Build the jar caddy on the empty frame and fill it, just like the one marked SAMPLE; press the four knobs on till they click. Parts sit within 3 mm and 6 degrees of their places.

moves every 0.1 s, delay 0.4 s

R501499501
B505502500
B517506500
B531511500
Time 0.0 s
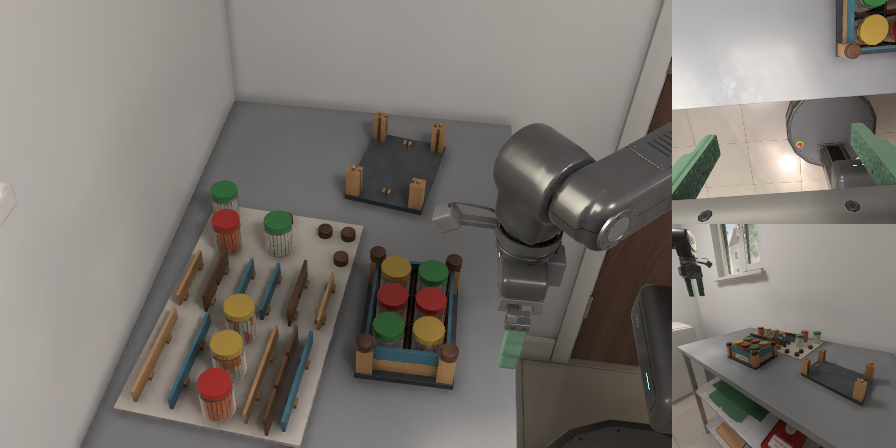C543 R552679397500600500515500599110e636601430

R496502500 B541515500
B544516499
B540514499
B528510500
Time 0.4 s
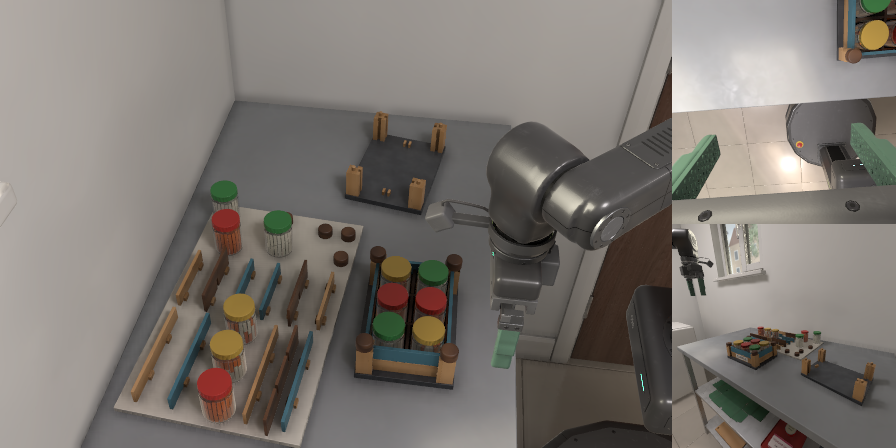C543 R546679395500600500515500599110e629601429

B512504500
hold
hold
hold
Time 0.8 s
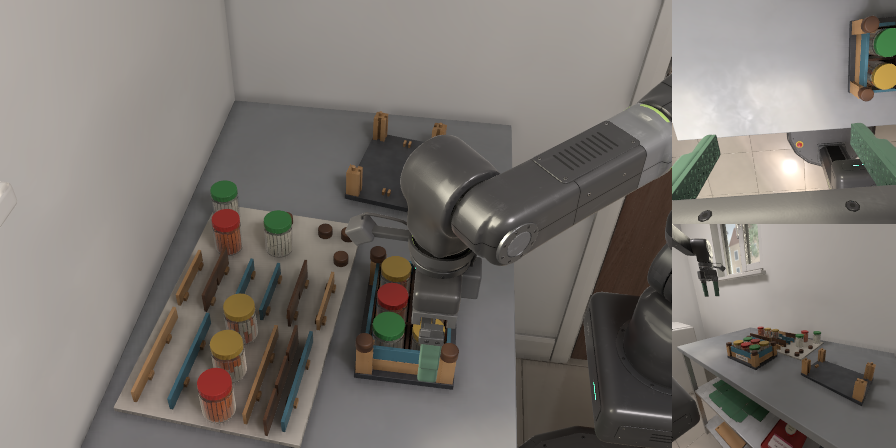C543 R526680392500600500515500599110e611601425

hold
hold
hold
hold
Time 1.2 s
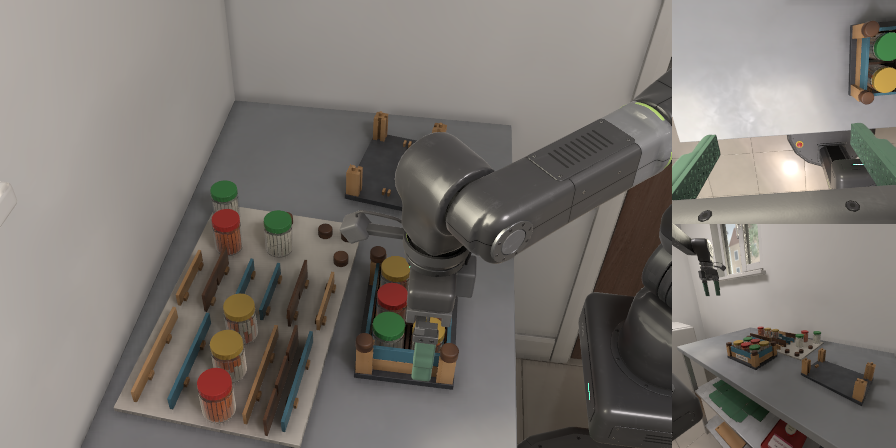C543 R527679392500600500515500599110e611601425

R497496505500497500460
R492492510500493500460
R486492516500488500460
R482494520500484500460
R479496523500483500460
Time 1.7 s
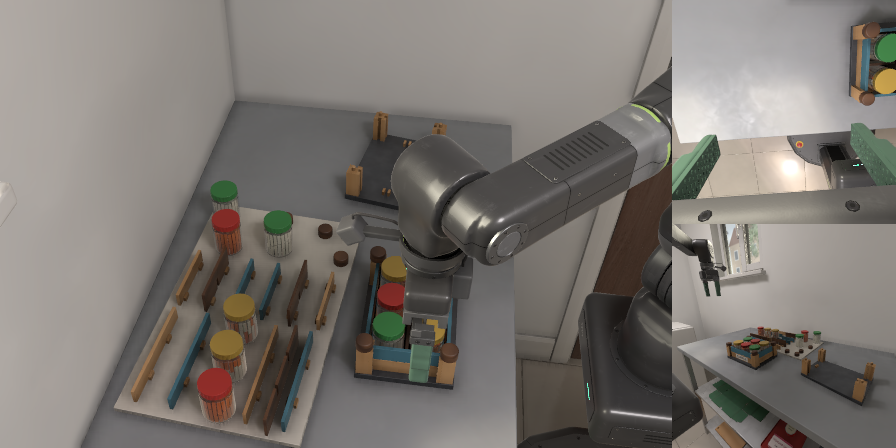C543 R527679392500600500515500599110e611601425

R479498524500482500460
R479498523500482501476
R479498523500482501500
R479499523500482500500
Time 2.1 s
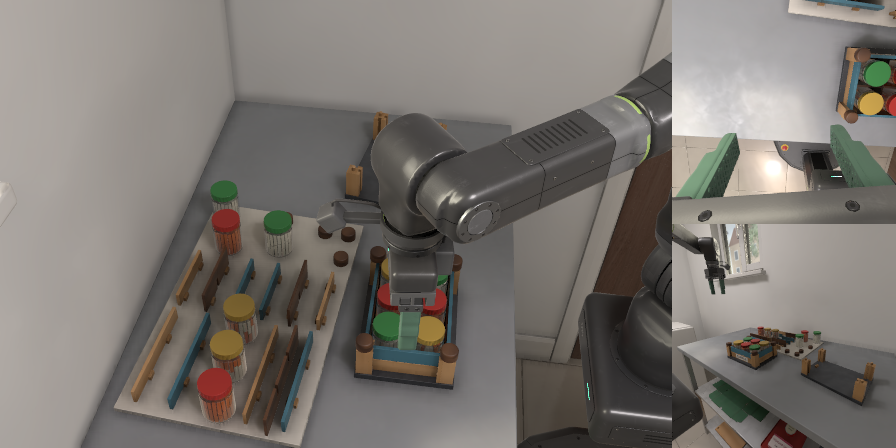C543 R520676399500600500494500600059e606602426

R479499523500482500500
R479500523500482501500
R479499523500482501500
R479499523501482500500
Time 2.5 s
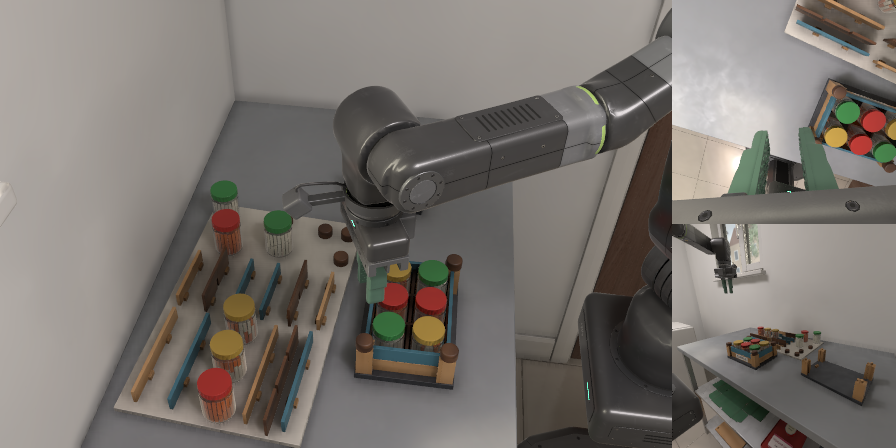C543 R510676410500600500467500594024e599604427

R479500523501482500500
R479502523500482501500
R480504524500482501500
R480509523500482500500
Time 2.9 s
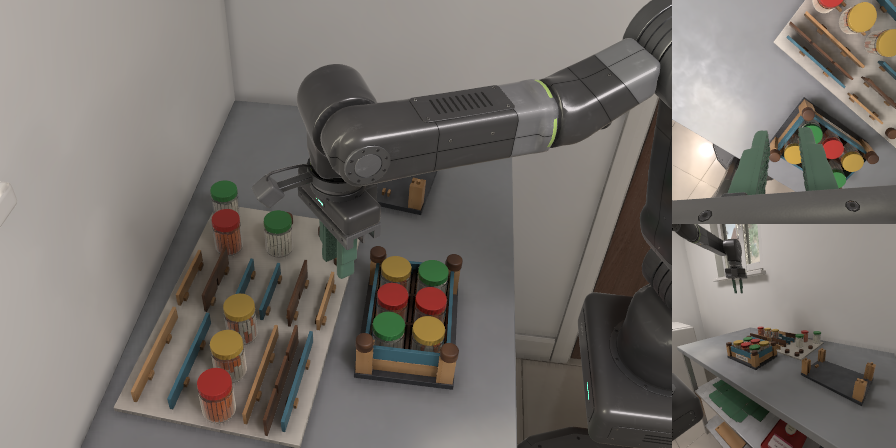C543 R500676420500600499442500581024e590607428

R480515523500482500500
R480525523500482500500
R480533522500483501500
R483541518501485501500
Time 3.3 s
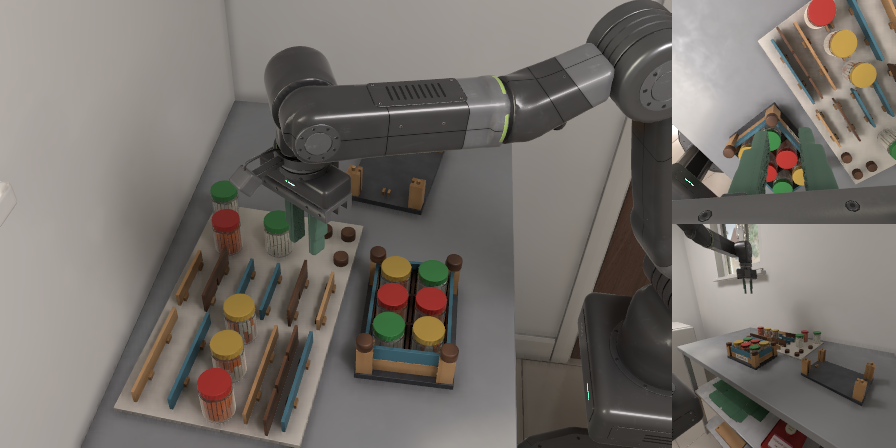C543 R490677430500600500421500562024e581612431

R487546515501488501500
R490549512500491501500
R493550509500493500500
R495551506500495500500
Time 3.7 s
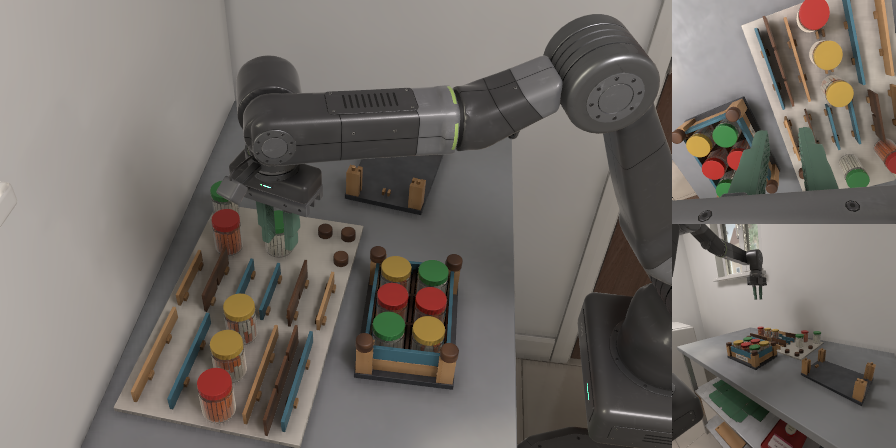C543 R480690440500600499408500539024e571618433

R497551504500496501500
R498548503
R499543502500499500500
R500532501
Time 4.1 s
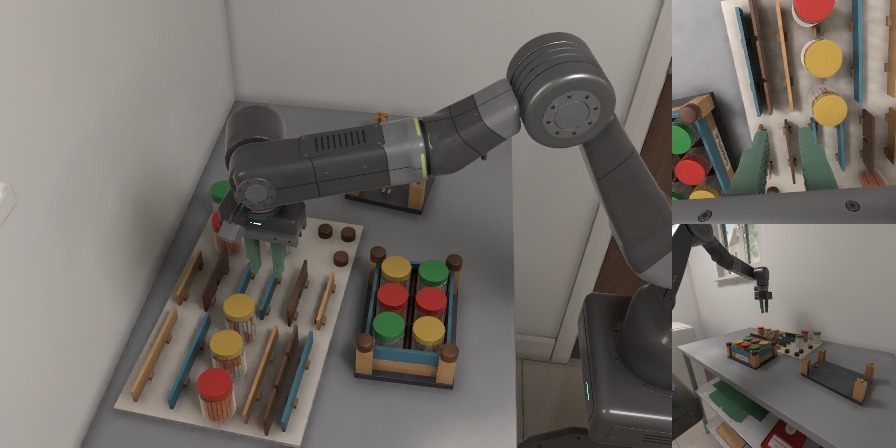C543 R476713445501600500403501526024e562625435

R501520500
R502509500500500501500
hold
hold
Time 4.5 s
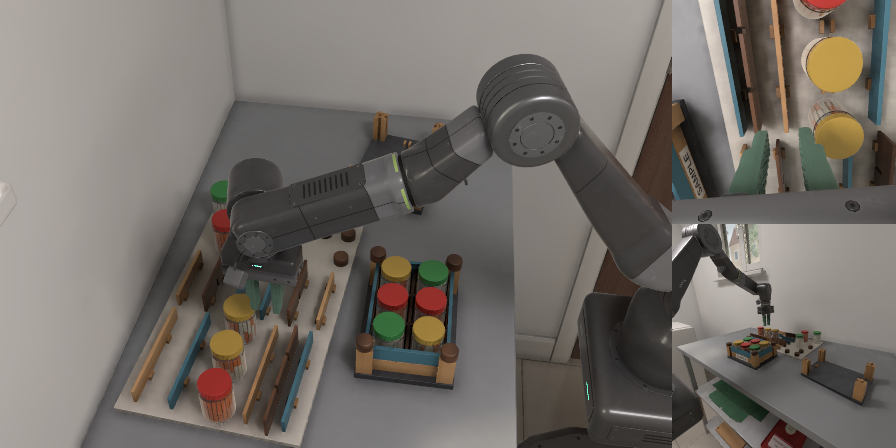C543 R475733446501600500403501523024e555631435

hold
hold
hold
hold
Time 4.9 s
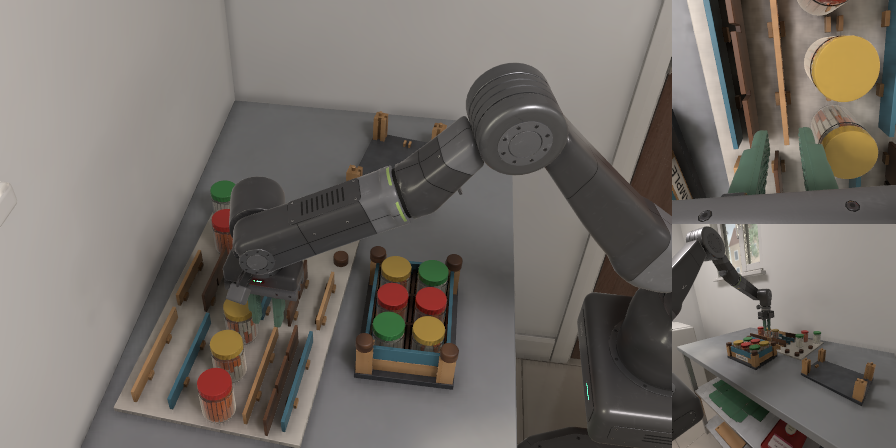C543 R475737446500600500403500523024e555632435

R502498501
hold
R501499500
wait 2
R500505497
R500512494
R500523495
R501529499
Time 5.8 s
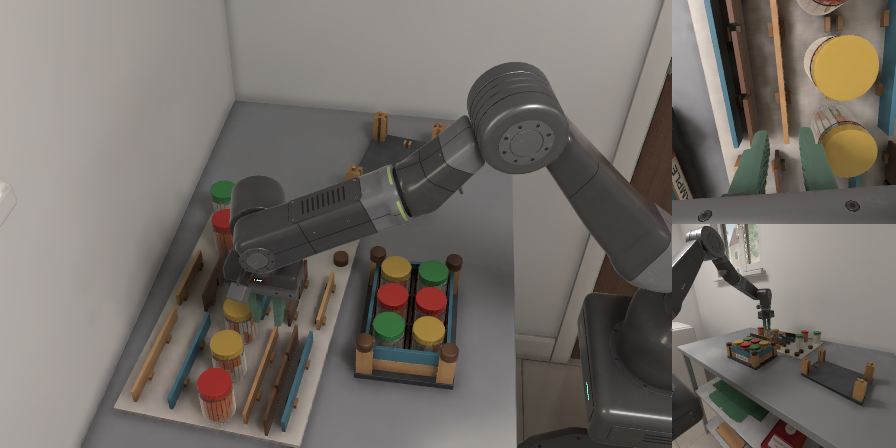C543 R475737446500600500403500523024e555632435

R501529500
R501522500
R501515500
R501508501
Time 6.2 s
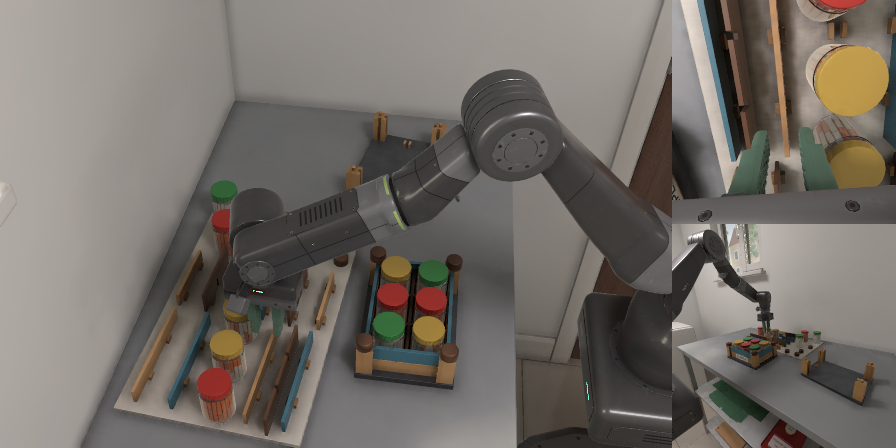C543 R475745444500600500403500522024e551636433

R501503501
hold
R501499500500499500476
hold
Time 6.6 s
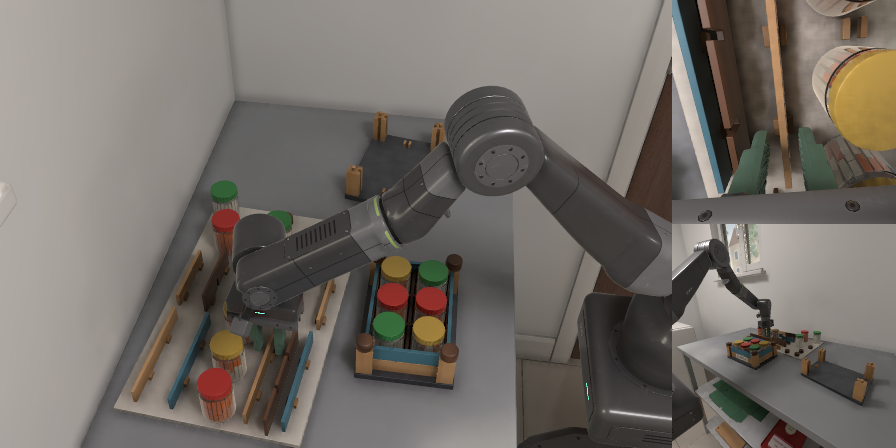C543 R475754444500600500403500523024e548640433

R501499500500500500500
hold
hold
hold
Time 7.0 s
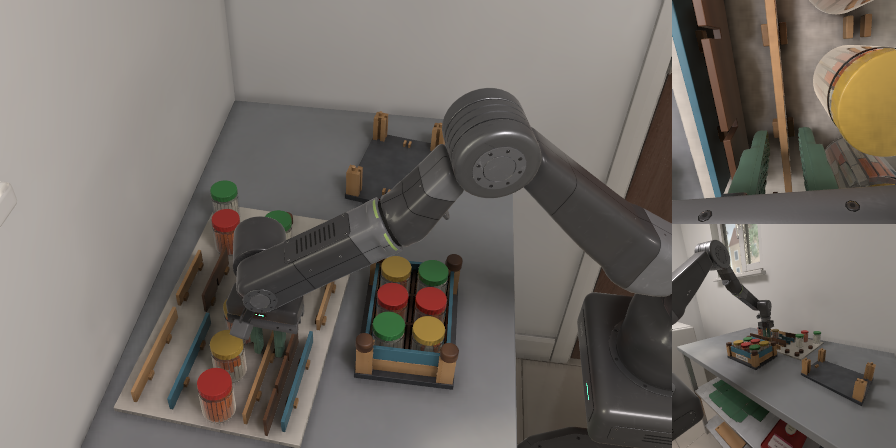C543 R475754444500600500402500522024e548640433

hold
R501493500
R501486501
R501475502
R502467505
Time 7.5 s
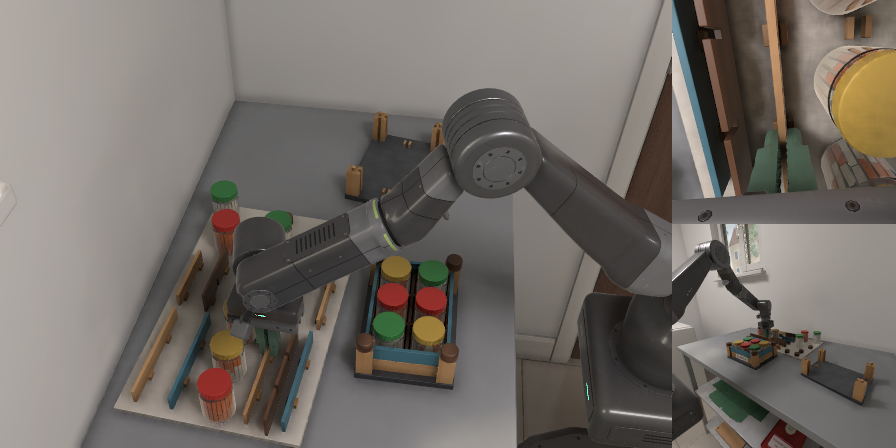C543 R475754444500600500402500522005e548640433

R506460514
R509459524500501500500
R513466534
R515475541
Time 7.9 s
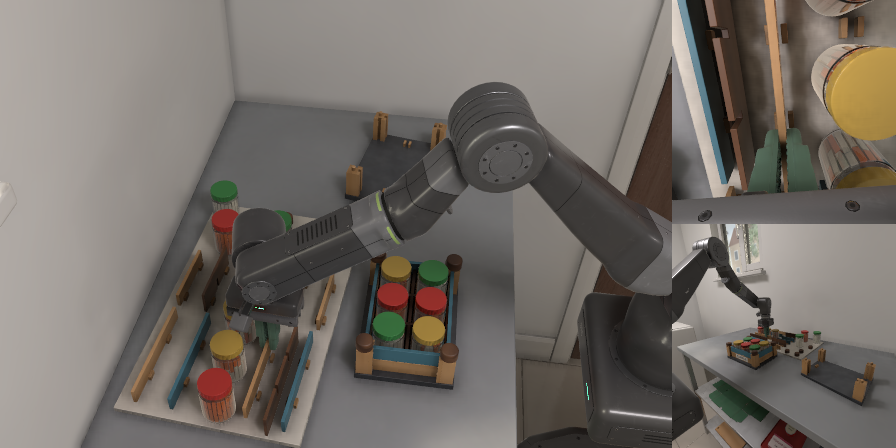C543 R475746445500600500402500522005e552635434

R517484546500501500500
R518491549
R518497549500501500500
R518499549
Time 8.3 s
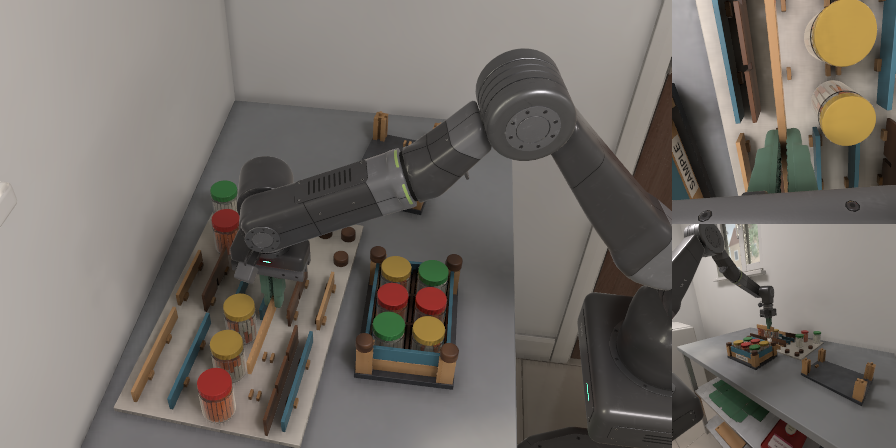C543 R479731457500600500403500523005e560627441

R518500549501501500500
R518499549501502500500
R518499549
R518499549500501500500
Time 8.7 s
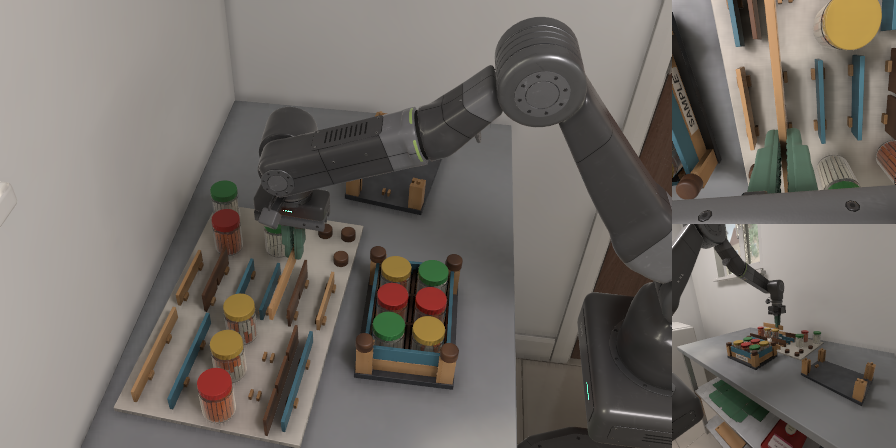C543 R487728478500600499403500524005e564624452

R518499549
R518500549500501500500
R517500548
R517499548501501500500
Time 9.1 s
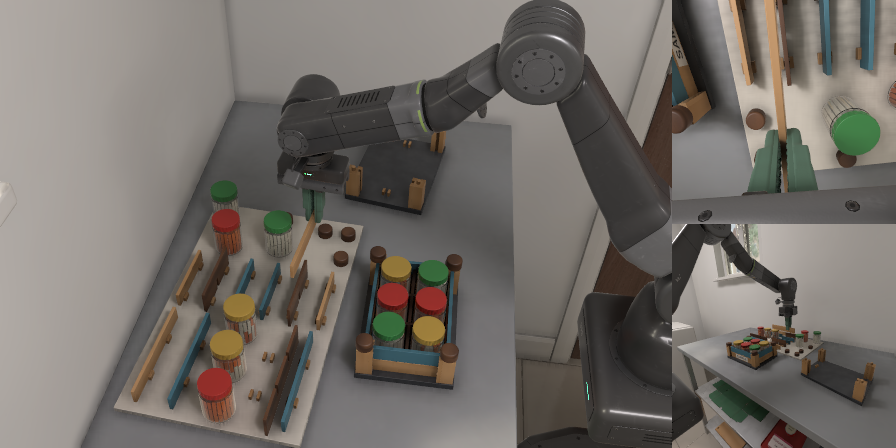C543 R495728500500600500403500526005e566624462

R518499548
R518499549501501500500
R518499549500502500500
R518499548
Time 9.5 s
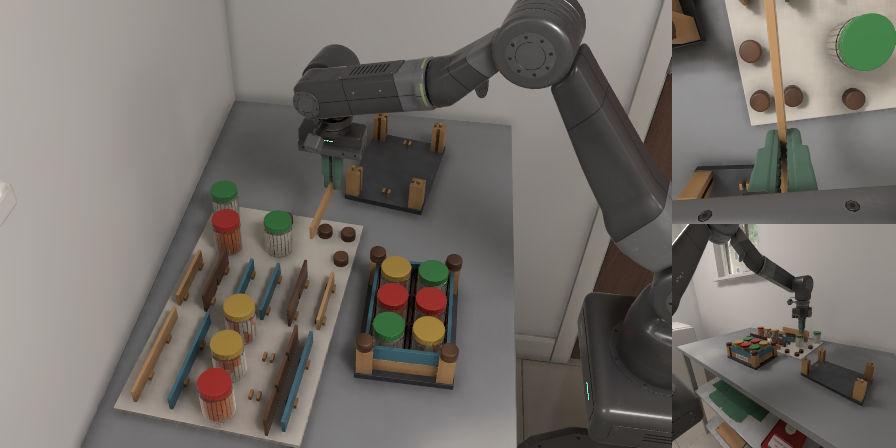C543 R502728522500600499404500527005e568627474

R518500548501501500500
R518500548501501500500
R518501548
R517503547500501500500
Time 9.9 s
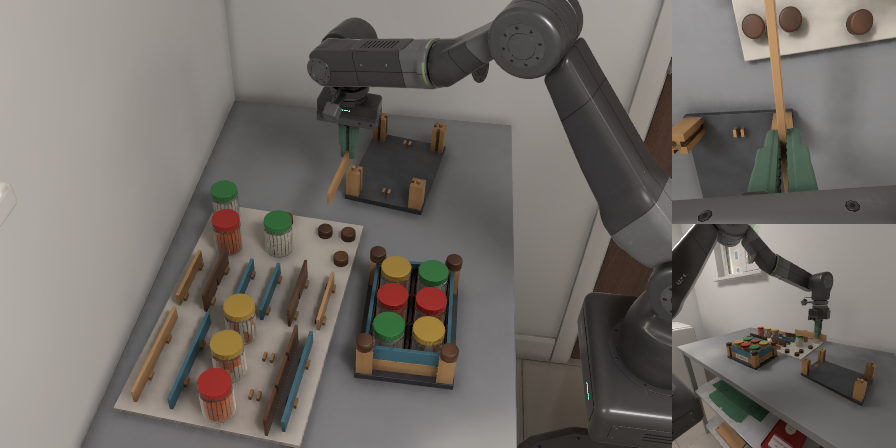C543 R510728545500600499404500529005e570632486

R516507543
R514511537501501500500
R509515521
R503515506
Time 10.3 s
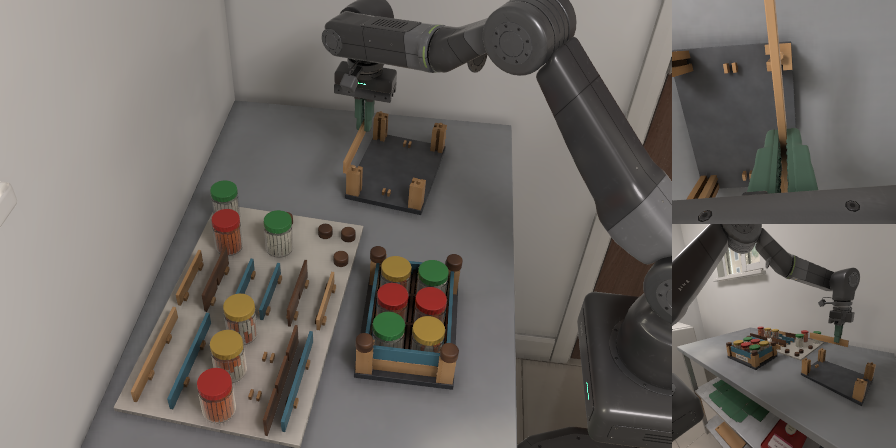C543 R518729567500600499405500530005e571640498

R501508499
hold
hold
hold
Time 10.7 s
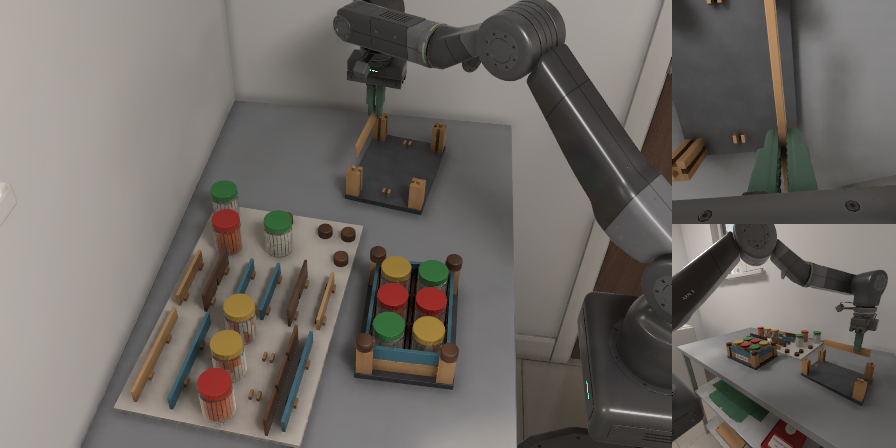C543 R523734580500600499405500531005e571648506

hold
R500499498
hold
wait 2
R501499498
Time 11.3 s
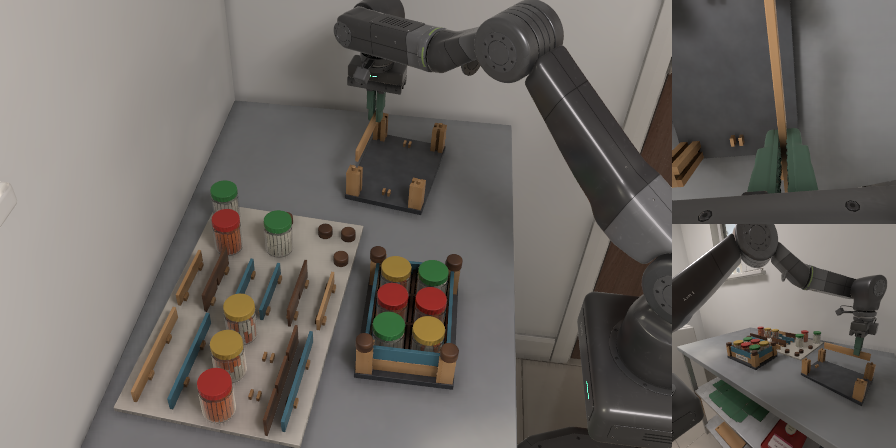C543 R523736580500600500405500531005e571648506

R501501498500501500500
R501502498
R501504499
R501504499
R501504499
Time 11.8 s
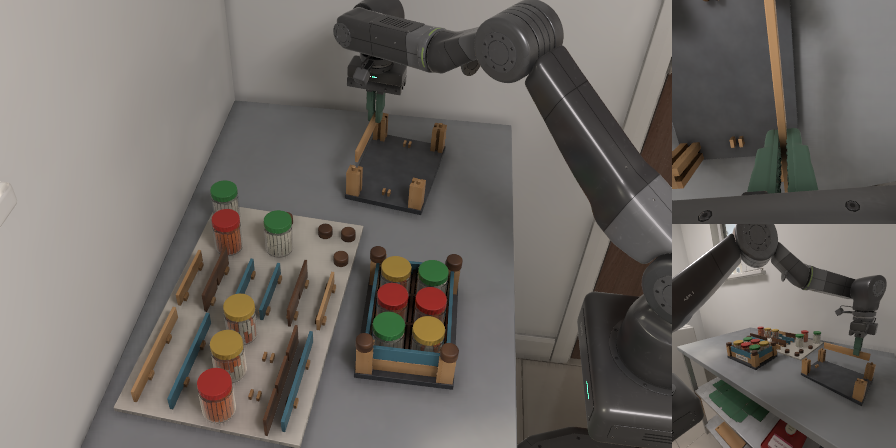C543 R523736579500600500405500532005e571648505

R501504499
R500504499
R500504499
R501505499
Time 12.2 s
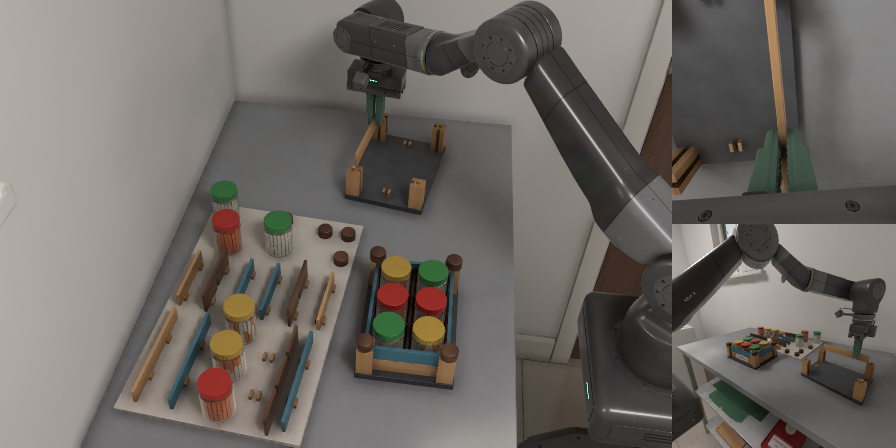C543 R523739579500600500405500532005e570649506

R501504499
R501504499
R501504499
R501505499
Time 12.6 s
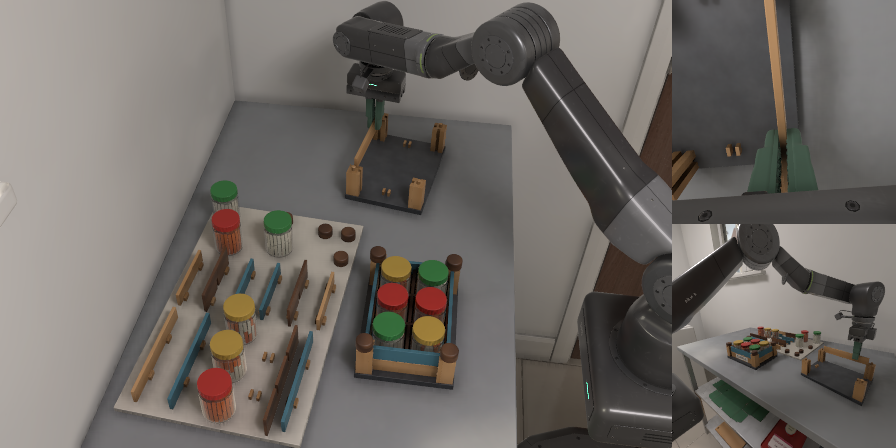C543 R523741579500600500405500532005e570650506

R501505499
R501504499
R501504498
R501504498
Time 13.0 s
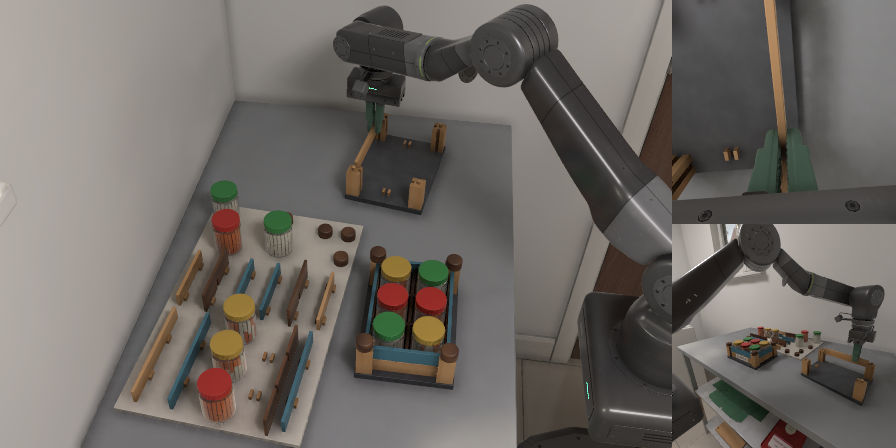C543 R523743579500600500405500532005e569651507

R501504499
R501504499
R501504499
R501504499
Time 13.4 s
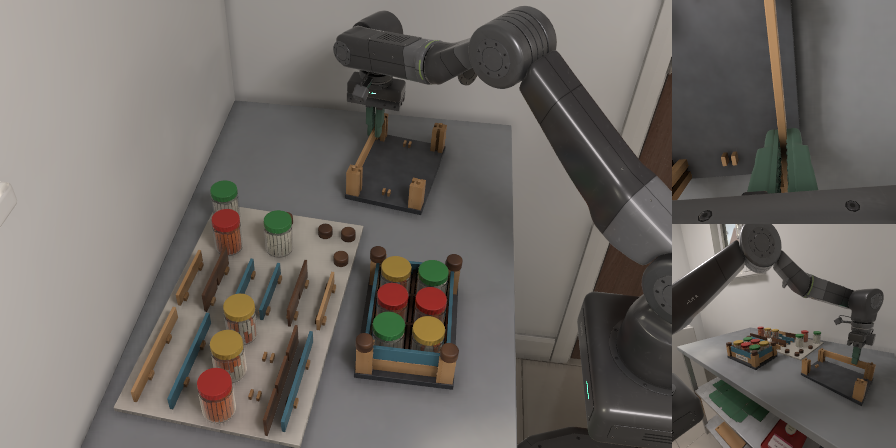C543 R523746579500600500405500532005e569651507

R501504499
R501504499
R501504499
R501505499
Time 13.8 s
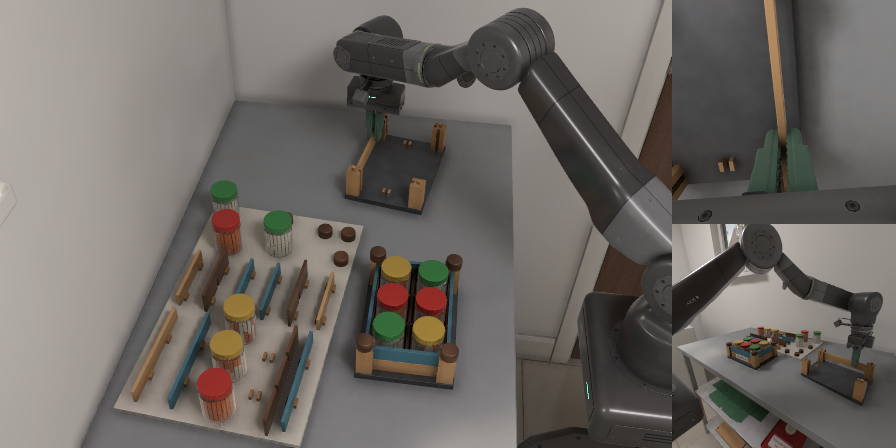C543 R523748579500600500405500532005e569652508

R501505499
R501504499
R500504499
R500504498
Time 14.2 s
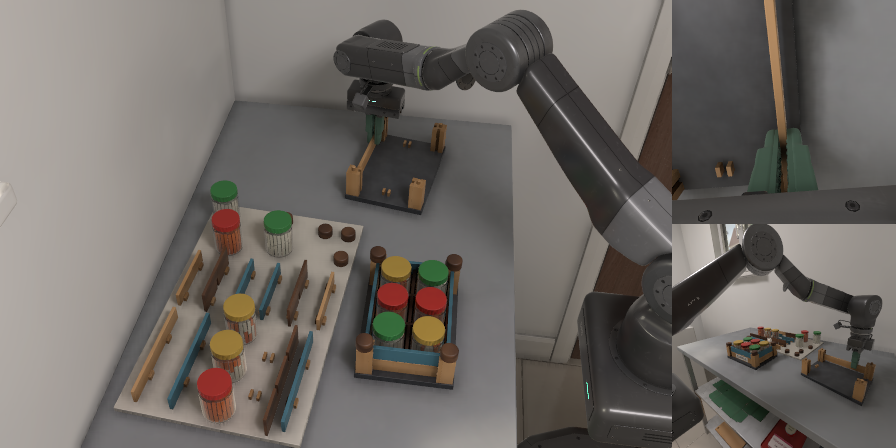C543 R523751579500600500405500532005e568654508

R501503499
hold
R501500499
hold
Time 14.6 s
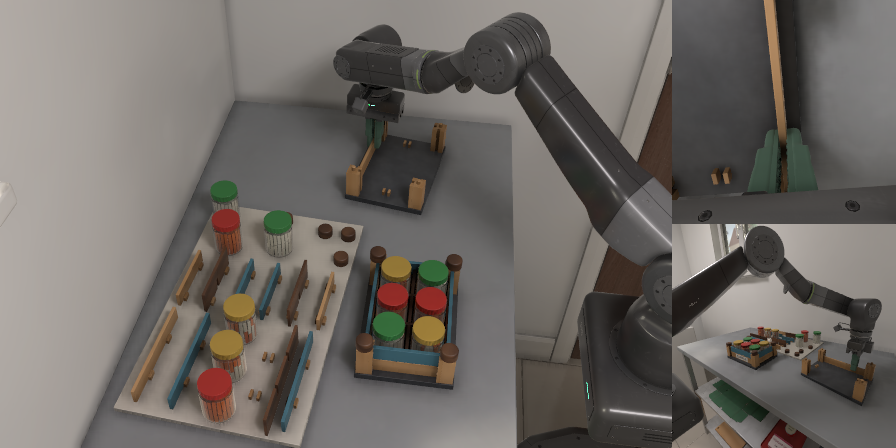C543 R523753579500600500405500532005e568655508

hold
R501500499500500500512
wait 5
R501495499
R501488499
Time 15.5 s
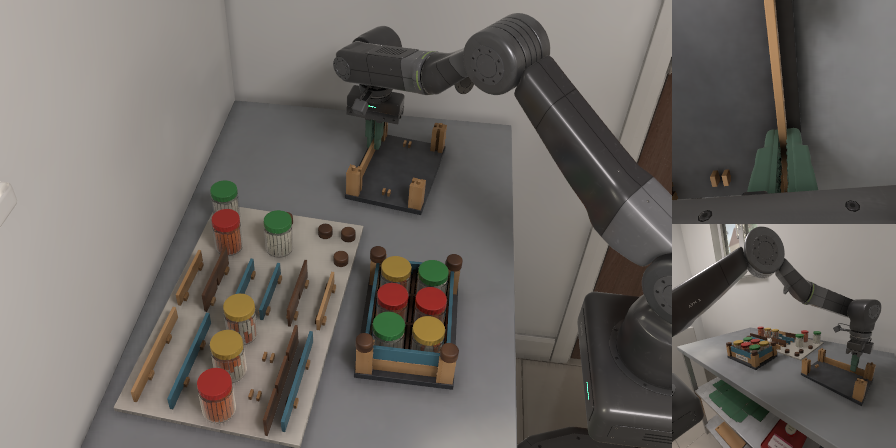C543 R523754579500600500405500532017e568655509

R499477497
R496466493
R489463483
R480467471501499501500
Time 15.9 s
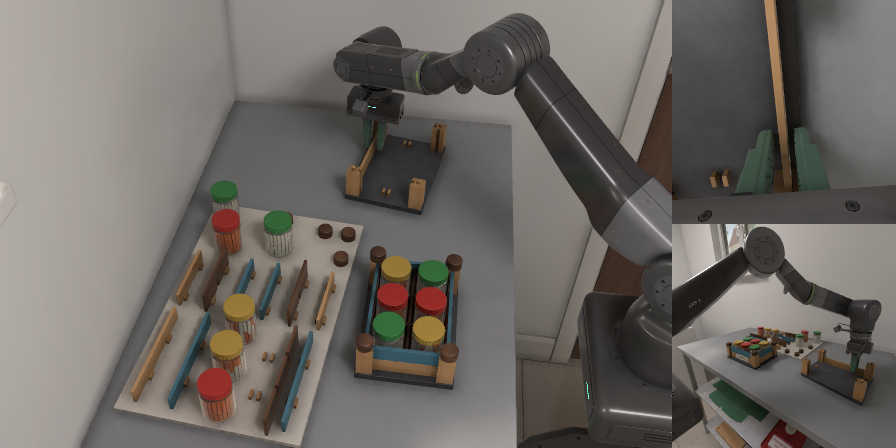C543 R523753579500600500405500532017e568654508

R473476462501499502507
R470485457500499501500
R469492456500499501500
R468496455500499501500
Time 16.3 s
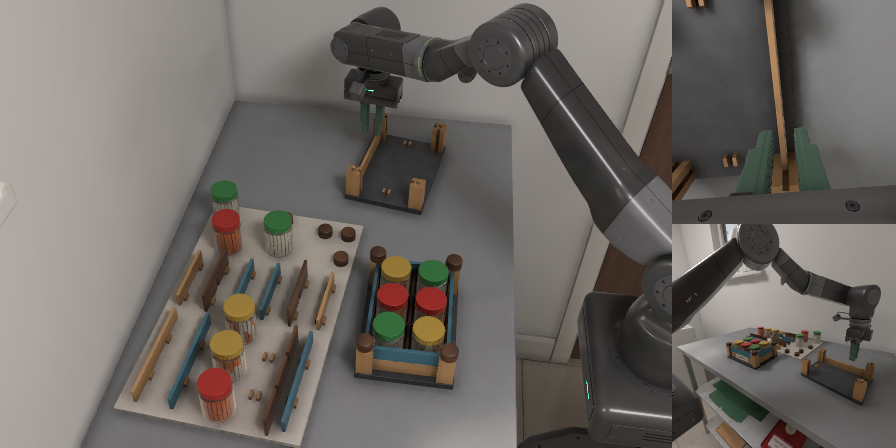C543 R519739574500600500405500532017e568646501

R469498455500499501500
R468499455500499502500
R468499455500499502500
R468499455500499501500
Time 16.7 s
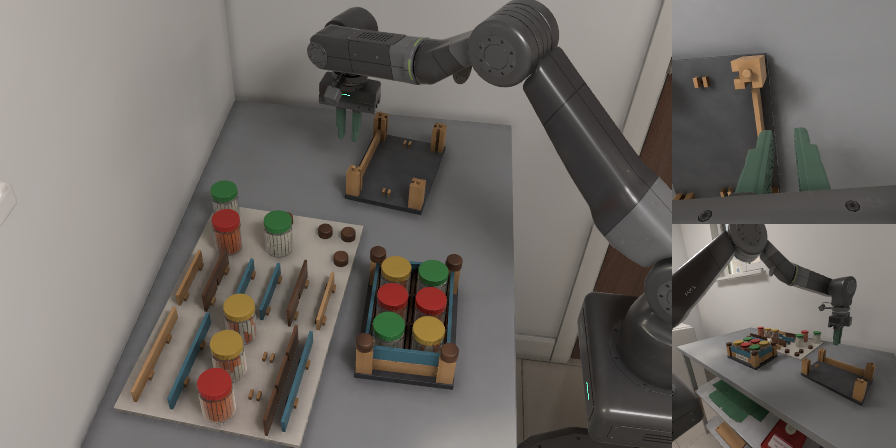C543 R505733556498600501405498531024e564640490

R468499455500499501500
R469499455500499502500
R469499455501499502500
R468499455501499502500
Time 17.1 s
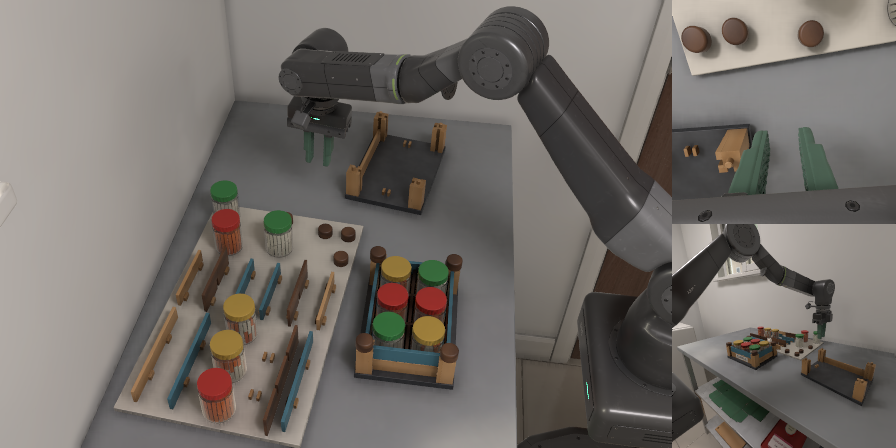C543 R490733536496600501404496529024e558640479

R467499455
R468499456500499501500
R468499456500498502500
R468499455
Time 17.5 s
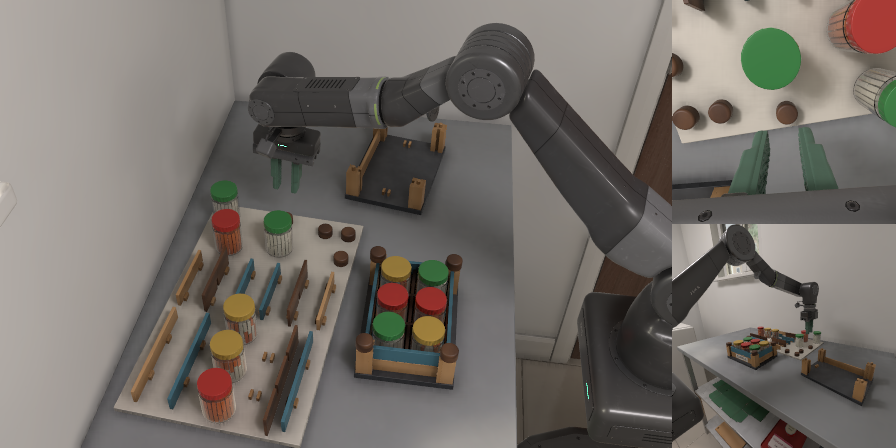C543 R475733517494600502404494527024e552641469

R469499455500499502500
R468499456500499502500
R468499456500499502500
R468501456500499502500
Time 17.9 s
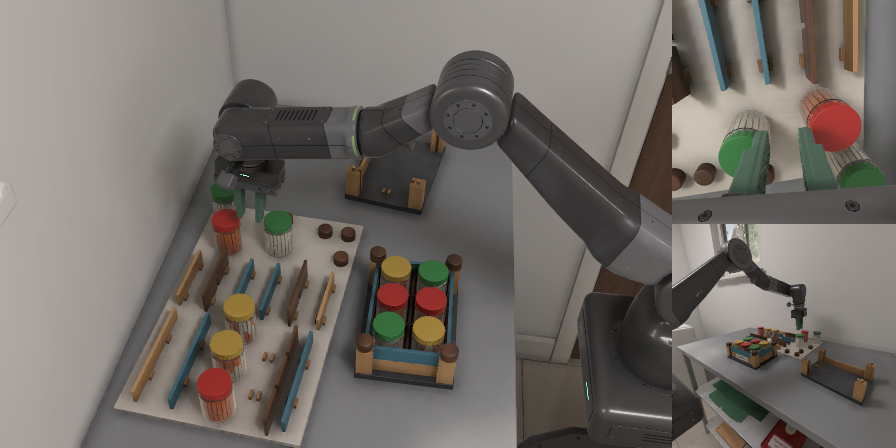C543 R460733497492600502404491525024e545647459

R470503457500499502500
R471506460500499502500
R477508468
R486510480500499501500
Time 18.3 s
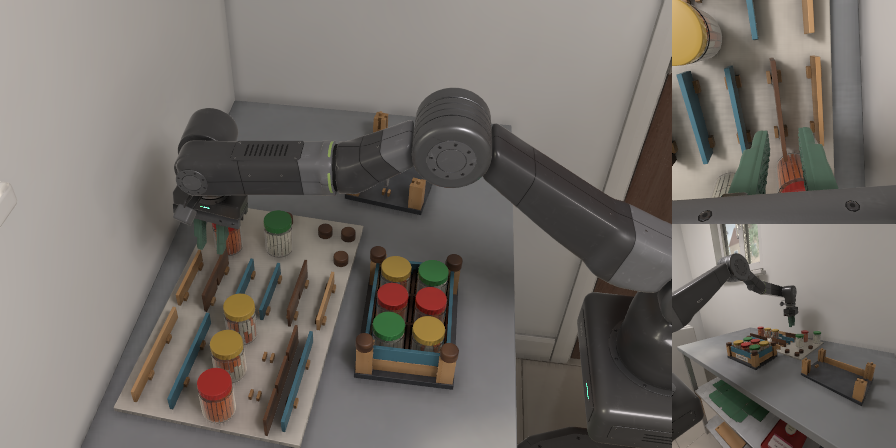C543 R445733477490599503404489524024e537657449

R494507490
R499503497
hold
hold
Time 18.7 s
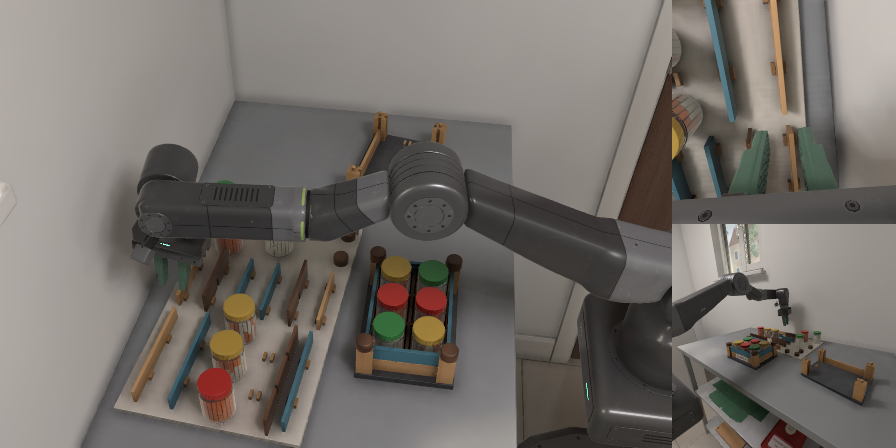C543 R433736461488599503403488523024e531671441

hold
hold
hold
R502499501
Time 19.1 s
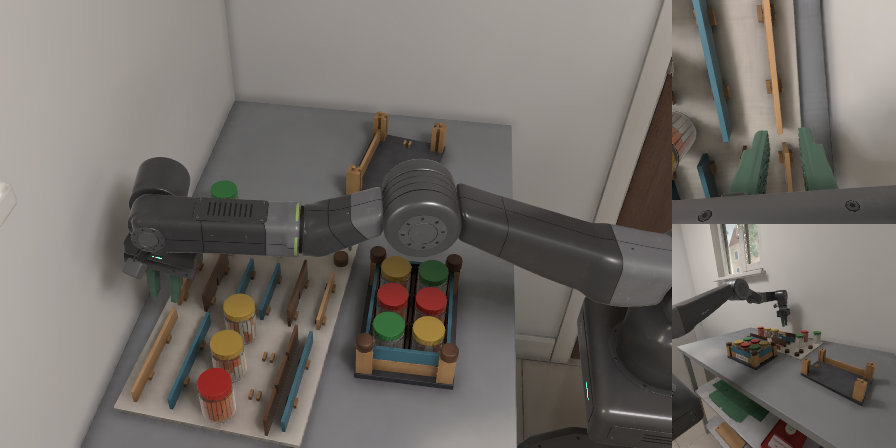C543 R432738460487599503403487522024e531672441

hold
R502499501
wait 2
R500503495
R499509491
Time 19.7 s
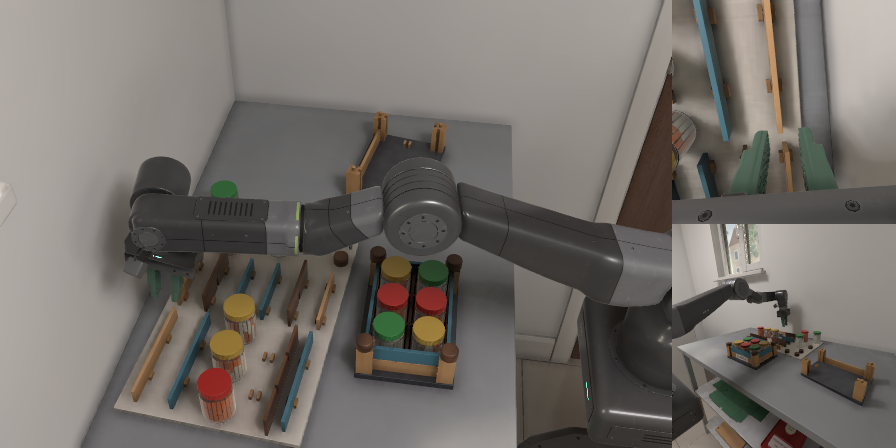C543 R432738460487599503403487522024e531672441

R500520492500500499500
R501528496
R501527499
R501521500
R501514500
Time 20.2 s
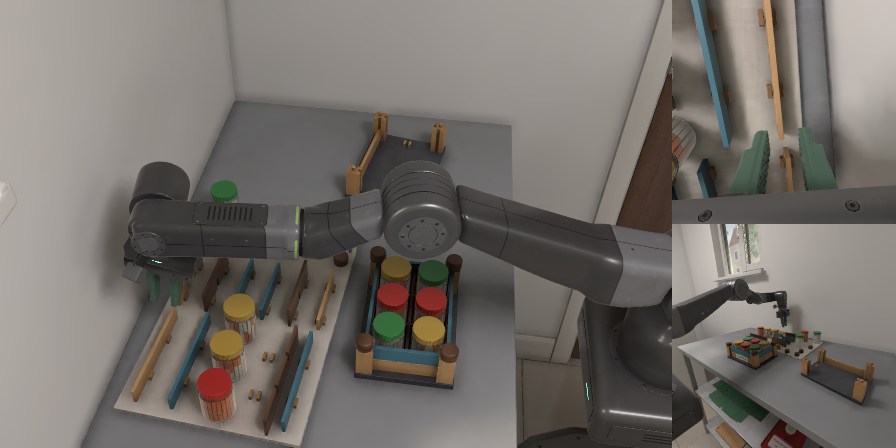C543 R432741458488599503403487523024e530675440

R502509500
R502503500
R501500500
hold
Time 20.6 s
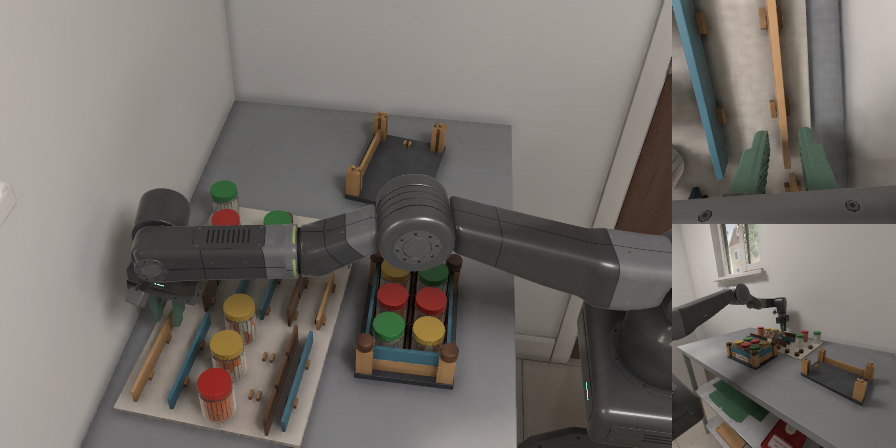C543 R432752457488599503403488523024e529679439

R501499500500500500476
hold
hold
hold
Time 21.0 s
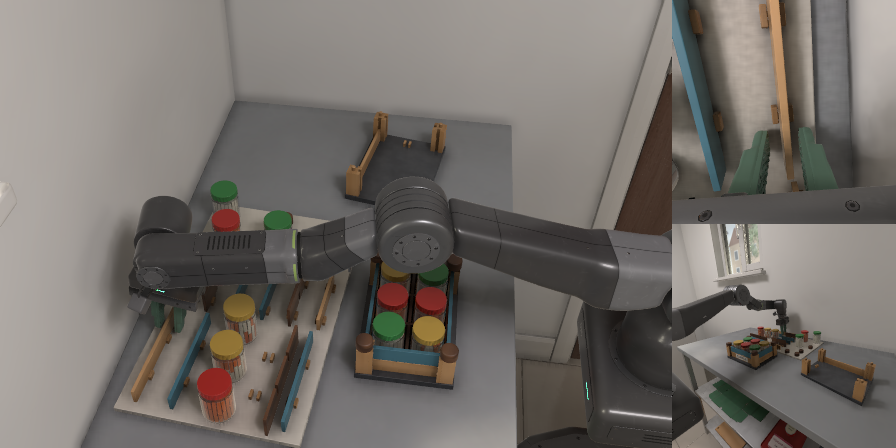C543 R432754457488599503403488522024e529679439

hold
hold
R502496501
R502490501
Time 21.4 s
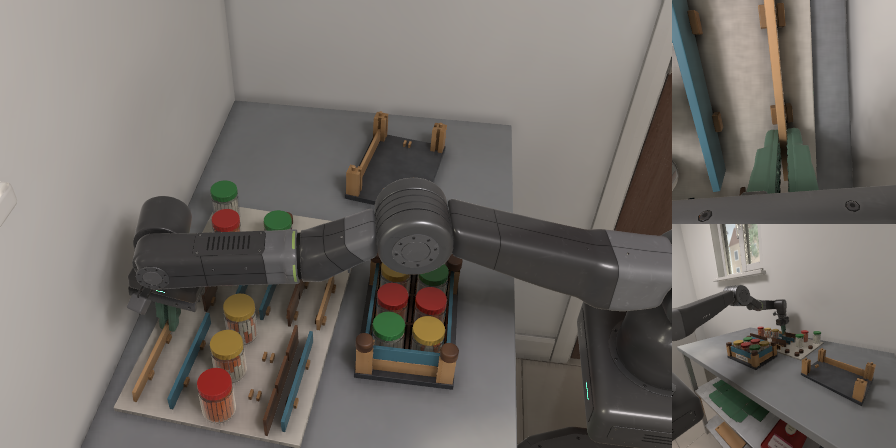C543 R432754457488599503403488522005e529680439

R502480501
R503470501
R508462506
R516458514
R524461522500500499500
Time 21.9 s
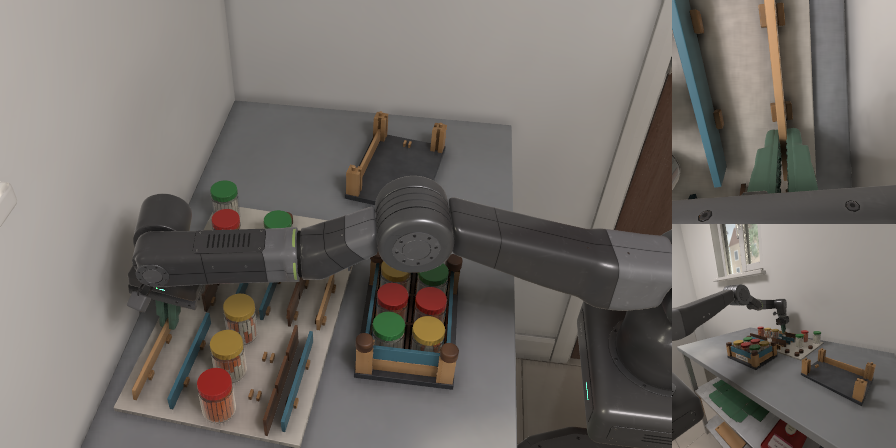C543 R432751457488599503403488522005e529677440

R531470528
R535480533499501499500
R538488535499501498500
R539494536500501498500
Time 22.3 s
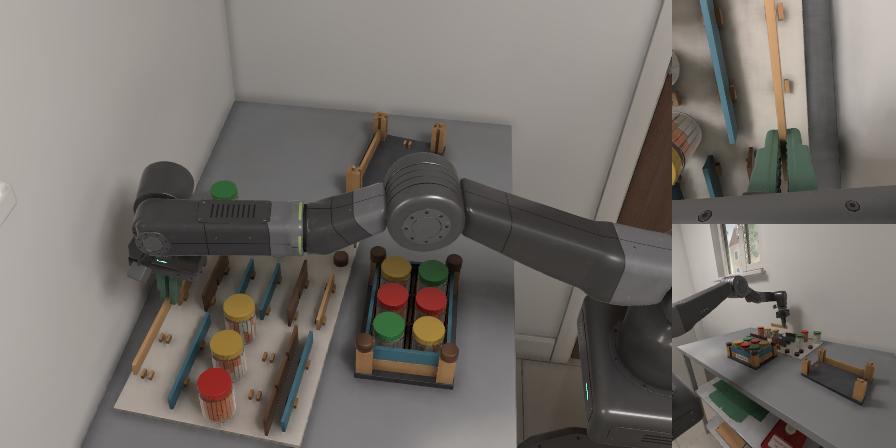C543 R436735462488599503403488522005e535662442

R539497536
R539498536500501499500
R539499536500501498500
R539500536500501498500
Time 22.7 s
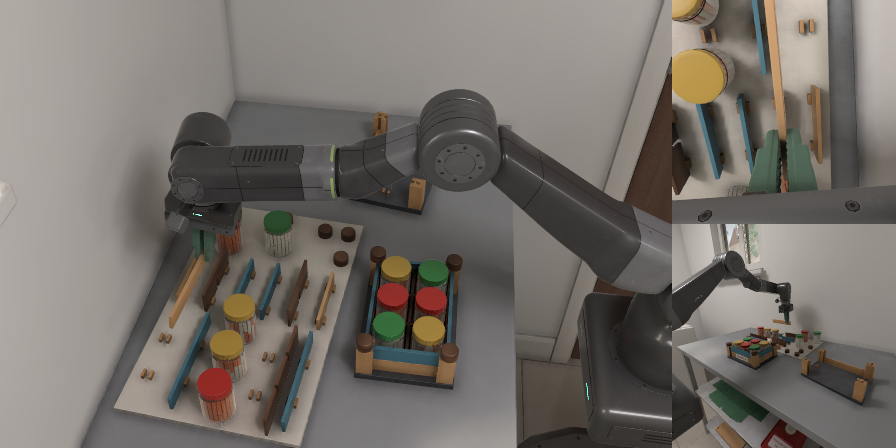C543 R452727476490600502403490524005e545644450

R538499536500501499500
R539499536500501499500
R539499535500501498500
R538499535
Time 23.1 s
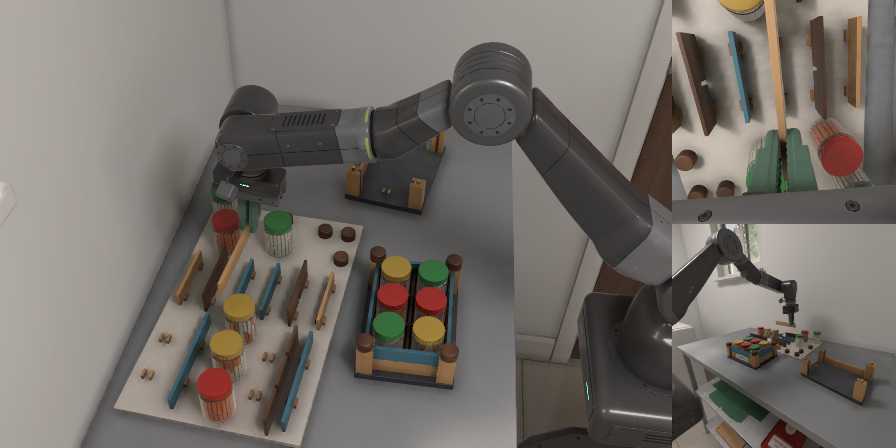C543 R469727492492600502404492525005e555634458

R538499536500501499500
R539499536
R539499535500501499500
R539499535500501498500
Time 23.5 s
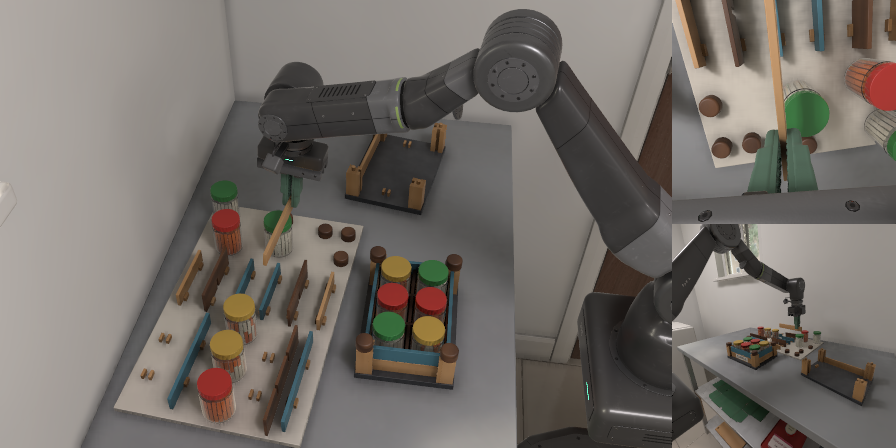C543 R486727508494600502404494526005e563628466

R539499535
R538499535500501499500
R538499535500501499500
R539499535500501499500
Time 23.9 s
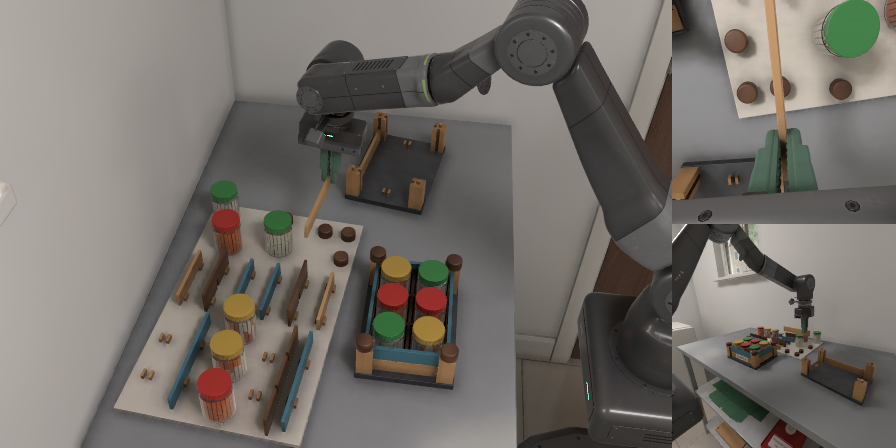C543 R503727525495600501404495528005e571624473

R539499535500501499500
R539499535500501498500
R538499535
R538500535500501499500
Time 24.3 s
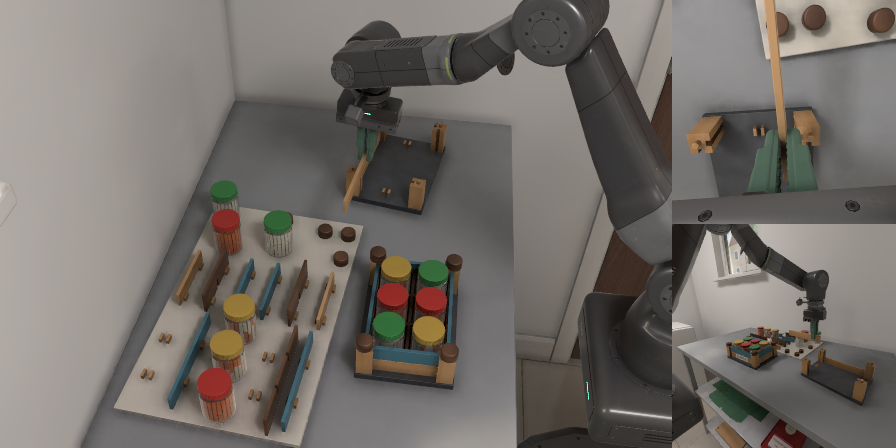C543 R520727541496600501404496529005e578623481

R539502535500501499500
R537505533500501499500
R533510530500501499500
R524513522
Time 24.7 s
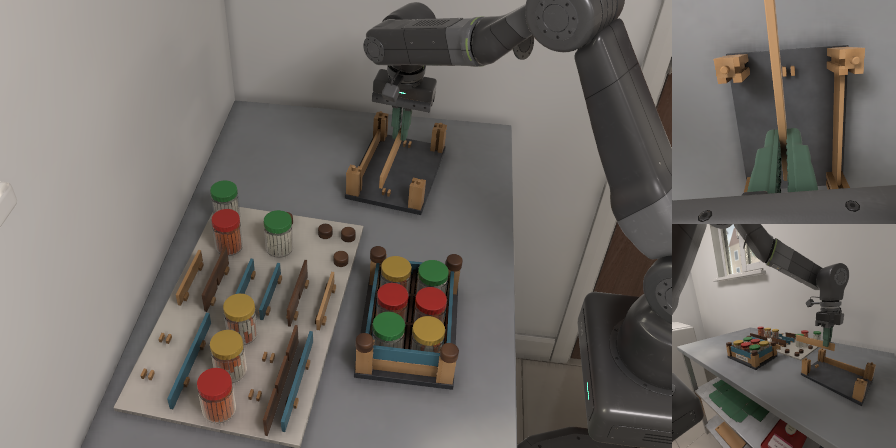C543 R538727557498600500405498530005e584624490

R512515510
R503512501
hold
R501500499
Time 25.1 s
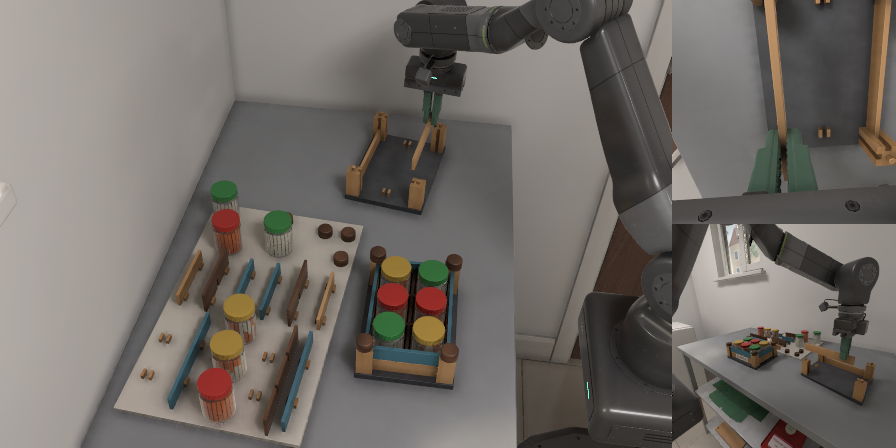C543 R553731571500600499405500532005e589628499

hold
hold
hold
R500499498
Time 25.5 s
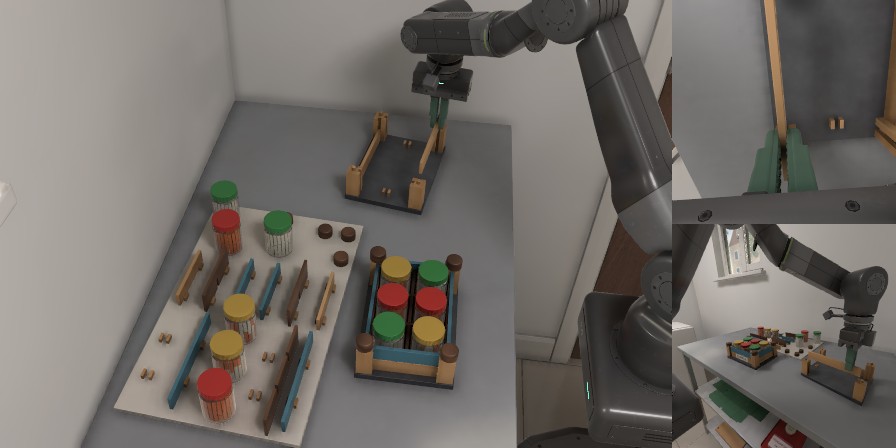C543 R554735573500600500405500532005e588629500

R500499497
hold
hold
R500499499
hold
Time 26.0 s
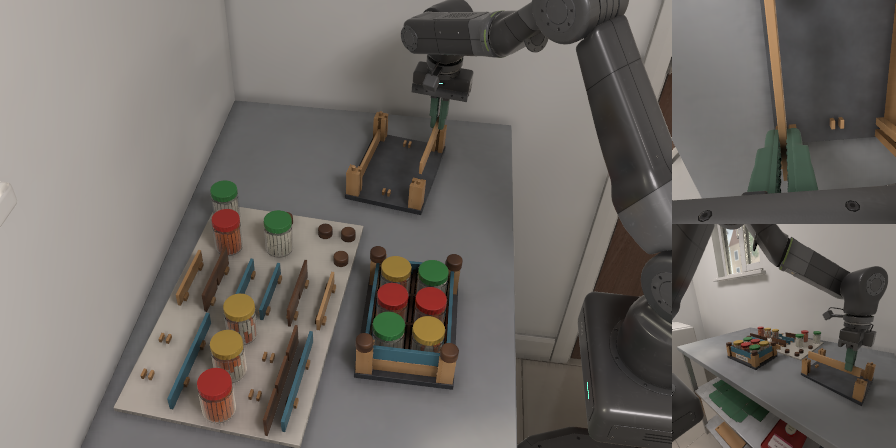C543 R554735572500600500405500532005e588629500

hold
R501500499
R501502499
R501504498500501500500
R501504498
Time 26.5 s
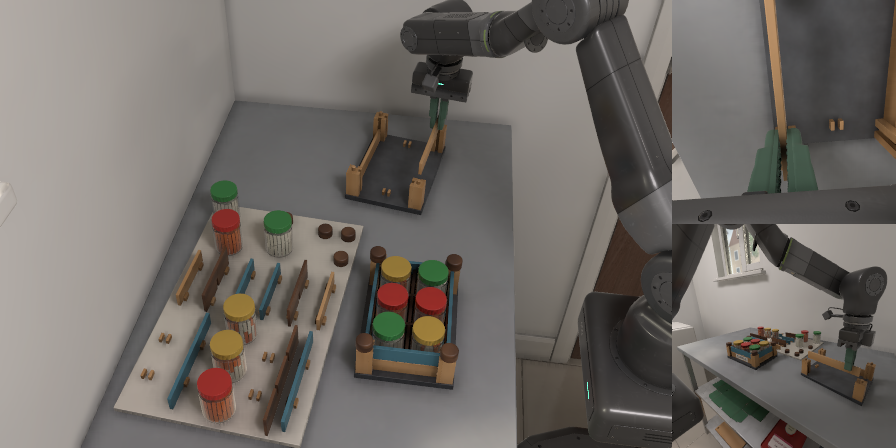C543 R554735572500600500405500532005e588629500

R500504499
R500505499
R501505499
R501504499
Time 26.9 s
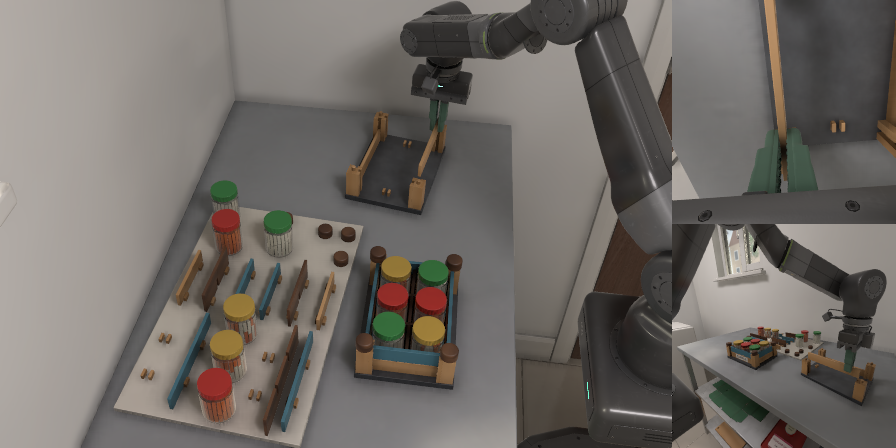C543 R554737572500600500405500533005e588629501

R501504499
R501504499
R501504499
R501505499
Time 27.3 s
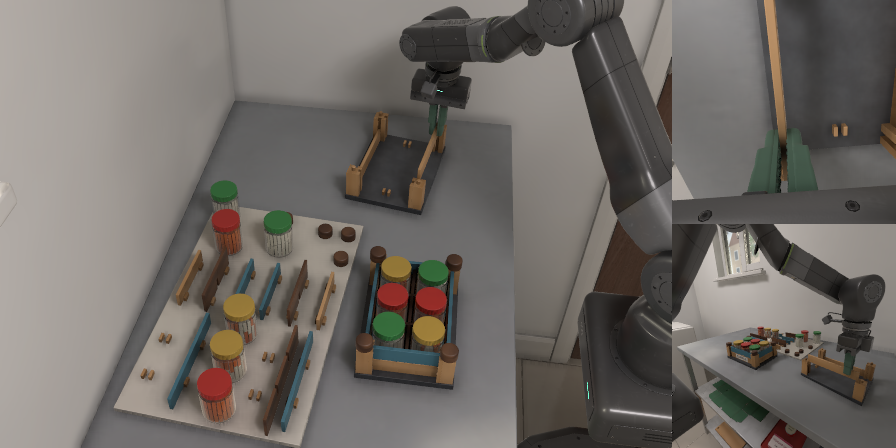C543 R554740572500600499405500532005e587631501

R501505499
R501505499
R501504499
R500504499
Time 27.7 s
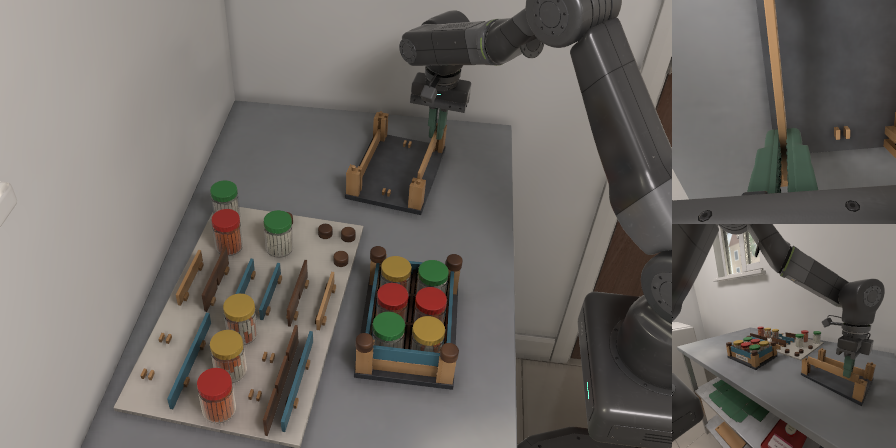C543 R554742572500600500405500532005e586632502

R500504499
R501504499
R501504499
R501505499
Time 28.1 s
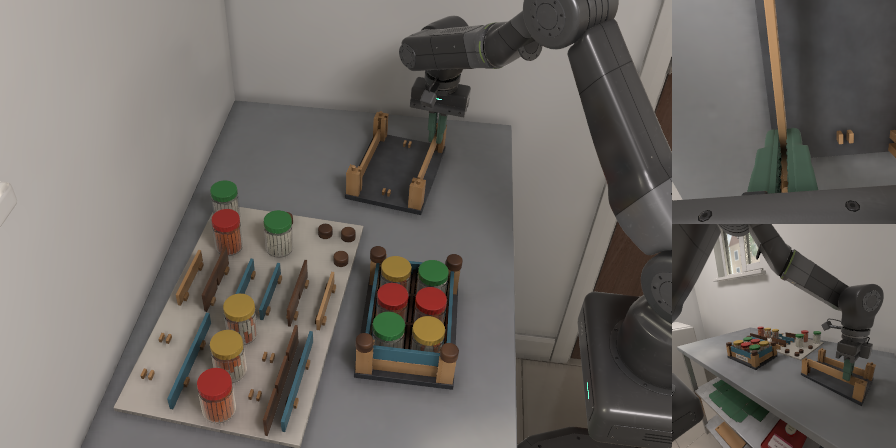C543 R554745572500600500405500532005e586633503

R500505499
R500504499
R501504499
R501505499
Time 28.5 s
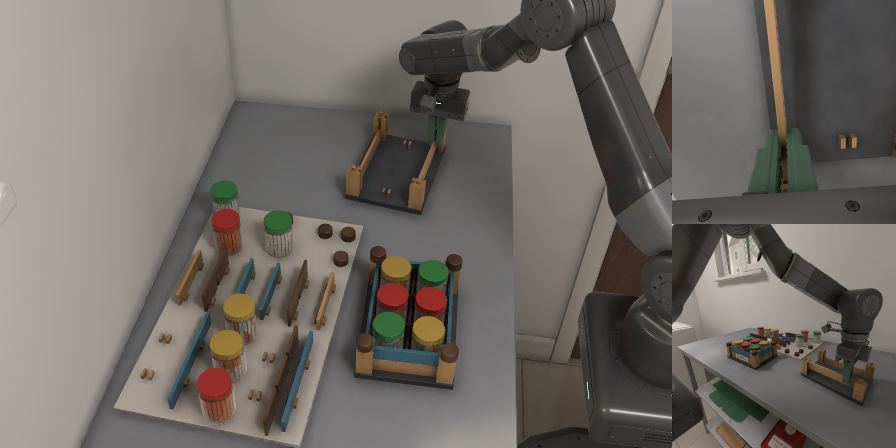C543 R554747572500600500405500532005e585634504

R501505499
R501504499
R501504499
R501504499
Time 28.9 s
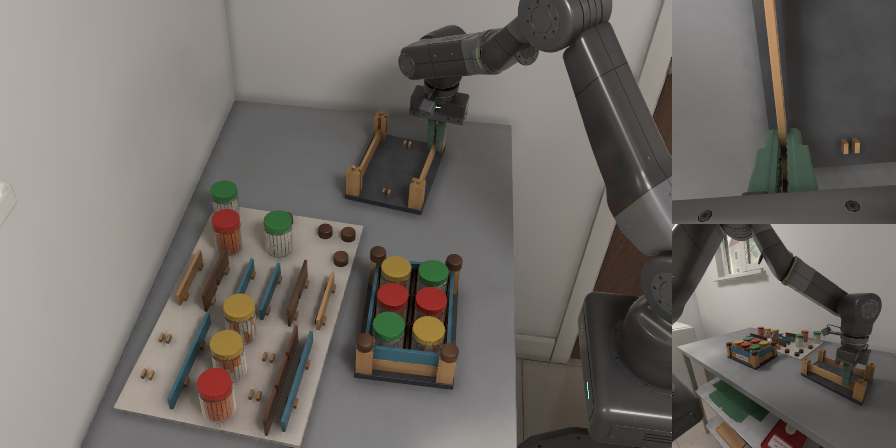C543 R554750572500600500405500532005e585635505

R500504499
R500504499
R501503499
hold
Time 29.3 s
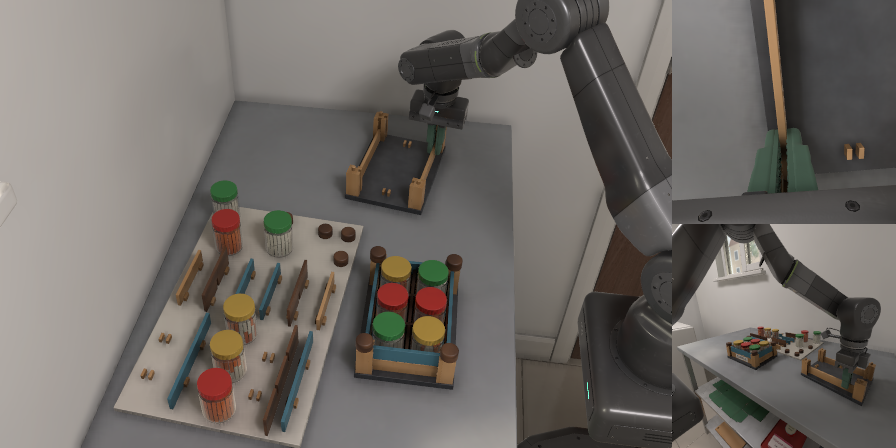C543 R554752572500600500405500532005e584636505

hold
R501499499
hold
hold
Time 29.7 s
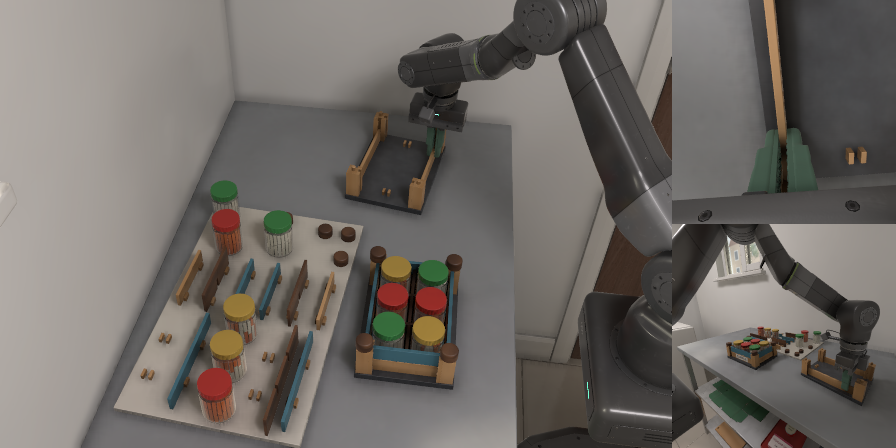C543 R554753572500600500405500532005e584637506

hold
R501499499500500500512
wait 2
R500499499
R500497499
R501491499
R500482498
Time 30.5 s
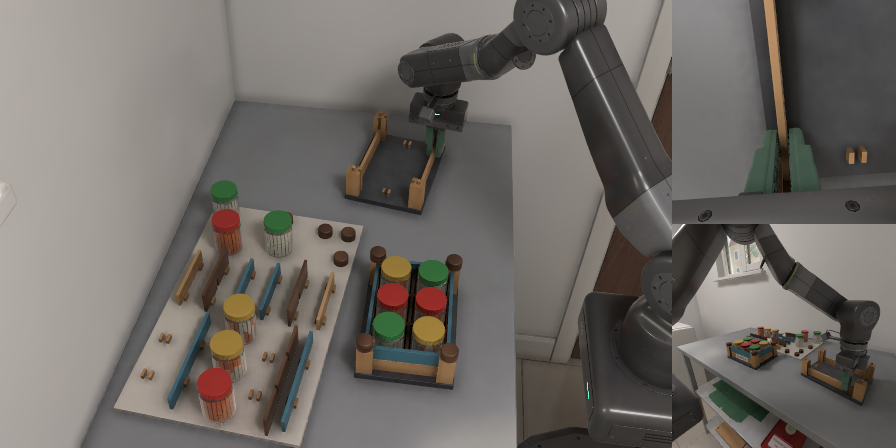C543 R554753572500600500405500532017e584637506

R497471495
R490465491
R478467482501499501500
R467474475501499501507
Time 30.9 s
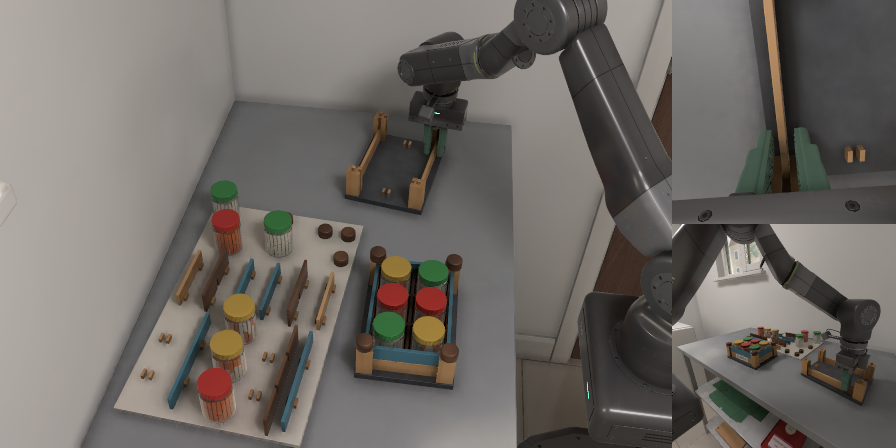C543 R554751572500600500405500532017e584635505

R461482471500499501500
R459490469500499501500
R458495468500499501500
R458497468500499501500
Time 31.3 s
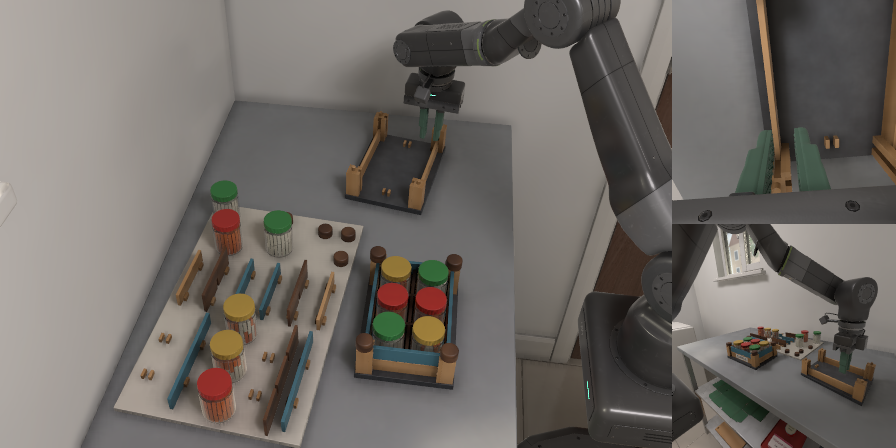C543 R547737567499600501405499532017e584628496

R459498468500499502500
R459499468500499502500
R458499468500498501500
R458499468500498501500
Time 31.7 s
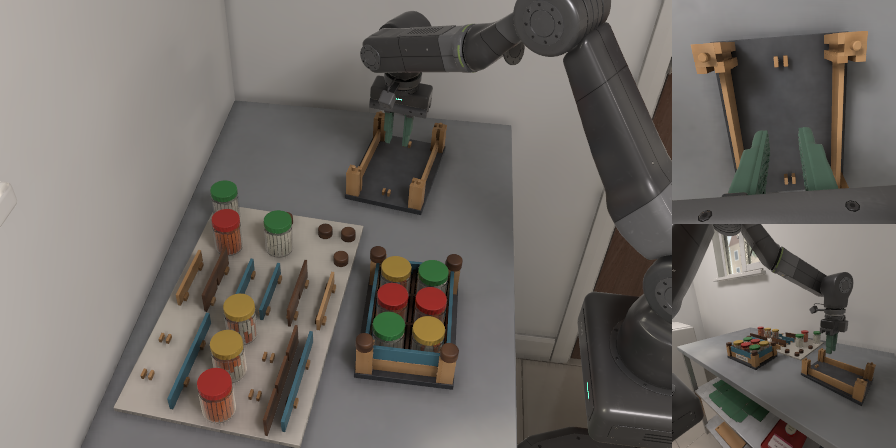C543 R528733553498600501405498530024e576628488

R459500468500499502500
R459499469501499502500
R458499469
R458499468500499502500
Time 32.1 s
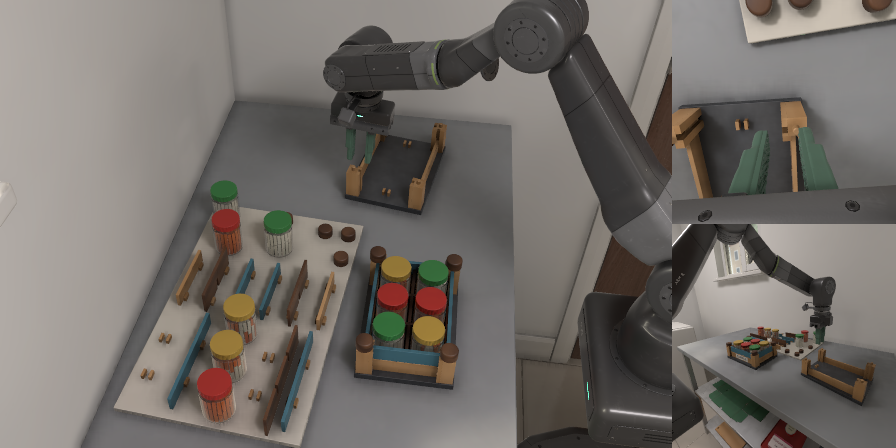C543 R508733540497600501404496528024e568631481

R458499468
R458498468500499502500
R458499468
R459499468500499502500
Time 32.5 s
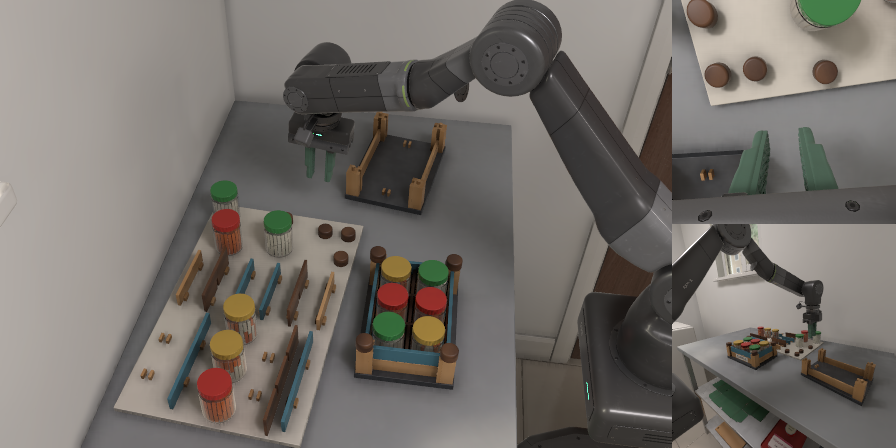C543 R489733526495600502404494527024e559636474

R458500468501498502500
R458500469
R458501469500499502500
R460502470
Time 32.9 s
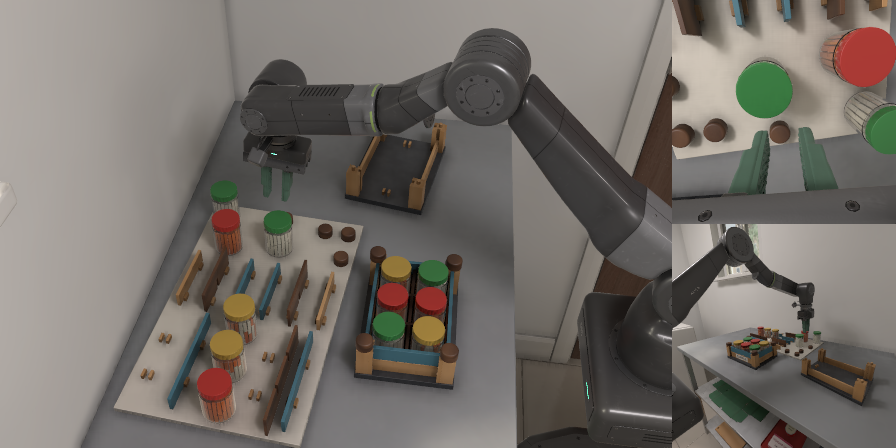C543 R470733512493600502404492525024e549644467

R463505471500499502500
R469508476500499502500
R480509484
R490508492
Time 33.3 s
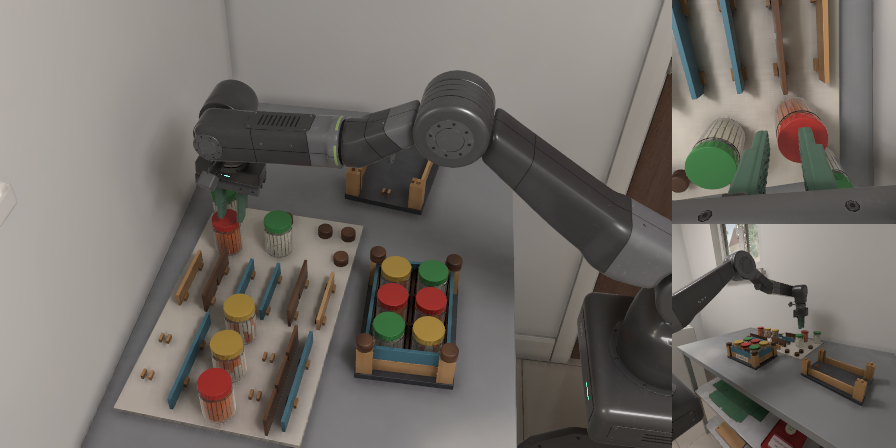C543 R451733499491600502403490523024e539658460

R497504497500500501500
hold
hold
hold
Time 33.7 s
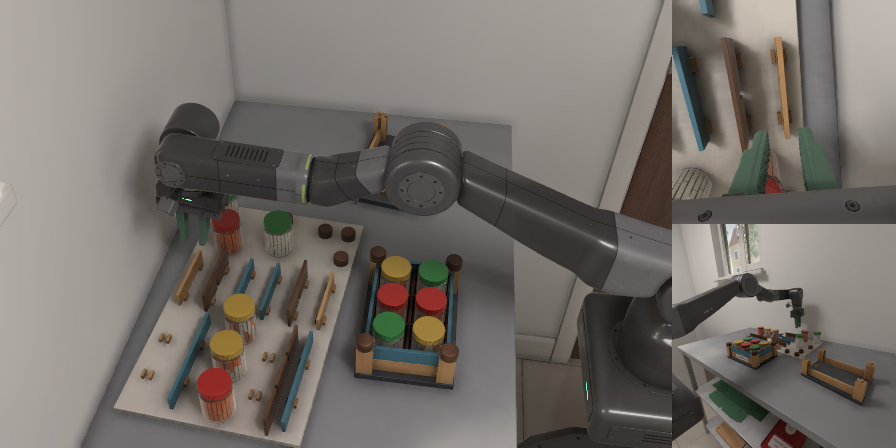C543 R439737490489599502403489522024e532672457

hold
hold
R502499501
hold
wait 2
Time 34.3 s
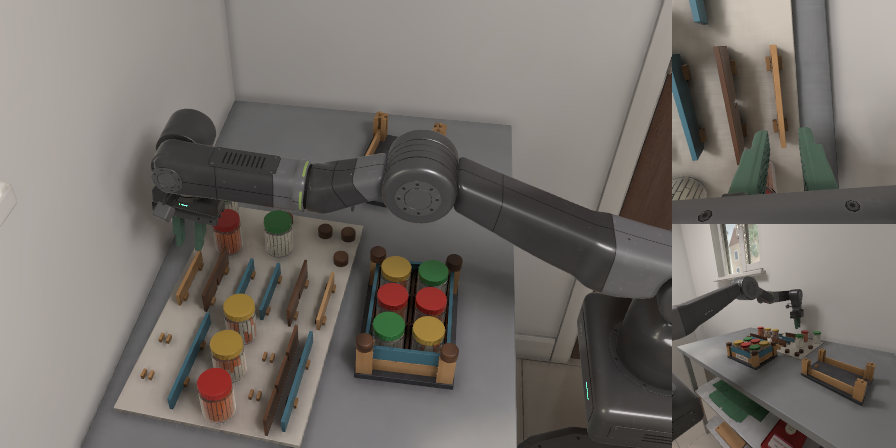C543 R438738489489599502403488522024e532672457

R501507500
R500515500
R500522500
R500525500
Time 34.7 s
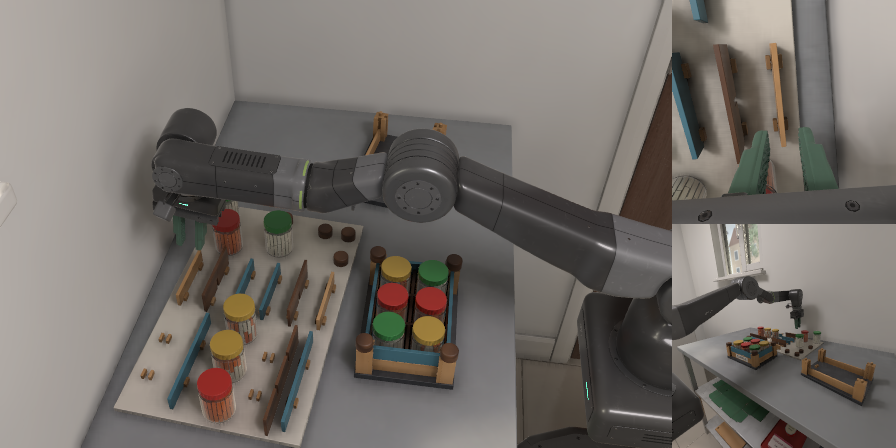C543 R438738490489599502403488522024e532672457

R501524500
R502520500
R502512499
R501507499
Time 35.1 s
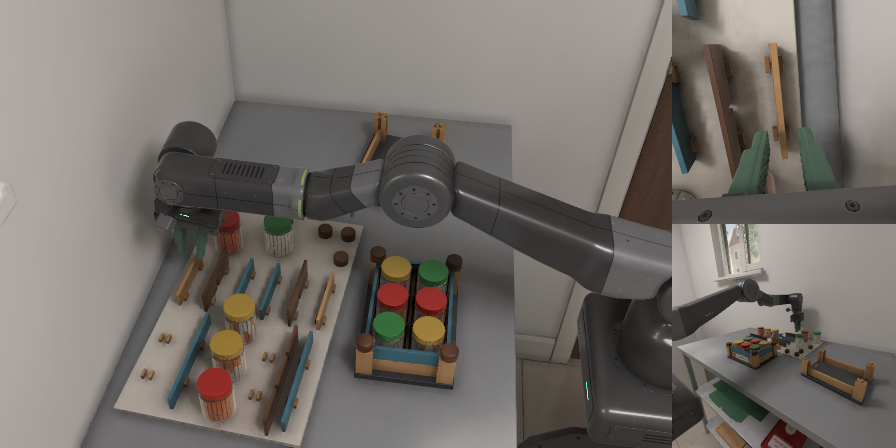C543 R438747490489599502403488522024e531676457

hold
R501500500
R502499500500500500476
hold
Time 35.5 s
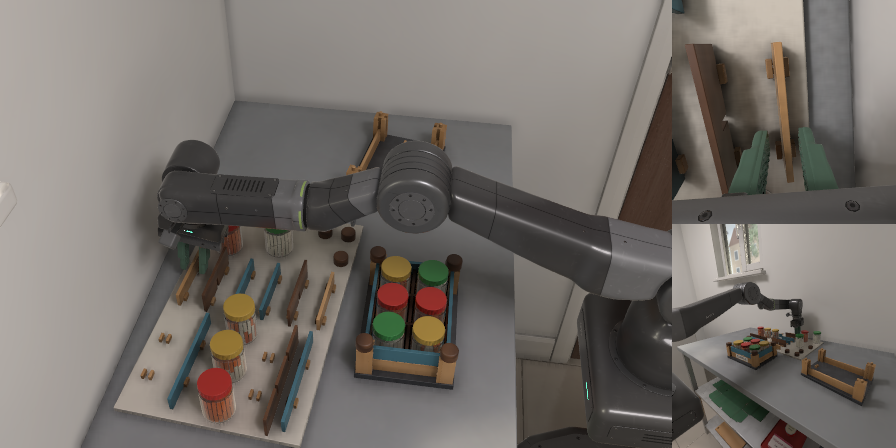C543 R438754490489599502403488522024e530678457

hold
hold
hold
hold
R501498499
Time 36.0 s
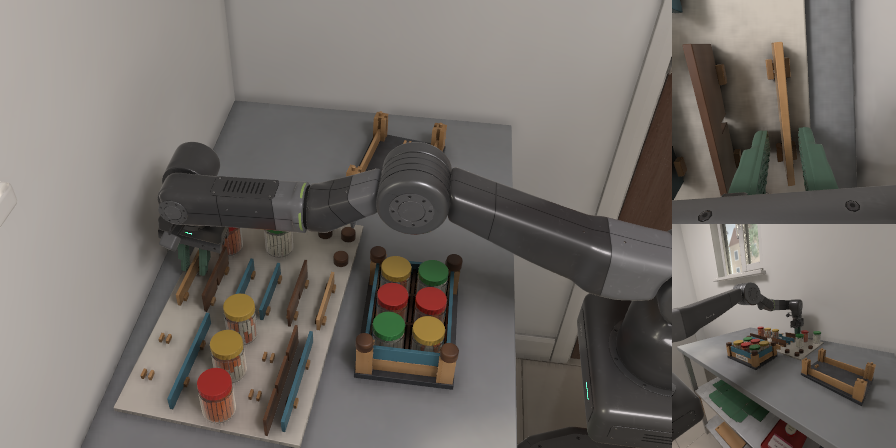C543 R438754490489599502403488522006e530678457

R501493499
R501485500
R502474500
R503465501
R507458505500502499500
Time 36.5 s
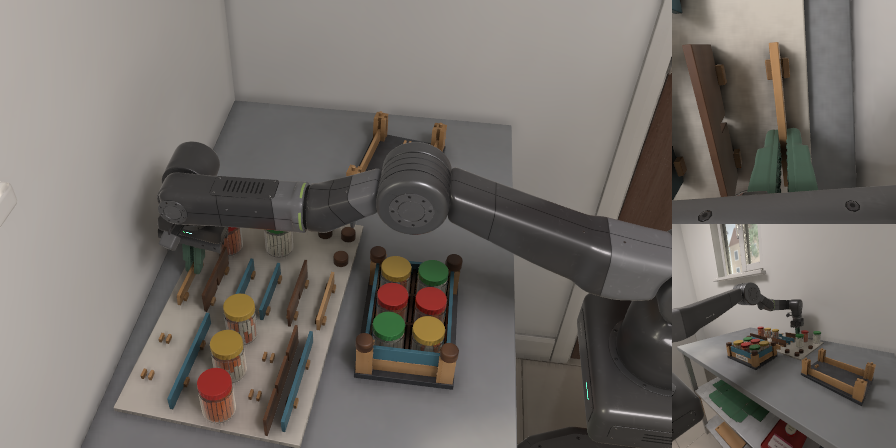C543 R438753490489599502403488522005e530678457

R514458511500506498500
R526468521499511497500
R537481530499515497500
R541490534498517496500
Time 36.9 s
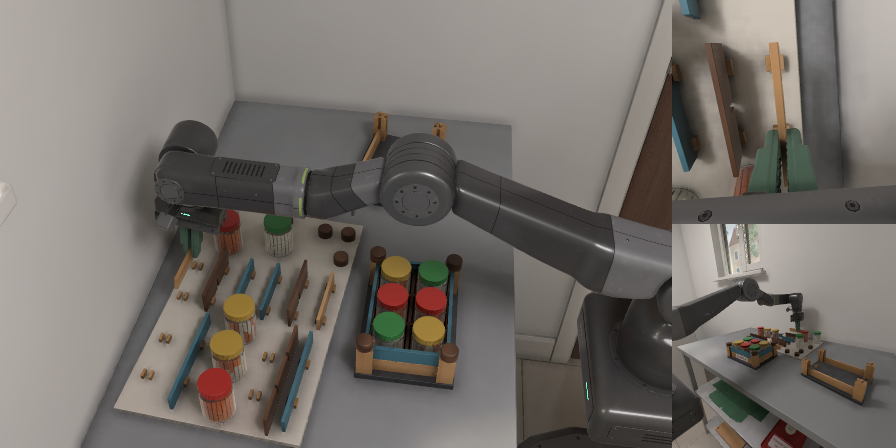C543 R439739491489599503403489524005e532672457

R542495535498517496500
R541498535499517497500
R541498534499518497500
R541498534499518498500
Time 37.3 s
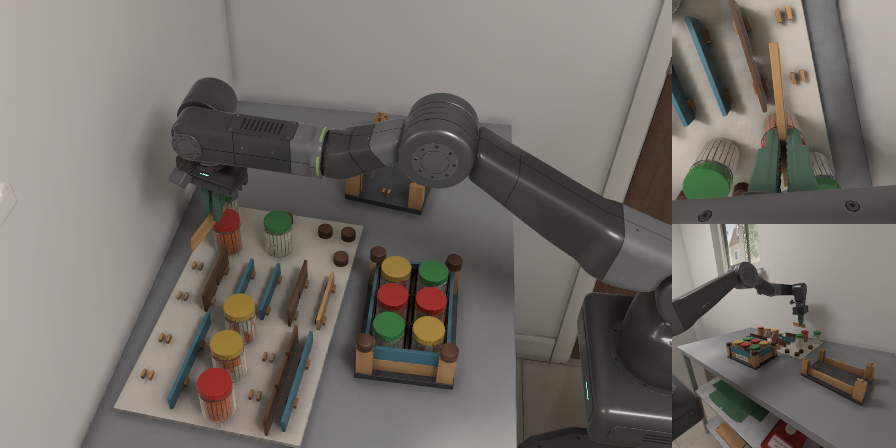C543 R453729503494600502410494544005e540657463

R541499535499518498500
R541499534499518499500
R540500534499517499500
R540499534500517499500
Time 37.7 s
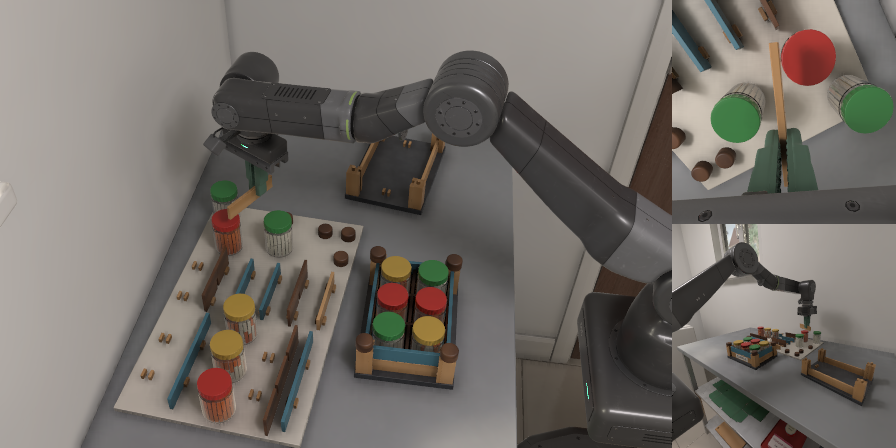C543 R471729519498600501425498567005e549646471

R540499535500517499500
R540498534500517500500
R540499534500518500500
R540499534501518500500
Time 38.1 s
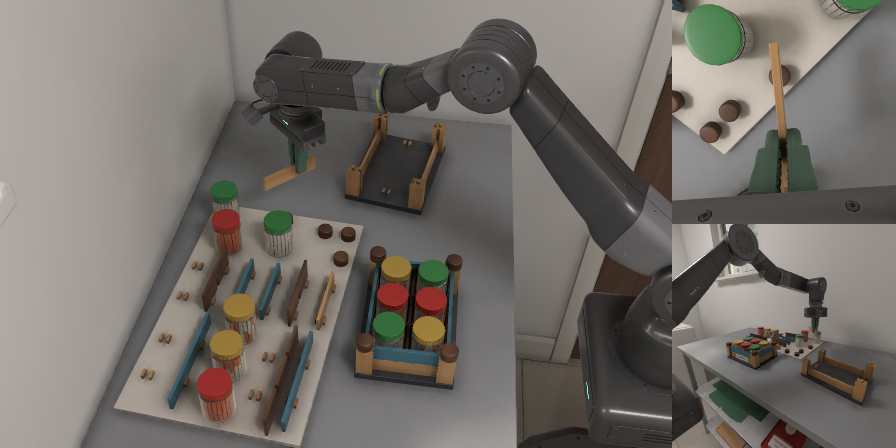C543 R489729534500600500446500584005e558640479

R540499535501518500500
R540499534501517500500
R541499534501517500500
R540499534501518500500
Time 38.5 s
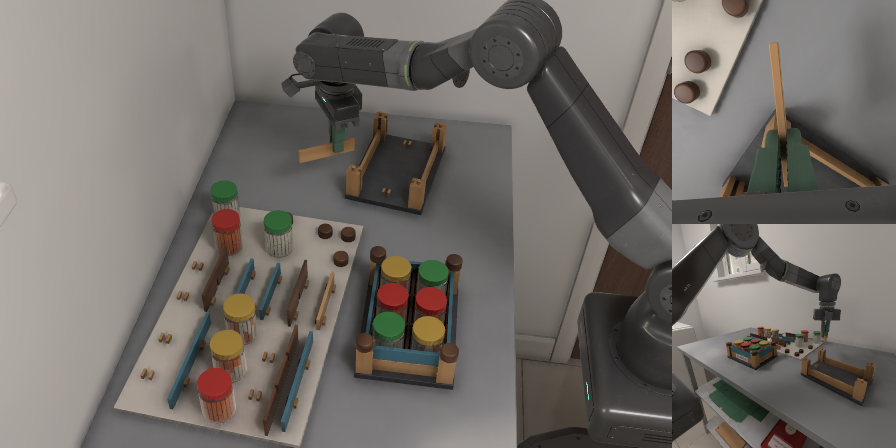C543 R507729550500600500471500596005e566636487

R540499535500518500500
R540501534500517499500
R539503533500517499500
R536507531500516500500
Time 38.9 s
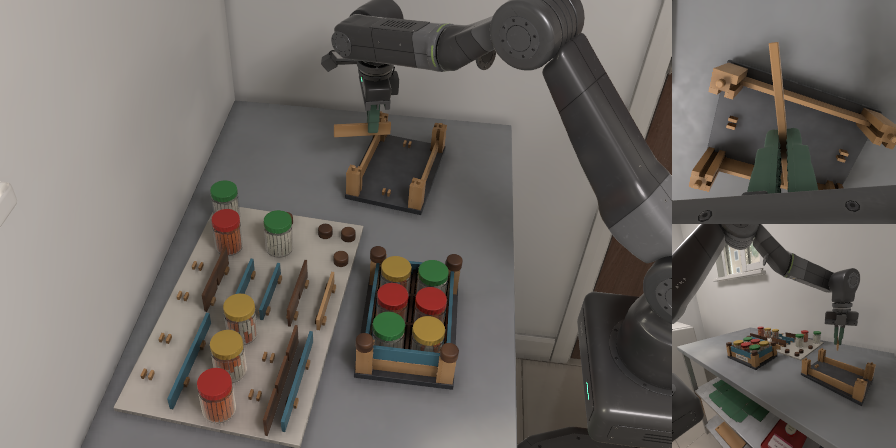C543 R525729566500600501499499600005e575634495

R532511527500514500500
R520514515500508500500
R507514504
R501509499
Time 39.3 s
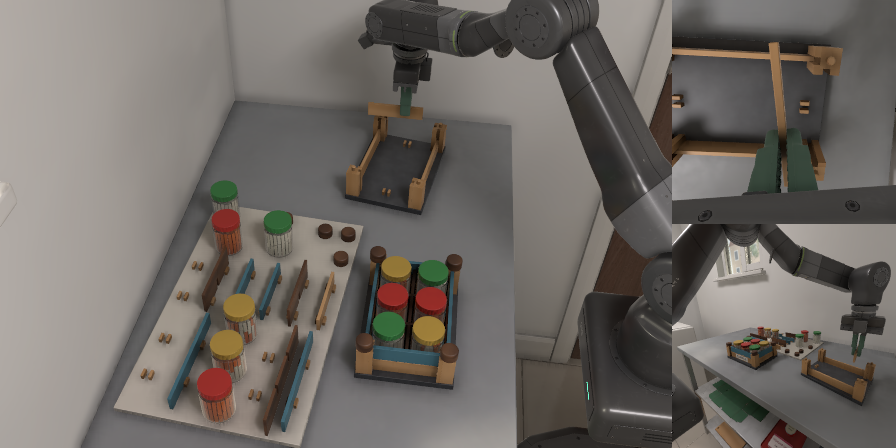C543 R542731581500600500525500597005e582637505

R500503499500500500500
R501499499
hold
hold
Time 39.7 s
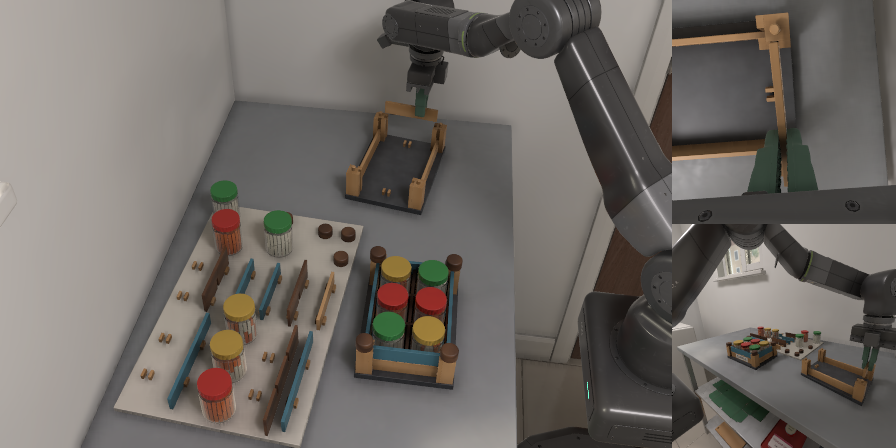C543 R547737585500600500531500595005e583640508

hold
R500498498
hold
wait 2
R501500499
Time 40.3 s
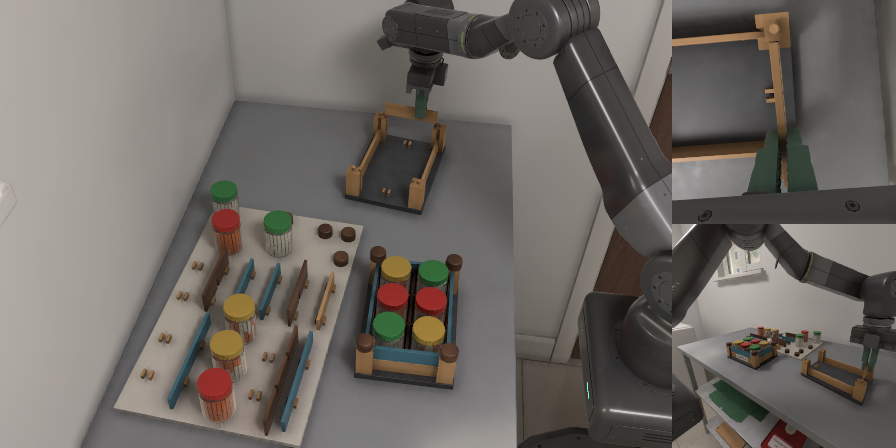C543 R547737585500600500532500595005e583640509

R501501498
R501503498500501500500
R500503499
R500504499
R501504499
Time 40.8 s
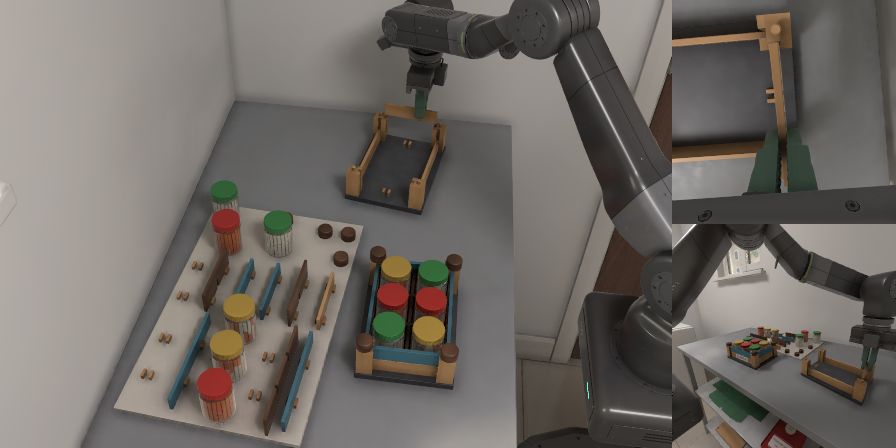C543 R547738585500600500532500595005e583640508

R501504499
R501505499
R501505499
R501505499
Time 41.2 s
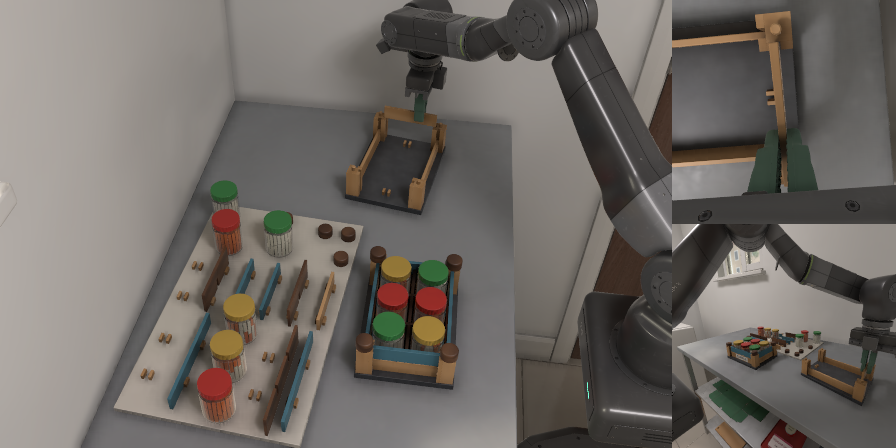C543 R547740585500600500532500595005e582641509

R501504499
R501504499
R501504499
R501505499
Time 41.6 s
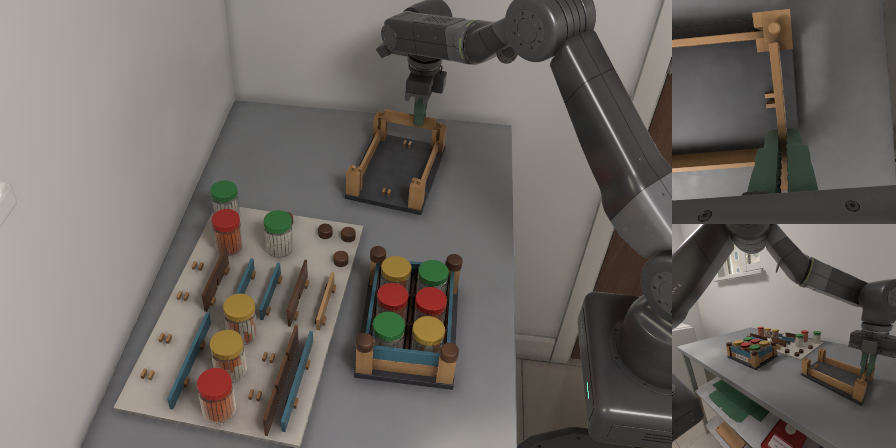C543 R547742585500600500532500595005e582642510

R501505498
R501504498
R500503499
R500504499
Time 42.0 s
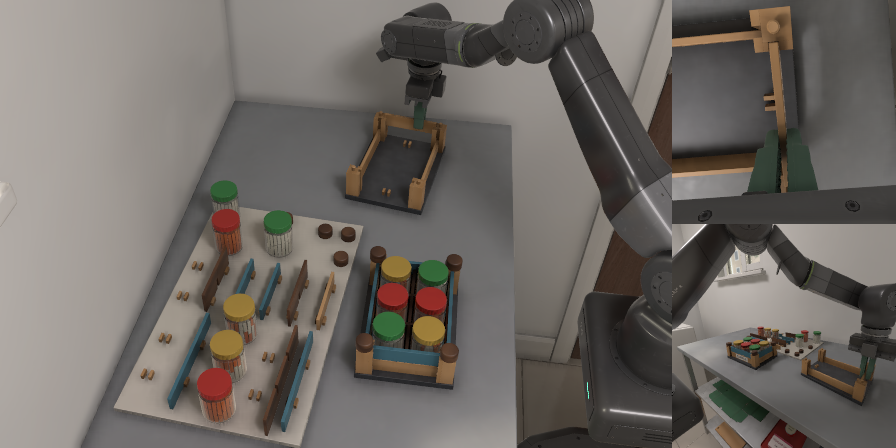C543 R547745585500600500532500595005e581643510

R500505499
R501505499
R501504499
R501504499
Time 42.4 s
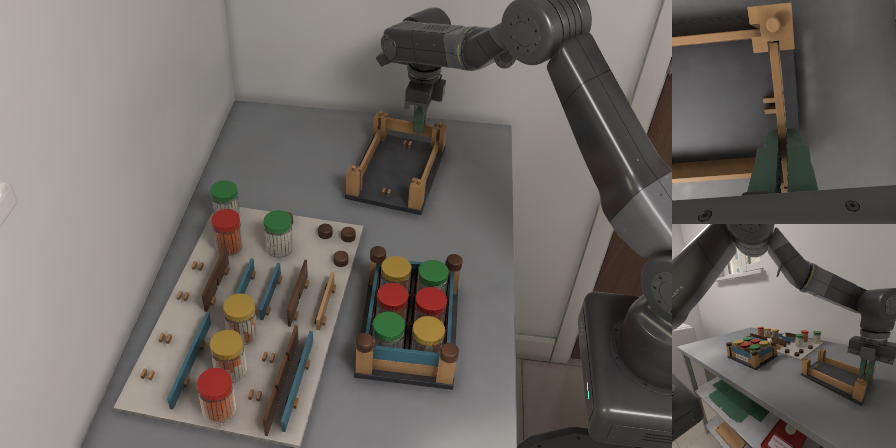C543 R547747585500600500532500595005e581644511

R501504499
R501504499
R501504499
R501504499
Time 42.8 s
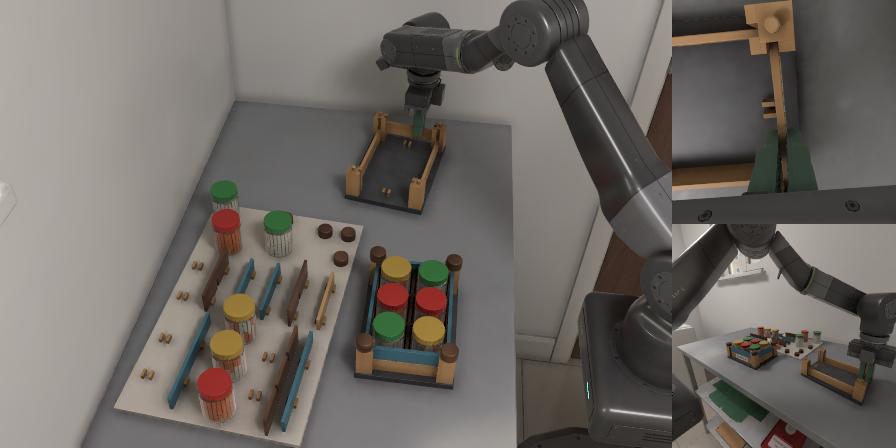C543 R547749585500600500532500595005e580645511

R501504499
R500504499
R500503499
hold
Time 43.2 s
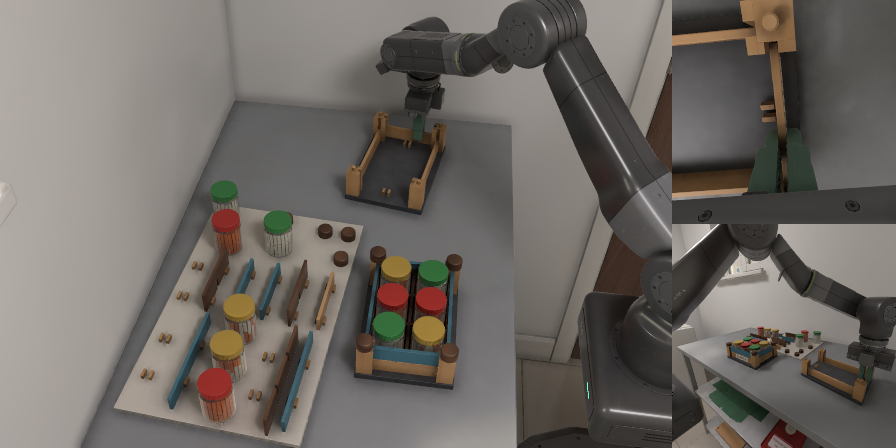C543 R547752585500600499532500595005e580646512

hold
hold
hold
R501500499500500500512
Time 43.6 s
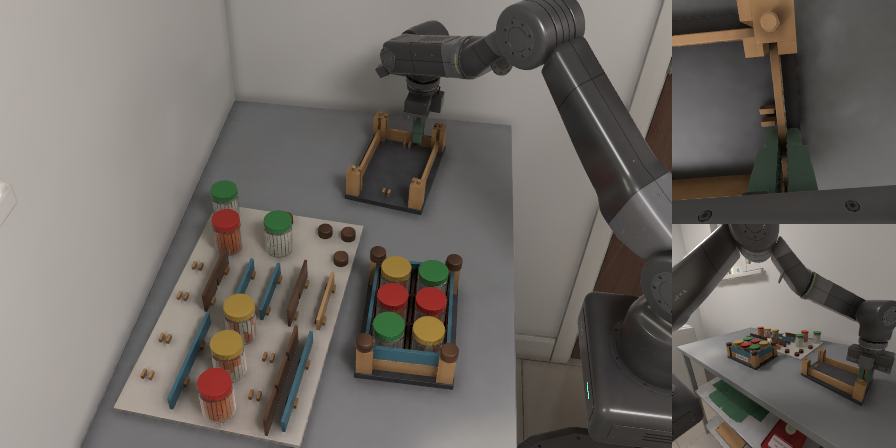C543 R547753585500600500532500595005e580647512

hold
hold
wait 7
R501495499
R501489499
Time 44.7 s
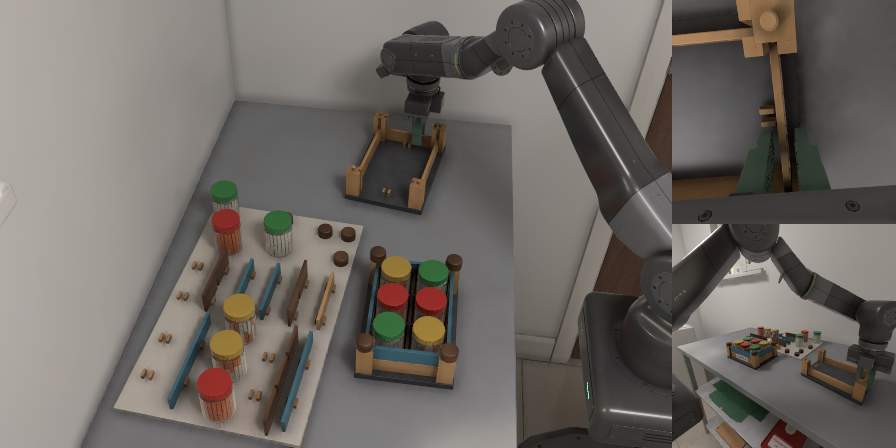C543 R547754585500600500532500595017e580647513

R500479497
R498469494500502500500
R495465484500505500500
R489467471500510500500
R485474459500514500507
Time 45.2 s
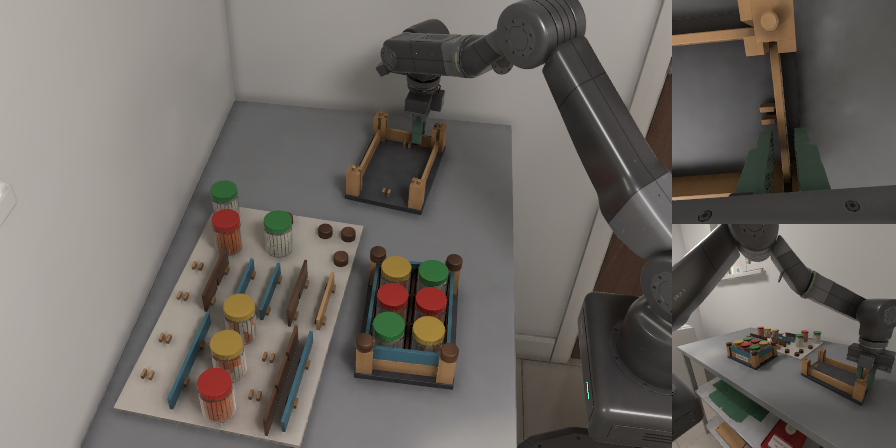C543 R547751585500600500532500595017e581644511

R482483454500516500500
R481490452500516500500
R481495451500517500500
R481498451500517500500
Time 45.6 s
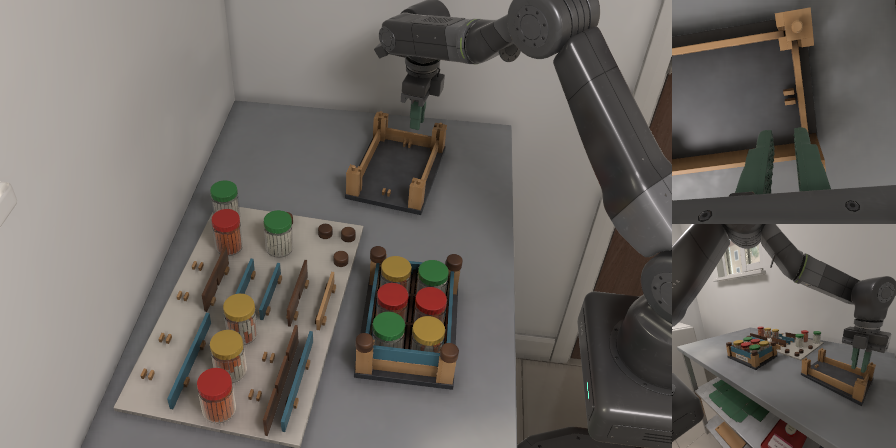C543 R543737576500600500543500590017e581634501

R481499451500517500500
R481499451499517500500
R481499451499517500500
R480499451500517500500
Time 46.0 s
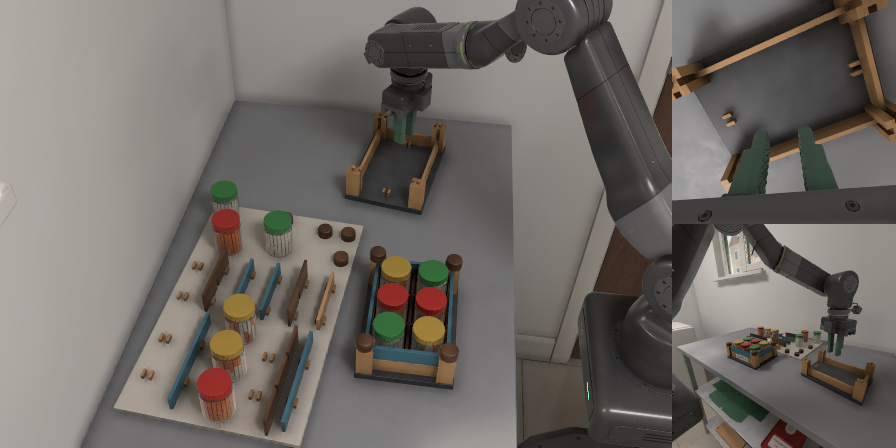C543 R534733554500600500565500576024e579626488

R481499450500517500500
R481499450499517501500
R481499451500517501500
R481499451500517500500
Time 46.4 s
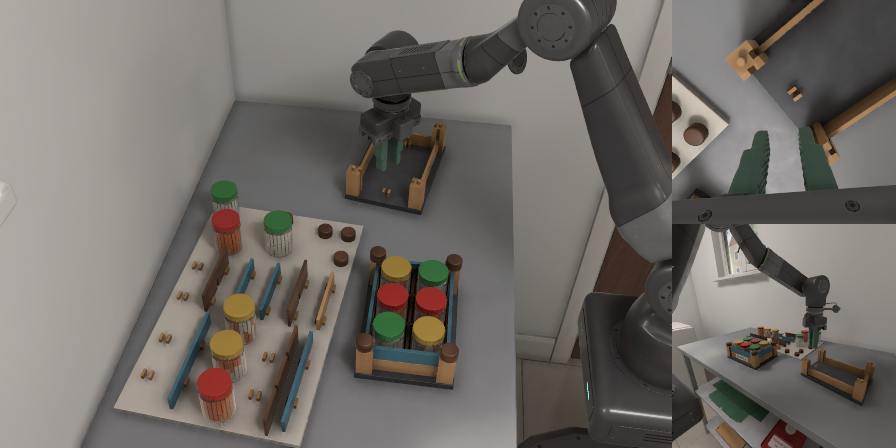C543 R525733533500600500582500557024e577621476

R481499451499517500500
R480499451499517500500
R480499451500517501500
R481500452500517501500
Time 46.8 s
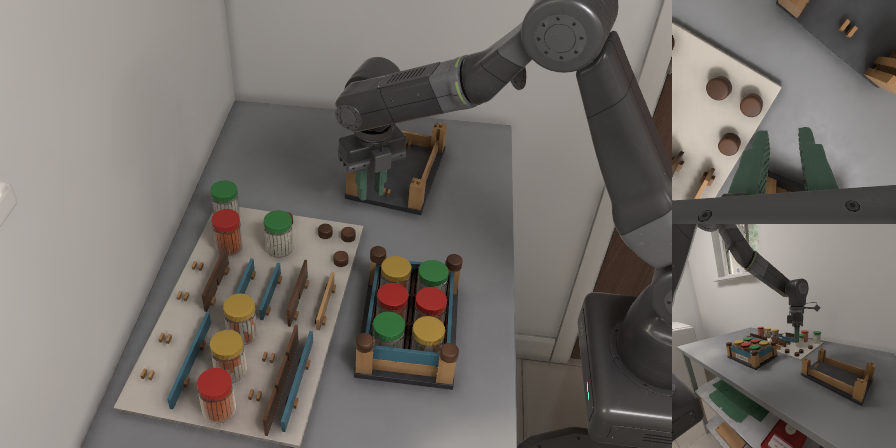C543 R516733511500600501594500533024e575619465

R482501452499517500500
R482503453499517500500
R482506456500516500500
R486508466500512500500
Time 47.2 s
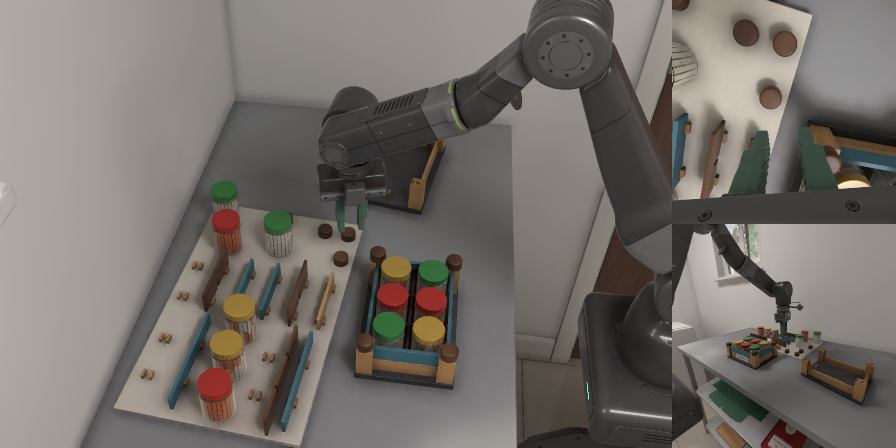C543 R506733490500600501600500507024e572618454

R492510479500507501500
R497507490499503501500
R500503497499501500500
R501500500
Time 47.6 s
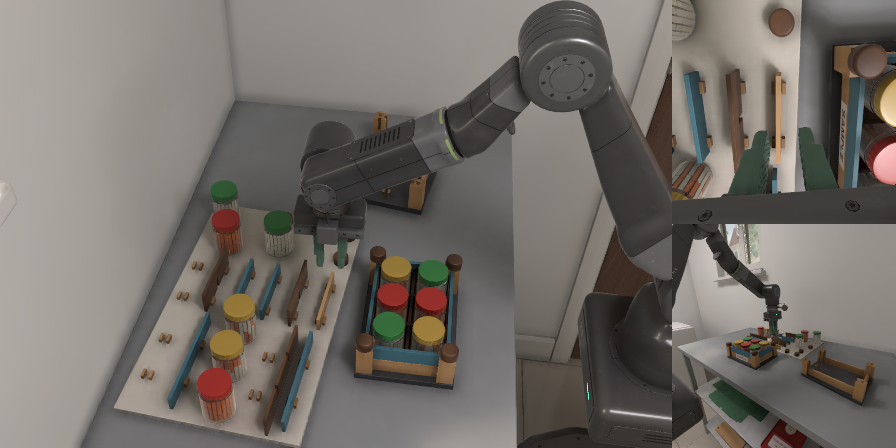C543 R498735470501600500598499482024e567621446

hold
hold
hold
hold
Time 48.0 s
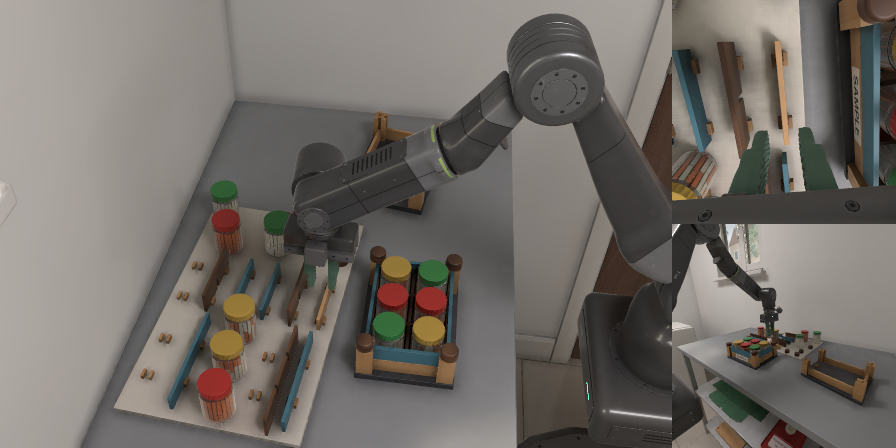C543 R496738466500600500597500478024e566622444

R502500501
hold
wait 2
R501506500
R501515500
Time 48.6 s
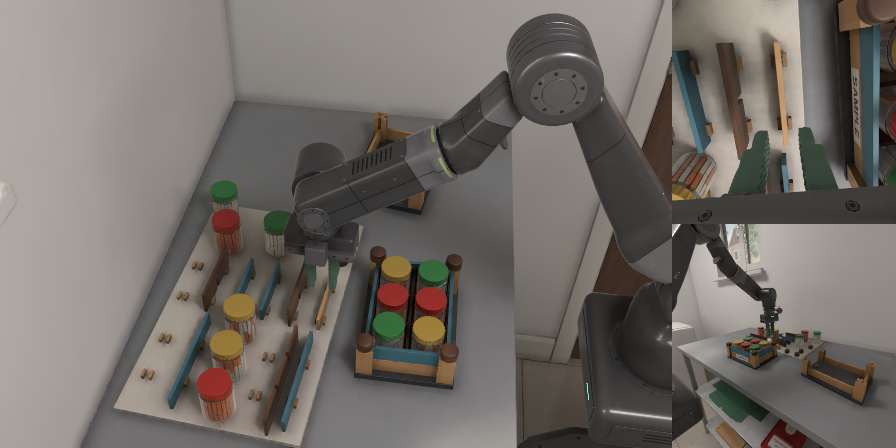C543 R496738466500600500598500478024e566622445

R500523500
R500527500
R501525500
R501519500
R501512500
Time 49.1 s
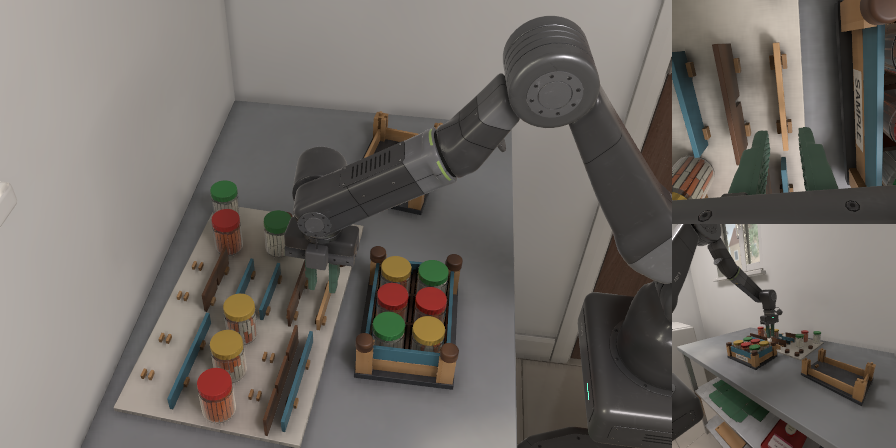C543 R496743466500600500598500478024e562625445

R501507500
hold
R501501500
R501500500500500501476
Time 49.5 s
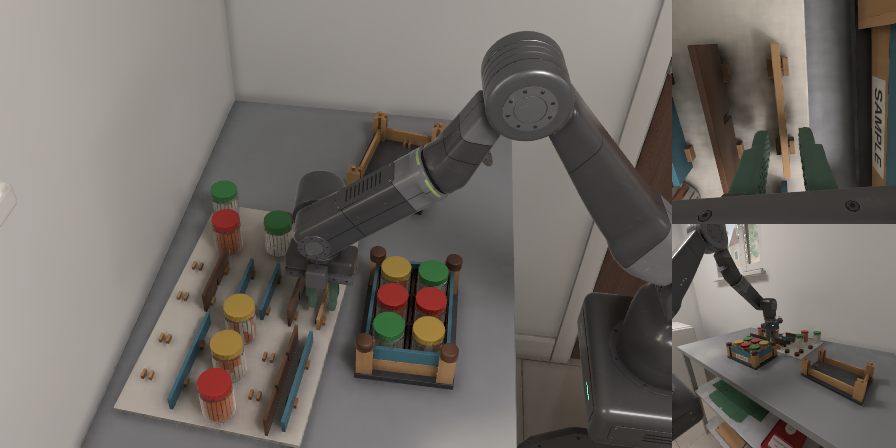C543 R496753466500600500598500478024e558629445

hold
hold
hold
hold
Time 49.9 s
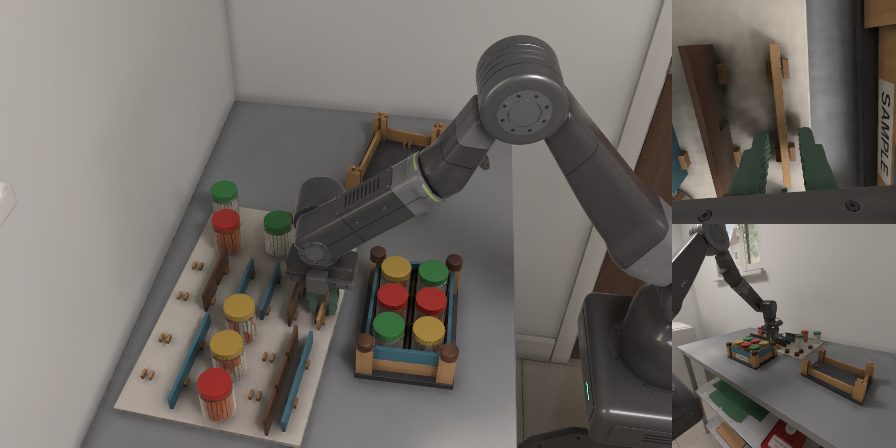C543 R496755466500600500598500478024e557629445

hold
R501498500
R501493500
R501485500
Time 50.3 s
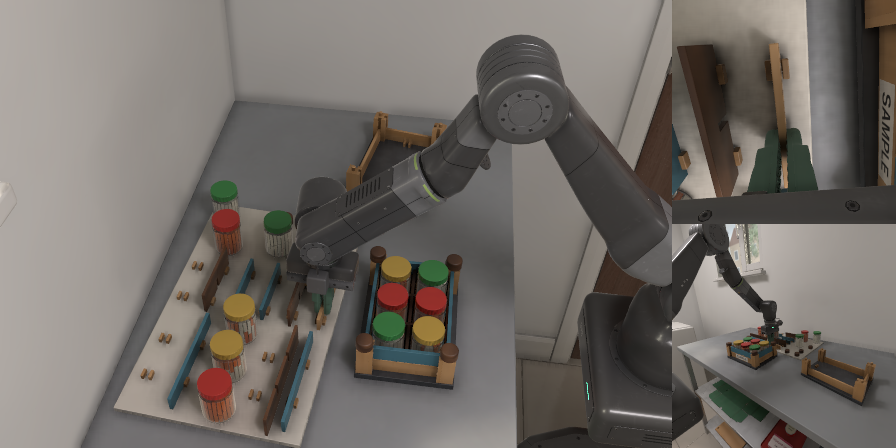C543 R496755466500600500598500478005e558629445

R502474502500499500500
R504465506500496499500
R509462517500491500500
R513464526500485500500
R515473531500482500500
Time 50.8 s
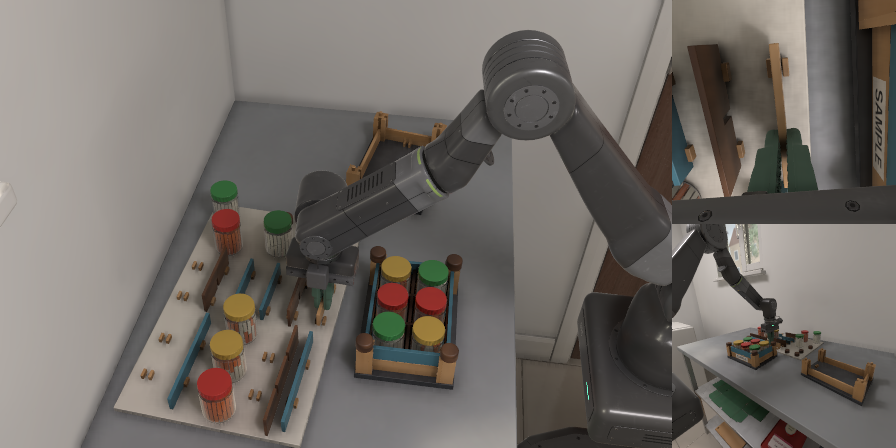C543 R497748467500600500598500478005e561626445

R515483532501482500500
R516490533501482500500
R517493533500481499500
R517496532500481499500
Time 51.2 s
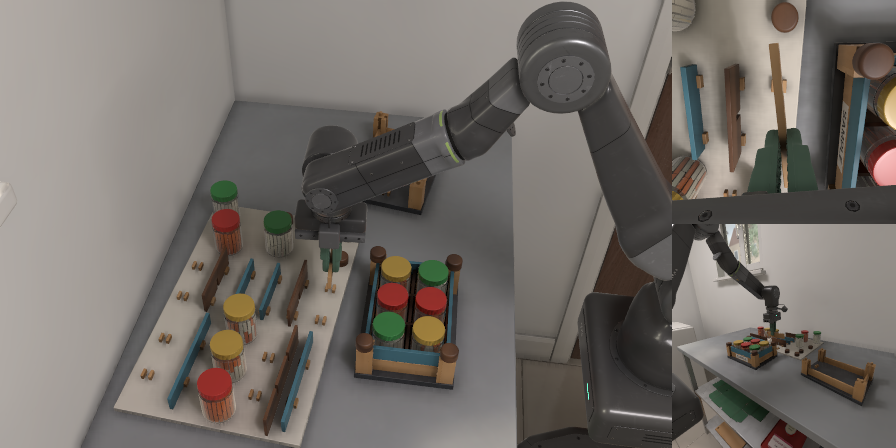C543 R501733477499600499600501499005e570619450

R516498532500481500500
R516499532501481500500
R516499533501481500500
R516499532500481500500
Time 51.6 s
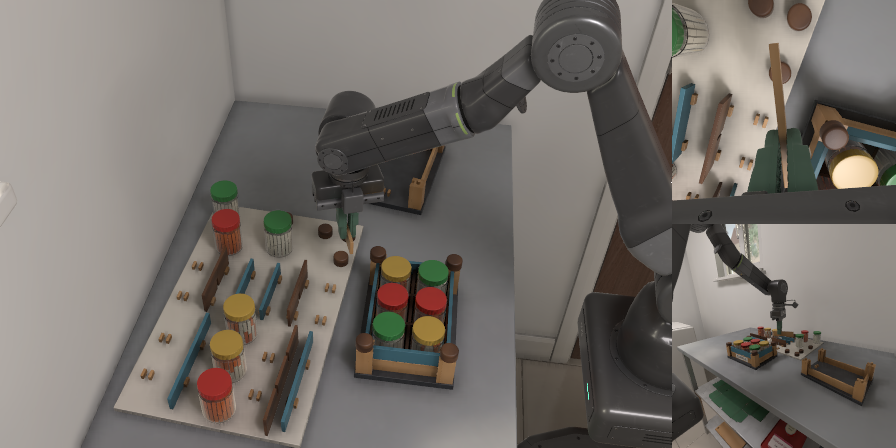C543 R508730491500600499596500528005e574617456

R516500532500482500500
R516500532501482500500
R516499532501481500500
R516499532500481500500
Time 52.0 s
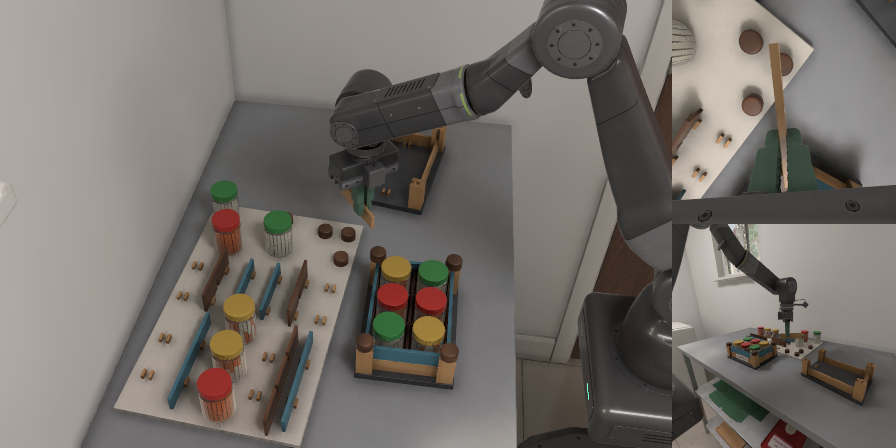C543 R515730506500600499584500555005e577617463

R516500532500481500500
R516502532500481500500
R516503531501482500500
R515505530501482500500
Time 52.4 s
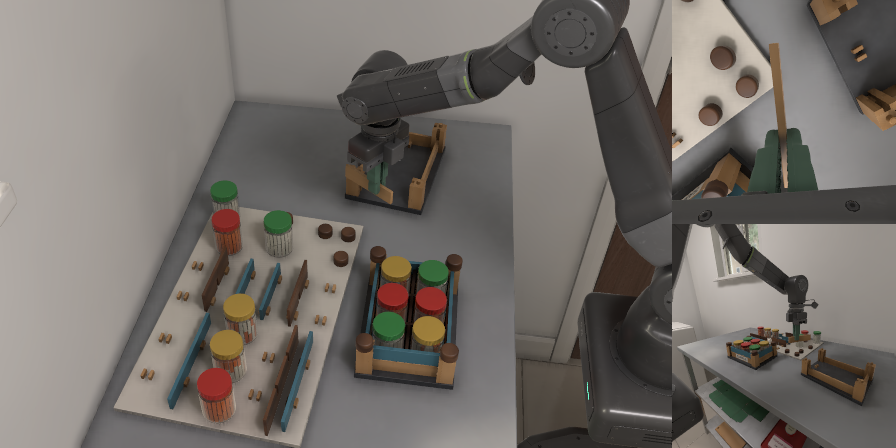C543 R522730521500600500565500576005e579618470

R514508526500484500500
R509512516500490500500
R504514506
R502509500
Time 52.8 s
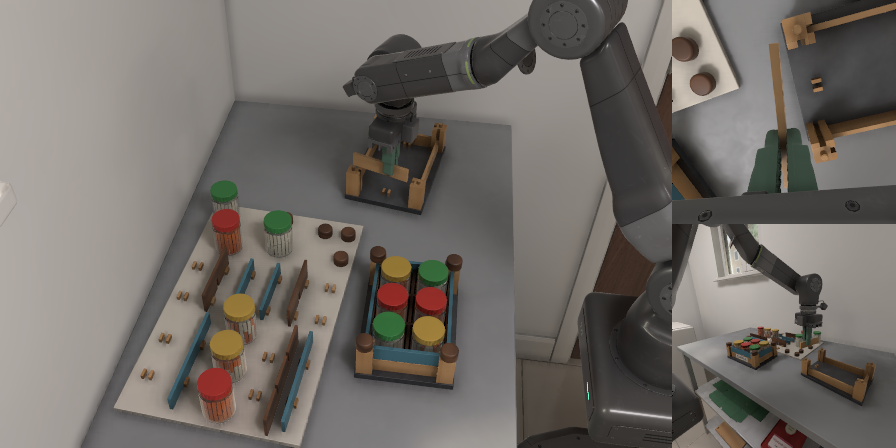C543 R529732535500600500540500592005e580620478

hold
hold
hold
R500499499
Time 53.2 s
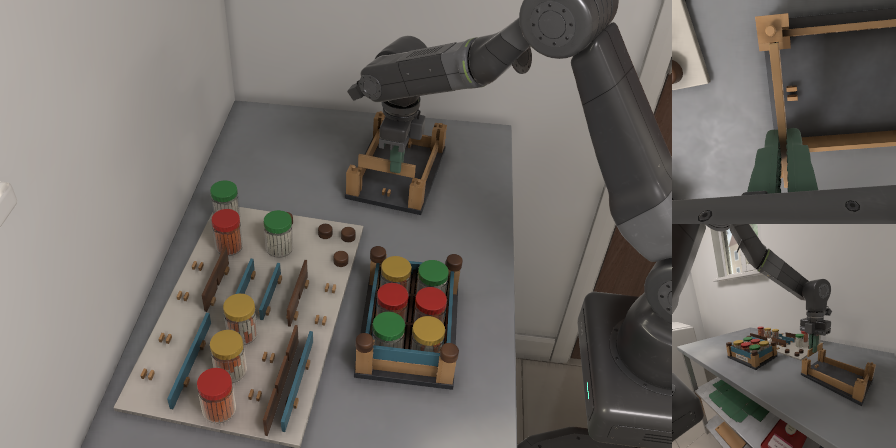C543 R532738540500600500532500595005e579623482

hold
R500499498
hold
R500499498
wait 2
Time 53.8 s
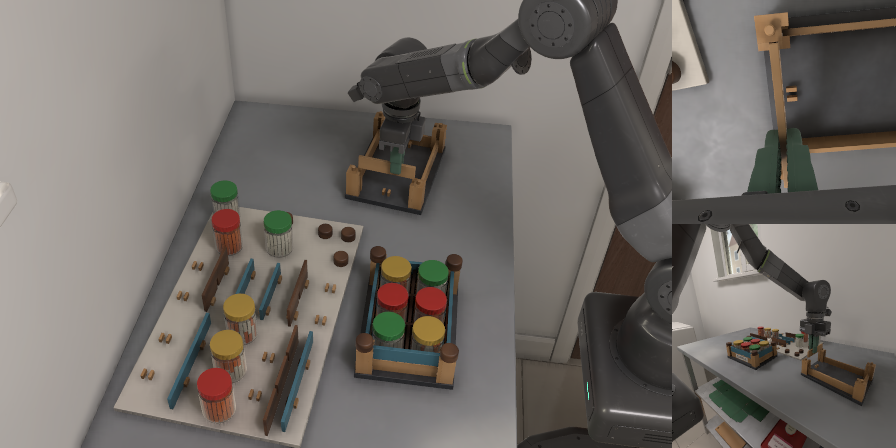C543 R531737540500600500532500595005e579623482

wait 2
R501501499
R501503499500499500500
R501504499
R501504499
R501504499
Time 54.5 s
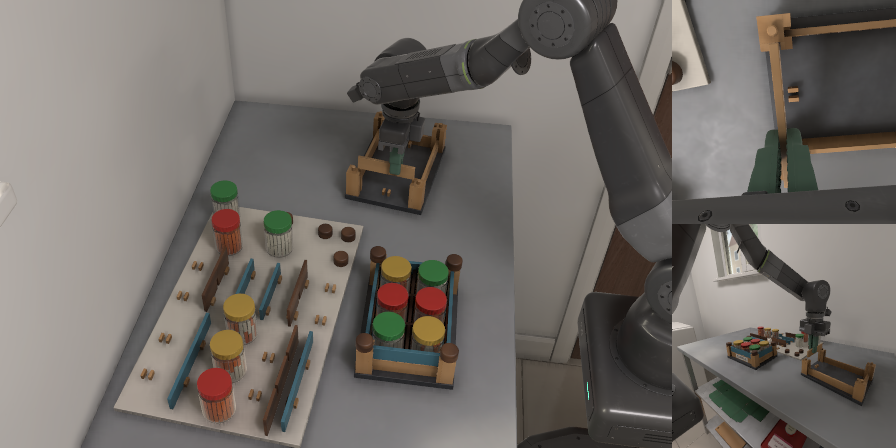C543 R531737539500600500532500595005e578623482

R501505499
R501505499
R501504499
R501504499
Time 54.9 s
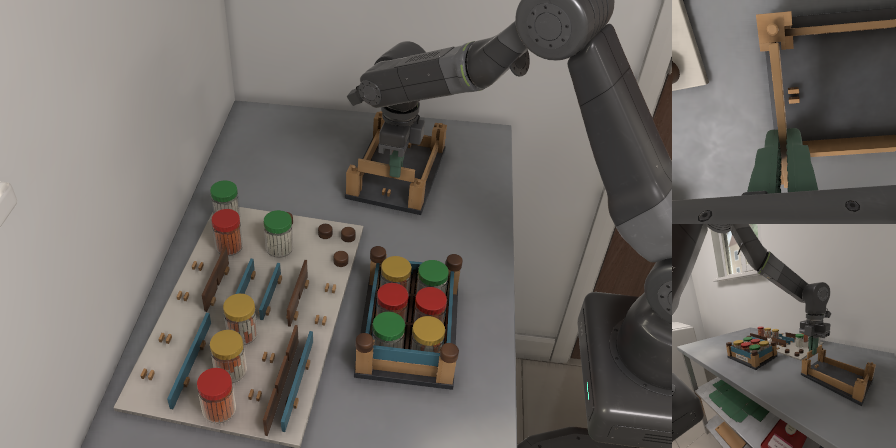C543 R531740539500600500531500595005e578624483

R500505499
R500505499
R501504499
R501504499
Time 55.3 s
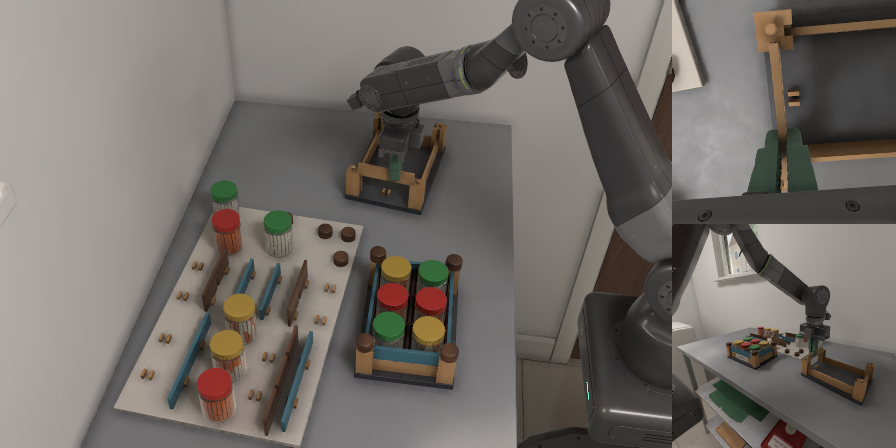C543 R531742539500600499531500595005e577625484

R501504499
R501505499
R501505498
R501504499
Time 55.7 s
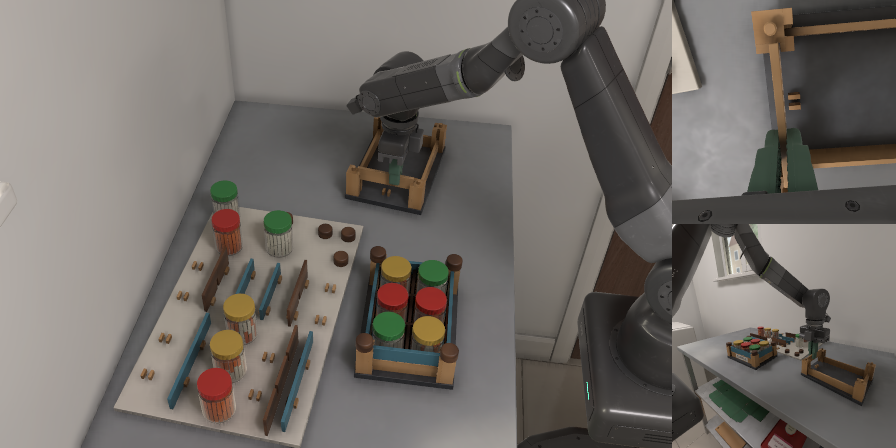C543 R531745540500600500531500595005e576626484

R501504499
R500505499
R500505499
R501504499
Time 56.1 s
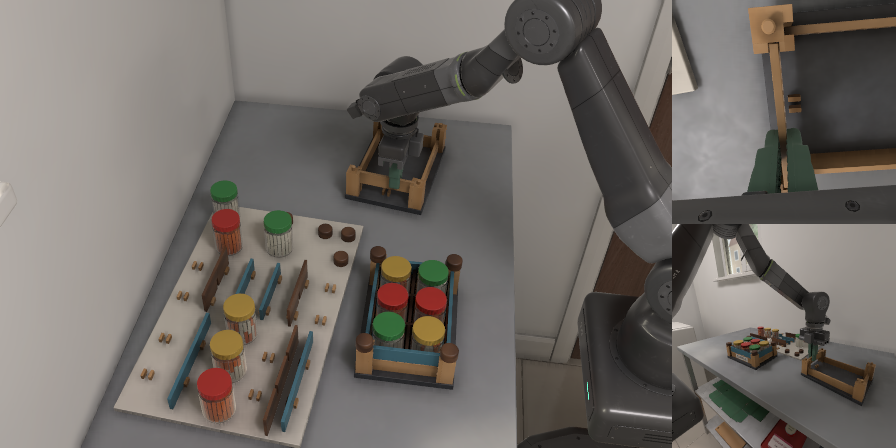C543 R531747539500600500531500595005e575627485

R501504499
R501504499
R501504499
R501505499
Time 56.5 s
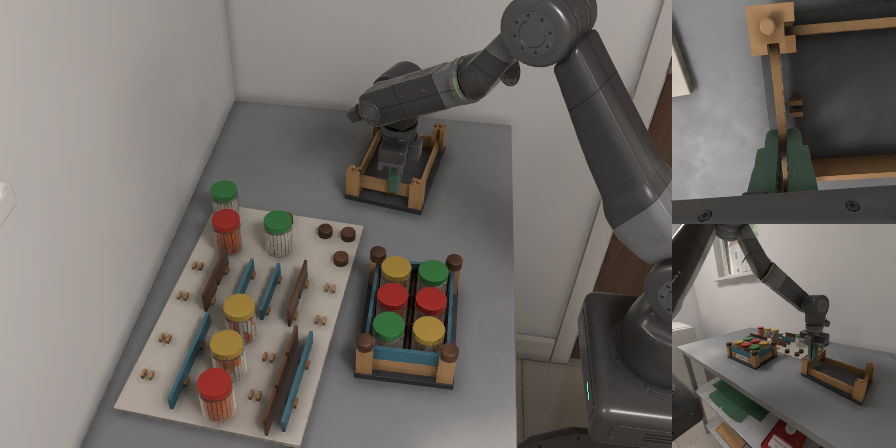C543 R531750539500600499531500595005e574629486

R501505499
R500504499
R500502499
hold
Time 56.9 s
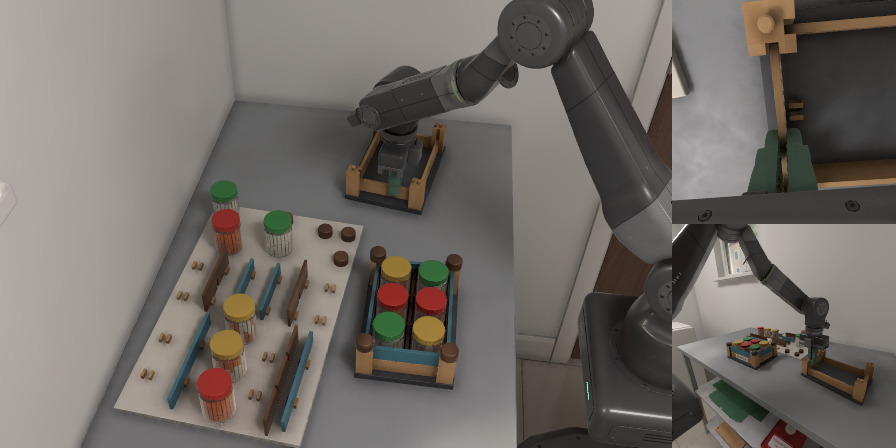C543 R531752539500600500531500595005e573630487

R501500499
hold
hold
R501500499501500500512
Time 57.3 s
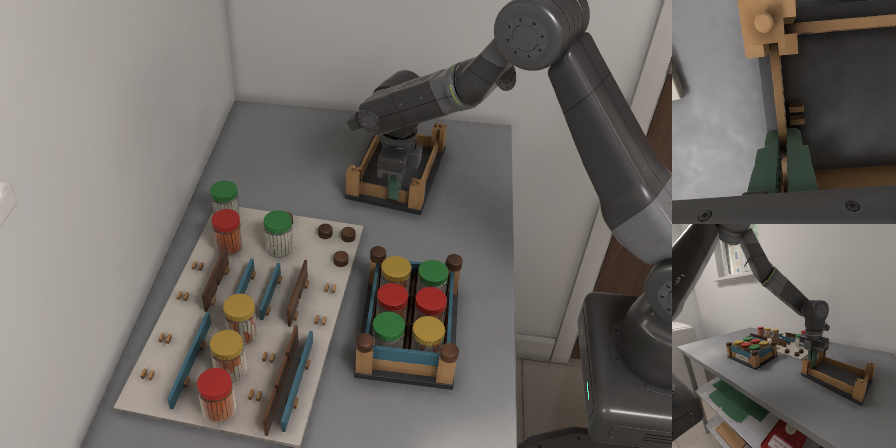C543 R531754539500600500531500595005e572630487

hold
hold
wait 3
R501495499
R501489499
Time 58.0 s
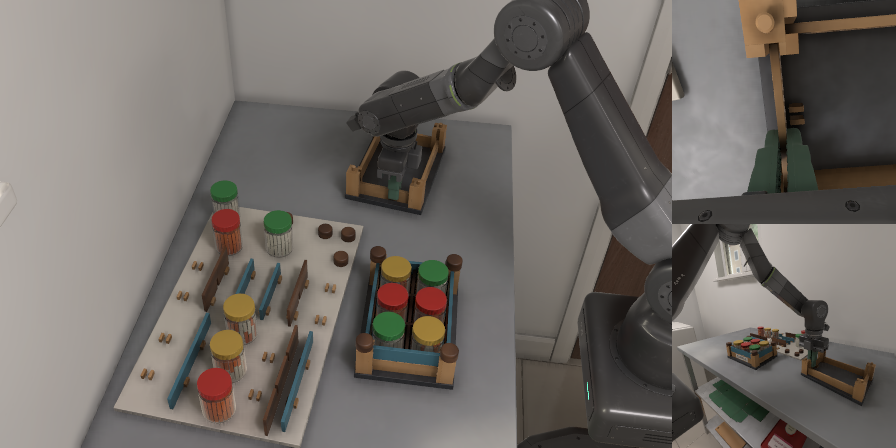C543 R531754539500600500531500595015e572630487

R499479497500501501500
R496468494500502500500
R489463486500505500500
R480467475500510500500
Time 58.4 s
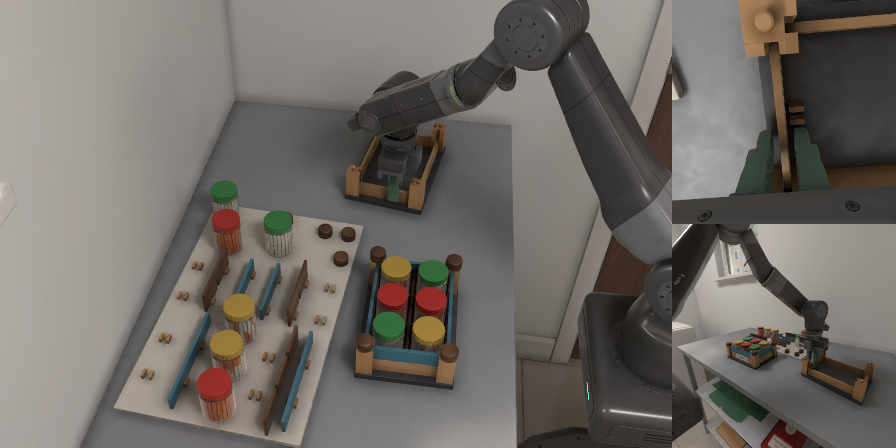C543 R531753539500600500531500595017e573629486

R472475466500514500507
R467484461500516500500
R466492459499517500500
R466496459499517500500
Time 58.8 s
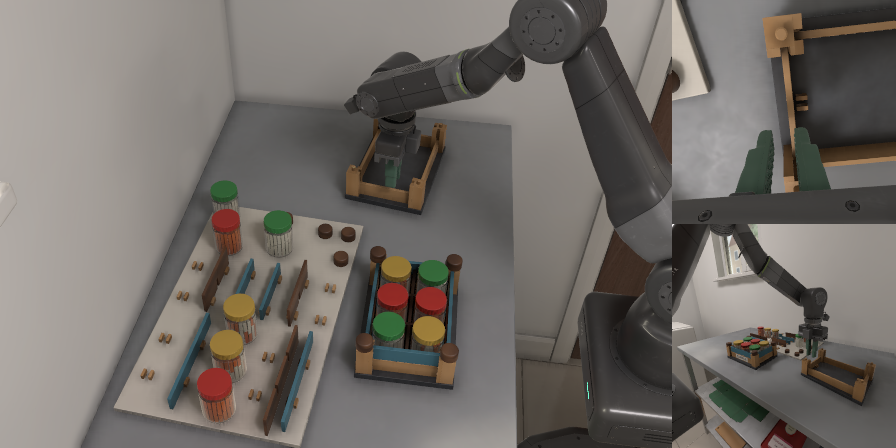C543 R528739535500600500537500593017e576623479

R466498459500517500500
R466499459500517500500
R465499459500517501500
R466499459500517501500
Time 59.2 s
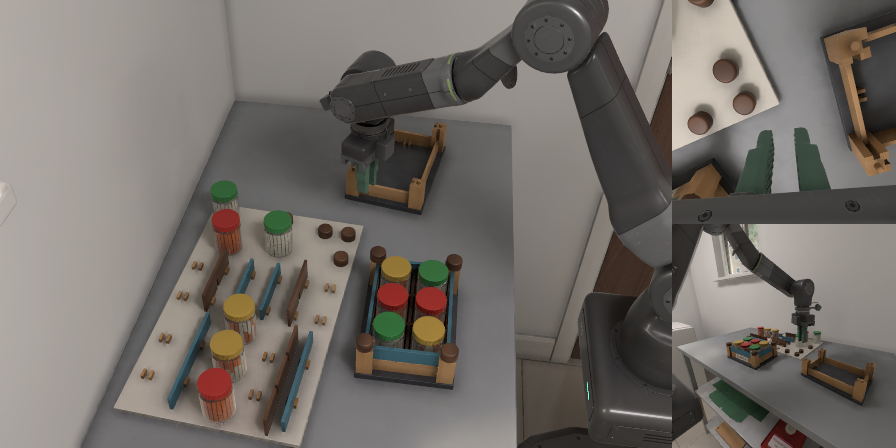C543 R512733518500600500559500581024e571623469

R466500459499517500500
R465499459499517501500
R465499459500517501500
R466499459500517500500
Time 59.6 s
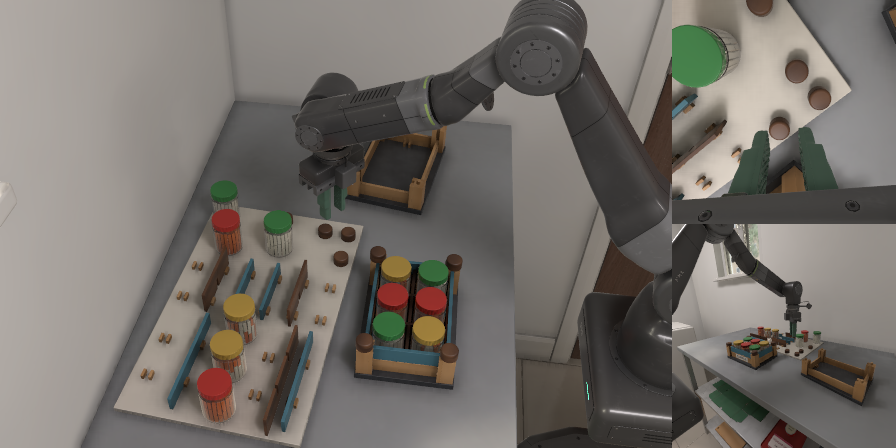C543 R496733500500600501578499562024e564626460

R466500460500517500500
R466500460500517501500
R466499459500517501500
R465499459499517501500
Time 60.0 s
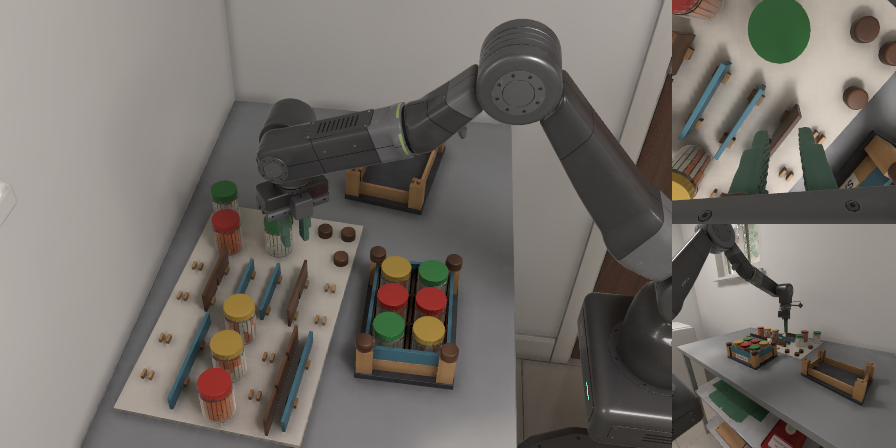C543 R480733482500600500592500540024e556632451

R465500460499517500500
R466501460500517500500
R467503461500516501500
R469506464500515501500
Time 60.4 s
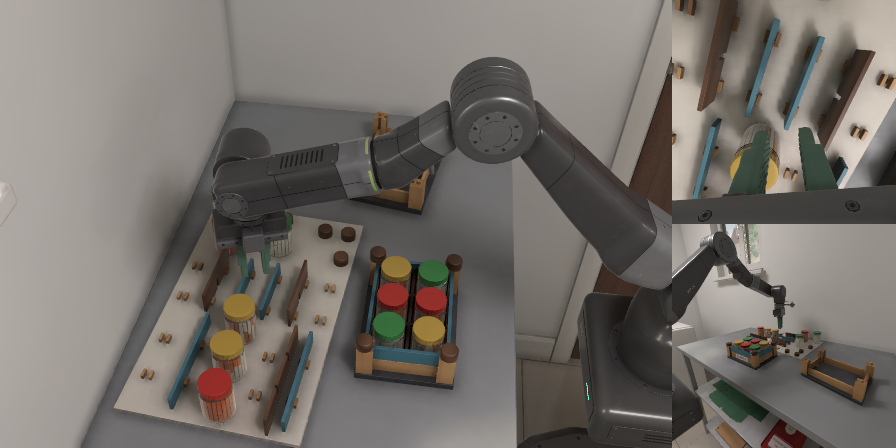C543 R464733464500600500599500514024e547641442

R476508472500512501500
R485510482500508501500
R493507491499504500500
hold
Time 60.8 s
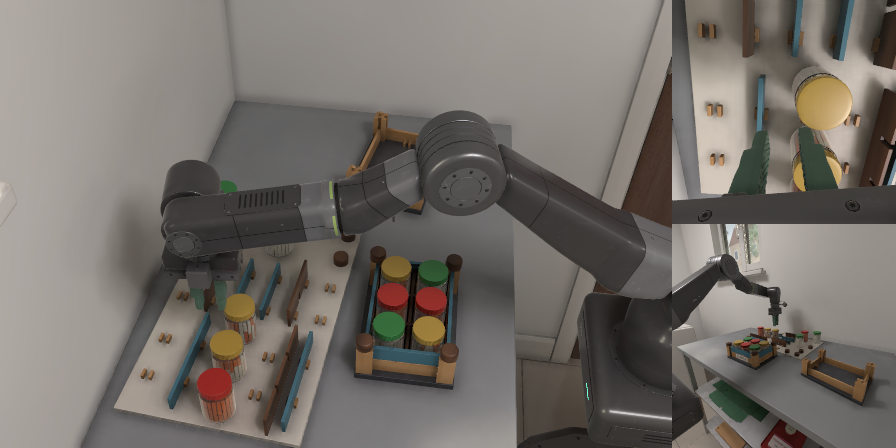C543 R449734447500600500599500488024e537657434

R501500501500500501500
hold
R501499500
hold
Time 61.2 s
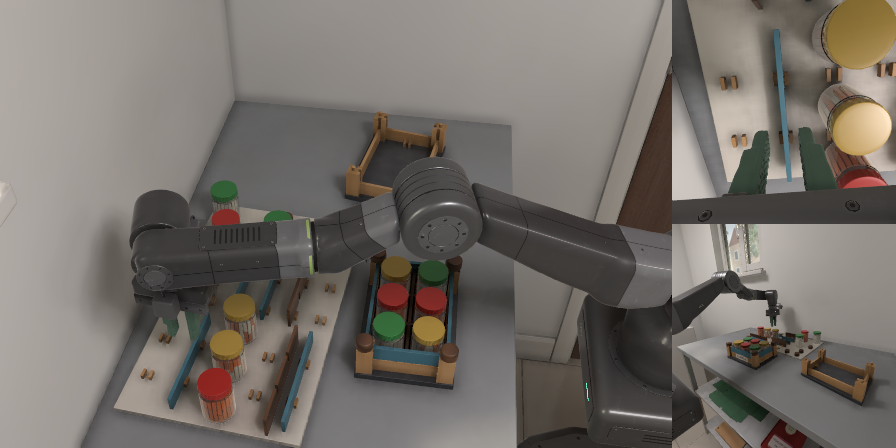C543 R442738439501600500597499478024e534665431

R501500500
R501506501
R501514501
R502522501
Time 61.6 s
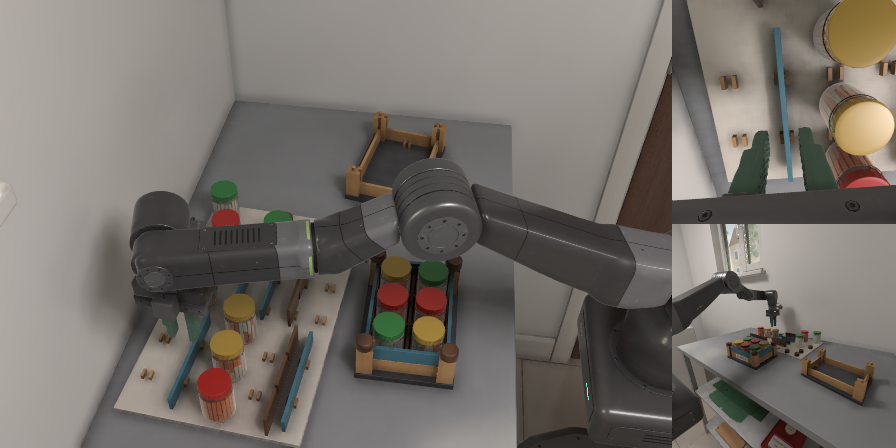C543 R442738440500600500597500478024e534664431

R502527500
R501525500
R501519500
R502513501
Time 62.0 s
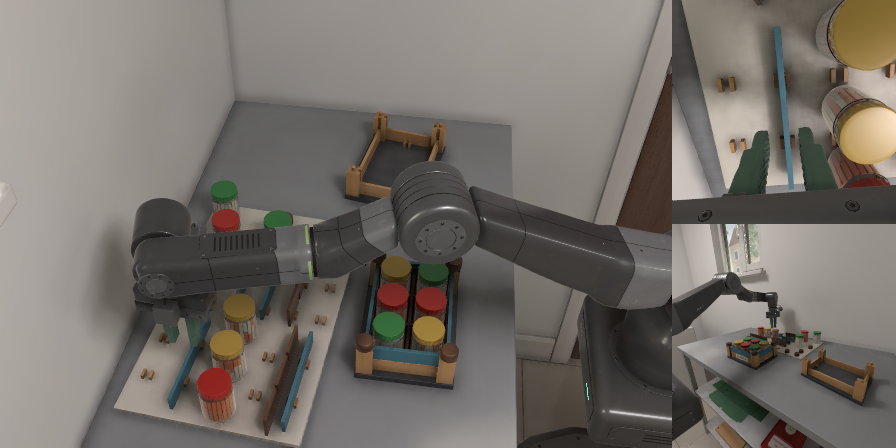C543 R442744440500600500597500478024e533666431

R502507501
R501502501
R500500500
R500499500500500500476
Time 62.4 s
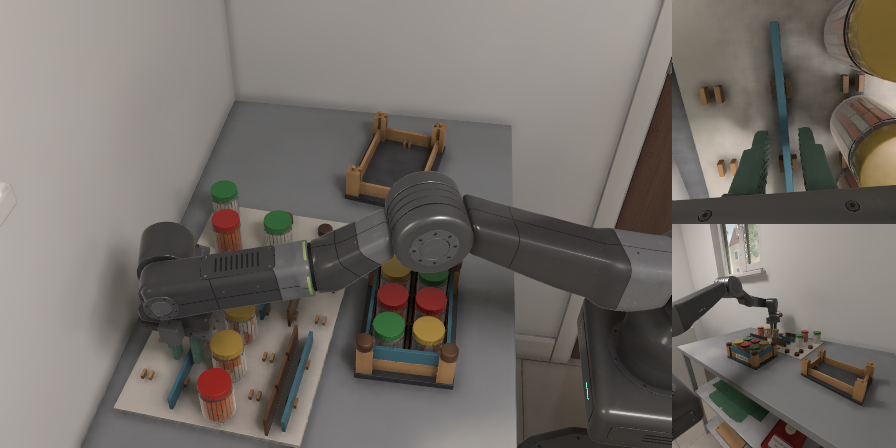C543 R443754440500600500597500478024e532670431

hold
hold
hold
hold
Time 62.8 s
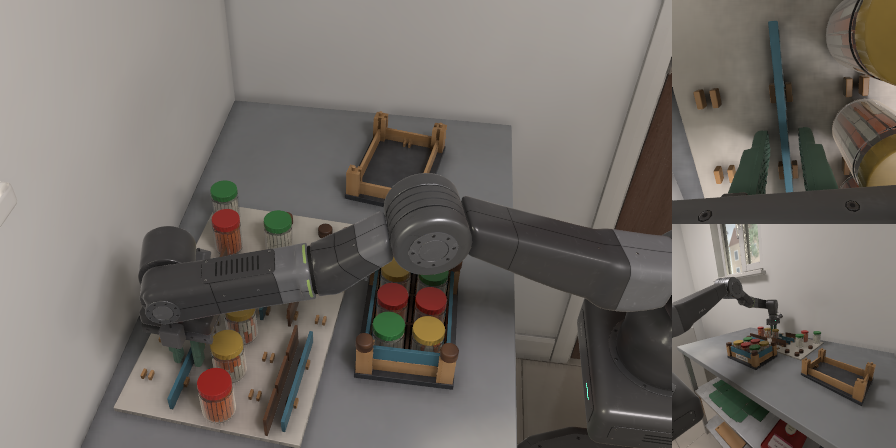C543 R442755440500600500597500478024e532671431

hold
R502498500
R502493500
R501485501
R502474503
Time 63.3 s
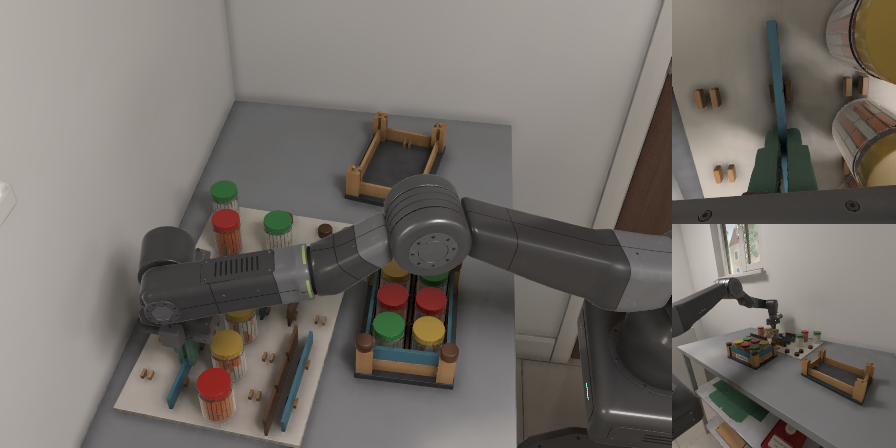C543 R442754440500600500597500478005e532671431

R505465506
R510460516
R516461527500501500500
R522469536
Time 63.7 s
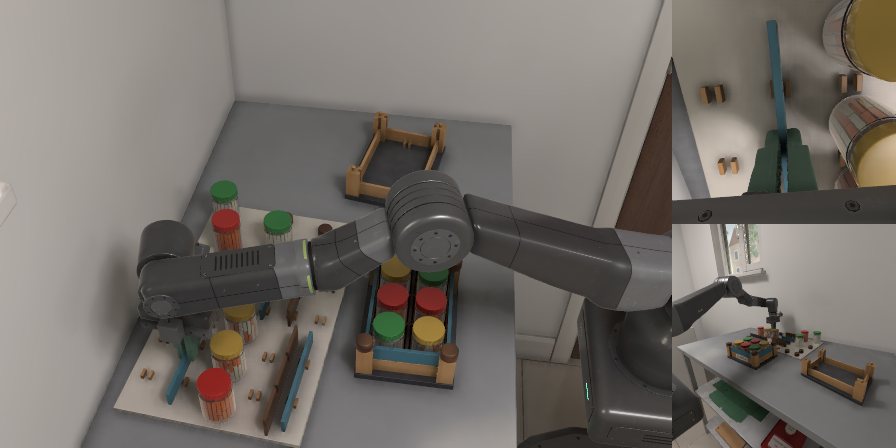C543 R443748440500600500597500478005e533667431

R526479541500501500500
R527488545
R527494546500501499500
R527497546500501499500
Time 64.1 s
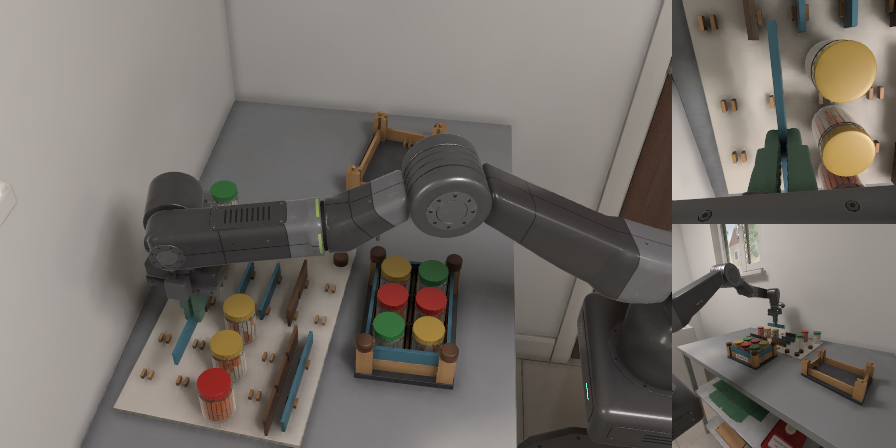C543 R449732451500600500597500477005e539653437

R528498546500501500500
R529499546500501500500
R528499547500501500500
R527499547
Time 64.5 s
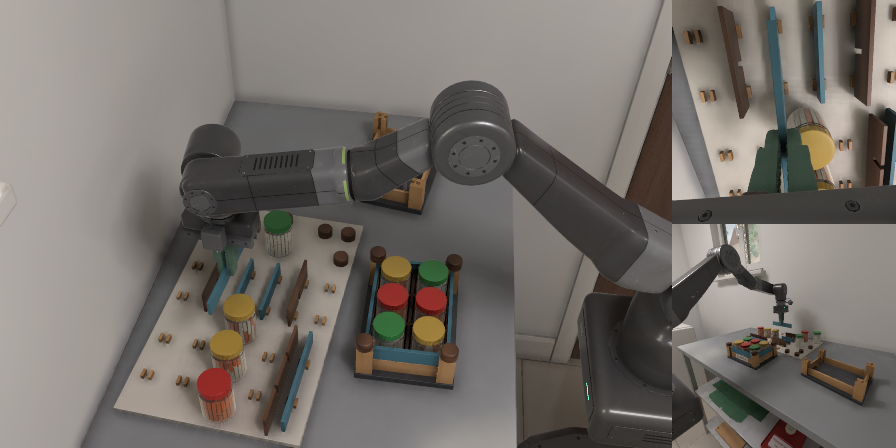C543 R461729471500600500597500475005e546643447

R528499546501501500500
R528500545501502500500
R528499545
R527499546500501500500
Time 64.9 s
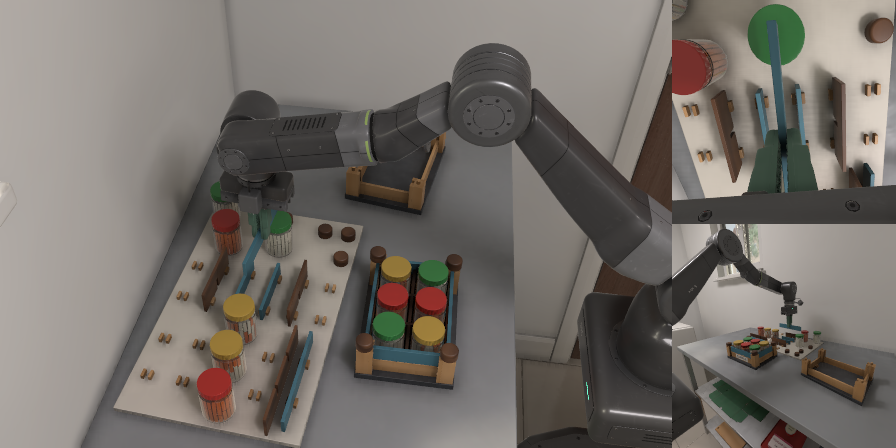C543 R473729492500600499597500474005e553636458

R528499546
R528499546500501499500
R528499545
R527499545501501500500
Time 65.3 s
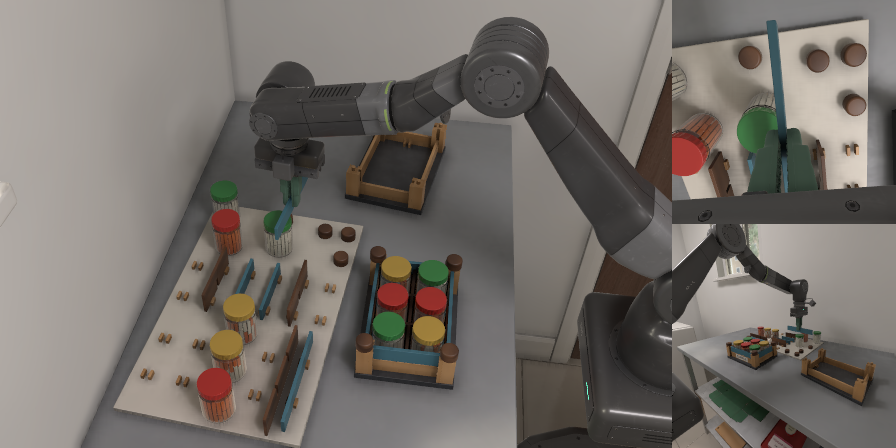C543 R485729512499600500596500472005e558634468

R527499545
R528499545500501500500
R528500545500502500500
R527501546
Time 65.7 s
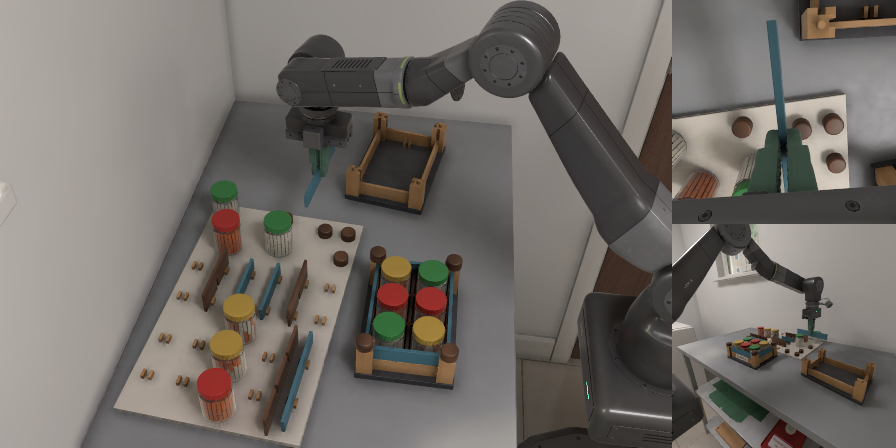C543 R498729533500600500596500471005e563634478

R527502545
R525507541501501500500
R522511535
R514514520
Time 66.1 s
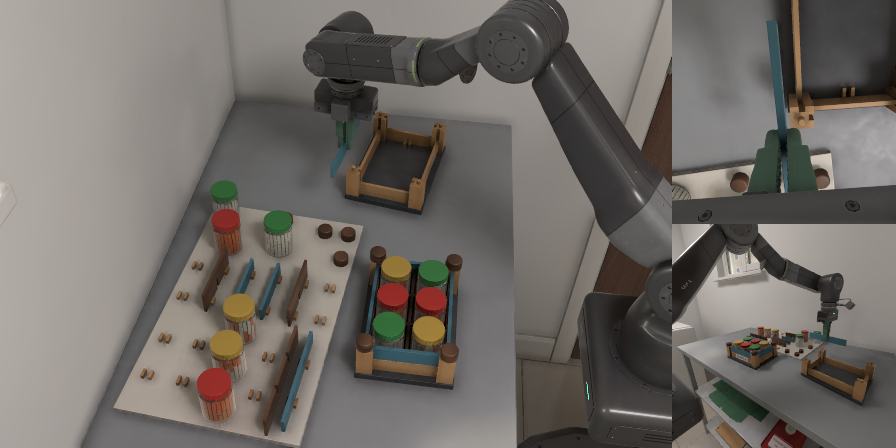C543 R510730554500600499595500469005e567636490

R505515506
R501509499
hold
hold
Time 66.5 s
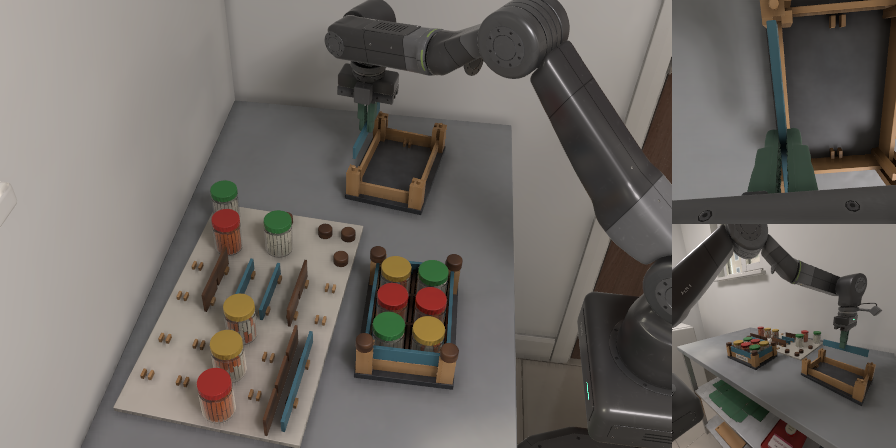C543 R519735569500600500595500468005e570642499

R501499499
hold
hold
R501499499
hold
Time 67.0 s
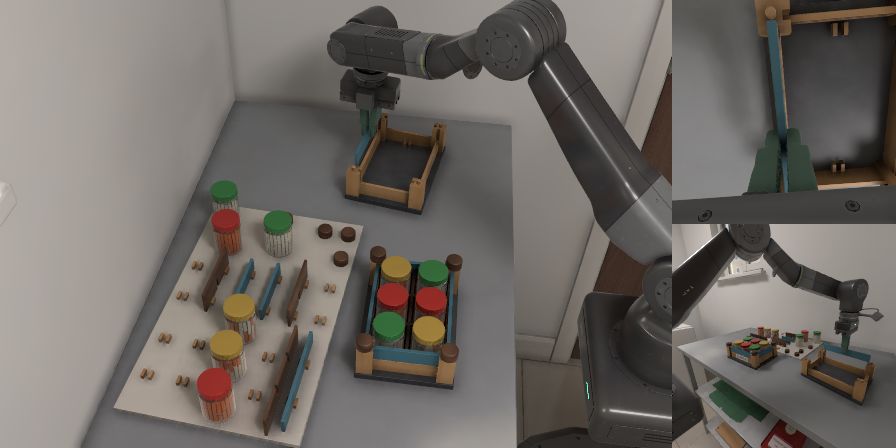C543 R519737569500600500595500468005e569643499

hold
R501500499
R501501499500501500500
R500502499
R500503499
R501503498
R501503498
R501504499
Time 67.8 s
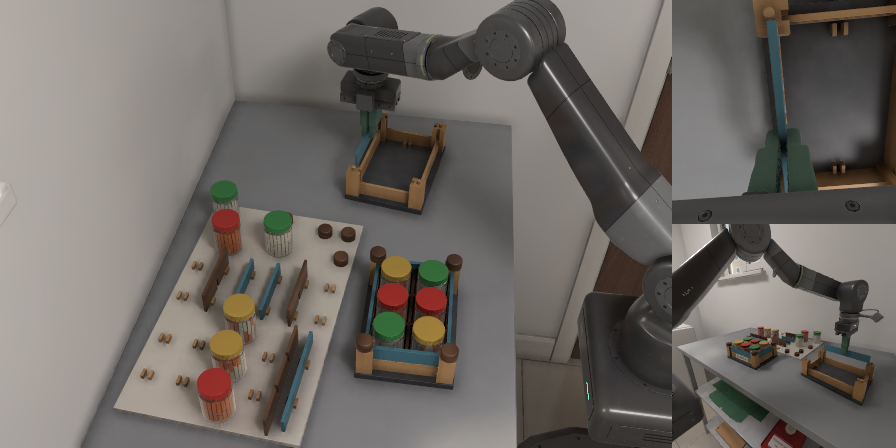C543 R519738569500600500595500468005e569643500

R501506499
R501506499
R501506499
R501506500
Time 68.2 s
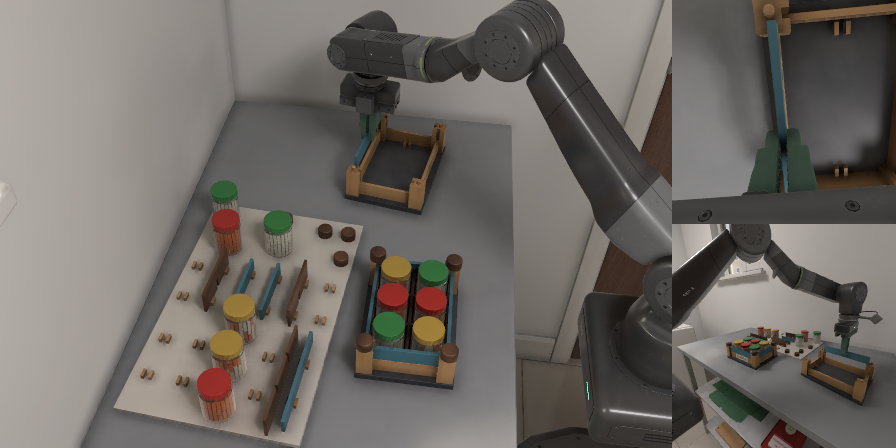C543 R519740569500600501595500468005e569644500

R501506500
R501506500
R501497500
R501495500
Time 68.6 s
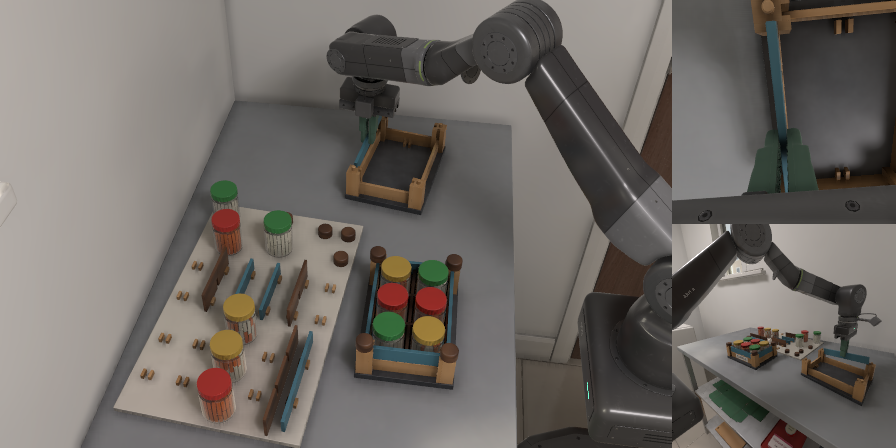C543 R519742569500600501595500468005e568644500

hold
hold
hold
hold
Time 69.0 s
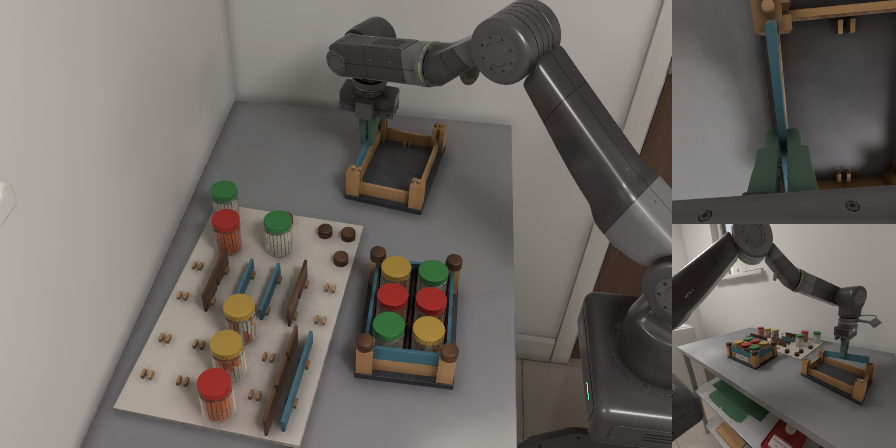C543 R519742569500600500595500468005e568645500

R501495499
R501490499
R501487499
R501486499
R501487499
R501489499
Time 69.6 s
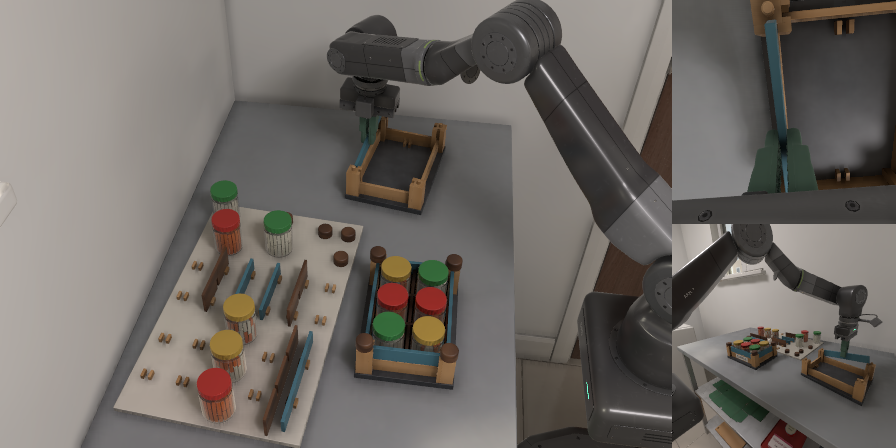C543 R519741569500600500595500468005e569644500

R501494499
hold
hold
R501499499498500501500
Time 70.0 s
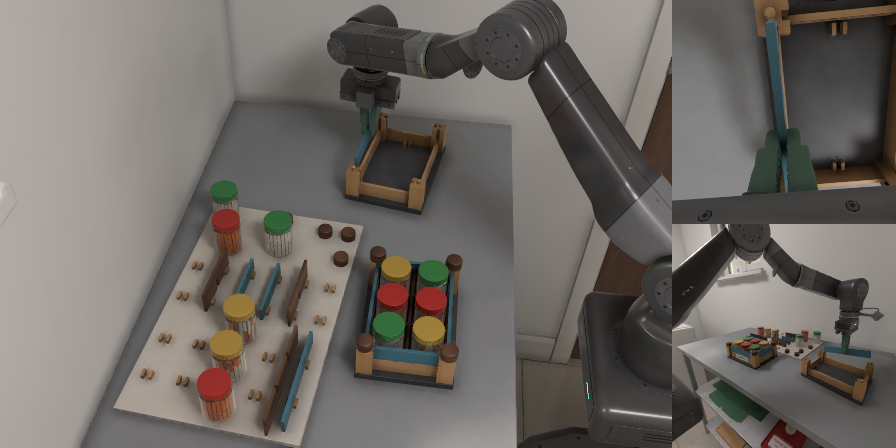C543 R519736569500600500595500468005e570642499

R501499498497500501500
R501500499496500501500
R500500499495499502500
R500500499495499502500
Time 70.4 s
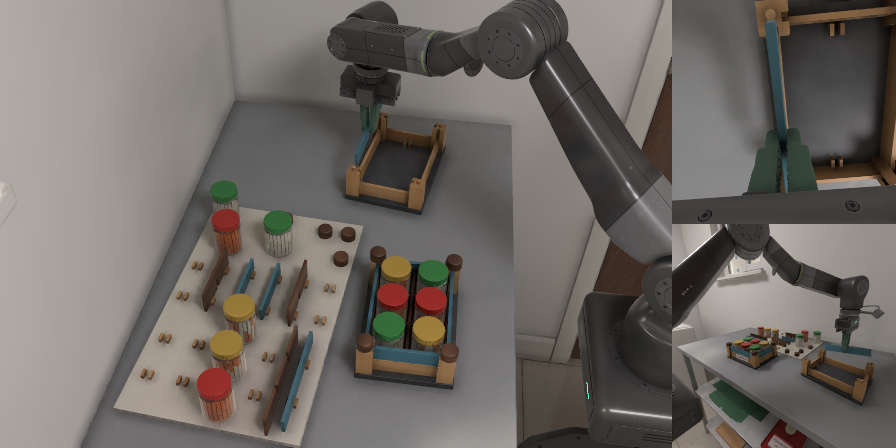C543 R519735569500600500595500468005e570642499

R501499498495500502500
R501499498496500501500
R501500498496500501500
hold
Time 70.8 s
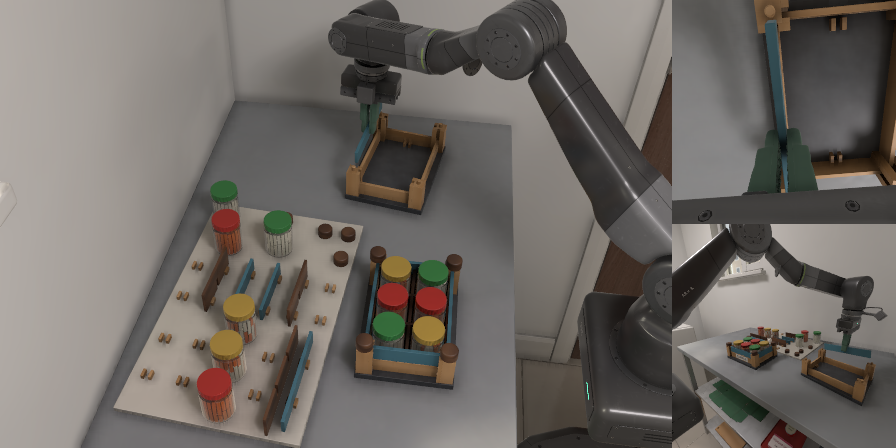C543 R519735569498600493595500468005e570644502

hold
hold
hold
hold
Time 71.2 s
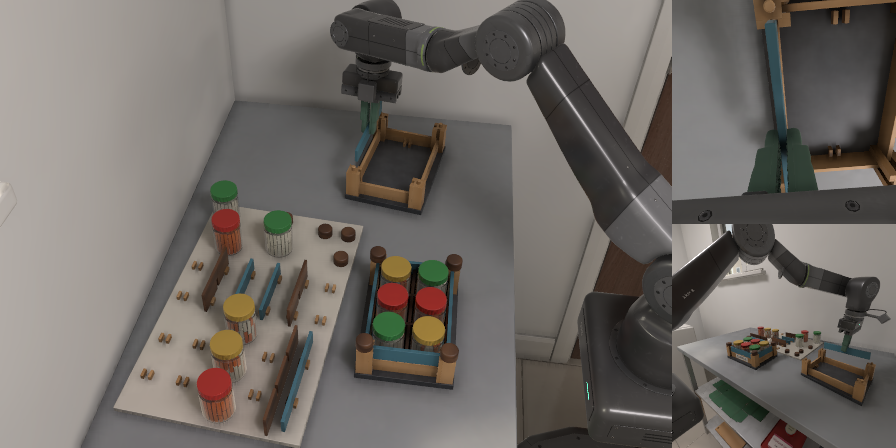C543 R519736569496599486595500468005e570646504

R501500499
R501502499
R501503499
R501504499
R501504499
R501504499
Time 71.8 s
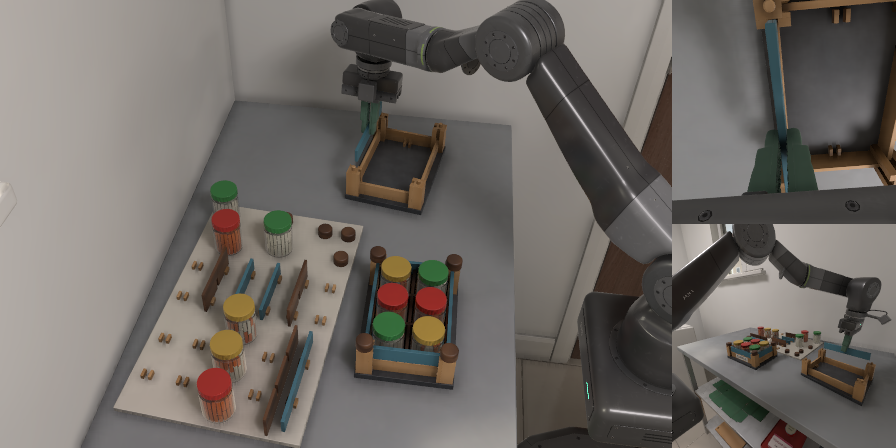C543 R519736569496599486595500468005e570646504

R501504499
R501504499
R500504499
R500504499
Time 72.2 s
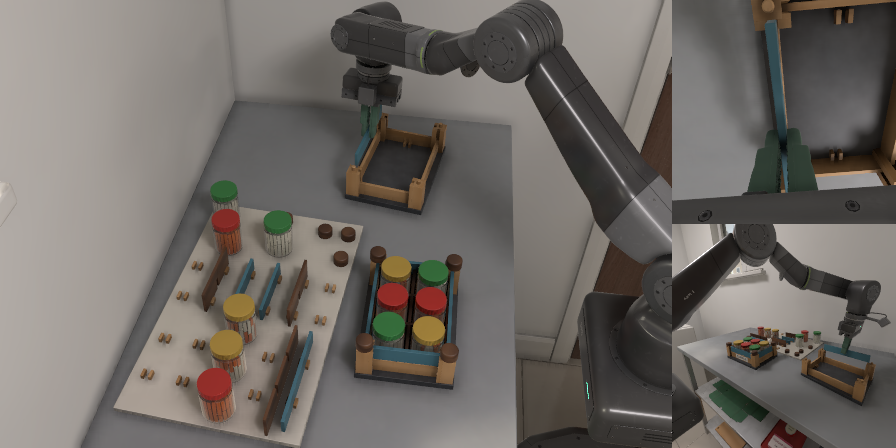C543 R519738569496599486595500468005e570647504

R501506499
R501506499
R501506499
R501506499
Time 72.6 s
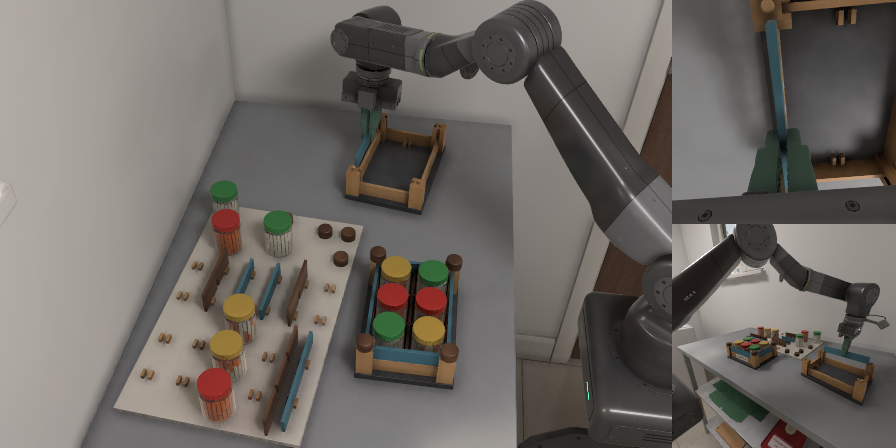C543 R519740569496599487595500468005e569648504

R501506500
R501506500
R501506500
R501499499500500500500
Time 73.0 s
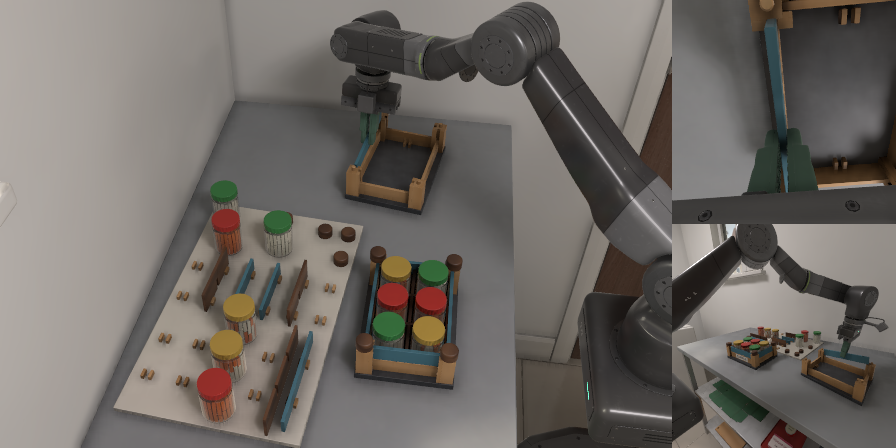C543 R519743568496599487595500468005e569648505

hold
hold
hold
hold
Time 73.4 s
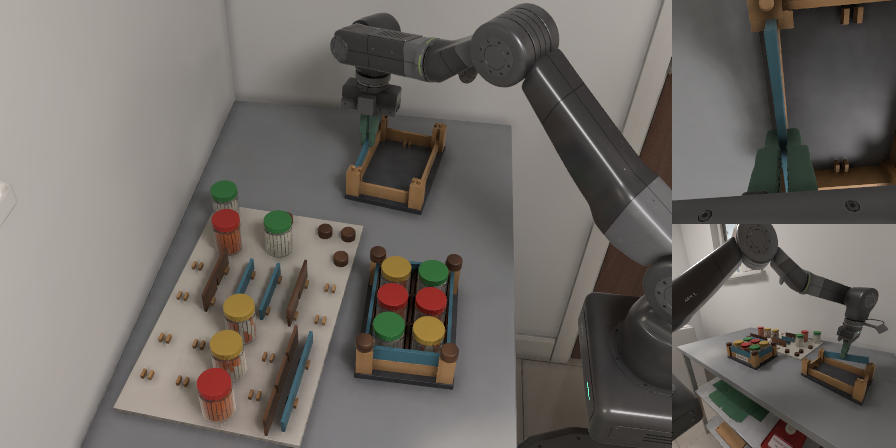C543 R519743568496599487595500468005e569649505

hold
R501494500
R501488500
R501483499
R501482498
R501484499
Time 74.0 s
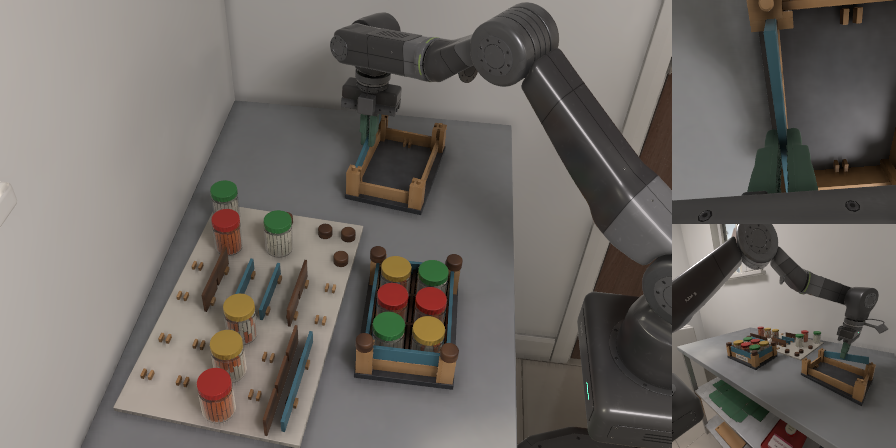C543 R519743569496599487595500468005e569648505

R501487499
R501492499
hold
hold
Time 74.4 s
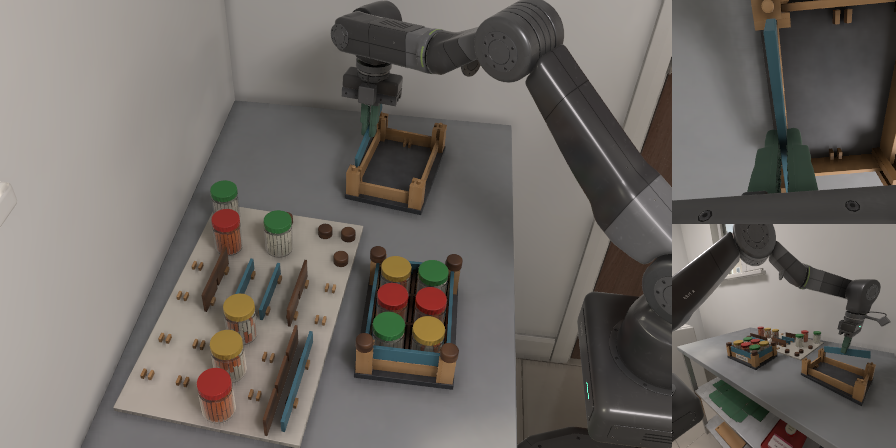C543 R519736569496599487595500468005e570646503

R500500498498500501500
R500500498496500501500
R501499499496500501500
R501499499495500502500
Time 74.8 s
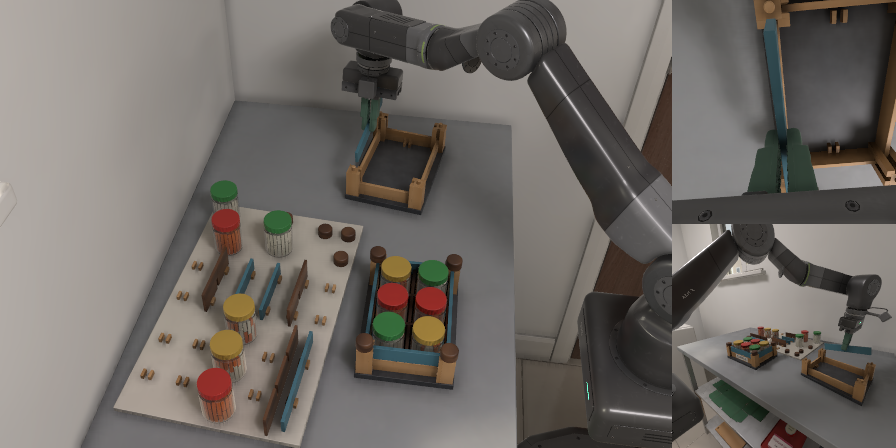C543 R519734569496599487595500468005e571645503

R501499499495500502500
R501500499495500502500
R501500498495500502500
R501499499496500501500
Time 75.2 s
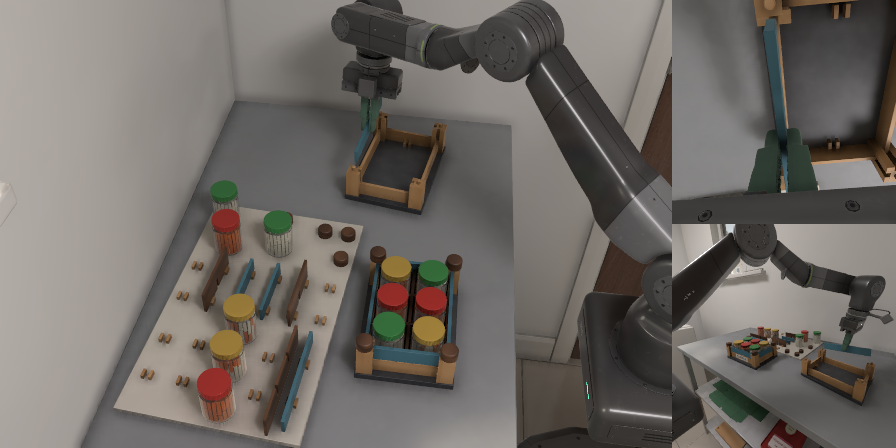C543 R519734568494598480595500468005e571648505

R501499499
hold
hold
hold
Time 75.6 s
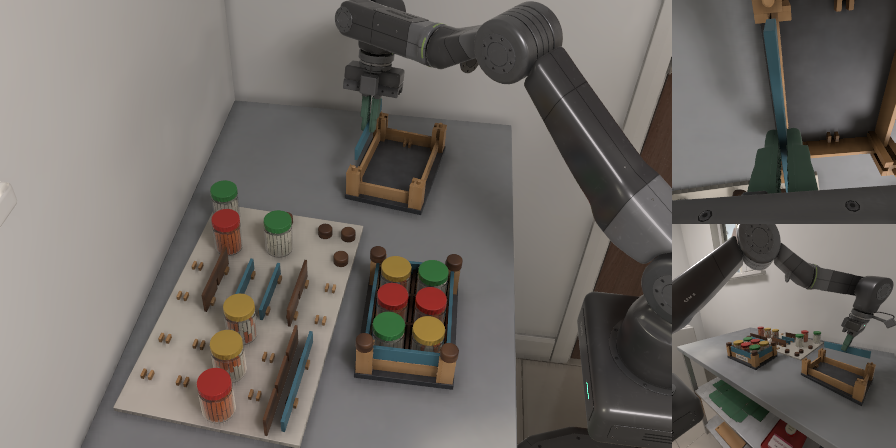C543 R519735568492596473595499468005e571650508

hold
R501500499
R501501499
R502502498
R502503498
R501504499
R500505499
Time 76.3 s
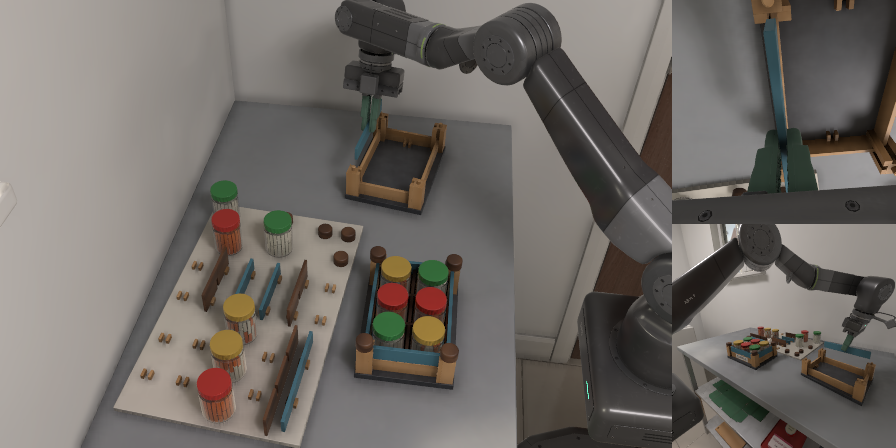C543 R519735568492596473595499468005e571651508

R500504499
R501503499
R501504499
R501504499
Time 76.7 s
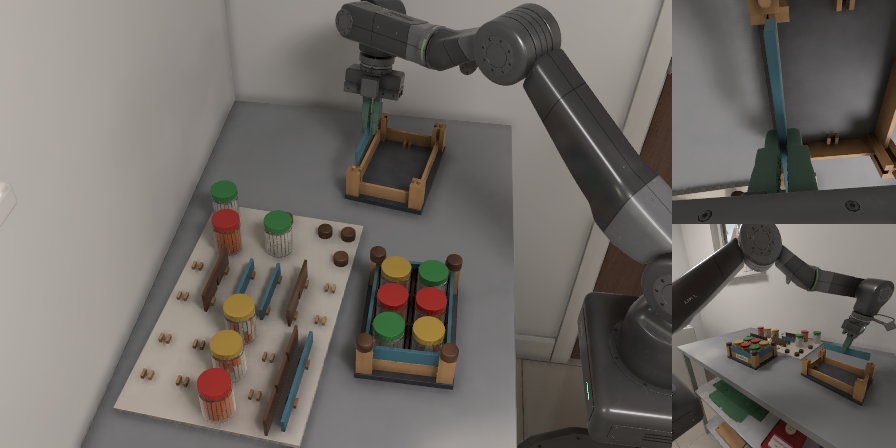C543 R519737568492596473595499468005e571651509

R501504499
R501504499
R501504499
R501504499
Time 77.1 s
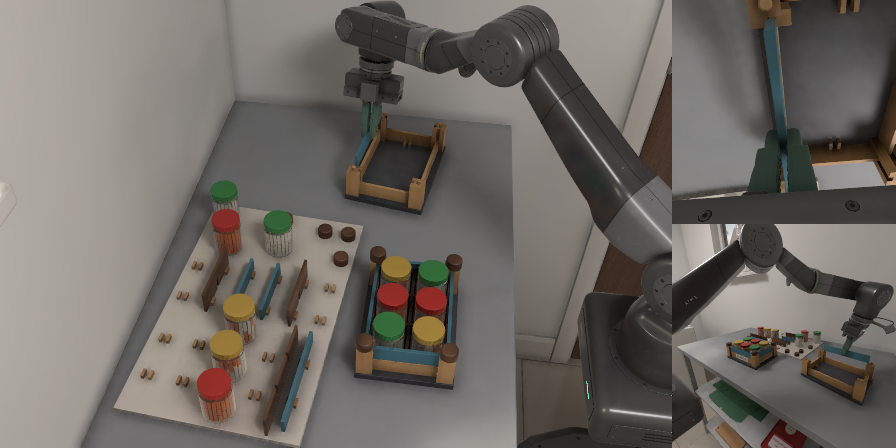C543 R519739568492596473595499468005e570652509

R501504499
R501504499
R501505499
R501505499
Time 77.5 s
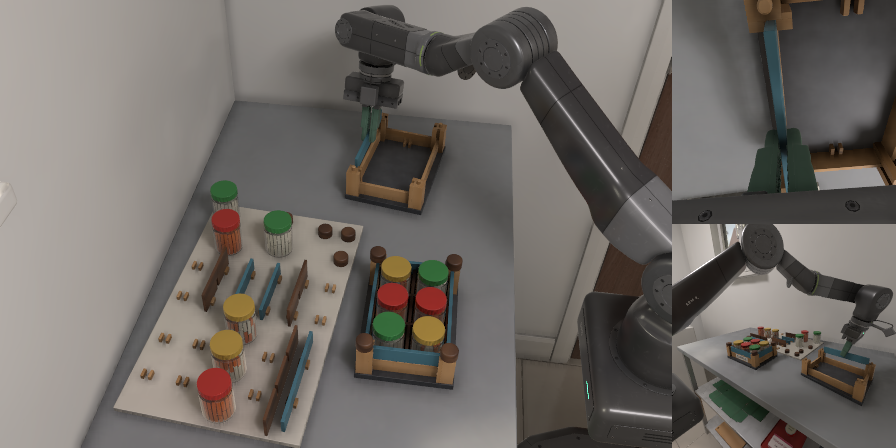C543 R519742568492596473595499468005e570653509

R501504499
R501503499
R501504499
R501504499
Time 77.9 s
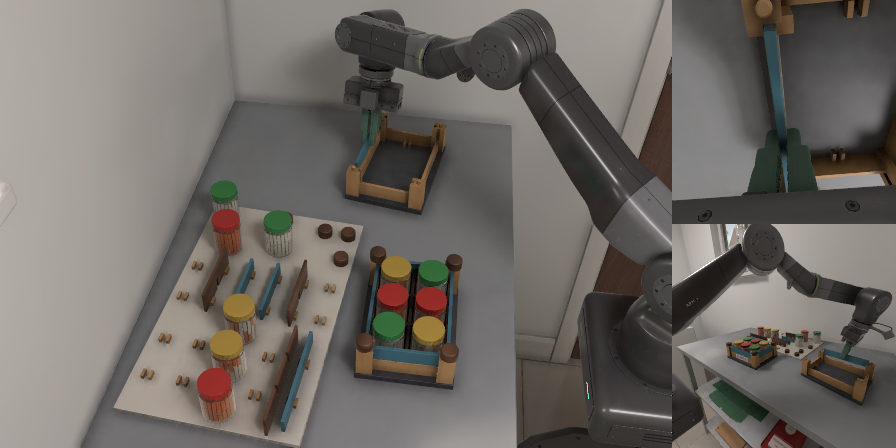C543 R519744568492596473595499468005e570654510

R501502499
R501501499
hold
hold
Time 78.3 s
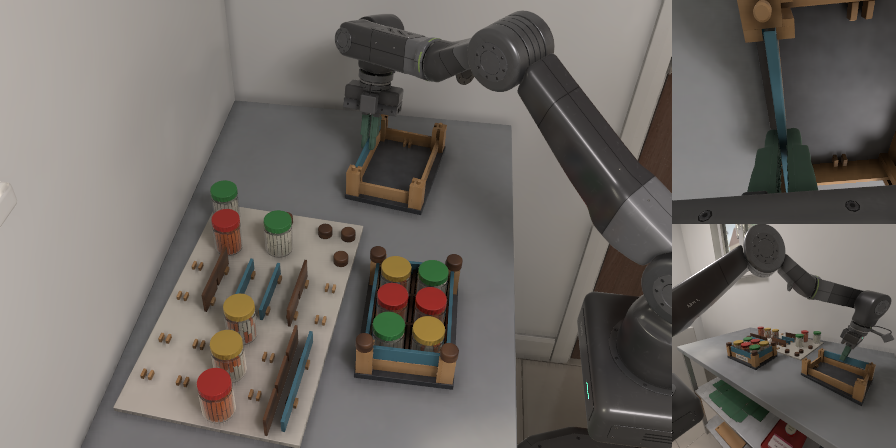C543 R519746568492596473595499468005e569655510

R501501499501501500512
hold
hold
hold
hold
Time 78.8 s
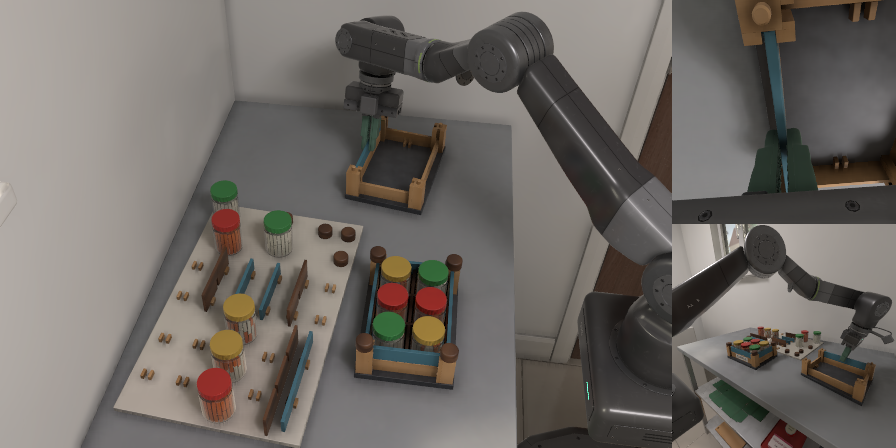C543 R519747568491596472595500468005e570655511

hold
R501494499
R501489499
R499481495
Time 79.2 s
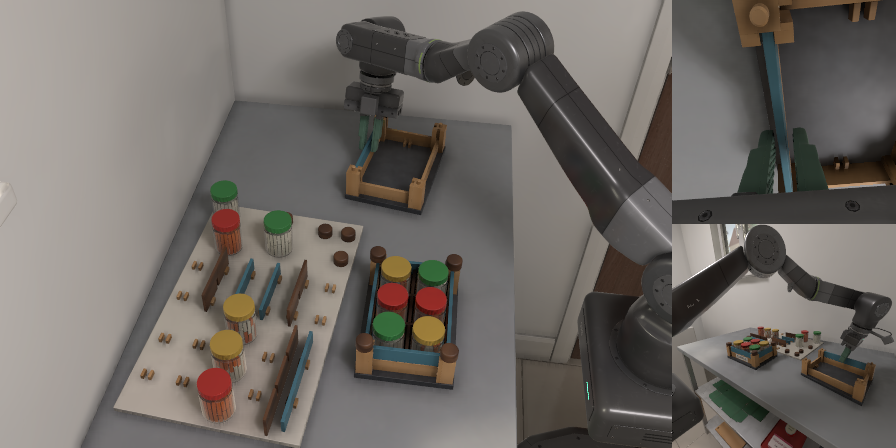C543 R519747568491596473595500467017e569655510

R496473489501499500500
R491473479502499499500
R485479466504499499500
R480487457505499499507
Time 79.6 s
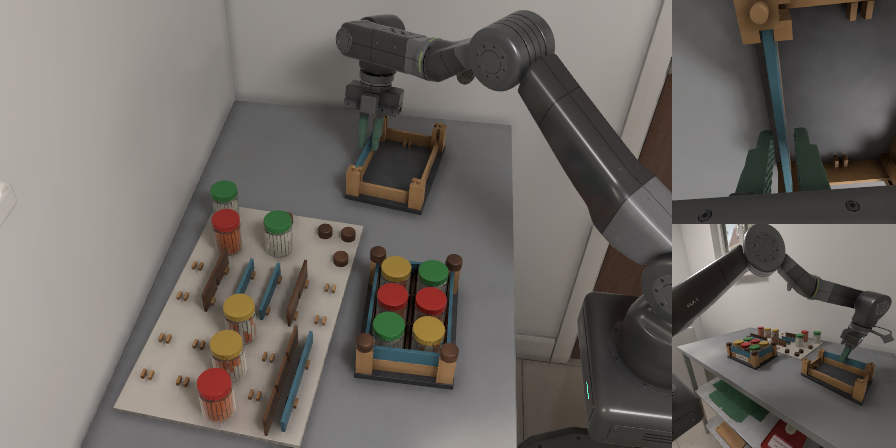C543 R519744568491596473594500467017e570653509

R479492453504498498500
R479496454504498498500
R479498454504499499500
R479498453503499500500
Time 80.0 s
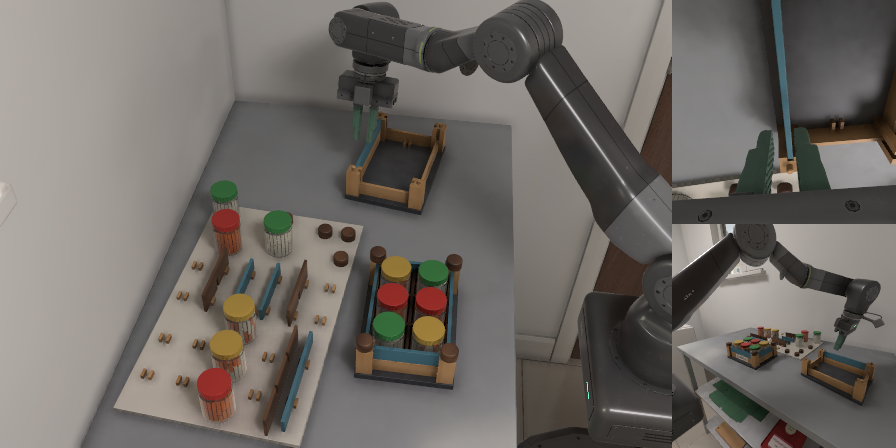C543 R513734557492597477595500469017e569642498

R479498453504498499500
R479499454504498499500
R479500453503499499500
R479499454503499499500
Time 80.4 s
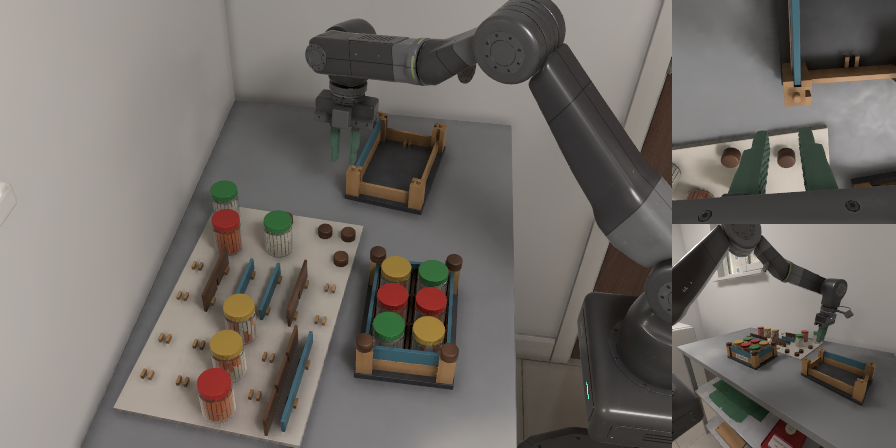C543 R503733536495598483596500471024e565635485

R478499453503498500500
R479499453504498500500
R479499454504499499500
R479500454503499499500
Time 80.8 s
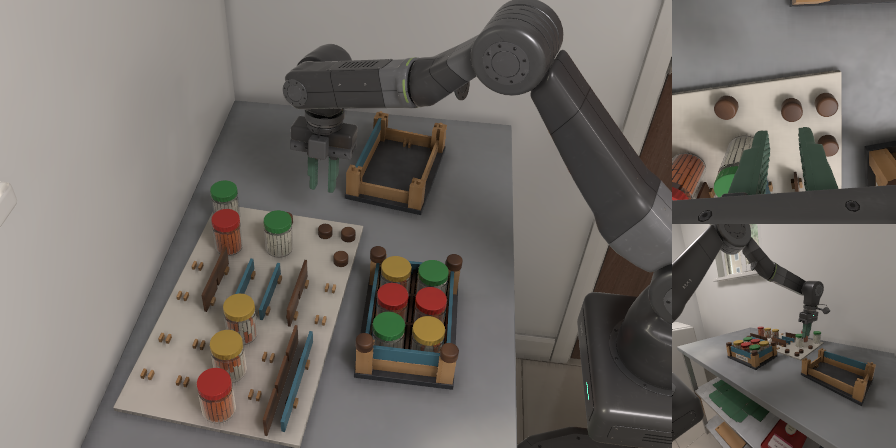C543 R493733516497599488596499473024e561632472

R479502454503498499500
R480503456503498500500
R481505459503499500500
R485508468502499500500
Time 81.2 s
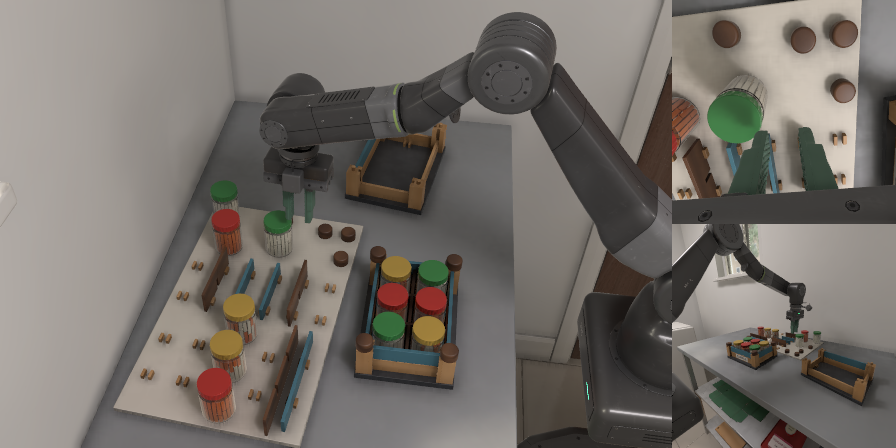C543 R483733496499600494597500475024e557632460

R491510480502499500500
R497507491
R500503497
hold
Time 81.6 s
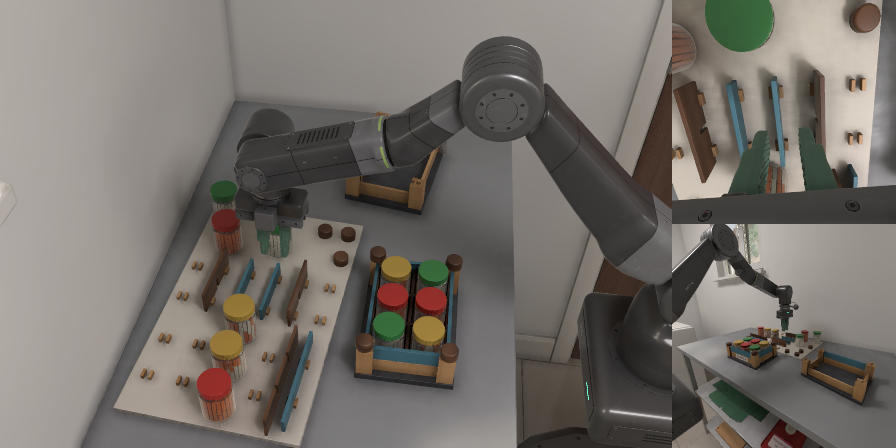C543 R474735477500600499597500477024e552636450

hold
hold
hold
hold
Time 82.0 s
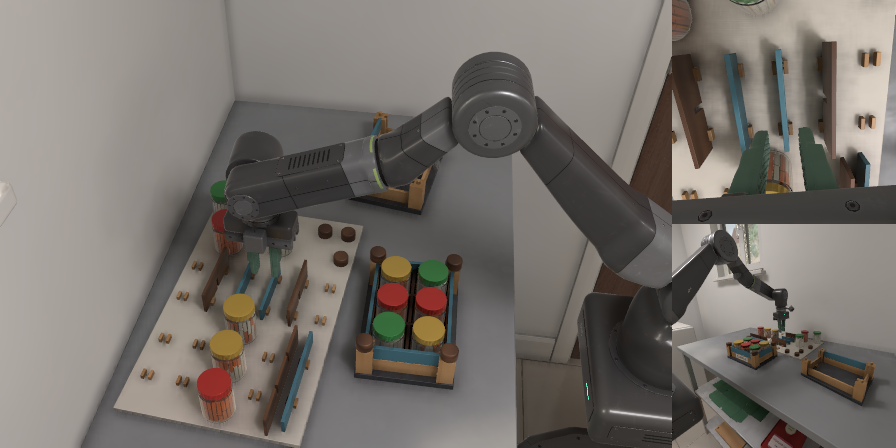C543 R472738473500600500598500478024e551637448

R501499501
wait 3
R501506500
R501514500
R501523500
R501527499
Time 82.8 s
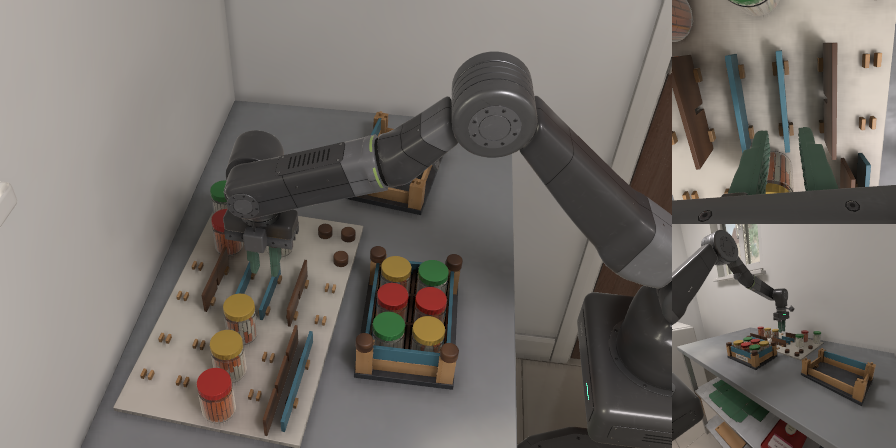C543 R472738474500600500598500478024e551637448

R502525499
R502519500
R501512500
R501508500
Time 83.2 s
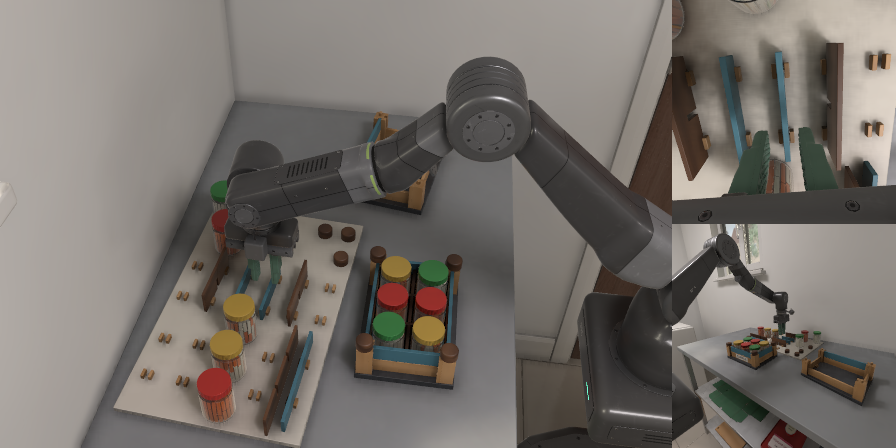C543 R472746474500600500598500478024e548641449

hold
hold
R500499500500500500476
hold
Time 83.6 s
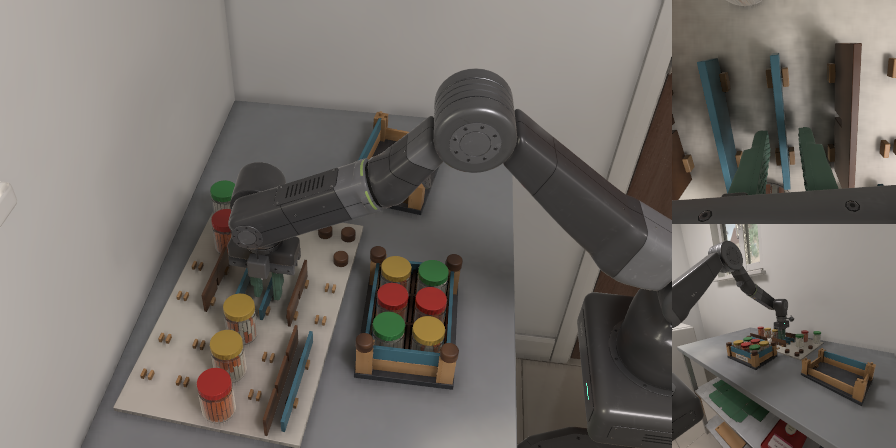C543 R472754474500600500598500478024e546644449

R501499500
hold
hold
hold
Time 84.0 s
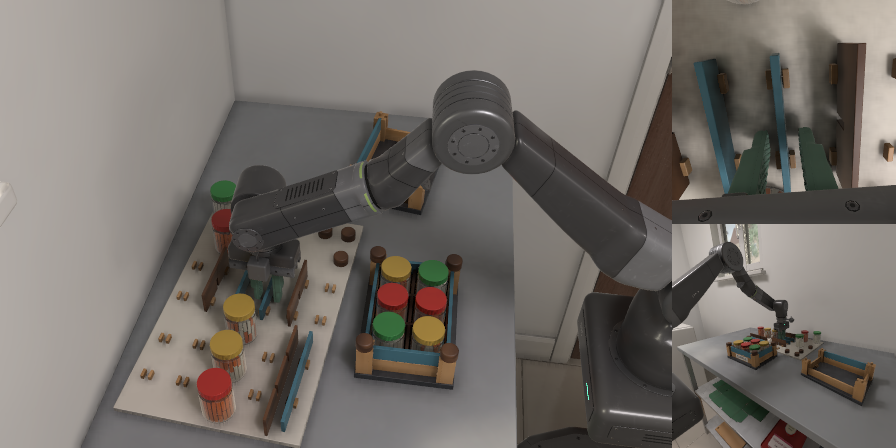C543 R472755474500600500598500478024e545644449

R501498500
R501493500
R501486500
R501475500
R503466502500499500500
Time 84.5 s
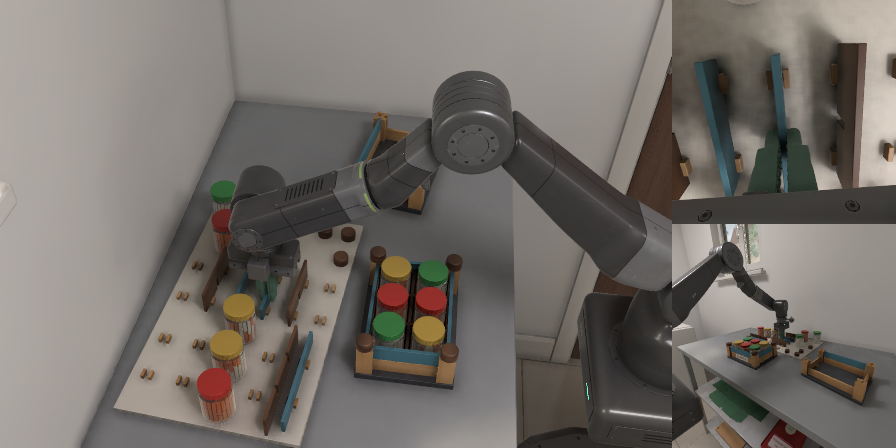C543 R472754474500600500598500478005e546644449

R508461512500496500500
R515461522500492500500
R522469532500488500500
R526479539500486500500
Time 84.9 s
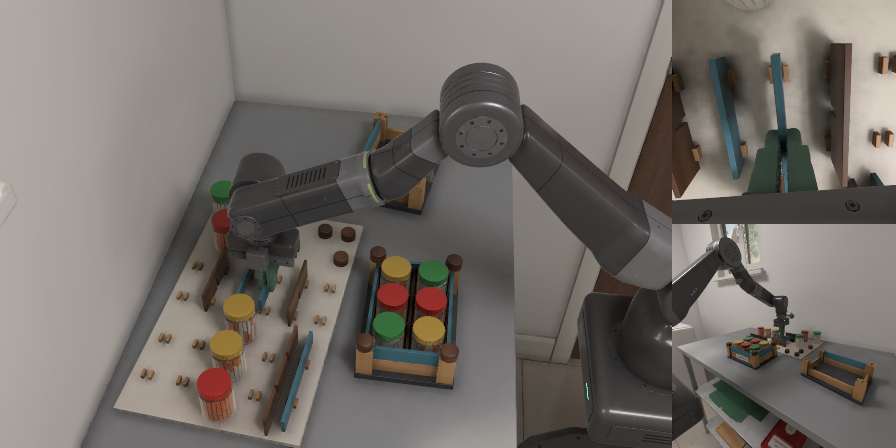C543 R473744474500600500598500478005e549639449

R528488543500484499500
R528493543500483499500
R529497543500484500500
R529499544500484500500
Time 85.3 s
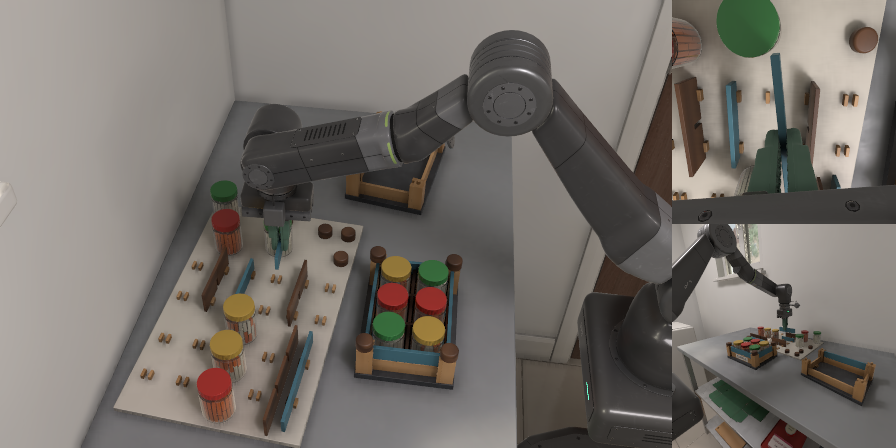C543 R481731487499600500600501495005e558630455

R529499544501483500500
R529499544501483500500
R529499544500484500500
R529499544500484500500
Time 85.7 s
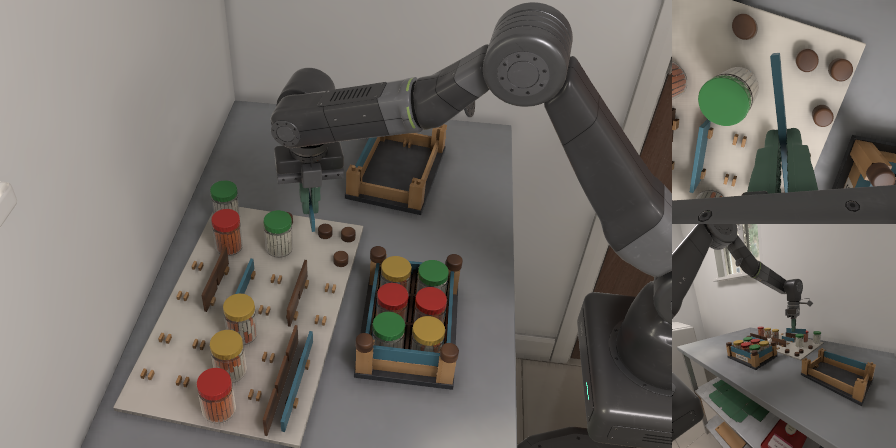C543 R494729507500600499598500521005e564627465

R529499543501483500500
R529500543501483500500
R529500543501483499500
R529499543500483499500
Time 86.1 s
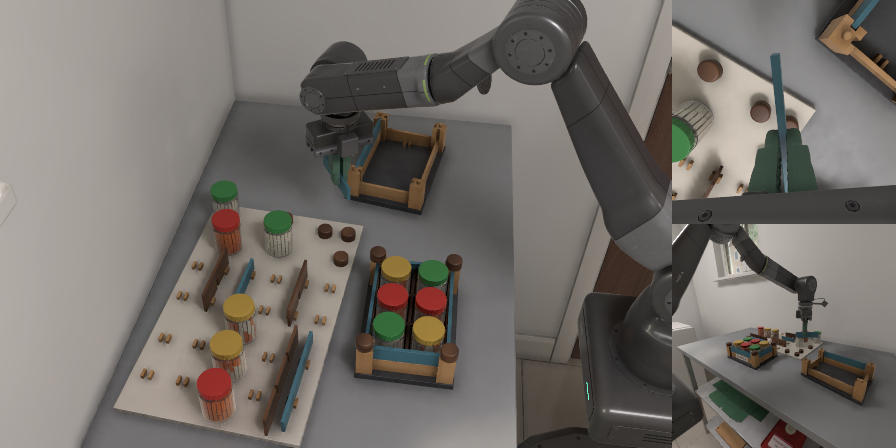C543 R507729527500600499589501545005e569626475

R529499543500484500500
R529499543501484500500
R529499543501483500500
R529500543500483500500
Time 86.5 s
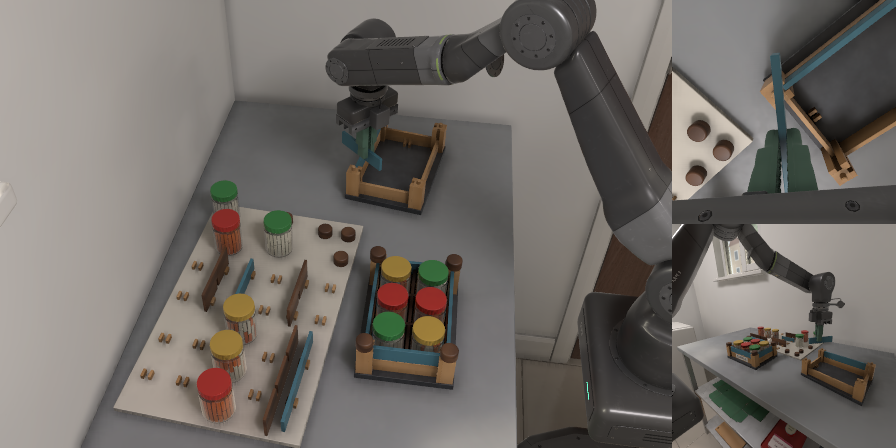C543 R520729547500600499574500567005e574628485

R529501543500484500500
R528503542501484500500
R526507539501485500500
R523511533501487500500
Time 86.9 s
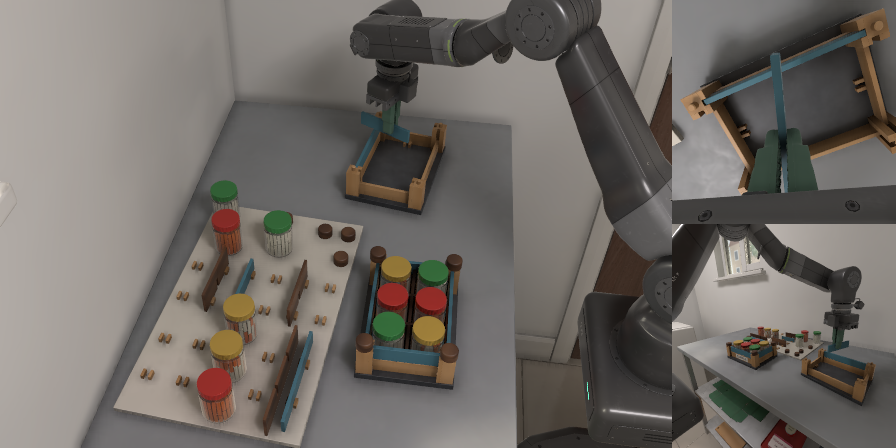C543 R533729566500600499555501584005e579632496

R514514519500492500500
R505514505
R501509499501500500500
hold
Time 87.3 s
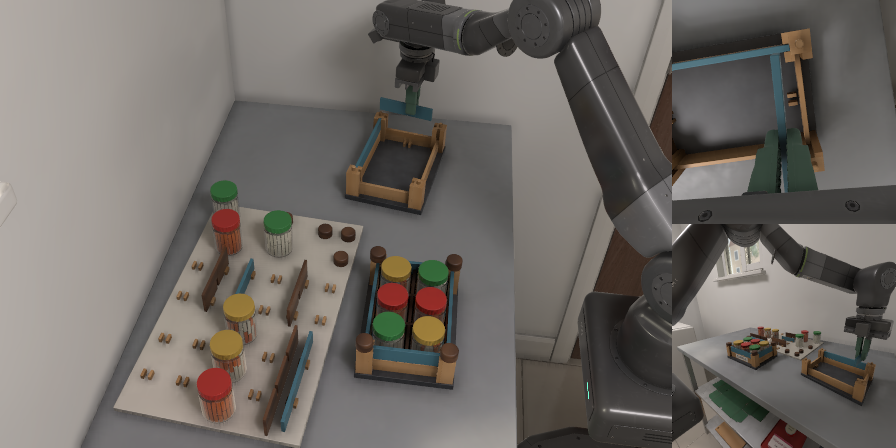C543 R544733584500600500534500594005e582639507

hold
hold
hold
hold
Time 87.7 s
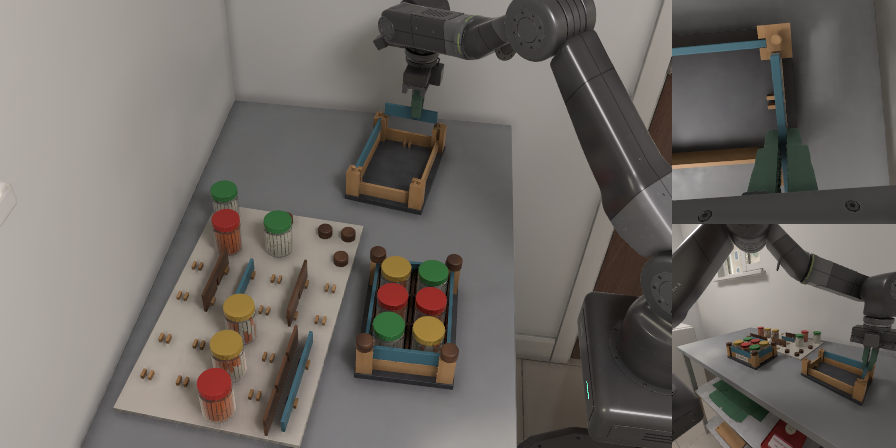C543 R545737586500600500532500595005e582641509

R500499498
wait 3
R501499499
R501501499
R501502499
R501503499
R501504499
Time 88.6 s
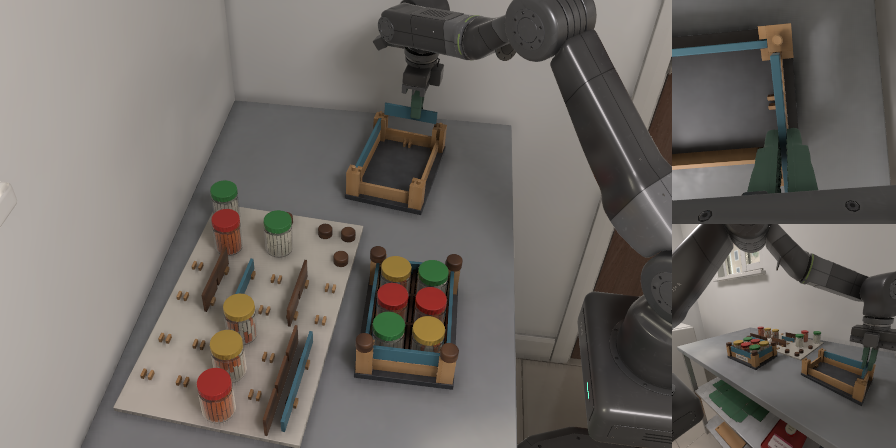C543 R545737585500600500532500595005e582641509

R501504499
R501504499
R501504499
R501504499
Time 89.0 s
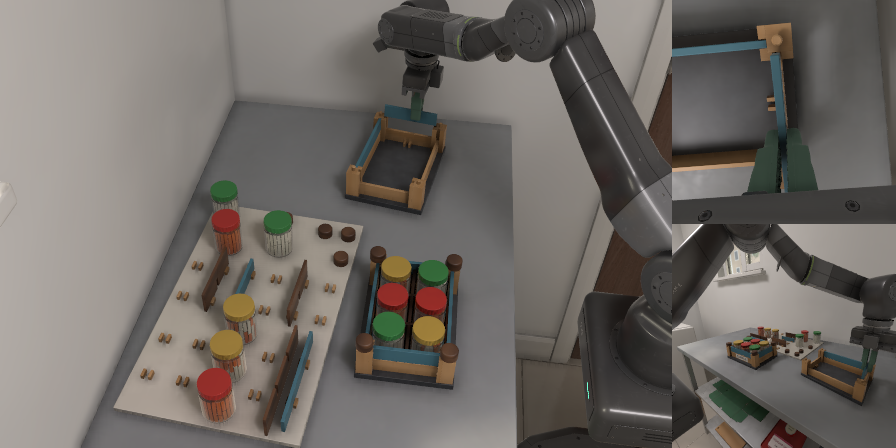C543 R545739585500600500532500595005e581642509

R501504499
R501504499
R501503499
R501503499
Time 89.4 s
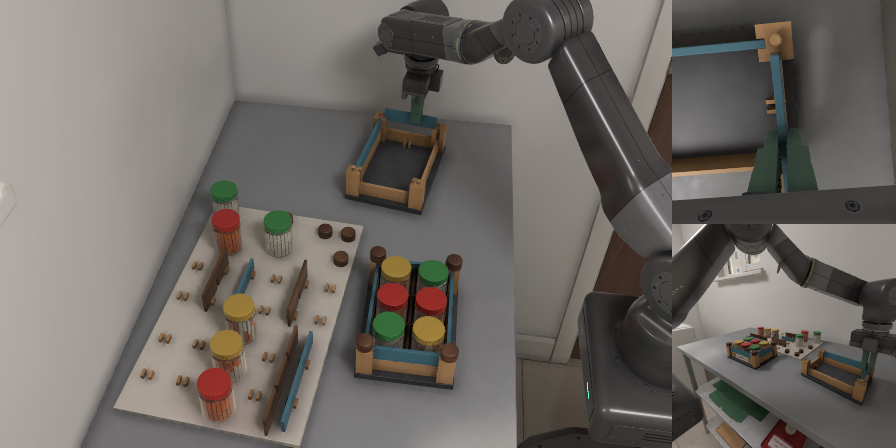C543 R545742585500600500532500595005e581643510

R501504499
R500504499
R500503499
R501503499
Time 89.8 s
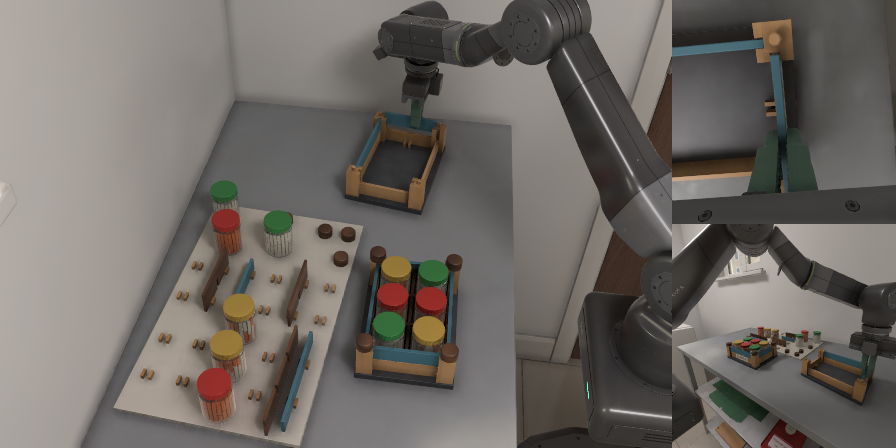C543 R545744585500600500532500595005e581643510

R501504498
R501503499
hold
R501500499
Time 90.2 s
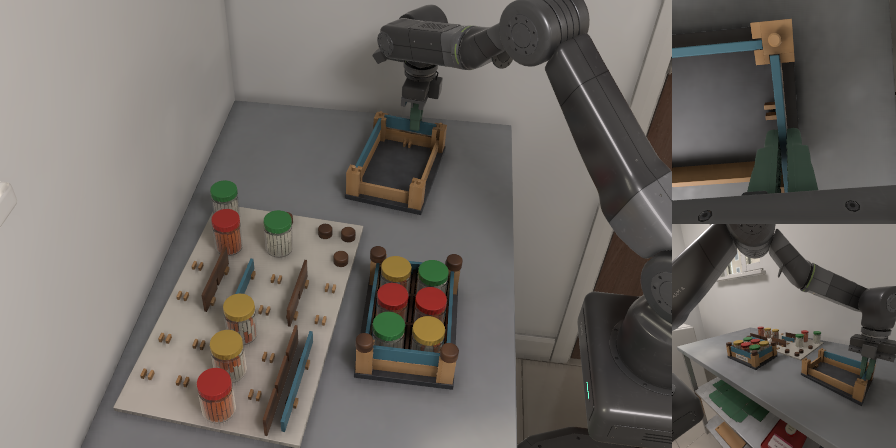C543 R545746586500600500532500595005e580644511

hold
hold
R501500499500500500512
hold
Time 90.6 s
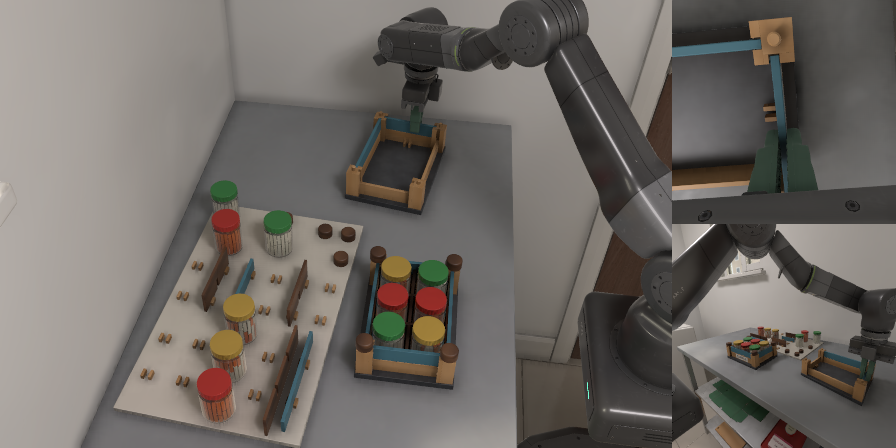C543 R545747586500600500532500595005e580645511

hold
hold
hold
hold
R501497499
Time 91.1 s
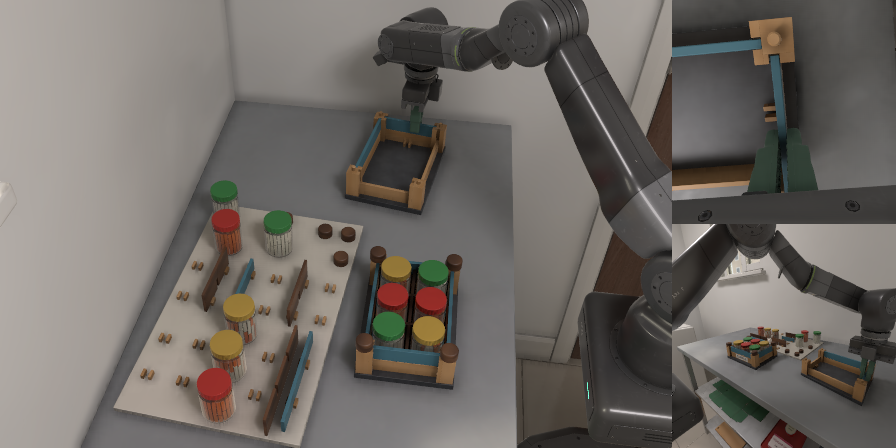C543 R545747585500600500532500595015e580645511

R501492499
R500484497
R495476491500502500500
R488471483500506500507
R479476471500511500500
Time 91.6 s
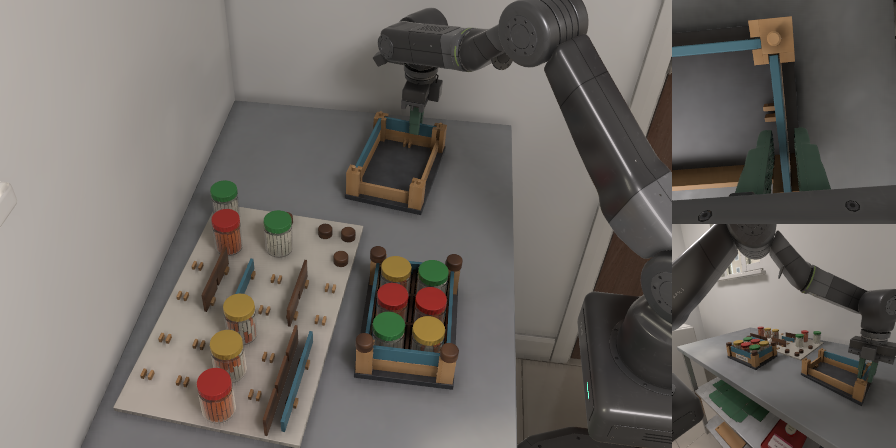C543 R545746585500600500532500595017e580644511

R472484462500514500500
R469492457500516500500
R468496456500517500500
R468497456500516500500
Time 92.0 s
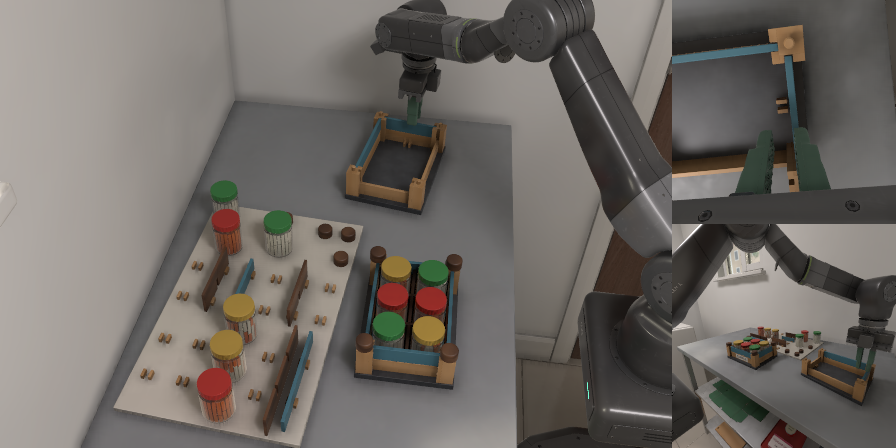C543 R541736580500600500538500592017e580638504

R468498457500516500500
R468499457500516500500
R469499456499516501500
R469499456499517501500
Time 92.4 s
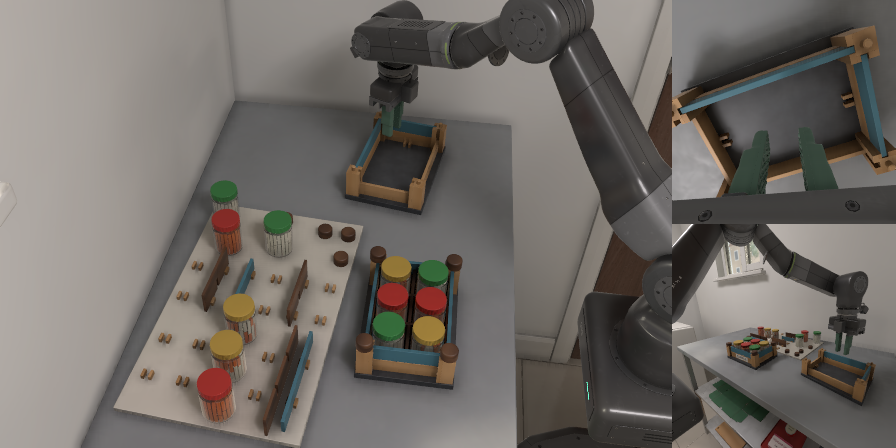C543 R527733562500600500560500580024e574633493

R468499456500517500500
R468499456500516500500
R468499456500516500500
R468499457500517500500
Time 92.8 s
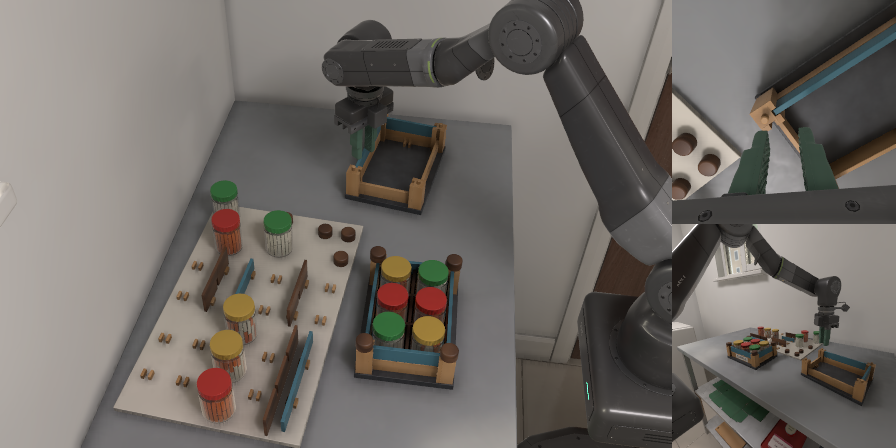C543 R512733543500600500578500562024e568631482

R468499456500517501500
R468499456500516501500
R468499457499516501500
R468500457499516500500
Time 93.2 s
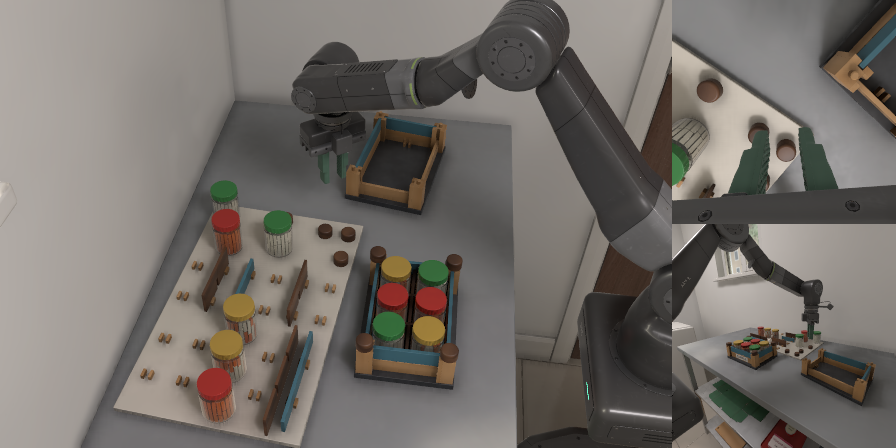C543 R497733524501600500591499540024e562632472

R469500457500516500500
R468500456500517501500
R469501457500517501500
R470504460500515500500
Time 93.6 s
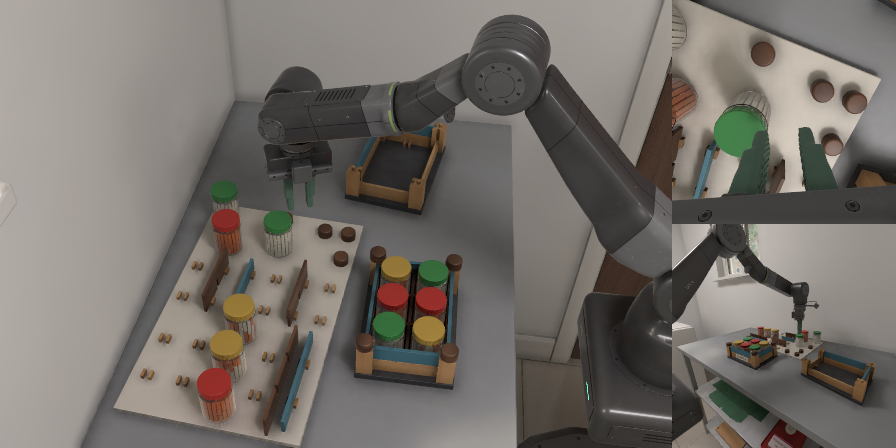C543 R482733505500600500599500516024e555636463

R474507464500513500500
R482509475500510501500
R490509486500506501500
R497505494
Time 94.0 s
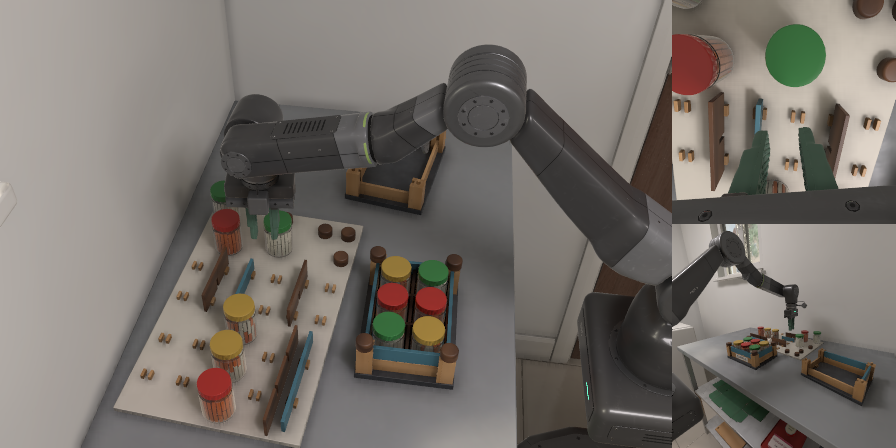C543 R468734486500600500600500490024e547642454

R500501499
hold
hold
hold
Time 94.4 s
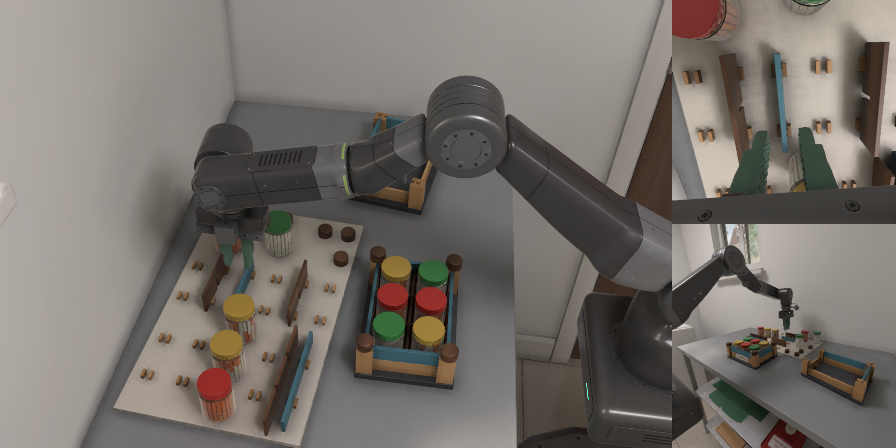C543 R460738476500600501597500478024e543647450

hold
hold
R501499501
hold
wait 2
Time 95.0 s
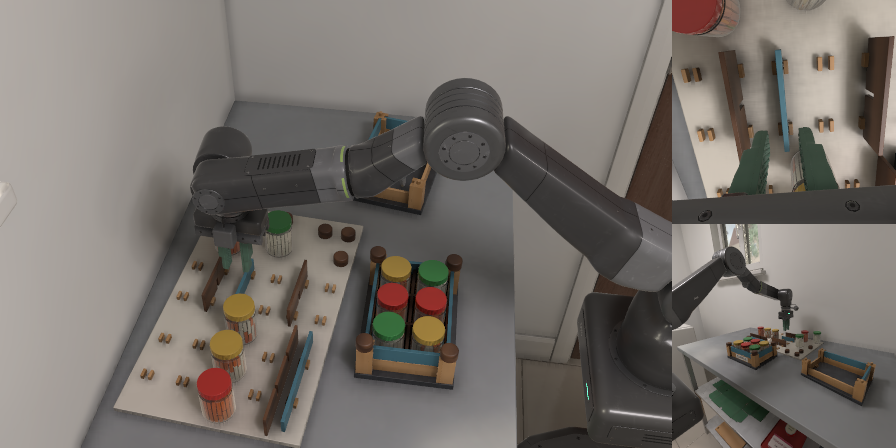C543 R460738476500600500597500478024e543647450

R501507499
R501515499
R501523500
R501527500
R501525500
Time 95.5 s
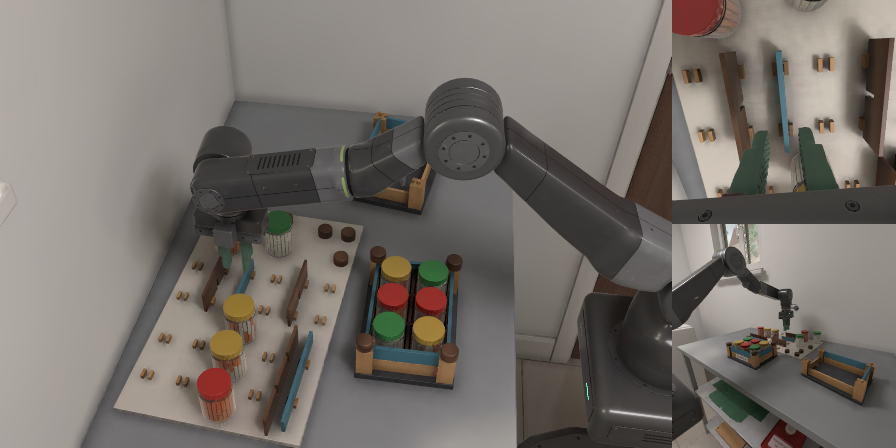C543 R460738476500600500597500478024e543648450

R501519500
R501512500
R502507500
R501503500
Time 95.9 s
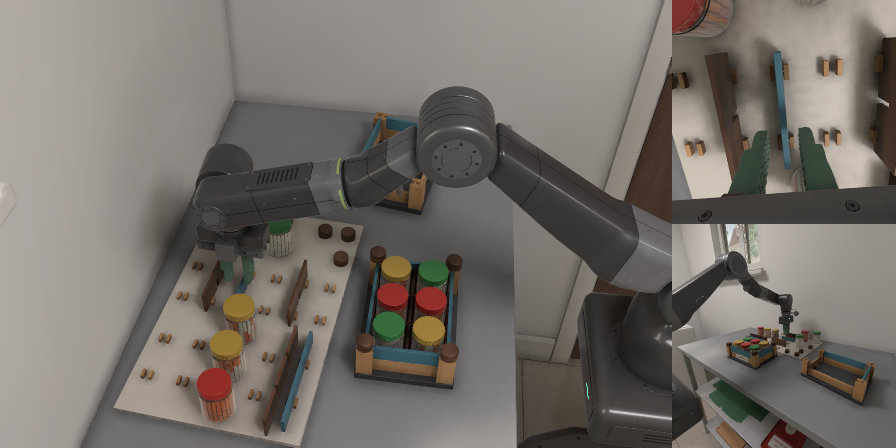C543 R460749476500600500597500478024e540652450

hold
hold
R501499500500500500476
hold
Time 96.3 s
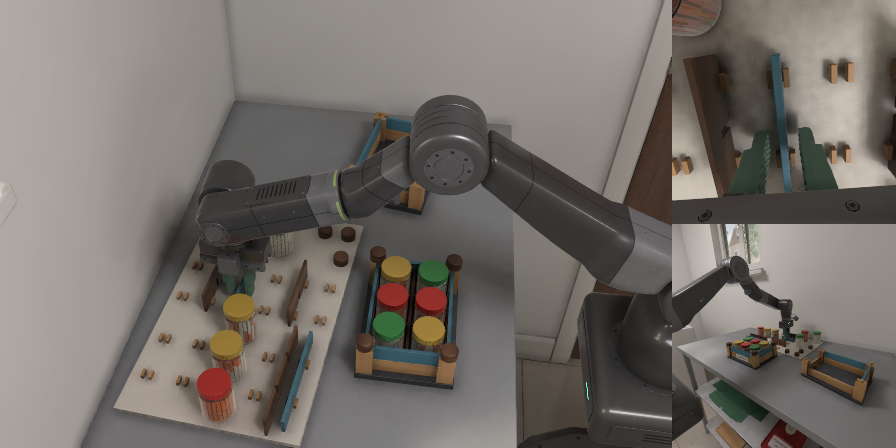C543 R460754476500600500597500478024e539654450

hold
hold
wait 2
R501498500
R501493500
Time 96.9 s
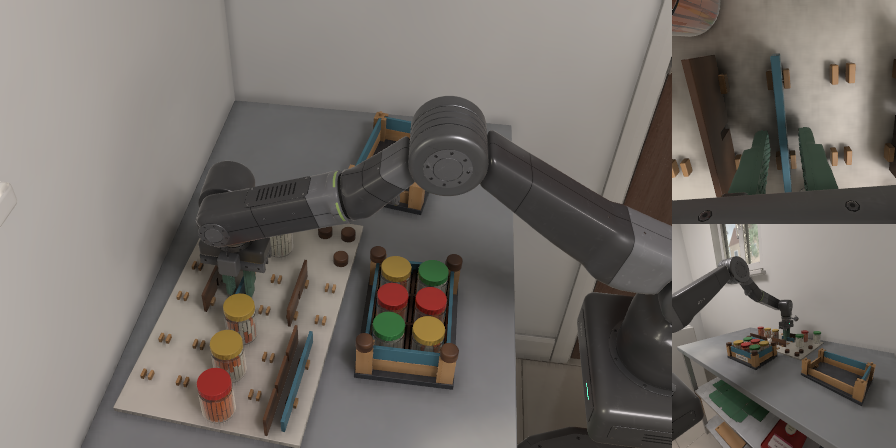C543 R460755476500600500597500478007e539654451

R501486500
R502476500
R504467501500499500500
R510461508500494500500
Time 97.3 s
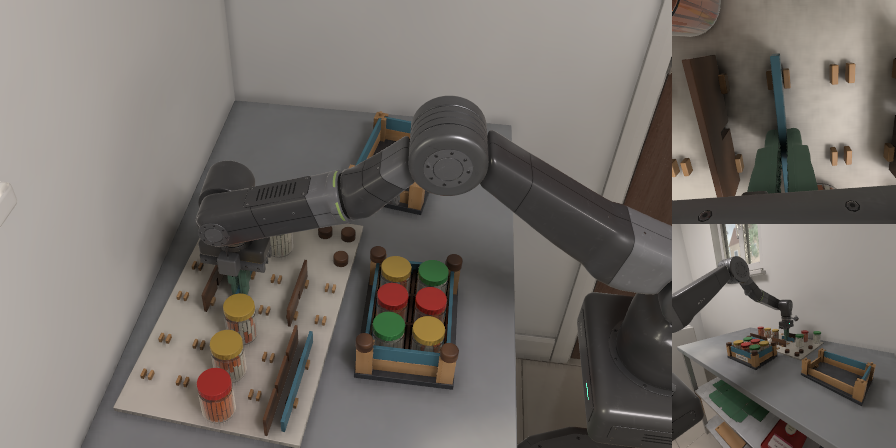C543 R460753476500600500597500478005e539654450

R518462516499489500500
R525470523499486500500
R529480526500484499500
R530488527500482499500
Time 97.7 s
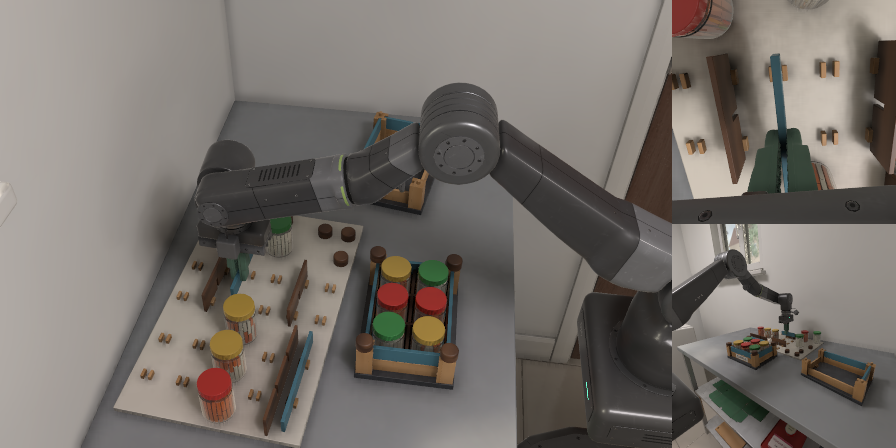C543 R462740478500600501598500482005e544646451

R530492527500482500500
R530495527501482500500
R530497526501482500500
R530499526500483500500
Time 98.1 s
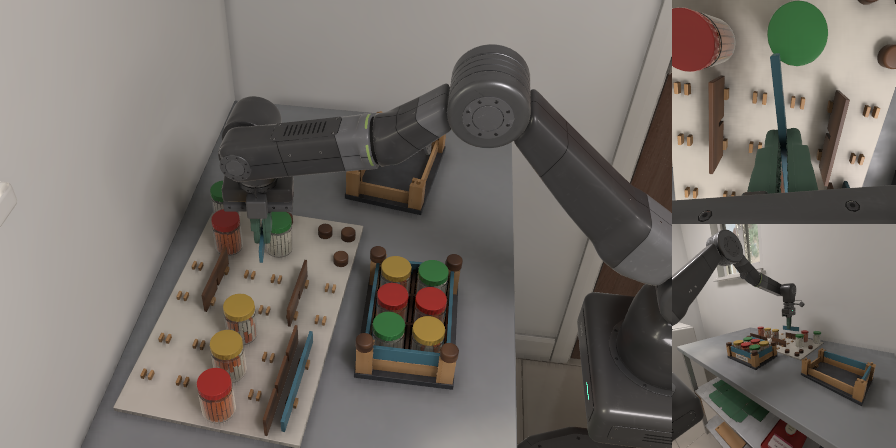C543 R474731489500600500600500506005e553636456

R530500527500483500500
R529499527500482500500
R530499526500482499500
R530499526501482500500
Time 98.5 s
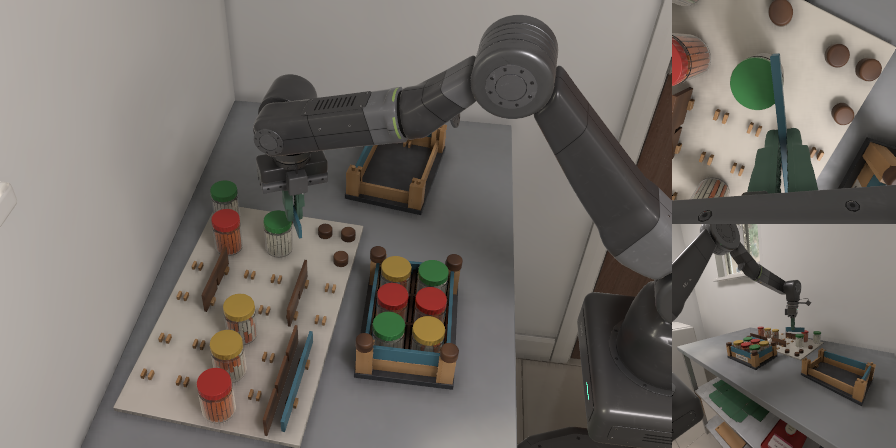C543 R487730501500600500594500533005e560629462

R530499527501482500500
R530499526500482500500
R530500526500483500500
R530500526500483499500
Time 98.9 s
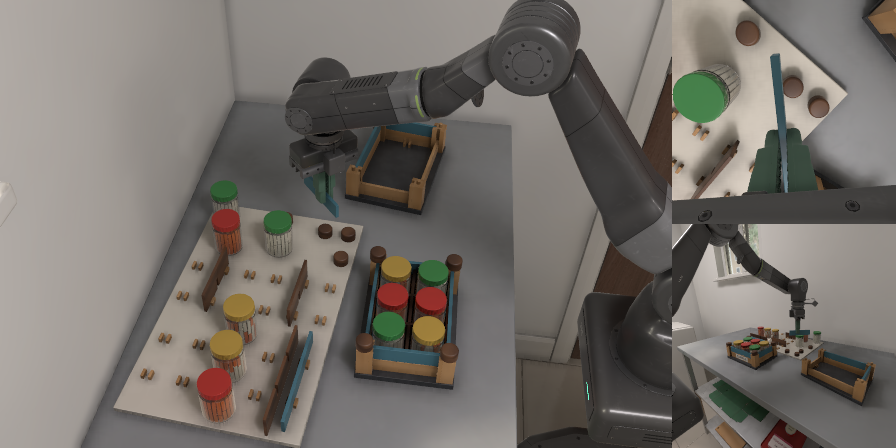C543 R500730513500600500581500558005e567625467

R530500526500482499500
R529501526501482500500
R529503526501482500500
R528507524500484500500
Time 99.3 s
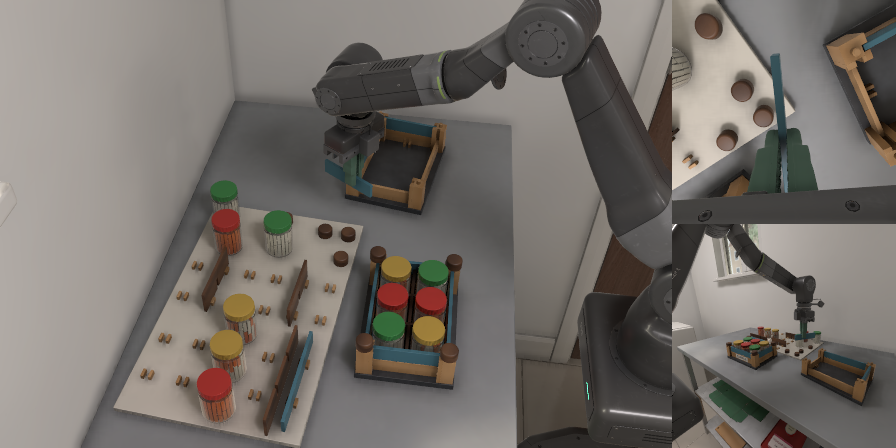C543 R513730525500600499563500578005e573623473

R524510521500486500500
R515513512501491500500
R506514503
R501508499
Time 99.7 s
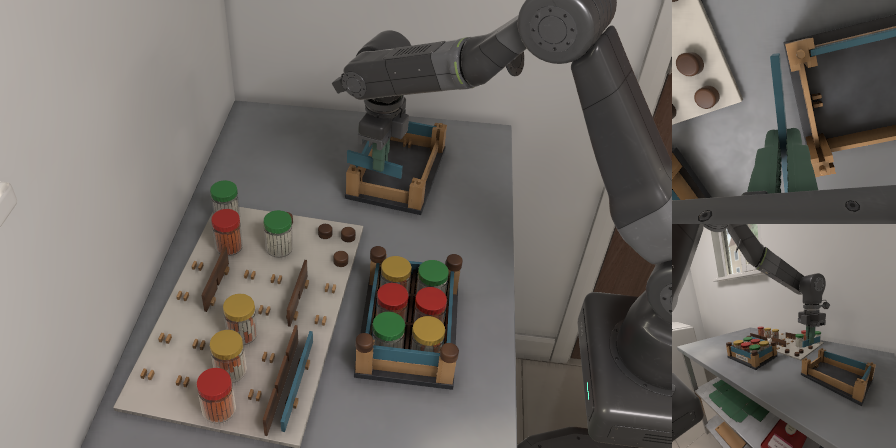C543 R526732537500600499540501592005e578622479

R500502499500500500500
R501499499
hold
hold
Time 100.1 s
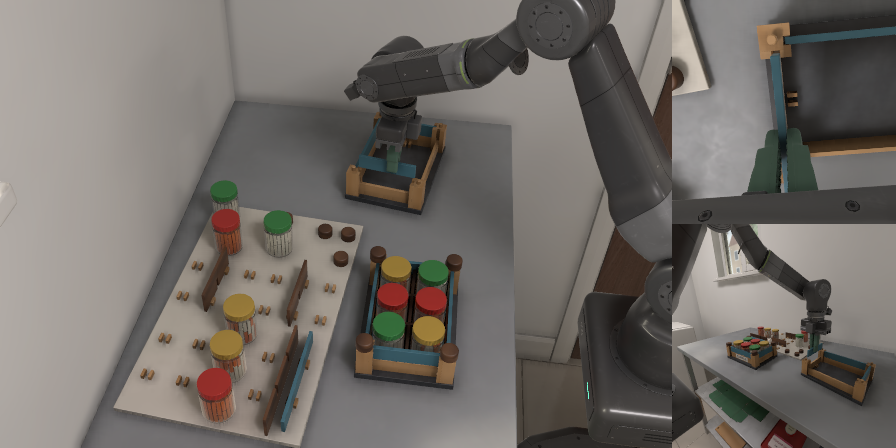C543 R530737540500600500532500595005e578624482

hold
R500499498
hold
hold
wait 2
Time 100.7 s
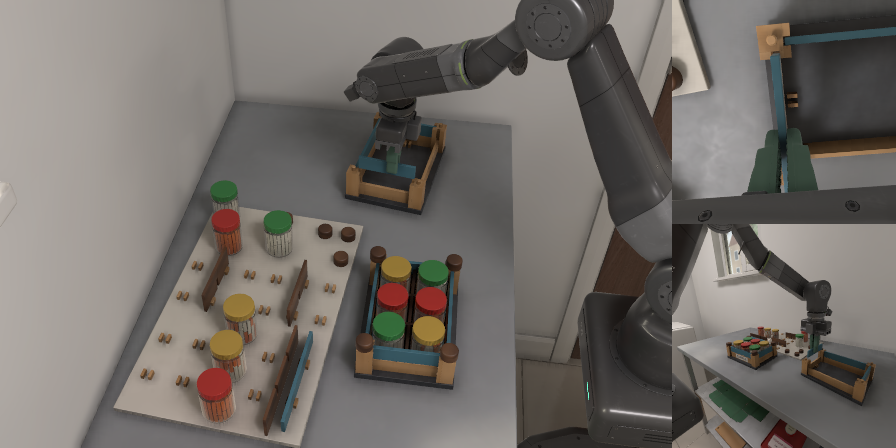C543 R530737540500600500532500595005e578624482

R501501499
R501503499
R501504499
R501504498
R500504498
R500504499
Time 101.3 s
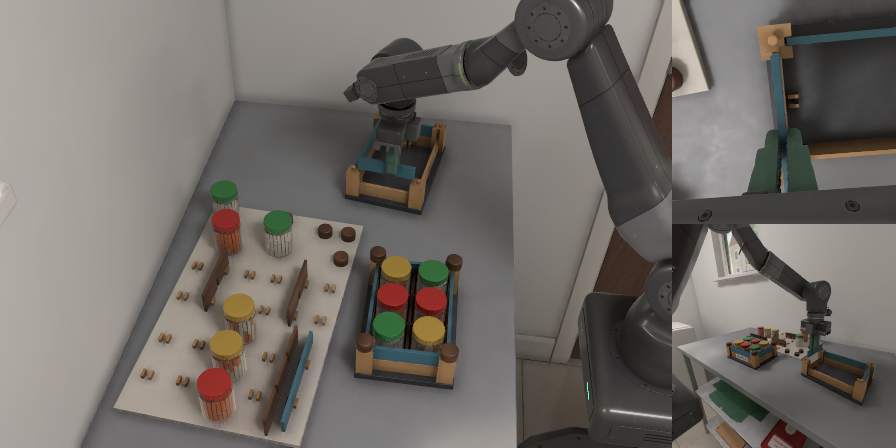C543 R530738540500600500532500595005e577624483

R501504499
R501504499
R501504499
R501504499
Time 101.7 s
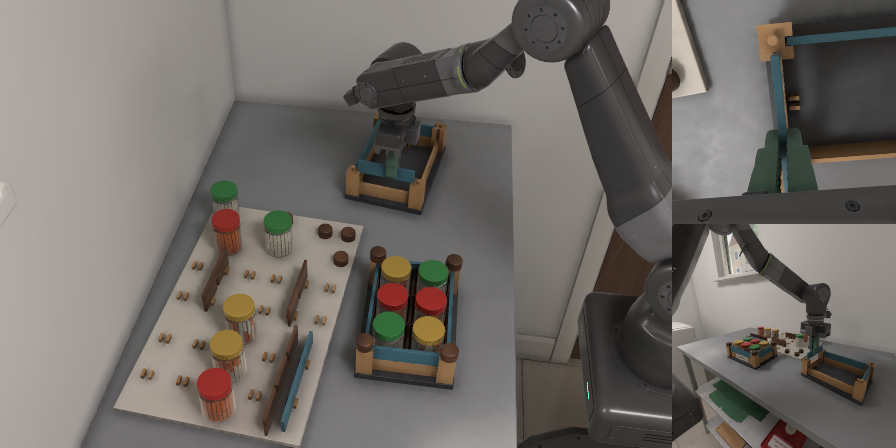C543 R530740540500600500532500595005e576625483

R501504499
R501504499
R501504499
R500504499
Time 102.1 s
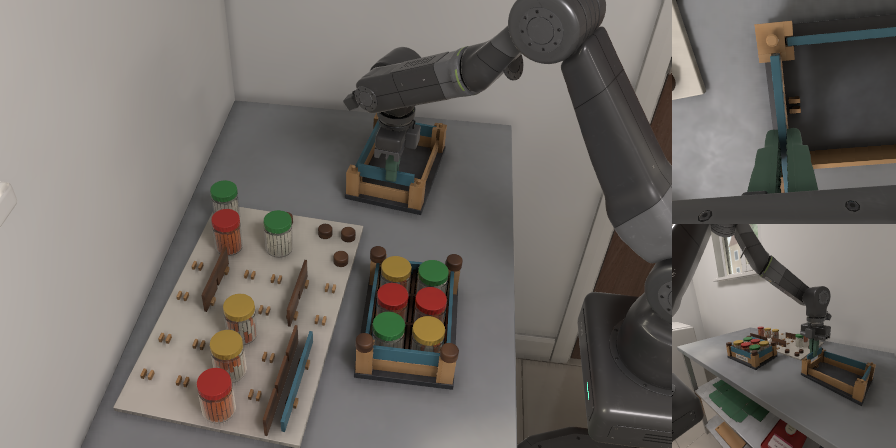C543 R530743540500600500532500595005e576626484

R500504499
R501504499
R501503499
R501502499
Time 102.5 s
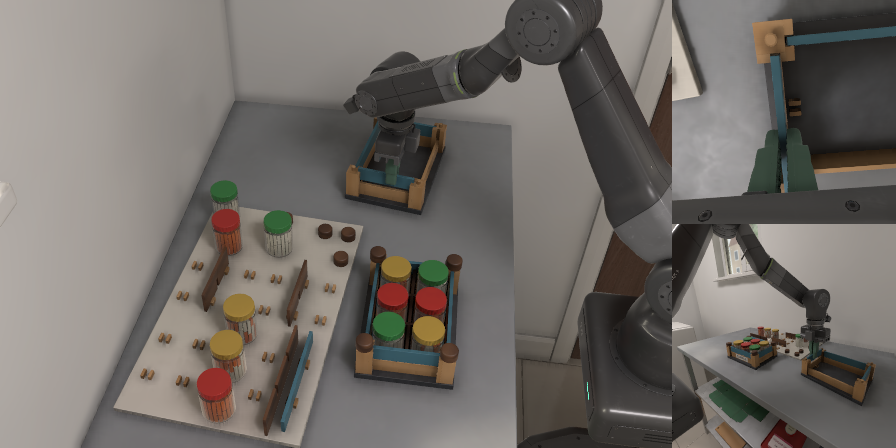C543 R530745540500600500532500595005e575627485

hold
hold
R501500499500500500512
hold
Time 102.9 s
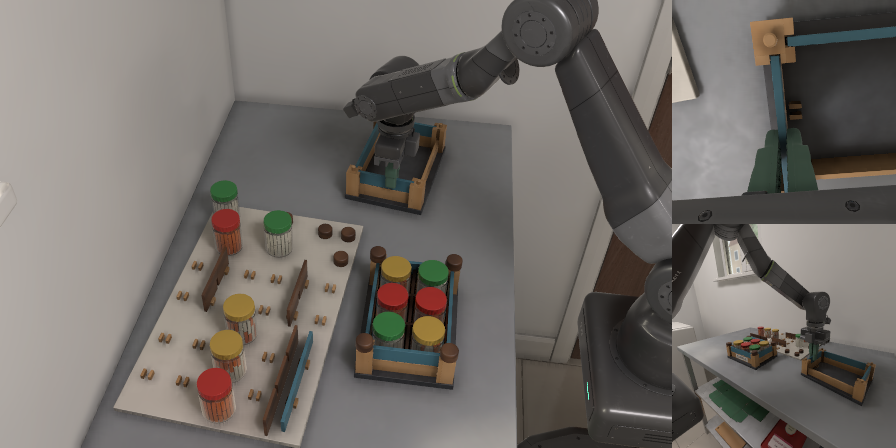C543 R530747540500600500532500595005e574628485

hold
hold
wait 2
R500498499
R500492499
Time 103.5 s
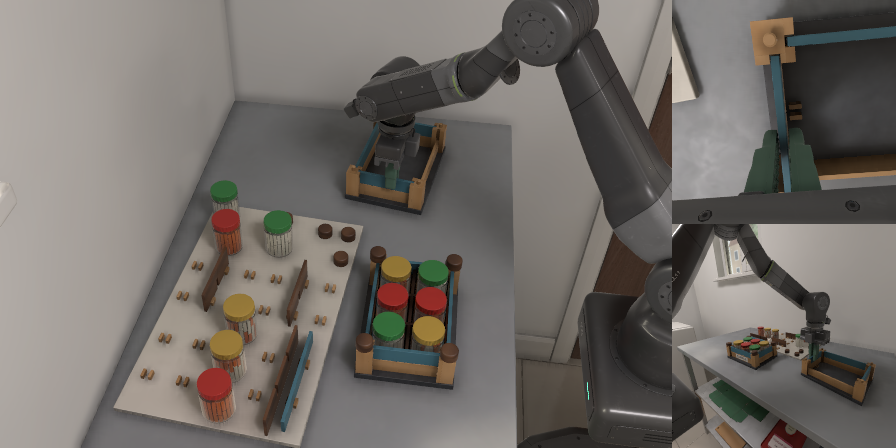C543 R530747540500600500532500595017e574628485

R500484498
R499474493500502500500
R496467486500505500507
R490469472500509500500
R485477459500513500500
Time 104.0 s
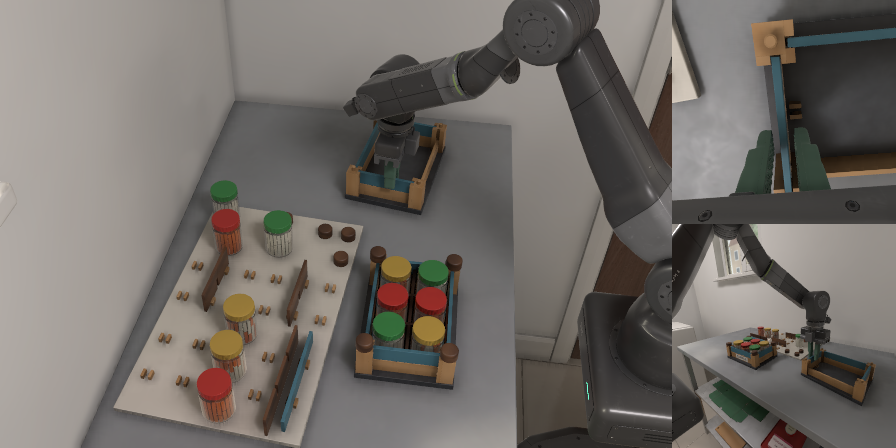C543 R529744540500600500532500595017e575626484

R481485452500515500500
R481492451500516500500
R481496450500517500500
R481498449499517500500
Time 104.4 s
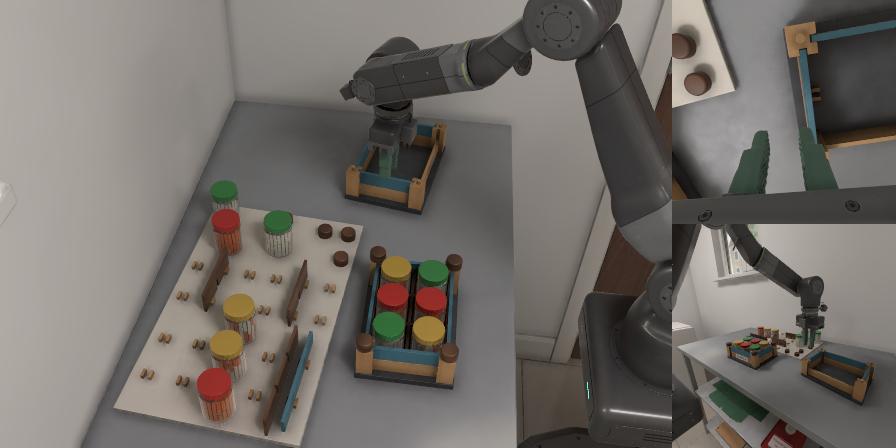C543 R525731528500600500544500590024e579619474

R480498450499517500500
R481500450499517500500
R481500450500517500500
R481499450500517500500
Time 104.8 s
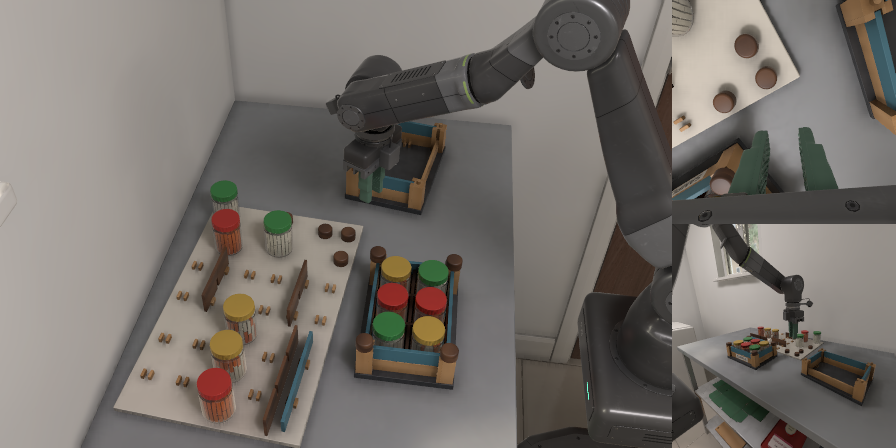C543 R515729506500600500566500575024e577616463

R480499450499516501500
R480500450499516501500
R481500450500517500500
R481499450500517500500
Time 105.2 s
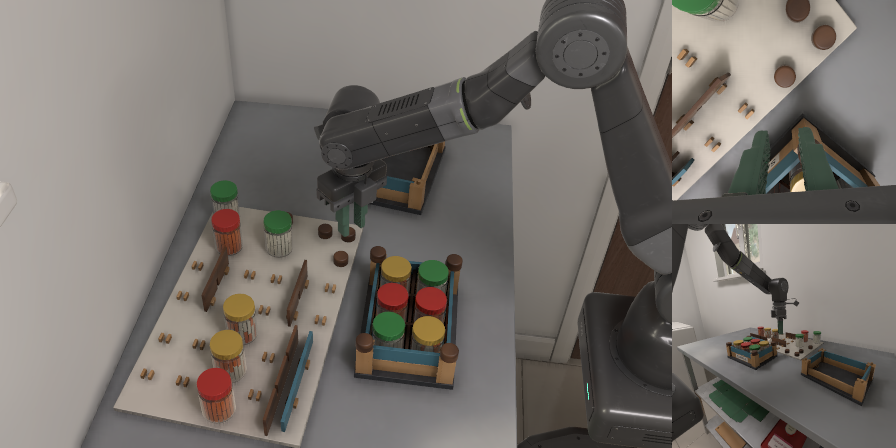C543 R506729484501600501583499555024e574616452

R481499450499517500500
R481499451499517500500
R480499451500517501500
R481499450500517501500
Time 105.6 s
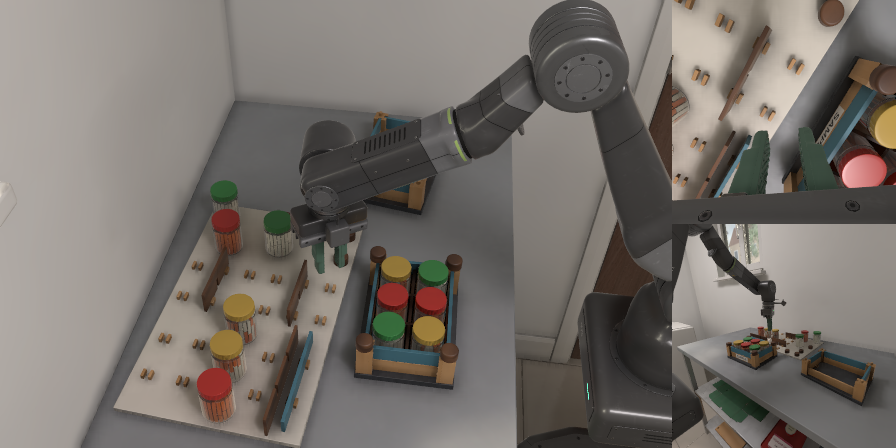C543 R497729462500600501595499532024e571618442

R481501450499516500500
R480502452499516500500
R482505455500516501500
R485507459500514501500
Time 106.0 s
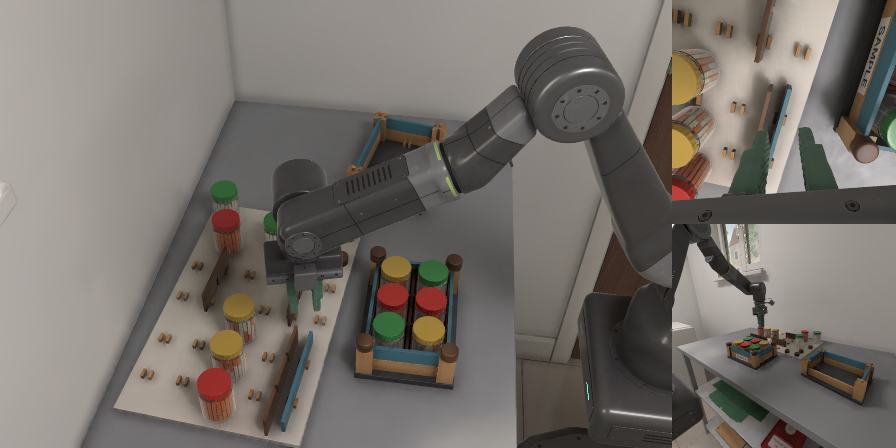C543 R488729440500600501600500506024e566622432

R490508471499510500500
R494509484499506500500
R498506494
hold
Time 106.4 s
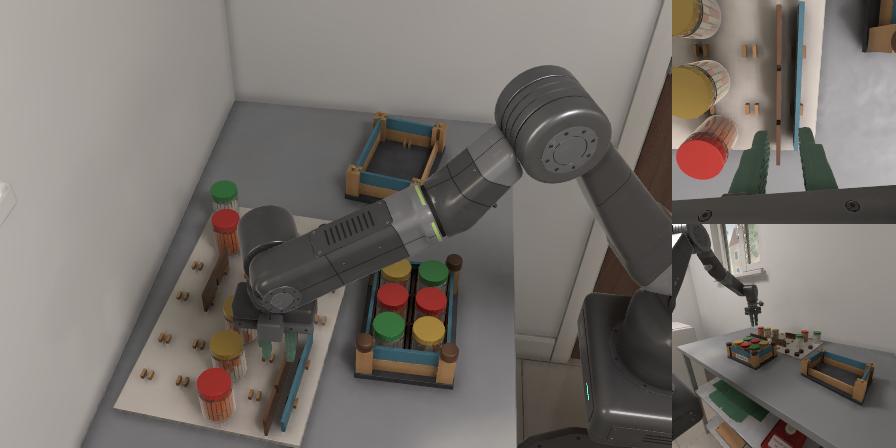C543 R479731419500600501598500483024e561628422

hold
hold
hold
R501499502
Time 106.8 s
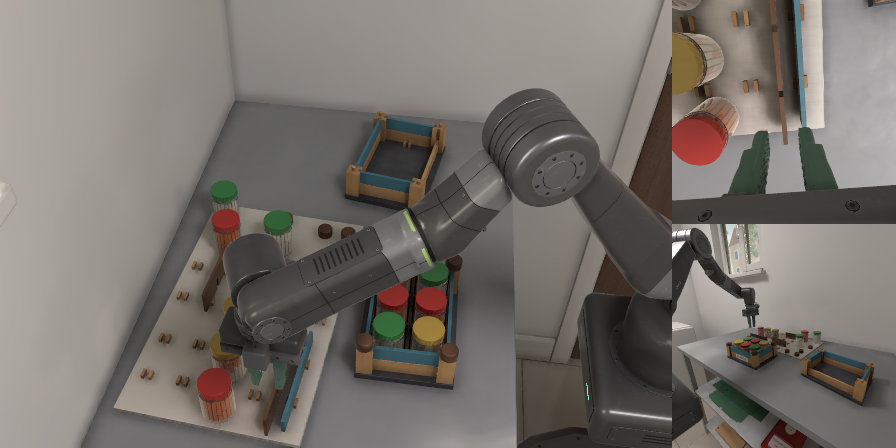C543 R477734415500600500597500477024e558631420

R501499503
hold
hold
hold
R502504504
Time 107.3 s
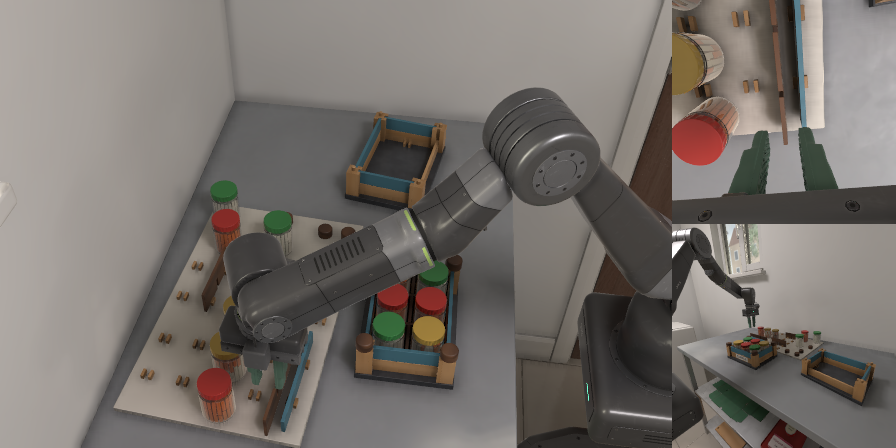C543 R477734415500600500597500477024e558631420

R503510507
R502519506
R502526503
R501526501
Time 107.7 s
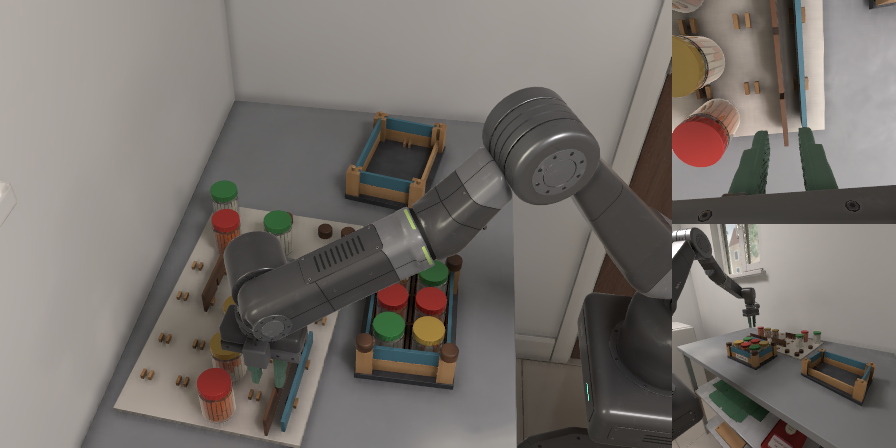C543 R477735416500600500597500478024e558631420

R501520500
R502513500
R502507501
R501503501
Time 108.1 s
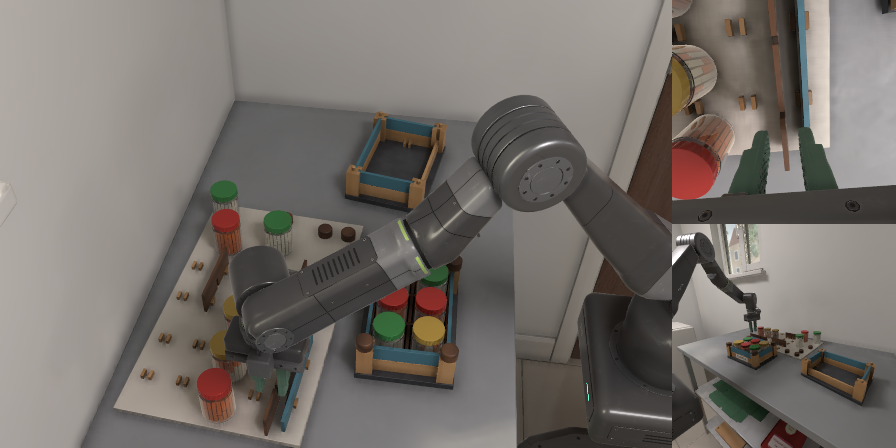C543 R478745417500600500597500478024e555635420

hold
hold
R501499500500500500476
hold
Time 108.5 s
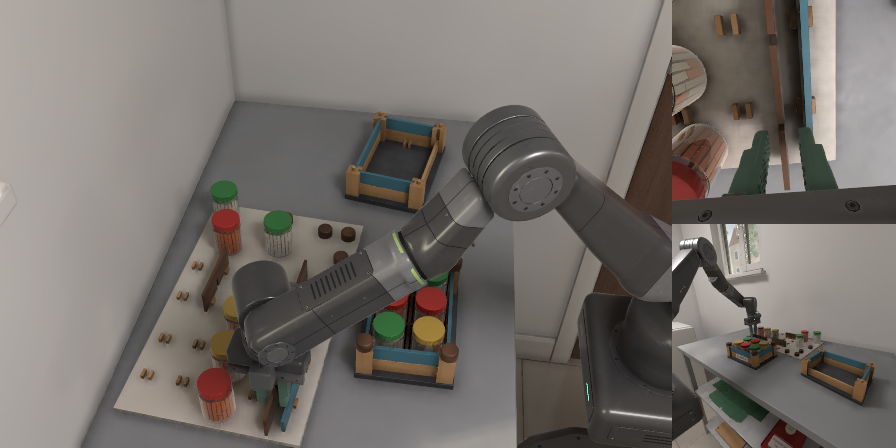C543 R478750417500600500597500478024e553636420

R501499501
hold
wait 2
R501496500
R501490500
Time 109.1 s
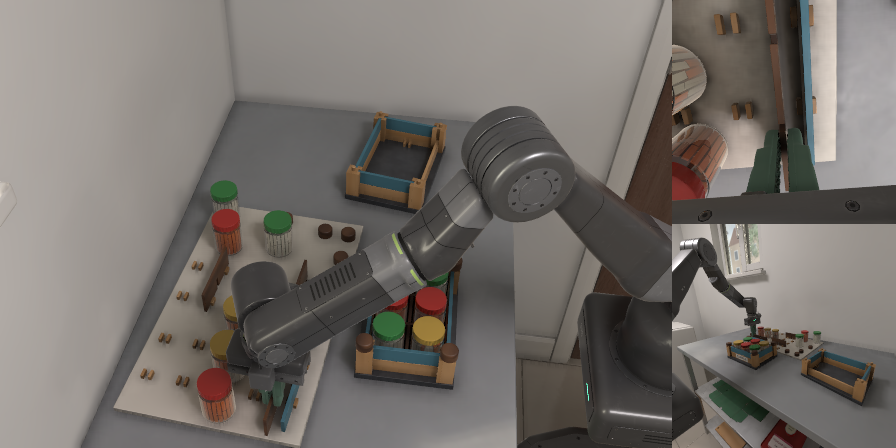C543 R478750417500600500597500478004e553637420

R501480502
R502470504
R505464511
R509461521
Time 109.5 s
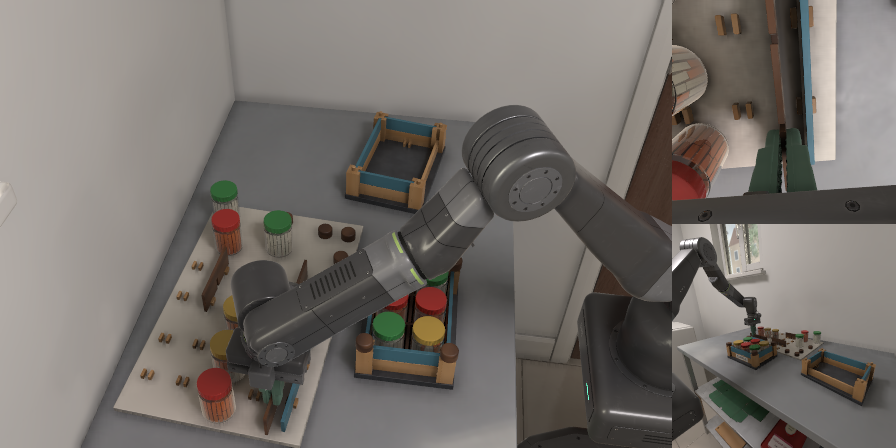C543 R478748417500600500597500478004e554636420

R513464532500501500500
R516473540
R518483546500501500500
R519491548
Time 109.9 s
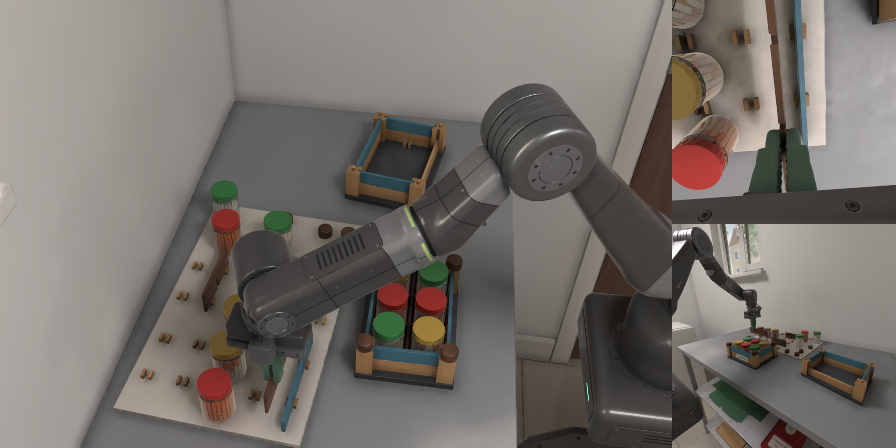C543 R480733422500600500597500477004e560628423

R520496549501501500500
R520498549
R519499549500501500500
R519499549500502499500
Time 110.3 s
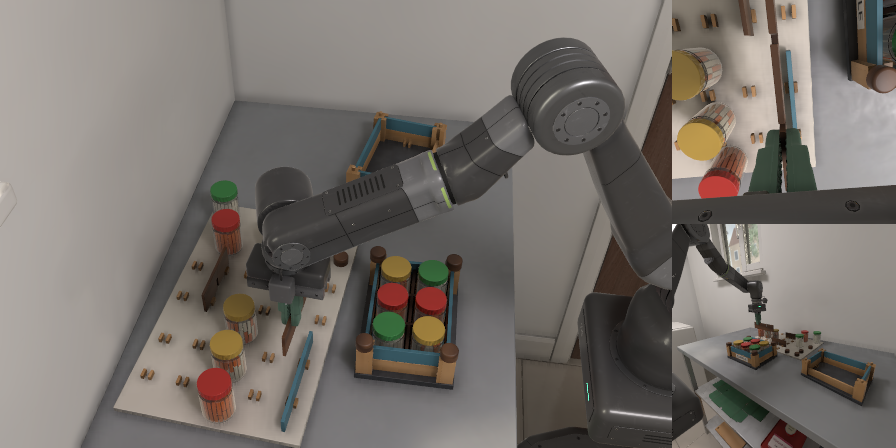C543 R487725442500600499597500476004e568620433

R520499549
R520499549501501500500
R519499549
R519500548501501500500
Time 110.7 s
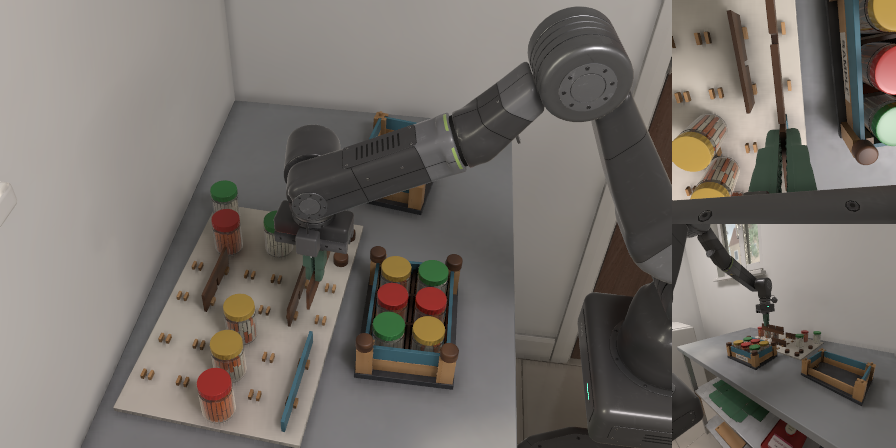C543 R496725463500600499597500474004e572617443

R519499548
R520499548500501500500
R520499548500501500500
R519499548501501500500
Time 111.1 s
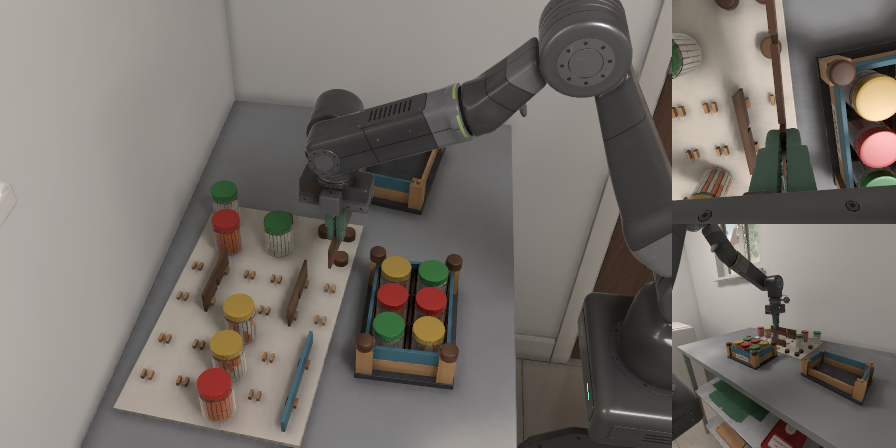C543 R504725485500600500596500473004e575616453

R519499548501501500500
R520500548500501500500
R519500548500502500500
R519499548
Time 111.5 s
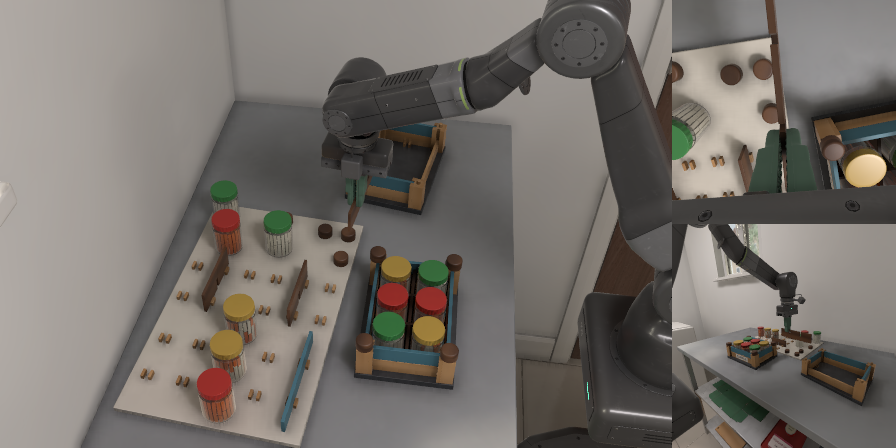C543 R513724507500600500596500472004e578616463

R520500548
R520502548501501500500
R518505545
R516509540
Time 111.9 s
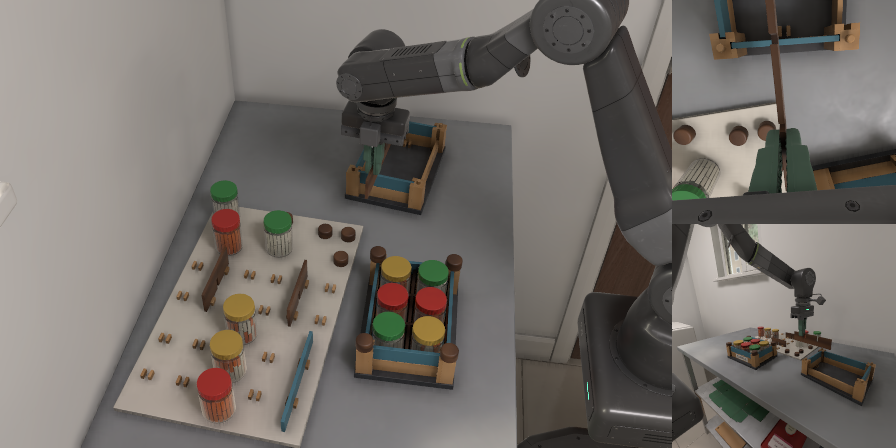C543 R521725529500600499595500470004e579619474

R512513529501501500500
R506515513
R502512502
hold
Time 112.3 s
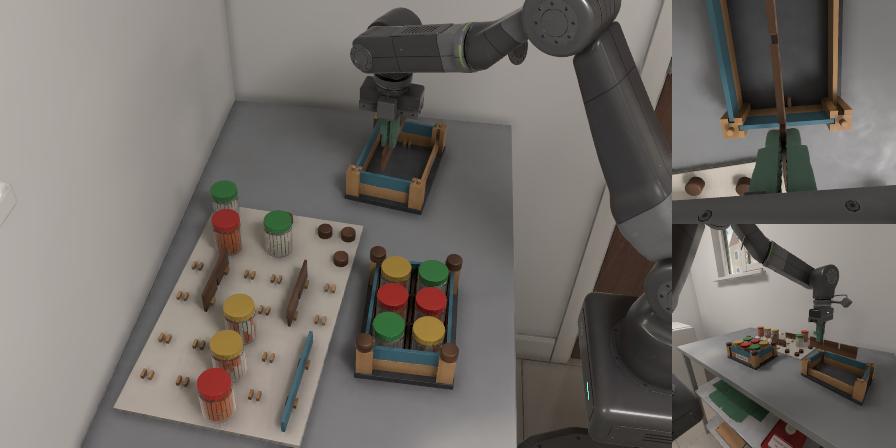C543 R529727549500600499595500469004e580624485

hold
hold
hold
hold
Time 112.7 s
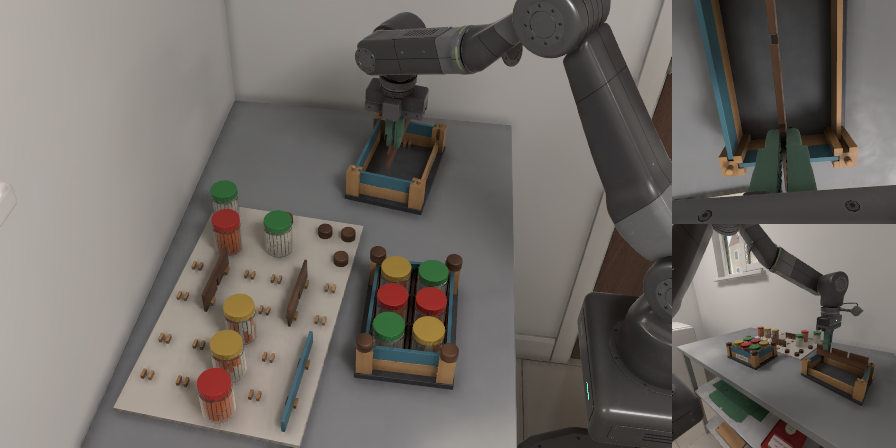C543 R531733553500600500595500468004e578627488

R500500497
hold
hold
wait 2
R501500498
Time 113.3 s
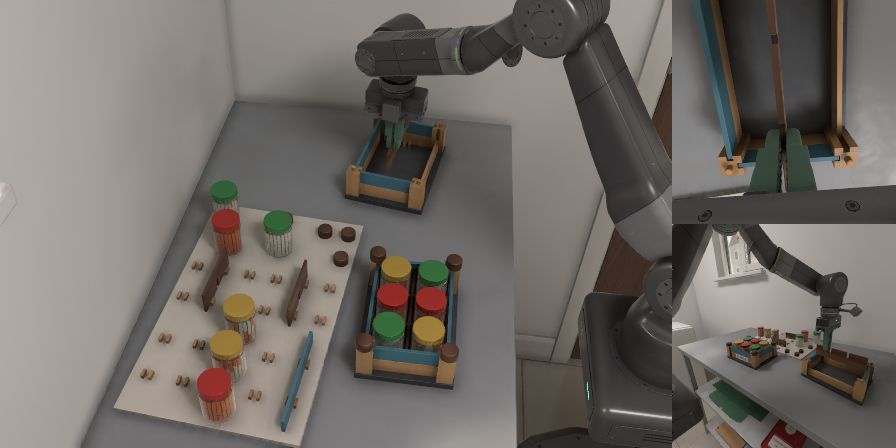C543 R530733553500600500595500468004e578627488

R501502498
R501504498
R501505499
R501504499
R501504499500500500500
R501504499
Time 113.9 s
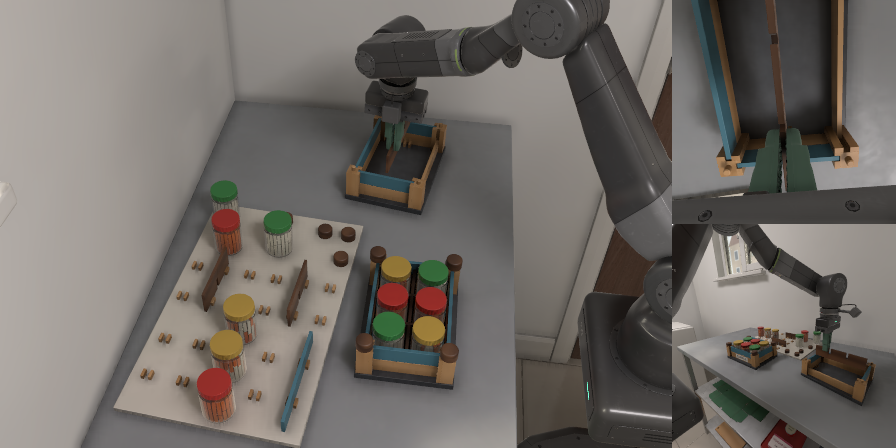C543 R531734552500600500595500468004e578627488

R500504499
R501504499
R501504499
R501504499
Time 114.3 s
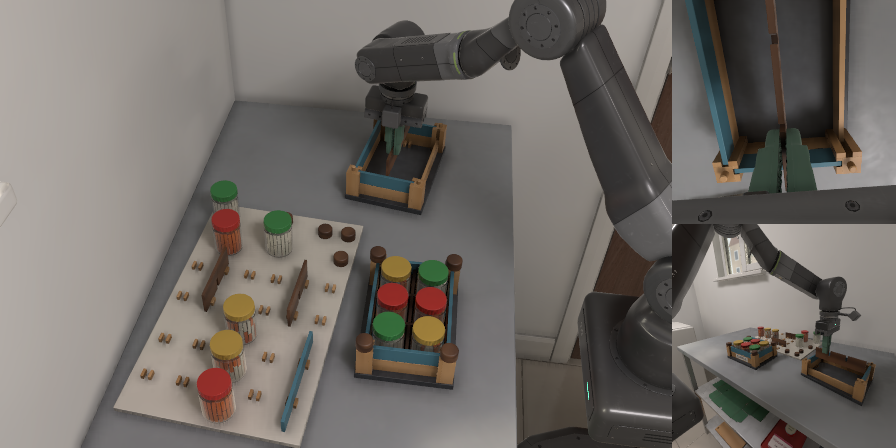C543 R531736552500600500595500468004e577628489

R501504499
R501505499
R501505499
R501504499
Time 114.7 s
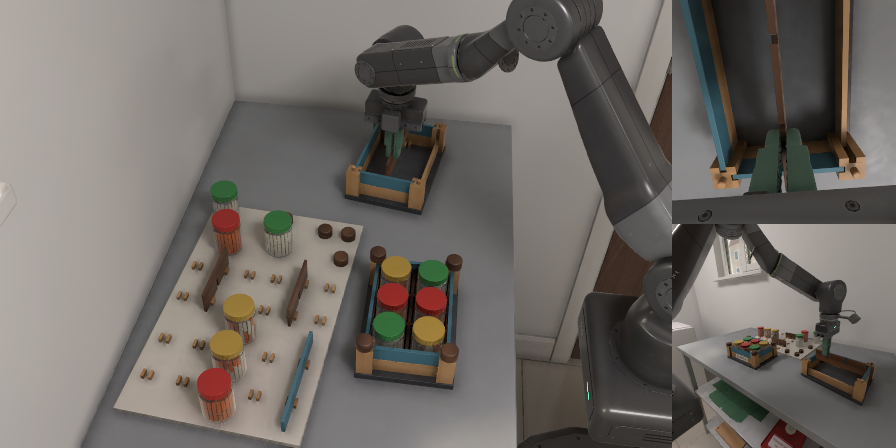C543 R531739552500600500595500468004e577629490

R501504499
R500504499
R500504499
R501504499
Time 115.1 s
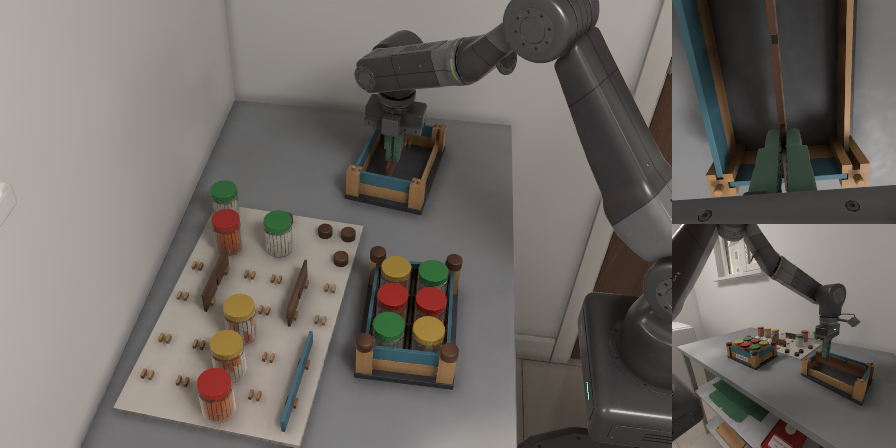C543 R531741552500600500595500468004e576630490

R501504499
R501504499
R501504498
R501504498
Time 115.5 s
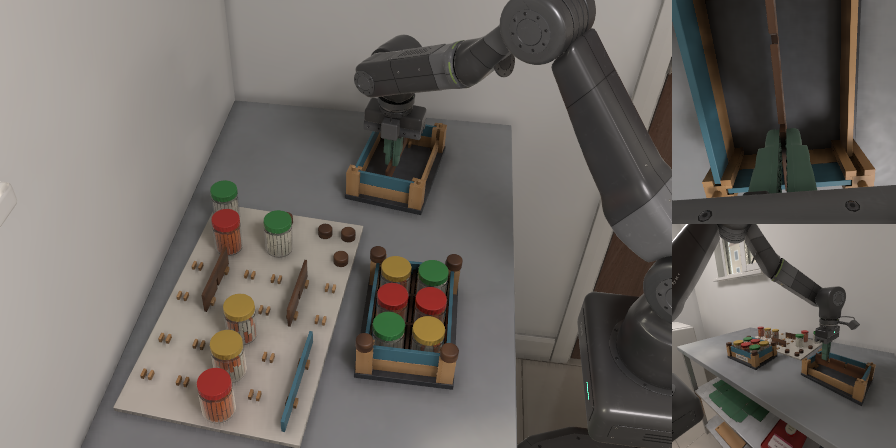C543 R531744552500600500595500468004e575631491

R500504499
R500505499
R501505499
R501504499
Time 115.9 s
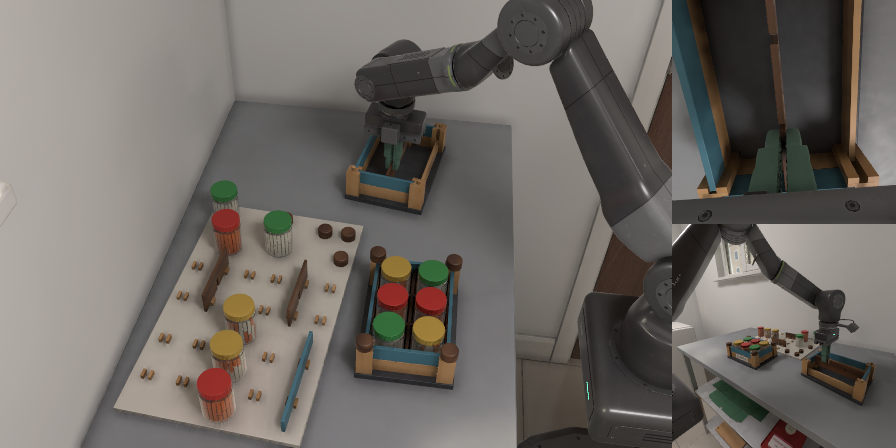C543 R531746552500600500595500468004e574632492

R501502499
R501501499
hold
hold
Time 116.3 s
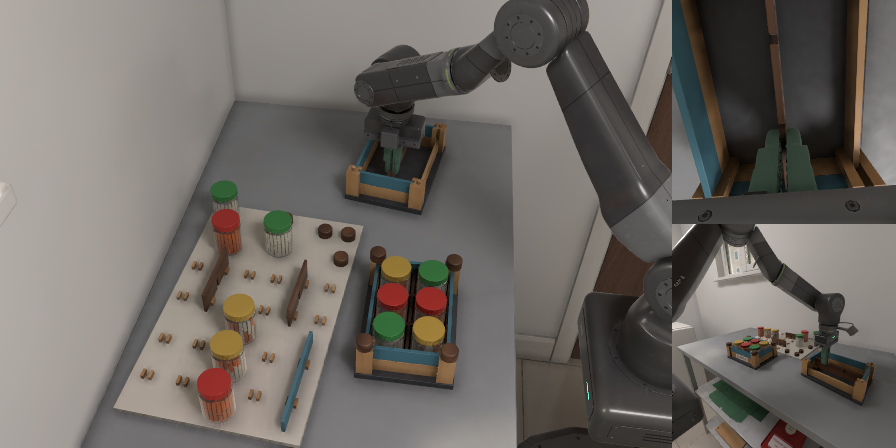C543 R531748552500600500595500468004e574633492

R501500499500500500513
hold
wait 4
R501496499
R500490499
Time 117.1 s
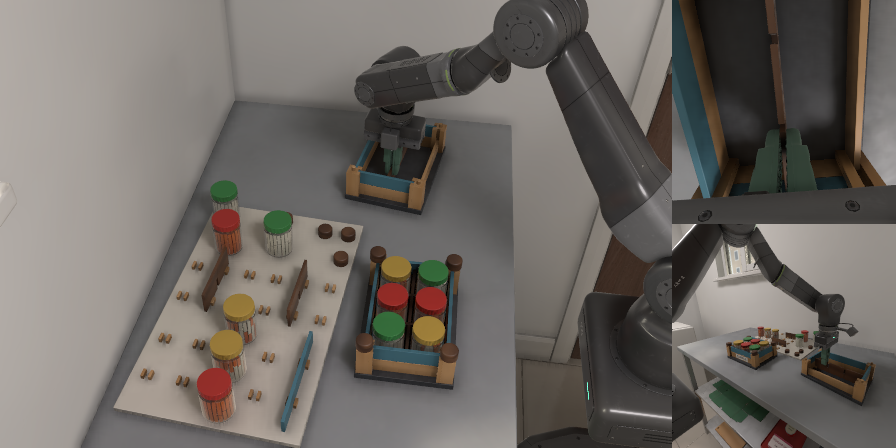C543 R531749552500600500595500468017e573633492

R499481496
R498472490
R495470479
R489475465500499500500
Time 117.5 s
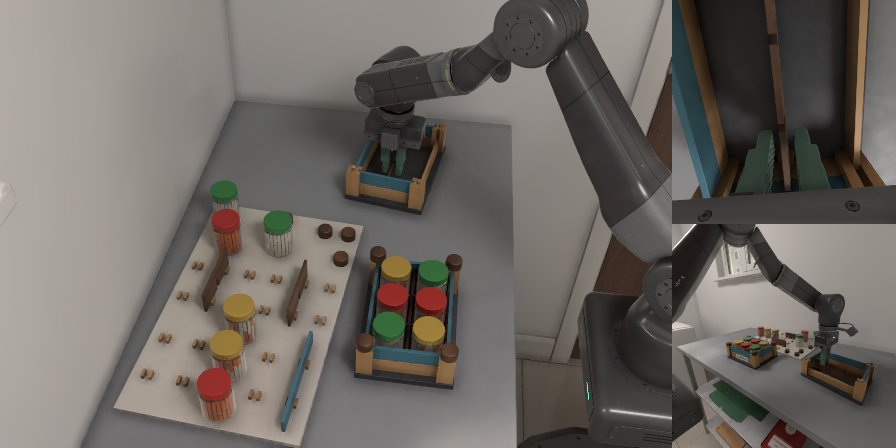C543 R531747552500600500595500468017e574632492

R486484454500499500507
R484490451500499500500
R484494451
R484497450500499500500
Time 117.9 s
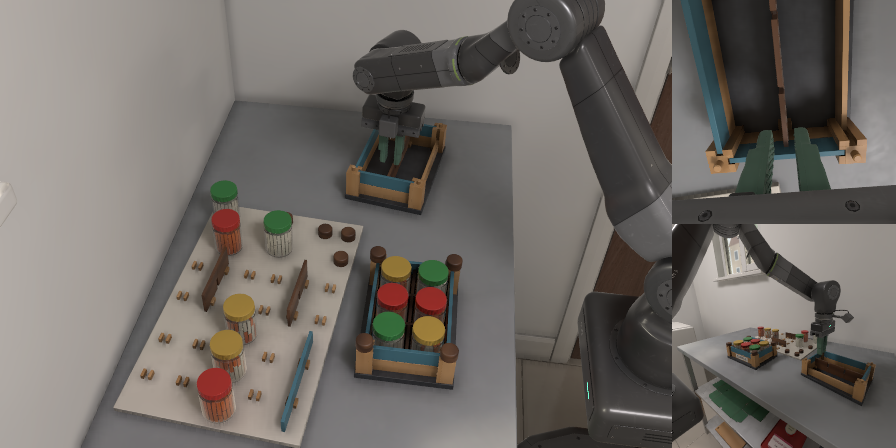C543 R527736543500600500595500469017e577625484

R484499450
R485500450499499500500
R485499450499498500500
R484499450
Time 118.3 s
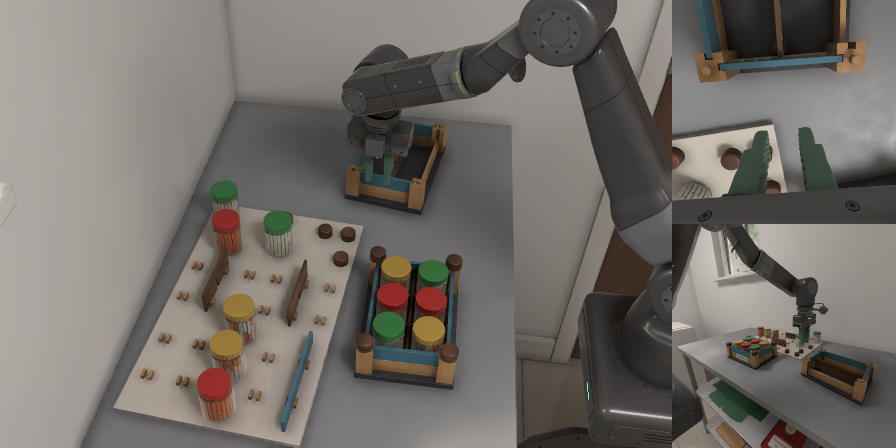C543 R520733522500600501595500470024e576620471

R484499450
R484499450500499500500
R485499450
R485499450499499500500
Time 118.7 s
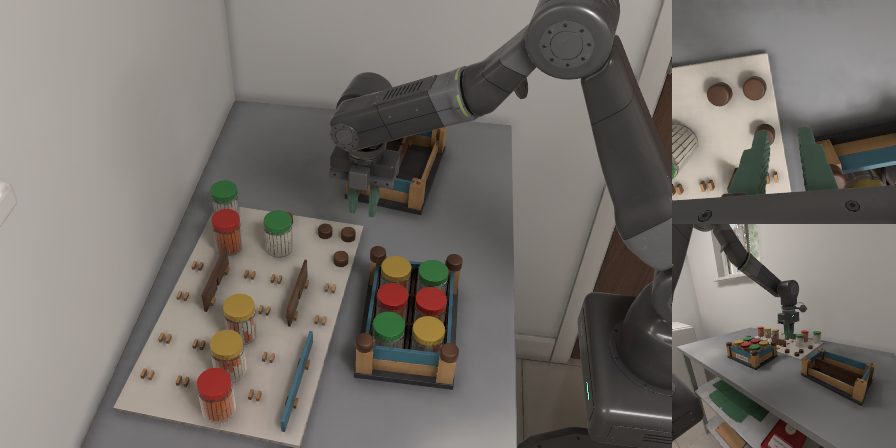C543 R512733499500600500596500472024e574618460

R484499451
R484500451500499501500
R484500450500498501500
R484499450
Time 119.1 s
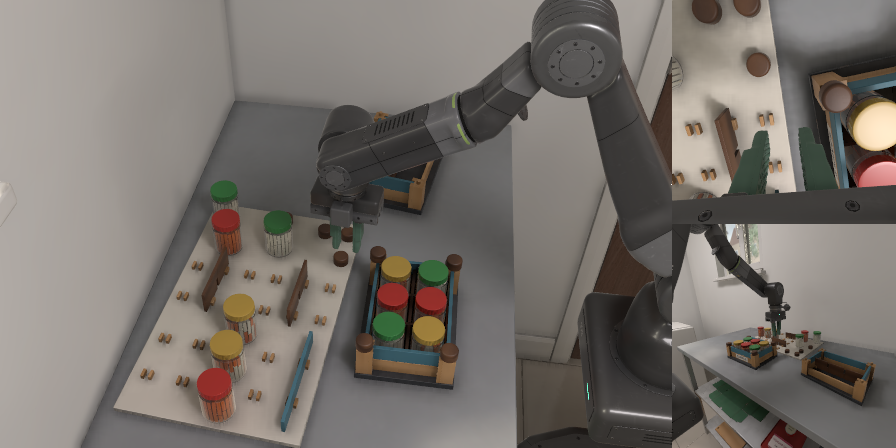C543 R505733477500600500596500473024e572617449

R484499451
R485500451499499500500
R485500451
R484501452500499500500
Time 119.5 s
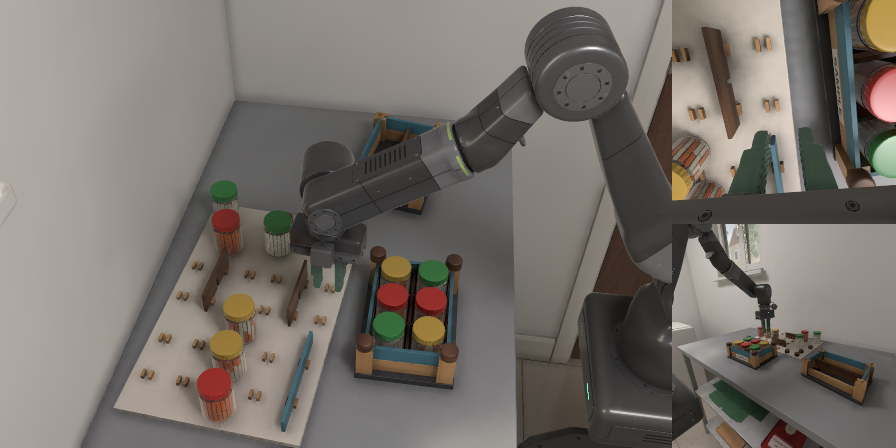C543 R497733455500600501597500475024e570619439

R485503453
R486505456499499501500
R489507464499499501500
R494510478
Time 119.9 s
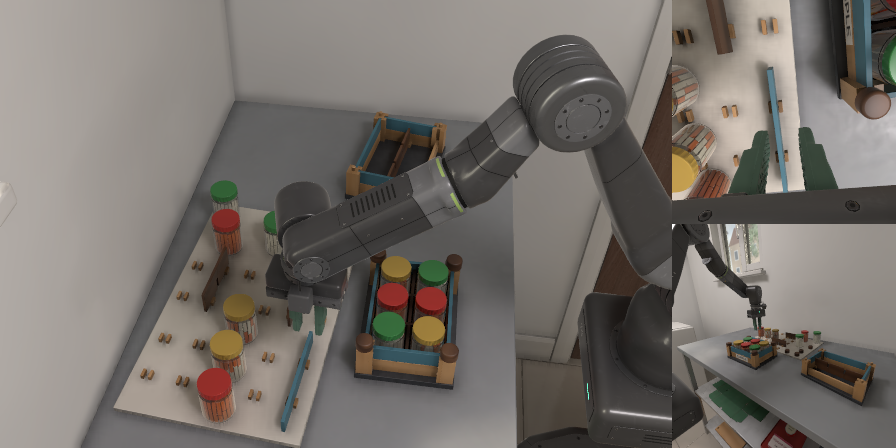C543 R489733433500600501597500476024e566622429

R497508490
R499503497
hold
hold
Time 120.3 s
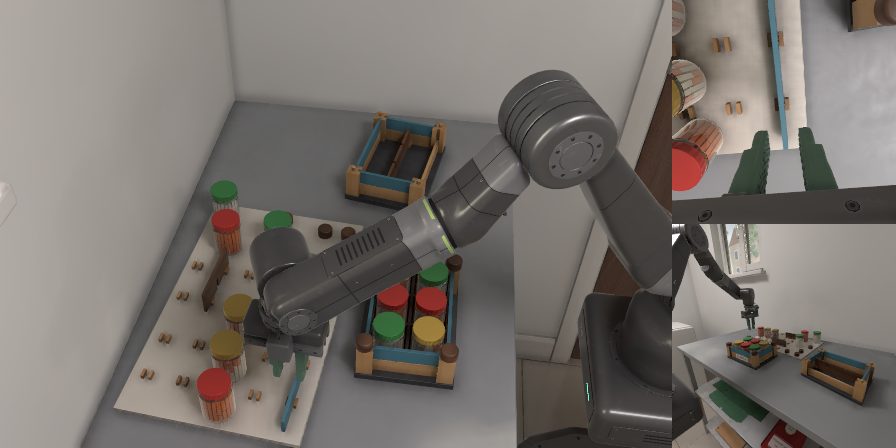C543 R484737417500600500597500477024e562627421

hold
hold
R501499502
R502499502
hold
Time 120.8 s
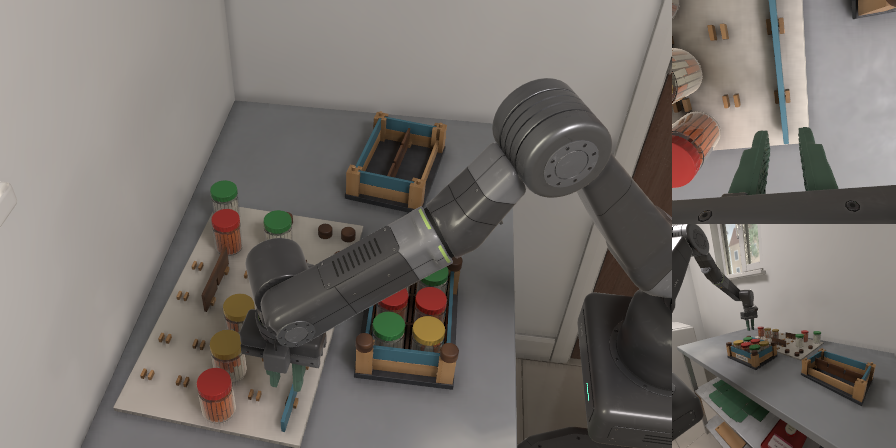C543 R484738417500600500597500477024e561628420

R501499501
hold
R501500501
R502504503
R502509506
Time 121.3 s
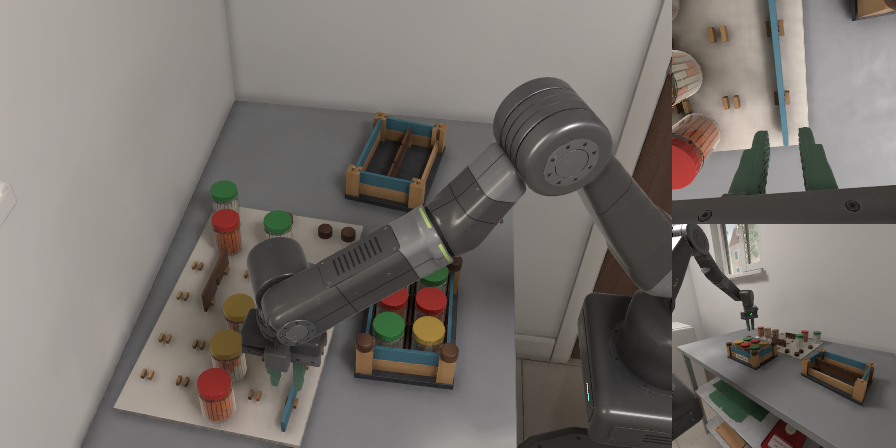C543 R484738417500600500597500477024e561628420

R502518506
R501527503
R501528501
R501523501
R502515501
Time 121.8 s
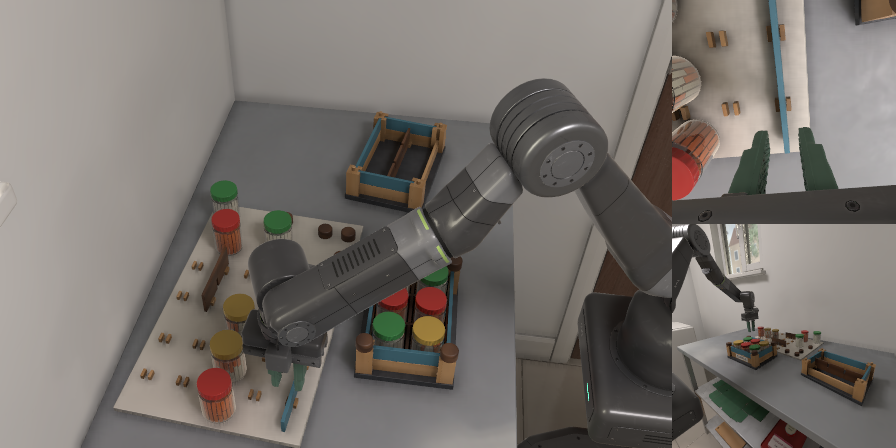C543 R484743419500600500597500477024e559630421

R501509500
R501504500
hold
hold
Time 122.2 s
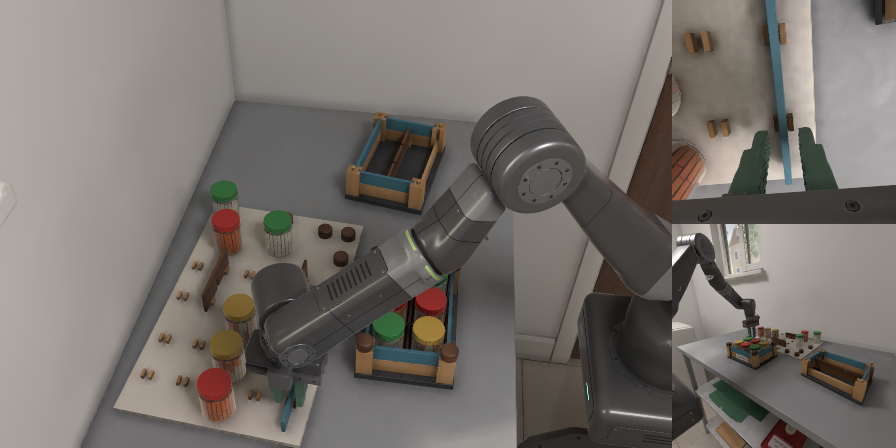C543 R484753419500600500597500477024e555634420

R501499501500500500476
hold
hold
hold
hold
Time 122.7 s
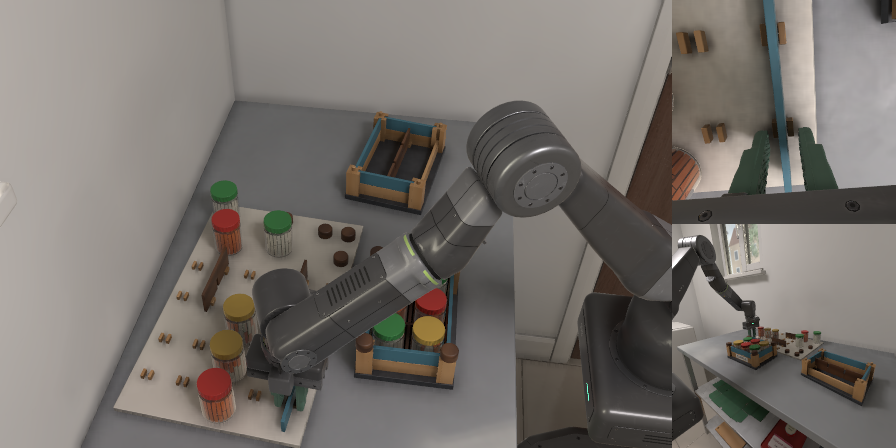C543 R484755419500600500597500477024e554635420

hold
R501497500
R501491500
R501483501
R502473503
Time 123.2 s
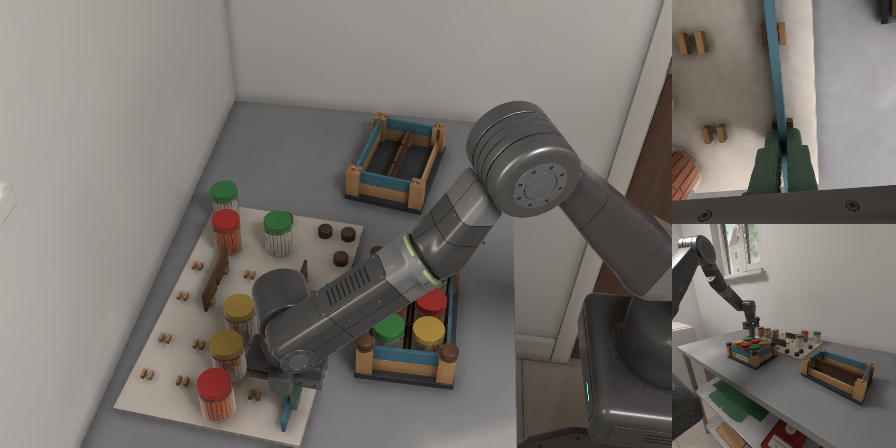C543 R484755419500600500597500477005e554635420

R505465508
R509461518
R513463528
R518471537
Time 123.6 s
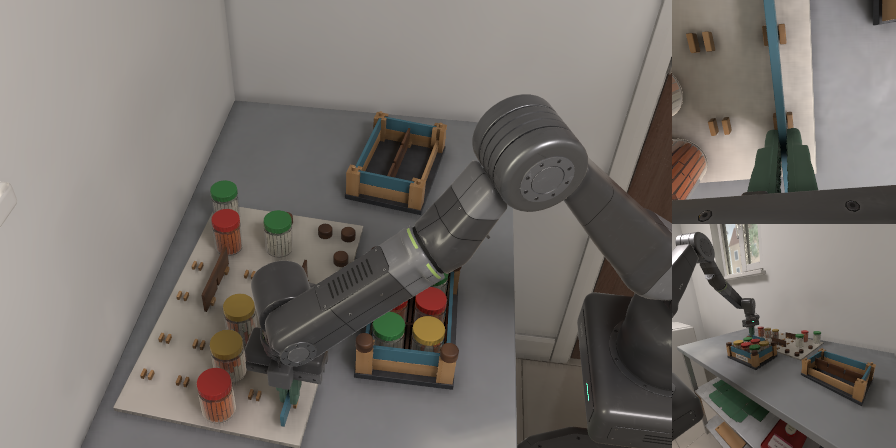C543 R484748419500600500597500477005e557631421

R521480543500501500500
R522489546
R523495546501501499500
R523498547501502499500
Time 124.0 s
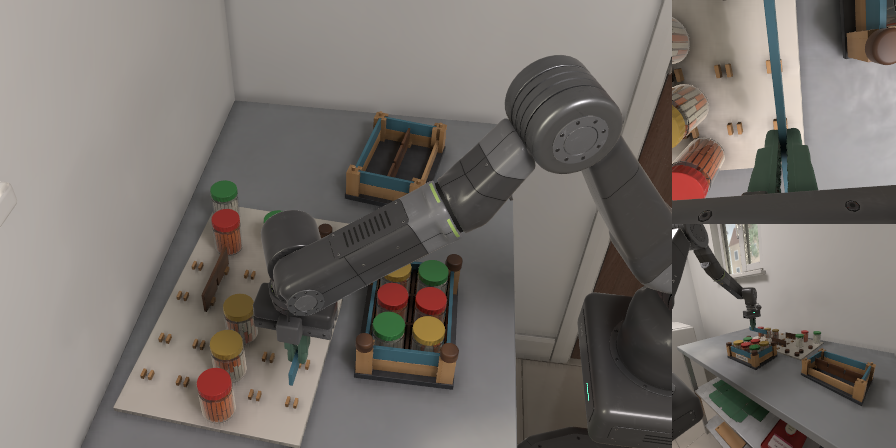C543 R490732431500600500597500477005e567622428

R523498547
R523499547500501500500
R523499547
R523499547501501500500
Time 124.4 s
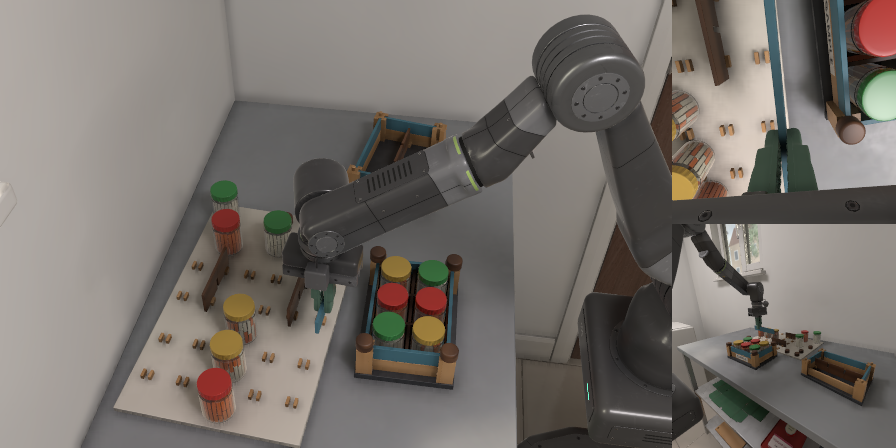C543 R499729451500600500597500475005e573616437

R523500546
R523499546500501500500
R522499547500501500500
R523500547
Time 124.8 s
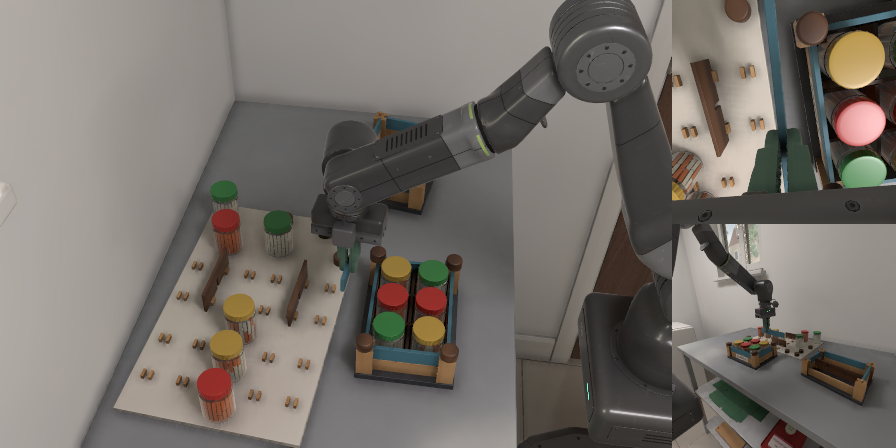C543 R510729472500600500596500474005e578613447

R523500546501501500500
R523499546501502500500
R523499546
R522499546
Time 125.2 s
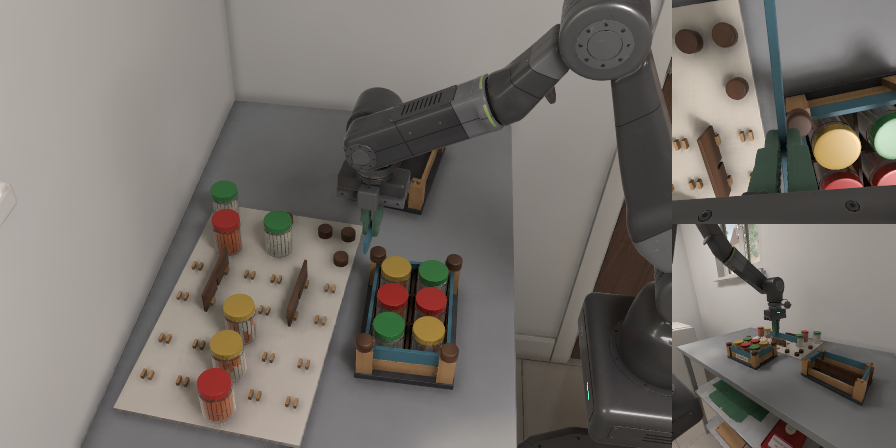C543 R520729493500600499596500473005e582613456

R522499546500501500500
R523499546
R523500546501501499500
R523502546501501499500
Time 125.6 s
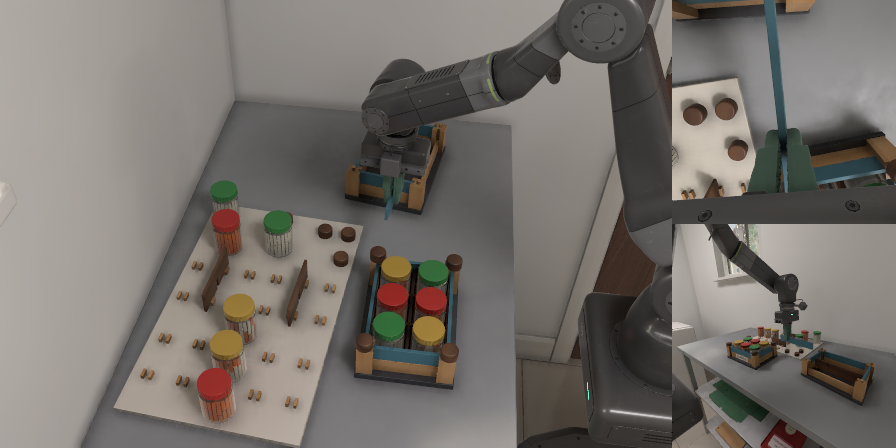C543 R530729514500600500596500471005e584613466

R522505544501501500500
R520509539
R516512530501501500500
R508515515
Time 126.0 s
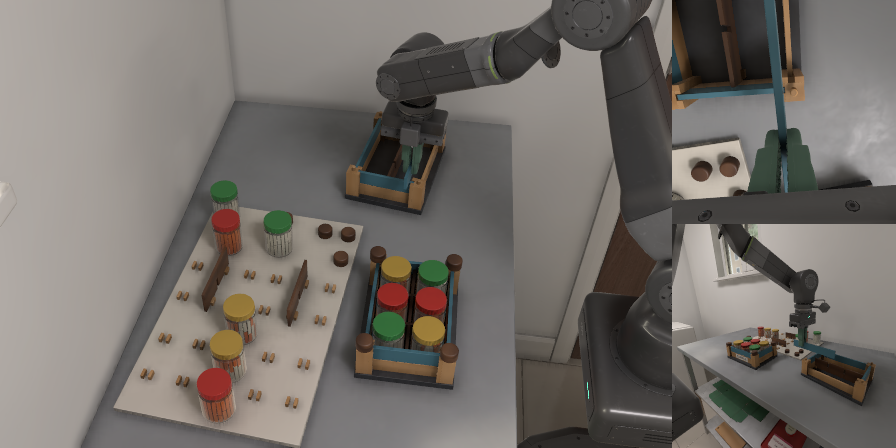C543 R540730535500600499595500469005e586616477

R503513503
R501506499
hold
hold
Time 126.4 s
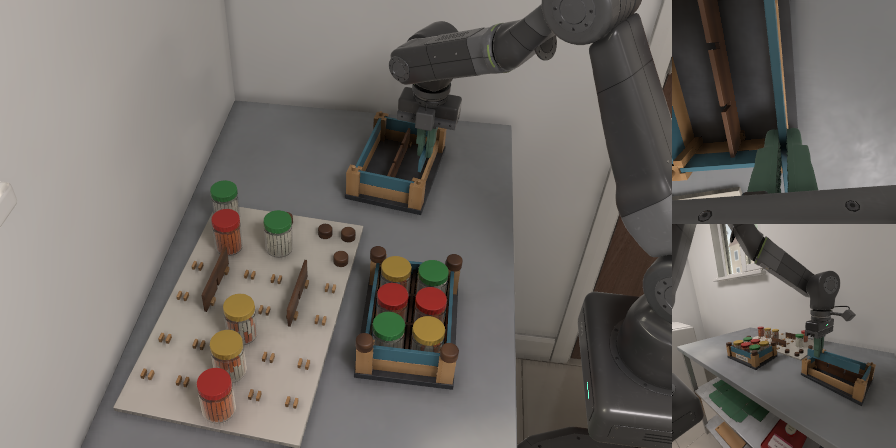C543 R546736548500600500595500468005e586621486

hold
hold
R500499497
hold
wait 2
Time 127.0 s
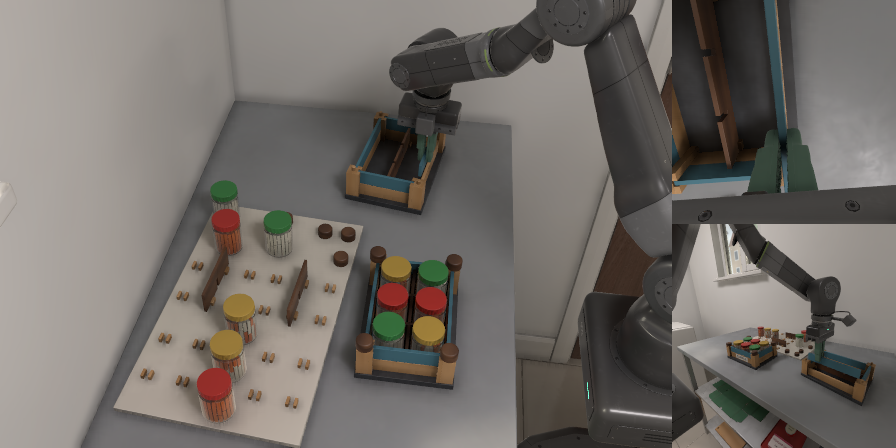C543 R546737548500600500595500468005e585621487

R501500499
R501501499
R501502499
R501503499
R501504499
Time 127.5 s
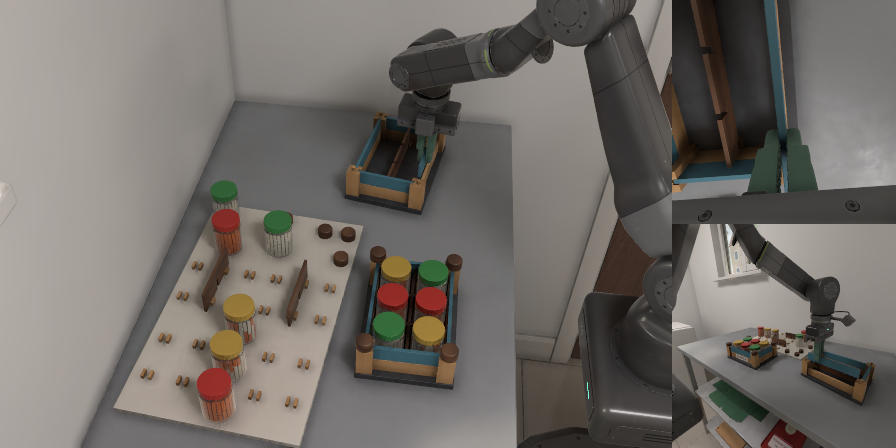C543 R546737548500600500595500468005e585621486

R501504499
R501504499
R501504499
R501504499
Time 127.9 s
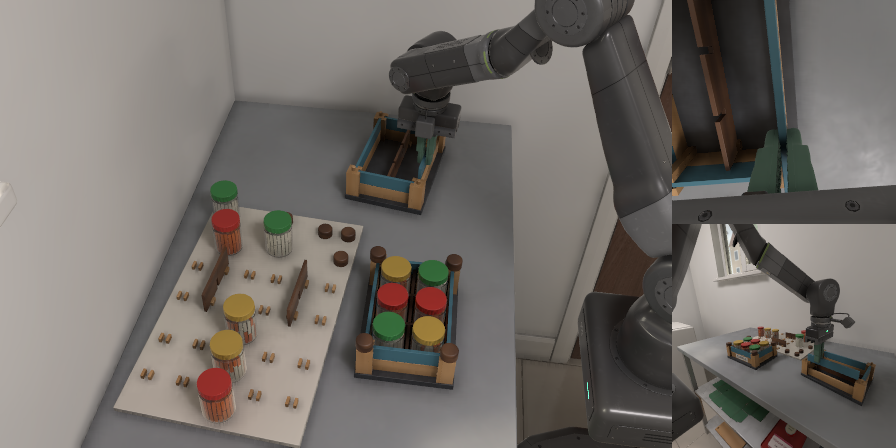C543 R546739548500600500595500468005e585622487

R501504499
R501504499
R500504499
R500503499
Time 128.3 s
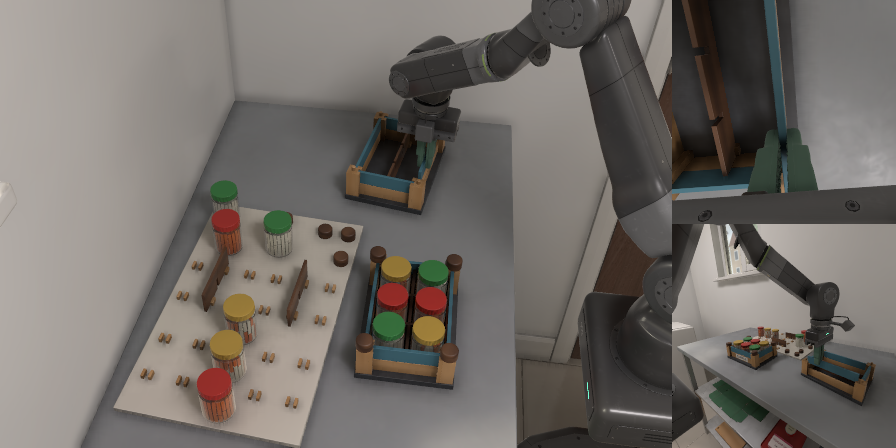C543 R546741548500600500595500468005e584623488

R501503499
R501504499
R501504499
R501504499
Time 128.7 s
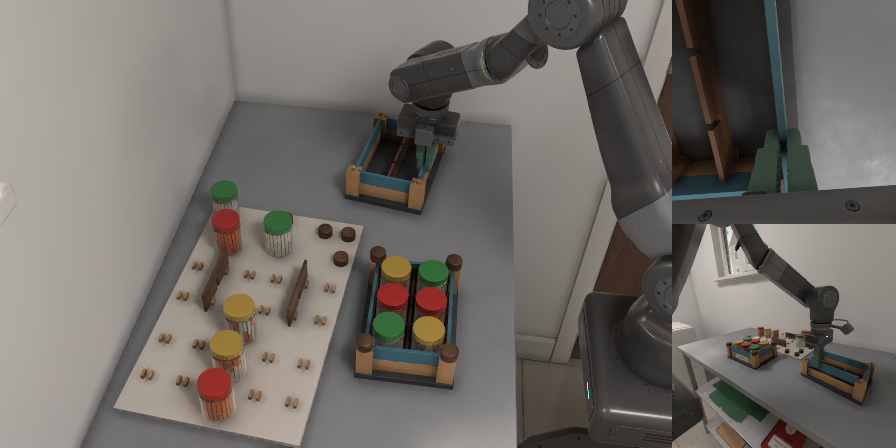C543 R546744548500600500595500468005e583624489

R501504499
R501503499
R501501499
hold
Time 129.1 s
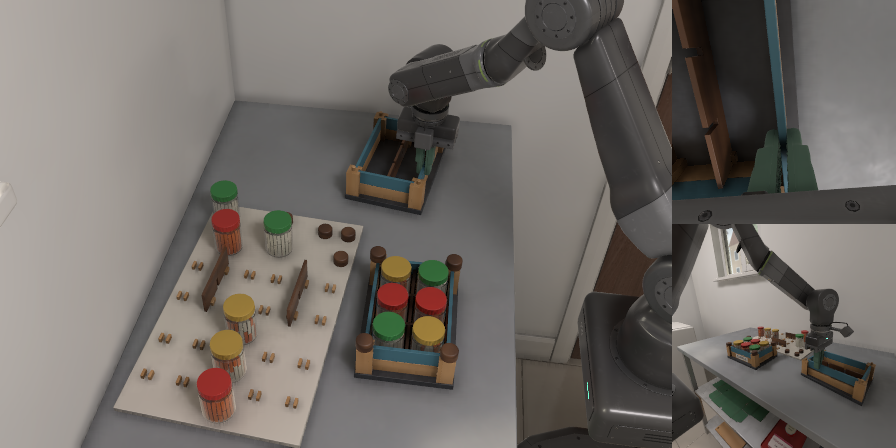C543 R546746548500600500595500468005e582625489

hold
R500500499500500500512
hold
R501500499
hold
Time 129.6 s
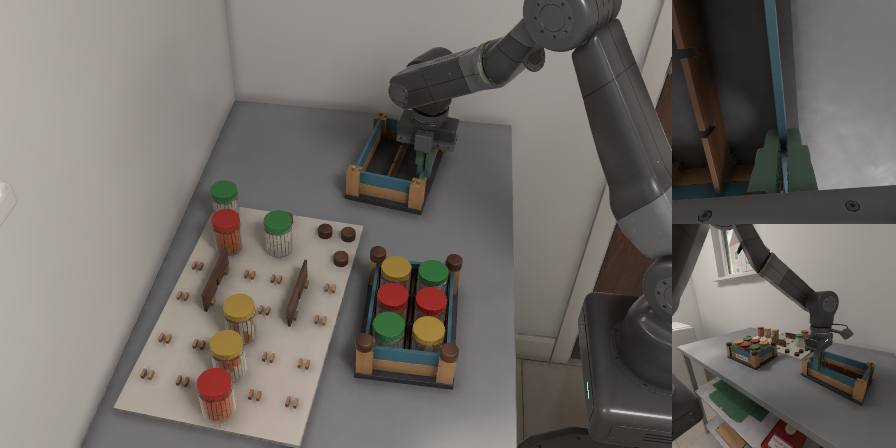C543 R546747548500600500595500468005e582625490

hold
hold
R500496499
R500490499
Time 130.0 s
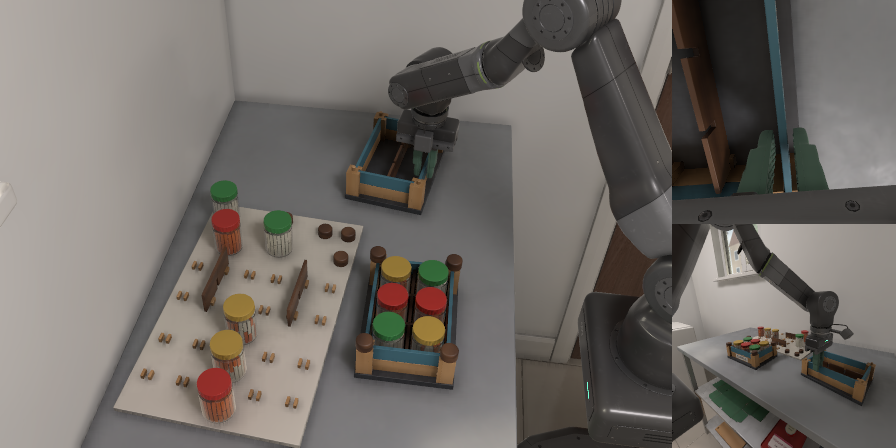C543 R546747548500600500595500468017e582625490

R499481497
R497471492
R490466484500500500507
R480471472500499500500
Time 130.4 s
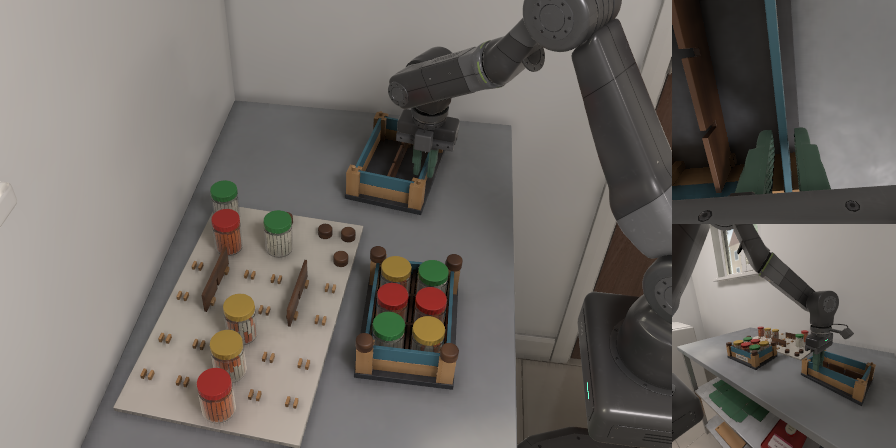C543 R546745548500600500595500468017e583625489

R472480462
R468488458500498500500
R468494457
R468497456500499500500
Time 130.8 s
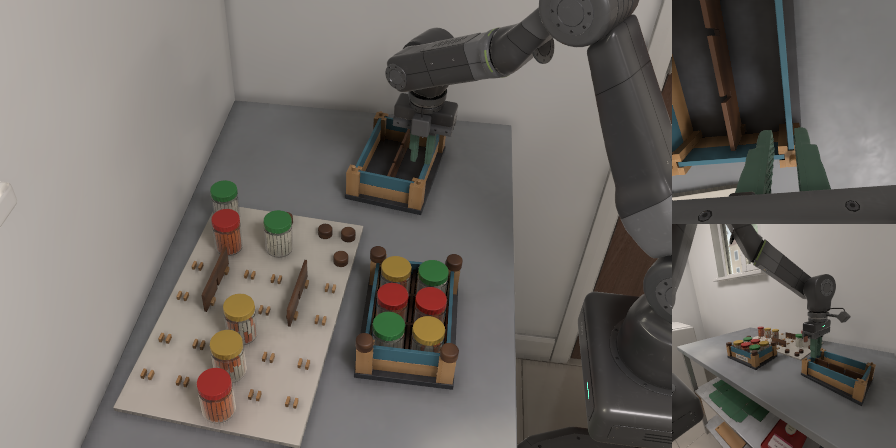C543 R541732541500600500595500469017e585619481

R468498456500498500500
R468499456
R468499456499499501500
R468499456499498501500
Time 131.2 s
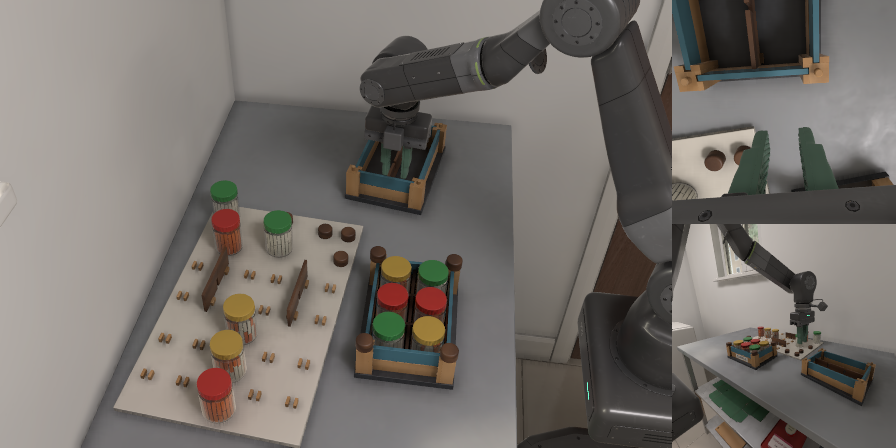C543 R526729522500600501596500471024e581617470

R468499456
R468500456500498500500
R468500457
R467501457
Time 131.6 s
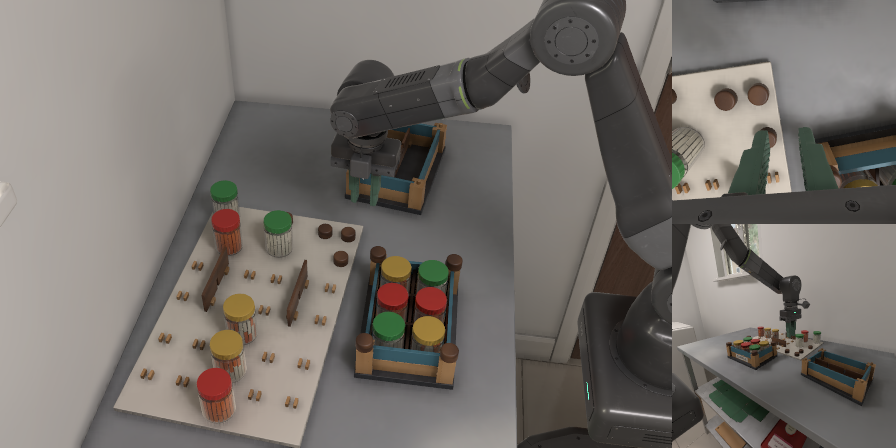C543 R511729503500600500596500473024e575618461

R469502458499498501500
R471505460
R476507466500499500500
R484510478500499500500
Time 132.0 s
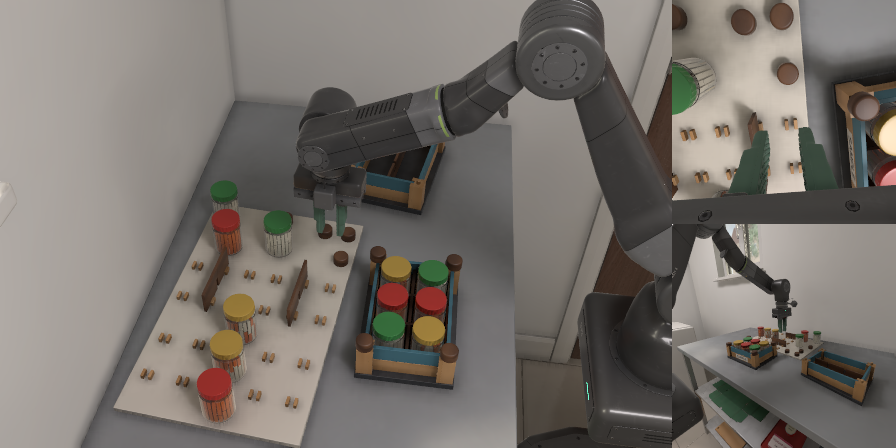C543 R496729484501600501597500475024e568621453

R492509489
R498504496
hold
hold
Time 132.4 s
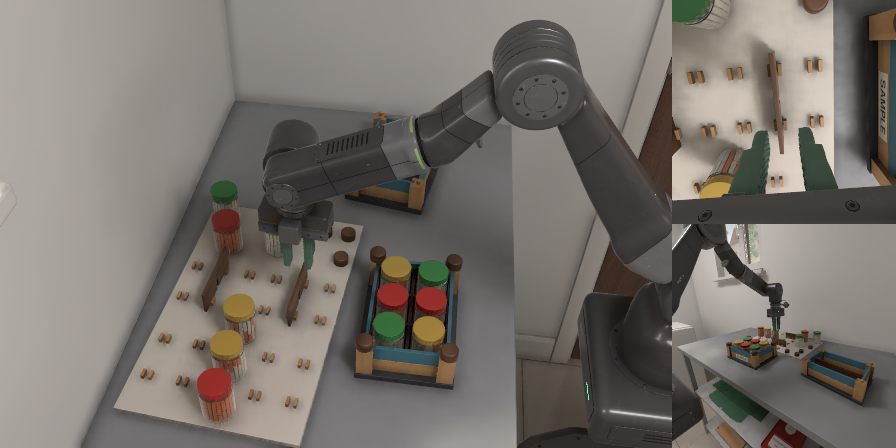C543 R485733470501600500597499477024e561626446

hold
hold
hold
R501499501
hold
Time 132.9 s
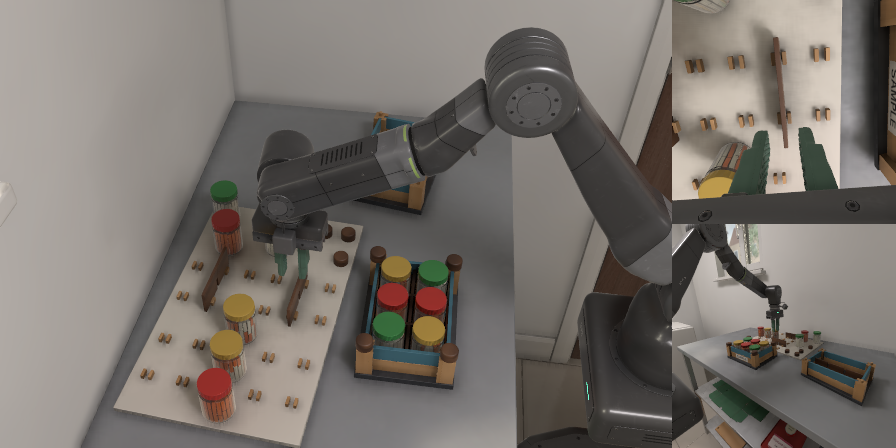C543 R484734469500600500597500477024e560627446

R501500501
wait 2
R501506500
R501515500
R501523500
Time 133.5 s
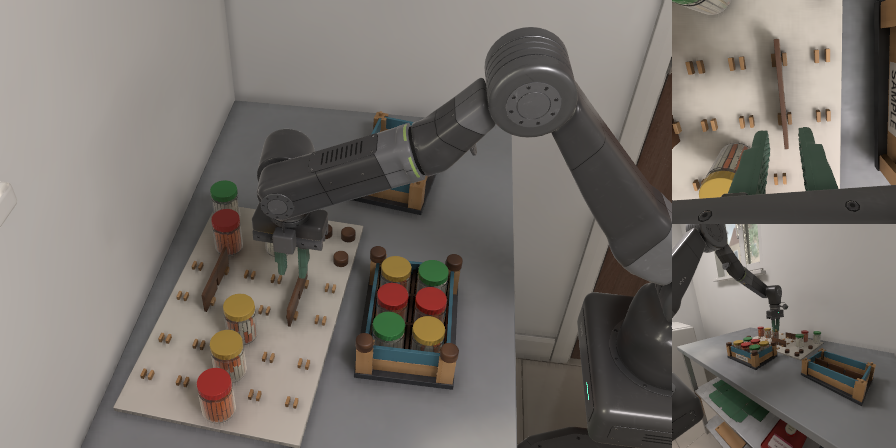C543 R484734469500600500597500477024e560627446

R501527500
R501526499
R501520499
R501513500
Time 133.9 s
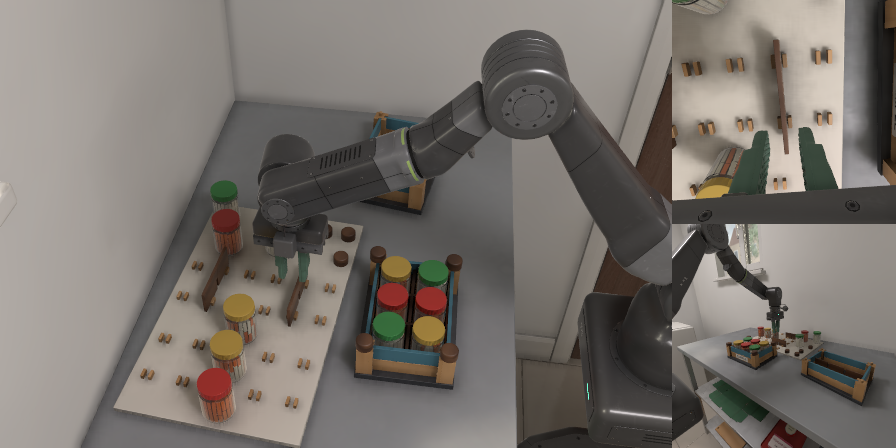C543 R484739469500600500597500477024e557630446

R501507500
R501503500
R501501500
hold
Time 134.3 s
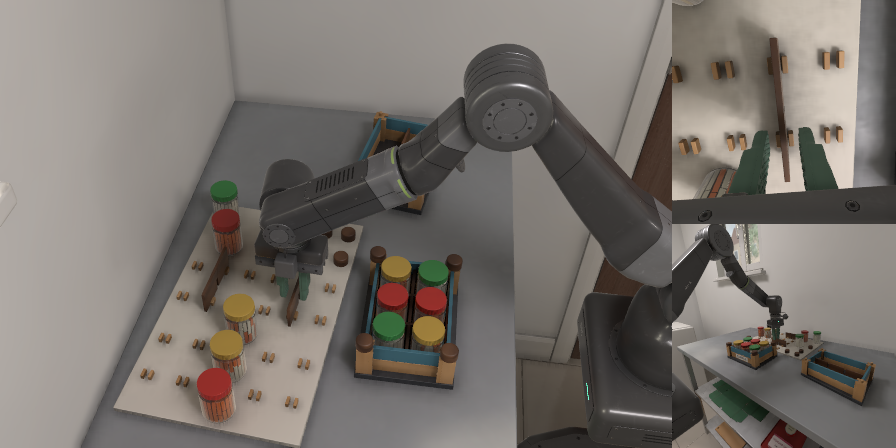C543 R484750469500600500597500478024e553634446

R501499500500500500476
R501499500
hold
hold
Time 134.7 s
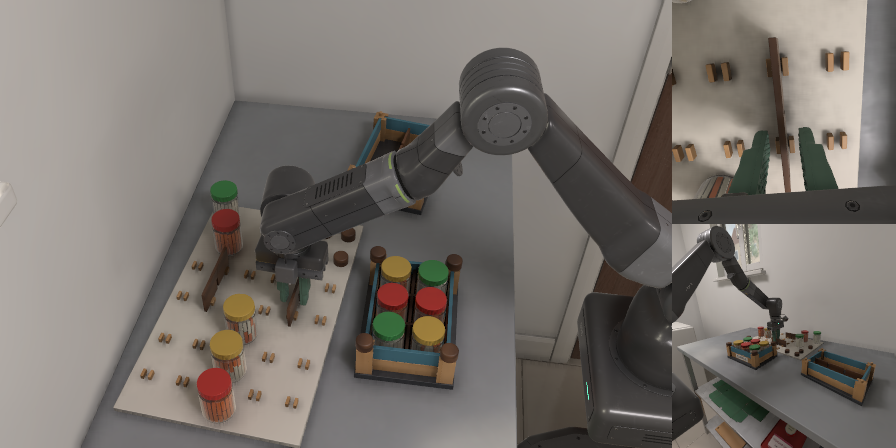C543 R484751469500600500597500477024e553634447

hold
hold
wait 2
R501496500
R501490500
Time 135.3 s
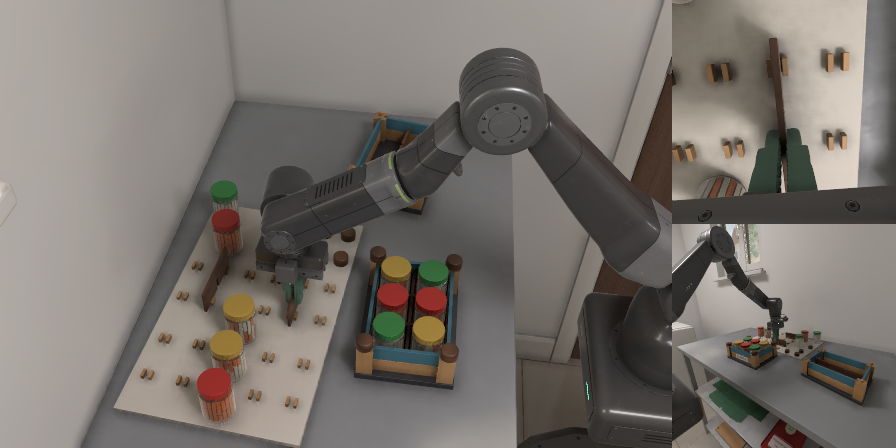C543 R484751469500600500597500477004e553634447

R501481501
R502471502500499500500
R506464509500496500500
R512461519500492500500
R517465529500488500500
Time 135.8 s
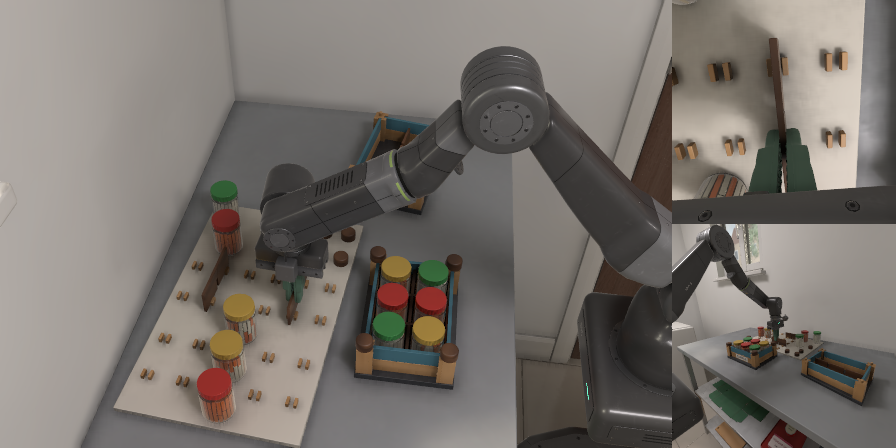C543 R484748469500600500597500478004e555632446

R521473537500485500500
R524483541500483500500
R525491542500482500500
R525495543500482499500
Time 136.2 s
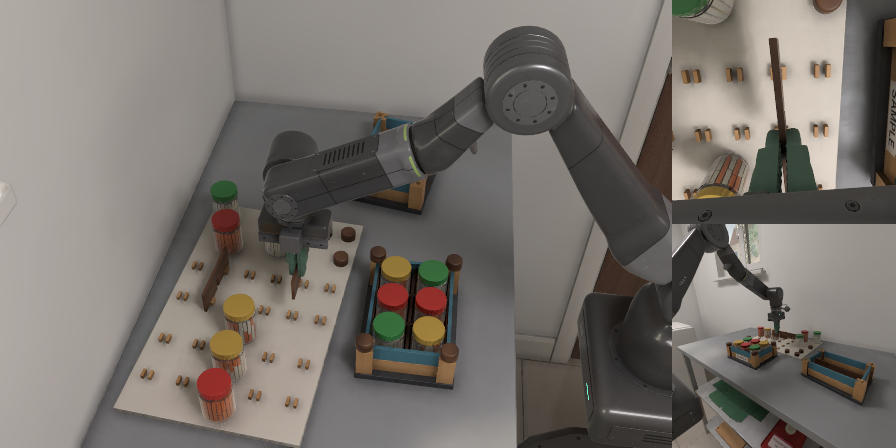C543 R488733475500600500599500486004e563624450

R525497543501482499500
R525499542501482500500
R525500542500482500500
R525500542500482500500
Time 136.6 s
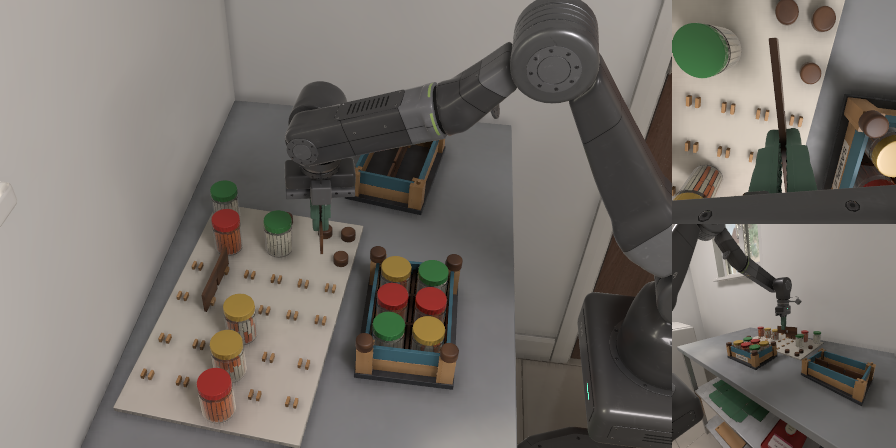C543 R498726493500600499599501513004e570620458

R525499542501482500500
R525499542501482500500
R524499542500482500500
R524500542500482500500
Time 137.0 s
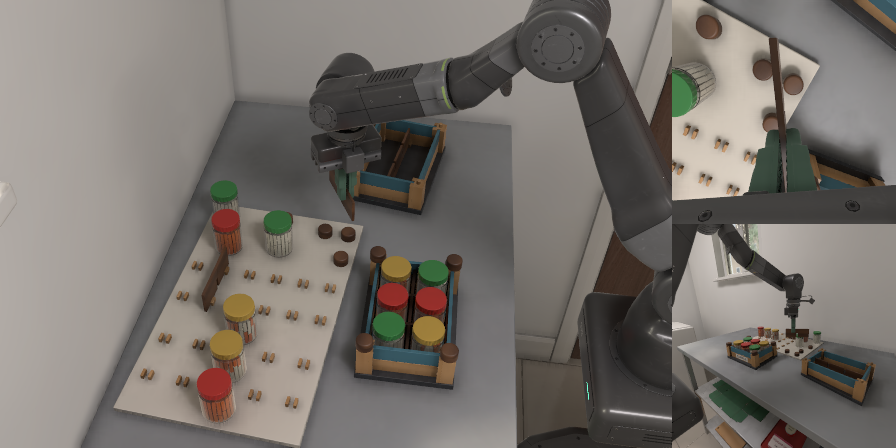C543 R509726513500600499592500540004e574620467

R525499542501483500500
R525499542501483500500
R525499542501482500500
R525501542501482500500
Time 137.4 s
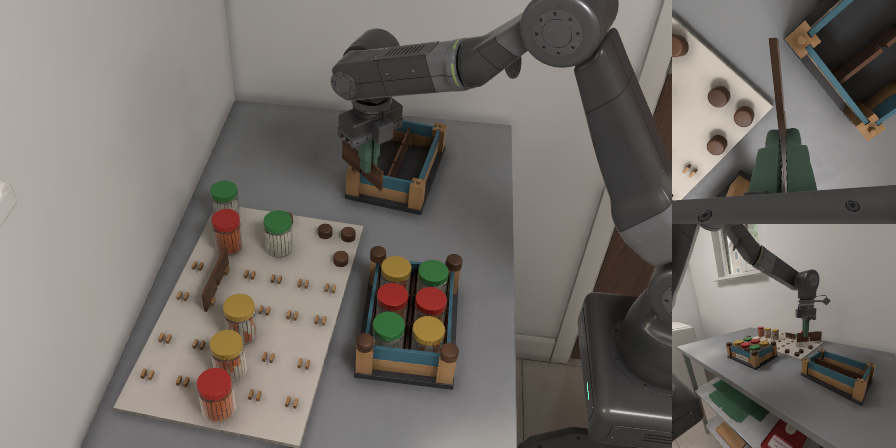C543 R520726532500600499577501564004e578621477

R525502542500482500500
R524505540500483500500
R522509536501484500500
R516513526501488500500
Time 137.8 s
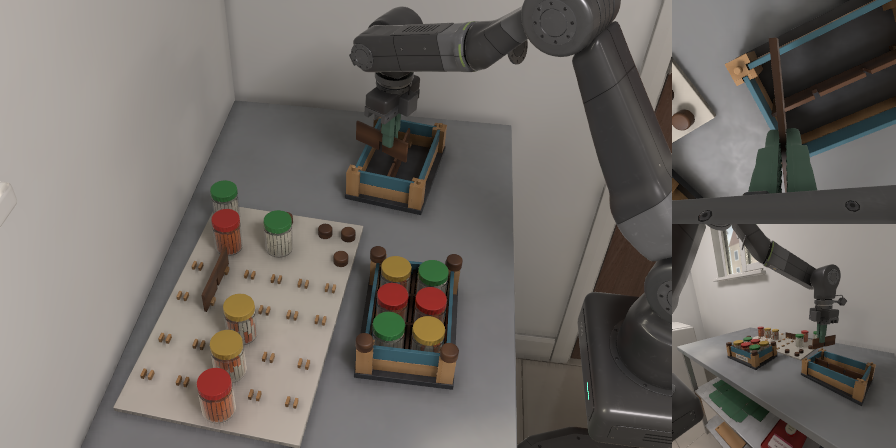C543 R531726551500600500557500582004e581624487

R507515511
R502512501
hold
R501500499
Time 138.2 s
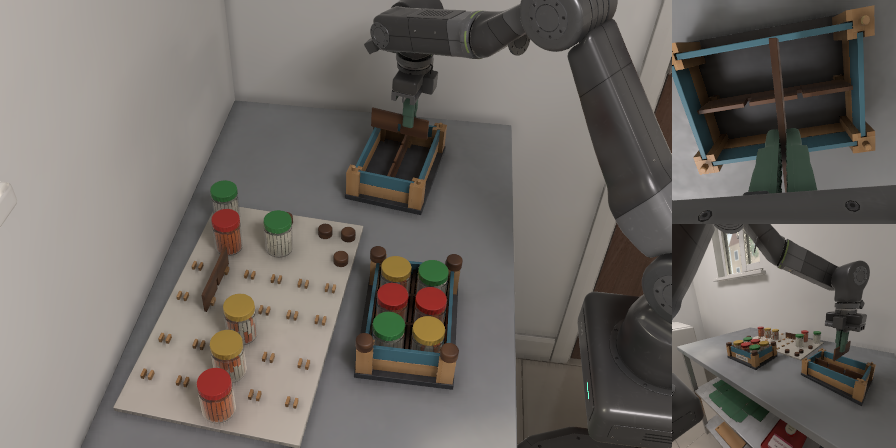C543 R541730568500600500534501594004e583630497

hold
hold
hold
hold
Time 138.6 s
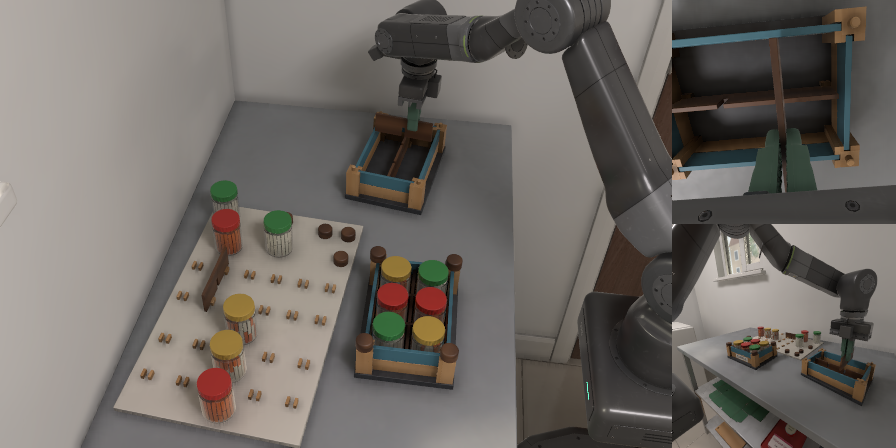C543 R542734570500600500532500595004e582631499

R500499497
hold
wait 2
R501499499500499500500
R501501498
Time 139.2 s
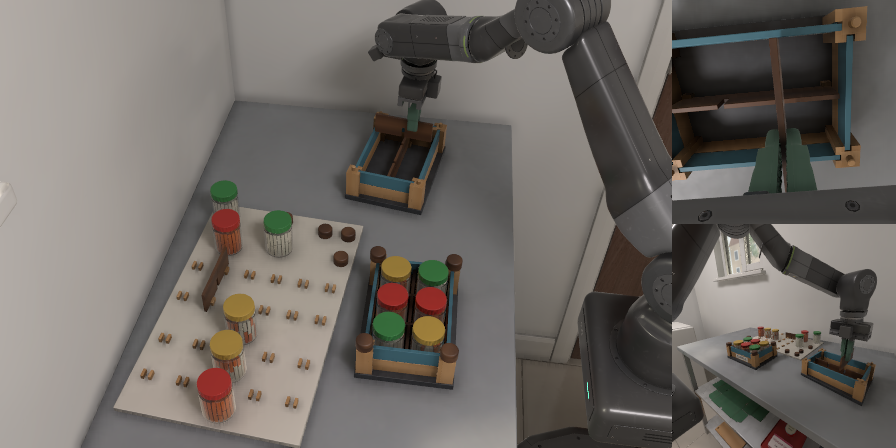C543 R542734569500600500532500595004e582631498

R501503498
R501504499
R501504499
R501504499
R500504499
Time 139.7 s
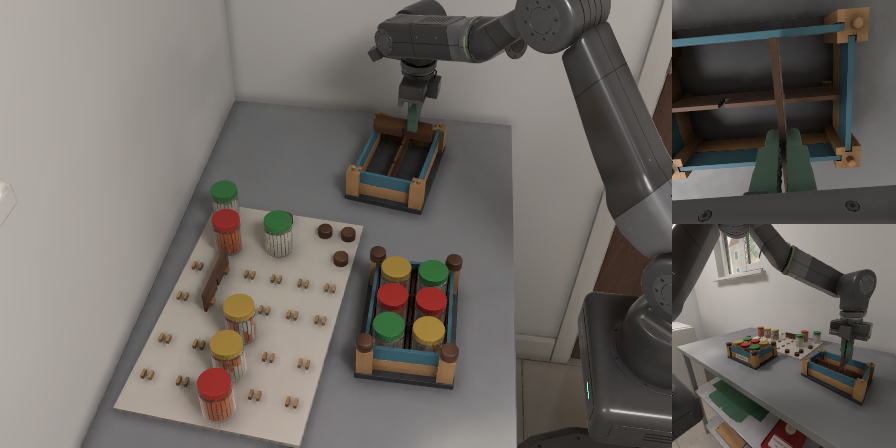C543 R542735569500600500532500595004e582632499

R500504499
R501504499
R501504499
R501504499
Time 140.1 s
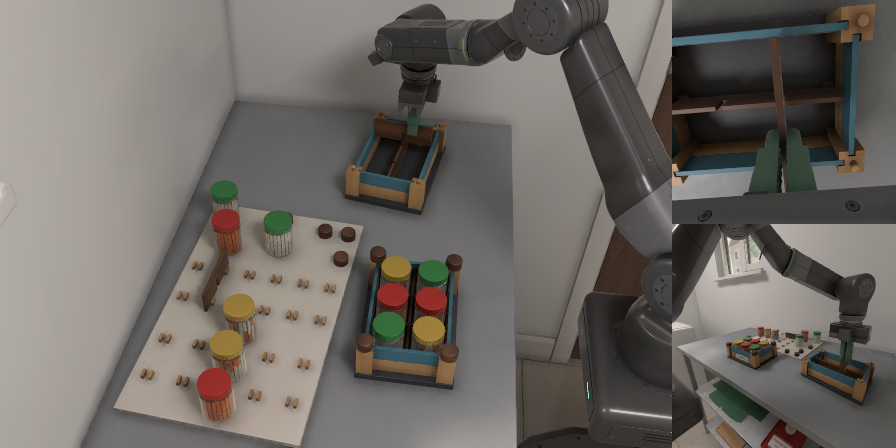C543 R542737569500600500532500595004e581633499

R501504499
R501504499
R501504499
R501504499
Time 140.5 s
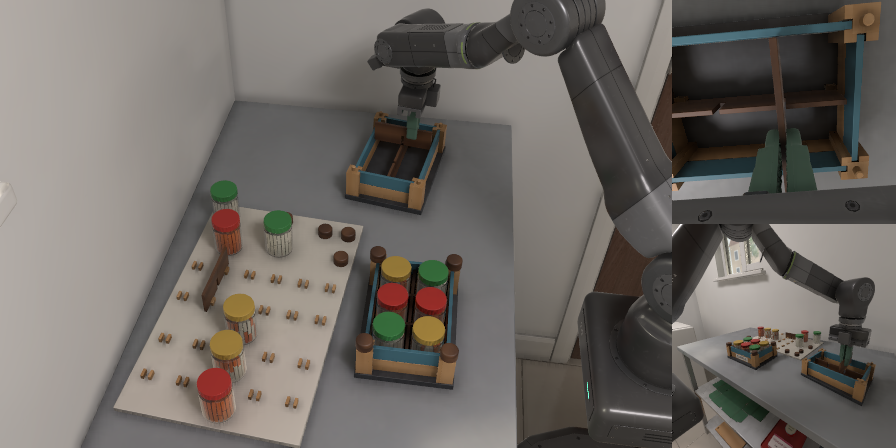C543 R542740569500600500532500595004e581633500

R500504499
R500504499
R501504498
R501504498
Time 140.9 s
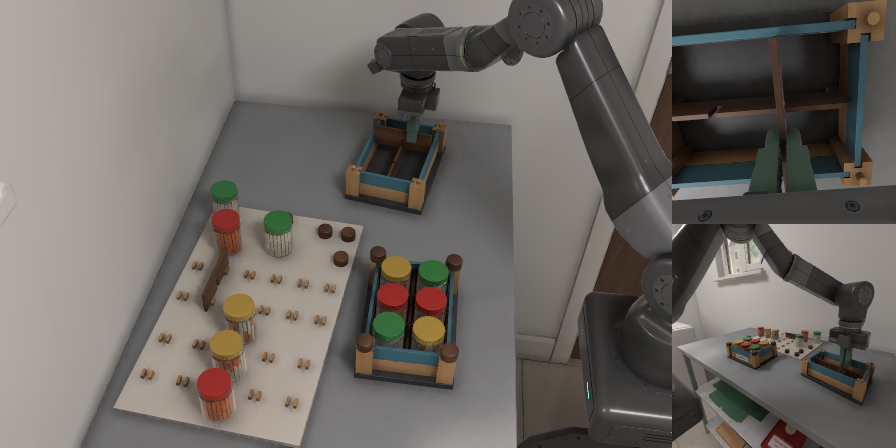C543 R542742569500600500532500595004e580634501

R501504499
R501505499
R501505499
R501504499
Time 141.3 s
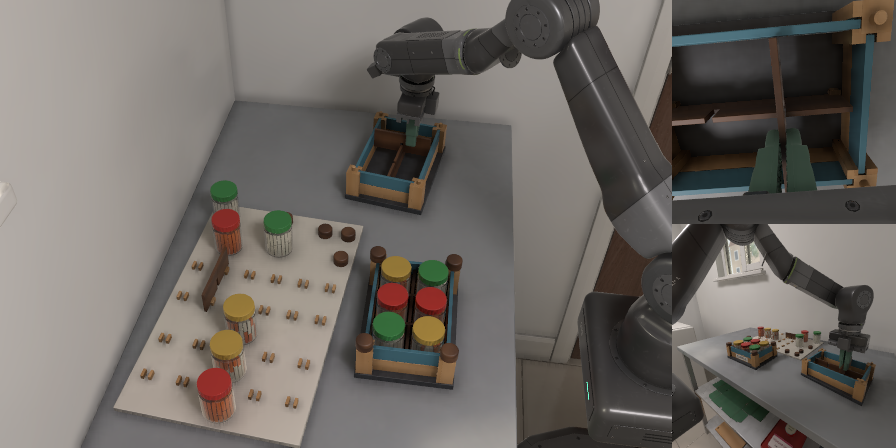C543 R542744569500600500532500595004e580635501

R501504499
R501504499
R500504499
R500504499
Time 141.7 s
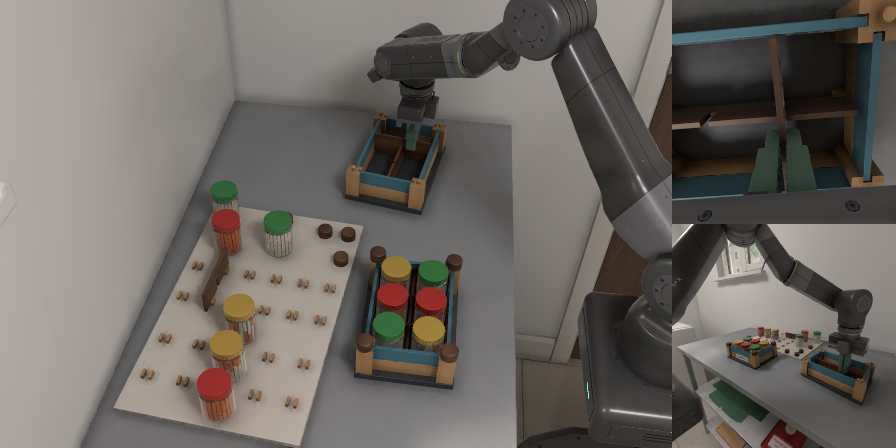C543 R542747569500600500532500595004e579636502

R501504499
R501503499
hold
hold
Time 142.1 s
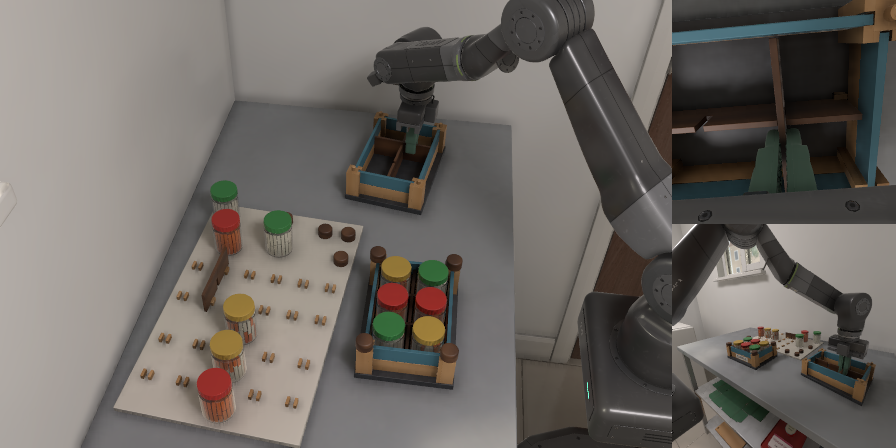C543 R542749569500600500532500595004e578638503

R501500499500500500513
hold
hold
hold
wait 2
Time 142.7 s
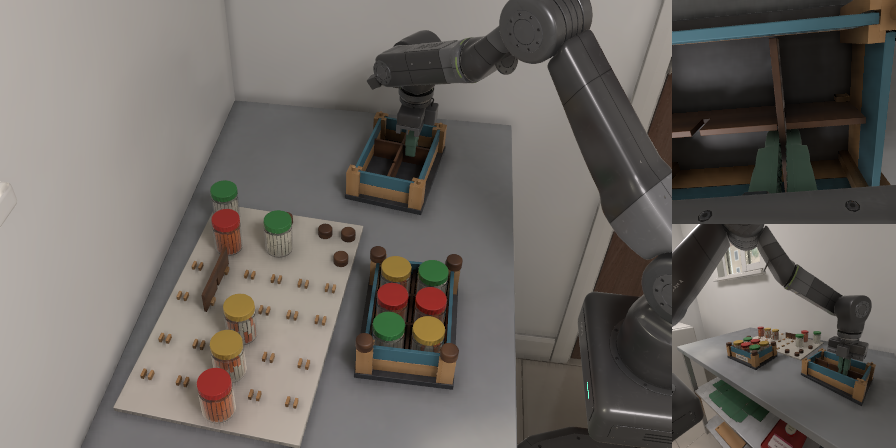C543 R542750569500600500532500595004e578638503

R500495499
R500489499
R499478498
R497467495500501500500
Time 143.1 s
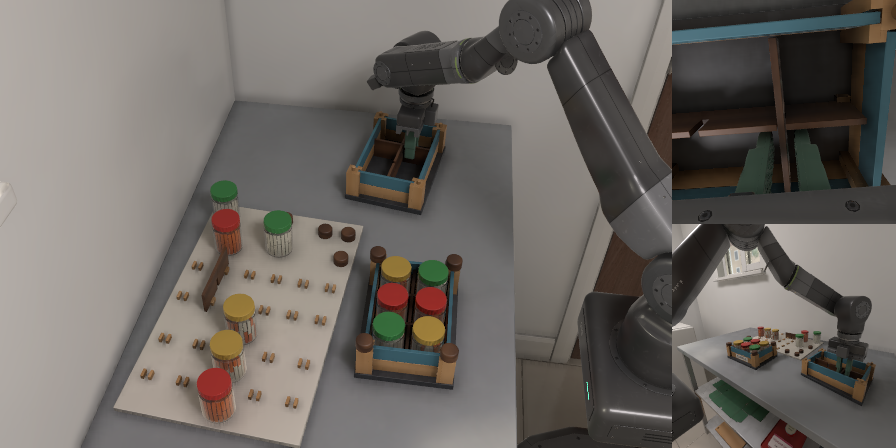C543 R542750569500600500532500595017e578638503

R490464487500505500500
R479466477500510500500
R470474469500514500507
R466483464500516500500
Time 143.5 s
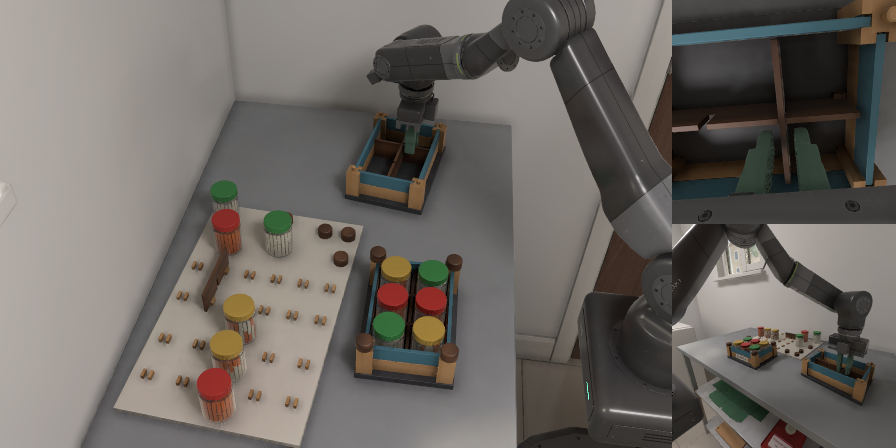C543 R541744569500600500532500595017e580634500

R464491463500517500500
R464496462500517500500
R463498461500517500500
R463498461500517500500
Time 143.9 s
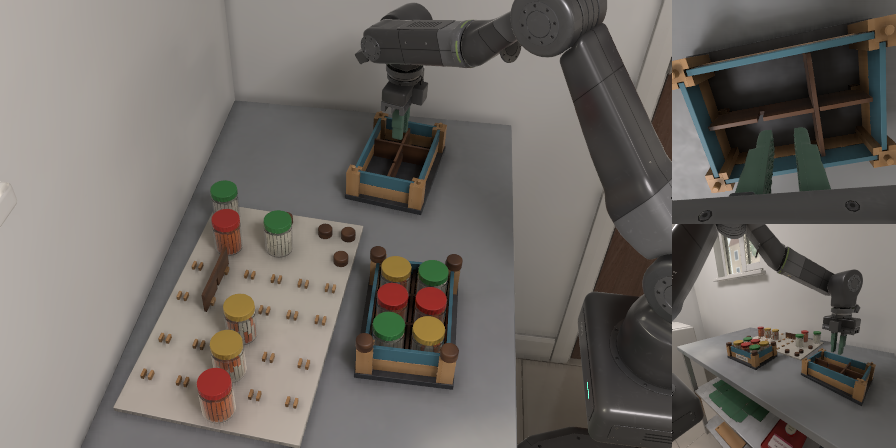C543 R530731558500600500547500588017e577629490

R463499462500517501500
R463499462500517501500
R463499461500517500500
R463499461500517500500
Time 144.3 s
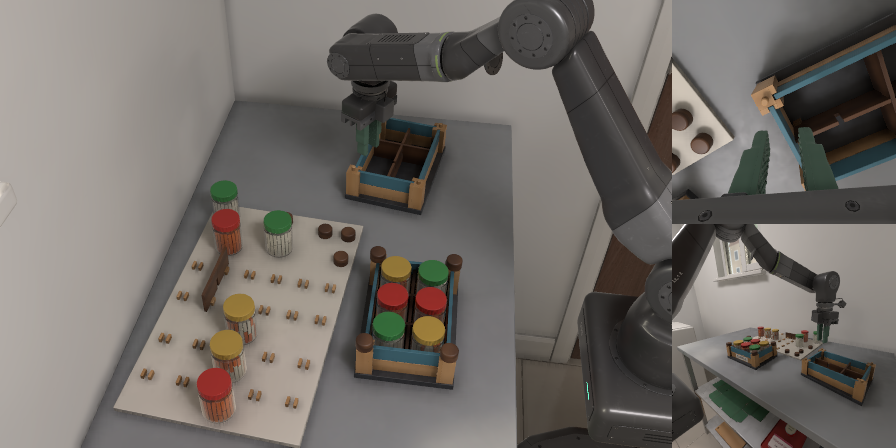C543 R513729542501600500569499572024e570629481

R463499462500517501500
R464499462499517501500
R464499461499517501500
R463500461500517500500
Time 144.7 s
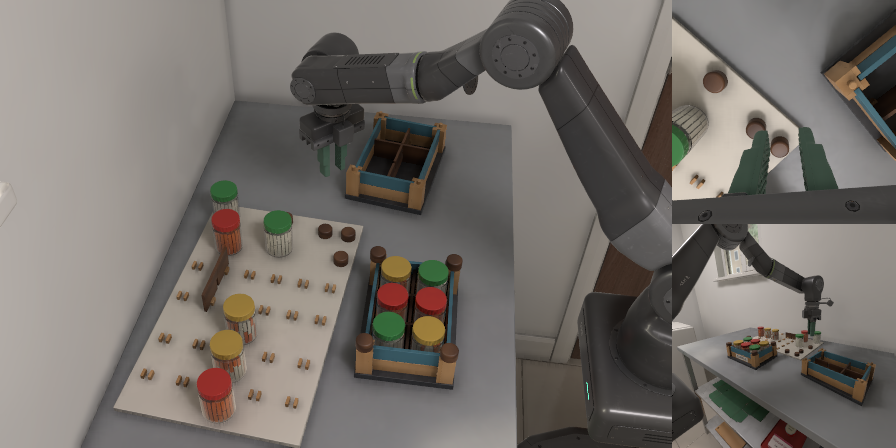C543 R496729525501600501586499552024e562632473

R463500462500517500500
R463500462500517501500
R464500462500517501500
R463500462500517500500
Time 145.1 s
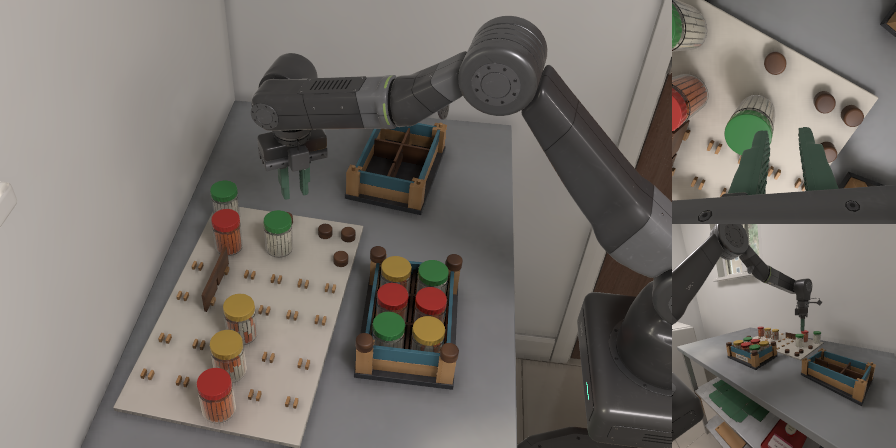C543 R479729508500600500596500527024e553638465

R464503463500517500500
R467506466500516501500
R475508473500512501500
R484509483499507501500
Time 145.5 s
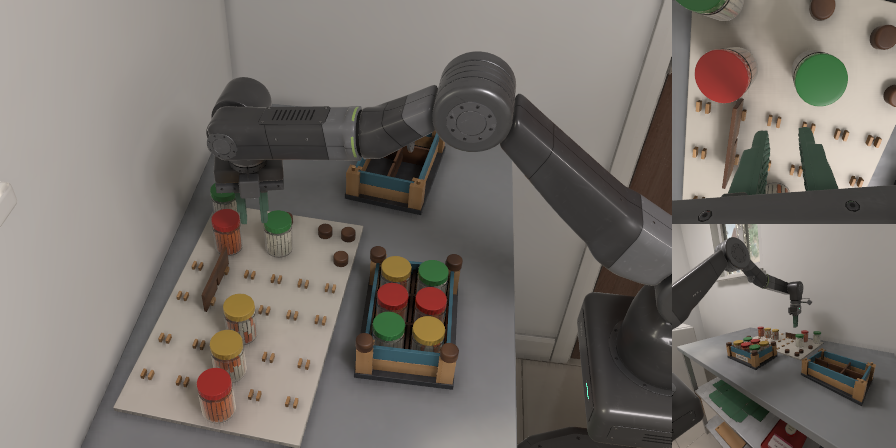C543 R462729492500600500600500501024e544648457

R492508492499504501500
hold
hold
R502499500
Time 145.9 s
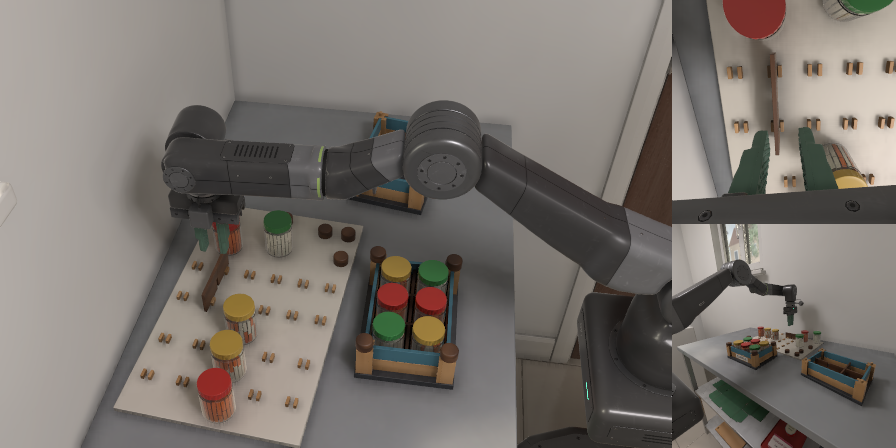C543 R449733478500600500598500480024e536660451

hold
hold
hold
hold
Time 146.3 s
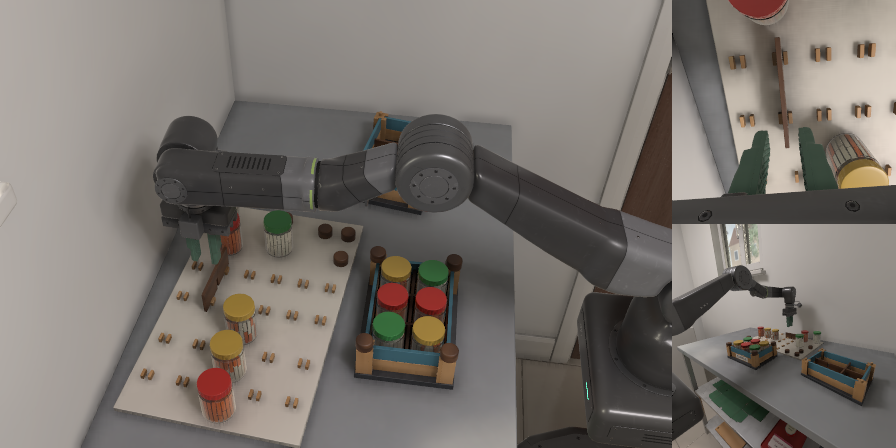C543 R447734477500600500597500478024e536661451

R501499501
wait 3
R502506500
R502515500
R501523500
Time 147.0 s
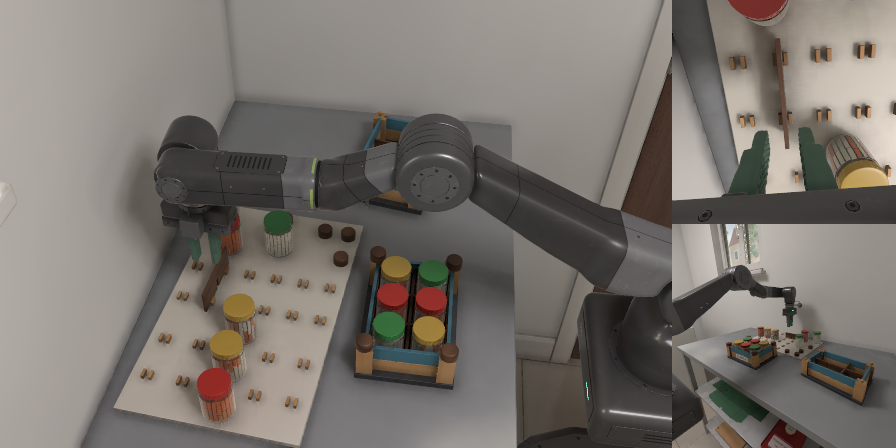C543 R447734477500600500597500478024e536661451

R501528500
R501526500
R501519500
R502513499
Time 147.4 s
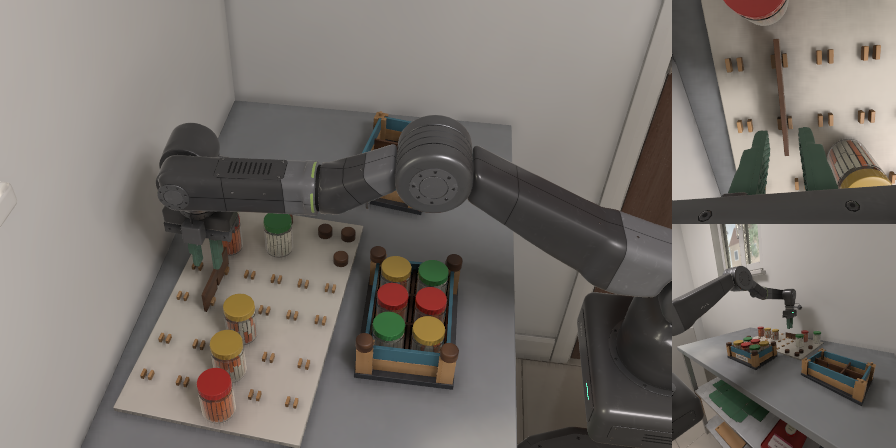C543 R447740477500600500597500478024e535663451

R501508499
R501503500
hold
hold
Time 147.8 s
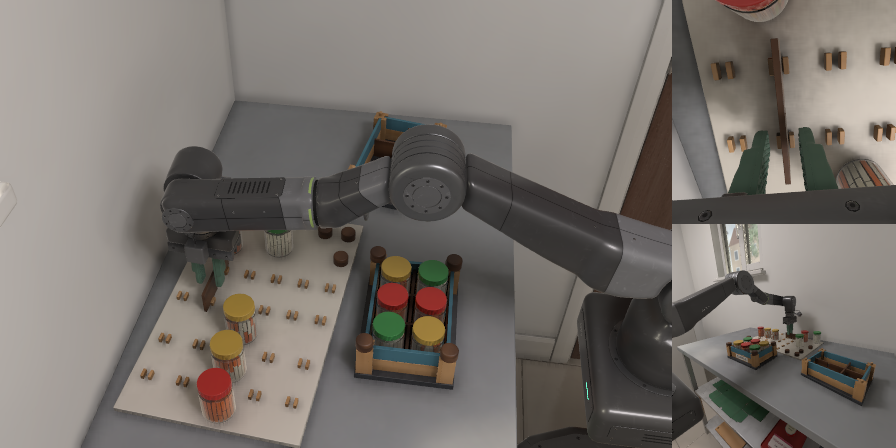C543 R448750477500600500597500478024e533666451

R501499500500500500476
hold
hold
hold
hold
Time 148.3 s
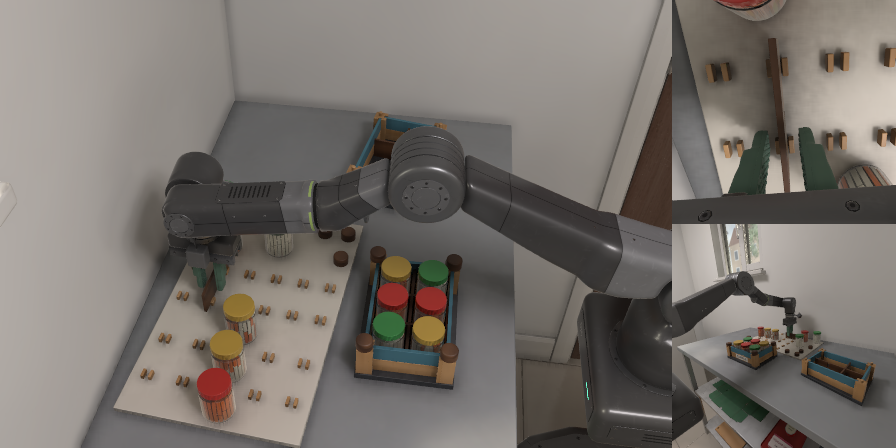C543 R448751477500600500597500478024e533667451

hold
R501497500
R501492500
R501485499
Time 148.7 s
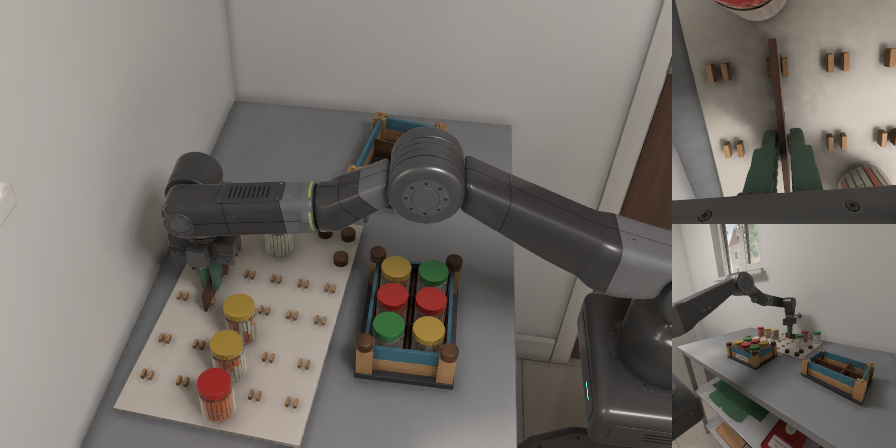C543 R448751477500600500597500478004e533667451

R501474499
R502464500
R504456503500499500500
R509454507500496500500
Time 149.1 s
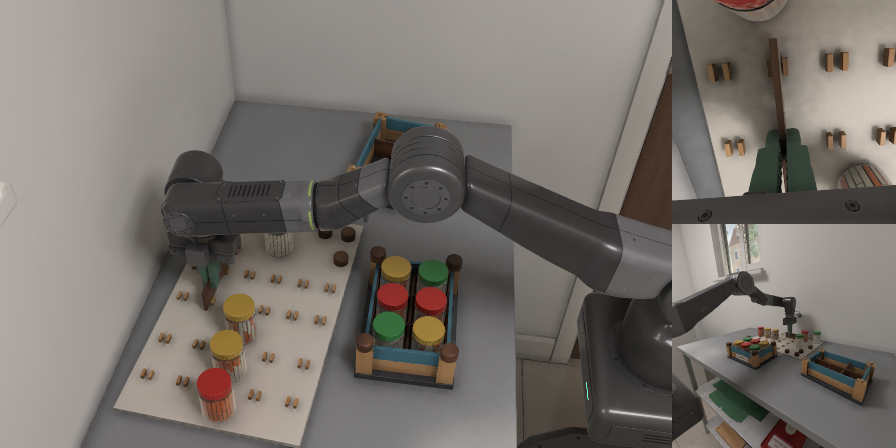C543 R448749477500600500597500478004e534666451

R523468519500490500500
R535485530500484499500
R540494535500482499500
R540498534500481500500
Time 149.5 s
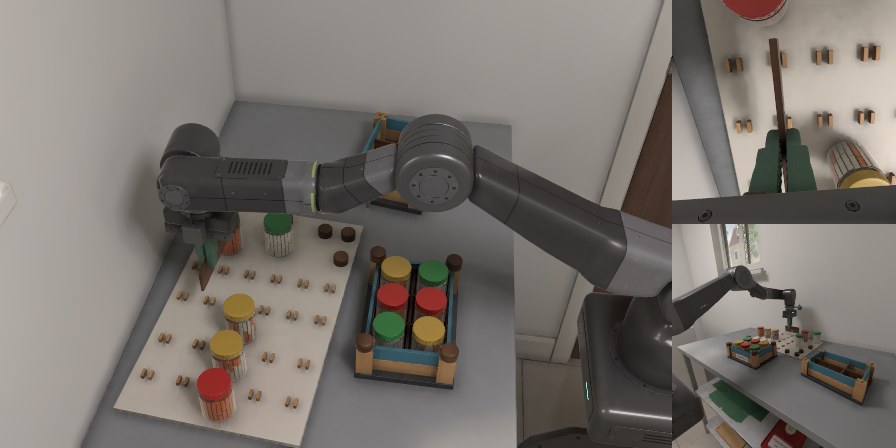C543 R448732478500600500598500479004e537658452

R540498534500481500500
R541498534501482500500
R540499534501482500500
R540499534500481499500
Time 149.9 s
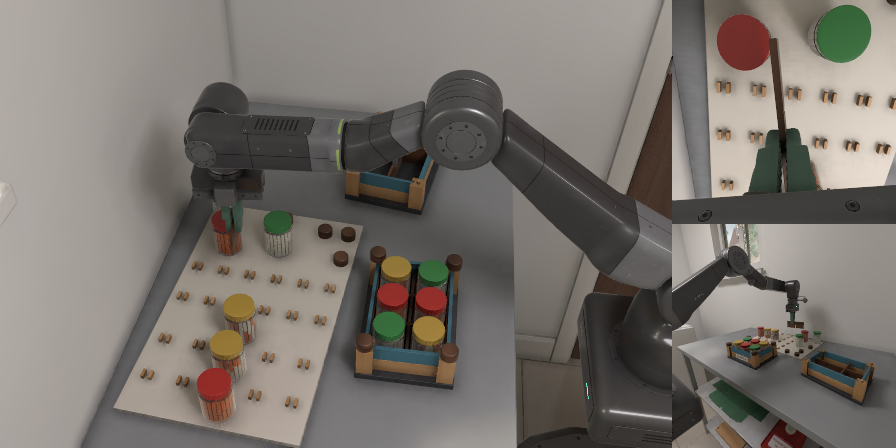C543 R463726491500600500600500503004e548642458

R540499534500481499500
R540499534500481500500
R540499534500481500500
R540499534501481500500
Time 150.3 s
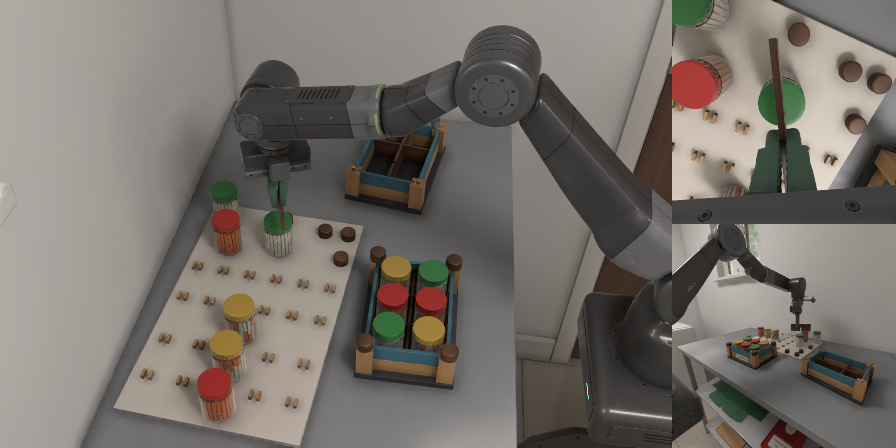C543 R481726506500600500595500532004e558633465

R540499534501482500500
R540499534500482499500
R540499534500481499500
R540499534501481500500
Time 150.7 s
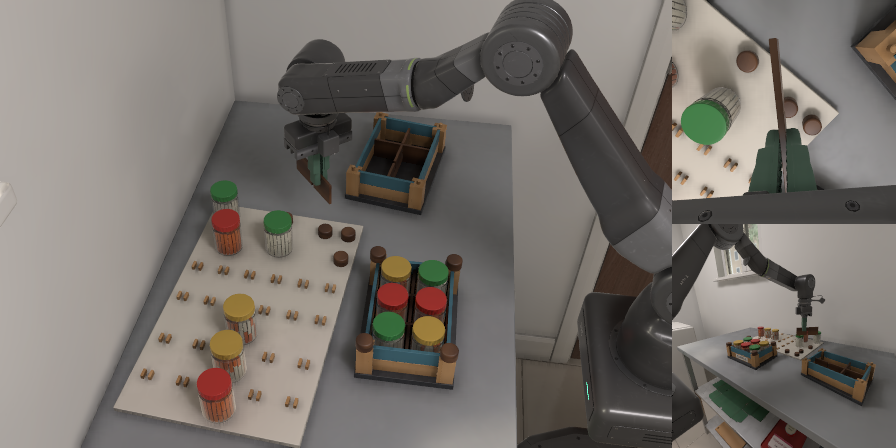C543 R499726522500600499581501558004e567627473

R540501533501481500500
R539503532500481500500
R537507531500483500500
R533511528501485500500
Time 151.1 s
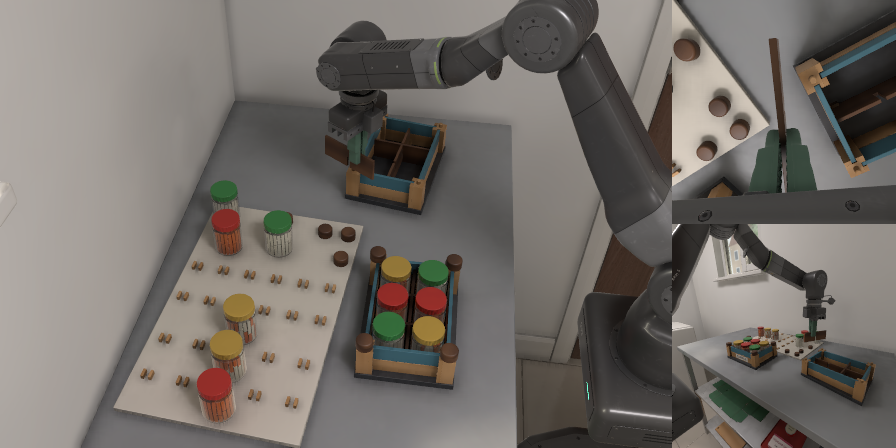C543 R516726538500600500561500579004e576624480

R520514516501491499500
R508515504500497499500
R501510499500499500500
hold
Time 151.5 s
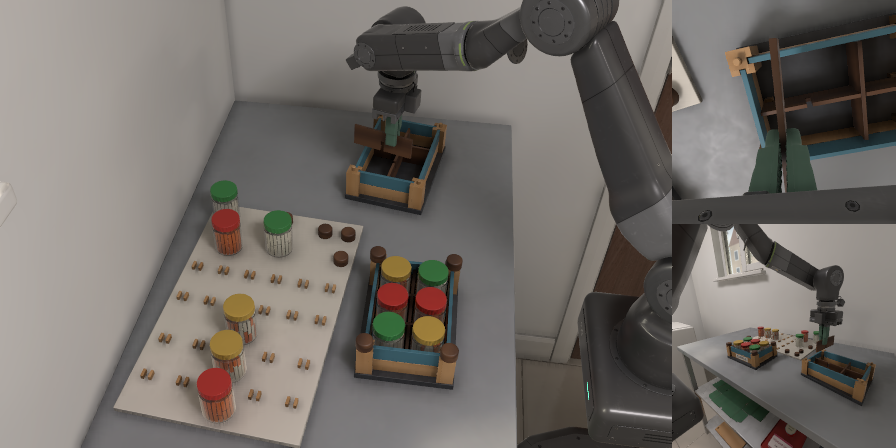C543 R533729552500600500538501593004e582624488

hold
R501498499
hold
hold
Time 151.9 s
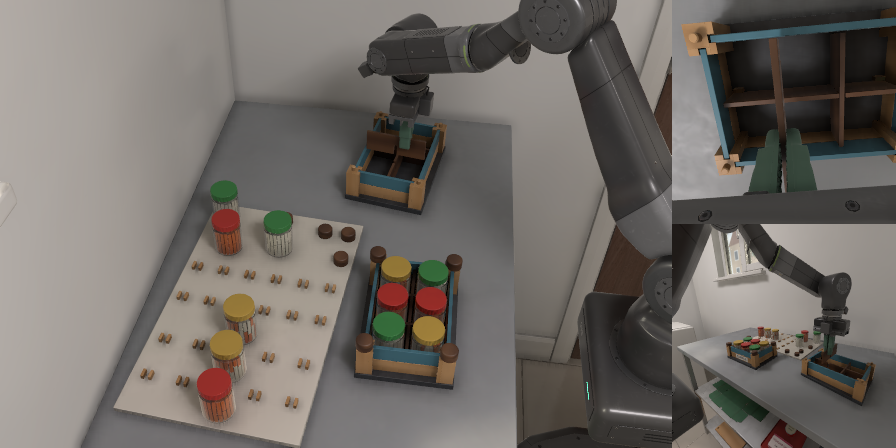C543 R537734555500600500532500595004e581626490

R500499498
hold
hold
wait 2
R501501498
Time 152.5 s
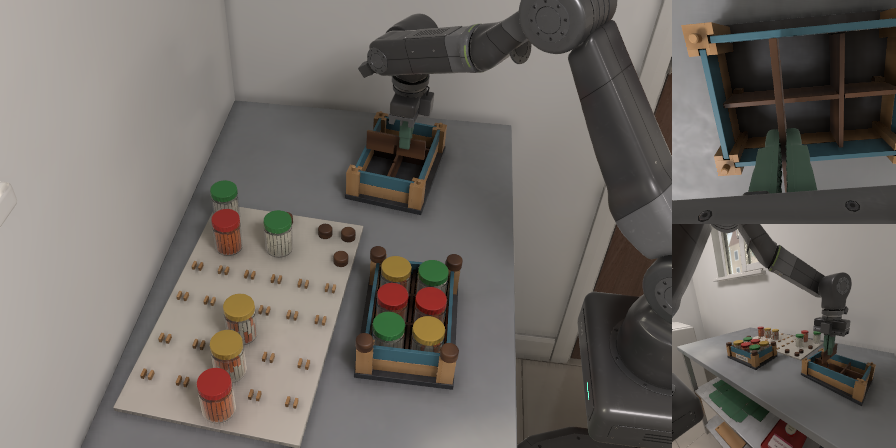C543 R537734555500600500532500595004e581626490

R501503498
R501504499
R501504499
R501504499
R501504498
R501505499
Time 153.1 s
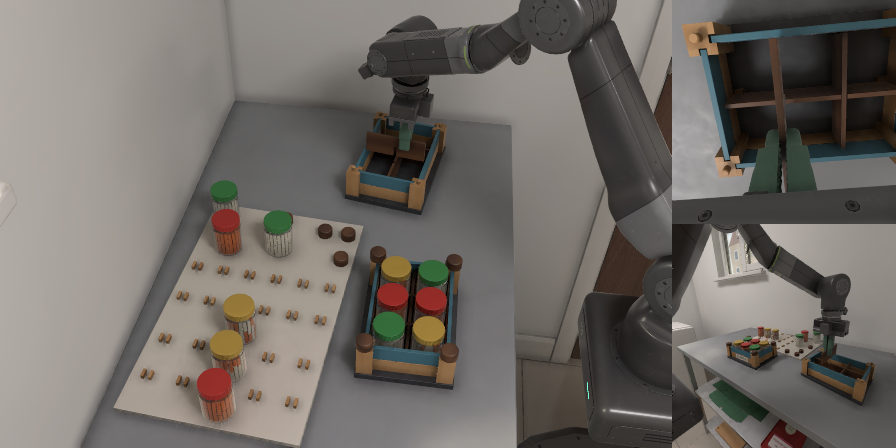C543 R537735555500600500532500595004e580626490

R501505499
R501504499
R501504499
R501504499
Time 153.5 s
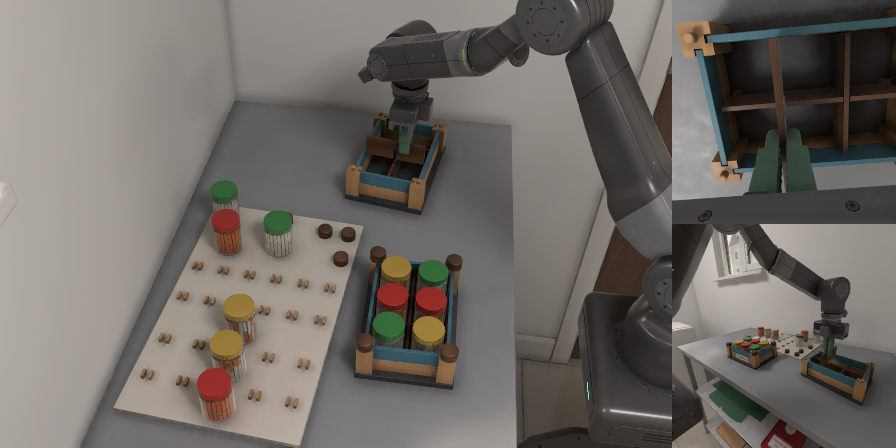C543 R537737554500600500532500595004e580627491

R500504499
R500504499
R501504499
R501504498
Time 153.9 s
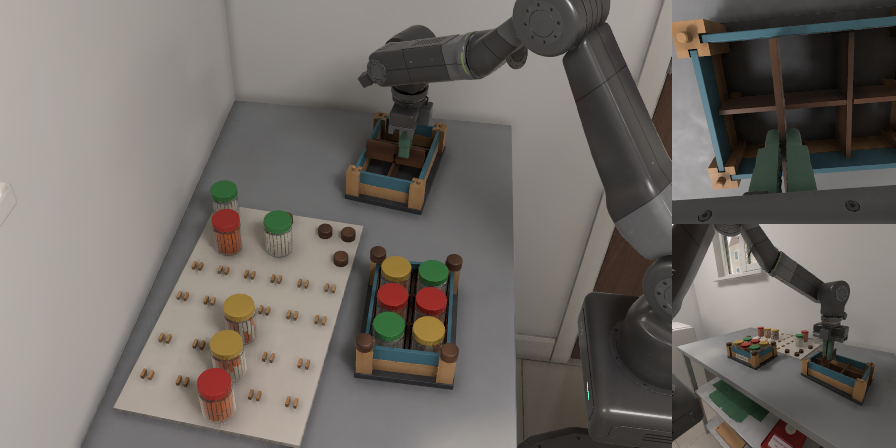C543 R537740555500600500532500595004e579628491

R501505499
R501505499
R501504499
R501504499
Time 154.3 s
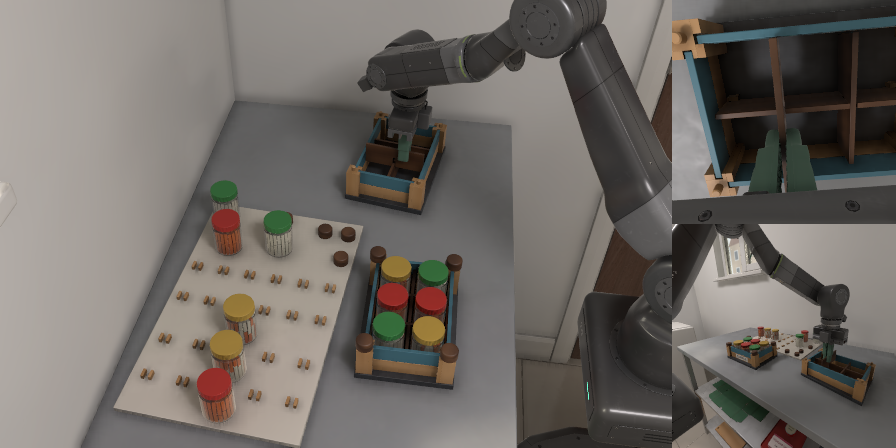C543 R537742555500600500532500595004e578629492

R500504499
R500504499
R501504499
R501504499
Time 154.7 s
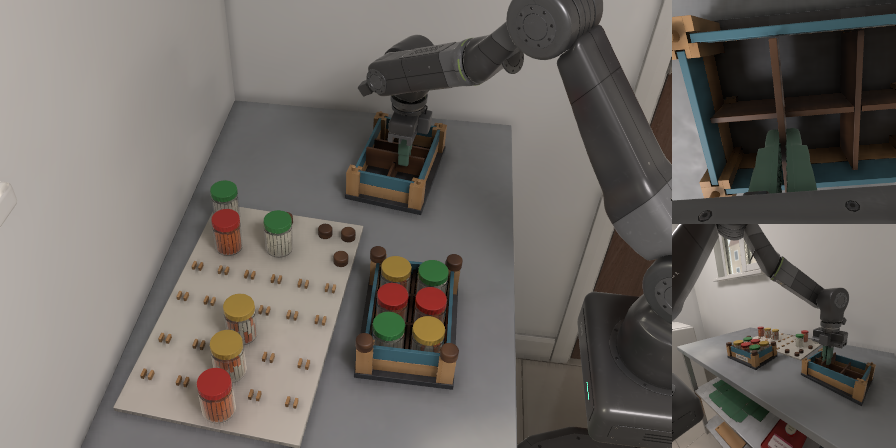C543 R537745554500600500532500595004e578630493

R501504499
R501504499
R501505499
R501505499
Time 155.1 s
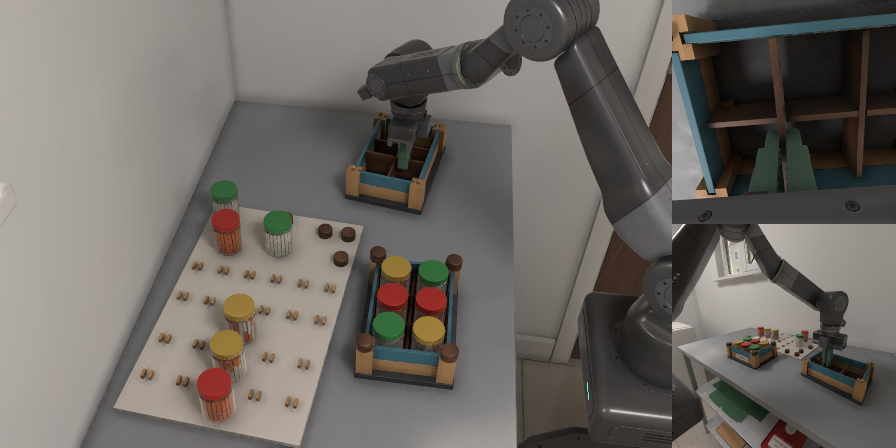C543 R537747555500600500532500595004e577631494

R500503499
hold
hold
R501500499500500500513
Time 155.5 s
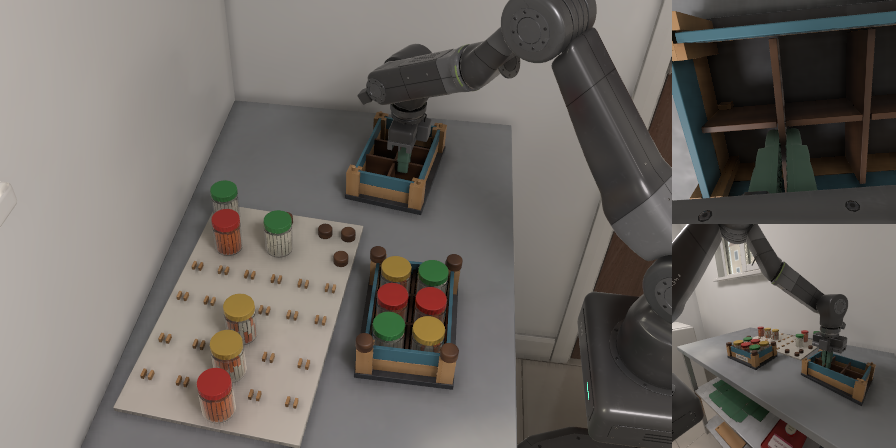C543 R537750554500600500532500595004e576633494

hold
hold
hold
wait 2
R500494499
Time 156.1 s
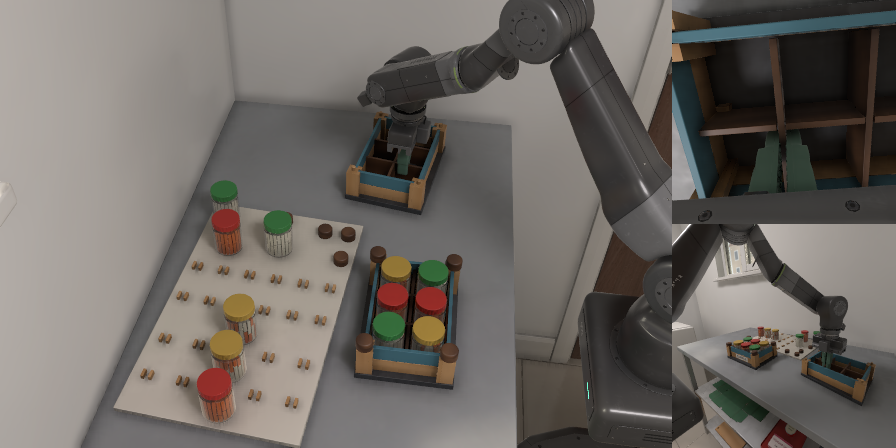C543 R537750555500600500532500595007e576633494

R500488499
R500477497
R499466495
R494460487500501500500
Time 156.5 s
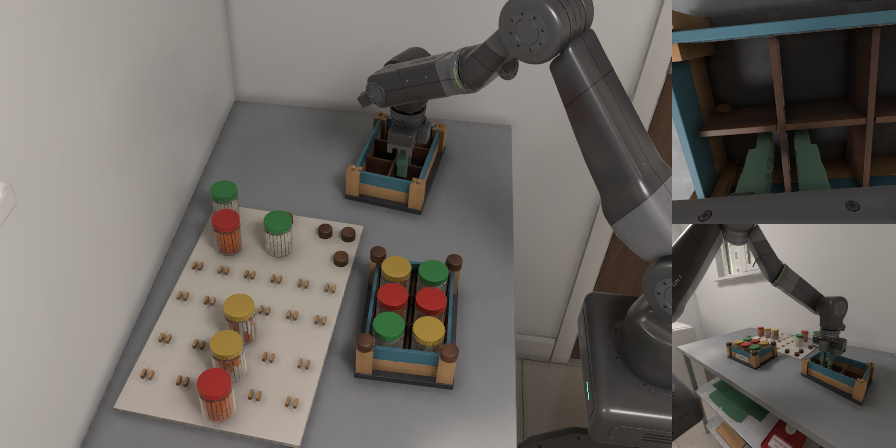C543 R537750555500600500532500595017e576633494

R487461474500502500500
R480468463500503500540
R476479457500504500540
R475488454500504500540
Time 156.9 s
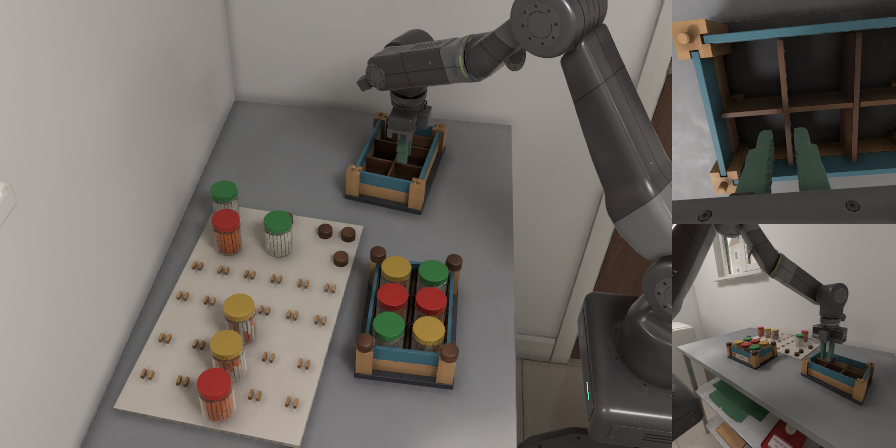C543 R535736552500600500533500595017e580626489

R474494452500504500540
R474497452500504500540
R474499452500503500539
R474499452500503501500
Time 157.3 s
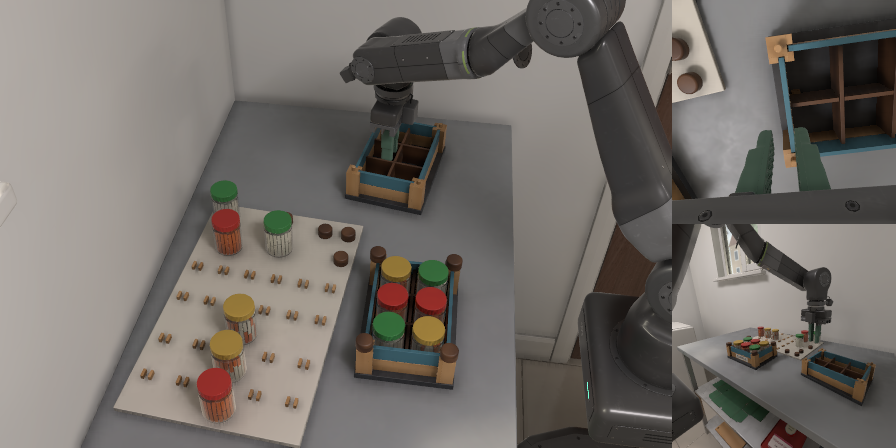C543 R525726534500600500538500593017e579620476

R474499452499504501500
R474499452499504500500
R473500452500504500500
R473500452500504500500
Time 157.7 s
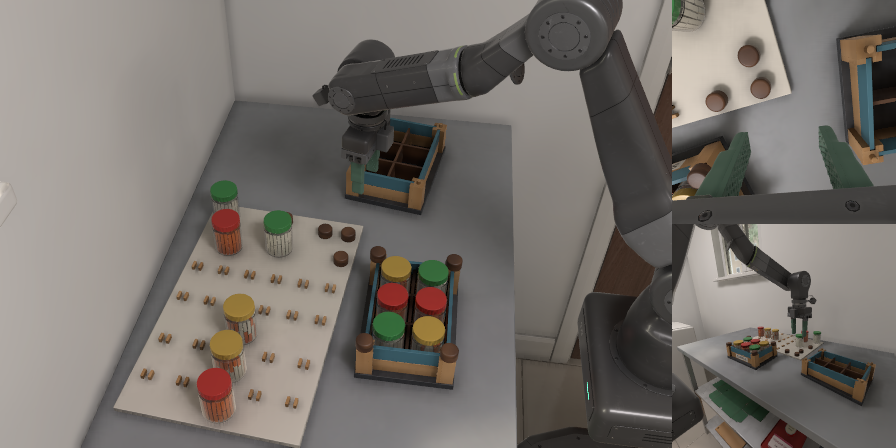C543 R512726513500600501543499590057e576618466

R474499452499504501500
R474499452499504501500
R474499452500504500500
R474500452500503500500
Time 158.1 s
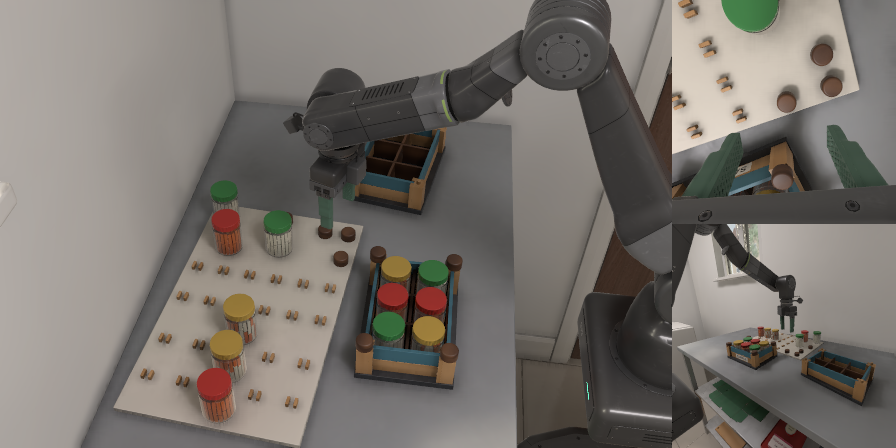C543 R500726492501600501548499587070e571620456

R474499453499503501500
R474499453499504501500
R473499453500504500500
R474500453500504500500
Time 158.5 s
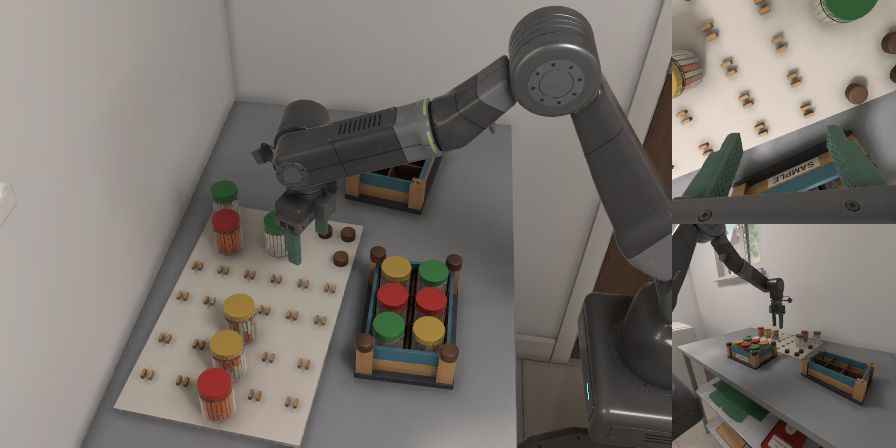C543 R487726470500600501553499584070e565623446

R474500453500504500500
R474500453499504501500
R474501453499504501500
R475502454500503500500
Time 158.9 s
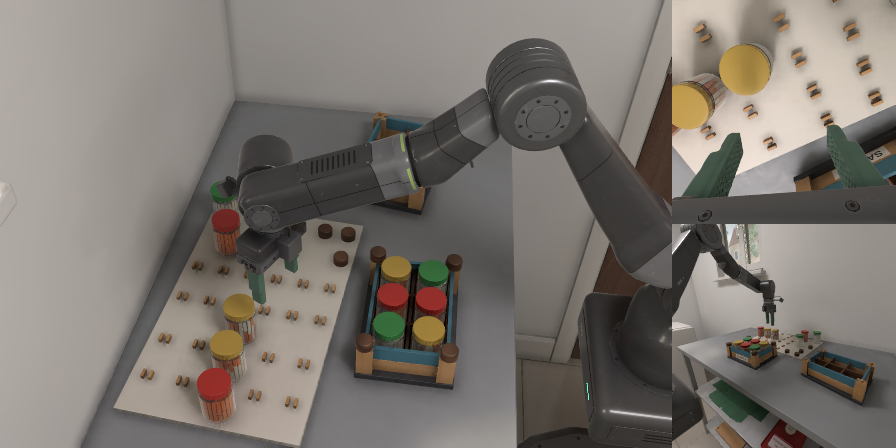C543 R475726450500600501559499581070e558628436

R476505457500503500500
R481508466499503501500
R489510479
R495508490
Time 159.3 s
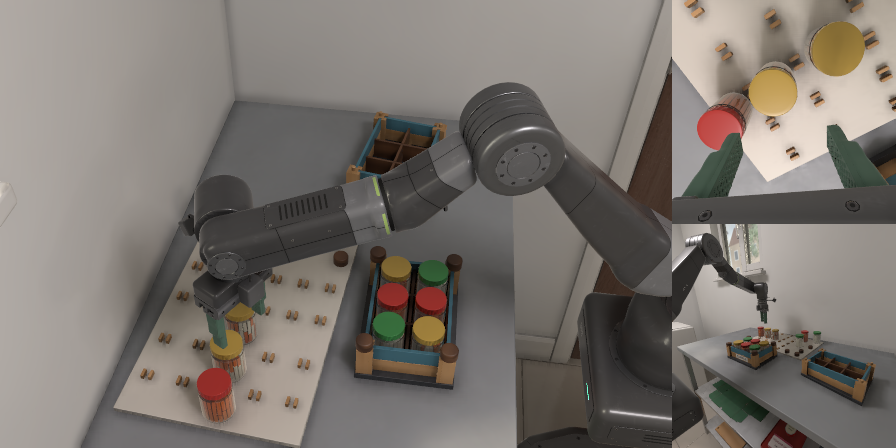C543 R463727429500600501563499577070e550638426

R499503497500500500500
R501500500
hold
hold
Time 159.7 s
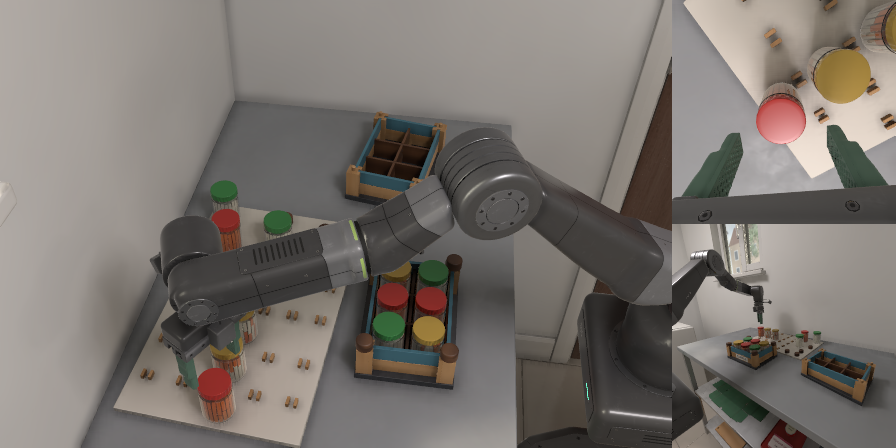C543 R456731418500600500565500576070e546646420

hold
hold
R501499503
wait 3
R501507501
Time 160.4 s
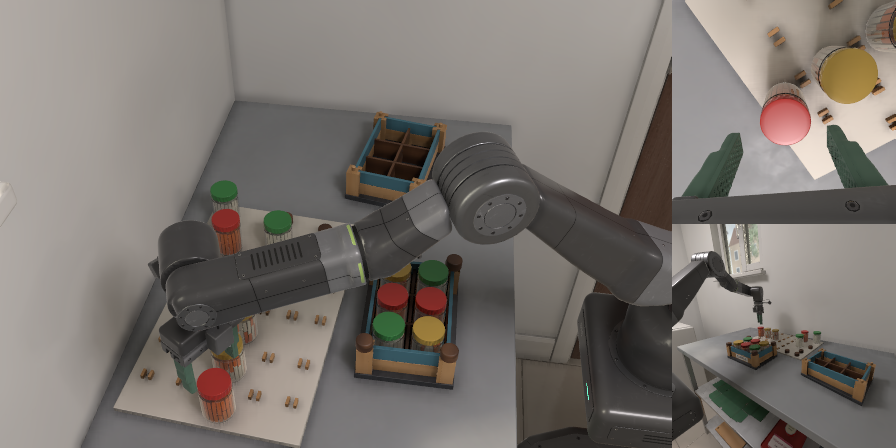C543 R456731418500600500565500576070e545646420

R501516501
R502521501
R502520501
R501515500
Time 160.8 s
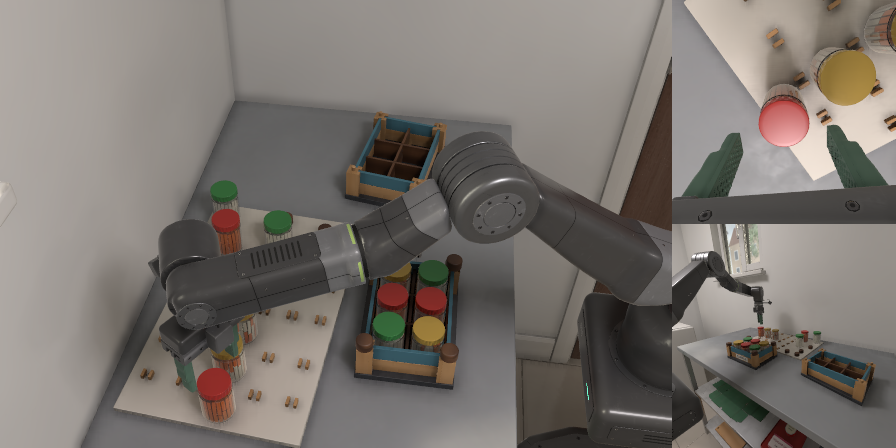C543 R456732418500600500565500576070e545646420

R501509500
R501504501
hold
R501499501
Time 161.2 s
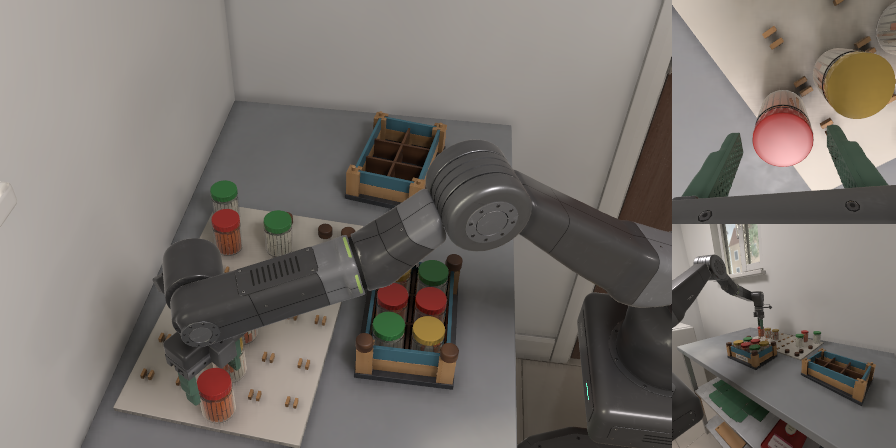C543 R456741418500600500565500576070e543649420

R502499500500500500474
hold
hold
hold
hold
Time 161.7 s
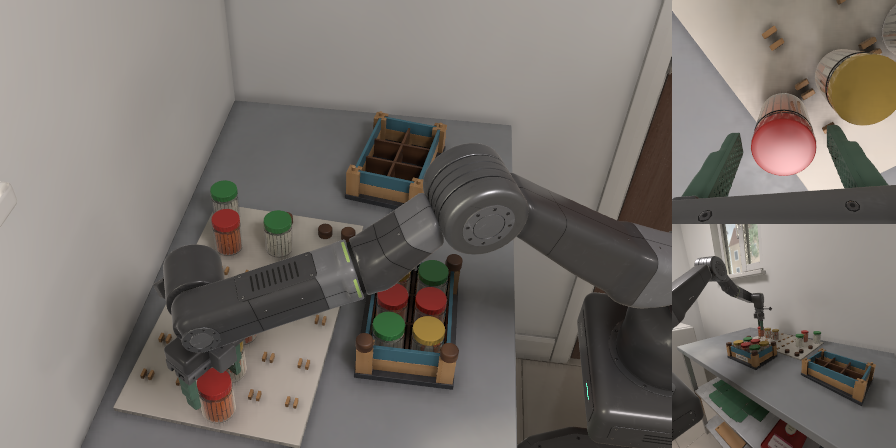C543 R456742418500600500565500576070e543650420

R501499501
R501498501
R501493501500500501492
R501485501
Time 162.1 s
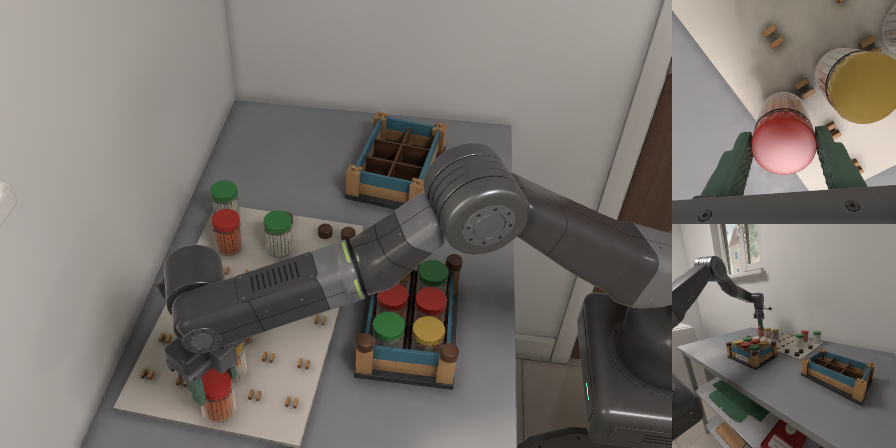C543 R457742418500600500565500576051e543650420

R501473501
R501463501
R503456504
R506455511
R513468526
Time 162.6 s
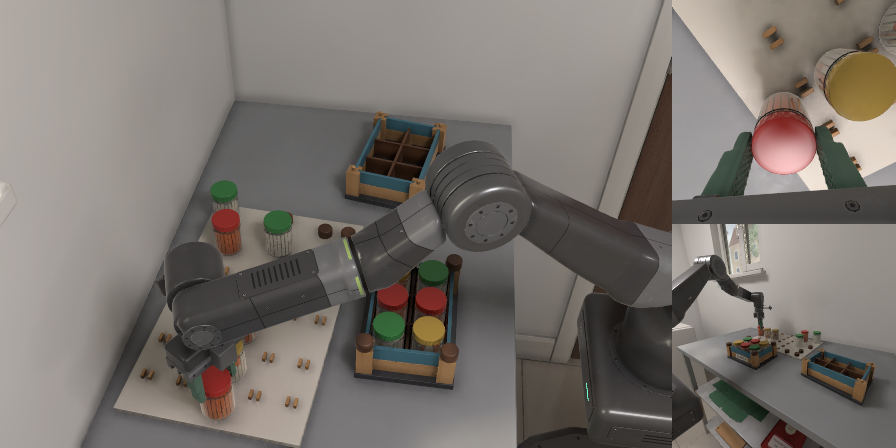C543 R457738418500600500565500576051e545647420

R519482541
R522491548
R523495548
R523497548
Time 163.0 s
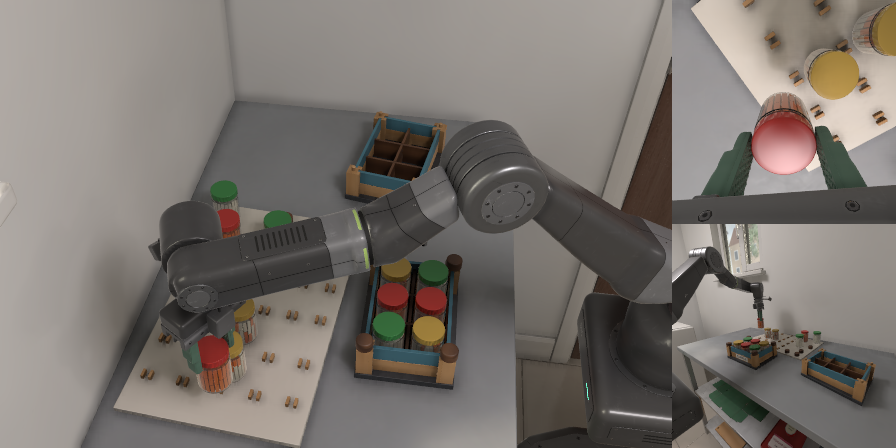C543 R458720421499600500565500576051e550639424

R524498548
R524498548
R523498548
R523499548
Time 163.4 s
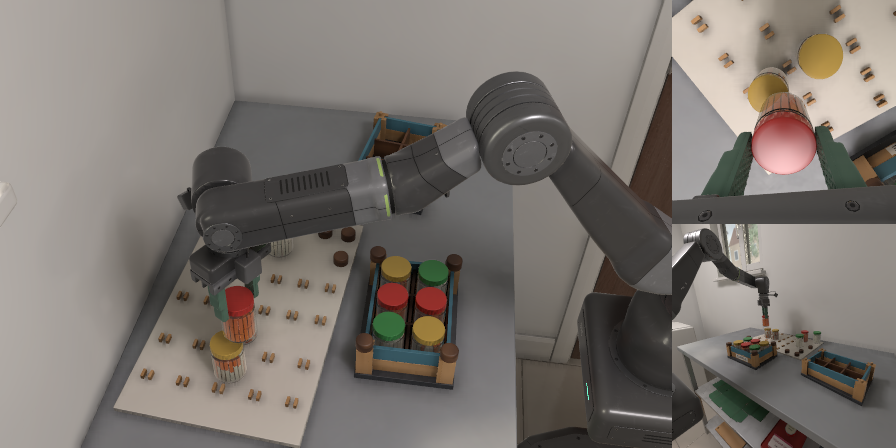C543 R468717442499600500565500576051e557630434

R523499547
R523498547
R523498547
R523499547
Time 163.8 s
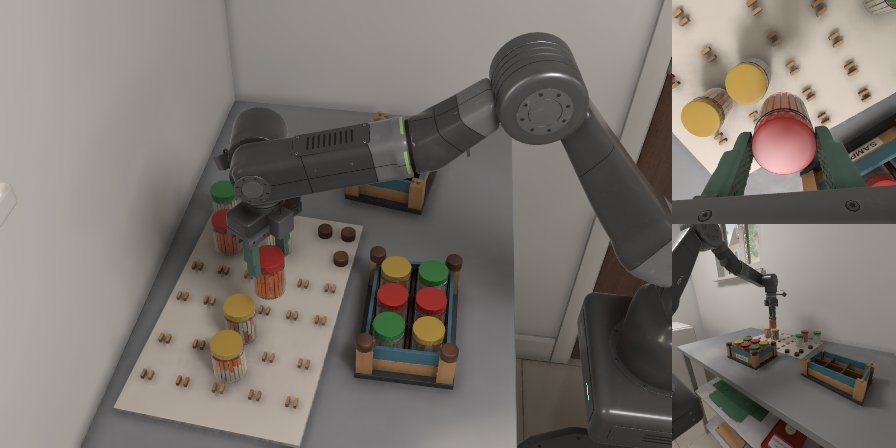C543 R478717464499600500565500576051e563624444

R523499547
R523498547
R523498547
R523498547
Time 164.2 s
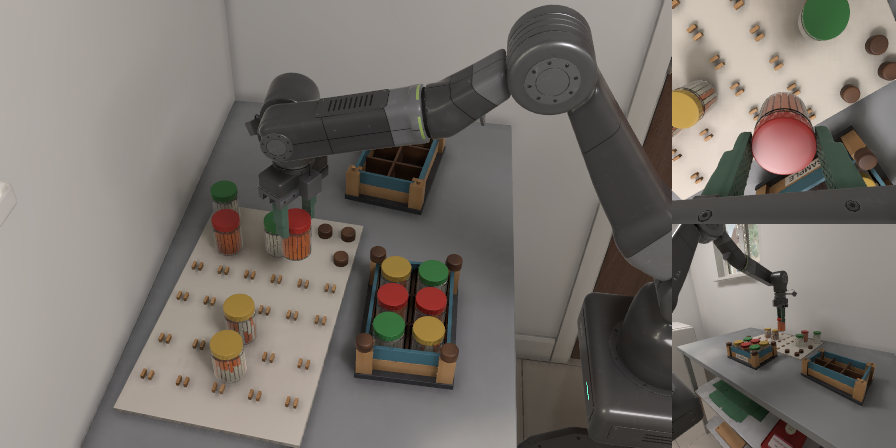C543 R488717485499600500565500576051e568621454

R523499547
R523499547
R523499546
R523498546
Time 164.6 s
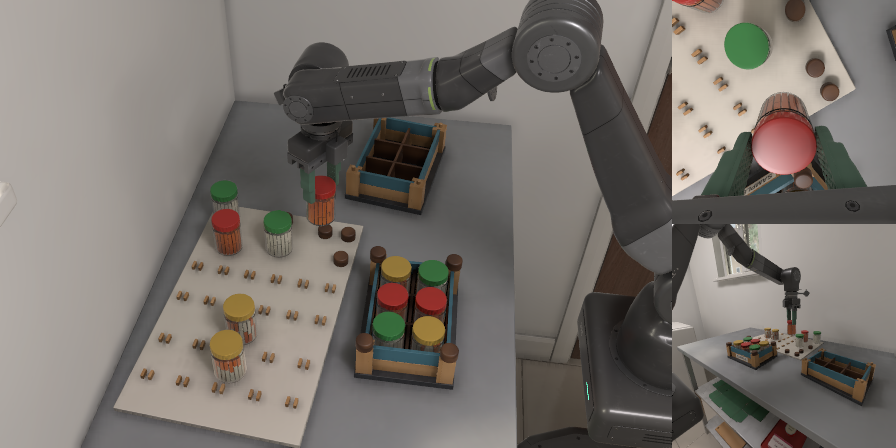C543 R498717506499600500565500576051e572621463

R523498546
R523499547
R522499547
R523500546
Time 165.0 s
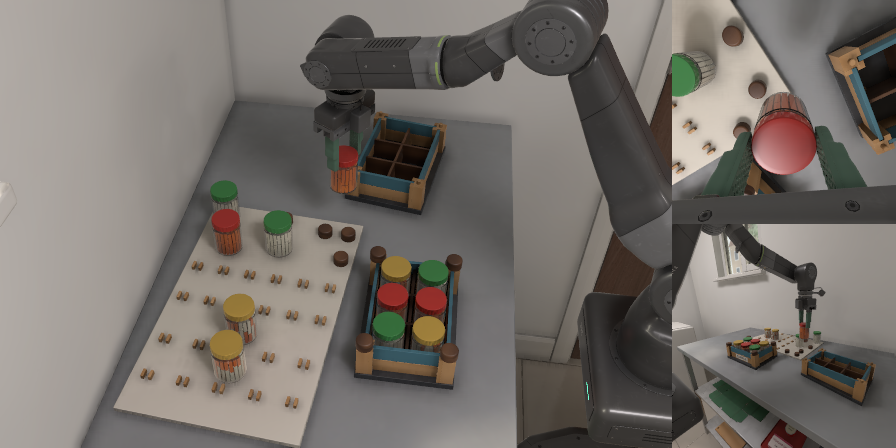C543 R508717527500600500565500576051e574622474

R523503545
R521507542
R518511535
R511514520
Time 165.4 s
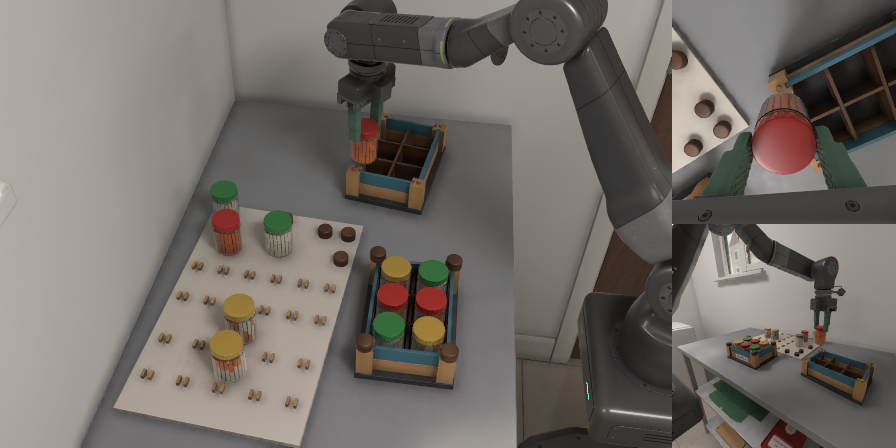C543 R518717549500600500565500576051e576626485

R504513506
R501508499
hold
hold
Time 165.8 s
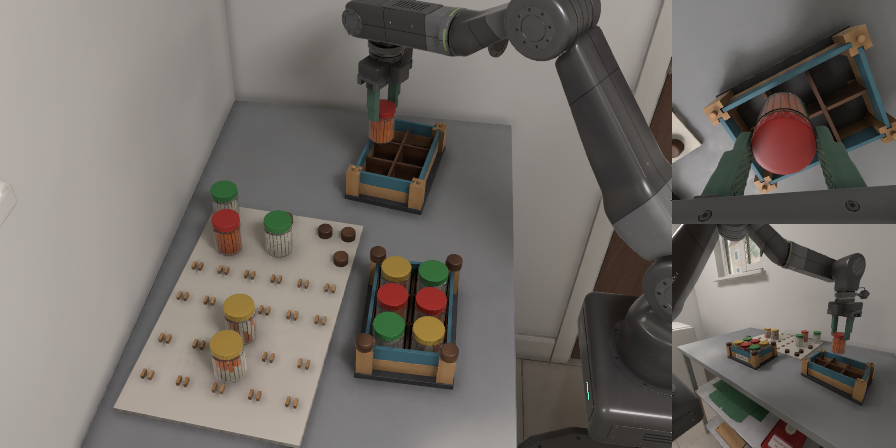C543 R527722566500600500566500576051e577632495

hold
hold
hold
R500498497
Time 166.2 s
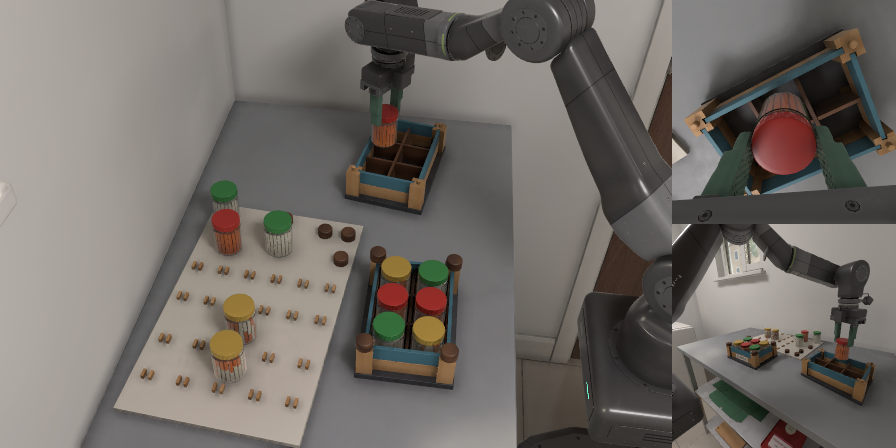C543 R527725567500600500565500576051e577633495

hold
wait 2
R501502499
R502508499
R502515499
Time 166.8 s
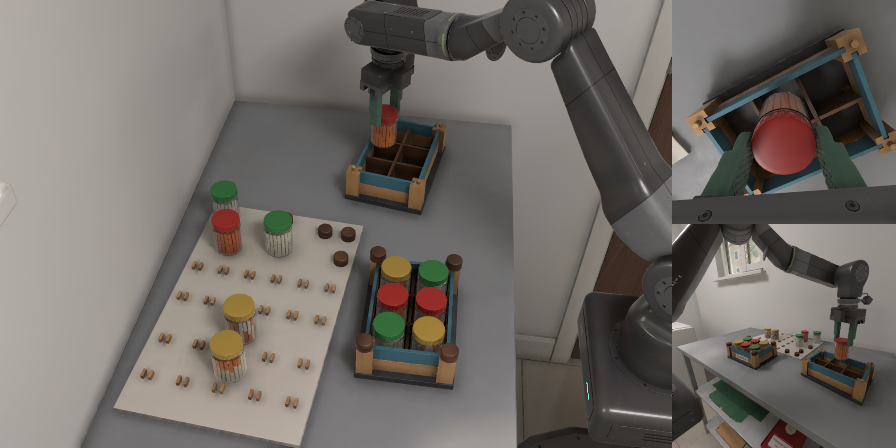C543 R527725566500600500565500576051e576633495

R501520498
R501522498
R501519499
R501514499
R501511499
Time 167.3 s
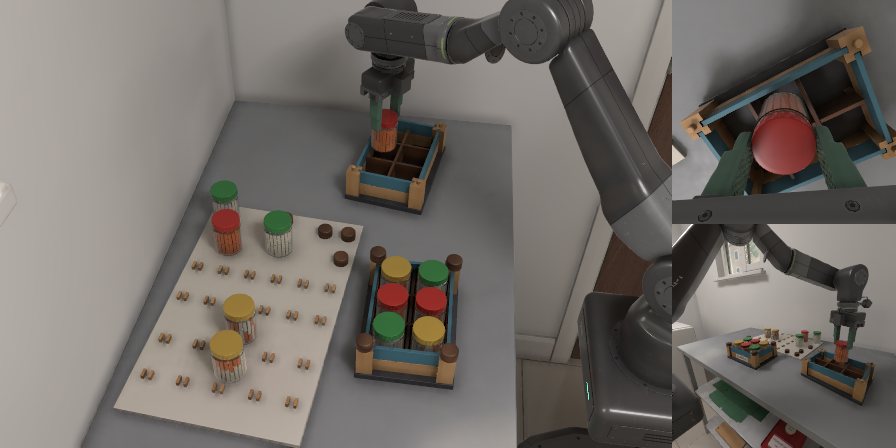C543 R527731566500600500565500576051e575635496

R501508499
R501505499500500500510
hold
hold
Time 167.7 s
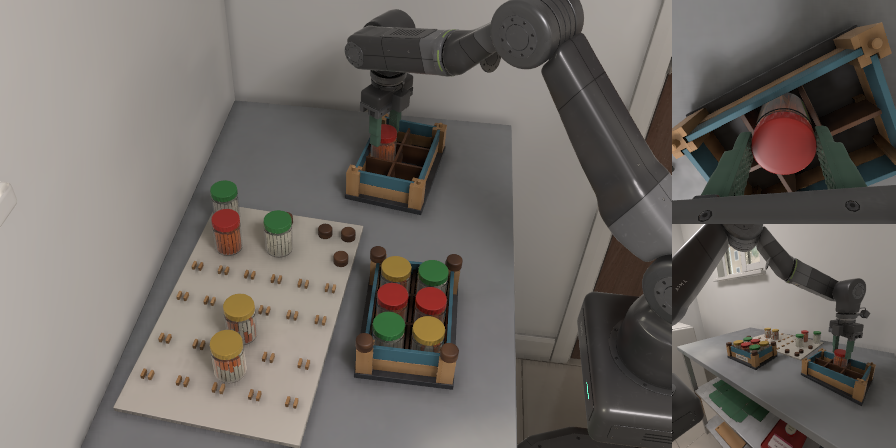C543 R527739566500600500565500576051e573638498

hold
R500498499
R500492499
R500485497
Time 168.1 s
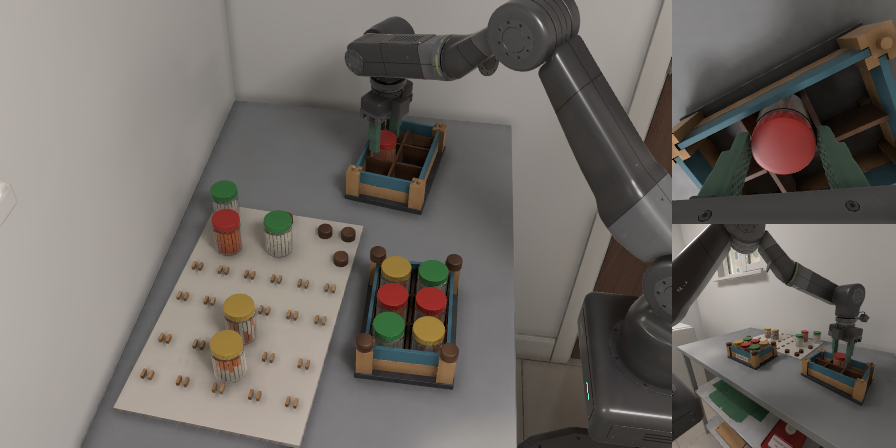C543 R527741566500600500565500576061e573638498

R496476492
R489470484500499500509
R478475472
R469484462500498500500
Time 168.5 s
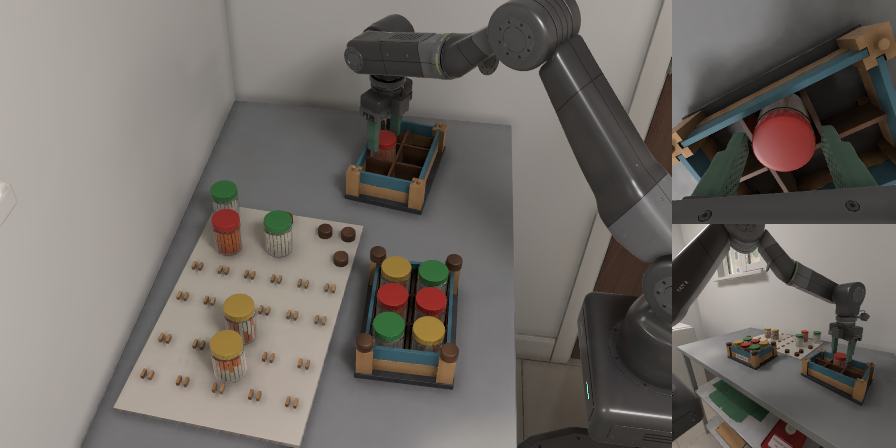C543 R527738566500600500565500576061e574637498

R466491458500497500500
R466495457500497500500
R466498457500498500500
R466499457500498500500
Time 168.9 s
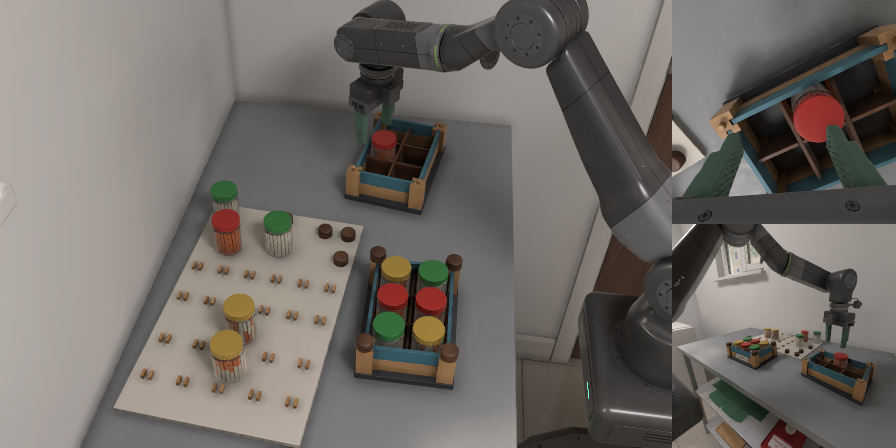C543 R517728555500600500564500577070e572632489

R466499457499497500500
R465499457499497500500
R465500458500497500500
R466501458
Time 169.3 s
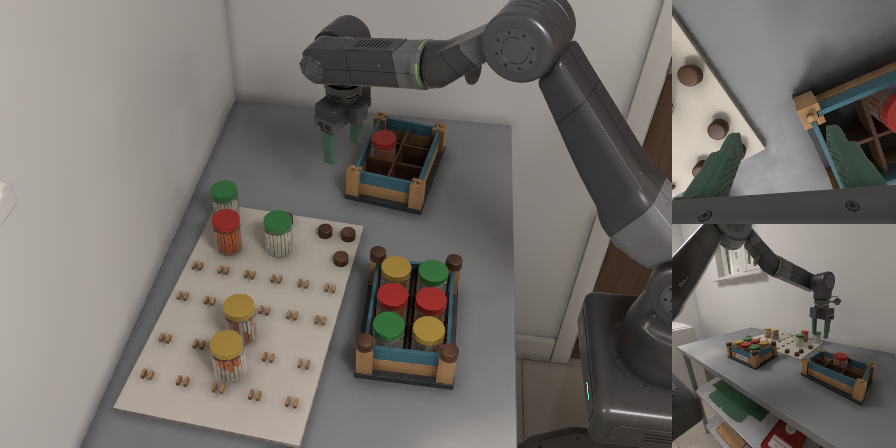C543 R502727536500600501561499579070e565632479

R468502460500498501500
R471504464500497501500
R480507474
R489508485
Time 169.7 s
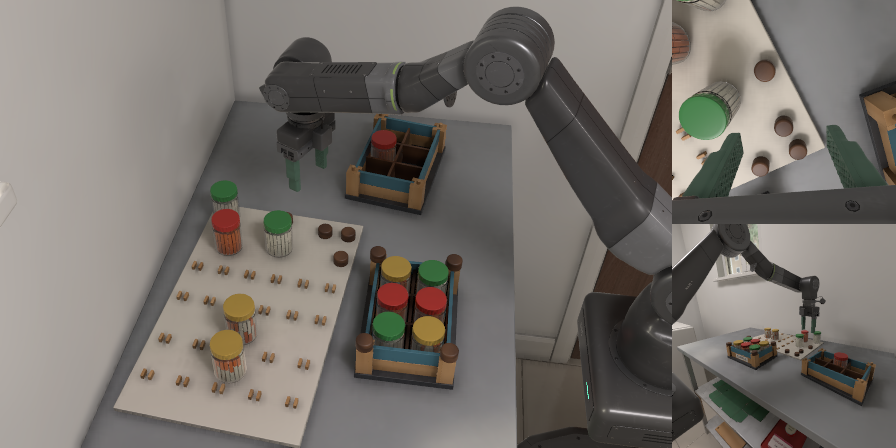C543 R485728518501600500558499582070e558635470

R496504494
hold
hold
hold
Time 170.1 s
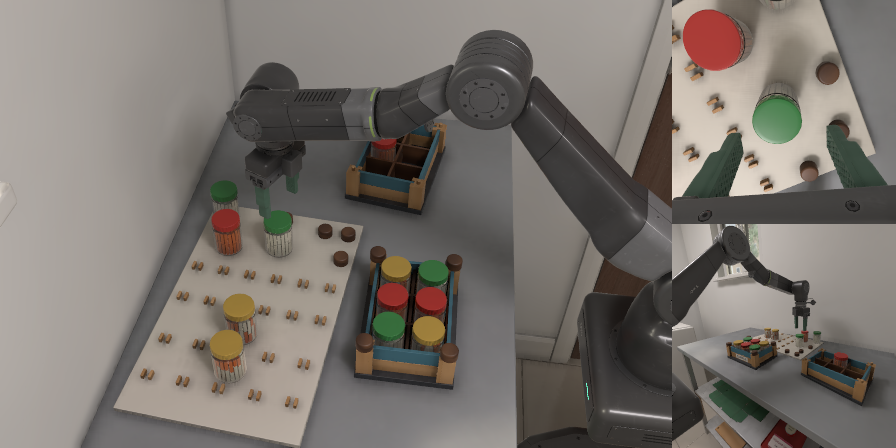C543 R476731506500600500556499583070e552639465

hold
hold
R501500500
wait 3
R502507499
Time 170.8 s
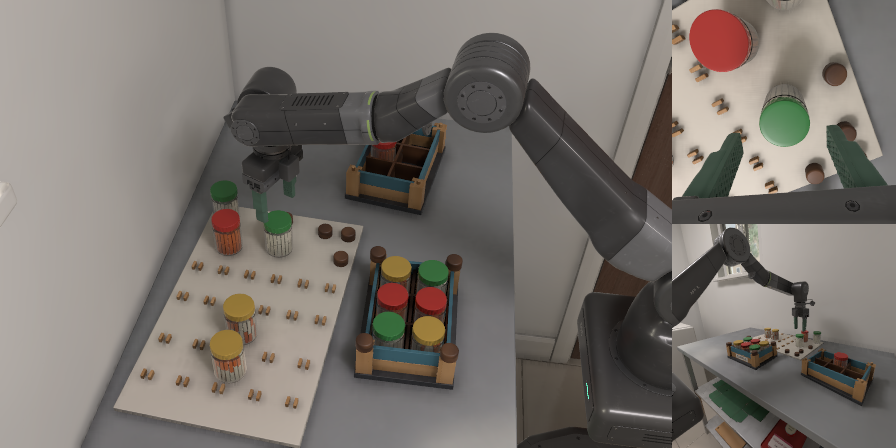C543 R475731506500600500556500583070e552639465

R502516499
R501520500
R501520500
R501515499
R501509499
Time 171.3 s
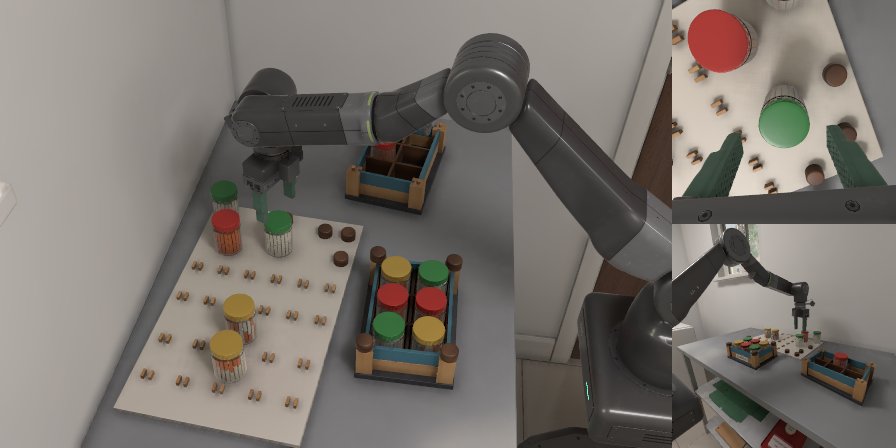C543 R476734506500600500556500583070e551641465

R501503499
hold
R501499500
R501499500500500500474
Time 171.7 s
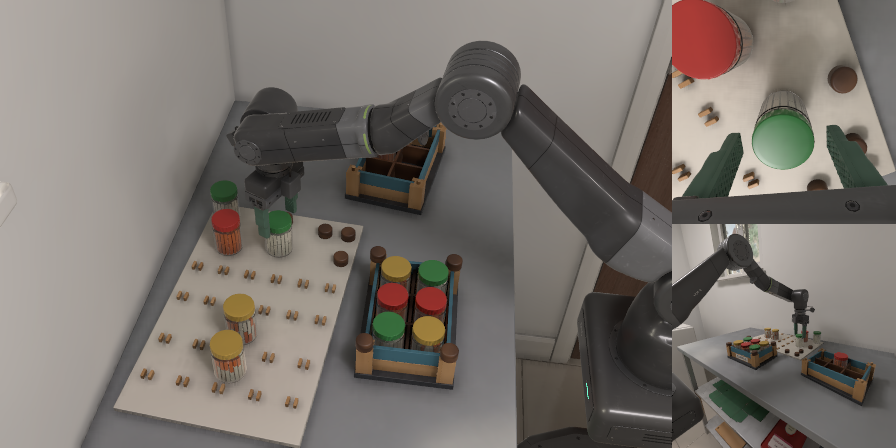C543 R476742506500600500556500583070e549643466

hold
hold
hold
hold
hold
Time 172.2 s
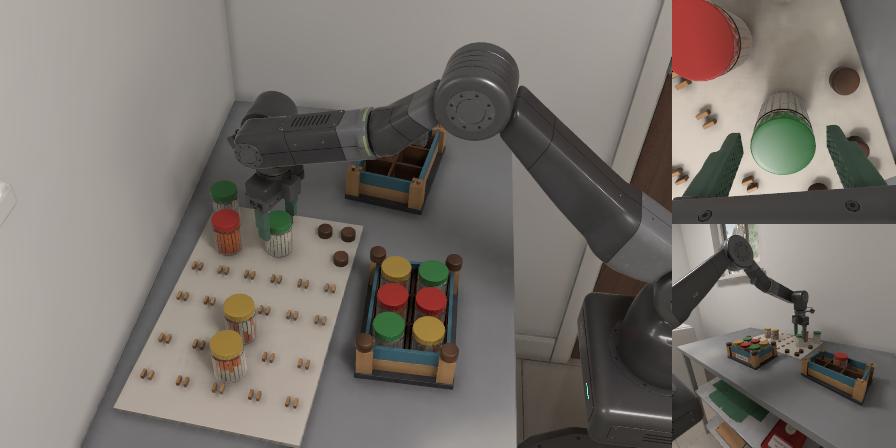C543 R476742506500600500556500583070e549643466

R501498499500500500492
R501493499
R501486500
R503475502
R506465505
R513460512500499500500
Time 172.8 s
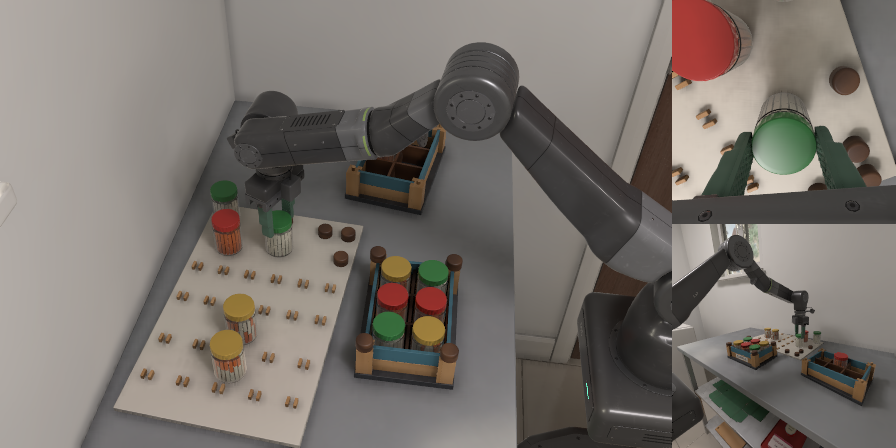C543 R476742506500600500556500583050e549643466

R521461519500498500500
R529468527
R534477533500499500500
R537487535500498500500
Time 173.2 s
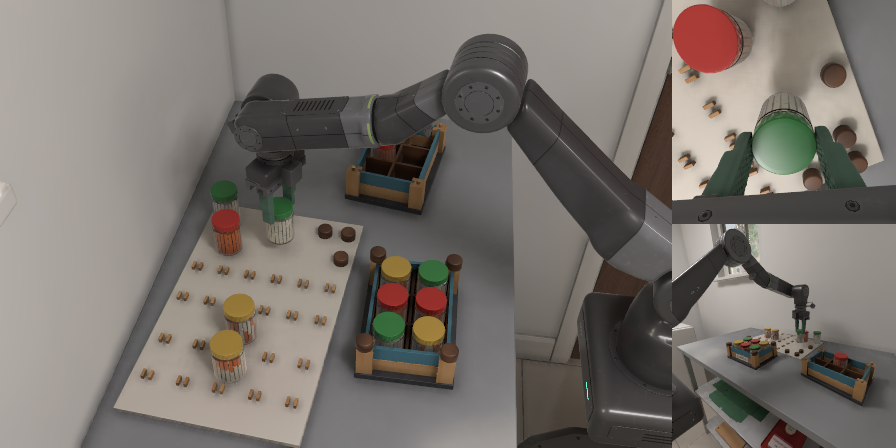C543 R477730508500600500555500583050e554637466

R537493536500498500500
R538496536500498500500
R538498536500498500500
R538498537501498500500
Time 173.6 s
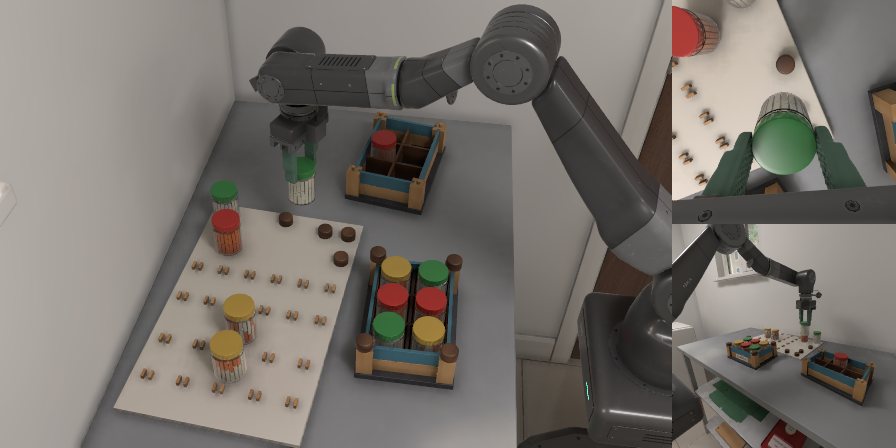C543 R491718521500600500553500585050e564629472

R538499536501498499500
R538499536500498499500
R538499536500498500500
R538498536500498500500
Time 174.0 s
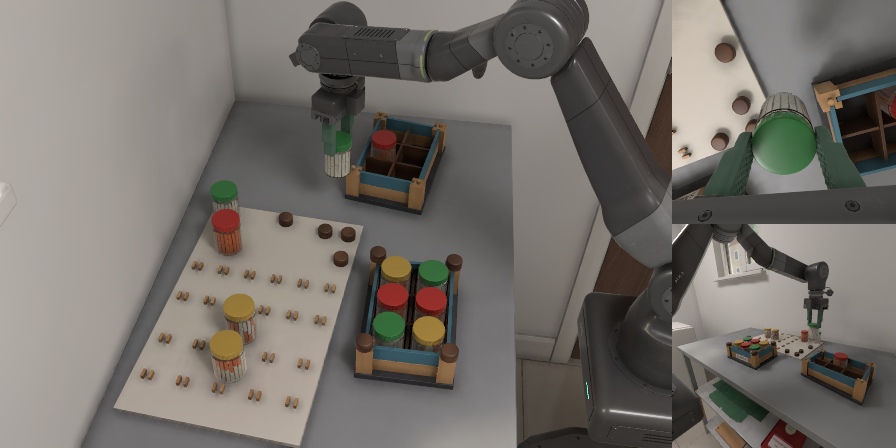C543 R507717537499600499551501586050e572626479

R538498535501498500500
R538500536501498500500
R537503535
R534507533500499500500
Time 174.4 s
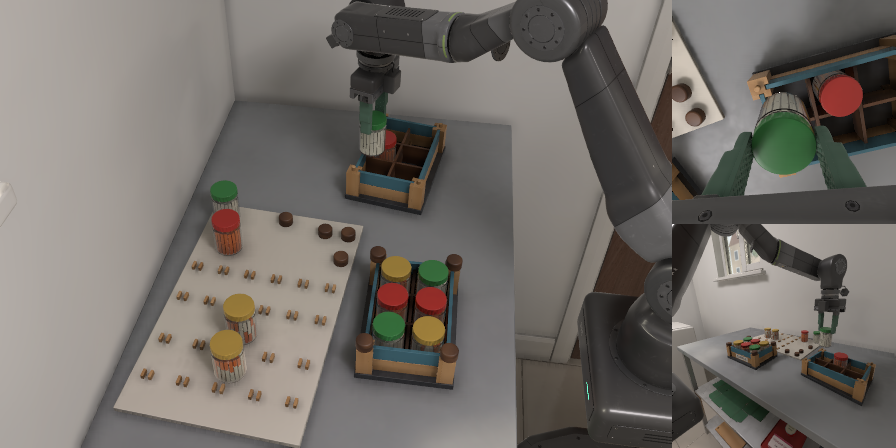C543 R524718554500600499548501588050e579626488

R529511527500498500500
R518514515
R507514504
R501508499
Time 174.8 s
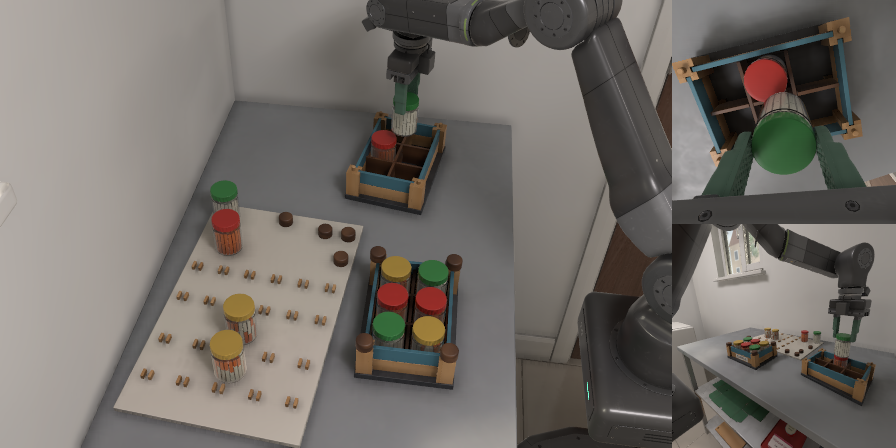C543 R541719570500600500545500589050e585628496

hold
hold
hold
hold
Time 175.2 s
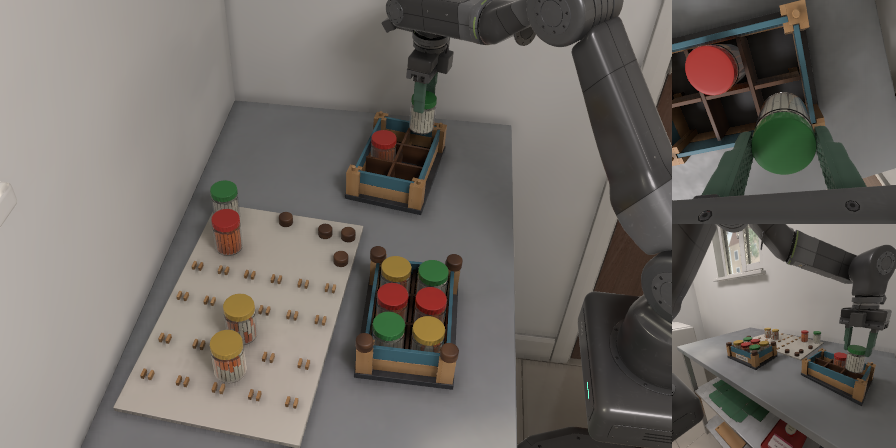C543 R547725576500600499544500590050e586630500

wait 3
R501502498
R501507498
R501515499
R501521499
R501521499
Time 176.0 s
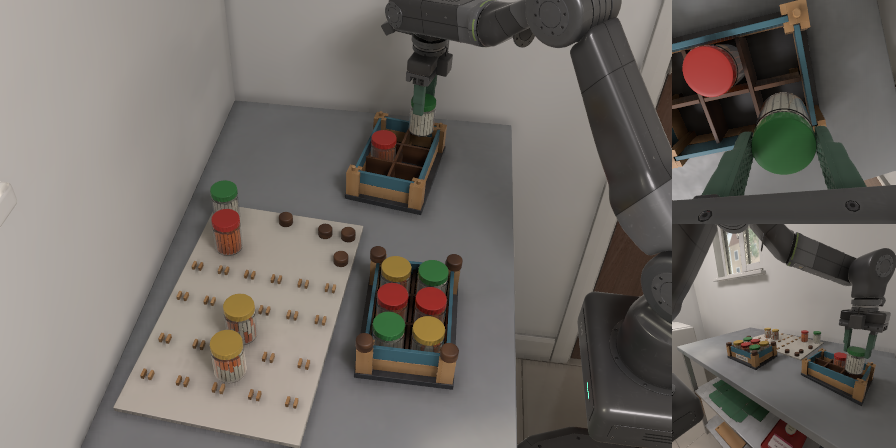C543 R547726576500600500544500590050e586630500

R501518498
R501515499
R501512499
R501507499
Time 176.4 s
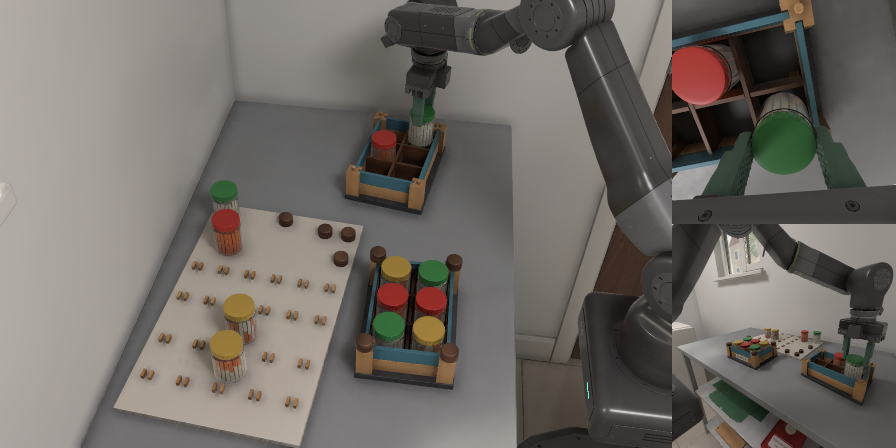C543 R547735576500600500544500590050e584633502

R501504498500500500511
hold
R500499499
hold
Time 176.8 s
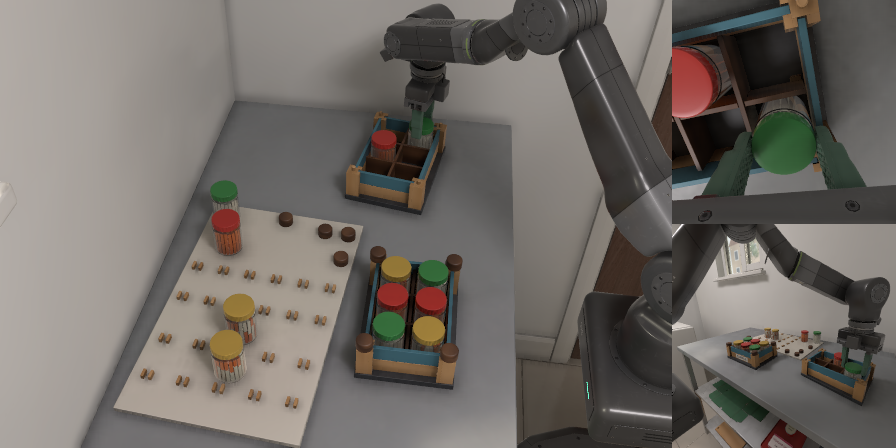C543 R547741576500600500544500590050e583636504

R501498499
R501493499
R500485498
R496475492501501500500
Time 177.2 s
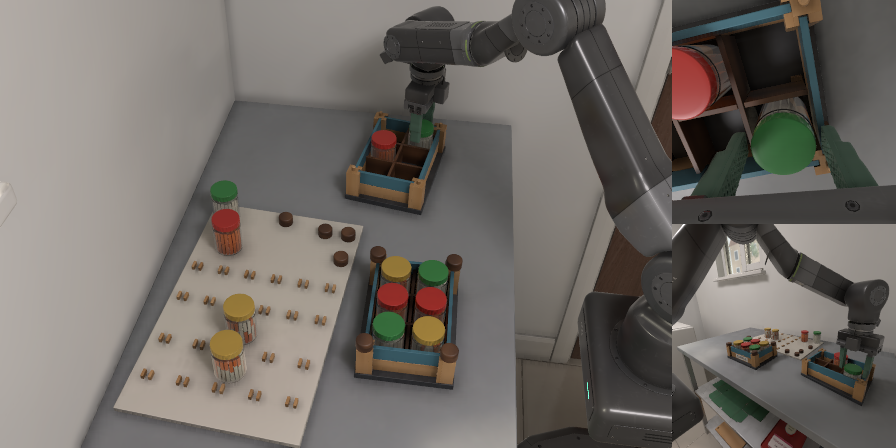C543 R547741576500600500544500590061e583636504

R491469484501502500509
R483473472500504500500
R475482462499506500500
R471490457500507500500
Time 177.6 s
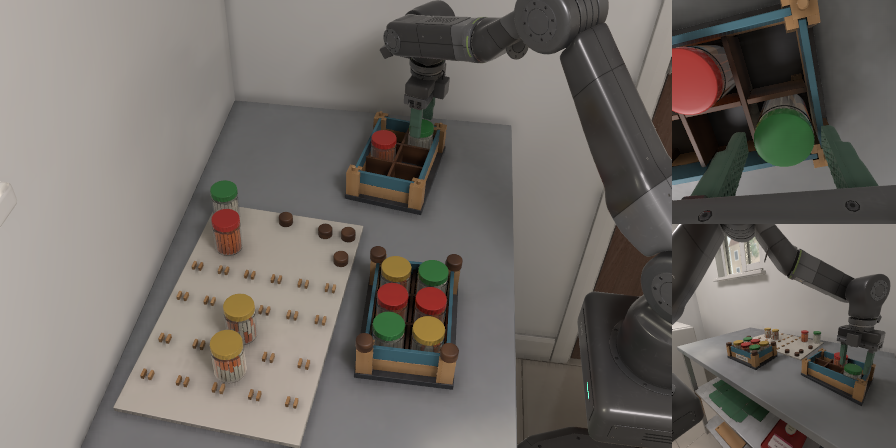C543 R546735575500600500545500589061e584633502

R471494456500507500500
R471497455500506500500
R471498455500506500500
R471499455499507500500
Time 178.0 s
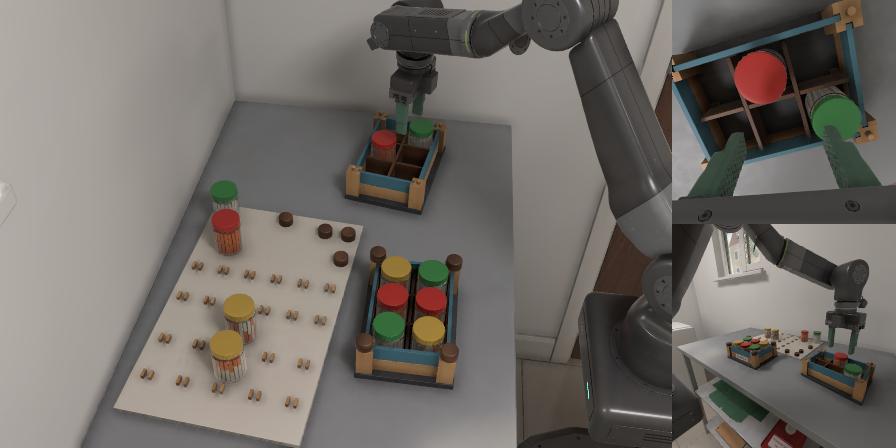C543 R535727560500600500552500585070e582626491

R471499455499507501500
R471499455500507501500
R471499455500507500500
R471499455500506500500
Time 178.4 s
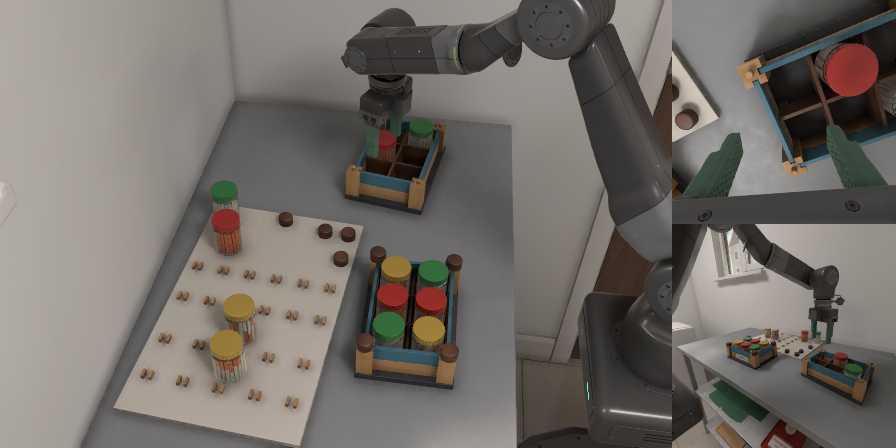C543 R522726540501600500561500580070e577623480

R471499455500506500500
R471499455499507500500
R471499456499507501500
R471499456500506501500
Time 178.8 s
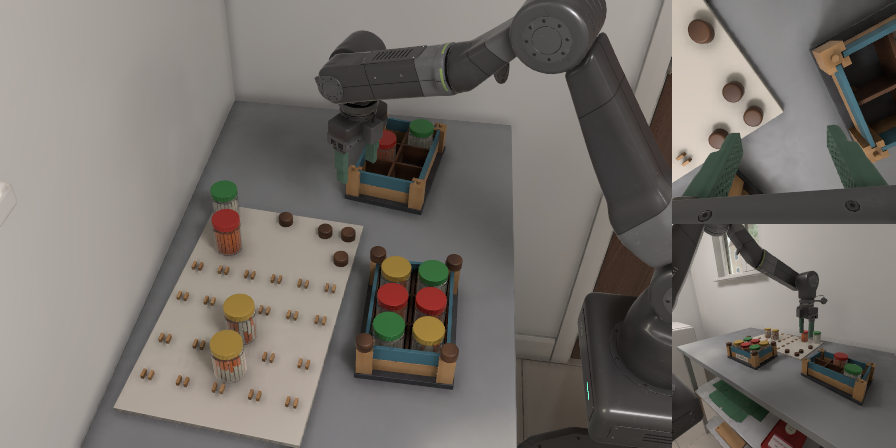C543 R508726521500600500569499573070e572623470

R470499455500506500500
R470500455500507500500
R471500456500507501500
R471499456500507501500
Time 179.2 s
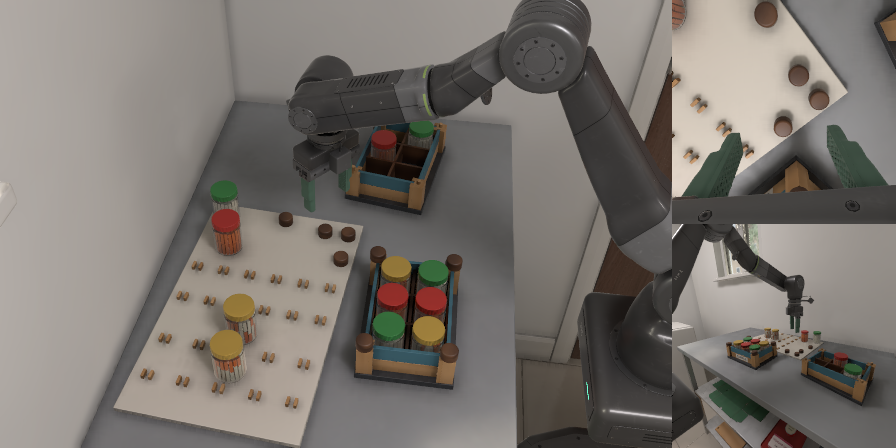C543 R495726501500600500576500565070e566624461

R471499456499507500500
R471500456499506500500
R472502457500506500500
R473504459500506501500
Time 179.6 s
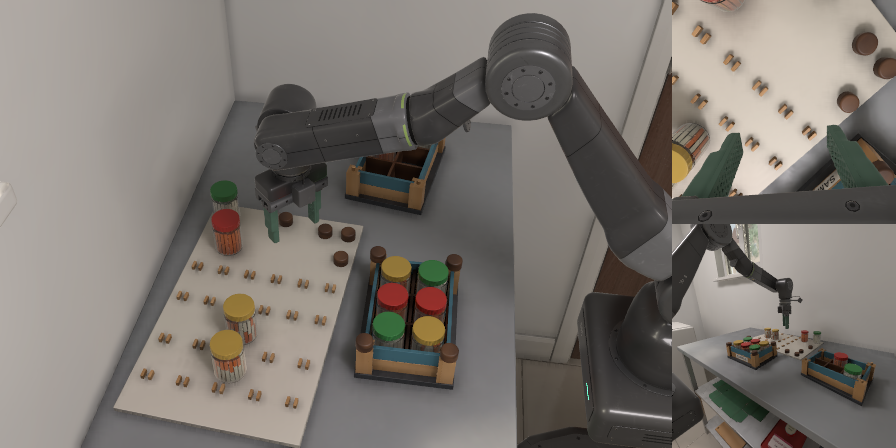C543 R481726482500600501582500557070e560628452

R476507463500506501500
R484509474
R491509486499502500500
R497505495
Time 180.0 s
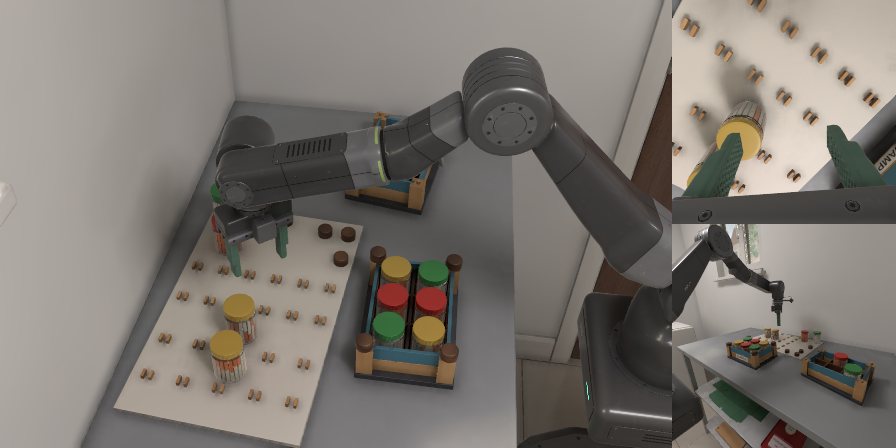C543 R468727462500600500588499548070e552635443

hold
hold
hold
hold
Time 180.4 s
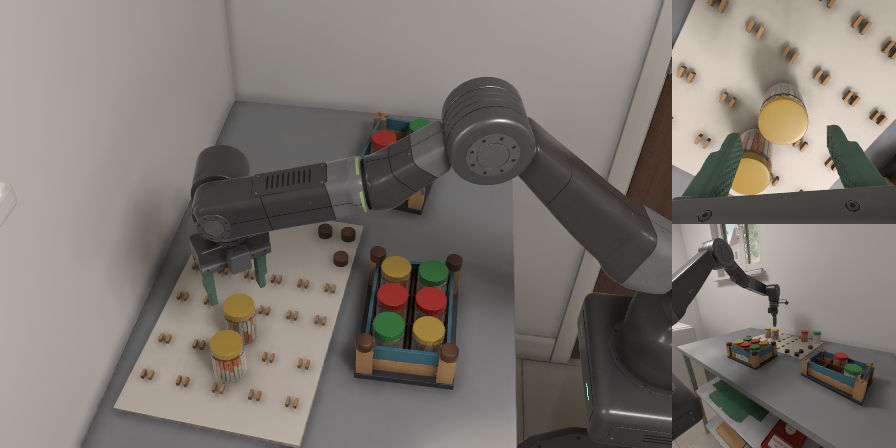C543 R462731455501600500590499544070e548640439

hold
R501500501
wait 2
R502499501
hold
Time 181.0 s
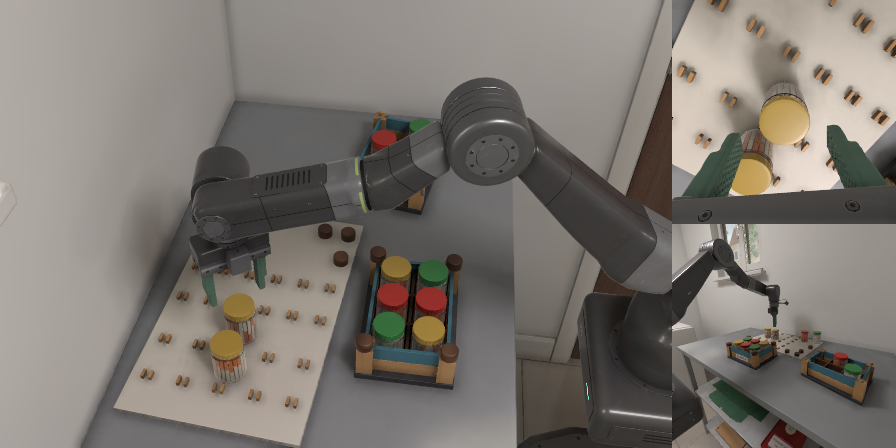C543 R462731455500600500590500544070e548640439

R501499500
R501504500
R501512500
R501518501
R501520500
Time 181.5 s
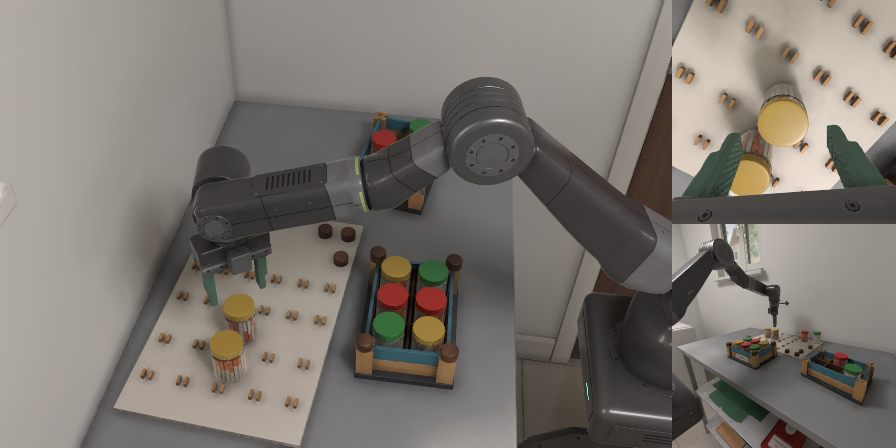C543 R463731455500600500590500544070e548640439

R501518500
R501512500
R501506500
hold
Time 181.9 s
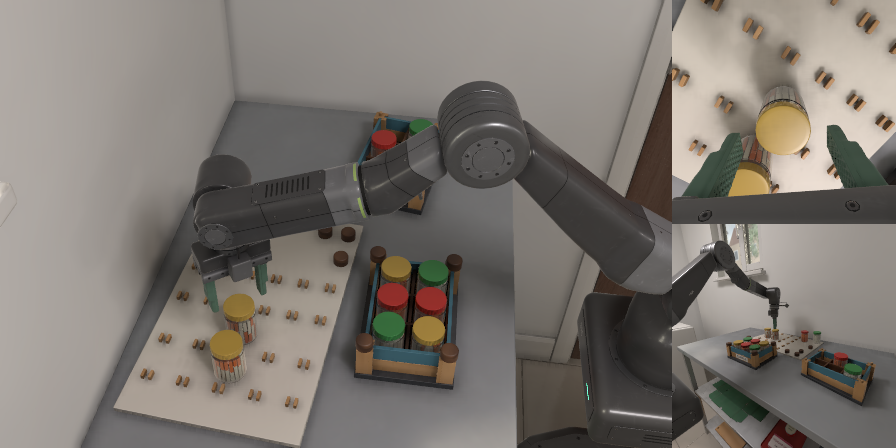C543 R462737455500600500590500544070e546642439

hold
R501499500500500501474
hold
hold
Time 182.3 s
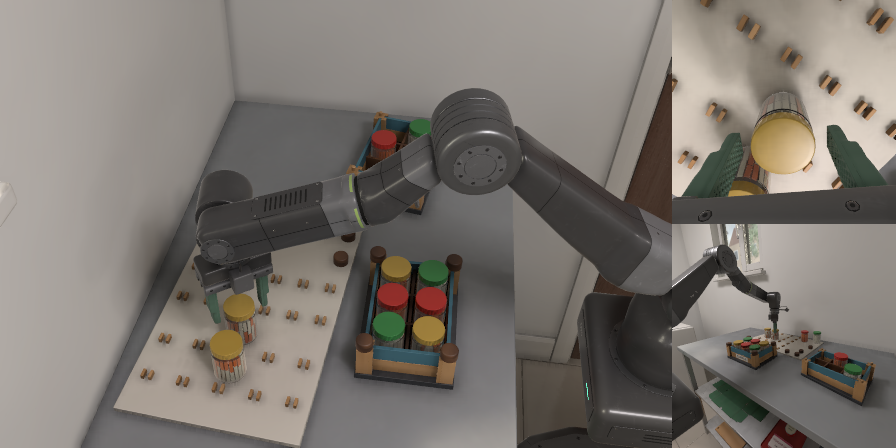C543 R462742455500600500590500545070e545644439

hold
hold
hold
R501498501
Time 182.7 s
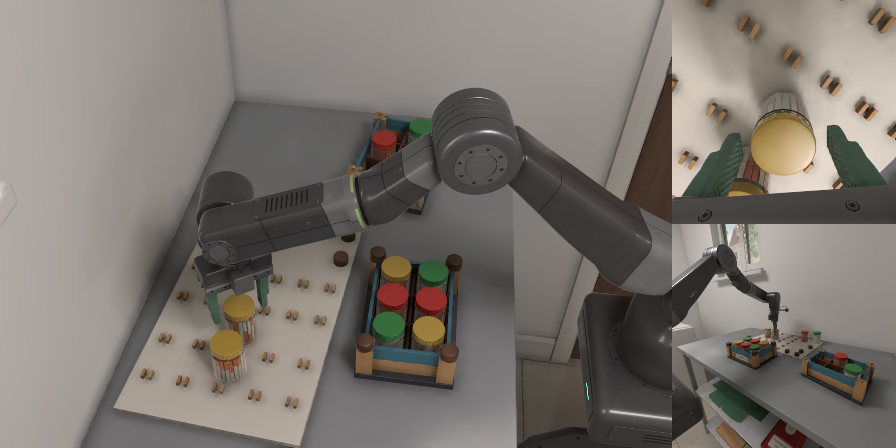C543 R462742455500600500590500545070e545644439

R501493501500500500492
R502485501
R503474502
R504465506
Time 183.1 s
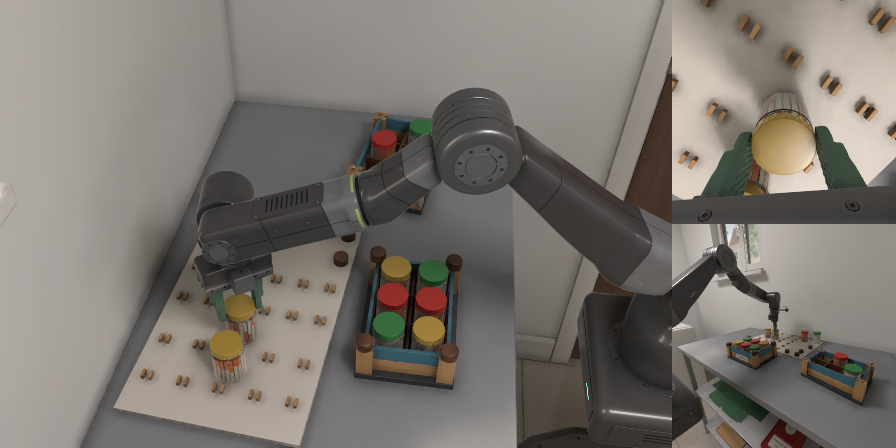C543 R462742455500600500590500545051e545644439

R509460516
R515461526
R520469536
R523478541
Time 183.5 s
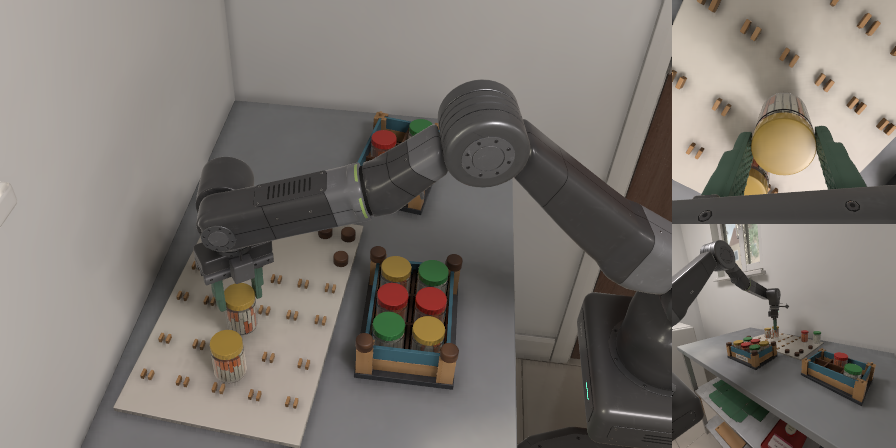C543 R463732457500600500590500544051e548639440

R525487545
R526493546
R526497546
R526498546
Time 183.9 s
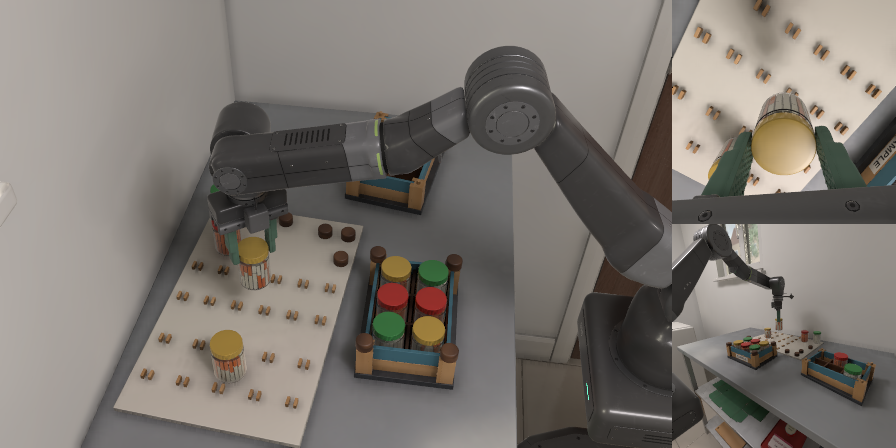C543 R471719471499600500590501545051e556631447

R526498546
R526498546
R526499546
R526499545
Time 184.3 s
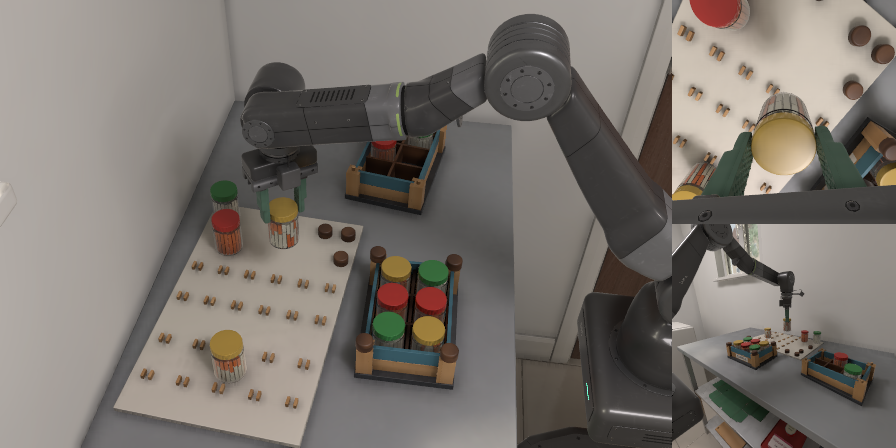C543 R483717492499600499590501545051e562626456

R526498545
R526498545
R526499546
R525499546
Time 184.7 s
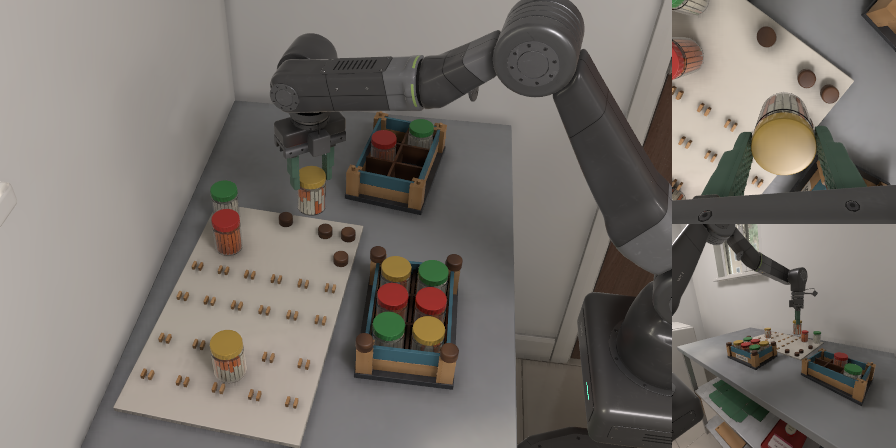C543 R494718513499600499590501545051e567625466

R525498545
R526498545
R526498545
R526499545
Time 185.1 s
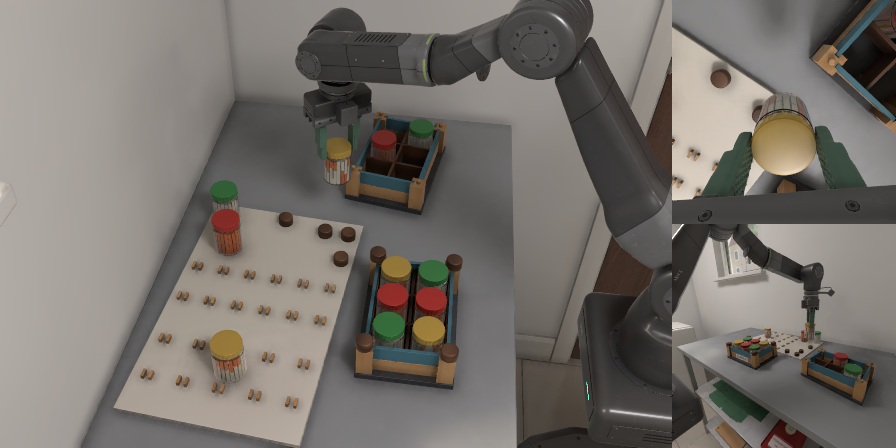C543 R505717533500600499590501545051e571626476

R526499545
R526499545
R525498545
R525499543
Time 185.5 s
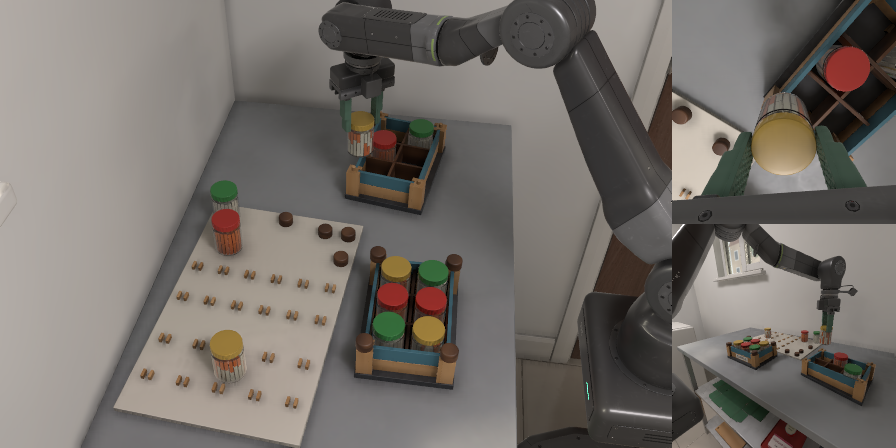C543 R517717554500600499590501545051e574629487

R521506535
R515513525
R508516512
R503515502
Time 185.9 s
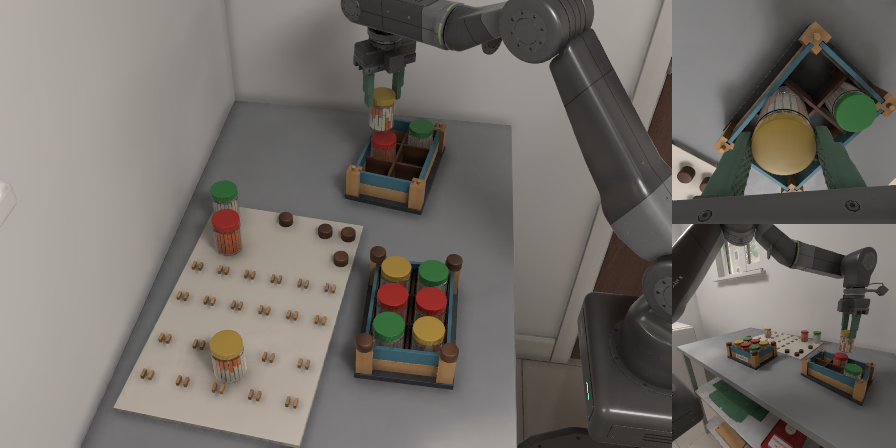C543 R528718574500600499590501545051e577635499

R501509498
hold
hold
hold
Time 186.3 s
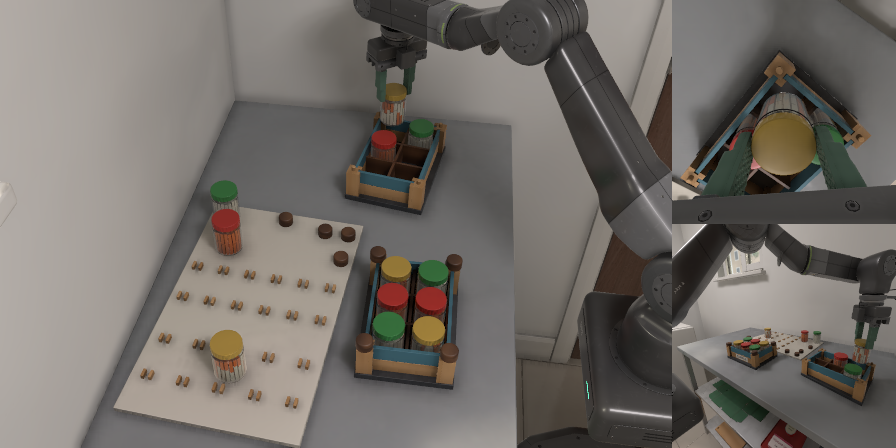C543 R532725582500600500590500545051e577640504

hold
R500497498
R500497497
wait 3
R501503499
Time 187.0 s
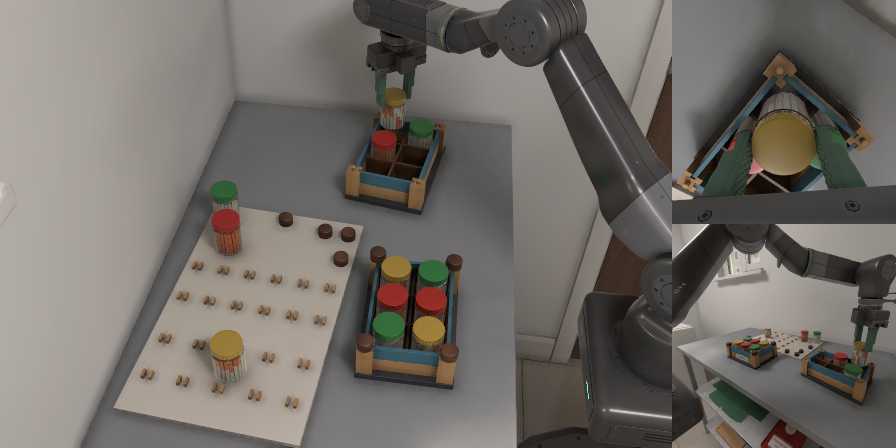C543 R532725581500600500590500544051e577640504

R501508499
R501515499
R501520499
R501521499
R501519499
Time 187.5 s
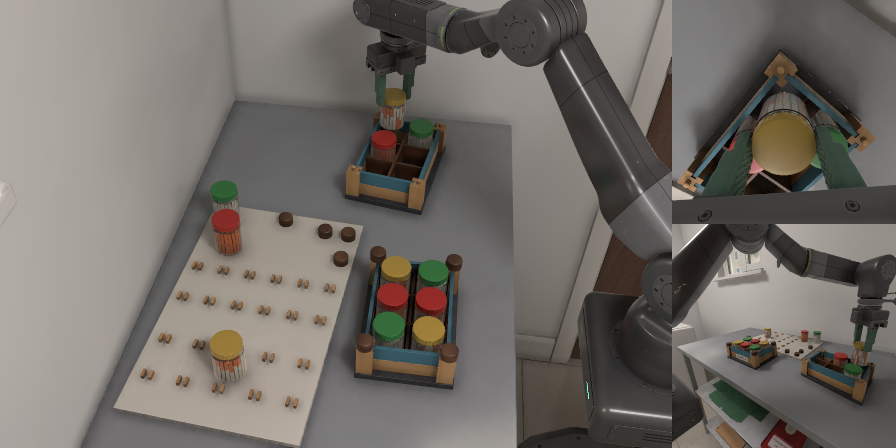C543 R532727581500600500590500545051e577641505

R501515498
R501511499
R501507499
R501504499500500500510
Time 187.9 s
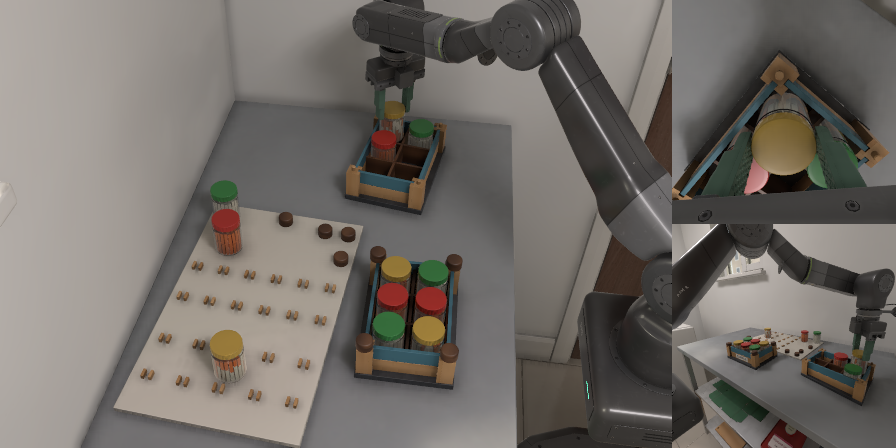C543 R532736581500600500590500545051e575644506

R501501499
hold
hold
R501498499
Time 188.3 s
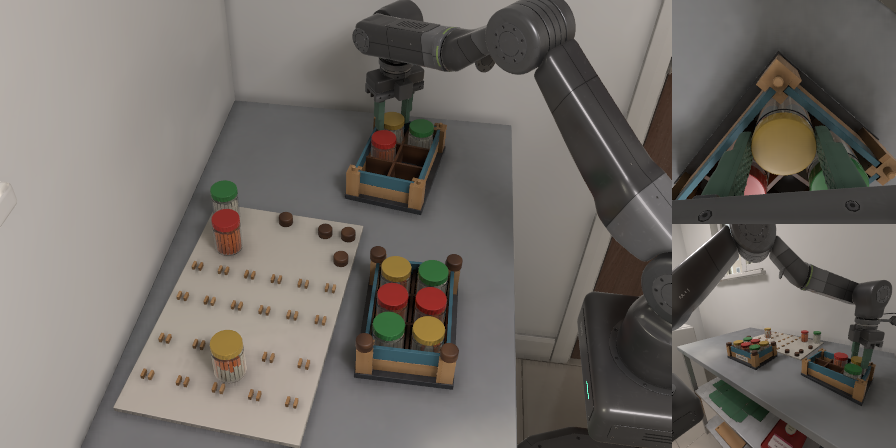C543 R532741581500600500590500545051e575646507

R501492498
R500484497
R497475491
R493469483500500500509
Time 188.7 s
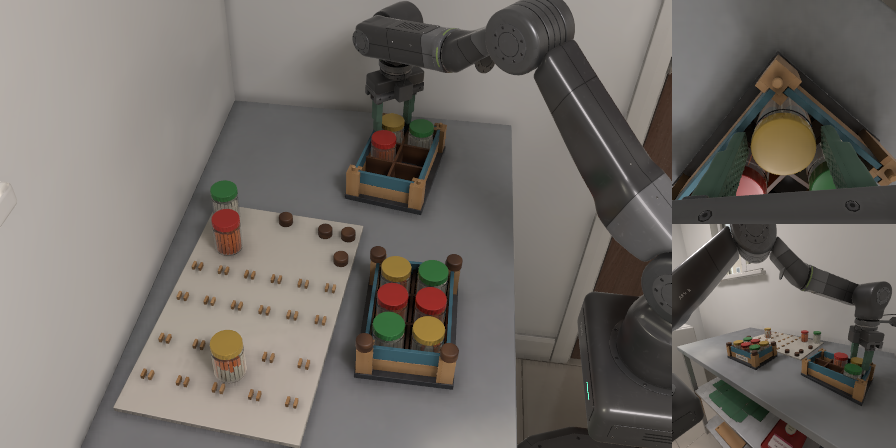C543 R532741581500600500590500545061e575646507

R486473469
R480482457
R477489452
R477494451
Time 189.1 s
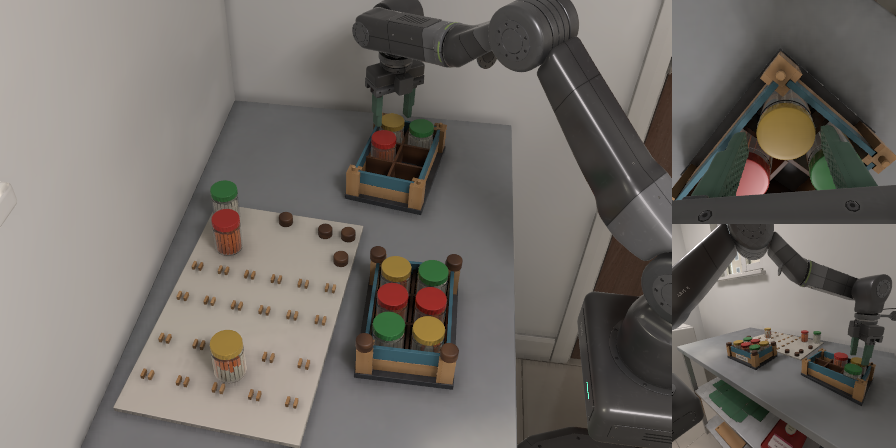C543 R531733579500600500590500544061e576640503

R477498450500500500500
R477499450
R478499451
R478498451
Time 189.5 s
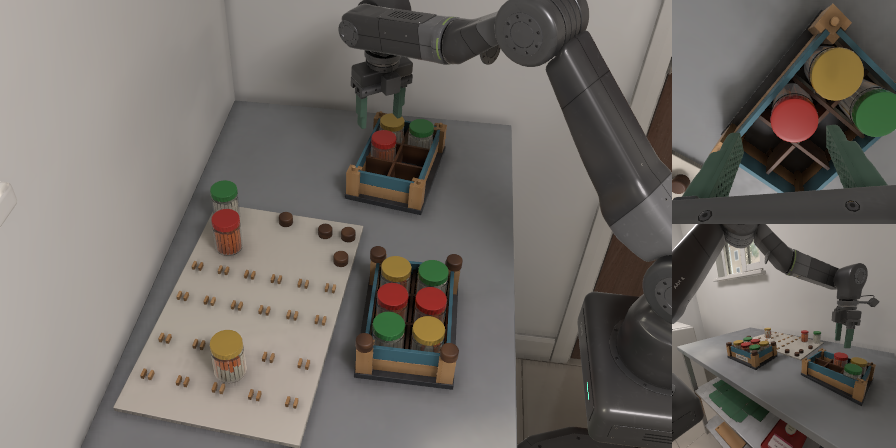C543 R521726560500600500590500544070e574632491

R477498451
R477499450
R477500450
R477499451
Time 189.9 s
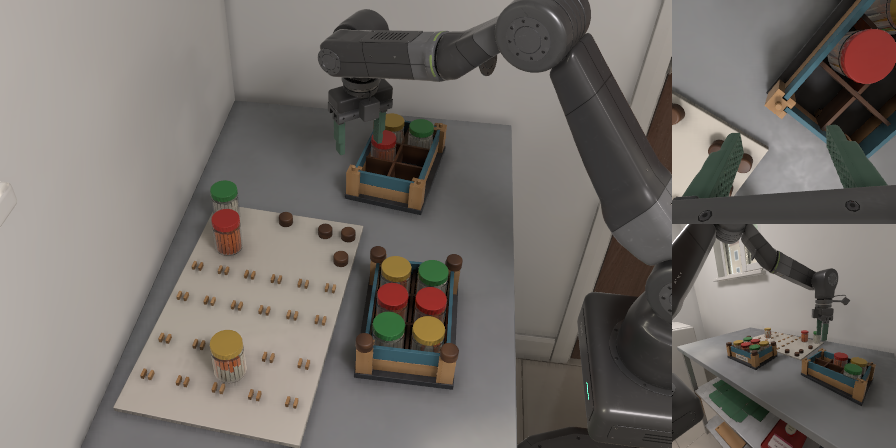C543 R511726539500600500590500544070e571627479

R477498451
R477499451
R477499451
R477499451
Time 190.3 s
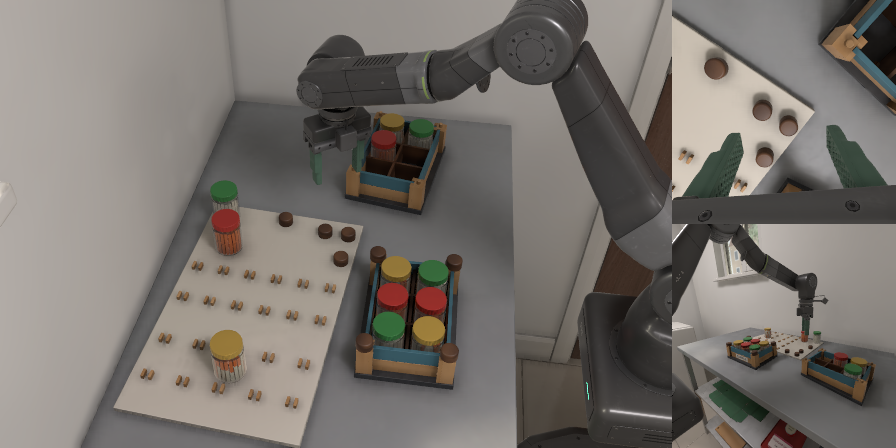C543 R500726517500600500590500544070e567625468

R477499451
R477500451
R477500451
R477499452
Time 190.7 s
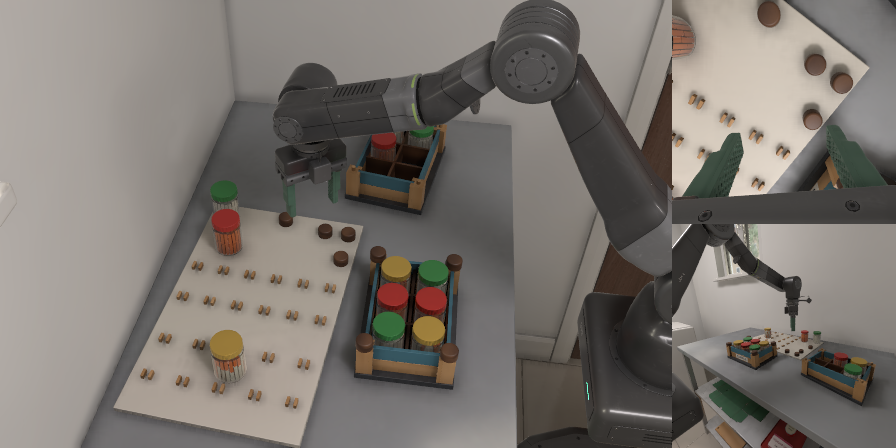C543 R489726495500600500590500544070e563626457

R477499452
R478500452
R478501451
R477501452
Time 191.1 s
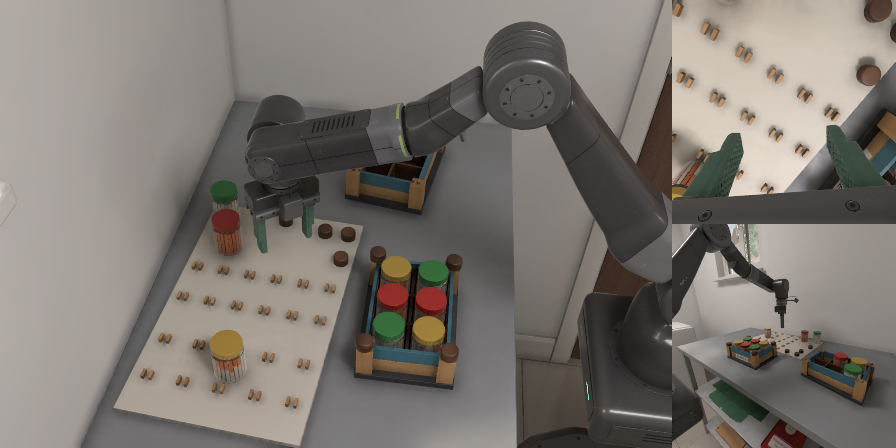C543 R478726474500600500590500544070e558629447

R478504455
R481507460
R487509471
R494509484
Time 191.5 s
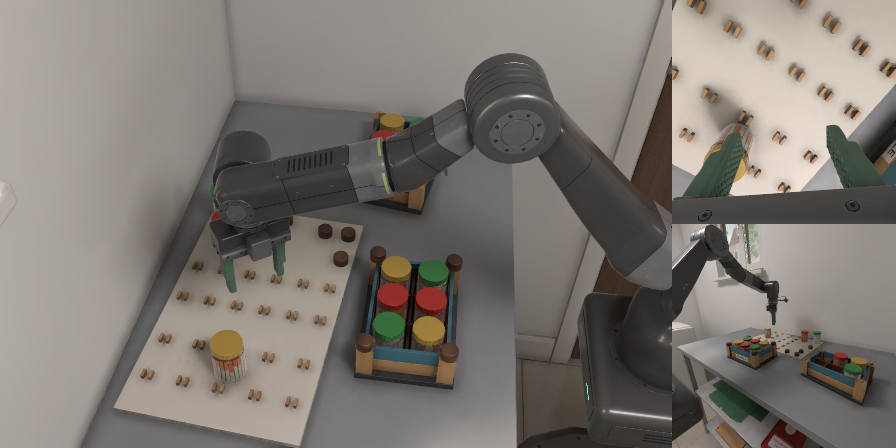C543 R467727452500600500590500544070e552635436

R498506494
hold
R501499501
hold
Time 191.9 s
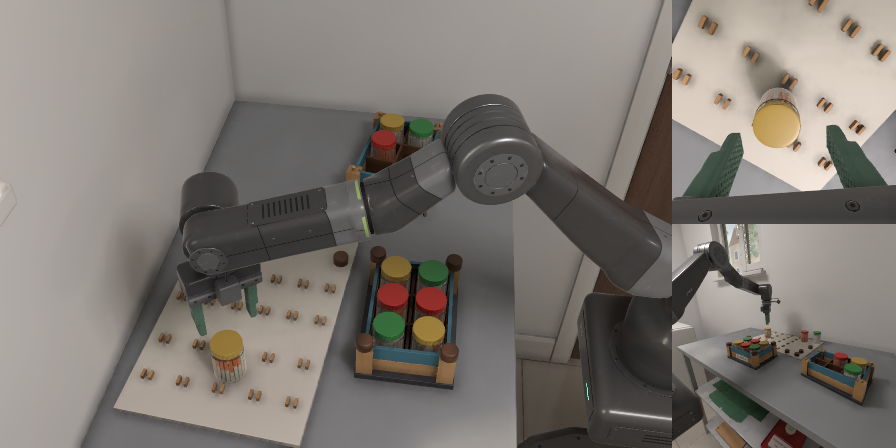C543 R459730437500600500590500545070e547642430

hold
hold
hold
R502500502
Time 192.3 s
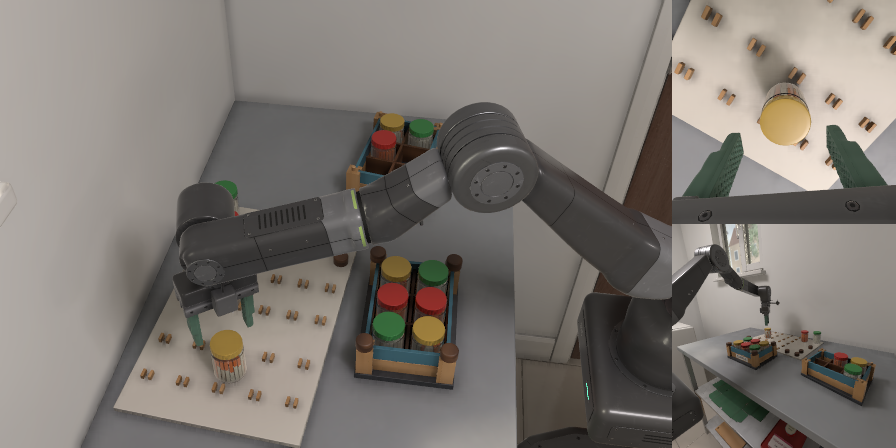C543 R459731436500600500590500544070e547642429

hold
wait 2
R501507501
R501516501
R501521501
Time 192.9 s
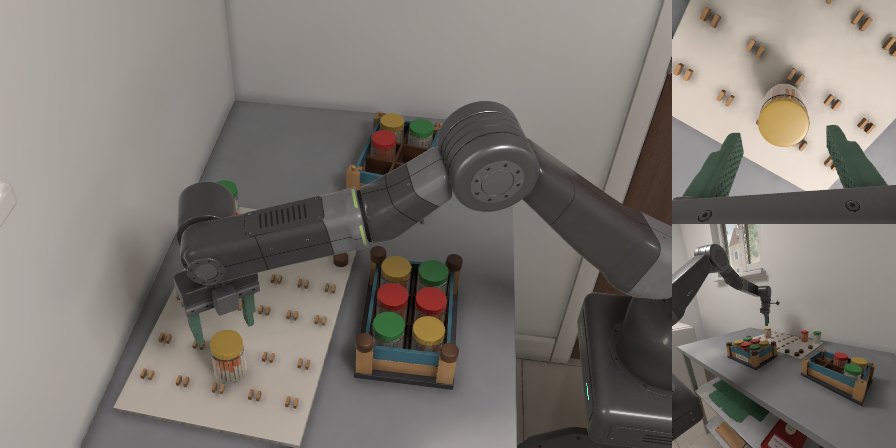C543 R459731436500600500590500545070e547642430

R501520500
R501514500
R501509500
hold
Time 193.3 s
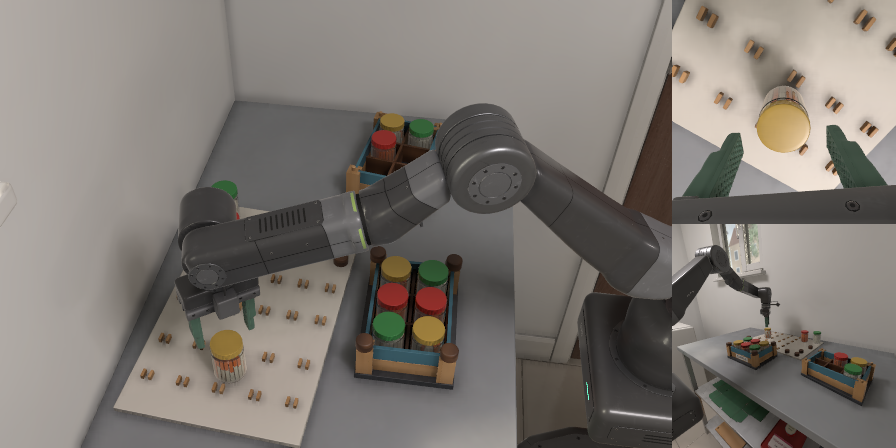C543 R459736436500600500590500545070e545644430

hold
R501499501500500500474
hold
hold
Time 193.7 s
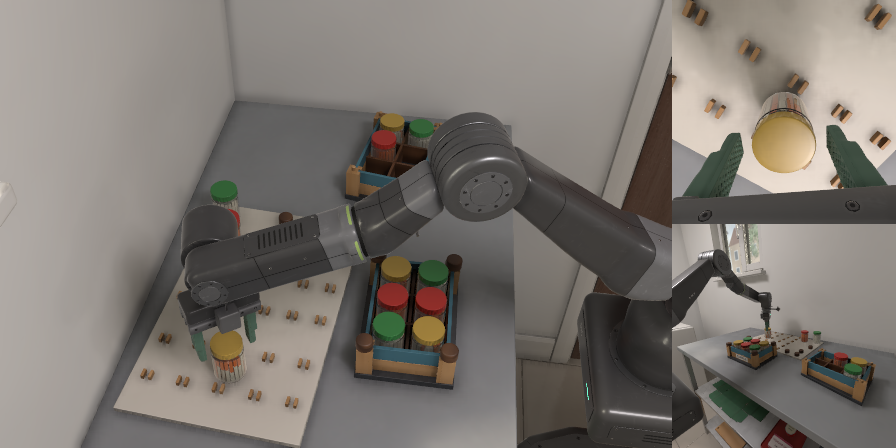C543 R459742436500600500590500545070e544646429

hold
hold
hold
R501498500
R501493500
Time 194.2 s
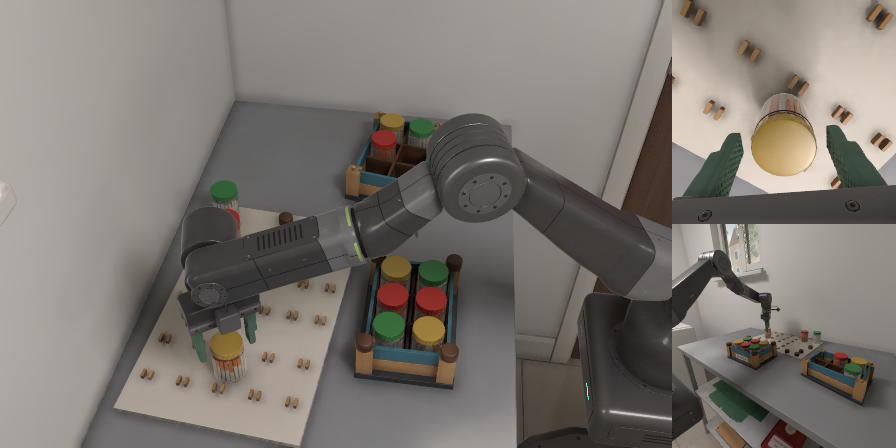C543 R459742436500600500590500545064e544646429

R502485501500500500492
R503474503
R505465506
R511460515
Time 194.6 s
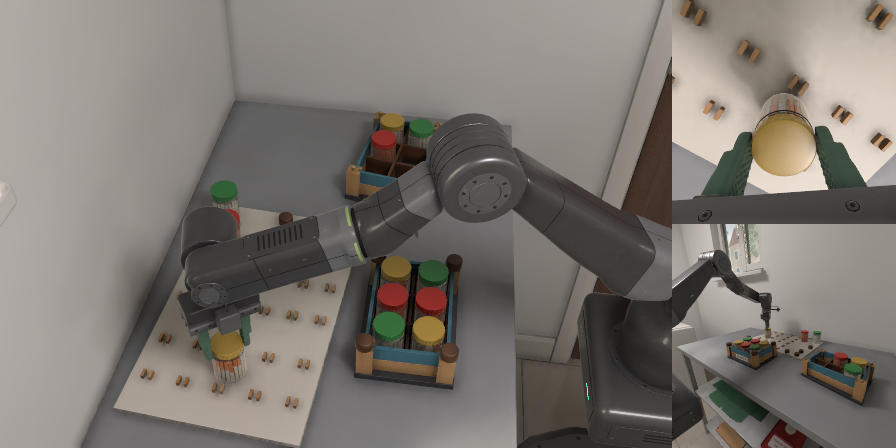C543 R459742436500600500590500544051e544646429

R517461524
R523469533
R528478539
R530486542
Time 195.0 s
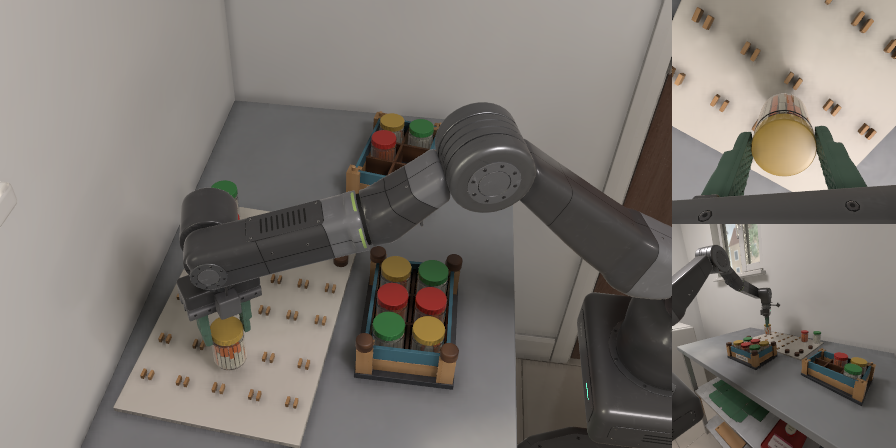C543 R461730438500600500590500545051e549639432

R530492542
R530497543
R531498543
R531499543
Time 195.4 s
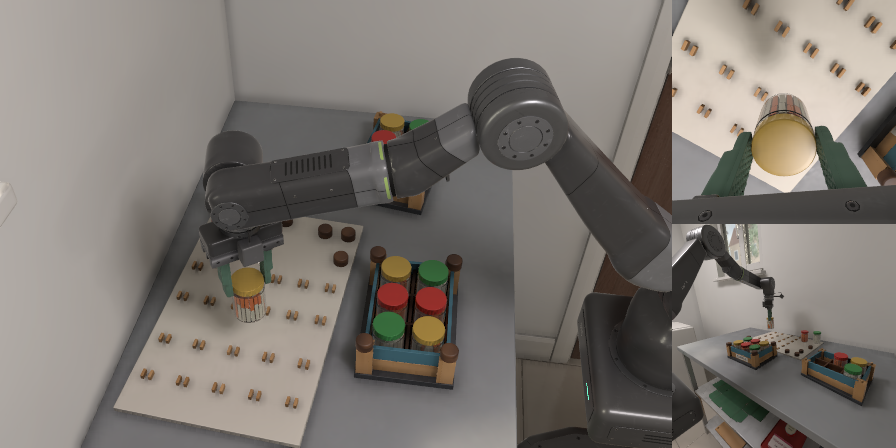C543 R471718454500600500590500545051e559628440

R531498543
R531498543
R531499543
R530499542
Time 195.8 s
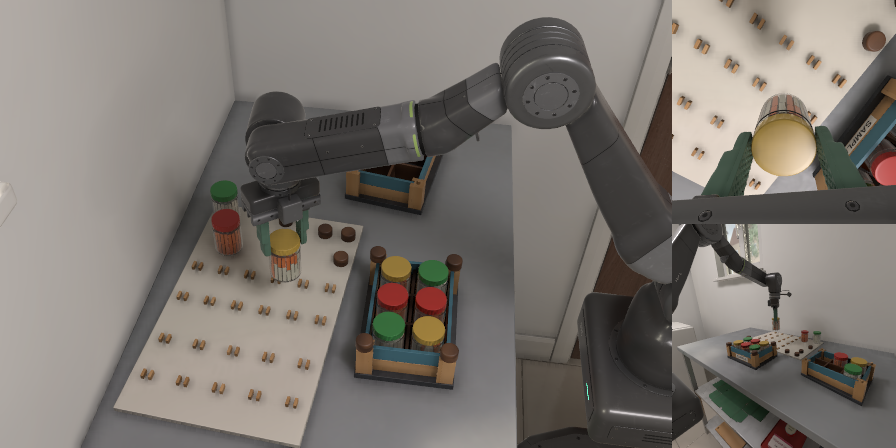C543 R485717473500600500590500545051e567621448

R530499542
R531498543
R531498543
R531499542
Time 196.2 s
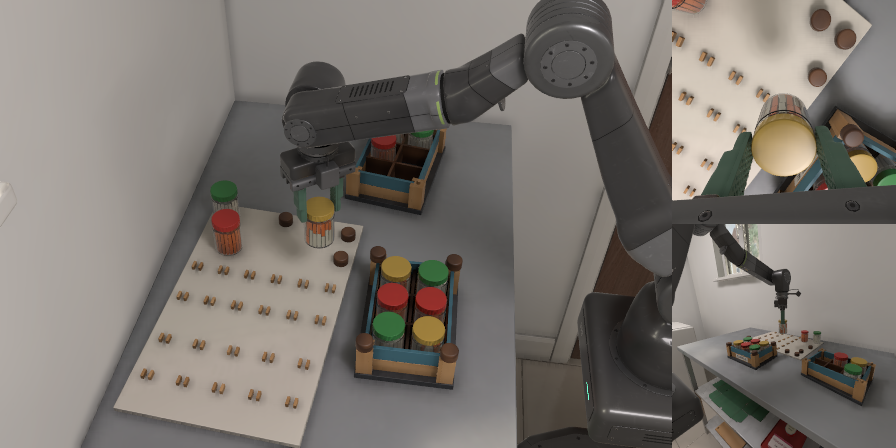C543 R498718492500600500590500545051e574617456

R531499542
R531499542
R530499542
R530500542
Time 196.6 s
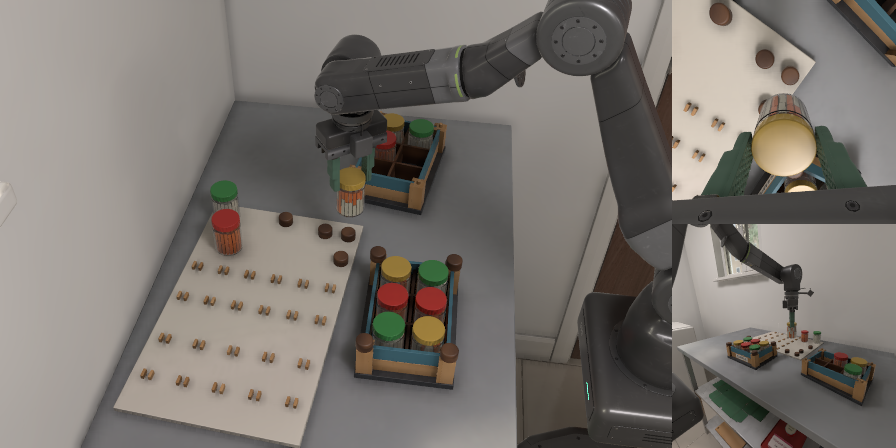C543 R512717511500600500590500545051e580616465

R530502541
R528507538
R524511532
R514514518
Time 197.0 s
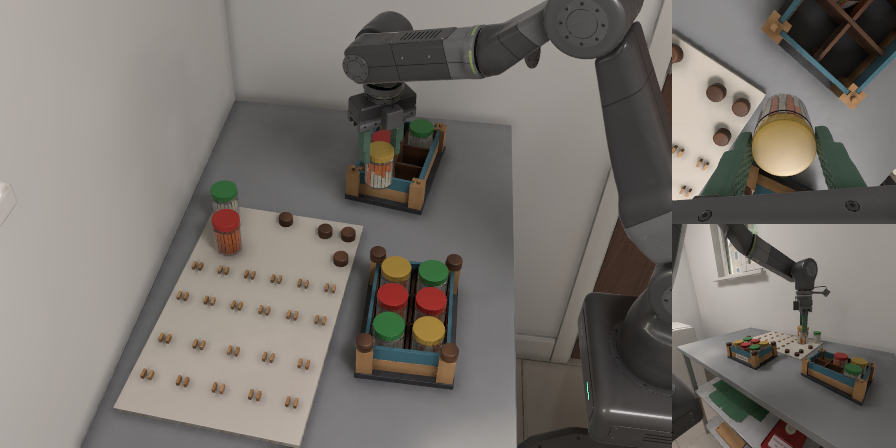C543 R525718530500600500590500545051e584616474

R505514505
R501508499
hold
hold
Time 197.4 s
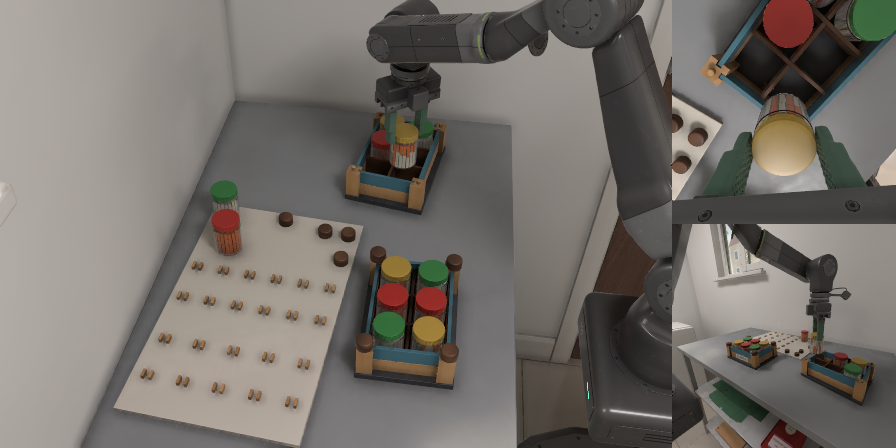C543 R536722546500600500590500544051e585619482

hold
hold
R500498498
R500498497
hold
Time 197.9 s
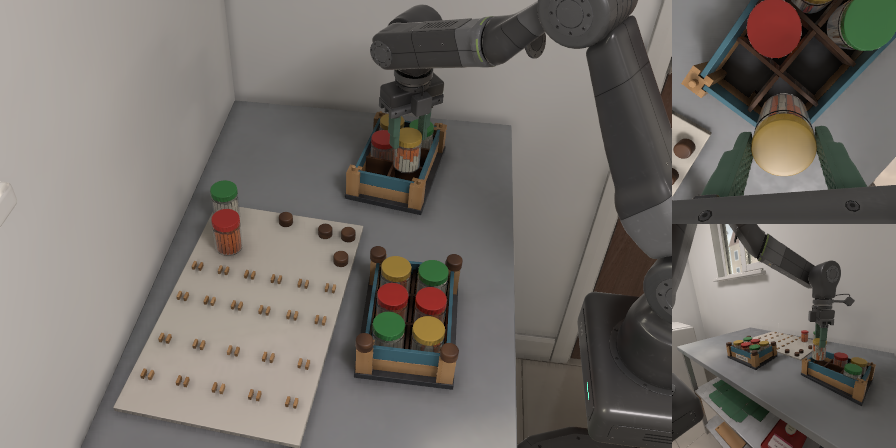C543 R537725547500600500590500544051e585620483

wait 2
R501503499
R501508500
R501515500
R501520499
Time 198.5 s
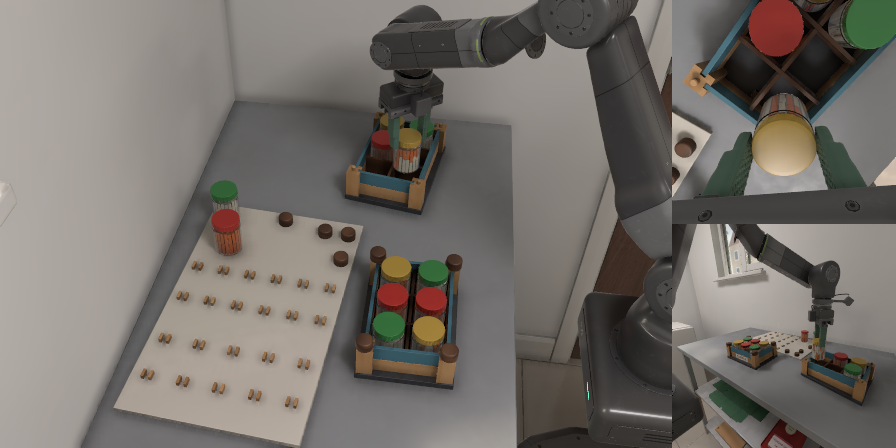C543 R537725546500600500590500545051e585620482

R501521498
R501519498
R501515499
R501511499
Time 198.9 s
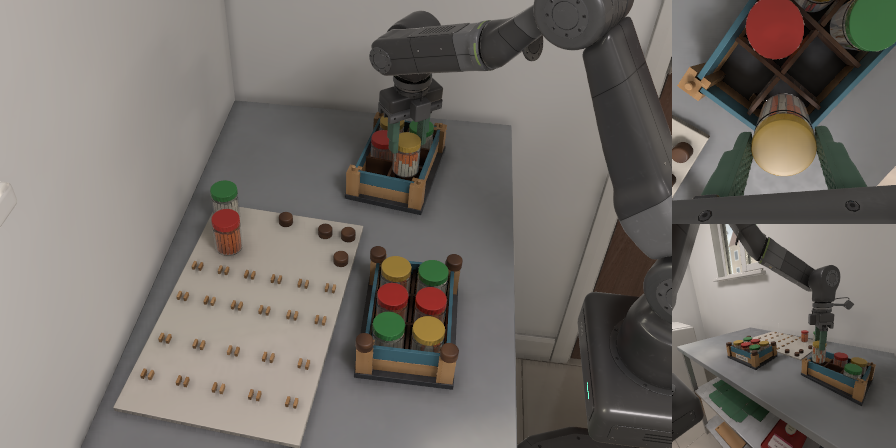C543 R537731547500600500590500544051e582622485

R501508499
R501505499500500500510
hold
hold
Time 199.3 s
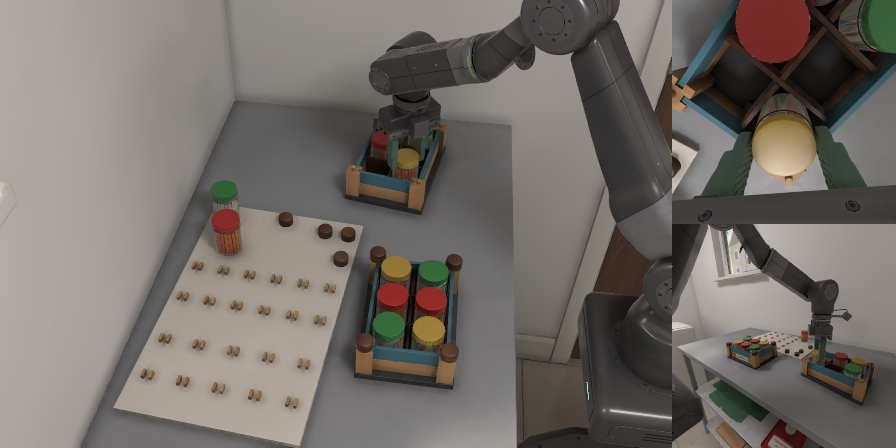C543 R537739547500600500590500545051e580625487

hold
hold
R501493499
R500486498
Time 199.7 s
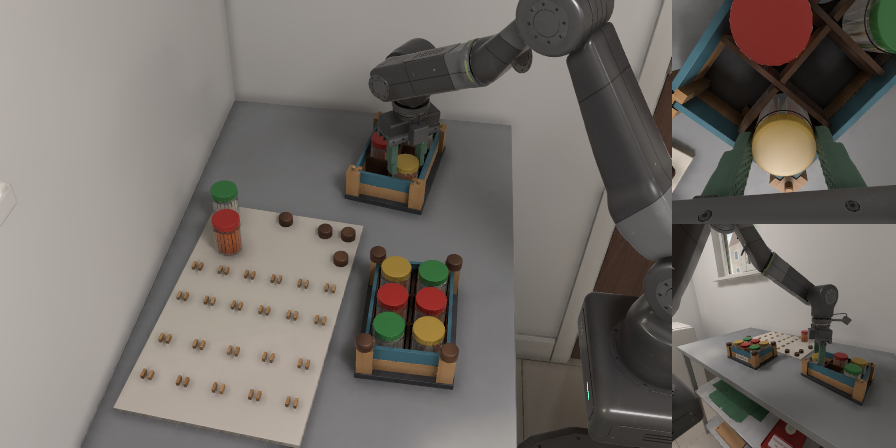C543 R537741547500600500590500545061e579626487

R495477496
R488471493501500501509
R475473487
R464480481501500501500
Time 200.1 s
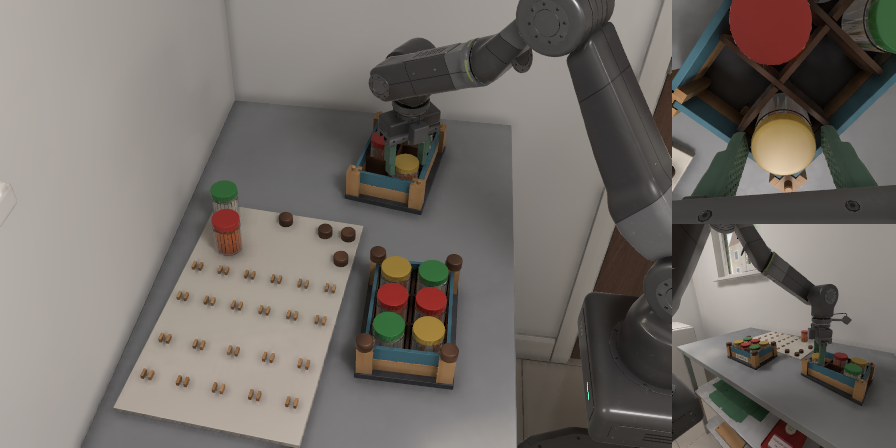C543 R537740547500600500590500544061e580624486

R457489478502500501500
R456493477502500501500
R455496477502500501500
R455498477502500501500
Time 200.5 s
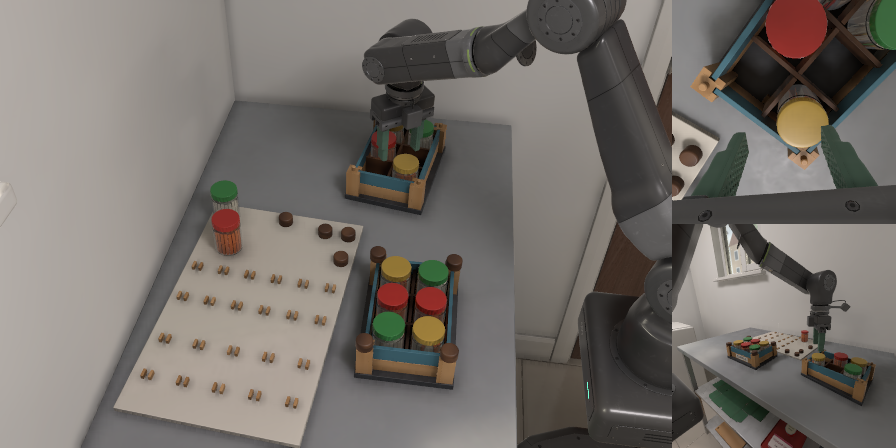C543 R528729542499600501590500544062e579622480

R456499477502500501500
R455499477502500502500
R455499477502500502500
R456499477502500501500
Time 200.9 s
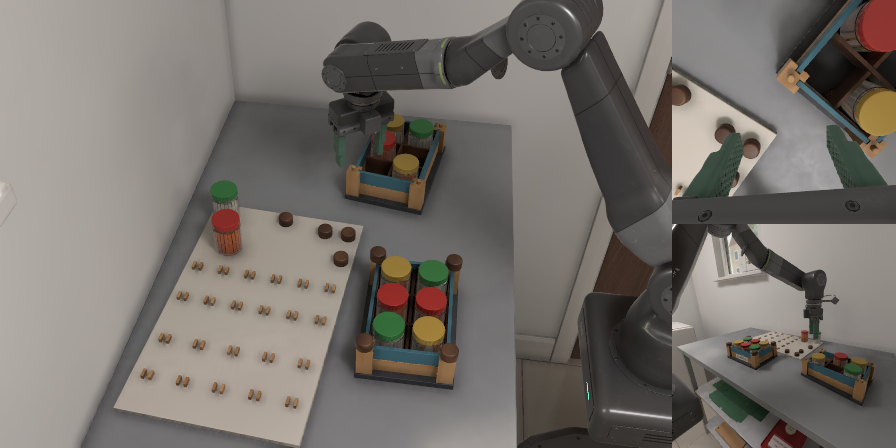C543 R508726533498600504590500544070e570626475

R455499477502500502500
R455500477502500502500
R455501477502500501500
R456502478502500501500
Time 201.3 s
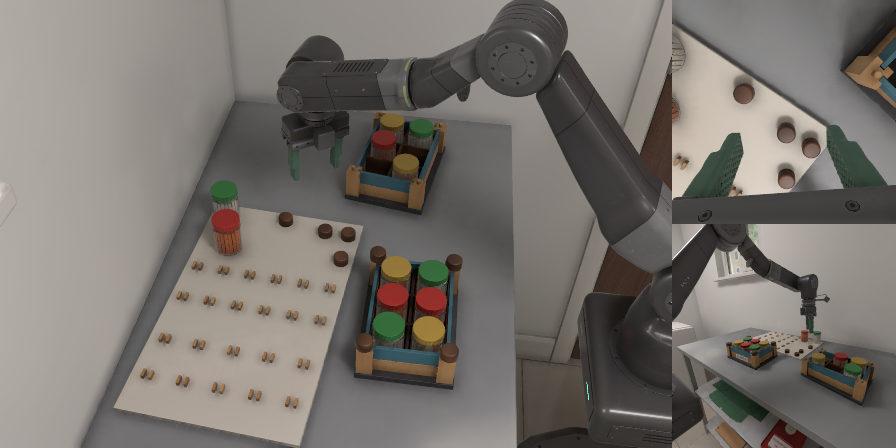C543 R487726523497600507590500544070e559634470

R459504479502500502500
R464506481
R476508487501499501500
R487508493
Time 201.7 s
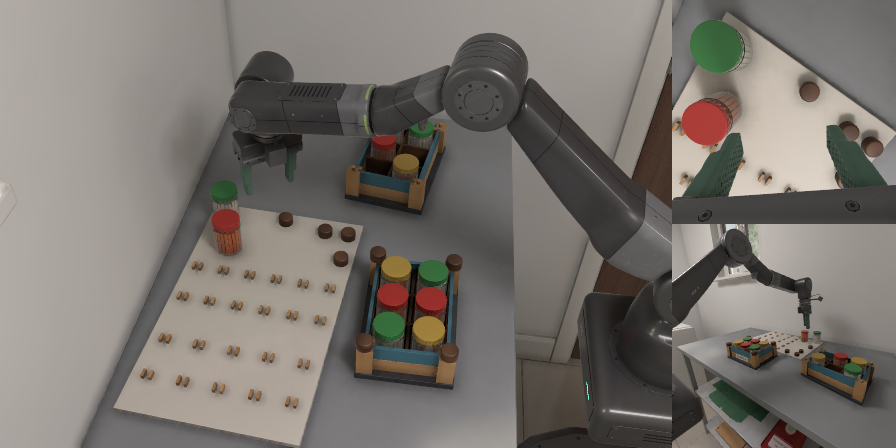C543 R467727513496599510590499544070e547646465

R495504497
hold
hold
hold
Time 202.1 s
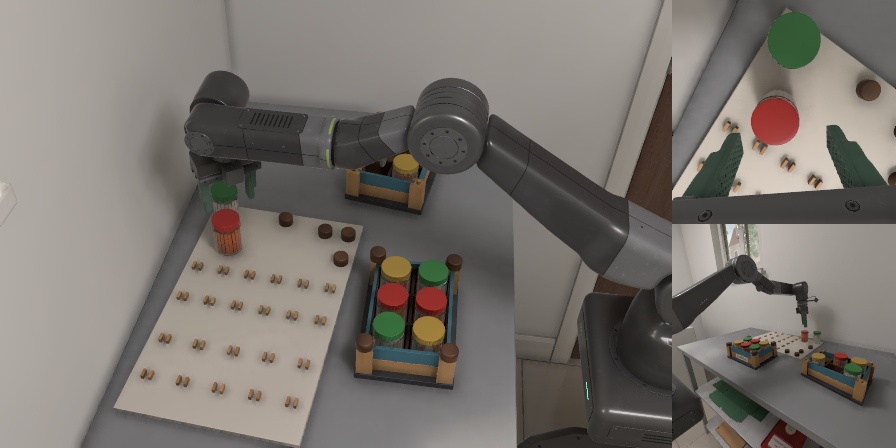C543 R453730507495599512589499545070e539657462

hold
hold
R502499501
hold
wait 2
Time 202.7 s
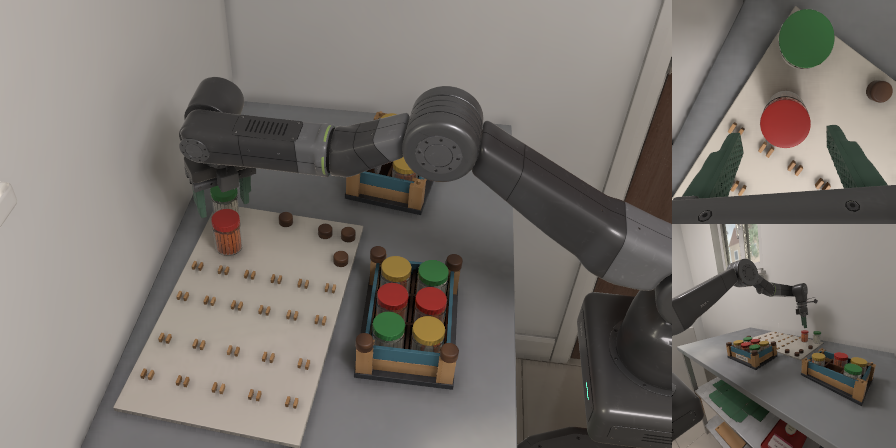C543 R452731506494599512589500545070e539658462

R501507501
R500516502
R500521502
R500520501
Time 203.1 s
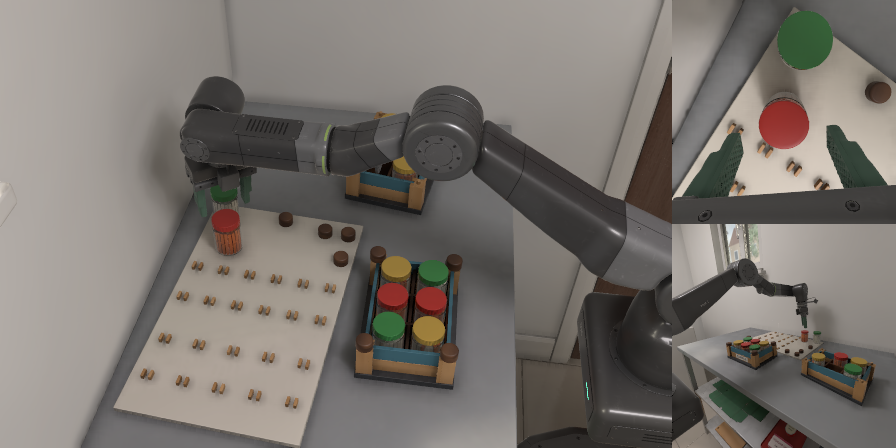C543 R452731507494599512589500545070e539658462

R501515500
R501509499
hold
R501501499
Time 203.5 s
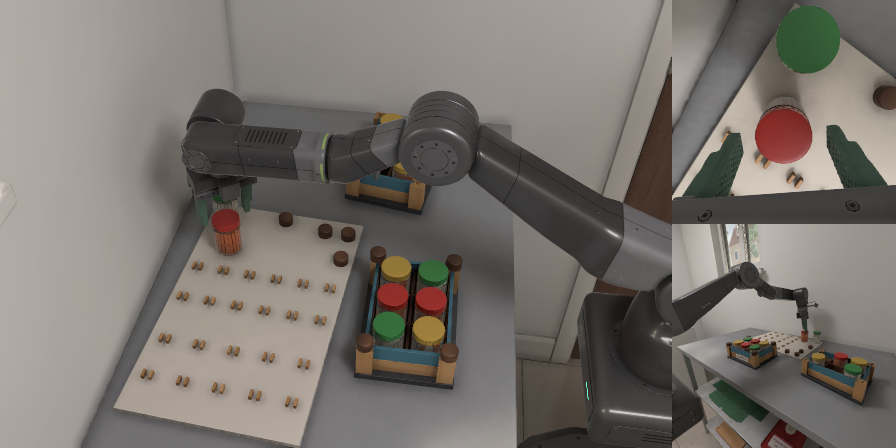C543 R452739507494599512589500545070e538661463

R501499499500500501474
hold
R501499500
hold
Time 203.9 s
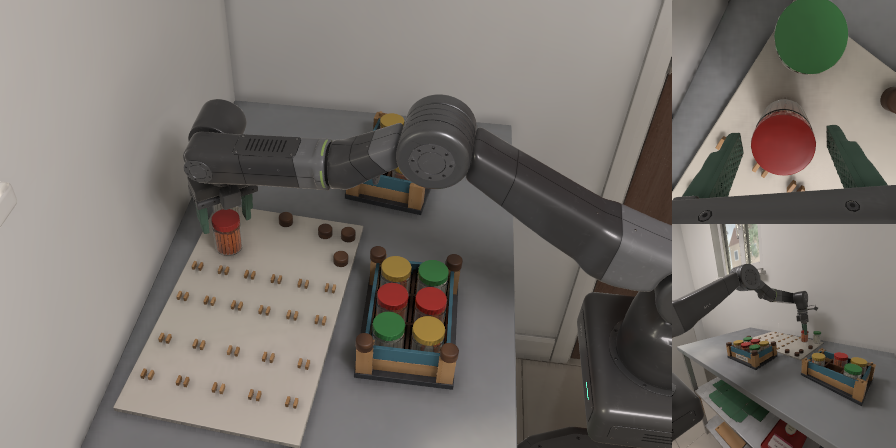C543 R452742507494599512589500545070e537662463

R501499500
hold
R501498500
R501493500500500500493
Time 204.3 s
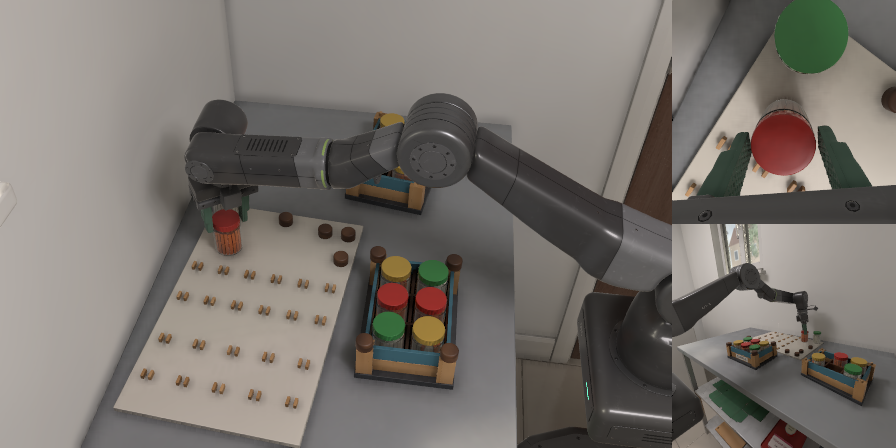C543 R452742507493599512589500545050e538662463

R502486500
R503475500
R507466502
R515460508
R524460514
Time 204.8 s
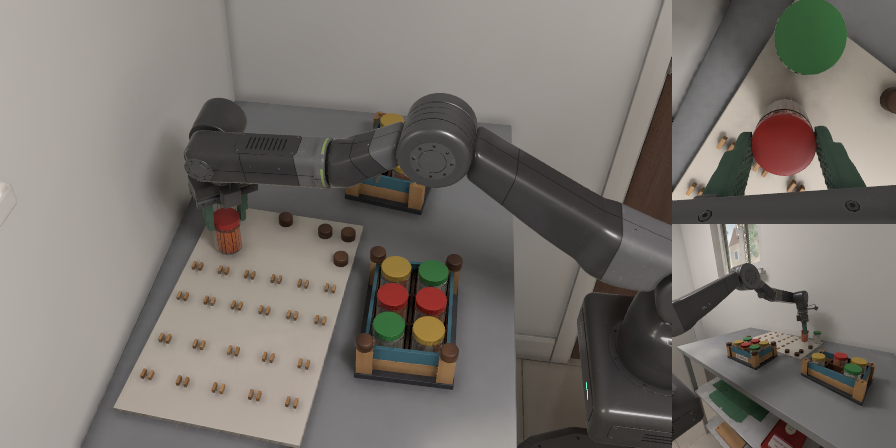C543 R452740508494599512589500545050e538661463

R533467519
R540477523
R543486525
R544492526
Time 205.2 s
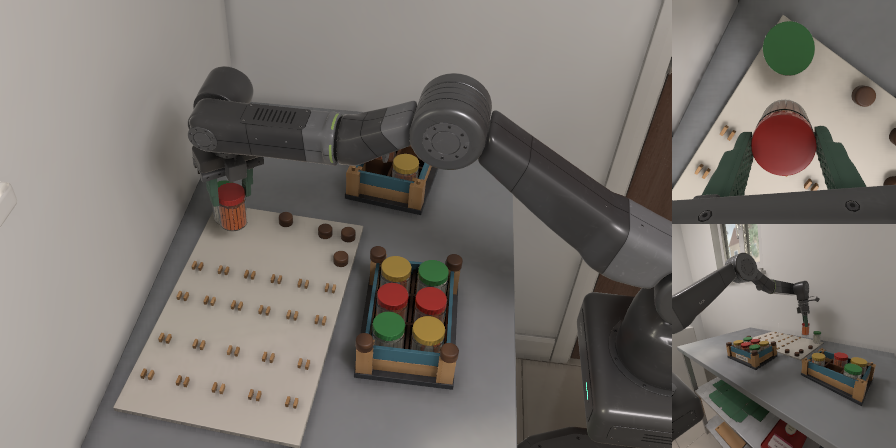C543 R458724511493599512589501545050e544650464

R544496526
R545498526
R545498526
R545498526
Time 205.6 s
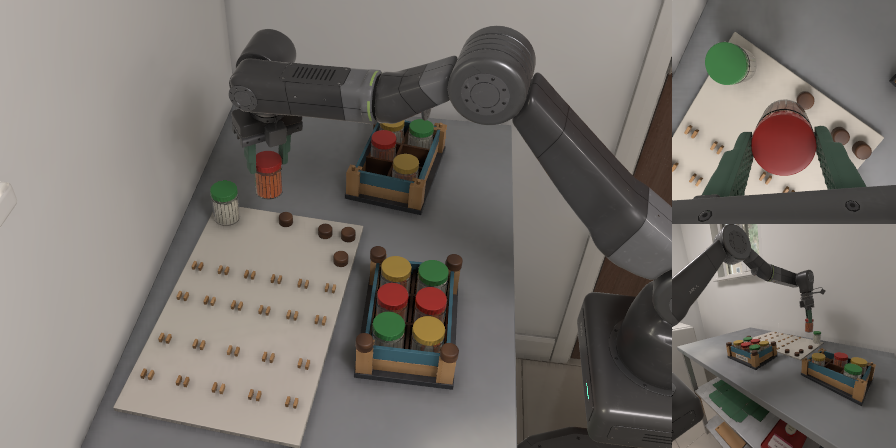C543 R476717522493599512589501545050e557635469

R545498525
R545498525
R544498526
R544499526
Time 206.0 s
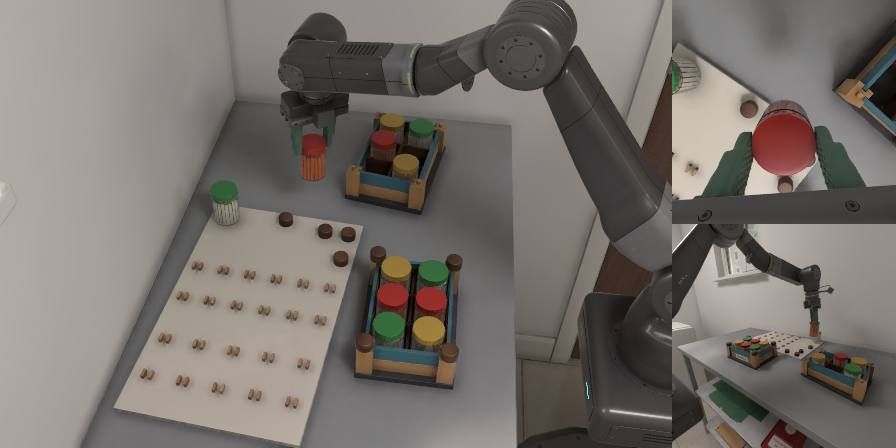C543 R496717534493599512589501545050e568627473

R545499526
R545498525
R545498525
R543500524
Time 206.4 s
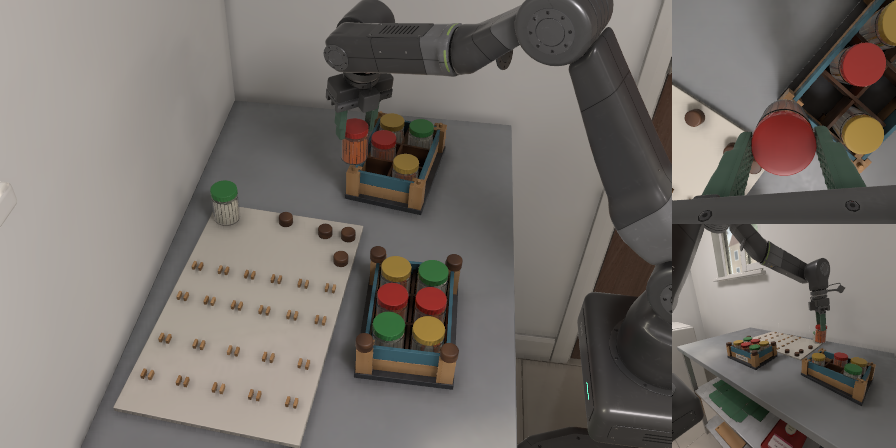C543 R516717546493599512589501545050e578621478

R535506520
R524514513
R512517506
R504514501
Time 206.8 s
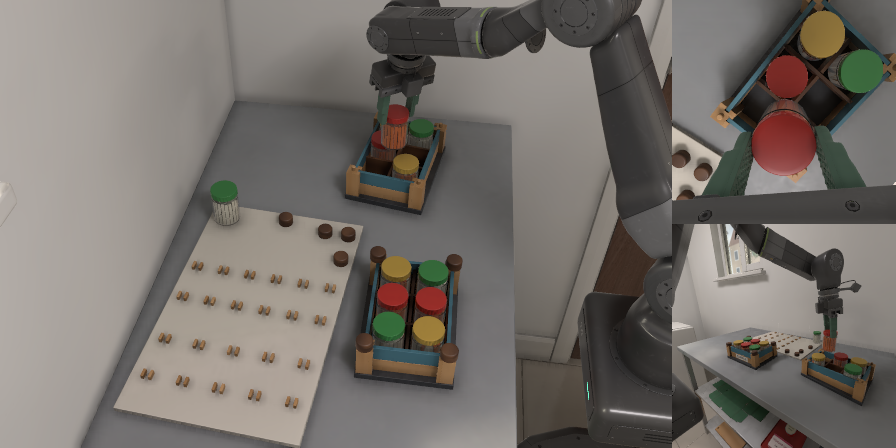C543 R535717558493599512589501545050e588618483

R501507499
hold
hold
hold
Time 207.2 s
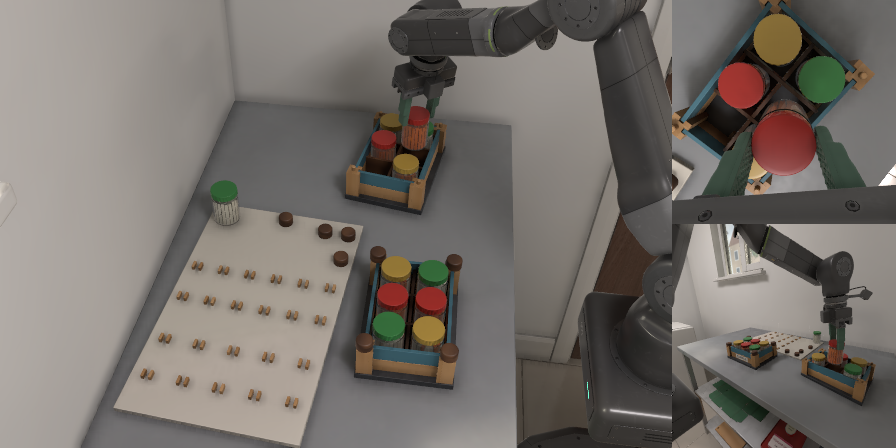C543 R542724562494599512589500545050e588620487

hold
hold
R500498498
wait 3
R502503499
R502508499
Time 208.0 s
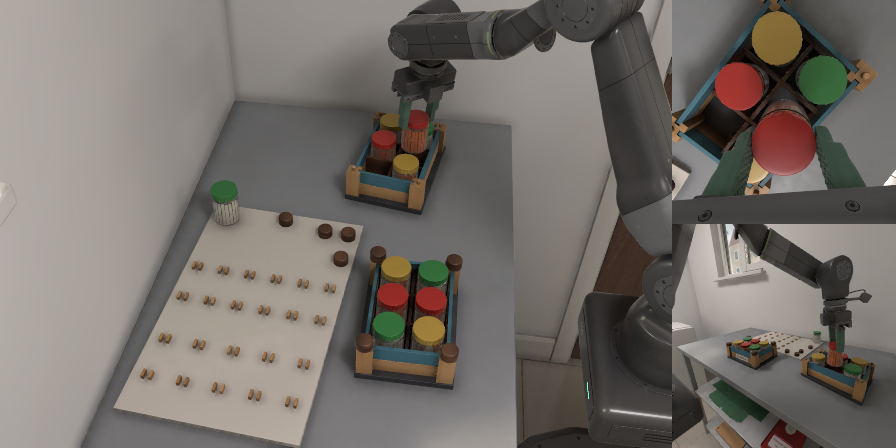C543 R542725561494599512589500545050e588620487

R501515499
R501520499
R501521498
R501519499
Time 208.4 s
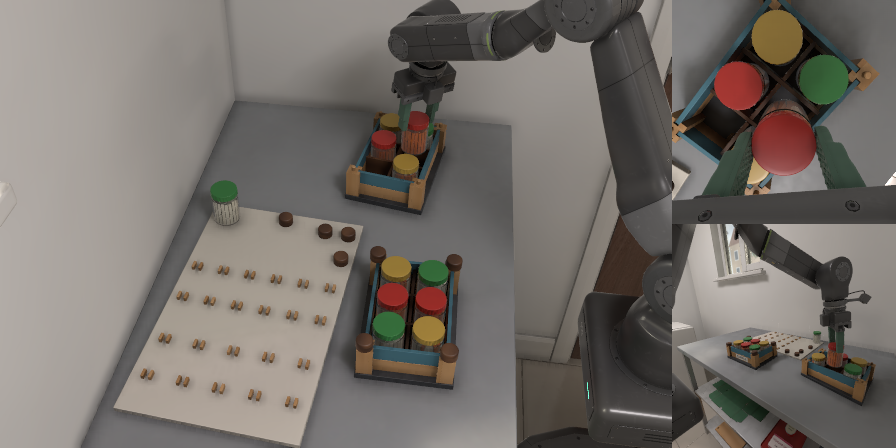C543 R542727561494599512589500545050e588621487

R501515499501500500500
R501511499
R501507498
R501505499500500500511
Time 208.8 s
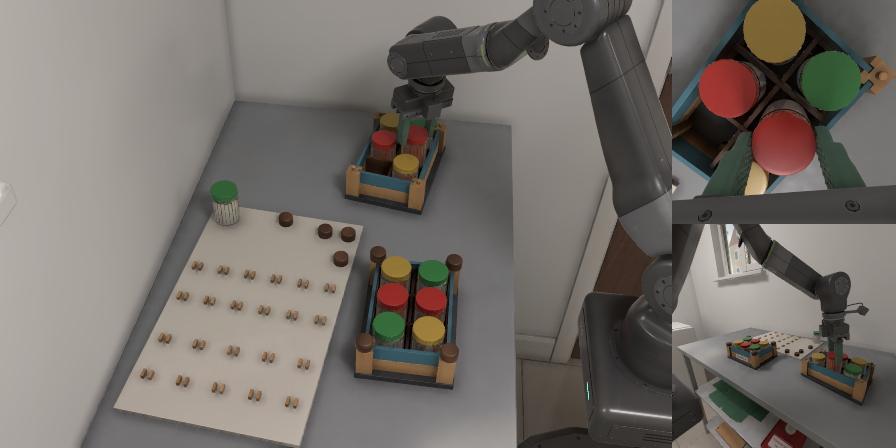C543 R542737561494599512589500545050e585624490

hold
hold
hold
R501498499
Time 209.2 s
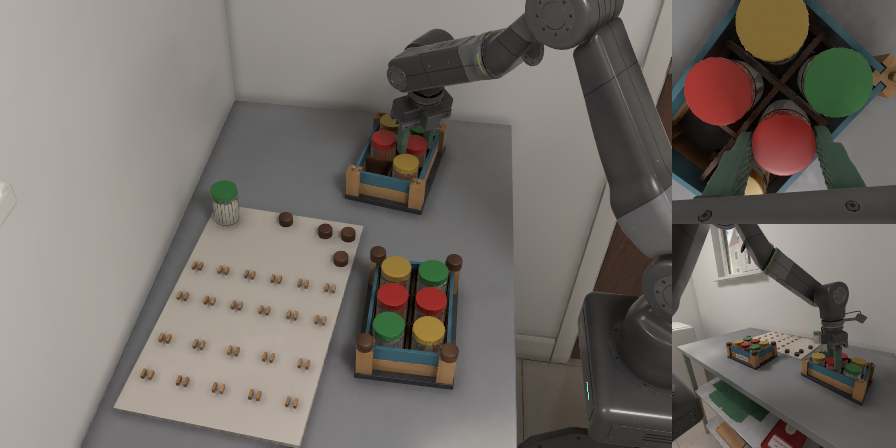C543 R542741561494599512589500545050e583626492

R501493499
R500486498
R494476496500499500500
R486470493500497500509
R473473487499494500500
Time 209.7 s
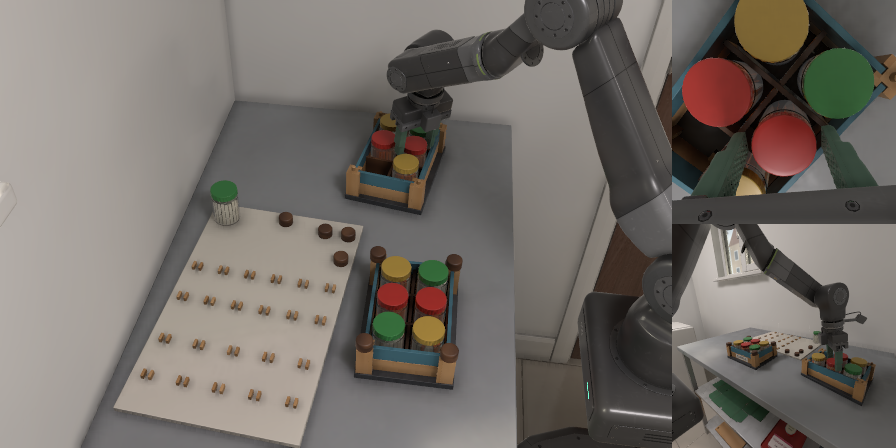C543 R542741561494599512589500545061e583625491

R460481482498492499500
R454489481499491499500
R452494480499490499500
R452497480499489500500
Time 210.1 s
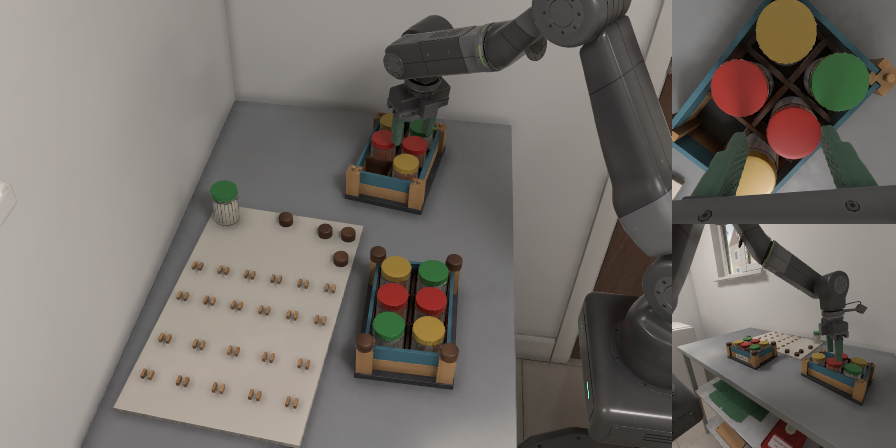C543 R537730560493599512588500548061e584622487

R452499480499490500500
R453499479500490500500
R452499479500490501500
R452499480501490501500
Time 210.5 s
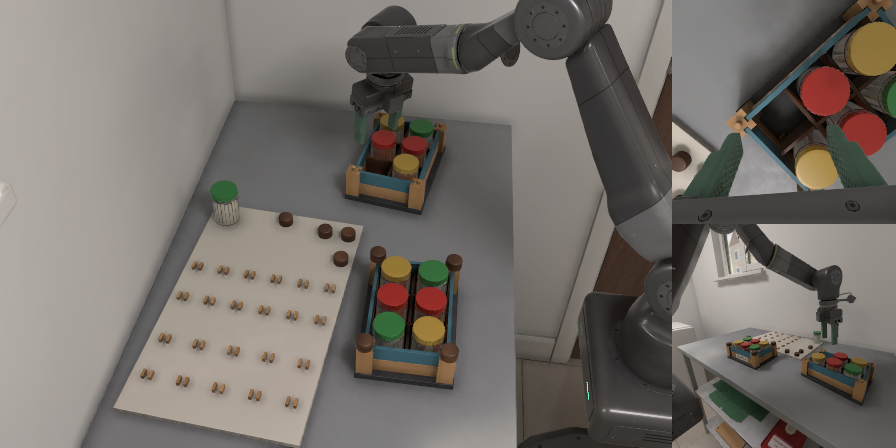C543 R516726551494599509580500560070e574627483

R452499481501490502500
R451499480501490503500
R452499480502490503500
R452500480503490504500
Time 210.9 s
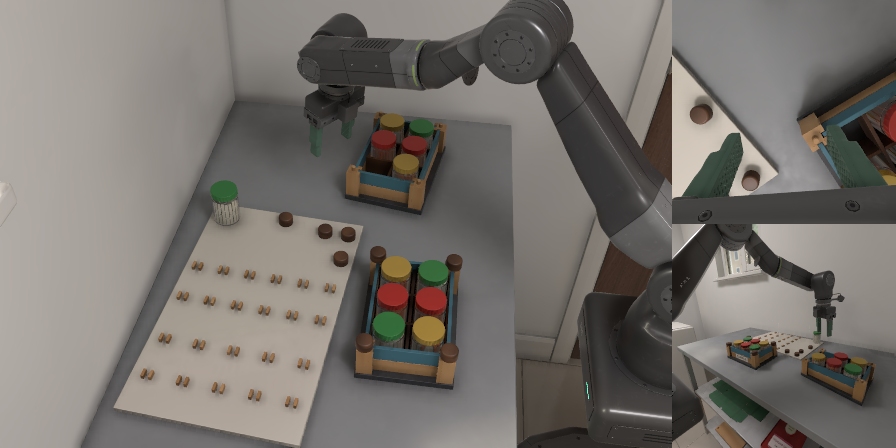C543 R494726543492599508570500572070e562636480

R452501481503490505500
R454504482503490505500
R459506484503491505500
R472508489502494504500
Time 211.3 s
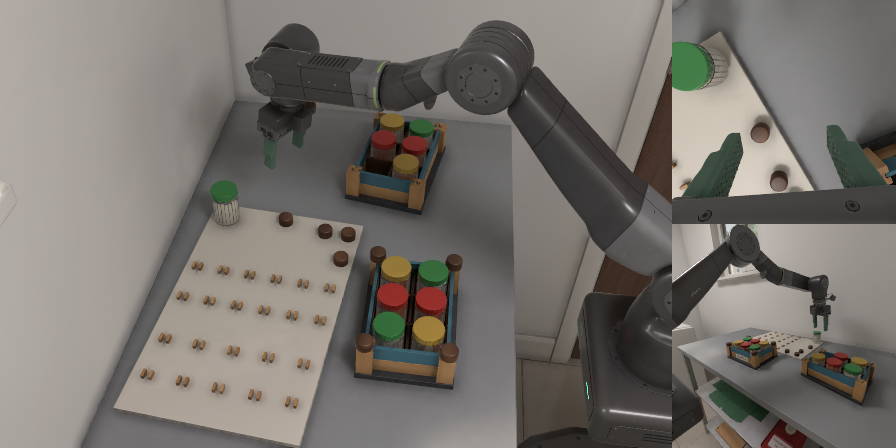C543 R472726535488599509558500582070e551646477

R485508493501497503500
R495504497
R500501499
hold
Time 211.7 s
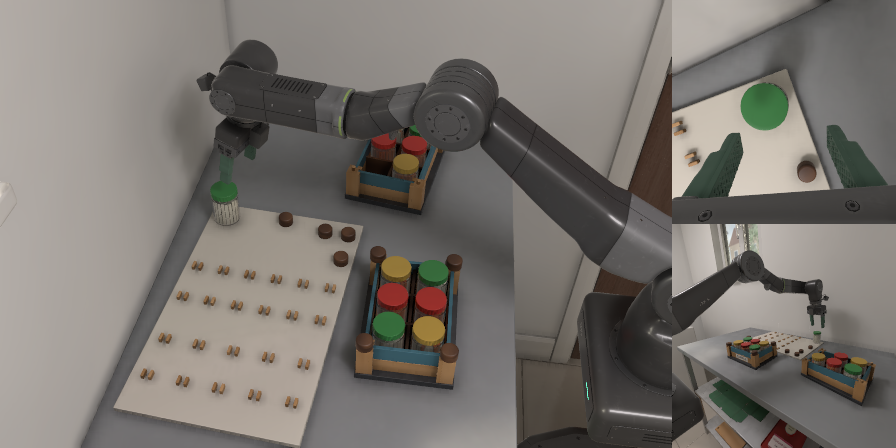C543 R453729528480597511545499589070e542658474

hold
hold
hold
hold
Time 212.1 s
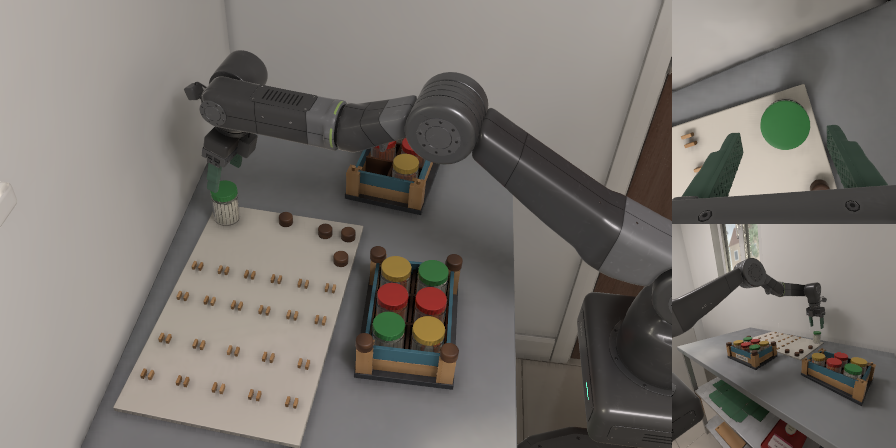C543 R450731527478597511544500590070e542660474

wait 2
R499502501
R496506502
R497513502
R499519500
R501518499
R501514499
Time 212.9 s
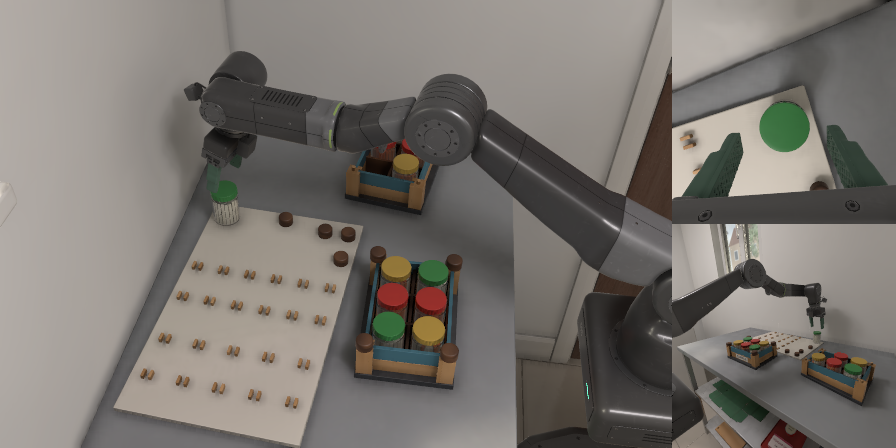C543 R449732527478597511544500590070e541662474

R501509499
R501505500
R501502499
hold
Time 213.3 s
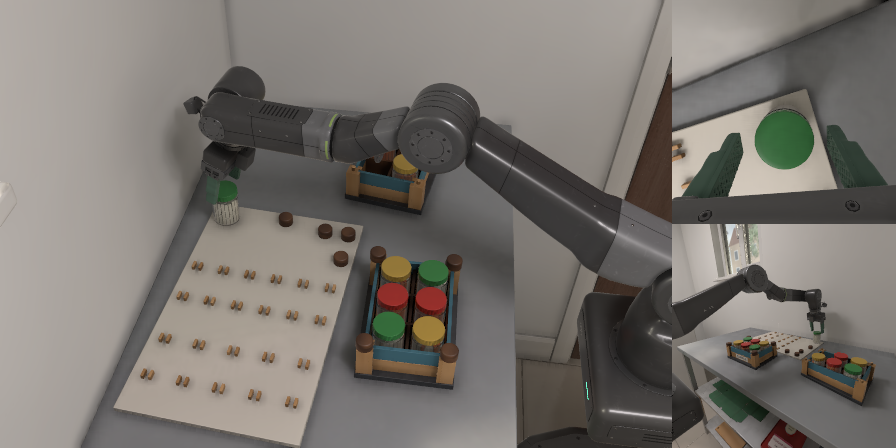C543 R449740528478597511544500590070e540665475

R501499499
R501499499500500500474
hold
hold
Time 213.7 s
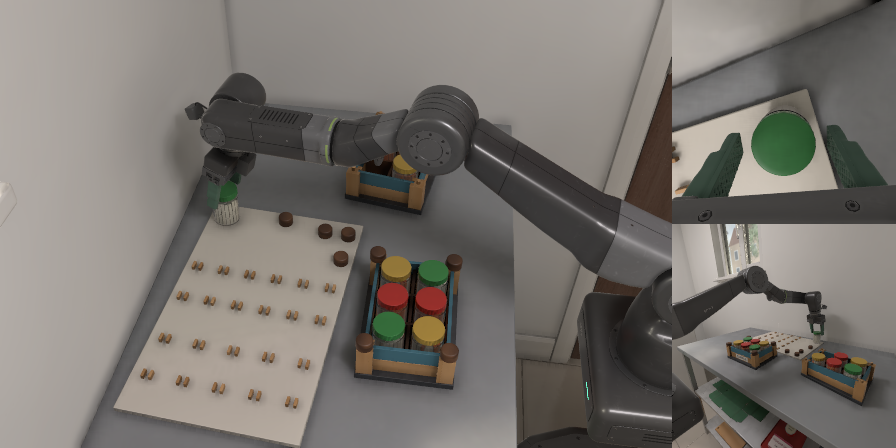C543 R449742528478597511544500590070e539666475

hold
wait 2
R501498500
R501493500500500500493
R502485500
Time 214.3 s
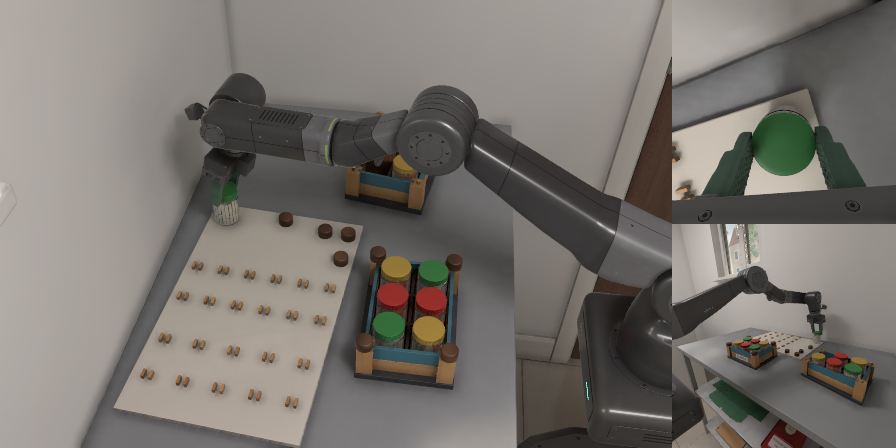C543 R448742528478597511544500590050e539666475

R505473500500499500500
R510464501500497499500
R520460505499493497500
R532463509498489495500
R542471512498486494500
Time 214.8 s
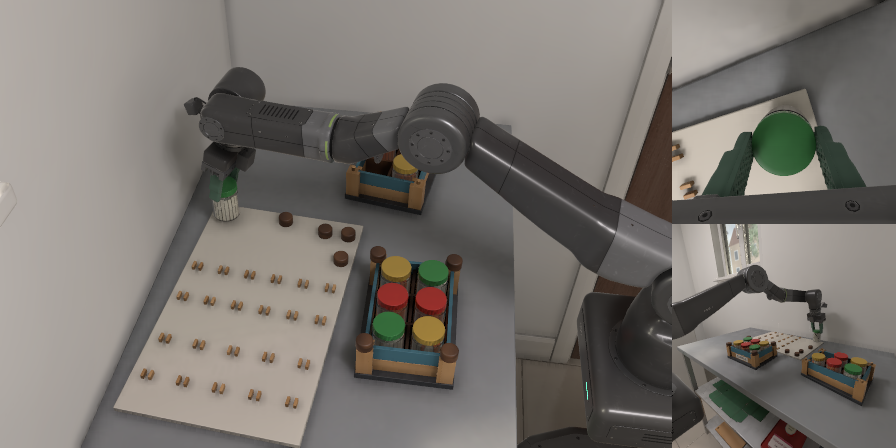C543 R449736528479597510544500590050e540663475

R548480514498484494500
R551488515498483494500
R552494516499482495500
R551497516500482497500
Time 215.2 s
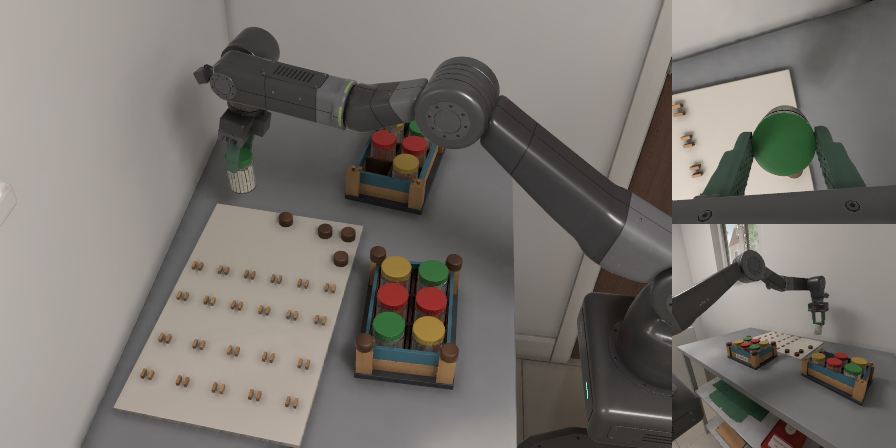C543 R462721532484599505529500596050e548651477

R551498516500482499500
R551499516500482501500
R550499515500482503500
R548499514499482505500
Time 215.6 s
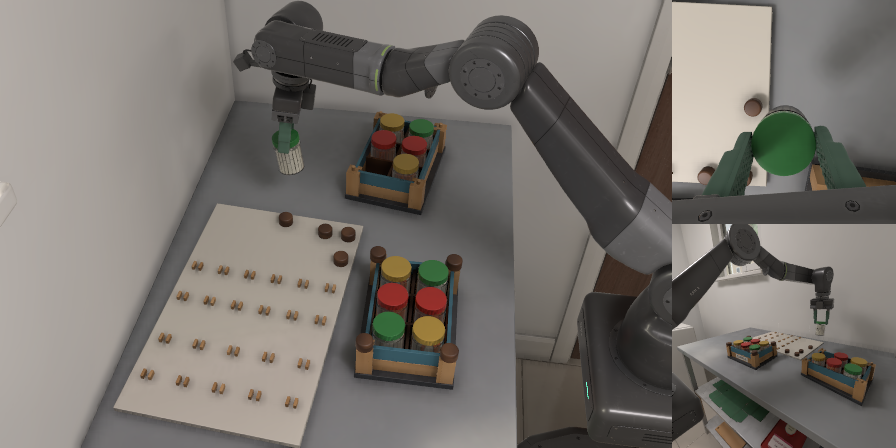C543 R484718539490599500502500600050e560638481

R546501514498483506500
R543504513498485506500
R538507511498486506500
R523511506499491504500
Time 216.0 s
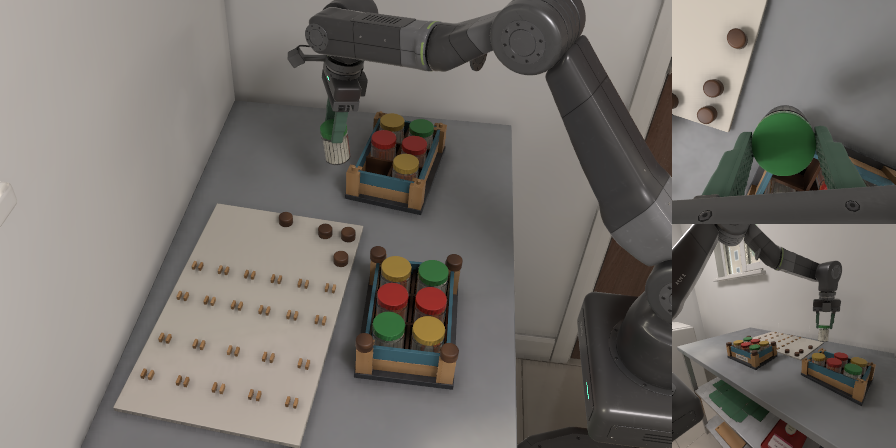C543 R506718546485599496474500597050e574628484

R508513501
R501508499
R501502499
hold
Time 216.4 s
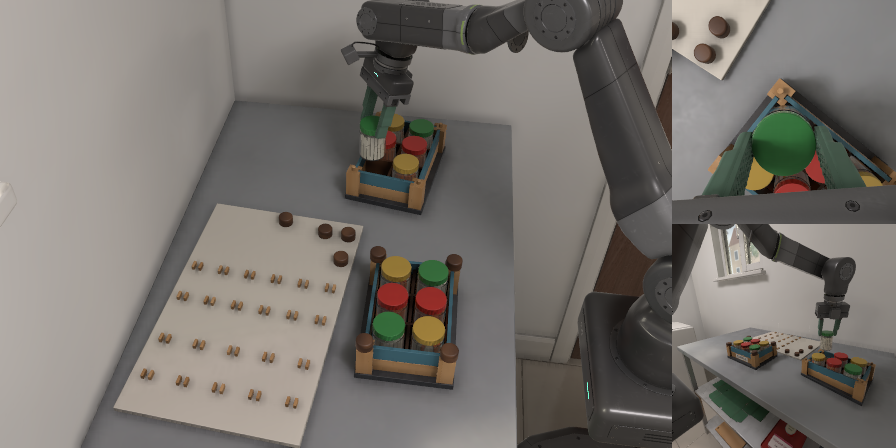C543 R522722551478597489456500590050e583624489

hold
R501502499
R500507499
R500515498
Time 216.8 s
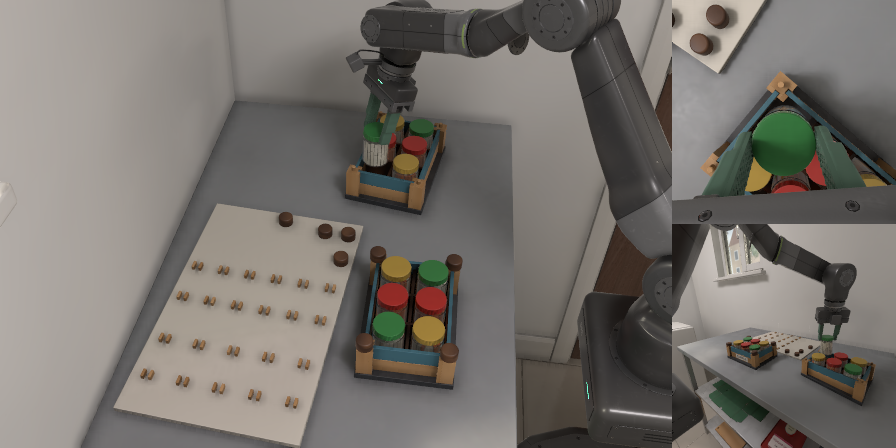C543 R522725551478597490456500590050e582625489

R501520498
R501521499
R501519500
R501515499
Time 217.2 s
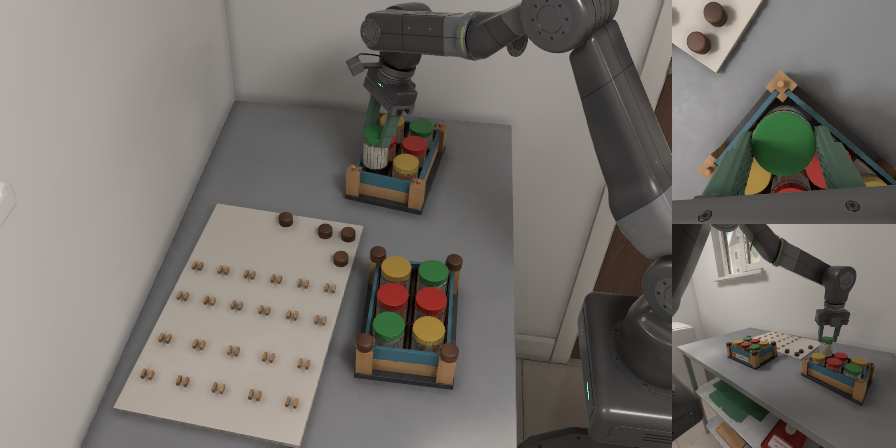C543 R522729551478597490456500590050e581626490

R501511498
R501507498
R501504499500500500511
hold
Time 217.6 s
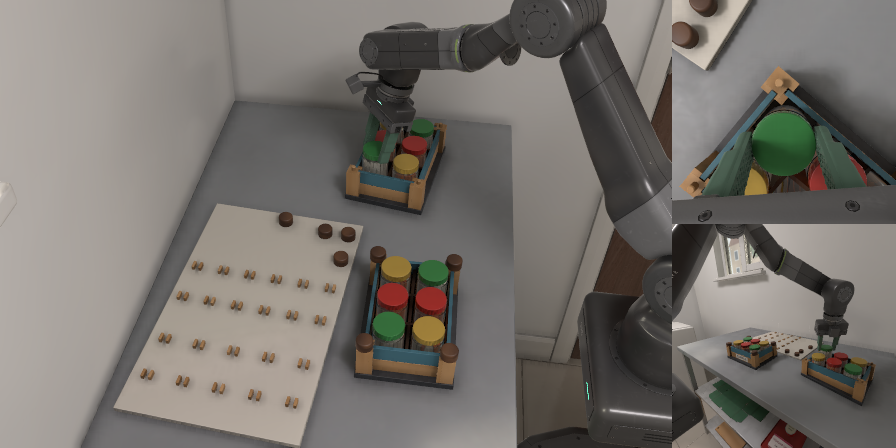C543 R522738551478597490456500590050e578630493

R501499500
hold
R501499499
hold
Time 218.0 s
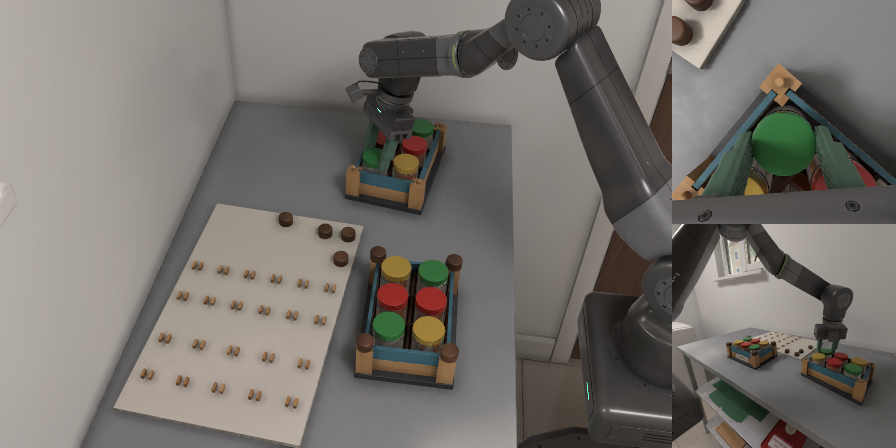C543 R522741551479597489456500590050e577631494

hold
R500492499
R500485498
R500482494501504498500
R498482489502509495485
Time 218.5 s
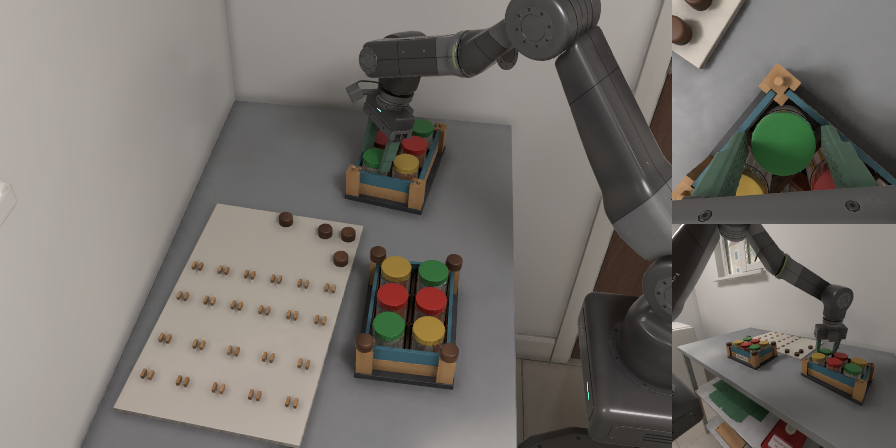C543 R522741551479597489456500590061e577631494

R496487484503512493500
R495492481503515492500
R494496479502517492500
R494496478502517493500
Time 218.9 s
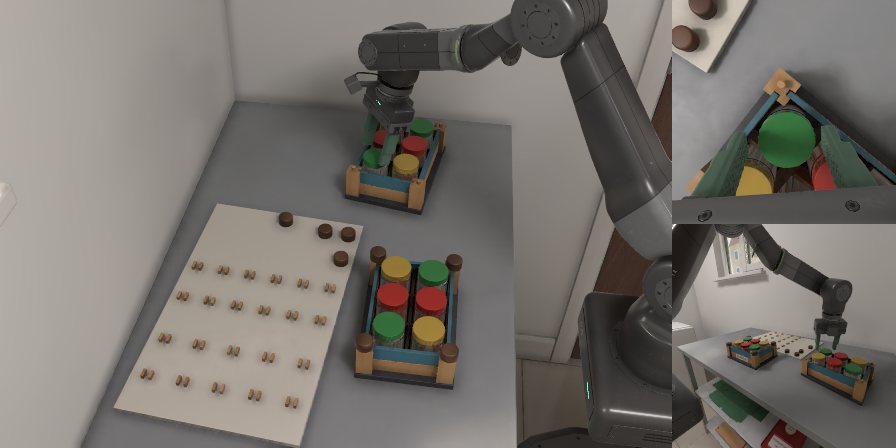C543 R521734549481598492462500592061e579627489

R493497477501518494500
R493498476500518496500
R492500476500518498500
R492500475500519499500
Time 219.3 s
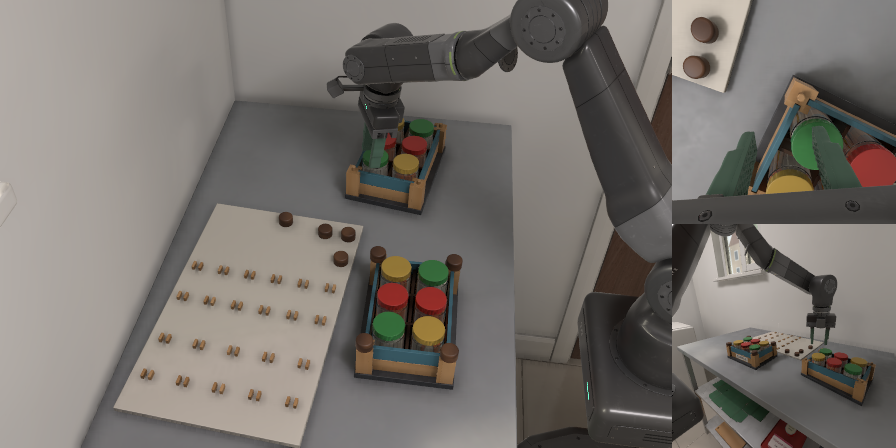C543 R518732540492600499486500599046e576625482

R492501475500519499500
R492503475500518500500
R492506475500518500500
R492510475499519499500
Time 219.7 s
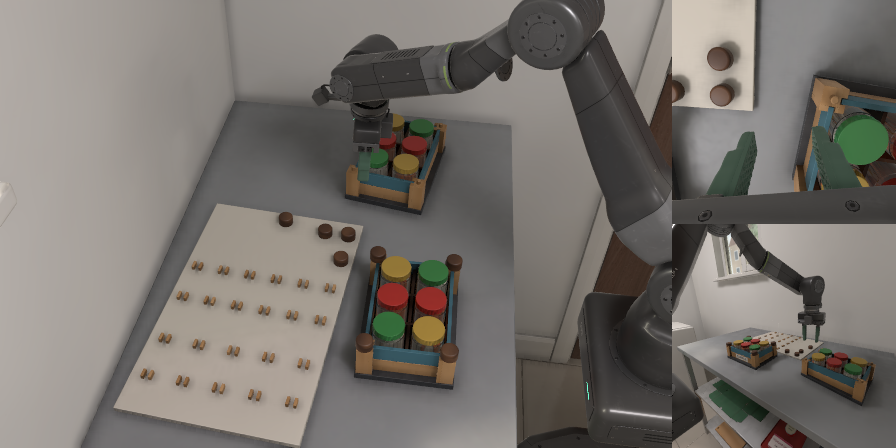C543 R514732530496600501515500599046e574624476

R493519477499517498500
R494526480499515498500
R496524488499509499500
R499517495499504500500
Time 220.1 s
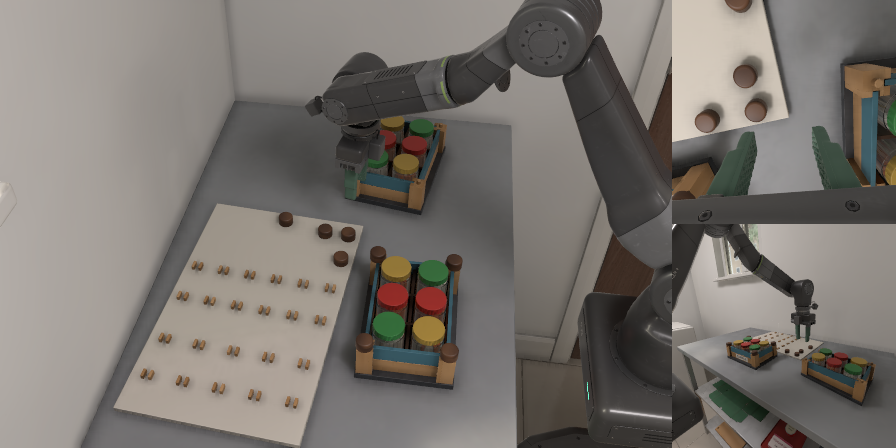C543 R510735519498600501542500591046e571624471

R501509498
R501502499
hold
hold
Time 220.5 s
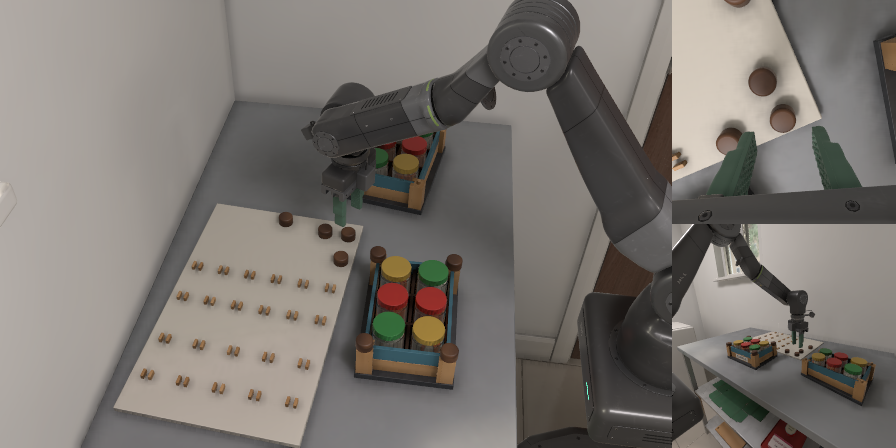C543 R508745514500600500556500583046e565628470

R501507500
R501515500
R501520499
R501520499
R501515499
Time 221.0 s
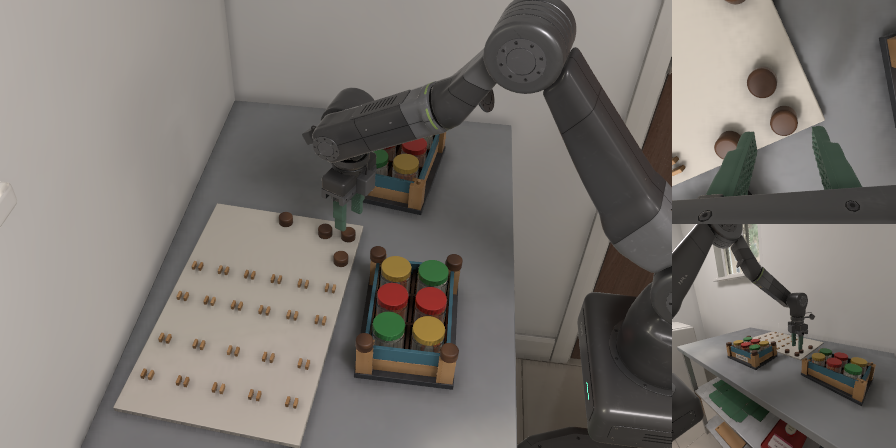C543 R508746514500600500556500583046e564629471

R501509499
hold
hold
R500499500501500500460
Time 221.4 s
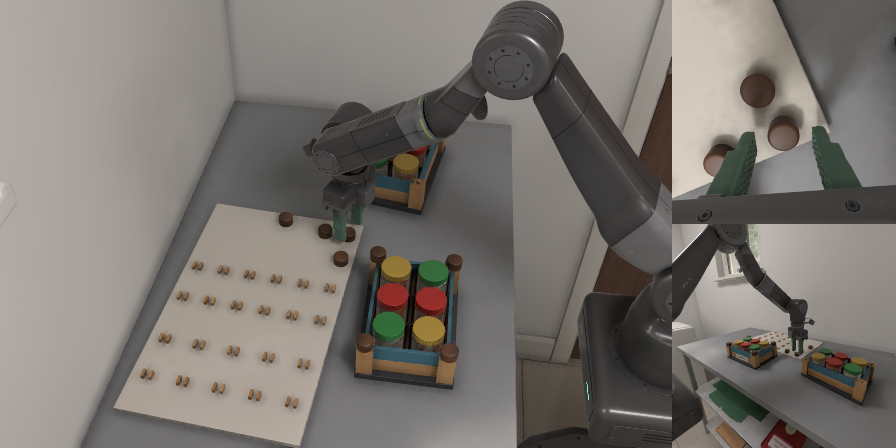C543 R508755514500600500556500583046e561633472

R500499500500500500460
R501499499500500500460
hold
R501499499500500500466
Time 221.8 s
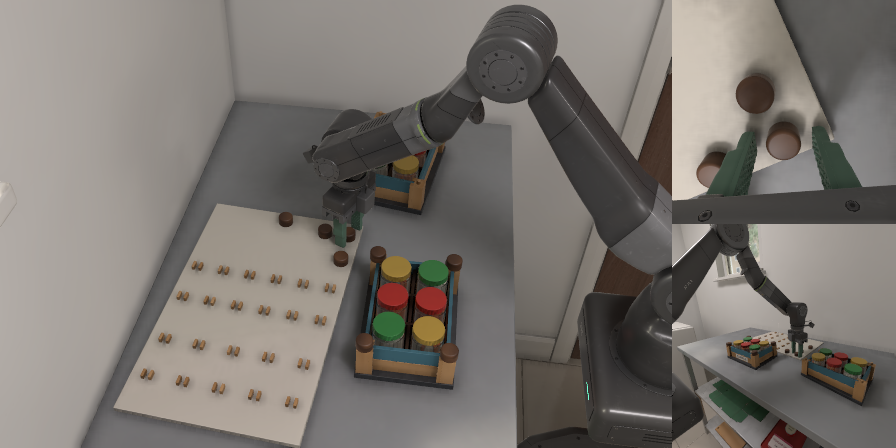C543 R508757514500600500556500583046e560633472

hold
hold
R501494499
R501487500
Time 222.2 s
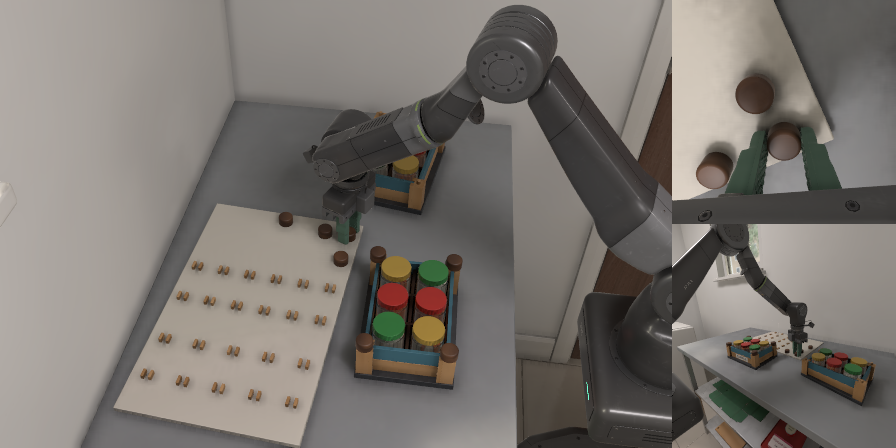C543 R508757514500600500556500583027e560633472

R501478501
R502470504
R504463512
R506460521
R508465531
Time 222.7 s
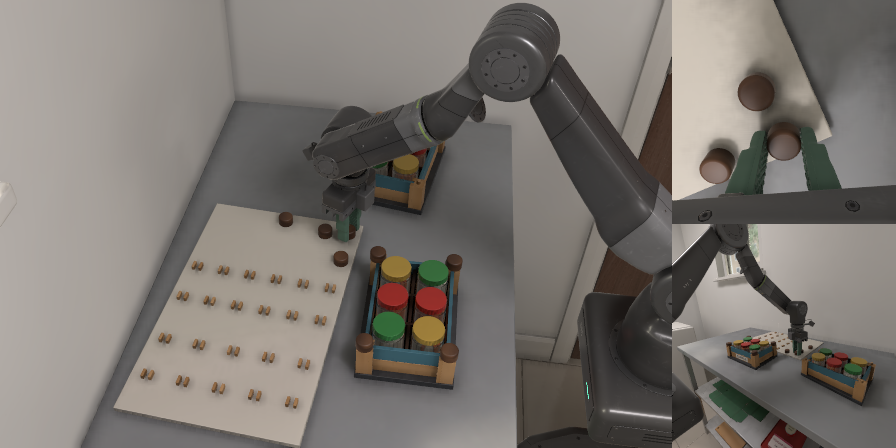C543 R508753514500600500556500583027e563631471

R509474539
R510483544
R511490546
R512495548
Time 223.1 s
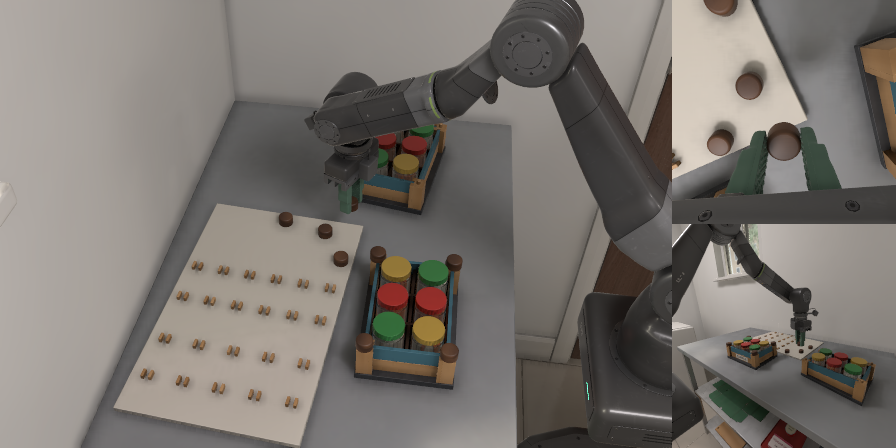C543 R510737521500600500556500583027e570626473

R512498548
R512499548
R512499547
R512499547
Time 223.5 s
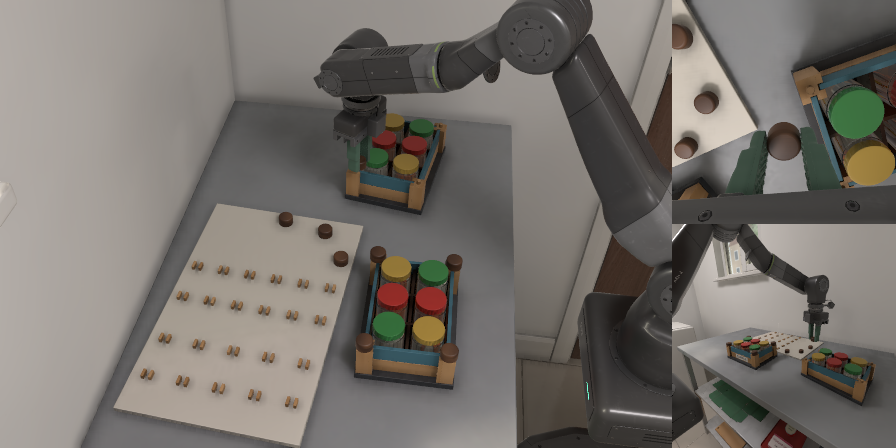C543 R514730541500600499556500583027e571629484

R512500548
R512501548
R512503546
R511506542
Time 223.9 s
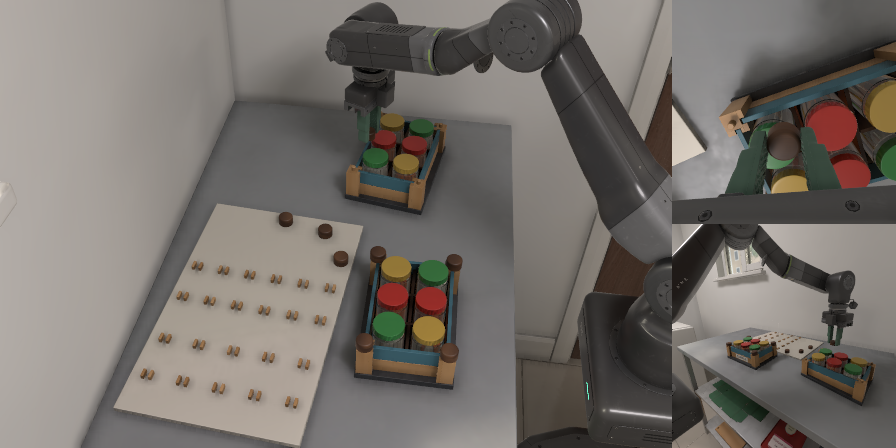C543 R520730563500600499556500583027e572638496

R509510535
R505513520
R502513506
R501507499
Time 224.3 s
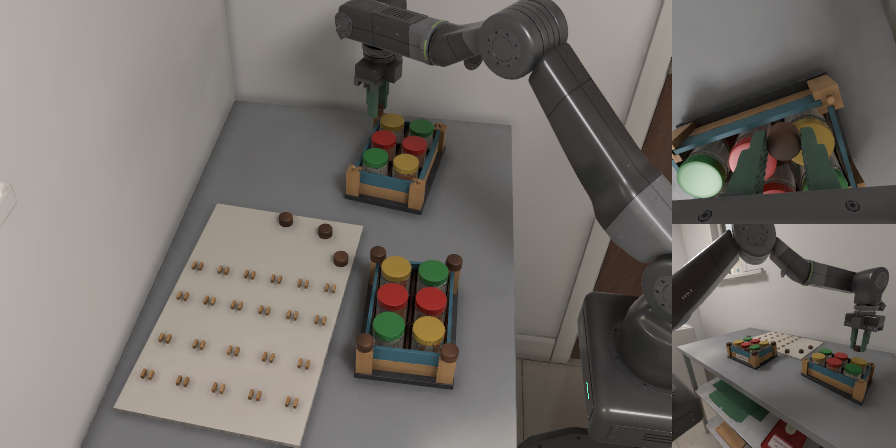C543 R525732584500600499556500583027e572651510

hold
hold
hold
hold
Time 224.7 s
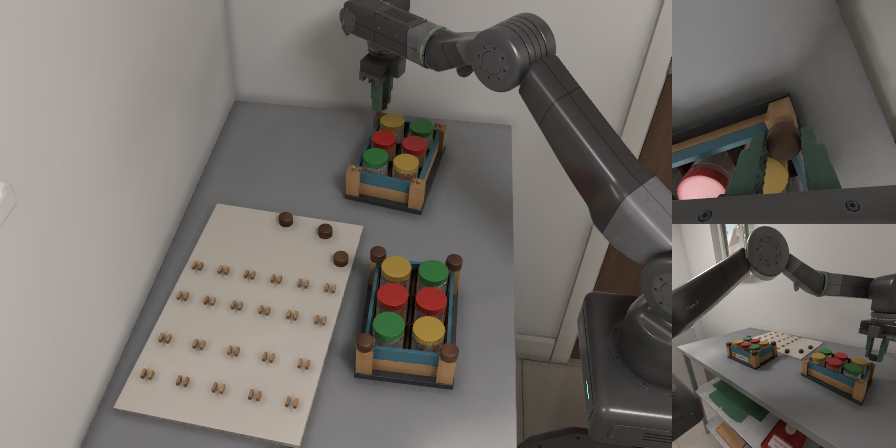C543 R527737592500600500556500583027e571658514

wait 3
R500499498
R500501498
R501502498
R501503499
R501503499
R501504499
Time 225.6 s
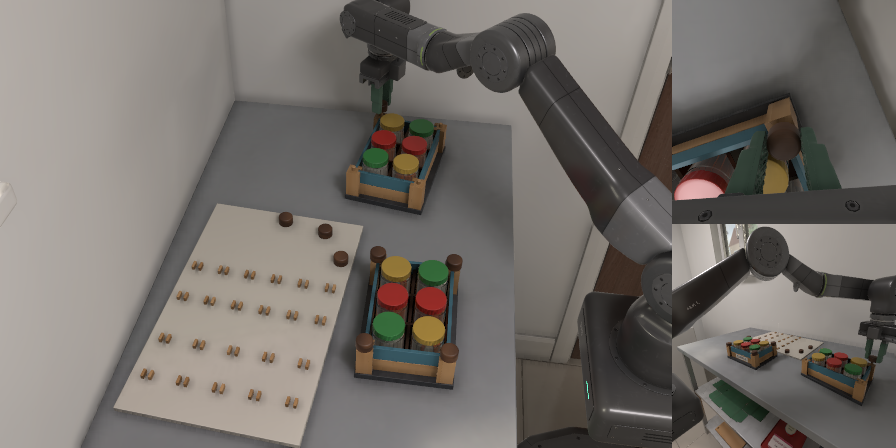C543 R526738592500600500556500583027e571658513

R501504499
R501504499
R501503499
hold
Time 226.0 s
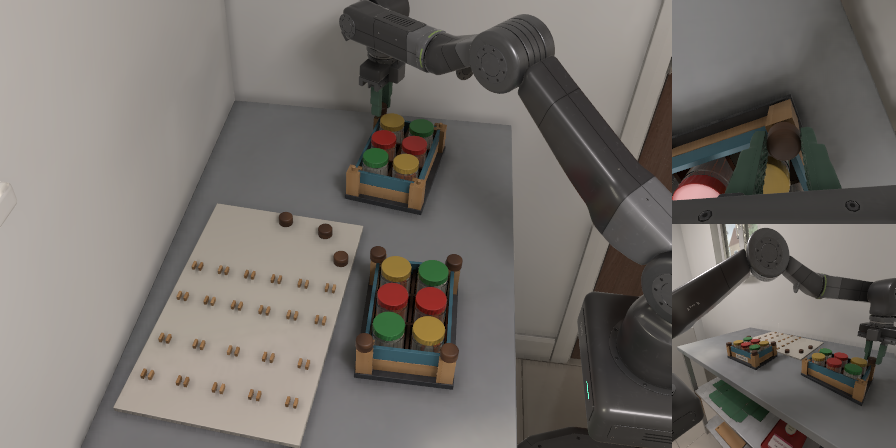C543 R526739592500600500556500583027e571658514

hold
R501500499500500500510
hold
hold
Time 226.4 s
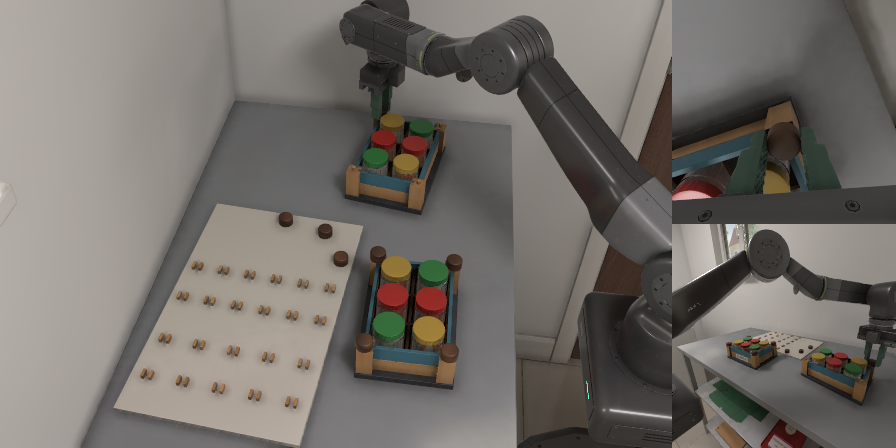C543 R527741592500600500556500583027e571659514

hold
R500496498
R500490498
R501487499
R501488500
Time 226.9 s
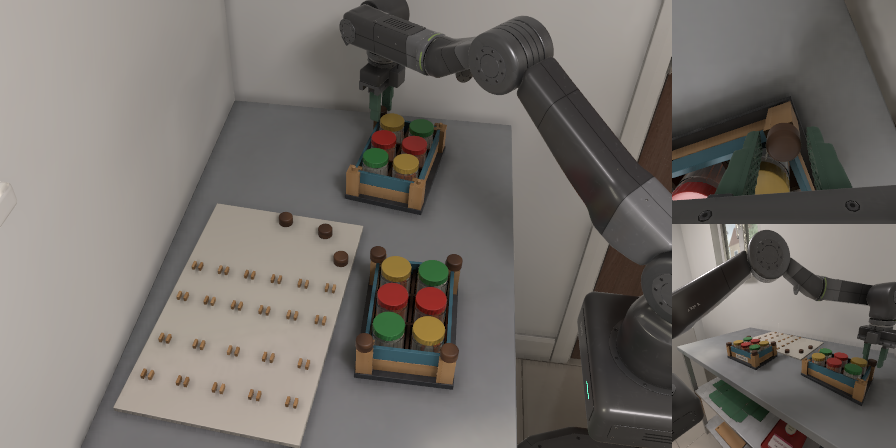C543 R527742592500600500556500583037e571659514

R501492499
hold
R501498499
R501499499500500500469
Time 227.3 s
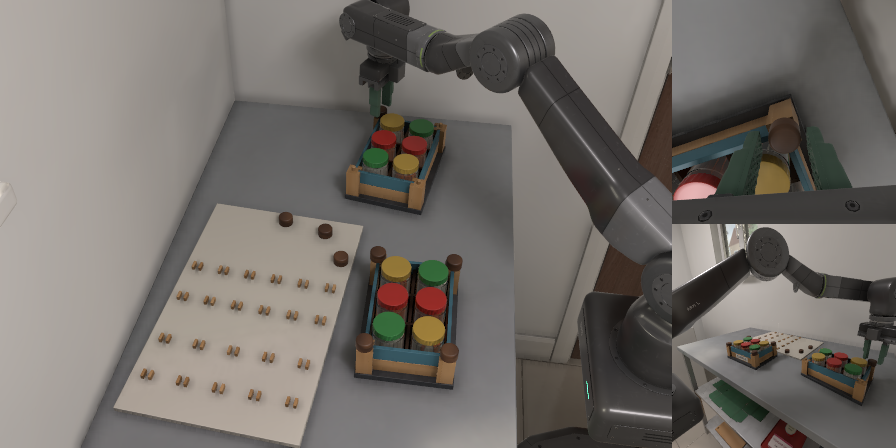C543 R526737592500600500556500583037e571658513

hold
hold
hold
hold
hold
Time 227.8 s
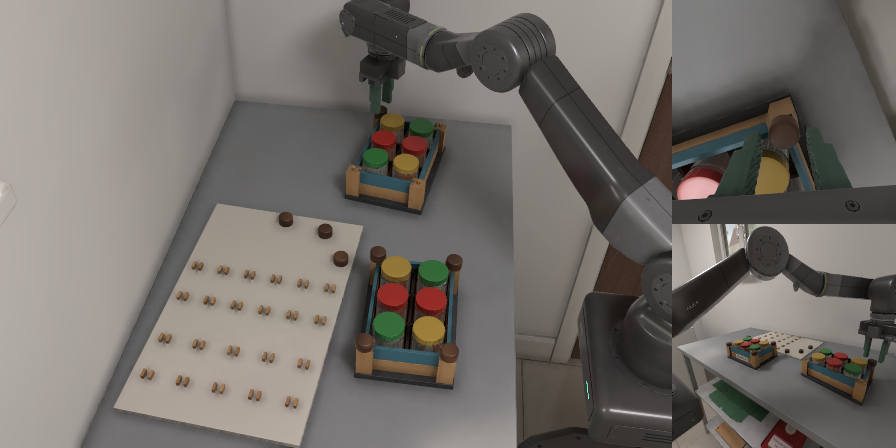C543 R526737592500600500556500583037e571657513

hold
R501501499
R501504499
R501505499
R501504499
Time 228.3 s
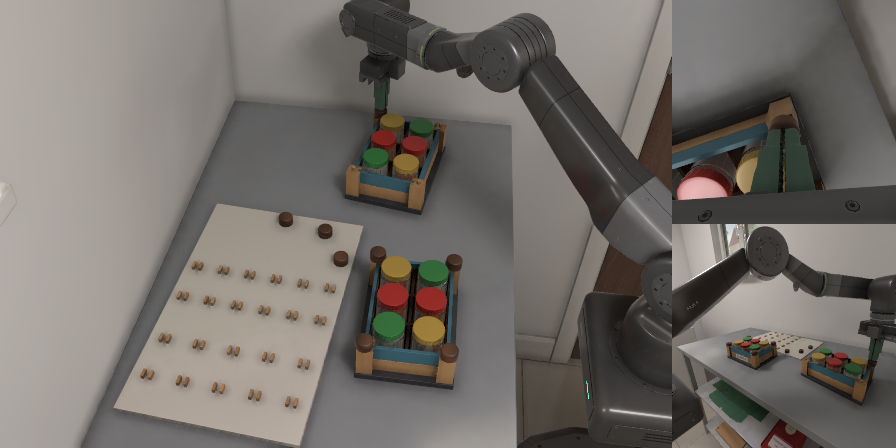C543 R526737592500600500556500583002e571657513

R501507499
R501508499
R501509499500500500500
R501508498
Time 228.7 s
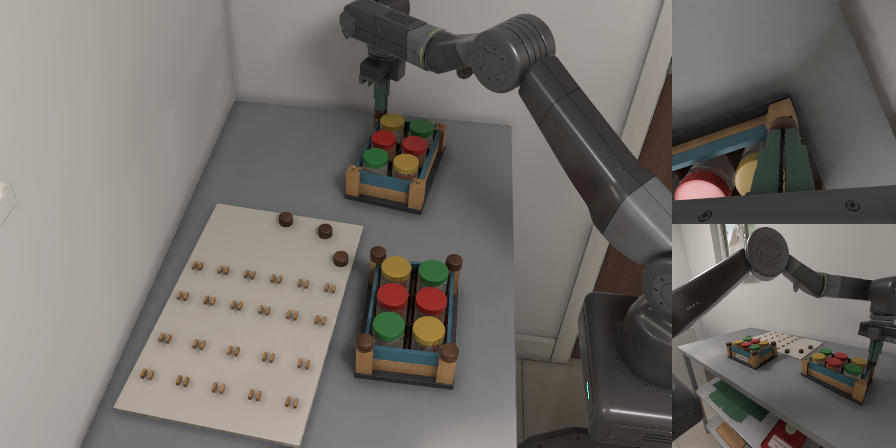C543 R526738592500600500556500583002e571658514

R501502498
R501498498
R501497498
hold
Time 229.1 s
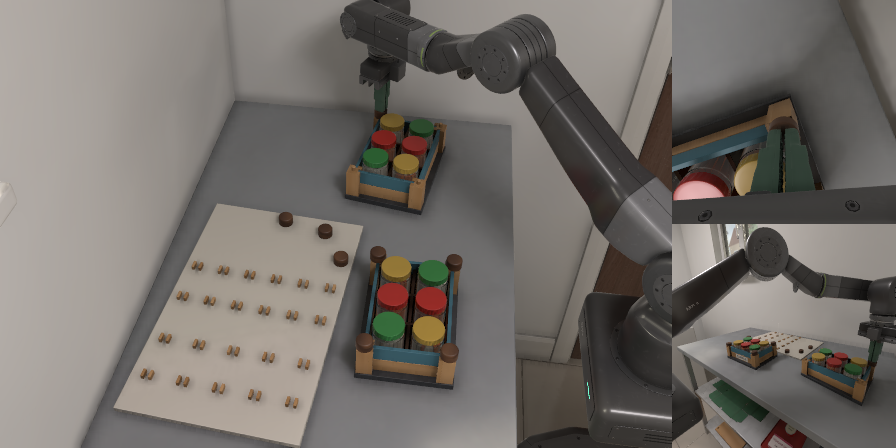C543 R527738592500600500556500583002e571658514

R501497499
hold
R501498499
R500494497
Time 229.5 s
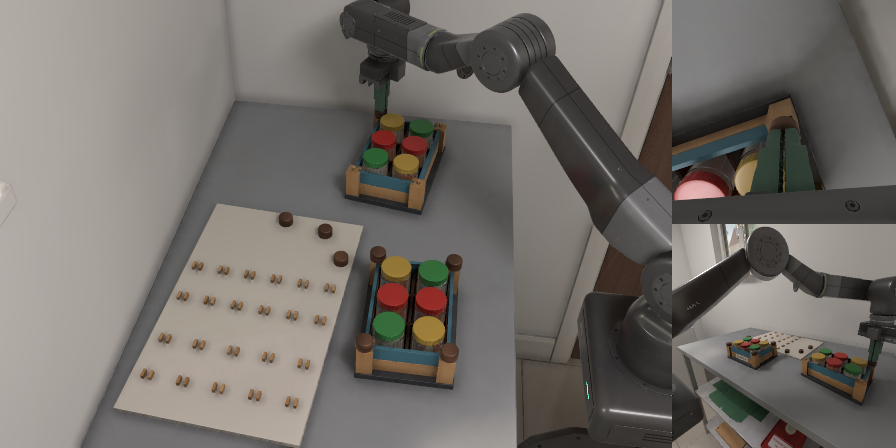C543 R527738592500600500556500583002e571657513

R499489493500499500540
R495489482500499500540
R490491471500499500540
R486492461500498500540
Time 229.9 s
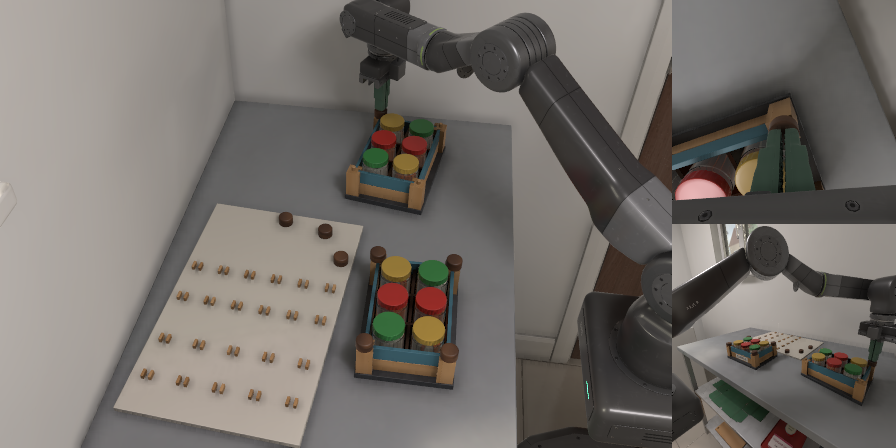C543 R526736592500600500556500583002e571657513

R484494455500498500523
R483496452500498500500
R483498452500498500500
R483499452500497501500
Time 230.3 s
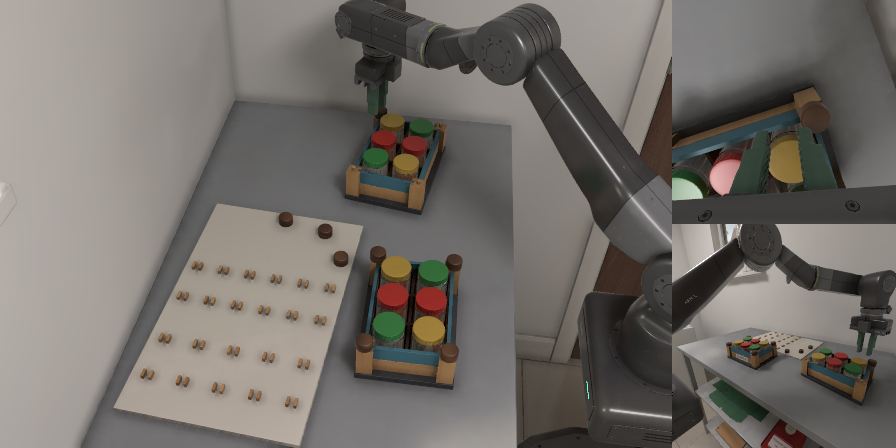C543 R522733580500600500554500584042e570648506

R483499452
R483498453500498500500
R483499453500497500500
R483500452
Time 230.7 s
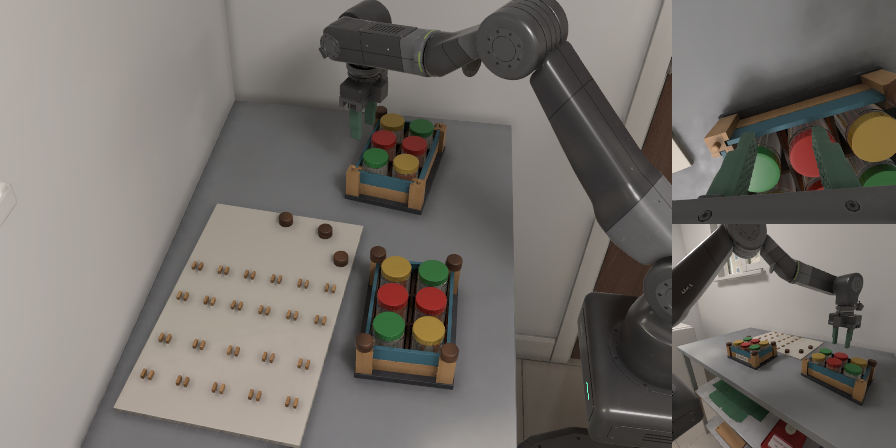C543 R514732559500600500551500586046e569638493

R484503452499498500500
R484507454499497500500
R484513456
R487520463500498500500
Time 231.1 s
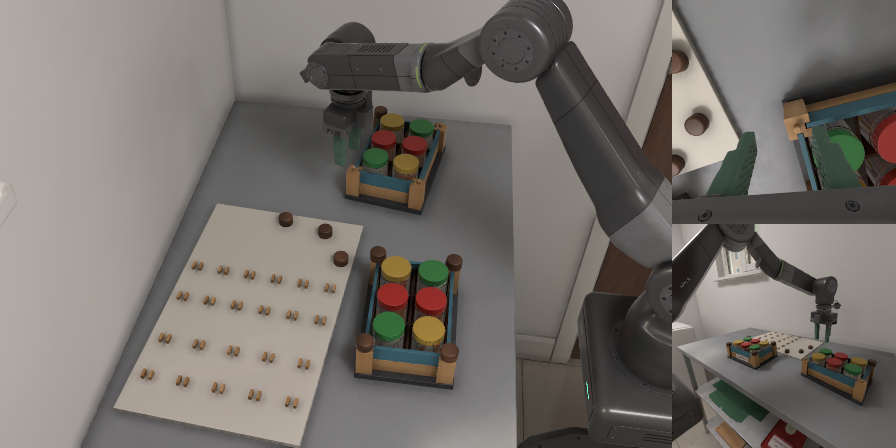C543 R506732539500600501548500588046e566632481

R491525472
R495522484
R499515493
R500507498
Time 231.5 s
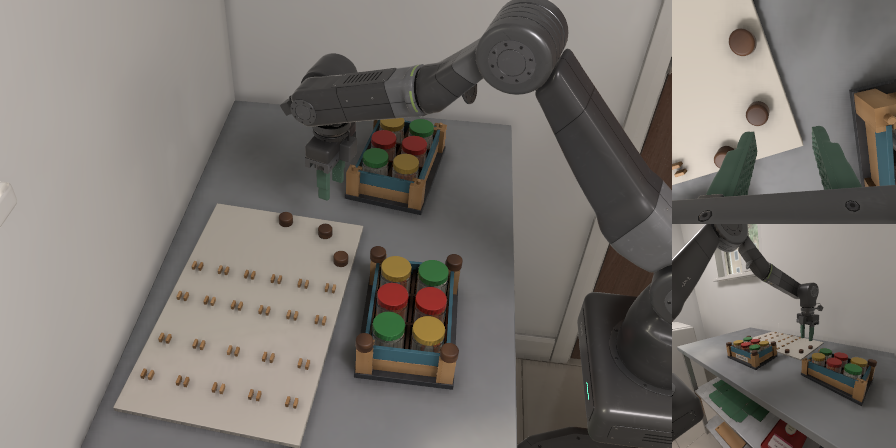C543 R498738520500600500545500589046e562632473

R501502499
hold
hold
R501507500
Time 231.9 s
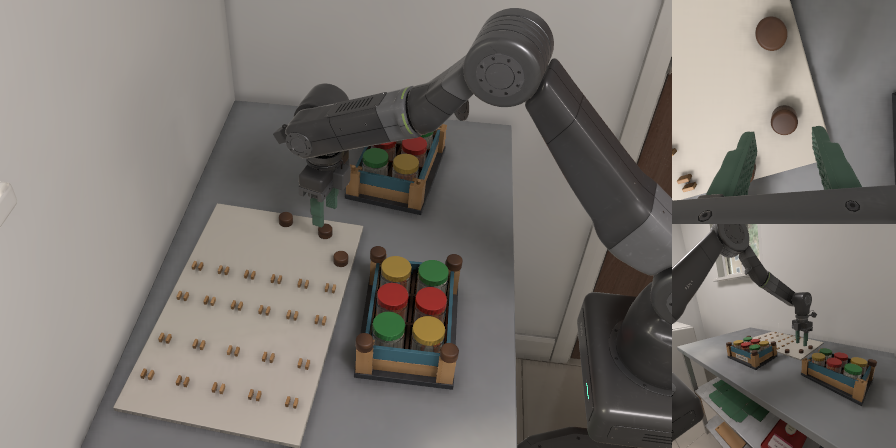C543 R497746516500600500544500590046e559634471

R501515500
R500520499
R500519499
R501515499
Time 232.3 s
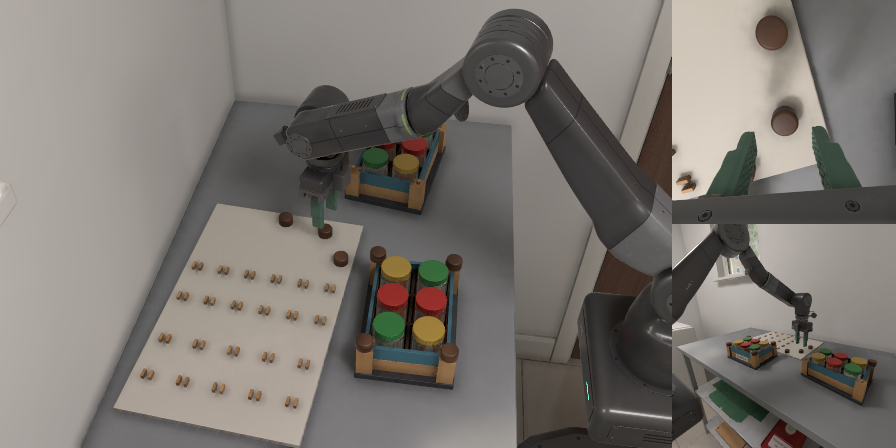C543 R497747516500600500544500590046e559635472

R501508499
R501503499
hold
R501499500500500500460
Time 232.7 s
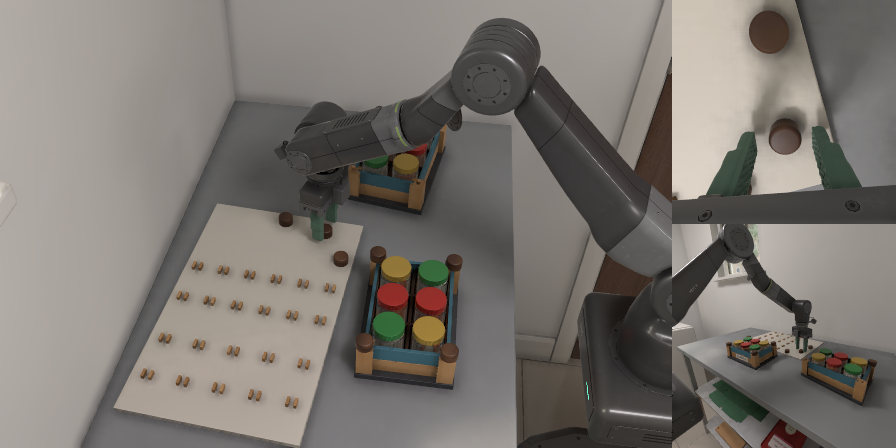C543 R497756516500600500544500590046e555639473

R501499500500500500460
R501499499500500500460
hold
hold
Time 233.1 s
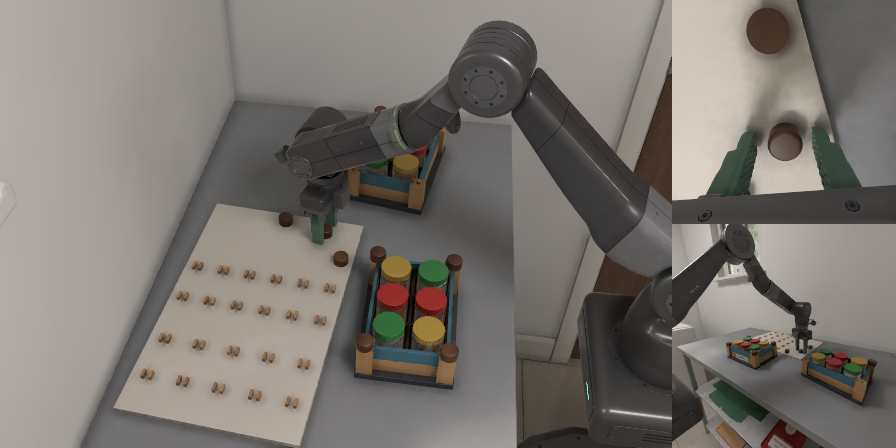C543 R497757516500600500544500590046e555639473

R501500500500500500471
R501499500
R501494499
R501488499
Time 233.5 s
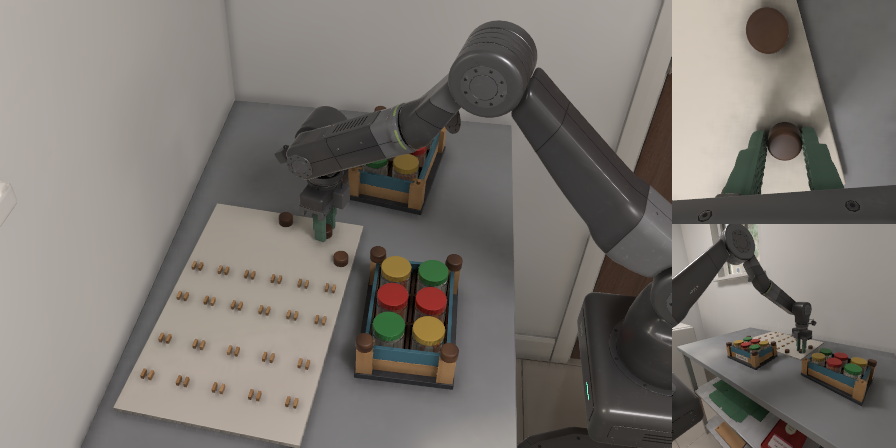C543 R497757516500600500544500590027e555639473

R501480500
R502471502500499500500
R504463508500497500500
R507460514500494500500
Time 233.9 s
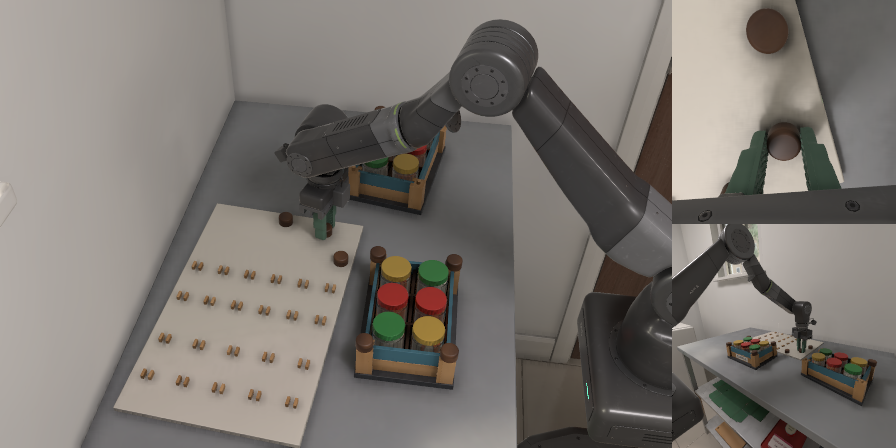C543 R497754516500600500544500590027e556638473

R512466525500490500500
R517475534500487500500
R520486540500485500500
R520495542501484500500
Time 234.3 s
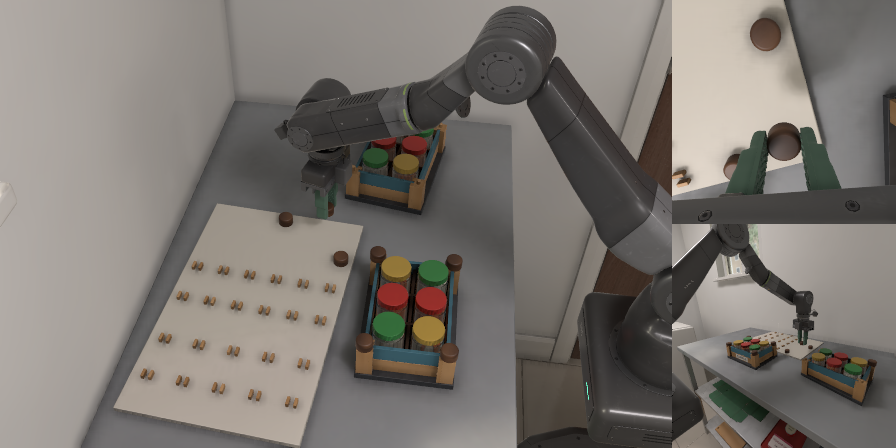C543 R499739519500600500540500592027e562632472

R519502539501485500500
R516506532500488500500
R510509518500493500500
R503510505
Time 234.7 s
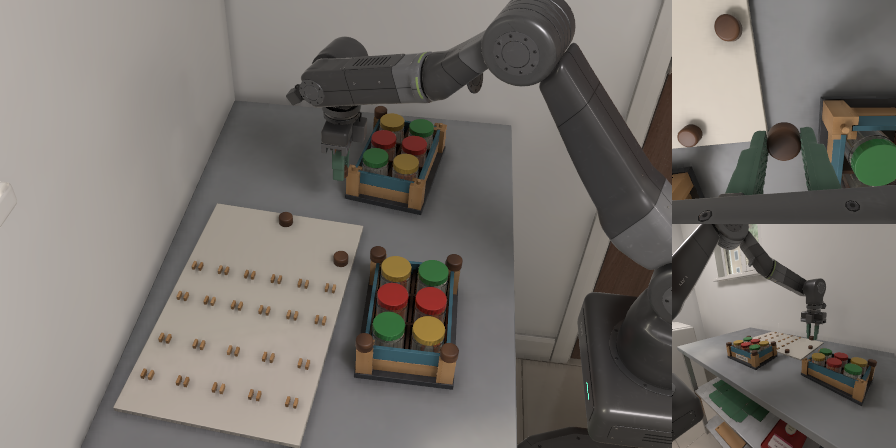C543 R507733537500600500518500598027e567631480

R501507499
hold
hold
hold
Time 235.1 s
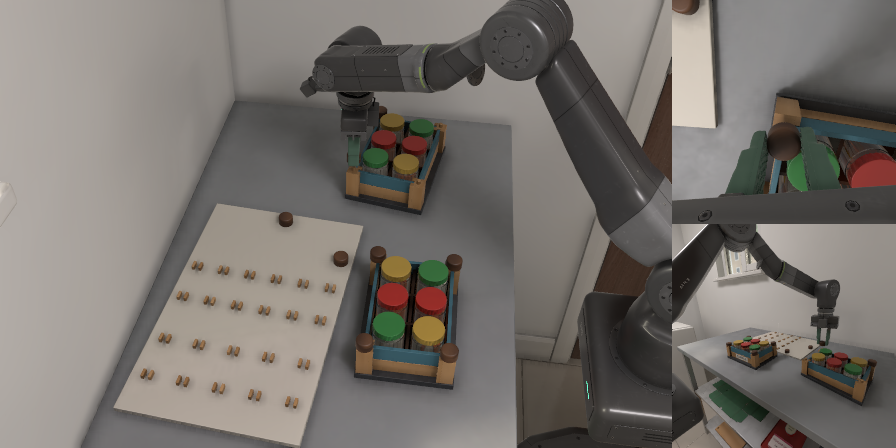C543 R511737546500600499506501600027e567634486

R500499499
R500501499
R501503499
R501503499
R501503499
R501504499
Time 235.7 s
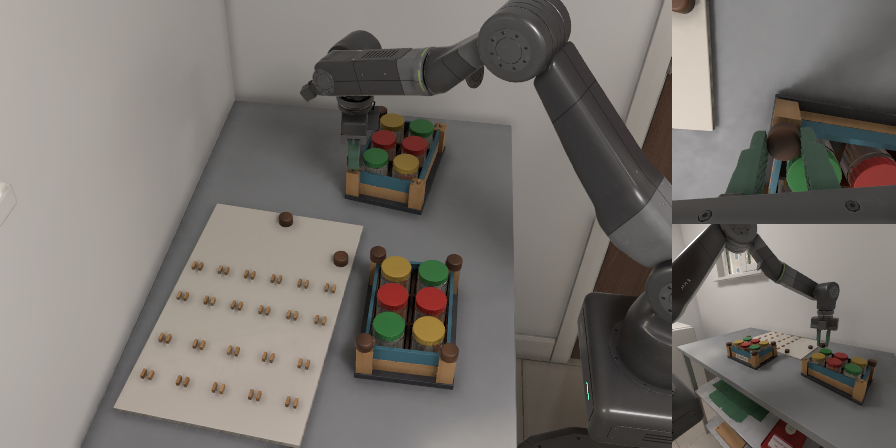C543 R511737546500600500506500600027e567635486

R501504499
R501504499
R501503499
hold
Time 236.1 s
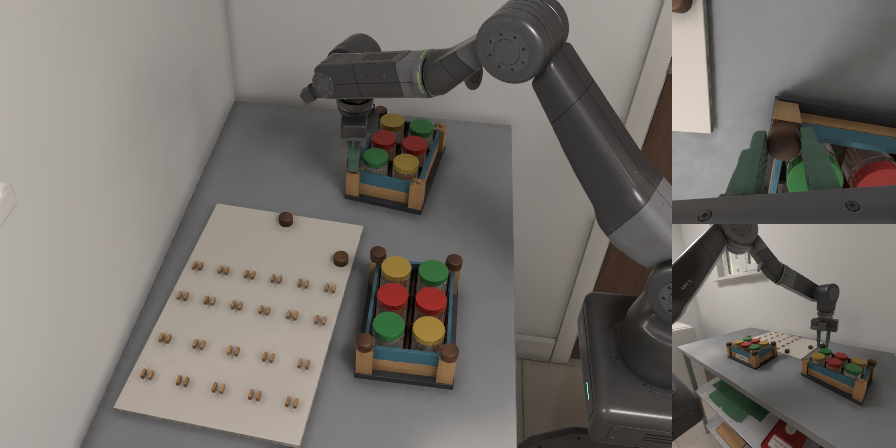C543 R511739546500600500507500600027e566636487

hold
R501500499500500500510
hold
hold
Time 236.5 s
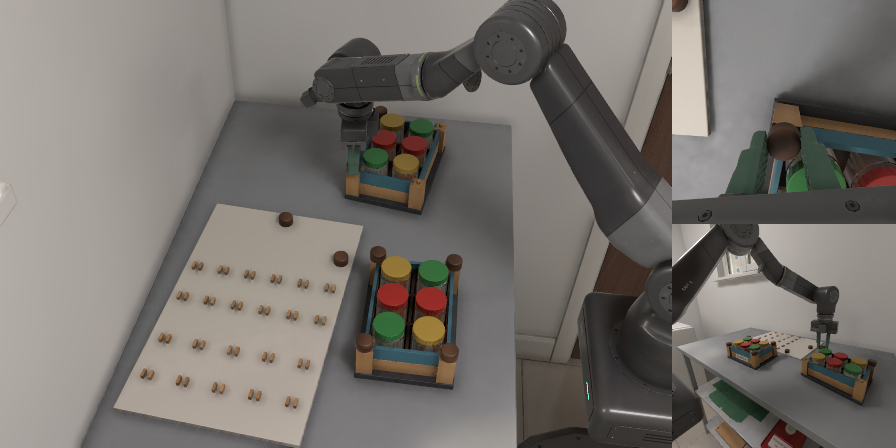C543 R511741546500600500507500600027e566636487

hold
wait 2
R500496499
R500491499
R501488499
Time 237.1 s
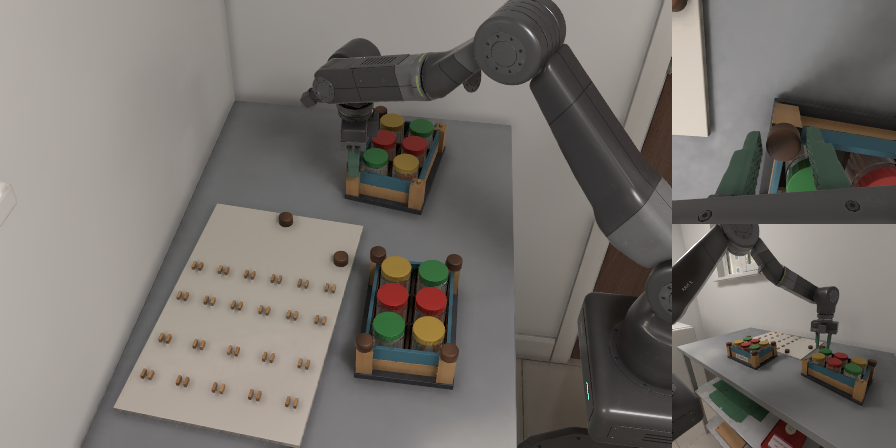C543 R511741546500600500507500600037e566636487

R501488498
R501491499
hold
hold
R501499499501500500470
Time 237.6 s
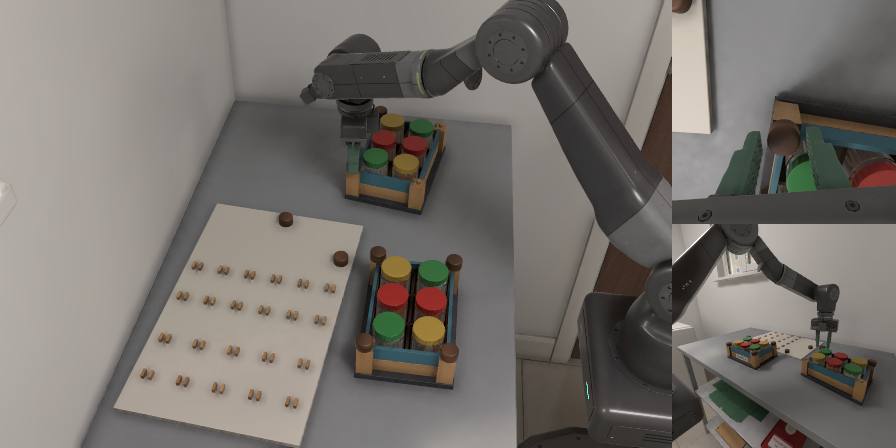C543 R511738546500600500507500600037e567635486

hold
hold
hold
hold
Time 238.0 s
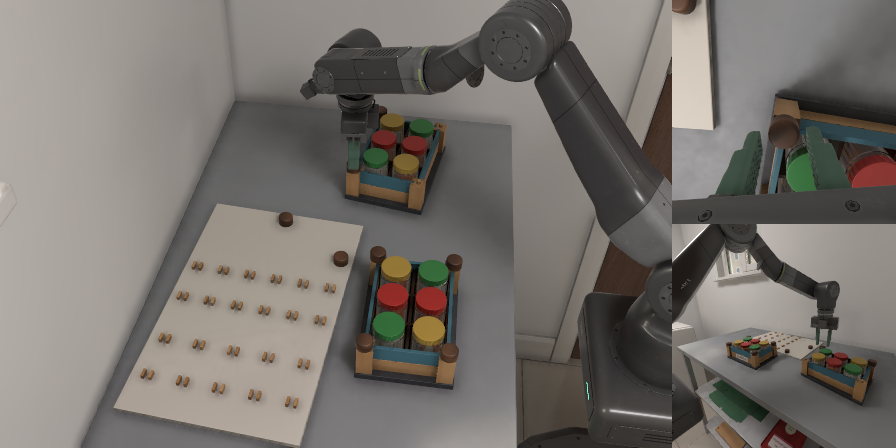C543 R511737546500600500507500600037e567634486

hold
R500500499
R500502499
R501504499
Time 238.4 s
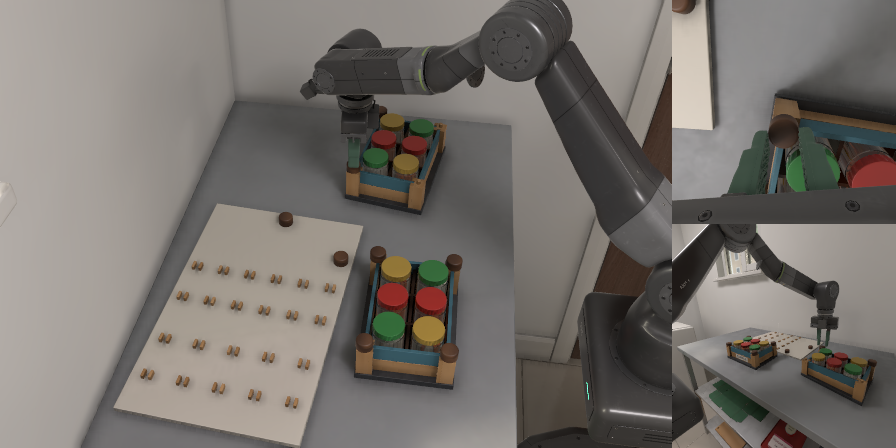C543 R511736546500600500506500600004e567634486

R501505498
R501504499
R501507499
R501508499
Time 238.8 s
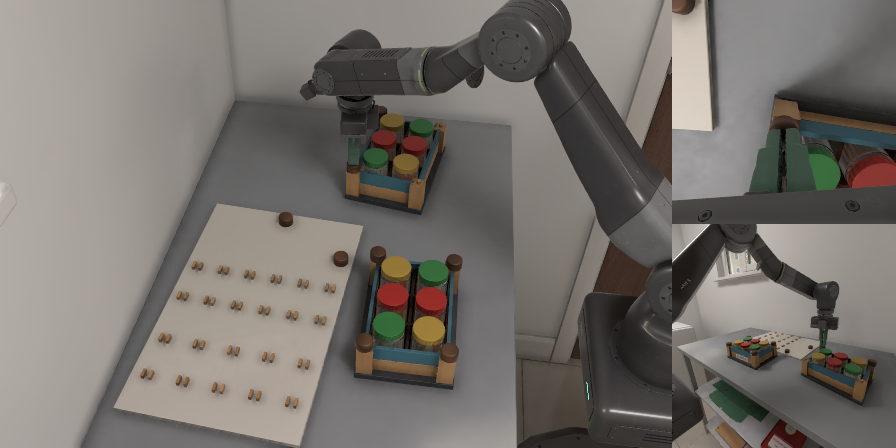C543 R511737546500600500507500600003e567635486

hold
hold
R501502499
R501498499
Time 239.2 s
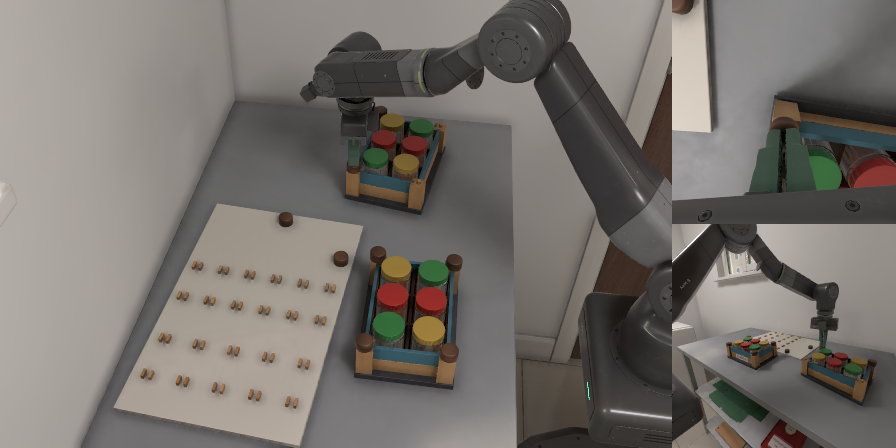C543 R511738546500600501506499600003e567635486

R501497499
hold
hold
R501498499
R501497498
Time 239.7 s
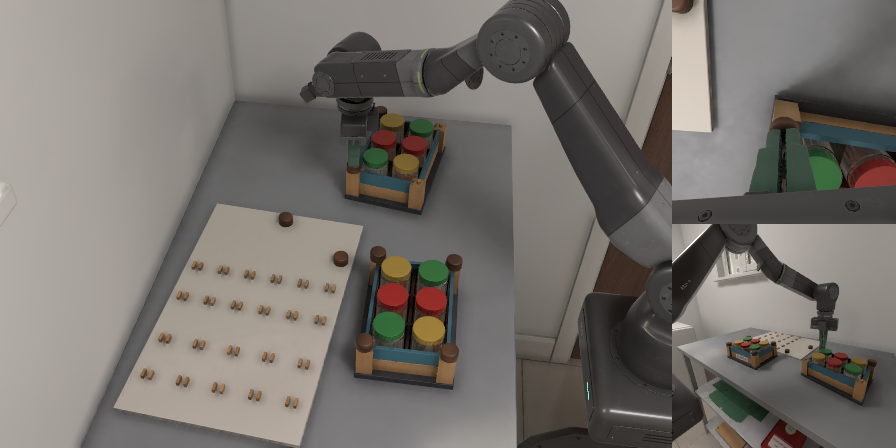C543 R511738546500600500506500600003e567635486

R499493498
R496488496500500500540
R485487488500500500540
R473489480500500500540
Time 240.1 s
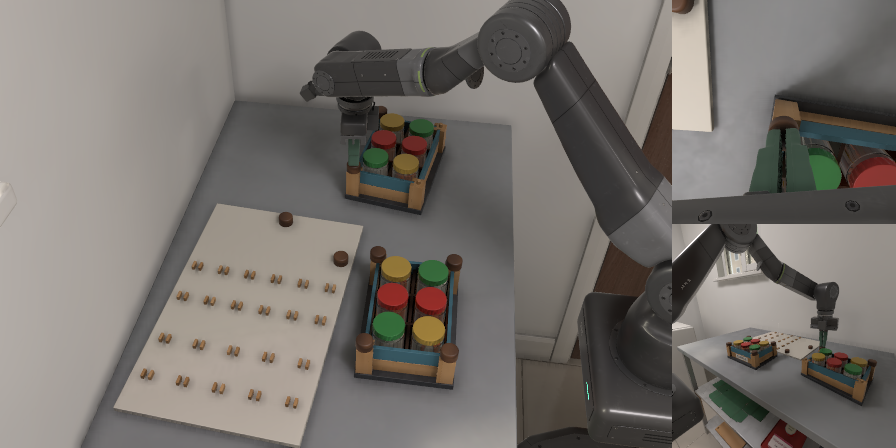C543 R511737546500600500507500600003e567634486

R463493474500500500540
R458497471500500500537
R457503470
R459511471
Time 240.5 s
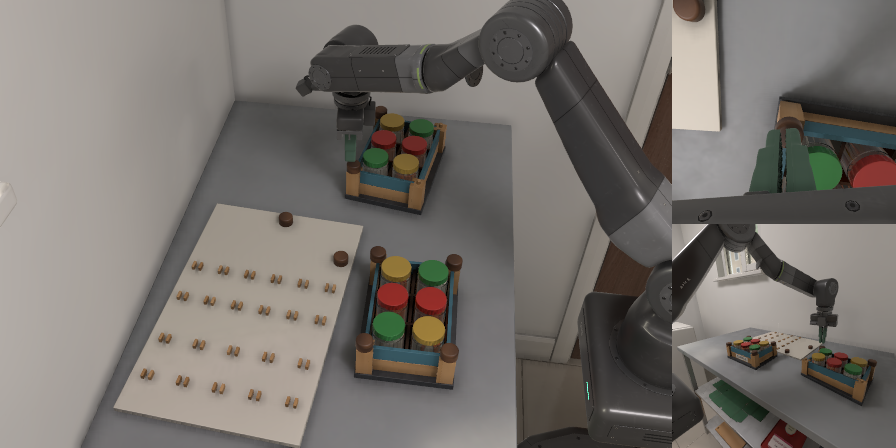C543 R506733543500600500507500600003e565635483

R466521476
R476529483
R488526491
R496518496
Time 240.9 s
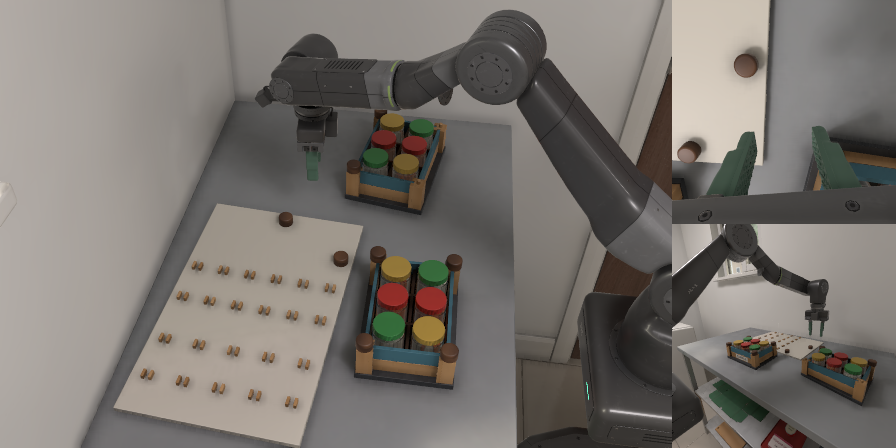C543 R487733531501600500507500600046e554642477

R500508498
hold
hold
hold
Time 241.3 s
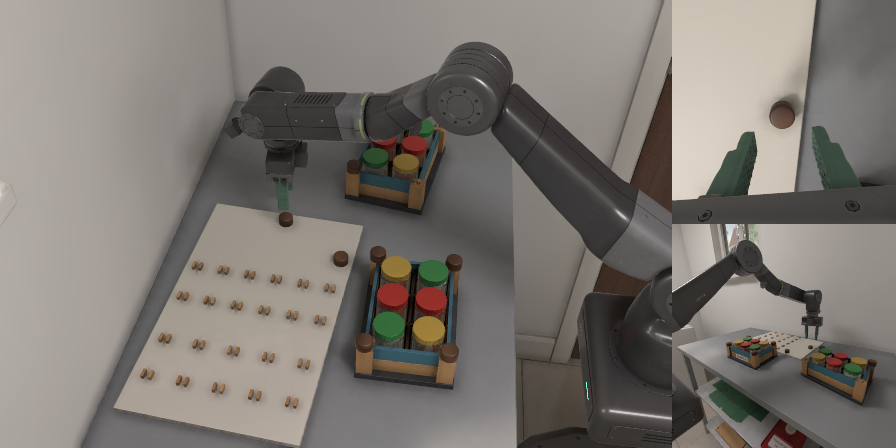C543 R478744525501600500507500600046e548650476

R501507500
R501516499
R501520499
R501519499
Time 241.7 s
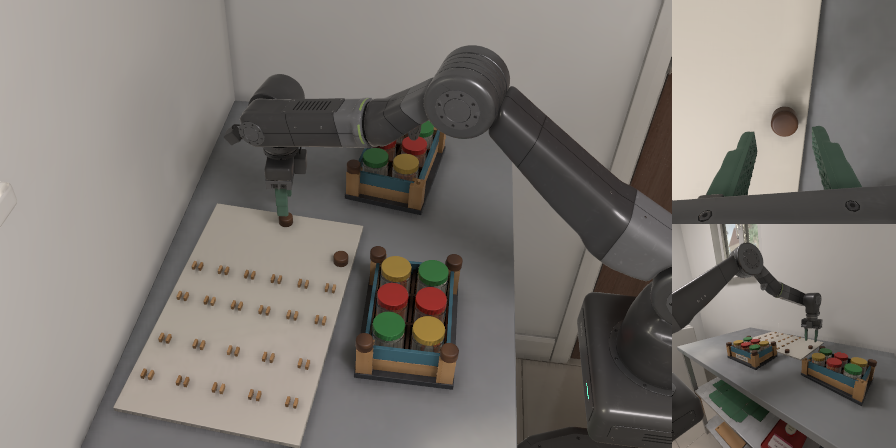C543 R478746524500600500507500600046e548650476

R501514499
R501509499
hold
R501500500
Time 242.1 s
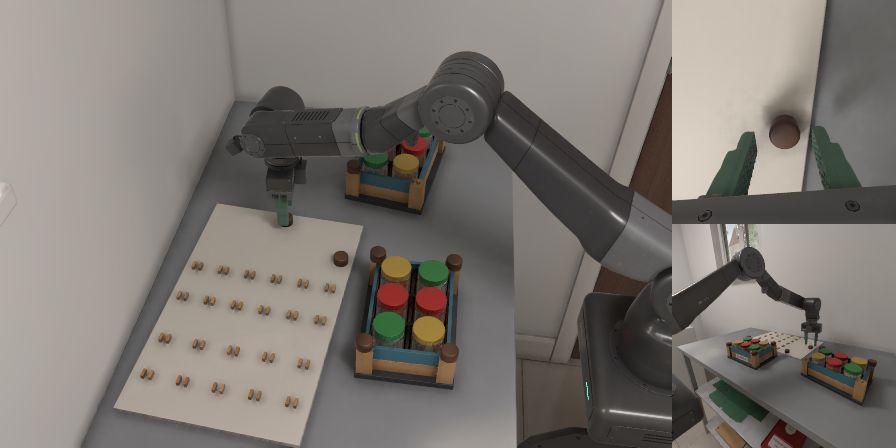C543 R478754524500600500507500600046e546654477

R501499500500500500460
R501499499500500500460
R501499499500500500460
hold
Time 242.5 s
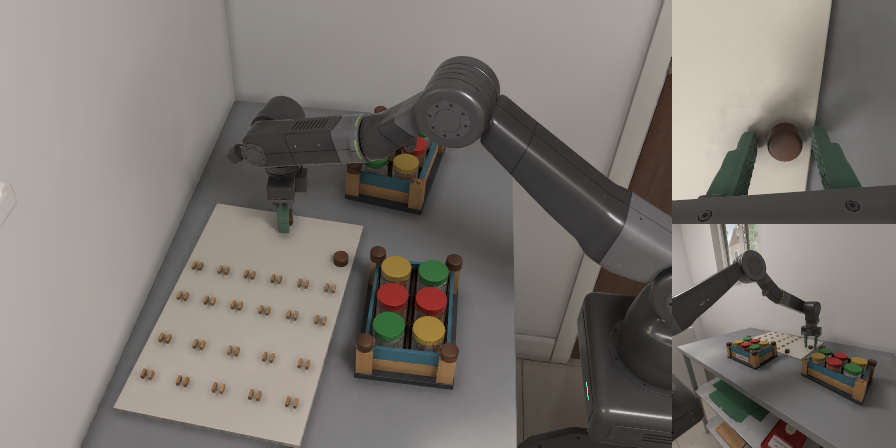C543 R478757524500600500507500600046e546655477

hold
R500499499500500501471
R500498499
R501493499
R502486499
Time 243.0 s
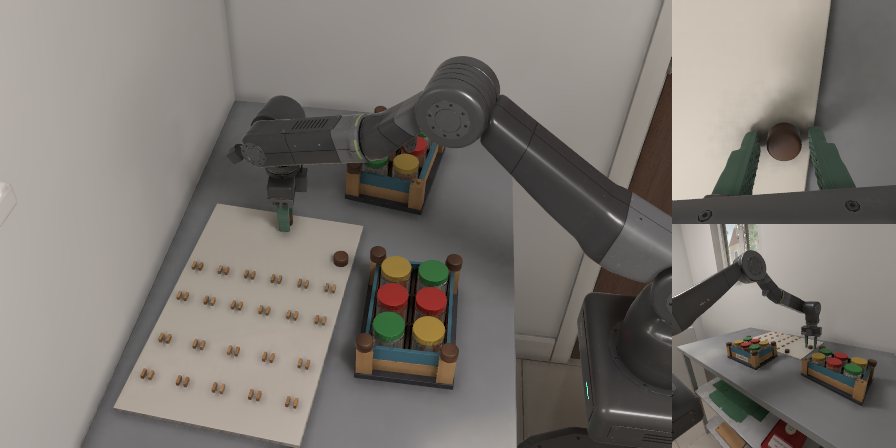C543 R478757524500600500507500600027e546655477

R503475501
R506466503
R513460508
R521458514
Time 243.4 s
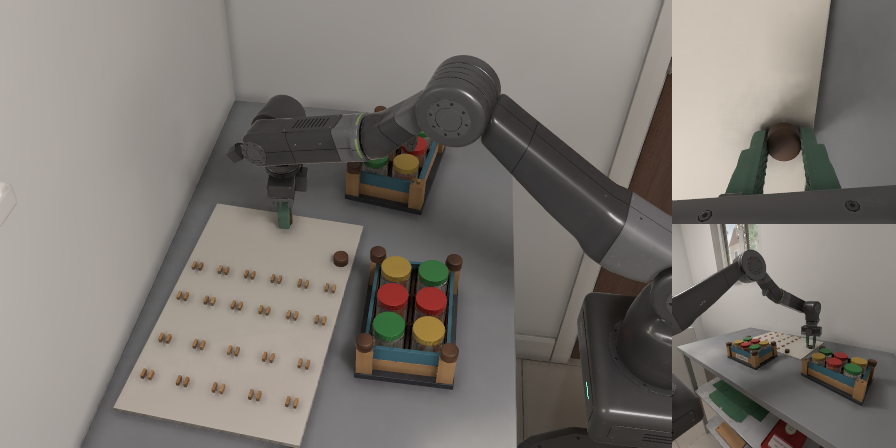C543 R478755524500600500507500600027e547654477

R530464521500500499500
R537474525
R541484528
R542491529
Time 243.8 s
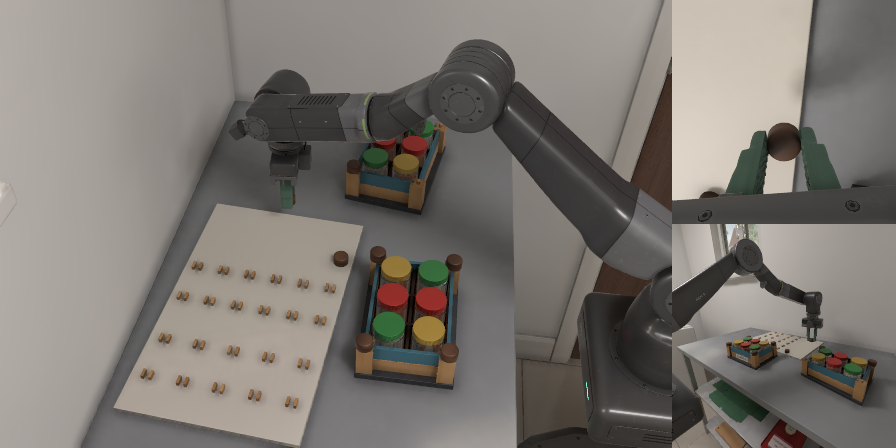C543 R482740527499600500507500600027e553644477

R543496530
R543498530
R543499530
R543499530
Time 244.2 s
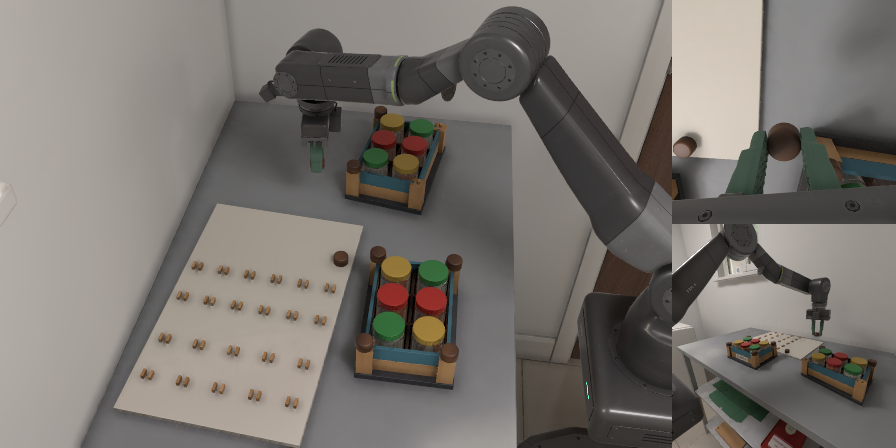C543 R498730539500600500506500600027e564635482

R544499530
R544499530
R543499530
R543499529
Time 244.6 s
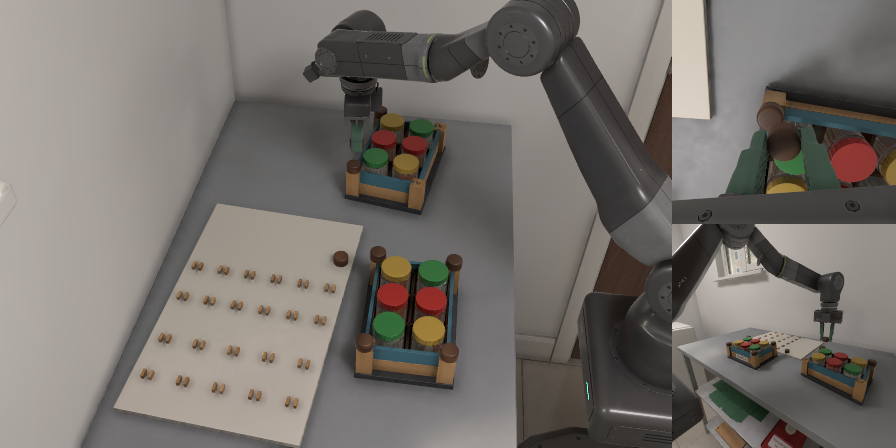C543 R517729553500600500506500600027e573631489

R543501529
R543503529
R539507528
R533511523
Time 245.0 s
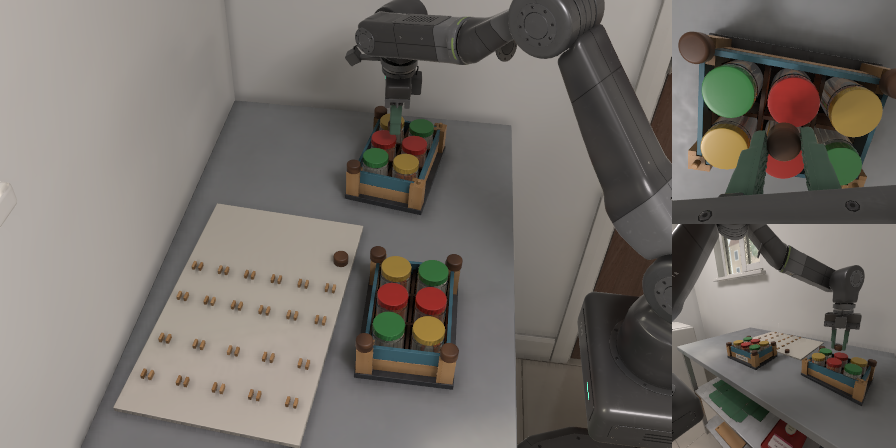C543 R536729567500600500506500600027e582630497

R520514513
R508515504
R501509499
hold
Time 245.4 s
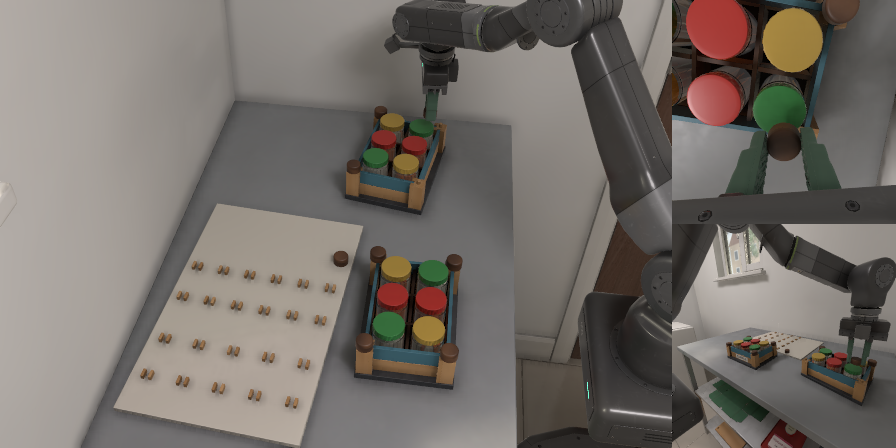C543 R554732579500600500506500600027e589632504

hold
hold
R501500499
R502501499
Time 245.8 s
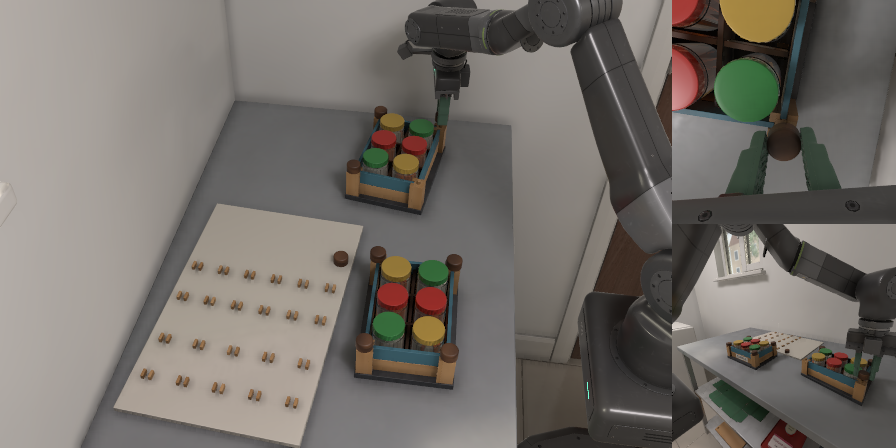C543 R558737582500600500506500600027e588634506

R502502498
R501503498
R500504499
R500504499
R501504499
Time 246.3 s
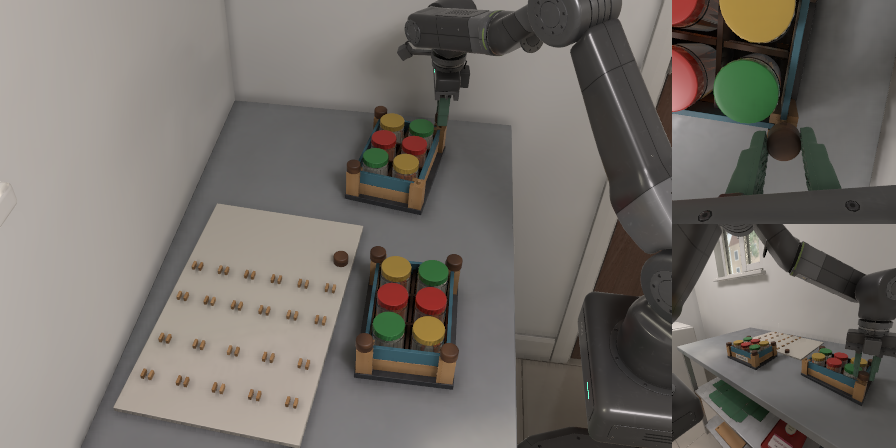C543 R558738582500600500506500600027e588634506

R501504499
R501503499
hold
hold
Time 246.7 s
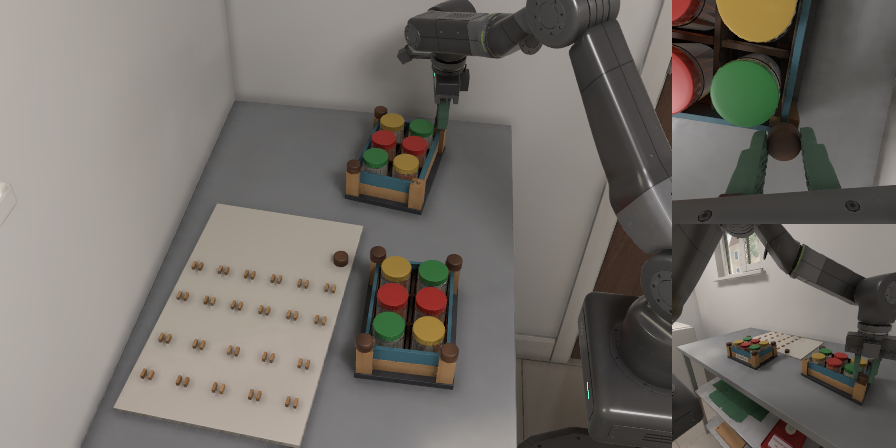C543 R558740582500600500506500600027e588635507

R501500499500500500510
hold
hold
hold
R501496499
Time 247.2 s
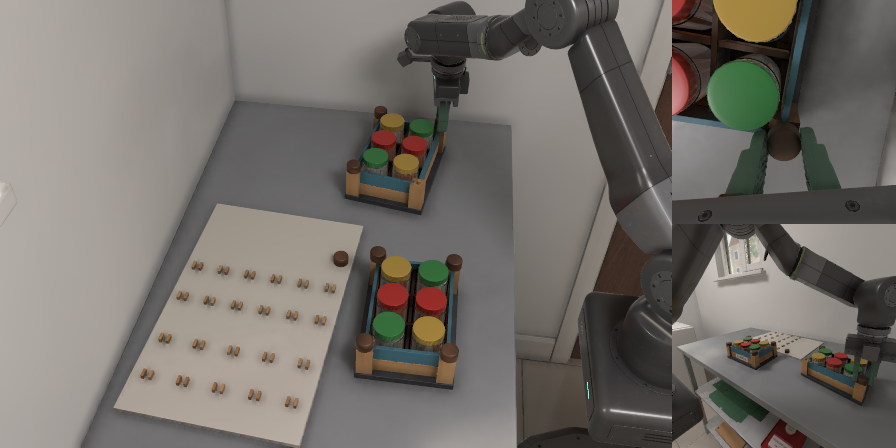C543 R558741582500600500506500600027e588635507

R501490499
R500487499
R500488499
R500492499
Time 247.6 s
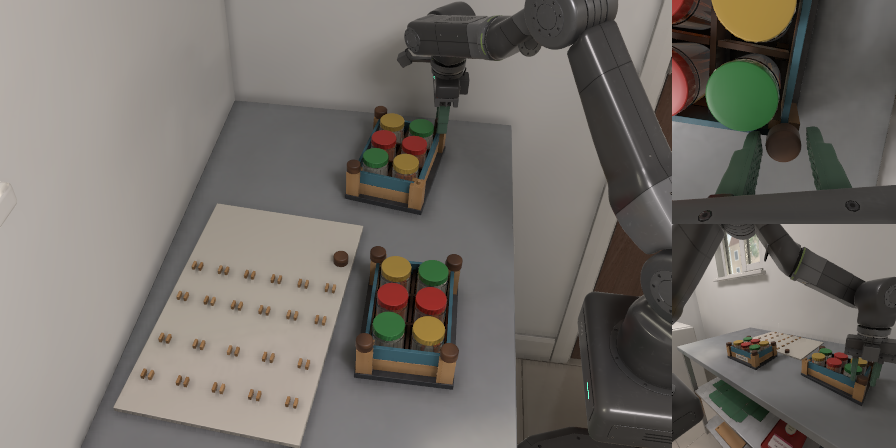C543 R558741582500600500506500600037e588635507

hold
hold
R501499499500500500470
hold
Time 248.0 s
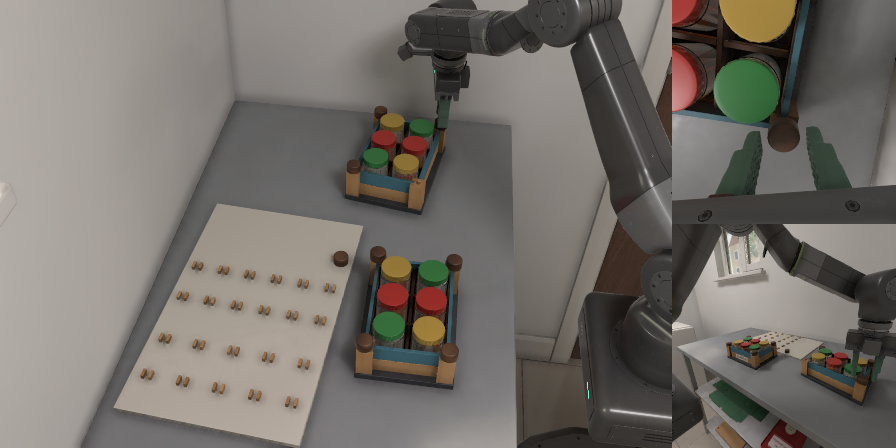C543 R558737582500600500506500600037e589633506

hold
hold
hold
hold
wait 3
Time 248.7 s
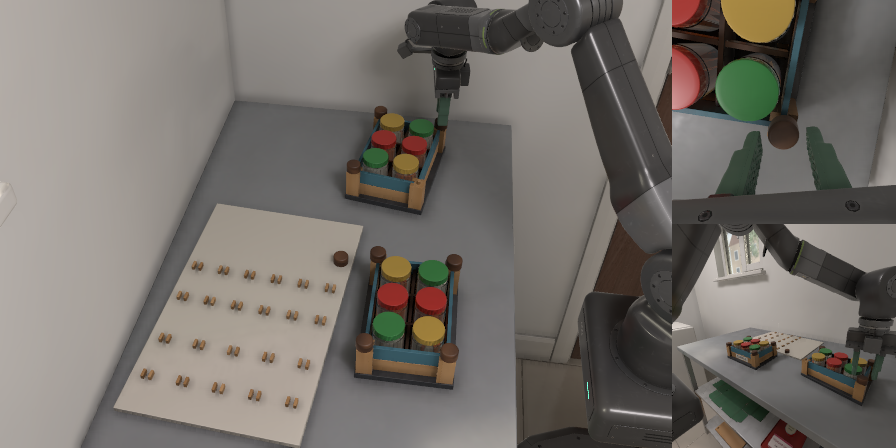C543 R558737582500600500506500600035e589634506

R501502498
R501505498
R500505499
R500505499
R501507499
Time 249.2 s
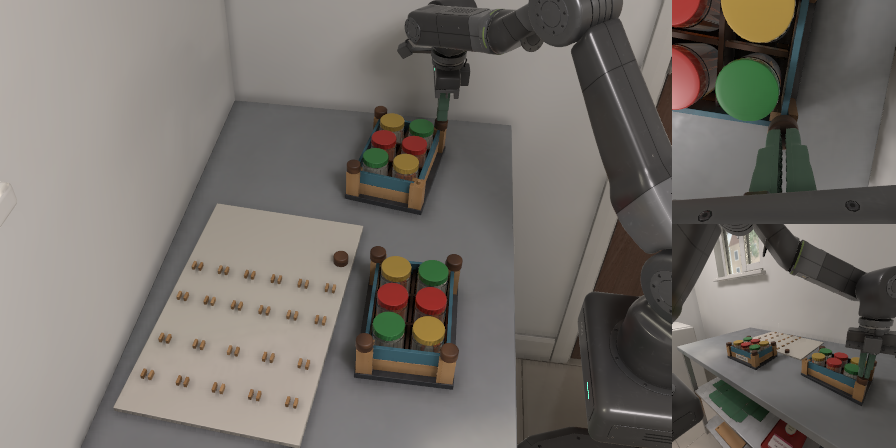C543 R558737582500600500506500600003e589634506

R501508499
R501509499
R501507499
R501502499
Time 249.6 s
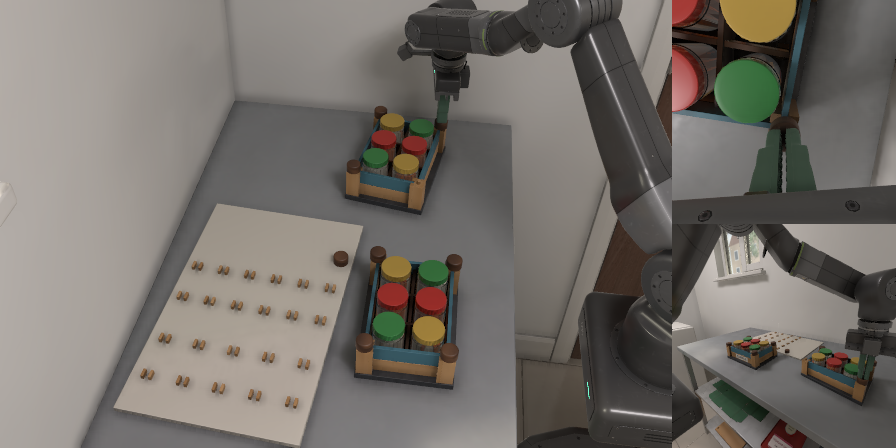C543 R558738581500600500506500600003e588634506

R501498499
R501497499
hold
hold
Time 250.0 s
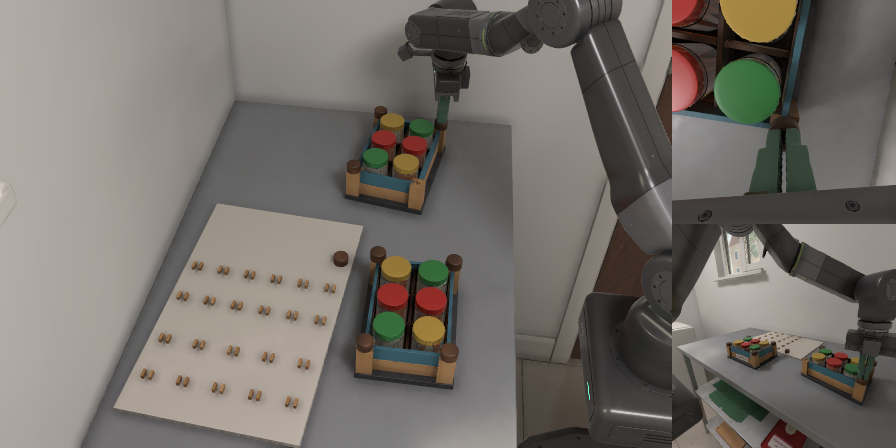C543 R558738581500600500506500600003e588634507

R500498499
R500497499
R500493497
R498488493500501501540
R490487482500503501540
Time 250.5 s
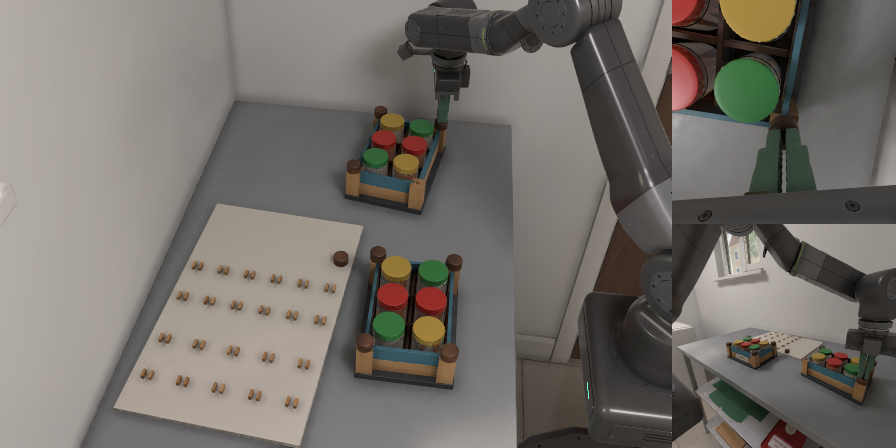C543 R558737582500600500507500600003e588634506

R483488471500505500540
R477492461500507500540
R474495456500508500537
R473497454500508500500
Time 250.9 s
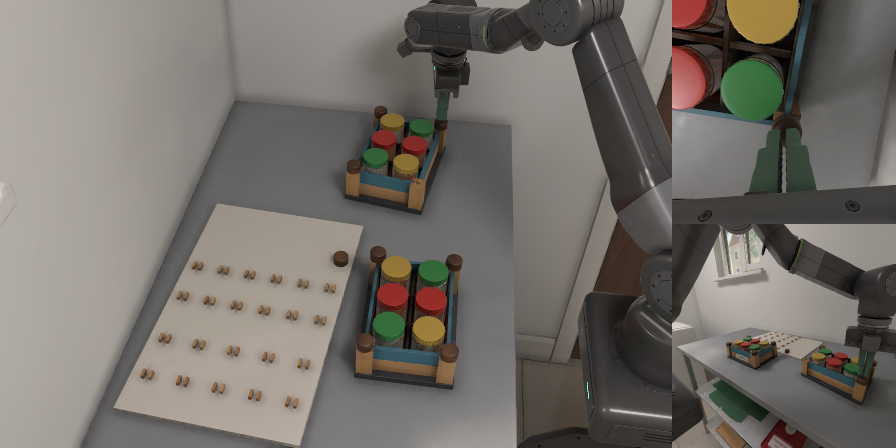C543 R557734580500600500508500600003e589631503

R473498454500508500500
R473498454500508500500
R473499455500508500500
R473499454499507500500
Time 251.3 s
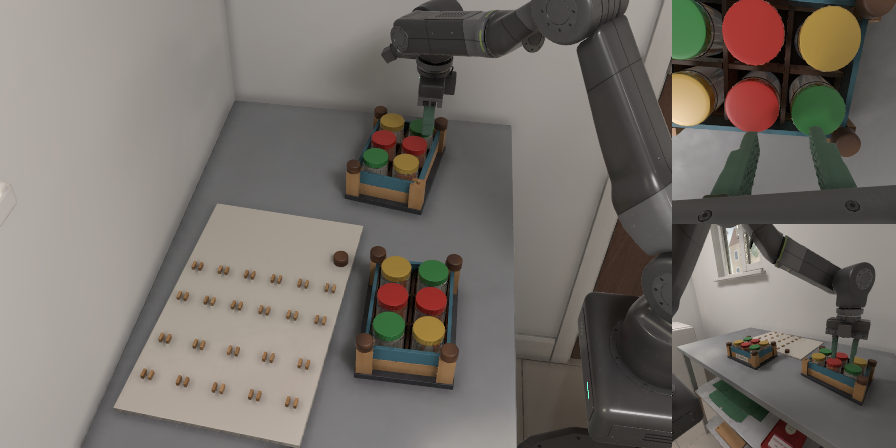C543 R545731562500600500519500598046e585625491

R473499454499507500500
R473499454500508501500
R473500454500508501500
R473500454500508500500
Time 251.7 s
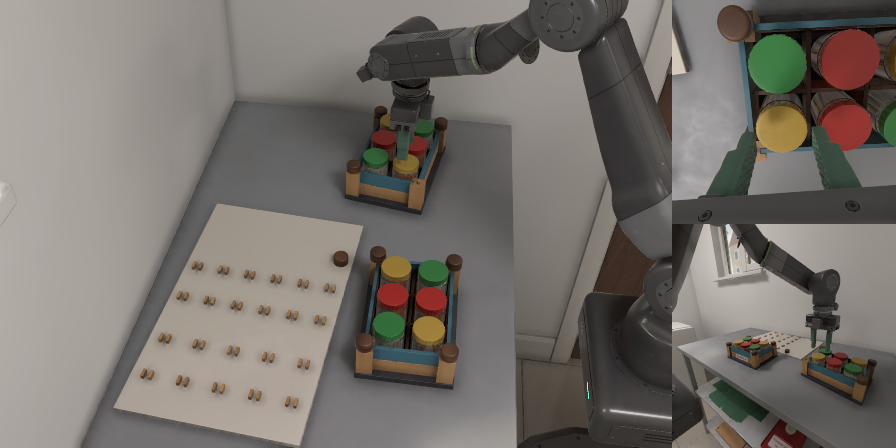C543 R533731542500600500531499595046e581621480

R473502455500508500500
R473507455499508500500
R474513457499507501500
R478521464500506501500
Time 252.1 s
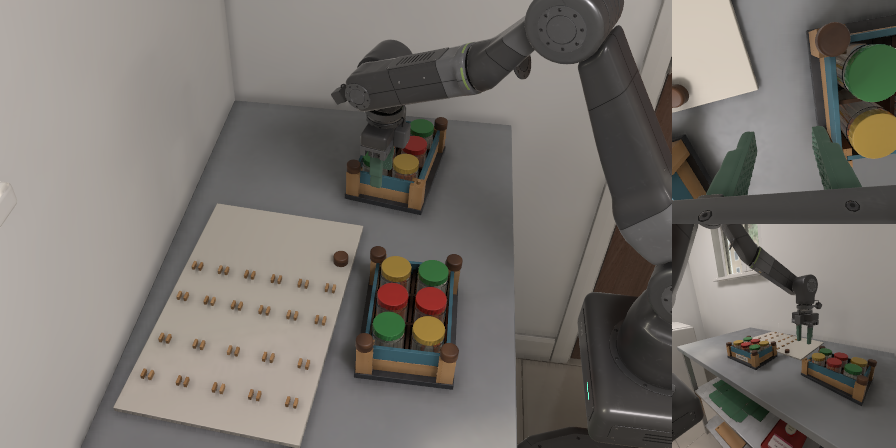C543 R520731522500600501542499591046e576619470

R485527473500505500500
R491525484
R497518493
R501508498
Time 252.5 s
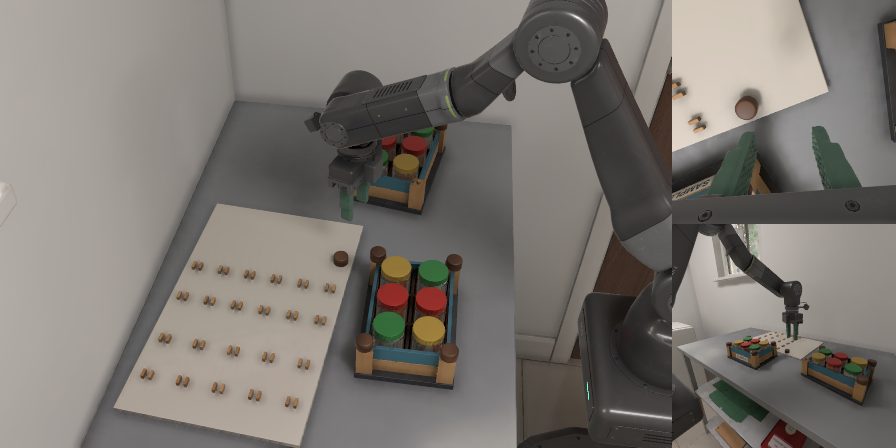C543 R508736503500600500552500585046e569622462

R501501500
hold
hold
hold
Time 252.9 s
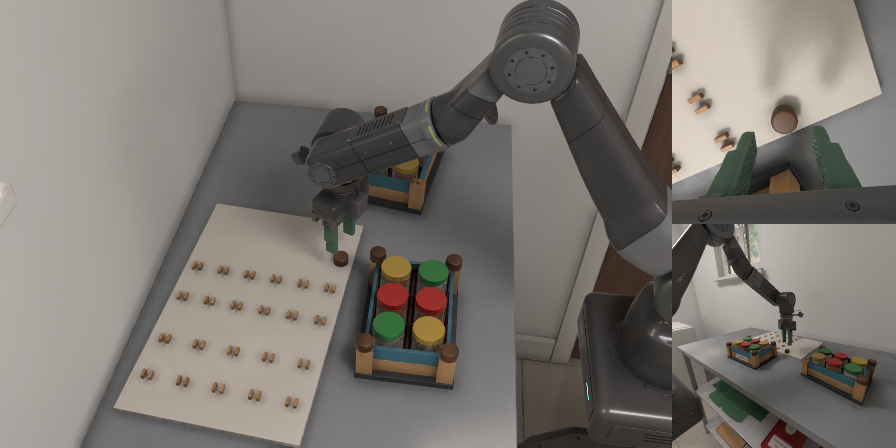C543 R504746497501600500555499583046e564626461

hold
R501500500
R501500501
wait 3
R501507499500501500500
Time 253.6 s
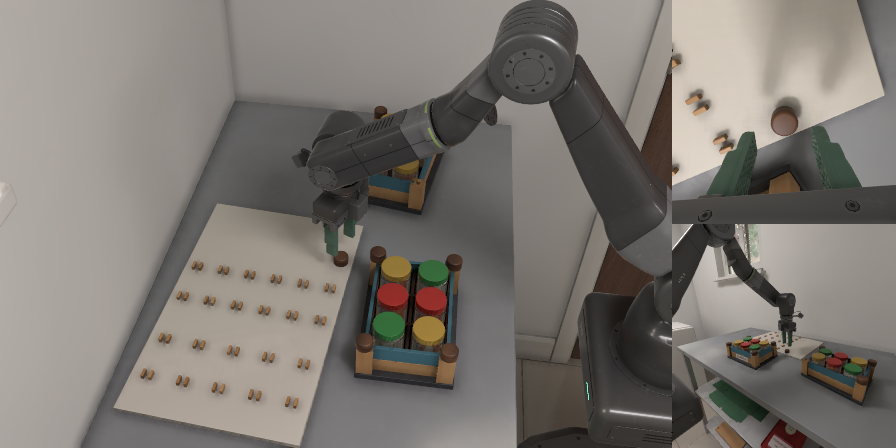C543 R504746498500600500555500584046e564626462

R501515499
R500520499
R500520500
R501515500
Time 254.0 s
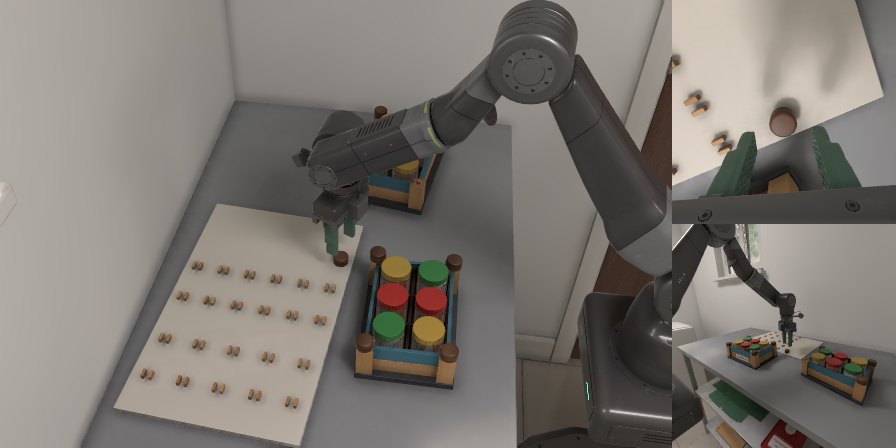C543 R504747498500600500555500583046e563627462

R502508499
R502503499
hold
hold
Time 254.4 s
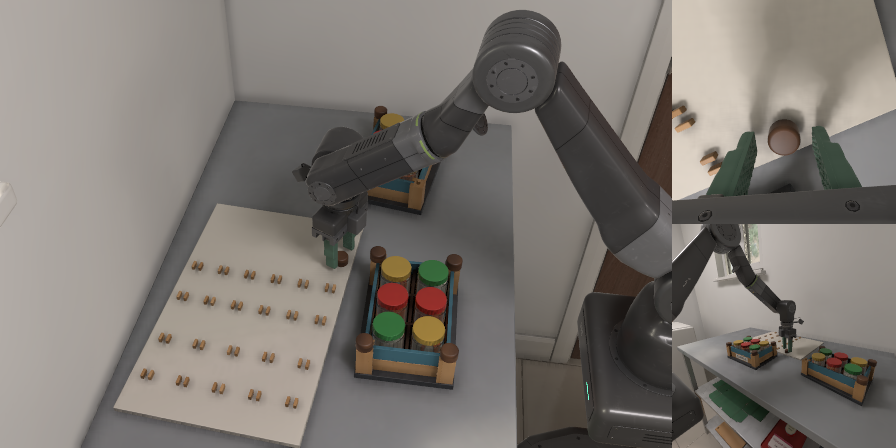C543 R504756498500600500556500583046e559631463

R500499500500500500460
R500499500500500500460
R501500499500500500460
R501500499500500501460
R501499499500500501490
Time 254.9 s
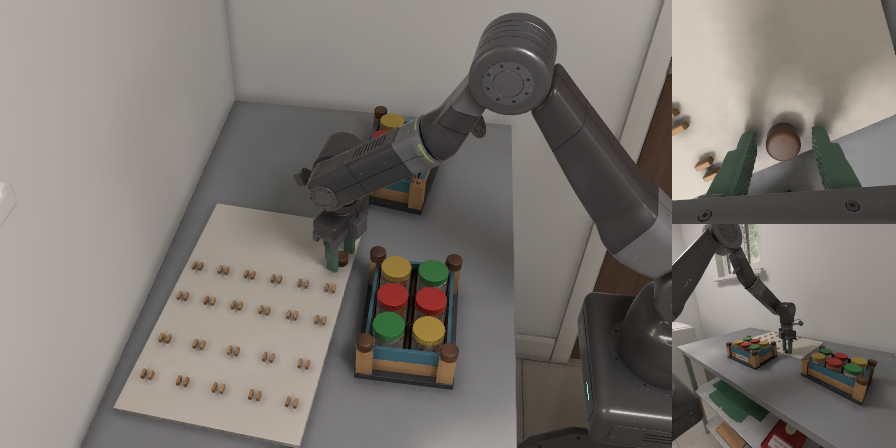C543 R504757498500600500556500583046e559631463

R501499500500500500490
R501498500500500500490
R501494499
R501487499
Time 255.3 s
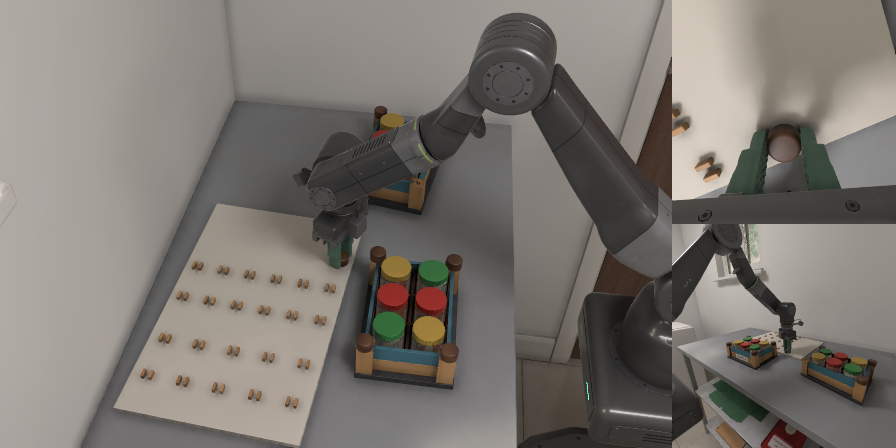C543 R504757498500600500556500583026e559631463

R502476501
R505466505
R513460512
R521460519
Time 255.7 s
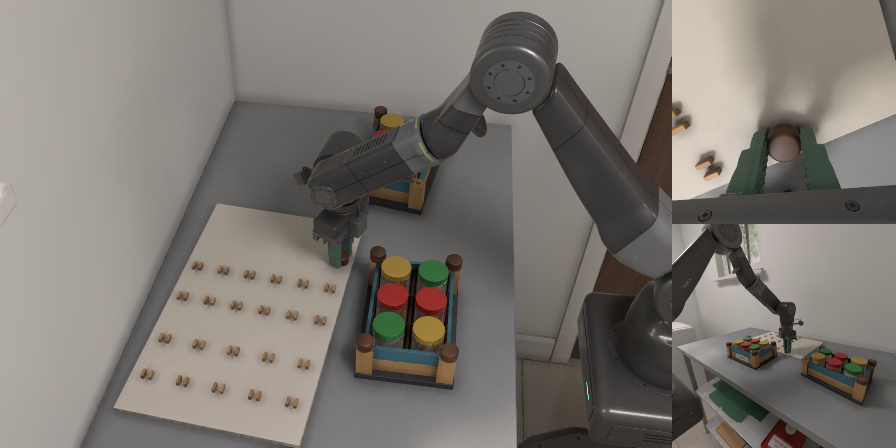C543 R504755498500600500556500583026e560630463

R528468527
R533478532
R536488536
R538495537
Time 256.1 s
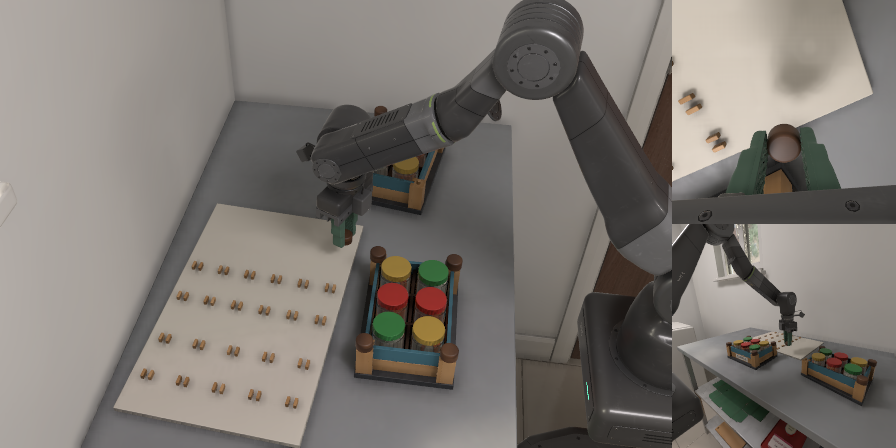C543 R508740502499600500556500583026e571621463

R538499537
R538501537
R536504535
R531506530
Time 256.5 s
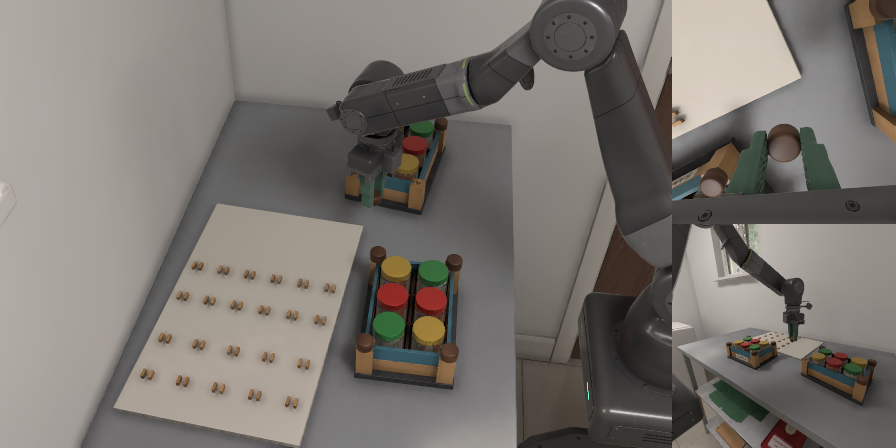C543 R523732516499600500556501583026e580617469

R519510517
R507512505
R501508500
hold
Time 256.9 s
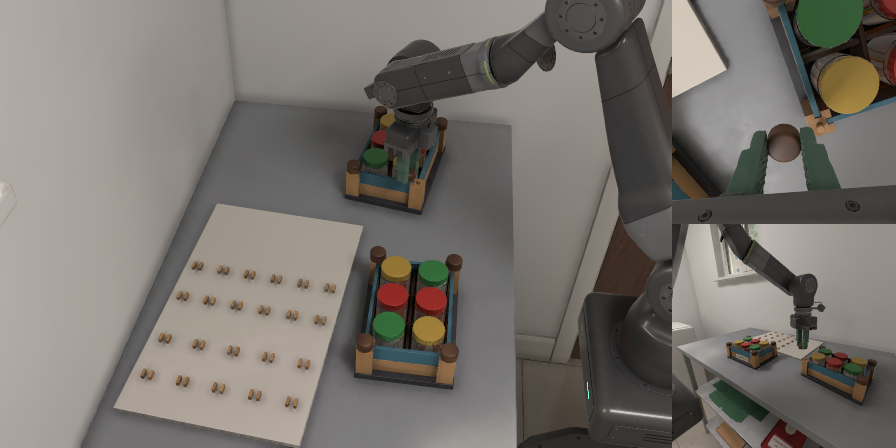C543 R539733533499600499556501583026e586617478

hold
R501499498
hold
R501501498
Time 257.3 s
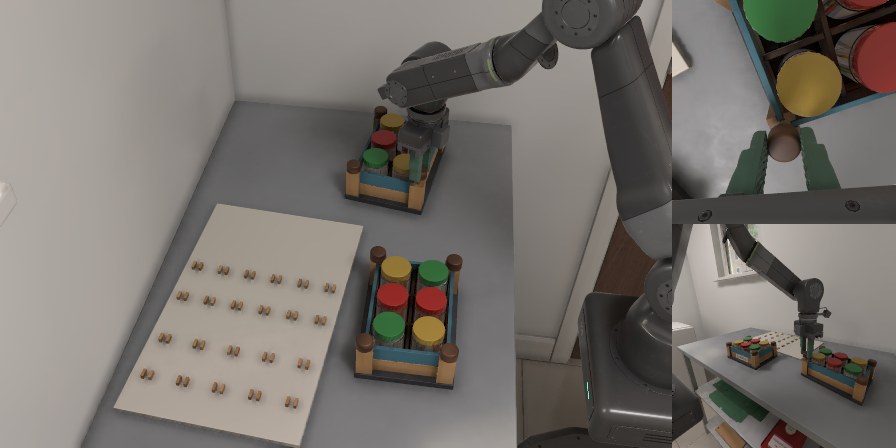C543 R542737536500600500556500583026e585618480

R501502498
R500503499
R500504499
R501504499
R501503499
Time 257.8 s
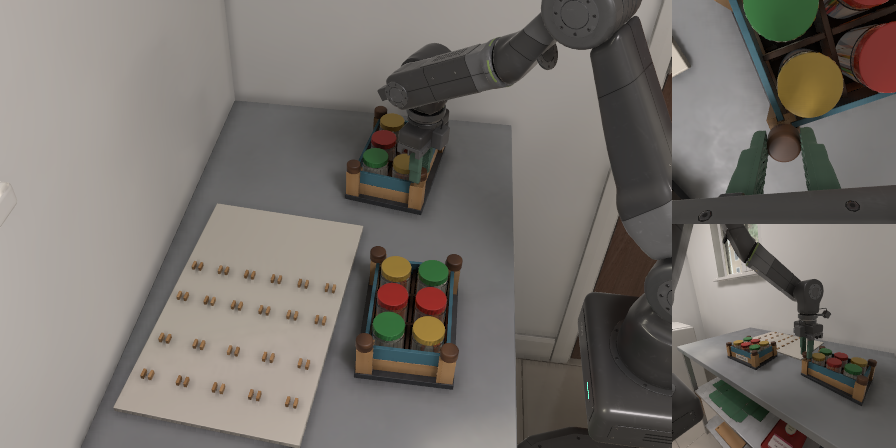C543 R542738535500600500556500583026e585618480

R501503499
R501504499
hold
hold
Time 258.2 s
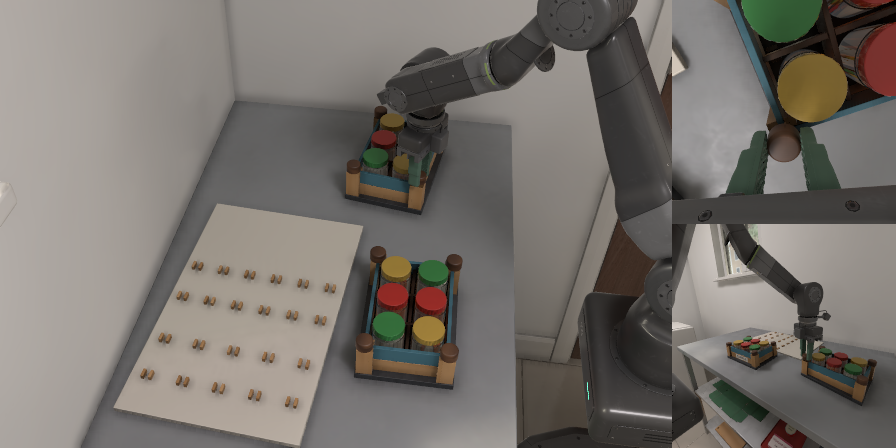C543 R542740536500600500556500583026e584619480

hold
R501500499500500500511
hold
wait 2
R501496499
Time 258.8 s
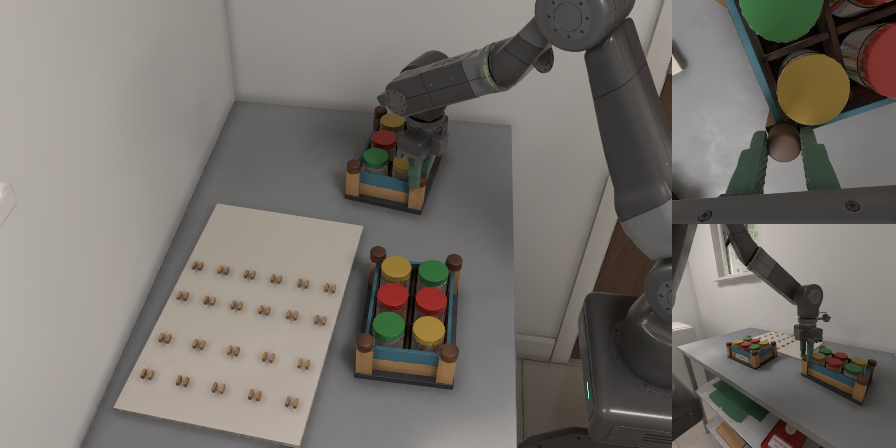C543 R542741536500600500556500583026e583620481

R501491499
R501488499
R501488499
R501492499
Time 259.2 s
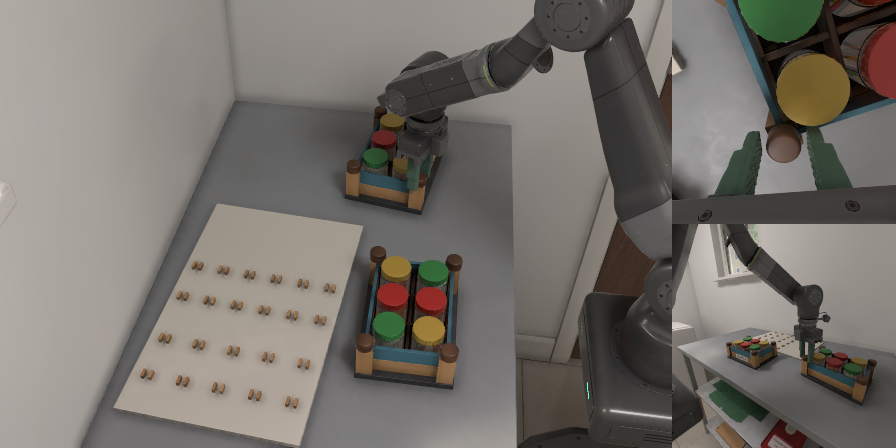C543 R542741536500600500556500583037e583620481

hold
hold
R501499499500500500469
hold
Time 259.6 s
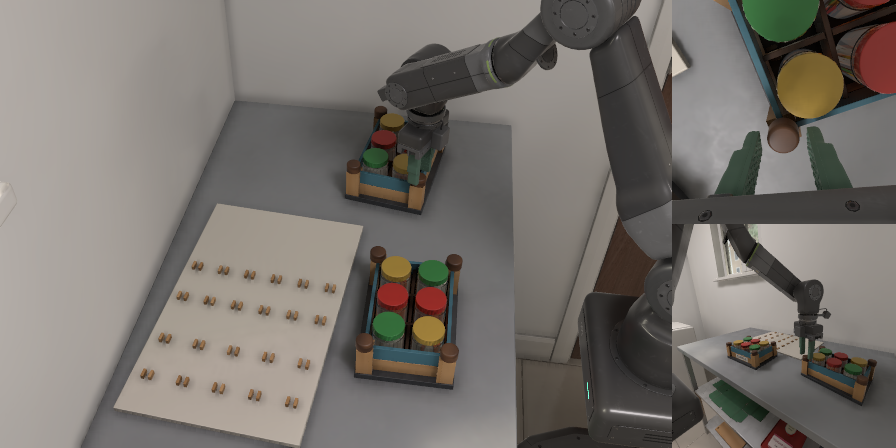C543 R542737536500600500556500583037e585618479

hold
hold
hold
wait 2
R501502498
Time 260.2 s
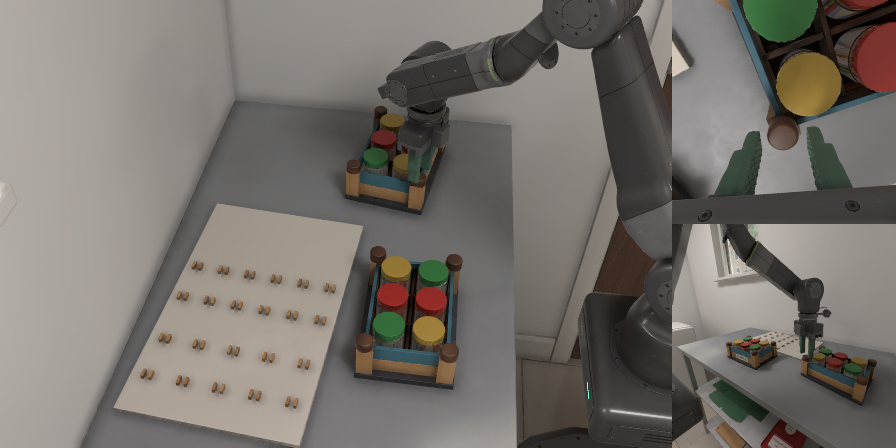C543 R542737536500600500556500583017e585618479

R501505498
R500505499
R500505499
R500507499
R500509499
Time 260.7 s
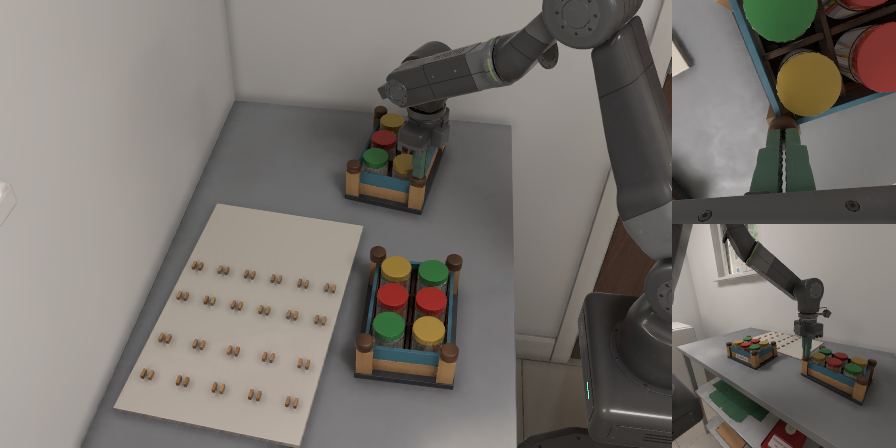C543 R542738535500600500556500583003e585618480

hold
R501507499
R501503499
R501498499
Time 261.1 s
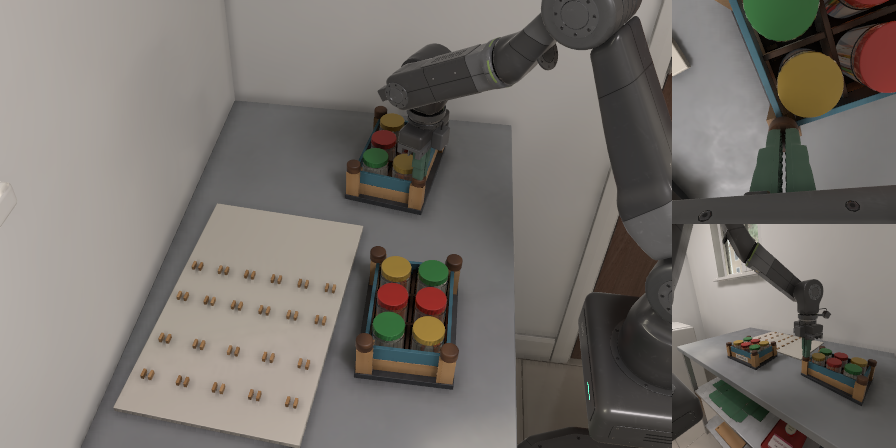C543 R542738535500600500556500583003e584618480

R501497499
hold
hold
hold
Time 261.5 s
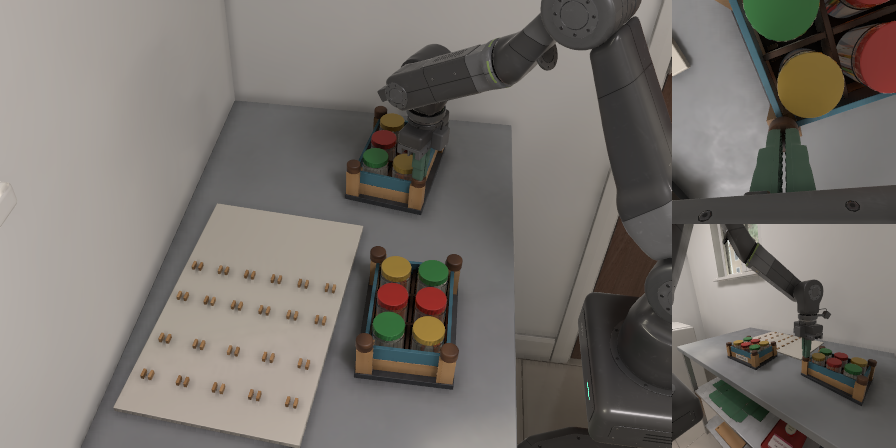C543 R542738535500600500556500583003e585618480

hold
hold
hold
R500499498
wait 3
R501493499
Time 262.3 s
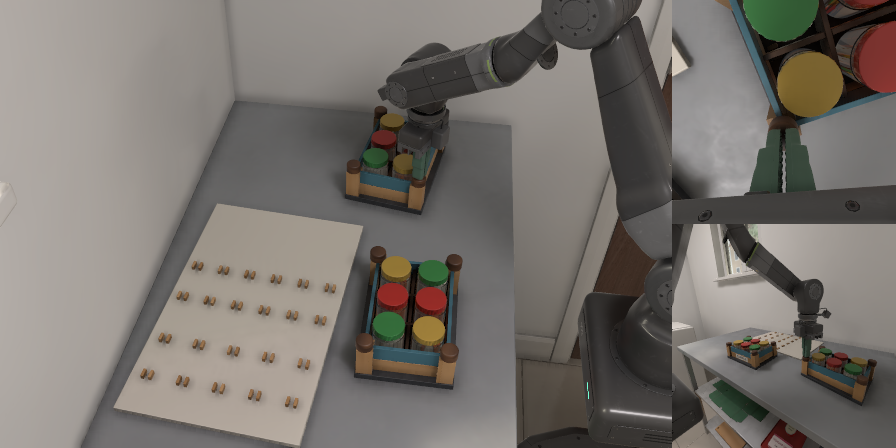C543 R542737535500600500556500583003e585618479

R501484499
R502473499
R502463498500500500540
R504454496500500500540
R507449493500500500540
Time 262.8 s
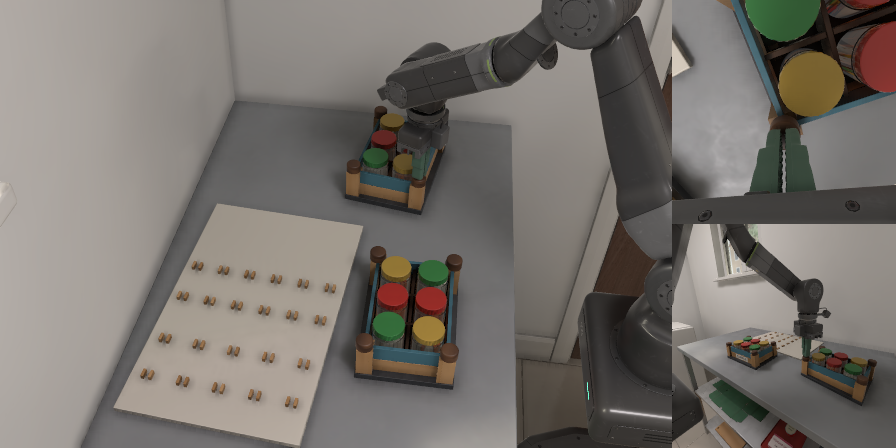C543 R542735535500600500556500583003e586617478

R513451486500500500540
R520459479500500500540
R526476472500500500540
R529492469500500499540
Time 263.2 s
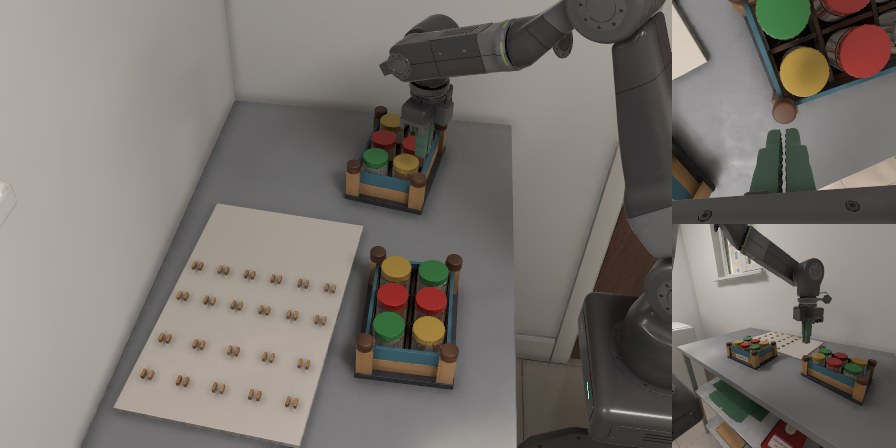C543 R543718534500600500556500583003e595610471

R523501476500500499540
R514503485500500500540
R507502493500500500527
hold
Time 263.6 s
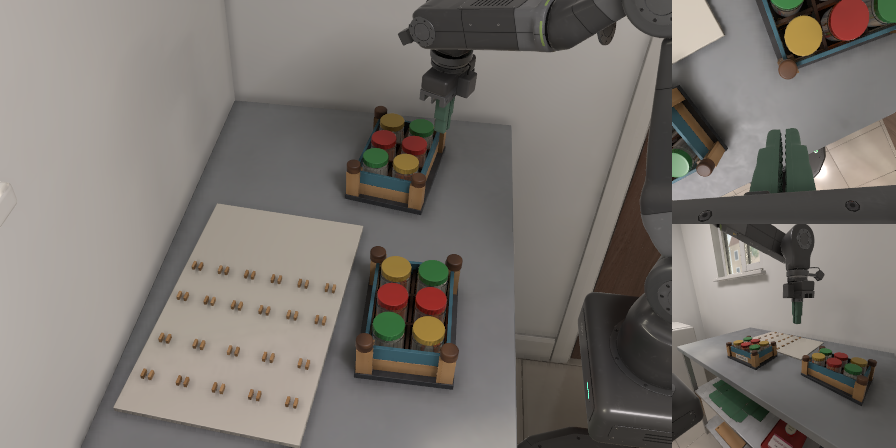C543 R552704524499600500556500583017e608603460

hold
hold
hold
hold
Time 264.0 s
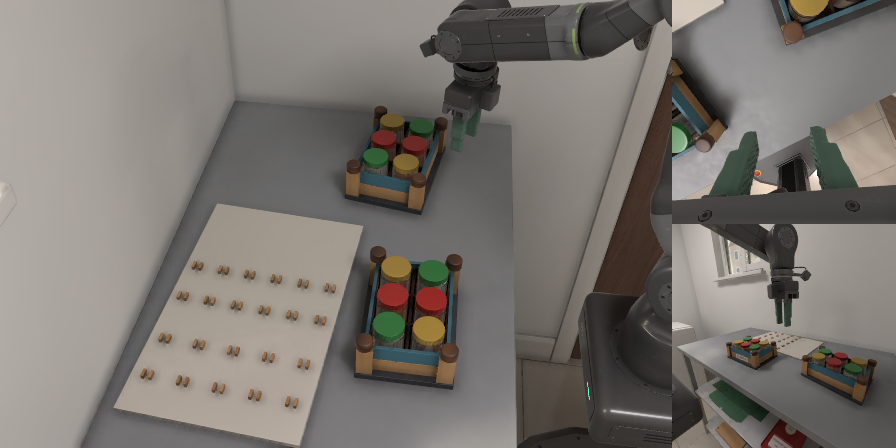C543 R558705519500600500556500583051e611602457

hold
hold
hold
hold
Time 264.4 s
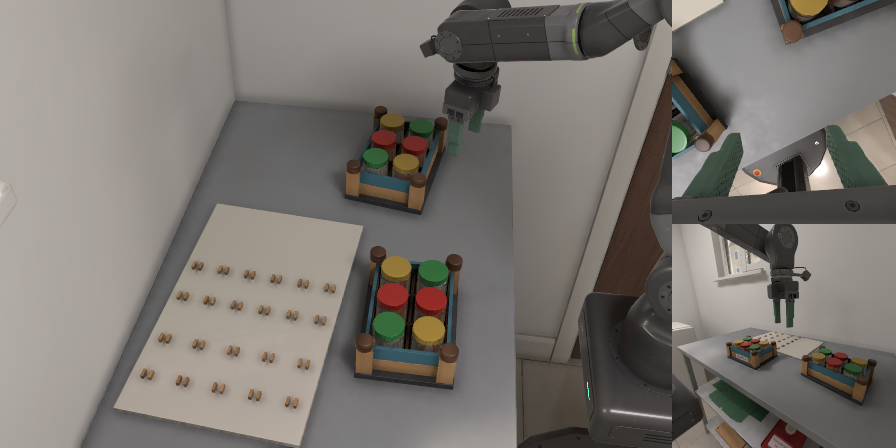C543 R558705519500600500556500583070e611602457

hold
hold
hold
hold
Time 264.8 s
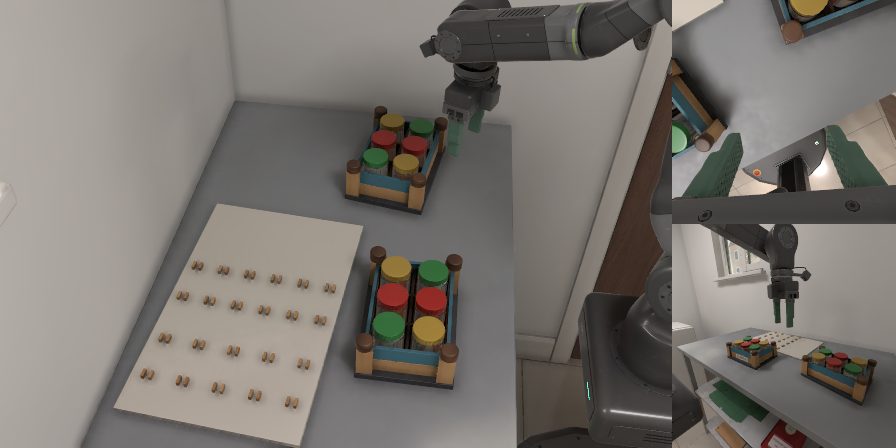C543 R558705519500600500556500583070e611602457

hold
hold
hold
hold
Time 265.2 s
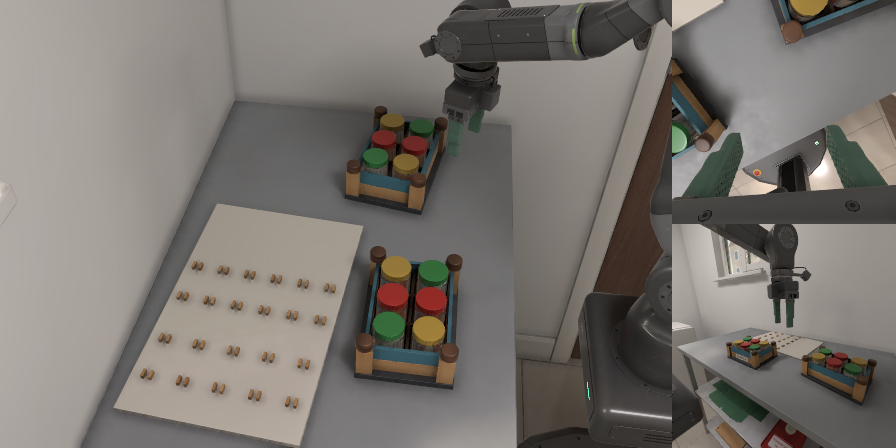C543 R558705519500600500556500583070e611602457

done
